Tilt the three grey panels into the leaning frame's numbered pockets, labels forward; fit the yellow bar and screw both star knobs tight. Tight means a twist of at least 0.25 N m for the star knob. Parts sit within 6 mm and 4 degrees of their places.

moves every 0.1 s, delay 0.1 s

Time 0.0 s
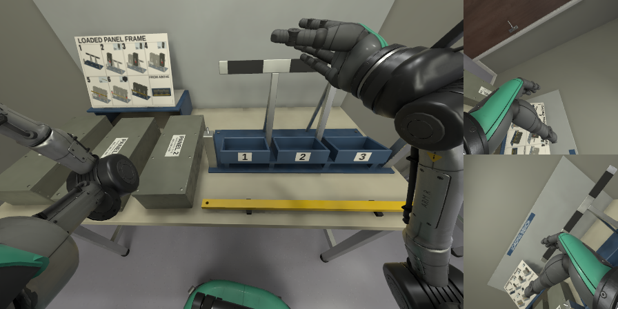C546 R524513330419490557557504582096t515488623i521606624m504606625r487607622l472604602e579591253 L389482331495483598598480502096t515512623i521394624m504394625r487393622l472396602e429569300

hold
R500496499e507494499 L500496499e508495502
R500489498e517481497 L499489497e521486504
R500480498501500500500e523468494 L499480496501500500500e532474503
R501473497e523461494 L500474497e534467501
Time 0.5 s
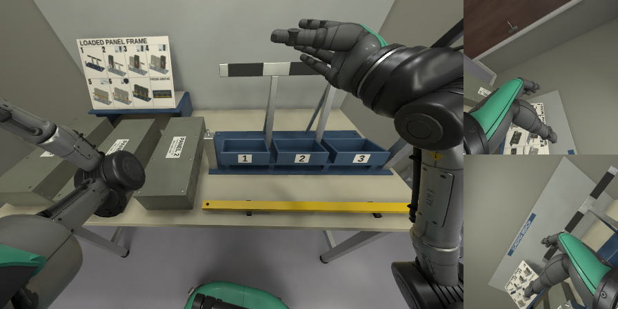C545 R524513331419489557557504582096t515488623i521606624m504606625r487607622l472604602e583590254 L389482331495483598598480502096t515512623i521394624m504394625r487393622l472396602e433569301

R501471498e519460495 L500472498e532464500
R501474500e514464495 L500475500e527467497
R500478501e510467494 L500477501e523471495
R500480501e508470492 L500480501e521473494
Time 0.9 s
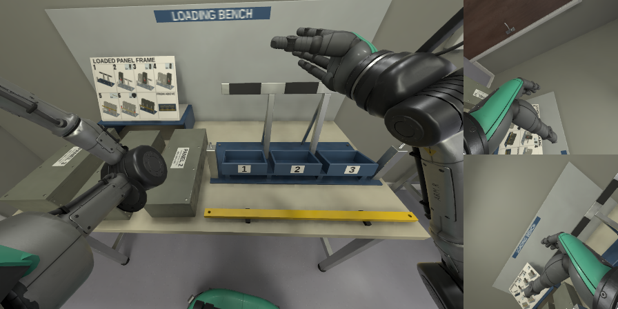C543 R525512335419489557557503582096t515488623i521606624m504606625r487607622l472604602e591585257 L390482336495482598598480501096t515512623i521394624m504394625r487393622l472396602e446565307

R500481501e507471492 L500480501e521473493
R501481501e507471492 L501481502e524472492
R501485501499500500500e507473490 L501485502e526474491
Re507480490 L500492502e525480491
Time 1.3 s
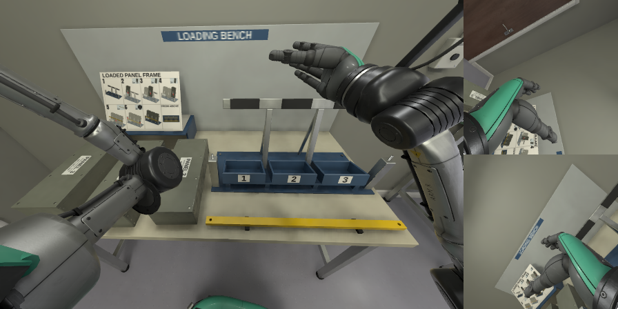C541 R526514339419489557557503582096t515488623i521606624m504606625r487607622l472604602e595583257 L391484340495482598598480501096t515512623i521394624m504394625r487393622l472396602e456564308

R500499501 Le516490495
L500501501
hold
L500499501
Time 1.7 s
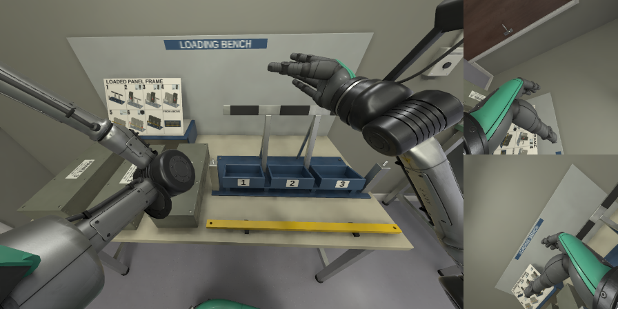C540 R526517341419490557557504582096t515488623i521606624m504606625r487607622l472604602e597582256 L392486342495483598598480501096t515512623i521394624m504394625r487393622l472396602e463562306

hold
hold
R498499498499499502500
R495499498498496505500e501499500
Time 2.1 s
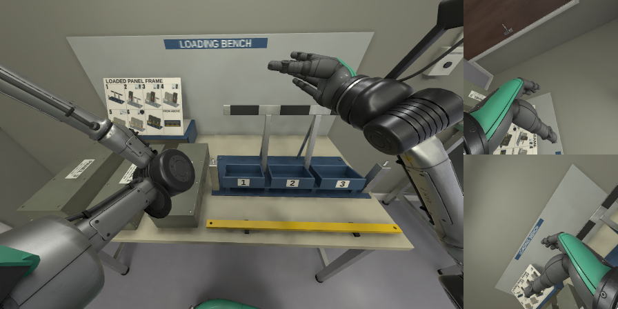C540 R526517340419489557557504582096t515488623i521606624m504606625r487607622l472604602e597582256 L392486342495482598598480501096t515512623i521394624m504394625r487393622l472396602e463562307

R491499496497493508500e503498499
R489498495496491510500e504497499
R486497492495489513500e503498499
R484496490493486517500e503498499
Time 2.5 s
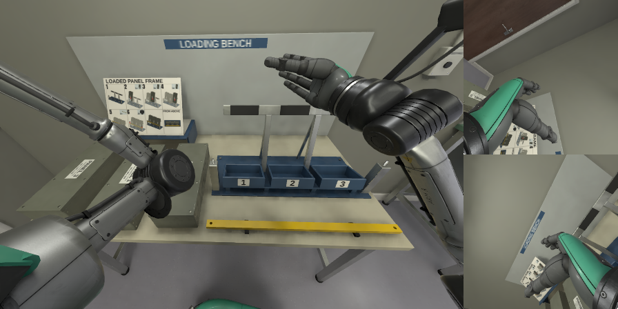C540 R522516339415482550548515587096t515488623i521606624m504606625r487607622l472604602e597582256 L392486342495483598598480501096t515512623i521394624m504394625r487393622l472396602e463562306

R483496488491484520500e503498499
R483494486488482523500e504497499
R483493484486480525500e505496499
R483491483483478528500e505496498
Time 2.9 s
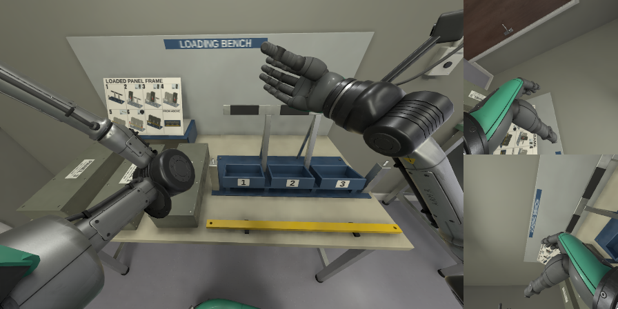C540 R515514333414462534519538591096t515488623i521606624m504606625r487607622l472604602e598581255 L392486342495483598598480501096t515512623i521394624m504394625r487393622l472396602e463562306

R485489482480477531500e505496498
R488486482477476534500e506495498
R492486483474475535500e507495498
R496485485471473537500e507495497
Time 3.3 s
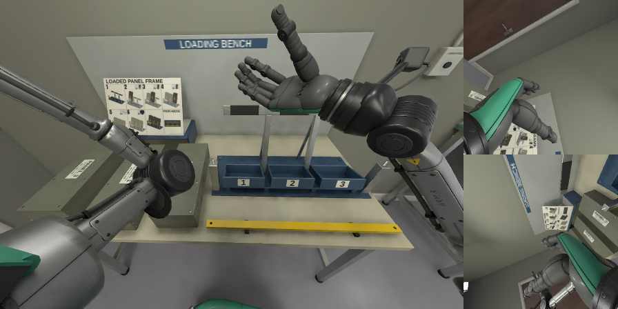C540 R510508325429433523468560574096t515488623i521606624m504606625r487607622l472604602e600580255 L392486342495482598598480501096t515512623i521394624m504394625r487393622l472396602e463562307

R501484488467472539500e507495497
R505483491464472540500e507494497
R508484496462472541500e507494497
R512486501459472542500e506494497
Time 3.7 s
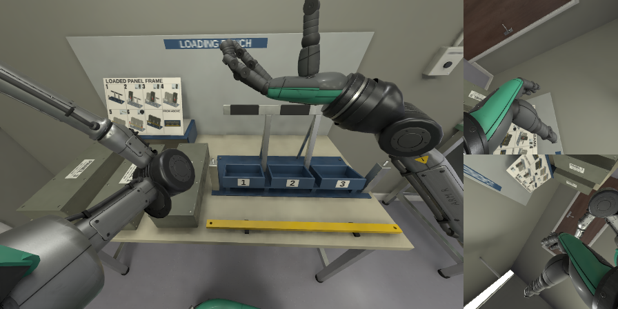C540 R512501321461417539416550522096t515488623i521606624m504606625r487607622l472604602e602578254 L392486342495482598598480501096t515512623i521394624m504394625r487393622l472396602e463562306

R515489506457471543500e506495497
R517493510456471544500
R518497515455472545500
R519503519453473546500
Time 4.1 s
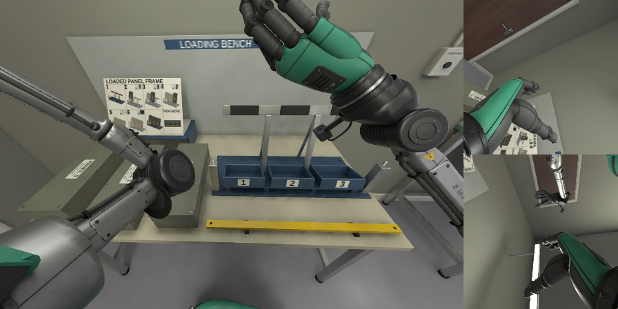C540 R519498326484437576405488470096t515488623i521606624m504606625r487607622l472604602e605575253 L392486342495482598598480501096t515512623i521394624m504394625r487393622l472396602e463562306

R520509523453474547500e506494497
R519515525453476547500
R519520525453478547500e505495497
R517526524453481547500e506495497
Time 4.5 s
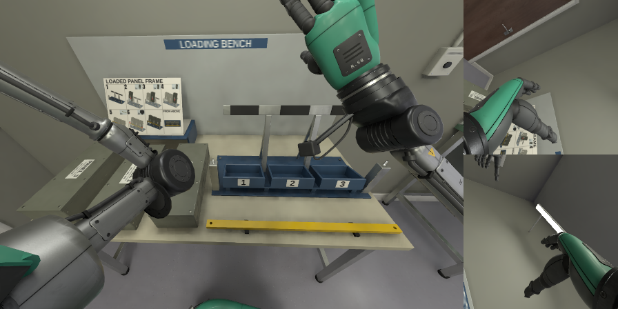C540 R527504336478487597451416477096t515488623i521606624m504606625r487607622l472604602e607573251 L392486342495482598598480501096t515512623i521394624m504394625r487393622l472396602e463562306

R515532523454485547500e506495496
R513537521455488546500e505494497
R512540518456491545500e505494496
R510544514456494543500e505495496
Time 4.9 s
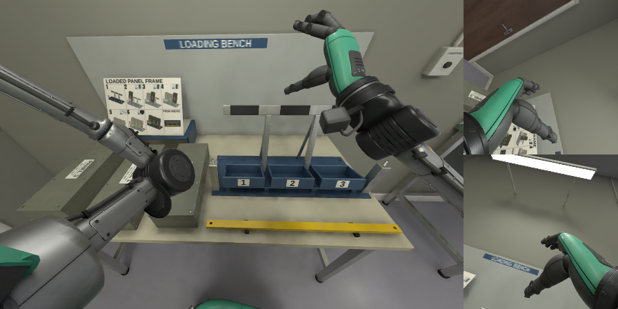C540 R532519345452525584513407535096t515488623i521606624m504606625r487607622l472604602e610571250 L392486342495482598598480501096t515512623i521394624m504394625r487393622l472396602e463562307

R508545509457497540500e505494497
R506545504459500538500e505494497
R505545499461503535500e505494497
R503543495462504531500e505494498
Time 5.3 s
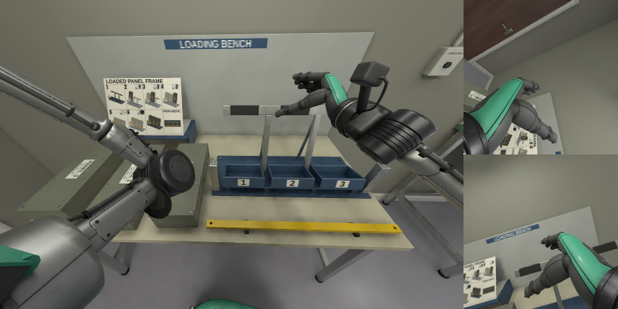C540 R534539348431536563551462577096t515488623i521606624m504606625r487607622l472604602e611569248 L392486342495483598598480501096t515512623i521394624m504394625r487393622l472396602e463562306

R502542492464505527500e504495498
R502538489466507524500e503495499
R501535486469507520500e503495498
R500532485471507517500e503496499
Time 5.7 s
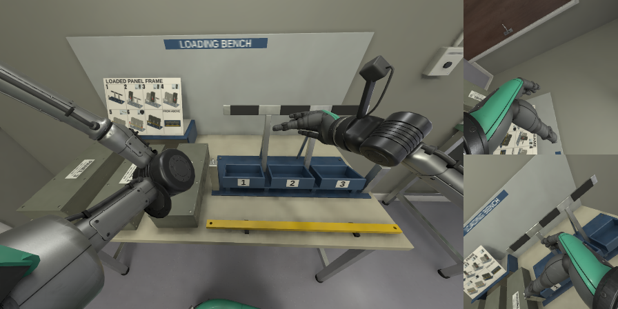C540 R535555344422536551561524575096t515488623i521606624m504606625r487607622l472604602e613568247 L392486342495482598598480501096t515512623i521394624m504394625r487393622l472396602e463562306

R500528484474507514500e502496499
R500523485477507512500e502497499
R500519486481505509500e502498499
R500515488484504507500e502498499
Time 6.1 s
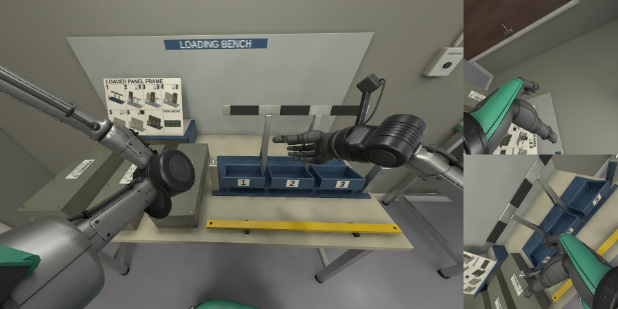C540 R535567337419537547559560554096t515488623i521606624m504606625r487607622l472604602e614566246 L392486342495482598598480501096t515512623i521394624m504394625r487393622l472396602e463562306

R500511490488504505500e501498500
R500507493491503504500
R500505495495501502500
R500501498498500501500
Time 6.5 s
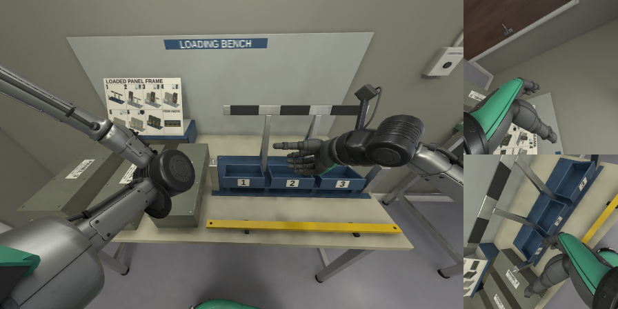C540 R535571333419538544556572541096t515488623i521606624m504606625r487607622l472604602e615566246 L392486342495482598598480501096t515512623i521394624m504394625r487393622l472396602e463562306

hold
hold
R500500500 L516494508501505502500e489509499
L533490517503512504500e478519497
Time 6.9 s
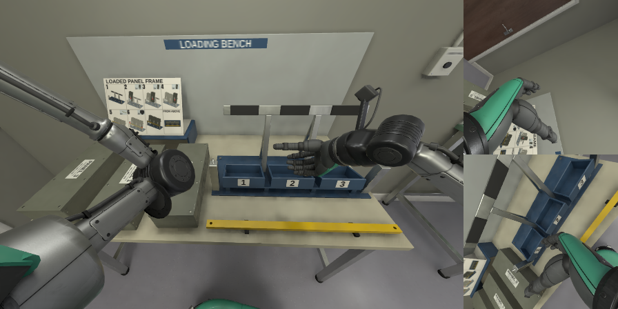C540 R535571333419538544556572540096t515488623i521606624m504606625r487607622l472604602e615566246 L392486342495482598598480501096t515512623i521394624m504394625r487393622l472396602e463562306

L546490524503517505500e470525495
L553494526503519505500e466525493
L558500525501520505500e462524491
L559506524499521504500e460521490
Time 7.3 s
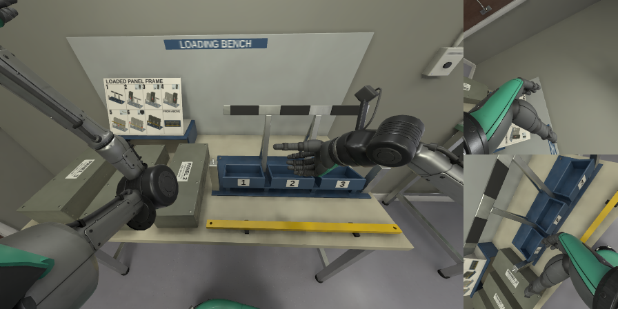C540 R535571333419538544556572540096t515488623i521606624m504606625r487607622l472604602e615566246 L412482351519479596597487478096t515512623i521394624m504394625r487393622l472396602e452571305

L559512522496521504500e465516490
L559518520494521503500e475513490
L558524516493521503500e488512491
L556527514492520502500e499512492
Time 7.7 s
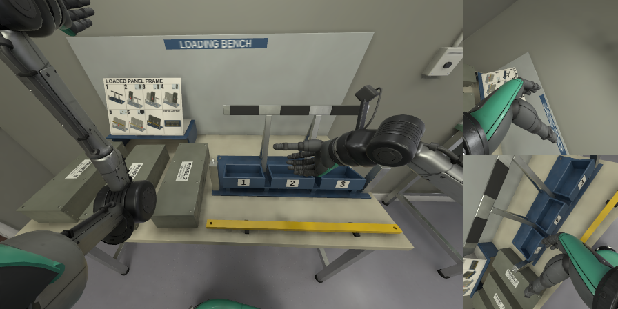C540 R535571333419538544556572540096t515488623i521606624m504606625r487607622l472604602e615566246 L437488360545485588587489453096t515512623i521394624m504394625r487393622l472396602e439578301

L555532511490519502500e498512491
L553535509489518502500e498511491
L550539505488517501500e503512490
L548542502487517501500e497511490
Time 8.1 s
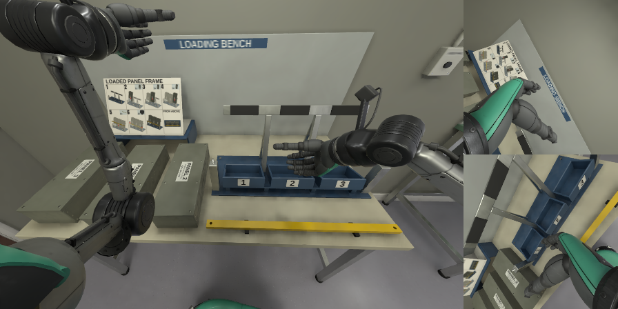C540 R535571333419538544556572540096t515488623i521606624m504606625r487607622l472604602e615566246 L460502363567497575573483434096t515512623i521394624m504394625r487393622l472396602e438583297

L546544499485516501500e496511490
L543547496484515501500e502512489
L541548492484515501500e503512488
L539550489483514502500e494511488
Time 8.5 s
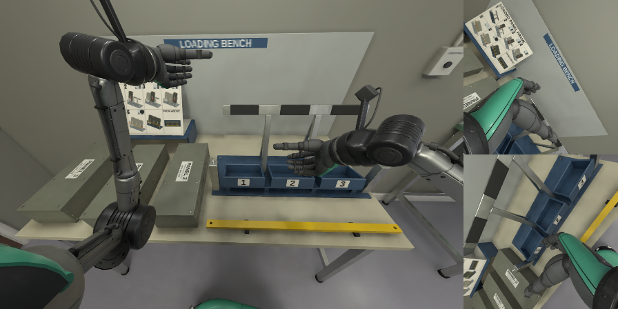C540 R535571333419538544556572540096t515488623i521606624m504606625r487607622l472604602e615566246 L479521362581511557558469425096t515512623i521394624m504394625r487393622l472396602e439588292

L535551486482513502500e495511487
L532552484481512502500e502512486
L530552480481511502500e496511486
L528552477481511502500e491510486
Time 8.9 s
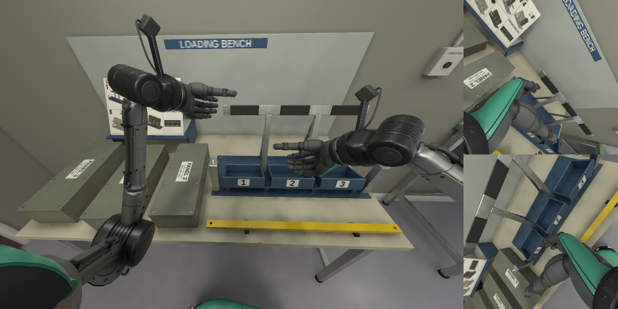C540 R535571333419538544556572540096t515488623i521606624m504606625r487607622l472604602e615566246 L494542355589525537545451425096t515512623i521394624m504394625r487393622l472396602e438593287

L524552474480510502500e495511485
L520550473480509502500
L517543474482508503500
L513534478486506503500e497506490
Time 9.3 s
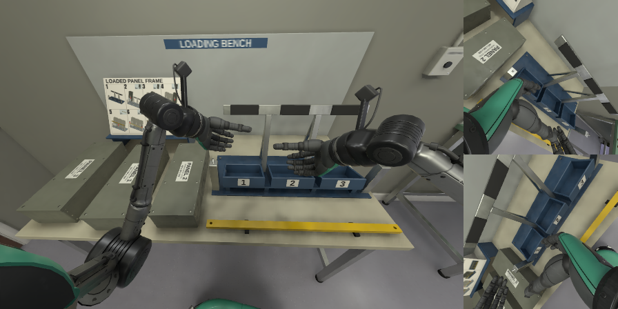C540 R535571333419538544556572540096t515488623i521606624m504606625r487607622l472604602e615566246 L504563344592535517537433436096t515512623i521394624m504394625r487393622l472396602e437598280

L507520486492504502500e494502495
Le495500499
hold
hold
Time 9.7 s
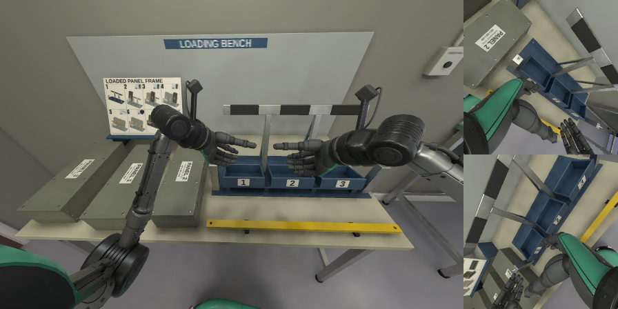C540 R535571333419538544556572540096t515488623i521606624m504606625r487607622l472604602e615566246 L506571339592538509536428441096t515512623i521394624m504394625r487393622l472396602e435599277

hold
Lt517491502i501493497m500497500
Lt548461497i502480490m500484497r499492498l499498499
Lt559431479i504471482m500471491r498479491l496494496
Lt537412459i505469476m500463482r496474486l492488490
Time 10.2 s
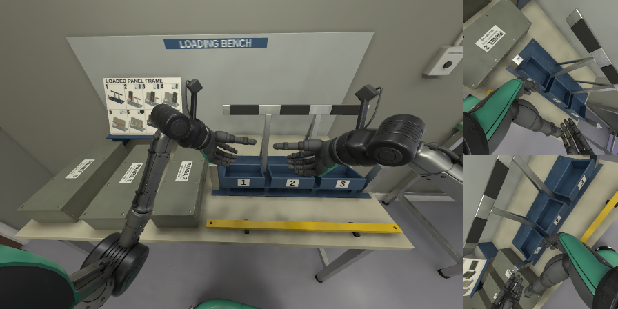C540 R535571333419538544556572540096t515488623i521606624m504606625r487607622l472604602e615566246 L506571339592538509536428441096t536501625i522388621m504388625r487391621l472395602e435599277

Lt498422456m500471481r496474481l491486488
Lt480452471i502492491m501486489l492487487
Lt482478488i500497497m501493493r499490491
Lt491493496i500499499r499495495
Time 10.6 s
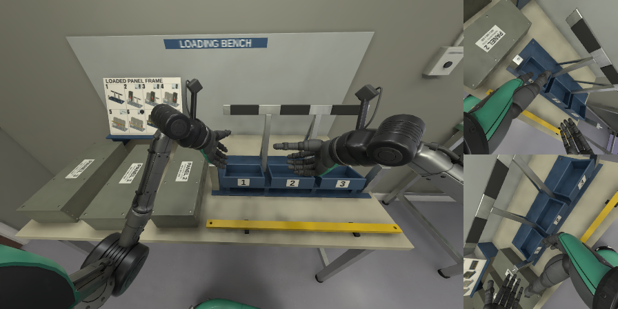C540 R535571333419538544556572540096t515488623i521606624m504606625r487607622l472604602e615566246 L506570339592538509536428441036t567405579i527358599m504350605r483360602l462381591e435599277

Lt494496499i500499499l499498497
Rt500497499i500504498m500502499 Li500499499
Rt499489495i500513494m500508496r500505498l500502499 Li500499498
Rt499482489i500518489m500513491r500509495l499507495 Lt499499499
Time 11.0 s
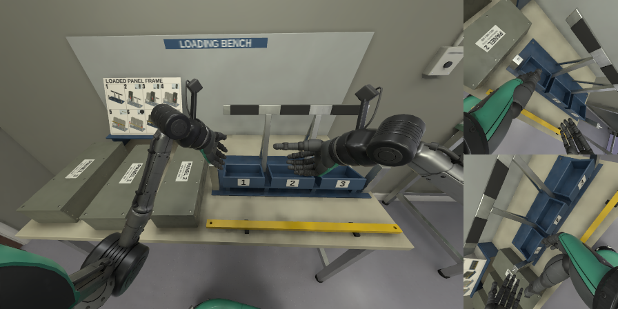C540 R535571333419538544556572540096t515488623i521606624m504607625r487607622l472604602e615566246 L506571339592538509536428441030t556397575i526358599m505347602r482355597l460379588e435599277

Rt502480486i500521485m500519487r500518488l499513489 Li500499499
Rt502486488i500514488m500513490r500518486l498515486 Li500500499
Rt501493493i500506492m500511491l499512489 Li500499499
Rt498498497i500503496r500507494 Li500499498
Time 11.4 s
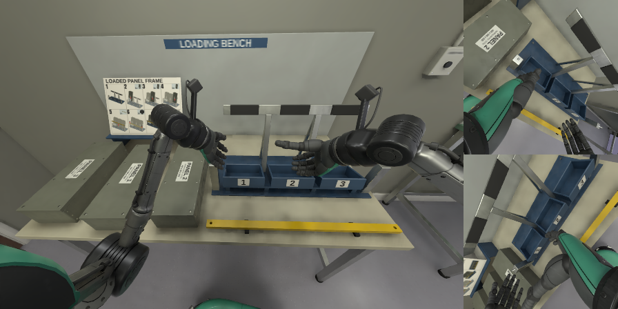C540 R535571333419538544556572540096t516466609i521627611m504625613r487624611l471615595e615566246 L506571339592538509536428441029t556396574i526358599m505347602r482355597l460379588e435599277

Rt499499499l499504495
Rl499504495
Li500501500 B500503501
Li500501500 B499509502
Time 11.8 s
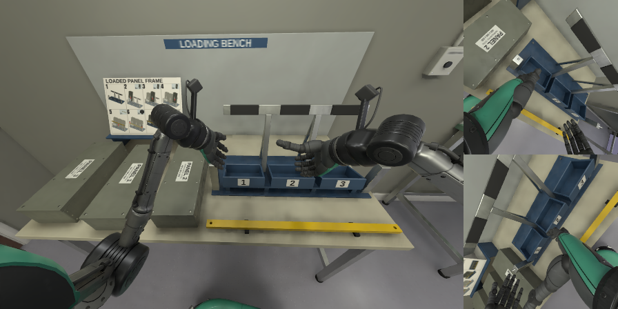C540 R535571333419538544556572540096t515464607i521630607m504631608r487630605l471621588e615566246 L506571339592538509536428441028t556396574i526359601m505347602r482355597l460379588e435599277

Li501497495 B497516504
B496522506
B495528507
B495534508
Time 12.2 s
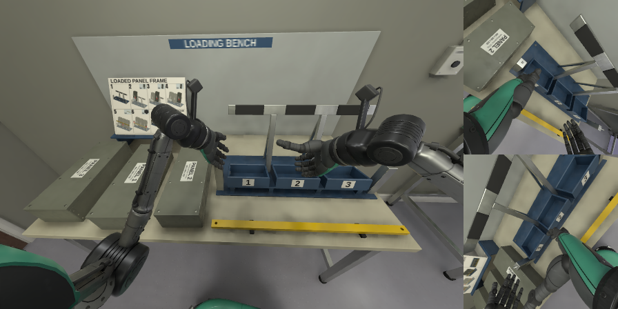C540 R535571333419538544556573540096t515464606i521630607m504631608r487631605l470623585e614566246 L506571339592539509536428441028t556396574i526360601m505347602r482355597l460379588e435599277

Li500497496 B494540510
Li500501500 B493545512
Li500497496 B491549513
B491553513
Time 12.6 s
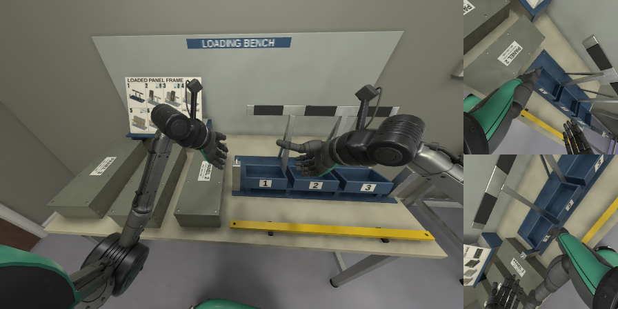C540 R535571333419538544556573540096t515464606i521630607m504631608r487631605l470623585e614566246 L506571339592539509536428441028t556396574i526360601m505347602r482355597l460379588e435599277

B491556514
B490559515
B489560516
B490561516
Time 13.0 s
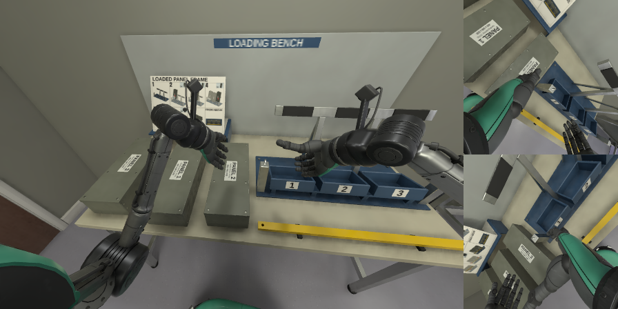C540 R535571333419538544556572540096t515464606i521630607m504631608r487631605l470623585e614566246 L506571339592538509536428441028t556396574i526359601m505347602r482355597l460379588e435599277

Li500501500 B490561516
Li500497496 B490561515
B490559515
B491557514
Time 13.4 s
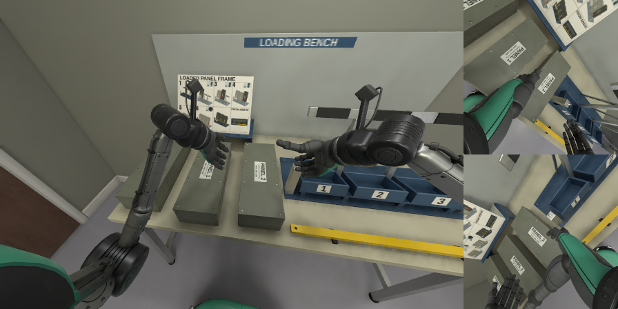C540 R535571333419538544556572540096t515464606i521630607m504631608r487631605l470623585e615566246 L506571339592538509536428441027t556396574i526361603m505347602r482355597l460379588e435599277

B491555514
Li500501500 B491551513
Li501497496 B492546512
B493542511
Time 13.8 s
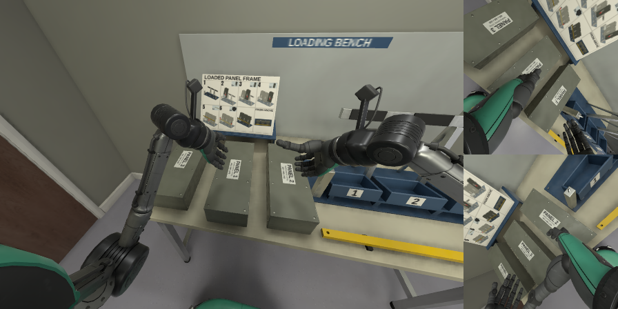C540 R535571333419539544556572540096t515464606i521630607m504631608r487631605l470623585e615566246 L506571339592538509536428441028t556396574i526360601m505347602r482355597l460379588e436599277

B494537509
B495531508
B496524506
Li500501500 B497518505
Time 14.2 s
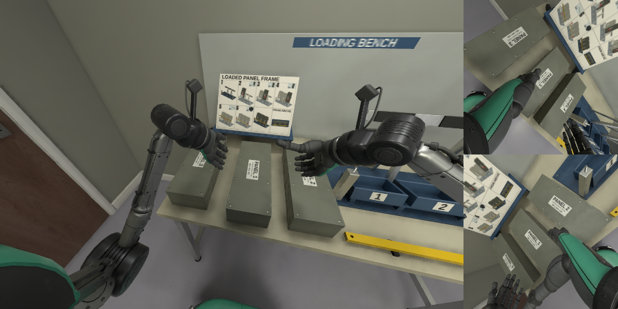C540 R535571333419539544556572540096t515464606i521630607m504631608r487631605l470623585e615566246 L506571339592538509536428441028t556396574i527359600m505347602r482355597l460379588e436599277

Li500497496 B498512503
hold
hold
hold
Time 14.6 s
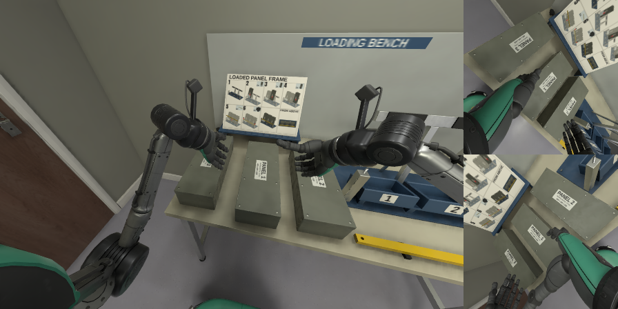C540 R535571333419539544556572540096t515464606i521630607m504631608r487631605l470623585e615566246 L506570339592538509536428441028t556396574i526360601m505347602r482355597l460379588e436599277

Li500501500
Li500497496
hold
hold
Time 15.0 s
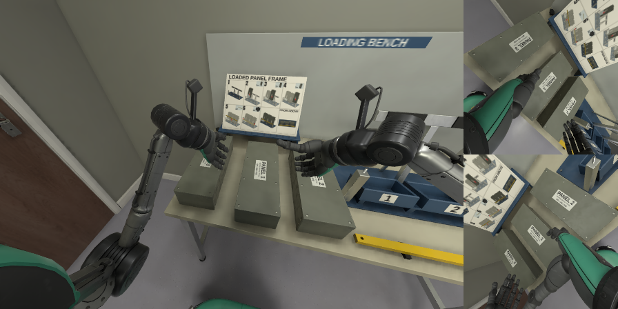C540 R535571333419538544556572540096t515464606i521630607m504631608r487631605l470623585e614566246 L506571339592538509536428441027t556396574i526361602m505347602r482355597l460379588e435599277

hold
Li500501500
Li501498497
Li501497496
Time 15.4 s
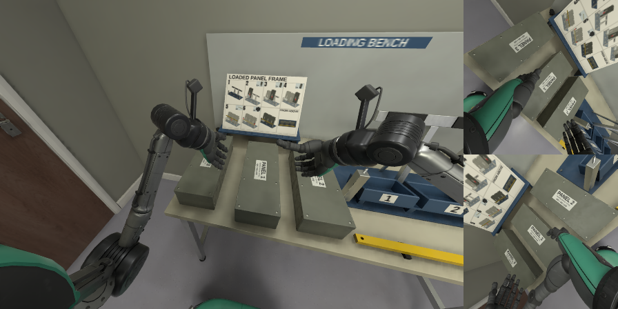C540 R535571333419538544556572540096t515464606i521630607m504631608r487631605l470623585e615566246 L506570339592538509536428441028t556396574i526360601m505347602r482355597l460379588e435599277

Rt505503502i500501499
Rt532523510i502505497m500504501r500501499l499502498
Rt558555506i504508494m500511500r499503499l498501498
Rt561586487i505509493m500516498r497509497l495501499 Li500497496
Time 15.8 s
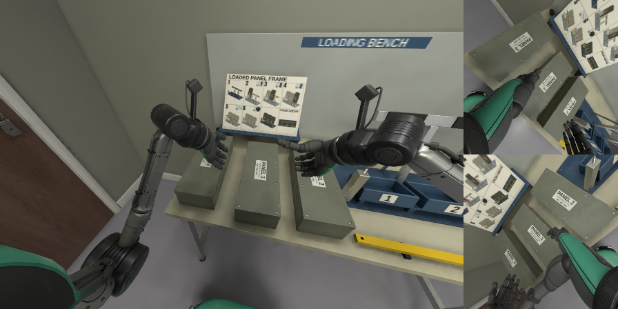C540 R535571333419538544556572540096t525469610i521631606m504632608r487631605l470624585e615566246 L506570339592538509536428441028t556396574i527360601m505347602r482355597l460379588e435599277

Rt529601465i504509493m501517493r496509496l492499501
Rt489588460i502506495m501510495r496509495l493498501
Rt473554475l495499500
Rr499503498l498500500
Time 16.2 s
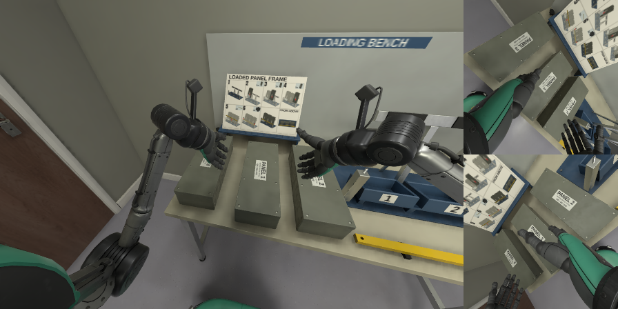C540 R535571333419538544556572540053t583580582i527643597m504652602r483642600l462623585e615566246 L506571339592538509536428441028t556396574i526360601m505347602r482355597l460379588e435599277

Rt485507500m500501500r500501499l499500500
R501503508t493503501 L503503508
R503507524 L508508524
R504512540501500499500 L513513539501500500500
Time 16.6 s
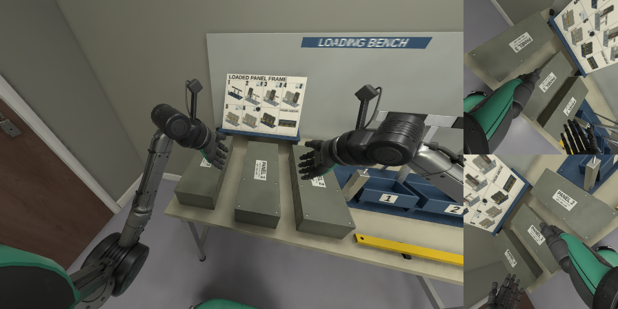C540 R535572334419538544556572540030t557603574i527644597m505654602r482645598l460623585e614566246 L506571340592538509536428441028t556396574i526360601m505347602r482355597l460379588e436599278

R505515549501501499500t499500500 L516516548
R506517552501501499500 L518517551501499500500e510488519
R506516552 L518517551502499500500e503482524
R507517551501501499500 L517517551e504481524
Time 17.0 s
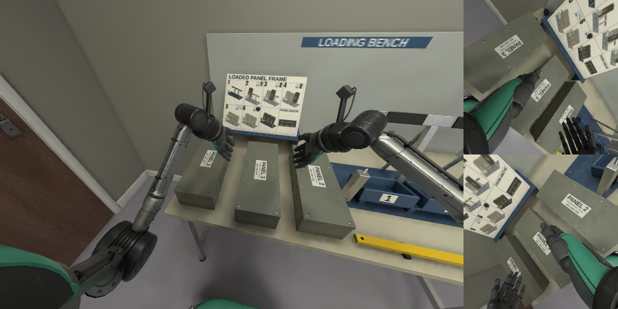C540 R537577352419539544557572541030t555604574i527644597m505654602r482645597l460623585e608569255 L513577357592538509536428440028t556396574i526360601m505347602r482355597l460379588e440595284

R506518551502502499500 L516519550e506479523
R506523548 L515523547501499500500e507480521
R506528542501501500500 L513529542e508483516
R506534533 L510535534501499499500e504487511
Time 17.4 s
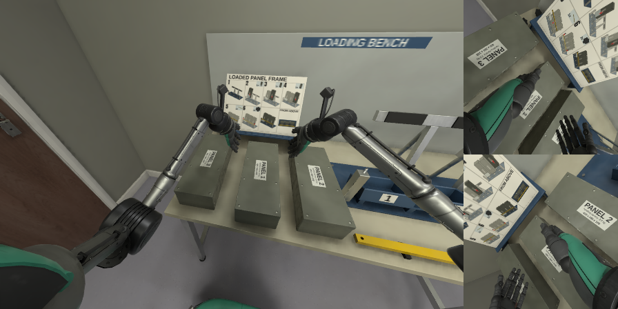C540 R539585373420539545557570542030t555604574i527644597m505654602r482645597l460623585e598570266 L520585377592538509536429439028t556396574i526360601m505347602r482355597l460379588e442587293

R505538525501500501500 L506538525501500499500e503492506
R504542518501500501500 L502541518501500499500e504498502
R503545512501500501500 L502543512500500498500e503500500
R502543509501500501500 L501543509500500498500e502500501
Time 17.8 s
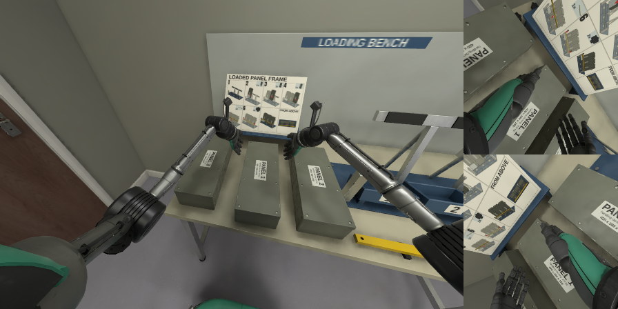C540 R541601384419537545556571543030t555604574i527644597m505654602r482645597l460623585e590572270 L524600389592537508534429438028t556396574i526360601m505347602r482355597l460379588e444583297

R501541508501499502500 L501541507500501498500e506499500
R494531507501498503500 L508530503500502498500e511499500
R483514505501498504500 L518514498499503496500
R475502504501497505500 L525502494499503495500
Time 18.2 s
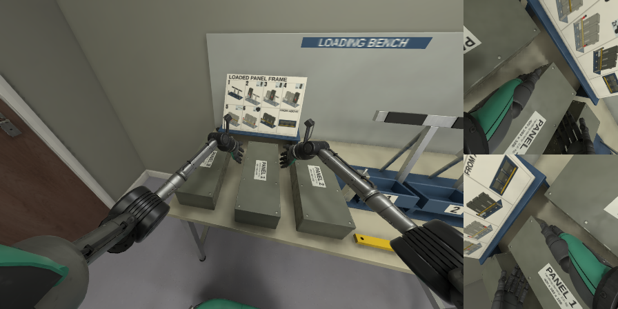C540 R541617387416534543553572545030t555604574i527644597m505654602r482645597l460623585e584576272 L525616391594534506530428438028t556396574i526360601m505347602r482355597l460379588e447583297

R472497504501496505500m500501499 L526498493499503495500
R470498503501496506500r500497504 L526497493499504495500i501501500
R473498503501496506500m500496505r500496505 L523498494i501504504m500503504l500501500
Ri500492510m500493509l501495507 Li501504505r501504505l500503503
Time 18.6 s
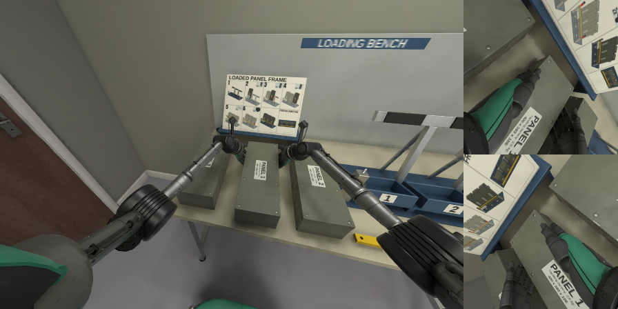C540 R536617389416533543552573545037t555604574i527650587m505660593r482651589l460627579e580576275 L531617391595532505528427438034t556396574i526352592m505342596r482351593l460375583e451582298

Ri500491512r500493509l501494508 Li501505506m500505506
Ri501489514m500491512r500492511l501493509 Li502506506m500506507r501505506l500504504
R477497502i500487516m500489514r500491511l501493510 L521497494i502506506m500507508r501506507l500504504
R474497502i501486517m500487515r500491512l501492511 L523497493i502507507r501507508l500504504
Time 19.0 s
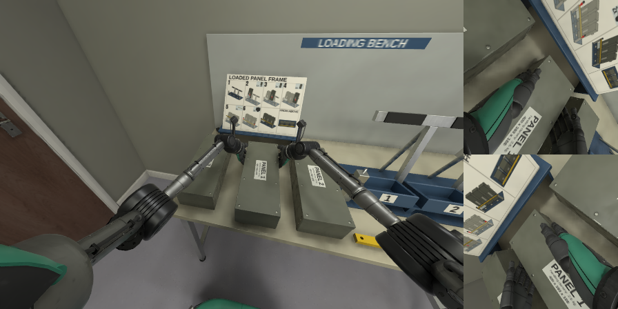C540 R535618389417535543553572544037t555604574i527651587m504660593r482651589l459628578e580576275 L531617391594534505530428438034t556396574i526352591m504342596r482351593l460375583e451582298

R472494500504494509500i501485518m500487515r501489513l501490512 L524494491500505491500i502507507m500507508l500505504
R471488498506493509500i501485518m500486516r501489513l502489512 L524488489502505491500i502507506m500508509r501507508l500505504
R470477494509493509500i501484518m500485516r501488513 L523477485505506490500i503507506r501507509l500504503
R469464489512493509500i501483518m501484516r501488514l502490511e511507489 L521464481509506489500r502508509l500503502
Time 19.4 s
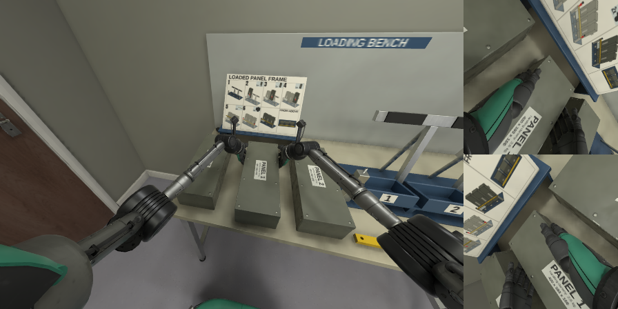C540 R535618388418536544555570545035t555604574i526649590m504658596r482649592l459626581e581576273 L531617390593535507531429437034t556396574i526351590m504342596r481351592l460374582e450583297

R469454484516493507500m501484516r502488513 L519454476513507487500i504507508m502511514r503510512l501505505e484512490
R469451481519493506500i502483517r502487514l502491510 L519451472516507487500i504510511m503513516l502507508e482512489
R469451480521493505500m502484516r502486514l503490510 L519452472517508487500i504510513m503515518r504513516
R470453481521492505500i503483517m502484516r503486514 L520454474518509487500i504512515m503516519r505514517l502510511
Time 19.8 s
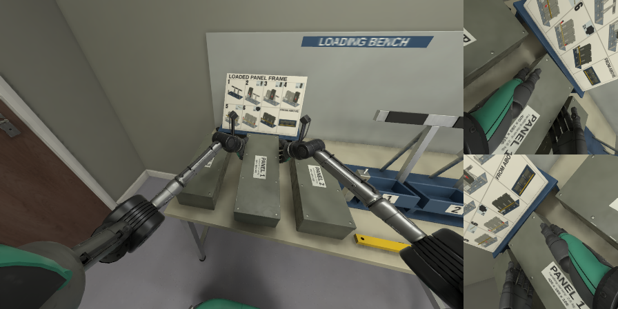C540 R534605384418531549556561556032t555604574i525646593m503655599r481647595l459624584e589578267 L530605385594531512530439427037t556396574i526350586m502339591r480348588l458373577e441588292

R471455483521491504500i503483517m502486514 L520456476519510487500m504517520r505515518l502508510
R470457485521490504500i503483516m503485514r504487513 L520458476519511488500i505513515m504518520r506516518
R470459485522489503500r504487513l503492508 L521459476519511488500i505513515m504518520r506516518l502507510
R471461486522489503500i504483516m503485514 L521461477519511488500m504519520r506517518l502507509
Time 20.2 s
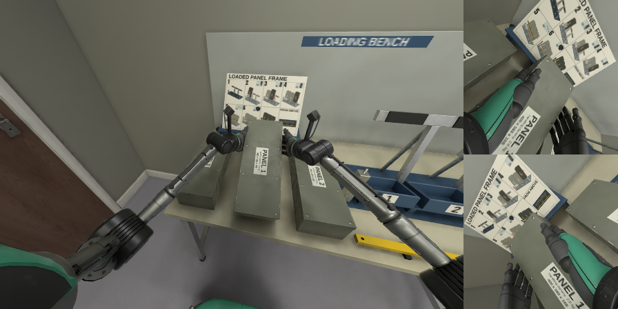C540 R534590378420524556560543568031t555604574i525645595m503654601r481645597l459622586e593582259 L528590380595524519528457414035t556396574i526351589m503341594r480350591l459375580e436593286

R471463488522489503500i504482516m503485514r504487512 L522463479519512489500i504513515m504520521r506518519l502507509
R471465490522488502500m503485514r504488511l503493507 L522465481520512490500i504513515m504521521r506519519l502508509
R471465491522487501500 L522465482520513490500i504513515m504522521r506520519l503508509
R470465490522487500500i505482515m504485514r505488511l503494506 L523465480521513491500m504523521r506520518l502506507
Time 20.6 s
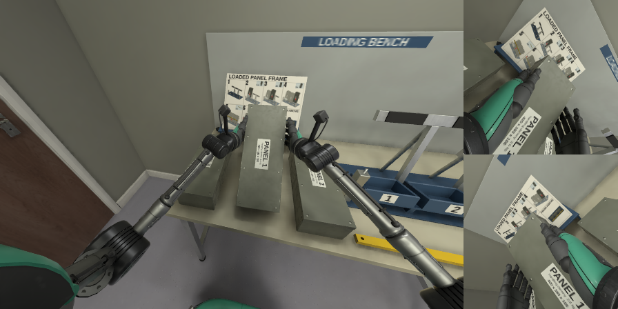C540 R534579375422514560562522575030t555604574i525644596m503653602r481644599l460621587e592588253 L527578377596514524527477406032t556396574i527354592m504343598r482353595l459377584e435597281

R468466481520487500500m504486514r505489510l503495505 L522466471519513492500i503513514m504523521r506520518l503506507
R464470465517487501500m504486513e504504488 L520469455516513493500i502515515m505523521
R462477453512486501500m504487512l502496505e509504481 L517475443511514494500i502515515m505523520r505519517l502504504
R463483449509486501500i505482515r503490509l502496504e511503478 L516481439508515495500
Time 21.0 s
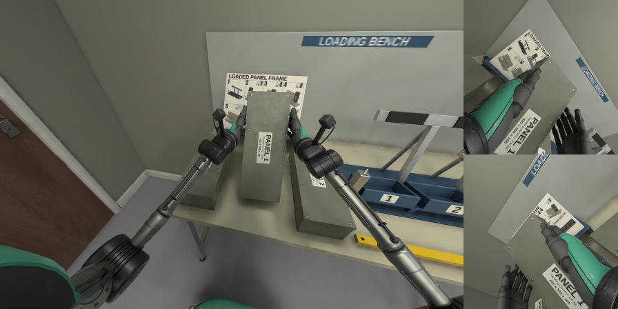C540 R533569368422505563563503578029t555604574i526643597m503652603r483644599l461621587e588594246 L524569371596504527527496404030t556396574i528356596m503346601r483356598l461379588e435601273

R465489455i505482516 L517486444i502514514r504518515
R467493465l502494506 L517492454i501513513r504517514l500502502e474495498
R470495477m502487513l501495505 L518495467i500512512
Ri503482516r501489511l500495505 L520496479502514498500i499513512m503521517r502516513l500501501
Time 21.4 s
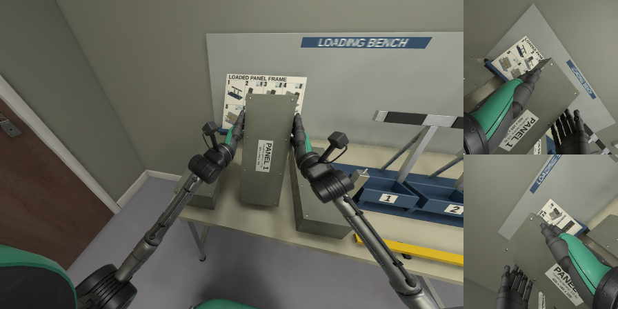C540 R530566353423502563563499577030t555604574i528644596m506653602r484645597l462622586e587599235 L521566355596501527527501404029t556396574i529357598m505347603r485357599l462380588e432606262

R473496496i502482516r500489511 Li499512511r501516513
Rm500486513l500495505 Li498511511r500515513l499500500
Ri501481517r499489511l500495505 Li498512511m502520517r500515513
R472495492m499486513l499495505 L520497483503513497500i497512511m501520517l499499499
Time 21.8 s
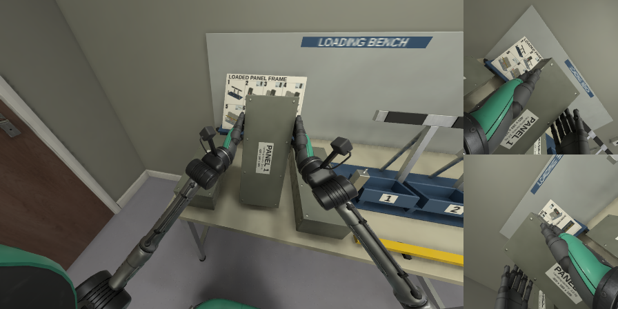C540 R530566350423501563563498577031t555604574i529644596m507654601r484645597l461623585e587600232 L521566353597501526526503403029t556396574i529357597m506347603r485357599l461380588e430606259

R471496483 L517501474508513497500i497513512r499515513l499499499
R470496475i501480518r499488511 L515505466512514496500r499514513l499499498
R470497470m499485514 L513508462513514496500i497513512l500499499
R470499469i500480518m498485514 L512510462514513496500r499514512l500499499
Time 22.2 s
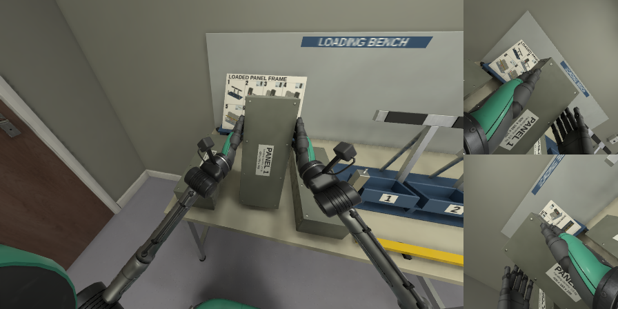C540 R529566345423501563563497577031t555604574i528644596m506654601r484645597l460623585e587601228 L520567347597498525525512404029t556396574i528356597m505347602r484356599l460378587e429607253

R470500470501485502500r499489511e518491489 L513512463514513496500r499514512
R471502471i500480517m497486513r499489511e519490489 L513513465514513496500i497513512r499513512
R471503472e518490489 L512514466513513496500i497513512r498513512
R471503474i500479518e517490490 L512514469513513497500
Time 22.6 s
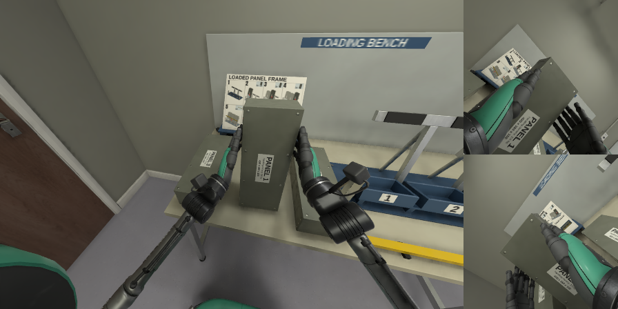C540 R527566333422501563563495577030t555604574i528644596m506654601r482645597l459623585e586602217 L517572336597490523525530408029t556396574i528356597m505347602r484356599l460377585e426608240

R471503477m496486514l502495505e517490494 L513513473511512498500i497513512m502521517r498513512
R479502486498484503500e530484503 L511510481508512499500r497513511
R493500497496483504500i499479518e550472516 L507506490i497513512r497512511
R507498505493482504500m495486513l502495505e566459522 L502504497500511502500
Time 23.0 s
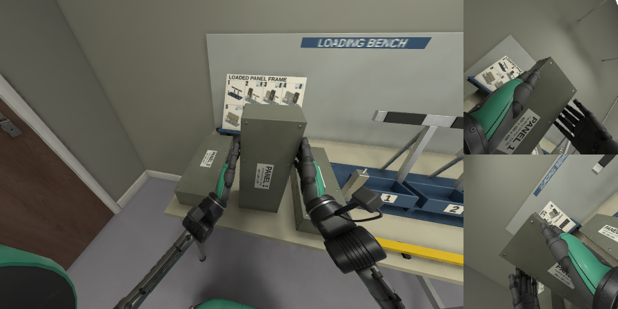C540 R526567324422501563562495578030t555604574i528644596m506654602r482645598l460622585e585602207 L516576328596482521526543414029t556396574i527357597m505347602r484356598l460377585e424607234

R517498508492482504500m495487512l501497503e570447521 L498502500499509502500i498512511m501521517r498512511
R522497507492484504500i497483513m496487510r499492507l500501500e565440517 L496501500500507502500i499511510m500518515r499510509
R525496505493486503500i497488508m498491507r500495505l499504496e556439512 L495502500i500509507m499514512r499509507
R521497504494490502500i497496503m499496503r500506495l499504496e540451508 L496501500i500505504m498512510r499502502
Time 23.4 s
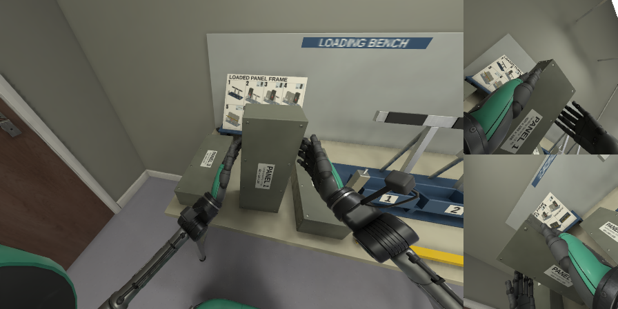C540 R534567325414502551551505586018t555604574i528630609m502642613r482634608l461618590e606587211 L513577328597482516523544413021t556396574i524365605m507355609r482363606l460377585e419605236

R512498502i498503498m501505496r500508492e521471504 Li501499499m497511509r500498499
Ri500515488m503511491r500508492e508487502 Li501496497m497509507r500495496
Ri501516486m503511491r500506493 Li502493494m497507505r501493494
Rm502510491 L503500499499502501500i502491492m497504503r501493493
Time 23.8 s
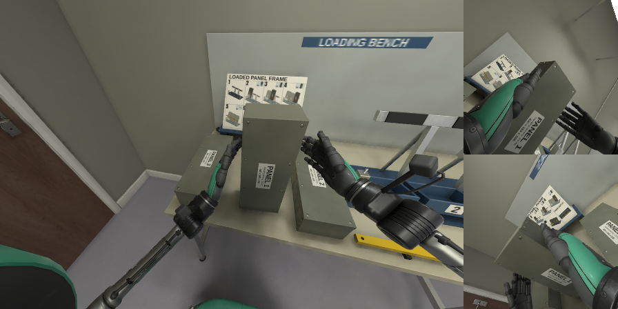C540 R539566326410503543543510590019t555604574i526631609m503643612r482641602l461622586e616575213 L511577328598483514520544413018t555396574i525367606m506359614r481364606l460377585e415604237

Ri500506494m501506494 Li501493493m497503502r501494493
Rr500501499 Li501495495m496502501
Ri500501499 Lm496501500
Rm500502497 Li500499499m497500500r500499499
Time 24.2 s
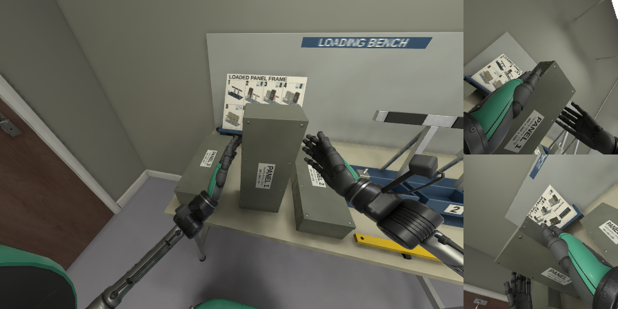C540 R538566326410503543543510590030t555604574i526643597m505653602r482644598l461622586e616574213 L511577328598483514520544413023t555396574i527357598m505357613r482356598l460377585e415604238

Rt514491503i499498502m500501499 Lm498498499
Rt530464517i497494505m500495503r501498502 Lm499497498
Rt523430533i496490508m499486506r503494505l503501499 Lm500497497
Rt488404538i496489507m499480505r504492505l506502498 Lm501497497
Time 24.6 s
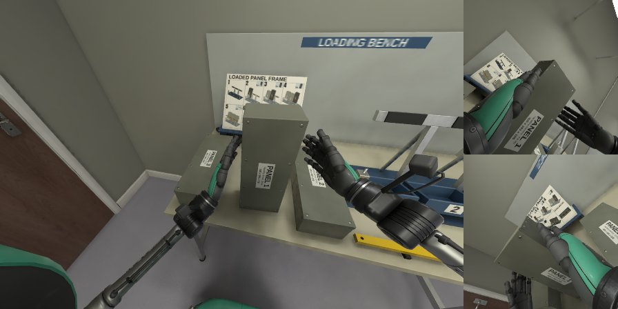C540 R538566326410503543543510590038t570594579i525641599m505653603r482644598l461622586e616574213 L512577328598484513519544412026t555396574i527357597m502354610r482355597l460377585e415604238

Rt443399520i497493505m499487501r504492503l508502499 L500500500m501494493
Rt438429501l506502499 Lm502494494
Rt458461489m500497499r501496501
Rt482484491r501496501
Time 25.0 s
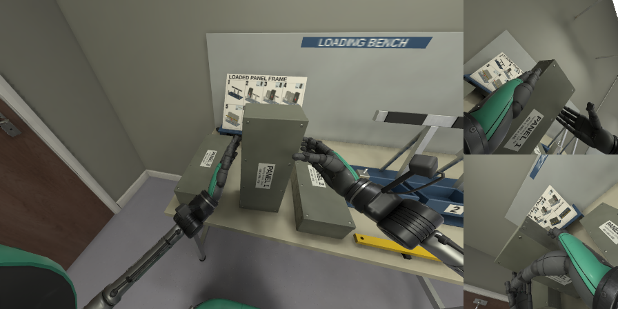C540 R538566326410503543543510590096t534479616i521630607m504634608r487634603l468625584e616574213 L512577328598484513519544412029t555396574i527356597m503348603r482355597l460377585e414603239

Rl501501499 Lm500500499
R503502503500499497500t496498497l501500500 L500501500m500501500
R509506508500498493500t498500499l500501500 L500503501501499500500
R515510514500497488500t499502501i500497502m500499501r500499501l500499501 L501504502
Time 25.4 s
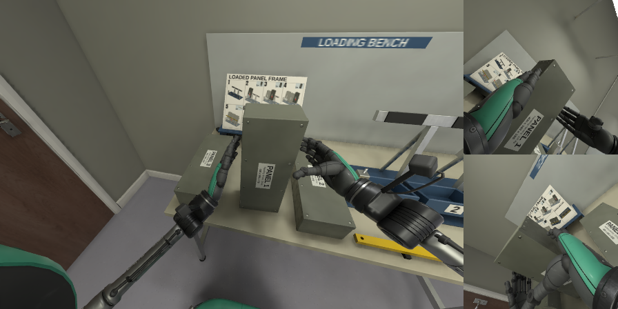C540 R539567326410504543543510590096t516463607i521630607m504631608r488630604l469625583e616573213 L512578328598484513518544412029t555396574i527356597m504347602r482355597l460377585e414603239

R519513517500497485500t500504503i500496503m500498501 L501505503501500499500m500499500
R521513518500497484500t500503503i500498501m500498502r500497504l501497503 L501506503501500499500
R521514518500497483500t500509506i500494504m500497502 L501506503
R520516520500496485500t500500501i500498502m500498502r500499501l501497503 L501507503502499500500
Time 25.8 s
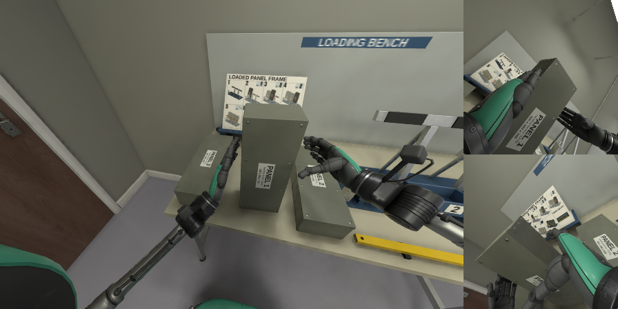C540 R545572332410521538539502592096t515467609i521627609m504629609r488629606l470622588e622561219 L512580329598483513519545413030t555396574i527356597m504346602r482355597l460377585e415604239

R518521522501496488500t500504504i500496504m500493506r500495504l501495505 L502511505502499499500
R510522521502497495500t500506505i500493506m500489509r500489508l501495505 L502514506502499499500
R498520516502498503500t500510507i500497502m500495504r500493505l500499500 L502514506502499499500
R487514510502499508500t500511505i500492503m500498499r500495504l500499500 L501511505502499499500
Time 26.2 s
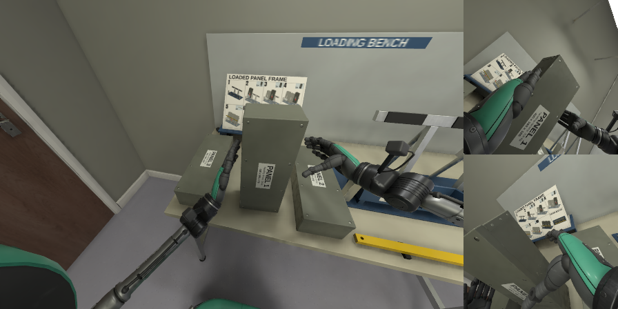C540 R552581340412534534534494594096t515472614i521622614m504622615r488623611l472615594e624553227 L513584330597482514521547414029t555396574i527356597m504346602r482355597l460377585e418605240

R482508506501500507500t500495497i500497502m500498502l500498501 L501508504
R480504504t500496497m500496503r499497503 L501506502501499500500
R479501504500501501500t500497499i500499502m500497503l499501499 L500504501
R483500503t500502502i500498502m500497502r500498501 L500503501501500500500
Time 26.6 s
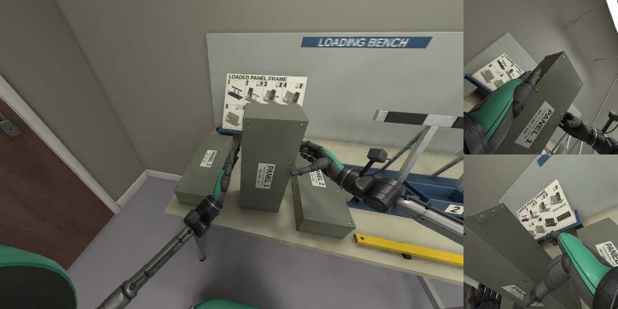C540 R546585344410526534534496594096t515475616i521617617m504618618r488618616l473610598e620563231 L513588332597480515522549416029t555396574i527356597m504346602r482355597l460377585e420606241

Rt500505502i500499500m500499500
Rt500517505i500490504m500494502
R500500500t500501500i501500500m500500501l499504497
Rt500501502i501498502m500497503r500494503l500492506
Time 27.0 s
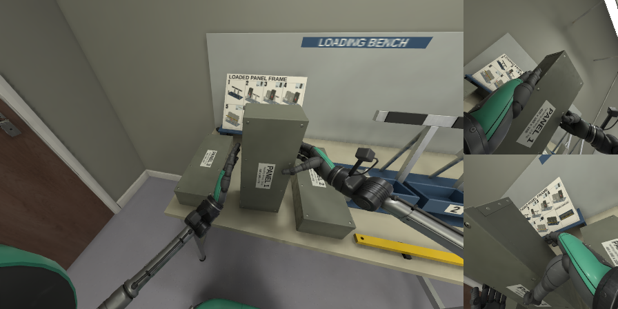C540 R541585344410526534534496594096t515482619i521613619m504615620r488616617l473610599e618569232 L514588332597480514523549416029t555396574i527356597m504346602r482355597l460377585e421606241

Ri500504499m500497503
Ri500502499m500494503r500495503l500492505
Rt500505503m500494503r500496503l500497502
Rt500506503m500494502r500496502l500495502
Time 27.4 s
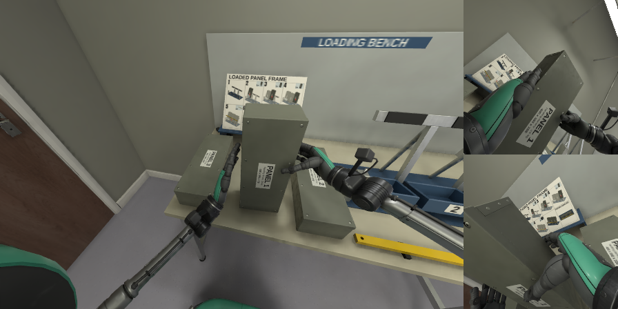C540 R541585345410526534535496594096t515483621i521615620m504610623r488610620l473600604e617569232 L514588332597480514522549416029t555396574i527356597m504346602r482355597l460377585e421606242

Rt500506503m500500499r500494501
Rt500506502m500501499r500498500l500498501
Rt500501500i500499500m500499500r500501500l499505498
Rt500518504i500490504m500493502r500497501l499508496
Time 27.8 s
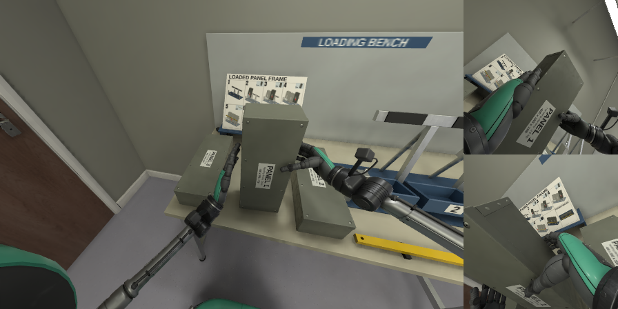C540 R541585345410526534535496594096t515489623i521615619m504609624r488607621l473596606e617569232 L513588332597480514522549416029t555396574i527356597m504346602r482355597l460377585e421606241

Rt501537503i499481505m500487502
Rt502550499i499476506m500483502r500493502
Rm500483502r500493502
R498499501t502548498i500474506m500480502r500492502l500501500 L501500500
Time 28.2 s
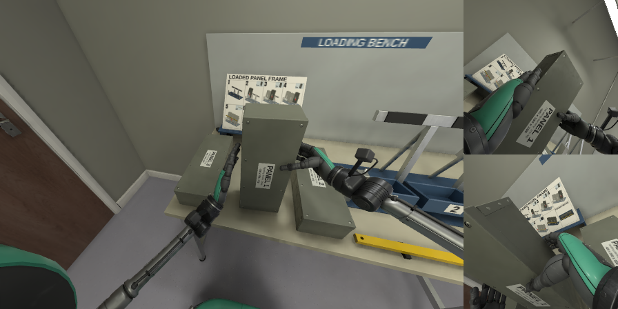C540 R541585344410526535535495594096t515496625i521611620m504608624r487608621l472602604e617569232 L513588333597480514522549416029t555396574i527356597m504346602r482355597l460377585e421606242

R497499502m500479502 L504500500
R492500502 L508500499
R487500503 L513500498
R483500503 L515500498m500503503
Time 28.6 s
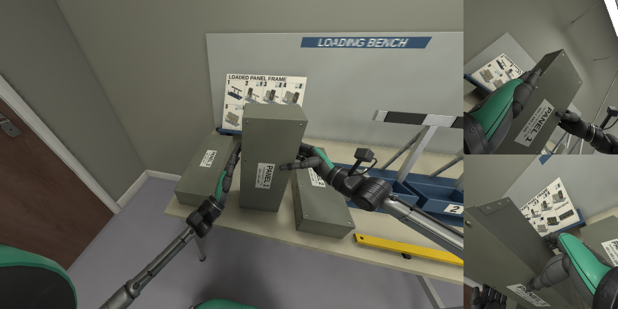C540 R541585345410526535535495594096t515496625i521611621m504609625r487608621l472602603e617570232 L515588332597480514522549416029t555396574i527356597m504346602r482355597l460377585e421606242

R480500503t502549498m501481502r501494502 L517500497i500501501m500504504
R479500503500499501500 L518500496m500505505r501503504
R479500503 L518500495i501504505r501504505
R479500502 L516500495m501506508r501506508l500503504
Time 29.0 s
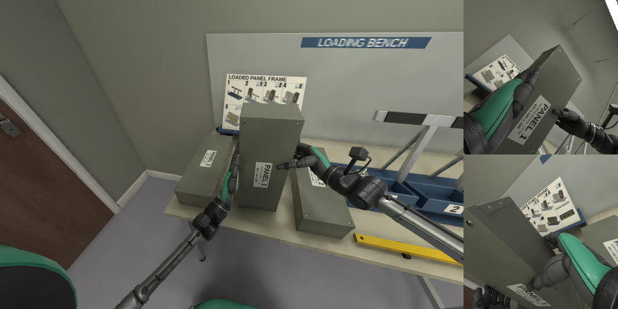C540 R539585346410526536536495593096t513497625i520612620m503609625r487609621l472602603e615573233 L518588333596479519527549417036t555396574i527350588m504340593r482349589l460373580e427608239

Li501507510m501508511
Li501509512m501510513r501509512l500505507
Li501510514m500512515r501510513l500506508
Li501511515m500513516r501511515l500507509
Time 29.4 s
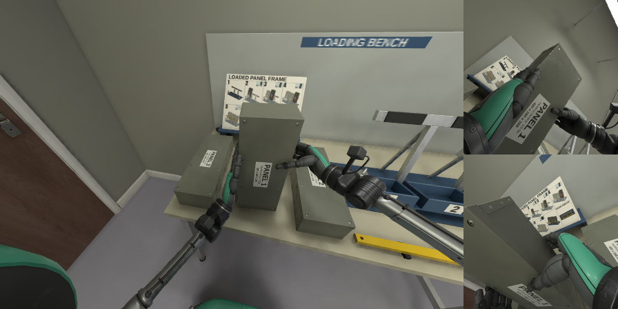C540 R538585346410526536536496593096t512497625i520613620m503609625r487610621l472602603e614574233 L519589333595479521529549418037t555396574i527349586m504338590r482347587l460371577e429608238

R481497500 L513496495i500512515m500514517r501512516l500508510
R481490500 L514490495500508502500i500514517m500514517r500512515l500509511
R482479501500498501500e498498510 L514480495499508502500i500515517m501515518r501516518l500510511
R482467501500498502500 L515469494i501515516m502515517r502517518l501510511
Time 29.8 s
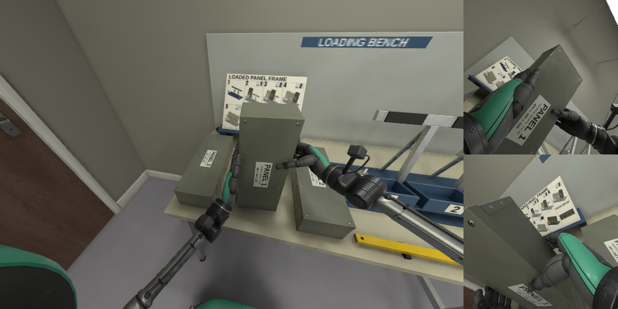C540 R538584346411527536536497593096t510497625i519613620m503610625r486610620l472602603e615573233 L519588333595479523530548417035t555396574i526351590m503341594r481350590l459374580e429608237

R483456500501498502500t509549498i502472507 L516459493501510502500i502516516m503514516r504516517l503510511
R484452498501497501500 L515455493501510503500i503515515m503515516r504515515l503509509
R482449496501497501500 L515451492502510503500m504516516r506514514l503507507
R481449496500497502500 L515452492502510504500i505515514m504516516r506514513l504506506
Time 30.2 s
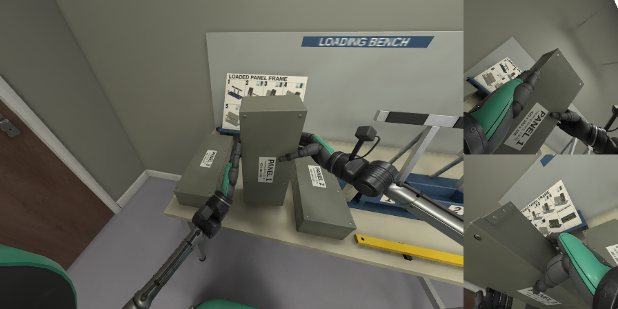C540 R538573346411528536537500593096t500498623i517615619m503610625r486614619l472602603e617568235 L518576333595479524531543415031t555396574i524355595m502345600r479355597l459380588e430608235

R481449496 L514451492i504515514m504516515r506513513
R480446496501497502500e499488520 L514448492502511503500i504515514r506513512l503505505
R479444495501497501500e498487522 L513445491502511503500l502504504
R477442494501497501500 L512445490502511503500m503515514r505512511l502503503
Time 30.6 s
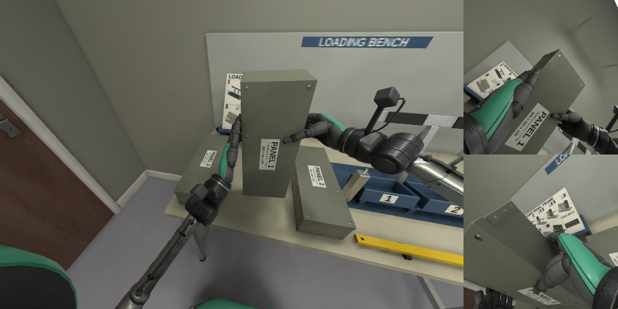C540 R538557347411528535537502593096t499498623i516615619m503610625r486614619l472602603e618562238 L517559333595480525531541414029t555396574i527357597m504347602r481356599l461381589e431609238

R477442493501497501500 L512445489503512503500r505511510e481490554
R477445493501497501500 L512449489502512503500l502502502e479488557
R478452493501497501500 L513455489r505511510l501502502
R479459494 L514462489m501514513r504510509l501501501
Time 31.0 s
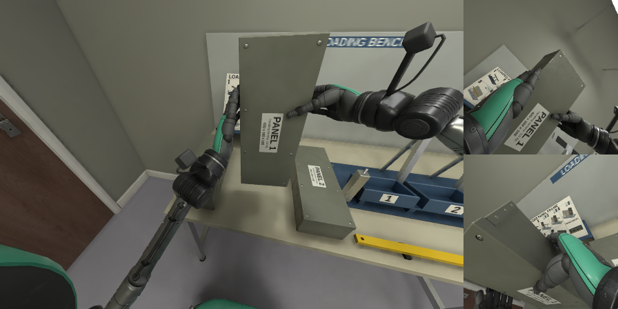C540 R536538346411528536538505592096t499498623i516615618m503610624r486615619l472602603e618557244 L516540333595481525531539413029t555396574i528357597m506347602r483357599l462381589e433609247

R480470494 L515473490i501513512l500501501
R481480494502497501500 L516484490l500500501
Lm500514513l499500500
Lr504510509
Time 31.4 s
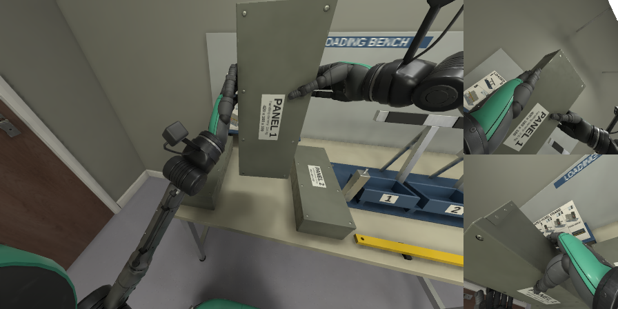C540 R535529346411528536539505592096t499498623i516615618m503610624r486615619l472602603e617554248 L515531332595480525531539413029t555396574i528357597m506347602r483356598l461379588e434608253

Li501513513
Ll500500499 B500499500
Lm501515514r504511510 B500494500
Lr504509510l500499498 B500488499
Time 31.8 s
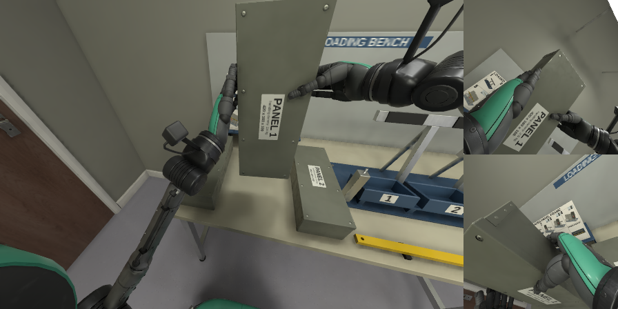C540 R535529346411528536539505592096t499498623i516615618m503610624r486615619l472602603e617554248 L515531332595480525531539413030t555396574i527356597m504346602r483356598l461379588e434608253

R486491494 L519495490503512504500i502513512 B500481499
Ll500499498 B500475498
Lr503509509l500499498 B500468498
Li502514513r503510510l499499497 B499463498
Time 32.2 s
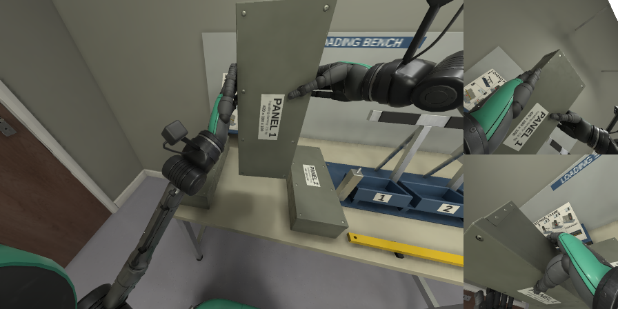C540 R535529346411528536539505592096t499498623i516615618m503610624r486615619l472602603e618554248 L515531332595481525531539413030t555396574i527356596m504346601r483355598l461379587e434608254

Ll499499497 B499458498
Lr503509509l499498496 B499453498
Lm501516515r503509508l499497495 B500448497
Ll499497494 B500445497
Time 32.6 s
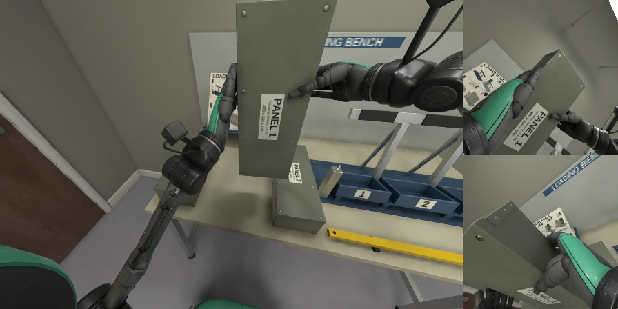C540 R535529346411528536539505592096t499498623i516615618m503610624r486615619l472602603e618554248 L515530332595481525531539413030t555396574i527356596m504346601r483355598l460378587e434608254

Ll499496493 B500442497
Lr503509509l500498496 B499440497
Li502515514r503510510l500499498 B499438497
Lm501517516 B499437497
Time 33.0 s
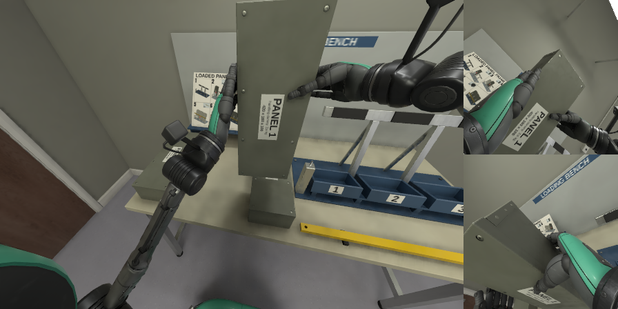C540 R535529346411528536539506592096t499498623i516615618m503610624r486615619l472602603e617554248 L515530332595481525531539413030t555396574i527356596m504346601r483355597l460376584e434608253

Ll500499499 B499437497
Ll500499499 B499438496
Lm501518516r502511511 B500439496
Ll500499499 B500441497
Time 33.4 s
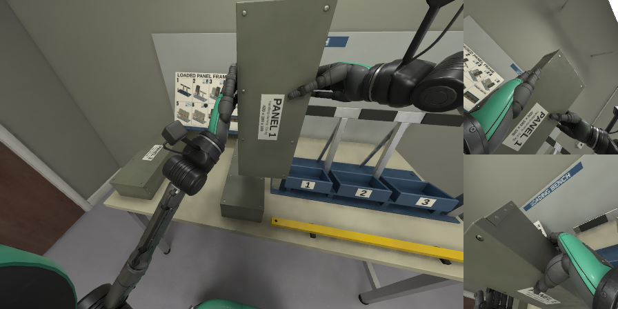C540 R535529346411528536539506592096t499498623i516615618m503610624r486615619l472602603e617555248 L515530332595481525531539413030t555396574i527356596m504346601r483355597l460376585e434608254

Li502516515 B499444498
Lr503510510 B499448497
Lm502518516 B500452497
Lr503510510 B500457498
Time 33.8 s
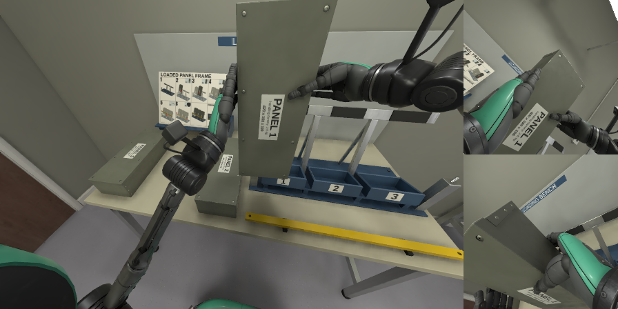C540 R535529346411528536539506592096t499498623i516615618m503610624r486615619l472602603e617554248 L515530332595481525531539413030t555396574i526356596m504346601r482355597l460376584e433608254

Lm502518517 B499462498
B499467498
B500473498
B500480499
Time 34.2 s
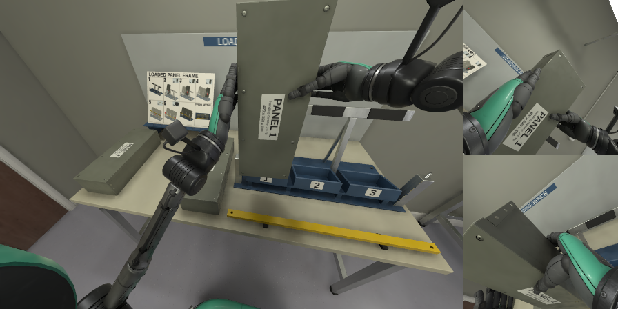C540 R535529346411528536539506592096t499498623i516615618m503610624r486615619l472602603e617554248 L515531332595481525531539413030t555396574i526356596m504346601r482355597l460376584e433608254

Li503516515 B500487499
Lm502518516 B500493500
Li503517515
Li503516514
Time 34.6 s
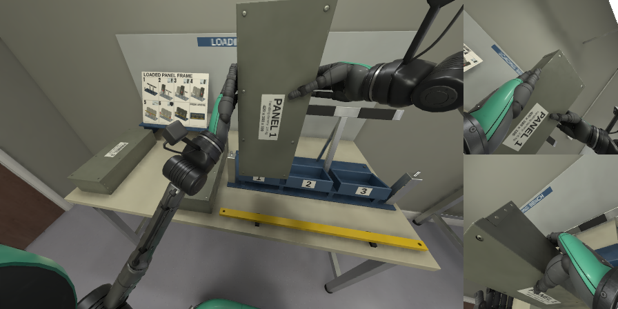C540 R535529346411528536539506592096t499498623i516615618m503610624r486615619l472602603e616554248 L515530332595481525531539413030t555396574i526356597m504346601r482355598l460376584e433608254

Lm502519516
Li503516514r502509510
hold
hold
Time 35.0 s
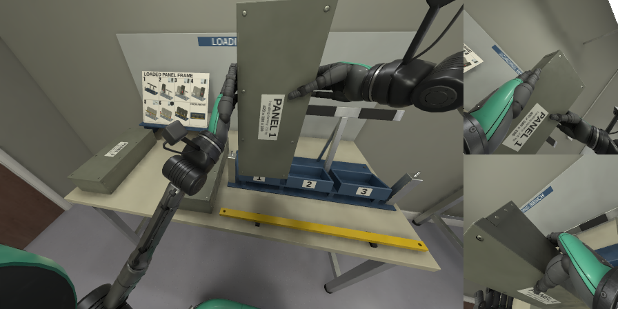C540 R535529346411528536539505592096t499498623i516615618m503610624r486615619l472602603e617554248 L515530332595480525531539413029t555396574i527357597m504347602r483355598l460376584e434608254

Lm502519517r502511511
Lr502512511
hold
Lr502510510
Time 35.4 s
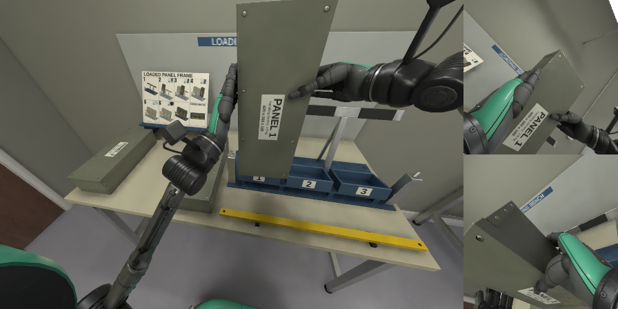C540 R535529346411528536539505592096t498498623i516615618m503610624r486615619l472602603e617555248 L515530332595481525531539413029t555396574i527357597m504347602r483356598l460376584e434608254

R484491497 L518496493r502508508
R485494505 L519499501502512504500m502518516
R487498514501497501500 L521503511r502508507
R488502523500497502500 L524506520502513505500
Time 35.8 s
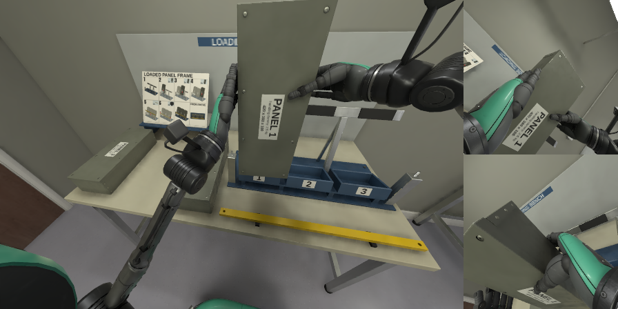C540 R535530348411528536539505592096t498498623i516615618m503610624r486615619l472602603e617555249 L515531334595481525531539413029t555396574i527357597m505347602r483355598l460376584e434608255

R489504528500498502500 L526507525501513505500r501508508
R489504530500498502500 L527508527501513505500m501519517
R488503528 L527507524501513505500i502516514r501509509
R486499522501497502500 L525505518r501509509
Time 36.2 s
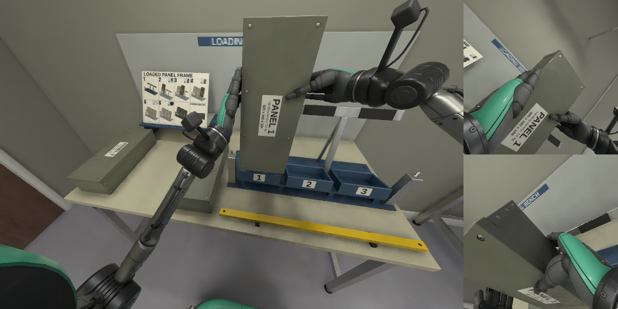C540 R539535360411528537541509591096t498499623i516615618m503611624r486615619l472602603e613557254 L518536346596482523528537412030t555396574i527356596m505346601r483355597l460376584e434605263

R484496515 L524501510502513505500
R481491505502497501500 L522497500
hold
R479486493
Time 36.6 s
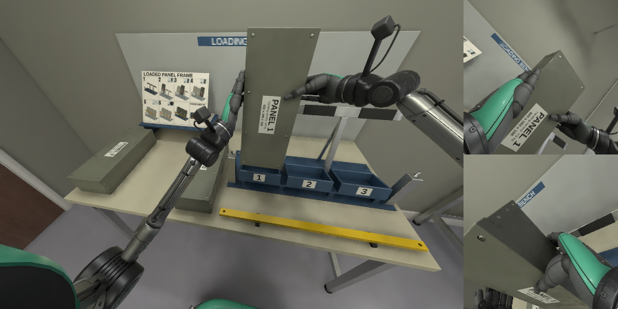C540 R541539369412527538542511590096t498499623i516616618m503611624r486616618l472602603e609559259 L520539356596484522527536411029t555396574i527357596m504346601r483355597l460376584e434602270

L520494486503512503500i502516515m501520518
hold
hold
R482493502502495501500 L522499494r501508509
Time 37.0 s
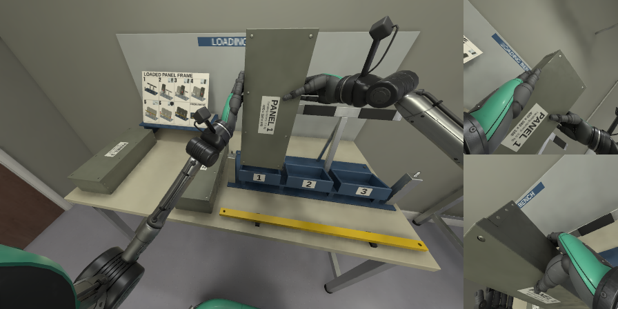C540 R540539369412527539543510590096t498499623i516616618m502611624r486616618l472602603e609559259 L520539356596484523527536411030t555396574i527356596m504346602r483355597l460376584e434603270

R483499509 L524505501503513504500
R484506516 L525512509
R483508519502496501500e486501517 L526515512r501508509
R482508517 L526514511502512504500r501509509
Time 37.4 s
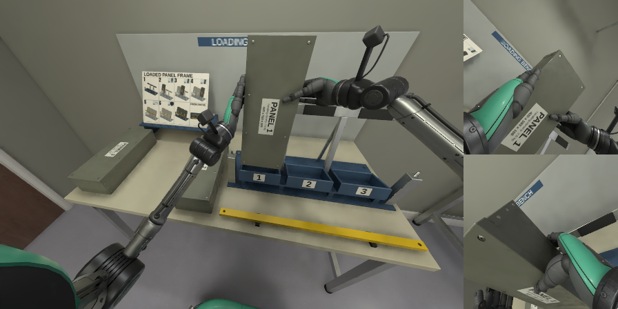C540 R542544373412527539543511590096t498499623i516616618m502611624r486616618l472602603e607560261 L522543361596485522526536411030t555396574i527356596m504346601r483355597l460376584e434602272

R481502512 L525508505r501510510
R480493504 L523500496i502517516m501521518r501511510
Lm502521518r501509508
R478485494 L522491486i502517515r501508508
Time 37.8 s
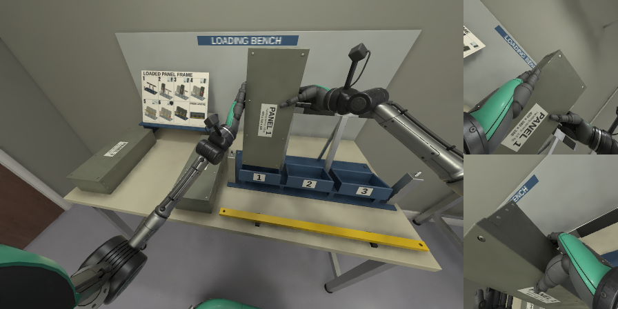C541 R543551380412528539544512589096t498499623i515616618m502611624r486616618l472602603e604561263 L523550368596486523527535410029t555396574i526356597m504347602r482356598l460376584e434600274

Li502516514m502520517
R479485496502495502500 L523492487503513503500
R479487500501495502500 L523494491502513503500r501507507
R479489503500495502500 L523495495501512503500
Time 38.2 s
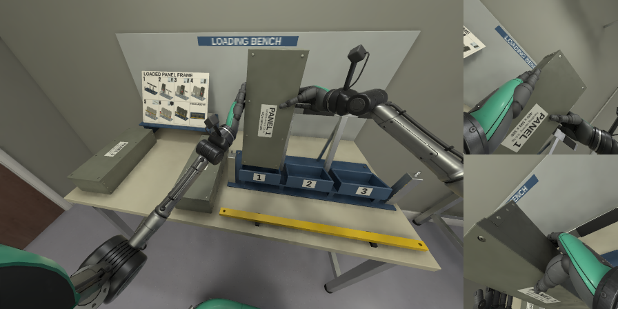C540 R543551380412527539544512589096t498499623i515616618m502611624r486616618l472602603e604561264 L523550368596486523526535410029t555396574i526357597m504347602r482356598l460376584e434600275

R480491506500494501500 L523495497500512504500
R480491507499494502500 L524496497500512504500m502519516
R480492507499494502500 L525497497500512504500r502506506
R480491505499494502500 L526497496500512503500
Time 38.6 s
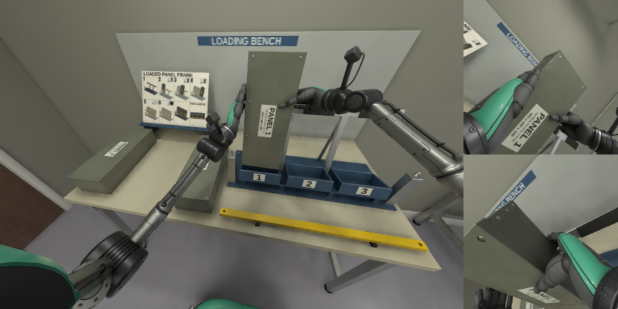C540 R543553384412528538543516589096t498499623i516616618m502611624r486616618l472602603e602560266 L523552372596487523526532409029t555396574i527357597m504347603r482356599l460376584e435599277

R479488501t516547499m502478502r502487504 L525493492501512503500i503515513
R478485497502495501500 Lm502518516r501505506
Lr501505505
hold
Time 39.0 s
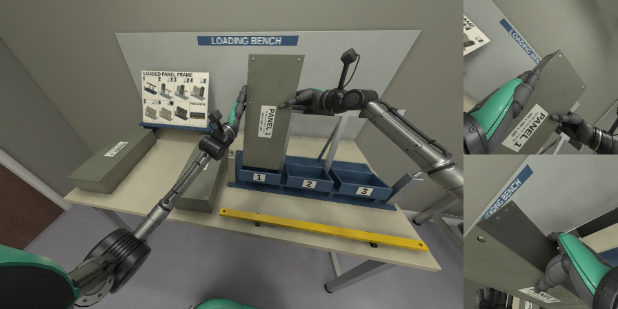C541 R544555387411529536542518589096t498500623i516616618m502612624r486616618l472602603e600560268 L524554374596489524527529408029t555396574i527357597m504347603r482356598l460376584e436598278

R478485495 L523492486r501505505
R478490494501494502500 L522496485503512503500
R478496493 L522502483502511503500
R478501491501494501500 L521507481
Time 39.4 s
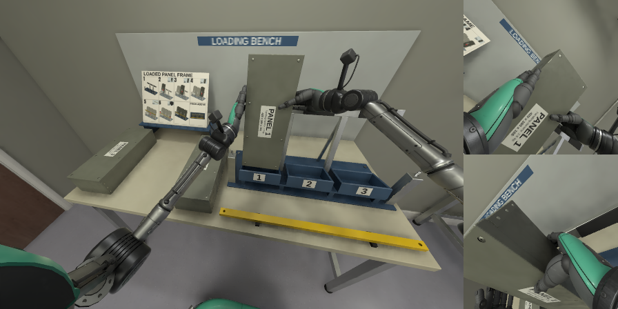C540 R544556387411529536542519589096t498500623i516616618m502612624r486616618l472602603e600560268 L524554374596489525527529408029t555396574i527356596m505347602r483355598l460376584e436598278

R478503491 L521509481i502516514
R478505491 L520510482
R478506491 L520511483m502519516
R479505492 L520511483i502516515
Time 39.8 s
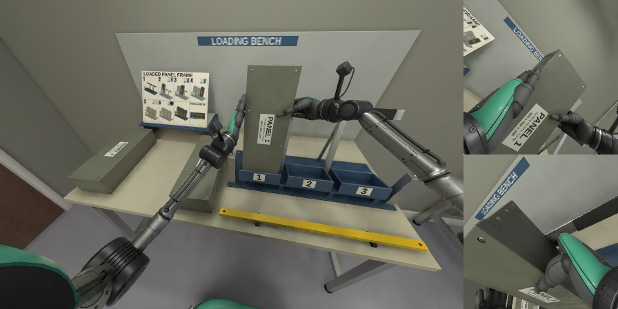C540 R543563385411529535542519589096t498500623i516616618m502612624r486616618l472602603e600564266 L524561372596490525527528408029t555396574i527357596m504347602r482355598l460376584e436601273

R479505492e496503501 L520511484
R479504492 L519510484m502518516
R479502492 L519507484
R479496494 L519502486
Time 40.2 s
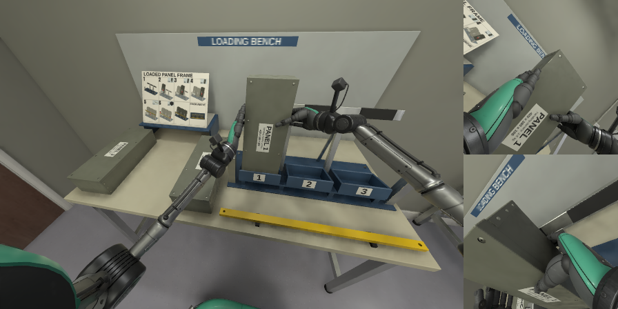C540 R543571383411529535542519589096t498500623i516616618m502612624r486616618l472602603e601567264 L523569370596490525527528408029t555396574i527356597m504347602r482355598l460376584e434602270

R479494495 L519499487
hold
Li500517516m500520518r499506506
Rt510535501i502477507m500483502r501491503
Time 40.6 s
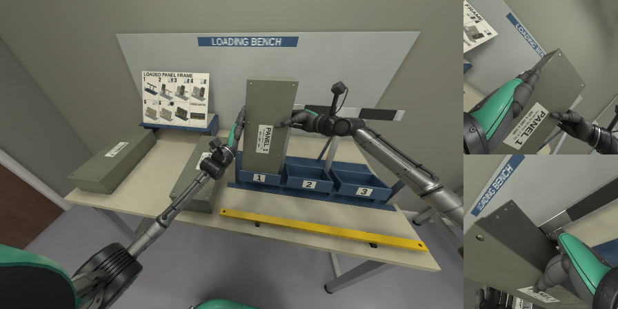C540 R543572383411529535541518589096t501500624i517616618m504612624r487616618l472602603e601567263 L523571370597489523525530408031t555396574i528355595m506345600r484354597l460376584e433601271

R479492494t503512502i501493503m500494501r500497501 L516496488m500521519r499506507
R480491493t500499500i500500501m500501500r500501500 L512496489i499519517
R482490492501496501500t500498500i500500501r501500500l500502499 L508496490m500522519r499507507
R485490492t500497499i501497501m501499500r501499500l500503498 L505496491m499521518r498506506
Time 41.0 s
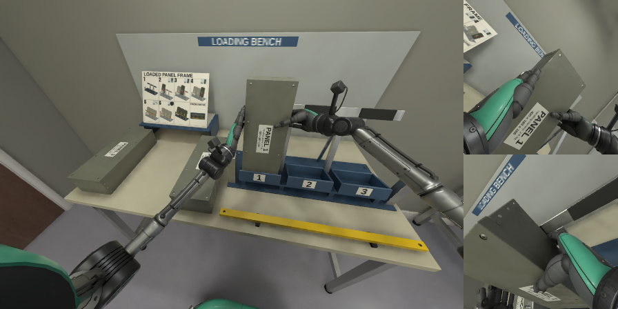C540 R542571383411529535541518590096t500500624i515625613m502617622r486621616l472602603e601567263 L523571370597490522524530408029t555396574i528357597m505347602r483356598l460376584e431601272

R488491492t500497499i502494503m502497500r501498500 L505496491
R489488493502497500500t501496499i502494502m502498499r501499500l500504497 L506496490
R490476494504496500500i503494503m503496500r501497500 L505494482i499513511m500516513
R491462496505496500500t500498500i503492504r502496501l500504497 L503492473r500501501
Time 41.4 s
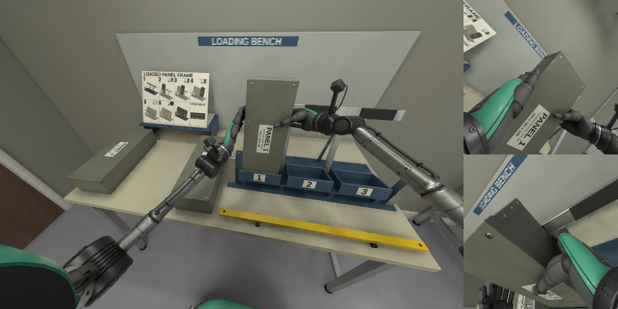C540 R541570382411529534540518590096t501495623i515627610m502621619r486625613l472605601e601567263 L521570370598490520522530407025t555396574i527361602m504351607r481360602l460376584e427599273

R492452498506496500500i503491506m503494502r502495502l501503497 L502490467
R491446498506495499500i502490506m503494502l502500499 L501489466500505502500m501514511r501496496
R492446498507495499500i502490506m502494502r501496502l502500499 L500488464497505502500i501510509m501513511r501495495
R493448501506495499500t502503501i502490507m502496502l502500499e496480513 L499488464494504503500i502510508m502511509
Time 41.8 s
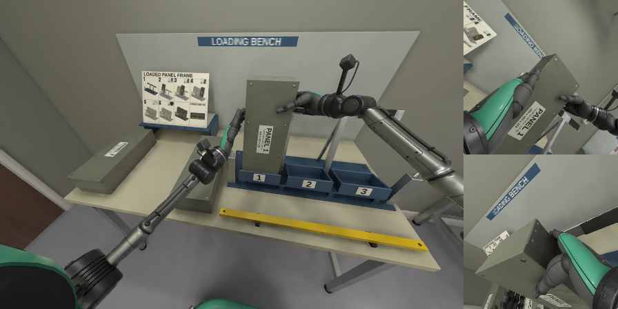C540 R541554384410528533537513592096t499492622i516625611m504618620r487621614l471608600e601562267 L518568361598491519521529406023t555396574i525362603m503353608r482358601l460376584e424601268

R493462506503496500500i502490507r500498501l502500499 L499489467491504504500i502508507r500498498e483499488
R494476511500497500500r500500501l501500498 L497491471490503504500i501493494m503511510e483497491
R494490515498497500500t502503501i502489506l500504496 L495493476490503504500i500489490m502503503e485496494
R496497518496498500500i501491505m500501500r499500501l499504496 L492495482489502503500i500491491m500491493e489497495
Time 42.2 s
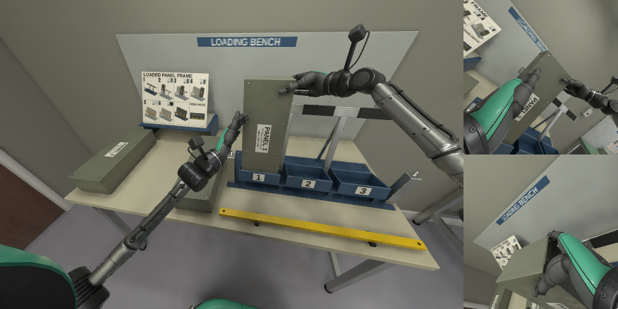C540 R541542388409527530534512593096t501493622i517622614m505614621r488620615l473606600e598556272 L516565349598498518518516403017t555396574i527366606m505361616r482355598l460376584e419603260

R498501519495499501500r499498502l499500501 L493496487489501503500i500493493m499490491e493497498
R500502519495500501500t500502500m499502500l499498502 L495498489489500504500i500496495m499493493e495498500
R503502517495500501500t513495500i504494503m500496501r501491504l500499502 L497499490489499504500m499495494e497499502
R507501514496499500500t513501501i503493504m500494501 L497499492489499503500m500496495e499499504
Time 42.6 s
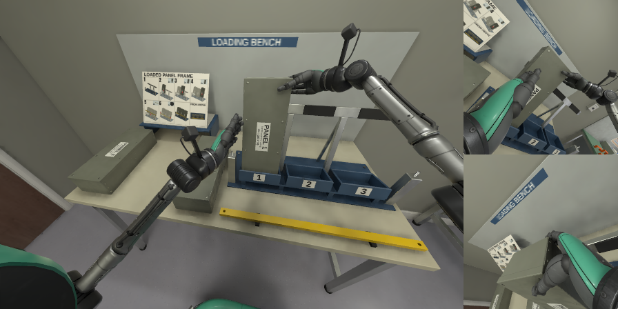C540 R542544396408528527533519592096t502495623i517621615m504616621r487618617l472608600e591552279 L514564344598506518517502402027t555396574i527357598m504350606r482355598l460376584e417602258

R516499505498499500500t508508502i503491504m500493501 L497499493489500503500e501498505
R524496495t497517502i501491504m500494501 L496500494489500504500e501498507
R525492481500500500500t493517501i501489504m501494501r501496501 L497500495489499504500e502498509
R521489469499501500500t493515500m501491501r501495501 L498501495489499504500
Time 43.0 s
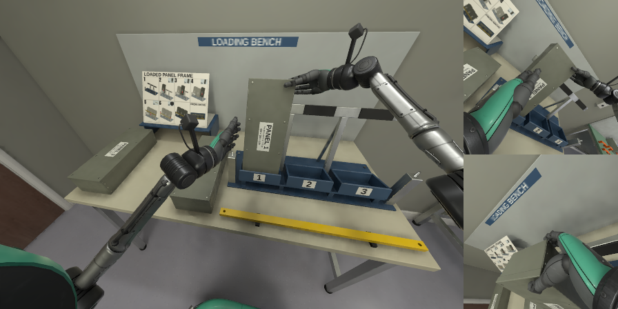C540 R550545398408529526532523592096t511500624i520615618m504612622r488613619l472609599e589549281 L513565342598513517519486403029t555396574i527357597m504347602r482355598l460376584e418602260

R514483456496503501500t495511500m501488502r501494502 L500500495489500503500
R505480449493505501500t507504501i500495502m499494501r499499500l500501499 L500500495489500503500
R494487446490507502500t510474498i501500504m499503502r499500501l500497502 L498501497488499504500
R487499447487508503500t508471495i501504501m499509499r499505498l500501499 L497502498488499504500
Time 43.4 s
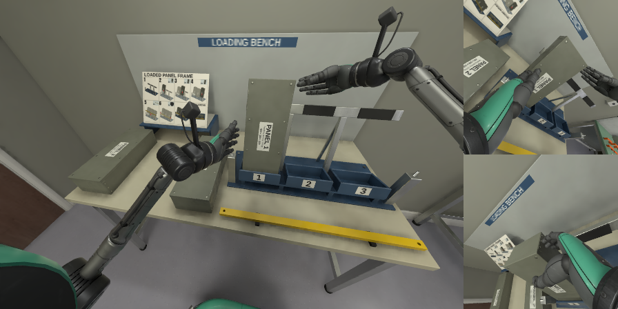C540 R554538381409529529537529588081t510510625i520608620m504603624r488608620l472609599e602551271 L513566341597520515520472406029t555396574i527357596m505347602r482355598l460376584e418601265

R483514450486508503500 L497502499488499504500
R481524453486508503500e520500471 L498502499489499504500
R480531456486508503500i500504498m500502499 L499502498489499504500
R479533458486508504500t500497499i500505497m500502499r500501499l500502499 L499502497489500503500
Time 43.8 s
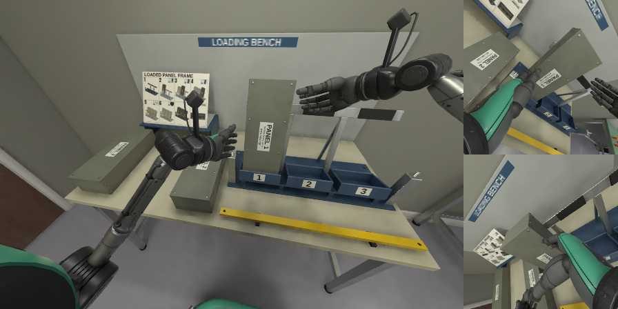C540 R547545361412531535546546576096t515483620i521608623m504612623r487613618l472609599e614552257 L512568340595528512524458413029t555396574i527357596m505347602r482355598l460376584e421600270

R479534459486508504500t500494497i500510493m500507495r500507495l500507495 L499502497489500503500
R478535459486508503500t502488493i500516489m500512491r500511492l499511490 L498501498489499504500
R478535459486508503500t500485489i500518486m500513490r500515489l497513487 L498502498488499504500
R479534460486508503500t497488490i500513489m500512490r500509493 L499502498488499504500
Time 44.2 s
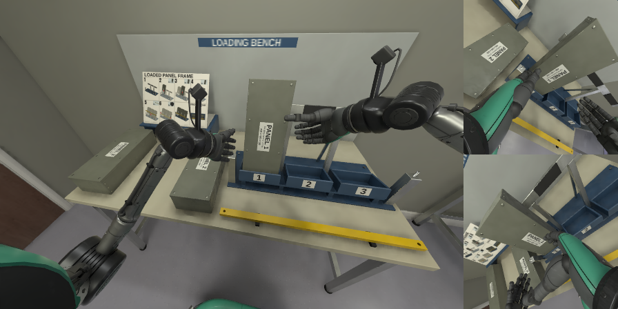C540 R539558344415534539552561560096t516473615i521620615m504621616r487621612l472618592e618554249 L511569339594534508527445421029t555396574i527357596m505347602r482355598l460376584e424598275

R482530465488507503500t499494494r500507494 L499502498488499504500
R485524471490506502500t500497497 L499502498489500504500
R491514483e501500498 L498502498490500503500
L498501499491500502500
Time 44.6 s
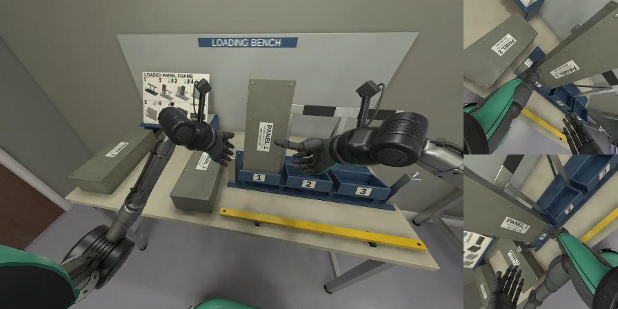C540 R532569331417537542555571544096t514464607i521629607m504630608r487630605l469624585e618556245 L511570338592539503530434431029t555396574i527357596m505347602r482355598l460376584e427596280

L499501500494499502500
R500499500 L500500500498500501500
hold
hold
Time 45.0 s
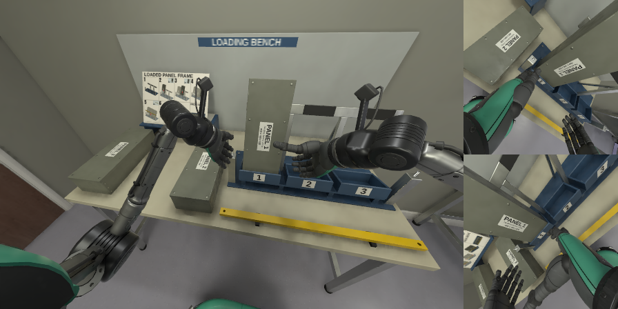C540 R532570330417537542555572544096t515463607i521630607m504630608r487631605l469624584e619556245 L510570337591541500532430436029t555396574i527357596m505347602r482355598l460376584e429595282

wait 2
Rt505503502i500501500
Rt532523510i502504498m500504501r500501500
Rt559555505i504508495m500512500r499505499l498501499
Rt562586487i505509493m500516498r497507498l495500499
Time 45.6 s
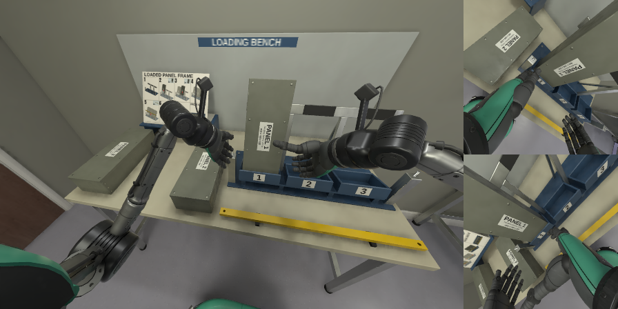C540 R532570330417537542555572544096t524469611i521631606m504632608r487631604l469624584e619556245 L510570337591541501532430435029t555396574i527357596m505347602r482355598l460376584e429595282

Rt529601465i504509492m501517493r496511494l492501499
Rt489588460m501510495r497507496l493501499
Rt472554475i501503498r498503498l495501499
Rt475524490i500501499r499502499l498501498
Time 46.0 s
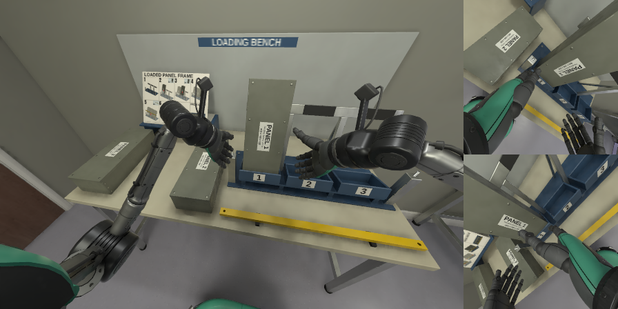C540 R532570330417537542554572544053t582580583i527642598m504652602r483643599l462624585e619556245 L510570337591541501532430435029t555396574i527357596m505347602r482355598l460376584e429595282

Rt486507500r499502498l499500500
Rt493503501 B500503500
Rt497501501 B501511501
B502522502
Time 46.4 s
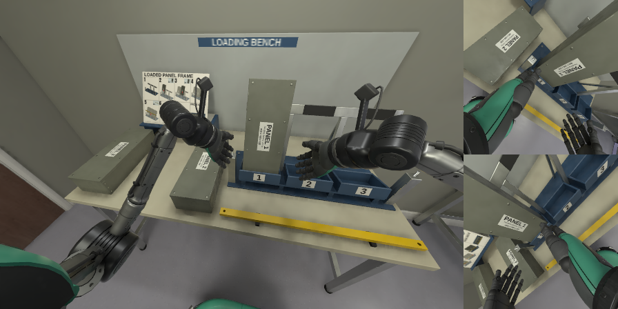C540 R532570330417537542554572544030t557604574i527643597m505653602r482645598l460624584e618556245 L510570337591541501532431435029t555396574i527357596m505347602r482355598l460376584e428595282

B503534503
Rt499500500 B504545504
B505554505
B505559506
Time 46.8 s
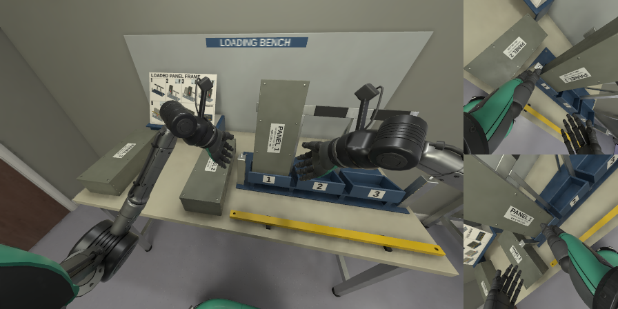C540 R532570330417537542554572544029t555604574i527643597m505653602r482645597l460624584e618556245 L510570337591541501532431435029t555396574i527357596m505347602r482355598l460376584e428595283

Rt501500500 L499500500 B505562506
B505562506
B505560506
B505555505
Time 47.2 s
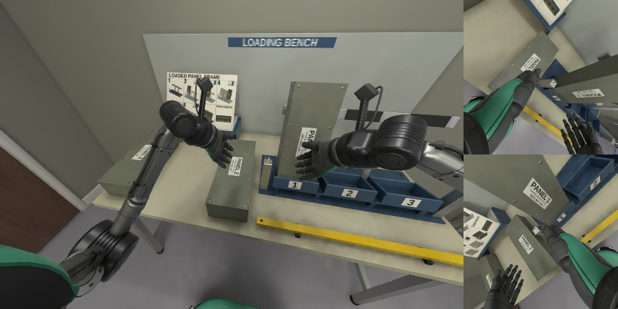C540 R532570330417537542555572544029t556604574i527643597m505653602r482645597l460624584e619556245 L511570337591541501532430435029t555396574i527357596m505347602r482355598l460376584e429595282

Rt501500500 B504548504
B503539504
B502527503
Rt499500500 B502515501
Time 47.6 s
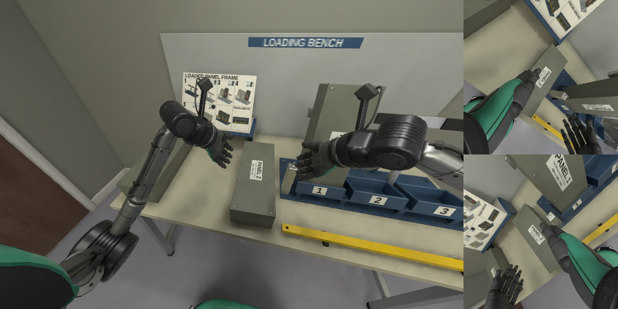C540 R532570330417538542555571544030t557603574i527643597m505653602r482645597l460624584e620555245 L511570337591541500531430436029t555396574i527357596m505347602r482355598l460376584e430595282

Rt498501500
hold
Rt499500500
hold
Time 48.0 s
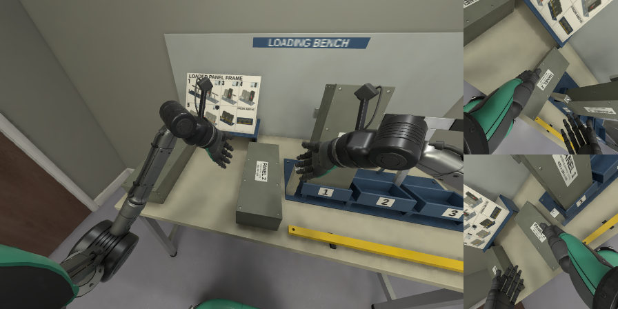C540 R532570330417537542555572544029t556604574i527643597m505653602r482645597l460624584e619556245 L510570337591541500532430435029t555396574i527357596m505347602r482355598l460376584e429595282

hold
hold
hold
Rt499501500
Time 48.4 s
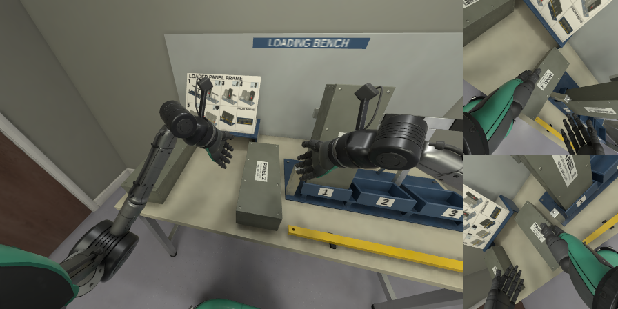C540 R532570330417538542555572544030t556603574i527643597m505653602r482645597l460624584e619556245 L511570337591541501532430435029t555396574i527357596m505347602r482355598l460376584e429595282

hold
hold
R502504516498500500500 L504504516498499500500
R505509534497501500500t501500500 L508509532497498500500
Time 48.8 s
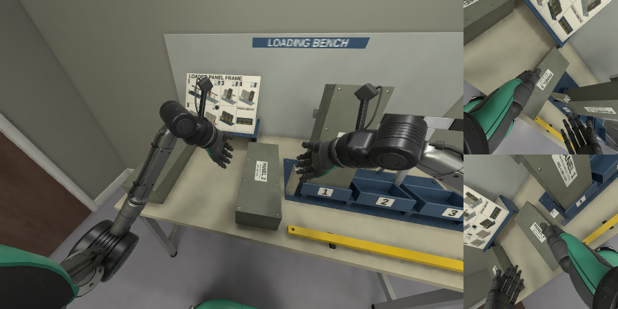C540 R532570330417537542554572544029t556604574i527643597m505653602r482645597l460624584e619556245 L511570337591541501532431435029t555396574i527357596m505347602r482355598l460376584e429595282

R507513548496501500500 L512513545496497501500
R508515553495502500500t499500500 L514514550495496501500
R508514554495502500500t497501500 L514514551495496501500
R508514553495502500500e477501532 L513514551495496500500
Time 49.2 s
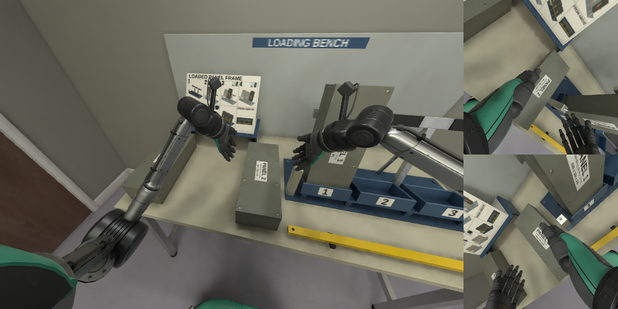C540 R534575347418540541555574539030t557604574i527643597m505653602r482645597l460624584e613559255 L515575353591542501534427441029t555396574i527357596m505347602r482355598l460376584e435591288

R508516552496502500500t499500500e475499531 L513516550496496500500
R508519551496502500500t501499500e472499530 L513519548496496500500e515477520
R507525546496502501500e472502526 L511525543496496500500e509478518
R506530539 L508530537497497500500e505481515
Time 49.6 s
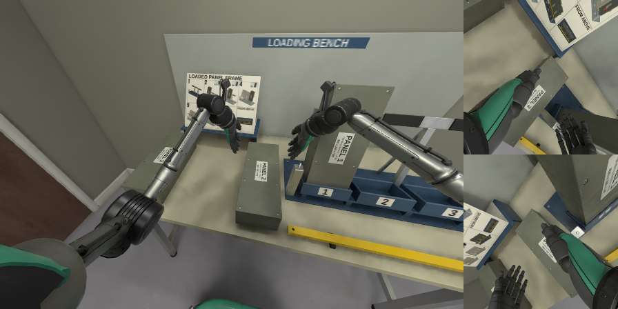C540 R537582369418542539555577533029t554604574i527643597m505653602r482645597l460624584e602559268 L521582373591542502537423447029t555396574i527357596m505347602r482355598l460376584e443583297

R505536529499501501500 L505536528498498500500e504488509
R505538521499501501500 L503539521499498499500e505495503
R504543514500501501500 L502543514499499498500
R503543510501500501500 L502543510500500498500
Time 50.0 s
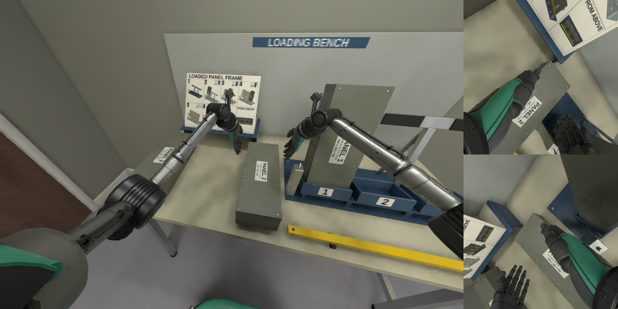C540 R539596381417541538553579530030t555604574i527643597m505653602r482645597l460624584e593562274 L524596386591542502537421451029t555396574i527357596m505347602r482355598l460376584e445577301

R501542508501500501500 L502541507500500498500
R498536508500500502500 L505536505500501498500
R488522507500500502500 L514522500499502496500
R478507506501499502500 L523507496499502495500
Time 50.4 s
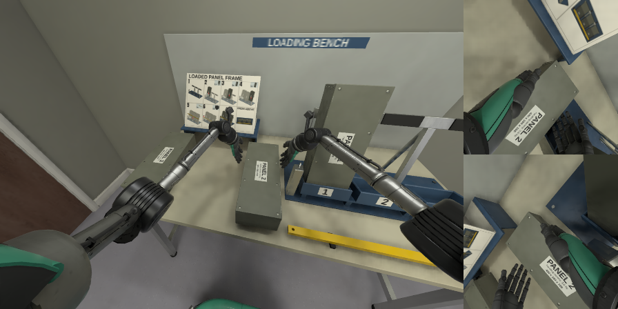C540 R540612385416539537551580531030t555604574i527643597m505653602r482645597l460624584e586568276 L525612389592539501534420451029t555396574i527357596m505347602r482355598l460376584e449579300

R473499505 L526499494499502495500
R469498504501498503500i500499502r500499502l500499502 L525497493499502494500
R471498504i500495507m500496505r501496506l500498503 L523498494499503494500i500502503m500502503l500501502
Rm500493509l500495506 Li500504506m500504506r500507508l500503503
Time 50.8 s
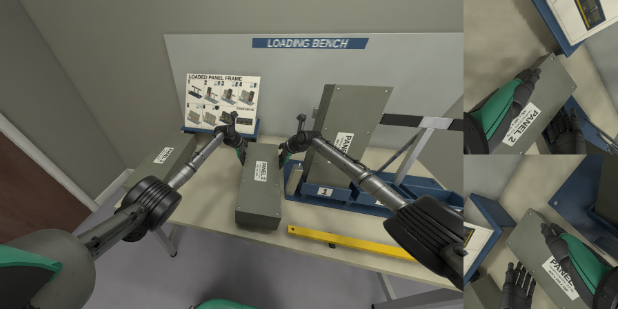C540 R535615388417541538553579530036t555604574i527649589m504659595r482650590l460628578e581568279 L531614389593536499531418451035t555396574i527352589m505341594r482350591l460373580e454578301

Ri501492511m500492511 Li501505508m500506509l500504505
Ri501492511m500491512r501490512l500494508 Li501507510m500507510
R477497502i501491512r501489513l501491511 L516498495i501508511m500510513l500506507
R474497503i501490513r501489513l501490512 L519498494i501510513m500512515r501509511l500506508
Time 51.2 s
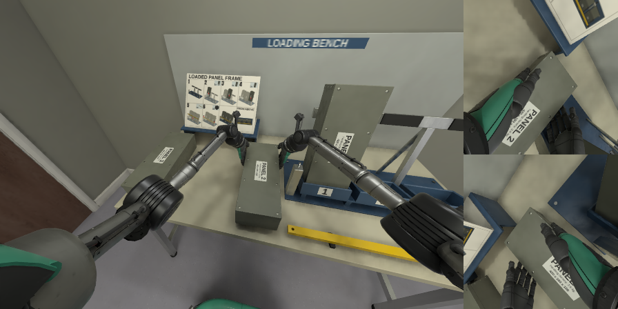C540 R534615388418543538555578530036t555604574i526650588m504659594r482651590l459628578e580567280 L532614389593538499533419451037t555396574i527349587m504339592r482349589l460372578e455577301

R470496502m500490512r501491511l501490512 L522497492i501510513m500513515r501510512l500507508
R468496496i501489513m501489513r502490511l501489512 L521497486i501511514r501510512l501507509
R467493489503496510500i501488514m501488513r502489512l502489513e506508492 L519494479499504490500i501512515m500515517r501511513l501508509
R467480484507496510500m500488514r501489513l501488514e516507488 L518480474503504488500i500513516m499516518r500512514l500509510
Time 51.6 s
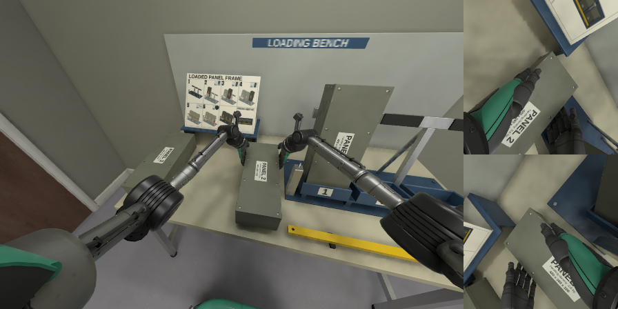C540 R534616387420545539557577529035t555604574i527649589m505658596r482650591l460627579e581567279 L532614388592539500534420451036t555396574i527350588m505340594r483350590l460373579e454578300

R467464481512496509500i500485516m499487514r500489513l500488513 L519465471508504487500i500515517m499517519r500512515l499509511e479518487
R467449479518495508500i501484517m500486514r501488513l501487514 L520450469514505486500i500516518m500518519r500513515l500509511e473514489
R467445477521494507500i501483518m501485515r502486515l502487514 L521446466517506486500i501517519m501519520r501513515l501510511e479516485
R467448478523494506500i502482518r503486515l503487514 L521448467518507485500i502517518m501519520r502515516l502511512e488520481
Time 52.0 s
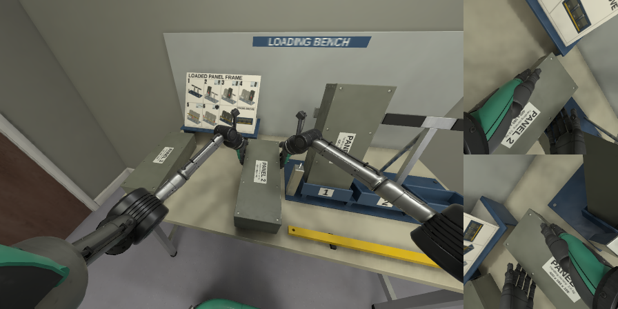C540 R533607380421543543559572537033t555604574i526647591m503656598r481648593l458626581e592567272 L530606381592538505534426442034t555396574i525352590m503342596r481351592l458374581e443584295

R467450481523493506500i502484516r503486514 L522451469518508485500i503518519m502520520r503515516l502511512
R467454483523492506500i503483517m502486514r504485515l504487513 L522455471519509485500i503520519m502519519r503516517l503511512
R468456483523491506500i503483517l505486514 L522457472519510485500i503520519m502520519r504517517l503511512
R468459484523490505500i503482517m503486514r505485515 L522460474519510486500i504520519m502521519r504517517l504511511
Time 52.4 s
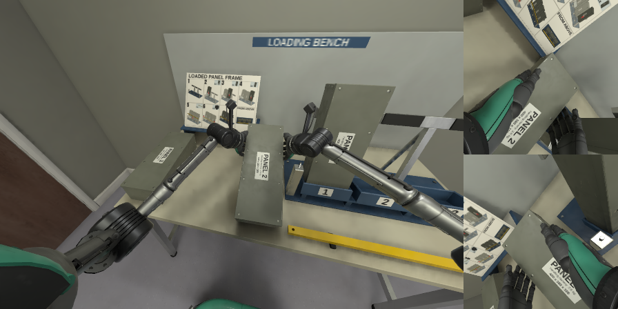C540 R532591373424535554564556553032t555604574i525646594m503654600r480646596l458624583e600568264 L528590374594531514531442425033t555396574i525353593m503344598r481353594l458376584e435590289

R468461486524489505500i503481517m503485514l505486514 L522462475519511486500i504520518m503521519
R469464489524488504500i503481517m503485515r505485514l506486513 L523466477520511487500i504520518r504516515
R469467490523488504500i503481517 L524469479520512487500i504520518m503520518
R469470492523488503500l506487512 L525472480520513488500i504520518m503520518r504515514l504508508
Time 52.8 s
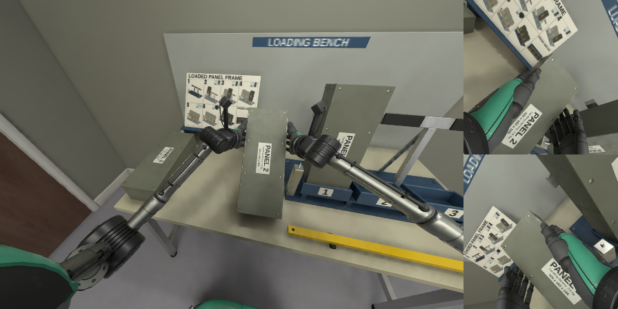C540 R532578369425525562566536566030t555604574i526644596m504652603r481644598l458623585e603572258 L526577370595522522529462412030t555396574i526356595m503346601r481355597l459379587e432594283

R468474491523487503500i503482516m503487512r505487512 L525476480521514489500m503520518r505516514l504507507e496502495
R467478485523486502500l506488511 L524479472521514489500i504521518m503520518e493503492
R465481475522486501500m503488511r505488511 L523482463520514490500
R463486462518486501500i503482516l506488511e488529476 L520486449516515492500i505521518r505515513
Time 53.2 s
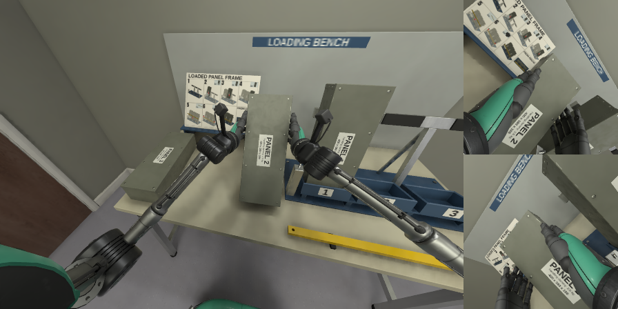C540 R532571366427512567568514572029t555604574i526643597m504652604r482644599l459622586e601580251 L525571368596511526528486405030t555396574i526356596m504346602r482356598l461380588e431599276

R463489453514486502500l507488511e492524471 L517489441512515493500m503520518
R465492456510485502500i503482516m503489510r505489510l507489511e497515475 L517492443508515494500r505514512l502506505
R468494466e502505484 L519494454506515495500
R471495481e503500496 L522496469m502519517r503513512l501505504
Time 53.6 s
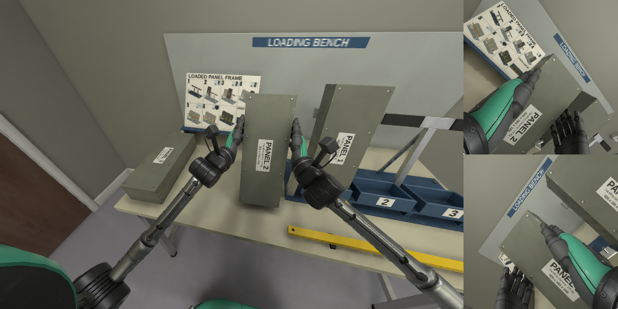C540 R529569351427503568568500573029t555604574i528644597m506652603r483644599l460622586e598590238 L521569354596503528528499404029t555396574i527357597m505347603r484357599l462380588e429605261

Rm501489510r503489510e504496505 Lm501519516r502513512l500503503
Ri501481517m500490510l504489511 L524495487r501513512l500503503
Ri500481517r502490510l503489510 Lm500518516r500513511l500503503
R473494497 Li502520517m499519516r500512511l499503503
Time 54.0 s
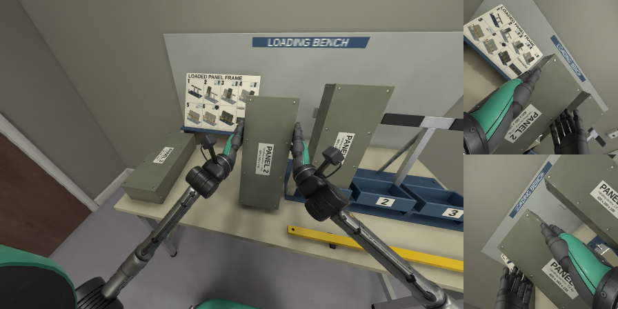C540 R528569347427502568568499573030t555604574i528644596m506653602r484644598l462623585e598592235 L521569349596502527527501404029t555396574i528357597m506347602r485356598l462379588e428606256

R472494491503485502500i500480518m499489510l503489510 L521497480504514497500
R472495484l503487511 L519501473508514497500i502520517r500512512
R471495479i500479518r502489510e507495497 L517504467510514496500r500512511l499502502
R471496476m499489511l502487512e508494496 L516506466512514496500m499519517r499512511
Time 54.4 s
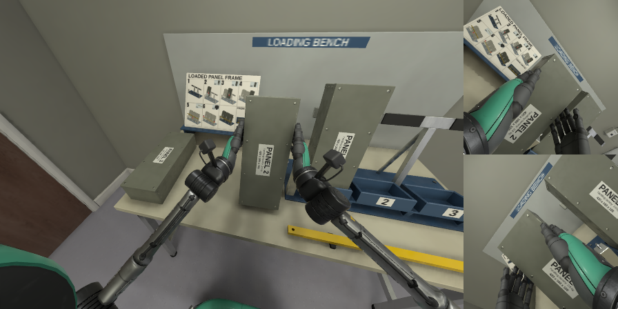C540 R528569344427502568568498573030t555604574i528645595m505653602r483645598l461623584e598593232 L520570346596500527527506404029t555396574i528356597m506347602r484356598l461379588e427607253

R471497476i500479518m499490511l503487512e507495494 L516507466512514496500i501520517l498501501
R471499476502485502500r501490510l503487512e503499490 L516509468512514496500l499500500
R471500477i500479518m498490510e499503487 L515510469512514496500m499519517r498511511l499500500
R471501477 L515511469512514497500i501521517r498511511l499500500
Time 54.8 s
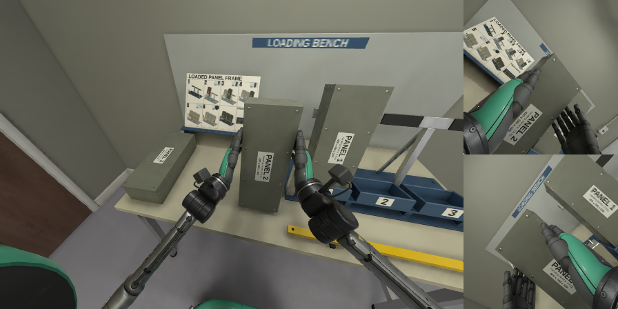C540 R526570336427502568568497573030t555604574i527644596m505653602r483644598l461622585e599594226 L518573337596494525526521406030t555396574i528356596m505346602r484356598l460379587e426608241

R472501477i499479518m498491509r501490509 L515512470512513497500m498520517r498511511l499500500
R472502478m498490510r501491509l503488511 L515512472512513497500r498511511l500500499
R473502481 L516511475511513498500i500522518
R475502485m498490509 L516510479509513500500r497511510l500499499
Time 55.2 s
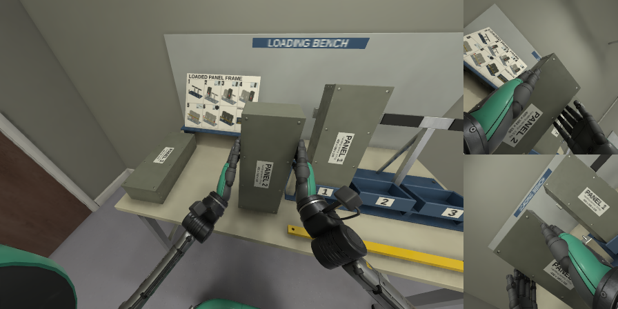C540 R525571326427501568568496573030t555604574i527644597m505653602r483644598l460622586e596596216 L516578329596486524527536411030t555396574i528356596m505346601r483355598l459378586e426607231

R486500492499483504500r501491509 L513506487506513501500i499522519m498521518r498511510
R500498499496481505500e534472505 L508504493
R514497503493480505500m497491509r500492508e545459507 L502503497m497521518r497511511
R523496505492480505500m497492508r499493506e546452505 L498503499i499521517m497520517r497510510l501500500
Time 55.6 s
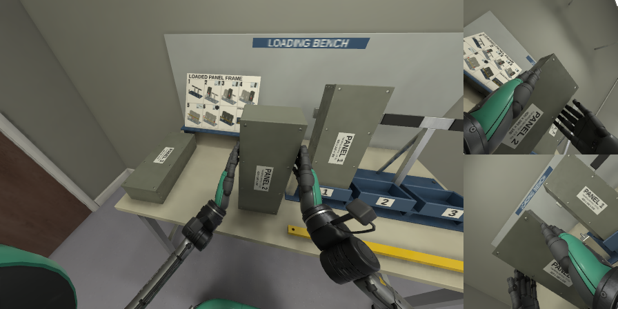C540 R526571322423501564564497577027t555604574i529641600m505650605r484642601l461620589e600593211 L515580325596482520526544414029t555396574i528357598m505347602r483356598l460377585e425606229

R527496504492482505500i497486511r498495505l501496504e542450502 L496503500i498519515m497519515
R528495503493486504500i496490507m499496504r498504496l499501500e534452500 L496502501499507502500i497517512m497514511r498504503
R520496502i497495503m501508493r499508493l498508493 L498501501i497511508m497509507r499500500
Ri499507495m502509492l497509491 Li497506504m497504503r501493493
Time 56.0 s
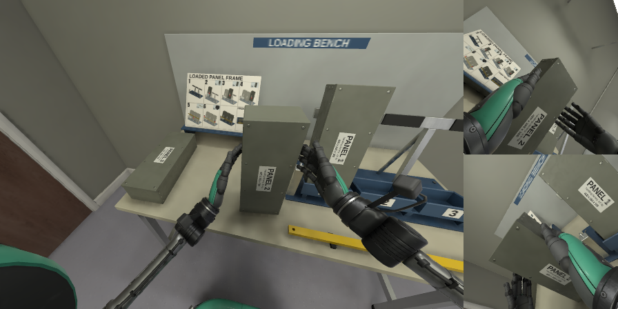C540 R536570323412503548548509587016t555604574i527626613m502642613r483636607l463613595e615576211 L511581325597482515522544413015t555396574i528372611m505359614r480366608l460377585e419605232

R503499499499498500500i501516487r500505495l498508492 Li498501500m497500501r502492492
Ri501515487m501504495 Li498500499m498498499r502492492
R501500500i501510490r500501499 Li498497498m499497498
Rr500502497l500500499 Li498497498m500498498
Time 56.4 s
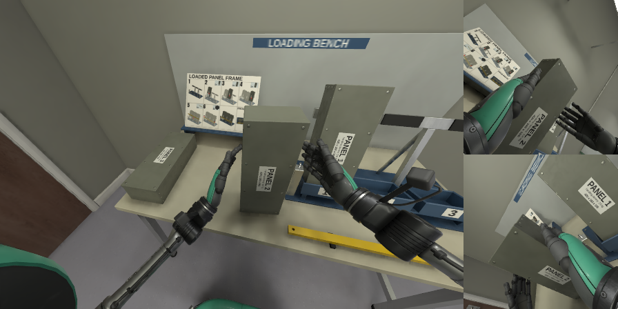C540 R538570323410503544544510589027t555604574i526638602m504652604r482645598l460623586e618571211 L511581326598483513520544412016t555396574i526372611m502358614r482357600l460377585e417604234

Rt509495502i500501499l500501499 Li499496497m500497497
Rt528470514i498496504m500496503r500503497l500500499 Li499496496m501497497
Rt526437530i496491507m500490505r502497501l502501500 Li500495496m501497497
Rt497408538i495490507m500484505r504489506l506501499 Li501492493m501497497
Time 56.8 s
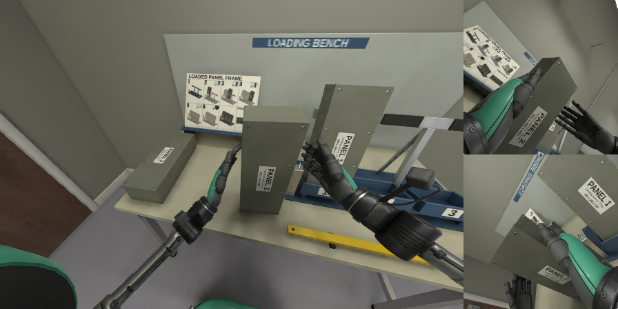C540 R538570323410503544544511589036t567596578i526641599m504652603r482645598l460623585e618571211 L511581325598483512518544412020t555396574i525367607m503354610r482355597l460377585e416604234

Rt452399525i496492505m500486502r505488506l508502499 Li502492492m501495494
Rt437423505r503494502l507501499 Li502494493m501495494
Rt453455492m500494500r501496501 Lm501496496
Rt477479489
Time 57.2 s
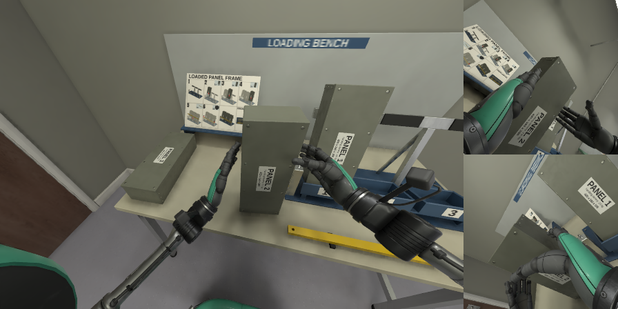C540 R538570323410503544544510589096t540484617i521630607m504634608r487633604l468625584e617571211 L511581325598484512518544412027t555396574i526358598m504349604r482355597l460377585e415604235

Rt492492493l501501499
R502501502500499498500t495497496 L500500500
R508503508500498494500t498499499 L500502501
R514506514500497489500t499501501i500498502m500499501r500499501l500500501 L501503502501499500500
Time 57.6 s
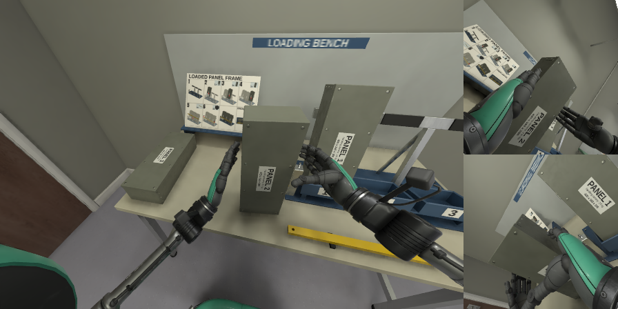C540 R538570323410504544544510589096t516464607i521630607m504630609r487631605l469624584e618571211 L511581325598484512518544412029t555396574i527357597m504347602r482355597l460377585e415604235

R519508518500497486500t500501501i500498501 L501504504
R521509520500497484500t500503503i500496503m500496503r500496503l501497503 L501504504501499499500
R521509520500497483500t500505503m500497501 L501504503501500499500
R521510521500497484500t500501500i500500501m500498501r500499501l500501500 L501505504502500499500
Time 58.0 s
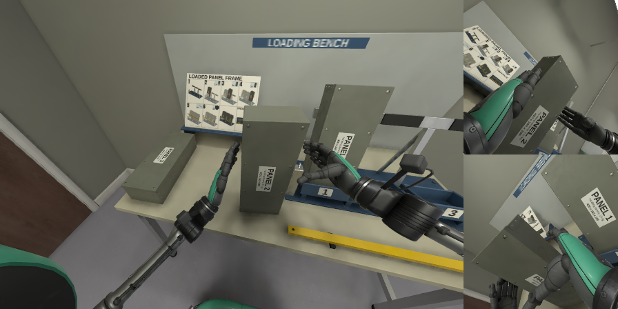C540 R544574330410520539541502591096t515465608i521628609m504629610r487629606l470623585e623559218 L512583326598483512519545413029t555396574i527357597m505347602r482355597l460377585e417604235

R519515523501496487500t500504504i500496504m500495504r500495504l501498503 L502507506502499499500
R513518523502496493500t500509507i500491507m500491507r500491507l502493508 L503508508502499499500
R501518518502498502500t500510508i500488509m500489509r500489508l502491509 L503508508502499499500
R490514511502500508500t500508505i500494505m500496504r500495504l501495504 L502507507502499499500
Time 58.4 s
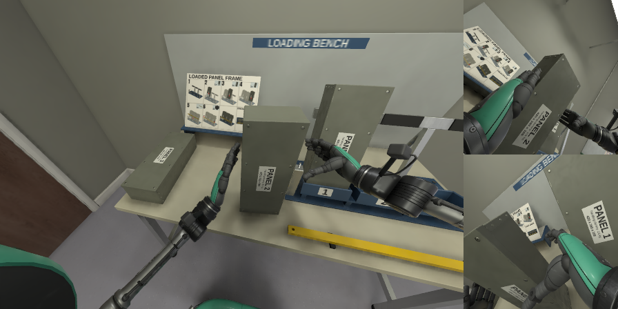C540 R552581339413534535535494593096t515471613i521623613m504623614r487623611l471620589e624552226 L513585329597481513520547414029t555396574i527357597m505347602r482355597l460377585e420606237

R482509506501500508500i500497501m500498501r500496503l500496503 L501506505
R480504505501500504500t500505502i500493503m500497501 L500504503501499500500
R479501505t500492495i500499501m500498501r500499501l500500501 L500503502
R482501504t500497498l500500501 L500502502501500500500
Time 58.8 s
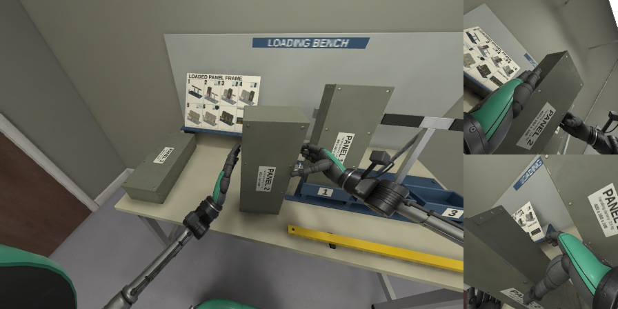C540 R546585342410526535535496594096t515480619i521614619m504617619r487616616l472613595e621563230 L513588331597480513522548415029t555396574i527357597m505347602r482355597l460377585e422606239

R489499502t500502501i500501500
Rt500518507i500491503m500496501 L500500501
Rt500500499i500500499m500500501
Rt500500501i501498501m500496503r500495503l500496503
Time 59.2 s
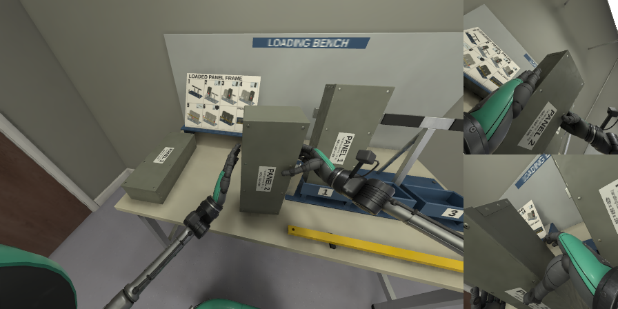C540 R541585343410526535535495593096t515482620i521612621m504615620r487616616l472612597e619567232 L513589332597480513522549416029t555396574i527357597m505347602r482355597l460377585e423607239

R500500500i501499502r500494503l500492506
Rt500500501i500497502m500495503r500494503l500491506
Rt500502501i500494503m500495503r500495503
Rt500507503i500496502m500495502r500496502l500497502
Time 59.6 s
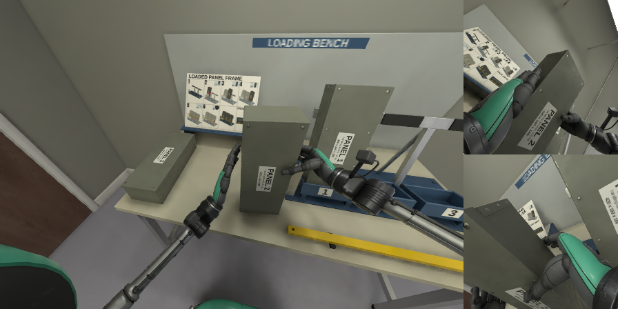C540 R541585343410526535535495593096t515482620i521611622m504611623r487611619l472605602e619567232 L513589332597480513522549416029t555396574i527357597m505347602r482355597l460377585e422607239

Rm500494501r500495501l500497502
Rt500506503m500495501r500495500l500497502
Rt500501500m500499500r500494500l500497502
Rt501518504i499488504m500494501l501500500
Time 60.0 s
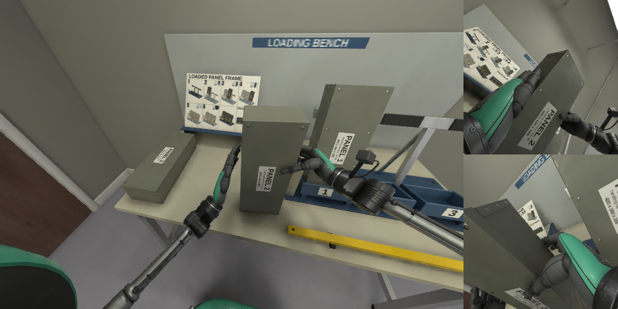C540 R541585343410526535535495593096t515486622i521609623m504606625r488604621l472600605e619567232 L513589332597480513521549416029t555396574i527357597m505347602r482355597l460377585e422607239

Rt501539505i499478506m500489501l500501499
Rt503556502i499470506m500484501 L500500500
Rt502550501i500469506m500481501
Rt502546497i500471504m500484500r500496500l500499500 L501500500
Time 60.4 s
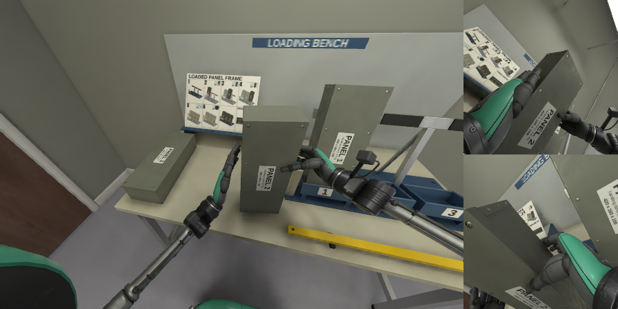C540 R542585343410526536536495593089t515500626i520604625m504602626r488601621l473598606e618567231 L513588332597480513521549416029t555396574i527357597m505347602r482355597l460377585e422607240

R493500501t502525492i501471498m500484498r500491500l500496502 L503500499
R489500501t503527486i501463493m500475496r500486500l500492503 L508500498
R483500502t502521489i501468494m500479497r500484500l499488502 L514499497
R478499501t501511494i501476496m500486498r500483500l500485501 L519499497m499504505
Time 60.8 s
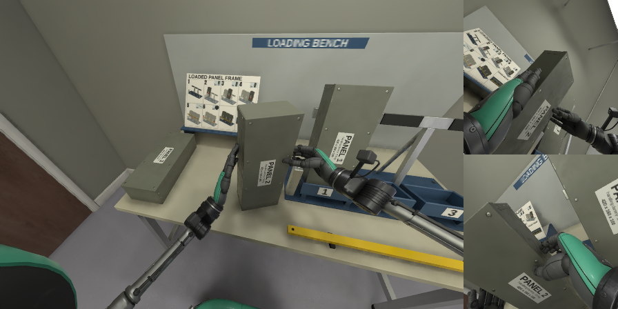C540 R542585344411526537537496593036t516533624i520586627m504582625r488591621l473592608e618568231 L514589332597480515523549416031t555396574i527357597m505343597r482351592l461377585e424607238

R473499500t501504498i501483497m500491499r500484500l500485500 L521499496r500505506
R471500500t501498500i501486498m501492500 L523499495i500501502r500508511l499503504
R470500499t501493502i501489500m501494501 L522499495i500502503m499510513r500510514l499503504
R471500498t501492502i501489500 L521498495m499512516r500513518l499506507
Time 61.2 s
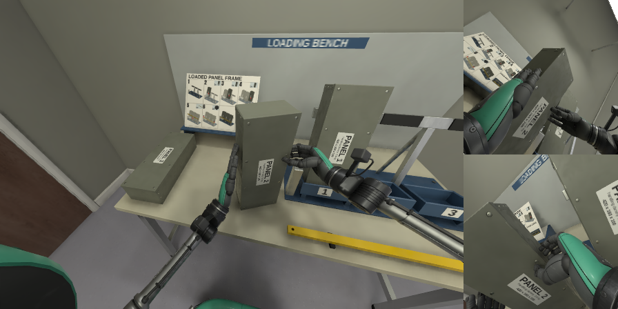C540 R541585345412527540540495592034t515532622i519583625m503579624r488572621l473573610e616571232 L517589332595479521529548417036t555396574i527352590m505337588r482346583l460371577e430608235

R472499497t500495501m501493501 Li500505507m499514519r500517522l499507509
Li500506508m499516521r500519524l499508511
Li500507509m499518523r500520525l499509512
R500500500500500500500r500499500 L500500500500500500500i500507509m499519523r500522525l499510513
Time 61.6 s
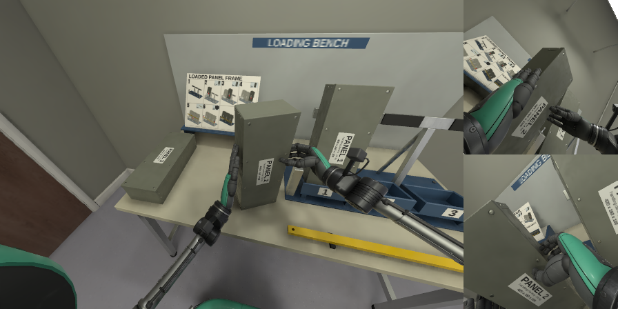C540 R540585346413528541542495591044t515525623i519585625m502582625r487571621l473572610e616572232 L517589331595478524532548419037t555396574i527351590m505337588r482345583l460371576e432609233

Li500508510m499520524r500523526
R498500500 Li500505506m499518518r500520520l500510510
Rt500501500i501493499m501496499l500499500 Li499500500m499516514r500516514l501500500
Li500498497m500515514r501515513
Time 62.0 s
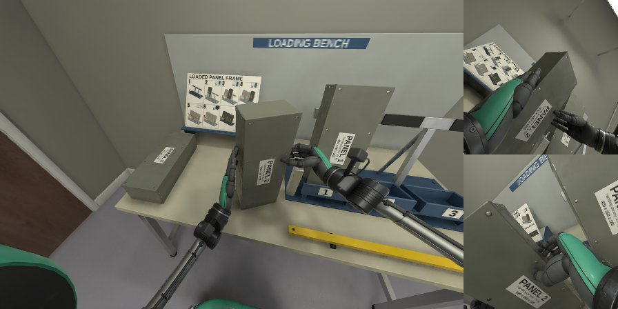C540 R542585347415529543544495590038t515525623i520579626m503575625r487570621l473572610e616573232 L515589332593477530538548421027t555396574i527359600m503348603r482356598l459381589e436609230

Rm501496500 Li500497497m500515513r501514512l501497498
R493499497t500499500i501494500m500497500r500501500l500501500 L513499497m500514513l500497496
R491499497t500496501i501495500m500499500r500503500l500504500 L515499498m501513512
R489499496t500495501i501496500m500499500r500505500l500506500 L516498500m500512511r501513511l500500499
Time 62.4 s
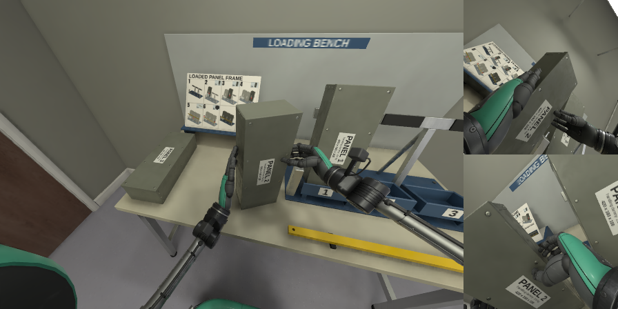C540 R542585346414529543543495590038t515524623i520578625m504575625r487570621l473571610e616573231 L515589332593477530538548421028t555396574i527356597m504349604r482357599l460378587e436609230

R488498494t500495501m501499500 L515498502m500513512l500501501
R488498492i501492499 L515497503i500500499r501514513l500498497
R488497490i501490499m501495500 L515496504m501514513l500497496
R487497487i501487499m501493500 L515496505
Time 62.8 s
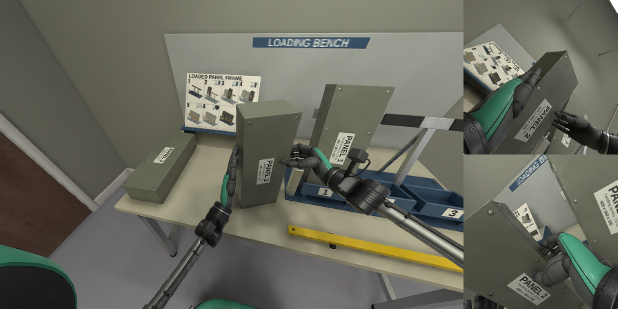C540 R542585345415529544544495589048t515519625i520584626m503580625r487575621l473577610e616573230 L516589334592477531538547421029t555396574i527357597m503347602r482356598l460380588e437609230

R486497486i502483499m501490500 L514497507r502514513l500497496
R484498486i502481499m502489500 L514497507m502514513l499498496
R483498488i502480499m502488499 L514497506i500500501l499498496
R482498488i502480498 L514497505i500501501r502514514l499499496
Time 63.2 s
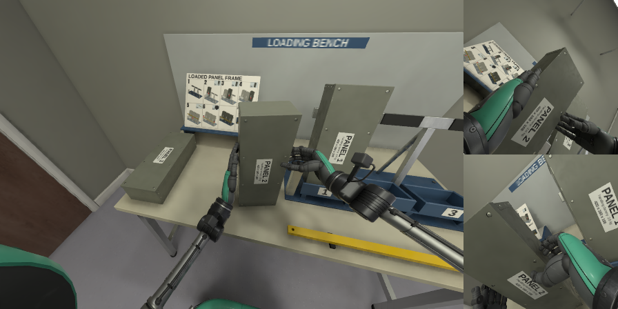C540 R541585341416529545546495589048t515519625i520583625m503579626r487575621l473577610e615574227 L517589337592477531539547421030t555396574i527356596m503346601r482355597l461378586e438609234

R482499489i502480498m501491498 L515498505
R483500491i502480498 L515499503i500502503m503515515l500501499
R484501493i502481498m500502500 L515499501i500502503m503516515l500500498
Rm499506501 L515499499i500504505r503515514
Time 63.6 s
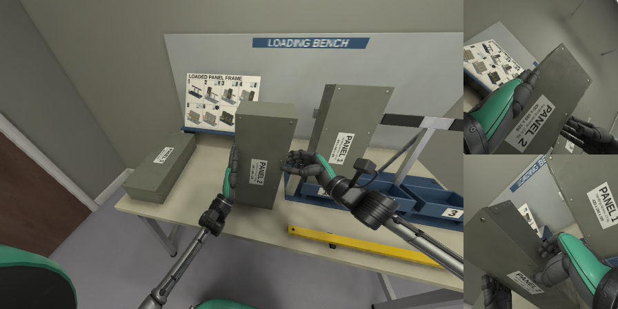C540 R540585338416529545546495589038t515518625i520575625m505568624r487575621l473577610e615575224 L517589341592476531539547420032t555396574i527353592m503345600r481354597l460376582e439610237

Ri502484497m499506501 Li499508509m503516515l500501502
Li499508509l500500502
Lm503514513l500501503
Rm500501500 L517500495i499508509l500502503
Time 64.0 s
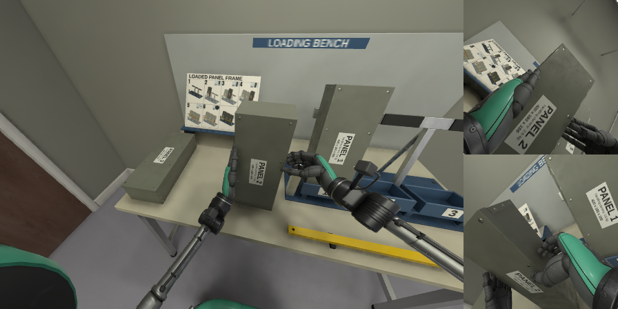C540 R541585337416529545546495589041t515519625i521575625m504574625r487575621l473577610e615575223 L517589342592476530538547420030t555396574i527353593m504348604r482357600l460377583e439610238

R487500497 L515500495i499509509m503513511r503511510l500501502
R489500496i502486498 L513499496i499509509m503512511r503510509
R492499496 L511499497i498510509m503511510l500499500
R495499495t500498500i501490499m500502500r500502500l500502500 L510499497i498510509r502509508
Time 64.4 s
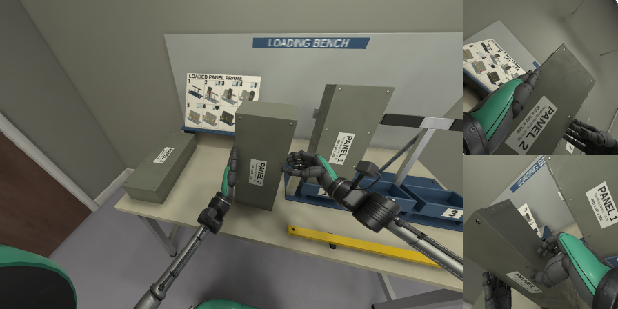C540 R541585337415528545545495589040t515519625i522572625m504575625r487575621l473577610e616575223 L517589342593476529538547420028t555396574i528355596m505350605r483359602l460378586e438610239

R499498495t500494500i501497500m500506500r500506500l500506500 L508499498i498506504m502509508r502508507
R504499496t500500499i501499501m500501500r500501500l500501500 L503499498501506503500m502508507l500499499
R509499502t500496500i502509502m500504500r500504500l500504499 L497499498501509503500r501504503l500499498
R514499508500498501500t500501500i501508502m500499500r500499500l500499499 L492499496500513503500i500502502m501507506r501502502
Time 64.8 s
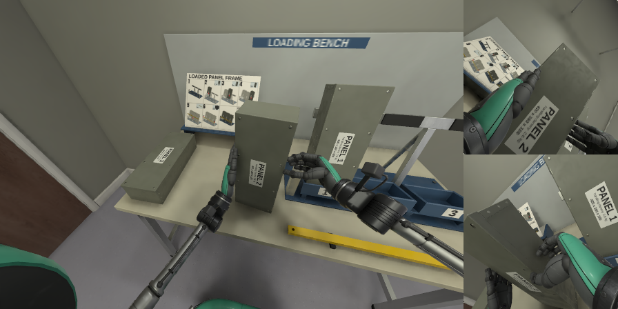C540 R542585335414528542543495590042t515515624i523565624m504579625r487579621l472581610e617572221 L517589342594477527535547419025t555396574i526359598m505352608r483362604l460377585e435609241

R513500515t500494500i499515501m500505500r500505500l500505500 L489498496500516504500r501501501
R509500519499499502500t500501500i497507500m500499500r500499500l500502501 L489498496500516503500m501505504r501500500l500499499
R503500519499499502500t500495500i498509500m500505500r500505500l500503500 L491498496500514502500i501497498m501504504r500498498
R501499517500499502500t500491500i499511500m500509500r500509500l501504500 L493498497500511502500i501496497m501503503
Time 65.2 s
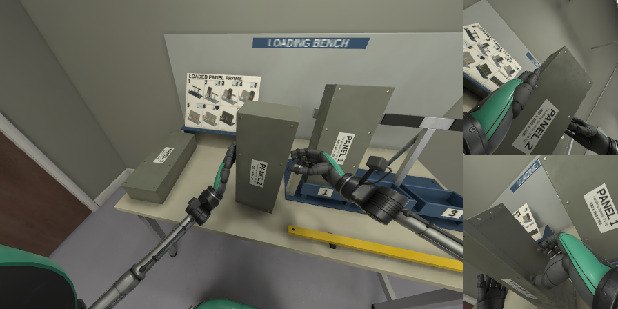C540 R546585341412527540541496591052t515513624i522579626m504581625r487581621l472585610e619568226 L513589340598480510518548414023t555396574i526361600m505354609r484363605l460378586e421605249

R500499510t500485500i500516500m500515500r500515500l501509498 L496499498m501502502r499495495l500499498
R499500504t500482500i500517500m500517500r500514500l500512496 Lm501501501r499495494
R498500500t501478496i500516498m500517499r500517500l499513494 Lm501500500r499495495
Rt501472491i500515494m500517496r500518497l499517491 Lm501499499l500499499
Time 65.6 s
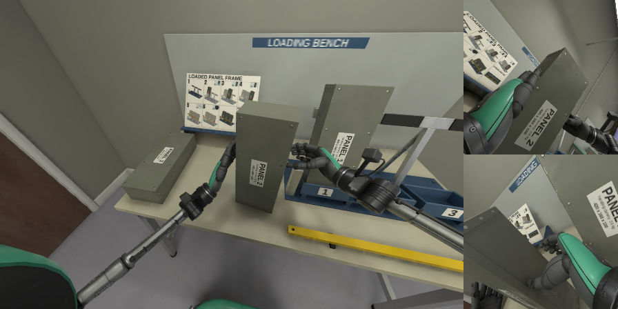C540 R547585346412525539540497592079t514502625i521596626m504595626r487595622l473593608e619567231 L510588339598482501510547413026t555396574i527357597m505353608r483358600l460378586e415602253

Rt501469486i500513493m500514494r500515495l500514492 L500499499m500498498
Rt502476488m500509496r500509495 Lm500497498l499498498
Rt500495497l500504497 Lm499495495l499498498
Rt500507504l499504497
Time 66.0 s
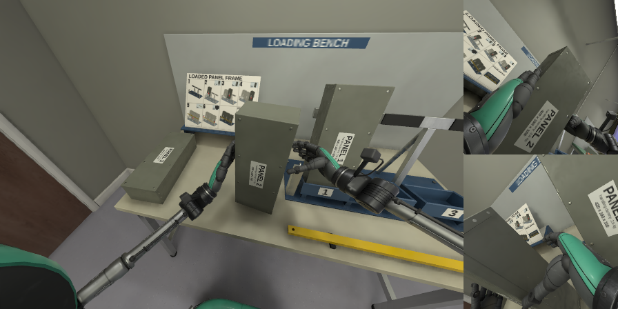C540 R546585346412525539540497592096t516470614i521613620m504614621r487614617l473609599e619568231 L511588339598482500509548413027t555396574i527357597m506350606r483355597l460377585e415602254

Rt499508505 Lm499498497
Rt500505503 Ll500501500
Rt500503501 Ll500501501
Rt500501500
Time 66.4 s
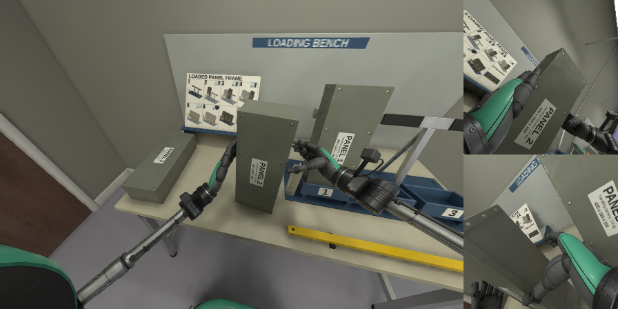C540 R546585346412525540540497592096t516478618i522615619m504615620r487616616l472613596e618568230 L511588339598482500509548413029t555396574i527357597m505347602r483355597l460376584e415602254

hold
hold
hold
hold
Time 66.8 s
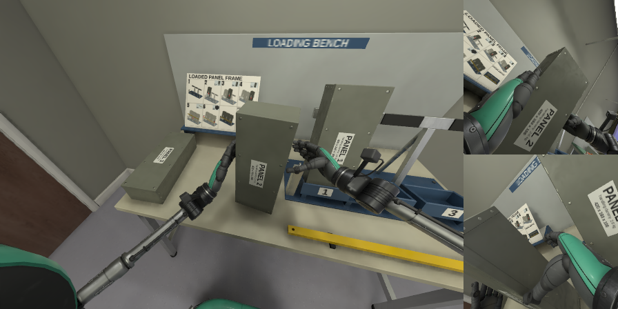C540 R546585346412525540540497592096t516479618i522615619m504615620r487616616l472613596e618568231 L511588339598482500509548413029t555396574i527357597m505347602r483355597l460377585e415602254

hold
hold
hold
hold
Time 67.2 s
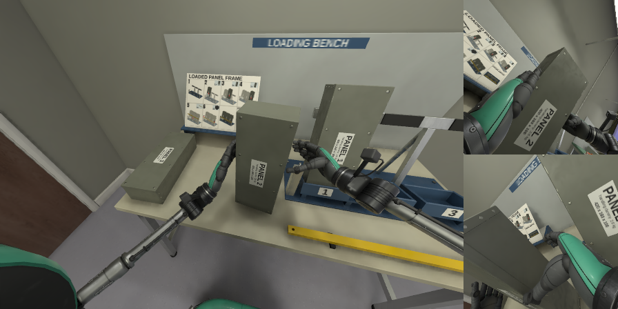C540 R546585346412525540540497592096t516479618i522615619m504615620r487616616l472613596e618568231 L511588339598482500509548413029t555396574i527357597m505347602r483355597l460377585e415602254

hold
hold
hold
hold
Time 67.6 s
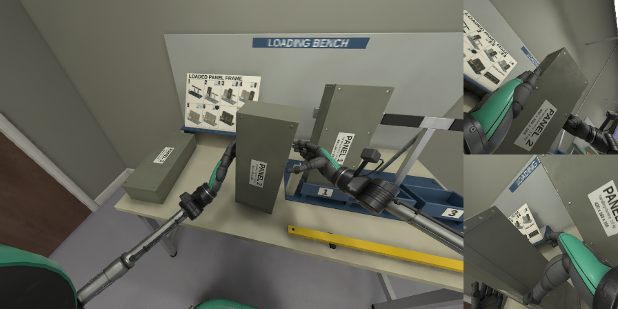C540 R546585346412525540540497592096t516479618i522615619m504615620r487616616l472613596e618568231 L511588339598482500509548413029t555396574i527357597m505347602r483355597l460377585e415602254

hold
hold
hold
hold
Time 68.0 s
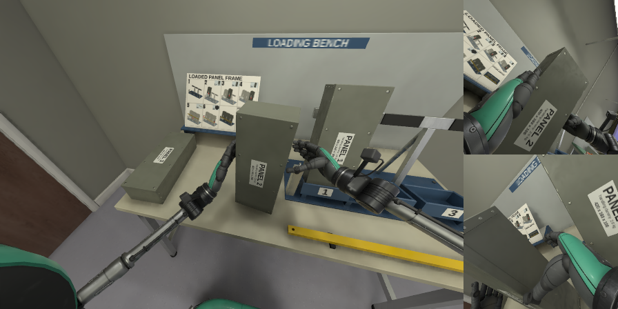C540 R546585346412525540540497592096t516479618i522615619m504615620r487616616l472613596e618568231 L511588339598482500509548413029t555396574i527357597m505347602r483355597l460377585e415602254

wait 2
R500501494500503500500 L500499500500503500500
R502502489500506500500 L500499500501506500500
R503504485500508500500 L500499501501508500500
R503503486501508500500 L500499500501508499500
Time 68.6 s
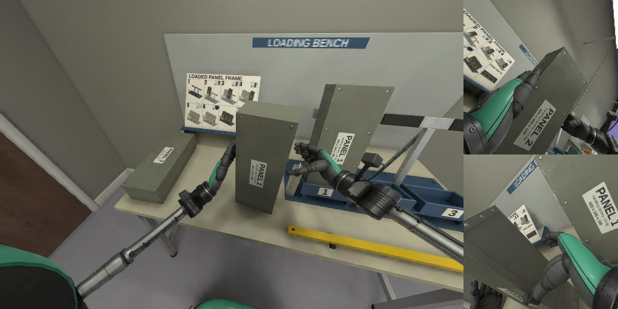C540 R547586343414525544545497589096t516479618i522615619m504615620r487616616l472613596e617571227 L511588339598482495504549413029t555396574i527357597m505347602r483355597l460377585e414601256

R497503490501507500500e489519485 L500499500500507499500
R490501496501505500500e488519494 L502499499500506500500
R483500502e487518504 L503499499m500501502r499500499
R481500506500501500500e487516510 L505500498m500502503
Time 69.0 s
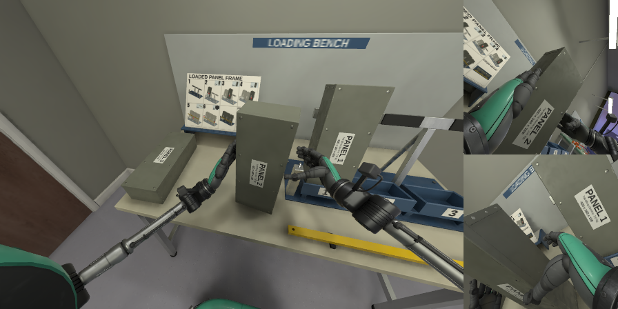C540 R545587340418525552553496585096t516479618i522615619m504615620r487616616l472613596e613579221 L511588339597481486497549413030t555396574i527356596m505345600r483354596l460377585e412599261

R481499508 L506500497i500500501m500502503r499501501
R482500507 L506500497m500504504
R489500504
Li500503503m499505505r500503504
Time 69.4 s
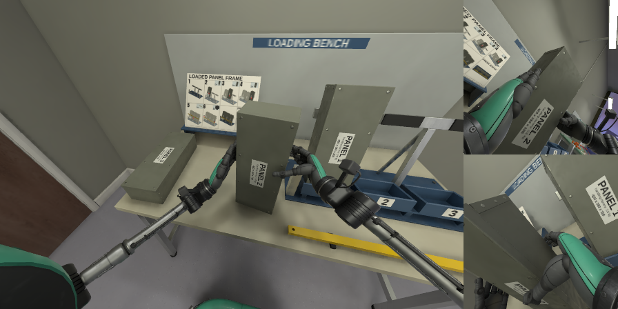C540 R537587343419525552553496585096t516479618i522615619m504615620r487616616l472613596e608585225 L512588339597481487498549413032t555396574i527355595m505344598r482353594l460377585e413599261

Li500504504m499505506r500504505
Rt500502501i500501500m500497502r500498502l500497502 Li500503503m499505505
Rt500504502m500495503r500495503l500495503 Li500502502m499505505
Rm500495503l500496503 Lm499505506r500504504
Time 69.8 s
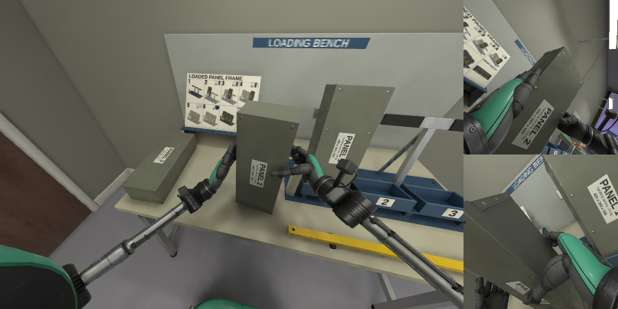C540 R537587343419525552553496585096t515480619i521616618m504614621r487615617l472611598e607586226 L511588339597481487498549413031t555396574i527356596m504345599r482354596l460377585e413599261

Rt500504503m500494503r500494503l500495504 Lr500504505
Rt500504502m500495502r500495503l500495504 Li500502503r500505505
Rt500505502m500499500r500495502 Lm500506507
Rt500507503r500501499l500496502 Li500503503m500507508
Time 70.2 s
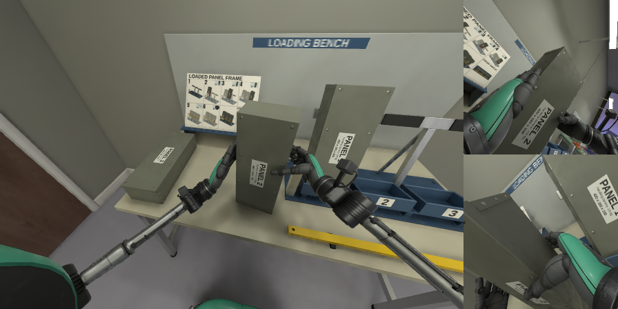C540 R537587343419525553553496584096t515485622i522616618m504608625r487609621l472605602e607586226 L511588339597481487498549413031t555396574i527356596m504345600r482354596l460377585e413599261

Rt500503502 Lr500505505
Rt500503501 Lr500505506
Rt500507502i499493503m500497501r500499500l500503499 Lm500507508r500505506
Rt500526503i499484505m500491501r500497501
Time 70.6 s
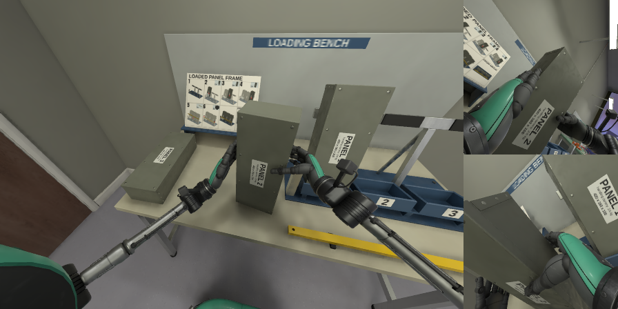C540 R537587343419525552553496585096t515490624i521616618m504609624r487610619l472602604e607586226 L511588339597481487498549413030t555396574i527357597m504346601r482355597l460377585e413599261

Rt501545501i499476507m500486502r501495502 Li500502503
R500500500t502547498i500475506m500484501r501494502 Lm500507507
R499500501t502547498i500472507m501479502r501493502l500499501 L507499495i500502502
R497500502r500492502l500497502 L510500493
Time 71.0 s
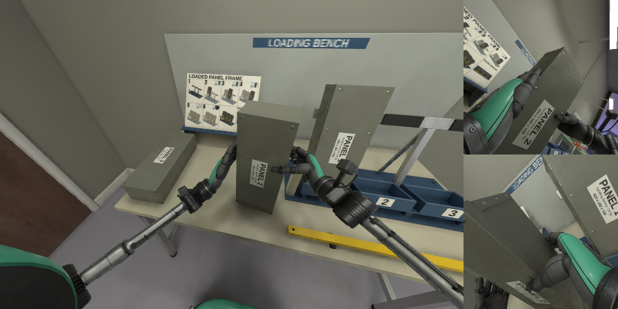C540 R537587343419525553553496584096t515497625i521612620m504608624r487609620l472604602e607586226 L511588339597481488499549413029t555396574i527357597m504346601r482355598l460377585e413599261

R492500503 L516500491r500505505
R488500505t502548498r500493502 L521500488i500502503m500508509
R484500507t502549498i500472507m500482502r501495502 L523500487i499503504m500509510
R481500507 L525499486i500505506r500508509l501502502
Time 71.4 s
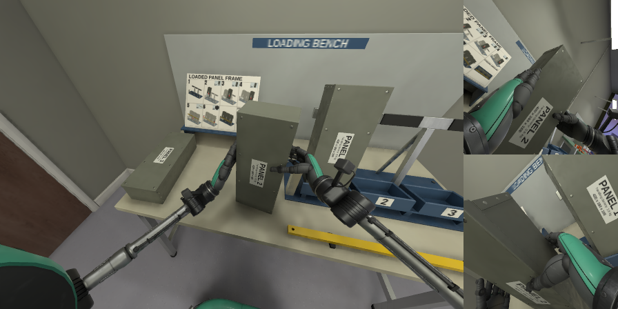C540 R537587344419525554554495584096t514496625i520612620m503608625r487609620l472601604e606587227 L514588339598480491502548412034t555396574i527352591m504341595r482350591l459374582e414601260

R480500507 L524499486i500506507m501514516r500512514l501504505
R480501506r501492502 L523499486i500509512m501516519r500514516l501504506
R481501506 L521499486i500512515m501518521r501516518
Li500513517m501519522r501517520l501507508
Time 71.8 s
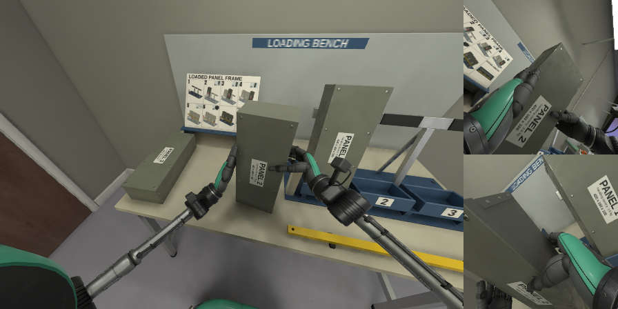C540 R536586345420525555556496583096t512497625i519615619m503608625r487610620l472601604e604588227 L515588338598480496506548412037t555396574i527349586m504338591r482348587l459371577e417603257

Lm501520523r501518521l501510512
Li500514518m501521524r501520522
R482500504 L520498487i500514517m501522524l501510512
R482494503 L516492489i500515517m501523524r500520521l501511512
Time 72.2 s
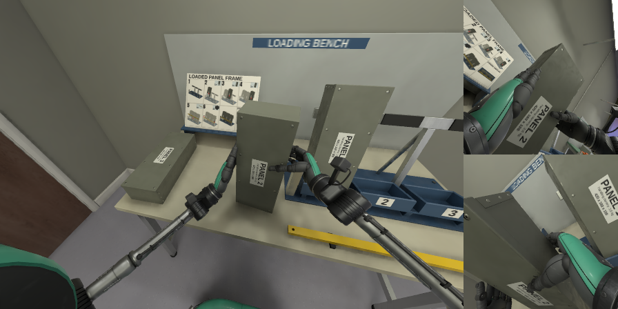C540 R536586345420526555556496583096t512496625i518615619m503608625r487610620l472601604e604588227 L515588338598479497507548412035t555396574i527351589m504340593r482349590l460373580e417603256

R482485503 L513484491i500515517r500521521l501510512
R482473503499497501500e503492520 L514473490501513503500i500515516m501523522l501509510
R483461503e507486524 L517462489501513503500i501515514m502524521r502520518l502508508
R483451500501495501500t510549498i504469508r502492502 L519454486i502514513m504524520r504519517
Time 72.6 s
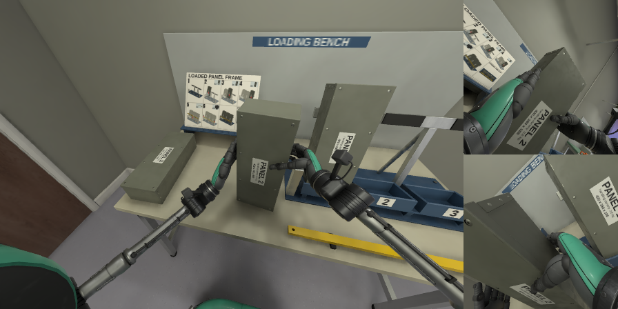C540 R536582345421527555557499582096t503497624i516615618m501609625r486613619l472601604e605587228 L513583338598480497507545411030t555396574i525356596m502346600r479355597l459379587e414602255

R482450498500495502500 L520452484503512503500i502514512r505518516l502505505
R481449498500494502500 L520451483503511503500l502504504
R481450499500492501500 L520451482503511503500i502513511m504522518r506516515
R482447498501491501500i504469509r502491503 L521449480503509503500i502513511m504521517r506516514l502503503
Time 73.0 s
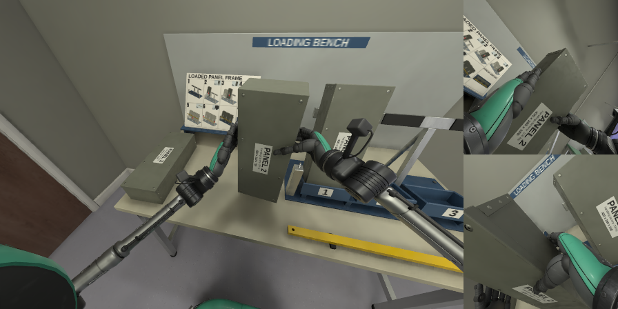C540 R536567346420527553556502583096t499498623i515616618m501610624r486614618l472601604e610580234 L513568339598481500508542410027t555396574i526359599m503348603r480357599l460381589e411600257

R482444497501489501500e508473526 L522446478503508502500r506515514
R481442495501488501500e507470527 L523443476503506502500m504521517r506516513l501502502
R481442494501487501500 L523443475504505502500m503520517r505515513
R481444494501487501500 L523445474504505502500i500512511l500501501
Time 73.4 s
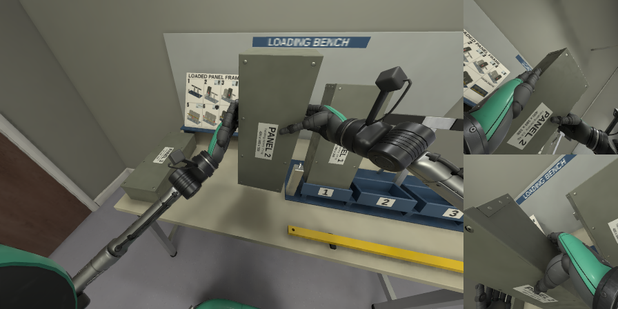C540 R536549345415527546549504587096t498498623i515616618m501610624r486615618l472601604e615569240 L514549337598482509516539409027t555396574i528359599m505348603r482357599l461381589e413600257

R481447494501487501500 L523449476504506503500r505514512l500501500e498483541
R481455494501488501500 L522457478504508503500i500511510l499500500e494481543
R480464494502489500500 L521466480504509503500i500510510r505514512e492480541
R480476494502492500500 L521480483m503520517l500501501
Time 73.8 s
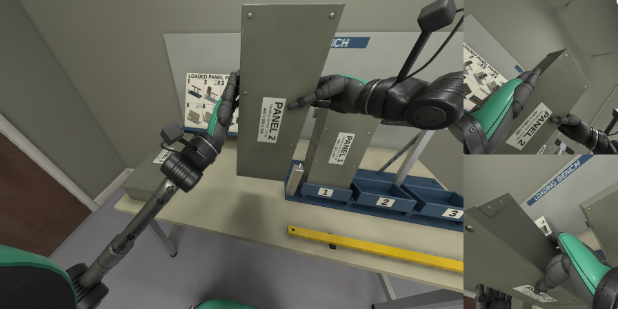C540 R536533345411527536539506592096t498498623i515617617m502610624r486615618l472601604e616560246 L515533333597482519524539411028t555396574i528358598m505347602r482356598l461379587e419602261

Li499509509r505514513l500499500
hold
L519495488i499509509l499500500
L519495488503514503500l499500500
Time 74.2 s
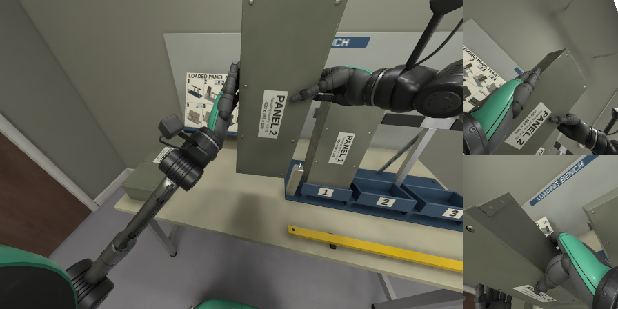C540 R535530344410527535538505592096t498499623i515617617m502610624r486615618l472601604e616559247 L515530332596482520526539412029t555396574i527357597m505346601r483355597l461377586e421602263

Lm503521519 B500497500
B500491500
Ll499500500 B499484499
Lm503521519l499500500 B498478499
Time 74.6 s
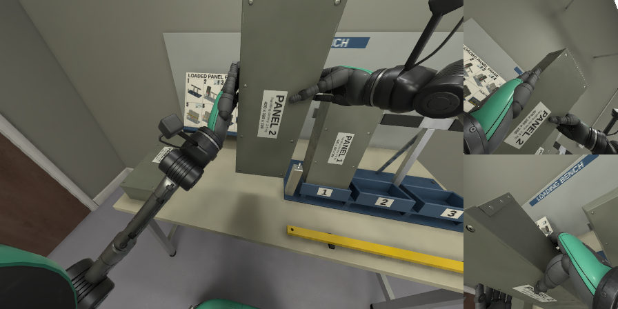C540 R535530344411527535538505592096t498499623i515617617m502611624r486615618l472601604e617559247 L515530332596482520526539412030t555396574i527357597m504345601r482354596l460376585e421602263

Lm503522519r504516515 B498472499
Ll500501500 B498466499
Lr504517515 B498461498
Ll500500499 B498456498
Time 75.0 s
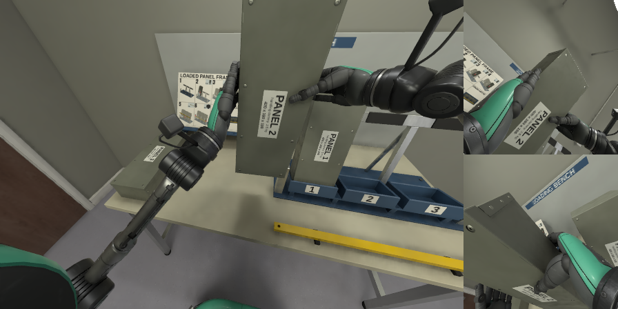C540 R535530344410527535538505592096t498499623i515617617m502610624r486615618l472601604e615559248 L515530332596482520526539412030t555396574i527357597m504346601r482354596l460377585e419602264

Li499509509l500501500 B497451497
Ll500502501 B497447497
Lm502523519r504517516l500501501 B497444497
Lm503523519l500501501 B497441498
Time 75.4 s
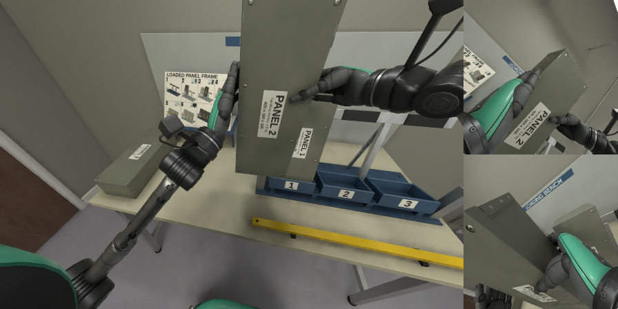C540 R535530344410527535538505592096t498499623i515617617m502610624r486615618l472601604e614559248 L515530332596482520526539412030t555396574i527357597m504346601r482354596l460378584e418602264

B496439497
Lr504518516l501501502 B496439497
Lm503523520 B496439497
Lr505518516l501501502 B497439498
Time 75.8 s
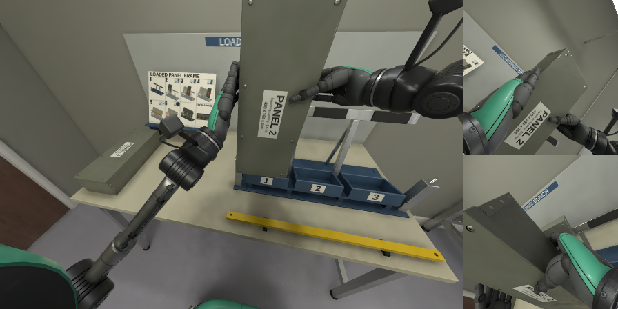C540 R535530344410527535538505592096t498499623i515617617m502610624r486615618l472601604e613559248 L515530332596482520526539412030t555396574i527357597m504346601r482355597l460378585e418602264

Lm503524520 B497439497
Ll500501502 B497442497
Lr505518516 B496445497
Ll500500501 B497448498
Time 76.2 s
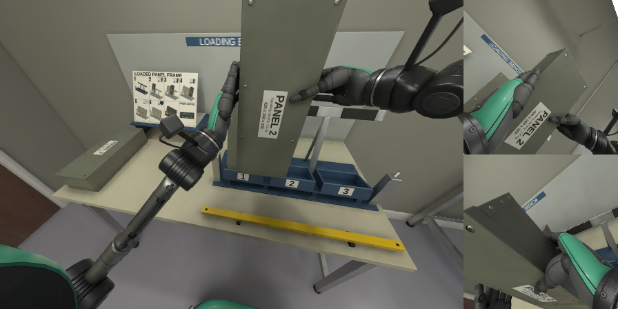C540 R535530344410527535538505592096t498499623i515617617m502610624r486615618l472601604e613559248 L515530332596482521526539412029t555396574i527357597m504346601r482355597l460377585e418602264

B497451498
Li500509508r505519516l500502502 B497456498
Ll500503503 B497462498
B498467498
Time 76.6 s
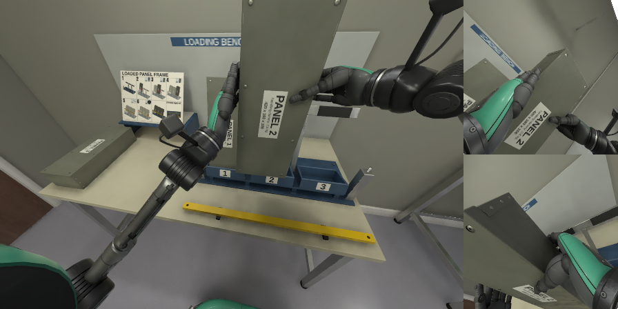C540 R535530344410527535538505592096t498499623i515617617m502610624r486615618l472601604e614559248 L515530332596482521526539412029t555396574i527357597m504346602r482355597l460378586e418602264

Li500510509m504524520l500500499 B499473499
B499479499
Ll500499499 B499486499
Li500510509r505518516 B500493500
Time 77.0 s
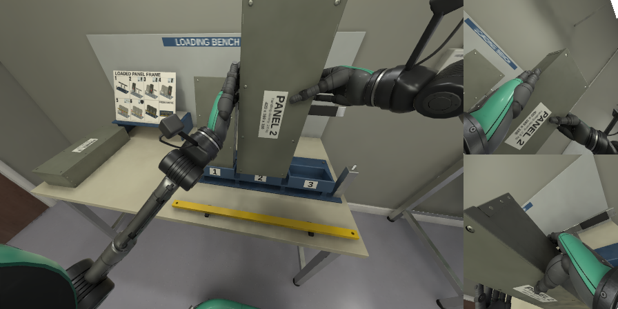C540 R535530344410527535538505592096t498499623i515617617m502610624r486615618l472601604e615559248 L515530332596482521526539412029t555396574i527358597m504347602r482356598l460378585e419602264

hold
hold
Li499509509r505518516
hold
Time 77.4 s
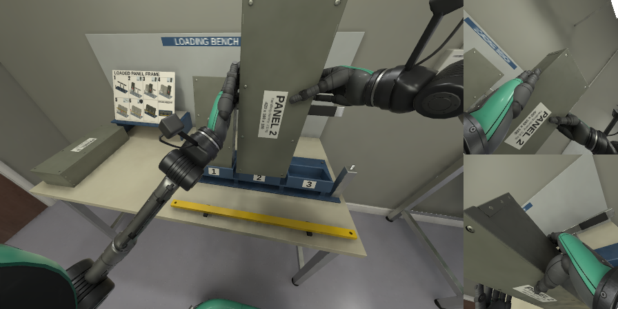C540 R535530344410527535538505592096t498499623i515617617m502610624r486615618l472601604e617559247 L515530332596482521526539412029t555396574i527358597m504346602r483355597l460377585e421602263

hold
R484494501 L519498495i499510510
R483497509500495500500 L518501503503515503500
R484501517 L520505512502515503500i499509510r504518516
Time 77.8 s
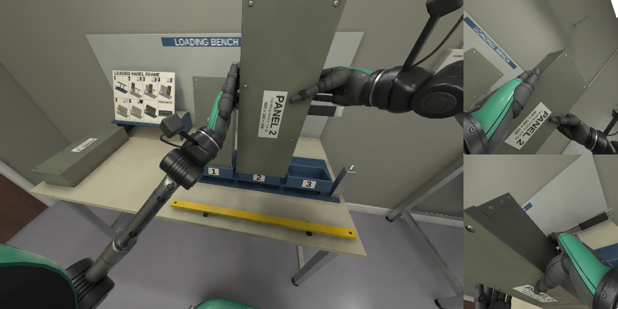C540 R536531346410527535538505592096t498499623i515617617m502610624r486615618l472601604e616559248 L515530334596482520526539412029t555396574i527358598m505347602r483355598l460377585e421602264

R485502521500496500500 L523506516501515503500m503524520
R486504523500496500500 L526507517i499507508
R485503522500496500500 L527506516502515503500
R484502522500496500500 L527506515502515502500i499508509
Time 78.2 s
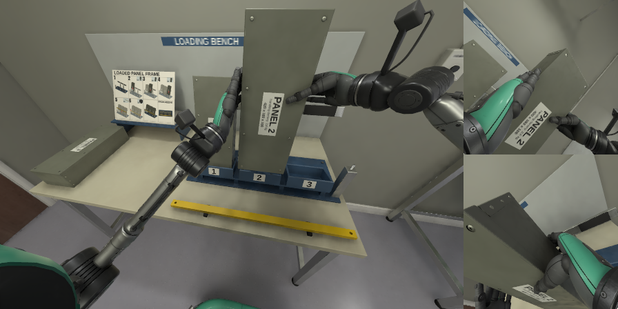C540 R538536356411529536540508592096t499499623i515617617m502611624r486615618l472601604e613561252 L517535345597483519524537410029t555396574i527357598m505346602r483355597l460377585e422600268

R483501521500496500500 L527505514501515502500i499509509
R482500517500496500500 L526503510i499511510
R481497512 L526500504i499508508
R479493504 L524497495
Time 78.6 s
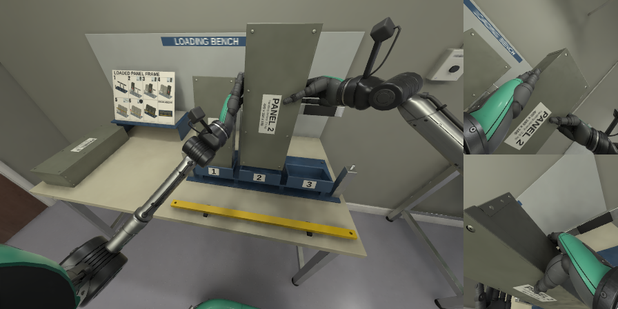C540 R540541366412530537542510590096t499499623i515617617m502611624r486615618l472601604e609562258 L520540355597483518523534409029t555396574i527357597m505347602r483355598l460377585e424598273

R478489498 L523493488
L523491484503515502500i500507507
Lm503525520
hold
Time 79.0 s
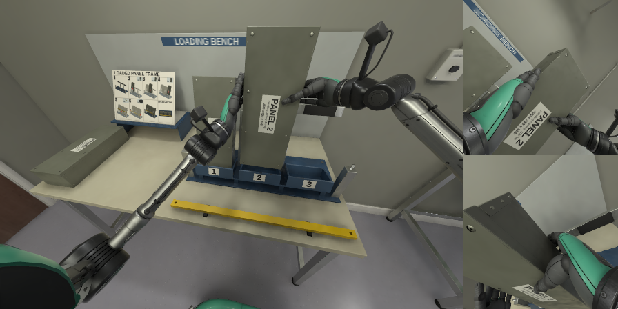C540 R540542368413530538542510590096t499499623i515617617m502611624r486615618l472601604e607562259 L520540357597483518523533408029t555396574i527357597m505346602r483355597l460377585e425598275

R479489496 L523494486
R479495502501494501500 L522499492r504518515
R480501509 L522505500
R481508516 L524511507
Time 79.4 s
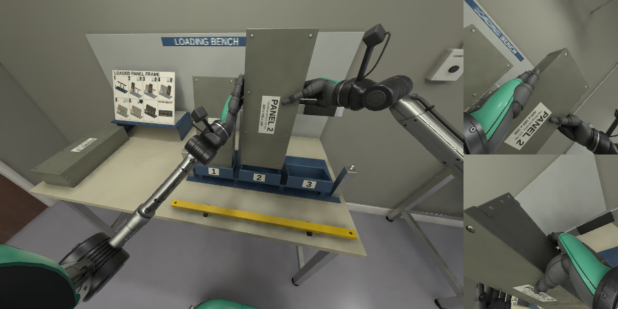C540 R540544370413530538543511590096t499499623i515617617m502611624r486615618l472601604e607562260 L520542359597484518523533408029t555396574i527357597m504347602r483356598l460377585e425597276

R482511520501494501500 L527514511
R482511519e485499517 L528513509503515502500
R481505513e486498516 L527508504r503517515
R479496505 L525500495
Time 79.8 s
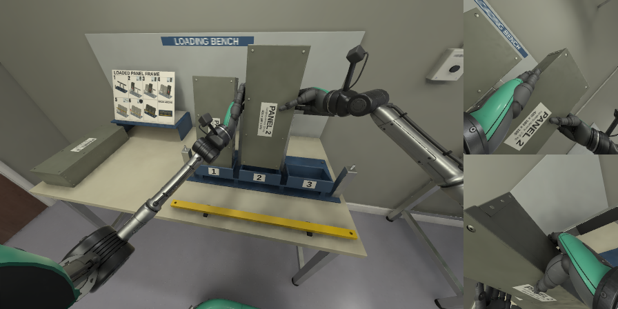C540 R542553379413531538543512590096t499499623i515617617m502611624r486615618l472601604e603564263 L522551368597484517521532408029t555396574i527357598m504347602r483356598l460377585e427596278

Lm502524519
Li500506506
Lr503516515
R477487496 L524490485m503523519
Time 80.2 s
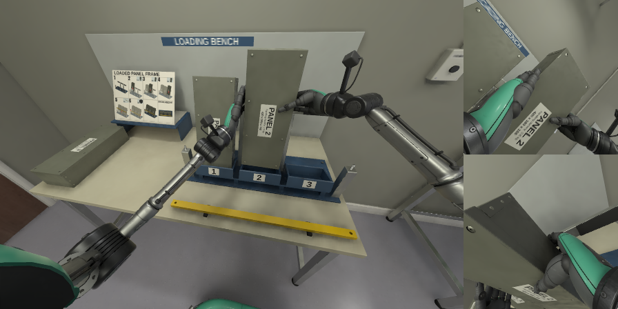C540 R542554381413531538543511589096t499499623i515617617m502611624r486615618l472601604e602564264 L522553370597484517521532408029t555396574i527357597m504347602r482356598l460377585e427595280

R478490501499493501500 L524493490502513502500r504516514
R479493507497492501500 L524495495500512502500r504516514
R480496510497491502500 L525496498499511502500
R480496509497492502500 L526496497500512502500i500505506
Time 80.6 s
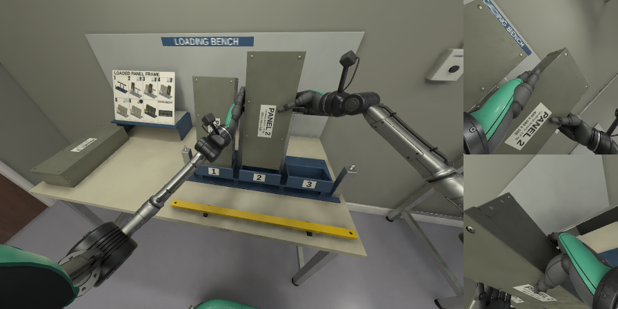C540 R543556384412532536542515590096t499499623i515617617m502611624r486615618l472601604e601564266 L522554373597485519522529407029t555396574i526357597m504347602r482356598l460377585e428595280

R479493504 L526494493502512502500
R478488498500493501500 Li500505505r504515513
L523489484504513501500i501505505
Lm503522519
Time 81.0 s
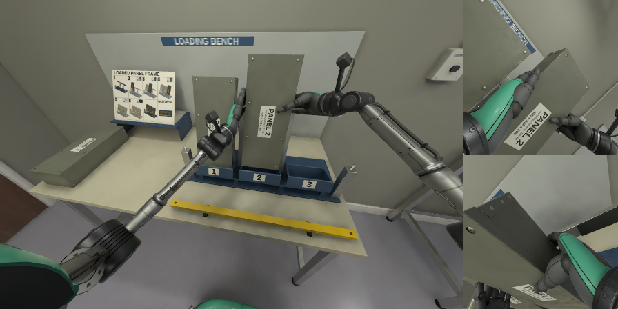C540 R543559386412532533541518590096t499499623i515617617m502611624r486615618l472601604e598563269 L523556376597487521523526406029t555396574i526357597m504347602r482356598l460377585e430595281

hold
R478487495 L523491486
R479492495 L523496485
R479498494501493501500 L522501483504513501500r504515513
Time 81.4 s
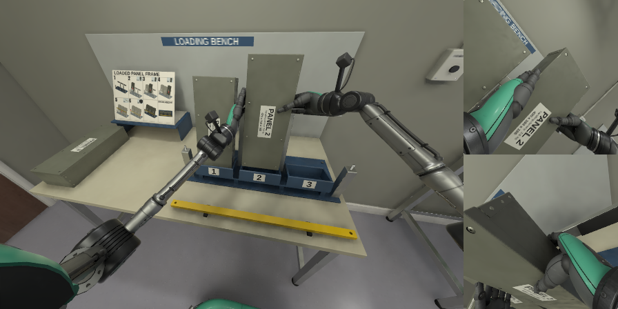C540 R543559386412533533541518590096t499499623i515617617m502611624r486615618l472601604e598563269 L523556375597487521523526406029t555396574i527357597m504347602r482356598l460377585e430595282

R479503492 L522506482
R479505491 L521508481504513500500r504514513
R478507491 L520510482r504515513
R478508491501494501500 L520511482m503523519
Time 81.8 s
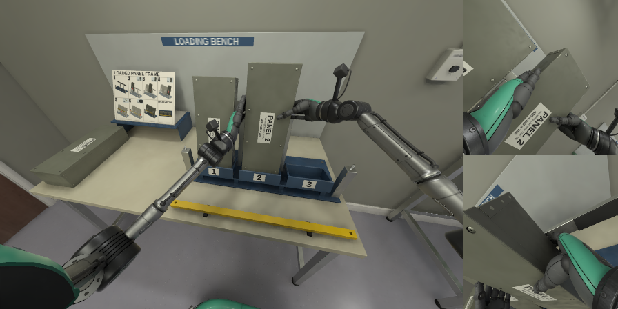C540 R543565385411533533540518590096t499499623i515617617m502611624r486615618l472601604e598565267 L523562374597487521523525406029t555396574i527357597m504347602r482356598l460377585e430597279

R478508491 L519511482r504514513
R478508491 L519511482
R478507491 L519509483r504514513
R479505492 L520506484i501505505
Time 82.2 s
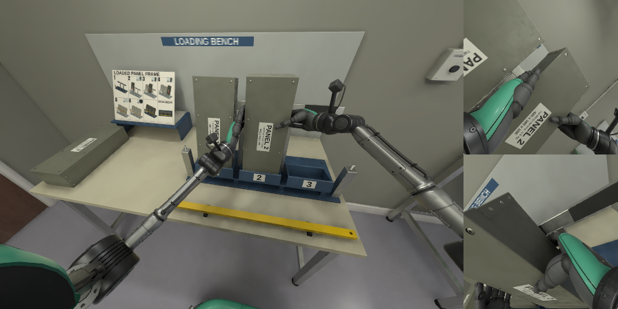C540 R543574383411533533540518590096t499499623i515617617m502611624r486616618l472601604e598569265 L523571372597487520523525406029t555396574i526357597m504347602r482356598l460377585e430599275

R479499494e495499505 L520501485r504513513
Lm502523518
hold
Li499506506r500513513
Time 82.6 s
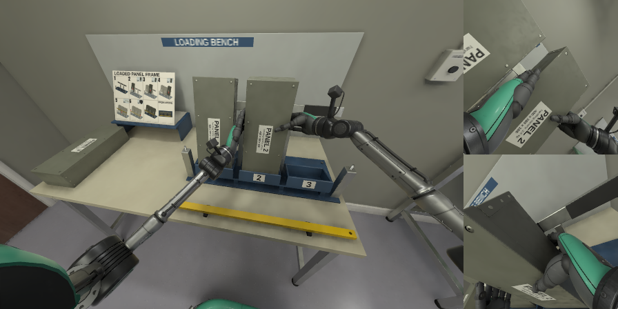C540 R543575383411533533540517590096t502499624i516617617m503611624r487615618l472601604e599570264 L523573372597487518521527406030t555396574i528356596m506346601r485354597l460377585e430599275

R478496496t510535501i503476508m501484502r500493502 L517496488i498506507m500524520
R479494494t503512502i501492504m500494501r500497501 L514496488r500513513
R481493492t499499500i500500501m499500500r500501500 L511495489r500513513
R483491492t500498500i500499501m500499500r500501500l500501499 L507495490m500525521r499513513
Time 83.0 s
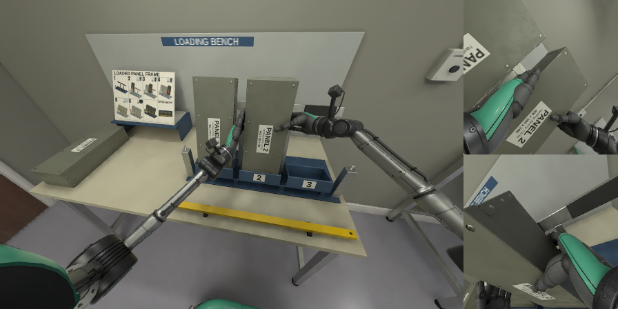C540 R543575382411533532539518590096t501500624i516621615m503614623r487618616l472601604e599570263 L523573371598487517520528406030t555396574i528356596m506346601r484354597l460377585e429599275

R487491491t500496499i501496501m501499500r501499500l500502499 L504495491i498506506m500525520r499514512
R489491492501496500500t501497499i502494503m502498500r501498500l500503498 L504495492m500523519r499511510
R490488492t503493498i503496502m502498499r501499499l500505497 L504495490m500522517r500511509
R491476494503497500500t509485496i505494504m503495500r502497500l500508494 L504494482r500511508
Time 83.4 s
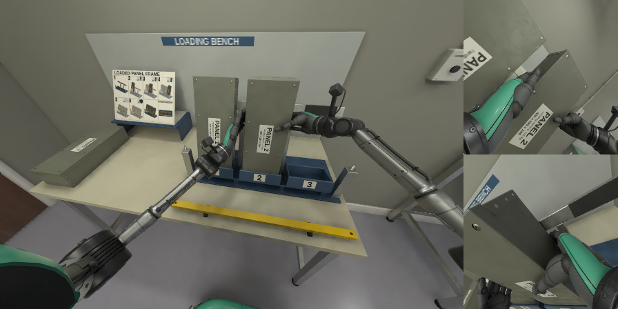C540 R542575381411533530537518591096t502496623i514627611m501620620r486623613l471603603e600570263 L521573372598487515518528406025t555396574i526361601m505351607r483360603l460377585e426597276

R492462496505497501500t514490498i507491506m503492502r502493502l501507495 L502492473
R493451498506497501500t510506502i506487508m502489503r501494502l501504497 L501490468500505501500i501496496m500517513r501507506
R493447498507496501500t505527505i504481510m502486504r501494502l500502499 L500489466499505501500i501495495m501515512r501504504
R493443497507496501500t502543502i502473511m501482504r501494503 L499488465497505501500i501495495r501503503
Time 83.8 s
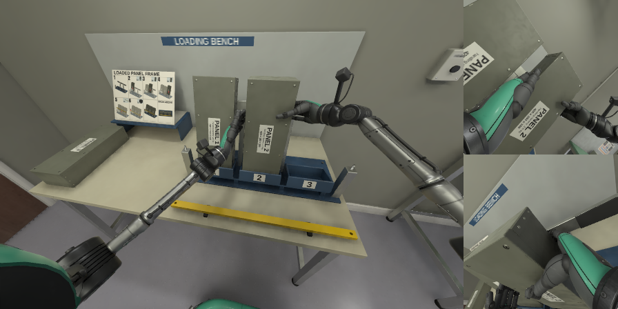C541 R542562383410530530536515592096t514491622i518627610m503618619r487621613l473608600e599567265 L518571365598488514517527405024t555396574i526360600m503354609r482363605l460377585e422598272

R492446497507497501500t502541498i502472511m501482504r501495502 L497488464494505502500m502511509r501503503
R492454501t505536498r501496502 L496488465492504503500m502511509r501503502
R492464507503498500500t507534498i504477509r501495502 L496489467490504504500m502510509r501502502e473488495
R494476511500498500500i504477509 L497491471490503504500m502510508r501501501e474486500
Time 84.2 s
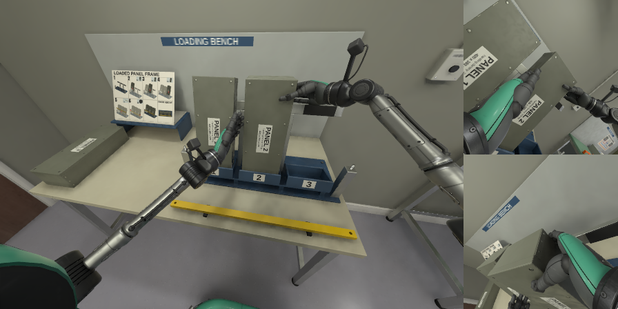C540 R542548385408528529533512594096t507503624i515619614m502615621r487618614l472609599e598562269 L515568354599493515516517403026t555396574i527356597m505353609r483363605l460377585e414598266

R498487516498499500500t508535498 L496493478490502504500m500501501r500494495
R503495520497501500500t507536497i503483506 L494496484489501504500m499488489r499492493
R505497520496501500500 L496497487489501504500m499487488r499494494
R507495517496501500500t506533498i503486505m502487502r500499501 L497498489489500504500m499492492r499497497
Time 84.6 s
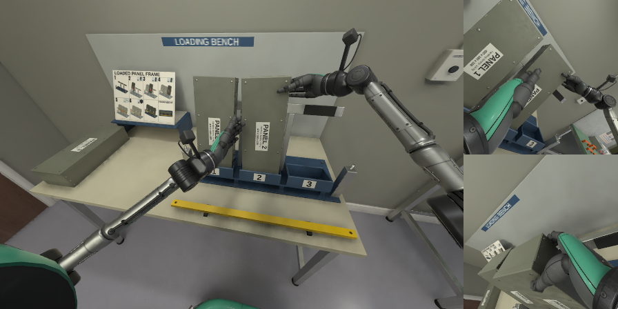C540 R542546393408528526531518593096t508503624i516615616m502613622r488616615l472609599e592557277 L514566347599500514514503401026t555396574i527356597m505353609r483356599l460377585e406593265

R510495514497501500500t506531499i503487505m502488502 L497498490489500504500m500496495
R519494505t506528499i503488505 L497498490490500505500r500501500
R528495496t507526500i503489505m502489502 L498498491490500505500r500500499
R531492482501501499500t506521500i503490504e524503485 L499499493489499504500r500499498
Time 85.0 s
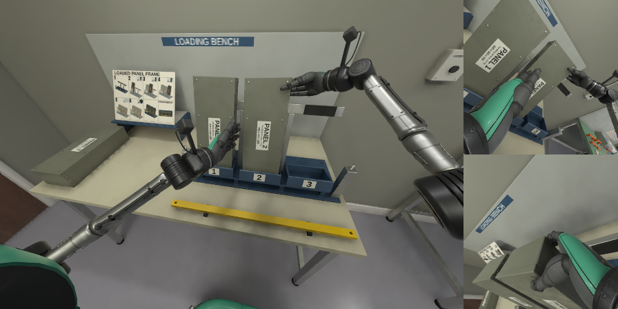C540 R547546398407528524531524592096t507503625i517615616m502613622r487616616l472609599e586551282 L513567343599509513514488402029t555396574i527356597m505347602r482357600l460377585e402589268

R525490470500501500500t506517501i502492504m502491502e533509477 L500499494489499504500
R515485457497504500500t503507500i501496502m501492501e541510468 L499499494489499505500r500499499
R506483448493506500500t502498500i500499500m500492501r500501500e542507464 L500499493489499505500
R495490442489507501500t504491499i501496502m500495501l500501499e539503462 L500499493490500504500
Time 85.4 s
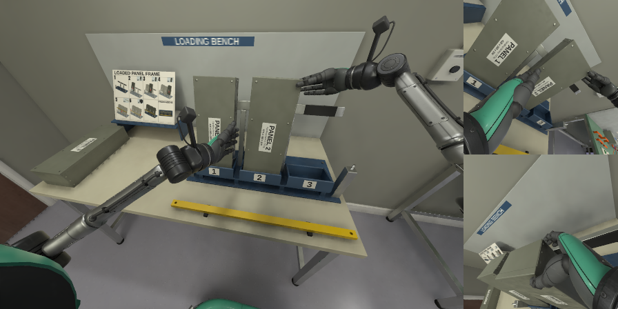C540 R555540386408528527534526591086t512510625i519613618m504609622r488615616l472609599e597553274 L512567342598517513517473405029t555396574i527356597m505347602r482355597l460377585e401586271

R487506444486508502500t503475496i502497504m500502501r500496504l500499501 L499500495490500504500
R481520449485508503500t502478495i501498503m500504500r500497502l500501499 L498500498489499504500
R478532454484508503500 L499501498488499504500
R477537456484508503500m500502499 L499501497489499504500
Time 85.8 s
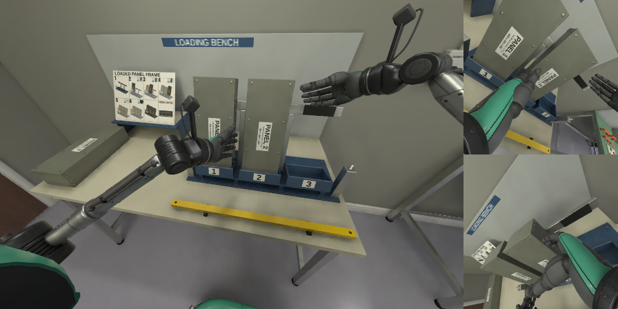C540 R550542365410530532543541580096t515486622i521611621m504611623r488613618l472609599e611554260 L512568340597523511520460411029t555396574i527356597m505347602r482355597l460377585e402584276

R477538456485508502500t500496498i500502499m500503499r500502499l499504497 L499500497489499505500e504492513
R477539457485508502500t500493496i500508495m500508495r500507495l500506495 L499500496489499505500
R477539458485508503500t501487492i500513491m500513491r500512492l499511491 L499500496489500505500
R477540458485508503500t500484488i500516487m500515488r500514489l498513487 L499501497489500504500
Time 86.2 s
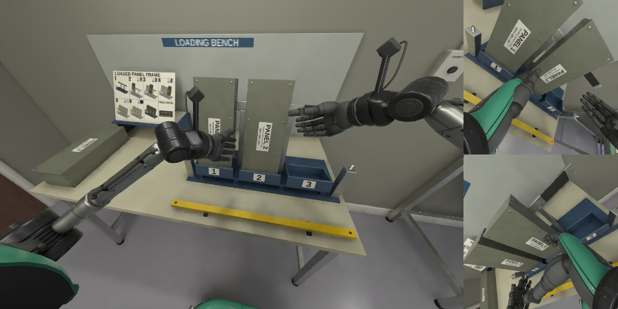C540 R541555348413533537550557565096t515478618i521616618m504617619r488617615l473610598e616557250 L511569339595531507524448418029t555396574i527356597m505347602r482355597l460377585e404582281

R478538459485508503500t499489491m500511491r500511491 L499500498489499504500
R480533463487507502500t500495495 L500501497489499504500
R484527470489505502500t500498497m500502498l499504496e501503495 L500501496489499504500
R491516482493503501500r500501499l499504496 L499501497490499504500
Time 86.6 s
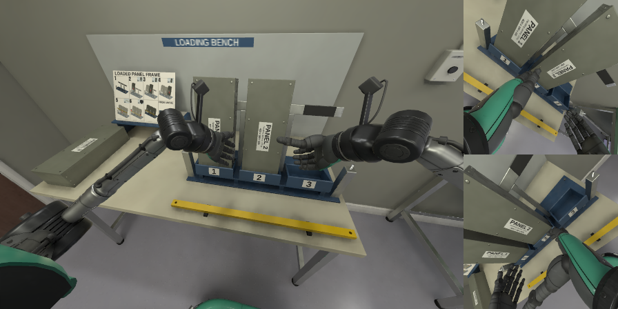C540 R533569332416536540553570548096t515465608i521630607m504630609r487630605l471620589e617560245 L511570337593537503528437428029t555396574i527356597m505347602r482355597l460377585e407580285

R497507493l499504495 L500500498492500504500
Rl499503496 L500500499495500502500
L500500500498500501500
hold
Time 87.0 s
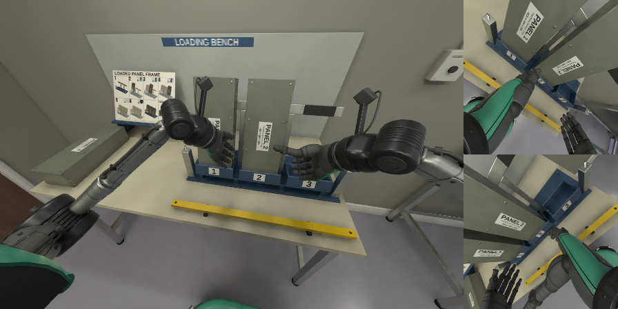C540 R531572329417538540554572544096t515464606i521630607m504630608r487631604l469625584e618560244 L511570336591541500531431435029t555396574i527356597m505347602r482355597l460377585e410579289

hold
hold
L500499500 B500502500
B500506500
B501511500
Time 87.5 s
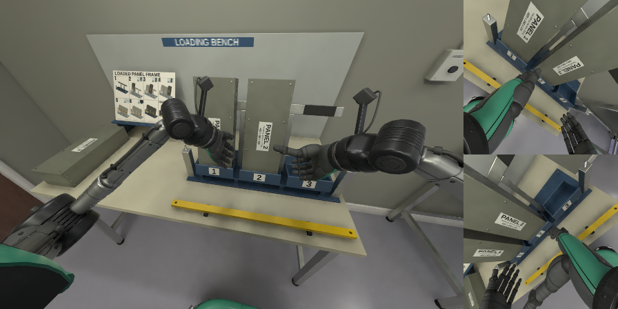C540 R531572329416537540553572544096t515464606i521630607m504630608r487631604l469625583e618560244 L511570336591541500531431435029t555396574i527356597m505347602r482355597l460377585e410579289

B501515500
B501519501
B501524501
B501528500
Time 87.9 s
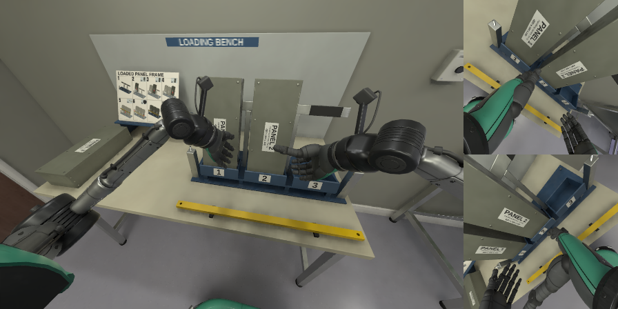C540 R531572329416538540554572544096t515464606i521630607m504630608r487631604l469625583e619560244 L511570336591541500531431435029t555396574i527356597m505347602r482355597l460377585e411579289

B502532500
B502536501
B502540501
B502544500
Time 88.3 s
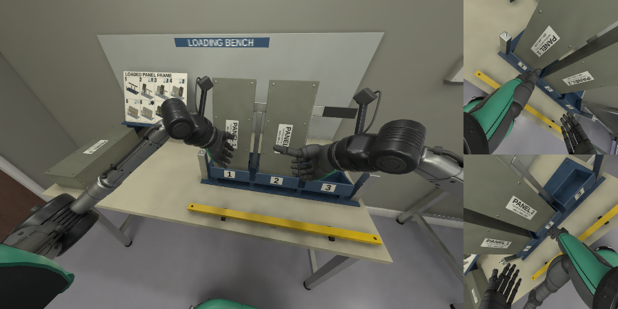C540 R531572329416537540553572544096t515464606i521630607m504630608r487631604l469625583e619560244 L511570336591541500531431435029t555396574i527356597m505347602r482355597l460377585e411579289

B503547500
B502551501
L499500500 B502554501
B503557501
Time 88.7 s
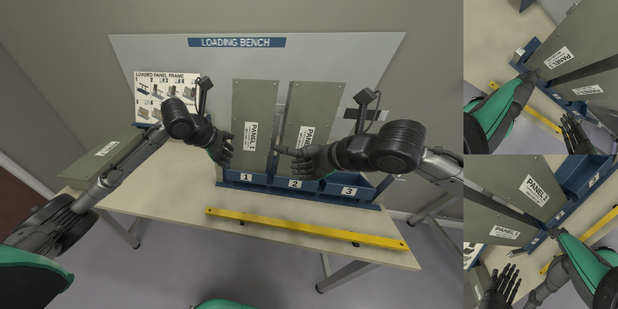C540 R531572329416537540553572544096t515464606i521630607m504630608r487631604l469625583e620560243 L511570336591541500531431435029t555396574i527356597m505347602r482355597l460377585e412579288

B503559501
B503562501
B503564500
B504566500
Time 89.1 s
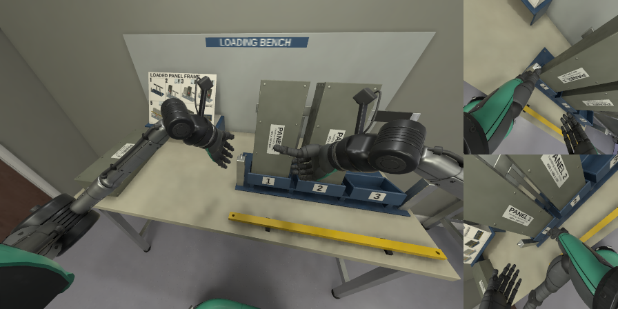C540 R531572329416538540554572544096t515464606i521630607m504630608r487631604l469625583e621560243 L511570336591541500531431434029t555396574i527356597m505347602r482355597l460377585e413579288

B503567501
B503569501
B503570501
B504571501
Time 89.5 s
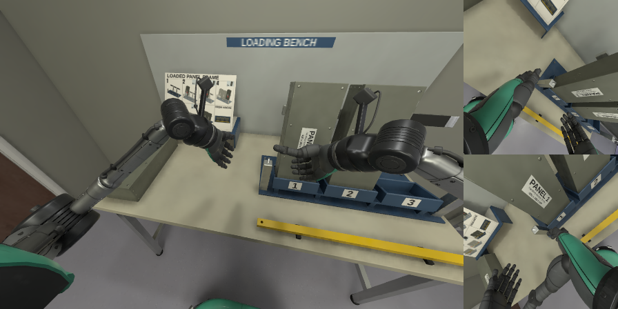C540 R531572329416538540554572544096t515464606i521630607m504630608r487631604l469625583e621560243 L511570336591541500531431435029t555396574i527356597m505347602r482355597l460377585e413579288

B504571501
B504571501
B503571501
B503571501
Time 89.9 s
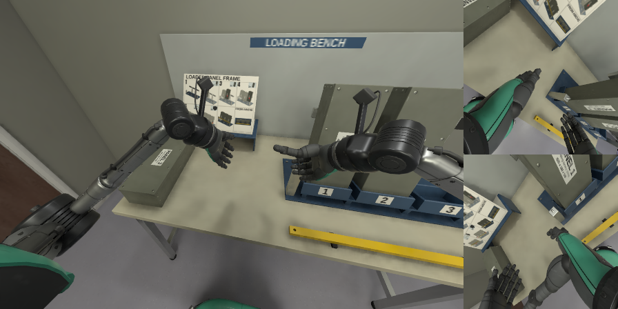C540 R531572329417538540554572544096t515464606i521630607m504630608r487631604l469625583e621560243 L511570336591541500531431435029t555396574i527356597m505347602r482355597l460377585e413579288

B503570501
B504569501
B504568501
B503567501
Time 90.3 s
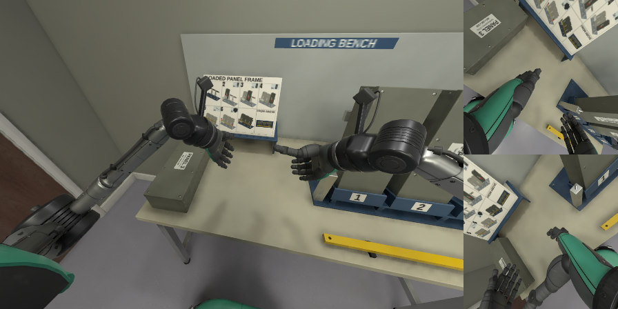C540 R531571329417538540554572544096t515464606i521630607m504630608r487631604l469625583e621560243 L511570336591541500531431434029t555396574i527356597m505347602r482355597l460377585e413579288

R500500500 B503565501
B503562500
B503560500
B503558501
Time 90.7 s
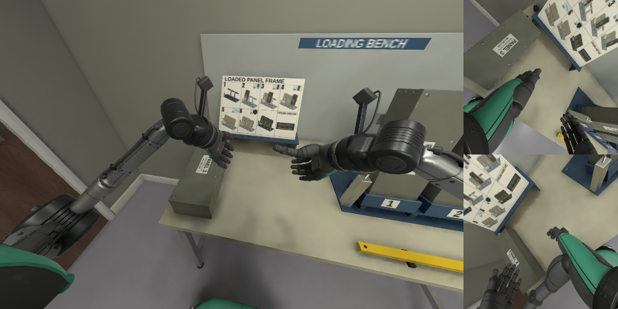C540 R531571329417538540554572544096t515464606i521630607m504630608r487631604l469625583e621560244 L511570336591541500531431435029t555396574i527356597m505347602r482355597l460377585e413579288

B503555501
B503552501
B502549501
B502545501
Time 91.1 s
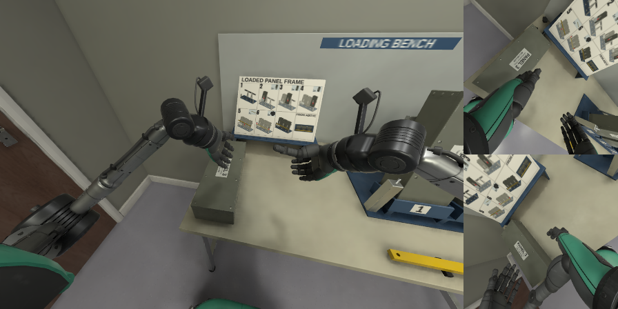C540 R531572329417538540554572544096t515464606i521630607m504630608r487631604l469625583e620560243 L511570336591541500531431435029t555396574i527356597m505347602r482355597l460377585e412579288

B502541500
B502538500
B502534500
B501529501
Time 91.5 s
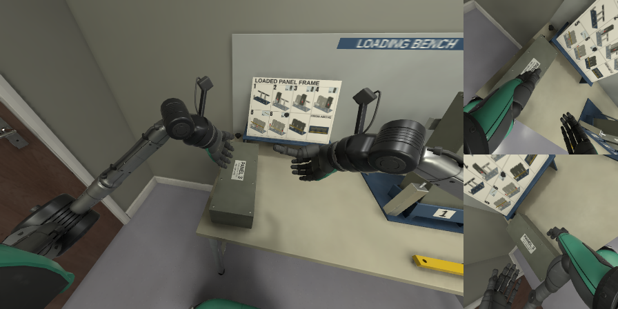C540 R531572329417538540554572544096t515464606i521630607m504630608r487631604l469625583e620560244 L511570336591541500531431435029t555396574i527356597m505347602r482355597l460377585e412579289

B501525501
B501521500
B501517500
B501512500
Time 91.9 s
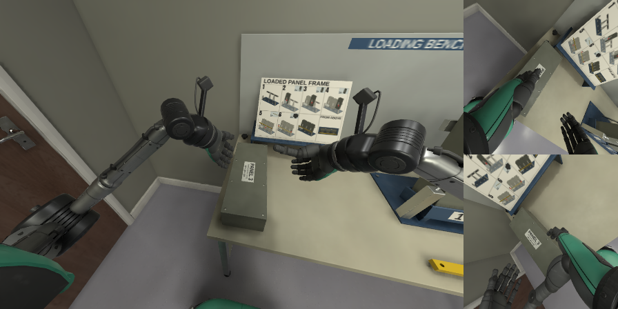C540 R531571329417538540554572544096t515464606i521630607m504630608r487631604l469625583e619560244 L511570336591541500531431434029t555396574i527356597m505347602r482355597l460377585e411579289

B500508500
hold
hold
hold
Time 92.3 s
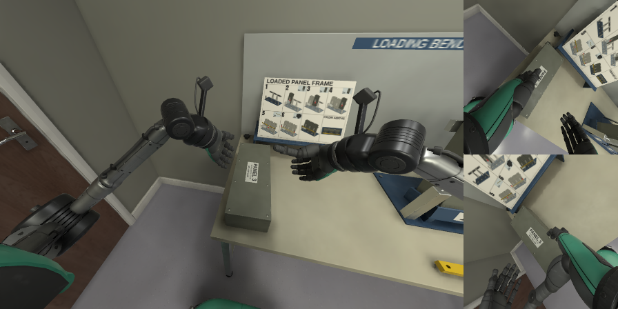C540 R531572329417538540554572544096t515464606i521630607m504630608r487631604l469625583e618560244 L511570336591541499531431435029t555396574i527356597m505347602r482355597l460377585e410579289

hold
hold
hold
hold
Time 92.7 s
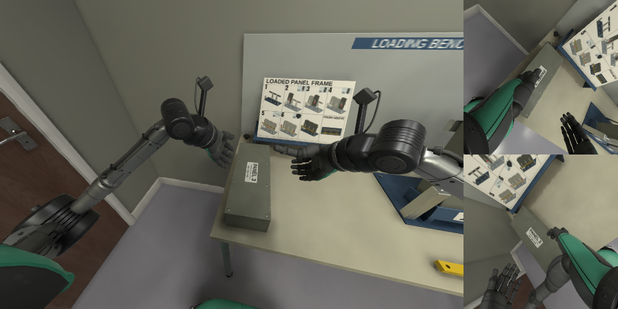C540 R531572329417538540554572544096t515464606i521630607m504630608r487631604l469625583e618560244 L511570336591541500531431435029t555396574i527356597m505347602r482355597l460377585e410579289

hold
R502506516500500501500 L501505515500499500500
R504512534501499502500 L502511532500497500500
R506518548501499502500 L502516545500496499500
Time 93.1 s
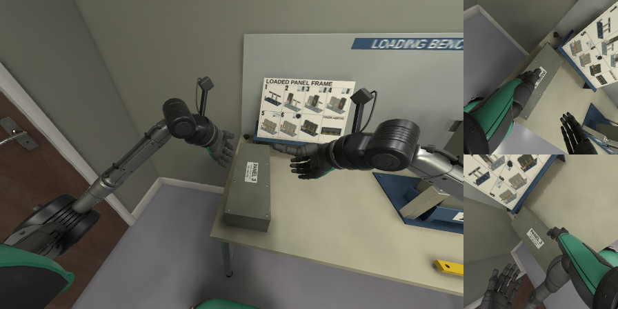C540 R532573333416537540553573544096t515464606i521630607m504630608r487631604l469625583e617560246 L511571340591541500531431435029t555396574i527356597m505347602r482355597l460377585e410579290

R507520553501499502500 L502518549500495499500
R507520554501499503500 L502518551500495499500
R507520553502499503500e480508525 L502518550500495499500
R507521552502500503500e479506525 L502519549501495499500
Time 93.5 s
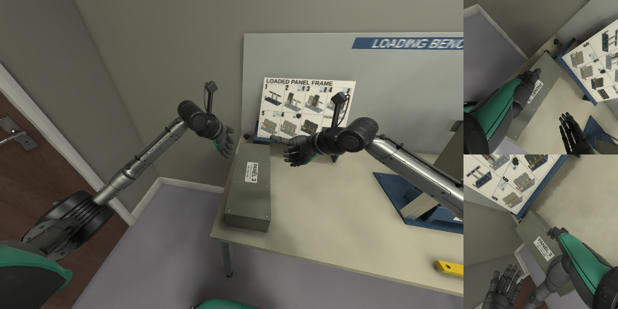C540 R534581354414533538549574546096t515464606i521630607m504630608r487631604l469625583e610566254 L512578360592540505534430437029t555396574i527356597m505347602r482355597l460377585e416580292

R507524551502500502500 L502522547501495499500
R506529546501500502500 L502526543500495499500
R505534539501500502500 L501532537
R505537529501500502500 L501537528500498499500e512502502
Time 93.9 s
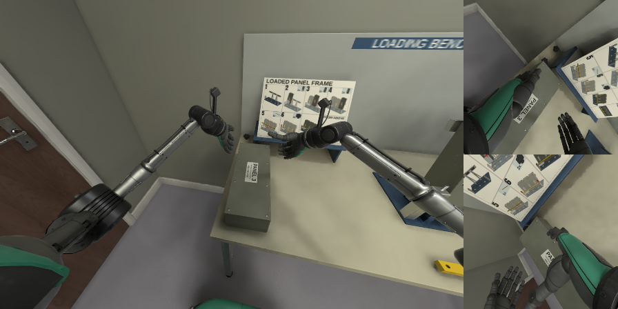C540 R537592374412529537545575549096t515464606i521630607m504630608r487631604l469625583e601568264 L514588378592538510536430439029t555396574i527356597m505347602r482355597l460377585e424579296

R504540521501499502500 L500540521
R504543515501499502500 L500542514501499499500
R503545511 L500544510500500498500
R501543509500500501500 L501543507
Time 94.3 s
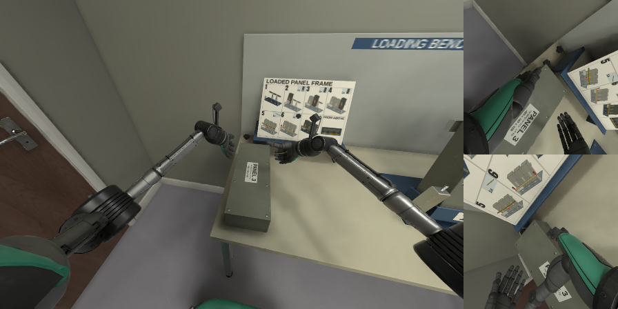C540 R538608382410526536542575551096t515464606i521630607m504630608r487631604l469625583e592573269 L514604386592537511535429439029t555396574i527356597m505347602r482355597l460377585e429581296

R498538508500500501500 L504537506500501498500
R488523507 L514523501500502497500
R479509505 L522508496499503495500
R474500505e488497508 L526498494499504495500
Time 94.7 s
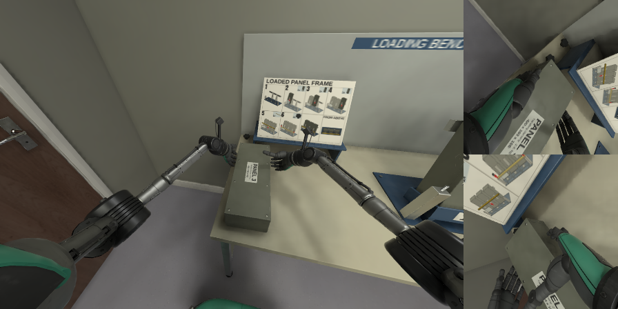C540 R535621385410525535541576551096t515464606i521630607m504630608r487631604l469625583e583577271 L518617388594533508530427438030t555396574i527356597m505346601r482355597l460377585e434584295

R476500504e489497508 L527498493499504495500i500501501
R478499503i501498502e490499506 L525498494499504494500m500502503l500501501
R482500502i501495505m500493505e491501504 L522499495i501504505r500506508
R484500502501496505500i501493507m501490507r500496504 Li501507510m500507509r500508510l499503505
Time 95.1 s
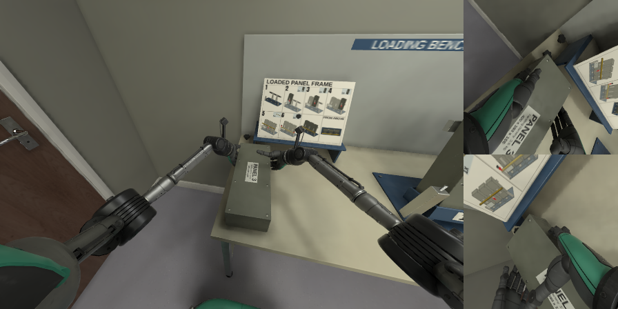C540 R531621387412529539546574549096t515464606i521635602m504637603r487634601l469625583e581576275 L522616388594533507530427438036t555396574i526350587m504339592r482349589l460372579e438584297

Ri501491507m501489508r500495504 Li501509512m500507510r500510513
Ri501490508m501488509r501494505 Li501510514m500508511l500505507
R484499500i501489508m501487509 L519499495i501510513m500510513r501511514l500506508
R479498501i501488508m501486509r501494505 L524498494l500507509
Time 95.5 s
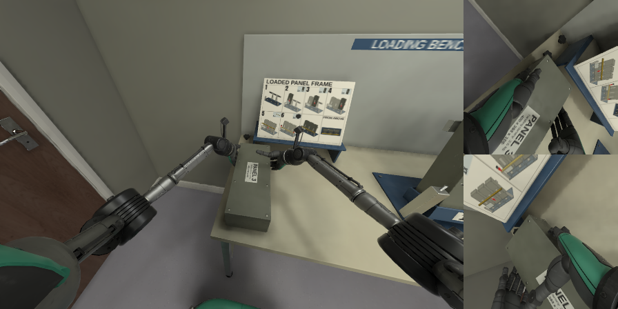C540 R531622387413530539547574548096t515464606i521634604m504636604r487633603l469625583e581575275 L522617388594534508532428438036t555396574i526350588m504340593r482349590l460372579e438584297

R474498501i501488508m501486509 L529498491i501512514m500510513l500508509
R472498495i501487508m501485509r500494504 L529498485i501512514m500511514r501511512l501508509
R472496487i501486509m501484510r500493505 L527496477i501513515m500512514r501512513l501509510
R472489482504493508500i500485510m500482511 L526488472501507489500i500514515m499513515r500513514l500509510
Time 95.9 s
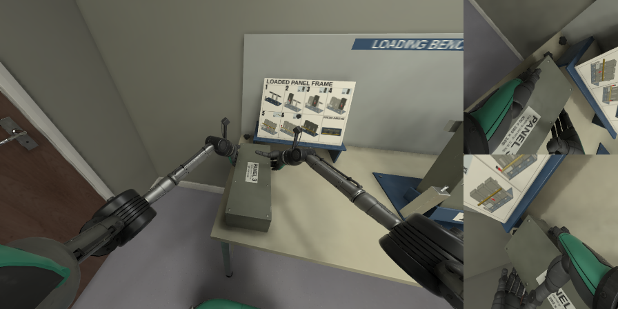C540 R531622386415532541550573547096t515464606i522634603m505636604r489633602l469625583e581575274 L522617387593536510534429438034t555396574i528351590m505342596r483351592l461375582e438584295

R471478478508492508500i499484511m499480512r498491506 L525478469504507489500i499514514m499513514l499509510e489511488
R469462478513492508500i499482511m499478512 L524462469509507488500m500513514r500512513l500509509e486509489
R468450478517492507500i500481512m500476512r500488508 L523450470514508487500i502513513m501514514r502513513
R468447478519491506500i500479513m501474513 L522447470517508487500i503513513m502515515r503514514
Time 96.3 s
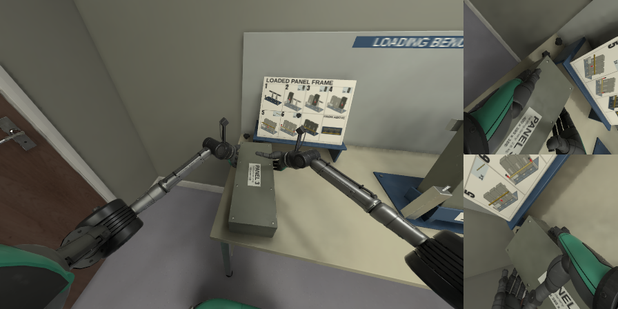C540 R530614379416531544552566554096t515464606i520635603m502638604r486635602l469625583e589577266 L521610379593534513533434432033t555396574i525353592m502343597r480353594l458377584e430587290

R468449479521490505500i501479513m502473513r502487508 L521449472518509487500i504513513m503516516r504515515l503509509
R468453481521490505500i502478513m503472513r502486508 L521452474519510487500i505514514m504517517r505514515l504508508
R468455482521489505500i503477513m504471513r502486508e505506489 L521455476520511487500r505515515
R469457483522489505500i503477513m504470512r502487508e503505491 L522458477520511487500i505514514m505517517r506515515l504507507
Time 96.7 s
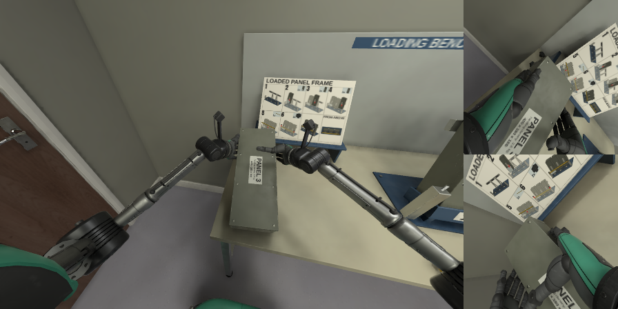C540 R530597373417524551556549567096t515464606i519633604m502636605r486633603l469625583e595580259 L519593372594527520531451419032t555396574i524354593m502344599r479354596l458378586e423591285

R469458484522488504500i503476513m504470512r502487508 L522459478521512488500i506514514m505518517l505507507
R470460485522488503500i503476513m504469512r502487508 L522461480521513489500m505519517r507515514
R470461487522488502500i503476513 L522462482521513489500i506514514m505519517
R470463489522488502500i503476513m504470511r502489507 L523464484522514489500i506514514m505519517r507515514l504506506
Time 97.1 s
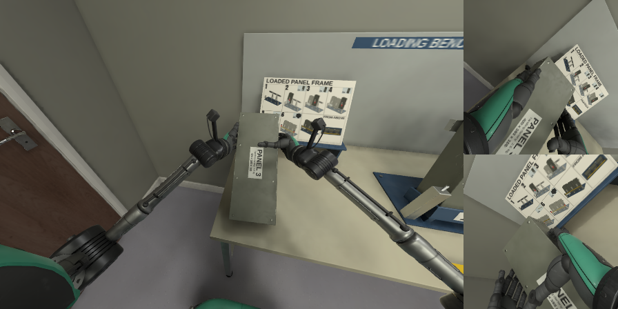C540 R530584369418515555557527578096t515464606i520631606m503633607r487630605l469625583e597584252 L518580369595517526530472409030t555396574i526356595m503346601r481355598l460379587e421594278

R470464490522487501500m504470510r502490506 L524465483522515490500i505515514m505519517r507514513l503505505e496495504
R469464484521487501500 L523465477521515491500i504517515m505519517e493495504
R467465475519486501500i504478512r502492504 L522465467519515492500l502504505e491496500
R465474462514486501500r502493504 L520473455514515494500i504517516m506519517e486498493
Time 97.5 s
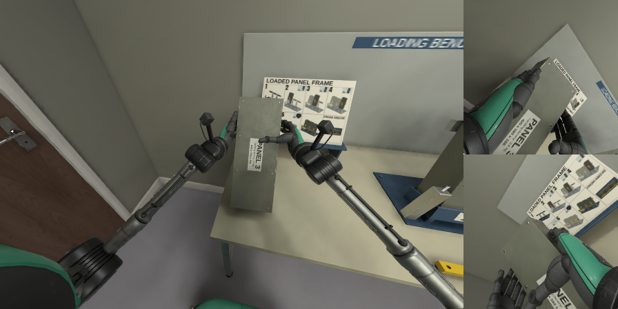C540 R530572366418505558558505581096t515464606i520629607m503630608r487628607l469625583e593590247 L516570366595506529530494405029t555396574i527357596m503347602r483356598l461379587e422598273

R465482454m504472509r502494503 L518481446509515495500m506518517l501504504e481497489
R467491456i505479511r501495503 L518489449l501505505
R469495466504486501500r500496502 L518493459i502516515r503513512
R472497481m501472509 L520495473m504517516l500504504
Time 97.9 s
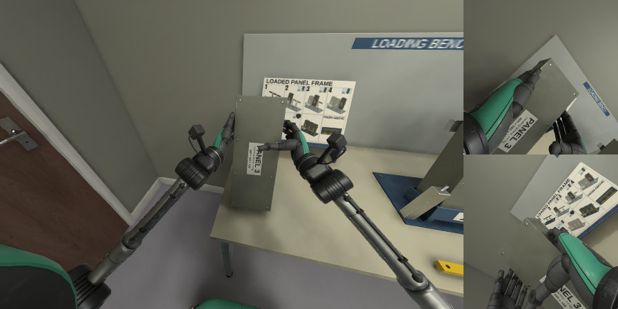C540 R527567352418501558558498582096t515464606i522629608m506630608r490627607l469625583e592596237 L513565352595502530530501405029t555396574i530357597m506347602r486356598l462379587e420602262

Ri503480510r499497502 Li500516515m503518516
L523496490502515498500i499516514m502519516r501513512
Ri502480510m499472509r498498501 Li499517515r500513512l499504503
Rr498499501 Li498517515m502518516r499513512l499503503
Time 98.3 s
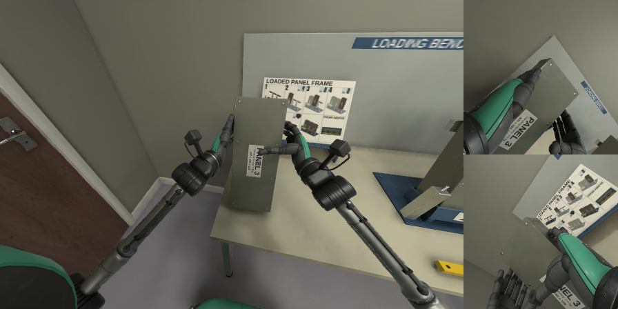C540 R527567349418501558557497582096t515464606i523629607m507630608r490628606l469625583e592597233 L513565349596501529529503404030t555396574i530356596m506346602r486355598l462379587e419603258

R474497494i501481510m498472509 L523496487m502518516l499502502
R473497485m498472510r498500500 L521499478505515497500i498517515m502518516r499513512
R472497476501487501500i501481510m497472510 L519503469510515496500r498513512l499502502
R472498468i501481510r498500500 L517507462513515496500l499502501
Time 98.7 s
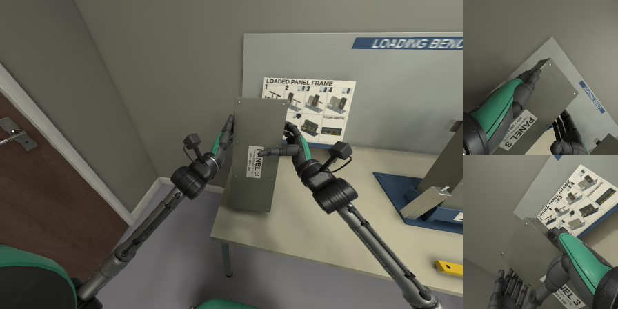C540 R526567346418500557557497582096t515464606i522629607m507631608r488629606l469625583e592597232 L512566346596500529529507404030t555396574i529356596m505346601r485355598l461379587e419603256

R472499466i500481510m496472510r499500500 L516509460514515496500i498517516m502519516l499501501
R473501466e517490489 L516511460514514496500i497518516r497513511
R474503467r500501500 L516512462514514496500m502519517l500501501
R474504468i500482510m495472509r501501499 L516513464514514496500l500501500
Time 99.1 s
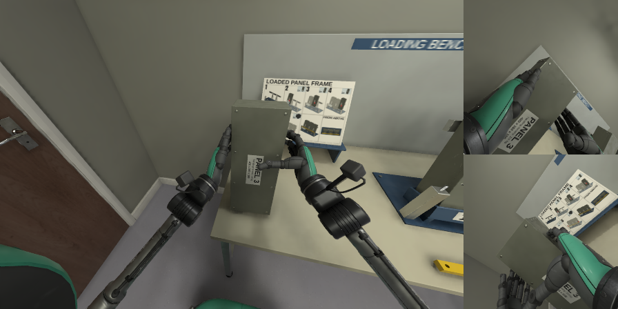C540 R525566334418500558558495582096t515464606i522629607m507631608r486629605l469625583e591599222 L510570334596492528529525408030t555396574i529355595m505346601r485355597l460379587e420606239

R474505470r501501499 L515514466514515497500i496519517m502520518r496514513l499500500
R475506474r501501499 L516514470512514498500
R478506479498486502500m495472509 L515512476509514499500i496520518m502521519r496514513l500500501
R490504490495485503500i500483510 L511508487505513500500l501500500
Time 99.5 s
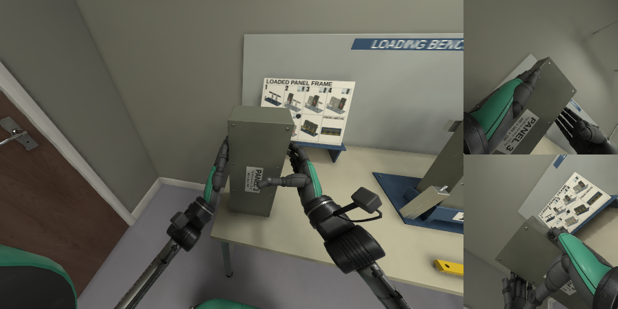C540 R523568322418500558558495581096t515464606i522629607m506630608r487631604l469625583e589600209 L508575324595484525530541414031t555396574i528355595m504345600r484355597l459378586e422605225

R504502500492484504500 L504506497i496521518
R516501506490484503500i497484509m495474509 L499505503500511502500i496520517m501521519r496514513
R522501508490485501500t500502502i496494504m498489506r500498502l501498502e566439522 L496506505m500519516l500499499
R524504511492488496500i497505497m500504500e557436522 L498507504500508502500i497516512m499518514r498510508
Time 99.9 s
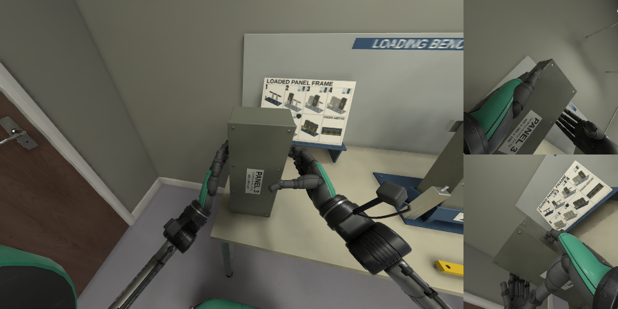C540 R528568321413502549549504587096t515464606i522617615m502615614r487631604l469625583e601591208 L505577323596482521527545415023t555396574i526364604m507353609r481362605l460378586e419603224

R525509515495491489500t500502502i499506497m502508499r500498502l501498502e544440522 L501507503500506501500i498511507m498511508r499505504
R526512518498493485500t500503503i500504498m502508498r500496504l501497504 L503507504i499501501m497507504r499497498
R525514519499495483500t500505504i500497502m501501501r500492507l502494507 L504509504501503501500i499496498m496501501r502490493
R523515520500495483500t500502502i500500501m501501501r500498502l500501499 L505510504i499495497m496499500r503491492
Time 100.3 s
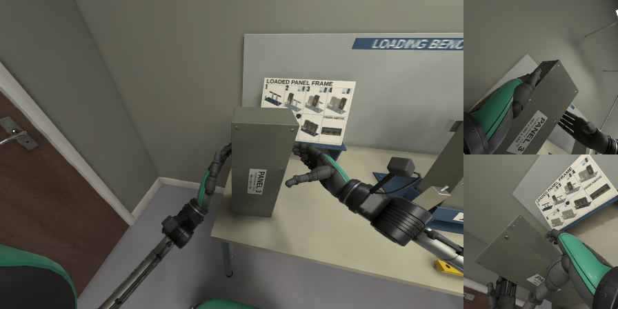C540 R537573327409519538539502592096t515467610i521623613m503622614r487627608l470622587e619570217 L504580324597482517524545414015t555396574i525372610m507360614r479366608l460377585e416603228

R521516520501496484500t500506505i500497503m500497504r500495504l501499502 L505510504501502500500i500495497m496499499r503493493
R516520521502497490500t500509507i500497503m500496504r500494504l501497503 L505513506501502500500i500497497m496501500r501496496e507504506
R508523520502497498500t500509506i500495504m500495504l501491508 L504516507502501500500i501496496m497500500e510505506
R499521516502498505500t500503502i500495504m500495503r500495503l501497503 L503514506502500500500i501495494m497502501e507504506
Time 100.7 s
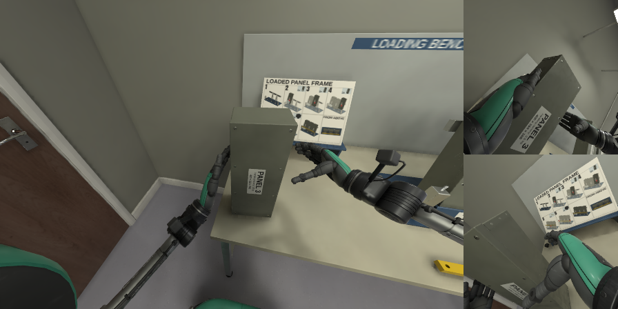C540 R544582335412534533534495594096t515475616i521619616m504619618r488619614l472618591e623559224 L505584326597481517524548415021t555396574i525365606m504355610r483359602l460377585e418604229

R495514510502499508500t500499499l500497503 L502509504i502494494m498501501r500497496e504502506
R495507503501500506500t500499499l500498502 L500505502501501500500i502494494m499499499r500497496
R498502500t500502500 Li501496496m500500501
Rt500507503i500496502m500498501 Lm501500500r500497497
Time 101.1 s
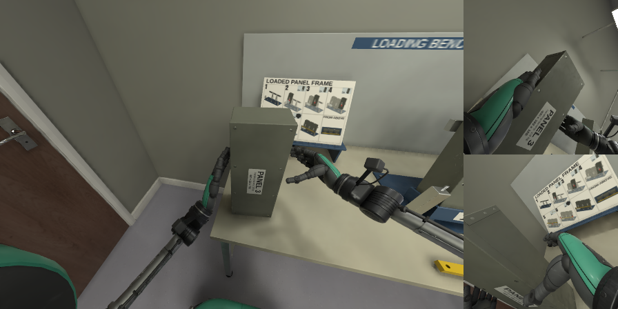C540 R543587338409526532532495594096t515477617i521615619m504615620r488616616l472613596e620565228 L505588328597480516524549417025t555396574i527358598m502353609r483357600l460377585e421605230

Rt503501501i501500500m501500500 Li500499499m502495494
R499500501t501499500m500501500 L501499500m502494493
R497500502500499500500t500498499m500501500 L503499497m501494494r500499498
R495499504500498500500 L505499494
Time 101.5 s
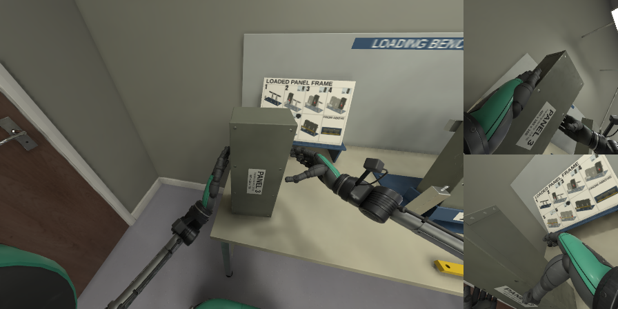C540 R542587339409526533533495594096t516479618i521614620m504615620r488616616l472612596e620566228 L505588328597480516524549416028t555396574i527357597m504348603r483355597l460377585e420605231

Rt499500500 Lr500501500
hold
R500500500
Rt500502502i500495503m500497502r500497502l500497502
Rt500504502i500493504m500494503r500495503l500495504
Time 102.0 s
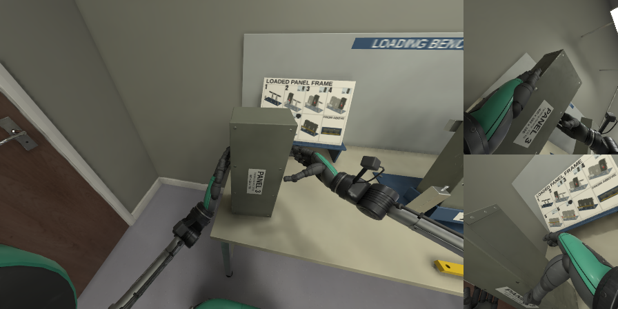C540 R541587339408526531531495595096t515479618i521615619m504615621r488616616l472612596e620565230 L507588326597480516524549416029t555396574i527357597m504346602r483356597l460377585e421605230

Rt500505503i500492504m500494503r500495503l500495504
Rt500506503i500492503m500494503r500495503l500495503
Ri500494502m500495502r500495503l500494504
Rt500505502m500495501r500495502
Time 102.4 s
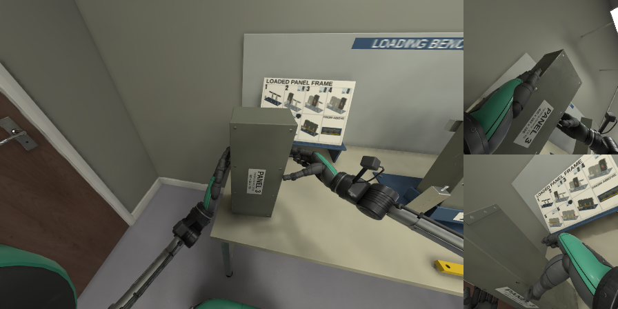C540 R541587340408526531531495595096t515484621i521606624m504609624r488610620l472606601e620565230 L507588326597480516524549416029t555396574i527357597m504346602r483356597l460377585e421605230

Rt500505502i500497501m500495501r500495501l500498501
Ri500493500m500494500r500495500l500498501
Rt500503501i500494500m500495500r500495500l500496502
Rt500499500i500496500m500495500r500495500l500495503
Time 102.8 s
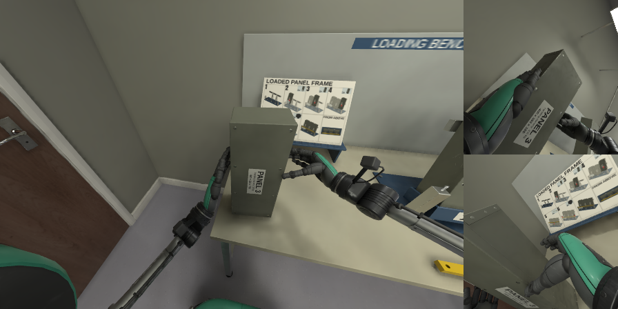C540 R541587340408526531531495595096t515489623i521600626m504602625r488604622l472600604e620565230 L507588326597480516524549416029t555396574i527357597m504346602r483356597l460377585e421605230

Ri500495500m500495500r500495500l500495502
Ri500494500m500495500r500495500l500496502
Rm500495500r500495500l500498501
Rt500499500i500495500m500495500r500495500l500494502
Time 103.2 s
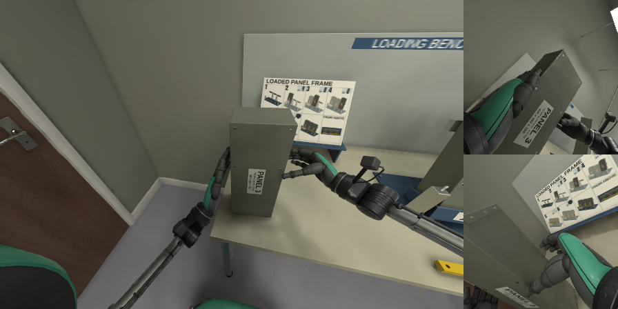C540 R541587339408526531531495595090t515488623i521592625m504595625r488597622l472594607e620565230 L507588326597480516524549416029t555396574i527357597m504346602r483356597l460377585e421605230

Ri500494500m500495500r500495500l500494502
Rm500495500r500495500
Ri500495500m500495500r500495500l500495500
Ri500495500m500495500r500495500
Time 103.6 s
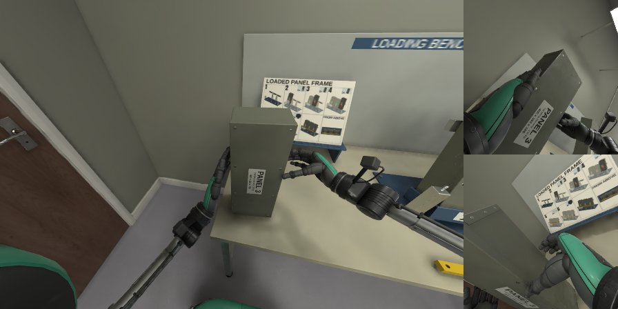C540 R541587340408526531531495595085t515488623i521586625m504589625r488591621l472588610e620565230 L507588326597480516524549416029t555396574i527357597m504346602r483356597l460377585e421605230

Ri500495500m500495500r500495500l500497499
Ri500495500m500495500r500495500l500496500
Ri500495500m500495500r500495500l500495500
Ri500495500m500495500r500495500l500494500
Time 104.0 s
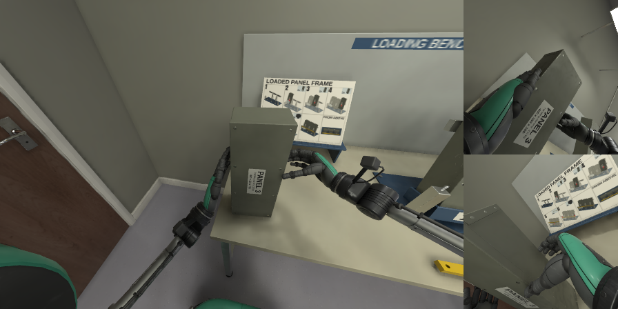C540 R541587340408526531531495595079t515488623i521580625m504583625r488585621l472583609e620565230 L507588326597480516524549416029t555396574i527357597m504346602r483356597l460377585e421605230

Ri500495500m500495500r500495500l500495500
Ri500495500m500495500r500495500l500495500
Ri500495500m500495500r499495500l500495500
Ri500495500m500495500r499495500l500495500
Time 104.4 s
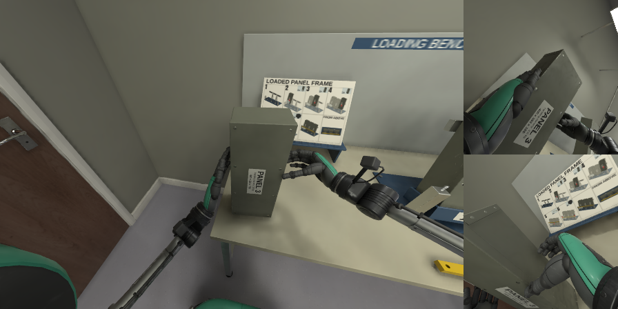C540 R541587340408526531531495595072t515488623i521573625m504577625r488578622l472576609e620565230 L507588326597480516524549416029t555396574i527357597m504346602r483356597l460377585e421605230

Ri500495500m500495500r500495500l500495500
Ri500495500m500495500r500495500l500495500
Ri500495500m500495500r500495500l500495500
Ri500495500m500495500r500495500l500495500
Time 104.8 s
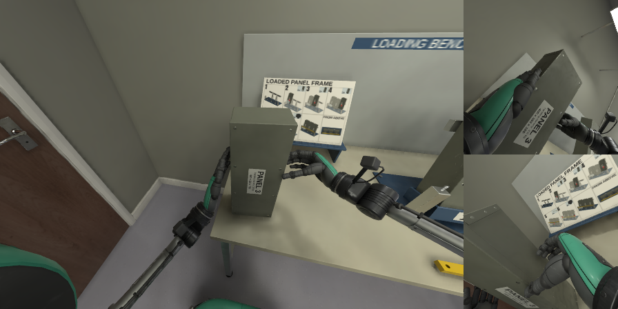C540 R541587340408526531531495595066t515488623i521567625m504570625r487572622l472569609e620565230 L507588326597480516524549416029t555396574i527357597m504346602r483356597l460377585e421605230

Ri500495500m500495500r500495500l501495500
Ri500495500m500495500r500495500l501495500
Ri500495500m500495500r500495500l500495500
Ri500495500m500495500r500495500l500495500
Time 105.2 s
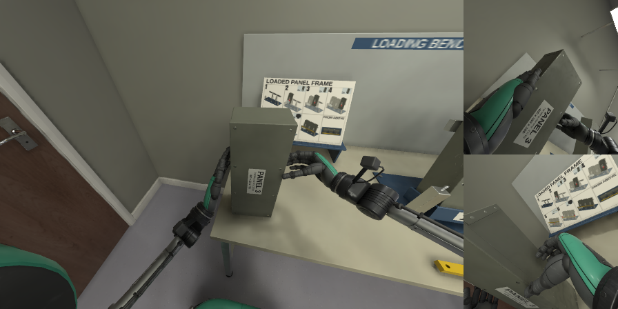C540 R541587340408526531531495595060t515488623i521561625m504564625r487566622l473563609e620565230 L507588326597480516524549416029t555396574i527357597m504346602r483356597l460377585e421605230

Ri500495500m500495500r500495500l500495500
Ri500495500m500495500r500495500l500495500
Ri500494500m500495500r500495500l500495500
Rm500495500r500495500
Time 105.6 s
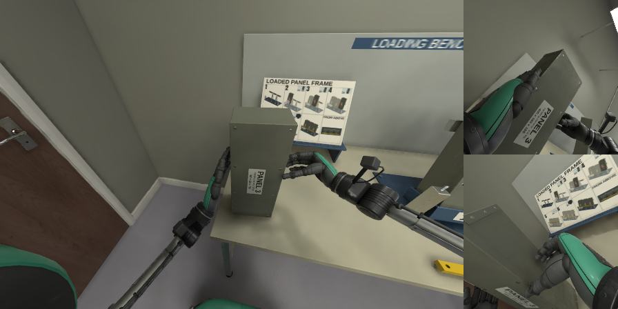C540 R541587340408526531531495595054t515487623i521555626m504558625r487559622l472556609e620565230 L507588326597480516524549416029t555396574i527357597m504346602r483356597l460377585e421605230

Rm500495500r500495500
Rt500506501i500496498m500499499r500495500
Rt500522504i499489495m500496497r500496500
Rt500502501i500501500m500498500
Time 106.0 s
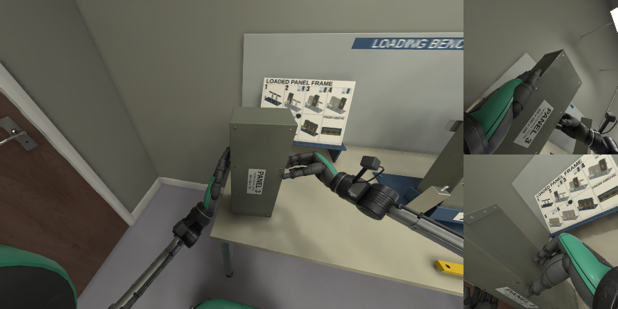C540 R541587340408526531531495595047t515489623i521549625m504552625r487553622l472553609e620565230 L507588326597480516524549416029t555396574i527357597m504346602r483356597l460377585e421605230

Rt500512503i499496499m500497499r500495500l500496500
Rt501530502i499490495m500494497
Rt502548498i498479488m500490494
R500500502500500500500
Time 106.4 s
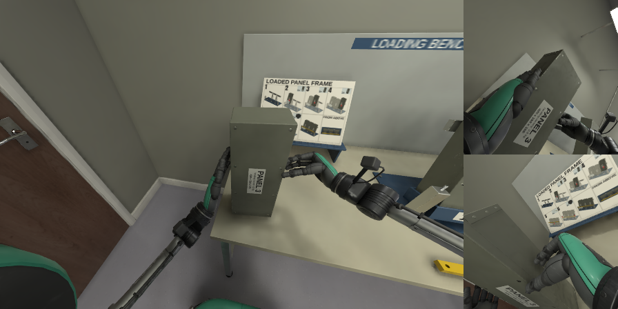C540 R541587339408525531531495595034t515496625i520542622m504548623r487548622l472550609e620565230 L507588326597480516524549416029t555396574i527357597m504346602r483356597l460377585e421605230

Rt502536495i498490494m501492497
Rt504536483i499495497m501494499
Rt505533484i499496498m500496501 L500500500
R497500501 L502500500
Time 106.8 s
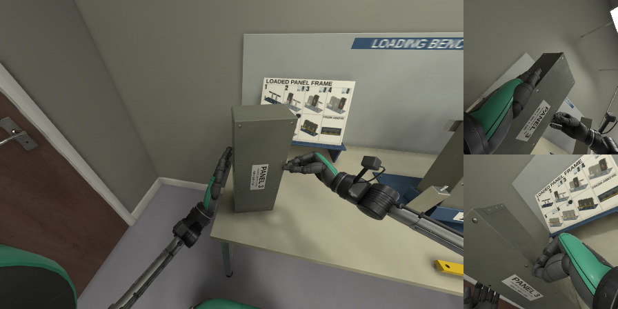C540 R541587339408525531530495595000t513526626i519532617m505538619r487547622l472549609e620564230 L507588326597480516524549416029t555396574i527357597m504346602r483356597l460377585e421605230

R495500502t506525489i500497498m500500501 L506501500
R491500502t505519493i500499500m500502502 L511501499
R486500503t505514496i500503502m500504503 L515500498r500501501
R483500502t504513496i501507503m499509504r500504500l500503500 L517500497r499501502
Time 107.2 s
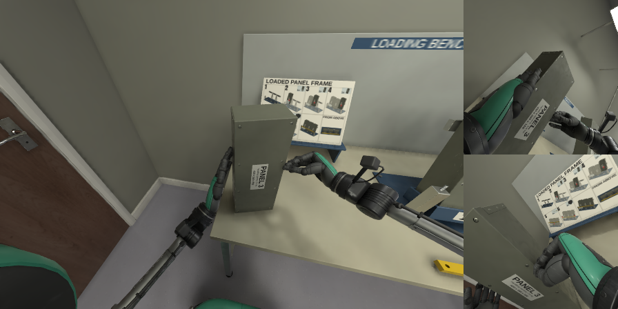C540 R541587340408526531531495595000t512526623i519531617m505535618r487547622l472549609e619565230 L508588326597480516524549417031t555396574i527357597m504344599r483353595l460377585e422606230

R481500503t504514496l500504500 L518500497m500504505r500502504
R480500503t504516495 L517500497r500504507
R481500502t504517495i501506504 L516499496i500504505m501508510r500507510l500504505
R482500502t504518495 L514499496i501504506m501509513r500510513l500505506
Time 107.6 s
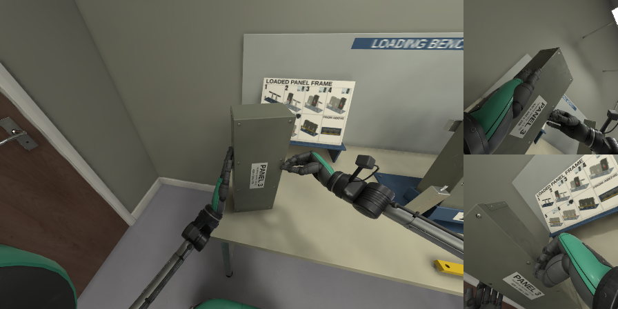C540 R539587340409527531531495595000t513526623i519532616m506536615r487551622l472552609e619567231 L512588326596479521529549418036t555396574i526351590m504338590r482347586l460372579e428607228

Rt504519495i501504503m499508508 Li501507509m501511515r500511515l501507509
Rt504520494i500504502 Li501506508m501512516r501512515l501508510
Rt505521494m499507508 Li501508510m501513516r501512515l501509511
Rt506522493i502505503 Li501508510m501513517r501513516l501509511
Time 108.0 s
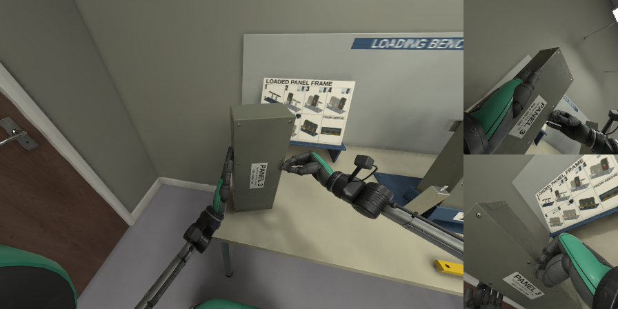C540 R539587340409527531531495595000t511526623i517532616m505536614r487551622l472553609e619567231 L512588326595479523531549418036t555396574i526351590m504338591r482347587l460373579e429607227

Rt506523492i502504503 Li501509510m501515518r501513516l501510511
Rt506523492i501502502m499506507 Li501509511m501516519r501515517l501510511
Rt505524491i499500500 Li501510511m501518520r500515518l500509510
Rt505525491i499499499 Li500511511m501519520r500516517
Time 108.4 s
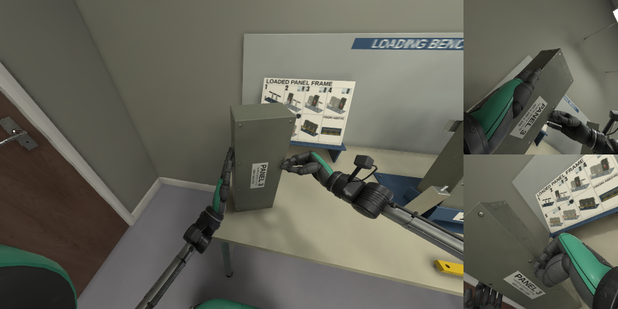C540 R539587340409527532531495595000t513527623i520533617m505536615r487552622l472553609e619567231 L512588327595479524531549418033t555396574i527354594m504341594r482349590l460375582e430607226

R484499501t505526490i500499499m499506506 Li500510510m501520520r500516518l500508509
R488499501t505527490 L510499497i500510510m501520520r501518519l501509509
R493499500t505528489i500498499m499505506 L505500498i500509509m501520519r501518518
R498499499i500497498 L499500500m500520519r501519518
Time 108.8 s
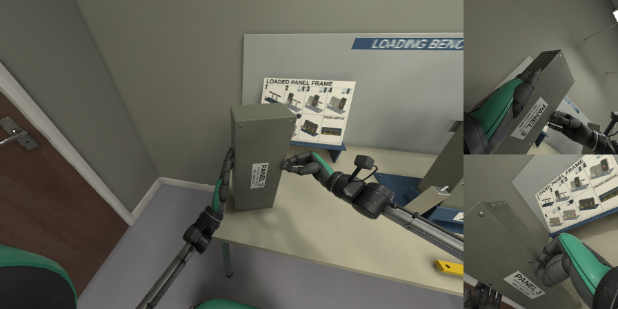C540 R539587340409527532532495595000t513528623i519534617m505536615r487553622l472553609e619567231 L511588327595479525532549419030t555396574i527358598m505344598r482352594l460378586e430607226

R504499498t506528489m499504504 L495499501i499506505m500519517r500518516l500505505
R511499498t505520493i500505502m499511506r500504500l499505501 L493499501i498505504m499518515l500504504
R518500497t504513498i501512504m499512505l500505500 L493499502i499495496m498514511r500514511l499495496
R521500498500502501500t503499502i501522506m499521506r500511500l500508500 L493500505500507501500i500493494m498511508r499508505l500494494
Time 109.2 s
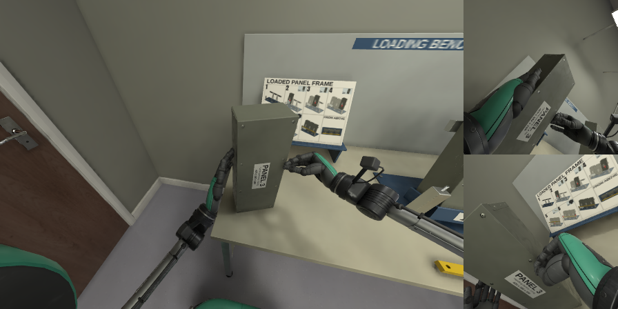C540 R541587339408526531531495595000t512532622i520537619m505541619r487552622l472554610e621564230 L507588327596479520528549418019t555396574i527366606m506356611r483365607l461385593e424606228

R521501499500505501500t503501503i501518506m500512504r500505500l501505499 L493500508499507501500i500492492r499501501
R519501500500506500500t502494502i501517503m500513502r500508499l501507500 L492501510499507501500i500495495m497503503r499497498l500496496
R517501500500506500500t500490501i501515501m500512501r500510500l500511500 L492500511499507501500m497499500r499495496
R511500500500504500500t500485500i500517500m500516500r501511500l500515500 L495500508m497496497r500490491
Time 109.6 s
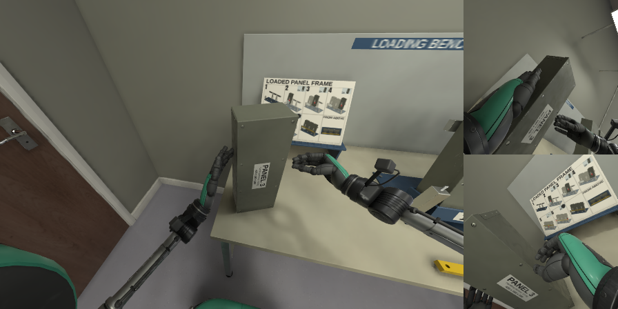C540 R549587339410525536536495593011t515533624i521558625m504560625r487561622l472562609e621563225 L503588329597480514522549416020t555396574i527357598m506364617r483369610l461379587e418605234

R504500500t500483500i500518500m500517500r501513500l500515500 Lm498494495r500489490
R501499500t500482500i500518500m500517500r500514500l500518500 Lm499494495r500491492
Rt500482500i500518500m500517500r500516501l500517498 Li500500499m501491492r500496495
Rt500482500i500517500m500517500r500519500l500515496 Lm502491491
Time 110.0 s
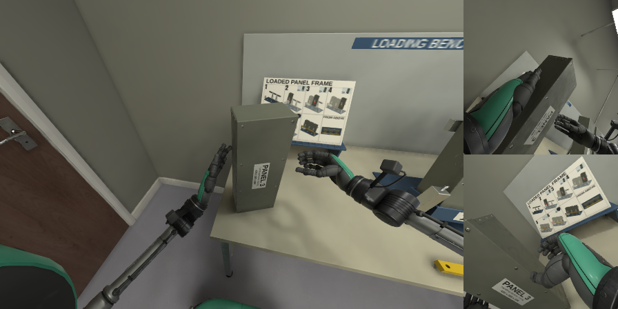C540 R552587339411525539539495592052t515514625i521581626m504581625r488577622l472582610e621565223 L502588331598480510519549415024t555396574i527356597m503358613r482356599l460377586e415604237

Rt500482499i500516500m500518500r500521499l501510496 Li500500499m501492491
Rt500483497i500516497m500518498r500518498l499515492
R499500500t500483494i500516494m500517495r500518495l499516491 Li500500501
Rt500487494i500512494m500512495r500513495l500512492
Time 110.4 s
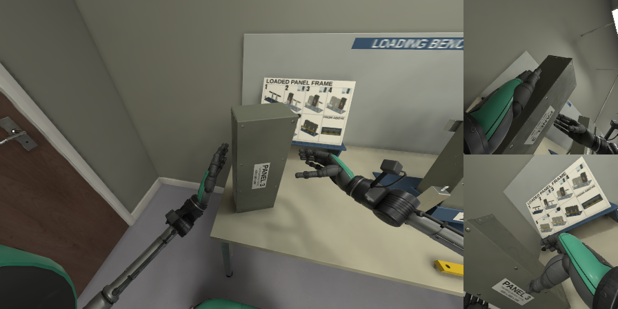C540 R552587339411525539539495592096t515491624i521603625m504603625r488603622l473599605e621564223 L502588331598481510518549415029t555396574i527357596m504348602r482356597l460377586e415604237

Rt500493496i500507496 Lm500499500
Rl500504497
Li500500499
B500498502
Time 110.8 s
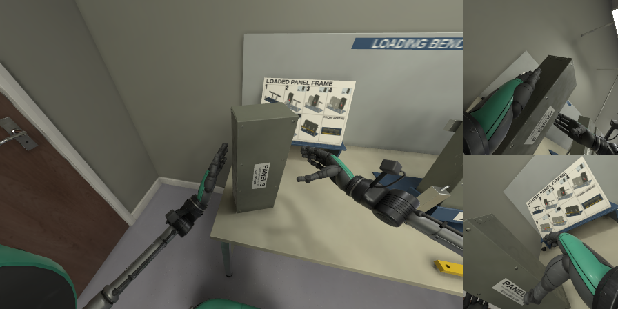C540 R552587339411525539539495592096t515479618i521615619m504615620r487615617l473609599e621565223 L502588331598481510518549415030t555396574i527356597m504346601r482356597l460377586e415604237

Rl499502498 Li500500499 B500491511
L500500500 B500480523
B500469536
Rl499503498 B501460546
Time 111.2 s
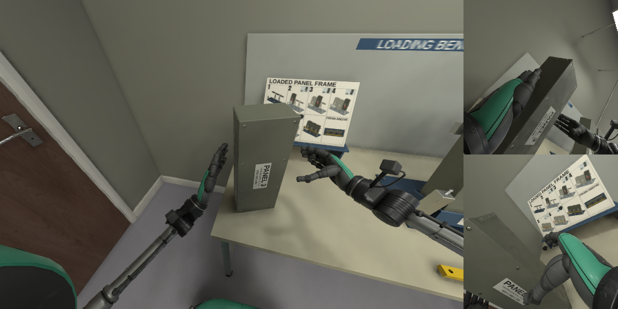C540 R552587339411526539539495592096t515479618i521615619m504615620r487615617l472610598e622565223 L502588331597480510519549415029t555396574i527357596m504346602r482356597l460377586e416604237

B502453555
B502448560
Rl500501499 B502446563
B502447562
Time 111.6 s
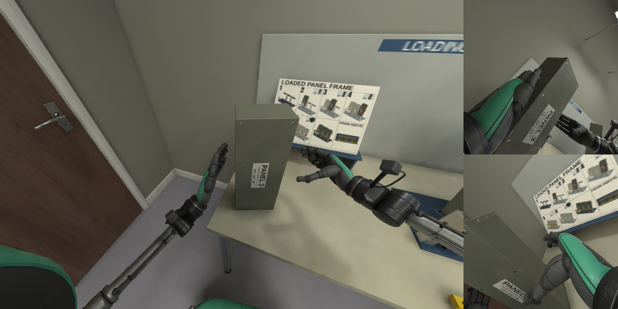C540 R552587339411525539539495592096t515479618i521615619m504615620r487615617l472613596e621565223 L502588331598481510518549415029t555396574i527357596m504346602r482356597l460377586e415604237

B502451558
B501457551
B501465541
B500475529
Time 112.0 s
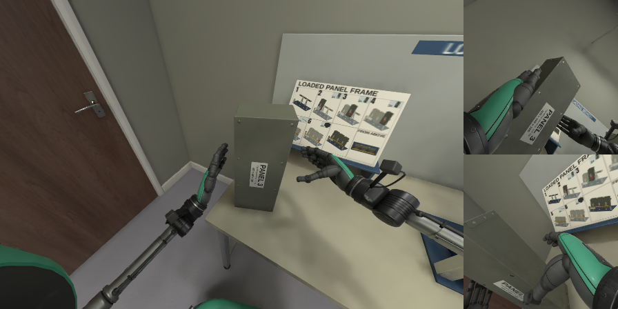C540 R552587339411525539539495592096t515479618i521615619m504615620r487615617l472613596e620565223 L502588331598481510518549415029t555396574i527357596m504346602r482356597l460377586e414604237

R497499501 B500486516
hold
hold
hold
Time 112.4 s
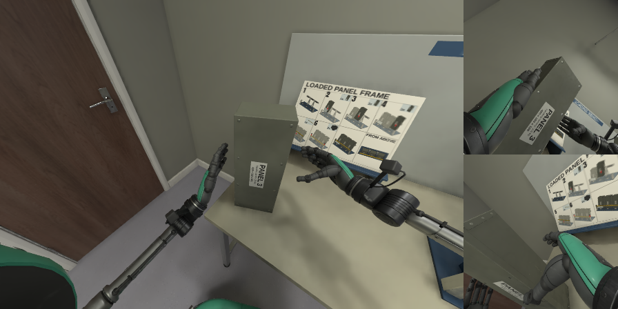C540 R552587339411525539539496592096t515479618i521615619m504615620r487615617l472613596e620565223 L502588331598481510518549415029t555396574i527357596m504346602r482356597l460377586e414604237

hold
hold
R496500506 L508500504
R489500512 L514500509
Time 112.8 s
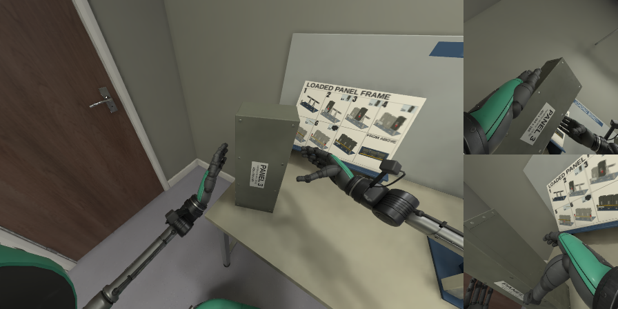C540 R552587339411525539539495592096t515479618i521615619m504615620r487615617l472613596e621565223 L502588331598481510518549415029t555396574i527357596m504346602r482356597l460377586e415604237

R484500515 L515500510
R482500512 L513500508
R481500508 L510499505
R480499505 L507499502
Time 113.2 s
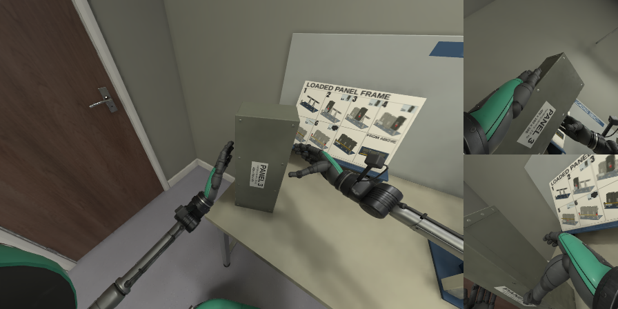C540 R546587344411525539539496592096t515479618i521615619m504615620r487615617l472613596e618569228 L507588334598480510518549415029t555396574i527357596m504346602r482356597l460377586e419605241

R480499504 L505500501
R482499504 L504500502
R489500503
R496500501 L501500500
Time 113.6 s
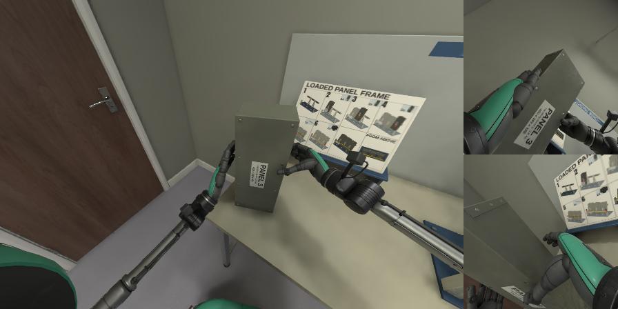C540 R538587346411525539539495592096t515479618i521615619m504615620r487615617l472613596e613576232 L510588335598480510518549415029t555396574i527357596m504346602r482356597l460377586e421606243

hold
Rt500502501i500497502m500497502r500498502l500497502
Rt500504502i500495503m500494503r500495503l500495504 L500499500
Ri500494503m500494503r500495503l500495504
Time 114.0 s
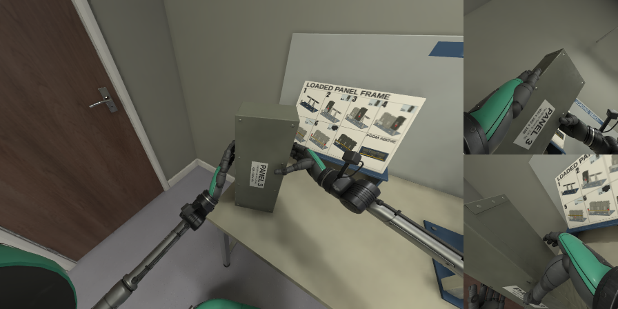C540 R537587346411525539539495592096t515480618i521614619m504615621r488615617l472612597e613577232 L510588335598480510518549415029t555396574i527357596m504346602r482356597l460377586e421606243

Rt500504503i500494504m500495503r500494503l500495504
Rt500503502i500495503m500495502r500495502l500494504
Rt500501500i500496502m500495501r500495502l500494503
Rt500500499i500500499m500495501r500495501
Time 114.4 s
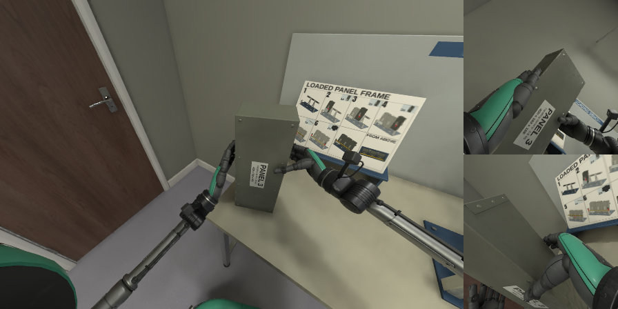C540 R537587346411525539539495592096t515482621i521609623m504608625r488608621l472605602e613577232 L510588336598480510518549415029t555396574i527357596m504346602r482356597l460377586e421606243

R497500501m500495501r500494500l500499501 L502500500
R495500501i500501499m500494500l500502499 L506500498
R492500502i500503499r500496500 L511500497
R489500502i500503499m500501500r500500501l501500500 L515500496
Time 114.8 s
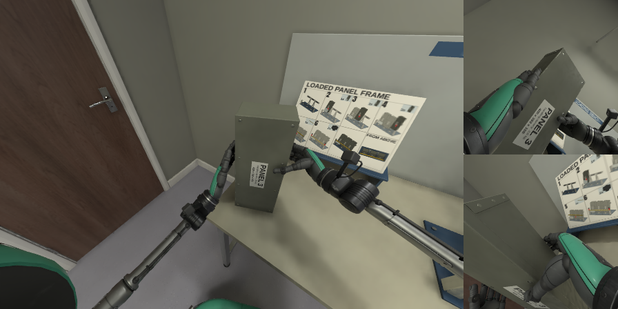C540 R537587346411525539539495592096t515482620i521608622m504601626r488601621l472602603e612578232 L511588335598480510518549415029t555396574i527357596m504346602r482356597l460377586e422606243

R487499502t501518505i500492503m500497501l500498501 L517500495i500500501m500501501r500499500
R488499502t502537506i500479506m500491501r500497501 L519500495i500501502m500504504r500502503l500502502
R488500503t503550503i500468507m500485500r500494501 L518499495r500504506l500503503
R487500503t503546501i500471507 L516499495i501506507m501506507r500506507l500503503
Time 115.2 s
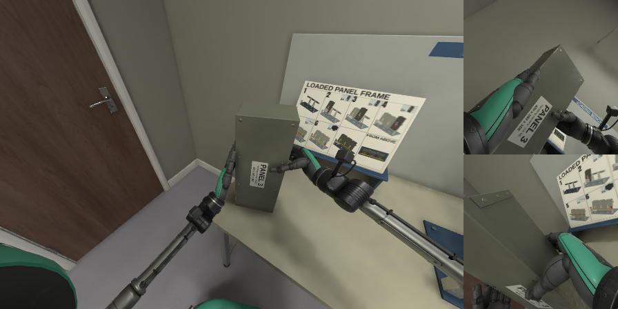C540 R534587347412525540540495592096t514489622i520614620m504601626r487602622l472601604e610580234 L515588335597480513522548415035t555396574i526351590m504341594r482350591l460374581e426608241

R487500502 L515499495i501509511m501507509r500507509l500504505
Rt503545500 Li501510513m501508511r500509512l500505506
Li501511514m501509511r500510512l500506508
Li501511514m501509512r500511512l500507508
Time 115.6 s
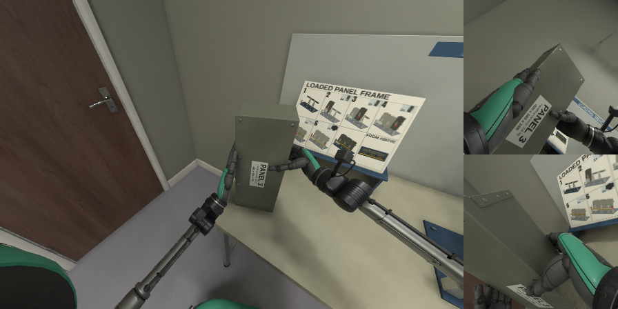C540 R534587347412525539539495592096t513491623i519613620m503602625r487603622l472601604e610580234 L516588335596479516525548416035t555396574i526351589m504340593r482349590l460373580e429608240

R488499502 Li501512515m502510513r501511512l501507508
R488493502499499500500 L515493494i501513515m502511513r500510511
R488484503 L517486493500508502500i501513515m502511514r501512513l501508508
R488472503499500500500 L518474493500508502500i501514516m502513514r501512513l501508508
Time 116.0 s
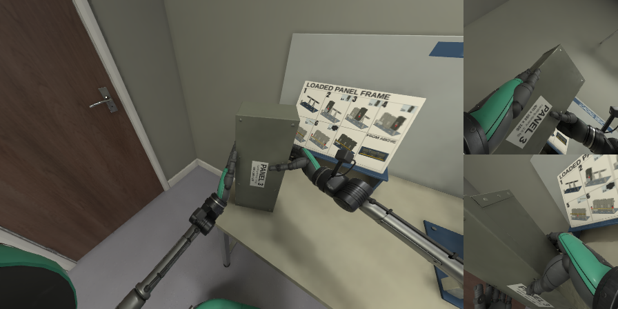C540 R534586347411526539539496592096t512492623i519614619m503603625r487604621l472601604e611580234 L516588335596479517525548416034t555396574i526352591m504342595r482351592l460375582e429608239

R487459501e502491514 L517464492i503514515m503515516r503512514l502508509
R485451498501499501500t509543500r502491502e504486517 L516455491502509503500i503515515m503516516r504513514l503508509
R484450497500498501500e503485518 L515453490502509503500i504515515m504515516r505510511
R483450497499498501500 L516452489502509503500m504516516r505511512
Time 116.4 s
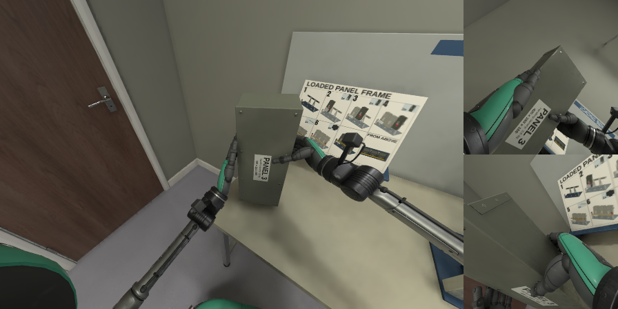C540 R535577348412526539540499591096t504493622i518614619m502604625r486607621l472602603e613574235 L516578335596479519527544414032t555396574i525354593m503344599r479354595l459378586e428608238

R483449497 L516452489502509503500i504515515m504516515r505511511l503505506
R484448496500497501500 L517450489m504516515r506511511
R485444496500497501500 L518447487502510503500i504516515m504516515r506511511l503504505
R484442494500497500500 L518445485502509503500m504516515l502503504
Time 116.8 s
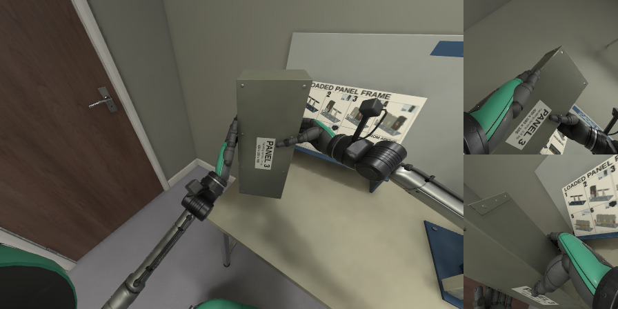C540 R535561348411527538540502592096t503493622i518615619m502605625r486608620l471602603e616568239 L516561335596480521528541413030t555396574i526355595m504345600r481355597l460379587e427608242

R483442492500497500500 L518445484i503516515r505511511
R484444492t512542500r502496501e498483522 L518447484503509503500m502516516e485486553
R484447492501497501500 L518450485m502517516l502503503
R484456493500496500500 L517458486i502517515l501503503
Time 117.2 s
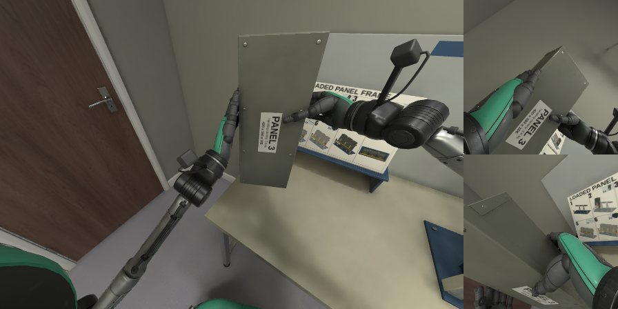C540 R535542347411527536539504592096t502494622i518615619m502605625r486608620l471602603e617560244 L516542334595481523529539413030t555396574i528355595m505346601r482355597l461378587e428607251

R484465494t513542500i502470508r501496501 L517467486504510503500i502517515
R484476495501497500500 L517480487i501517515
L517489488m501517515l501503502
hold
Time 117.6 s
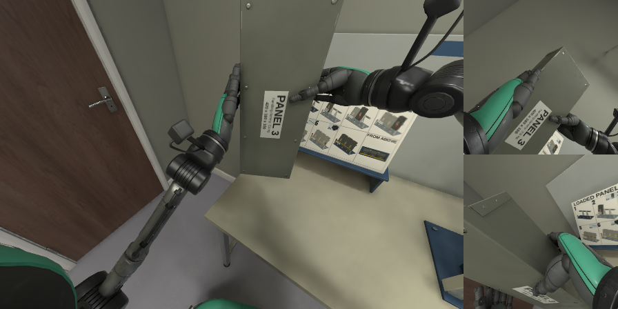C540 R536530346410527535538505593096t500495622i518615618m502606624r487610619l471603603e617556247 L517530333595481525531539413029t555396574i528357596m506346602r483356598l461379587e429606259

Ll501502501
Li501516515m501517515r504510510
Ll500502502 B498497497
Lm500517515l500502502 B495491491
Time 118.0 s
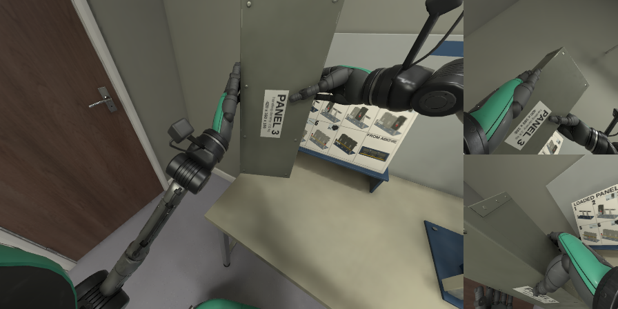C540 R536530346410527535537506593096t500495622i518615618m502606624r487610619l471603603e617556247 L517530333595481525531539413029t555396574i527356596m505346602r483355598l461379586e429606259

R485490494 B491483484
B487477477
L522494486503512504500i501517515m501517516 B483471471
B481466465
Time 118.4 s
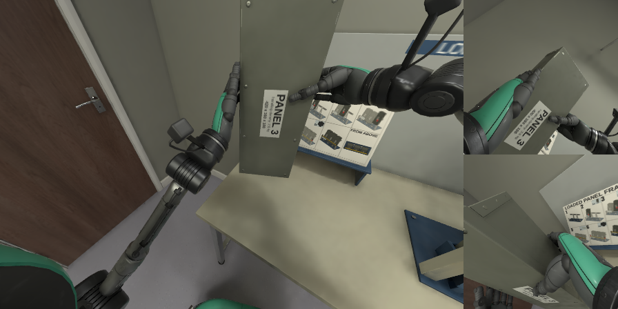C541 R535531346410527535538506592096t500495622i518615618m502606624r487611619l471603603e616556249 L517530333595481525531539413030t555396574i527356596m504346601r483355598l461379586e428606259

Ll500502502 B478462461
Lr503510510 B476459457
B474457455
Ll500501502 B474456454
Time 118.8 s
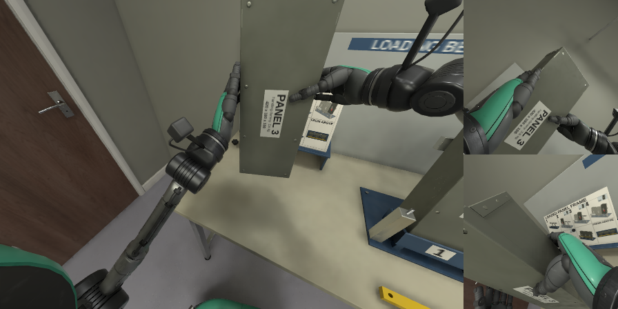C540 R536531346410527535538506592096t500495622i518616618m502606624r487611619l471603603e615556251 L517530333595481525530539413030t555396574i526356596m504346602r482355598l460379586e427605259

Lm501518516 B473456455
B475457456
Ll500499500 B476460458
Lr504510509 B478463461
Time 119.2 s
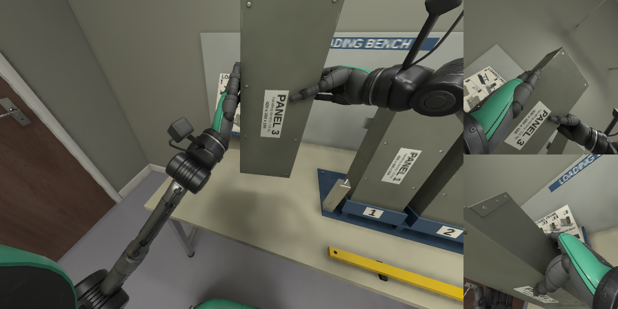C540 R536530346410527535538506592096t499495622i518616618m502606624r487611619l471603603e614556251 L517530333595481525530539413029t555396574i526356597m504346602r482355598l460378587e426606260

L514496490 B481467466
Li502517516 B485472472
Ll500499499 B488478478
Li503518516m502518516r504510510 B491485485
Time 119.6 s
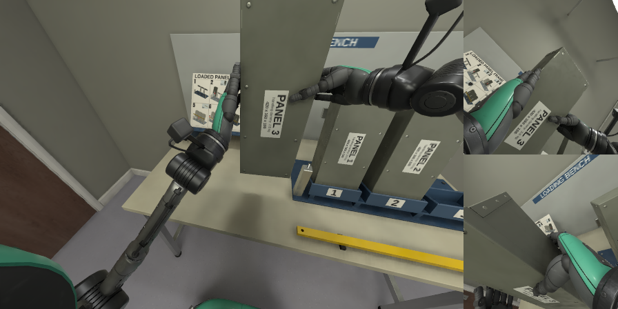C540 R536530346410527535538506592096t499495622i518615618m502606624r487611619l471603603e615556250 L517530333595481525530539413030t555396574i526356596m504346602r483356597l460377586e427606260

Ll500499498 B495492492
Lr503510510 B499496497
Li503517515 B500496500
Ll500499499 B500492500
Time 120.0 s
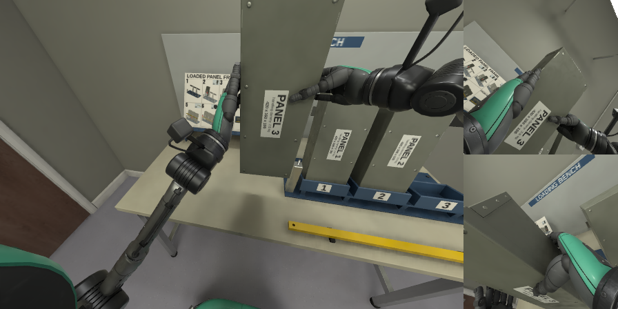C540 R536530346410527535538506592096t499495622i518616618m502606624r486611619l471603603e617556248 L517530333595481525530539413029t555396574i526356597m504346602r483356598l460378586e429606259

Lr503509510 B500486500
B500480500
Li503518515l499498497 B500476500
Lm502519517r502508509 B500472500
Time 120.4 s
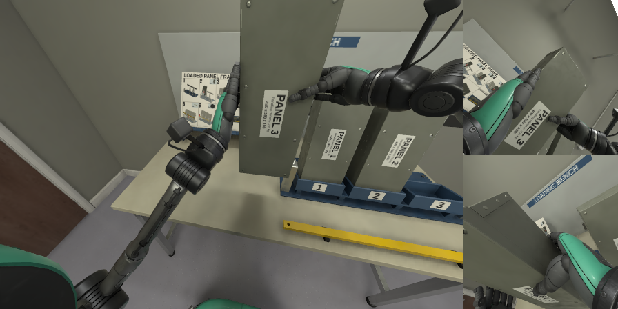C540 R535530346410527535538506592096t499495622i517616618m502606624r487611619l471603603e616556248 L517530333595481525530539413030t555396574i527356596m504346601r483355597l460377585e428606259

Lr502509509 B501468500
Ll500499498 B500463501
Lr502510509 B500459500
Li503518516r502509508 B500456500
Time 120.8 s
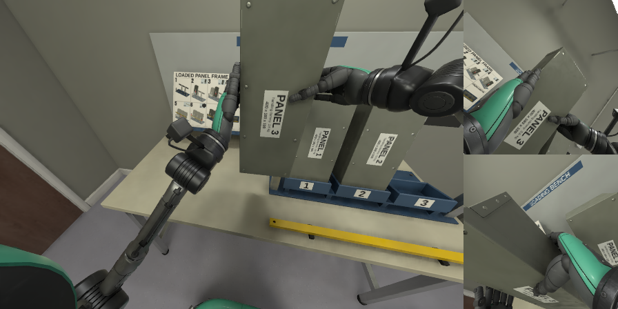C540 R535531346410527535538505592096t499495622i517616618m502606624r487611619l471603603e616556247 L517530333595481525530538413030t555396574i527356596m504346601r483355598l460377585e428606259

Lr502510509l500499498 B501452500
B500449500
Lm501520517r501510510l500499499 B500446500
B500444500
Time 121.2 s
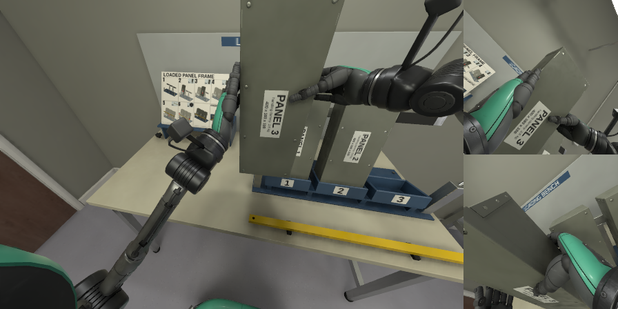C540 R535531346410527535538506592096t499495622i517616618m502606624r486611619l471603603e614556248 L517530333595481525530539413030t555396574i527356596m504346601r483355597l460378586e427606260

Lr501510510 B500441500
Lm502520517l500498497 B500439500
B500437500
B500436500
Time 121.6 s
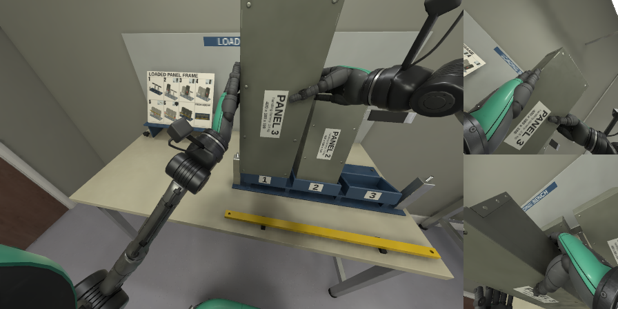C540 R535530346410527535538506592096t499495622i517616618m502606624r486611619l471603603e614556248 L517530333595481525530539413029t555396574i527356596m504346601r483355597l460376585e426606260

Ll499499498 B500436499
Ll499499498 B501436500
B500436500
Li503518516l500499498 B500435500
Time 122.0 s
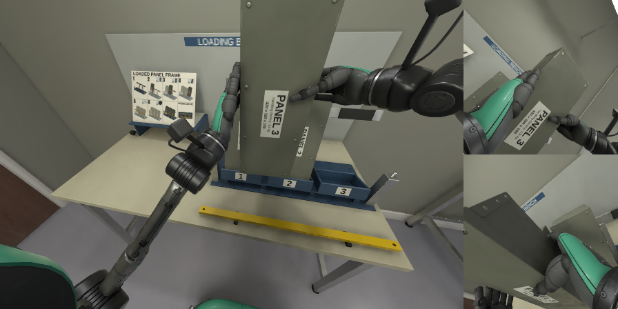C540 R535530346410527535538506592096t499495622i517616618m502606624r486611619l471603603e614556248 L517530333595481525530539413029t555396574i527357597m504347602r483356598l460377586e426606260

Lr501509510l500499499 B500436500
Lm502520517 B501437500
B500439500
Lm502520518r501508508l500498497 B500441500
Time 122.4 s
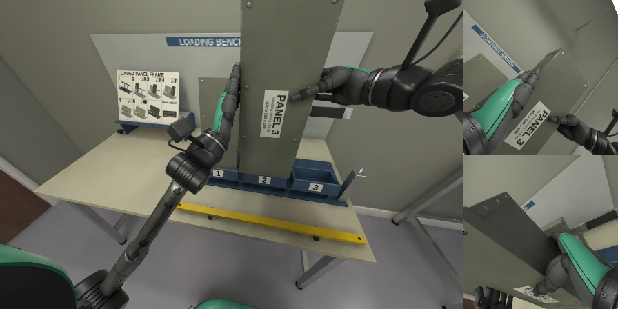C540 R535530346410527535538506592096t499495622i517616618m502606624r487611619l471603603e614556248 L517530333595481525530539413029t555396574i527356597m504347602r483355598l460377585e426606260

B500443500
B500446500
Li503519517r501509508l499499498 B500448500
Lr501509509l499499498 B500452500
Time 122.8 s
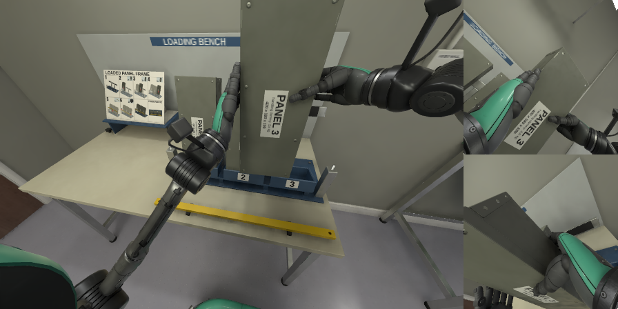C540 R535531346410527535538506592096t499495622i517616618m502606624r486611619l471603603e614556248 L517530333595481525530539413030t555396574i527356596m504346602r483355597l460377585e426606260

B500455500
Ll500499499 B500459500
B500462500
B500466500
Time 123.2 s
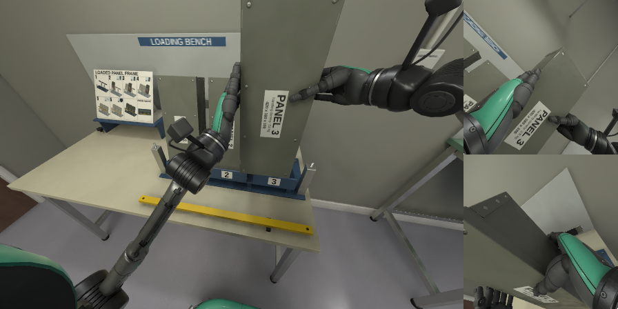C540 R536531346410527535538506592096t499495622i517616618m502606624r486611619l471603603e615556248 L517530333595481525530539413029t555396574i527356597m504346602r483355598l460377586e427606260

Li504519516l499498497 B500471500
Lr500509509 B500475500
Ll500499498 B500480500
B500485500
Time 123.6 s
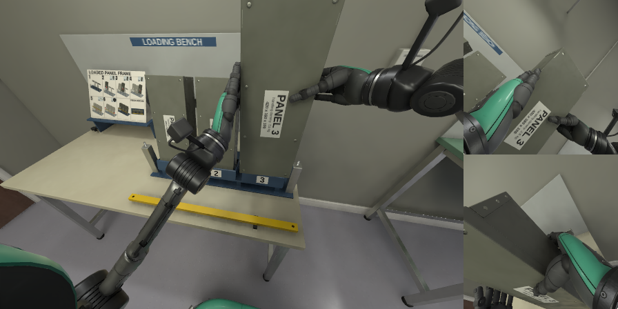C540 R536531346410527535538506592096t499495622i517616618m502606624r486611619l471603603e615556248 L517530333595481525530539413029t555396574i527357597m504346602r482355598l460377585e428606259

B500490500
Ll500499498
Lr500509508
Ll500499499
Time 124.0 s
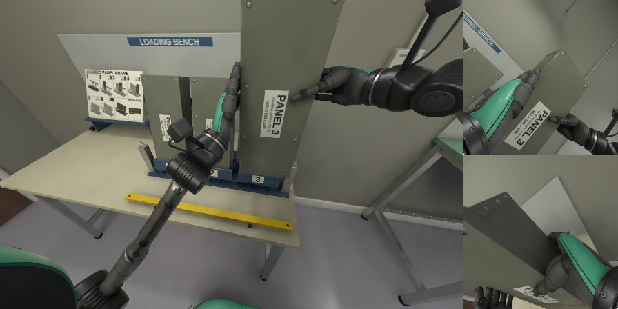C540 R536531346410527535538506592096t499495622i517616618m502606624r486611619l471603603e616556247 L517530333595481525530539413029t555396574i527357597m504347602r482355598l460378586e429606259

Lm503521517
Lr501509509
Lr500508508l499498497
hold
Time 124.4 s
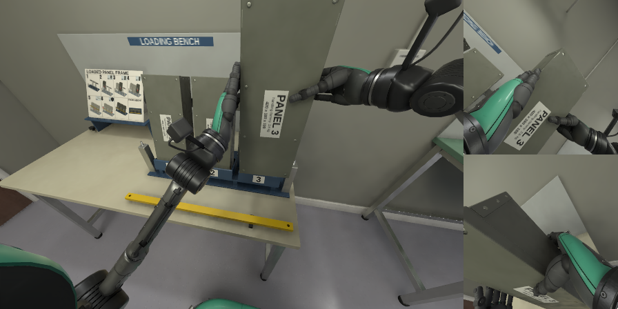C540 R535531346410527535538506592096t499495622i517616618m502606624r486611619l471603603e617556247 L517530333595481525531539413029t555396574i527357597m504347602r483356598l460377585e429606259

Lr500509509
hold
hold
hold
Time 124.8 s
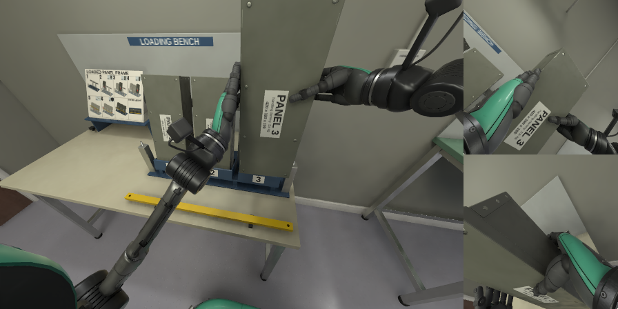C540 R536531346410527535538506592096t499495622i517616618m502606624r486611619l471603603e617556247 L517530333595481525531539413029t555396574i527357597m504347602r483356598l460377585e429606259

R501503505500500500500 L499503506500500500500
R502508514499501500500 L500507515499501500500i504518515
R504511524499502500500 L506511523500505502500i502515511m502517512r500502502
R500503528501501501500 L510511527501508504500i501507505m502512508r500494494
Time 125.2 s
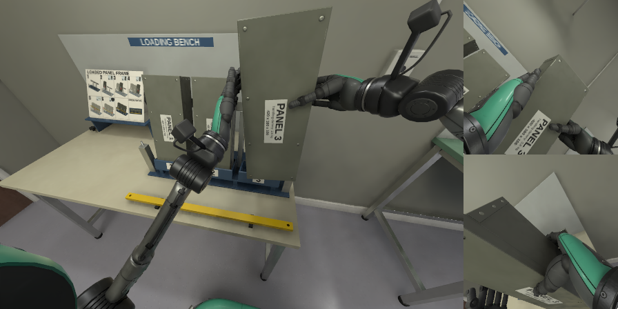C540 R538536350411528536539508592096t498495621i519614619m502606624r486611618l471604602e616558248 L515533338593479529535535413019t555396574i528366606m504358612r483364606l460377585e433607257

R496506530500501501500r501495502 L509513530i501505504m502510507r500492492
R497510529499501501500 L509514528500507503500i501505504m501508507r500493494
R498513526499501502500t510541500 L511513524499506503500i500505505m500507506
R501514523499501502500t504542499m501482501 L513511520499506503500i499508507r500499499
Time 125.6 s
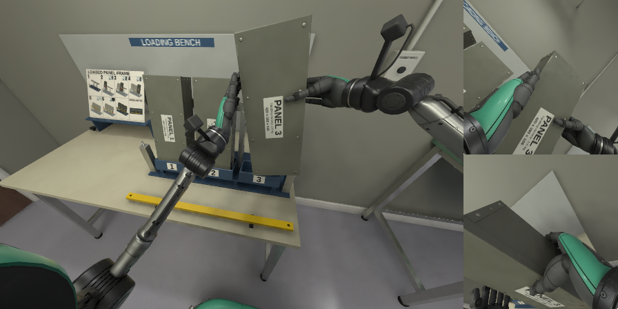C540 R540539363411528537540508591096t508493623i521612620m503605625r488609619l472605602e613560256 L516538351594481526532535412024t555396574i531360601m507353608r482355598l460377585e432604265

R502512515t499542498r500498501 L514507512i498508507m498508507
R503510508t495543498l500496503 L513504504i498509508m498507507
Rt491543497i499474506m501483500r501499501l501499500 Li497509508m498506506
Rt488543497r501498501l501498501 Li497509509m498506506
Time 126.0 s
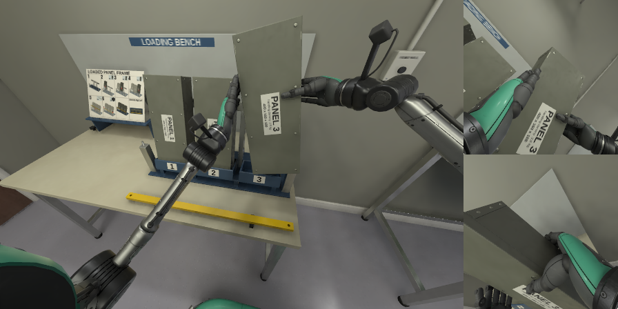C540 R539540367411528537541509591096t514493624i522612620m504604625r488608620l472605602e610560259 L517541356595481526531535412028t555396574i530357597m506349605r483355598l460376585e431603269

R503508501t487543496r502497501 Li496510510m497507507
R502507501t485543496l501498501 L515500497m497507506
R501506501 L518499496m498506506
R502505499t486542496m502483501l502496502 L521498494500505502500
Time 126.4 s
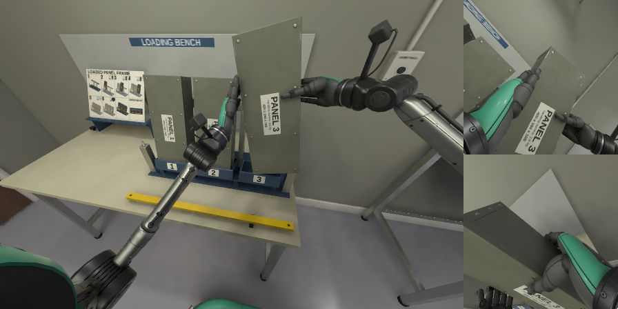C540 R539540367412527538542510590096t511493623i523612620m504605625r489609620l473606601e610561259 L518540355595481526531535412030t555396574i527355594m504347602r483355597l460376584e432603269

R503503497501498500500 L524497492501506502500
R504502495502497500500 L526495490502507502500i499512513
R504500493503496500500 L528494488502508503500i499515517
R505500492503496499500 L530493487502509503500i499517518
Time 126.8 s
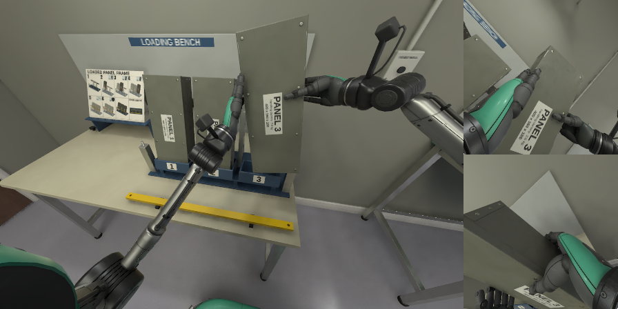C540 R541539365412527538542510590096t507494623i522612620m505605625r489609620l474606601e611560258 L521539353595481526531536412033t555396574i527352590m504344598r482354597l460376584e435604268

R505499492503496499500 L530494487502509503500i499517519e495491519
R504499491503495499500t490541496i501473507m502481500r502496501e507496491 L530495487502509503500m499512513e494490519
R503498492504495498500 L530495487502510503500i498518519m498513514r499503503
R503498492 L530496487i497519520m498514515
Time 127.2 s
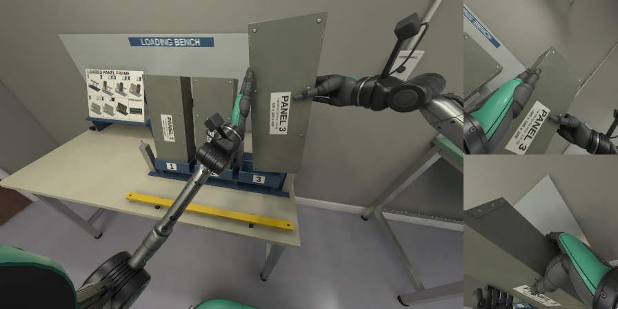C540 R546538362411527538541509591096t504495623i520613619m505606625r490610620l475604602e614559254 L527536349595480524530539413034t555396574i528351590m505343597r483353594l460376584e439604269

R501498492504495498500t511541499i500472507m499480500r498494502l497501500 L528497487501511503500i498520521m498515516r499504505
R498498493 L527497488501511503500i498521520m498516516
R495498494504495498500 L524498489501511504500i498521521m498516517r500504505
R492497495 L521499491i498522521m498517517r500505506
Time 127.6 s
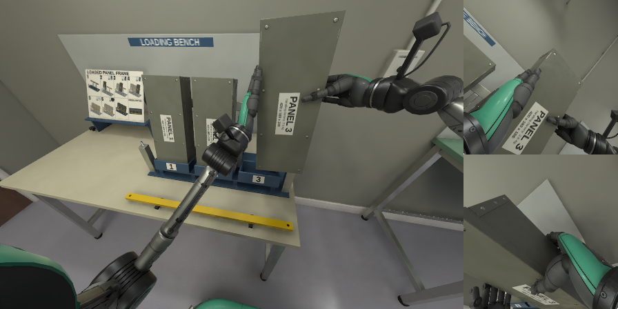C540 R550537359411527537540506591096t505496623i519614618m504607624r488610619l472605602e616558249 L531534346595480523529541413033t555396574i527353592m505343598r482353595l460376584e442604268

Li497523521m498518518
L518501493500510503500i497524521m498519518r500505506
Li497525522r500505506
Li497526522
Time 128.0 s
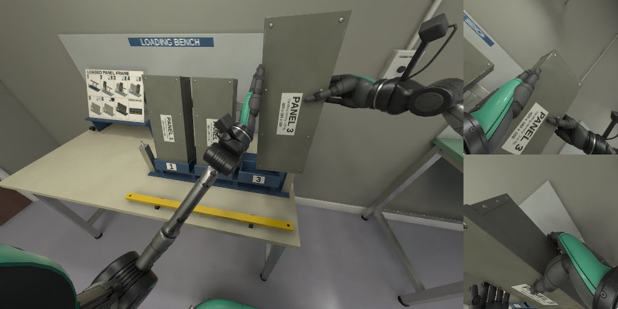C540 R551537358411527537540504592096t506496623i518615618m504607624r487610620l472605602e617558247 L531534346595480522529542414031t555396574i527354594m505345600r482354596l460376584e442604268

L518500493i497526522m497519517
R487491499 L520495493i497527522m497519517r500504504
R487485499 L523489492m497519517
R486478498 L523482492m498519517r501504504
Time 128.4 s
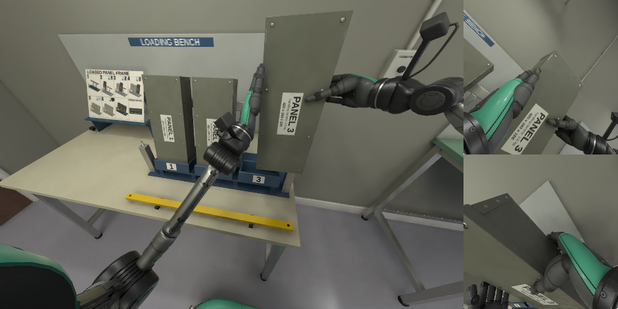C540 R551537359411527537540505592096t504496623i517615618m503607624r487610620l472605602e617558247 L532533346595480523529541414030t555396574i526356596m503346601r481355597l460376584e443604268

R483472497 L519478491r502505504
R476468497503496500500 L511477491m501518516
R470470497503495501500 L504481492501510505500r502505505
R463477499502495502500 L498487495501510506500i500524519
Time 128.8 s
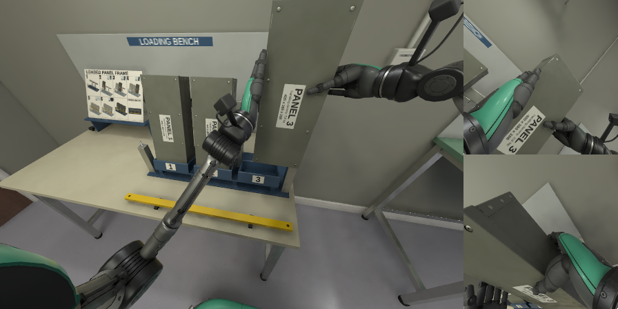C540 R550531359411527537540506592096t501497622i515616617m502608624r486611619l472605602e616556249 L531526346595480523529540413028t555396574i525358598m503348603r482356597l460376584e443602272

R459485502502495502500 L495493497501510507500i501524519m501517515
R460489503503496502500 L495497498501510507500i500523518r501505506
R464488502503496502500 L499499497500510506500i500523518m501516514
R472487498 L506499494i500522517r501505505
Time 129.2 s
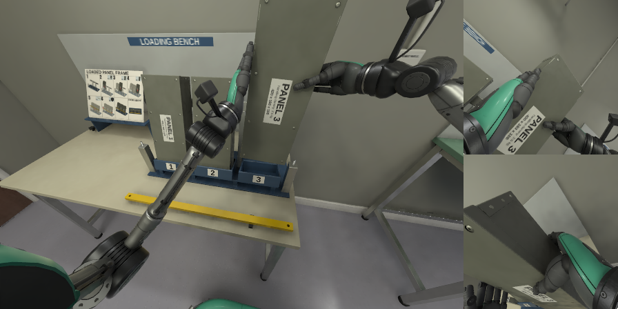C540 R542531362410523536538508592096t500497622i515616617m502608624r486611619l472605602e613557255 L523524349596484524529541414028t555396574i526358599m504348603r483356598l460376584e435599276

L513498491501511505500i500522517m500515514r500503504
L517498489i500521517
Lm500515513
R483487495503496499500 L517500491m500514513r500503503
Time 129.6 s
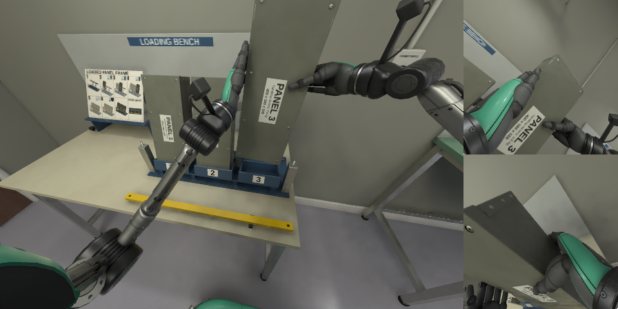C540 R540531363409522536538509592096t500497622i515616617m502608624r486611619l472605602e611558257 L521524349596485524528541413028t555396574i526358598m504348603r483355598l460376584e431598278

R483492499502496498500 L518506495500511502500i501520516
R483499504502496497500 L520513500500511501500m501514513
R484506509501496496500 L520521505499511501500m500514513r499504504
R484509512501497495500e490498515 L519524508499511500500i500520516l501500500
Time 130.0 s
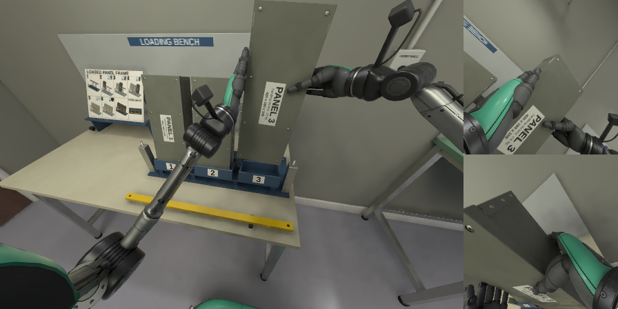C540 R540534365410524535538509592096t500497622i515616617m502608624r486612619l472605602e611558258 L522527352596483524529540413029t555396574i527357598m505347602r483355597l460376584e433599276

R483511513501497496500e489498515 L518525509499511500500l500500499
R483510513501497496500 L518524508499511500500m500514513l500501500
R483511512 L519523507i500519516
R483512510502496498500 L519523505501511502500r499504504
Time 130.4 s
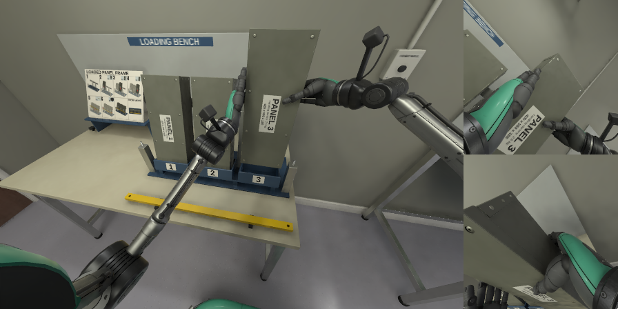C540 R541545372411530535539510591096t500497622i515616617m502608624r486612619l472605602e608559260 L522539359595480525530536412029t555396574i527357598m504347603r483355597l460377585e436602272

R484510509 L520520503
R484505506 L520515501m500514512r498504504
R483497502 L519507496i501518516l500500499
Ll500500498
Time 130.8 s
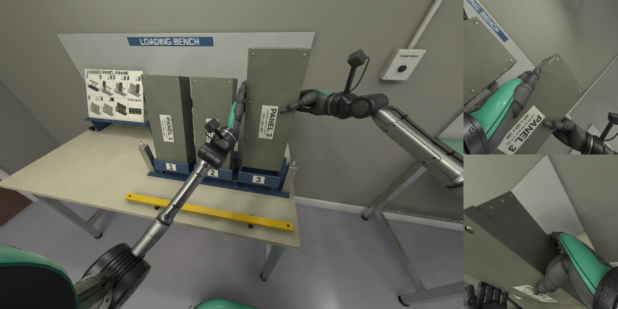C540 R542554377411530534539510592096t500497622i515616617m502608624r486612619l472605602e605562262 L523548364595480524530535411028t555396574i526358598m504347603r482355597l460377586e437602271

Lr499504505l500500498
Li501518515l500499498
L518494490m501514513l500499497
R482487500502497500500 L519496494500510503500r499504504l500498496
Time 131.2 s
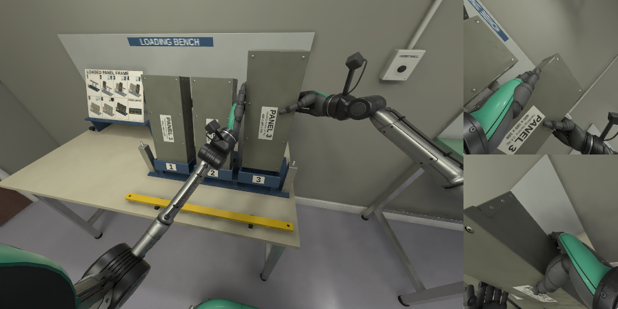C540 R542555378411530534539510592096t500497622i515616617m502608624r486612619l472605602e605563262 L523549365595480524530536411028t555396574i526357598m504347602r482355598l460377586e437602271

R482489504500496500500 L521498498499510503500i501517515l500497495
R482491507499496500500 L521499501498510503500i501517515l500497494
R482491508499496500500 L520499502498511503500l500497494
R482491507499496500500 L520499502499511503500l499497494
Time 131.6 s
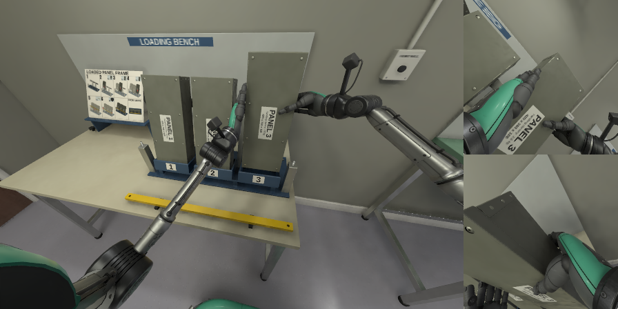C540 R542557381411531534539514591096t500497622i515616617m502608624r486612619l472605602e603562264 L524550368595482526530532410029t555396574i527356597m505347602r482354597l460376583e438602273

R481490506500496500500 L520499500499510503500m500514514l499499498
R481487501501496500500 L519498496500510503500r499505506l499500500
R481485497
Lr499506506l500501501
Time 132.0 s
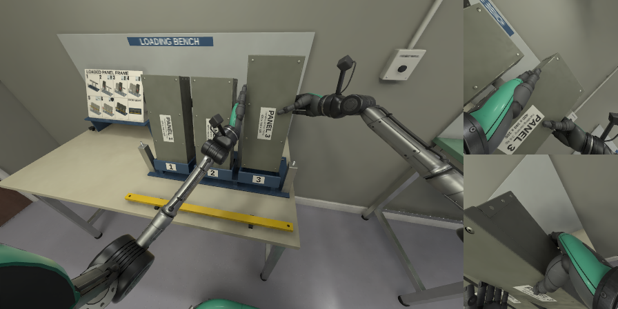C540 R542559384411532533539517590096t500497622i515616617m502608624r486612619l472605602e600562267 L525552372595483526530529409030t555396574i527356597m505346602r482354596l460375583e438600275

Lr499505505l500500499
R481484495 L519494489l501500500
R481489495502495500500 L520499487r499506506l501500500
R481495494 L520505485501510502500
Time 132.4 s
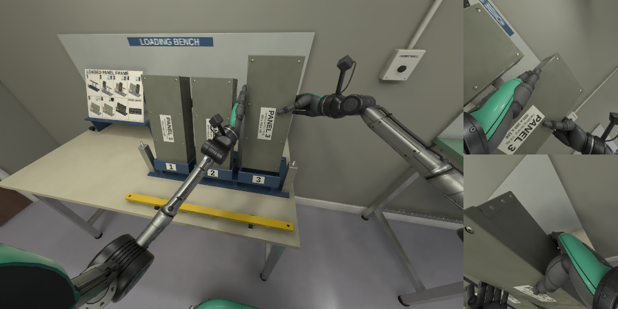C540 R542559384411532533539517590096t500497622i515616617m502608624r486612619l472605602e600562267 L525552372595483526530529409029t555396574i527356597m505346602r482355597l460376584e438600275

R480501493502495499500 L520511484
R480503492502495499500 L519512484m500514513
R480504492 L518514484l500500499
R479505492e498503501 L518514484r499506507l500500499
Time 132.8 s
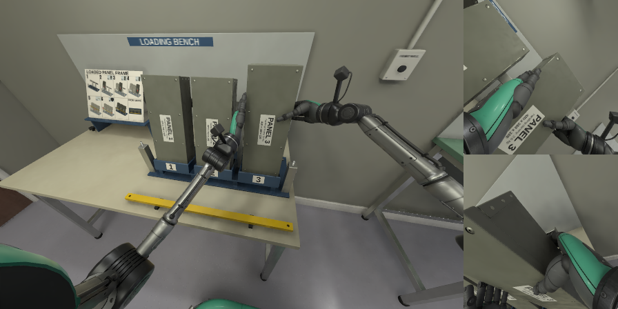C540 R542566383411533531538517591096t500497622i515616617m502608624r486612619l472605602e600565266 L524559370595484527531529409029t555396574i527356597m505346602r482355597l460377585e439602271

R480506492 L518515484i500518515m499515513l500500499
R480505492 L518515485l500500499
R480504493 L518513485l500500498
R480501493 L517511485i501518515l500499497
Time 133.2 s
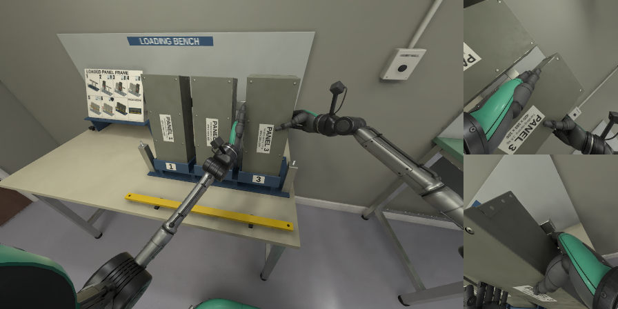C540 R542574381411533531538517591096t500497622i515616617m502608624r486612619l472605602e601567263 L524567368595484527531529409029t555396574i526357597m504347602r482355597l460377585e439604267

R481497495 L518505487m500515514r500506506l499499496
L517504489r499506506l498498496
Ll498498495
Li498519517r498508508l500500499
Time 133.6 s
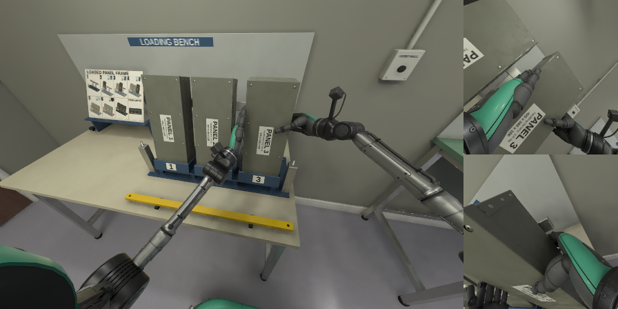C540 R542575381411532532538516591096t503497623i517616617m503607624r488611619l472605602e602569262 L524569367595484525529531409030t555396574i529356595m506345600r483354596l459375582e437604267

Rt509531502i502478508m501484502r500495502l500499500 Li497519517m497517516l501501502
R482492496t503510502i501493504m500495501r500498501 L513499490
R486491496500496501500t500499500i500501500m500501500r500501500l500501499 L509499492i496520518m496518517r498509509l501502503
R490490496499497501500t500499500i501499500m500501499r500501499l500503499 L506499493i496520518r499509509l500502503
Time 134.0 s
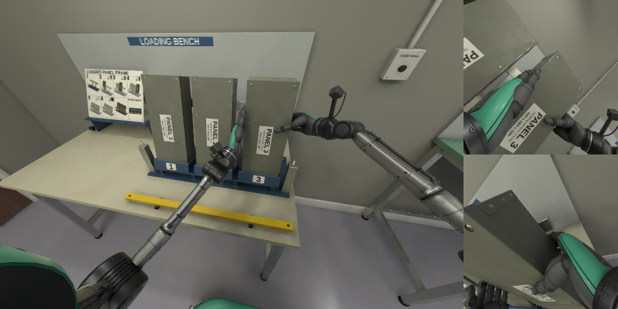C540 R542575381411533531538516591096t502496622i516619616m503609624r487613619l472604602e601568263 L524569367596484524528531409030t555396574i529356596m506346601r482354596l460376583e437604267

R495489495t501498500i501498500m501500499r501500499 L503499494r499508509l500501502
R498490495500498499500t501499501i501497501m501500499r501500499l500502498 L504499494r500507507
R500488496t503497500i502499500m501501498r501501498l501503498 L504499493i497516513r500505505
R500479498502498500500t514495500i506498502m502499500r501498500 L503497485m498512510
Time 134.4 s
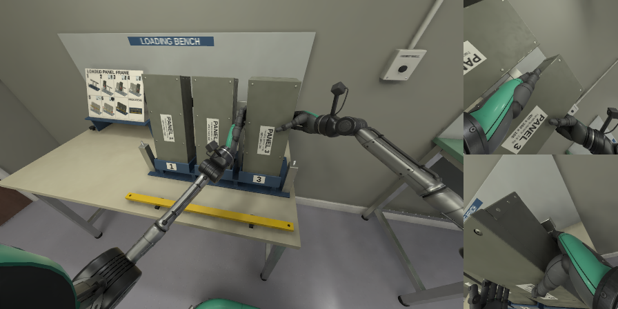C540 R542573380410533529536518591096t501490622i516624612m502614621r487618616l472607600e602568263 L522569368596484522526531408024t555396574i527362603m504352608r481360603l460377585e433603269

R500465500504499501500t513503502i505495503m502496501r501498501l500501499 L502494476i497513510m499509507r501503503
R499456501505499501500t507506502i503494504m501495502r501500500 L502492470499504501500i499511508m500507506r501502502
R499450501506499500500t498508502m501496502r501500500 L501490469499504501500i501509507m501505505r501501501
R499447501507499500500t496506501r502498501e500482509 L500489466496504502500i502509507m502505504r501499499
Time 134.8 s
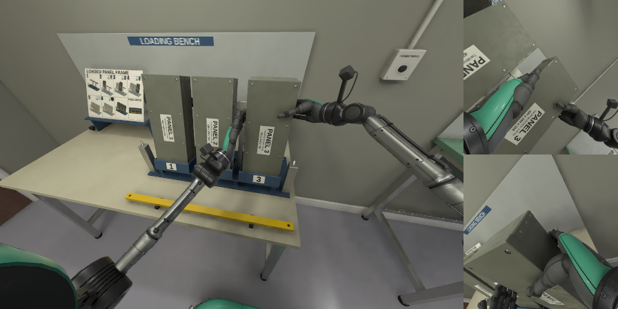C540 R543561382410531530535514592096t512491623i519623613m504614621r488618615l472609599e602565264 L519568360596485522525529408022t555396574i523363604m501354609r482362605l460377585e429604265

R498449501507499501500i502494503m502495501r500499501e499482510 L498488466493504503500i503508506m503503503r501498499e475496490
R498459504t498502500m502494501 L495489468491503504500i502494495m503504504r501498498
R498472508501499501500t506502501m500495501r499498501 L494491473490503504500i501489491m503505505r500497496
R499486513498499501500t506503501i501494503 L491493479489502504500i501489491m501495494r500497496
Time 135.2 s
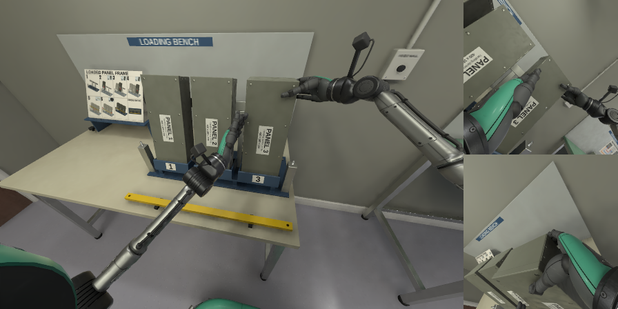C540 R543544385409527531535509593096t508495623i520621614m505612622r488617616l472609598e601558269 L517564349597491521523519405020t555396574i526368607m504355611r483359602l460377585e422604259

R500497518496499501500t505505502r500498501 L492495484488501504500i501492492m500493493
R501503520495500500500t500506501i500495503 L493497487488500503500i500495494m499492492
R501505519494500500500t498505501m501494501r500498501 L495498489489500503500
R502504518494500501500t497505501m502492502r500497501 L495499491489501504500m500498498
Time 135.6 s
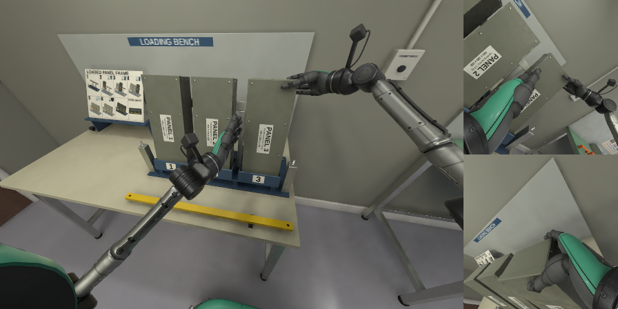C540 R545544392408528529534515593096t513499625i521618615m503613621r488616616l472609598e595555275 L514563343598499522522504402028t555396574i527357598m504348603r483359602l460377585e416602257

R505503515495500501500t497505501i498496502r501496501 L495499493489501504500
R515501507t498506500m503491502 L495499494489500504500
R526499496499501500500t499509500r501498501 L496500495488500504500
R532497485499501500500t500511501m501494501 L497501498488500504500
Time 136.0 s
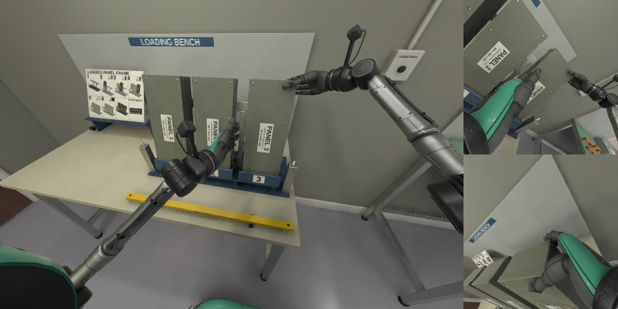C540 R549545397408529527533520592096t510498624i520615617m505611622r488613617l472609598e590551281 L513564341598508521521489403029t555396574i526356596m504346602r483359602l460377585e413600260

R528494473498501500500t499511501i501496501 L499502499489500504500e496493512
R517486459496503501500i501495502m500491502r499499500 L499502498489500504500
R504482450493504502500t505502500i501493504m499498501l500501500e540499464 L497501496488500504500
R492487445490506502500t505474495i500499503m498506499r499499501l500500501 L495501497488499504500
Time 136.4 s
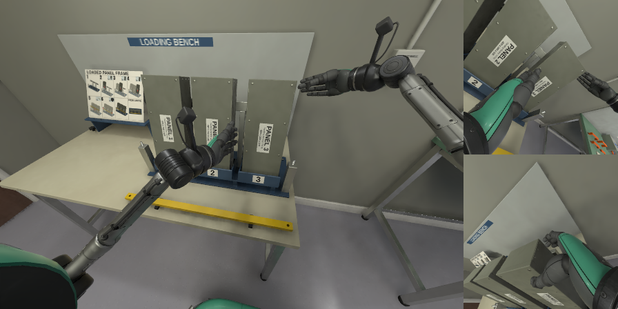C540 R557541385409529529536524590084t510509625i521611619m506605624r488612618l472609598e600553272 L512565340597516518522474406029t555396574i526356596m504346602r483359602l460377585e411597264

R486498445487507503500t504473494i500502501m498508498r500501501l501500500 L496502498489499503500
R481513449486508503500l500499500 L497502499489500503500
R479524454486508503500l500501500 L497502499488500504500
R477532456485508503500 L497502499488500504500
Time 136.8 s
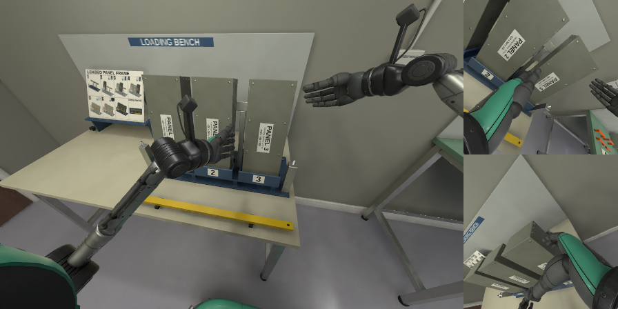C540 R551542364411531534545540580096t515484620i521611621m504612622r488613618l472609599e613552258 L510566339596523516524460412029t555396574i526356596m504346602r483359602l460377585e412596269

R476534458486508504500t500495498i500504498m500504498r500504497l500504497 L497502499488500504500
R475535459486508504500t500491495i500510494m500510494r500508494l500509493 L497502499488500504500
R475535459486508503500t501486492i500514490m500514490r500509493l498512488 L497501499489500504500e503492515
R475535459486508503500t498486490i500514489m500511491r500511491 L497502499489500504500
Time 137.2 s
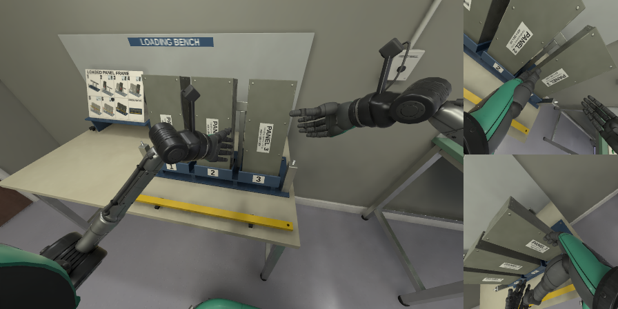C540 R542555347414533539551557565096t515476617i521618617m504619618r488618614l472616593e618554249 L509568338594531511527447420029t555396574i526356596m504346602r483359602l460377585e414594275

R476534460486508503500t500491492i500509492m500509492r500509493l498507492 L497502499488500504500
R478530465488507502500t500496495r500508494l499503497 L497502498488500503500
R483524472490506502500t501498497e500503498 L497502499488500503500
R490515483494503501500l500501499 L497502499489500504500
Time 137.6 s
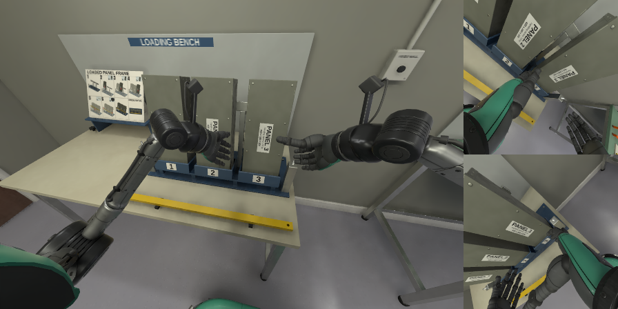C540 R533568332417537542555569548096t515464607i521630607m503630609r488630606l469625584e618557245 L508569337593537506530435430029t555396574i526356596m504346602r483359602l460377585e416591280

L498501499491500503500
R500501499499500500500 L499501499495500502500
hold
L500500500
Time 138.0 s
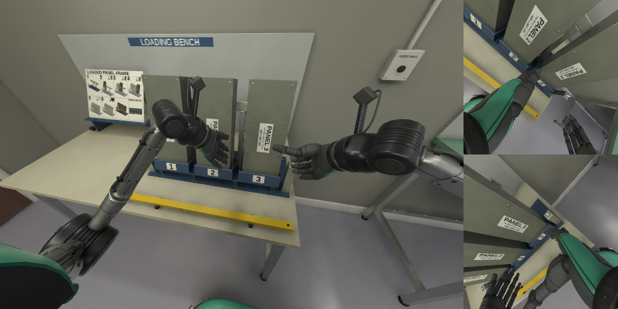C540 R531571329418538542555571544096t515464606i521630607m503630608r488631605l469625583e618557245 L507570337592540502532429437029t555396574i526356596m504346602r483359602l460377585e418590284

hold
Li500500501
Lt510508504i498505506m500506506
Lt523533520i494515515m499541523r500522514l501508508
Lt514562538i491524520m500589510r503571515l506541519
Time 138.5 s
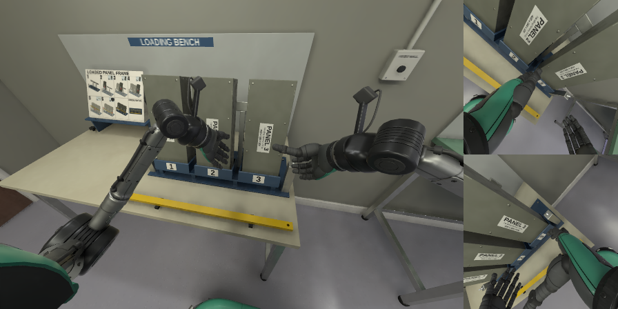C540 R531571329418538542555571544096t515464606i521630607m503630608r488631605l469625583e618557245 L507570337591540502532430437030t561400577i525359600m504351607r483359602l460377585e418589284

Lt481585545i492531520m501596472r507597482l515575502
Lt442585530i495524513m502563453r506572452l516570471
Lr504529451l505541458
Lt470529499m501504489l505510474
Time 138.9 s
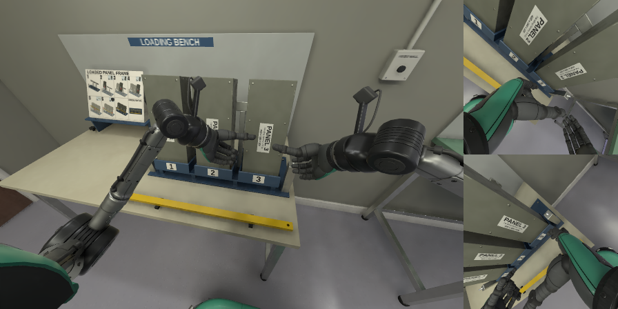C540 R531571329418538542555571544096t515464606i521630607m503630608r488631605l469625583e618557245 L507570337591540502532430437056t537494626i516392623m505455584r490459581l473459579e418589284

Lt490511497m501501494l504500490
Lt494504498m500500495l502500496
Rt500502502i499497503m500493503r500499501 Lt495501499m500500496
Rt502509508i497490509m500461507r499476509l501492508 Ll501500498
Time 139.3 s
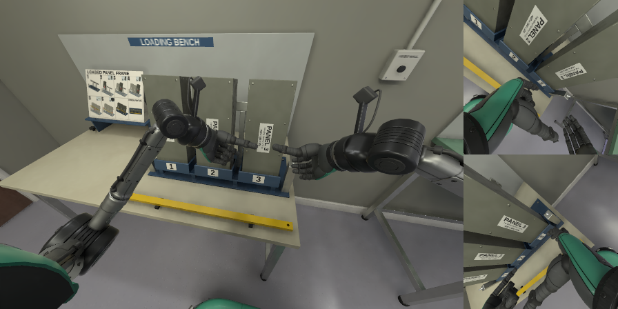C540 R531571329418538542555571544096t515464606i521630607m503630608r488631605l469625583e619557245 L507570337591540502532430437072t517512623i516394623m506456575r490460567l478461561e418589284

Rt502516513i495482514m501428490r500433502l503462522
Rt499520513i496480513m502427467r502420476l507426508
Rt500516509i497485508m503455461r503440452l509426471
Rl506456457
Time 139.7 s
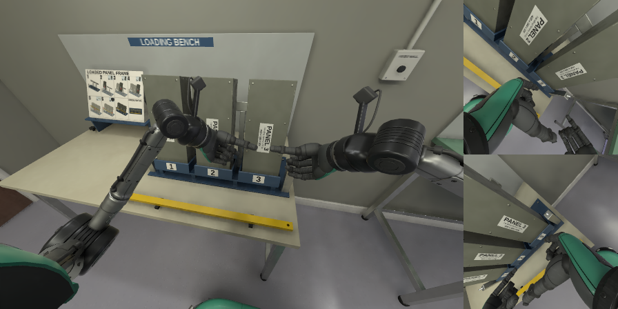C540 R531571329418538542555571544085t516481620i516611622m505551591r488553596l474565602e619557245 L507570337591540502532430437072t515512623i516394623m506456574r490460566l479461560e418589284

Rr501494481l502488471
Rt499501500l501499492
Rt499500500m500500499r500500499l501500498
Rl501500498
R499503500501495499500t499511502i500495502l500500497 L496507500500505500500t500489502i499511502
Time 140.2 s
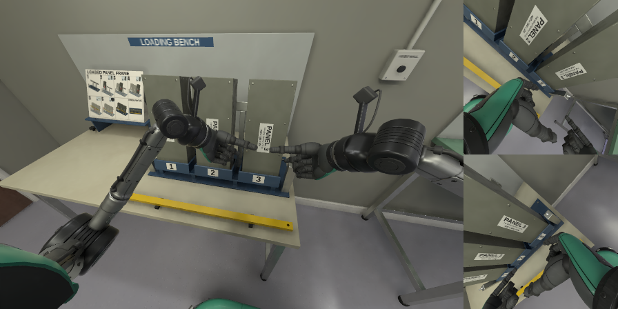C540 R531571329418538542555571544072t516488623i515606623m506544575r490540567l479539563e618557245 L507570337591540502532430437072t515512623i516394623m506456574r490460566l479461560e418589284

R498509499502484497500t500516502i500489502l500500497 L487523500500514500500t500483502i499517502
R500516498504474497500t500515501i500489502 L475539499501522500500t500484501i500516501
R507521497507469498500t500511500i500488500 L465549496504526497500t500488500i500512500
R517525495511470499500t500509500i500490500 L459551494507526495500t500496500i500504500r500500499
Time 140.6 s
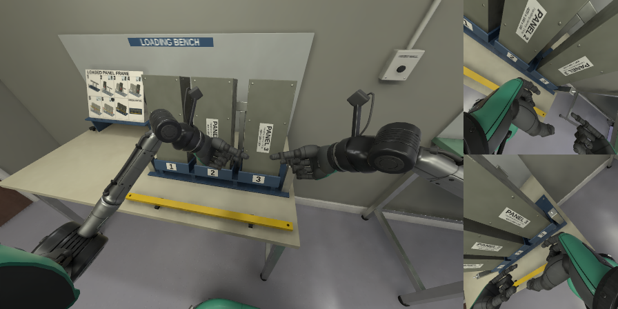C540 R531575328412540527548568556053t515502625i515596626m506544574r490540566l479539560e619557243 L502578336590541486521430432049t515497625i515410625m506456574r490460566l479461560e412591278

R528528493514474500500t500506500i500490500 L455549492510523493500t501480499i501520499m500500498r500500498l500499498
R538533490516479501500t500513499i500492500m500500499r500500499 L453544491513519493500t500497500i500501500m500501500r500500499l500499500
R545537486517483501500t500500499i500500499m500499500 L450542489515515493500t501483498i501515498m500500499r500500499l500500499e485503455
R548539483517488500500t500503500i500496500m500499500 L450538488516512494500t500507500i500493500m500500501r500500501l500501501e491503457
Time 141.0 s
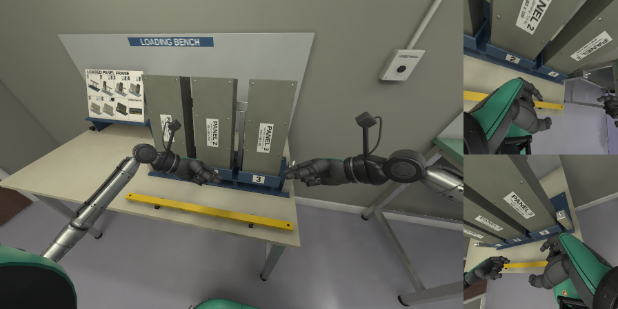C540 R540586324407538499522556580036t515512625i515583626m506544574r490540566l479539560e623556231 L484598332585536463492439421027t515482624i515425625m506457573r490460565l479460559e400592259

R549540479517492498500t500495500i500501500m500500501 L451535488516508496500i500494500e495502460
R549540476516495497500m500501500 L452530488516506498500e497501464
R548540472514497496500i500501500 L454528487516504499500
R540533475512498496500 L462521489513502500500
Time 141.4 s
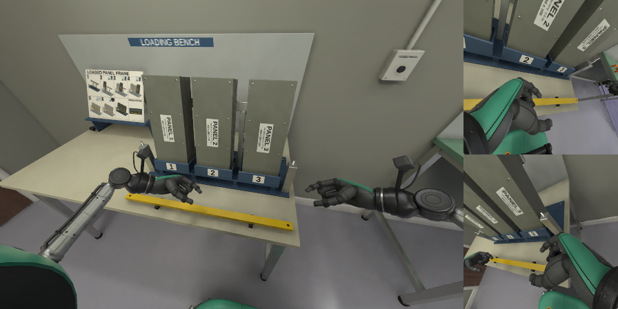C540 R560603316408540496512536593036t515512624i515583626m506543575r490540566l479539559e625552217 L463613328583540461478459411036t515488624i515418625m506457574r490460566l478461559e397593243

R525519483507499496500 L477512493508501501500
R511509491504499498500 L489506497504501501500
R506505495502500499500 L494504499502501500500
R506506495502500499500 L494503498502500500500
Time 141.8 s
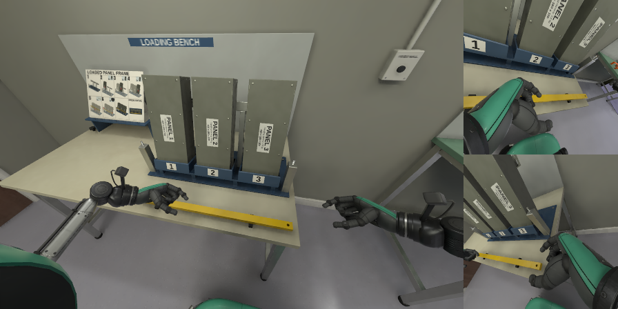C540 R572612309410544500512525596038t515511624i515583626m506544574r490540566l479539559e625548212 L452619325582545465477471407037t515489624i515417625m506457574r490460566l478461559e398593235

R506505494 L493502498502500501500
R507505494502500499500 L494502497502500501500
R507505494 L494503498502500501500
R507505495502500498500 L494503498502500500500
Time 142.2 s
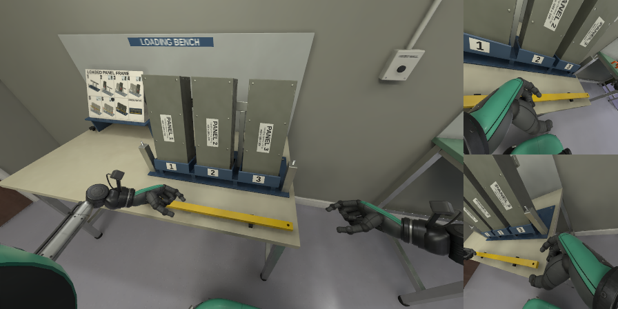C540 R575614307411545501512522597038t515511624i515583626m506544574r490540566l479539559e625546211 L450621324582547467477474406037t515489624i515417625m506457574r490460566l478461559e398593233

R507505494 L493503498502500500500
R507505494502500499500 L493503498502500500500
R506506494502500499500 L493503498503500501500
R506506494e499504494 L493503498
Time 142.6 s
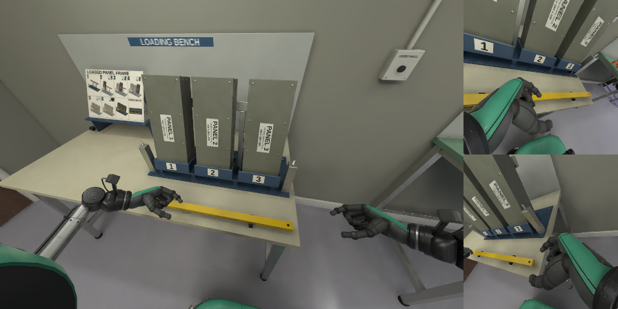C540 R578617304412547502513520597038t515511624i515583626m506544574r490540566l479539559e626544210 L447622323582548468477476406037t515489624i515417625m506457574r490460566l478461559e398593231

R507506493502500499500e498507490 L492503498503500501500
R510508490502501498500e498505488 L491503497503500501500
R512509488502501497500e498504488 L490504496503500501500
R512508488502501497500 L489504496503500501500
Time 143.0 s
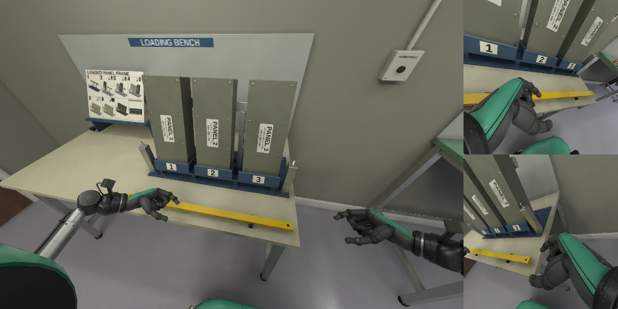C540 R581620302413549504513517598038t515511624i515583626m506544574r490540566l479539559e625546207 L444624323581550470478480405037t515489624i515417625m506457574r490460566l478461559e398593230

R511508489503501497500 L488504497504500501500
R511508489 L489504496504500501500
R511508489502500498500e493514482 L489504496504500501500
R514510485503500497500e490518478 L486505495504500502500
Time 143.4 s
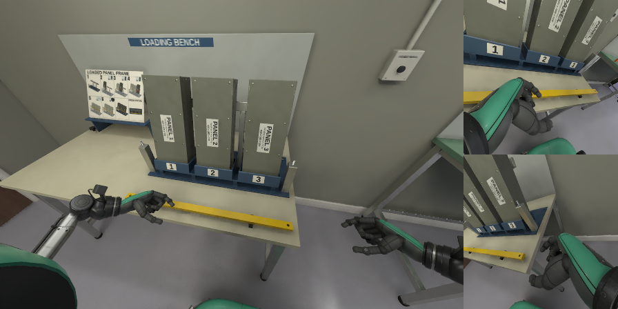C540 R586623297415552507515513598038t515511624i515583626m506544574r490540566l479539559e623549201 L439626321580553473478485404037t515489624i515417625m506457574r490460566l478461559e399593227

R523516474505501494500e481527464 L476508492507500504500
R532522462506502491500e471533454 L467510489510499505500
R532521459505503490500e466534456 L467510488510499506500
R526516466504502491500e471525468 L473507490509499505500
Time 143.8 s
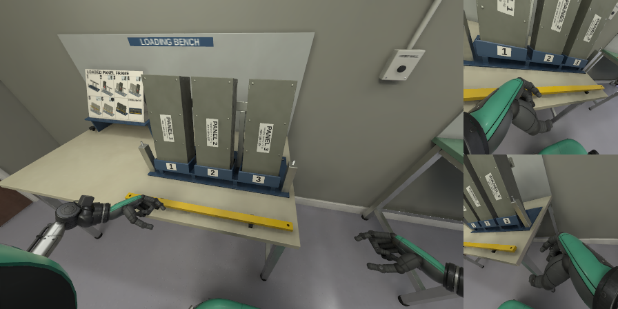C540 R595629287420558511518505598038t515511624i515583626m506544574r490540566l479539559e616559188 L429629318578559479479493402037t515489624i515417625m506457574r490460566l478461559e400592223

R514509481e483513484 L484504495
Re494506496 L494502499501500501500
L500500501
hold
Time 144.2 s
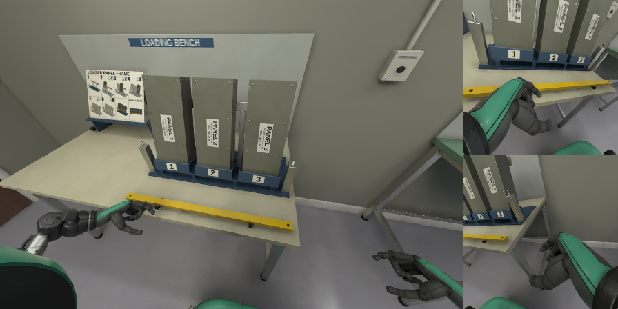C540 R602634279425564515520500598038t515511624i515583626m506544574r490540566l479539559e608566179 L422631316575564485480500402037t515489624i515417625m506457574r490460566l478461559e401592220

hold
hold
B501503500
B505513500
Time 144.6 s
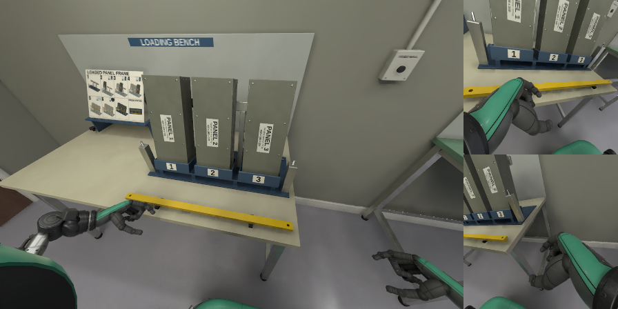C540 R602634279425564515519500598038t515511624i515583626m506544574r490540566l479539559e608566179 L422631316575564485480500402037t515489624i515417625m506457574r490460566l478461559e401592220

B511526499
B516538499
B520548498
B523555498
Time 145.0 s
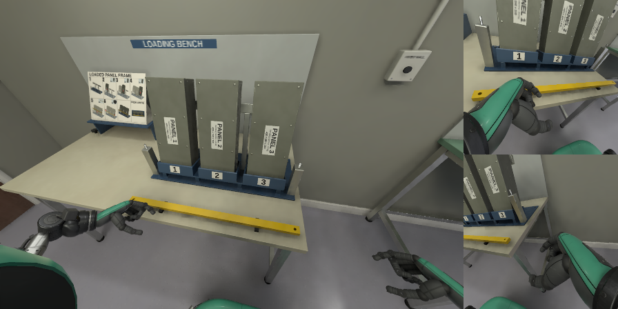C540 R602634279424564515520500598038t515511624i515583626m506544574r490540566l479539559e607566180 L422631316575565485480500402037t515489624i515417625m506457574r490460566l478461559e399592221

B525559498
B526560498
B525558498
B522553498
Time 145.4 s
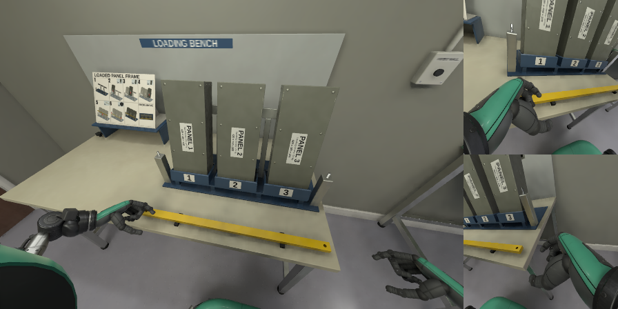C540 R602634279425564515519500598038t515511624i515583626m506544574r490540566l479539559e608566180 L422631316575564485480500402037t515489624i515417625m506457574r490460566l478461559e401592220

B518545499
B514534499
B509521500
hold
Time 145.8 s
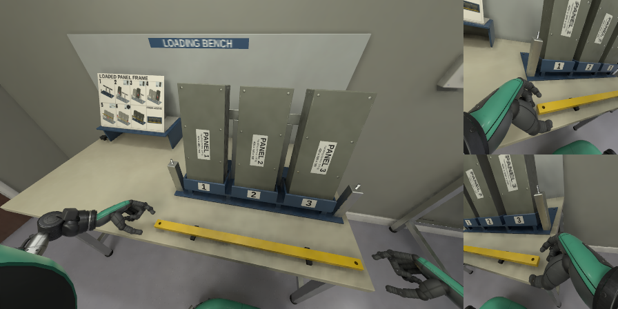C540 R603634278425564515519500598038t515511624i515583626m506544574r490540566l479539559e609566179 L423632315575564484480499402037t515489624i515417625m506457574r490460566l478461559e402592219

hold
hold
hold
hold
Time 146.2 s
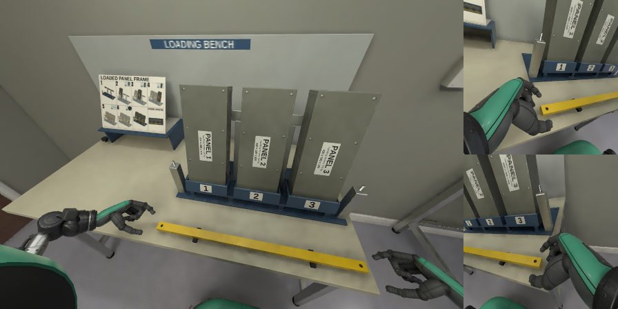C540 R602634279425564515519500598038t515511624i515583626m506544574r490540566l479539559e607566180 L422631316575564485480500402037t515489624i515417625m506457574r490460566l478461559e400592220

hold
hold
hold
hold
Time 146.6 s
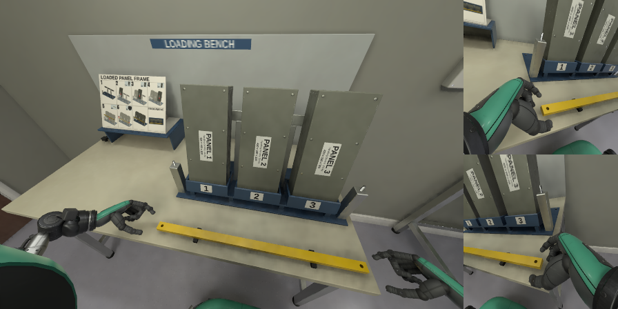C540 R602634279425564515519500598038t515511624i515583626m506544574r490540566l479539559e608566179 L422631316575564485480499402037t515489624i515417625m506457574r490460566l478461559e401592220

hold
R495506509t500502500i500499500 L509508503t500498500i500501500
R491513518t500504500i500497500 L519515506501499499500t500495500i500504500
R491517520t501514499i501487499m500500498r500500498l500500499 L520520506t500489499i500510499m500500498r500500498l501499498
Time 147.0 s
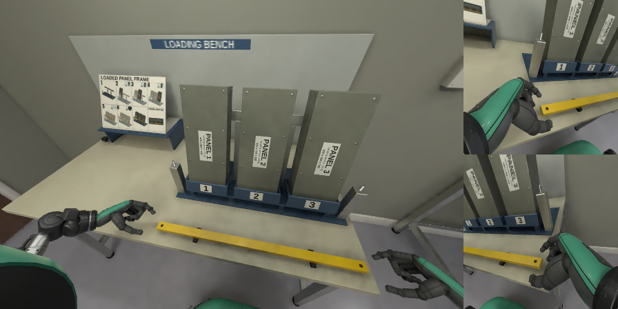C540 R602635280425564515519500598038t515511624i515583626m506544574r490540566l479539559e608567180 L423632316575564485480500402037t515489624i515417625m506457574r490460566l478461559e401592220

R494519514t500503500i500497500m500499500r500500501l501500500 L515521504t500497500i500503500m500499500r499500500l501500500
R496520507t500498500i500502500r500500501 L508521502t500503500i500498500m500500501r500500501
R498518502m500500501l500500501 L503518500m500500501l500500501
R499511500 L499511500
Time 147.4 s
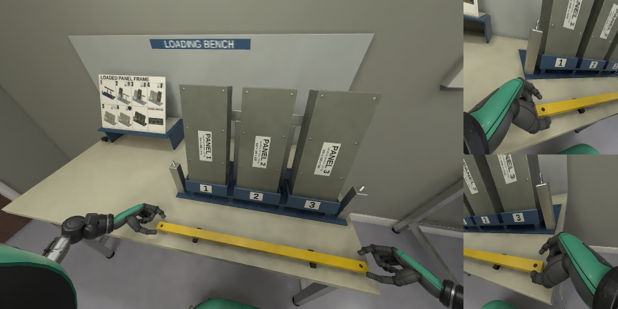C540 R598642286424564515519500598028t515517624i515577625m506543574r490540566l479539559e609572186 L430641318576564485481500402029t515483624i515422625m506456574r490460566l479461559e405595222

hold
hold
R500500500500499500500t500504500i500497500 Lt500496500i500503500
Rt500506500i500495500 Lt500494500i500505500
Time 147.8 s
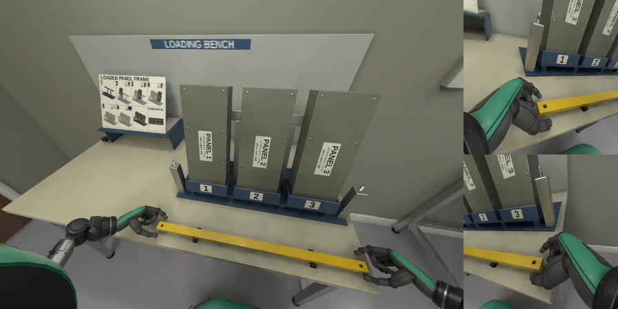C540 R598645286425564515519500598033t515514624i515580625m506544574r490540566l478539560e608574187 L430644318576564486481501402034t515487624i515420625m506456574r490460566l479461560e406596223

hold
Rt500504500i500495500 Lt500496500i500504500
Rt500503500i500495500 Lt500497500i500504500
Rt500503500i500495500 Lt500497500i500504500
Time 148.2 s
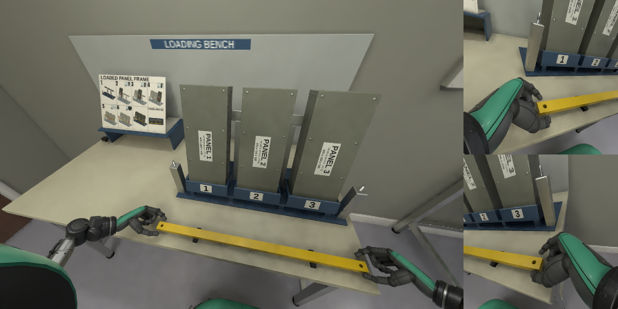C540 R598646286424564514518500598024t515520624i515574625m506544574r490540566l478539560e608574188 L430644318576564486481501402025t515481624i515425625m506456574r490460566l479461560e406596222

Rt500503500i500495500 Lt500496500i500504500
Rt500498500i500495500 Li500504500
Ri500495500 Lt500496500i500504500
Ri500495500 Lt499496500i499504500
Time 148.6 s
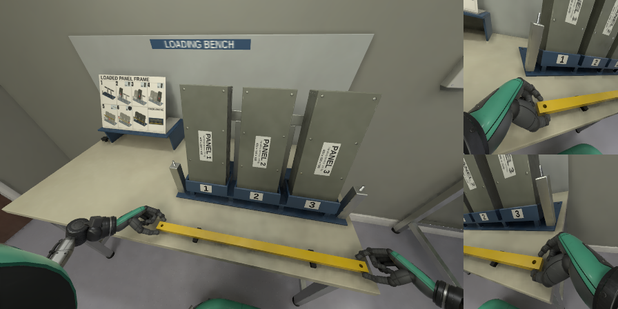C540 R598645286424564514519500598021t515520624i516568626m506544574r490540566l478539560e608574188 L430644318576564486481501402019t516477624i515430625m506456574r490460566l479461560e406596223

Ri500495500 Lt499496500i499504500
Ri500495500 Lt500496500i500499500
Ri500494500 Lt500496500
Ri500494500 Lt500496500
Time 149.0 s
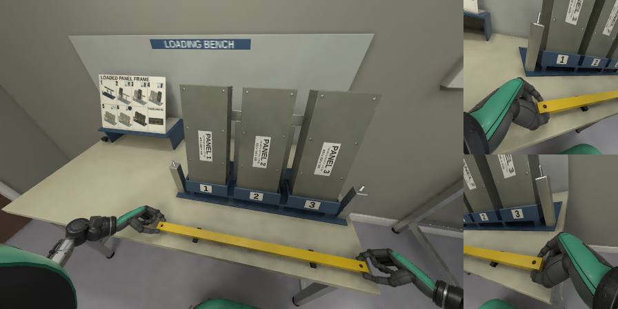C540 R598645286424564514519500598019t515519624i516562626m506544574r490540566l478539560e608574187 L430644318576564486481501402014t515473624i515431625m506456574r490460566l479461560e405596223

Rt500505500i501495499 Lt501485496i502518496m500500499r500500498l500500499
Rt501520496i503482492m500500498r500500498l501500498 Lt503469487i505534487m500500497r500500497l500500497
Rt503537488i507468482m500500497r500500497 Lt506458477i508544477l501500497
Rt505546480i509460473m500500497l501500497 Lm500500497r500500497
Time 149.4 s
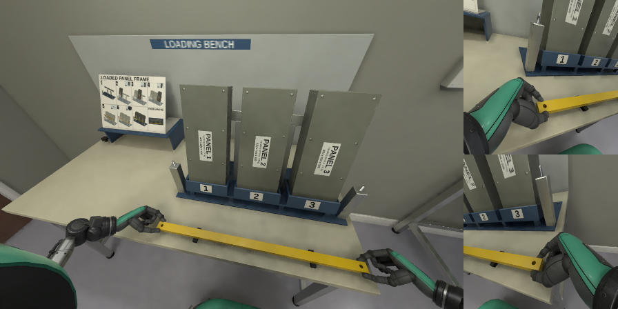C540 R598646286424564514518500598015t515521624i516558625m506544573r490540565l479539559e608574187 L430644318576564486481501402010t515469624i516433625m506456572r490460564l478461558e405596222

Ri509461474m500500497r500500497 Lt506458477i508543476m500500497r500500497l501499498
R501499500t505546479i509459473m500500497r500500497l501501497 Li508544476m500500497l501499498
Rm500500497r500500497 Lm500500497r500500497l500500498
Rt505544480m500500497r500500497l500500498 Lt505460478m500500497l500500498
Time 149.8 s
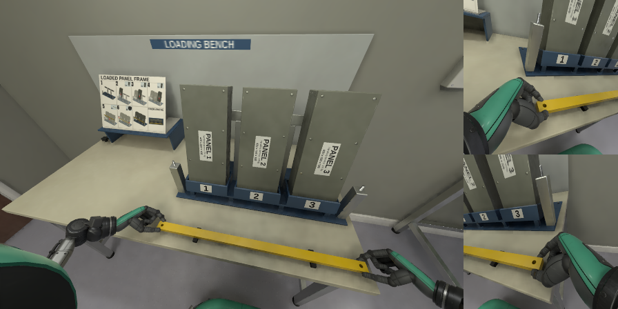C540 R598646286424564514519500598013t516523624i516559625m506544569r490540561l479540555e608574188 L430644318576564486481501402009t516468624i515432625m506456568r490460561l479460555e406596222

Ri510457472m500500497r500501497l500500498 Lm500500497r500499497l500500498
hold
Rm500500497r500501498l500501498 Lm500500497r500499498l500499498
R501493502e504494500 L500494503
R502483506e508488500 L501483506i509545475m500499498r499499498
R503470510m500501498r500501499l500501499e511482500 L502470511
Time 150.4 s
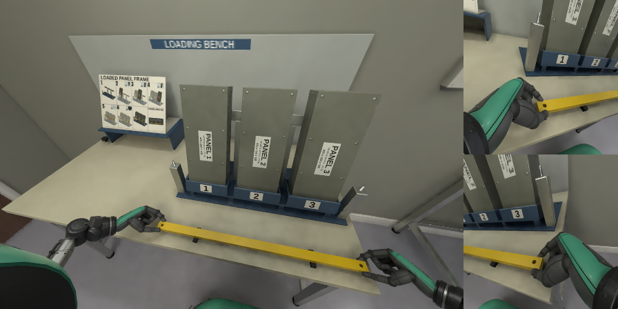C540 R598645286424564514519500598013t516524624i516560625m507544565r490541558l479540552e608574187 L430643318576564486481500402009t515468624i515432625m506456564r490459557l479459552e405596223

R503461513500500500500e512478500 L502460514
R503454516e513475501 L503454517
R503452517r499501499e513476503 L503452517
R504452517500500500500e511478503 L503452517
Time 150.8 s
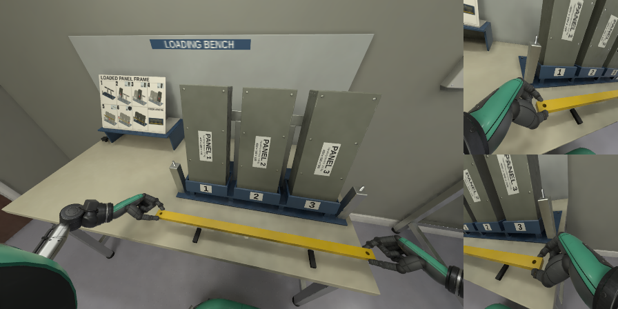C540 R599631291425564515519500598014t516524624i516560625m507545563r490542557l478541551e613565188 L431629324576564486481501402009t515468624i515432625m506455563r490458556l478459551e401594225

R504452517e509481504 L503451517
R503451517e506488504 L503451518
R503452517e504495505 L503452518
R504453519e506493509 L503453520
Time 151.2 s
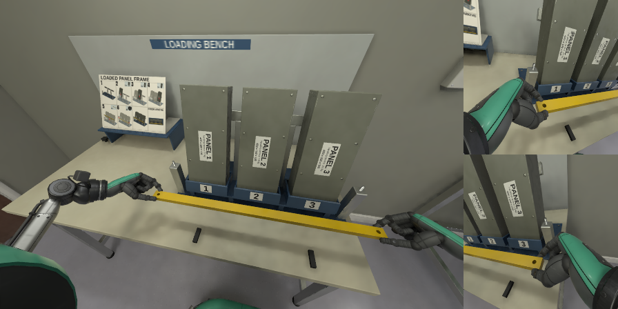C540 R601611298425565514519500598014t516524624i516560625m507545563r490542556l478541551e617558189 L432609331576564486481501402009t515467624i515432625m506455563r490458556l478459551e396590231

R505455524501500500500e510487515 L504455524501499500500
R506461530e514481524 L506461530
R508468537e516475533 L507468537
R508476542e517463543 L507475542
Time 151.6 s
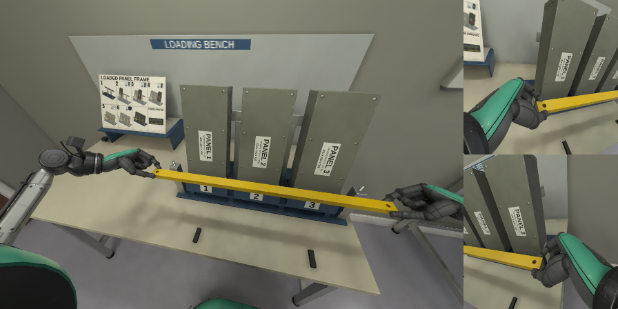C540 R603594308425565515519500598014t516524624i516560625m507545563r490542556l478541551e621553195 L434591341575564487482501402009t515467624i515432625m506455563r490458556l478459551e390585243

R509484545501500500500 L507484546
R510492542 L506492542
R510494535501501499500 L505495535501499500500
R506497523 L503497523
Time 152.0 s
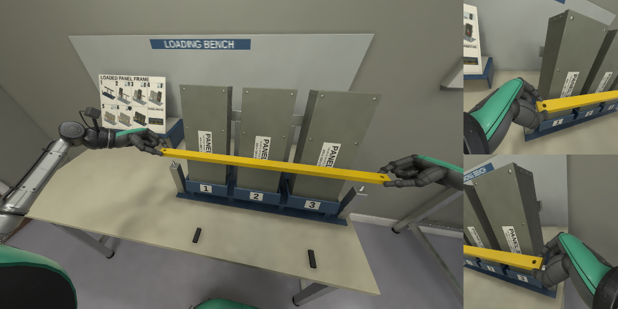C540 R606586325424564514518499598014t516524624i516560625m507545563r490542556l478541551e626535214 L438584358576564486481501402009t515467624i515432625m506455563r490458556l478459551e388579261

R503498510 L501497510
hold
R502500498
hold
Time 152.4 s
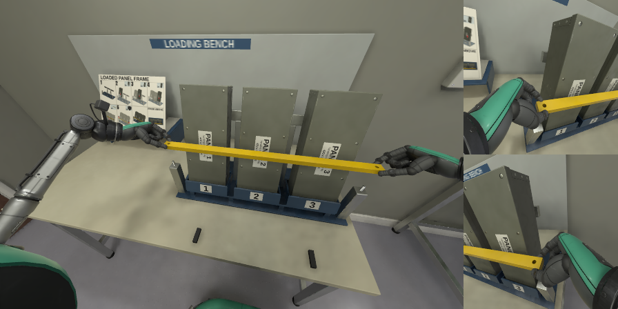C540 R607586332425564515519499598014t516524624i516560625m507545563r490542556l478541551e626529222 L439583364576564487481501402009t515467624i515432625m506455563r490458556l478459551e390577266

hold
Re502506498
hold
Re501510496 L499500499e500500501
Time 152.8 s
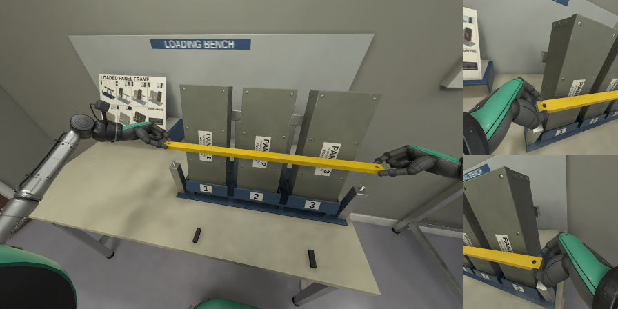C540 R607586332425564515519499598014t516524624i516560625m507545563r490542556l478541551e626530222 L439583364576564487482502402009t515467624i515432625m506455563r490458556l478459551e390578266

Le499500500
R501501498500500500500e501511496 Le499499500
Re500508497
R502501498
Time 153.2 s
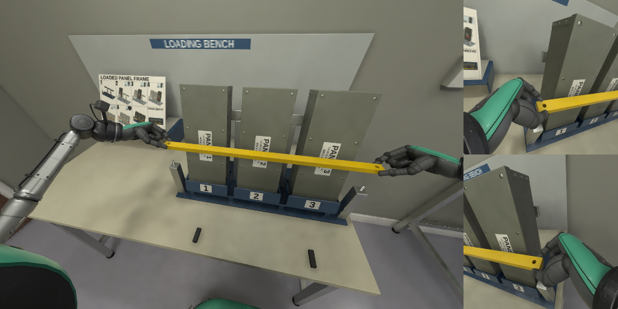C540 R607586332425564515519499598014t516524624i516560625m507545563r490542556l478541551e626533221 L439583364576564487482502402009t515467624i515432625m506455563r490458556l478459551e389577266

hold
hold
R501499499499500495500
R500498499498500490500
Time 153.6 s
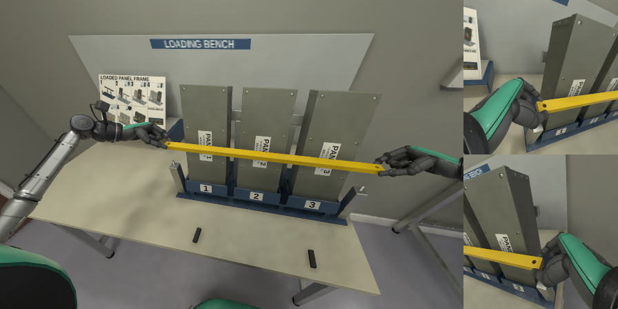C540 R607586332425564515519499598014t516524624i516560625m507545563r490542556l478541551e626534221 L439583364576564487482502402009t515467624i515432625m506455563r490458556l478459551e389577266

R499497499497500486500e500492497 Le500500499
R498497499497500485500
R499497499497501485500
R499498499498501487500
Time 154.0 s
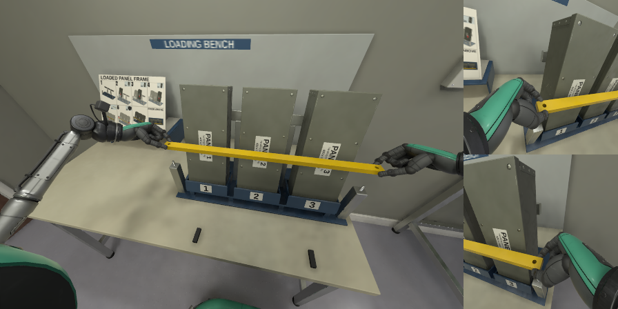C540 R607586332437576513518499598014t516524624i516560625m507545563r490542556l478541551e626532220 L439583364576564487482502402009t515467624i515432625m506455563r490458556l478459551e389577266

R500498500499500492500
Lt505461479r500499499l500499500
hold
hold
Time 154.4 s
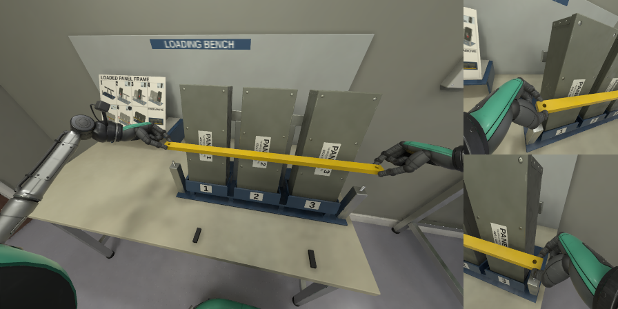C540 R607586332447584511519499598014t516524624i516560625m507545563r490542556l478541551e626531219 L439583364576564487482502402009t515467624i515432625m506455563r490458556l478459551e389577266

R501508498 L499507498
R501516496 L498516496
R501523495t504543480 L498522495
R501523496 L499522496
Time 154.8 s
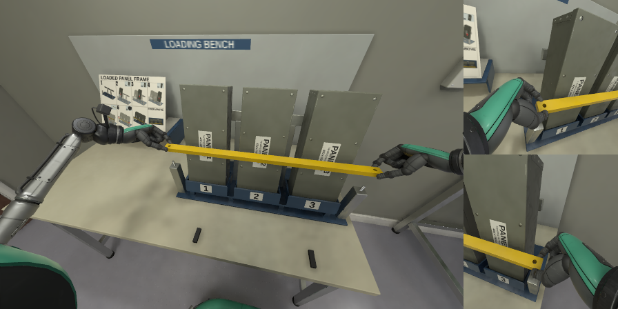C540 R607589331447584511519499598014t516524624i516560625m507545563r490542556l478541551e626531219 L439586363576564487481502402009t515467624i515432625m506455563r490457556l478458551e390579265

R501522496 L499521496
R501519496 L498518496
R501515497 L498514497
R501511498 L499510499
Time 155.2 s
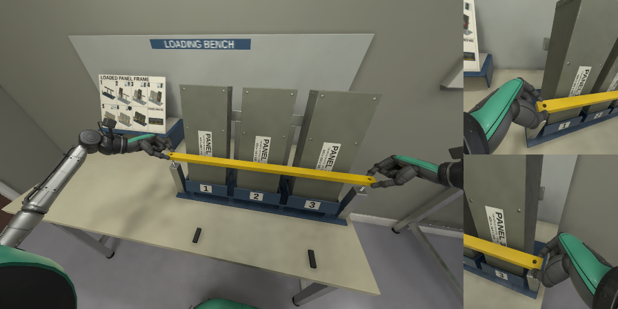C540 R607598330446584511519499598014t516524624i516560625m507545563r490542556l478541551e626532220 L439595362576564487482502402009t515467624i515432625m506455563r490457556l478458551e391582262

R501509499 L499508500
R501507500 L499507500
R502505500 L499505499
hold
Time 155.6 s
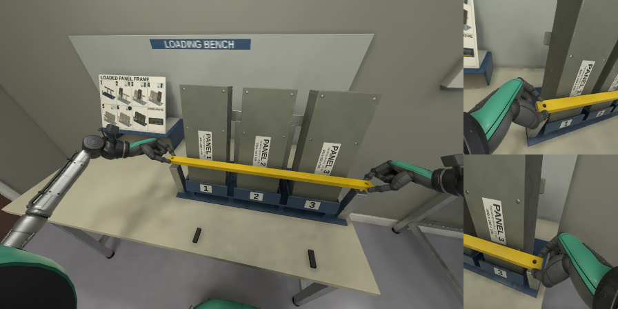C540 R607602329446584511519499598014t516524624i516560625m507545563r490542556l478541551e626533221 L439599362576564487482502402009t515467624i515432625m506455563r490457556l478458551e392583261

hold
hold
R501502499 L499503500
R501505499 L498506500
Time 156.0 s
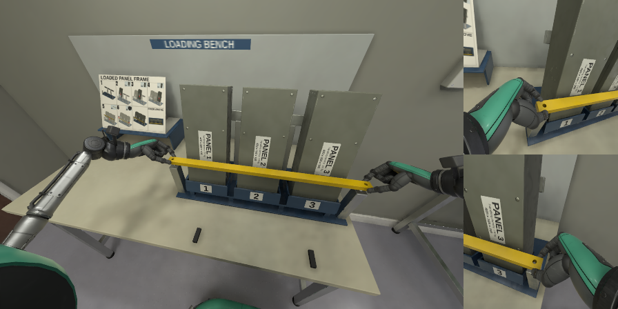C540 R607603330446584511519499598014t516524624i516560625m507545563r490542556l478541551e626533222 L439600361576564487482502402009t515467624i515432625m506455563r490457556l478458551e392583261

R501507500 L498508500
R501507500 L499508500
R501506500 L499507500
R501505499 L499506499
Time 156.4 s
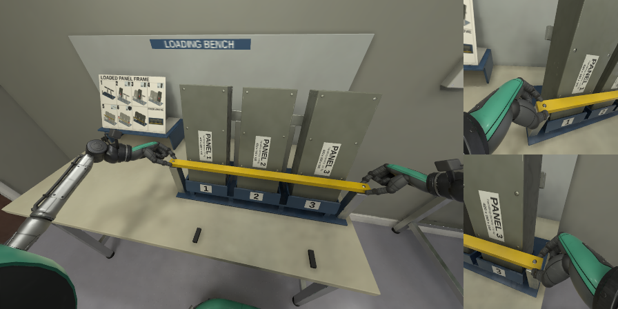C540 R607606330446584511519499598014t516524624i516560625m507545563r490542556l478541551e626533223 L439603362576564487482502402009t515468624i515432625m506455563r490457556l478458551e393584261

R501503499
hold
hold
R501501500499500500500t502533488i507465481 Lt503470486i507537483
Rt500512498i502487496 L499500500t501489497i502513497
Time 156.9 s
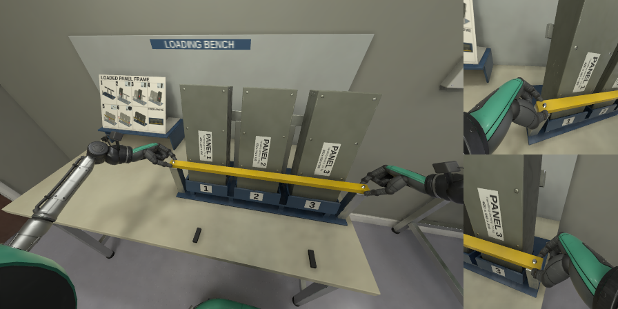C540 R607607330446584512519498598014t516524624i516560625m507545563r490542556l478541551e626533223 L439604362576564487482502402009t515467624i515432625m506455563r490457556l478458551e393585261

R501500499t500499500i500501500 L499499500t500501500i500499500
Rt500501500 Lt500499500
R501499499t500501500i500501500 L500498500t500500499i500499500
R501497499t500499499i500501499 L499497500
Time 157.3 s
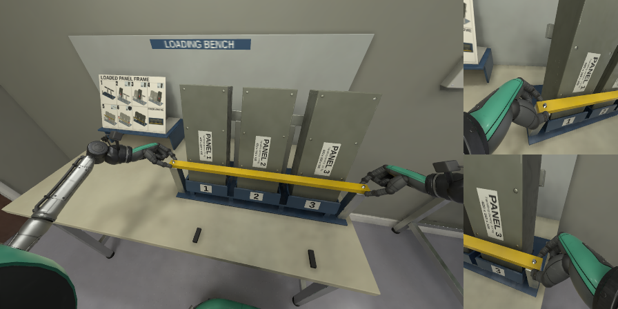C540 R607607330446584511519499598017t516521624i516562626m507545563r490542556l478541551e626533224 L439604362576564487482502402013t515470624i515430625m506455563r490457556l478458551e393585261

R507493497t500496499i500505499m500500501r500500501 L493493500t500503500i500496500
R513489495t499492499i499513499m500501503r500499504l500499504 L486489500t500514500i500489500m500501505r500500503l501502502
R517485493t499489501i499518500m500499507l500499503 L481485500t500519501i500484500m500502507r500501503l500501503
R518483493i500515501m500500506r500498506l501498506 L481482501t500515500i500490500m500502508r500502507l501502506
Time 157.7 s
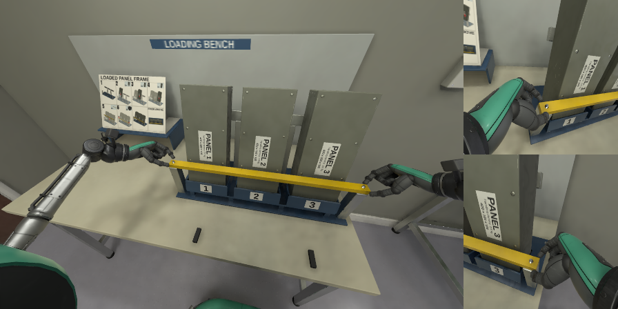C540 R610604328447584511519499598024t516518623i515568625m507545564r490542558l478541552e626533221 L436601362576564487482502402019t515475624i515425625m506456564r490458556l478459551e392584261

R516484494t500497501m500500505r500499505l501499504 L483483501t500507500i500497500m500500506r500501504
R513487495m500499505r500499505l501499504 L486487501i500502500m500499504l500500503
R507492497r500500502 L492493500m500499503r500500502l500500502
R503497499r500500502 L497497500
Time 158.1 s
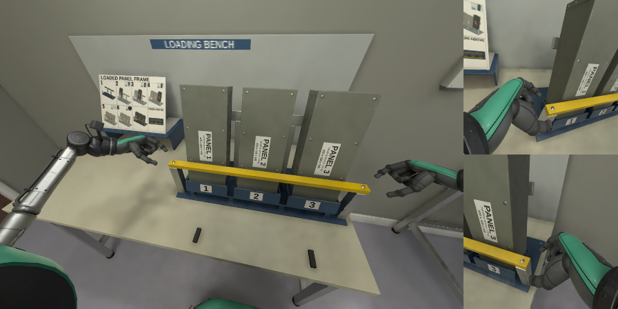C540 R616598326447584511519499598038t515511625i515582626m507545572r490540564l479539558e626534217 L429595362576564487482502402037t515489624i515416625m506457573r490459562l478461557e390580262

Lr500500502
Lr500500502l501500501
hold
R499499498
R496497494500499502500 Lr500501501
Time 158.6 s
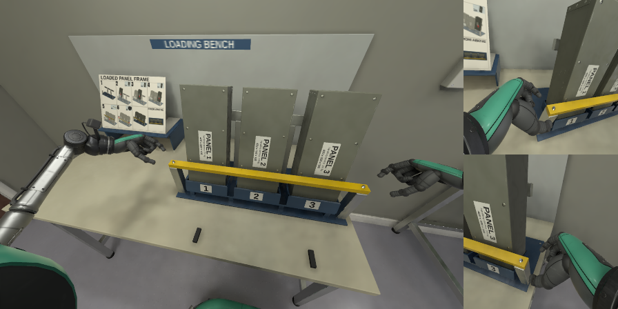C540 R617597326446584511519499598037t515511625i515583626m507544574r490540566l479539559e626534217 L428595362576564487482502402037t515489624i515417625m506456574r490459565l479461559e390580262

R492493488500499504500
R489489482501498506500
R487485475501497507500
R486483470501496508500
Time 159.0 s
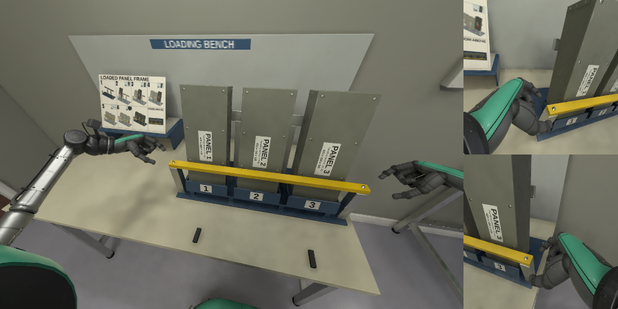C540 R614595322443581510517500598037t515511625i515583626m507544574r490540566l479539559e626538212 L428595362576564487482502402037t515489624i515417625m506456574r490460566l479461559e390580262

R486481466501497508500
R487480463502497507500
R489480460502498505500e481537464
R491483459e477538466
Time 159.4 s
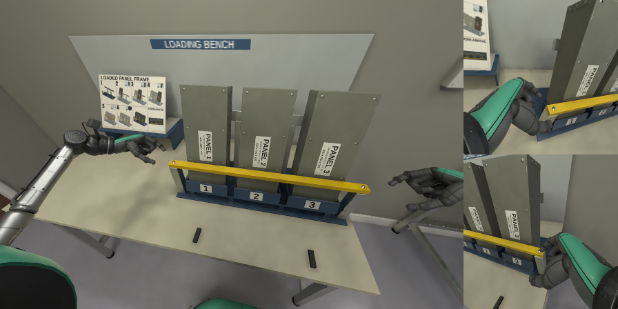C540 R608587309434575510514499599037t515511625i515583626m507544574r490540566l479539559e622550197 L428595362576564487482502402037t515489624i515417625m506456574r490460566l479461559e390580262

R493487460500500502500e475536471
R494490463499502501500e474532475
R496493467499503500500e475528480
R497496472498503499500e478523485
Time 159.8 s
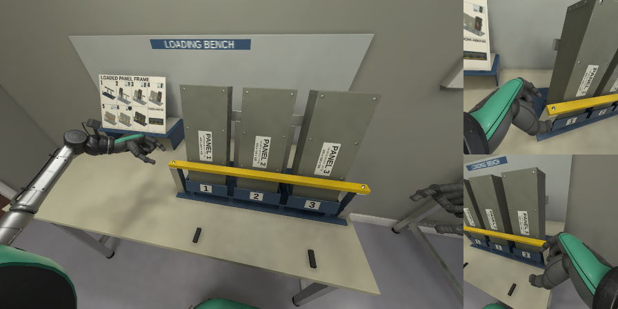C540 R605581293433573512515498599037t515511625i515583626m507544574r490540566l479539559e612564184 L428595362576564487482502402037t515489624i515417625m506456574r490460566l479461559e390580262

R498498478498502500500e482518490
R499498486499502500500e487512493
R500499493499501500500e494506497
hold
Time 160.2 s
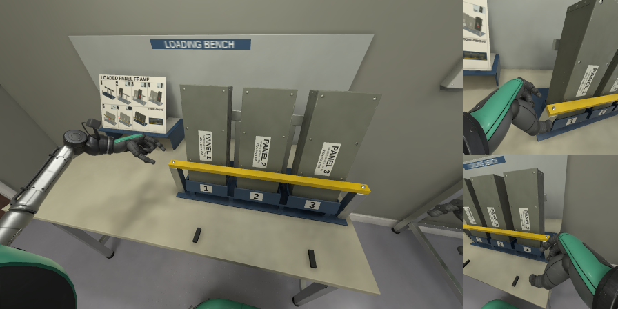C540 R605580284434574514520499598037t515511625i515583626m507544574r490540566l479539559e604572179 L428594362576564487482502402037t515489624i515417625m506456574r490460566l479461559e390580262

hold
hold
hold
L501497486500501505500t500498500i500502500
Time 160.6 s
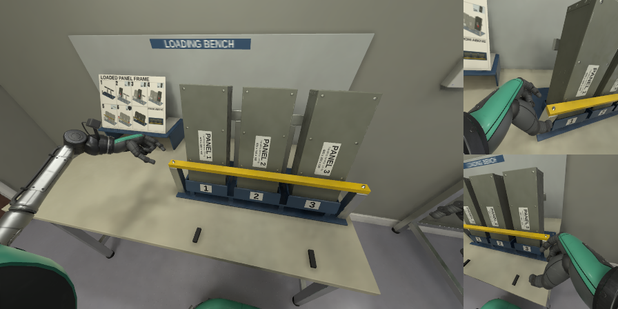C540 R605580283434574513520500598037t515511625i515583626m507544574r490540566l479539559e604573179 L428594362576564487482502402037t515489624i515417625m506456574r490460566l479461559e390580262

L502495471501501510500t501495500i501505500
L503493459502501513500t501484499i501515499m500500497r500499498l500500498
L503492456502501514500t500496500i500504500m499500500r500499500l500501500
R500500499 L503493460502501513500t500504500i500496500m500500501l500500501
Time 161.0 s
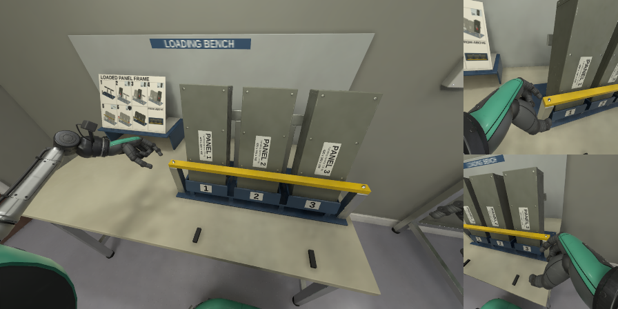C540 R605580283434574513520500598037t515511625i515583626m507544574r490540566l479539559e604573179 L428593352568572488481501402028t515483624i515424625m506456574r490460566l479461559e386579253

L502495469501501510500r500500501
L501497483500501506500
hold
L500500500
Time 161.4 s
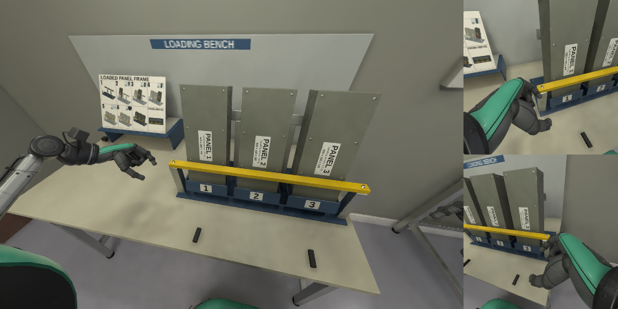C540 R605580283434574513520500598037t515511625i515583626m507544574r490540566l479539559e604573179 L428591340556582489481500402033t515486624i515420625m506456574r490459566l479461560e384578242

hold
hold
R500504500e497512505 L500504500e502506501
R500512500e494527510 L500512500e505517502
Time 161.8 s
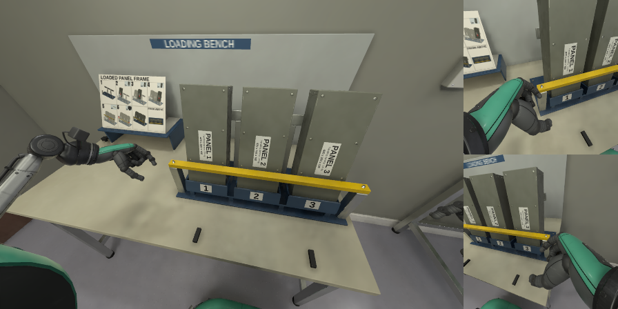C540 R605580283434574513520500598037t515511625i515583626m507544574r490540566l479539559e604573179 L428591340556582489480500402034t515487624i515420625m506456575r490459566l479461560e384578242

R500520501e492539513 L500521500e507528503
R500526501e492542513 L500526501499500500500e508534503
R500530501499500500500e491542513 L500530501e509535503
R500527500e493536511 L501527500e507531502
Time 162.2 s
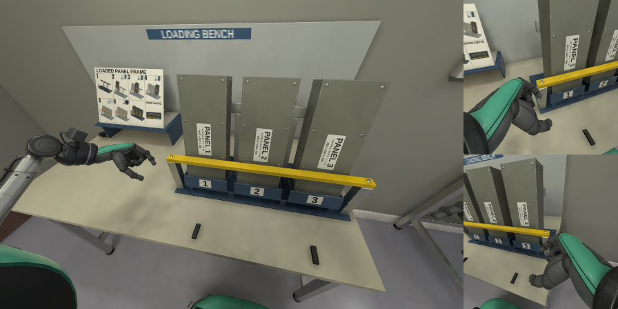C542 R604580281434574513520500598037t515511625i515583626m507544574r490540566l479539559e600579181 L428592337556582488480499402034t515487624i515420625m506456575r490459566l479461560e386581241

R500522500e495531509 L500522500e505528502
R500520500e496530508 L500520500e504527502
R500522500e495531508 L500521500e505528502
R500521500e495530508 L500521500e505528502
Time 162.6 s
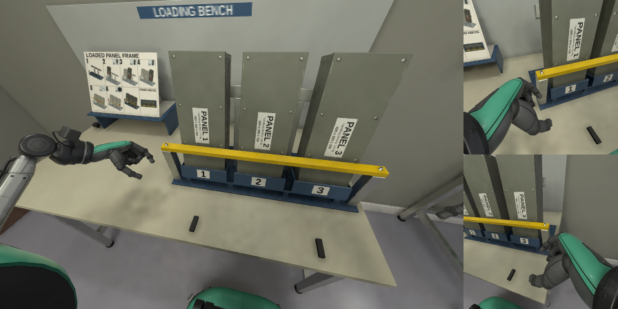C544 R603580277434574513520501598037t515511625i515583626m507544574r490540566l479539559e596582181 L427592333556582488480499402034t515487624i515420625m506456575r490459566l479461560e388582237

R500520500e495530508 L500520500e505527502
R499518500501499500500e496529509 L500518500e504527503
R499514499e498529510 L500513499e504527504
Re499521509 L500505499501500499500e503519504
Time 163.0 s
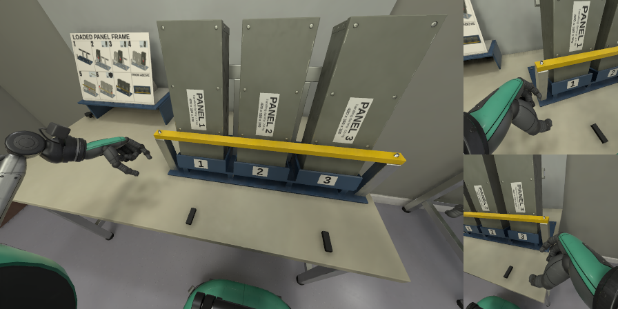C546 R602578272434574513520501598037t515511625i515583626m507544574r490540566l479539559e593584179 L426590328556582488481499402034t515487624i515420625m506456575r490459566l479461560e389583233

R500500499 Le502508502
L500498500
R500500499
hold
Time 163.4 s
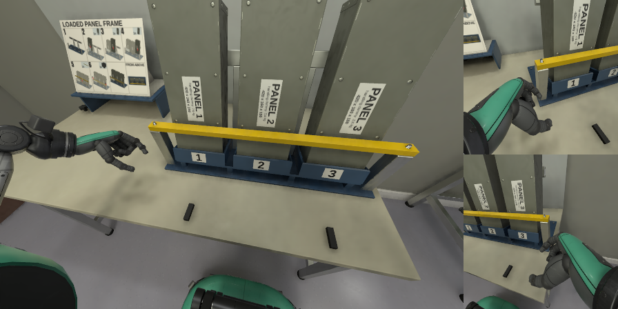C548 R602574270434574513519500598037t515511625i515583626m507544574r490540566l479539559e593584180 L425586326557582489481500402034t515487624i515420625m506456575r490459566l479461560e390583232

hold
B500502500
B501507500
B501514500
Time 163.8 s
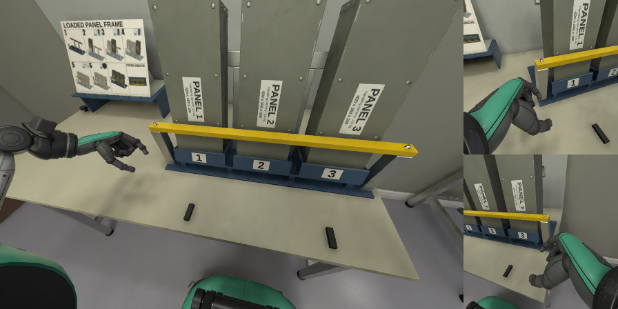C547 R602574270434574513519500598037t515511625i515583626m507544574r490540566l479539559e593584180 L425586326557582489481500402034t515487624i515420625m506456575r490459566l479461560e389583232

B502521500
B502527500
B503532500
B503538500
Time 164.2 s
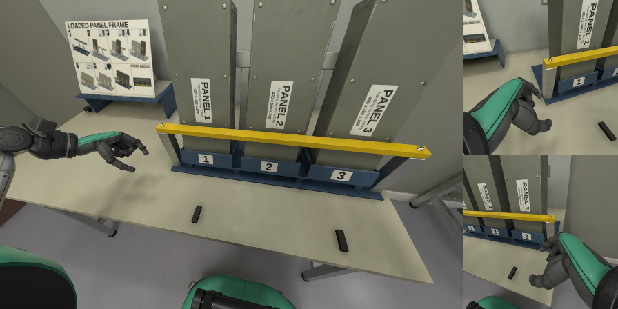C547 R602574270434574513519500598037t515511625i515583626m507544574r490540566l479539559e593584180 L425586326556582489481500402034t515487624i515420625m506456575r490459566l479461560e389583232

B504544501
B504549501
B505553501
B505557500
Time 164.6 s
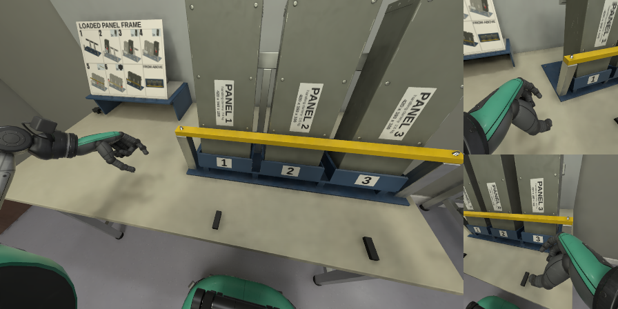C547 R602574270434574513519500598037t515511625i515583626m507544574r490540566l479539559e593584180 L425586326556582489481500402034t515487624i515420625m506456575r490459566l479461560e389583232

B505561500
B505564500
B506567501
B506569501
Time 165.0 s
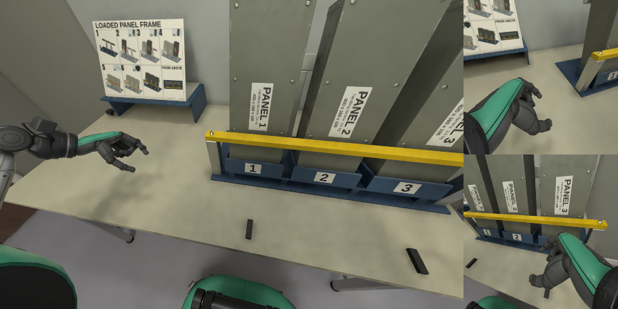C547 R602574270434574513519500598037t515511625i515583626m507544574r490540566l479539559e593584180 L425586326556582489481500402034t515487624i515420625m506456575r490459566l479461560e389583232

B506571500
B506571500
B506571501
B506571501
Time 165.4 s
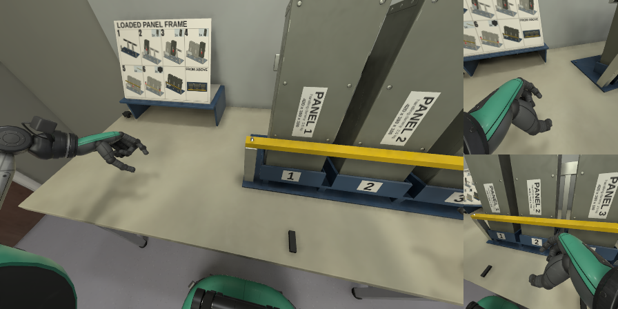C547 R602574270434574513519500598037t515511625i515583626m507544574r490540566l479539559e593584180 L425586326557582489481500402034t515487624i515420625m506456575r490459566l479461560e390583232

B506570500
B506568500
B506565501
B505563501
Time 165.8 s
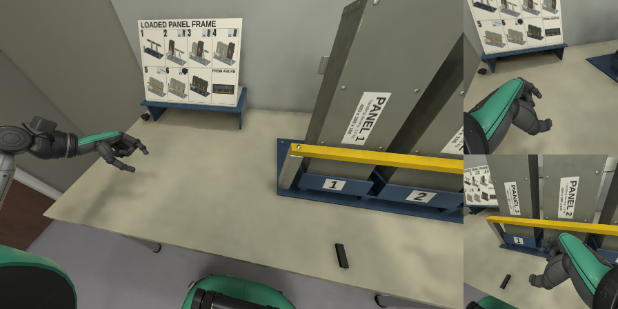C547 R602574270434574513519500598037t515511625i515583626m507544574r490540566l479539559e593584180 L425586326557582489481500402034t515487624i515420625m506456575r490459566l479461560e390583232

B505559500
B505556500
B504551501
B503546501
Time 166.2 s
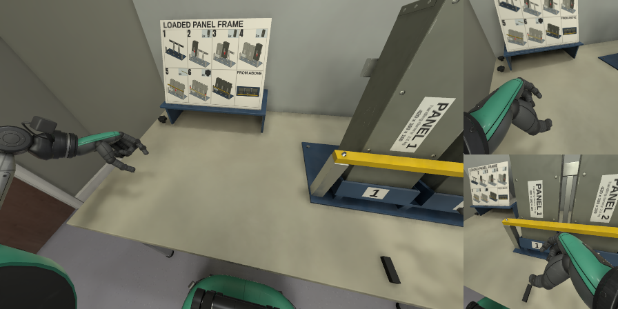C547 R602574270434574513519500598037t515511625i515583626m507544574r490540566l479539559e593584180 L425586326557582489481500402034t515487624i515420625m506456575r490459566l479461560e390583232

B503541500
B504536500
B503530500
B502523500
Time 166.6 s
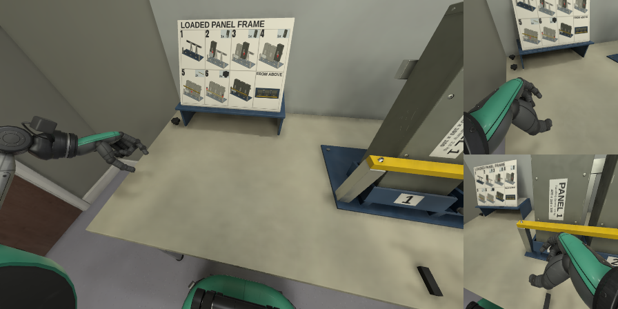C547 R602574270434574513519500598037t515511625i515583626m507544574r490540566l479539559e593584180 L425586326557582489481500402034t515487624i515420625m506456575r490459566l479461560e390583232

B501517500
B501510500
hold
hold
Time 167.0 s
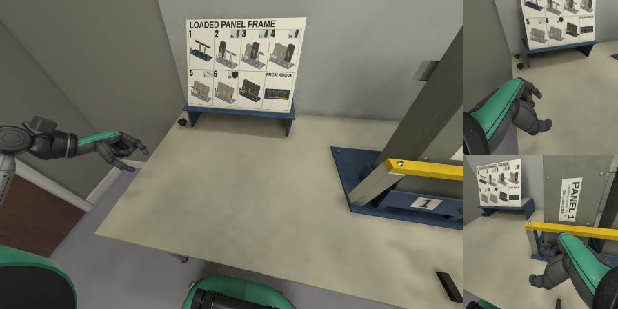C547 R602574270434574513519500598037t515511625i515583626m507544574r490540566l479539559e593584180 L425586326557582489481500402034t515487624i515420625m506456575r490459566l479461560e390583232

hold
hold
hold
L500501515500498503500
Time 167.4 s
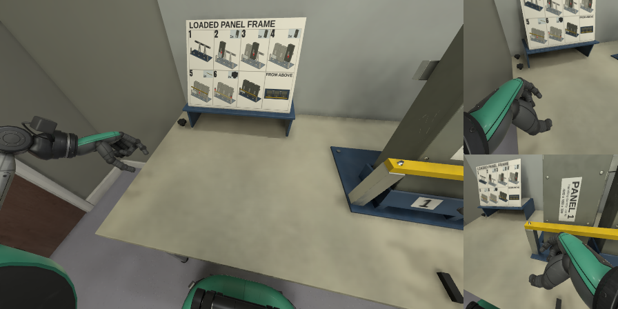C547 R602574270434574513519500598037t515511625i515583626m507544574r490540566l479539559e593584180 L425586326557582489481500402034t515487624i515420625m506456575r490459566l479461560e389583232

L502501530501496506500
L503501543501495509500
L503502548501494510500
L502502551502493511500
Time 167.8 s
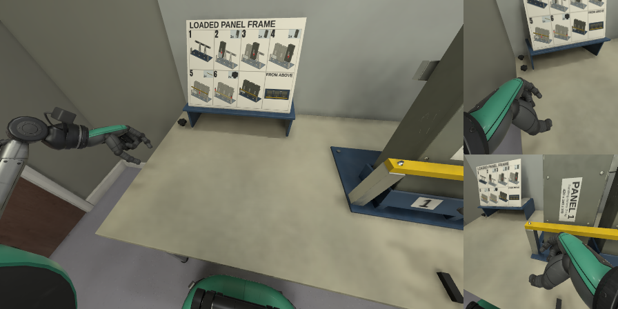C547 R602574270434574513519500598037t515511625i515583626m507544574r490540566l479539559e593584180 L426587336551585491484499401034t515487624i515420625m506456575r490459566l479461560e386579240

L502502551502493511500
L502503552502492511500
L501504552502492511500e508487543
L501505552503492511500e518498543
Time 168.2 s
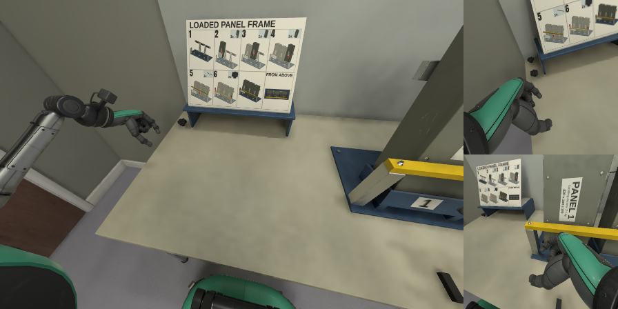C547 R602574270434574513519500598037t515511625i515583626m507544574r490540566l479539559e593584180 L427588357538592496493498400034t515487624i515420625m506456575r490459566l479461560e383568257

L502506552503493511500
L502508551502493511500
L503510550502493511500
L503511550502493511500
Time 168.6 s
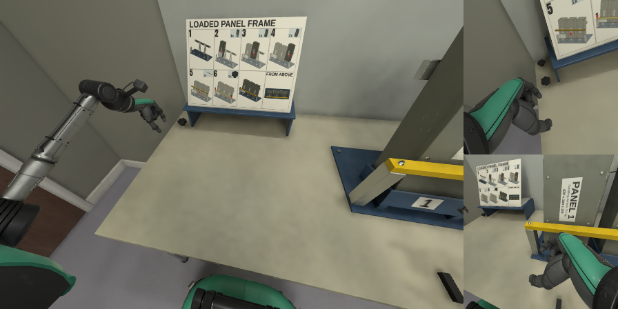C548 R602574270434574513519500598037t515511625i515583626m507544574r490540566l479539559e593584180 L427591378524597500502499400034t515487624i515420625m506456575r490459566l479461560e392568275

L503511548503494510500
L503510541502495509500
L503508531502495507500
L502504518502497505500
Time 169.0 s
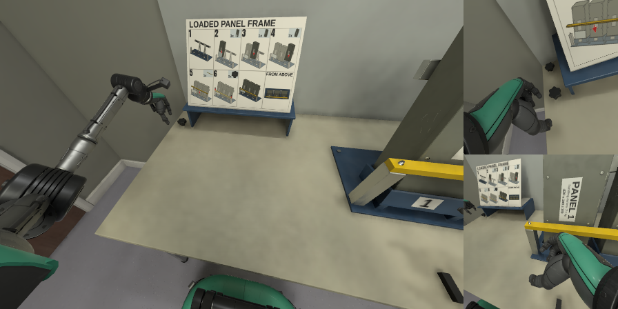C548 R602574270434574513519500598037t515511625i515583626m507544574r490540566l479539559e593584180 L428596397511599502510501401034t515487624i515420625m506456575r490459566l479461560e407566290

hold
hold
hold
L506506507
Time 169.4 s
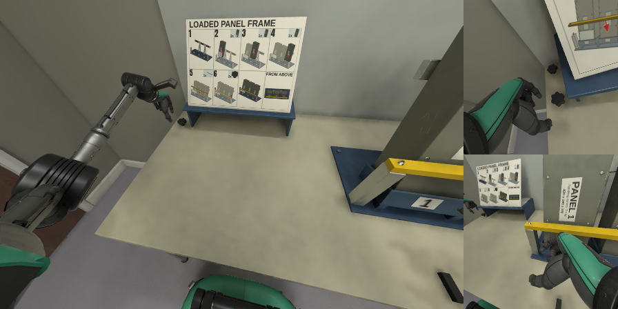C548 R602574270434574513519500598037t515511625i515583626m507544574r490540566l479539559e593584180 L428597402506600504513503401034t515487624i515420625m506456575r490459566l479461560e411565293

L511512514500499500500
L514516517
L513516517500499500500
L510516512501499500500
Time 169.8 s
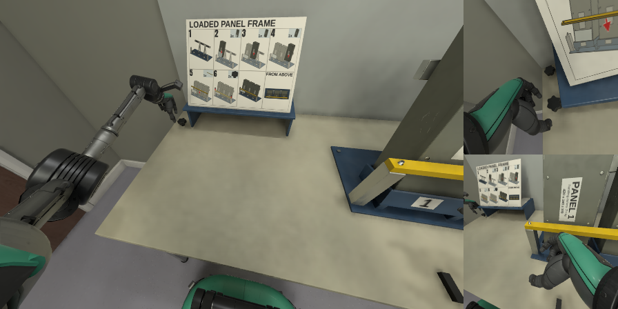C548 R602574270434574513519500598037t515511625i515583626m507544574r490540566l479539559e593584180 L432601406506600504513503401034t515487624i515420625m506456575r490459566l479461560e416564296

L506515507501499500500
L502514502
L501513501
L500509500
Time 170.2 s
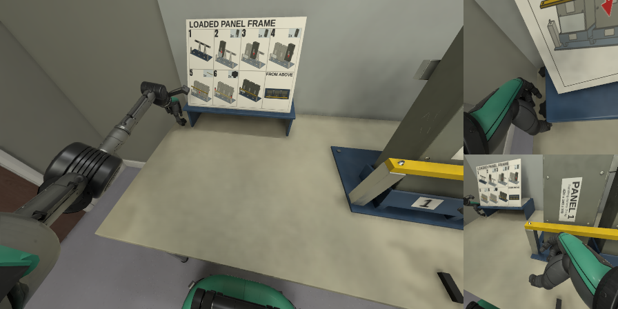C548 R602574270434574513519500598037t515511625i515583626m507544574r490540566l479539559e593584180 L435607410507600504514503401034t515487624i515420625m506456575r490459566l479461560e422563299

hold
hold
Lt500497500i500503500
Lt500495500i500505500
Lt500495500
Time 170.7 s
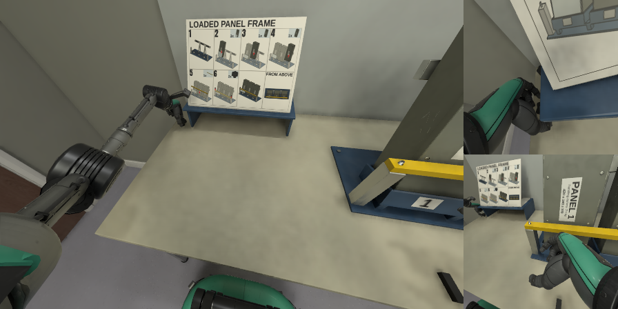C548 R602574270434574513519500598037t515511625i515583626m507544574r490540566l479539559e593584180 L435610410506600505514504401033t515487624i515420625m506456575r490459566l479461560e423564299

Lt500496500i500505500
Lt500496500i500505500
Li500505500
Lt500497500i500505500
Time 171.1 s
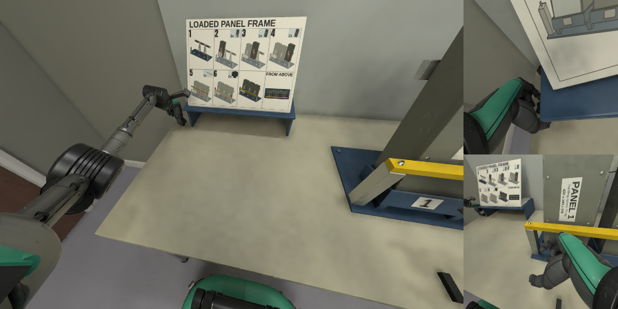C548 R602574270434574513519500598037t515511625i515583626m507544574r490540566l479539559e593584180 L435610410506600505514504401024t515481624i515427625m506456575r490459566l479461560e423564299

Lt500494499i500507499m500500499
Lt502476494i503524493m500500497r500500498l500500498
Lt504460485i506538483r500500497
Lt505455481i507542479m500500497r500500497l501500497
Lt505454480i508543478m500500497r500500497
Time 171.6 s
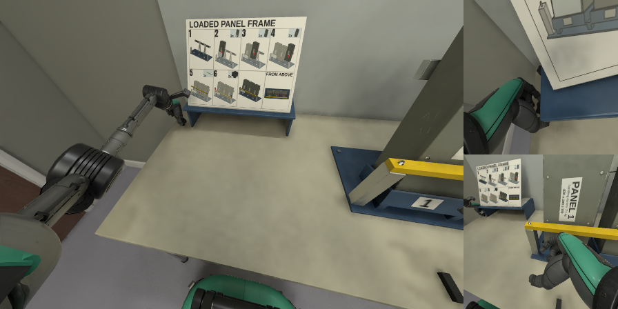C548 R602574270434574513519500598037t515511625i515583626m507544574r490540566l479539559e593584180 L435610410506600505514504401020t516478624i515431625m506456572r490459564l478461558e423564299

Lm500500497r500500497l501499498
Lm500500497r500500497l501500498
Lt505456480i509544477m500500497r500500497l500500498
L500498499
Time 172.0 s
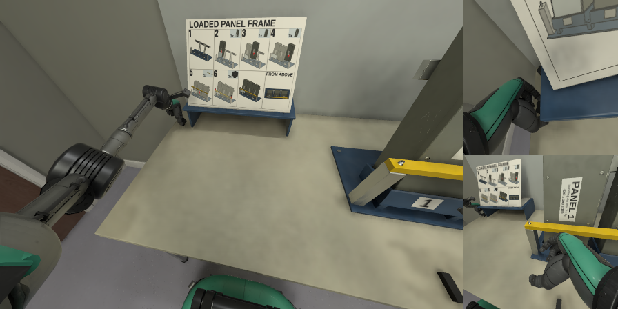C548 R602574270434574513519500598037t515511625i515583626m507544574r490540566l479539559e593584180 L435610410506600505514504401019t516477624i514429625m507456568r490459561l479460555e423564299

L497491496i509545477m500500497r500499497l500500498
L493483492
L491478488m500500497l500499498
L492476485
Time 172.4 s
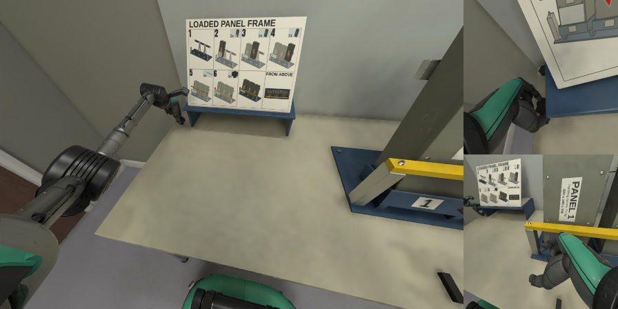C548 R602574270434574513519500598037t515511625i515583626m507544574r490540566l479539559e593584180 L433607408506600505514504401018t516476624i515429625m507456565r490459558l479460553e420564298

L494477478t504457481m500499498r499499499l500499499
L497477471
L500479461e467505475
L503479453r500499499l500499499
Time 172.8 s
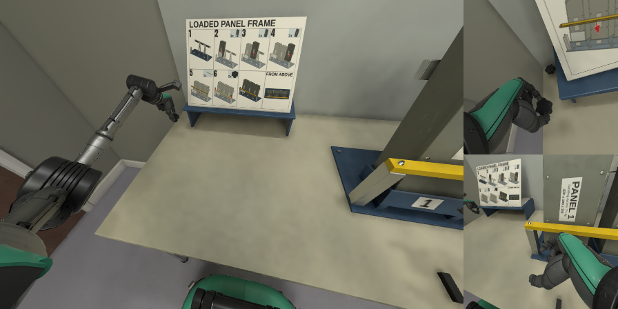C548 R602574270434574513519500598037t515511625i515583626m507544574r490540566l479539559e593584180 L431597400506600505515504401019t515476624i515429625m507455563r490458557l478459552e410567292

L509480449499502500500
L516482450498504500500
L526485455498506499500
L534488460498508499500
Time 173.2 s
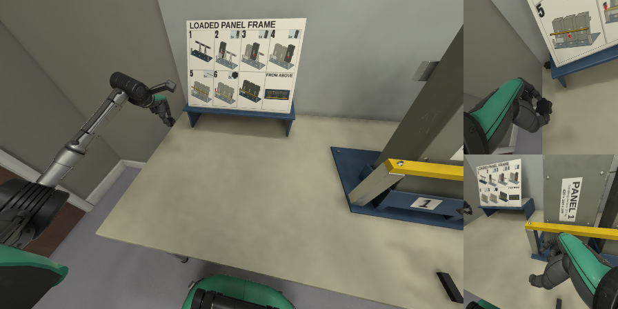C547 R602575270434574513519500598037t515511625i515583626m507544574r490540566l479539559e593584180 L434590380506600505513505401019t515476624i515429625m507455562r490457556l478458551e397568280

L542492466498510499500
L548493472498512499500
L551495477498513499500
L552496480498514499500
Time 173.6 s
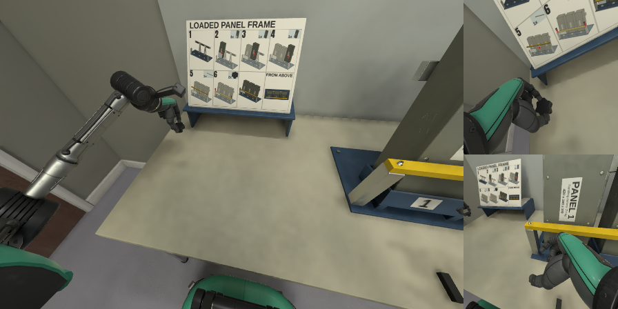C547 R602575270434574513519500598037t515511625i515583626m507544574r490540566l479539559e593584180 L450586366507600503500503400019t515476624i515429625m507455562r490457556l478458551e396570278

L552498481498514499500
L553497481498513499500
L552497481499513499500e521505515
L552497481499513499500e522504515
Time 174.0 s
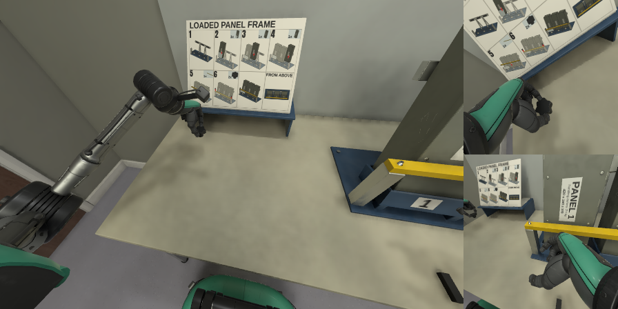C547 R602575270434574513519500598037t515511625i515583626m507544574r490540566l479539559e593584180 L471584357508600499481501402019t515476624i515429625m507455562r490457556l478458551e403573283

L551497481499513499500
L550496482499513498500
L542497485499511499500
L532498488499508499500
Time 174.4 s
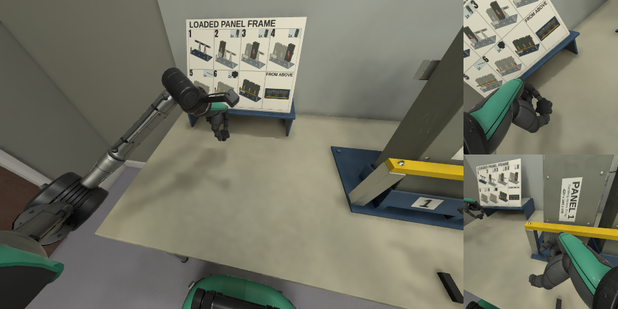C548 R602574270434574513519500598037t515511625i515583626m507544574r490540566l479539559e593584180 L492583350509600497463501407019t515476624i515429625m507455562r490457556l478458551e413574288

L518499493499505499500
hold
hold
hold
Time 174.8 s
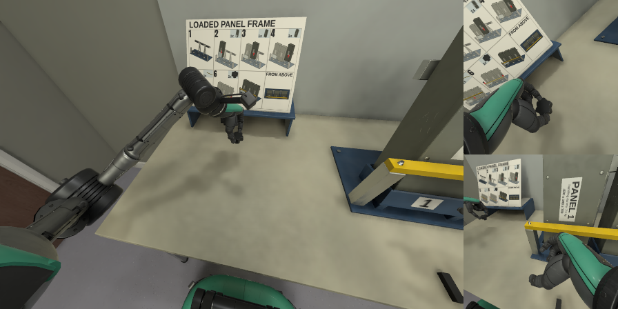C548 R602574270434574513519500598037t515511625i515583626m507544574r490540566l479539559e593584180 L501582346509599495455500410019t515476624i515429625m507455562r490457556l478458551e419575291

hold
hold
Le507507497
Le515515494
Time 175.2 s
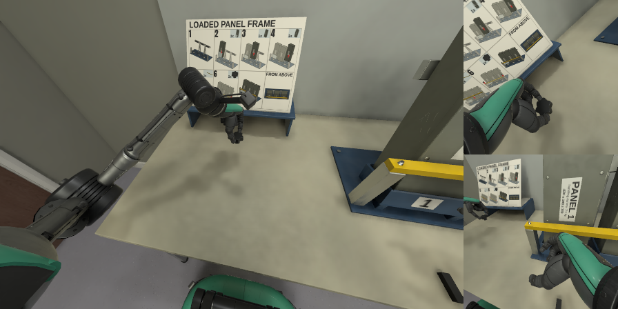C548 R602574270434574513519500598037t515511625i515583626m507544574r490540566l479539559e593584180 L500582346510599495456500410019t515476624i515429625m507455562r490457556l478458551e419575291

L501500500e521520492
Le517515494
hold
hold
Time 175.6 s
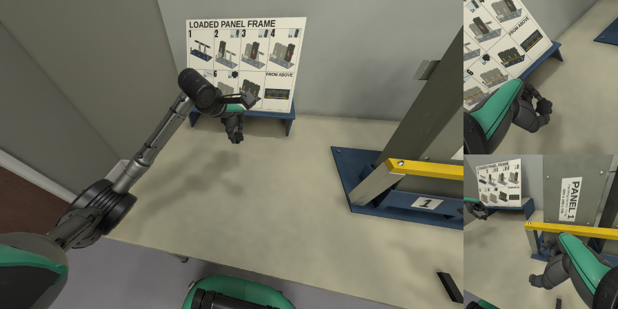C547 R602574270434574513519500598037t515511625i515583626m507544574r490540566l479539559e593584180 L501582346510599495456500410019t515476624i515429625m507455562r490457556l478458551e425581288

hold
B496502500
B486507500
L499499498501500500500 B472513499
B459519499
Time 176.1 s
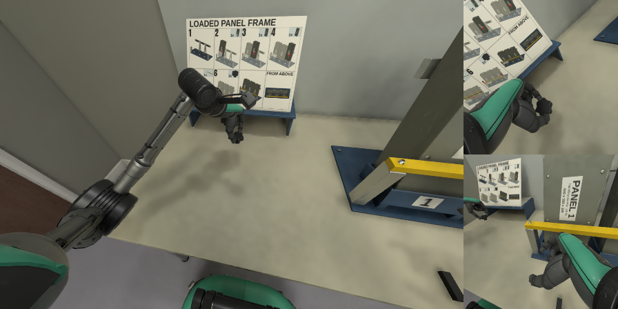C548 R602575269434574512519501598037t515511625i515583626m507544574r490540566l479539559e592584178 L500583346509599494456499410019t515476624i515429625m507455562r490457556l478458551e424581287

B451523499
B449524499
B454522498
B464517499
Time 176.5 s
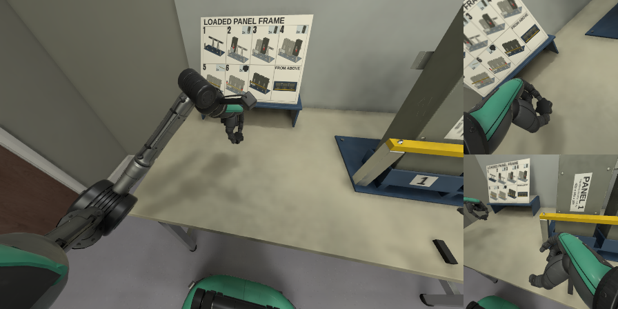C547 R602574270434574513519500598037t515511625i515583626m507544574r490540566l479539559e593584180 L501582346510599496456501410019t515476624i515429625m507455562r490457556l478458551e426582288

B478510499
L502501503 B491505500
B498505500
B500510500
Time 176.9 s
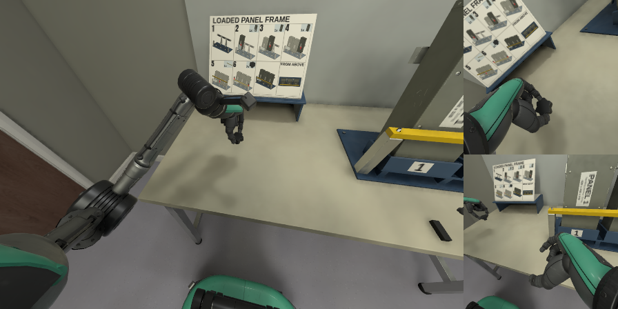C547 R602574270434574513519500598037t515511625i515583626m507544574r490540566l479539559e593584181 L501582346510599496456501410019t515476624i515429625m507455562r490457556l478458551e426582289

B500516500
B500522500
B500527500
B501533500
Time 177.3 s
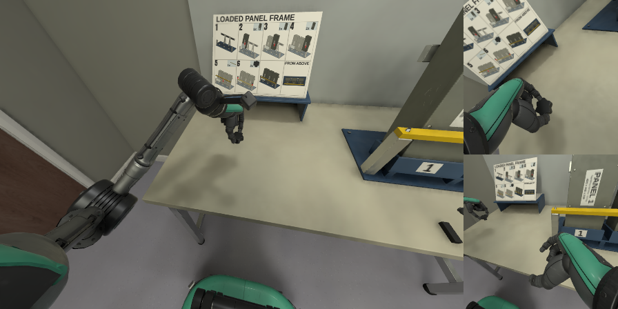C547 R602574270434574513519500598037t515511625i515583626m507544574r490540566l479539559e593584180 L501582346510599496456500410019t515476624i515429625m507455562r490457556l478458551e425582288

B501538500
B500543500
B500548499
B500552500
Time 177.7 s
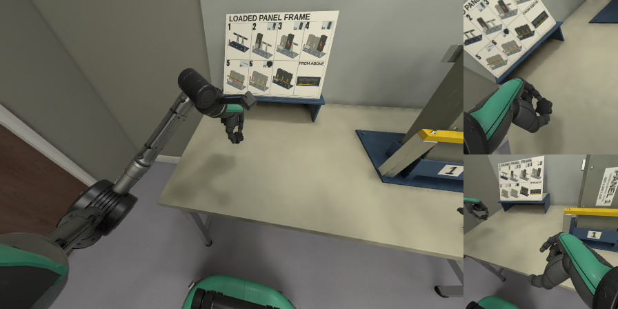C548 R602574270434574513519500598037t515511625i515583626m507544574r490540566l479539559e593584179 L500582346509599496456500410019t515476624i515429625m507455562r490457556l478458551e425582288

B500556500
B500560500
B500564499
B500566500
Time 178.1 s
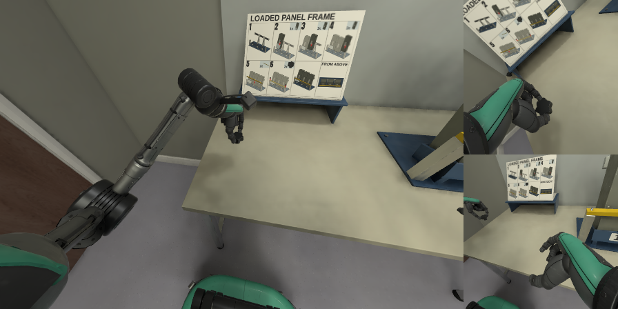C547 R602574270434574513519500598037t515511625i515583626m507544574r490540566l479539559e593584180 L500582346509599496456500410019t515476624i515429625m507455562r490457556l478458551e425582288

B500569500
B500571500
B500572500
B500572500
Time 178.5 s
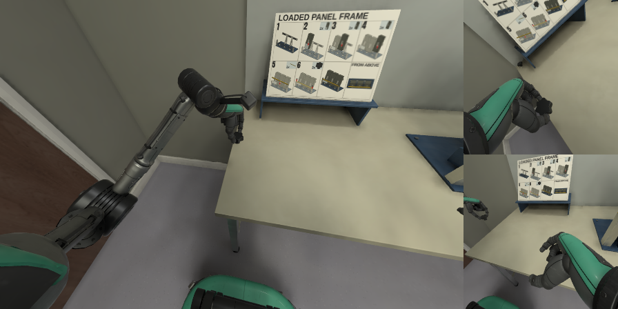C547 R602574270434574513519500598037t515511625i515583626m507544574r490540566l479539559e593584180 L501582346510599496456500410019t515476624i515429625m507455562r490457556l478458551e425582288

B500573499
B500574499
B500573500
B500572500
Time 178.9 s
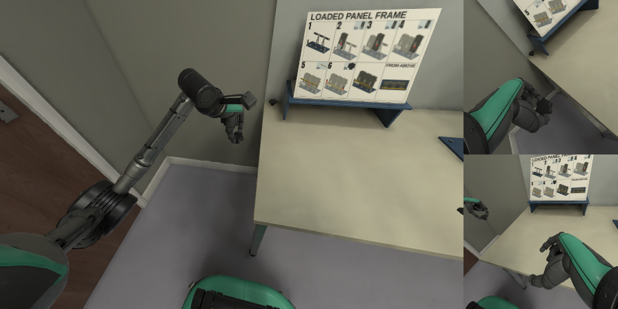C547 R602574270434574513519500598037t515511625i515583626m507544574r490540566l479539559e593584180 L501582346510599496456500410019t515476624i515429625m507455562r490457556l478458551e425582288

B500571500
B500569500
B500566500
B500563500
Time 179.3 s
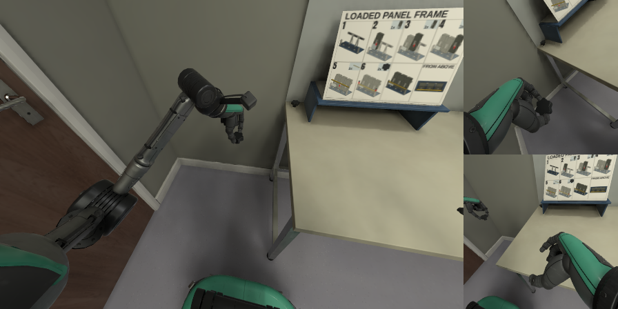C548 R602574270434574513519500598037t515511625i515583626m507544574r490540566l479539559e593584180 L501582346510599496456500410019t515476624i515429625m507455562r490457556l478458551e425582288

B500561500
B500557500
B500553500
B500548500
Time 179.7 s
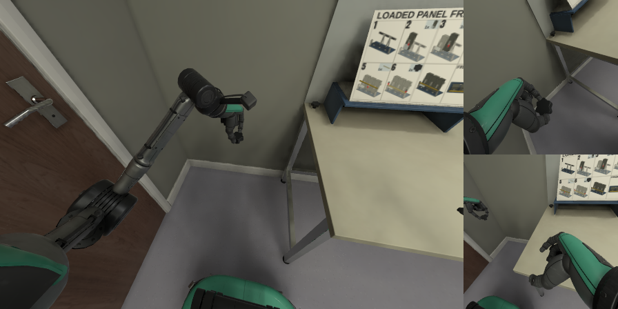C548 R602574270434574513519500598037t515511625i515583626m507544574r490540566l479539559e593584180 L501582346510599496456500410019t515476624i515429625m507455562r490457556l478458551e426582288

B500544500
B500538499
B500533500
B500528500
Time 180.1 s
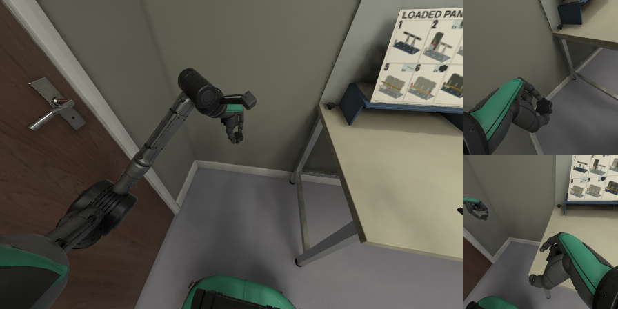C548 R602574270434574513519500598037t515511625i515583626m507544574r490540566l479539559e593584180 L501582346510599496456500410019t515476624i515429625m507455562r490457556l478458551e426582288

B500523500
B500517500
B500511500
hold
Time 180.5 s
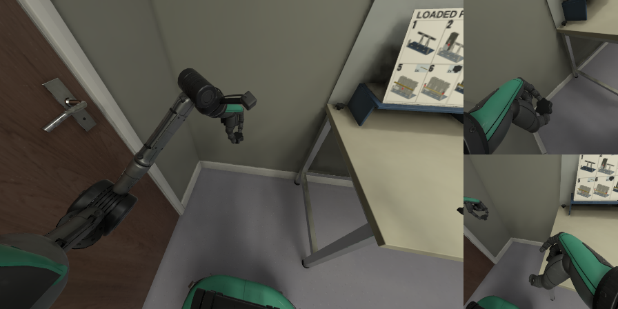C548 R602574270434574513519500598037t515511625i515583626m507544574r490540566l479539559e594584180 L501582346510599496456500410019t515476624i515429625m507455562r490457556l478458551e426582288

hold
hold
B501500500
B504501500
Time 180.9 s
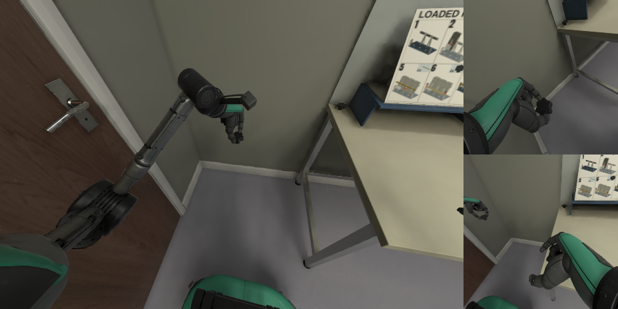C547 R602574270434574513519500598037t515511625i515583626m507544574r490540566l479539559e593584180 L500582346510599496456500410019t515476624i515429625m507455562r490457556l478458551e425582288

B508501500
B514501500
B519501500
B523501500
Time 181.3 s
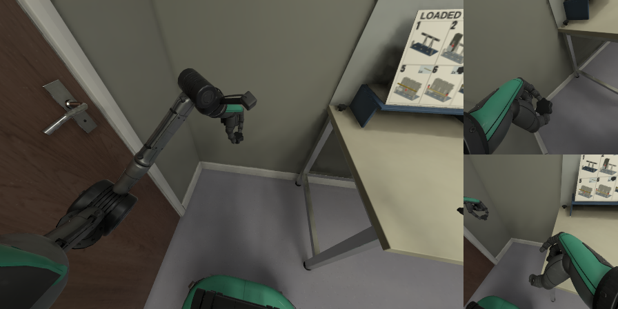C547 R602574270434574513519500598037t515511625i515583626m507544574r490540566l479539559e593584180 L501582346510599496456501410019t515476624i515429625m507455562r490457556l478458551e426582288

B527501500
B532502500
B535503499
B538503499
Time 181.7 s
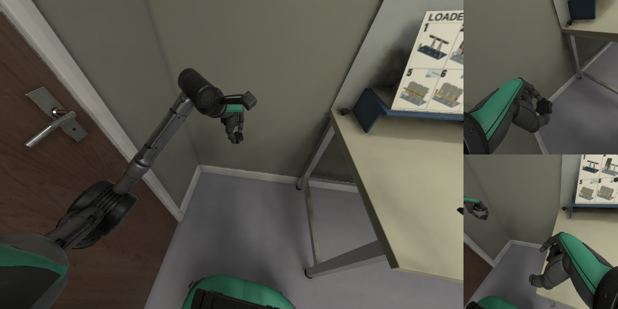C547 R602574270434574513519500598037t515511625i515583626m507544574r490540566l479539559e593584180 L501582346510599496456501410019t515476624i515429625m507455562r490457556l478458551e425582288

B541502500
B544502500
B545503500
B546503500
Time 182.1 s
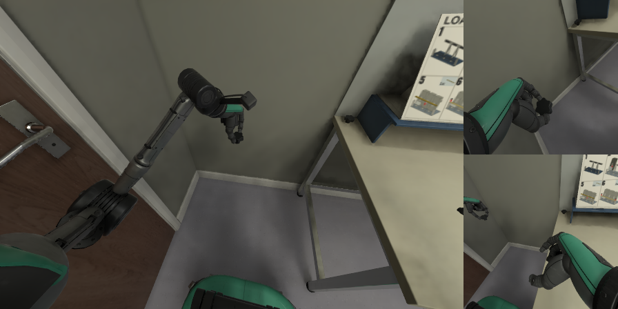C547 R602574270434574513519500598037t515511625i515583626m507544574r490540566l479539559e593584180 L501582346510599496456500410019t515476624i515429625m507455562r490457556l478458551e425582288

B547503500
B547503500
B546503500
B545503500
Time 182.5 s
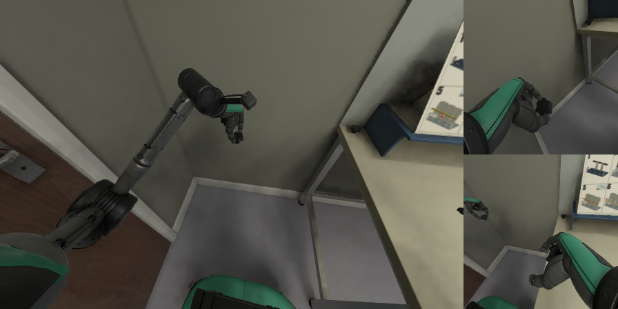C547 R602574270434574513519500598037t515511625i515583626m507544574r490540566l479539559e593584180 L501582346510599496456500410019t515476624i515429625m507455562r490457556l478458551e425582288

B544503499
B542503499
B539502500
B535502500
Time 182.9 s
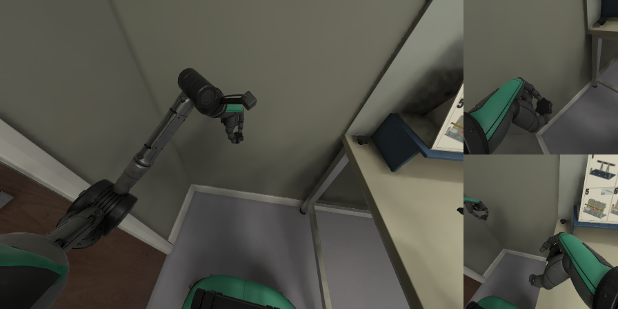C548 R602574270434574513519500598037t515511625i515583626m507544574r490540566l479539559e593584180 L501582346510599496456500410019t515476624i515429625m507455562r490457556l478458551e425582288

B532502500
B528502500
B524502500
B519501500
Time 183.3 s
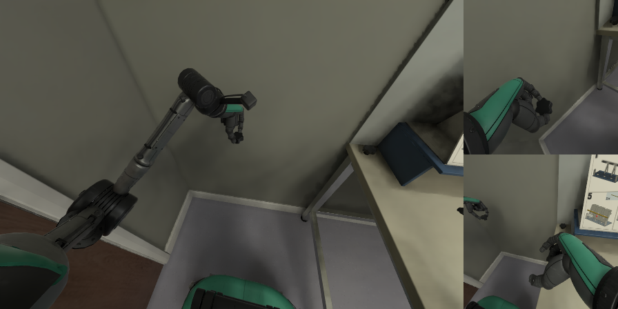C548 R602574270434574513519500598037t515511625i515583626m507544574r490540566l479539559e593584180 L501582346510599496456500410019t515476624i515429625m507455562r490457556l478458551e425582288

B514501500
B509501500
hold
hold
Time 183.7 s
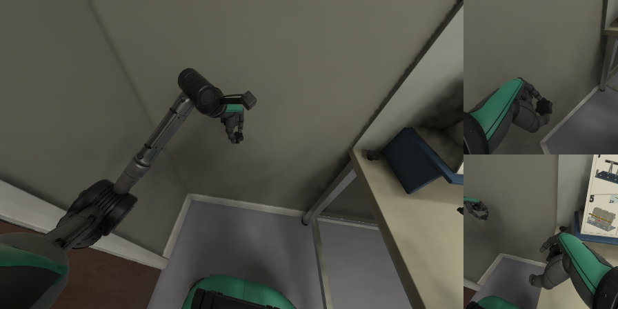C548 R602574270434574513519500598037t515511625i515583626m507544574r490540566l479539559e593584179 L501582346510599495456500410019t515476624i515429625m507455562r490457556l478458551e425582287

hold
hold
hold
hold
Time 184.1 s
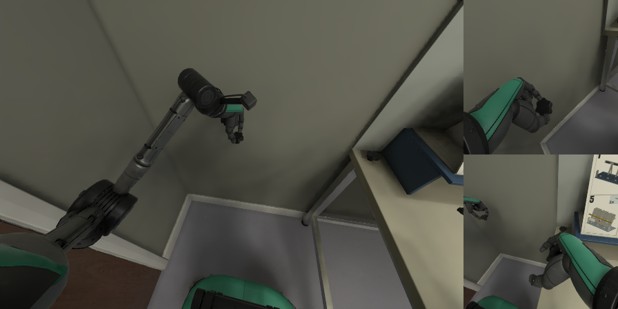C547 R602574270434574513519500598037t515511625i515583626m507544574r490540566l479539559e593584180 L501582346510599496456500410019t515476624i515429625m507455562r490457556l478458551e425582288

hold
hold
R501502508498504497500t500504500i500496500
R501505518496509494500t500511499i500489499m500500499r500500499
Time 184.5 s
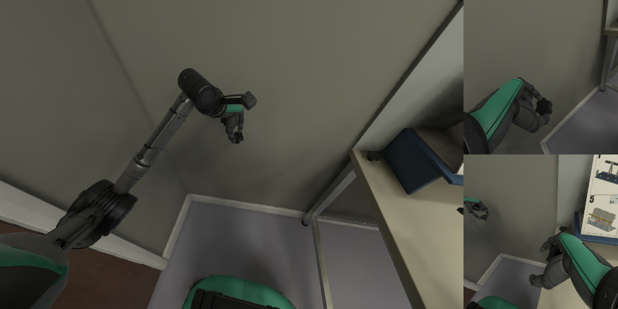C547 R602574270434574513520500598037t515511625i515582626m507544574r490540566l479539559e593584180 L501582346510599496456500410019t515476624i515429625m507455562r490457556l478458551e425582288

R501506525495512491500t500501500i500499500m500500501r501500500
R502507527495514490500t500508499i500492499m499500500
R502507527494514490500t500497500i500503500m500500501
R502508528494514490500r499500500
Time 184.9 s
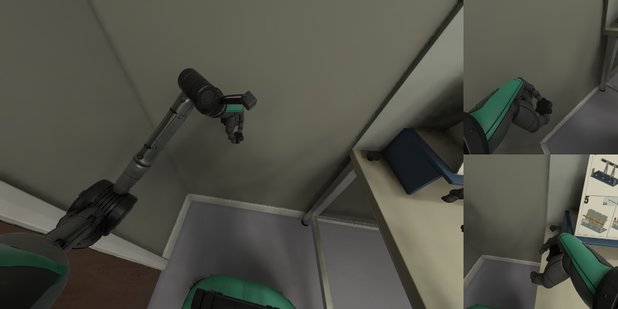C547 R603577280447583517536504593026t515519624i515575625m506544574r491540566l479539559e597581181 L501582346510599496456500410019t515476624i515429625m507455562r490457556l478458551e425582288

R501507528494515490500r499500500
R501507528495515490500
R502507529495515489500
R503508529495514489500
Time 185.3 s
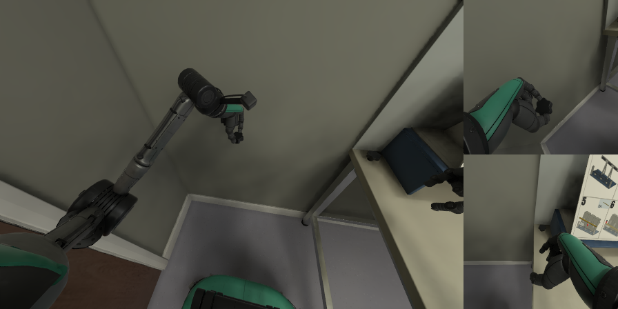C547 R604581292462591519554505584031t515515624i515578625m507544574r490540566l479539559e605575185 L501582346510599496456500410019t515476624i515429625m507455562r490457556l478458551e425582288

R504508530495514489500
R504508530495514490500
R504507527495513491500
R505506523496511493500e524447528
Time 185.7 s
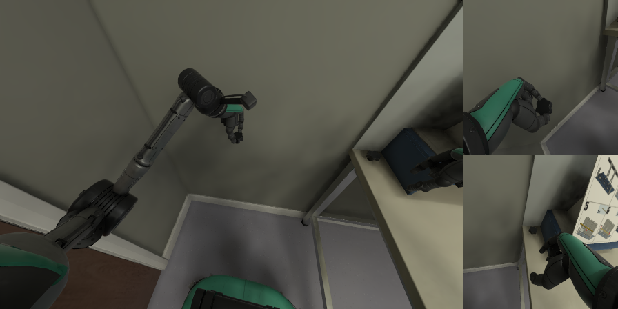C547 R606585304479596518569502572031t515515624i515578625m507544574r490540566l479539559e617562195 L501582346510599496456500410019t515476624i515429625m507455562r490457556l478458551e425582288

R505505520497509493500e520429528
R507504517498508494500e512408530
R508503514498508495500e500401533
R507503513498507496500e491423535
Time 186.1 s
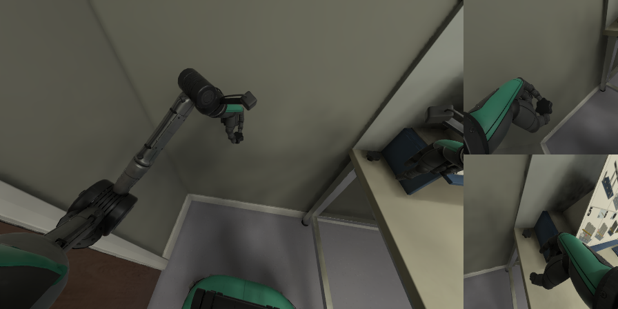C547 R609588312490598515577499563031t515515624i515578625m507544574r490540566l479539559e625534207 L501582346510599496456500410019t515476624i515429625m507455562r490457556l478458551e425582288

R504504514498506496500e488453536 Lt504457480
R503504515499505496500e489472532
R507506520498507495500e486477540
R512509529496511492500e480479555
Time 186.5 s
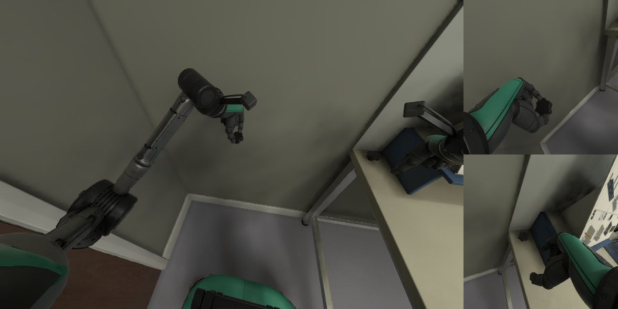C548 R611590317496599513582496557031t515515624i515578625m507544574r490540566l479539559e621510221 L501582346510599496456500410019t513476624i515429625m507455562r490457556l478458551e425582288

R514513537495513490500e474486566
R514514540495513490500e472499565
R513512536496512491500e477511553
R512511528496510493500e484520540
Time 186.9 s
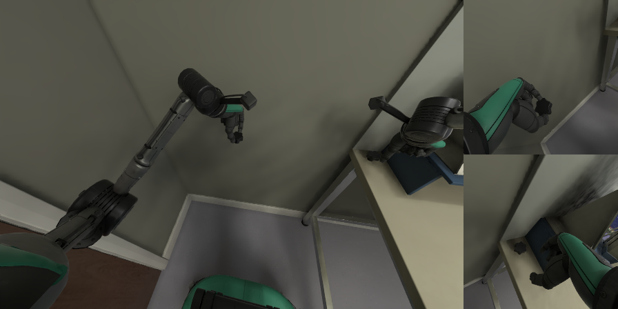C548 R617595331511599505590488542031t515515624i515578625m507544574r490540566l479539559e612504245 L501582346510599496456500410019t512476624i515429625m507455562r490457556l478458551e425582288

R508506517498507495500e492516522
R504503507e496508510
hold
Lt508458481
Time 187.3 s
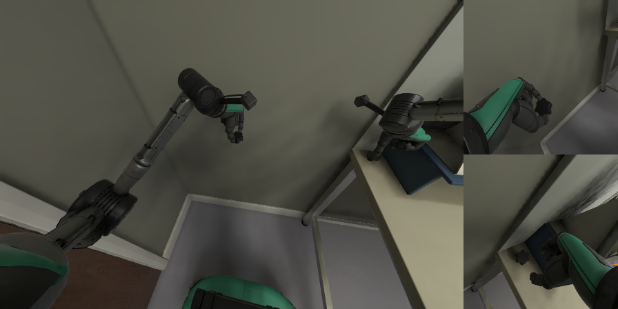C548 R620598338517599501592484535031t515515624i515578625m507544574r490540566l479539559e607510257 L501582346510599496456500410019t512476624i515429625m507455562r490457556l478458551e425581288

hold
hold
hold
R501499499
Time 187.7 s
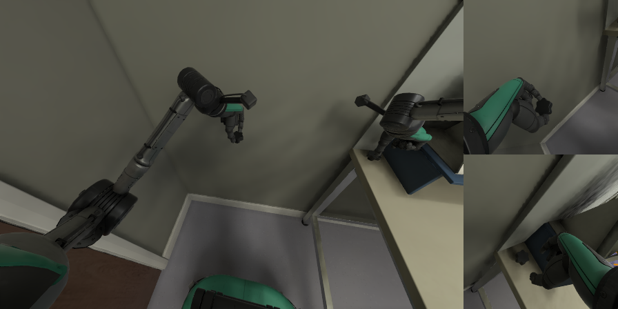C548 R620598338517599501592484535031t515515624i515578625m507544574r490540566l479539559e607510256 L501582346510599496456500410019t514476624i515429625m507455562r490457556l478458551e425582288

hold
hold
hold
R501506506
R503514513
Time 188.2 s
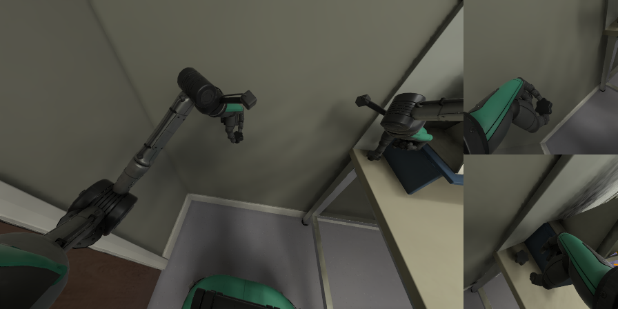C548 R621598338517599501592484535031t515515624i515578625m507544574r490540566l479539559e607510256 L501582346510599496456500410019t514476624i515429625m507455562r490457556l478458551e425582288

R504519517
R505518516
R505516511
R504514505
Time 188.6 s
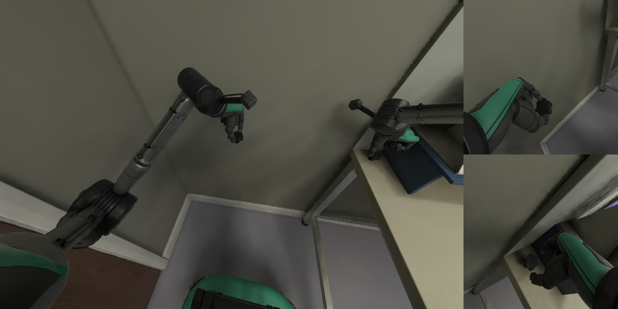C548 R622605344517599500592484535031t515515624i515578625m507544574r490540566l479539559e604515262 L501582346510599496456500410019t514476624i515429625m507455562r490457556l478458551e425582288

R503513502
R504512501 Lt507457480
R503508500
R501503500
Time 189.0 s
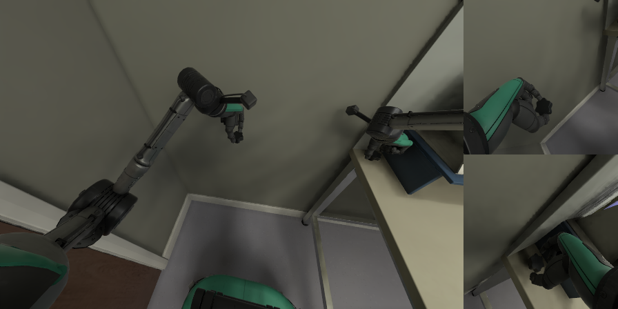C548 R624611345517599500592484535031t515515624i515578625m507544574r490540566l479539559e603518265 L501582346510599496456500410019t514476624i515429625m507455562r490457556l478458551e425582288

hold
Rt500504500i500497500
Rt500506500i500495500
hold
Rt500504500i500495500
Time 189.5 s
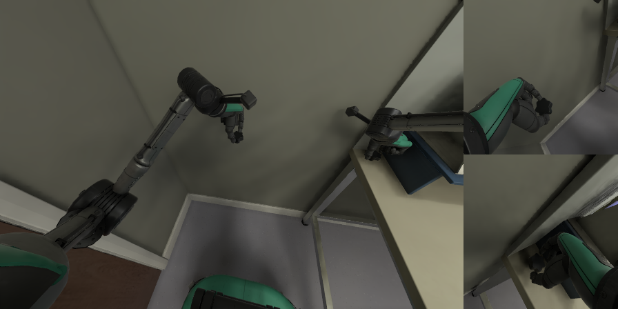C548 R624611345517599501592484535027t515518624i515576625m507544574r490540566l479539559e603519265 L501582346510599496456500410019t514476624i515429625m507455562r490457556l478458551e425582288

Rt500504500i500495500
Ri500498500
Rt501508498i501492498m500500499
Rt502525493i503474492m500500497r500500497l500501498
Rt504540483i506460482l501500497 Lt508457480
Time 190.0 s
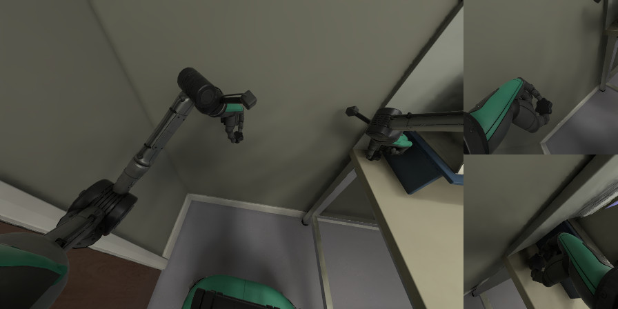C548 R624611345517599501592484535021t515522624i515572625m507544574r490540566l479539559e603519265 L501582346510599496456500410019t514476624i515429625m507455562r490457556l478458551e425582288

Rt505540482i507461481m500500497r500500497l501500497
Rt504541481i508458478m500500497r500500497l501500498
Rt503539482i508457477m500500497r500500497l500500498
Rt501537483i509456477m500500497r500500497l500500498
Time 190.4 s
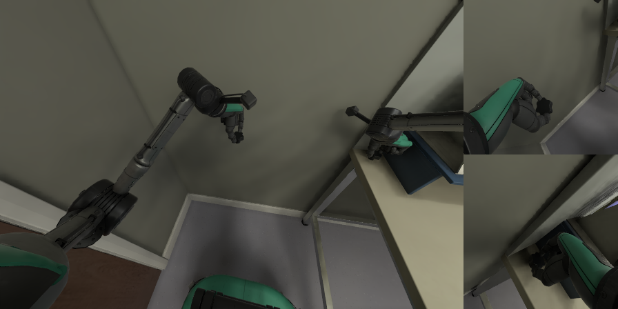C548 R624611345517599501592484535013t519529623i514570625m507544570r490540562l479539556e603519265 L501582346510599496456500410019t517476624i515429625m507455562r490457556l478458551e425582288

Rt500536483i509455476m500500497r500500497l500500498
hold
Rt499528489i507463485m500500498l500500499
Rt499510497i502487497m500500501r500500501 Lt503458480
Rt500499500i500501500l500500501
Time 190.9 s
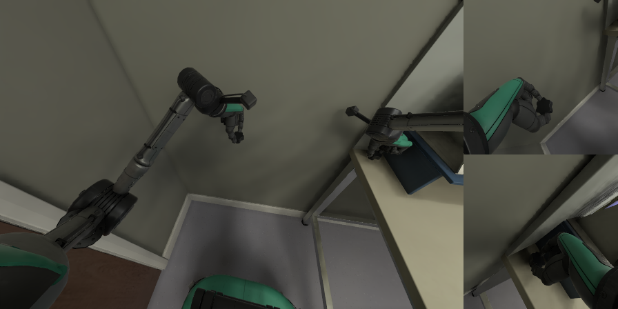C548 R624611345517599501592484535012t519530623i514571625m507544566r490540559l478539553e603519265 L501582346510599496456500410019t517476624i515429625m507455562r490457556l478458551e425582288

Rt500499500i500502500
Rt500498500i500502500
Rt500498500i500502500
Rt499493500i500505500m500500501r500500501l500500501
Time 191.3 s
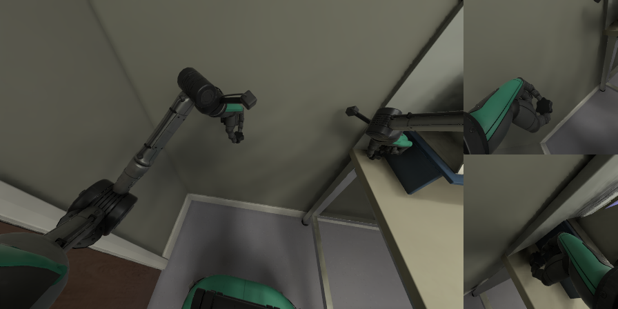C548 R624611345517599501592484535016t519528623i514573625m507544567r490540560l478539554e603519265 L501582346510599496456500410019t517475624i514428625m507455562r490457556l478458551e425582288

Rt498487501i501511500m500500504r500500503l500500502
Rt497488501i501511500m500500505r500501503l500500503
Ri501504500m499500505r500501503
Rt498496501i500498500r500500502
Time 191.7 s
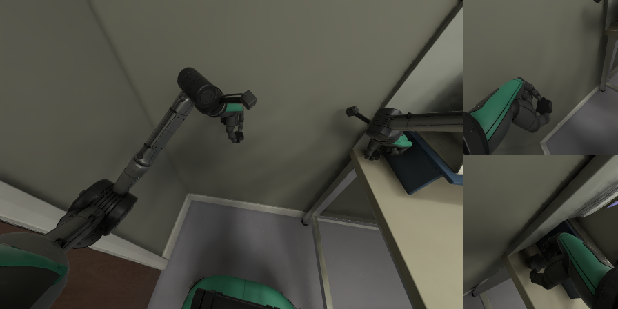C548 R624611345517599501592484535033t517516624i515584625m507544572r490540563l478539557e603519265 L501582346510599496456500410019t517475624i514428625m507455562r490457556l478458551e425582288

Ri500496500r500500502l501500502 Lt503458481
Rr500500502
hold
Rl500500501
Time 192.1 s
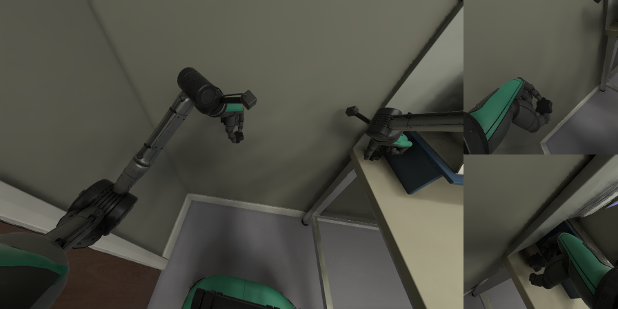C548 R624611345517599501592484535034t515513625i515581625m506544574r490540565l479539559e603519265 L501582346510599496456500410019t516475624i514428625m507455562r490457556l478458551e425582288

hold
R501501500
R502503500
R502504500
R502503500
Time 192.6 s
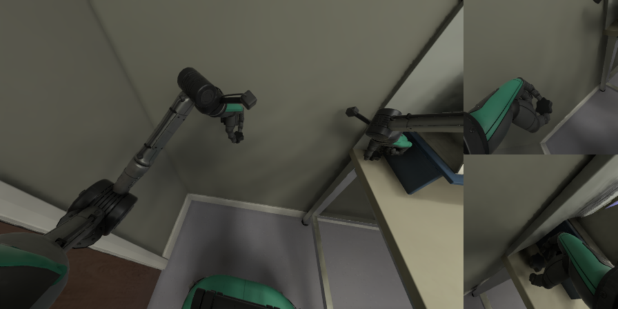C548 R624612345517599501592484535034t515513625i515581625m506544574r490540566l479539559e603519265 L501582346510599496456500410019t516475624i514428625m507455562r490457556l478458551e425582288

hold
hold
Rt500502500i500497500
Rt500505500i500495500
Ri500495500 Lt503458481i509547477
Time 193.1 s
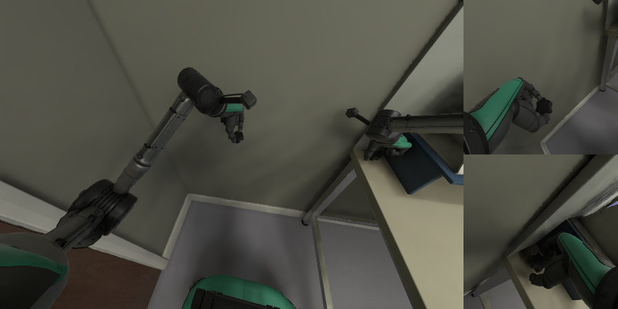C548 R625613345517599501592484535033t515514625i515579625m506544574r490540566l479539559e603520265 L501582346510599496456500410019t516475624i514428625m507455562r490457556l478458551e425582288

Rt500504500i500495500
Rt500504500i500495500
Rt500504500i500495500
Rt500505500i500495500
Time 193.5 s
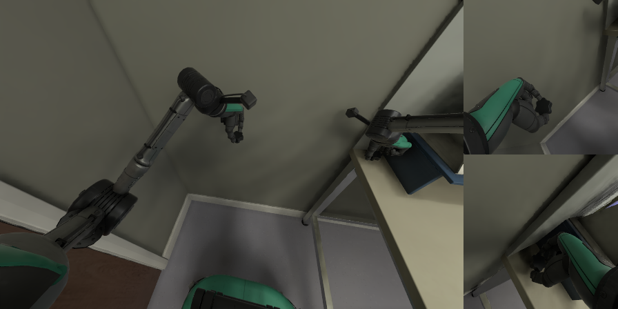C548 R625613345517599501592484535025t515519625i515573625m506544574r490540566l479539559e603520265 L501582346510599496456500410018t514475623i514428625m507455562r490457556l478458551e425582288

Rt500501500i500499500
Rt501518496i502482496m500500499r500500499l500500499
Rt503535488i505466487m500500497r500500497l500500497
Rt505546479i507456478l501500497
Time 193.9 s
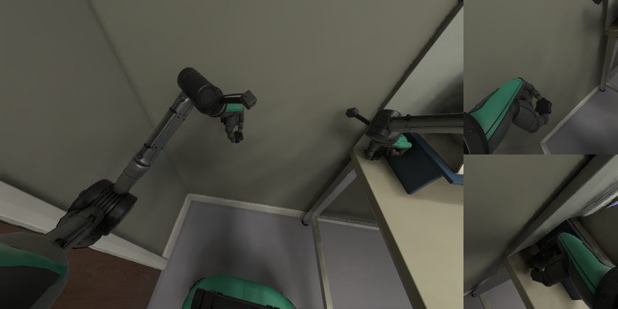C548 R625613345517599501592484535021t515521625i515571625m506543573r490540565l478539559e603520265 L501582346510599496456500410018t513475623i515428625m507455562r490457556l478458551e425582288

Rm500500497r500500497
Rt505546479i509456478m500500497r500500497l501501498
Ri508455477m500500497l501501498
Rt505543480i508453477m500500497r500500497l500500498
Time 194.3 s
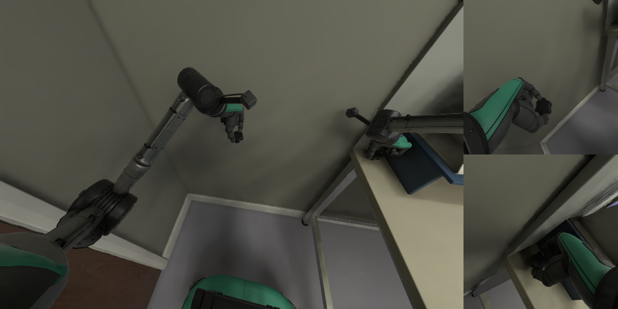C548 R625613345517599501592484535018t516525624i515572625m506544569r490540561l479540555e603520265 L501582346510599496456500410018t513475623i515428625m507455562r490457556l478458551e425582288

R499499499m500500497r500500497l500500498
R497492499
R495484498m501500497r500501498l500501498
R492480496500499500500
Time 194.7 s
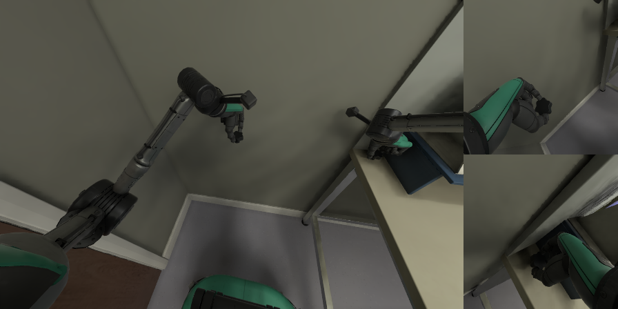C548 R624611345517599501592484535018t516525624i515572625m506544566r490540558l479540553e603519265 L501582346510599496456500410018t513475623i515428625m507455562r490457556l478458551e425582288

R489479492
R484479485500497500500m500501499r499501499l500501499 Lt507459481
R479478477500495500500
R475477470499493500500
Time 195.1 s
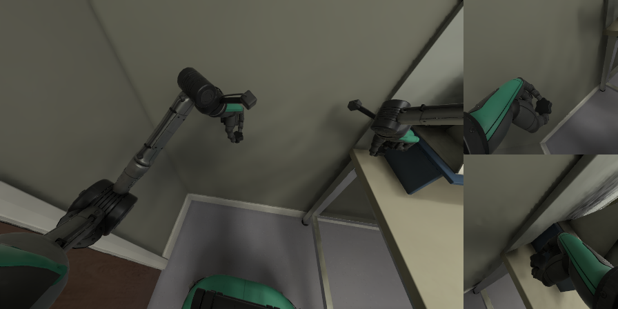C548 R619602340517599502591484538019t516525624i515572625m507544563r490542557l478541552e605513260 L501582346510599496456500410018t514475623i515428625m507455562r490457556l478458551e425582288

R472476466499492500500t504543480r500501499
R470475465499492500500
R471476465499492500500
R475479470499493501500
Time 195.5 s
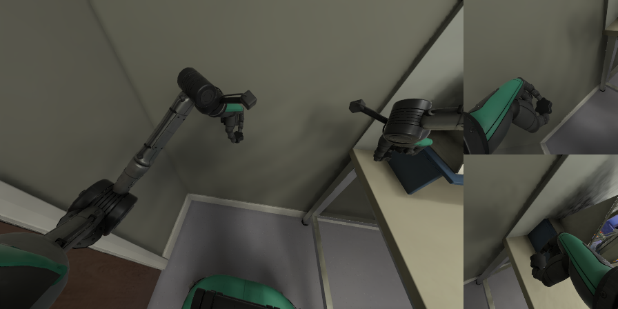C548 R607592327517599504586483547019t515525624i515572625m507545563r490542556l478542551e610505249 L501582346510599496456500410018t514475623i515428625m507455562r490457556l478458551e425582288

R480484476499494501500
R488491486
hold
hold
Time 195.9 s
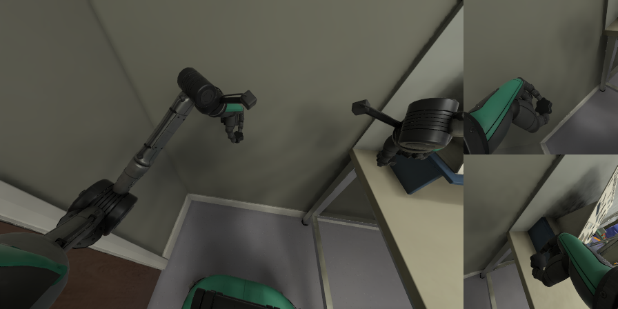C548 R600586319516599505583484553019t514525624i515572625m507545563r490542556l478542551e613502240 L501582346510599496456500410018t514475623i515428625m507455562r490457556l478458551e425582288

hold
hold
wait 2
R501500498
R501500497501500500500
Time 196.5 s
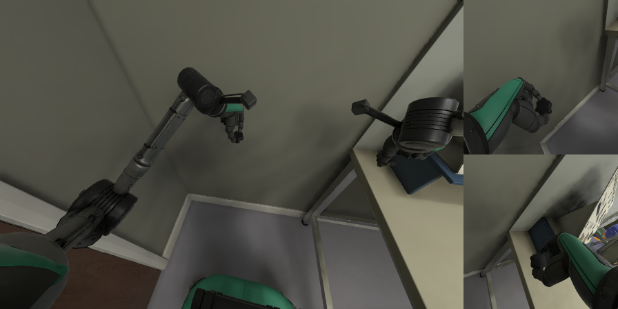C548 R601586319516599504583485553019t514525624i515572625m507545563r490542556l478542551e613502240 L501582346510599496456500410018t514475623i515428625m507455562r490457556l478458551e425582288

R502500495502499501500e508507490
R503501493502499502500e511511486
R504502490503499503500e513514481
R504502489503499503500e514518478
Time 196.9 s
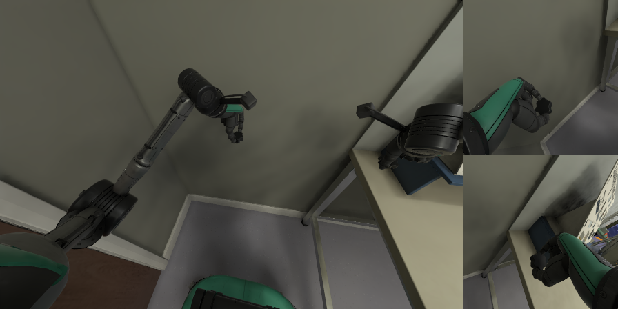C547 R601587317514599506583485554019t514525624i515572625m507545563r490542556l478542551e616505236 L501582346510599496456500410018t514475623i515428625m507455562r490457556l478458551e425582288

R504501489504498503500e514521475
R503502488504497503500e514524472
R502502487504496504500e513528469
R502502487504495504500e512533466
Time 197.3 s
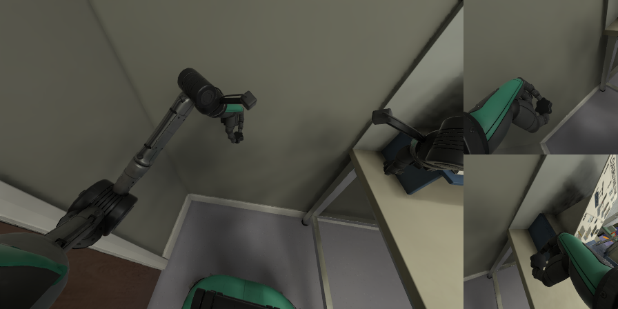C548 R603588313509599512582486556019t514525624i515572625m507545563r490542556l478542551e622513226 L501582346510599496456500410018t514475623i515428625m507455562r490457556l478458551e425582288

R501502487504495504500e509537466
R500502488504495504500t507543480
R500502488504494505500
R500501489505493505500
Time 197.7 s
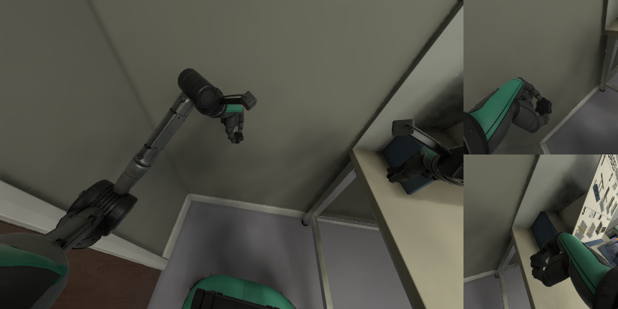C548 R603588308502598518579487561019t515525624i515572625m507545563r490542556l478542551e625527213 L501582346510599496456500410018t514475623i515428625m507455562r490457556l478458551e425582288

R499501488505492505500e491549464
R498501488504491505500e487546464
R498501487504490506500
R497500487505489507500
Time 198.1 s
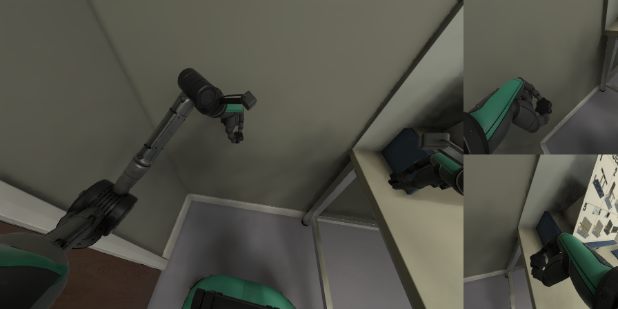C547 R602589303492597524572489569019t516525624i515572625m507545563r490542556l478542551e622547197 L501582346510599496456500410018t514475623i515428625m507455562r490457556l478458551e425582288

R497500485505487508500e472542466
R496500484505485509500e468541469
R494499485505484510500e469535475
R494498485504483510500e473526482
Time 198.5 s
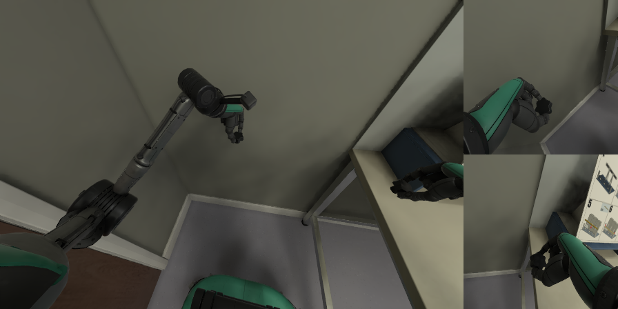C548 R600588297476593528559491580019t516525624i515572625m507545563r490542556l478542551e612564184 L501582346510599496456500410018t514475623i515428625m507455562r490457556l478458551e425582288

R494498486503483510500e478522488
R494497486503484511500e481520494
R494497487502485511500e485518499
R494496488502486511500e487517503
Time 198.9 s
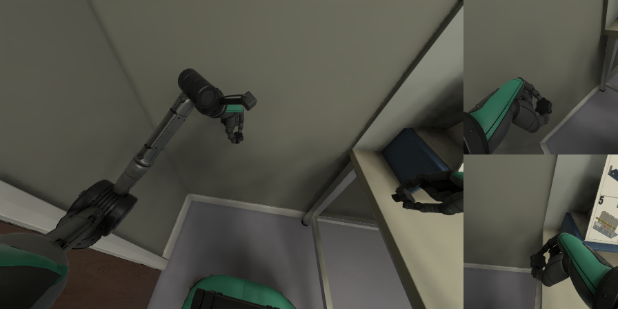C547 R597587292457587524541495591019t516525624i515572625m507545563r490542556l478542551e602574178 L501582346510599496456500410018t514475623i515428625m507455562r490457556l478458551e425582288

R493496488501487510500e490515505
R493496488501488510500e491514506
R493496489500490510500e492513507
R494496491500493509500e493511506
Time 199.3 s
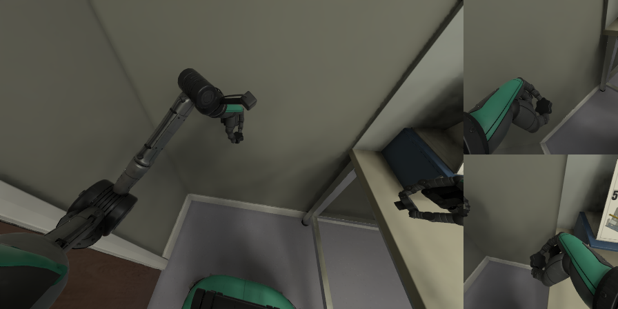C547 R594585286441579517525498597019t516525624i515572625m507545563r490542556l478542551e597581180 L501582346510599496456500410018t514475623i515428625m507455562r490457556l478458551e425582288

R496498493500495506500t504543480i508453476e495507504
R498499495500497504500e497504502
Re499501502
hold
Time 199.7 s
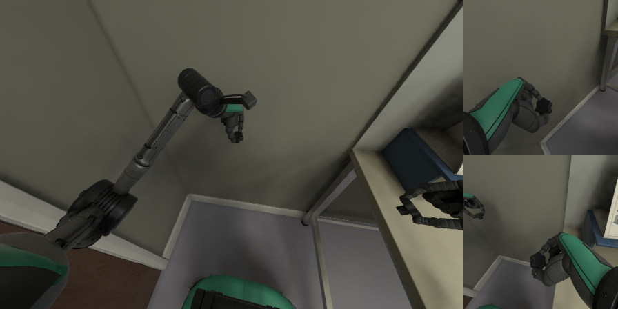C547 R592585284434574513519500598019t515525624i516572625m507545563r490542556l478542551e595584181 L501582346510599496456500410018t514475623i515428625m507455562r490457556l478458551e425582288

hold
hold
B499500500
B492500500
B481500500
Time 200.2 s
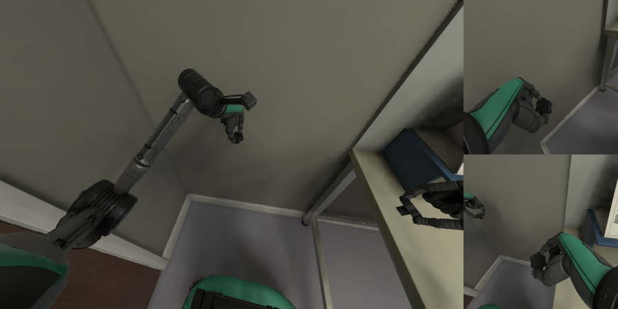C547 R592585284434574513519500598019t514525624i516572625m507545563r490542556l478542551e594584182 L501583346510599496456500410018t514475623i515428625m507455562r490457556l478458551e425582288

Lt507459481i509547477 B470500500
B459500500
Rt507542480 B450500500
B442500500
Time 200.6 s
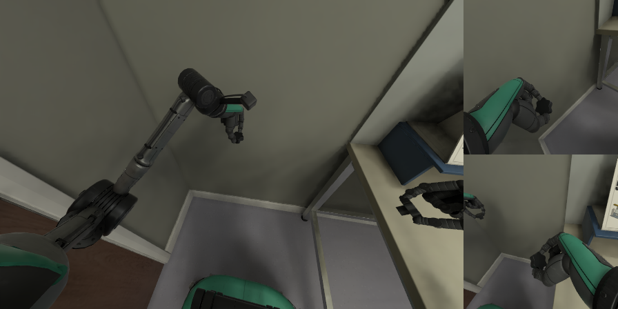C548 R592585284434574513519500598019t514525624i516572625m507545563r490542556l478542551e595584181 L501583346510599495456500410019t516475624i514428625m507455562r490457556l478458551e425582287

B436500500
B431500500
B429500501
B429500501
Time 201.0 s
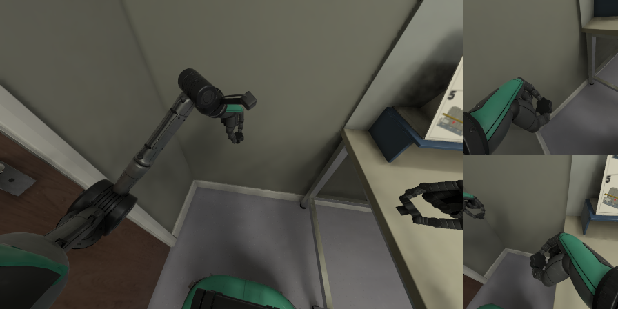C548 R592585284434574513519500598019t515525624i516573625m507545563r490542556l478542551e595584181 L501583346510599495456500410019t516475624i514428625m507455562r490457556l478458551e425582287

B431500500
B434501500
B440501500
B447500500
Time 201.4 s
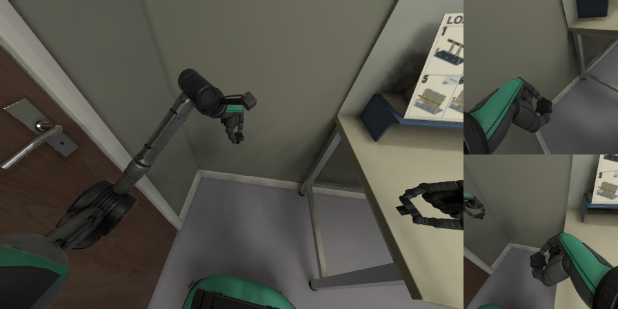C547 R592585284434574513519500598019t515525624i516573625m507545563r490542556l478542551e594584182 L501582346510599496456500410019t516475624i514428625m507455562r490457556l478458551e425582288

B456500500
B466500500
Lt503459481 B477500500
R500500503
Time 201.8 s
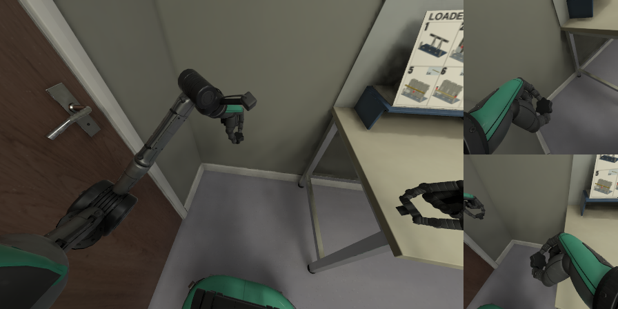C547 R592585284434574513519499598019t515525624i516573625m507545563r490542556l478542551e594584183 L501582347510599496456501410019t516475624i514428625m507455562r490457556l478458551e425582289

B497498500
B500495500
B500491500
R501499498500500500500 B501487500
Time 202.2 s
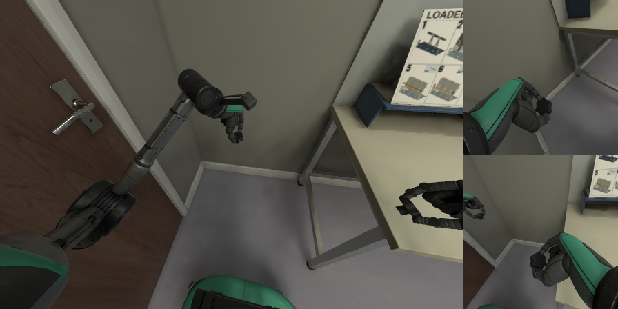C548 R592585284434574513519500598019t515525624i516573625m507545563r490542556l478542551e595584181 L501583346510599495456500410018t515475624i514428625m507455562r490457556l478458551e426582287

B500482500
B500478500
B500474500
Rt507542481i508453477 B501470500
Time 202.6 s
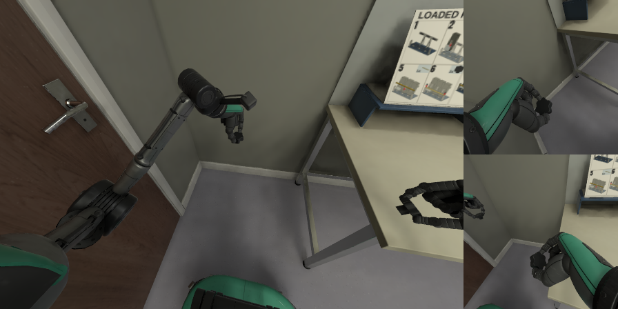C547 R592584284434574513519500598019t515525624i516573625m507545563r490542556l478542551e595584182 L501582346510599496456500410018t515475624i514428625m507455562r490457556l478458551e426582288

B500465500
B500462500
B500458500
B500455500
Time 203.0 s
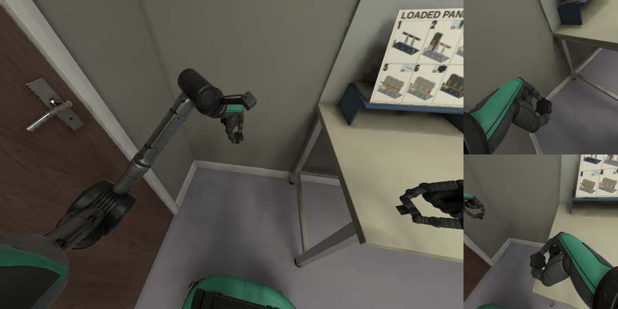C548 R592585284434574513519500598019t518525624i514572625m507545563r490542556l478542551e595584182 L501583346510599496456500410018t515475624i514428625m507455562r490457556l478458551e425582288

B500452500
B500449500
B500446500
Rt502542481 B500443500
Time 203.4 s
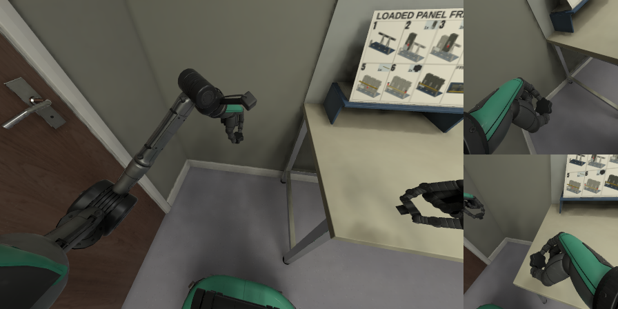C547 R592584284434574513519500598019t518525624i514572625m507545563r490542556l478542551e595584182 L501582346510599496456500410018t515475624i514428625m507455562r490457556l478458551e426582288

B500441500
B500439500
B500437500
B500435500
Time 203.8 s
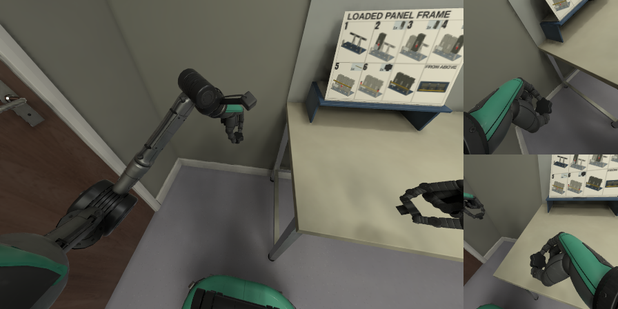C547 R592585284434574513519500598019t517525624i514572625m507545563r490542556l478542551e595584182 L501582346510599496456500410018t515475624i514428625m507455562r490457556l478458551e425582288

B500434500
B500433500
B500432500
B500431500
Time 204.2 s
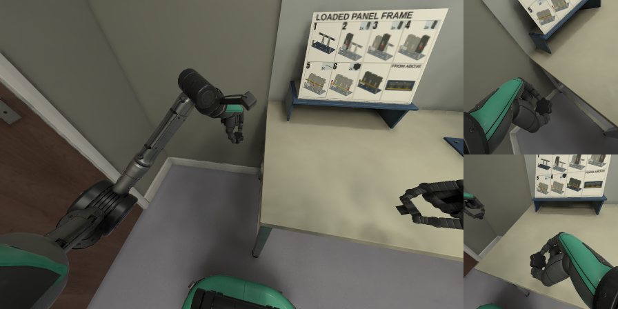C547 R592585284434574513519500598019t517525624i514572625m507545563r490542556l478542551e595584182 L501582346510599496456500410018t515475624i514428625m507455562r490457556l478458551e425582288

B500431499
Rt502542480i509453476 B500432500
B500432500
B500432500
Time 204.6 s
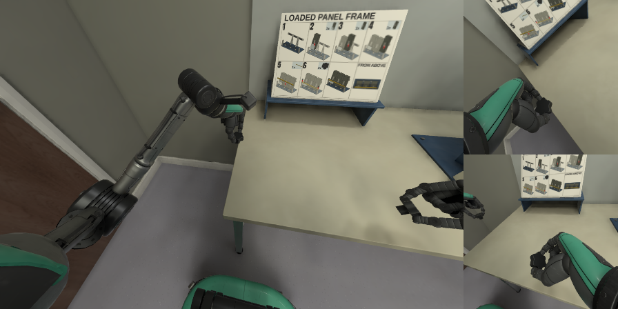C547 R592585284434574513519500598019t517525624i514572625m507545563r490542556l478542551e595584182 L501582346510599496456500410018t515475624i514428625m507455562r490457556l478458551e425582288

B500433500
B500435500
B500436500
B500438500
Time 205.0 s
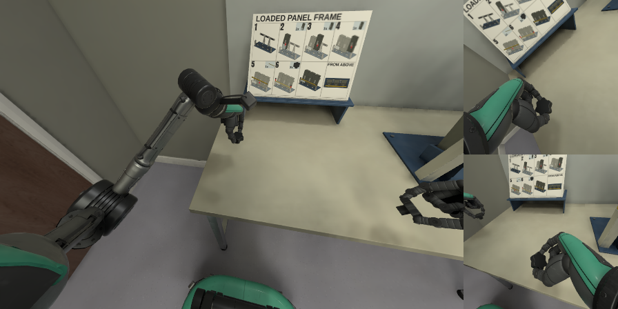C547 R592585284434574513519500598018t513525624i515573625m507545563r490542556l478542551e594584182 L501582346510599496456500410018t515475624i514428625m507455562r490457556l478458551e425582288

B500440500
B500442499
Rt508541481 B500444500
B500447500
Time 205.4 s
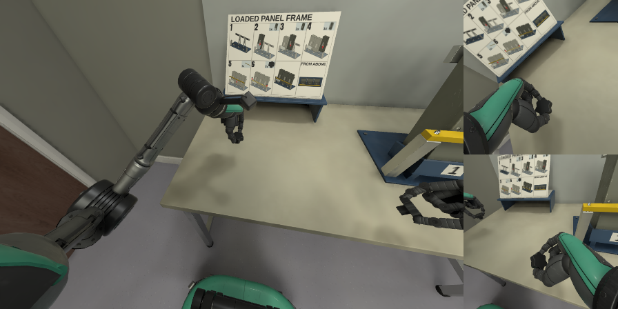C547 R592585284434574513519500598018t512525624i516573625m507545563r490542556l478542551e595584182 L501582346510599496456500410018t515475624i514428625m507455562r490457556l478458551e425582288

B500450500
B500453500
B500456500
B500460500
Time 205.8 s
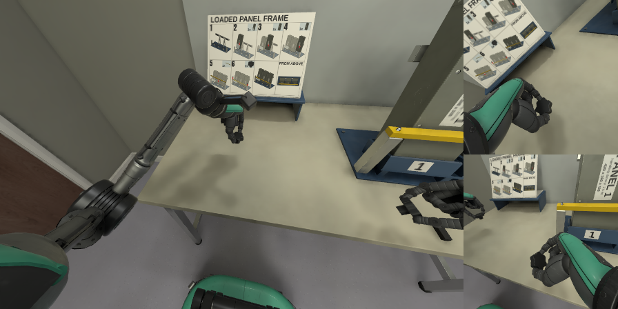C547 R592585284434574513519500598019t514525624i516573625m507545563r490542556l478542551e595584182 L501582346510599496456500410018t515475624i514428625m507455562r490457556l478458551e425582288

B500464500
B500468500
B500471500
B500475500
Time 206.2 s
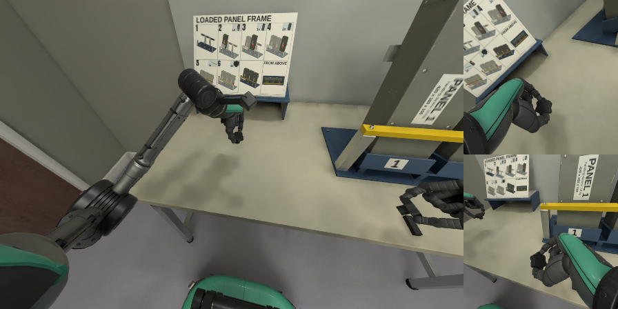C547 R592585284434574513519500598019t514525624i516573625m507545563r490542556l478542551e594584182 L501582346509599496456500410018t515475624i514428625m507455562r490457556l478458551e425582288

B500479500
B500484500
B500488500
B500493500
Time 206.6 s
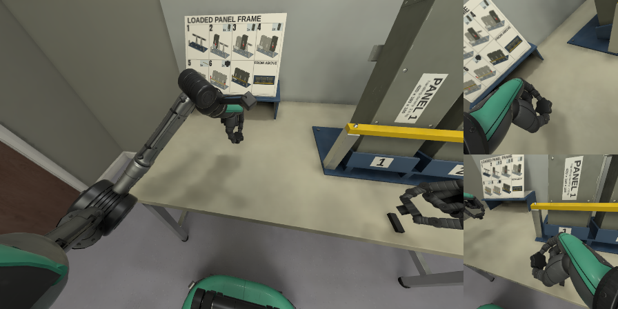C547 R592585284434574513519500598019t514525624i516573625m507545563r490542556l478542551e594584182 L500582346509599496456500410018t515475624i514428625m507455562r490457556l478458551e425582288

hold
hold
hold
Rt508542481i508453477 L484500493499498496500
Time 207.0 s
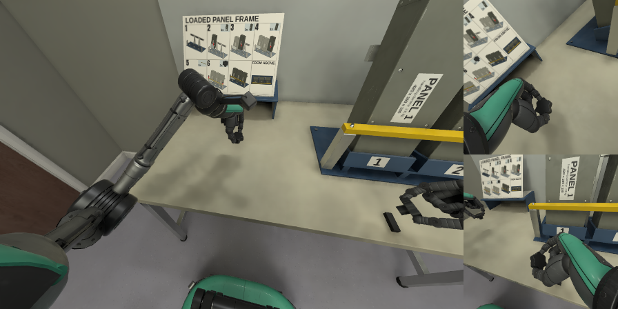C547 R592585284434574513519500598019t514525624i516573625m507545563r490542556l478542551e595584182 L501582346510599496456500410018t515475624i514428625m507455562r490457556l478458551e425582288

L468500486497497492500
L454500480496496489500
L449500477496495487500
L447501476495494487500
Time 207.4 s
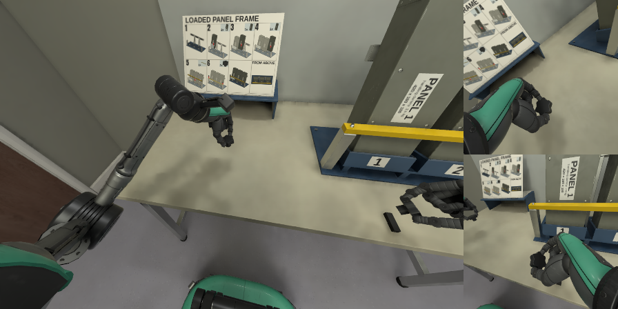C547 R592585284434574513519500598019t518525624i514572624m507545563r490542556l478542551e595584182 L490583342519598493459502409018t515475624i514428625m507455562r490457556l478458551e416585280

Rt502542480 L447501476495495487500e467509448
L447501477495495487500e476510445
L447501476495495487500e485511445
L447501476495495487500e494511447
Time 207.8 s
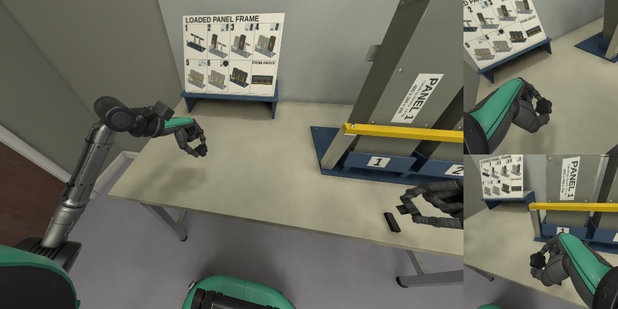C547 R592585284434574513519500598019t518525624i514572625m507545563r490542556l478542551e595584182 L469583332538592490467503406018t515475623i514428625m507455562r490457556l478458551e402589258

L447502477494495487500e502511451
L447502477494495487500
L448502478495495487500
L456502481496496489500
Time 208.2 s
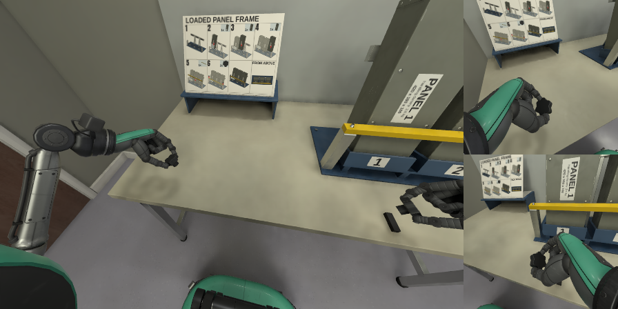C547 R592585284434574513519500598019t517525624i514572625m507545563r490542556l478542551e595584182 L448584323555582488476502403018t515475623i514428625m507455562r490457556l478458551e402594238

L466501485496497492500
L480501491497498495500
Rt502542481
hold
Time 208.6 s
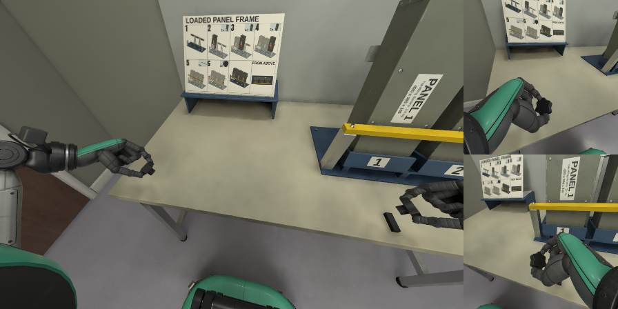C547 R592585284434574513519500598019t517525624i514572625m507545563r490542556l478542551e595584182 L434584316566574488481500402018t515475623i514428625m507455562r490457556l478458551e404595230

hold
R500499500 L500499500
R500494500e499498501 L500494500e498495500
R500487499e498493502 L500487500e495486498
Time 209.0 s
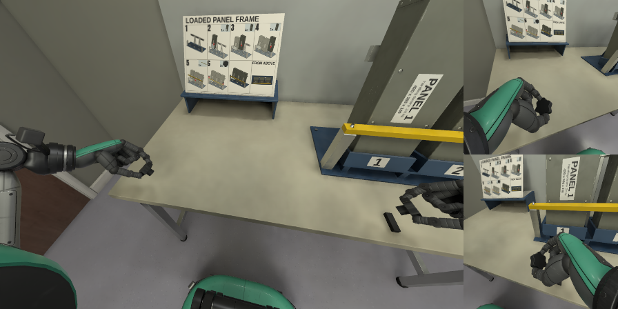C547 R592585284434574513519500598019t515525624i514573625m507545563r490542556l478542551e595584182 L434584316566574487481500402018t515475623i514428625m507455562r490457556l478458551e404595230

R500479499501500500500e498485502 L500479499501500500500e493476496
R500473499e500480502 L500473499e493472496
R500470499e501478503 L499470499t504459482i509547476e493471498
R500474500e501478502 L499475500e495473498
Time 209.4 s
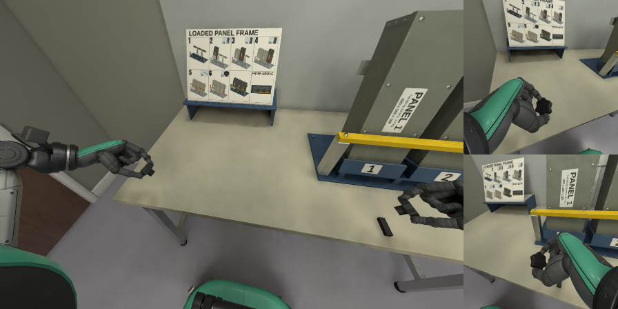C546 R593584287434574514519499598019t515525624i514573625m507545563r490542556l478542551e595587186 L434583320566574488481501402018t515475623i514428625m507455562r490457556l478458551e402595232

R500479501e500479500 L500479500e496475497
R500481500e500479499 L501481500e497476497
R500479500e500479500 L500479500e496476497
R500479500e500479500 L499479500e497476498
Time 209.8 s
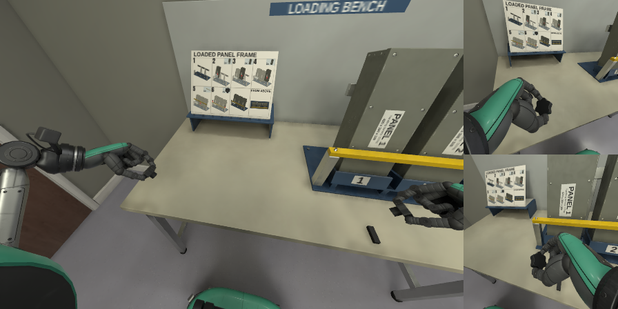C543 R594585292434574514519499598019t515525624i514573625m507545563r490542556l478542551e596589191 L435585324566574487481501402018t512475623i515428625m507455562r490457556l478458551e401595236

R500479500e500479501 L500480500e497475498
R500481500e499479500 L500481500e496475497
R500485500e498480500 L500484500e497476496
R500491500499500500500e497485500 L500491501e498481496
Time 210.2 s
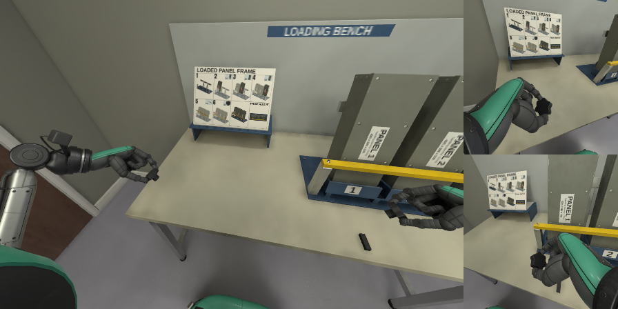C541 R594587295434574513519499598019t515525624i514573625m507545563r490542556l478542551e597590195 L436586328566574487480500402018t512475623i515428625m507455562r490457556l478458551e401595239

R500497500 Lt508459481
R500500501
L500500500
hold
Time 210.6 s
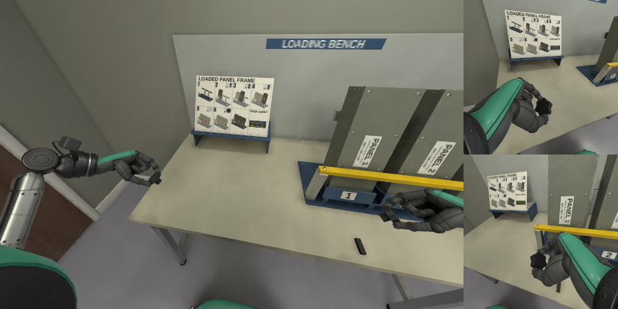C540 R595590297434574513519500598019t515525624i514573625m507545563r490542556l478542551e597592197 L437590330566574487481500402018t513475623i515428625m507455562r490457556l478458551e401595239

hold
B500498500
B501494500
B501488500
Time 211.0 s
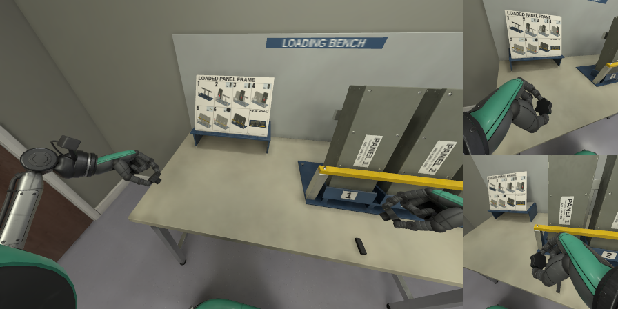C540 R595590297434574513519500598019t515525624i514573625m507545563r490542556l478542551e597592197 L437589330566574487481501402019t513475623i515428625m507455562r490457556l478458551e401595239

L502499500499500501500t508459482 B502482500
B503475500
B504469500
B504463500
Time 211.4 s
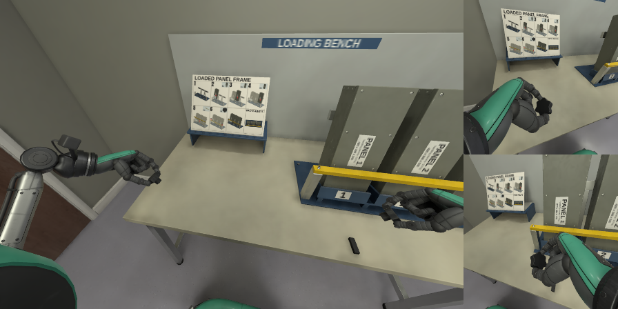C540 R595590297434574513519500598019t515525624i514573625m507545563r490542556l478542551e597592197 L437589330566574487481500402019t514476624i515428625m507455562r490457556l478458551e401595240

B505458499
B506452499
B506448500
B507444500
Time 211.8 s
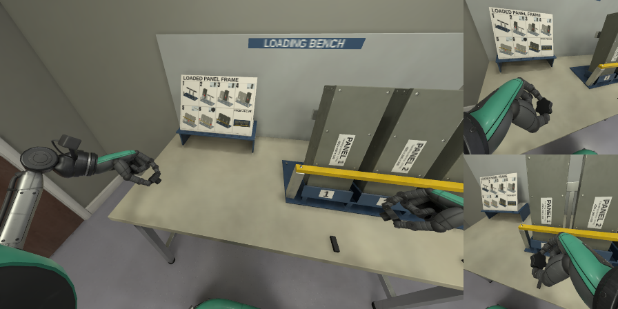C540 R595590297434574513519500598019t515525624i514573625m507545563r490542556l478542551e597592197 L437589330566574487481500402019t515476624i515428625m507455562r490457556l478458551e401595240

B507440499
B507437499
B507435500
B508433500
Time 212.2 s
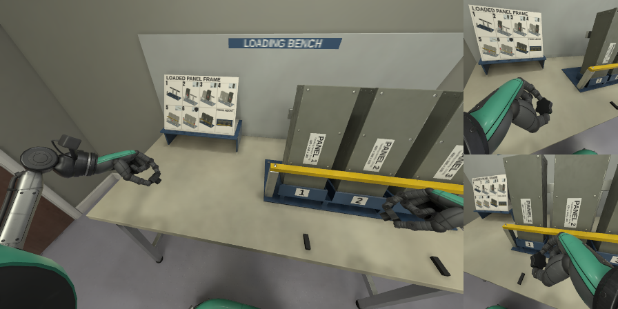C540 R595590297434574513519500598019t515525624i514573625m507545563r490542556l478542551e597592196 L437589330566574487481500402019t515476624i515428625m507455562r490457556l478458551e400595239

L500499500 B509432499
B509432499
Rt503542481 B508432500
B507432500
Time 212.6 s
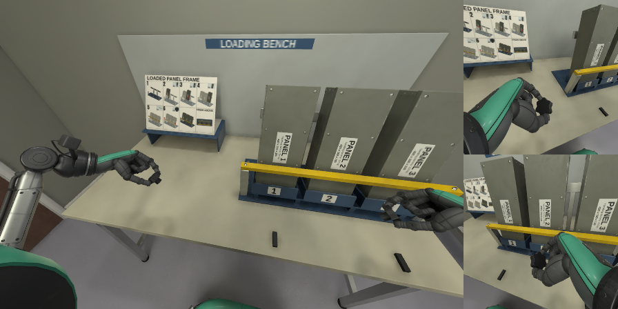C540 R595590297434574513519500598019t515525624i514573625m507545563r490542556l478542551e597592197 L436589330565574487481500402019t515476624i515428625m507455562r490457556l478458551e400595240

B508434499
B508437499
B507439500
B506442500
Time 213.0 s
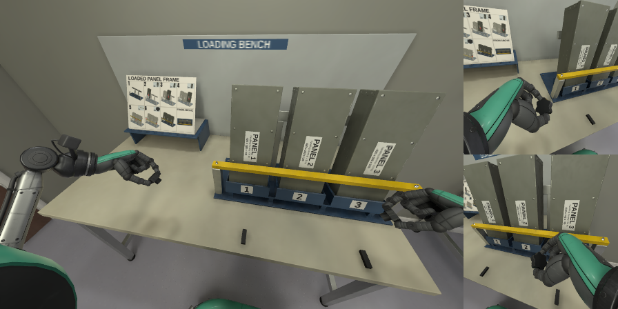C540 R595590297434574513519500598018t511525624i514573625m507545563r490542556l478542551e596592197 L436589330565575487481500402019t515476624i515428625m507455562r490457556l478458551e400595240

Lt507458481i508546477 B506447500
Rt508541481 B506452499
B506456499
B505461500
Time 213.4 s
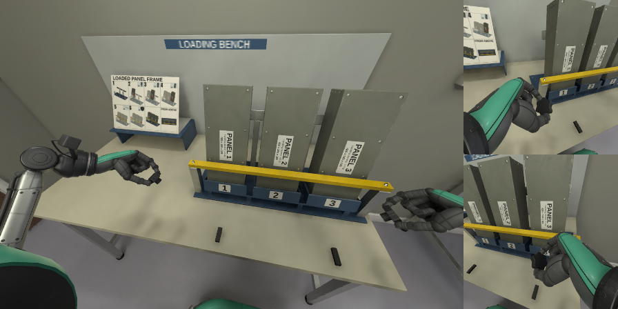C540 R595590297434574513519500598018t511526624i515573625m507545563r490542556l478542551e596592197 L436589330565575487481500402019t517476624i515429625m507455562r490457556l478458551e400595240

B504467500
B503473500
Rt509541481 B502479500
Lt503458481 B501486500
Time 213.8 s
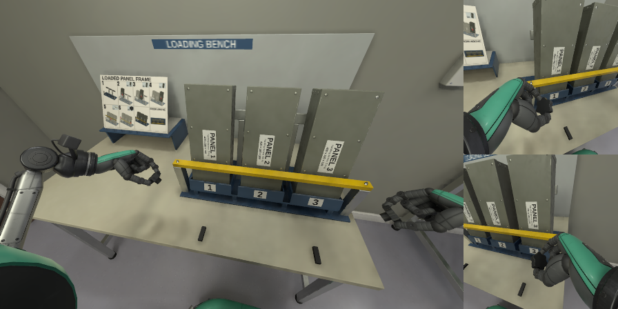C540 R595590297434574513519500598018t511525624i515573625m507545563r490542556l478542551e596592197 L436589330565575487481500402019t518476624i514429625m507455562r490457556l478458551e399595240

R498499500 B501493500
hold
hold
hold
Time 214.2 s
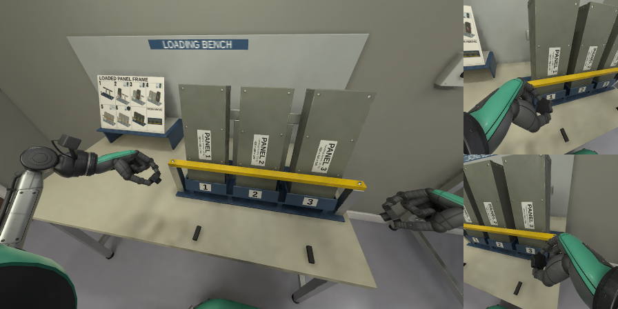C540 R595590297434574513519500598019t514525624i515573625m507545563r490542556l478542551e596592197 L436589330565575487481500402019t518476624i514429625m507455562r490457556l478458551e400595240

Lt502458481
hold
hold
hold
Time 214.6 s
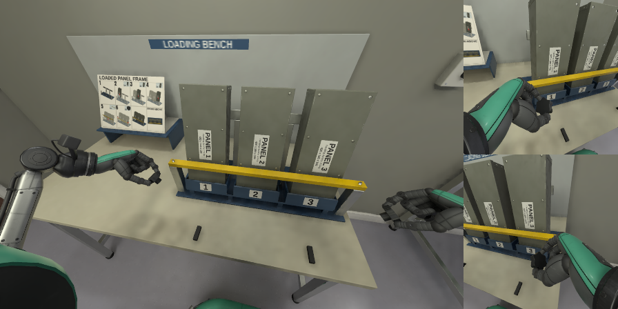C540 R595590297434574513519500598019t514525624i515573625m507545563r490542556l478542551e596592197 L436589330565574487481500402019t516476624i514428625m507455562r490457556l478458551e400595240

R500499501500499499500
R502499504501496497500 L499499503500497503500
R504499508502491494500 L499499507499495507500
R506499511503488491500 L499499511499493510500
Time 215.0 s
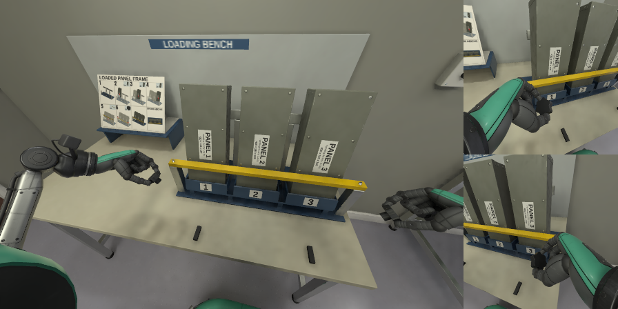C540 R595590298435575512517499599019t514525624i515573625m507545563r490542556l478542551e598591197 L436589330565575488482499402019t516476624i514428625m507455562r490457556l478458551e400595240

R507499514504486489500 L498499513499492511500
R507499514504485489500 L497498513499491511500
R507498514504485489500 L497498512499491511500
R507498515504485489500 L498498512499490511500
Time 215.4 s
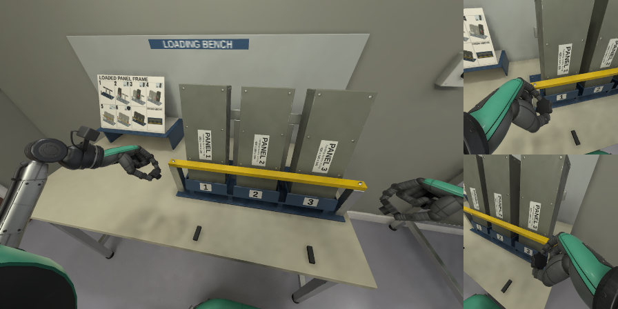C540 R598590302445583504497494600019t514525624i515573625m507545563r490542556l478542551e605587204 L435589335554584492493495400019t516476624i514428625m507455562r490457556l478458551e396591243

R507498517504485489500 L498499512499490511500
R508498519505485489500 L498499513499491512500
R508499521505485488500 L498499514499492512500t503458481
R508499523504486488500 L498499515499491511500
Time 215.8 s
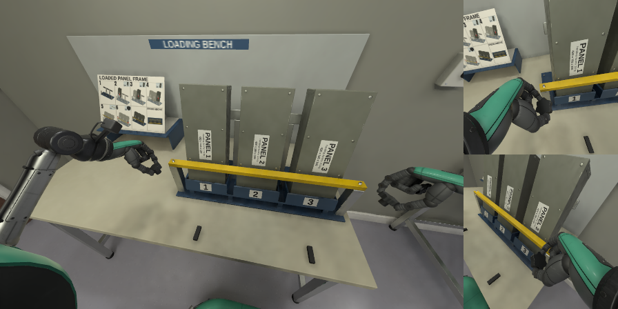C540 R601590309458591498474490596019t514525624i515573625m507545563r490542556l478542551e612581213 L434589341541591497507494400019t516476624i514428625m507455562r490457556l478458551e391587248

R509499524504486489500 L498499515499491511500
R509498526504485489500 L498499515499491511500
R509498528505485489500 L498499515500491512500
R509498530505485489500 L498500515499491511500
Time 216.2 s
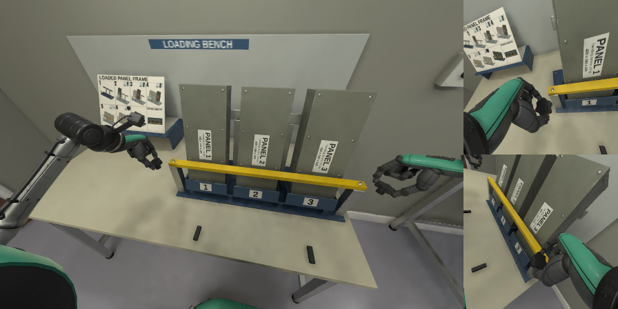C540 R606590319474596495453492588019t514525624i515573625m507545563r490542556l478542551e615575226 L433589347526597499520494402019t514475624i515428625m507455562r490457556l478458551e388580257

R509499530505485489500 L498500515499491511500
R509499530504486489500 L497499515499491511500
R509499529504486489500 L497499515499491511500
R508499525504488490500t507542480 L498499512500493509500
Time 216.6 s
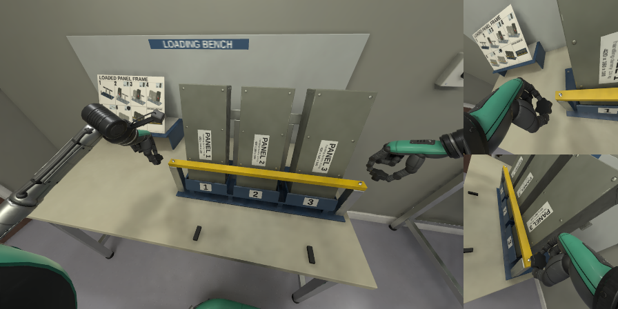C540 R610590331489599497434495575019t514525624i514573625m507545563r490542556l478542551e614570242 L431589353510599500533497406019t514475624i515428625m507455562r490457556l478458551e387574266

R506499518503491493500 L499500509500495507500
R503499509502496496500 L500500505500497504500
hold
L500499499
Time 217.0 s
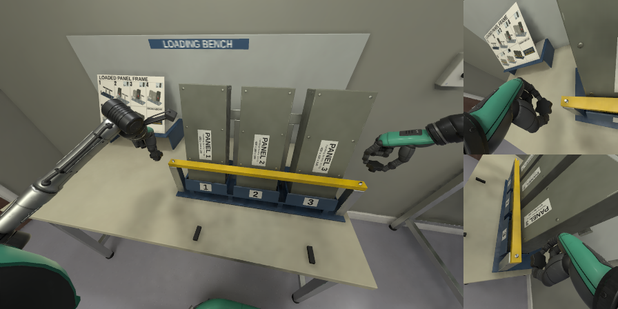C540 R613590339499600500424500565019t516525624i514573625m507545563r490542556l478542551e612566251 L430589357500600500541500409019t514475624i515428625m507455562r490457556l478458551e390573273

hold
R499500499 L501500500
R494504495503500500500 L508502504501500499500
R488508489505500501500 L515505509502500498500
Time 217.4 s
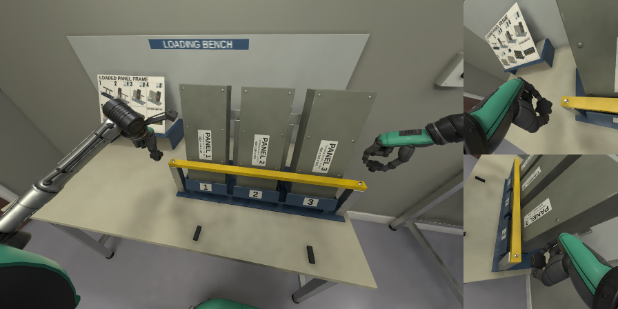C540 R613590339500600500424500566019t516525624i514573625m507545563r490542556l478542551e612567251 L431589357500600500541500409019t514475624i515428625m507455562r490457556l478458551e390573273

R484510484506500502500 L520506511503500497500
R483510484506500502500 L521506511503500498500
R486510488505500502500 L516507508502500498500
R492509493503500501500 L509508505
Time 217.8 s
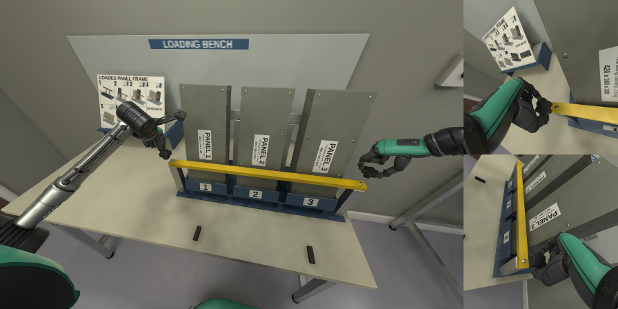C540 R607593334499600508424494565019t516525624i514573625m507545563r490542556l478542551e613572241 L438591362503600503541502409019t514475624i515428625m507455562r490457556l478458551e395576277

R497508497 L503509502
R498508499 L501509500
R499506500 L500506500
hold
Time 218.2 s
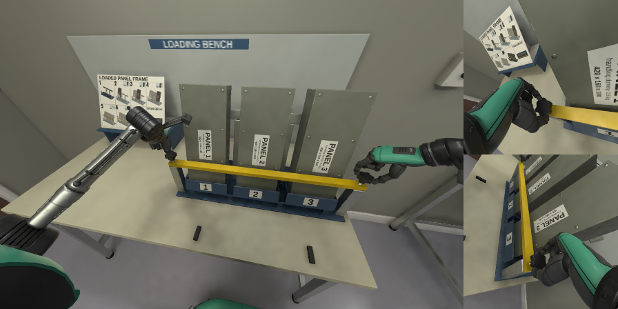C540 R605597332498599511425491565019t516525624i514573625m507545563r490542556l478542551e613575236 L440595363504600504541502409019t514475624i515428625m507455562r490457556l478458551e397578277

Rt504542481 L500501500
hold
hold
hold
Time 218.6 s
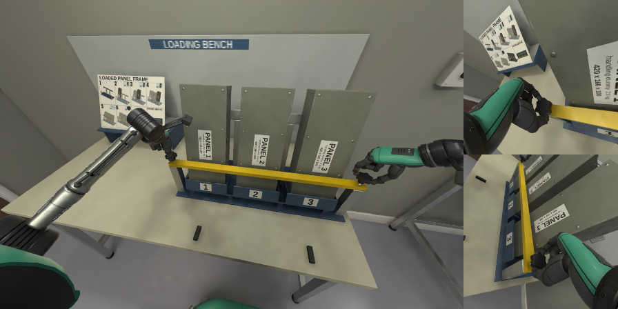C540 R605597333498599511425491565018t516525624i514573625m507545563r490542556l478542551e613575237 L440595363504600504541502409018t513475624i515428625m507455562r490457556l478458551e397578277

hold
R501502501 L501502501t507459482
R501502502 L501502503
R501501503 L501501503500500500500
hold
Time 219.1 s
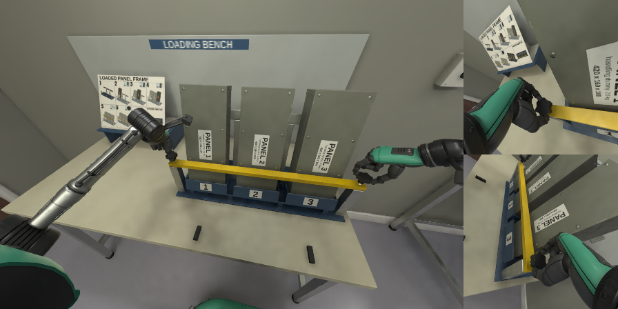C540 R605597333497599511425491565018t516525624i514573625m507545563r490542556l478542551e613575237 L441596364504600504541502409019t515476624i515428625m507455562r490457556l478458551e397578277

R501501502
hold
L500500502
hold
hold
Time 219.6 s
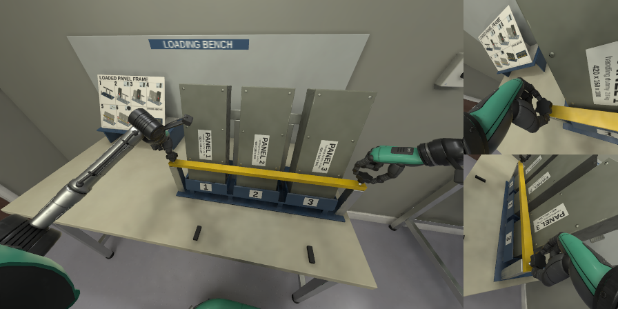C540 R605597333498599511425491565018t516525624i514573625m507545563r490542556l478542551e613575238 L441596364504600504541502409019t515476624i515429625m507455562r490457556l478458551e397578278

R499502500t503541481i509452477 L499500500
R498502499 L498501499
R498502498 L497501499
R498502498 L498501499
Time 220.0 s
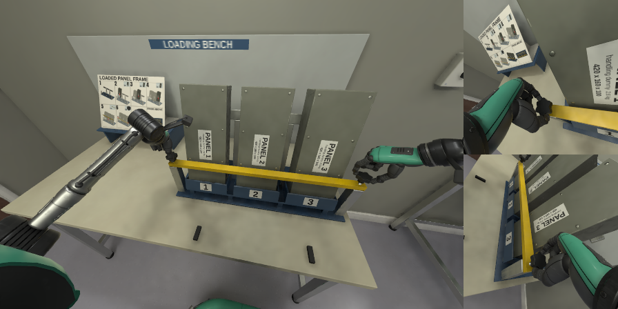C540 R605597333498599511425491565018t514525624i515573625m507545563r490542556l478542551e613575237 L440596363504600504541502409019t515476624i515429625m507455562r490457556l478458551e397578277

R499502497 L499501498
R500502497 L500501498
R502501497 L501502498
R503501498 L502502498
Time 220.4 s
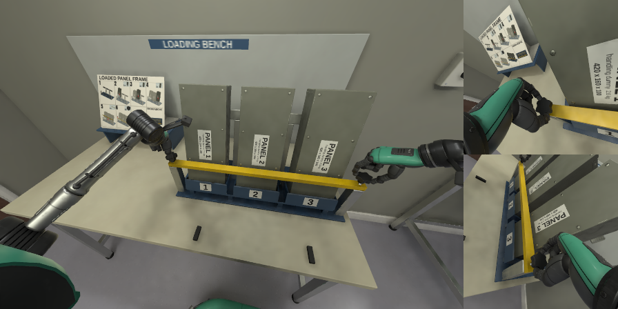C540 R604597332498599511425491565018t512526624i515573625m507545563r490542556l478542551e613575236 L440596363504600505541502409019t516475624i515428625m507455562r490457556l478458551e396578276

R504502500 L503502499
R503501502t508541481 L503502500
R501501503 L502502502
R500501504 L501502503
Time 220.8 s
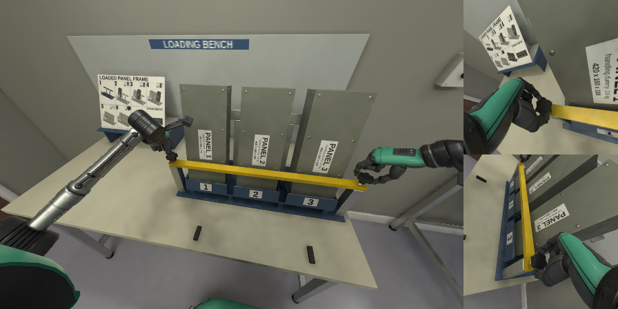C540 R606597332498599511425491565018t513526624i515573625m507545563r490542556l478542551e613575237 L441596363504600505541503409018t515474624i514427625m507455562r490457556l478458551e397579277

R498501504 L499502504
R496501503 L497502503
R496502501 L496502502
R496502499 L496502500
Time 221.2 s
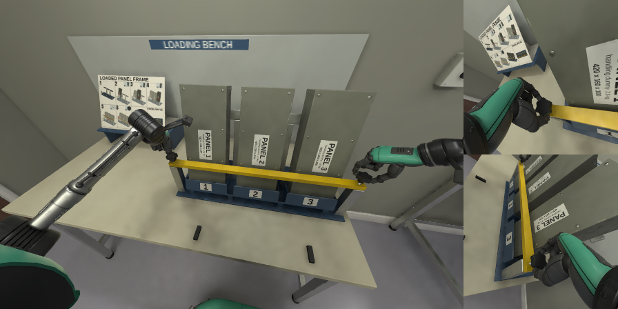C540 R605597334498599511425491565018t514526624i515573625m507545563r490542556l478542551e613575238 L440596364504600504541502409019t515475624i514428625m507455562r490457556l478458551e397579277

R498502497 L497502498
R499502496 L498502497
R502502496 L501502497
R503502497 L502502497
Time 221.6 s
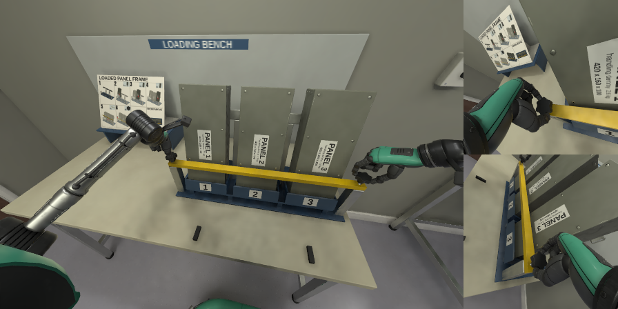C540 R604597332498599511425491565018t513526624i515573625m507545563r490542556l478542551e613575236 L440596363504600505541502409018t516475624i515428625m507455562r490457556l478458551e396578276

R503500499 L502502497
Rt508541481
Lt503461482i509548477
hold
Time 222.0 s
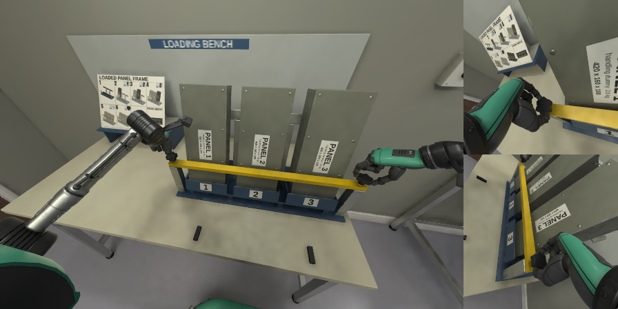C540 R605598332497599511425491565018t514526624i515574625m507545563r490542556l478542551e613575235 L441596362504600505541503409018t516474624i515427625m507455562r490457556l478458551e396579276

hold
R501499498500500500500 L499502501
L498502503
L497502502
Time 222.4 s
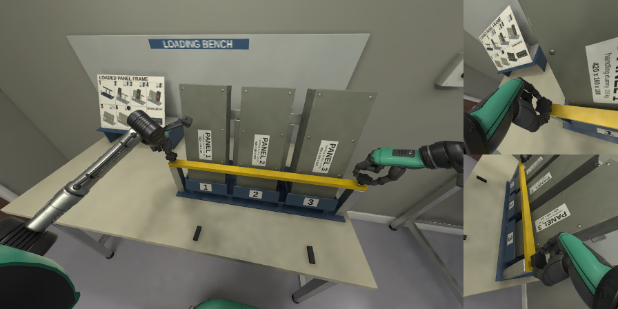C540 R605598332497599511424491565018t514527624i515574625m507545563r490542556l478542551e613575235 L441596362504600504541502409018t516474624i514427624m507455562r490457556l478458551e396579276

Rt508539482i509450476 L497502501
L497502499
L498502498
L499502498
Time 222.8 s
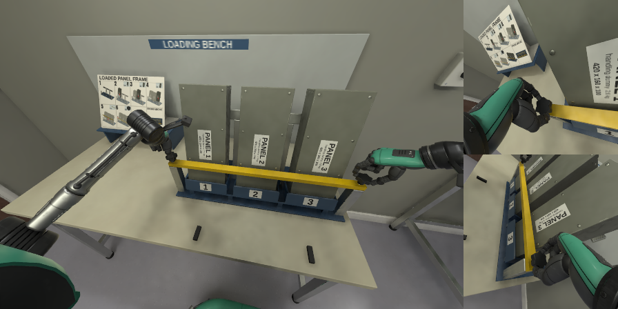C540 R605598332497599511424491565017t515528624i514575625m507545563r490542556l478542551e613575235 L440596363504600504541502409018t516475624i514427624m507455562r490457556l478458551e396578276

L500502497t502460482i509548477
L502502498
Rt505538482 L503502499
L503502501
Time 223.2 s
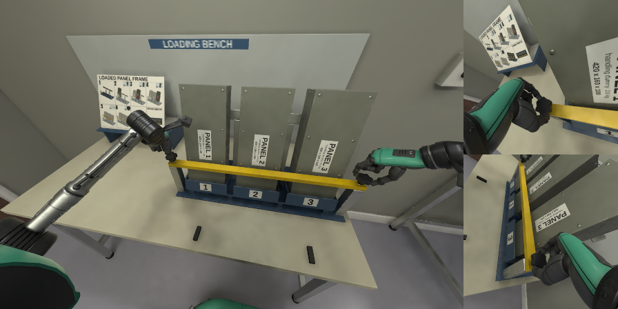C540 R605598332497599511424491565017t516528624i514575625m507545563r490542556l478542551e613575235 L440596362504600505541503409018t515474624i515427624m507455562r490457556l478458551e396579276

L502502502
L501502503
L499501504
L497501504t509460482
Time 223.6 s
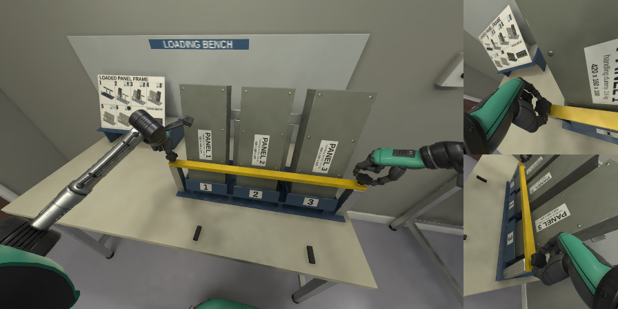C540 R605598332497599511425491565017t516528624i514575625m507545563r490542556l478542551e613575236 L441596363504600504541502409018t511474623i515427624m507455562r490457556l478458551e397579277

L495501503
Rt504538482i510449476 L494501500t510458481i508546478
L494502498
L496502497
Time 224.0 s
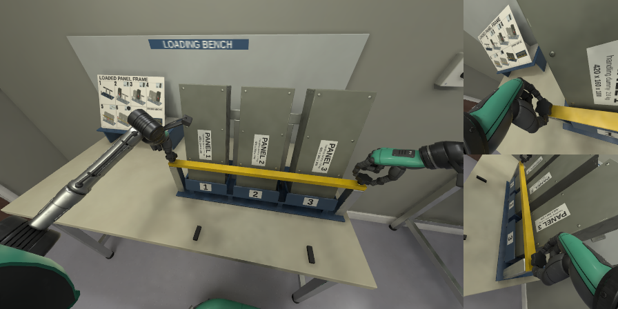C540 R605598332497599511425491565017t516528624i514576625m507545563r490542556l478542551e613575236 L440596363504600504541502409019t512476624i516429624m507455562r490457556l478458551e396579277

L498501495
L500502495
L502502495
L504502497
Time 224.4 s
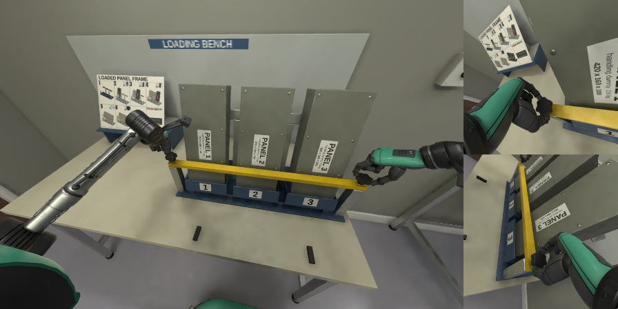C540 R605598331497599511425491565017t516528624i514575625m507545563r490542556l478542551e613575235 L440596362504600505541503409018t516475624i515428625m507455562r490457556l478458551e396578275

L505502499t504461482i509549477
L504502502
L503502503
L501502504
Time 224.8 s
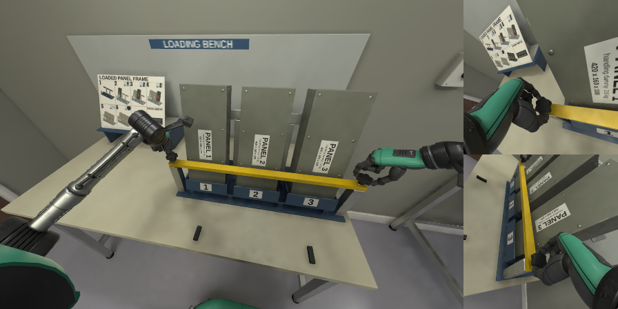C540 R605598331497599511425491565017t516528624i514575625m507545563r490542556l478542551e613575235 L441596363504600504541503409018t515473623i514426625m507455562r490457556l478458551e397579276

Rt504537482 L499502505
L499501505
hold
Lt507458481i509546478
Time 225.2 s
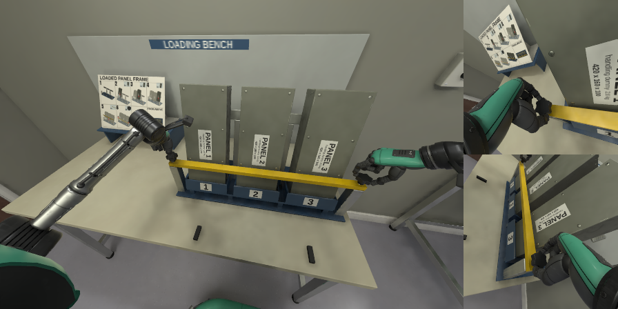C540 R605598332497599511425491565017t515528624i514576625m507545563r490542556l478542551e613575236 L441596364504600504541502409019t514476624i514429624m507455562r490457556l478458551e397579277

hold
R500499500 Li509544479
R498499501500502500500t504536484 L500502501501503500500t506459482i508543480
R497499502500506500500 L499502499501507500500
R497499502500510500500 L499502499500513500500t506461483i508542481
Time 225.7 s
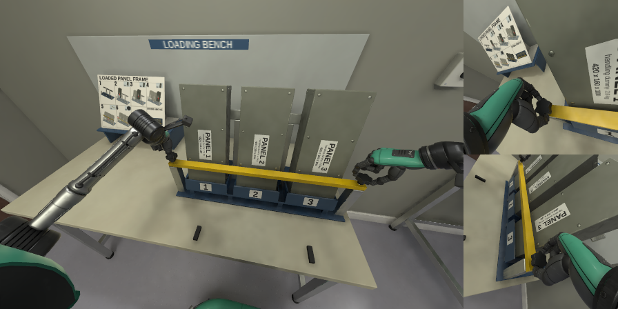C540 R605598332498599511426491567017t515528624i514575624m507545563r490542556l478542551e613575236 L440596363504600505539503408019t514476624i514429624m507455562r490457556l478458551e397579277

R498499502500514500500t504537483i509450477 L500502500499518500500
R498499501500516500500 L501502500499521500500
R498500501500517500500 L501502500500521499500
R499500501500517500500t506538483i507452478 L501502500500521499500
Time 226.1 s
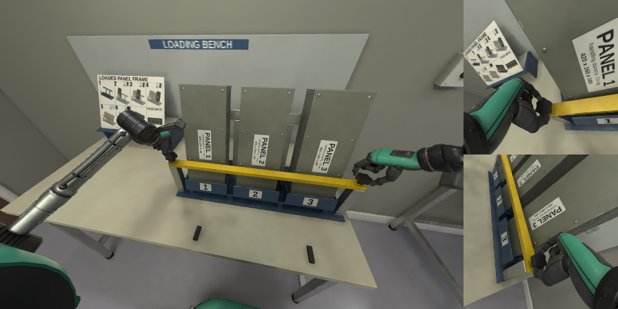C540 R604598332500599511440491580018t512526624i515574624m507545563r490542556l478542551e614576232 L440596363504600503516502401019t515476624i514428625m507455562r490457556l478458551e393576274

R499500501500516500500 L501502500500521500500
R499500501500516500500 L501502500499521500500
R499500501500517500500t508538483i506454479 L501502500499521500500
R499500501500517500500 L501502500500521499500
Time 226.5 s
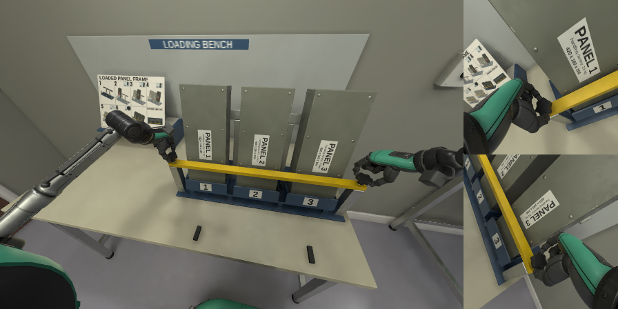C540 R604598332502599511460491591018t511526624i517573625m507545563r490542556l478542551e614577227 L440596363505600502487502401019t515476624i514428625m507455562r490457556l478458551e389573271

R499500501500516500500 L501502499500522499500
R499500501500516500500 L501502499499522500500
R499500501500517500500t509538483 L501502499499521500500
R499500501500517500500 L501502499499521500500
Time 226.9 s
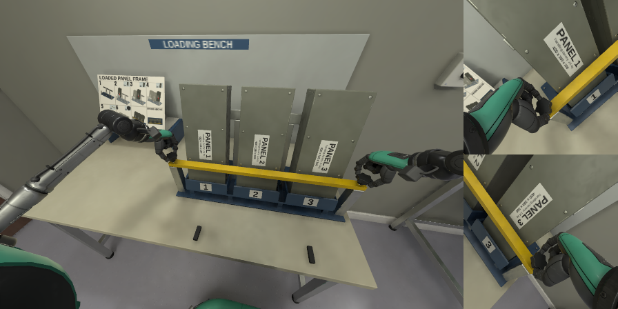C540 R604598332505599510482491598018t512526624i516573624m507545563r490542556l478542551e614578225 L440596363505600500459502409019t515476623i514428625m507455562r490457556l478458551e387571270

R498501501500516500500i506456480 L501502499500521500500
R498501500500516500500 L501502499499521500500
R498501500500517500500 L501502499499521499500
R498501501499517500500t509538484i507456481 L501502499499522500500
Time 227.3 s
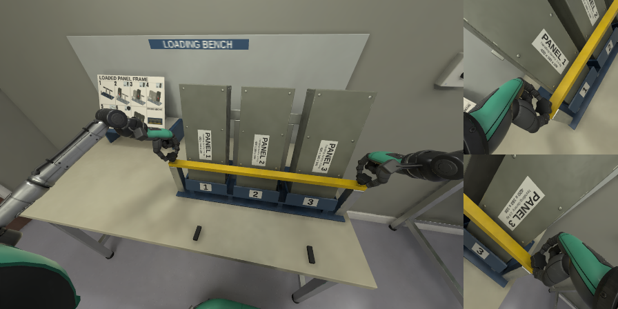C540 R604598332507599509505491599018t513526624i516573624m507545563r490542556l478542551e612579225 L440596363505600499435502424019t515476623i514428625m507455562r490457556l478458551e388570272

R498501501499516500500 L500502498500522500500
R498501501500516500500 L500502498499521500500
R498501500500516500500t507537484i508458482 L500502498499521500500
R498501500500517500500t507536485i508459483 L500502498499521500500
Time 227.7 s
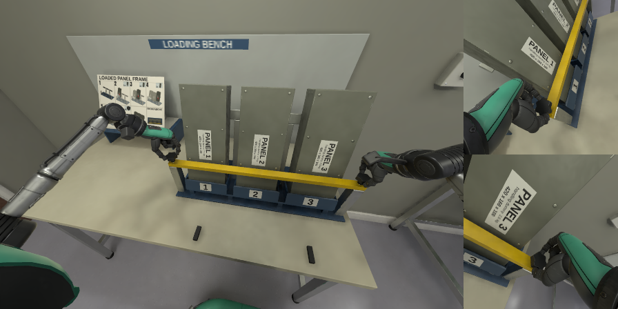C540 R603598332509599507527491596019t515525624i514573624m507545563r490542556l478542551e610582228 L440596363505600497416503446019t514475623i514428625m507455562r490457556l478458551e391571277

R498501501500517500500 L500502498499521500500
R498501501500516500500 L500502498499522500500
R497501501500516500500 L500502498499522500500
R497501501500516500500 L500502498499521501500
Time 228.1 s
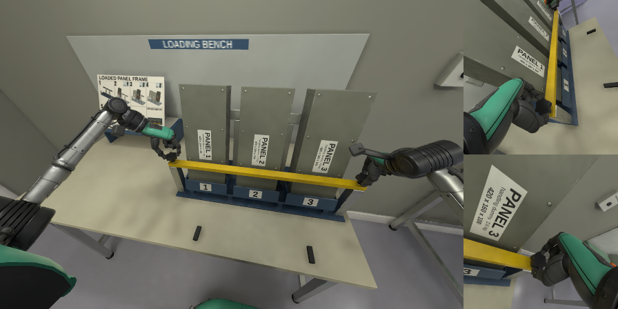C540 R603598332510599505548491587019t516525624i514573624m507545563r490542556l478542551e607584232 L440596363504600496404503473019t514475623i514428625m507455562r490457556l478458551e395570283

R497501501499516500500 L500502498499521501500
R497501501499516500500 L499502498499521500500
R497501501500515500500t504528490i506467489 L499502498499520500500t505470490i506534488
R499500502500508501500t501510498i502488498 L499501498500512501500t502490498i502512498
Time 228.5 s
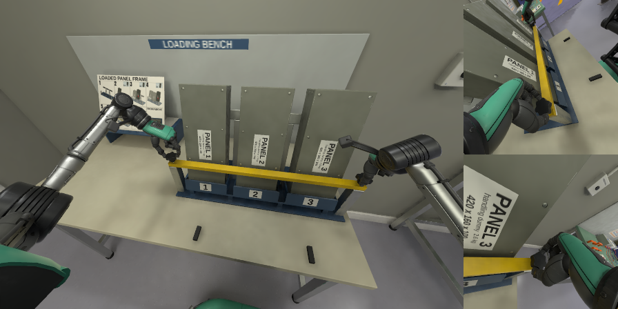C540 R603598332511599502567491574019t516525624i514573624m507545563r490542556l478542551e604586238 L440596363503600495400503501019t513475623i514428625m507455562r490457556l478458551e401569290

R500500503499500503500t500499500i498500500 L499500498501502501500t500501500i500499500
R500500502498495507500t502500500i496502500 L499501498503496502500
R501500501498491509500t503500500i498503500 L499501498504491502500t501501500i500498500
R501500500498473507500t502500500i499503500 L500501498503474502500t501502500i500499500
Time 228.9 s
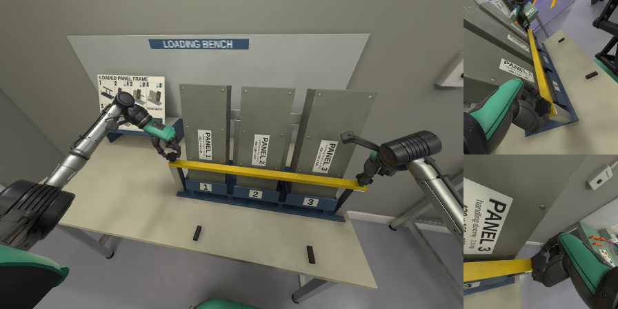C540 R604598333505600500567497574023t514522624i515574625m507545563r490542556l478542551e603586240 L440596363501600498400501504022t513477624i514425625m507455562r490457556l478458551e402568291

R501500500499454503500t501495500i499506500m500500502r500499501l500499501 L500500499502454502500t501507500i501496500m500500502r500501501l500501501
R501499499500443501500t500488499i500509500m500499506r500499504l500500503 L500499499501443501500t501510500i501491500m500501506r500503503l500500503
R501498499501441501500t500488499i501506500m500498507l500499504 L501498499501441500500i501491500m500501508r500502506l500501504
R501498500501441501500t500494500i501502501m500499507r500499507 L501499500501441500500m500501507r500501504l501503504
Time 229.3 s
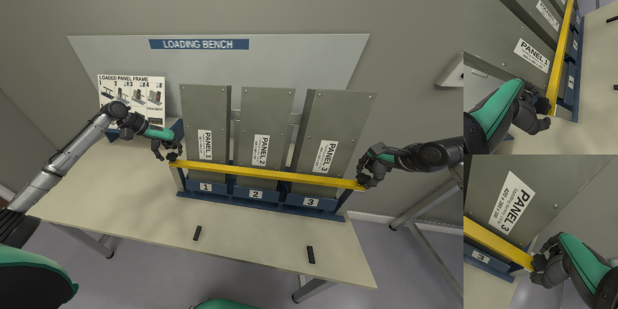C540 R603598333500600499510501599034t515514624i514582625m507544567r490541559l478541553e608583233 L440597363499600499417499444033t514485624i515418625m507456566r490459558l478459553e392570279

R501498501502441501500t500500501i501498500m499500505l501498504 L502500501502442500500i500501500m500500506r500500503l501502505
R501499501501440501500t499503500i500498500r500499505 L501500501502441500500t501500501i500504501r500500502
R500499501501440501500m500501502r500500502l501499503 L501500500501441500500i500505501r500500502
R500499501501440500500r500500501l500500502 L500500501501440500500i500503500r500500502l501500502
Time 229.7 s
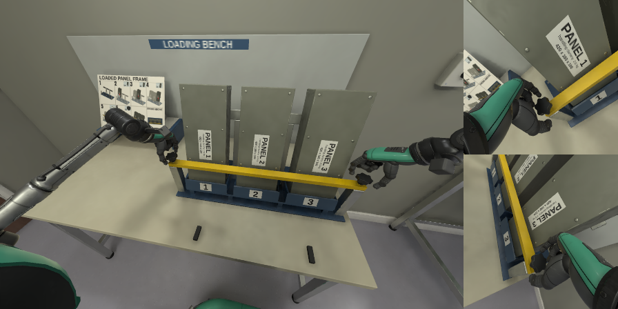C540 R604598333500600499433501575035t515512624i515581625m506543573r490540565l479539558e612576238 L440597363500600500486500401036t515488624i515417626m507456574r490460563l478461558e387570272

R500498500501445500500t500502500i500497500 L500499501501444501500t500498500r500500503
R500498500500466500500t500507500i500491500l500500501 L500499500501465501500t500492500i500506500
R500499500500489500500t500512500i500488500 L501499500500489501500t500489500i500511500
R500500499500502500500t500511500i500489500 L500500499499502501500t500489500i500512500
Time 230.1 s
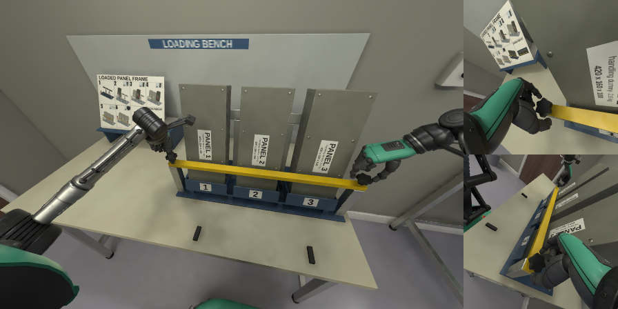C540 R604598333500600500403500523028t515517624i515575625m507544574r490540566l479539559e608569253 L440596363501600501545500411029t515483624i515422626m507456574r490460566l479461560e397577279

R500499498500508500500t500498500i500496500 L500499498499508500500t500496499i500506499
R500500499499526500500t502506499i501493499 L499500499499526500500t501482495i502519495m500500498r500500498l500500498
R500501500499546500500t504525493i504476492m500500498r500500498l500500498 L500500500499546500500t503467488i506535486m500500497r500500497l500500497
R500500499500557500500t505541485i506462483m500500497r500500497e508521454 L500499498499558500500t504457481i508543479m500500497
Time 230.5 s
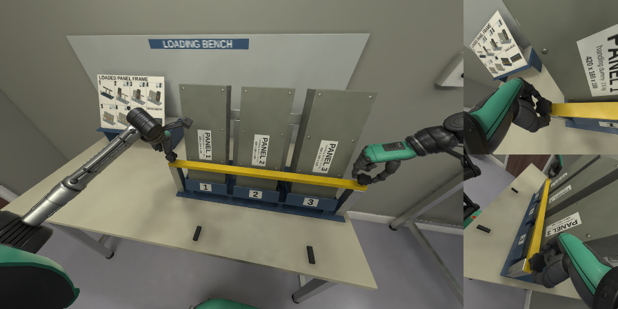C540 R604598333500600499411500546023t514519624i515570625m507544574r490540566l479539559e609571250 L440597363500600499522499402020t516477624i514429625m507456573r490460565l479461559e395575277

R500500499500560500500t506545481i507458479m500500497l501500497 L500499498500560499500i508542480m500500497r500500497l501500497
R499500499500560500500t508545481i507457478m500500497r500500497 L500499499500560499500t504457480i509545478m500500497r500500497
R499500499500560500500t509545481m500500497r500500497l501501498e498512476 L500499499500559499500m500500497l501499498
R499501499500560500500m500500497l501501498 L500499499499560499500t504459481m500500497r500500497l500500498e515504521
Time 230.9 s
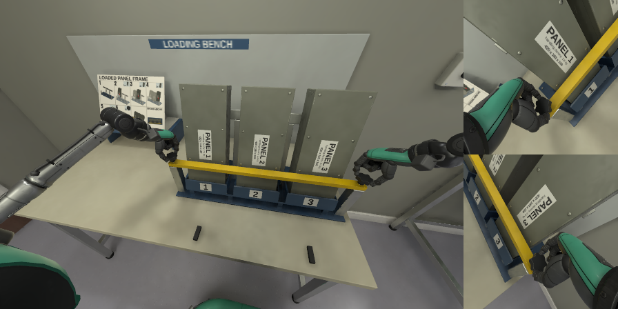C540 R604598333500600499474501596020t512522624i516569625m507544570r490540562l479539556e612577234 L440597363499600500443499418018t516475624i514427625m507456569r490460561l479461555e387568272

R499501500500560500500t509542482i507458479m500500497r500500497l500500498 L500499499499560498500t503460482m500500497l500500498
R498501500500560499500t509539484i507460481m500500497l500500498 L500499499499560499500t503462483i509545479m500500497r500499497l500500498
R498501500500556499500t509537486i506462484m500500497r500501497l500500498 L500499499499556500500t503464484i508543481m500500497l500499498
R498500500500537499500t509536487i506463485m500500497l500501498 L500499499499536500500t504465486i507542483m500499498
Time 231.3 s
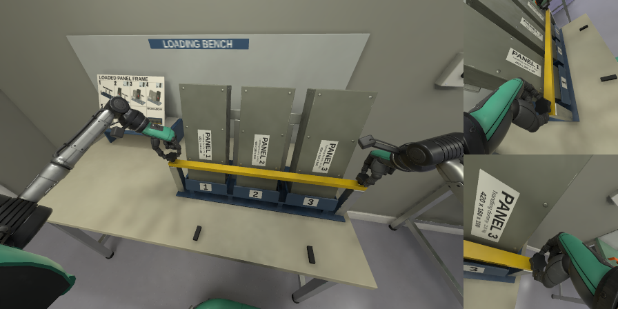C540 R604598333500600500554500584020t512522624i515570625m507544566r490540559l479540554e608583234 L440597363500600500401500487017t514474623i514427625m507456565r490460558l479460553e395569283

Rt508535488i506465486 L500499498499515500500t504466486i507540483m500499498r500499499l500499499
R497500500500503500500t508533489i506466487m500501498r499501499l500501499 Lt505466487l500499499
Rt507532490i505467488l500501499 L500499498r499499499
Rt507531490i505468488r500501499
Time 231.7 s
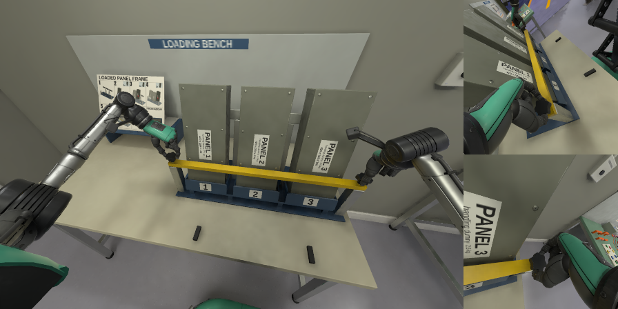C540 R604598333500600500571500570020t513522624i514570625m507545563r490541557l478541552e604584240 L440596363501600500400501510019t511475624i516428625m507455563r490459557l478459551e401567290

Rt505523494i504476493r500501499 Lt506473491i503530490
R497501500500497500500t502508499i499491498r501500500 L499499499500498500500t502490498i501510498r501500500
R498501500500495500500t502499500i495501500r500499501l500499501 L499499500500495500500t500499500i500499500
R499501500500494500500t502499500i498501500 L499499500500494501500t500501500i501498500
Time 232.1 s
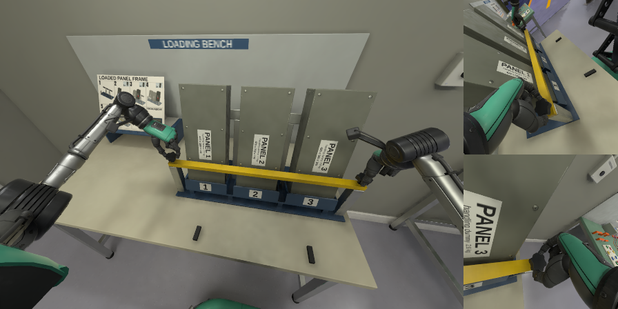C540 R604598333500600500570499571022t511521624i516571626m507545563r490542556l478542551e604584240 L440596363501600500400501509020t511477624i516428625m507455563r490458556l478459551e401567290

R499501500500491501500t502499500i498502500 L499500500500490501500i500498500
R499501500499474501500t502498500i499502499 L499500500501473501500t501502500i501499500
R500500500499454500500t501494500i499505499m500499502r500500501l501500501 L499500500501454501500t501507500i500495500m500500502r500501502l500501501
R501498499501443500500t501491500i500509499m500499506r500500503l501499504 L499499499501443500500t503511500i500490500m500501506r499501504
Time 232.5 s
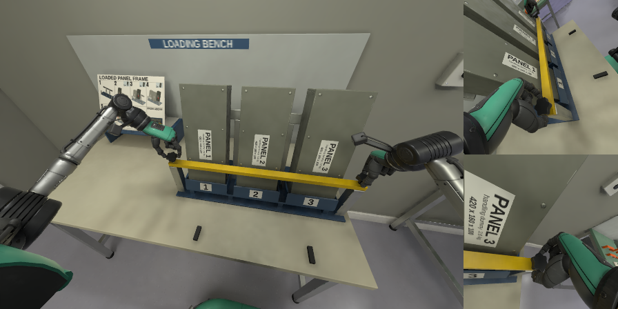C540 R604598333500600499549501587026t514519624i514574625m507545563r490541557l478541552e606583236 L440597363499600500402499481024t511478624i517423625m507455563r491458556l478459551e397568286

R500498499501441501500t501494500i501506500r500499503 L500499499501441500500t503509500i498490499m500502507l500502505
R500498500501441501500m500500506l500499502 L501500499501441500500t503504500i499495500m500501507r499501506
R501498502501441501500t501500500m500500506r500500502l500500502 L502500500501441500500i499501500m499500506
R501499502502440501500r500500502l500500502 L502500501502441500500i500505500r500500504l501500502
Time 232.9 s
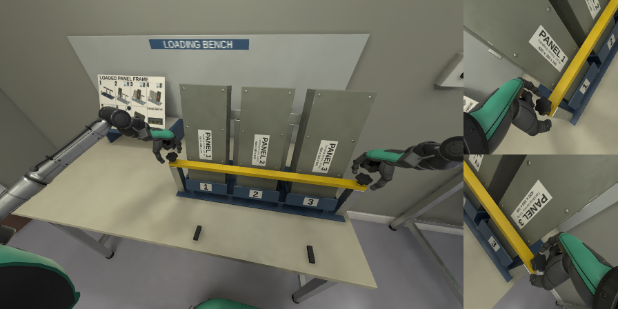C540 R604598333501600499469502595035t515512624i515581625m507544570r490540561l479539556e613577232 L440597363499600499447499415037t514488624i515414625m507457571r490460562l478461556e387567273

R500499501501440501500 L501500501502441500500i500505500r500500502l501500502
R499499500501440501500r500500502l500500502 L500500500501440501500m500500501r500500502
R498498500501445500500t500503500i500497500m500500501r500500504l500500502 L500499500501444501500t500498500i500503500l500500502
R499498500501466500500t500509500i500492500 L500499500501465501500t500492500i500507500
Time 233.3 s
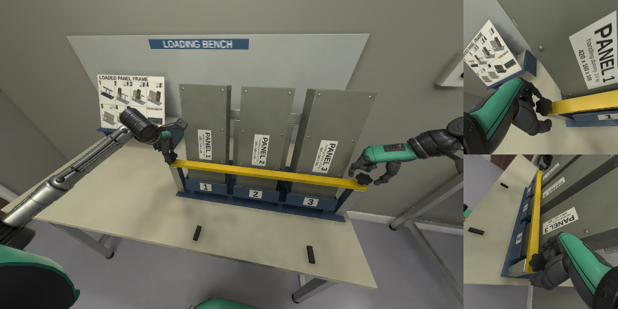C540 R604598333500600500409500541035t515512624i515580625m507544574r490540563l478539558e611572247 L440597363501600500527499404034t515487624i515419625m506457574r490460565l479461558e391572275

R500498500500489500500t500512500i500488500 L500499500500489501500t501489500i500512500
R500499499499502500500t500511500i500489500 L499499499499502501500t501489500i500512500
R499499499500508500500t500503500i500498500r500500499 L500499498500508501500t500498500i500504500
R500500499500527500500t502520495i502483495m500500498r500500498l501500498 L500500499499526500500t501482496i502520495m500500498r500499498l501500499
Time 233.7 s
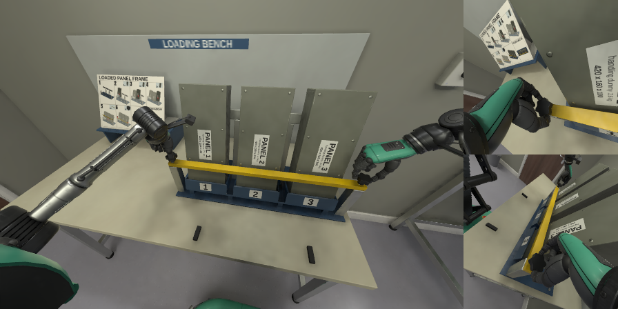C540 R604598333500600500403500525023t514519625i515571626m507544574r490540566l478539559e609569254 L440596363500600500543500410021t515478624i515427626m506457574r490460566l478461559e396575280

R500501500499546500500t505537487i505467486m500500497r500500497 L500501499499546500500t503466488i506536486m500500497r500500497l501500497
R500500499499557500500t506544481i506461481m500500497r500500497l501500497e509518454 L500500499499558500500t504458482i508543479m500500497
R500500499500559500500t507543482m500500497r500500497 L500500499500560499500m500500497r500500497l501500497
R500500499500560500500t509546480i506458479m500500497r500500497l500500498 L499499499499560499500t504457480i509545477m500500497r500500497e492490496
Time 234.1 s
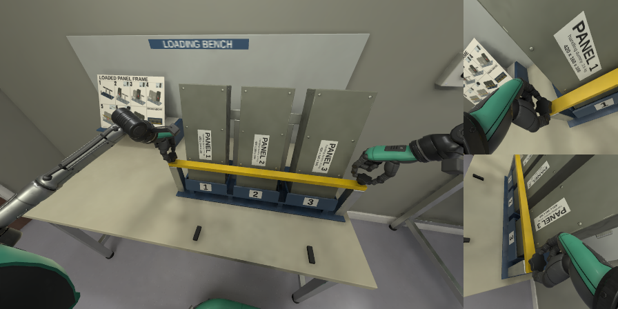C540 R604598333500600499437501577020t512522624i517570625m507544571r490540563l479540557e612574241 L440597363499600499481499402018t516476624i514428625m506457571r490460563l479461556e388569273

R500500499500560500500m500500497r500500497l500500498 L499499499500559499500m500500497l501499498
R499501499500560500500m500500497r500500497l500501498e495511490 L500499500499559498500t503459481i509547477m500500497r500500497l500500498
R499501500500560500500t509543482i507459481m500500497r500500497l501501498 L500499500499560498500
R499501500500560499500t508541483i507460482m500500497l500501498 L500499500499560499500t503461482m500500497r500499497l500500498
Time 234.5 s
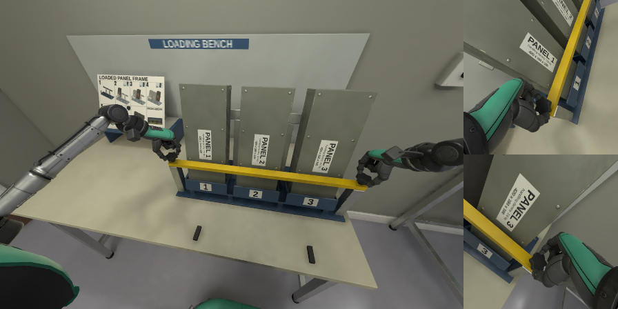C540 R604598333500600499515501599020t513523624i515571625m507544567r490540559l479540554e613578231 L440597363500600499415499447017t516474623i514426625m506457567r490460560l479461554e388567276

R499501500500556499500t508539484i507461483m500500497r500501498l500501498 L500499500500556499500
R499500500500536499500i506462484m500500497 L501499500500537500500t504463484i509546479m500499497r500499498l500499499
R499500500500515500500t507538485i506463485m500501498l500501498 L501499499
Rr499501499 Li508545480r500499499l500499499
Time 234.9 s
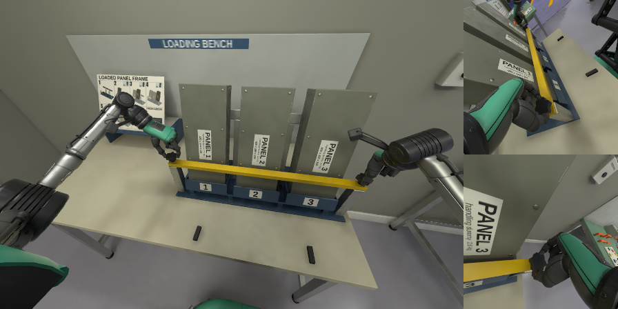C540 R604598332500600500570500571020t514522624i516570625m507544563r491541557l479541552e607583238 L440597363501600500400501509018t515474623i514427625m506456564r490459557l479460552e400567289

Lt504464485i508544481m500499499l500499499
Rt505529491i504471490 Lt503472490i506534488
R499501500499498500500t502510498i501490498r501500500 L500499500500498500500t501490498i501512498
R499501500500496500500t500499500i500501500 L499499500500495500500t501500500i499499500m500501501r500501500l500501501
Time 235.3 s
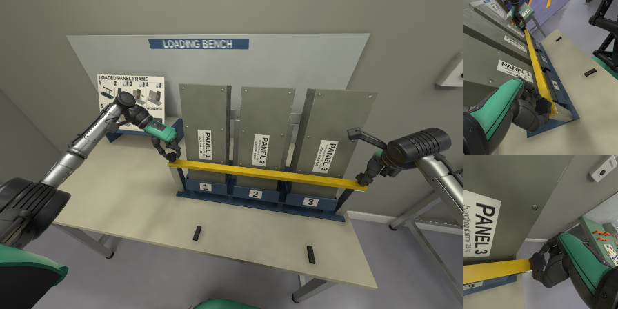C540 R604598332500600500571500571021t514522624i516571625m507545563r490542556l478542551e606583239 L440597363500600500400500509019t513475624i515428625m506455563r490458557l478459551e400567290

R499501500500494500500i500501500 L499499500500494500500t501500500i499498500
R499501500500491500500t500499500i501502500l500500501 L499500500500490501500t501500500i500498500
R500500500499474500500t500498500i501501500 L499500500500473501500t501501500i500498500
R501500500500454500500t500493500i500505500m500499502r499499502 L499500500501454501500t501506500i500495500m500500501r500500502l501500501
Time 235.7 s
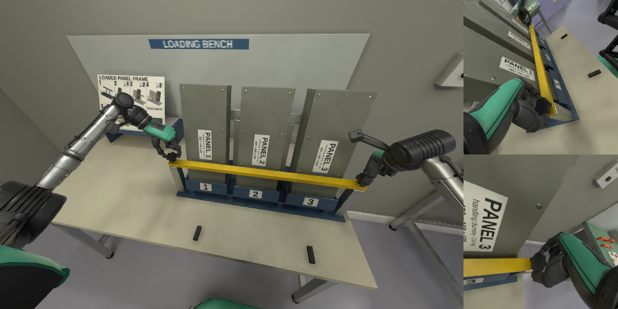C540 R604598333500600500562500578024t514520624i516574625m507545563r491541556l478542551e607582237 L440597364500600499400500497022t514477624i514424625m506456564r490459557l478460552e399567289

R501499500501443500500t500491500i499509500m500499505r499499504l500498503 L499499499501443500500t501513500i500490500m500501506r500500504l501501504
R500498499501441500500t501493500i499506500m500498507l501498505 L501499498501441500500t501510500i501491500m500501507r500501504l501501503
R500498500501442500500t501497500m500499507r500500506l500499503 L502500499502442500500t501505500i501497500m500500506r500500505
R500498501501443501500t501500500m499500506l500500502 L502500500502443500500i501503500m500499505r500500504l500500502
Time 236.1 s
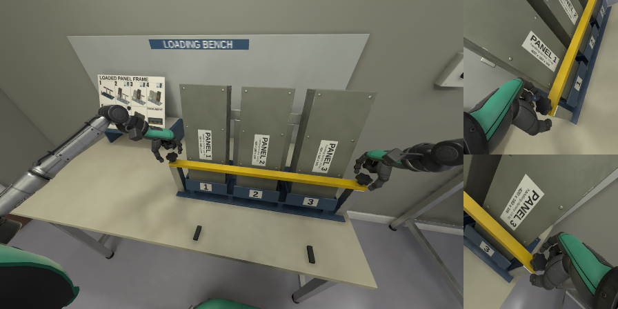C540 R604598333501600499489501599035t514512624i515581625m507543569r490540560l478540555e613577231 L440597364499600499431499427037t515488624i515414625m506457570r490460561l479461555e388567276

R500499502501442501500r500500504l500500502 L501500500501443500500i500505500
R500499501501441501500 L501500500501442500500i500504500r500500502l500500502
R499499501501440501500r500500502l500500502 L501500500501441501500m500500501r500500502l500500502
R498498500500443501500t500502500i500498500m500500501l501499503 L501499500501443501500t499498500i500502500l500500503
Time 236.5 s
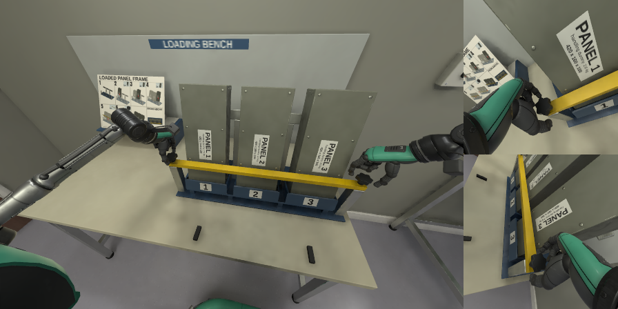C540 R604598333500600500420500560035t515512624i515581625m506543574r490540565l478540557e613573241 L440597363501600499505499400035t515488624i515419625m506456573r491460565l479461557e387567273

R499498500500463500500t500508500i500492500l501499502 L501498500501463501500t500493500i500507500
R500499500500487500500t500512500i500488500 L500499500t500488500i500512500
R500500499500501499500t500511500i500488500 L499500499500501501500t500489500i500512500
R500499498500507500500t500502500i500498500 L500500498499507500500t500498500i500503500
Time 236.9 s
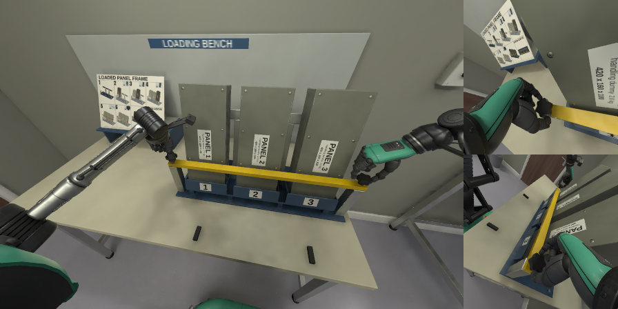C540 R604598333500600500402500522024t514519624i515572625m506543574r490540566l479539559e609568253 L440596363500600500546500411023t515480624i515427625m506456574r490460566l478461560e396574280

R500500499499525500500t502516496i502487496m500500498r500500498l500500498 L500500499499525500500t501483496i503519495m500500498r500500498l501500498
R500500500499545500500t505533489i505470488m500500497r500500497 L499501500499545500500t503468489i506536486m500500497r500500497
R500500499500557500500t507544482i506460481l501500497 L499500499500557500500t504458481i507544478m500500497l501500497
R500499499500559500500i505462482m500500497r500500497e509513454 L499499499500559499500i508542479m500500497r500500497l501500497
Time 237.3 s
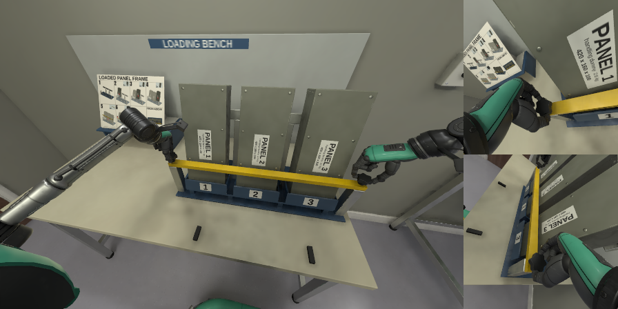C540 R604598333500600499420501561020t513521624i518570625m506543572r490540564l479539558e612571245 L440597363500600499504499400019t516477624i514429625m506456572r491460564l479461558e390570275

R500499499500559500500t509545480i504459479m501500497r500500497l501501497 L499499499500558499500t503457481i509545478m500500497r500500497
R500500499500558500500m501500497r500500497 L499499500500557499500t503459481i508547477m500500497l500500498
R500500499501558500500m500500497r500500497l500500498e497508487 L499499501500558499500t503460482m500500497r499500497l500500498
R500500499500559500500t509543481m500500497r500500497l500500498 L499499501499559499500
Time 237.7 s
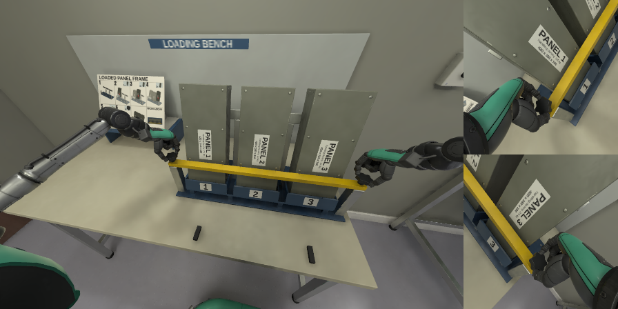C540 R604598333500600499490501599019t513523624i516571624m507543568r490540561l479540554e615575231 L440597363499600500431499428017t516474624i514427625m506456568r491460561l479461555e385564273

R500500500500560499500 L500499501499560499500t503462483i509547478m500500497r500499497l500499498
R500500500500558499500t507537485i506462484m500500498r500500498 L500499501499558499500t502467487i507540484l500500498
R499500500500539499500t502517496i502483496m499500500r500501500 L500499500500539499500t501486496i503518496m500500499r500500499l501500500
Rt499500500i501501500m500500501r500500501l500500501 L500499499500515500500t500501500i501500500m500500502r500501502l500500501
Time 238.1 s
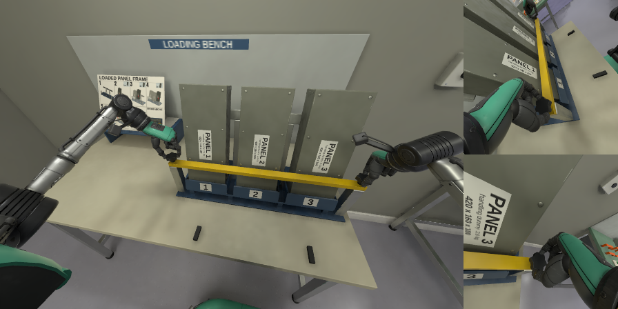C540 R604598332499600500564500577019t514523624i515571624m506543565r491540558l479540553e610580235 L440597364500600500400500500018t516474624i514427625m506456565r491459558l479460553e397567287

R500500499500500499500t499500500i501502500 L500499499500499501500i501498500
R500500499500494500500t500500499i500502500 L500499499500494501500t500501500i501498500l500500501
R500500500500477500500t500499499i500502500 L500500499500477500500t500501500i500498500
R500500501500457500500t500496499i500504500m500500501r500500501 L499500499500457500500t500504500i500496500
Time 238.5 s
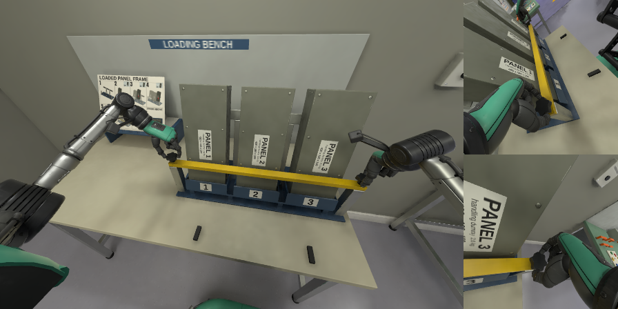C540 R604598333500600500563500577023t513521624i515574625m507543567r491540559l479540554e609581237 L440597364500600500400500499022t516477624i515424625m506456567r491460560l479460554e399566289

R500499500500444500500t501489500i500509500m500500504r500500503l500499502 L500499499501444500500t500512500i500491500m500500504r500500502l500500502
R501498499501441500500t502490501i500507501m500500505r500500504l500499504 L501498498501441500500t499510500i500491500m500500505r500499504l500500503
R501498500501442500500t502495501i500503500m500500505 L502499499501442500500i500495500m500500505l500500503e480493473
R501498501501443501500t501500501m500500504r499501503l500500503 L502500500501443500500i500501500m500500504r499499503l500500503e491500484
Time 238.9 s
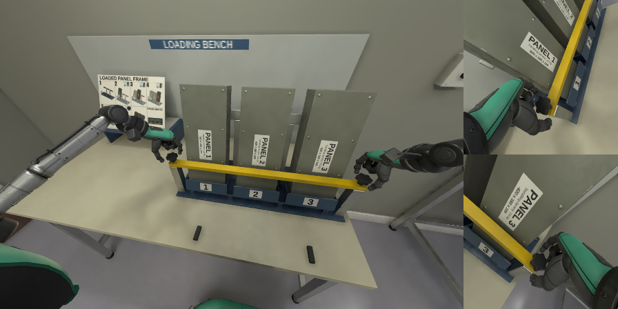C540 R604598333501600499492501600037t514511624i515582625m507543571r491540563l479539556e614575230 L440597363500600499429499430036t516487624i515414625m506456571r491460563l478461556e387565276

R499499502501442501500r499500502 L502500500502443500500i501504500
R499499502501441501500t500502500i500499500r500500502l500500502 L501500500502442501500i500505500r500500502
R499499501501440501500 L500500500501441501500l501500501
R499498500500441501500r500500501 L500499501501441501500t500499500i500501500
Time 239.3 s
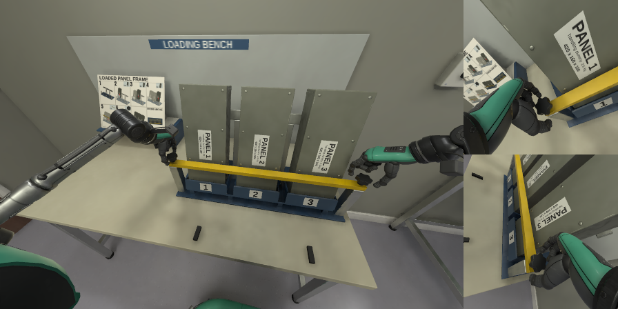C540 R604598333501600500422501563035t515512624i515581625m507543574r490540565l478539559e614572239 L440597363500600500501500400035t515488624i515418625m506456574r490460565l478461559e386567273

R498498500500459500500t500506500i500494500 L501499500501458501500t500494500i500506500
R499498500500483500500t500511500i500488500 Lt500488500i500511500
R500500499500499500500t500511500 L500499499500499501500t500489500i500512500
R500499498500505500500t500501500i500499500 L500499499500505500500t500497500i500501500
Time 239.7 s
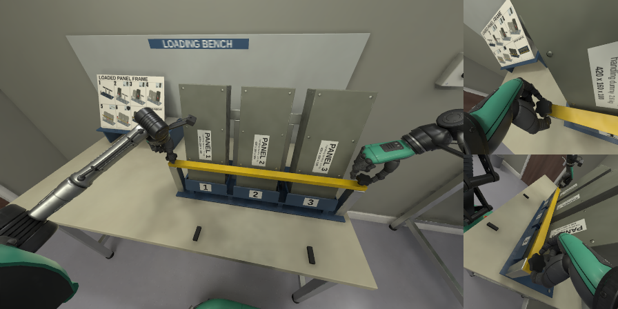C540 R603598333500600500402500521024t515519624i515572625m507543574r490540566l478539560e609567253 L440597363500600500547500412023t515480624i515427625m506456574r490460566l479461559e396574279

R500499499500521500500t501514497i501489497m500500499r500500499l501500499 L499499499499521500500t501487497i502515496m500500499r500500499l500500499
R500500500499541500500t504532490i504472490m500500497r500500497l501500497 L499500500499541500500t503471490i505532488m500500497r500500497l500500497
R500500499499555500500t506544482i506461482 L499500499499555500500t504458482i507544479
R500500499500559500500m500500497r500500497l501500497 L500499499500559499500i507542480m500500497r500500497l501500497
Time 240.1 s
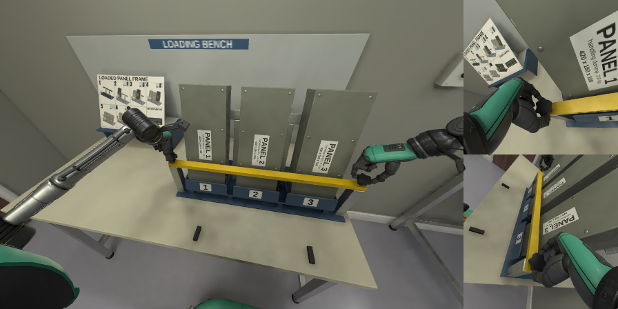C540 R604598333500600499418501557021t513521624i516570624m507543572r490540564l479539558e612570246 L440597363500600499510499400019t516477624i516429625m506456572r490460564l479461557e391571276

R500500499500559500500t507545481i506458480m500500497r500500497l501501497e508507460 L500499499500559499500t504458482i507544479m500500497r500500497l501499498
R500500499500558500500m500500497 L499499500500558499500t504459482m500500497l500499498
R500501499500558500500t508544481m500500497r500500497l500500498 L499499501500558499500m500500497r500500497l500500498
R500501499500558500500i507457479m500500497r500501497l500500498 L499499501499559499500m500500497l500500498
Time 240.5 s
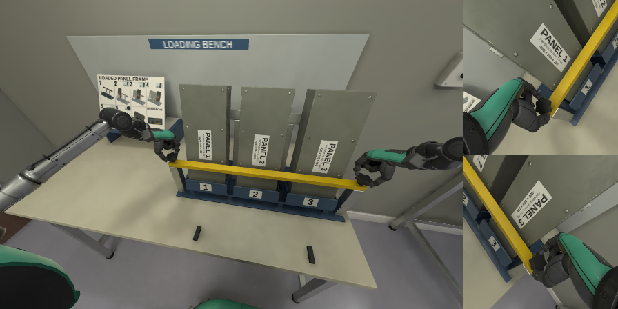C540 R604598333500600499485501599019t512523624i516571624m507543568r490540561l479540554e616573231 L440597363499600500434499425018t516475624i514427625m506456568r490460561l479460555e385565273

R500501499500559499500e487516514 L499499501499560499500m500500497r500499497l500499498
R500501500499559499500t509543481m500500497r500501498l500501498 L499499501499560499500
R500501500500546499500 L500499500500546499500i509546478m500500497l500499498
R500500500500524499500 L500499500500523499500t504462482m500499498r499499498
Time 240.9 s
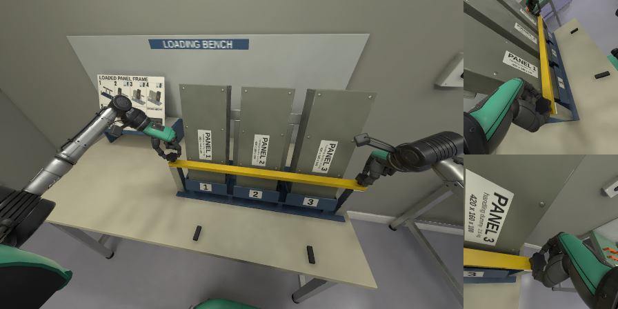C540 R604598333499600500561500579019t513523624i515571624m507543565r490541558l479540552e611578234 L440597364500600500400500497018t516474623i514427625m507456565r491459558l479459552e396567286

Ri508458480m500501498r499501499l500501499
Rt507542481
Rt506538485i507462484m500501499 Lt503463484i509545480r500499500
R500501500499498500500t502519495i503481495 L500499499500499500500t501481494i504523494
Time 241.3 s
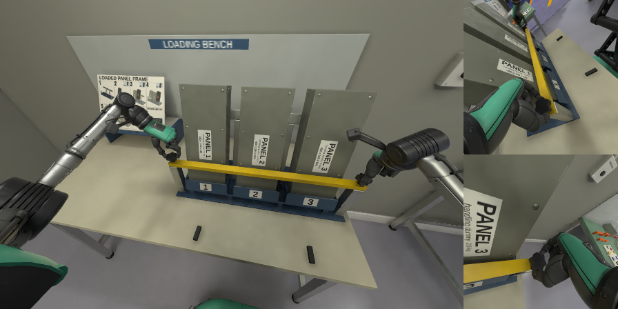C540 R604598333500600500570500571020t514523624i515571624m507544563r490542557l478541551e609580238 L440597364500600500400500508018t516474623i514427625m506455563r490458556l478459551e400566290

R500501499500496500500t499500500i500500501m500499501r501499500l500499500 L500499499500497500500t500501500i500500501r500501500
R500501499500495500500t500499500i500501500 L500499500500495500500i500499500r500501500
R500501499500495500500t499499500i500501500 L500499500500494500500t501501500i500498500
R500501500499482500500t500499500i501501500 L500500500500481501500t501501500
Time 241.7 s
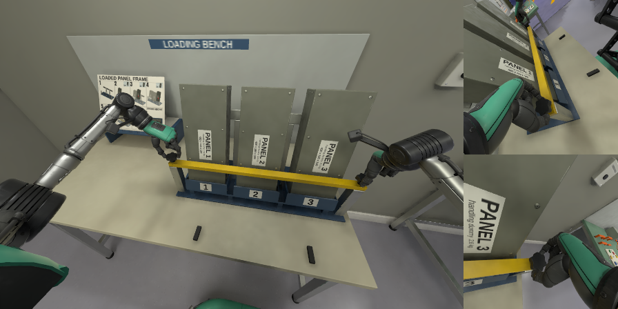C540 R604598333500600500566500575023t514521624i514573625m507543564r491541557l478540551e610580237 L440597364500600500400500503022t515477624i514424625m506455563r490459556l478459551e399566289

R500500501500461500500t500497500i500502500 L500500499500461501500t501502500i500497500
R500499500500446500500t500489500i500510500m500500504r500499502l500500503 L500499498500447500500t500511500i500491500m500501504r500501502l501502502
R500498499501441501500t501489500i500508500m500500506r499501505l501499503 L500499498501442500500i500490500m500500506r500501506l500502505
R500498500501441501500t501494500i501504500m500501507r499500505l501499506 L501499499501442500500i501495500m500500506l500501504
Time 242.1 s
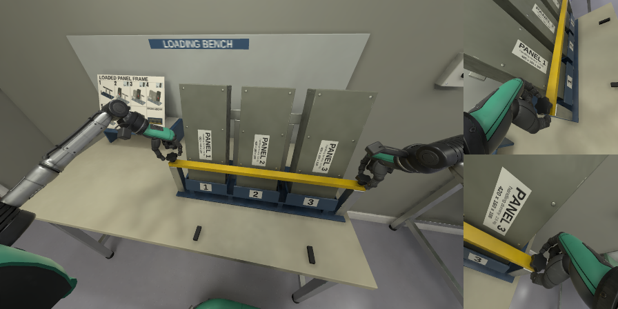C540 R604599333501600499517501599032t514514624i514579625m507543566r491540558l478540553e614576231 L440597364499600499414499450031t516483624i514418625m507456565r490459558l479460552e391567280

R501498502501442501500t501500500m500500506 L502500500502443500500t499502500i501501500m500500506l500501503e488498481
R500499502501442501500m500500504r500500502 L502500500502443500500i501504500m500501505r500500502l500500502
R499499501501441501500t500502500m500500503r500500502l500500502 L501500500501442500500i500504500r500500502
R498499500501441501500r500500502l500500502 L500500500501441500500r500500502l501500502
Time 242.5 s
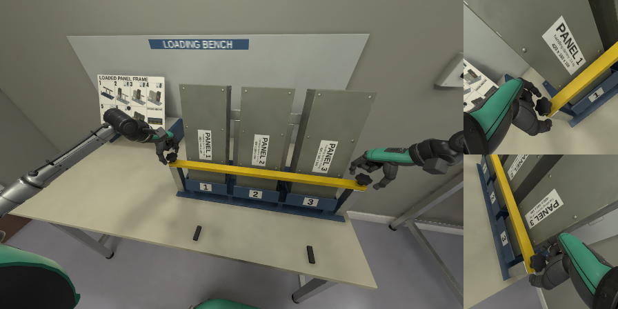C540 R604599333501600499440501580036t515511624i515581625m507543573r490541563l479539558e616572234 L440597363500600499477500403035t515487624i515417625m506456573r490460563l478461557e385565272

R498498500501441500500r500500502 L500500500501440501500m500500501r500500502l501500502
R498498500500454500500t500505500i500494500r500500502 L501499500501453501500t500495500i500505500r500500502l501500502
Rt500511500i500489500 Lt500489500i500510500
R500499500499497500500t500512500i500489500 L500500499499497501500t500489500i500512500l500500501
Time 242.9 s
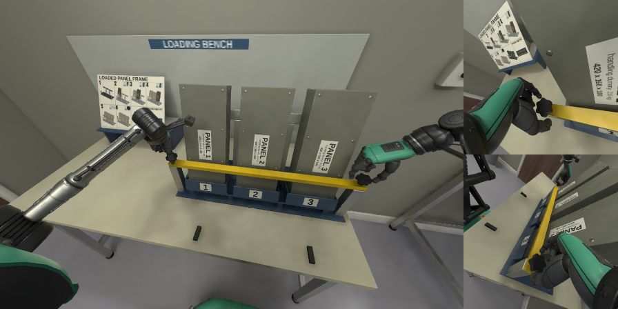C540 R603598333500600500402500521031t515515624i515578625m507544574r490540565l478539559e610567252 L440597363501600501546500411030t515485624i515422625m506457574r490460565l479461559e395574279

R500499499500504500500t500510500i500496500 L499500498499504501500t500497500i500504500
R500499499500517500500t500497500i500496500 L499500499499517500500t501490498i502511498m500500499r500500499l500500499
R500500500500537500500t502515496i502484496m500500499r500500499l500500499 L499500500499537500500t502473492i504528491m500500497r500500497l500500498
R500501499500553500500t505533489i505468488m500500497r500500497l501500497 L499500500499553500500t504459483i507542481l501500497
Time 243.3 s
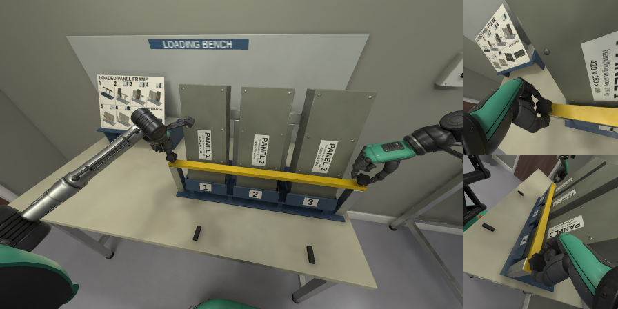C540 R603598333500600500407500536024t514518625i515571625m507544574r490540566l479539559e611568251 L440597363500600499532499405021t516478624i515428625m507457574r490460565l479461559e394573279

R501500499500559500500t507547480i507459479 L499499499500559500500t504458482m500500497r500500497
R501500498500559501500i502459479m500500497r500500497 L499499499500559499500t504456481i508544479m500500497r500500497l501499497
R500499498500558500500t513543481i497460478m500500497r500500497l501500498 L499499500500558498500t504457481m500500497
R501500499500558499500t513543481m500500497l500500498e502503481 L499499501499557498500i508546478m500500497r500500497l500500498
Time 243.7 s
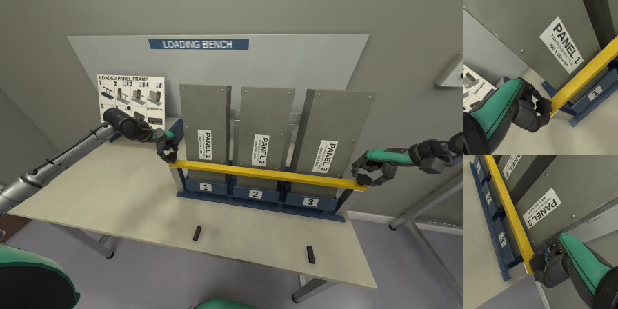C540 R604598333500600499462501592019t510523623i518570625m507544571r490540562l479539556e616571233 L440597363499600499454499411018t516475624i514427625m507457569r490460561l479460555e385565272

R501500500500558500500i505457478m500500497r500500497l500500498 L499500501499558499500t504460481m500500497r500500497l500500498
R500500500500559500500t510541482m500500497l500500498 L500500501500559499500
R500501499500560500500m500500497r500501497l500501498 L500500501500560499500t503461482m500500497r500499498l500499498
R499500499500549499500t502525493i503474492m500500499r500500499l500500499 L501499500499549499500t501477493i504528492m500500499l500500499
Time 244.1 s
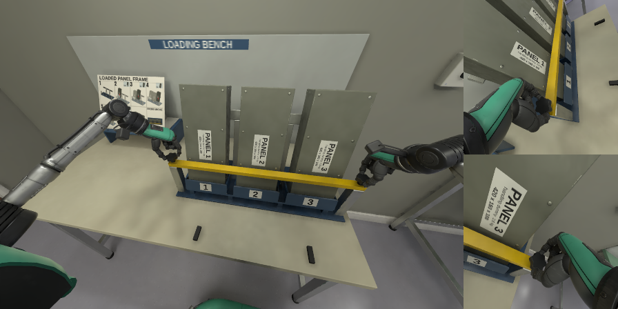C540 R604598333499600500541500591019t517523624i515571625m507544567r490540559l479539554e615574230 L440597364500600500404500473017t516474624i515426625m507457566r490460558l479460553e391567280

R499500500t498502500i501497500m500500502r500500501l500500501 Lt500498500i500503500m500500501r500500501l500500501
R499500500499504499500t497500500i501501500 L500499499500504500500t501501500i500499500
R500500499499495500500t499499499i502502500 L500500499501495501500t501501500i500498500
R500501499499485500500t499499499i501502500 L500500499500485501500i500498500
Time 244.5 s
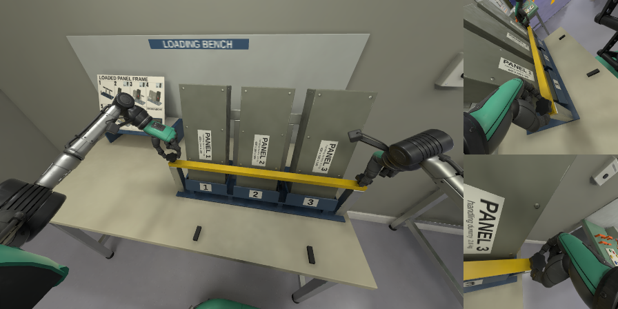C540 R604598333500600500567500575023t516521624i516573625m507544568r490540560l478540554e611578237 L440597364500600500400500503021t515477624i515425625m507457566r491460559l479460553e399566289

R500501501500465500500t499498500i500502500 L499500500500465500500t501502500i500498500
R500500501500448500500t499491500i499508500m500500502r500500502l500500502 L499500499500449500500t500511500i500493500m500500503r500500502l500500502
R501498499501442500500i499509500m500500504r500500504l500500503 L500499498501442500500t499511500i500492500m500500505r500501503l501502503
R500497499501441500500t500494500i499506500m500500505r500500504 L501498498501441500500t499508500i500493500m500500506
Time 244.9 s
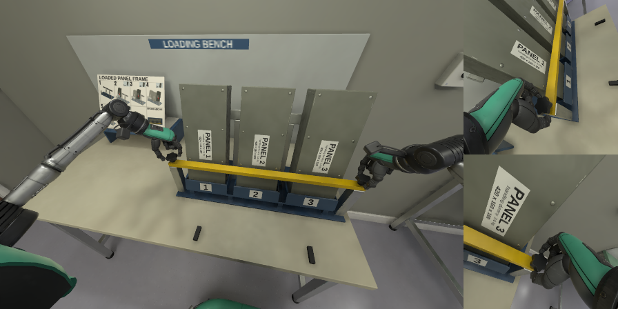C540 R604599333500600499520501598031t515515624i516578625m507544569r490540561l478540555e615574230 L440597363499600499412499453030t516483624i515419625m507457568r491460560l479460555e391567280

R500498501501442501500i499500500r500500503 L502499499502442500500t499502500i500498500r500500502l500501503e486496479
R500499502501443501500t501500501r500500502l500500502 L502500500502443500500i500502500r500500502l500500502
R499499502501442501500t500501501m500500501r500500502 L502500501501442500500i500504500m500500501
R498499501501441501500 L500500501501441500500r500500502l500500501
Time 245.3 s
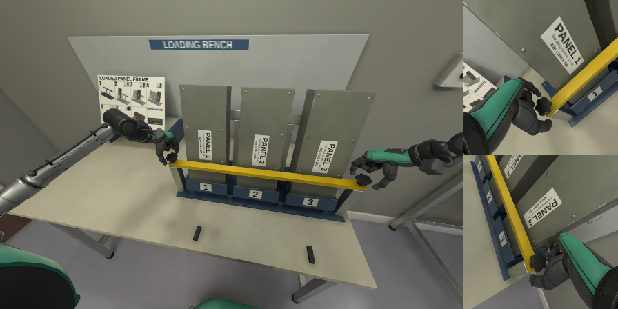C540 R604599333501600500443501582036t515512624i515581625m507544573r490540565l478540558e617570233 L440597363500600500474500403036t515487624i515417625m507457573r491460563l479462558e385565272

R498499501500440501500l501500501 L500499500501441501500l500500501
R498499500500449500500t500504500i500495500 L500499500501450501500t500496500i500504500m500500501r499499502l500499501
Rt500509500i500490500 L501499500500473501500t500490500i500509500
R500499499500494500500t500511500i500488500 L500500500500493501500t500489500i500512500
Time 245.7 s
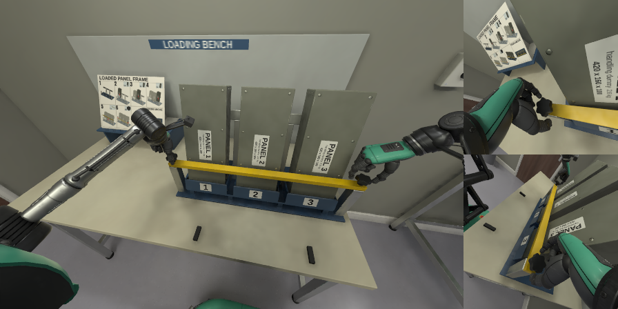C540 R603599333500600500402500522032t515514625i515578625m507544574r490540566l479540559e611567251 L440597363501600501546500411031t515485624i515421625m507457574r490460565l479461559e394573279

R500499498500503500500t500511500i500495500 L500499498500503501500t500490500i500511500
R500499499500513500500t500498499i500495500 L500499498500513501500t501494499i501507499m500500499r500500499
R500500500499533500500t502513497i502487497m500500499r500500499 L499500500499533500500t502478494i504523493m500500497r500500497l500500498
R500500500499551500500t505531490i505470489m500500497r500500497l500500498 L499500500499550500500t503463485i506539482
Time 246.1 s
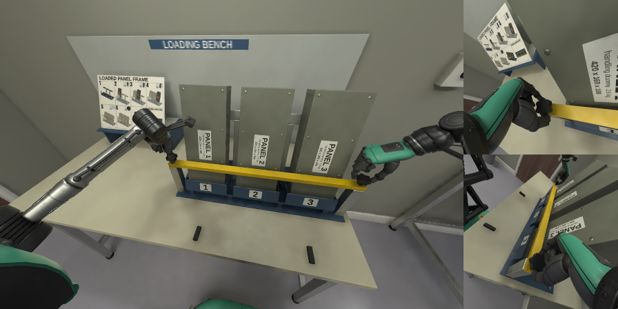C540 R603599333500600500405500532024t514519625i515570625m507544574r490540566l479540559e611567251 L440597363500600500536500407021t516478624i515427626m507457574r490460565l479461559e394574279

R501500499500559500500t507546481i508458479 L500499499499558500500t504458481i507542479m500500497r500500497l501500497
R501500498500559500500t507546480i508458479m500500497r500500497l501500497 L500499499499559499500t504456480i506544478m500500497r500500497
R501500498500558500500t507546480i508457478m500500497r500500497 L500499500499558499500m500500497l501499498
R501500499500558500500m500500497r500500497l501500498e504501478 L499499501500558498500i508546478m500500497r500500497l501499498
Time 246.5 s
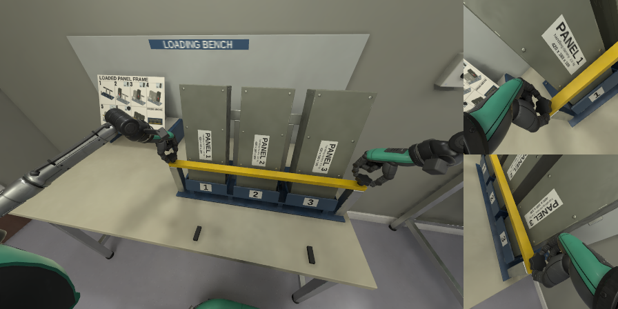C540 R604599333500600499457501590020t514522624i515570625m507544570r490540563l479540557e617570234 L440597363499600499458499409018t516475624i515428625m507457570r490460561l479461556e385565272

R500500499500558500500t507542482i508457479m500500497r500500497l500500498 L499499501500558498500t504459481i508546478m500500497l500500498
R500500499500559500500t506540484i507458481m500500497r500500497l500500498 L499499501499559499500t504461483i508544480m500500497r500499497l500500498
R500501499500560499500t506537485i507460482m500500497l500500498 L500499501499560500500t503464485i507542482m500500497r500499497l500500498
R499500499500554499500t506536487i506462484m500500497r500501498l500501498 L500499500499553499500t503465485m500500497l500499498
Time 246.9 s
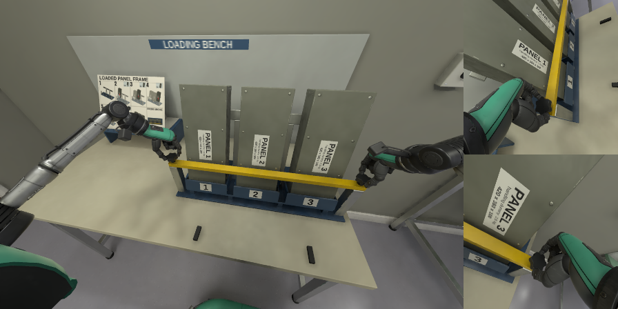C540 R604599333499600500536500593019t514523624i516570625m507544566r491540559l479540554e617572229 L440597364499600500405499468018t516475624i515427625m507457566r490459558l479460553e390567279

R499500499500533499500t506535488i506463485l500501498 L500499500500532499500t503465486i507541483m500499498r500499498
Rt506534488i506464486m500501498r499501498 L500498499500512500500t503466486l500499499
Rt505534488i506466486r499501499l500501499 Lm500499499r500499499l500499499
Rt504532490i506468488l500501499 Lt502466487i507539484r500498499
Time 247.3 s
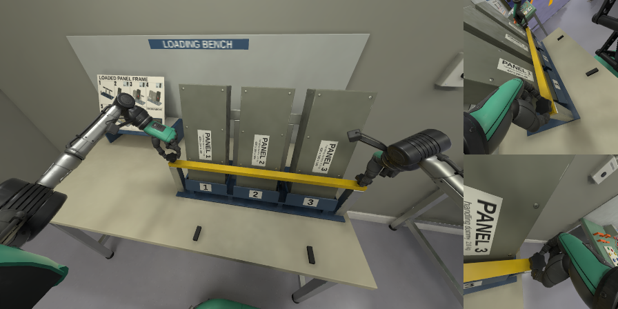C540 R604598332500600500569499572020t516522624i514570625m507544563r490541557l479541552e612576237 L440597364500600500400500507018t516475624i514427625m507456563r490458556l478459551e399566289

Rt502521495i504478494 Lt501477493i504527492r500499500
R499500500500498500500t501505499i501494499l500499500 L500499500500498500500t500494499i501507499r500501500
R499500500500496500500t500499500i500501500r500499500 L500499500500495500500t501500500i500499500m500500501l500501501
R500500500500495501500t500499500i500501500 L500499500500494500500t501501500i501498500
R500500500500488500500t500498500i500501500 L499499500500488500500t501501500i500498500
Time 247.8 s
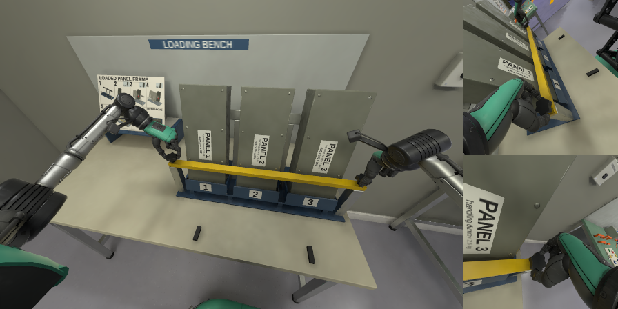C540 R604598333500600500567500574023t516521624i514572625m507545563r490541557l478541551e612576237 L440597364500600500400500504021t515477624i514426625m507455563r490458556l478458551e399566289

R500500500500469500500t500498500i500501500 L499500500500470500500t500502499i500498500
R500500500500451500500t500493500i501506500m500499503r500500502l501500502 L499500499500451501500t500508500i500494500m500501502r500501502l501500502
R501498499500443500500t500492500i501509500m500499507r500499503l501499503 L500500498500442501500t500510500i501490500m500501505r500501504
R500497500501441501500t500494500m500498507r500500507 L501499498501441500500i501490500m500501507r500501507l501501505
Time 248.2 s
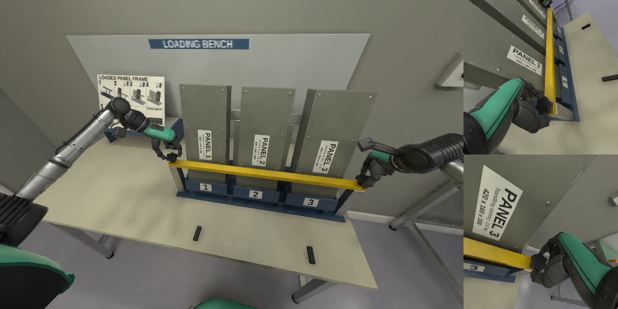C540 R604599332500600499533501594027t516518624i514575625m507544564r490540557l478540552e616572230 L440597364499600499406499465026t515480624i514422625m507456564r490459557l478459552e392567281

R500498501501442501500t499498500i500503500m499500506l500499505 L502500499502443499500i500497500m500500506e484495477
R500499502501443501500m499500505r500500504 L502500499502444500500i500503500m500500505l500500503
R500499502501442501500r500500502l500500504 L501500499501443500500i500506500r500500502l500500502
R499499501501441501500r500500502 L500500500501441500500t499500500m500500502r500500502
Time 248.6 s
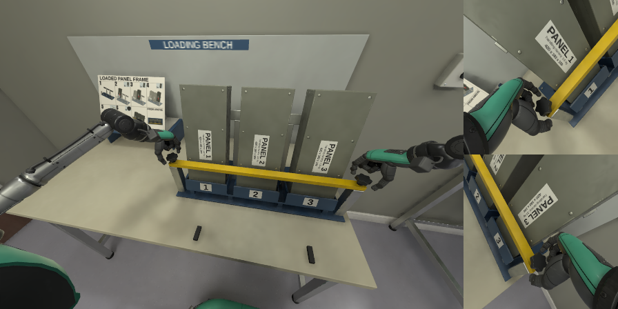C540 R604599333501600499455502589035t515512624i515581625m506543572r490540564l478539557e618569232 L440597363500600499461499408037t516488624i515415625m507457572r490460563l479460557e385565272

R498499500501440501500 L500500500501440501500r500500502
R498499500501446500500t500504500i500497500 L501499500501446501500t500497500i500503500l500501502
R499498500500468500500t500509500i500491500 L501499500500468501500t500491500i500508500
R500499500499491500500t500512500i500488500 L500500500499490501500t500488500i500512500
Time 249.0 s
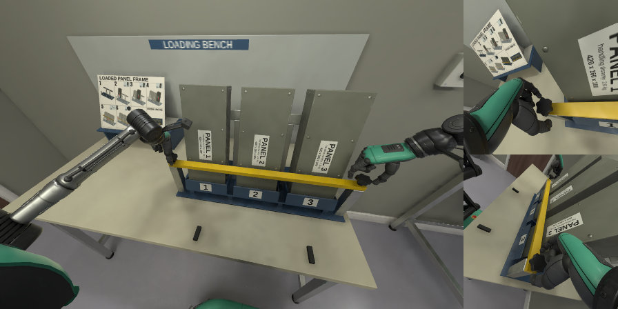C540 R603599333500600501404500529034t515513624i515581625m506543574r490540566l478539559e612567251 L440597363501600500539500408034t515487624i515420625m507457574r490460565l478460559e394573278

R500499498499503499500t500511500i500489500 L499500499499502501500t500489500i500511500
R499499499500510499500t501504499i501496499 L500499498500510501500t500497500i500504500l501500499
R500500500500528500500t503520495i503483495m500500498r500501498l501500498 L500500499500529500500t501480495i503521494m500500498r500499498l501500498
R501500500500548500500t505536487i505467486m500500497r500500497 L499501500499547500500t503465487i506537484m500500497r500500497l501500497
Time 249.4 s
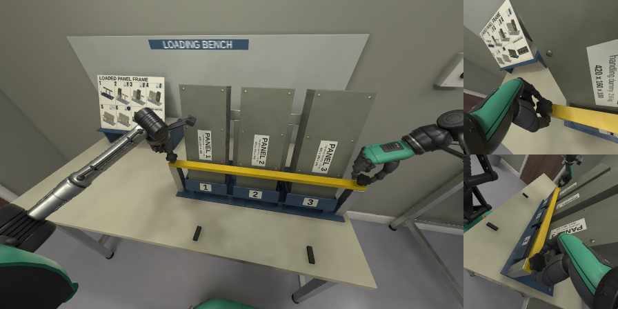C540 R603599333500600500403500525022t513520625i515571626m506543574r490540566l478539559e611566252 L440597363500600500543500410022t516479624i515427626m507457574r490460566l479461560e395574280

R501499499500558500500t507544481i506461481r500500497l501500497 L499500499499557500500t504458482i507543479m500500497
R501499499500559500500t507542482m500500497r500500497 L499499499500559499500i507541480m500500497r500500497l501500497
R501500499500559500500t510545480i505458479m501500497r500500497l501500498 L500499500500559499500t504457480i507545477m500500497r500500497
R501500499501558500500m501500497r500500497l500500498 L499499501499558499500t504458481m500500497l500500498
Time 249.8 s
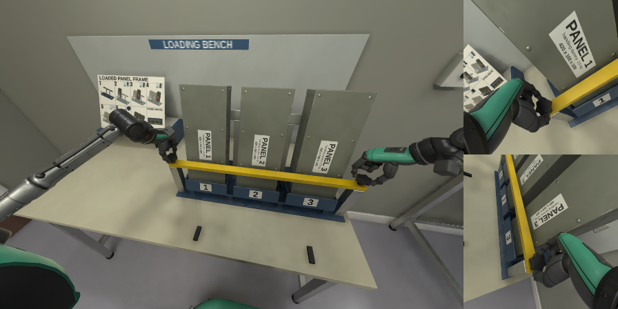C540 R604599333500600499444501583019t512523624i516570625m506543571r490540562l479539556e617569234 L440597363499600499472499404018t516476624i516428625m507456570r491460562l479461557e385565272

R500500499501558500500t508544480m500500497r500500497l500500498 L499499501499558499500m500500497r500500497l500500498
R500500499500558500500t507541482i508459481m500500497l500500498 L500499501499559499500
R500501500500559500500t505539484i507460483m500500497r500501497l500501498 L500499501500560499500t503462483i507544480m500500497r499499497l500499498
R500500500500556500500t503530490i505470489r500501498 L500499501499556499500t502471489i505534488r500499499
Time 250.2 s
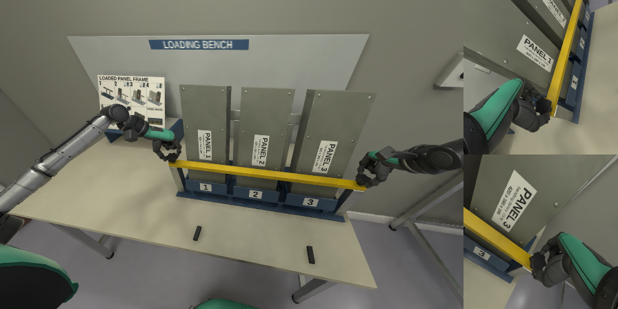C540 R604599333500600500522500598019t515524624i514571625m506543566r490540559l479539554e618569229 L440597364499600500411499454018t516474624i515427625m507456567r491460559l479461554e390566279

R500500500500535499500t501511498i502489498m500500501r500500501l500500501 L500499500499534499500t500490498i501512498m500500501r500500501l500500501
R500500500499511499500t499500500i500501500m500500502 L500499500500511500500t501500500i500499500
R500500499499498499500t501500500i500502500 L500499499500497500500t500501500i501498500
R500500499500491500500t501500500i500502500 L500499499500491501500t499501500i500498500
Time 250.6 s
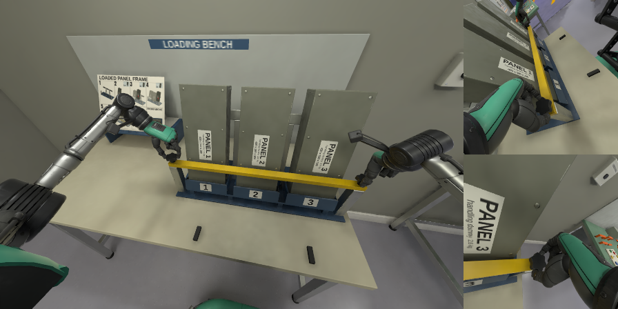C540 R604599332500600500567500575021t514521624i514571625m507543566r490540559l478540554e614574236 L440597364500600500400501504020t516476624i514426625m507456566r491460559l479461554e399566289

R500501500500473500500t501499500i500502500 L500500500500473501500t500501500i500498500
R500500501499454500500t500494499i500505500m500500501r500500501l500500501 L499500500501454501500t500506500i500495500m500500501r500500501l500500501
R500499500500445500500t500489499i500509500m500500504r500500503l500500502 L500500498501444500500t499511500i500491500m500500504r500500503l500500502
R500498500501443501500t500490500i501507501m500500505r500500504l500500503 L501499498501443500500t499509500m500500505r500500504l500500503
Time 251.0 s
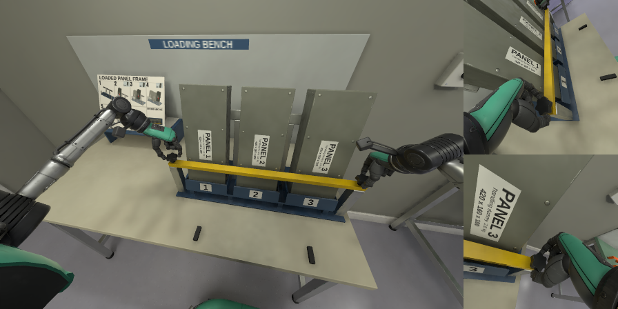C540 R604599333500600499537501593026t515518624i514575625m507543567r490540560l478540554e617571230 L440598364499600499405499469024t516479624i514422625m507456567r491460560l479461554e392567282

R500498500501443501500t500496500i501502500m500500505r500500504 L502499499501444499500i500497500m500500505r500500504l500500503e482494476
R500498502501443501500t500501501 L501499500502444500500i501502500r499500503
R499499502501442501500i500499500m500500502r500500502l500500502 L501500500501443500500i501504500m499500502l500500502
R499499501501441501500 L501500500501442500500i500503500r500500502
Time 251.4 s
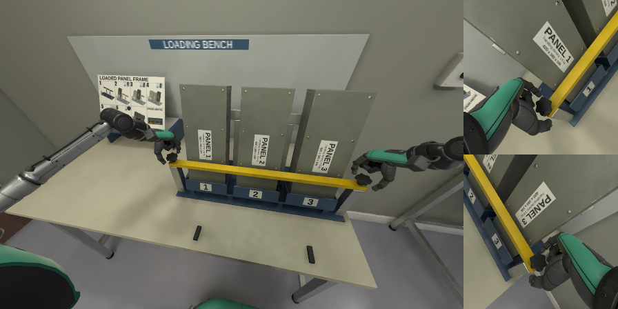C540 R604599333501600499460501592036t515511624i515580625m507543573r490540564l478540557e619567231 L440597363500600499456499410036t515487624i515416625m507457573r490460564l478461558e385564272

R498499500501440501500t500501500r500500501 L501500500501441500500
R498499500500442500500t500501500i500498500l501499501 L500499499501442501500t500498500i500502500m500500501
R498499500500461500500t500506500i500493500 L501499499501460501500t500493500i500507500
Rt500512500i500488500 L501499500500484501500t500488500i500512500
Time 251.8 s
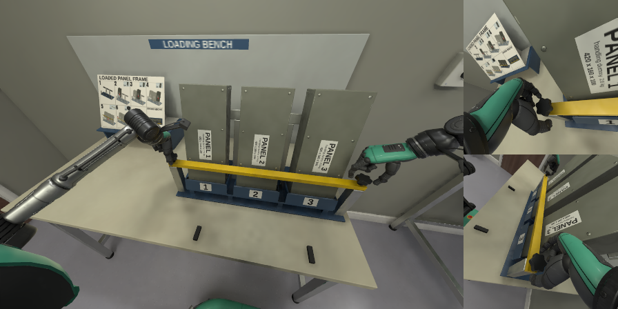C540 R604599333500600500405500533034t515512624i515580625m507543574r490540566l478539559e613566249 L440597363501600500535500406034t515488624i515420625m506457574r490460566l478461559e393572278

R499499499499500500500i500489500 L500500499499500501500t500489500i500512500
R500498498500506500500t500509500i500495500 L499499498499506501500t500492500i500505500
R500499499500523500500t501505499i501495499 L499500499499523501500t500498500i501506499
R501500500500543500500t503523494i503478493m500500498r500500498l500501498 L499501500499543500500t501481495i504525493m500500497r500499498l501500499
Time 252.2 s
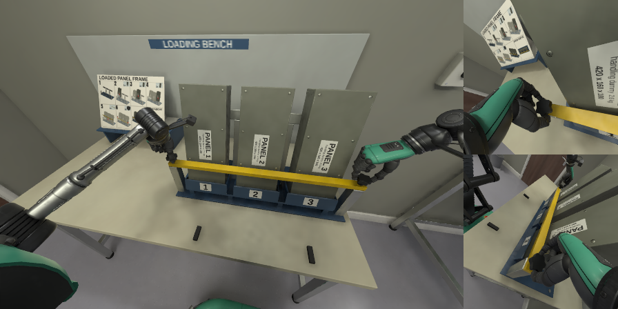C540 R603599333500600500403500522023t514519625i515571626m507543574r491540566l479539559e611565252 L440597363500600500545500411021t516478625i515427626m506457574r490460566l478461559e395573280

R501500499499556500500t506538485i506462483m500500497r500500497l500500497 L499500499499556500500t503464486i507539483r500500497l501500497
R501499499500559500500t506545480i507457478m500500497l501500497 L500500499500559499500t504457481i507544478m500500497
R501499499500559500500t507545480i508455477m500500497r500500497l501500497 L500500500500559499500m500500497r500500497l501500497
R501500499501558500500m500500497r500500497 L499499500500558498500t503457480i509546476m500500497r500500497
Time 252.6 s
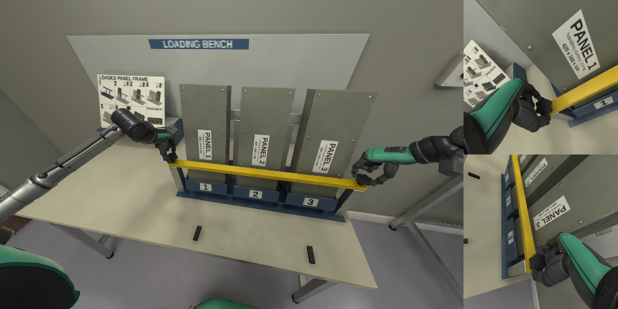C540 R604599333500600499439501579019t514522624i516570625m507543571r491540563l479539557e617568235 L440597363499600499479499402019t517476624i514429625m506457571r491460564l479461557e386565272

R500500499500558500500t507542482i507457479m500500497l500500498 L499499501499558498500t503458481m500500497l500500498
R500500500500559500500t506538485i506459482m500500497r499500497l500500498 L500500501499559499500t502460482i508547477m500500497r500500497l500500498
R500501500500559500500t506533488i506463485m500500497l500500498 L500499501500560499500t502462483i508546479m500500497l500500498
R500500499500559499500t505529490i505467488m500500497r500501497l500501498 L500499501500559499500t502463484i508545480m500500497r499500497l500499498
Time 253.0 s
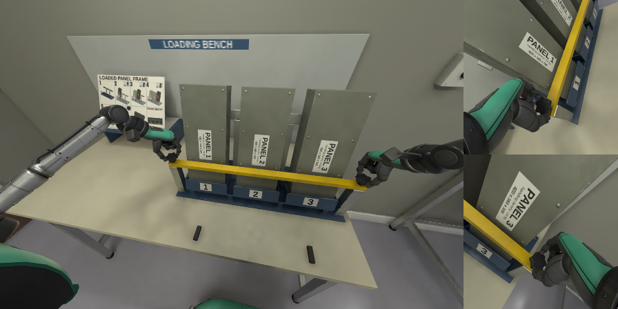C540 R604599333500600499516501599019t514523624i515571625m507543567r491540560l479539554e619567228 L440597364499600500414499448018t517474624i515427625m506457568r491460560l479461554e389566278

R500500499500543499500t505526492i504470490m500500497r500501498 L501499501499543499500t502464485i507544481m500500497r499499498l500499498
R500500500500521499500t503523493i505473491m500501498l500501499 L501499500499521500500t502465486i507543482m500499498
Rt502524493i504474492r500501499l500501499 Lt501466486m500499498r500499499l500499499
R499500499499501500500t503526493i504472491m500502499 Lm500499499r500499499
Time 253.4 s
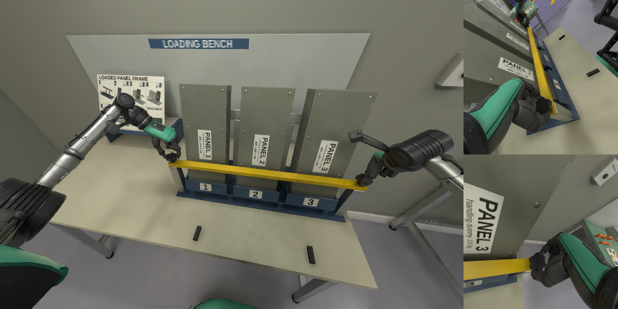C540 R604598332500600501568499573020t515522624i515570625m507544564r490541557l479540552e615573235 L440597364501600500400501506018t516475624i515427625m506456564r490459558l479460552e399566289

Rt503531490i505467488r500501499l500501499 L500499500
Rt503533489i506465486r499501499
Rt503532489r499502499 Lt505465486r500499499l500499499
R499500500t504534488i504464485
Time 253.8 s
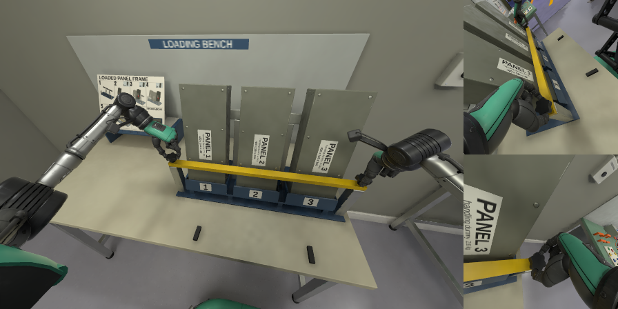C540 R604598332500600500569500572021t515522624i517570626m507545563r490542556l478542551e614573236 L440597364500600499400500506019t514475624i516428625m506455563r490459557l478459551e399566290

Rt505535487i504463484
hold
Rt504534488i506465486
Rt504532489i506467487
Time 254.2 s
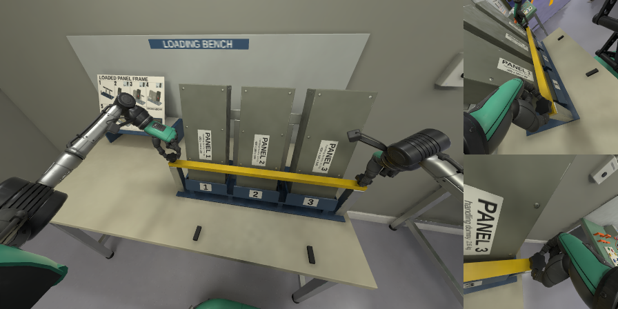C540 R604598333500600500569500573021t515522624i514570625m507545563r490543556l478542551e614573236 L440597364500600500400500506019t514475624i516427625m506455563r490458556l478458550e399566290

Rt503530490i505468488
hold
R499500500500499500500t502520495i501479494 L499499500500499500500t504476493i503529491r500499500
R499500501500497500500t503504499i496493498 L499499500500497500500t501494499i500507499r500499500
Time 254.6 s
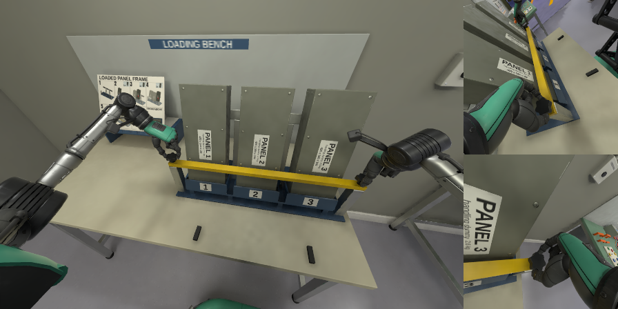C540 R604598332500600500569500572020t513522624i522570626m507545563r490543556l478542551e614573236 L440597364500600500400500506019t514475624i516428625m506455563r490458556l478458550e399566290

R499500500499495500500t503499500i495501500 L499499500500496500500t500501500i500499500r500501500
R500500499499495500500t503499500i499502500 L499499499500495501500i499498500r500501500
R500500500500489501500t502499500i499502500 L499499499501488501500t500501500i500498500
R500500501500469501500t501498500i499502500 L499500500501469500500t500502500i500498500
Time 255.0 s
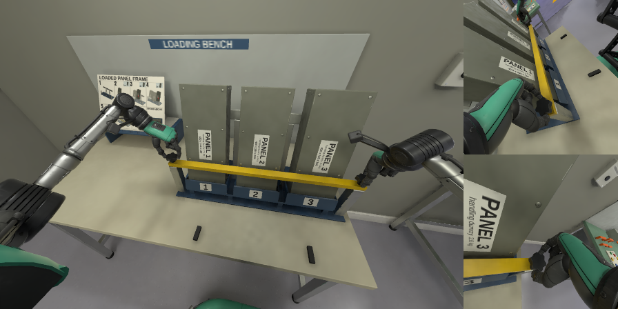C540 R604599332501600500565500576024t514520624i517572626m507545563r490543556l478542551e615572236 L440597364500600500400500501022t514477624i517425626m506455563r490458556l478458550e398566289

R500500500500451500500t501494500i499506500m500499503r500499502l500499501 L500500499500452500500t501508500i500494500m500501503r500501502l500501501
R500498499501444500500t500491500i499508500m500499506r501497503l501497503 L500499498500444500500t501511500i499490500m500500506r500501506l501502505
R500498500501443501500t500493500r500499505l501498505 L501499498501443500500t501508500m500500506l500502504
R500498501501444501500t500498500m499500506r500499503 L501500499501444500500i499498500m500500506l501502506e484495477
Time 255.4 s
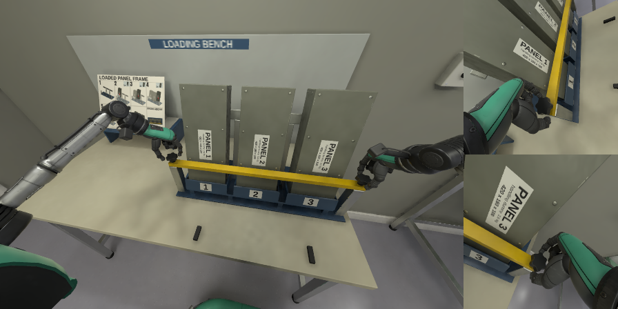C540 R604599333501600499513501599032t516514624i515578626m507544566r490542557l478540552e619567228 L440597364499600499416499446032t515484624i516418626m506456566r490459558l478459552e389566278

R500499502501443501500t500501500m499500505r500501505l500500502 L501500500501444500500i499503500m500501505r500500502
R499499502501442501500m500499505r500499505l500501503 L501500500501442500500i499505500m500501504r500500502l501501504
R498499501501441501500 L501500500501441501500r500500502l500500502
R498499500501441500500r500500502 L501500500501441501500r500500502
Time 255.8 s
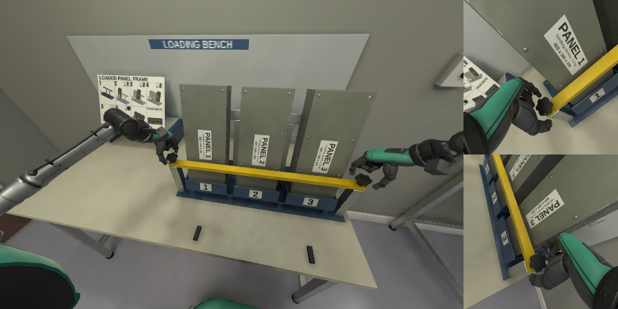C540 R604599333501600499438501579035t515512624i515581626m506544573r490541563l478539556e618567235 L440597363500600499479499402036t515488624i515418626m506457573r490459563l479461558e385565272

R498499500500444500500t500503500i500497499r500500501l501499502 L500500500501445501500t500497500i500502499m500500501r500500502
R498499500500465500500t500509500i500492499 L500499499501465501500t500492500i500508499
R499499500500489500500t500512500i500488500 L500500499500488501500t500488500i500512500
R500499498500502499500t500511500i500489500 L500500498499502501500t500489500i500511500
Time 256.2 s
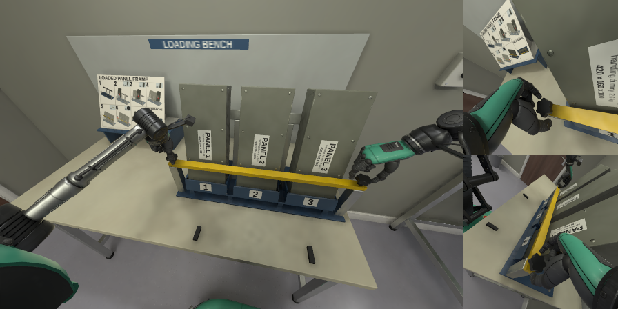C540 R603599333499600500402499519030t515516624i515577625m506543574r490540566l479539559e611565253 L440597363501600501548500412030t515485624i515422625m506457574r490459565l479461559e395574280

R500499498500508500500t500508499i501493499m500500499r500500499l500500499 L500500498499508500500t500497500i501503500
R500500500499527500500t503524493i503479493m500500497r500500497l500500498 L499500500499526500500t501484496i503517495m500500498r500500498l500500499
R501500500499547500500t506540484i506465484l500500497 L499500500499546500500t503468489i506534487m500500497r500500497l501500497
R501499499500557500500t506543482i506462482m500500497r500500497 L499500499499558500500t504458482i507542480m500500497
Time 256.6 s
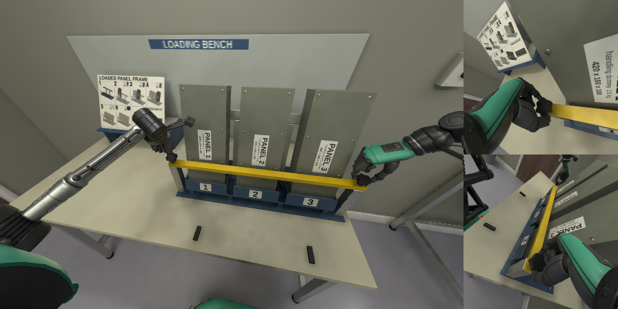C540 R603599333500600500406500534021t514520624i516570625m507543573r490540565l479539558e613566249 L440597363500600500534500406020t516478624i515428625m506457574r490459565l479461559e393572278

R501499499500559500500t506546479i507458479m500500497r500500497l501501497 L500499499500560499500m500500497r500500497l501499497
R501500499500558500500t506545480m500500497r500500497 L500499500500558499500t503457481i509544479m500500497r500500497
R500500499500557500500m500500497r500500497l501501498e507497474 L499499501500557499500m500500497l500500498
R500500499500558500500t507543481m500500497r500500497l500500498 L499499501499558499500i509545478m500500497r500500497l500500498
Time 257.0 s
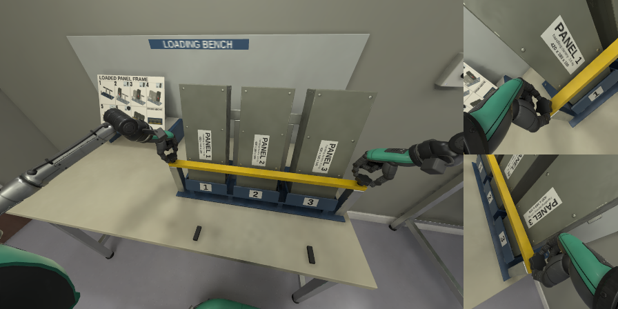C540 R604599333500600499460501592019t514523624i516570625m507543569r490540561l479540555e619566231 L440597363499600499456499410018t517475624i514428625m506457570r490459561l479460555e385564272

R501500500500559500500t507541482i506459481m500500497l500500498 L500499501499559499500
R501501500500560499500t508539484i506460483m500500497r500501498l500500498 L500499501499560499500t502460482i509545479m500500497r499499497l500499498
R500500499500557499500t505532489i504468488 L500499500500557499500t501468488i506536487
R500500499500537499500t501513497i501487497m500500501r499500500l500500501 L500499500500537499500t500487497i502515497m500500499r500500501l501500500
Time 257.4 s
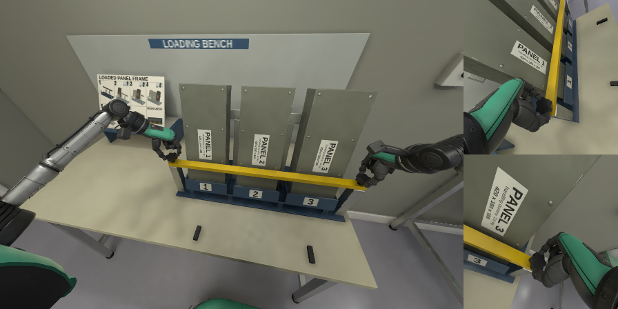C540 R604598333499600500539500592019t514523624i516571625m507543565r490540558l479540552e618569230 L440597364499600500404499471017t517474624i514427625m506457566r490459558l479460553e393566282

R500500500499514499500t499500500i501500500r500499501 L500499500499513500500t501501500i499500500m500500502l500501501
R500500499499499499500t500500499i500502500 L500499499499498501500t501501500i498499500
R500500499499493500500t500499500i500502500 L500499499500492500500t501501500i499498500
R501500500500475500500t500499500i500502500 L499500500501475500500t501502500i500499500
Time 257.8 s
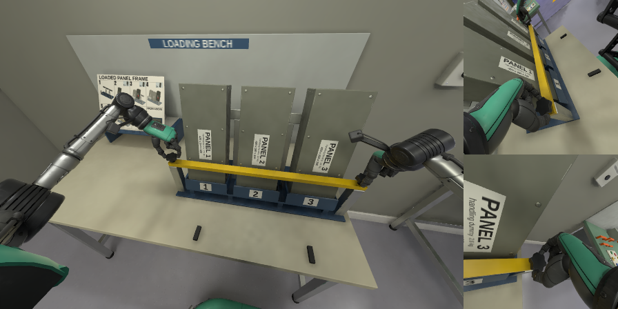C540 R604598332500600500565500576022t513521624i516573625m507543566r490540559l479540553e615572235 L440597364500600500400500501021t516477624i514425625m506457567r490459559l478460553e398566289

R501501501500456500500t500495500i500504500m500500501r500500501 L499500500500456501500t501505500i500496500m500500501r500500501l501500501
R500499500500445500500t501490500i500509500m500500504r500500503l500500502 L500499498500445500500t500512500i501490500m500500504r500500502l500500503
R500498500501443500500t502491500i500507500m500500506r500500504 L501498498501443500500t499509500i501490500m500500505r500502503l500500503
R500498501501443500500t501496500i499503500m500500506 L501499498502444500500i501495500m500500505r500502503l500500503e481492474
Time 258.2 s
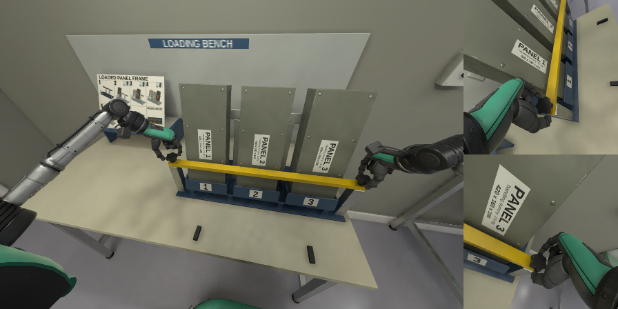C540 R604599333500600499519501598030t514516624i515578625m507543567r491540560l479540554e619567228 L440597364499600499413499451029t517482624i514420625m506457569r490459560l479461555e389566278

R500499501501443501500r500500502l500500502 L501500499502444500500t499501500i500501500r500501503l500500503
R499499502501442501500t500502500i500499500m500500502r500500502 L502500500501443500500i500505500
R499500501501441501500r500500502l500500502 L501500500501442500500
R498499501501441501500l500500502 L501500500501441500500i500503500m500499501r500499501l501500501
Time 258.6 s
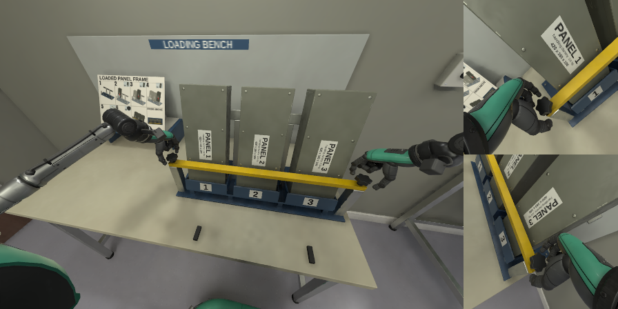C540 R604599333501600499443501582035t515512624i515581625m507543573r491540563l478540556e618566234 L440597363500600499474499403036t516488624i515416625m506457573r490461564l478461558e385565272

R498499500500441500500t500501500i500499500m500500501r500501502l501499503 L500500500501441501500r500499502
R498498500500458500500t500507500i500493500 L501499500501458501500t500494500i500506500m500500501
Rt500512500i500488500 Lt500489500i500511500
R500499498499499500500t500511500i500488500 L500500499499499501500t500489500i500512500
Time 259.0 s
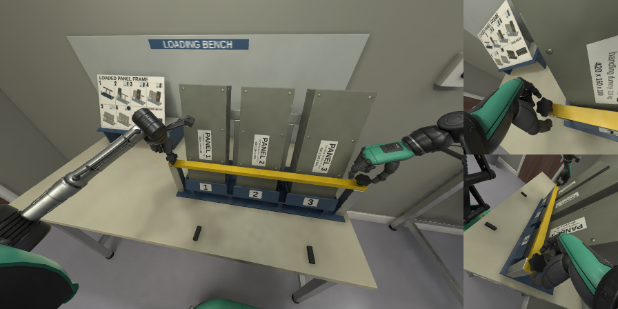C540 R603599333500600501402500521032t515514624i515579625m507543574r491540566l479539559e612565252 L440597363501600501547500412033t515487624i515420625m506456574r491460566l479461559e395573280

R500499498499506500500t500501500i500499500 L500499498499505501500t499496500i500501500
R500500499500521500500t502514497i502488497m500500498r499500498l500500498 L499499499500521501500t501489497i502512497m500500498r500500499l500500499
R500500500500541500500t505532490i504471489m500500497r499500497 L499500500499541500500t502472491i504530489m500500497r500500497l500500497
R501500499499555500500t507544482i506460481m500500497l500500497 L499500500499555500500t504458482i507543480m500500497
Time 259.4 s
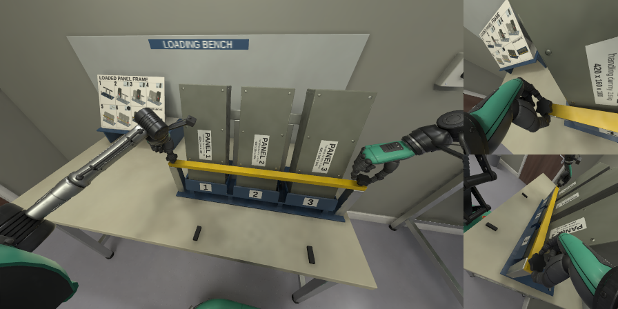C540 R604599333500600500404500530023t513520624i516571625m507543574r490541566l479539559e612566250 L440597363500600500539500408021t516478624i515427625m506457574r491460566l479461559e394573279

R501499499500560500500m500500497r500500497 L499499500500559499500m500500497r500500497
R501499499500559500500t506545480i508457479m500500497r500500497l501501497 L499499500500559499500t503457481i508544479m500500497r500500497l501499498
R500500499500558500500t507544481m500500497e509495469 L499499500500558499500m500500497l501499498
R500500499500557500500m500500497r500500497l501501498 L500499501499557499500i508545478m500500497r499500497l500499498
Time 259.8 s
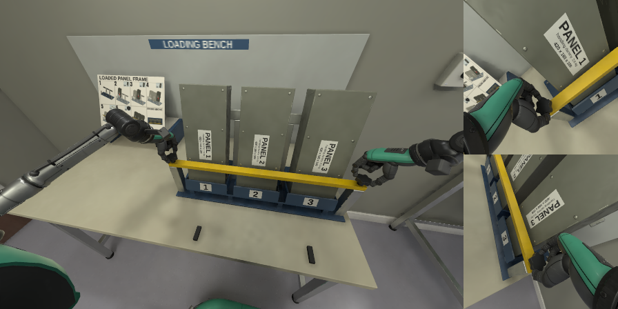C540 R604599333500600499454501589019t514523624i516571625m507543570r490540562l479539556e619566232 L440597363499600499462499407018t517476624i515428625m506457570r491460562l479460556e385564272

R500500499501557500500m500500497l500500498e497508497 L500499501499557498500
R500501499500558500500 L500499501499558499500m500500497r500499497l500500498
R500501499500559500500t507542482i507457480m500500497r500501497l500500498 L500499501500559499500
R500500500500547499500 L500499500500547499500t503460482m500500497r500499498l500499498
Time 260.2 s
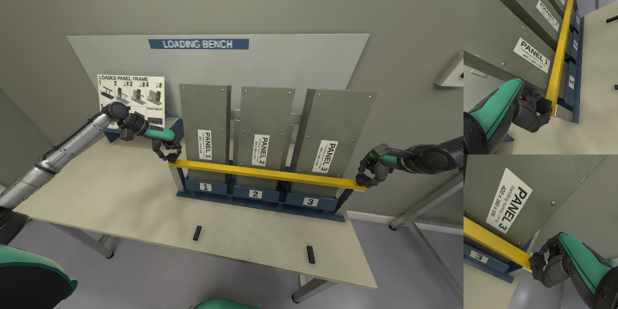C540 R604599333499600500531501595019t514524624i516571625m507543566r490540559l479540553e618568229 L440597364499600500407499463018t516475624i514427625m506457567r490460559l479459554e391566281

R500500500500526499500t507541483i507458481m500501498l500501498 L500499500499525499500
hold
Rt506539484i507461483m500501499r500501499l500501499 L500499499500501501500m500499499r500499499l500499499
Rt505536487i507464486m500501499
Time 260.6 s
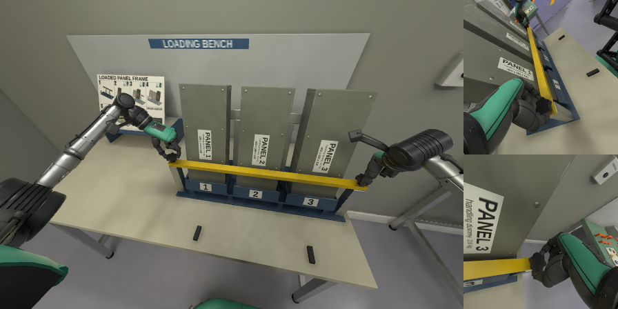C540 R604599332500600500568500573020t515523624i514571625m507544564r490541557l478541551e614573236 L440597364501600500400501505018t516475624i514427625m507457564r490459557l478459552e399566289

Rr500502499
R500500500500499500500t502519495i503481495r500501500 L500499500500498500500t501478494i504526493
R500500500500497500500t500501500i501500500m500499501r500499500 L500499500500496500500t500501500i500501500m500501500r500501500
R500501500500495500500t500499500i500501500 L500499500500495500500i500499500
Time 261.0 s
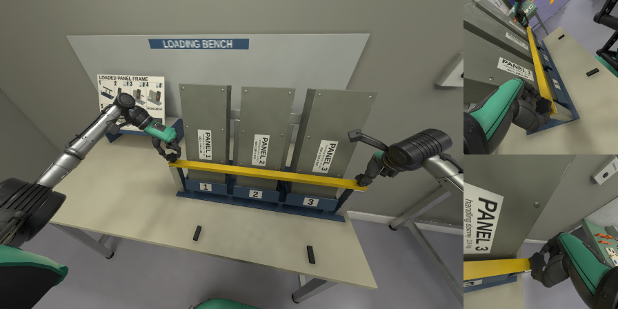C540 R604598332500600500568500574021t515522624i514571625m507545563r490543556l478541551e614573236 L440597364500600500400500504019t515475624i514428625m506456563r490458556l478458551e399566289

R500501500500494500500i500502500 L499499500500495500500t501501500i500498500
R500500500500483500500t499499500i500502500 L499500500500483500500t501501500i500498500
R500500500500463500500t499498500i500502500 L500500500500463500500t501502500i500498500
R500499500500448500500t499490499i500508500m500500504r500499502l501498502 L500500499500448500500t500510500i500492500m500500504r500500503l500502503
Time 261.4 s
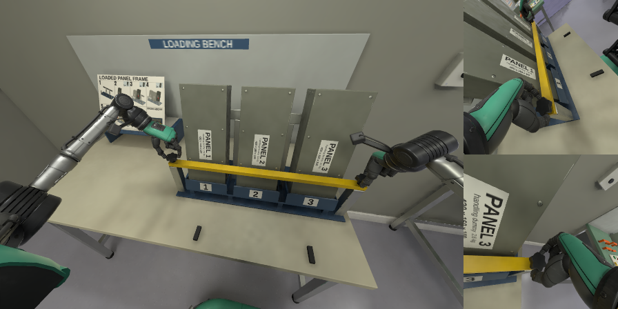C540 R604599332500600500558500582024t516520624i514573625m507544564r490541556l478541551e616572234 L440597364500600500400500492022t515478624i514424625m507457563r490459556l478458551e396566287

R500498500501443500500t499490499m500500506r500499506l501498505 L500499498501444500500i501490500m500500506r500501504l500501503
R500498501501443501500t500494500i501504500m500500506r500499505l500499504 L501499498501444500500i501493500m500500508r500501507l500501504e478491471
R500498502501444501500t501500500i501501500m500500506l500499503 L501500499501444500500i501499500m500500506
R500499502501443501500t500502501r500500502l500500502 L501500500501443500500i500504500m500500505l501502504e498504493
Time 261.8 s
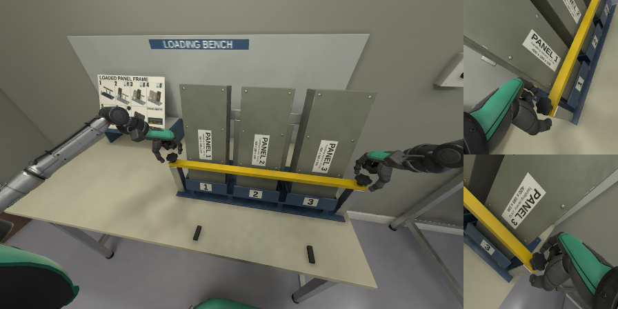C540 R604599333501600499486502599037t515511624i514581625m507544569r490540561l479539555e620566229 L440597364500600499433499426036t515487624i515415625m507457569r491460561l478459554e386564274

R499499501501442501500m499500503r500500502 L501501500501442500500r500500502
R498499501501441501500r500500502l500500502 L501500500501441501500l501501503
R497498500501440501500m500500501r500500502 L500499500501441501500r500500502
R497499500500449500500t500504500i500495501r500500503l501500503 L501499499501450501500t500496500i500504500
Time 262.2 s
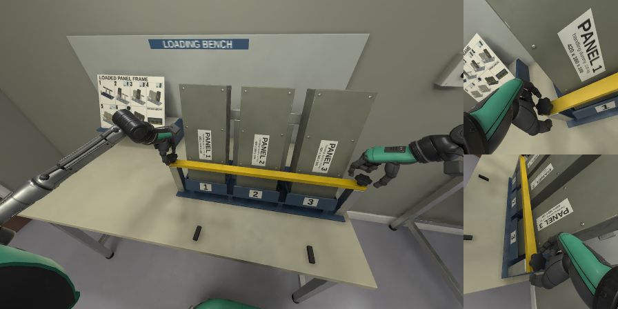C540 R604599333500600500419501559035t515512625i515581625m506544574r490540563l478539557e616567242 L440597363501600500507500400035t515488624i515418625m507457574r491460565l479461558e388568274

R499498500500473500500t500510500i500490501 L501500499500472501500t500490500i500510500l500500501
R500499500500494500500t500511500i500488500 L500500499499493501500t500488500i500512500
R500499498500504500500t500511500i500494500 L499500499499503501500t500490500i500510500
R500499498499513499500t500502499i500496499 L500499499500513500500t500494499i501507499r500499499l500500499
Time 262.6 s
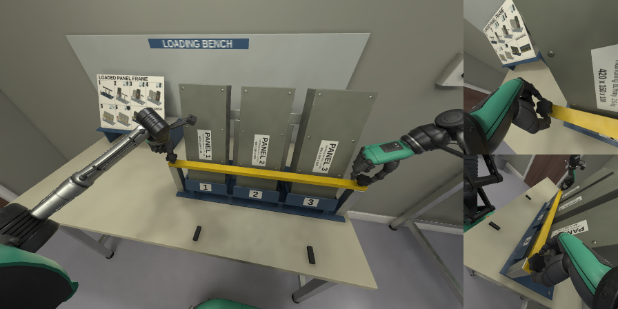C540 R603599333499600500402499518024t515519625i515572626m506544574r490540566l479539560e611565253 L440597363500600500550500413023t515480624i515427625m507457574r491460566l479461560e396574280

R500500500499533499500t503517496i502482495m500500499r500500498l500500498 L500500500499533500500t502477493i504524492m500500497r500500498l500500498
R500500500499550500500t506534488i505465486m500500497r500500497 L499500500499551500500t504462485i507539483r500500497l501500497
R501499499500558500500t507546480i508457478l500500497 L499499499499558500500t504458482i507541480m500500497r500500497
R502500499501559500500m500500497r500500497l501500497 L500499499500559499500t504456481i507543479m500500497r500500497l501500497
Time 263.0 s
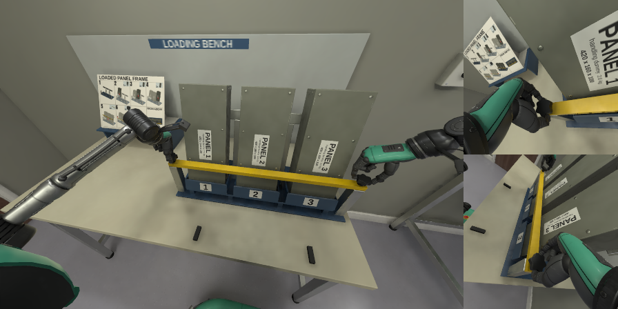C540 R604599333501600499417501555021t514521624i516569625m507544573r490540564l479539558e615567243 L440597363500600499511499401019t516477624i515429625m507457572r491460564l479461558e389569275

R501500499501559500500t508545480i506456477m500500497r500500497 L500499500500558499500m500500497r500500497
R501500499501558500500t507543481i508457478m500500497l501500498e504501477 L499499501500557499500m500500497r499500497l500500498
R500500499500558500500t506540483i507458480m500500497r500500497l500500498 L500499501499558499500t503459481i508546478m500500497r499500497l500500498
R500501499500559500500t506536486i506460483m500500497l500500498 L500499501499559499500
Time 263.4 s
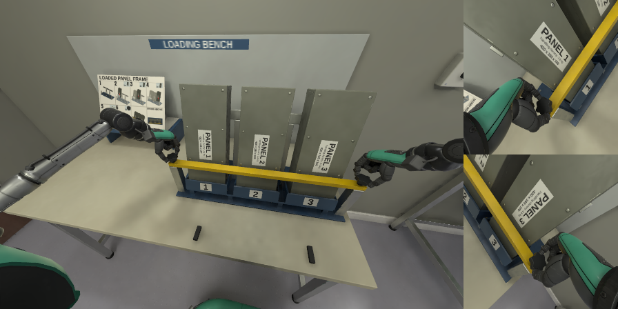C540 R604599333500600499484501599019t514523624i515571625m507544569r491540561l480539555e620566228 L440597364499600500435499424018t517475624i515428625m507457568r491460560l479461555e385564273

R501501499500559500500t506533488i506463485m500500497r499500497l500500498 L500500501499560499500t502461482i507545479m500500497r500499498l500499498
R500500499500552500500t504522494i503475492m500500499r500500499 L501499500499553499500t501473491i505532490m500500499
R500500500499530499500t500506499i500494499m500500501r500500501l500500501 L501499500499530499500t500494499i501508499m500500501r500500501l500500501
R500500500499508499500t499500500i500501500m500500502 L500499500499508500500t500501500i499500500
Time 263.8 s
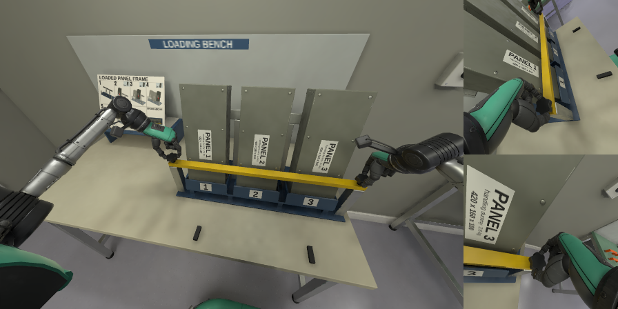C540 R604599332499600501559500581020t515523624i515570625m507544566r490540558l479539553e615572233 L440597364500600500400500493018t516475624i515427625m507457565r490460558l479460553e397566287

R500500499499497500500t500500499i500502500 L500499499500496501500t500501500i499498500
R500501499499488500500t500500499i500502500 L500499499500488501500t501501500i500498500
R500501500499469500500t500499500i500502500 L499500500500469500500t501502500i500498500
R500500501500452500500t500493500i500506500m500500502r500500502l500500501 L499500500500452500500t500508500i500494500m500500502r500500502l500500501
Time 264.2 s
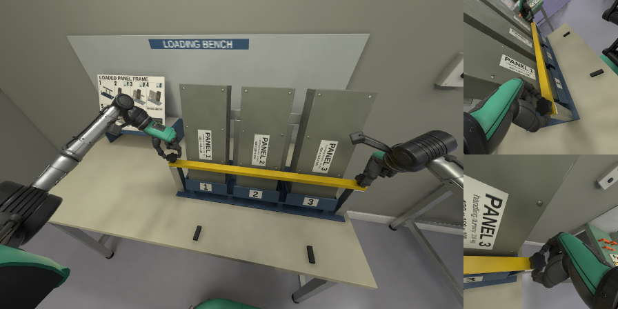C540 R604599332500600500560500580023t514521624i515573625m507544567r491540560l479539554e615573234 L440597364500600500400500494022t516478624i515424625m507457567r490460560l478460554e397566287

R500498500501444500500t501489500i500510500m500500504l500500502 L500499498501444500500t499511500i500491500m500500505r500499503l501501502
R500498500501443500500t501490500i500506500m500500505r500500502l501499503 L501499497501443500500t499508500i500492500m500500506r500499503l501501503
R500498501501443501500t501497501i500502500m500500504r500500502 L502500498501444500500i500497500r500499503e487500478
R500499502501443501500t500501501r500500502l500500502 L502500500501444500500i500502500m500500503r500500502l500500502
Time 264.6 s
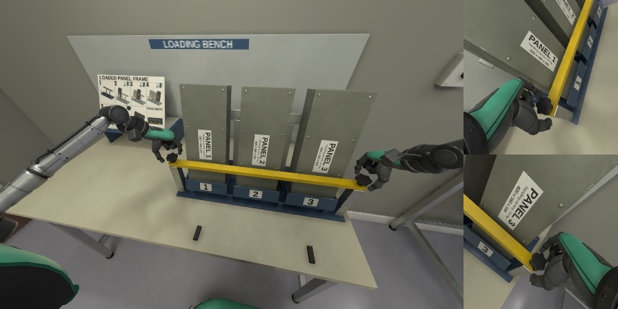C540 R604599333501600499492501600037t515511624i515582625m507544571r491540562l479539556e619567228 L440597364499600499429499430035t516487624i515416625m507457571r490460562l479461556e386564275

R499499502501442501500t500503500m500500502r499500502 L501500500501442500500i500504500r500500502l500500502
R498499501501441501500t500502500r499500502l500500501 L500500500501441501500r500500502
R497499500500440501500l500500502 L500500500501441501500
R497499500500444500500t500502500i500497500r500501502 L501499500501444501500t499497500i500503500l500500501e533520528
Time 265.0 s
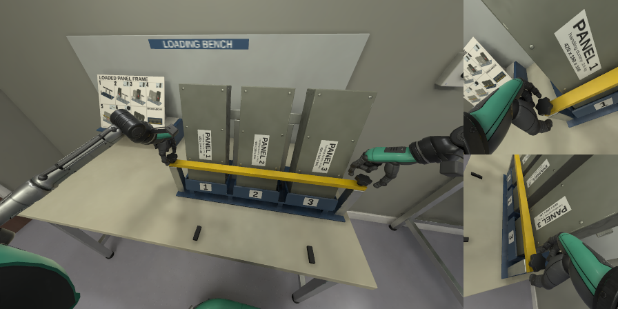C540 R604599333501600500423501563035t515512624i515581625m507544574r490540564l479539558e616568240 L440598363500600499502499400035t516488624i515418625m507457574r490460565l479461559e388569274

R498498500500465500500t500508500i500492500 L501499500501465501500t499492500i500508500
R499499500500489500500t500511500i500488500 L500499500500488501500t499489500i500512500
R500499498499502500500t500511500i500488500 L500500498499502501500t500489500i500512500
R500499498499505500500t500499500i500491500 L500499498500505501500t500494500i500512500
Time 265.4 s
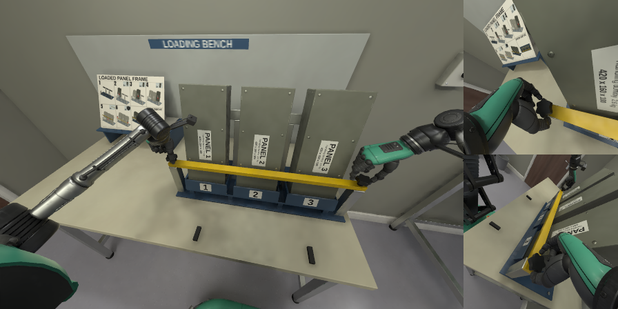C540 R603599333500600500401500517026t515518625i515574626m507544574r490540566l479539560e611565253 L440598363501600500550500414025t515481624i515426625m507457574r490460566l479461560e396574280

Rt502511497i502489497m500500499r500500499l500500499 Lt501491498i502512497m500500499r500500499l500499499
Rt505530491i505473490m500500497r500500497l501500497 Lt502474492i505529489m500500497r500500497l501499498
Rt506546481i507461479 Lt504458482i508542478l501500497
Rt506545481i506461480m500500497r500500497l501501497 Lt504457481i508542479m500500497r500500497l501500497
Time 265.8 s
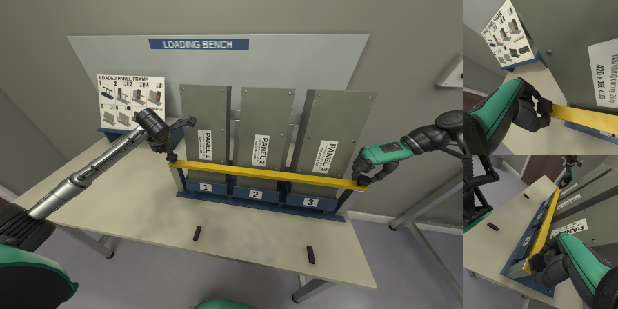C540 R603599333500600500402500521022t514519624i516568625m507544573r490540565l479539559e611565253 L440598363500600500547500412020t516479624i515430625m507457573r490459565l479461559e396574280

Rt507547480i506459478m500500497r500500497l501501497 Lt504455479i508544477m500500497r500500497
Rm500500497 Lt504456480m500500497r500500497l500500498
Rm500500497r500500497l500500498 Lm500500497r500500497l500500498
R499498500 L500498499m500500497l500499498
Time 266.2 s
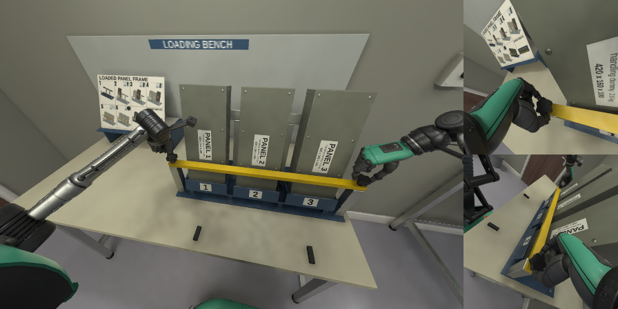C540 R603599333500600500402500521020t513521624i515568625m507544569r490540561l479540555e611565253 L440598363500600500547500411018t516476624i515429625m507457569r490460561l479461555e395574280

Ri508458478m500500497r500501497l500500498 Li508547476m500500497r500499497l500499498
hold
R499498499m500500497r500501498l500501498 Lt503458481m500499498l500499498
Lm500499498r499499499
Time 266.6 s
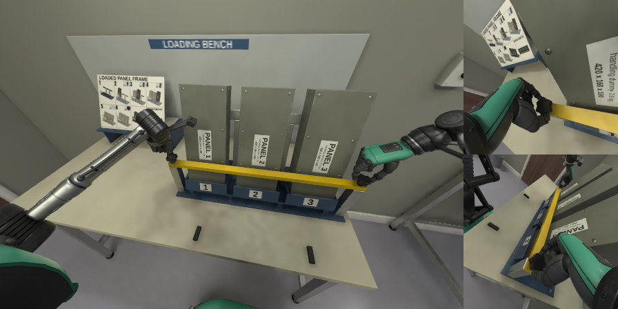C540 R603599333500600499402500521020t514521624i515568625m507544566r490541558l479540553e611565253 L440598363500600500547500412018t516475624i515428625m507457565r490459558l479460553e395574280

R499498499501508500500m500501498r499501498 L500498500500509499500
R500498499500522500500 L500499500499523499500
R500498499500534500500m500501499r500501499l500501499 L499498500499534500500t506458481m500499499r500499499l500499499
R500499500500538500500 L500498500500537500500
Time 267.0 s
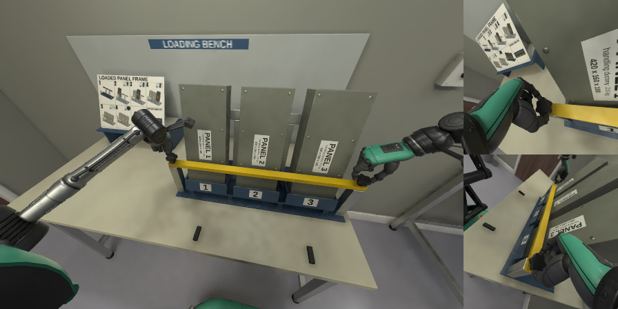C540 R603599333500600500406500534021t514521624i515569625m507545563r490542556l478541552e613566249 L440598363500600500534500406018t513476624i515428625m507456563r490458557l478459551e393572278

R500499499501539500500 L500498500500538499500
R501499499501539501500 L500499500500538499500
R501499499500539501500 L500499500500538499500
R501499499500538500500 L500498500500538500500
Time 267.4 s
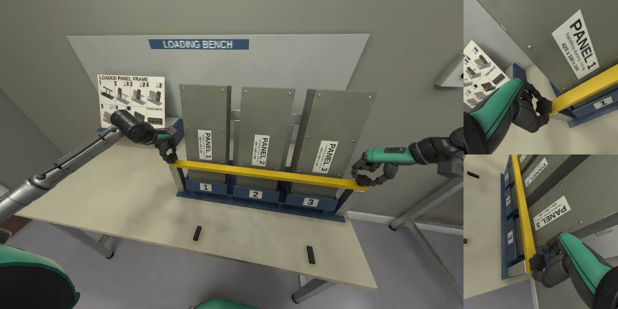C540 R604599333500600500437500577020t513522624i515569625m507545563r490542556l478542551e617568235 L440598363500600500481500402019t514476624i515428625m507455563r490457556l478458551e385566272

R501499499500538500500 L500498500499538500500
R501499499500539500500 L501498500499538500500
R501499499500539500500 L501499500499539499500
R501499499500539500500 L501499499500539499500
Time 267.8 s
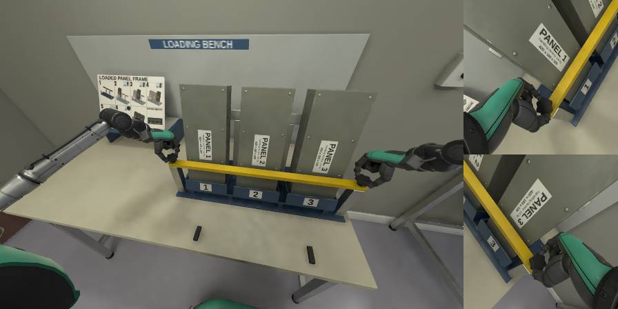C540 R604599333500600499485501599020t513523624i516570625m507545563r490542556l478542551e620566227 L440598364500600500435500424019t518476624i514428625m507455563r490457556l478458551e385564273

R501500499500539500500 L502499499500539500500
R501500499500539500500t510544480i508456477r499501500 L502499498499539500500
R501499498500533499500 L502498497499534500500t495459481r500499500
R501499499500489500500 L501499498500490500500
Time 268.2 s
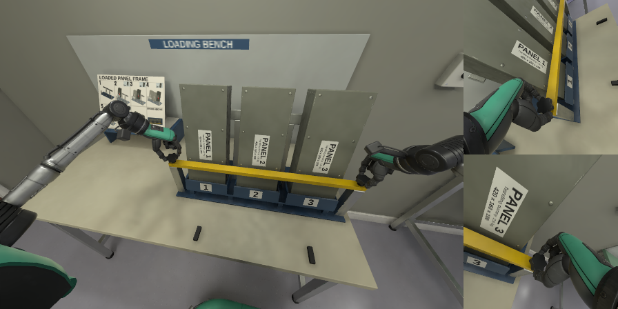C540 R604599333499600500538500593020t510523624i516570625m507545563r490542556l478542551e618569229 L440598364500600501405500468018t524475624i514428625m507455563r490457556l478458551e392567281

Rt514544480i507456478
R501499498 Lt492458480
Rt507543481i509455478 Lt498460481i509549475
L500499501500500500500
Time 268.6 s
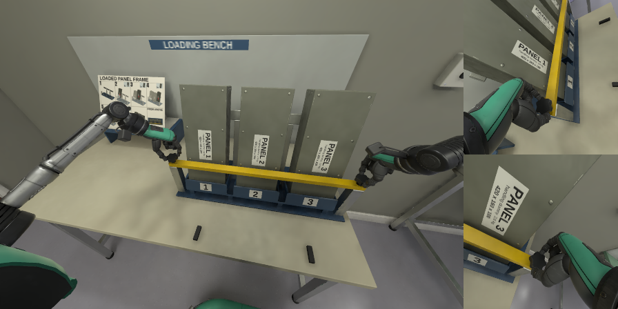C540 R604599333499600500529500596019t517524624i515572625m507545563r489543556l478542551e619568229 L440598365500600501409501459019t517475624i514427625m507455563r490457556l478458551e391567280

R500500500500505500500 L501499501500505501500
R500500500500518500500 L501499501500519501500
R500500500500530500500 L501499501500531500500
R500500500500536500500 L501499500500537500500t495459481
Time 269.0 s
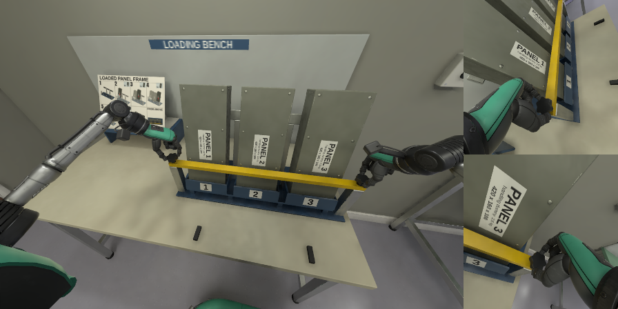C540 R604599333499600500538500593019t514524624i515572625m507545563r489543556l478542551e618569230 L440598365500600501405500468019t520475624i514428625m507455563r490457556l478458551e392567282

R501500500500494500500 L500500499500495500500
Lt488460482i509548476
L500499498
Lt494461482i509550475
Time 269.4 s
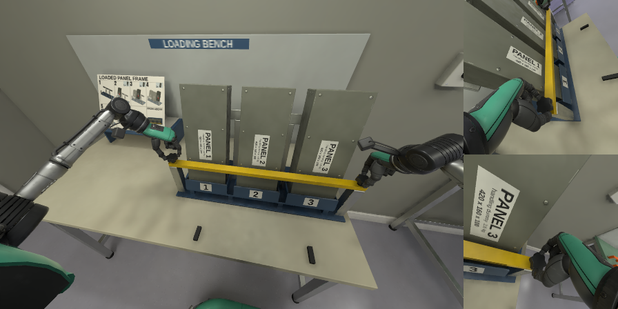C540 R604599333500600500544500590019t515524624i515572625m507545563r489543556l478542551e618570231 L440598365501600501403501475018t519474624i514426625m507455563r490457556l478458551e394567283

hold
R500500501500502500500 L501500501500502500500
R500500501500510500500 L501500501500510501500
R500500501500519500500 L501500502500520501500
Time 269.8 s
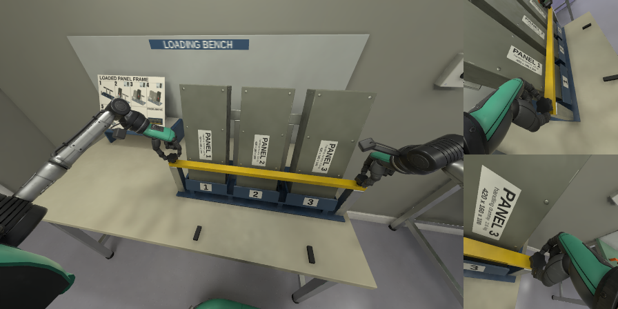C540 R604599333499600500544500590019t515525624i515572625m507545563r489543556l478542551e618570231 L440598365501600501403501475019t518474624i514427625m507455563r490457556l478458551e394567283

R500500500500524500500t508541481i509453477 L501500502500526500500
R501500501500494500500 L500500500500493500500t490460481i509550474
hold
Rt514542481
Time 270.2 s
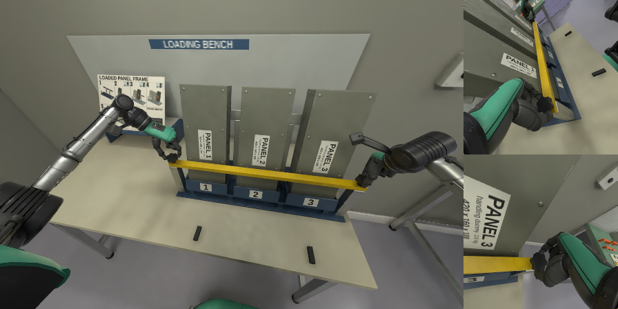C540 R604599332499600500557500582019t510524624i515571625m507545563r489543556l478542551e616572233 L440598364501600500401501489018t523474624i514427624m507455563r490457556l478458551e397567286

Lt492461482i508551474
L501500502500502500500
R500500500500503500500 L501500501
R500500500500510500500
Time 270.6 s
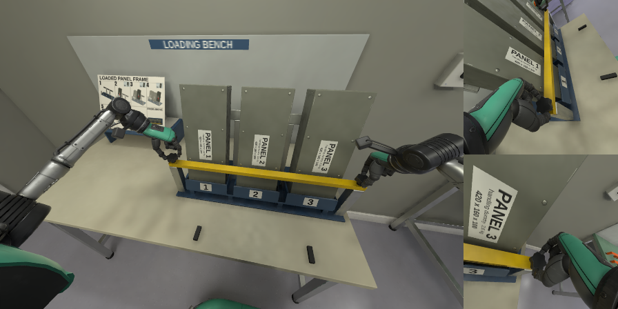C540 R604599333499600500550500587019t514524624i515572625m507545563r489543556l478542551e617571232 L440598364500600501402501479019t518474624i515426625m507455563r490457556l478458551e395567284

R500500500500517500500
R500500500500520500500
R500500500499518500500
R501500500500493500500 L500500500500500500500
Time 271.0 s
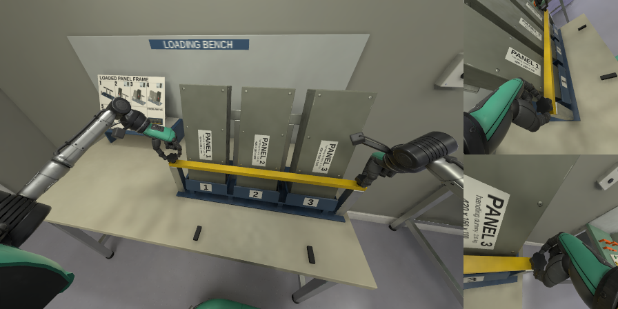C540 R604599333499600501565500576019t510525623i516572625m507545563r489543556l478542551e615573235 L440598364500600501402500479019t518474624i515427625m507455563r490457556l478458551e395567284

R501500500t516541481i507455479
Ri508454478
L501500501
hold
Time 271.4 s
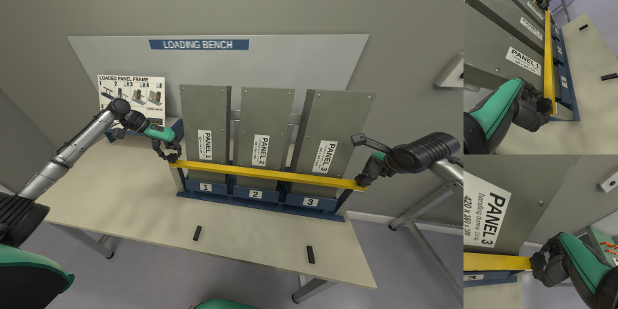C540 R604599333499600501559500581019t513524624i515572625m507545563r489543556l478542551e615572234 L440598364500600501402501478019t517474624i515427625m507455563r490457556l478458551e394567284

L500500500500500500500
hold
hold
hold
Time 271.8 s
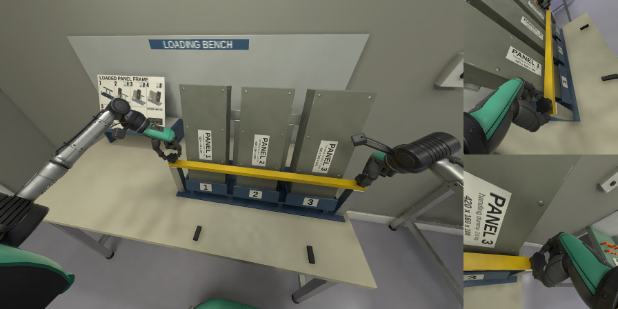C540 R604599333499600501559500581019t513524624i515572625m507545563r489543556l478542551e616572234 L440598364501600501403501477019t517474624i515426625m507455563r490457556l478458551e394567283

R500500500500499500500t508527491i504470490 L500500501500500500500t496475491i505533489
R500499500500498500500t501505499i500495499 Lt499496499i501506499
R500499500500500500500t500499500i500501500 L500499500500502500500t499500500i499499500
R500497500500503500500t500499500i500502500 L500497499500504501500t498500500i498498500
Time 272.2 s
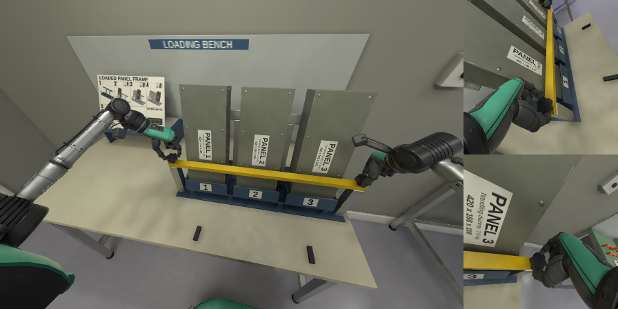C540 R604599333499600501557500582021t513523624i515572625m507545563r489543556l478542551e616572233 L440598364501600501403501476021t519476624i516426625m507455563r490457556l478458551e394567283

R500487500t500499500i500502500 L500487499t498501500i499498500
R500476499t500499500i500502500 L500476499500501500500t499501500i500498500
R499472496501500502500t501492499i500507500m500499503r500499502l500499502 L499472497498497498500t499509499i500492500m500501503r500502502l500501502
R499478492502499505500t502486500i500513501m500499506r500498504l500499503 L498477494496493496500t498514500i500488501m500502507r500501503l500501503
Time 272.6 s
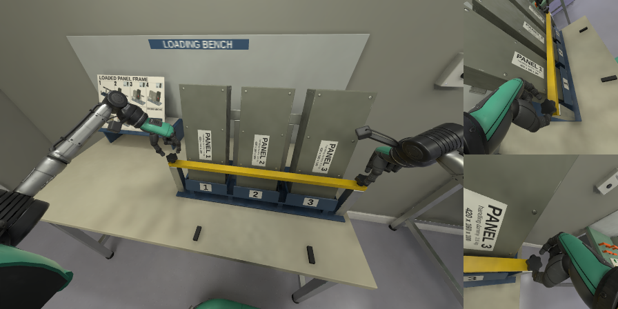C540 R604593332499600501559500581025t512521624i515575625m507545563r489543556l478542551e616571235 L440591364501600501402501478024t517478624i515423625m507455563r490457556l478458551e394566284

R499486489504498508500t502489500r500498507l501497504 L498486491494489493500i500491500m500502507r500502507l501502506
R499493486505497509500i500504500m499500506l501499505 L498494488493487491500i500497500m499500507r500500505l500501504
R499497485505497509500i501498500m499500505 L497498487493485491500i500502500m499500505r500501503
R499498485505496509500i500497500m500500505r500500502l500500503 L497498487493485491500r500500502l500500502
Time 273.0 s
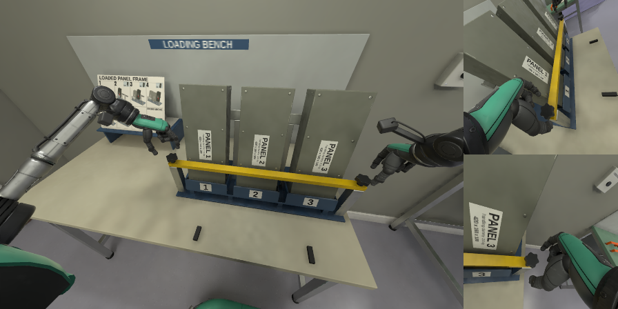C540 R603588328488599507557501582042t514509624i515586626m506544570r490541563l478539556e618569229 L439586360511599493407508463041t515491624i515413625m506457572r490459562l478460556e391565281

R498499485505496510500r500500502 L497499487492485491500t500499500m500500502r500500502
R499499485505496510500t500501501l500500502 L497499487492485491500t500499500r500500502
R498499486505497510500r500500501l501500501 L497499487492485491500r500500502l501500501
R498499486505497509500l501500501 L497499487492485491500r500501501
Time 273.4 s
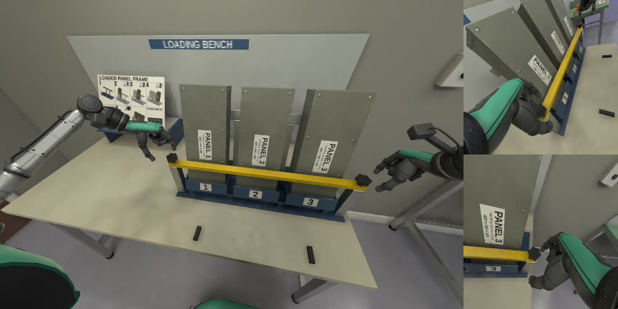C540 R602587322475596513552502585041t515509624i515584626m506544574r490541565l478539559e620567217 L439586354526596486419514443040t515491624i515415626m506457574r490459565l478460558e385564273

R498499486504496509500 L497499487492485491500r500501501l500500501
R499499486504496509500 L497499487492485491500l500501501
R499500486505497510500 L498500487492485491500
R498501486505497510500 L498501486492486492500e494504475
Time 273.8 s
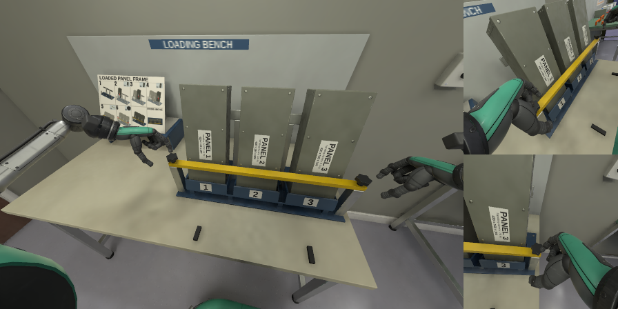C540 R601586317462591517547503588040t515509625i515584626m506544574r490541566l479539559e617571209 L438585349541590483436515425040t515491624i515415626m506457574r490460566l478461559e380563263

R498501485505496510500 L498501486492486492500e497509475
R498501485505496510500 L498501486493485491500e501514475
R499501484505496510500 L498502486492485491500
R499501485505496510500 L497502486492485491500
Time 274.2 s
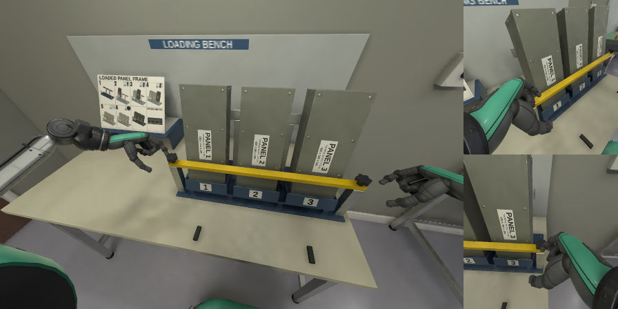C540 R599586311449583522543503590040t515509625i515584626m506544574r490541566l479539559e610580202 L437585343555582484455514412040t515491624i515415626m506457574r490460566l478461559e379567252

R498502485505496510500 L497502486492486491500
R498502486505496510500 L498502486492486491500
R498503486505497509500 L498502486492485491500
R498502487505497509500 L497502486493485492500
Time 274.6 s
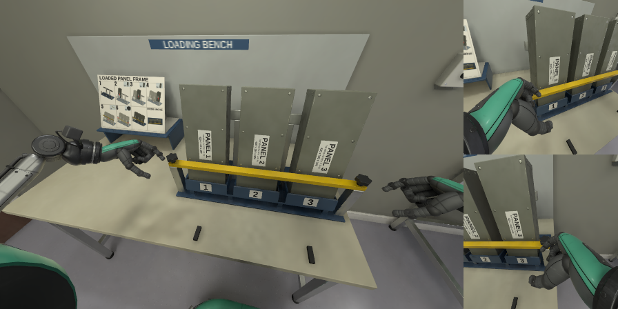C540 R598587305437573525538502593040t515509625i515584626m506544574r490541566l479539559e602587197 L436586338568572489476507403040t515491624i515415626m506457574r490460566l478461559e381573242

R498502488504497508500 L498502487493487493500
R499501490503497507500 L499501490494490494500
R499501494502498504500 L499500495497495496500
R500500498
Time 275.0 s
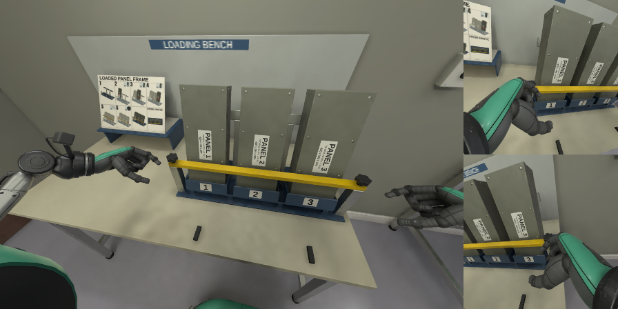C540 R597587300428565526534500594040t515509625i515584626m506544574r490541566l479539559e596591194 L436586333576565495494500400040t515491624i515415626m506457574r490460566l478461559e385578232

L500500500500500500500
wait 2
L500500500
hold
R500501501
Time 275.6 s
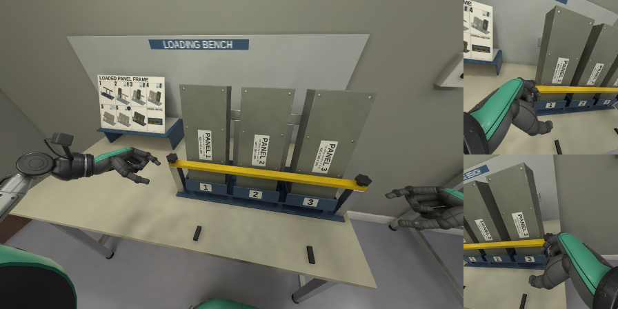C540 R597587300428564526534500594040t515509625i515584626m506544574r490541566l479539559e596591193 L436586333576564495494500400040t515491624i515415626m506457574r490460566l478461559e385578231

L500501501
hold
hold
hold
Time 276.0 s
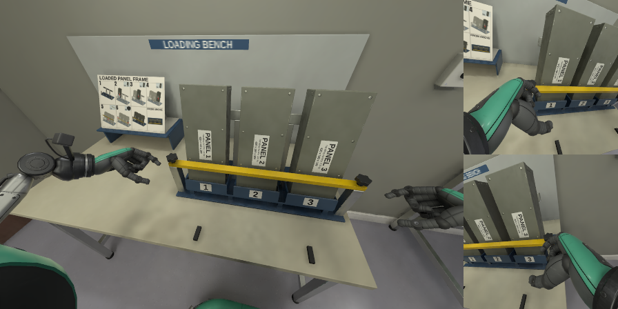C540 R597587300428564526534500594040t515509625i515584626m506544574r490541566l479539559e596591193 L436587334576564495494500400040t515491624i515415626m506457574r490460566l478461559e385578231

hold
hold
hold
hold
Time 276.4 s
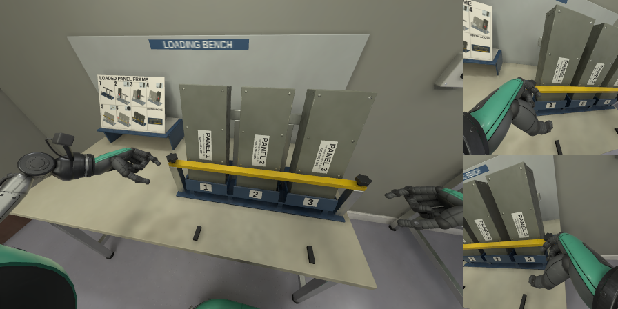C540 R597587300428564526534500594040t515509625i515584626m506544574r490541566l479539559e596591193 L436587334576564495494500400040t515491624i515415626m506457574r490460566l478461559e385578231

hold
hold
hold
hold
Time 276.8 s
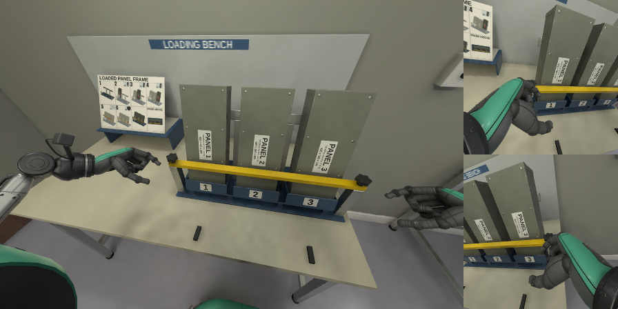C540 R597587300428564526534500594040t515509625i515584626m506544574r490541566l479539559e596591193 L436587334576564495494500400040t515491624i515415626m506457574r490460566l478461559e385578231

done
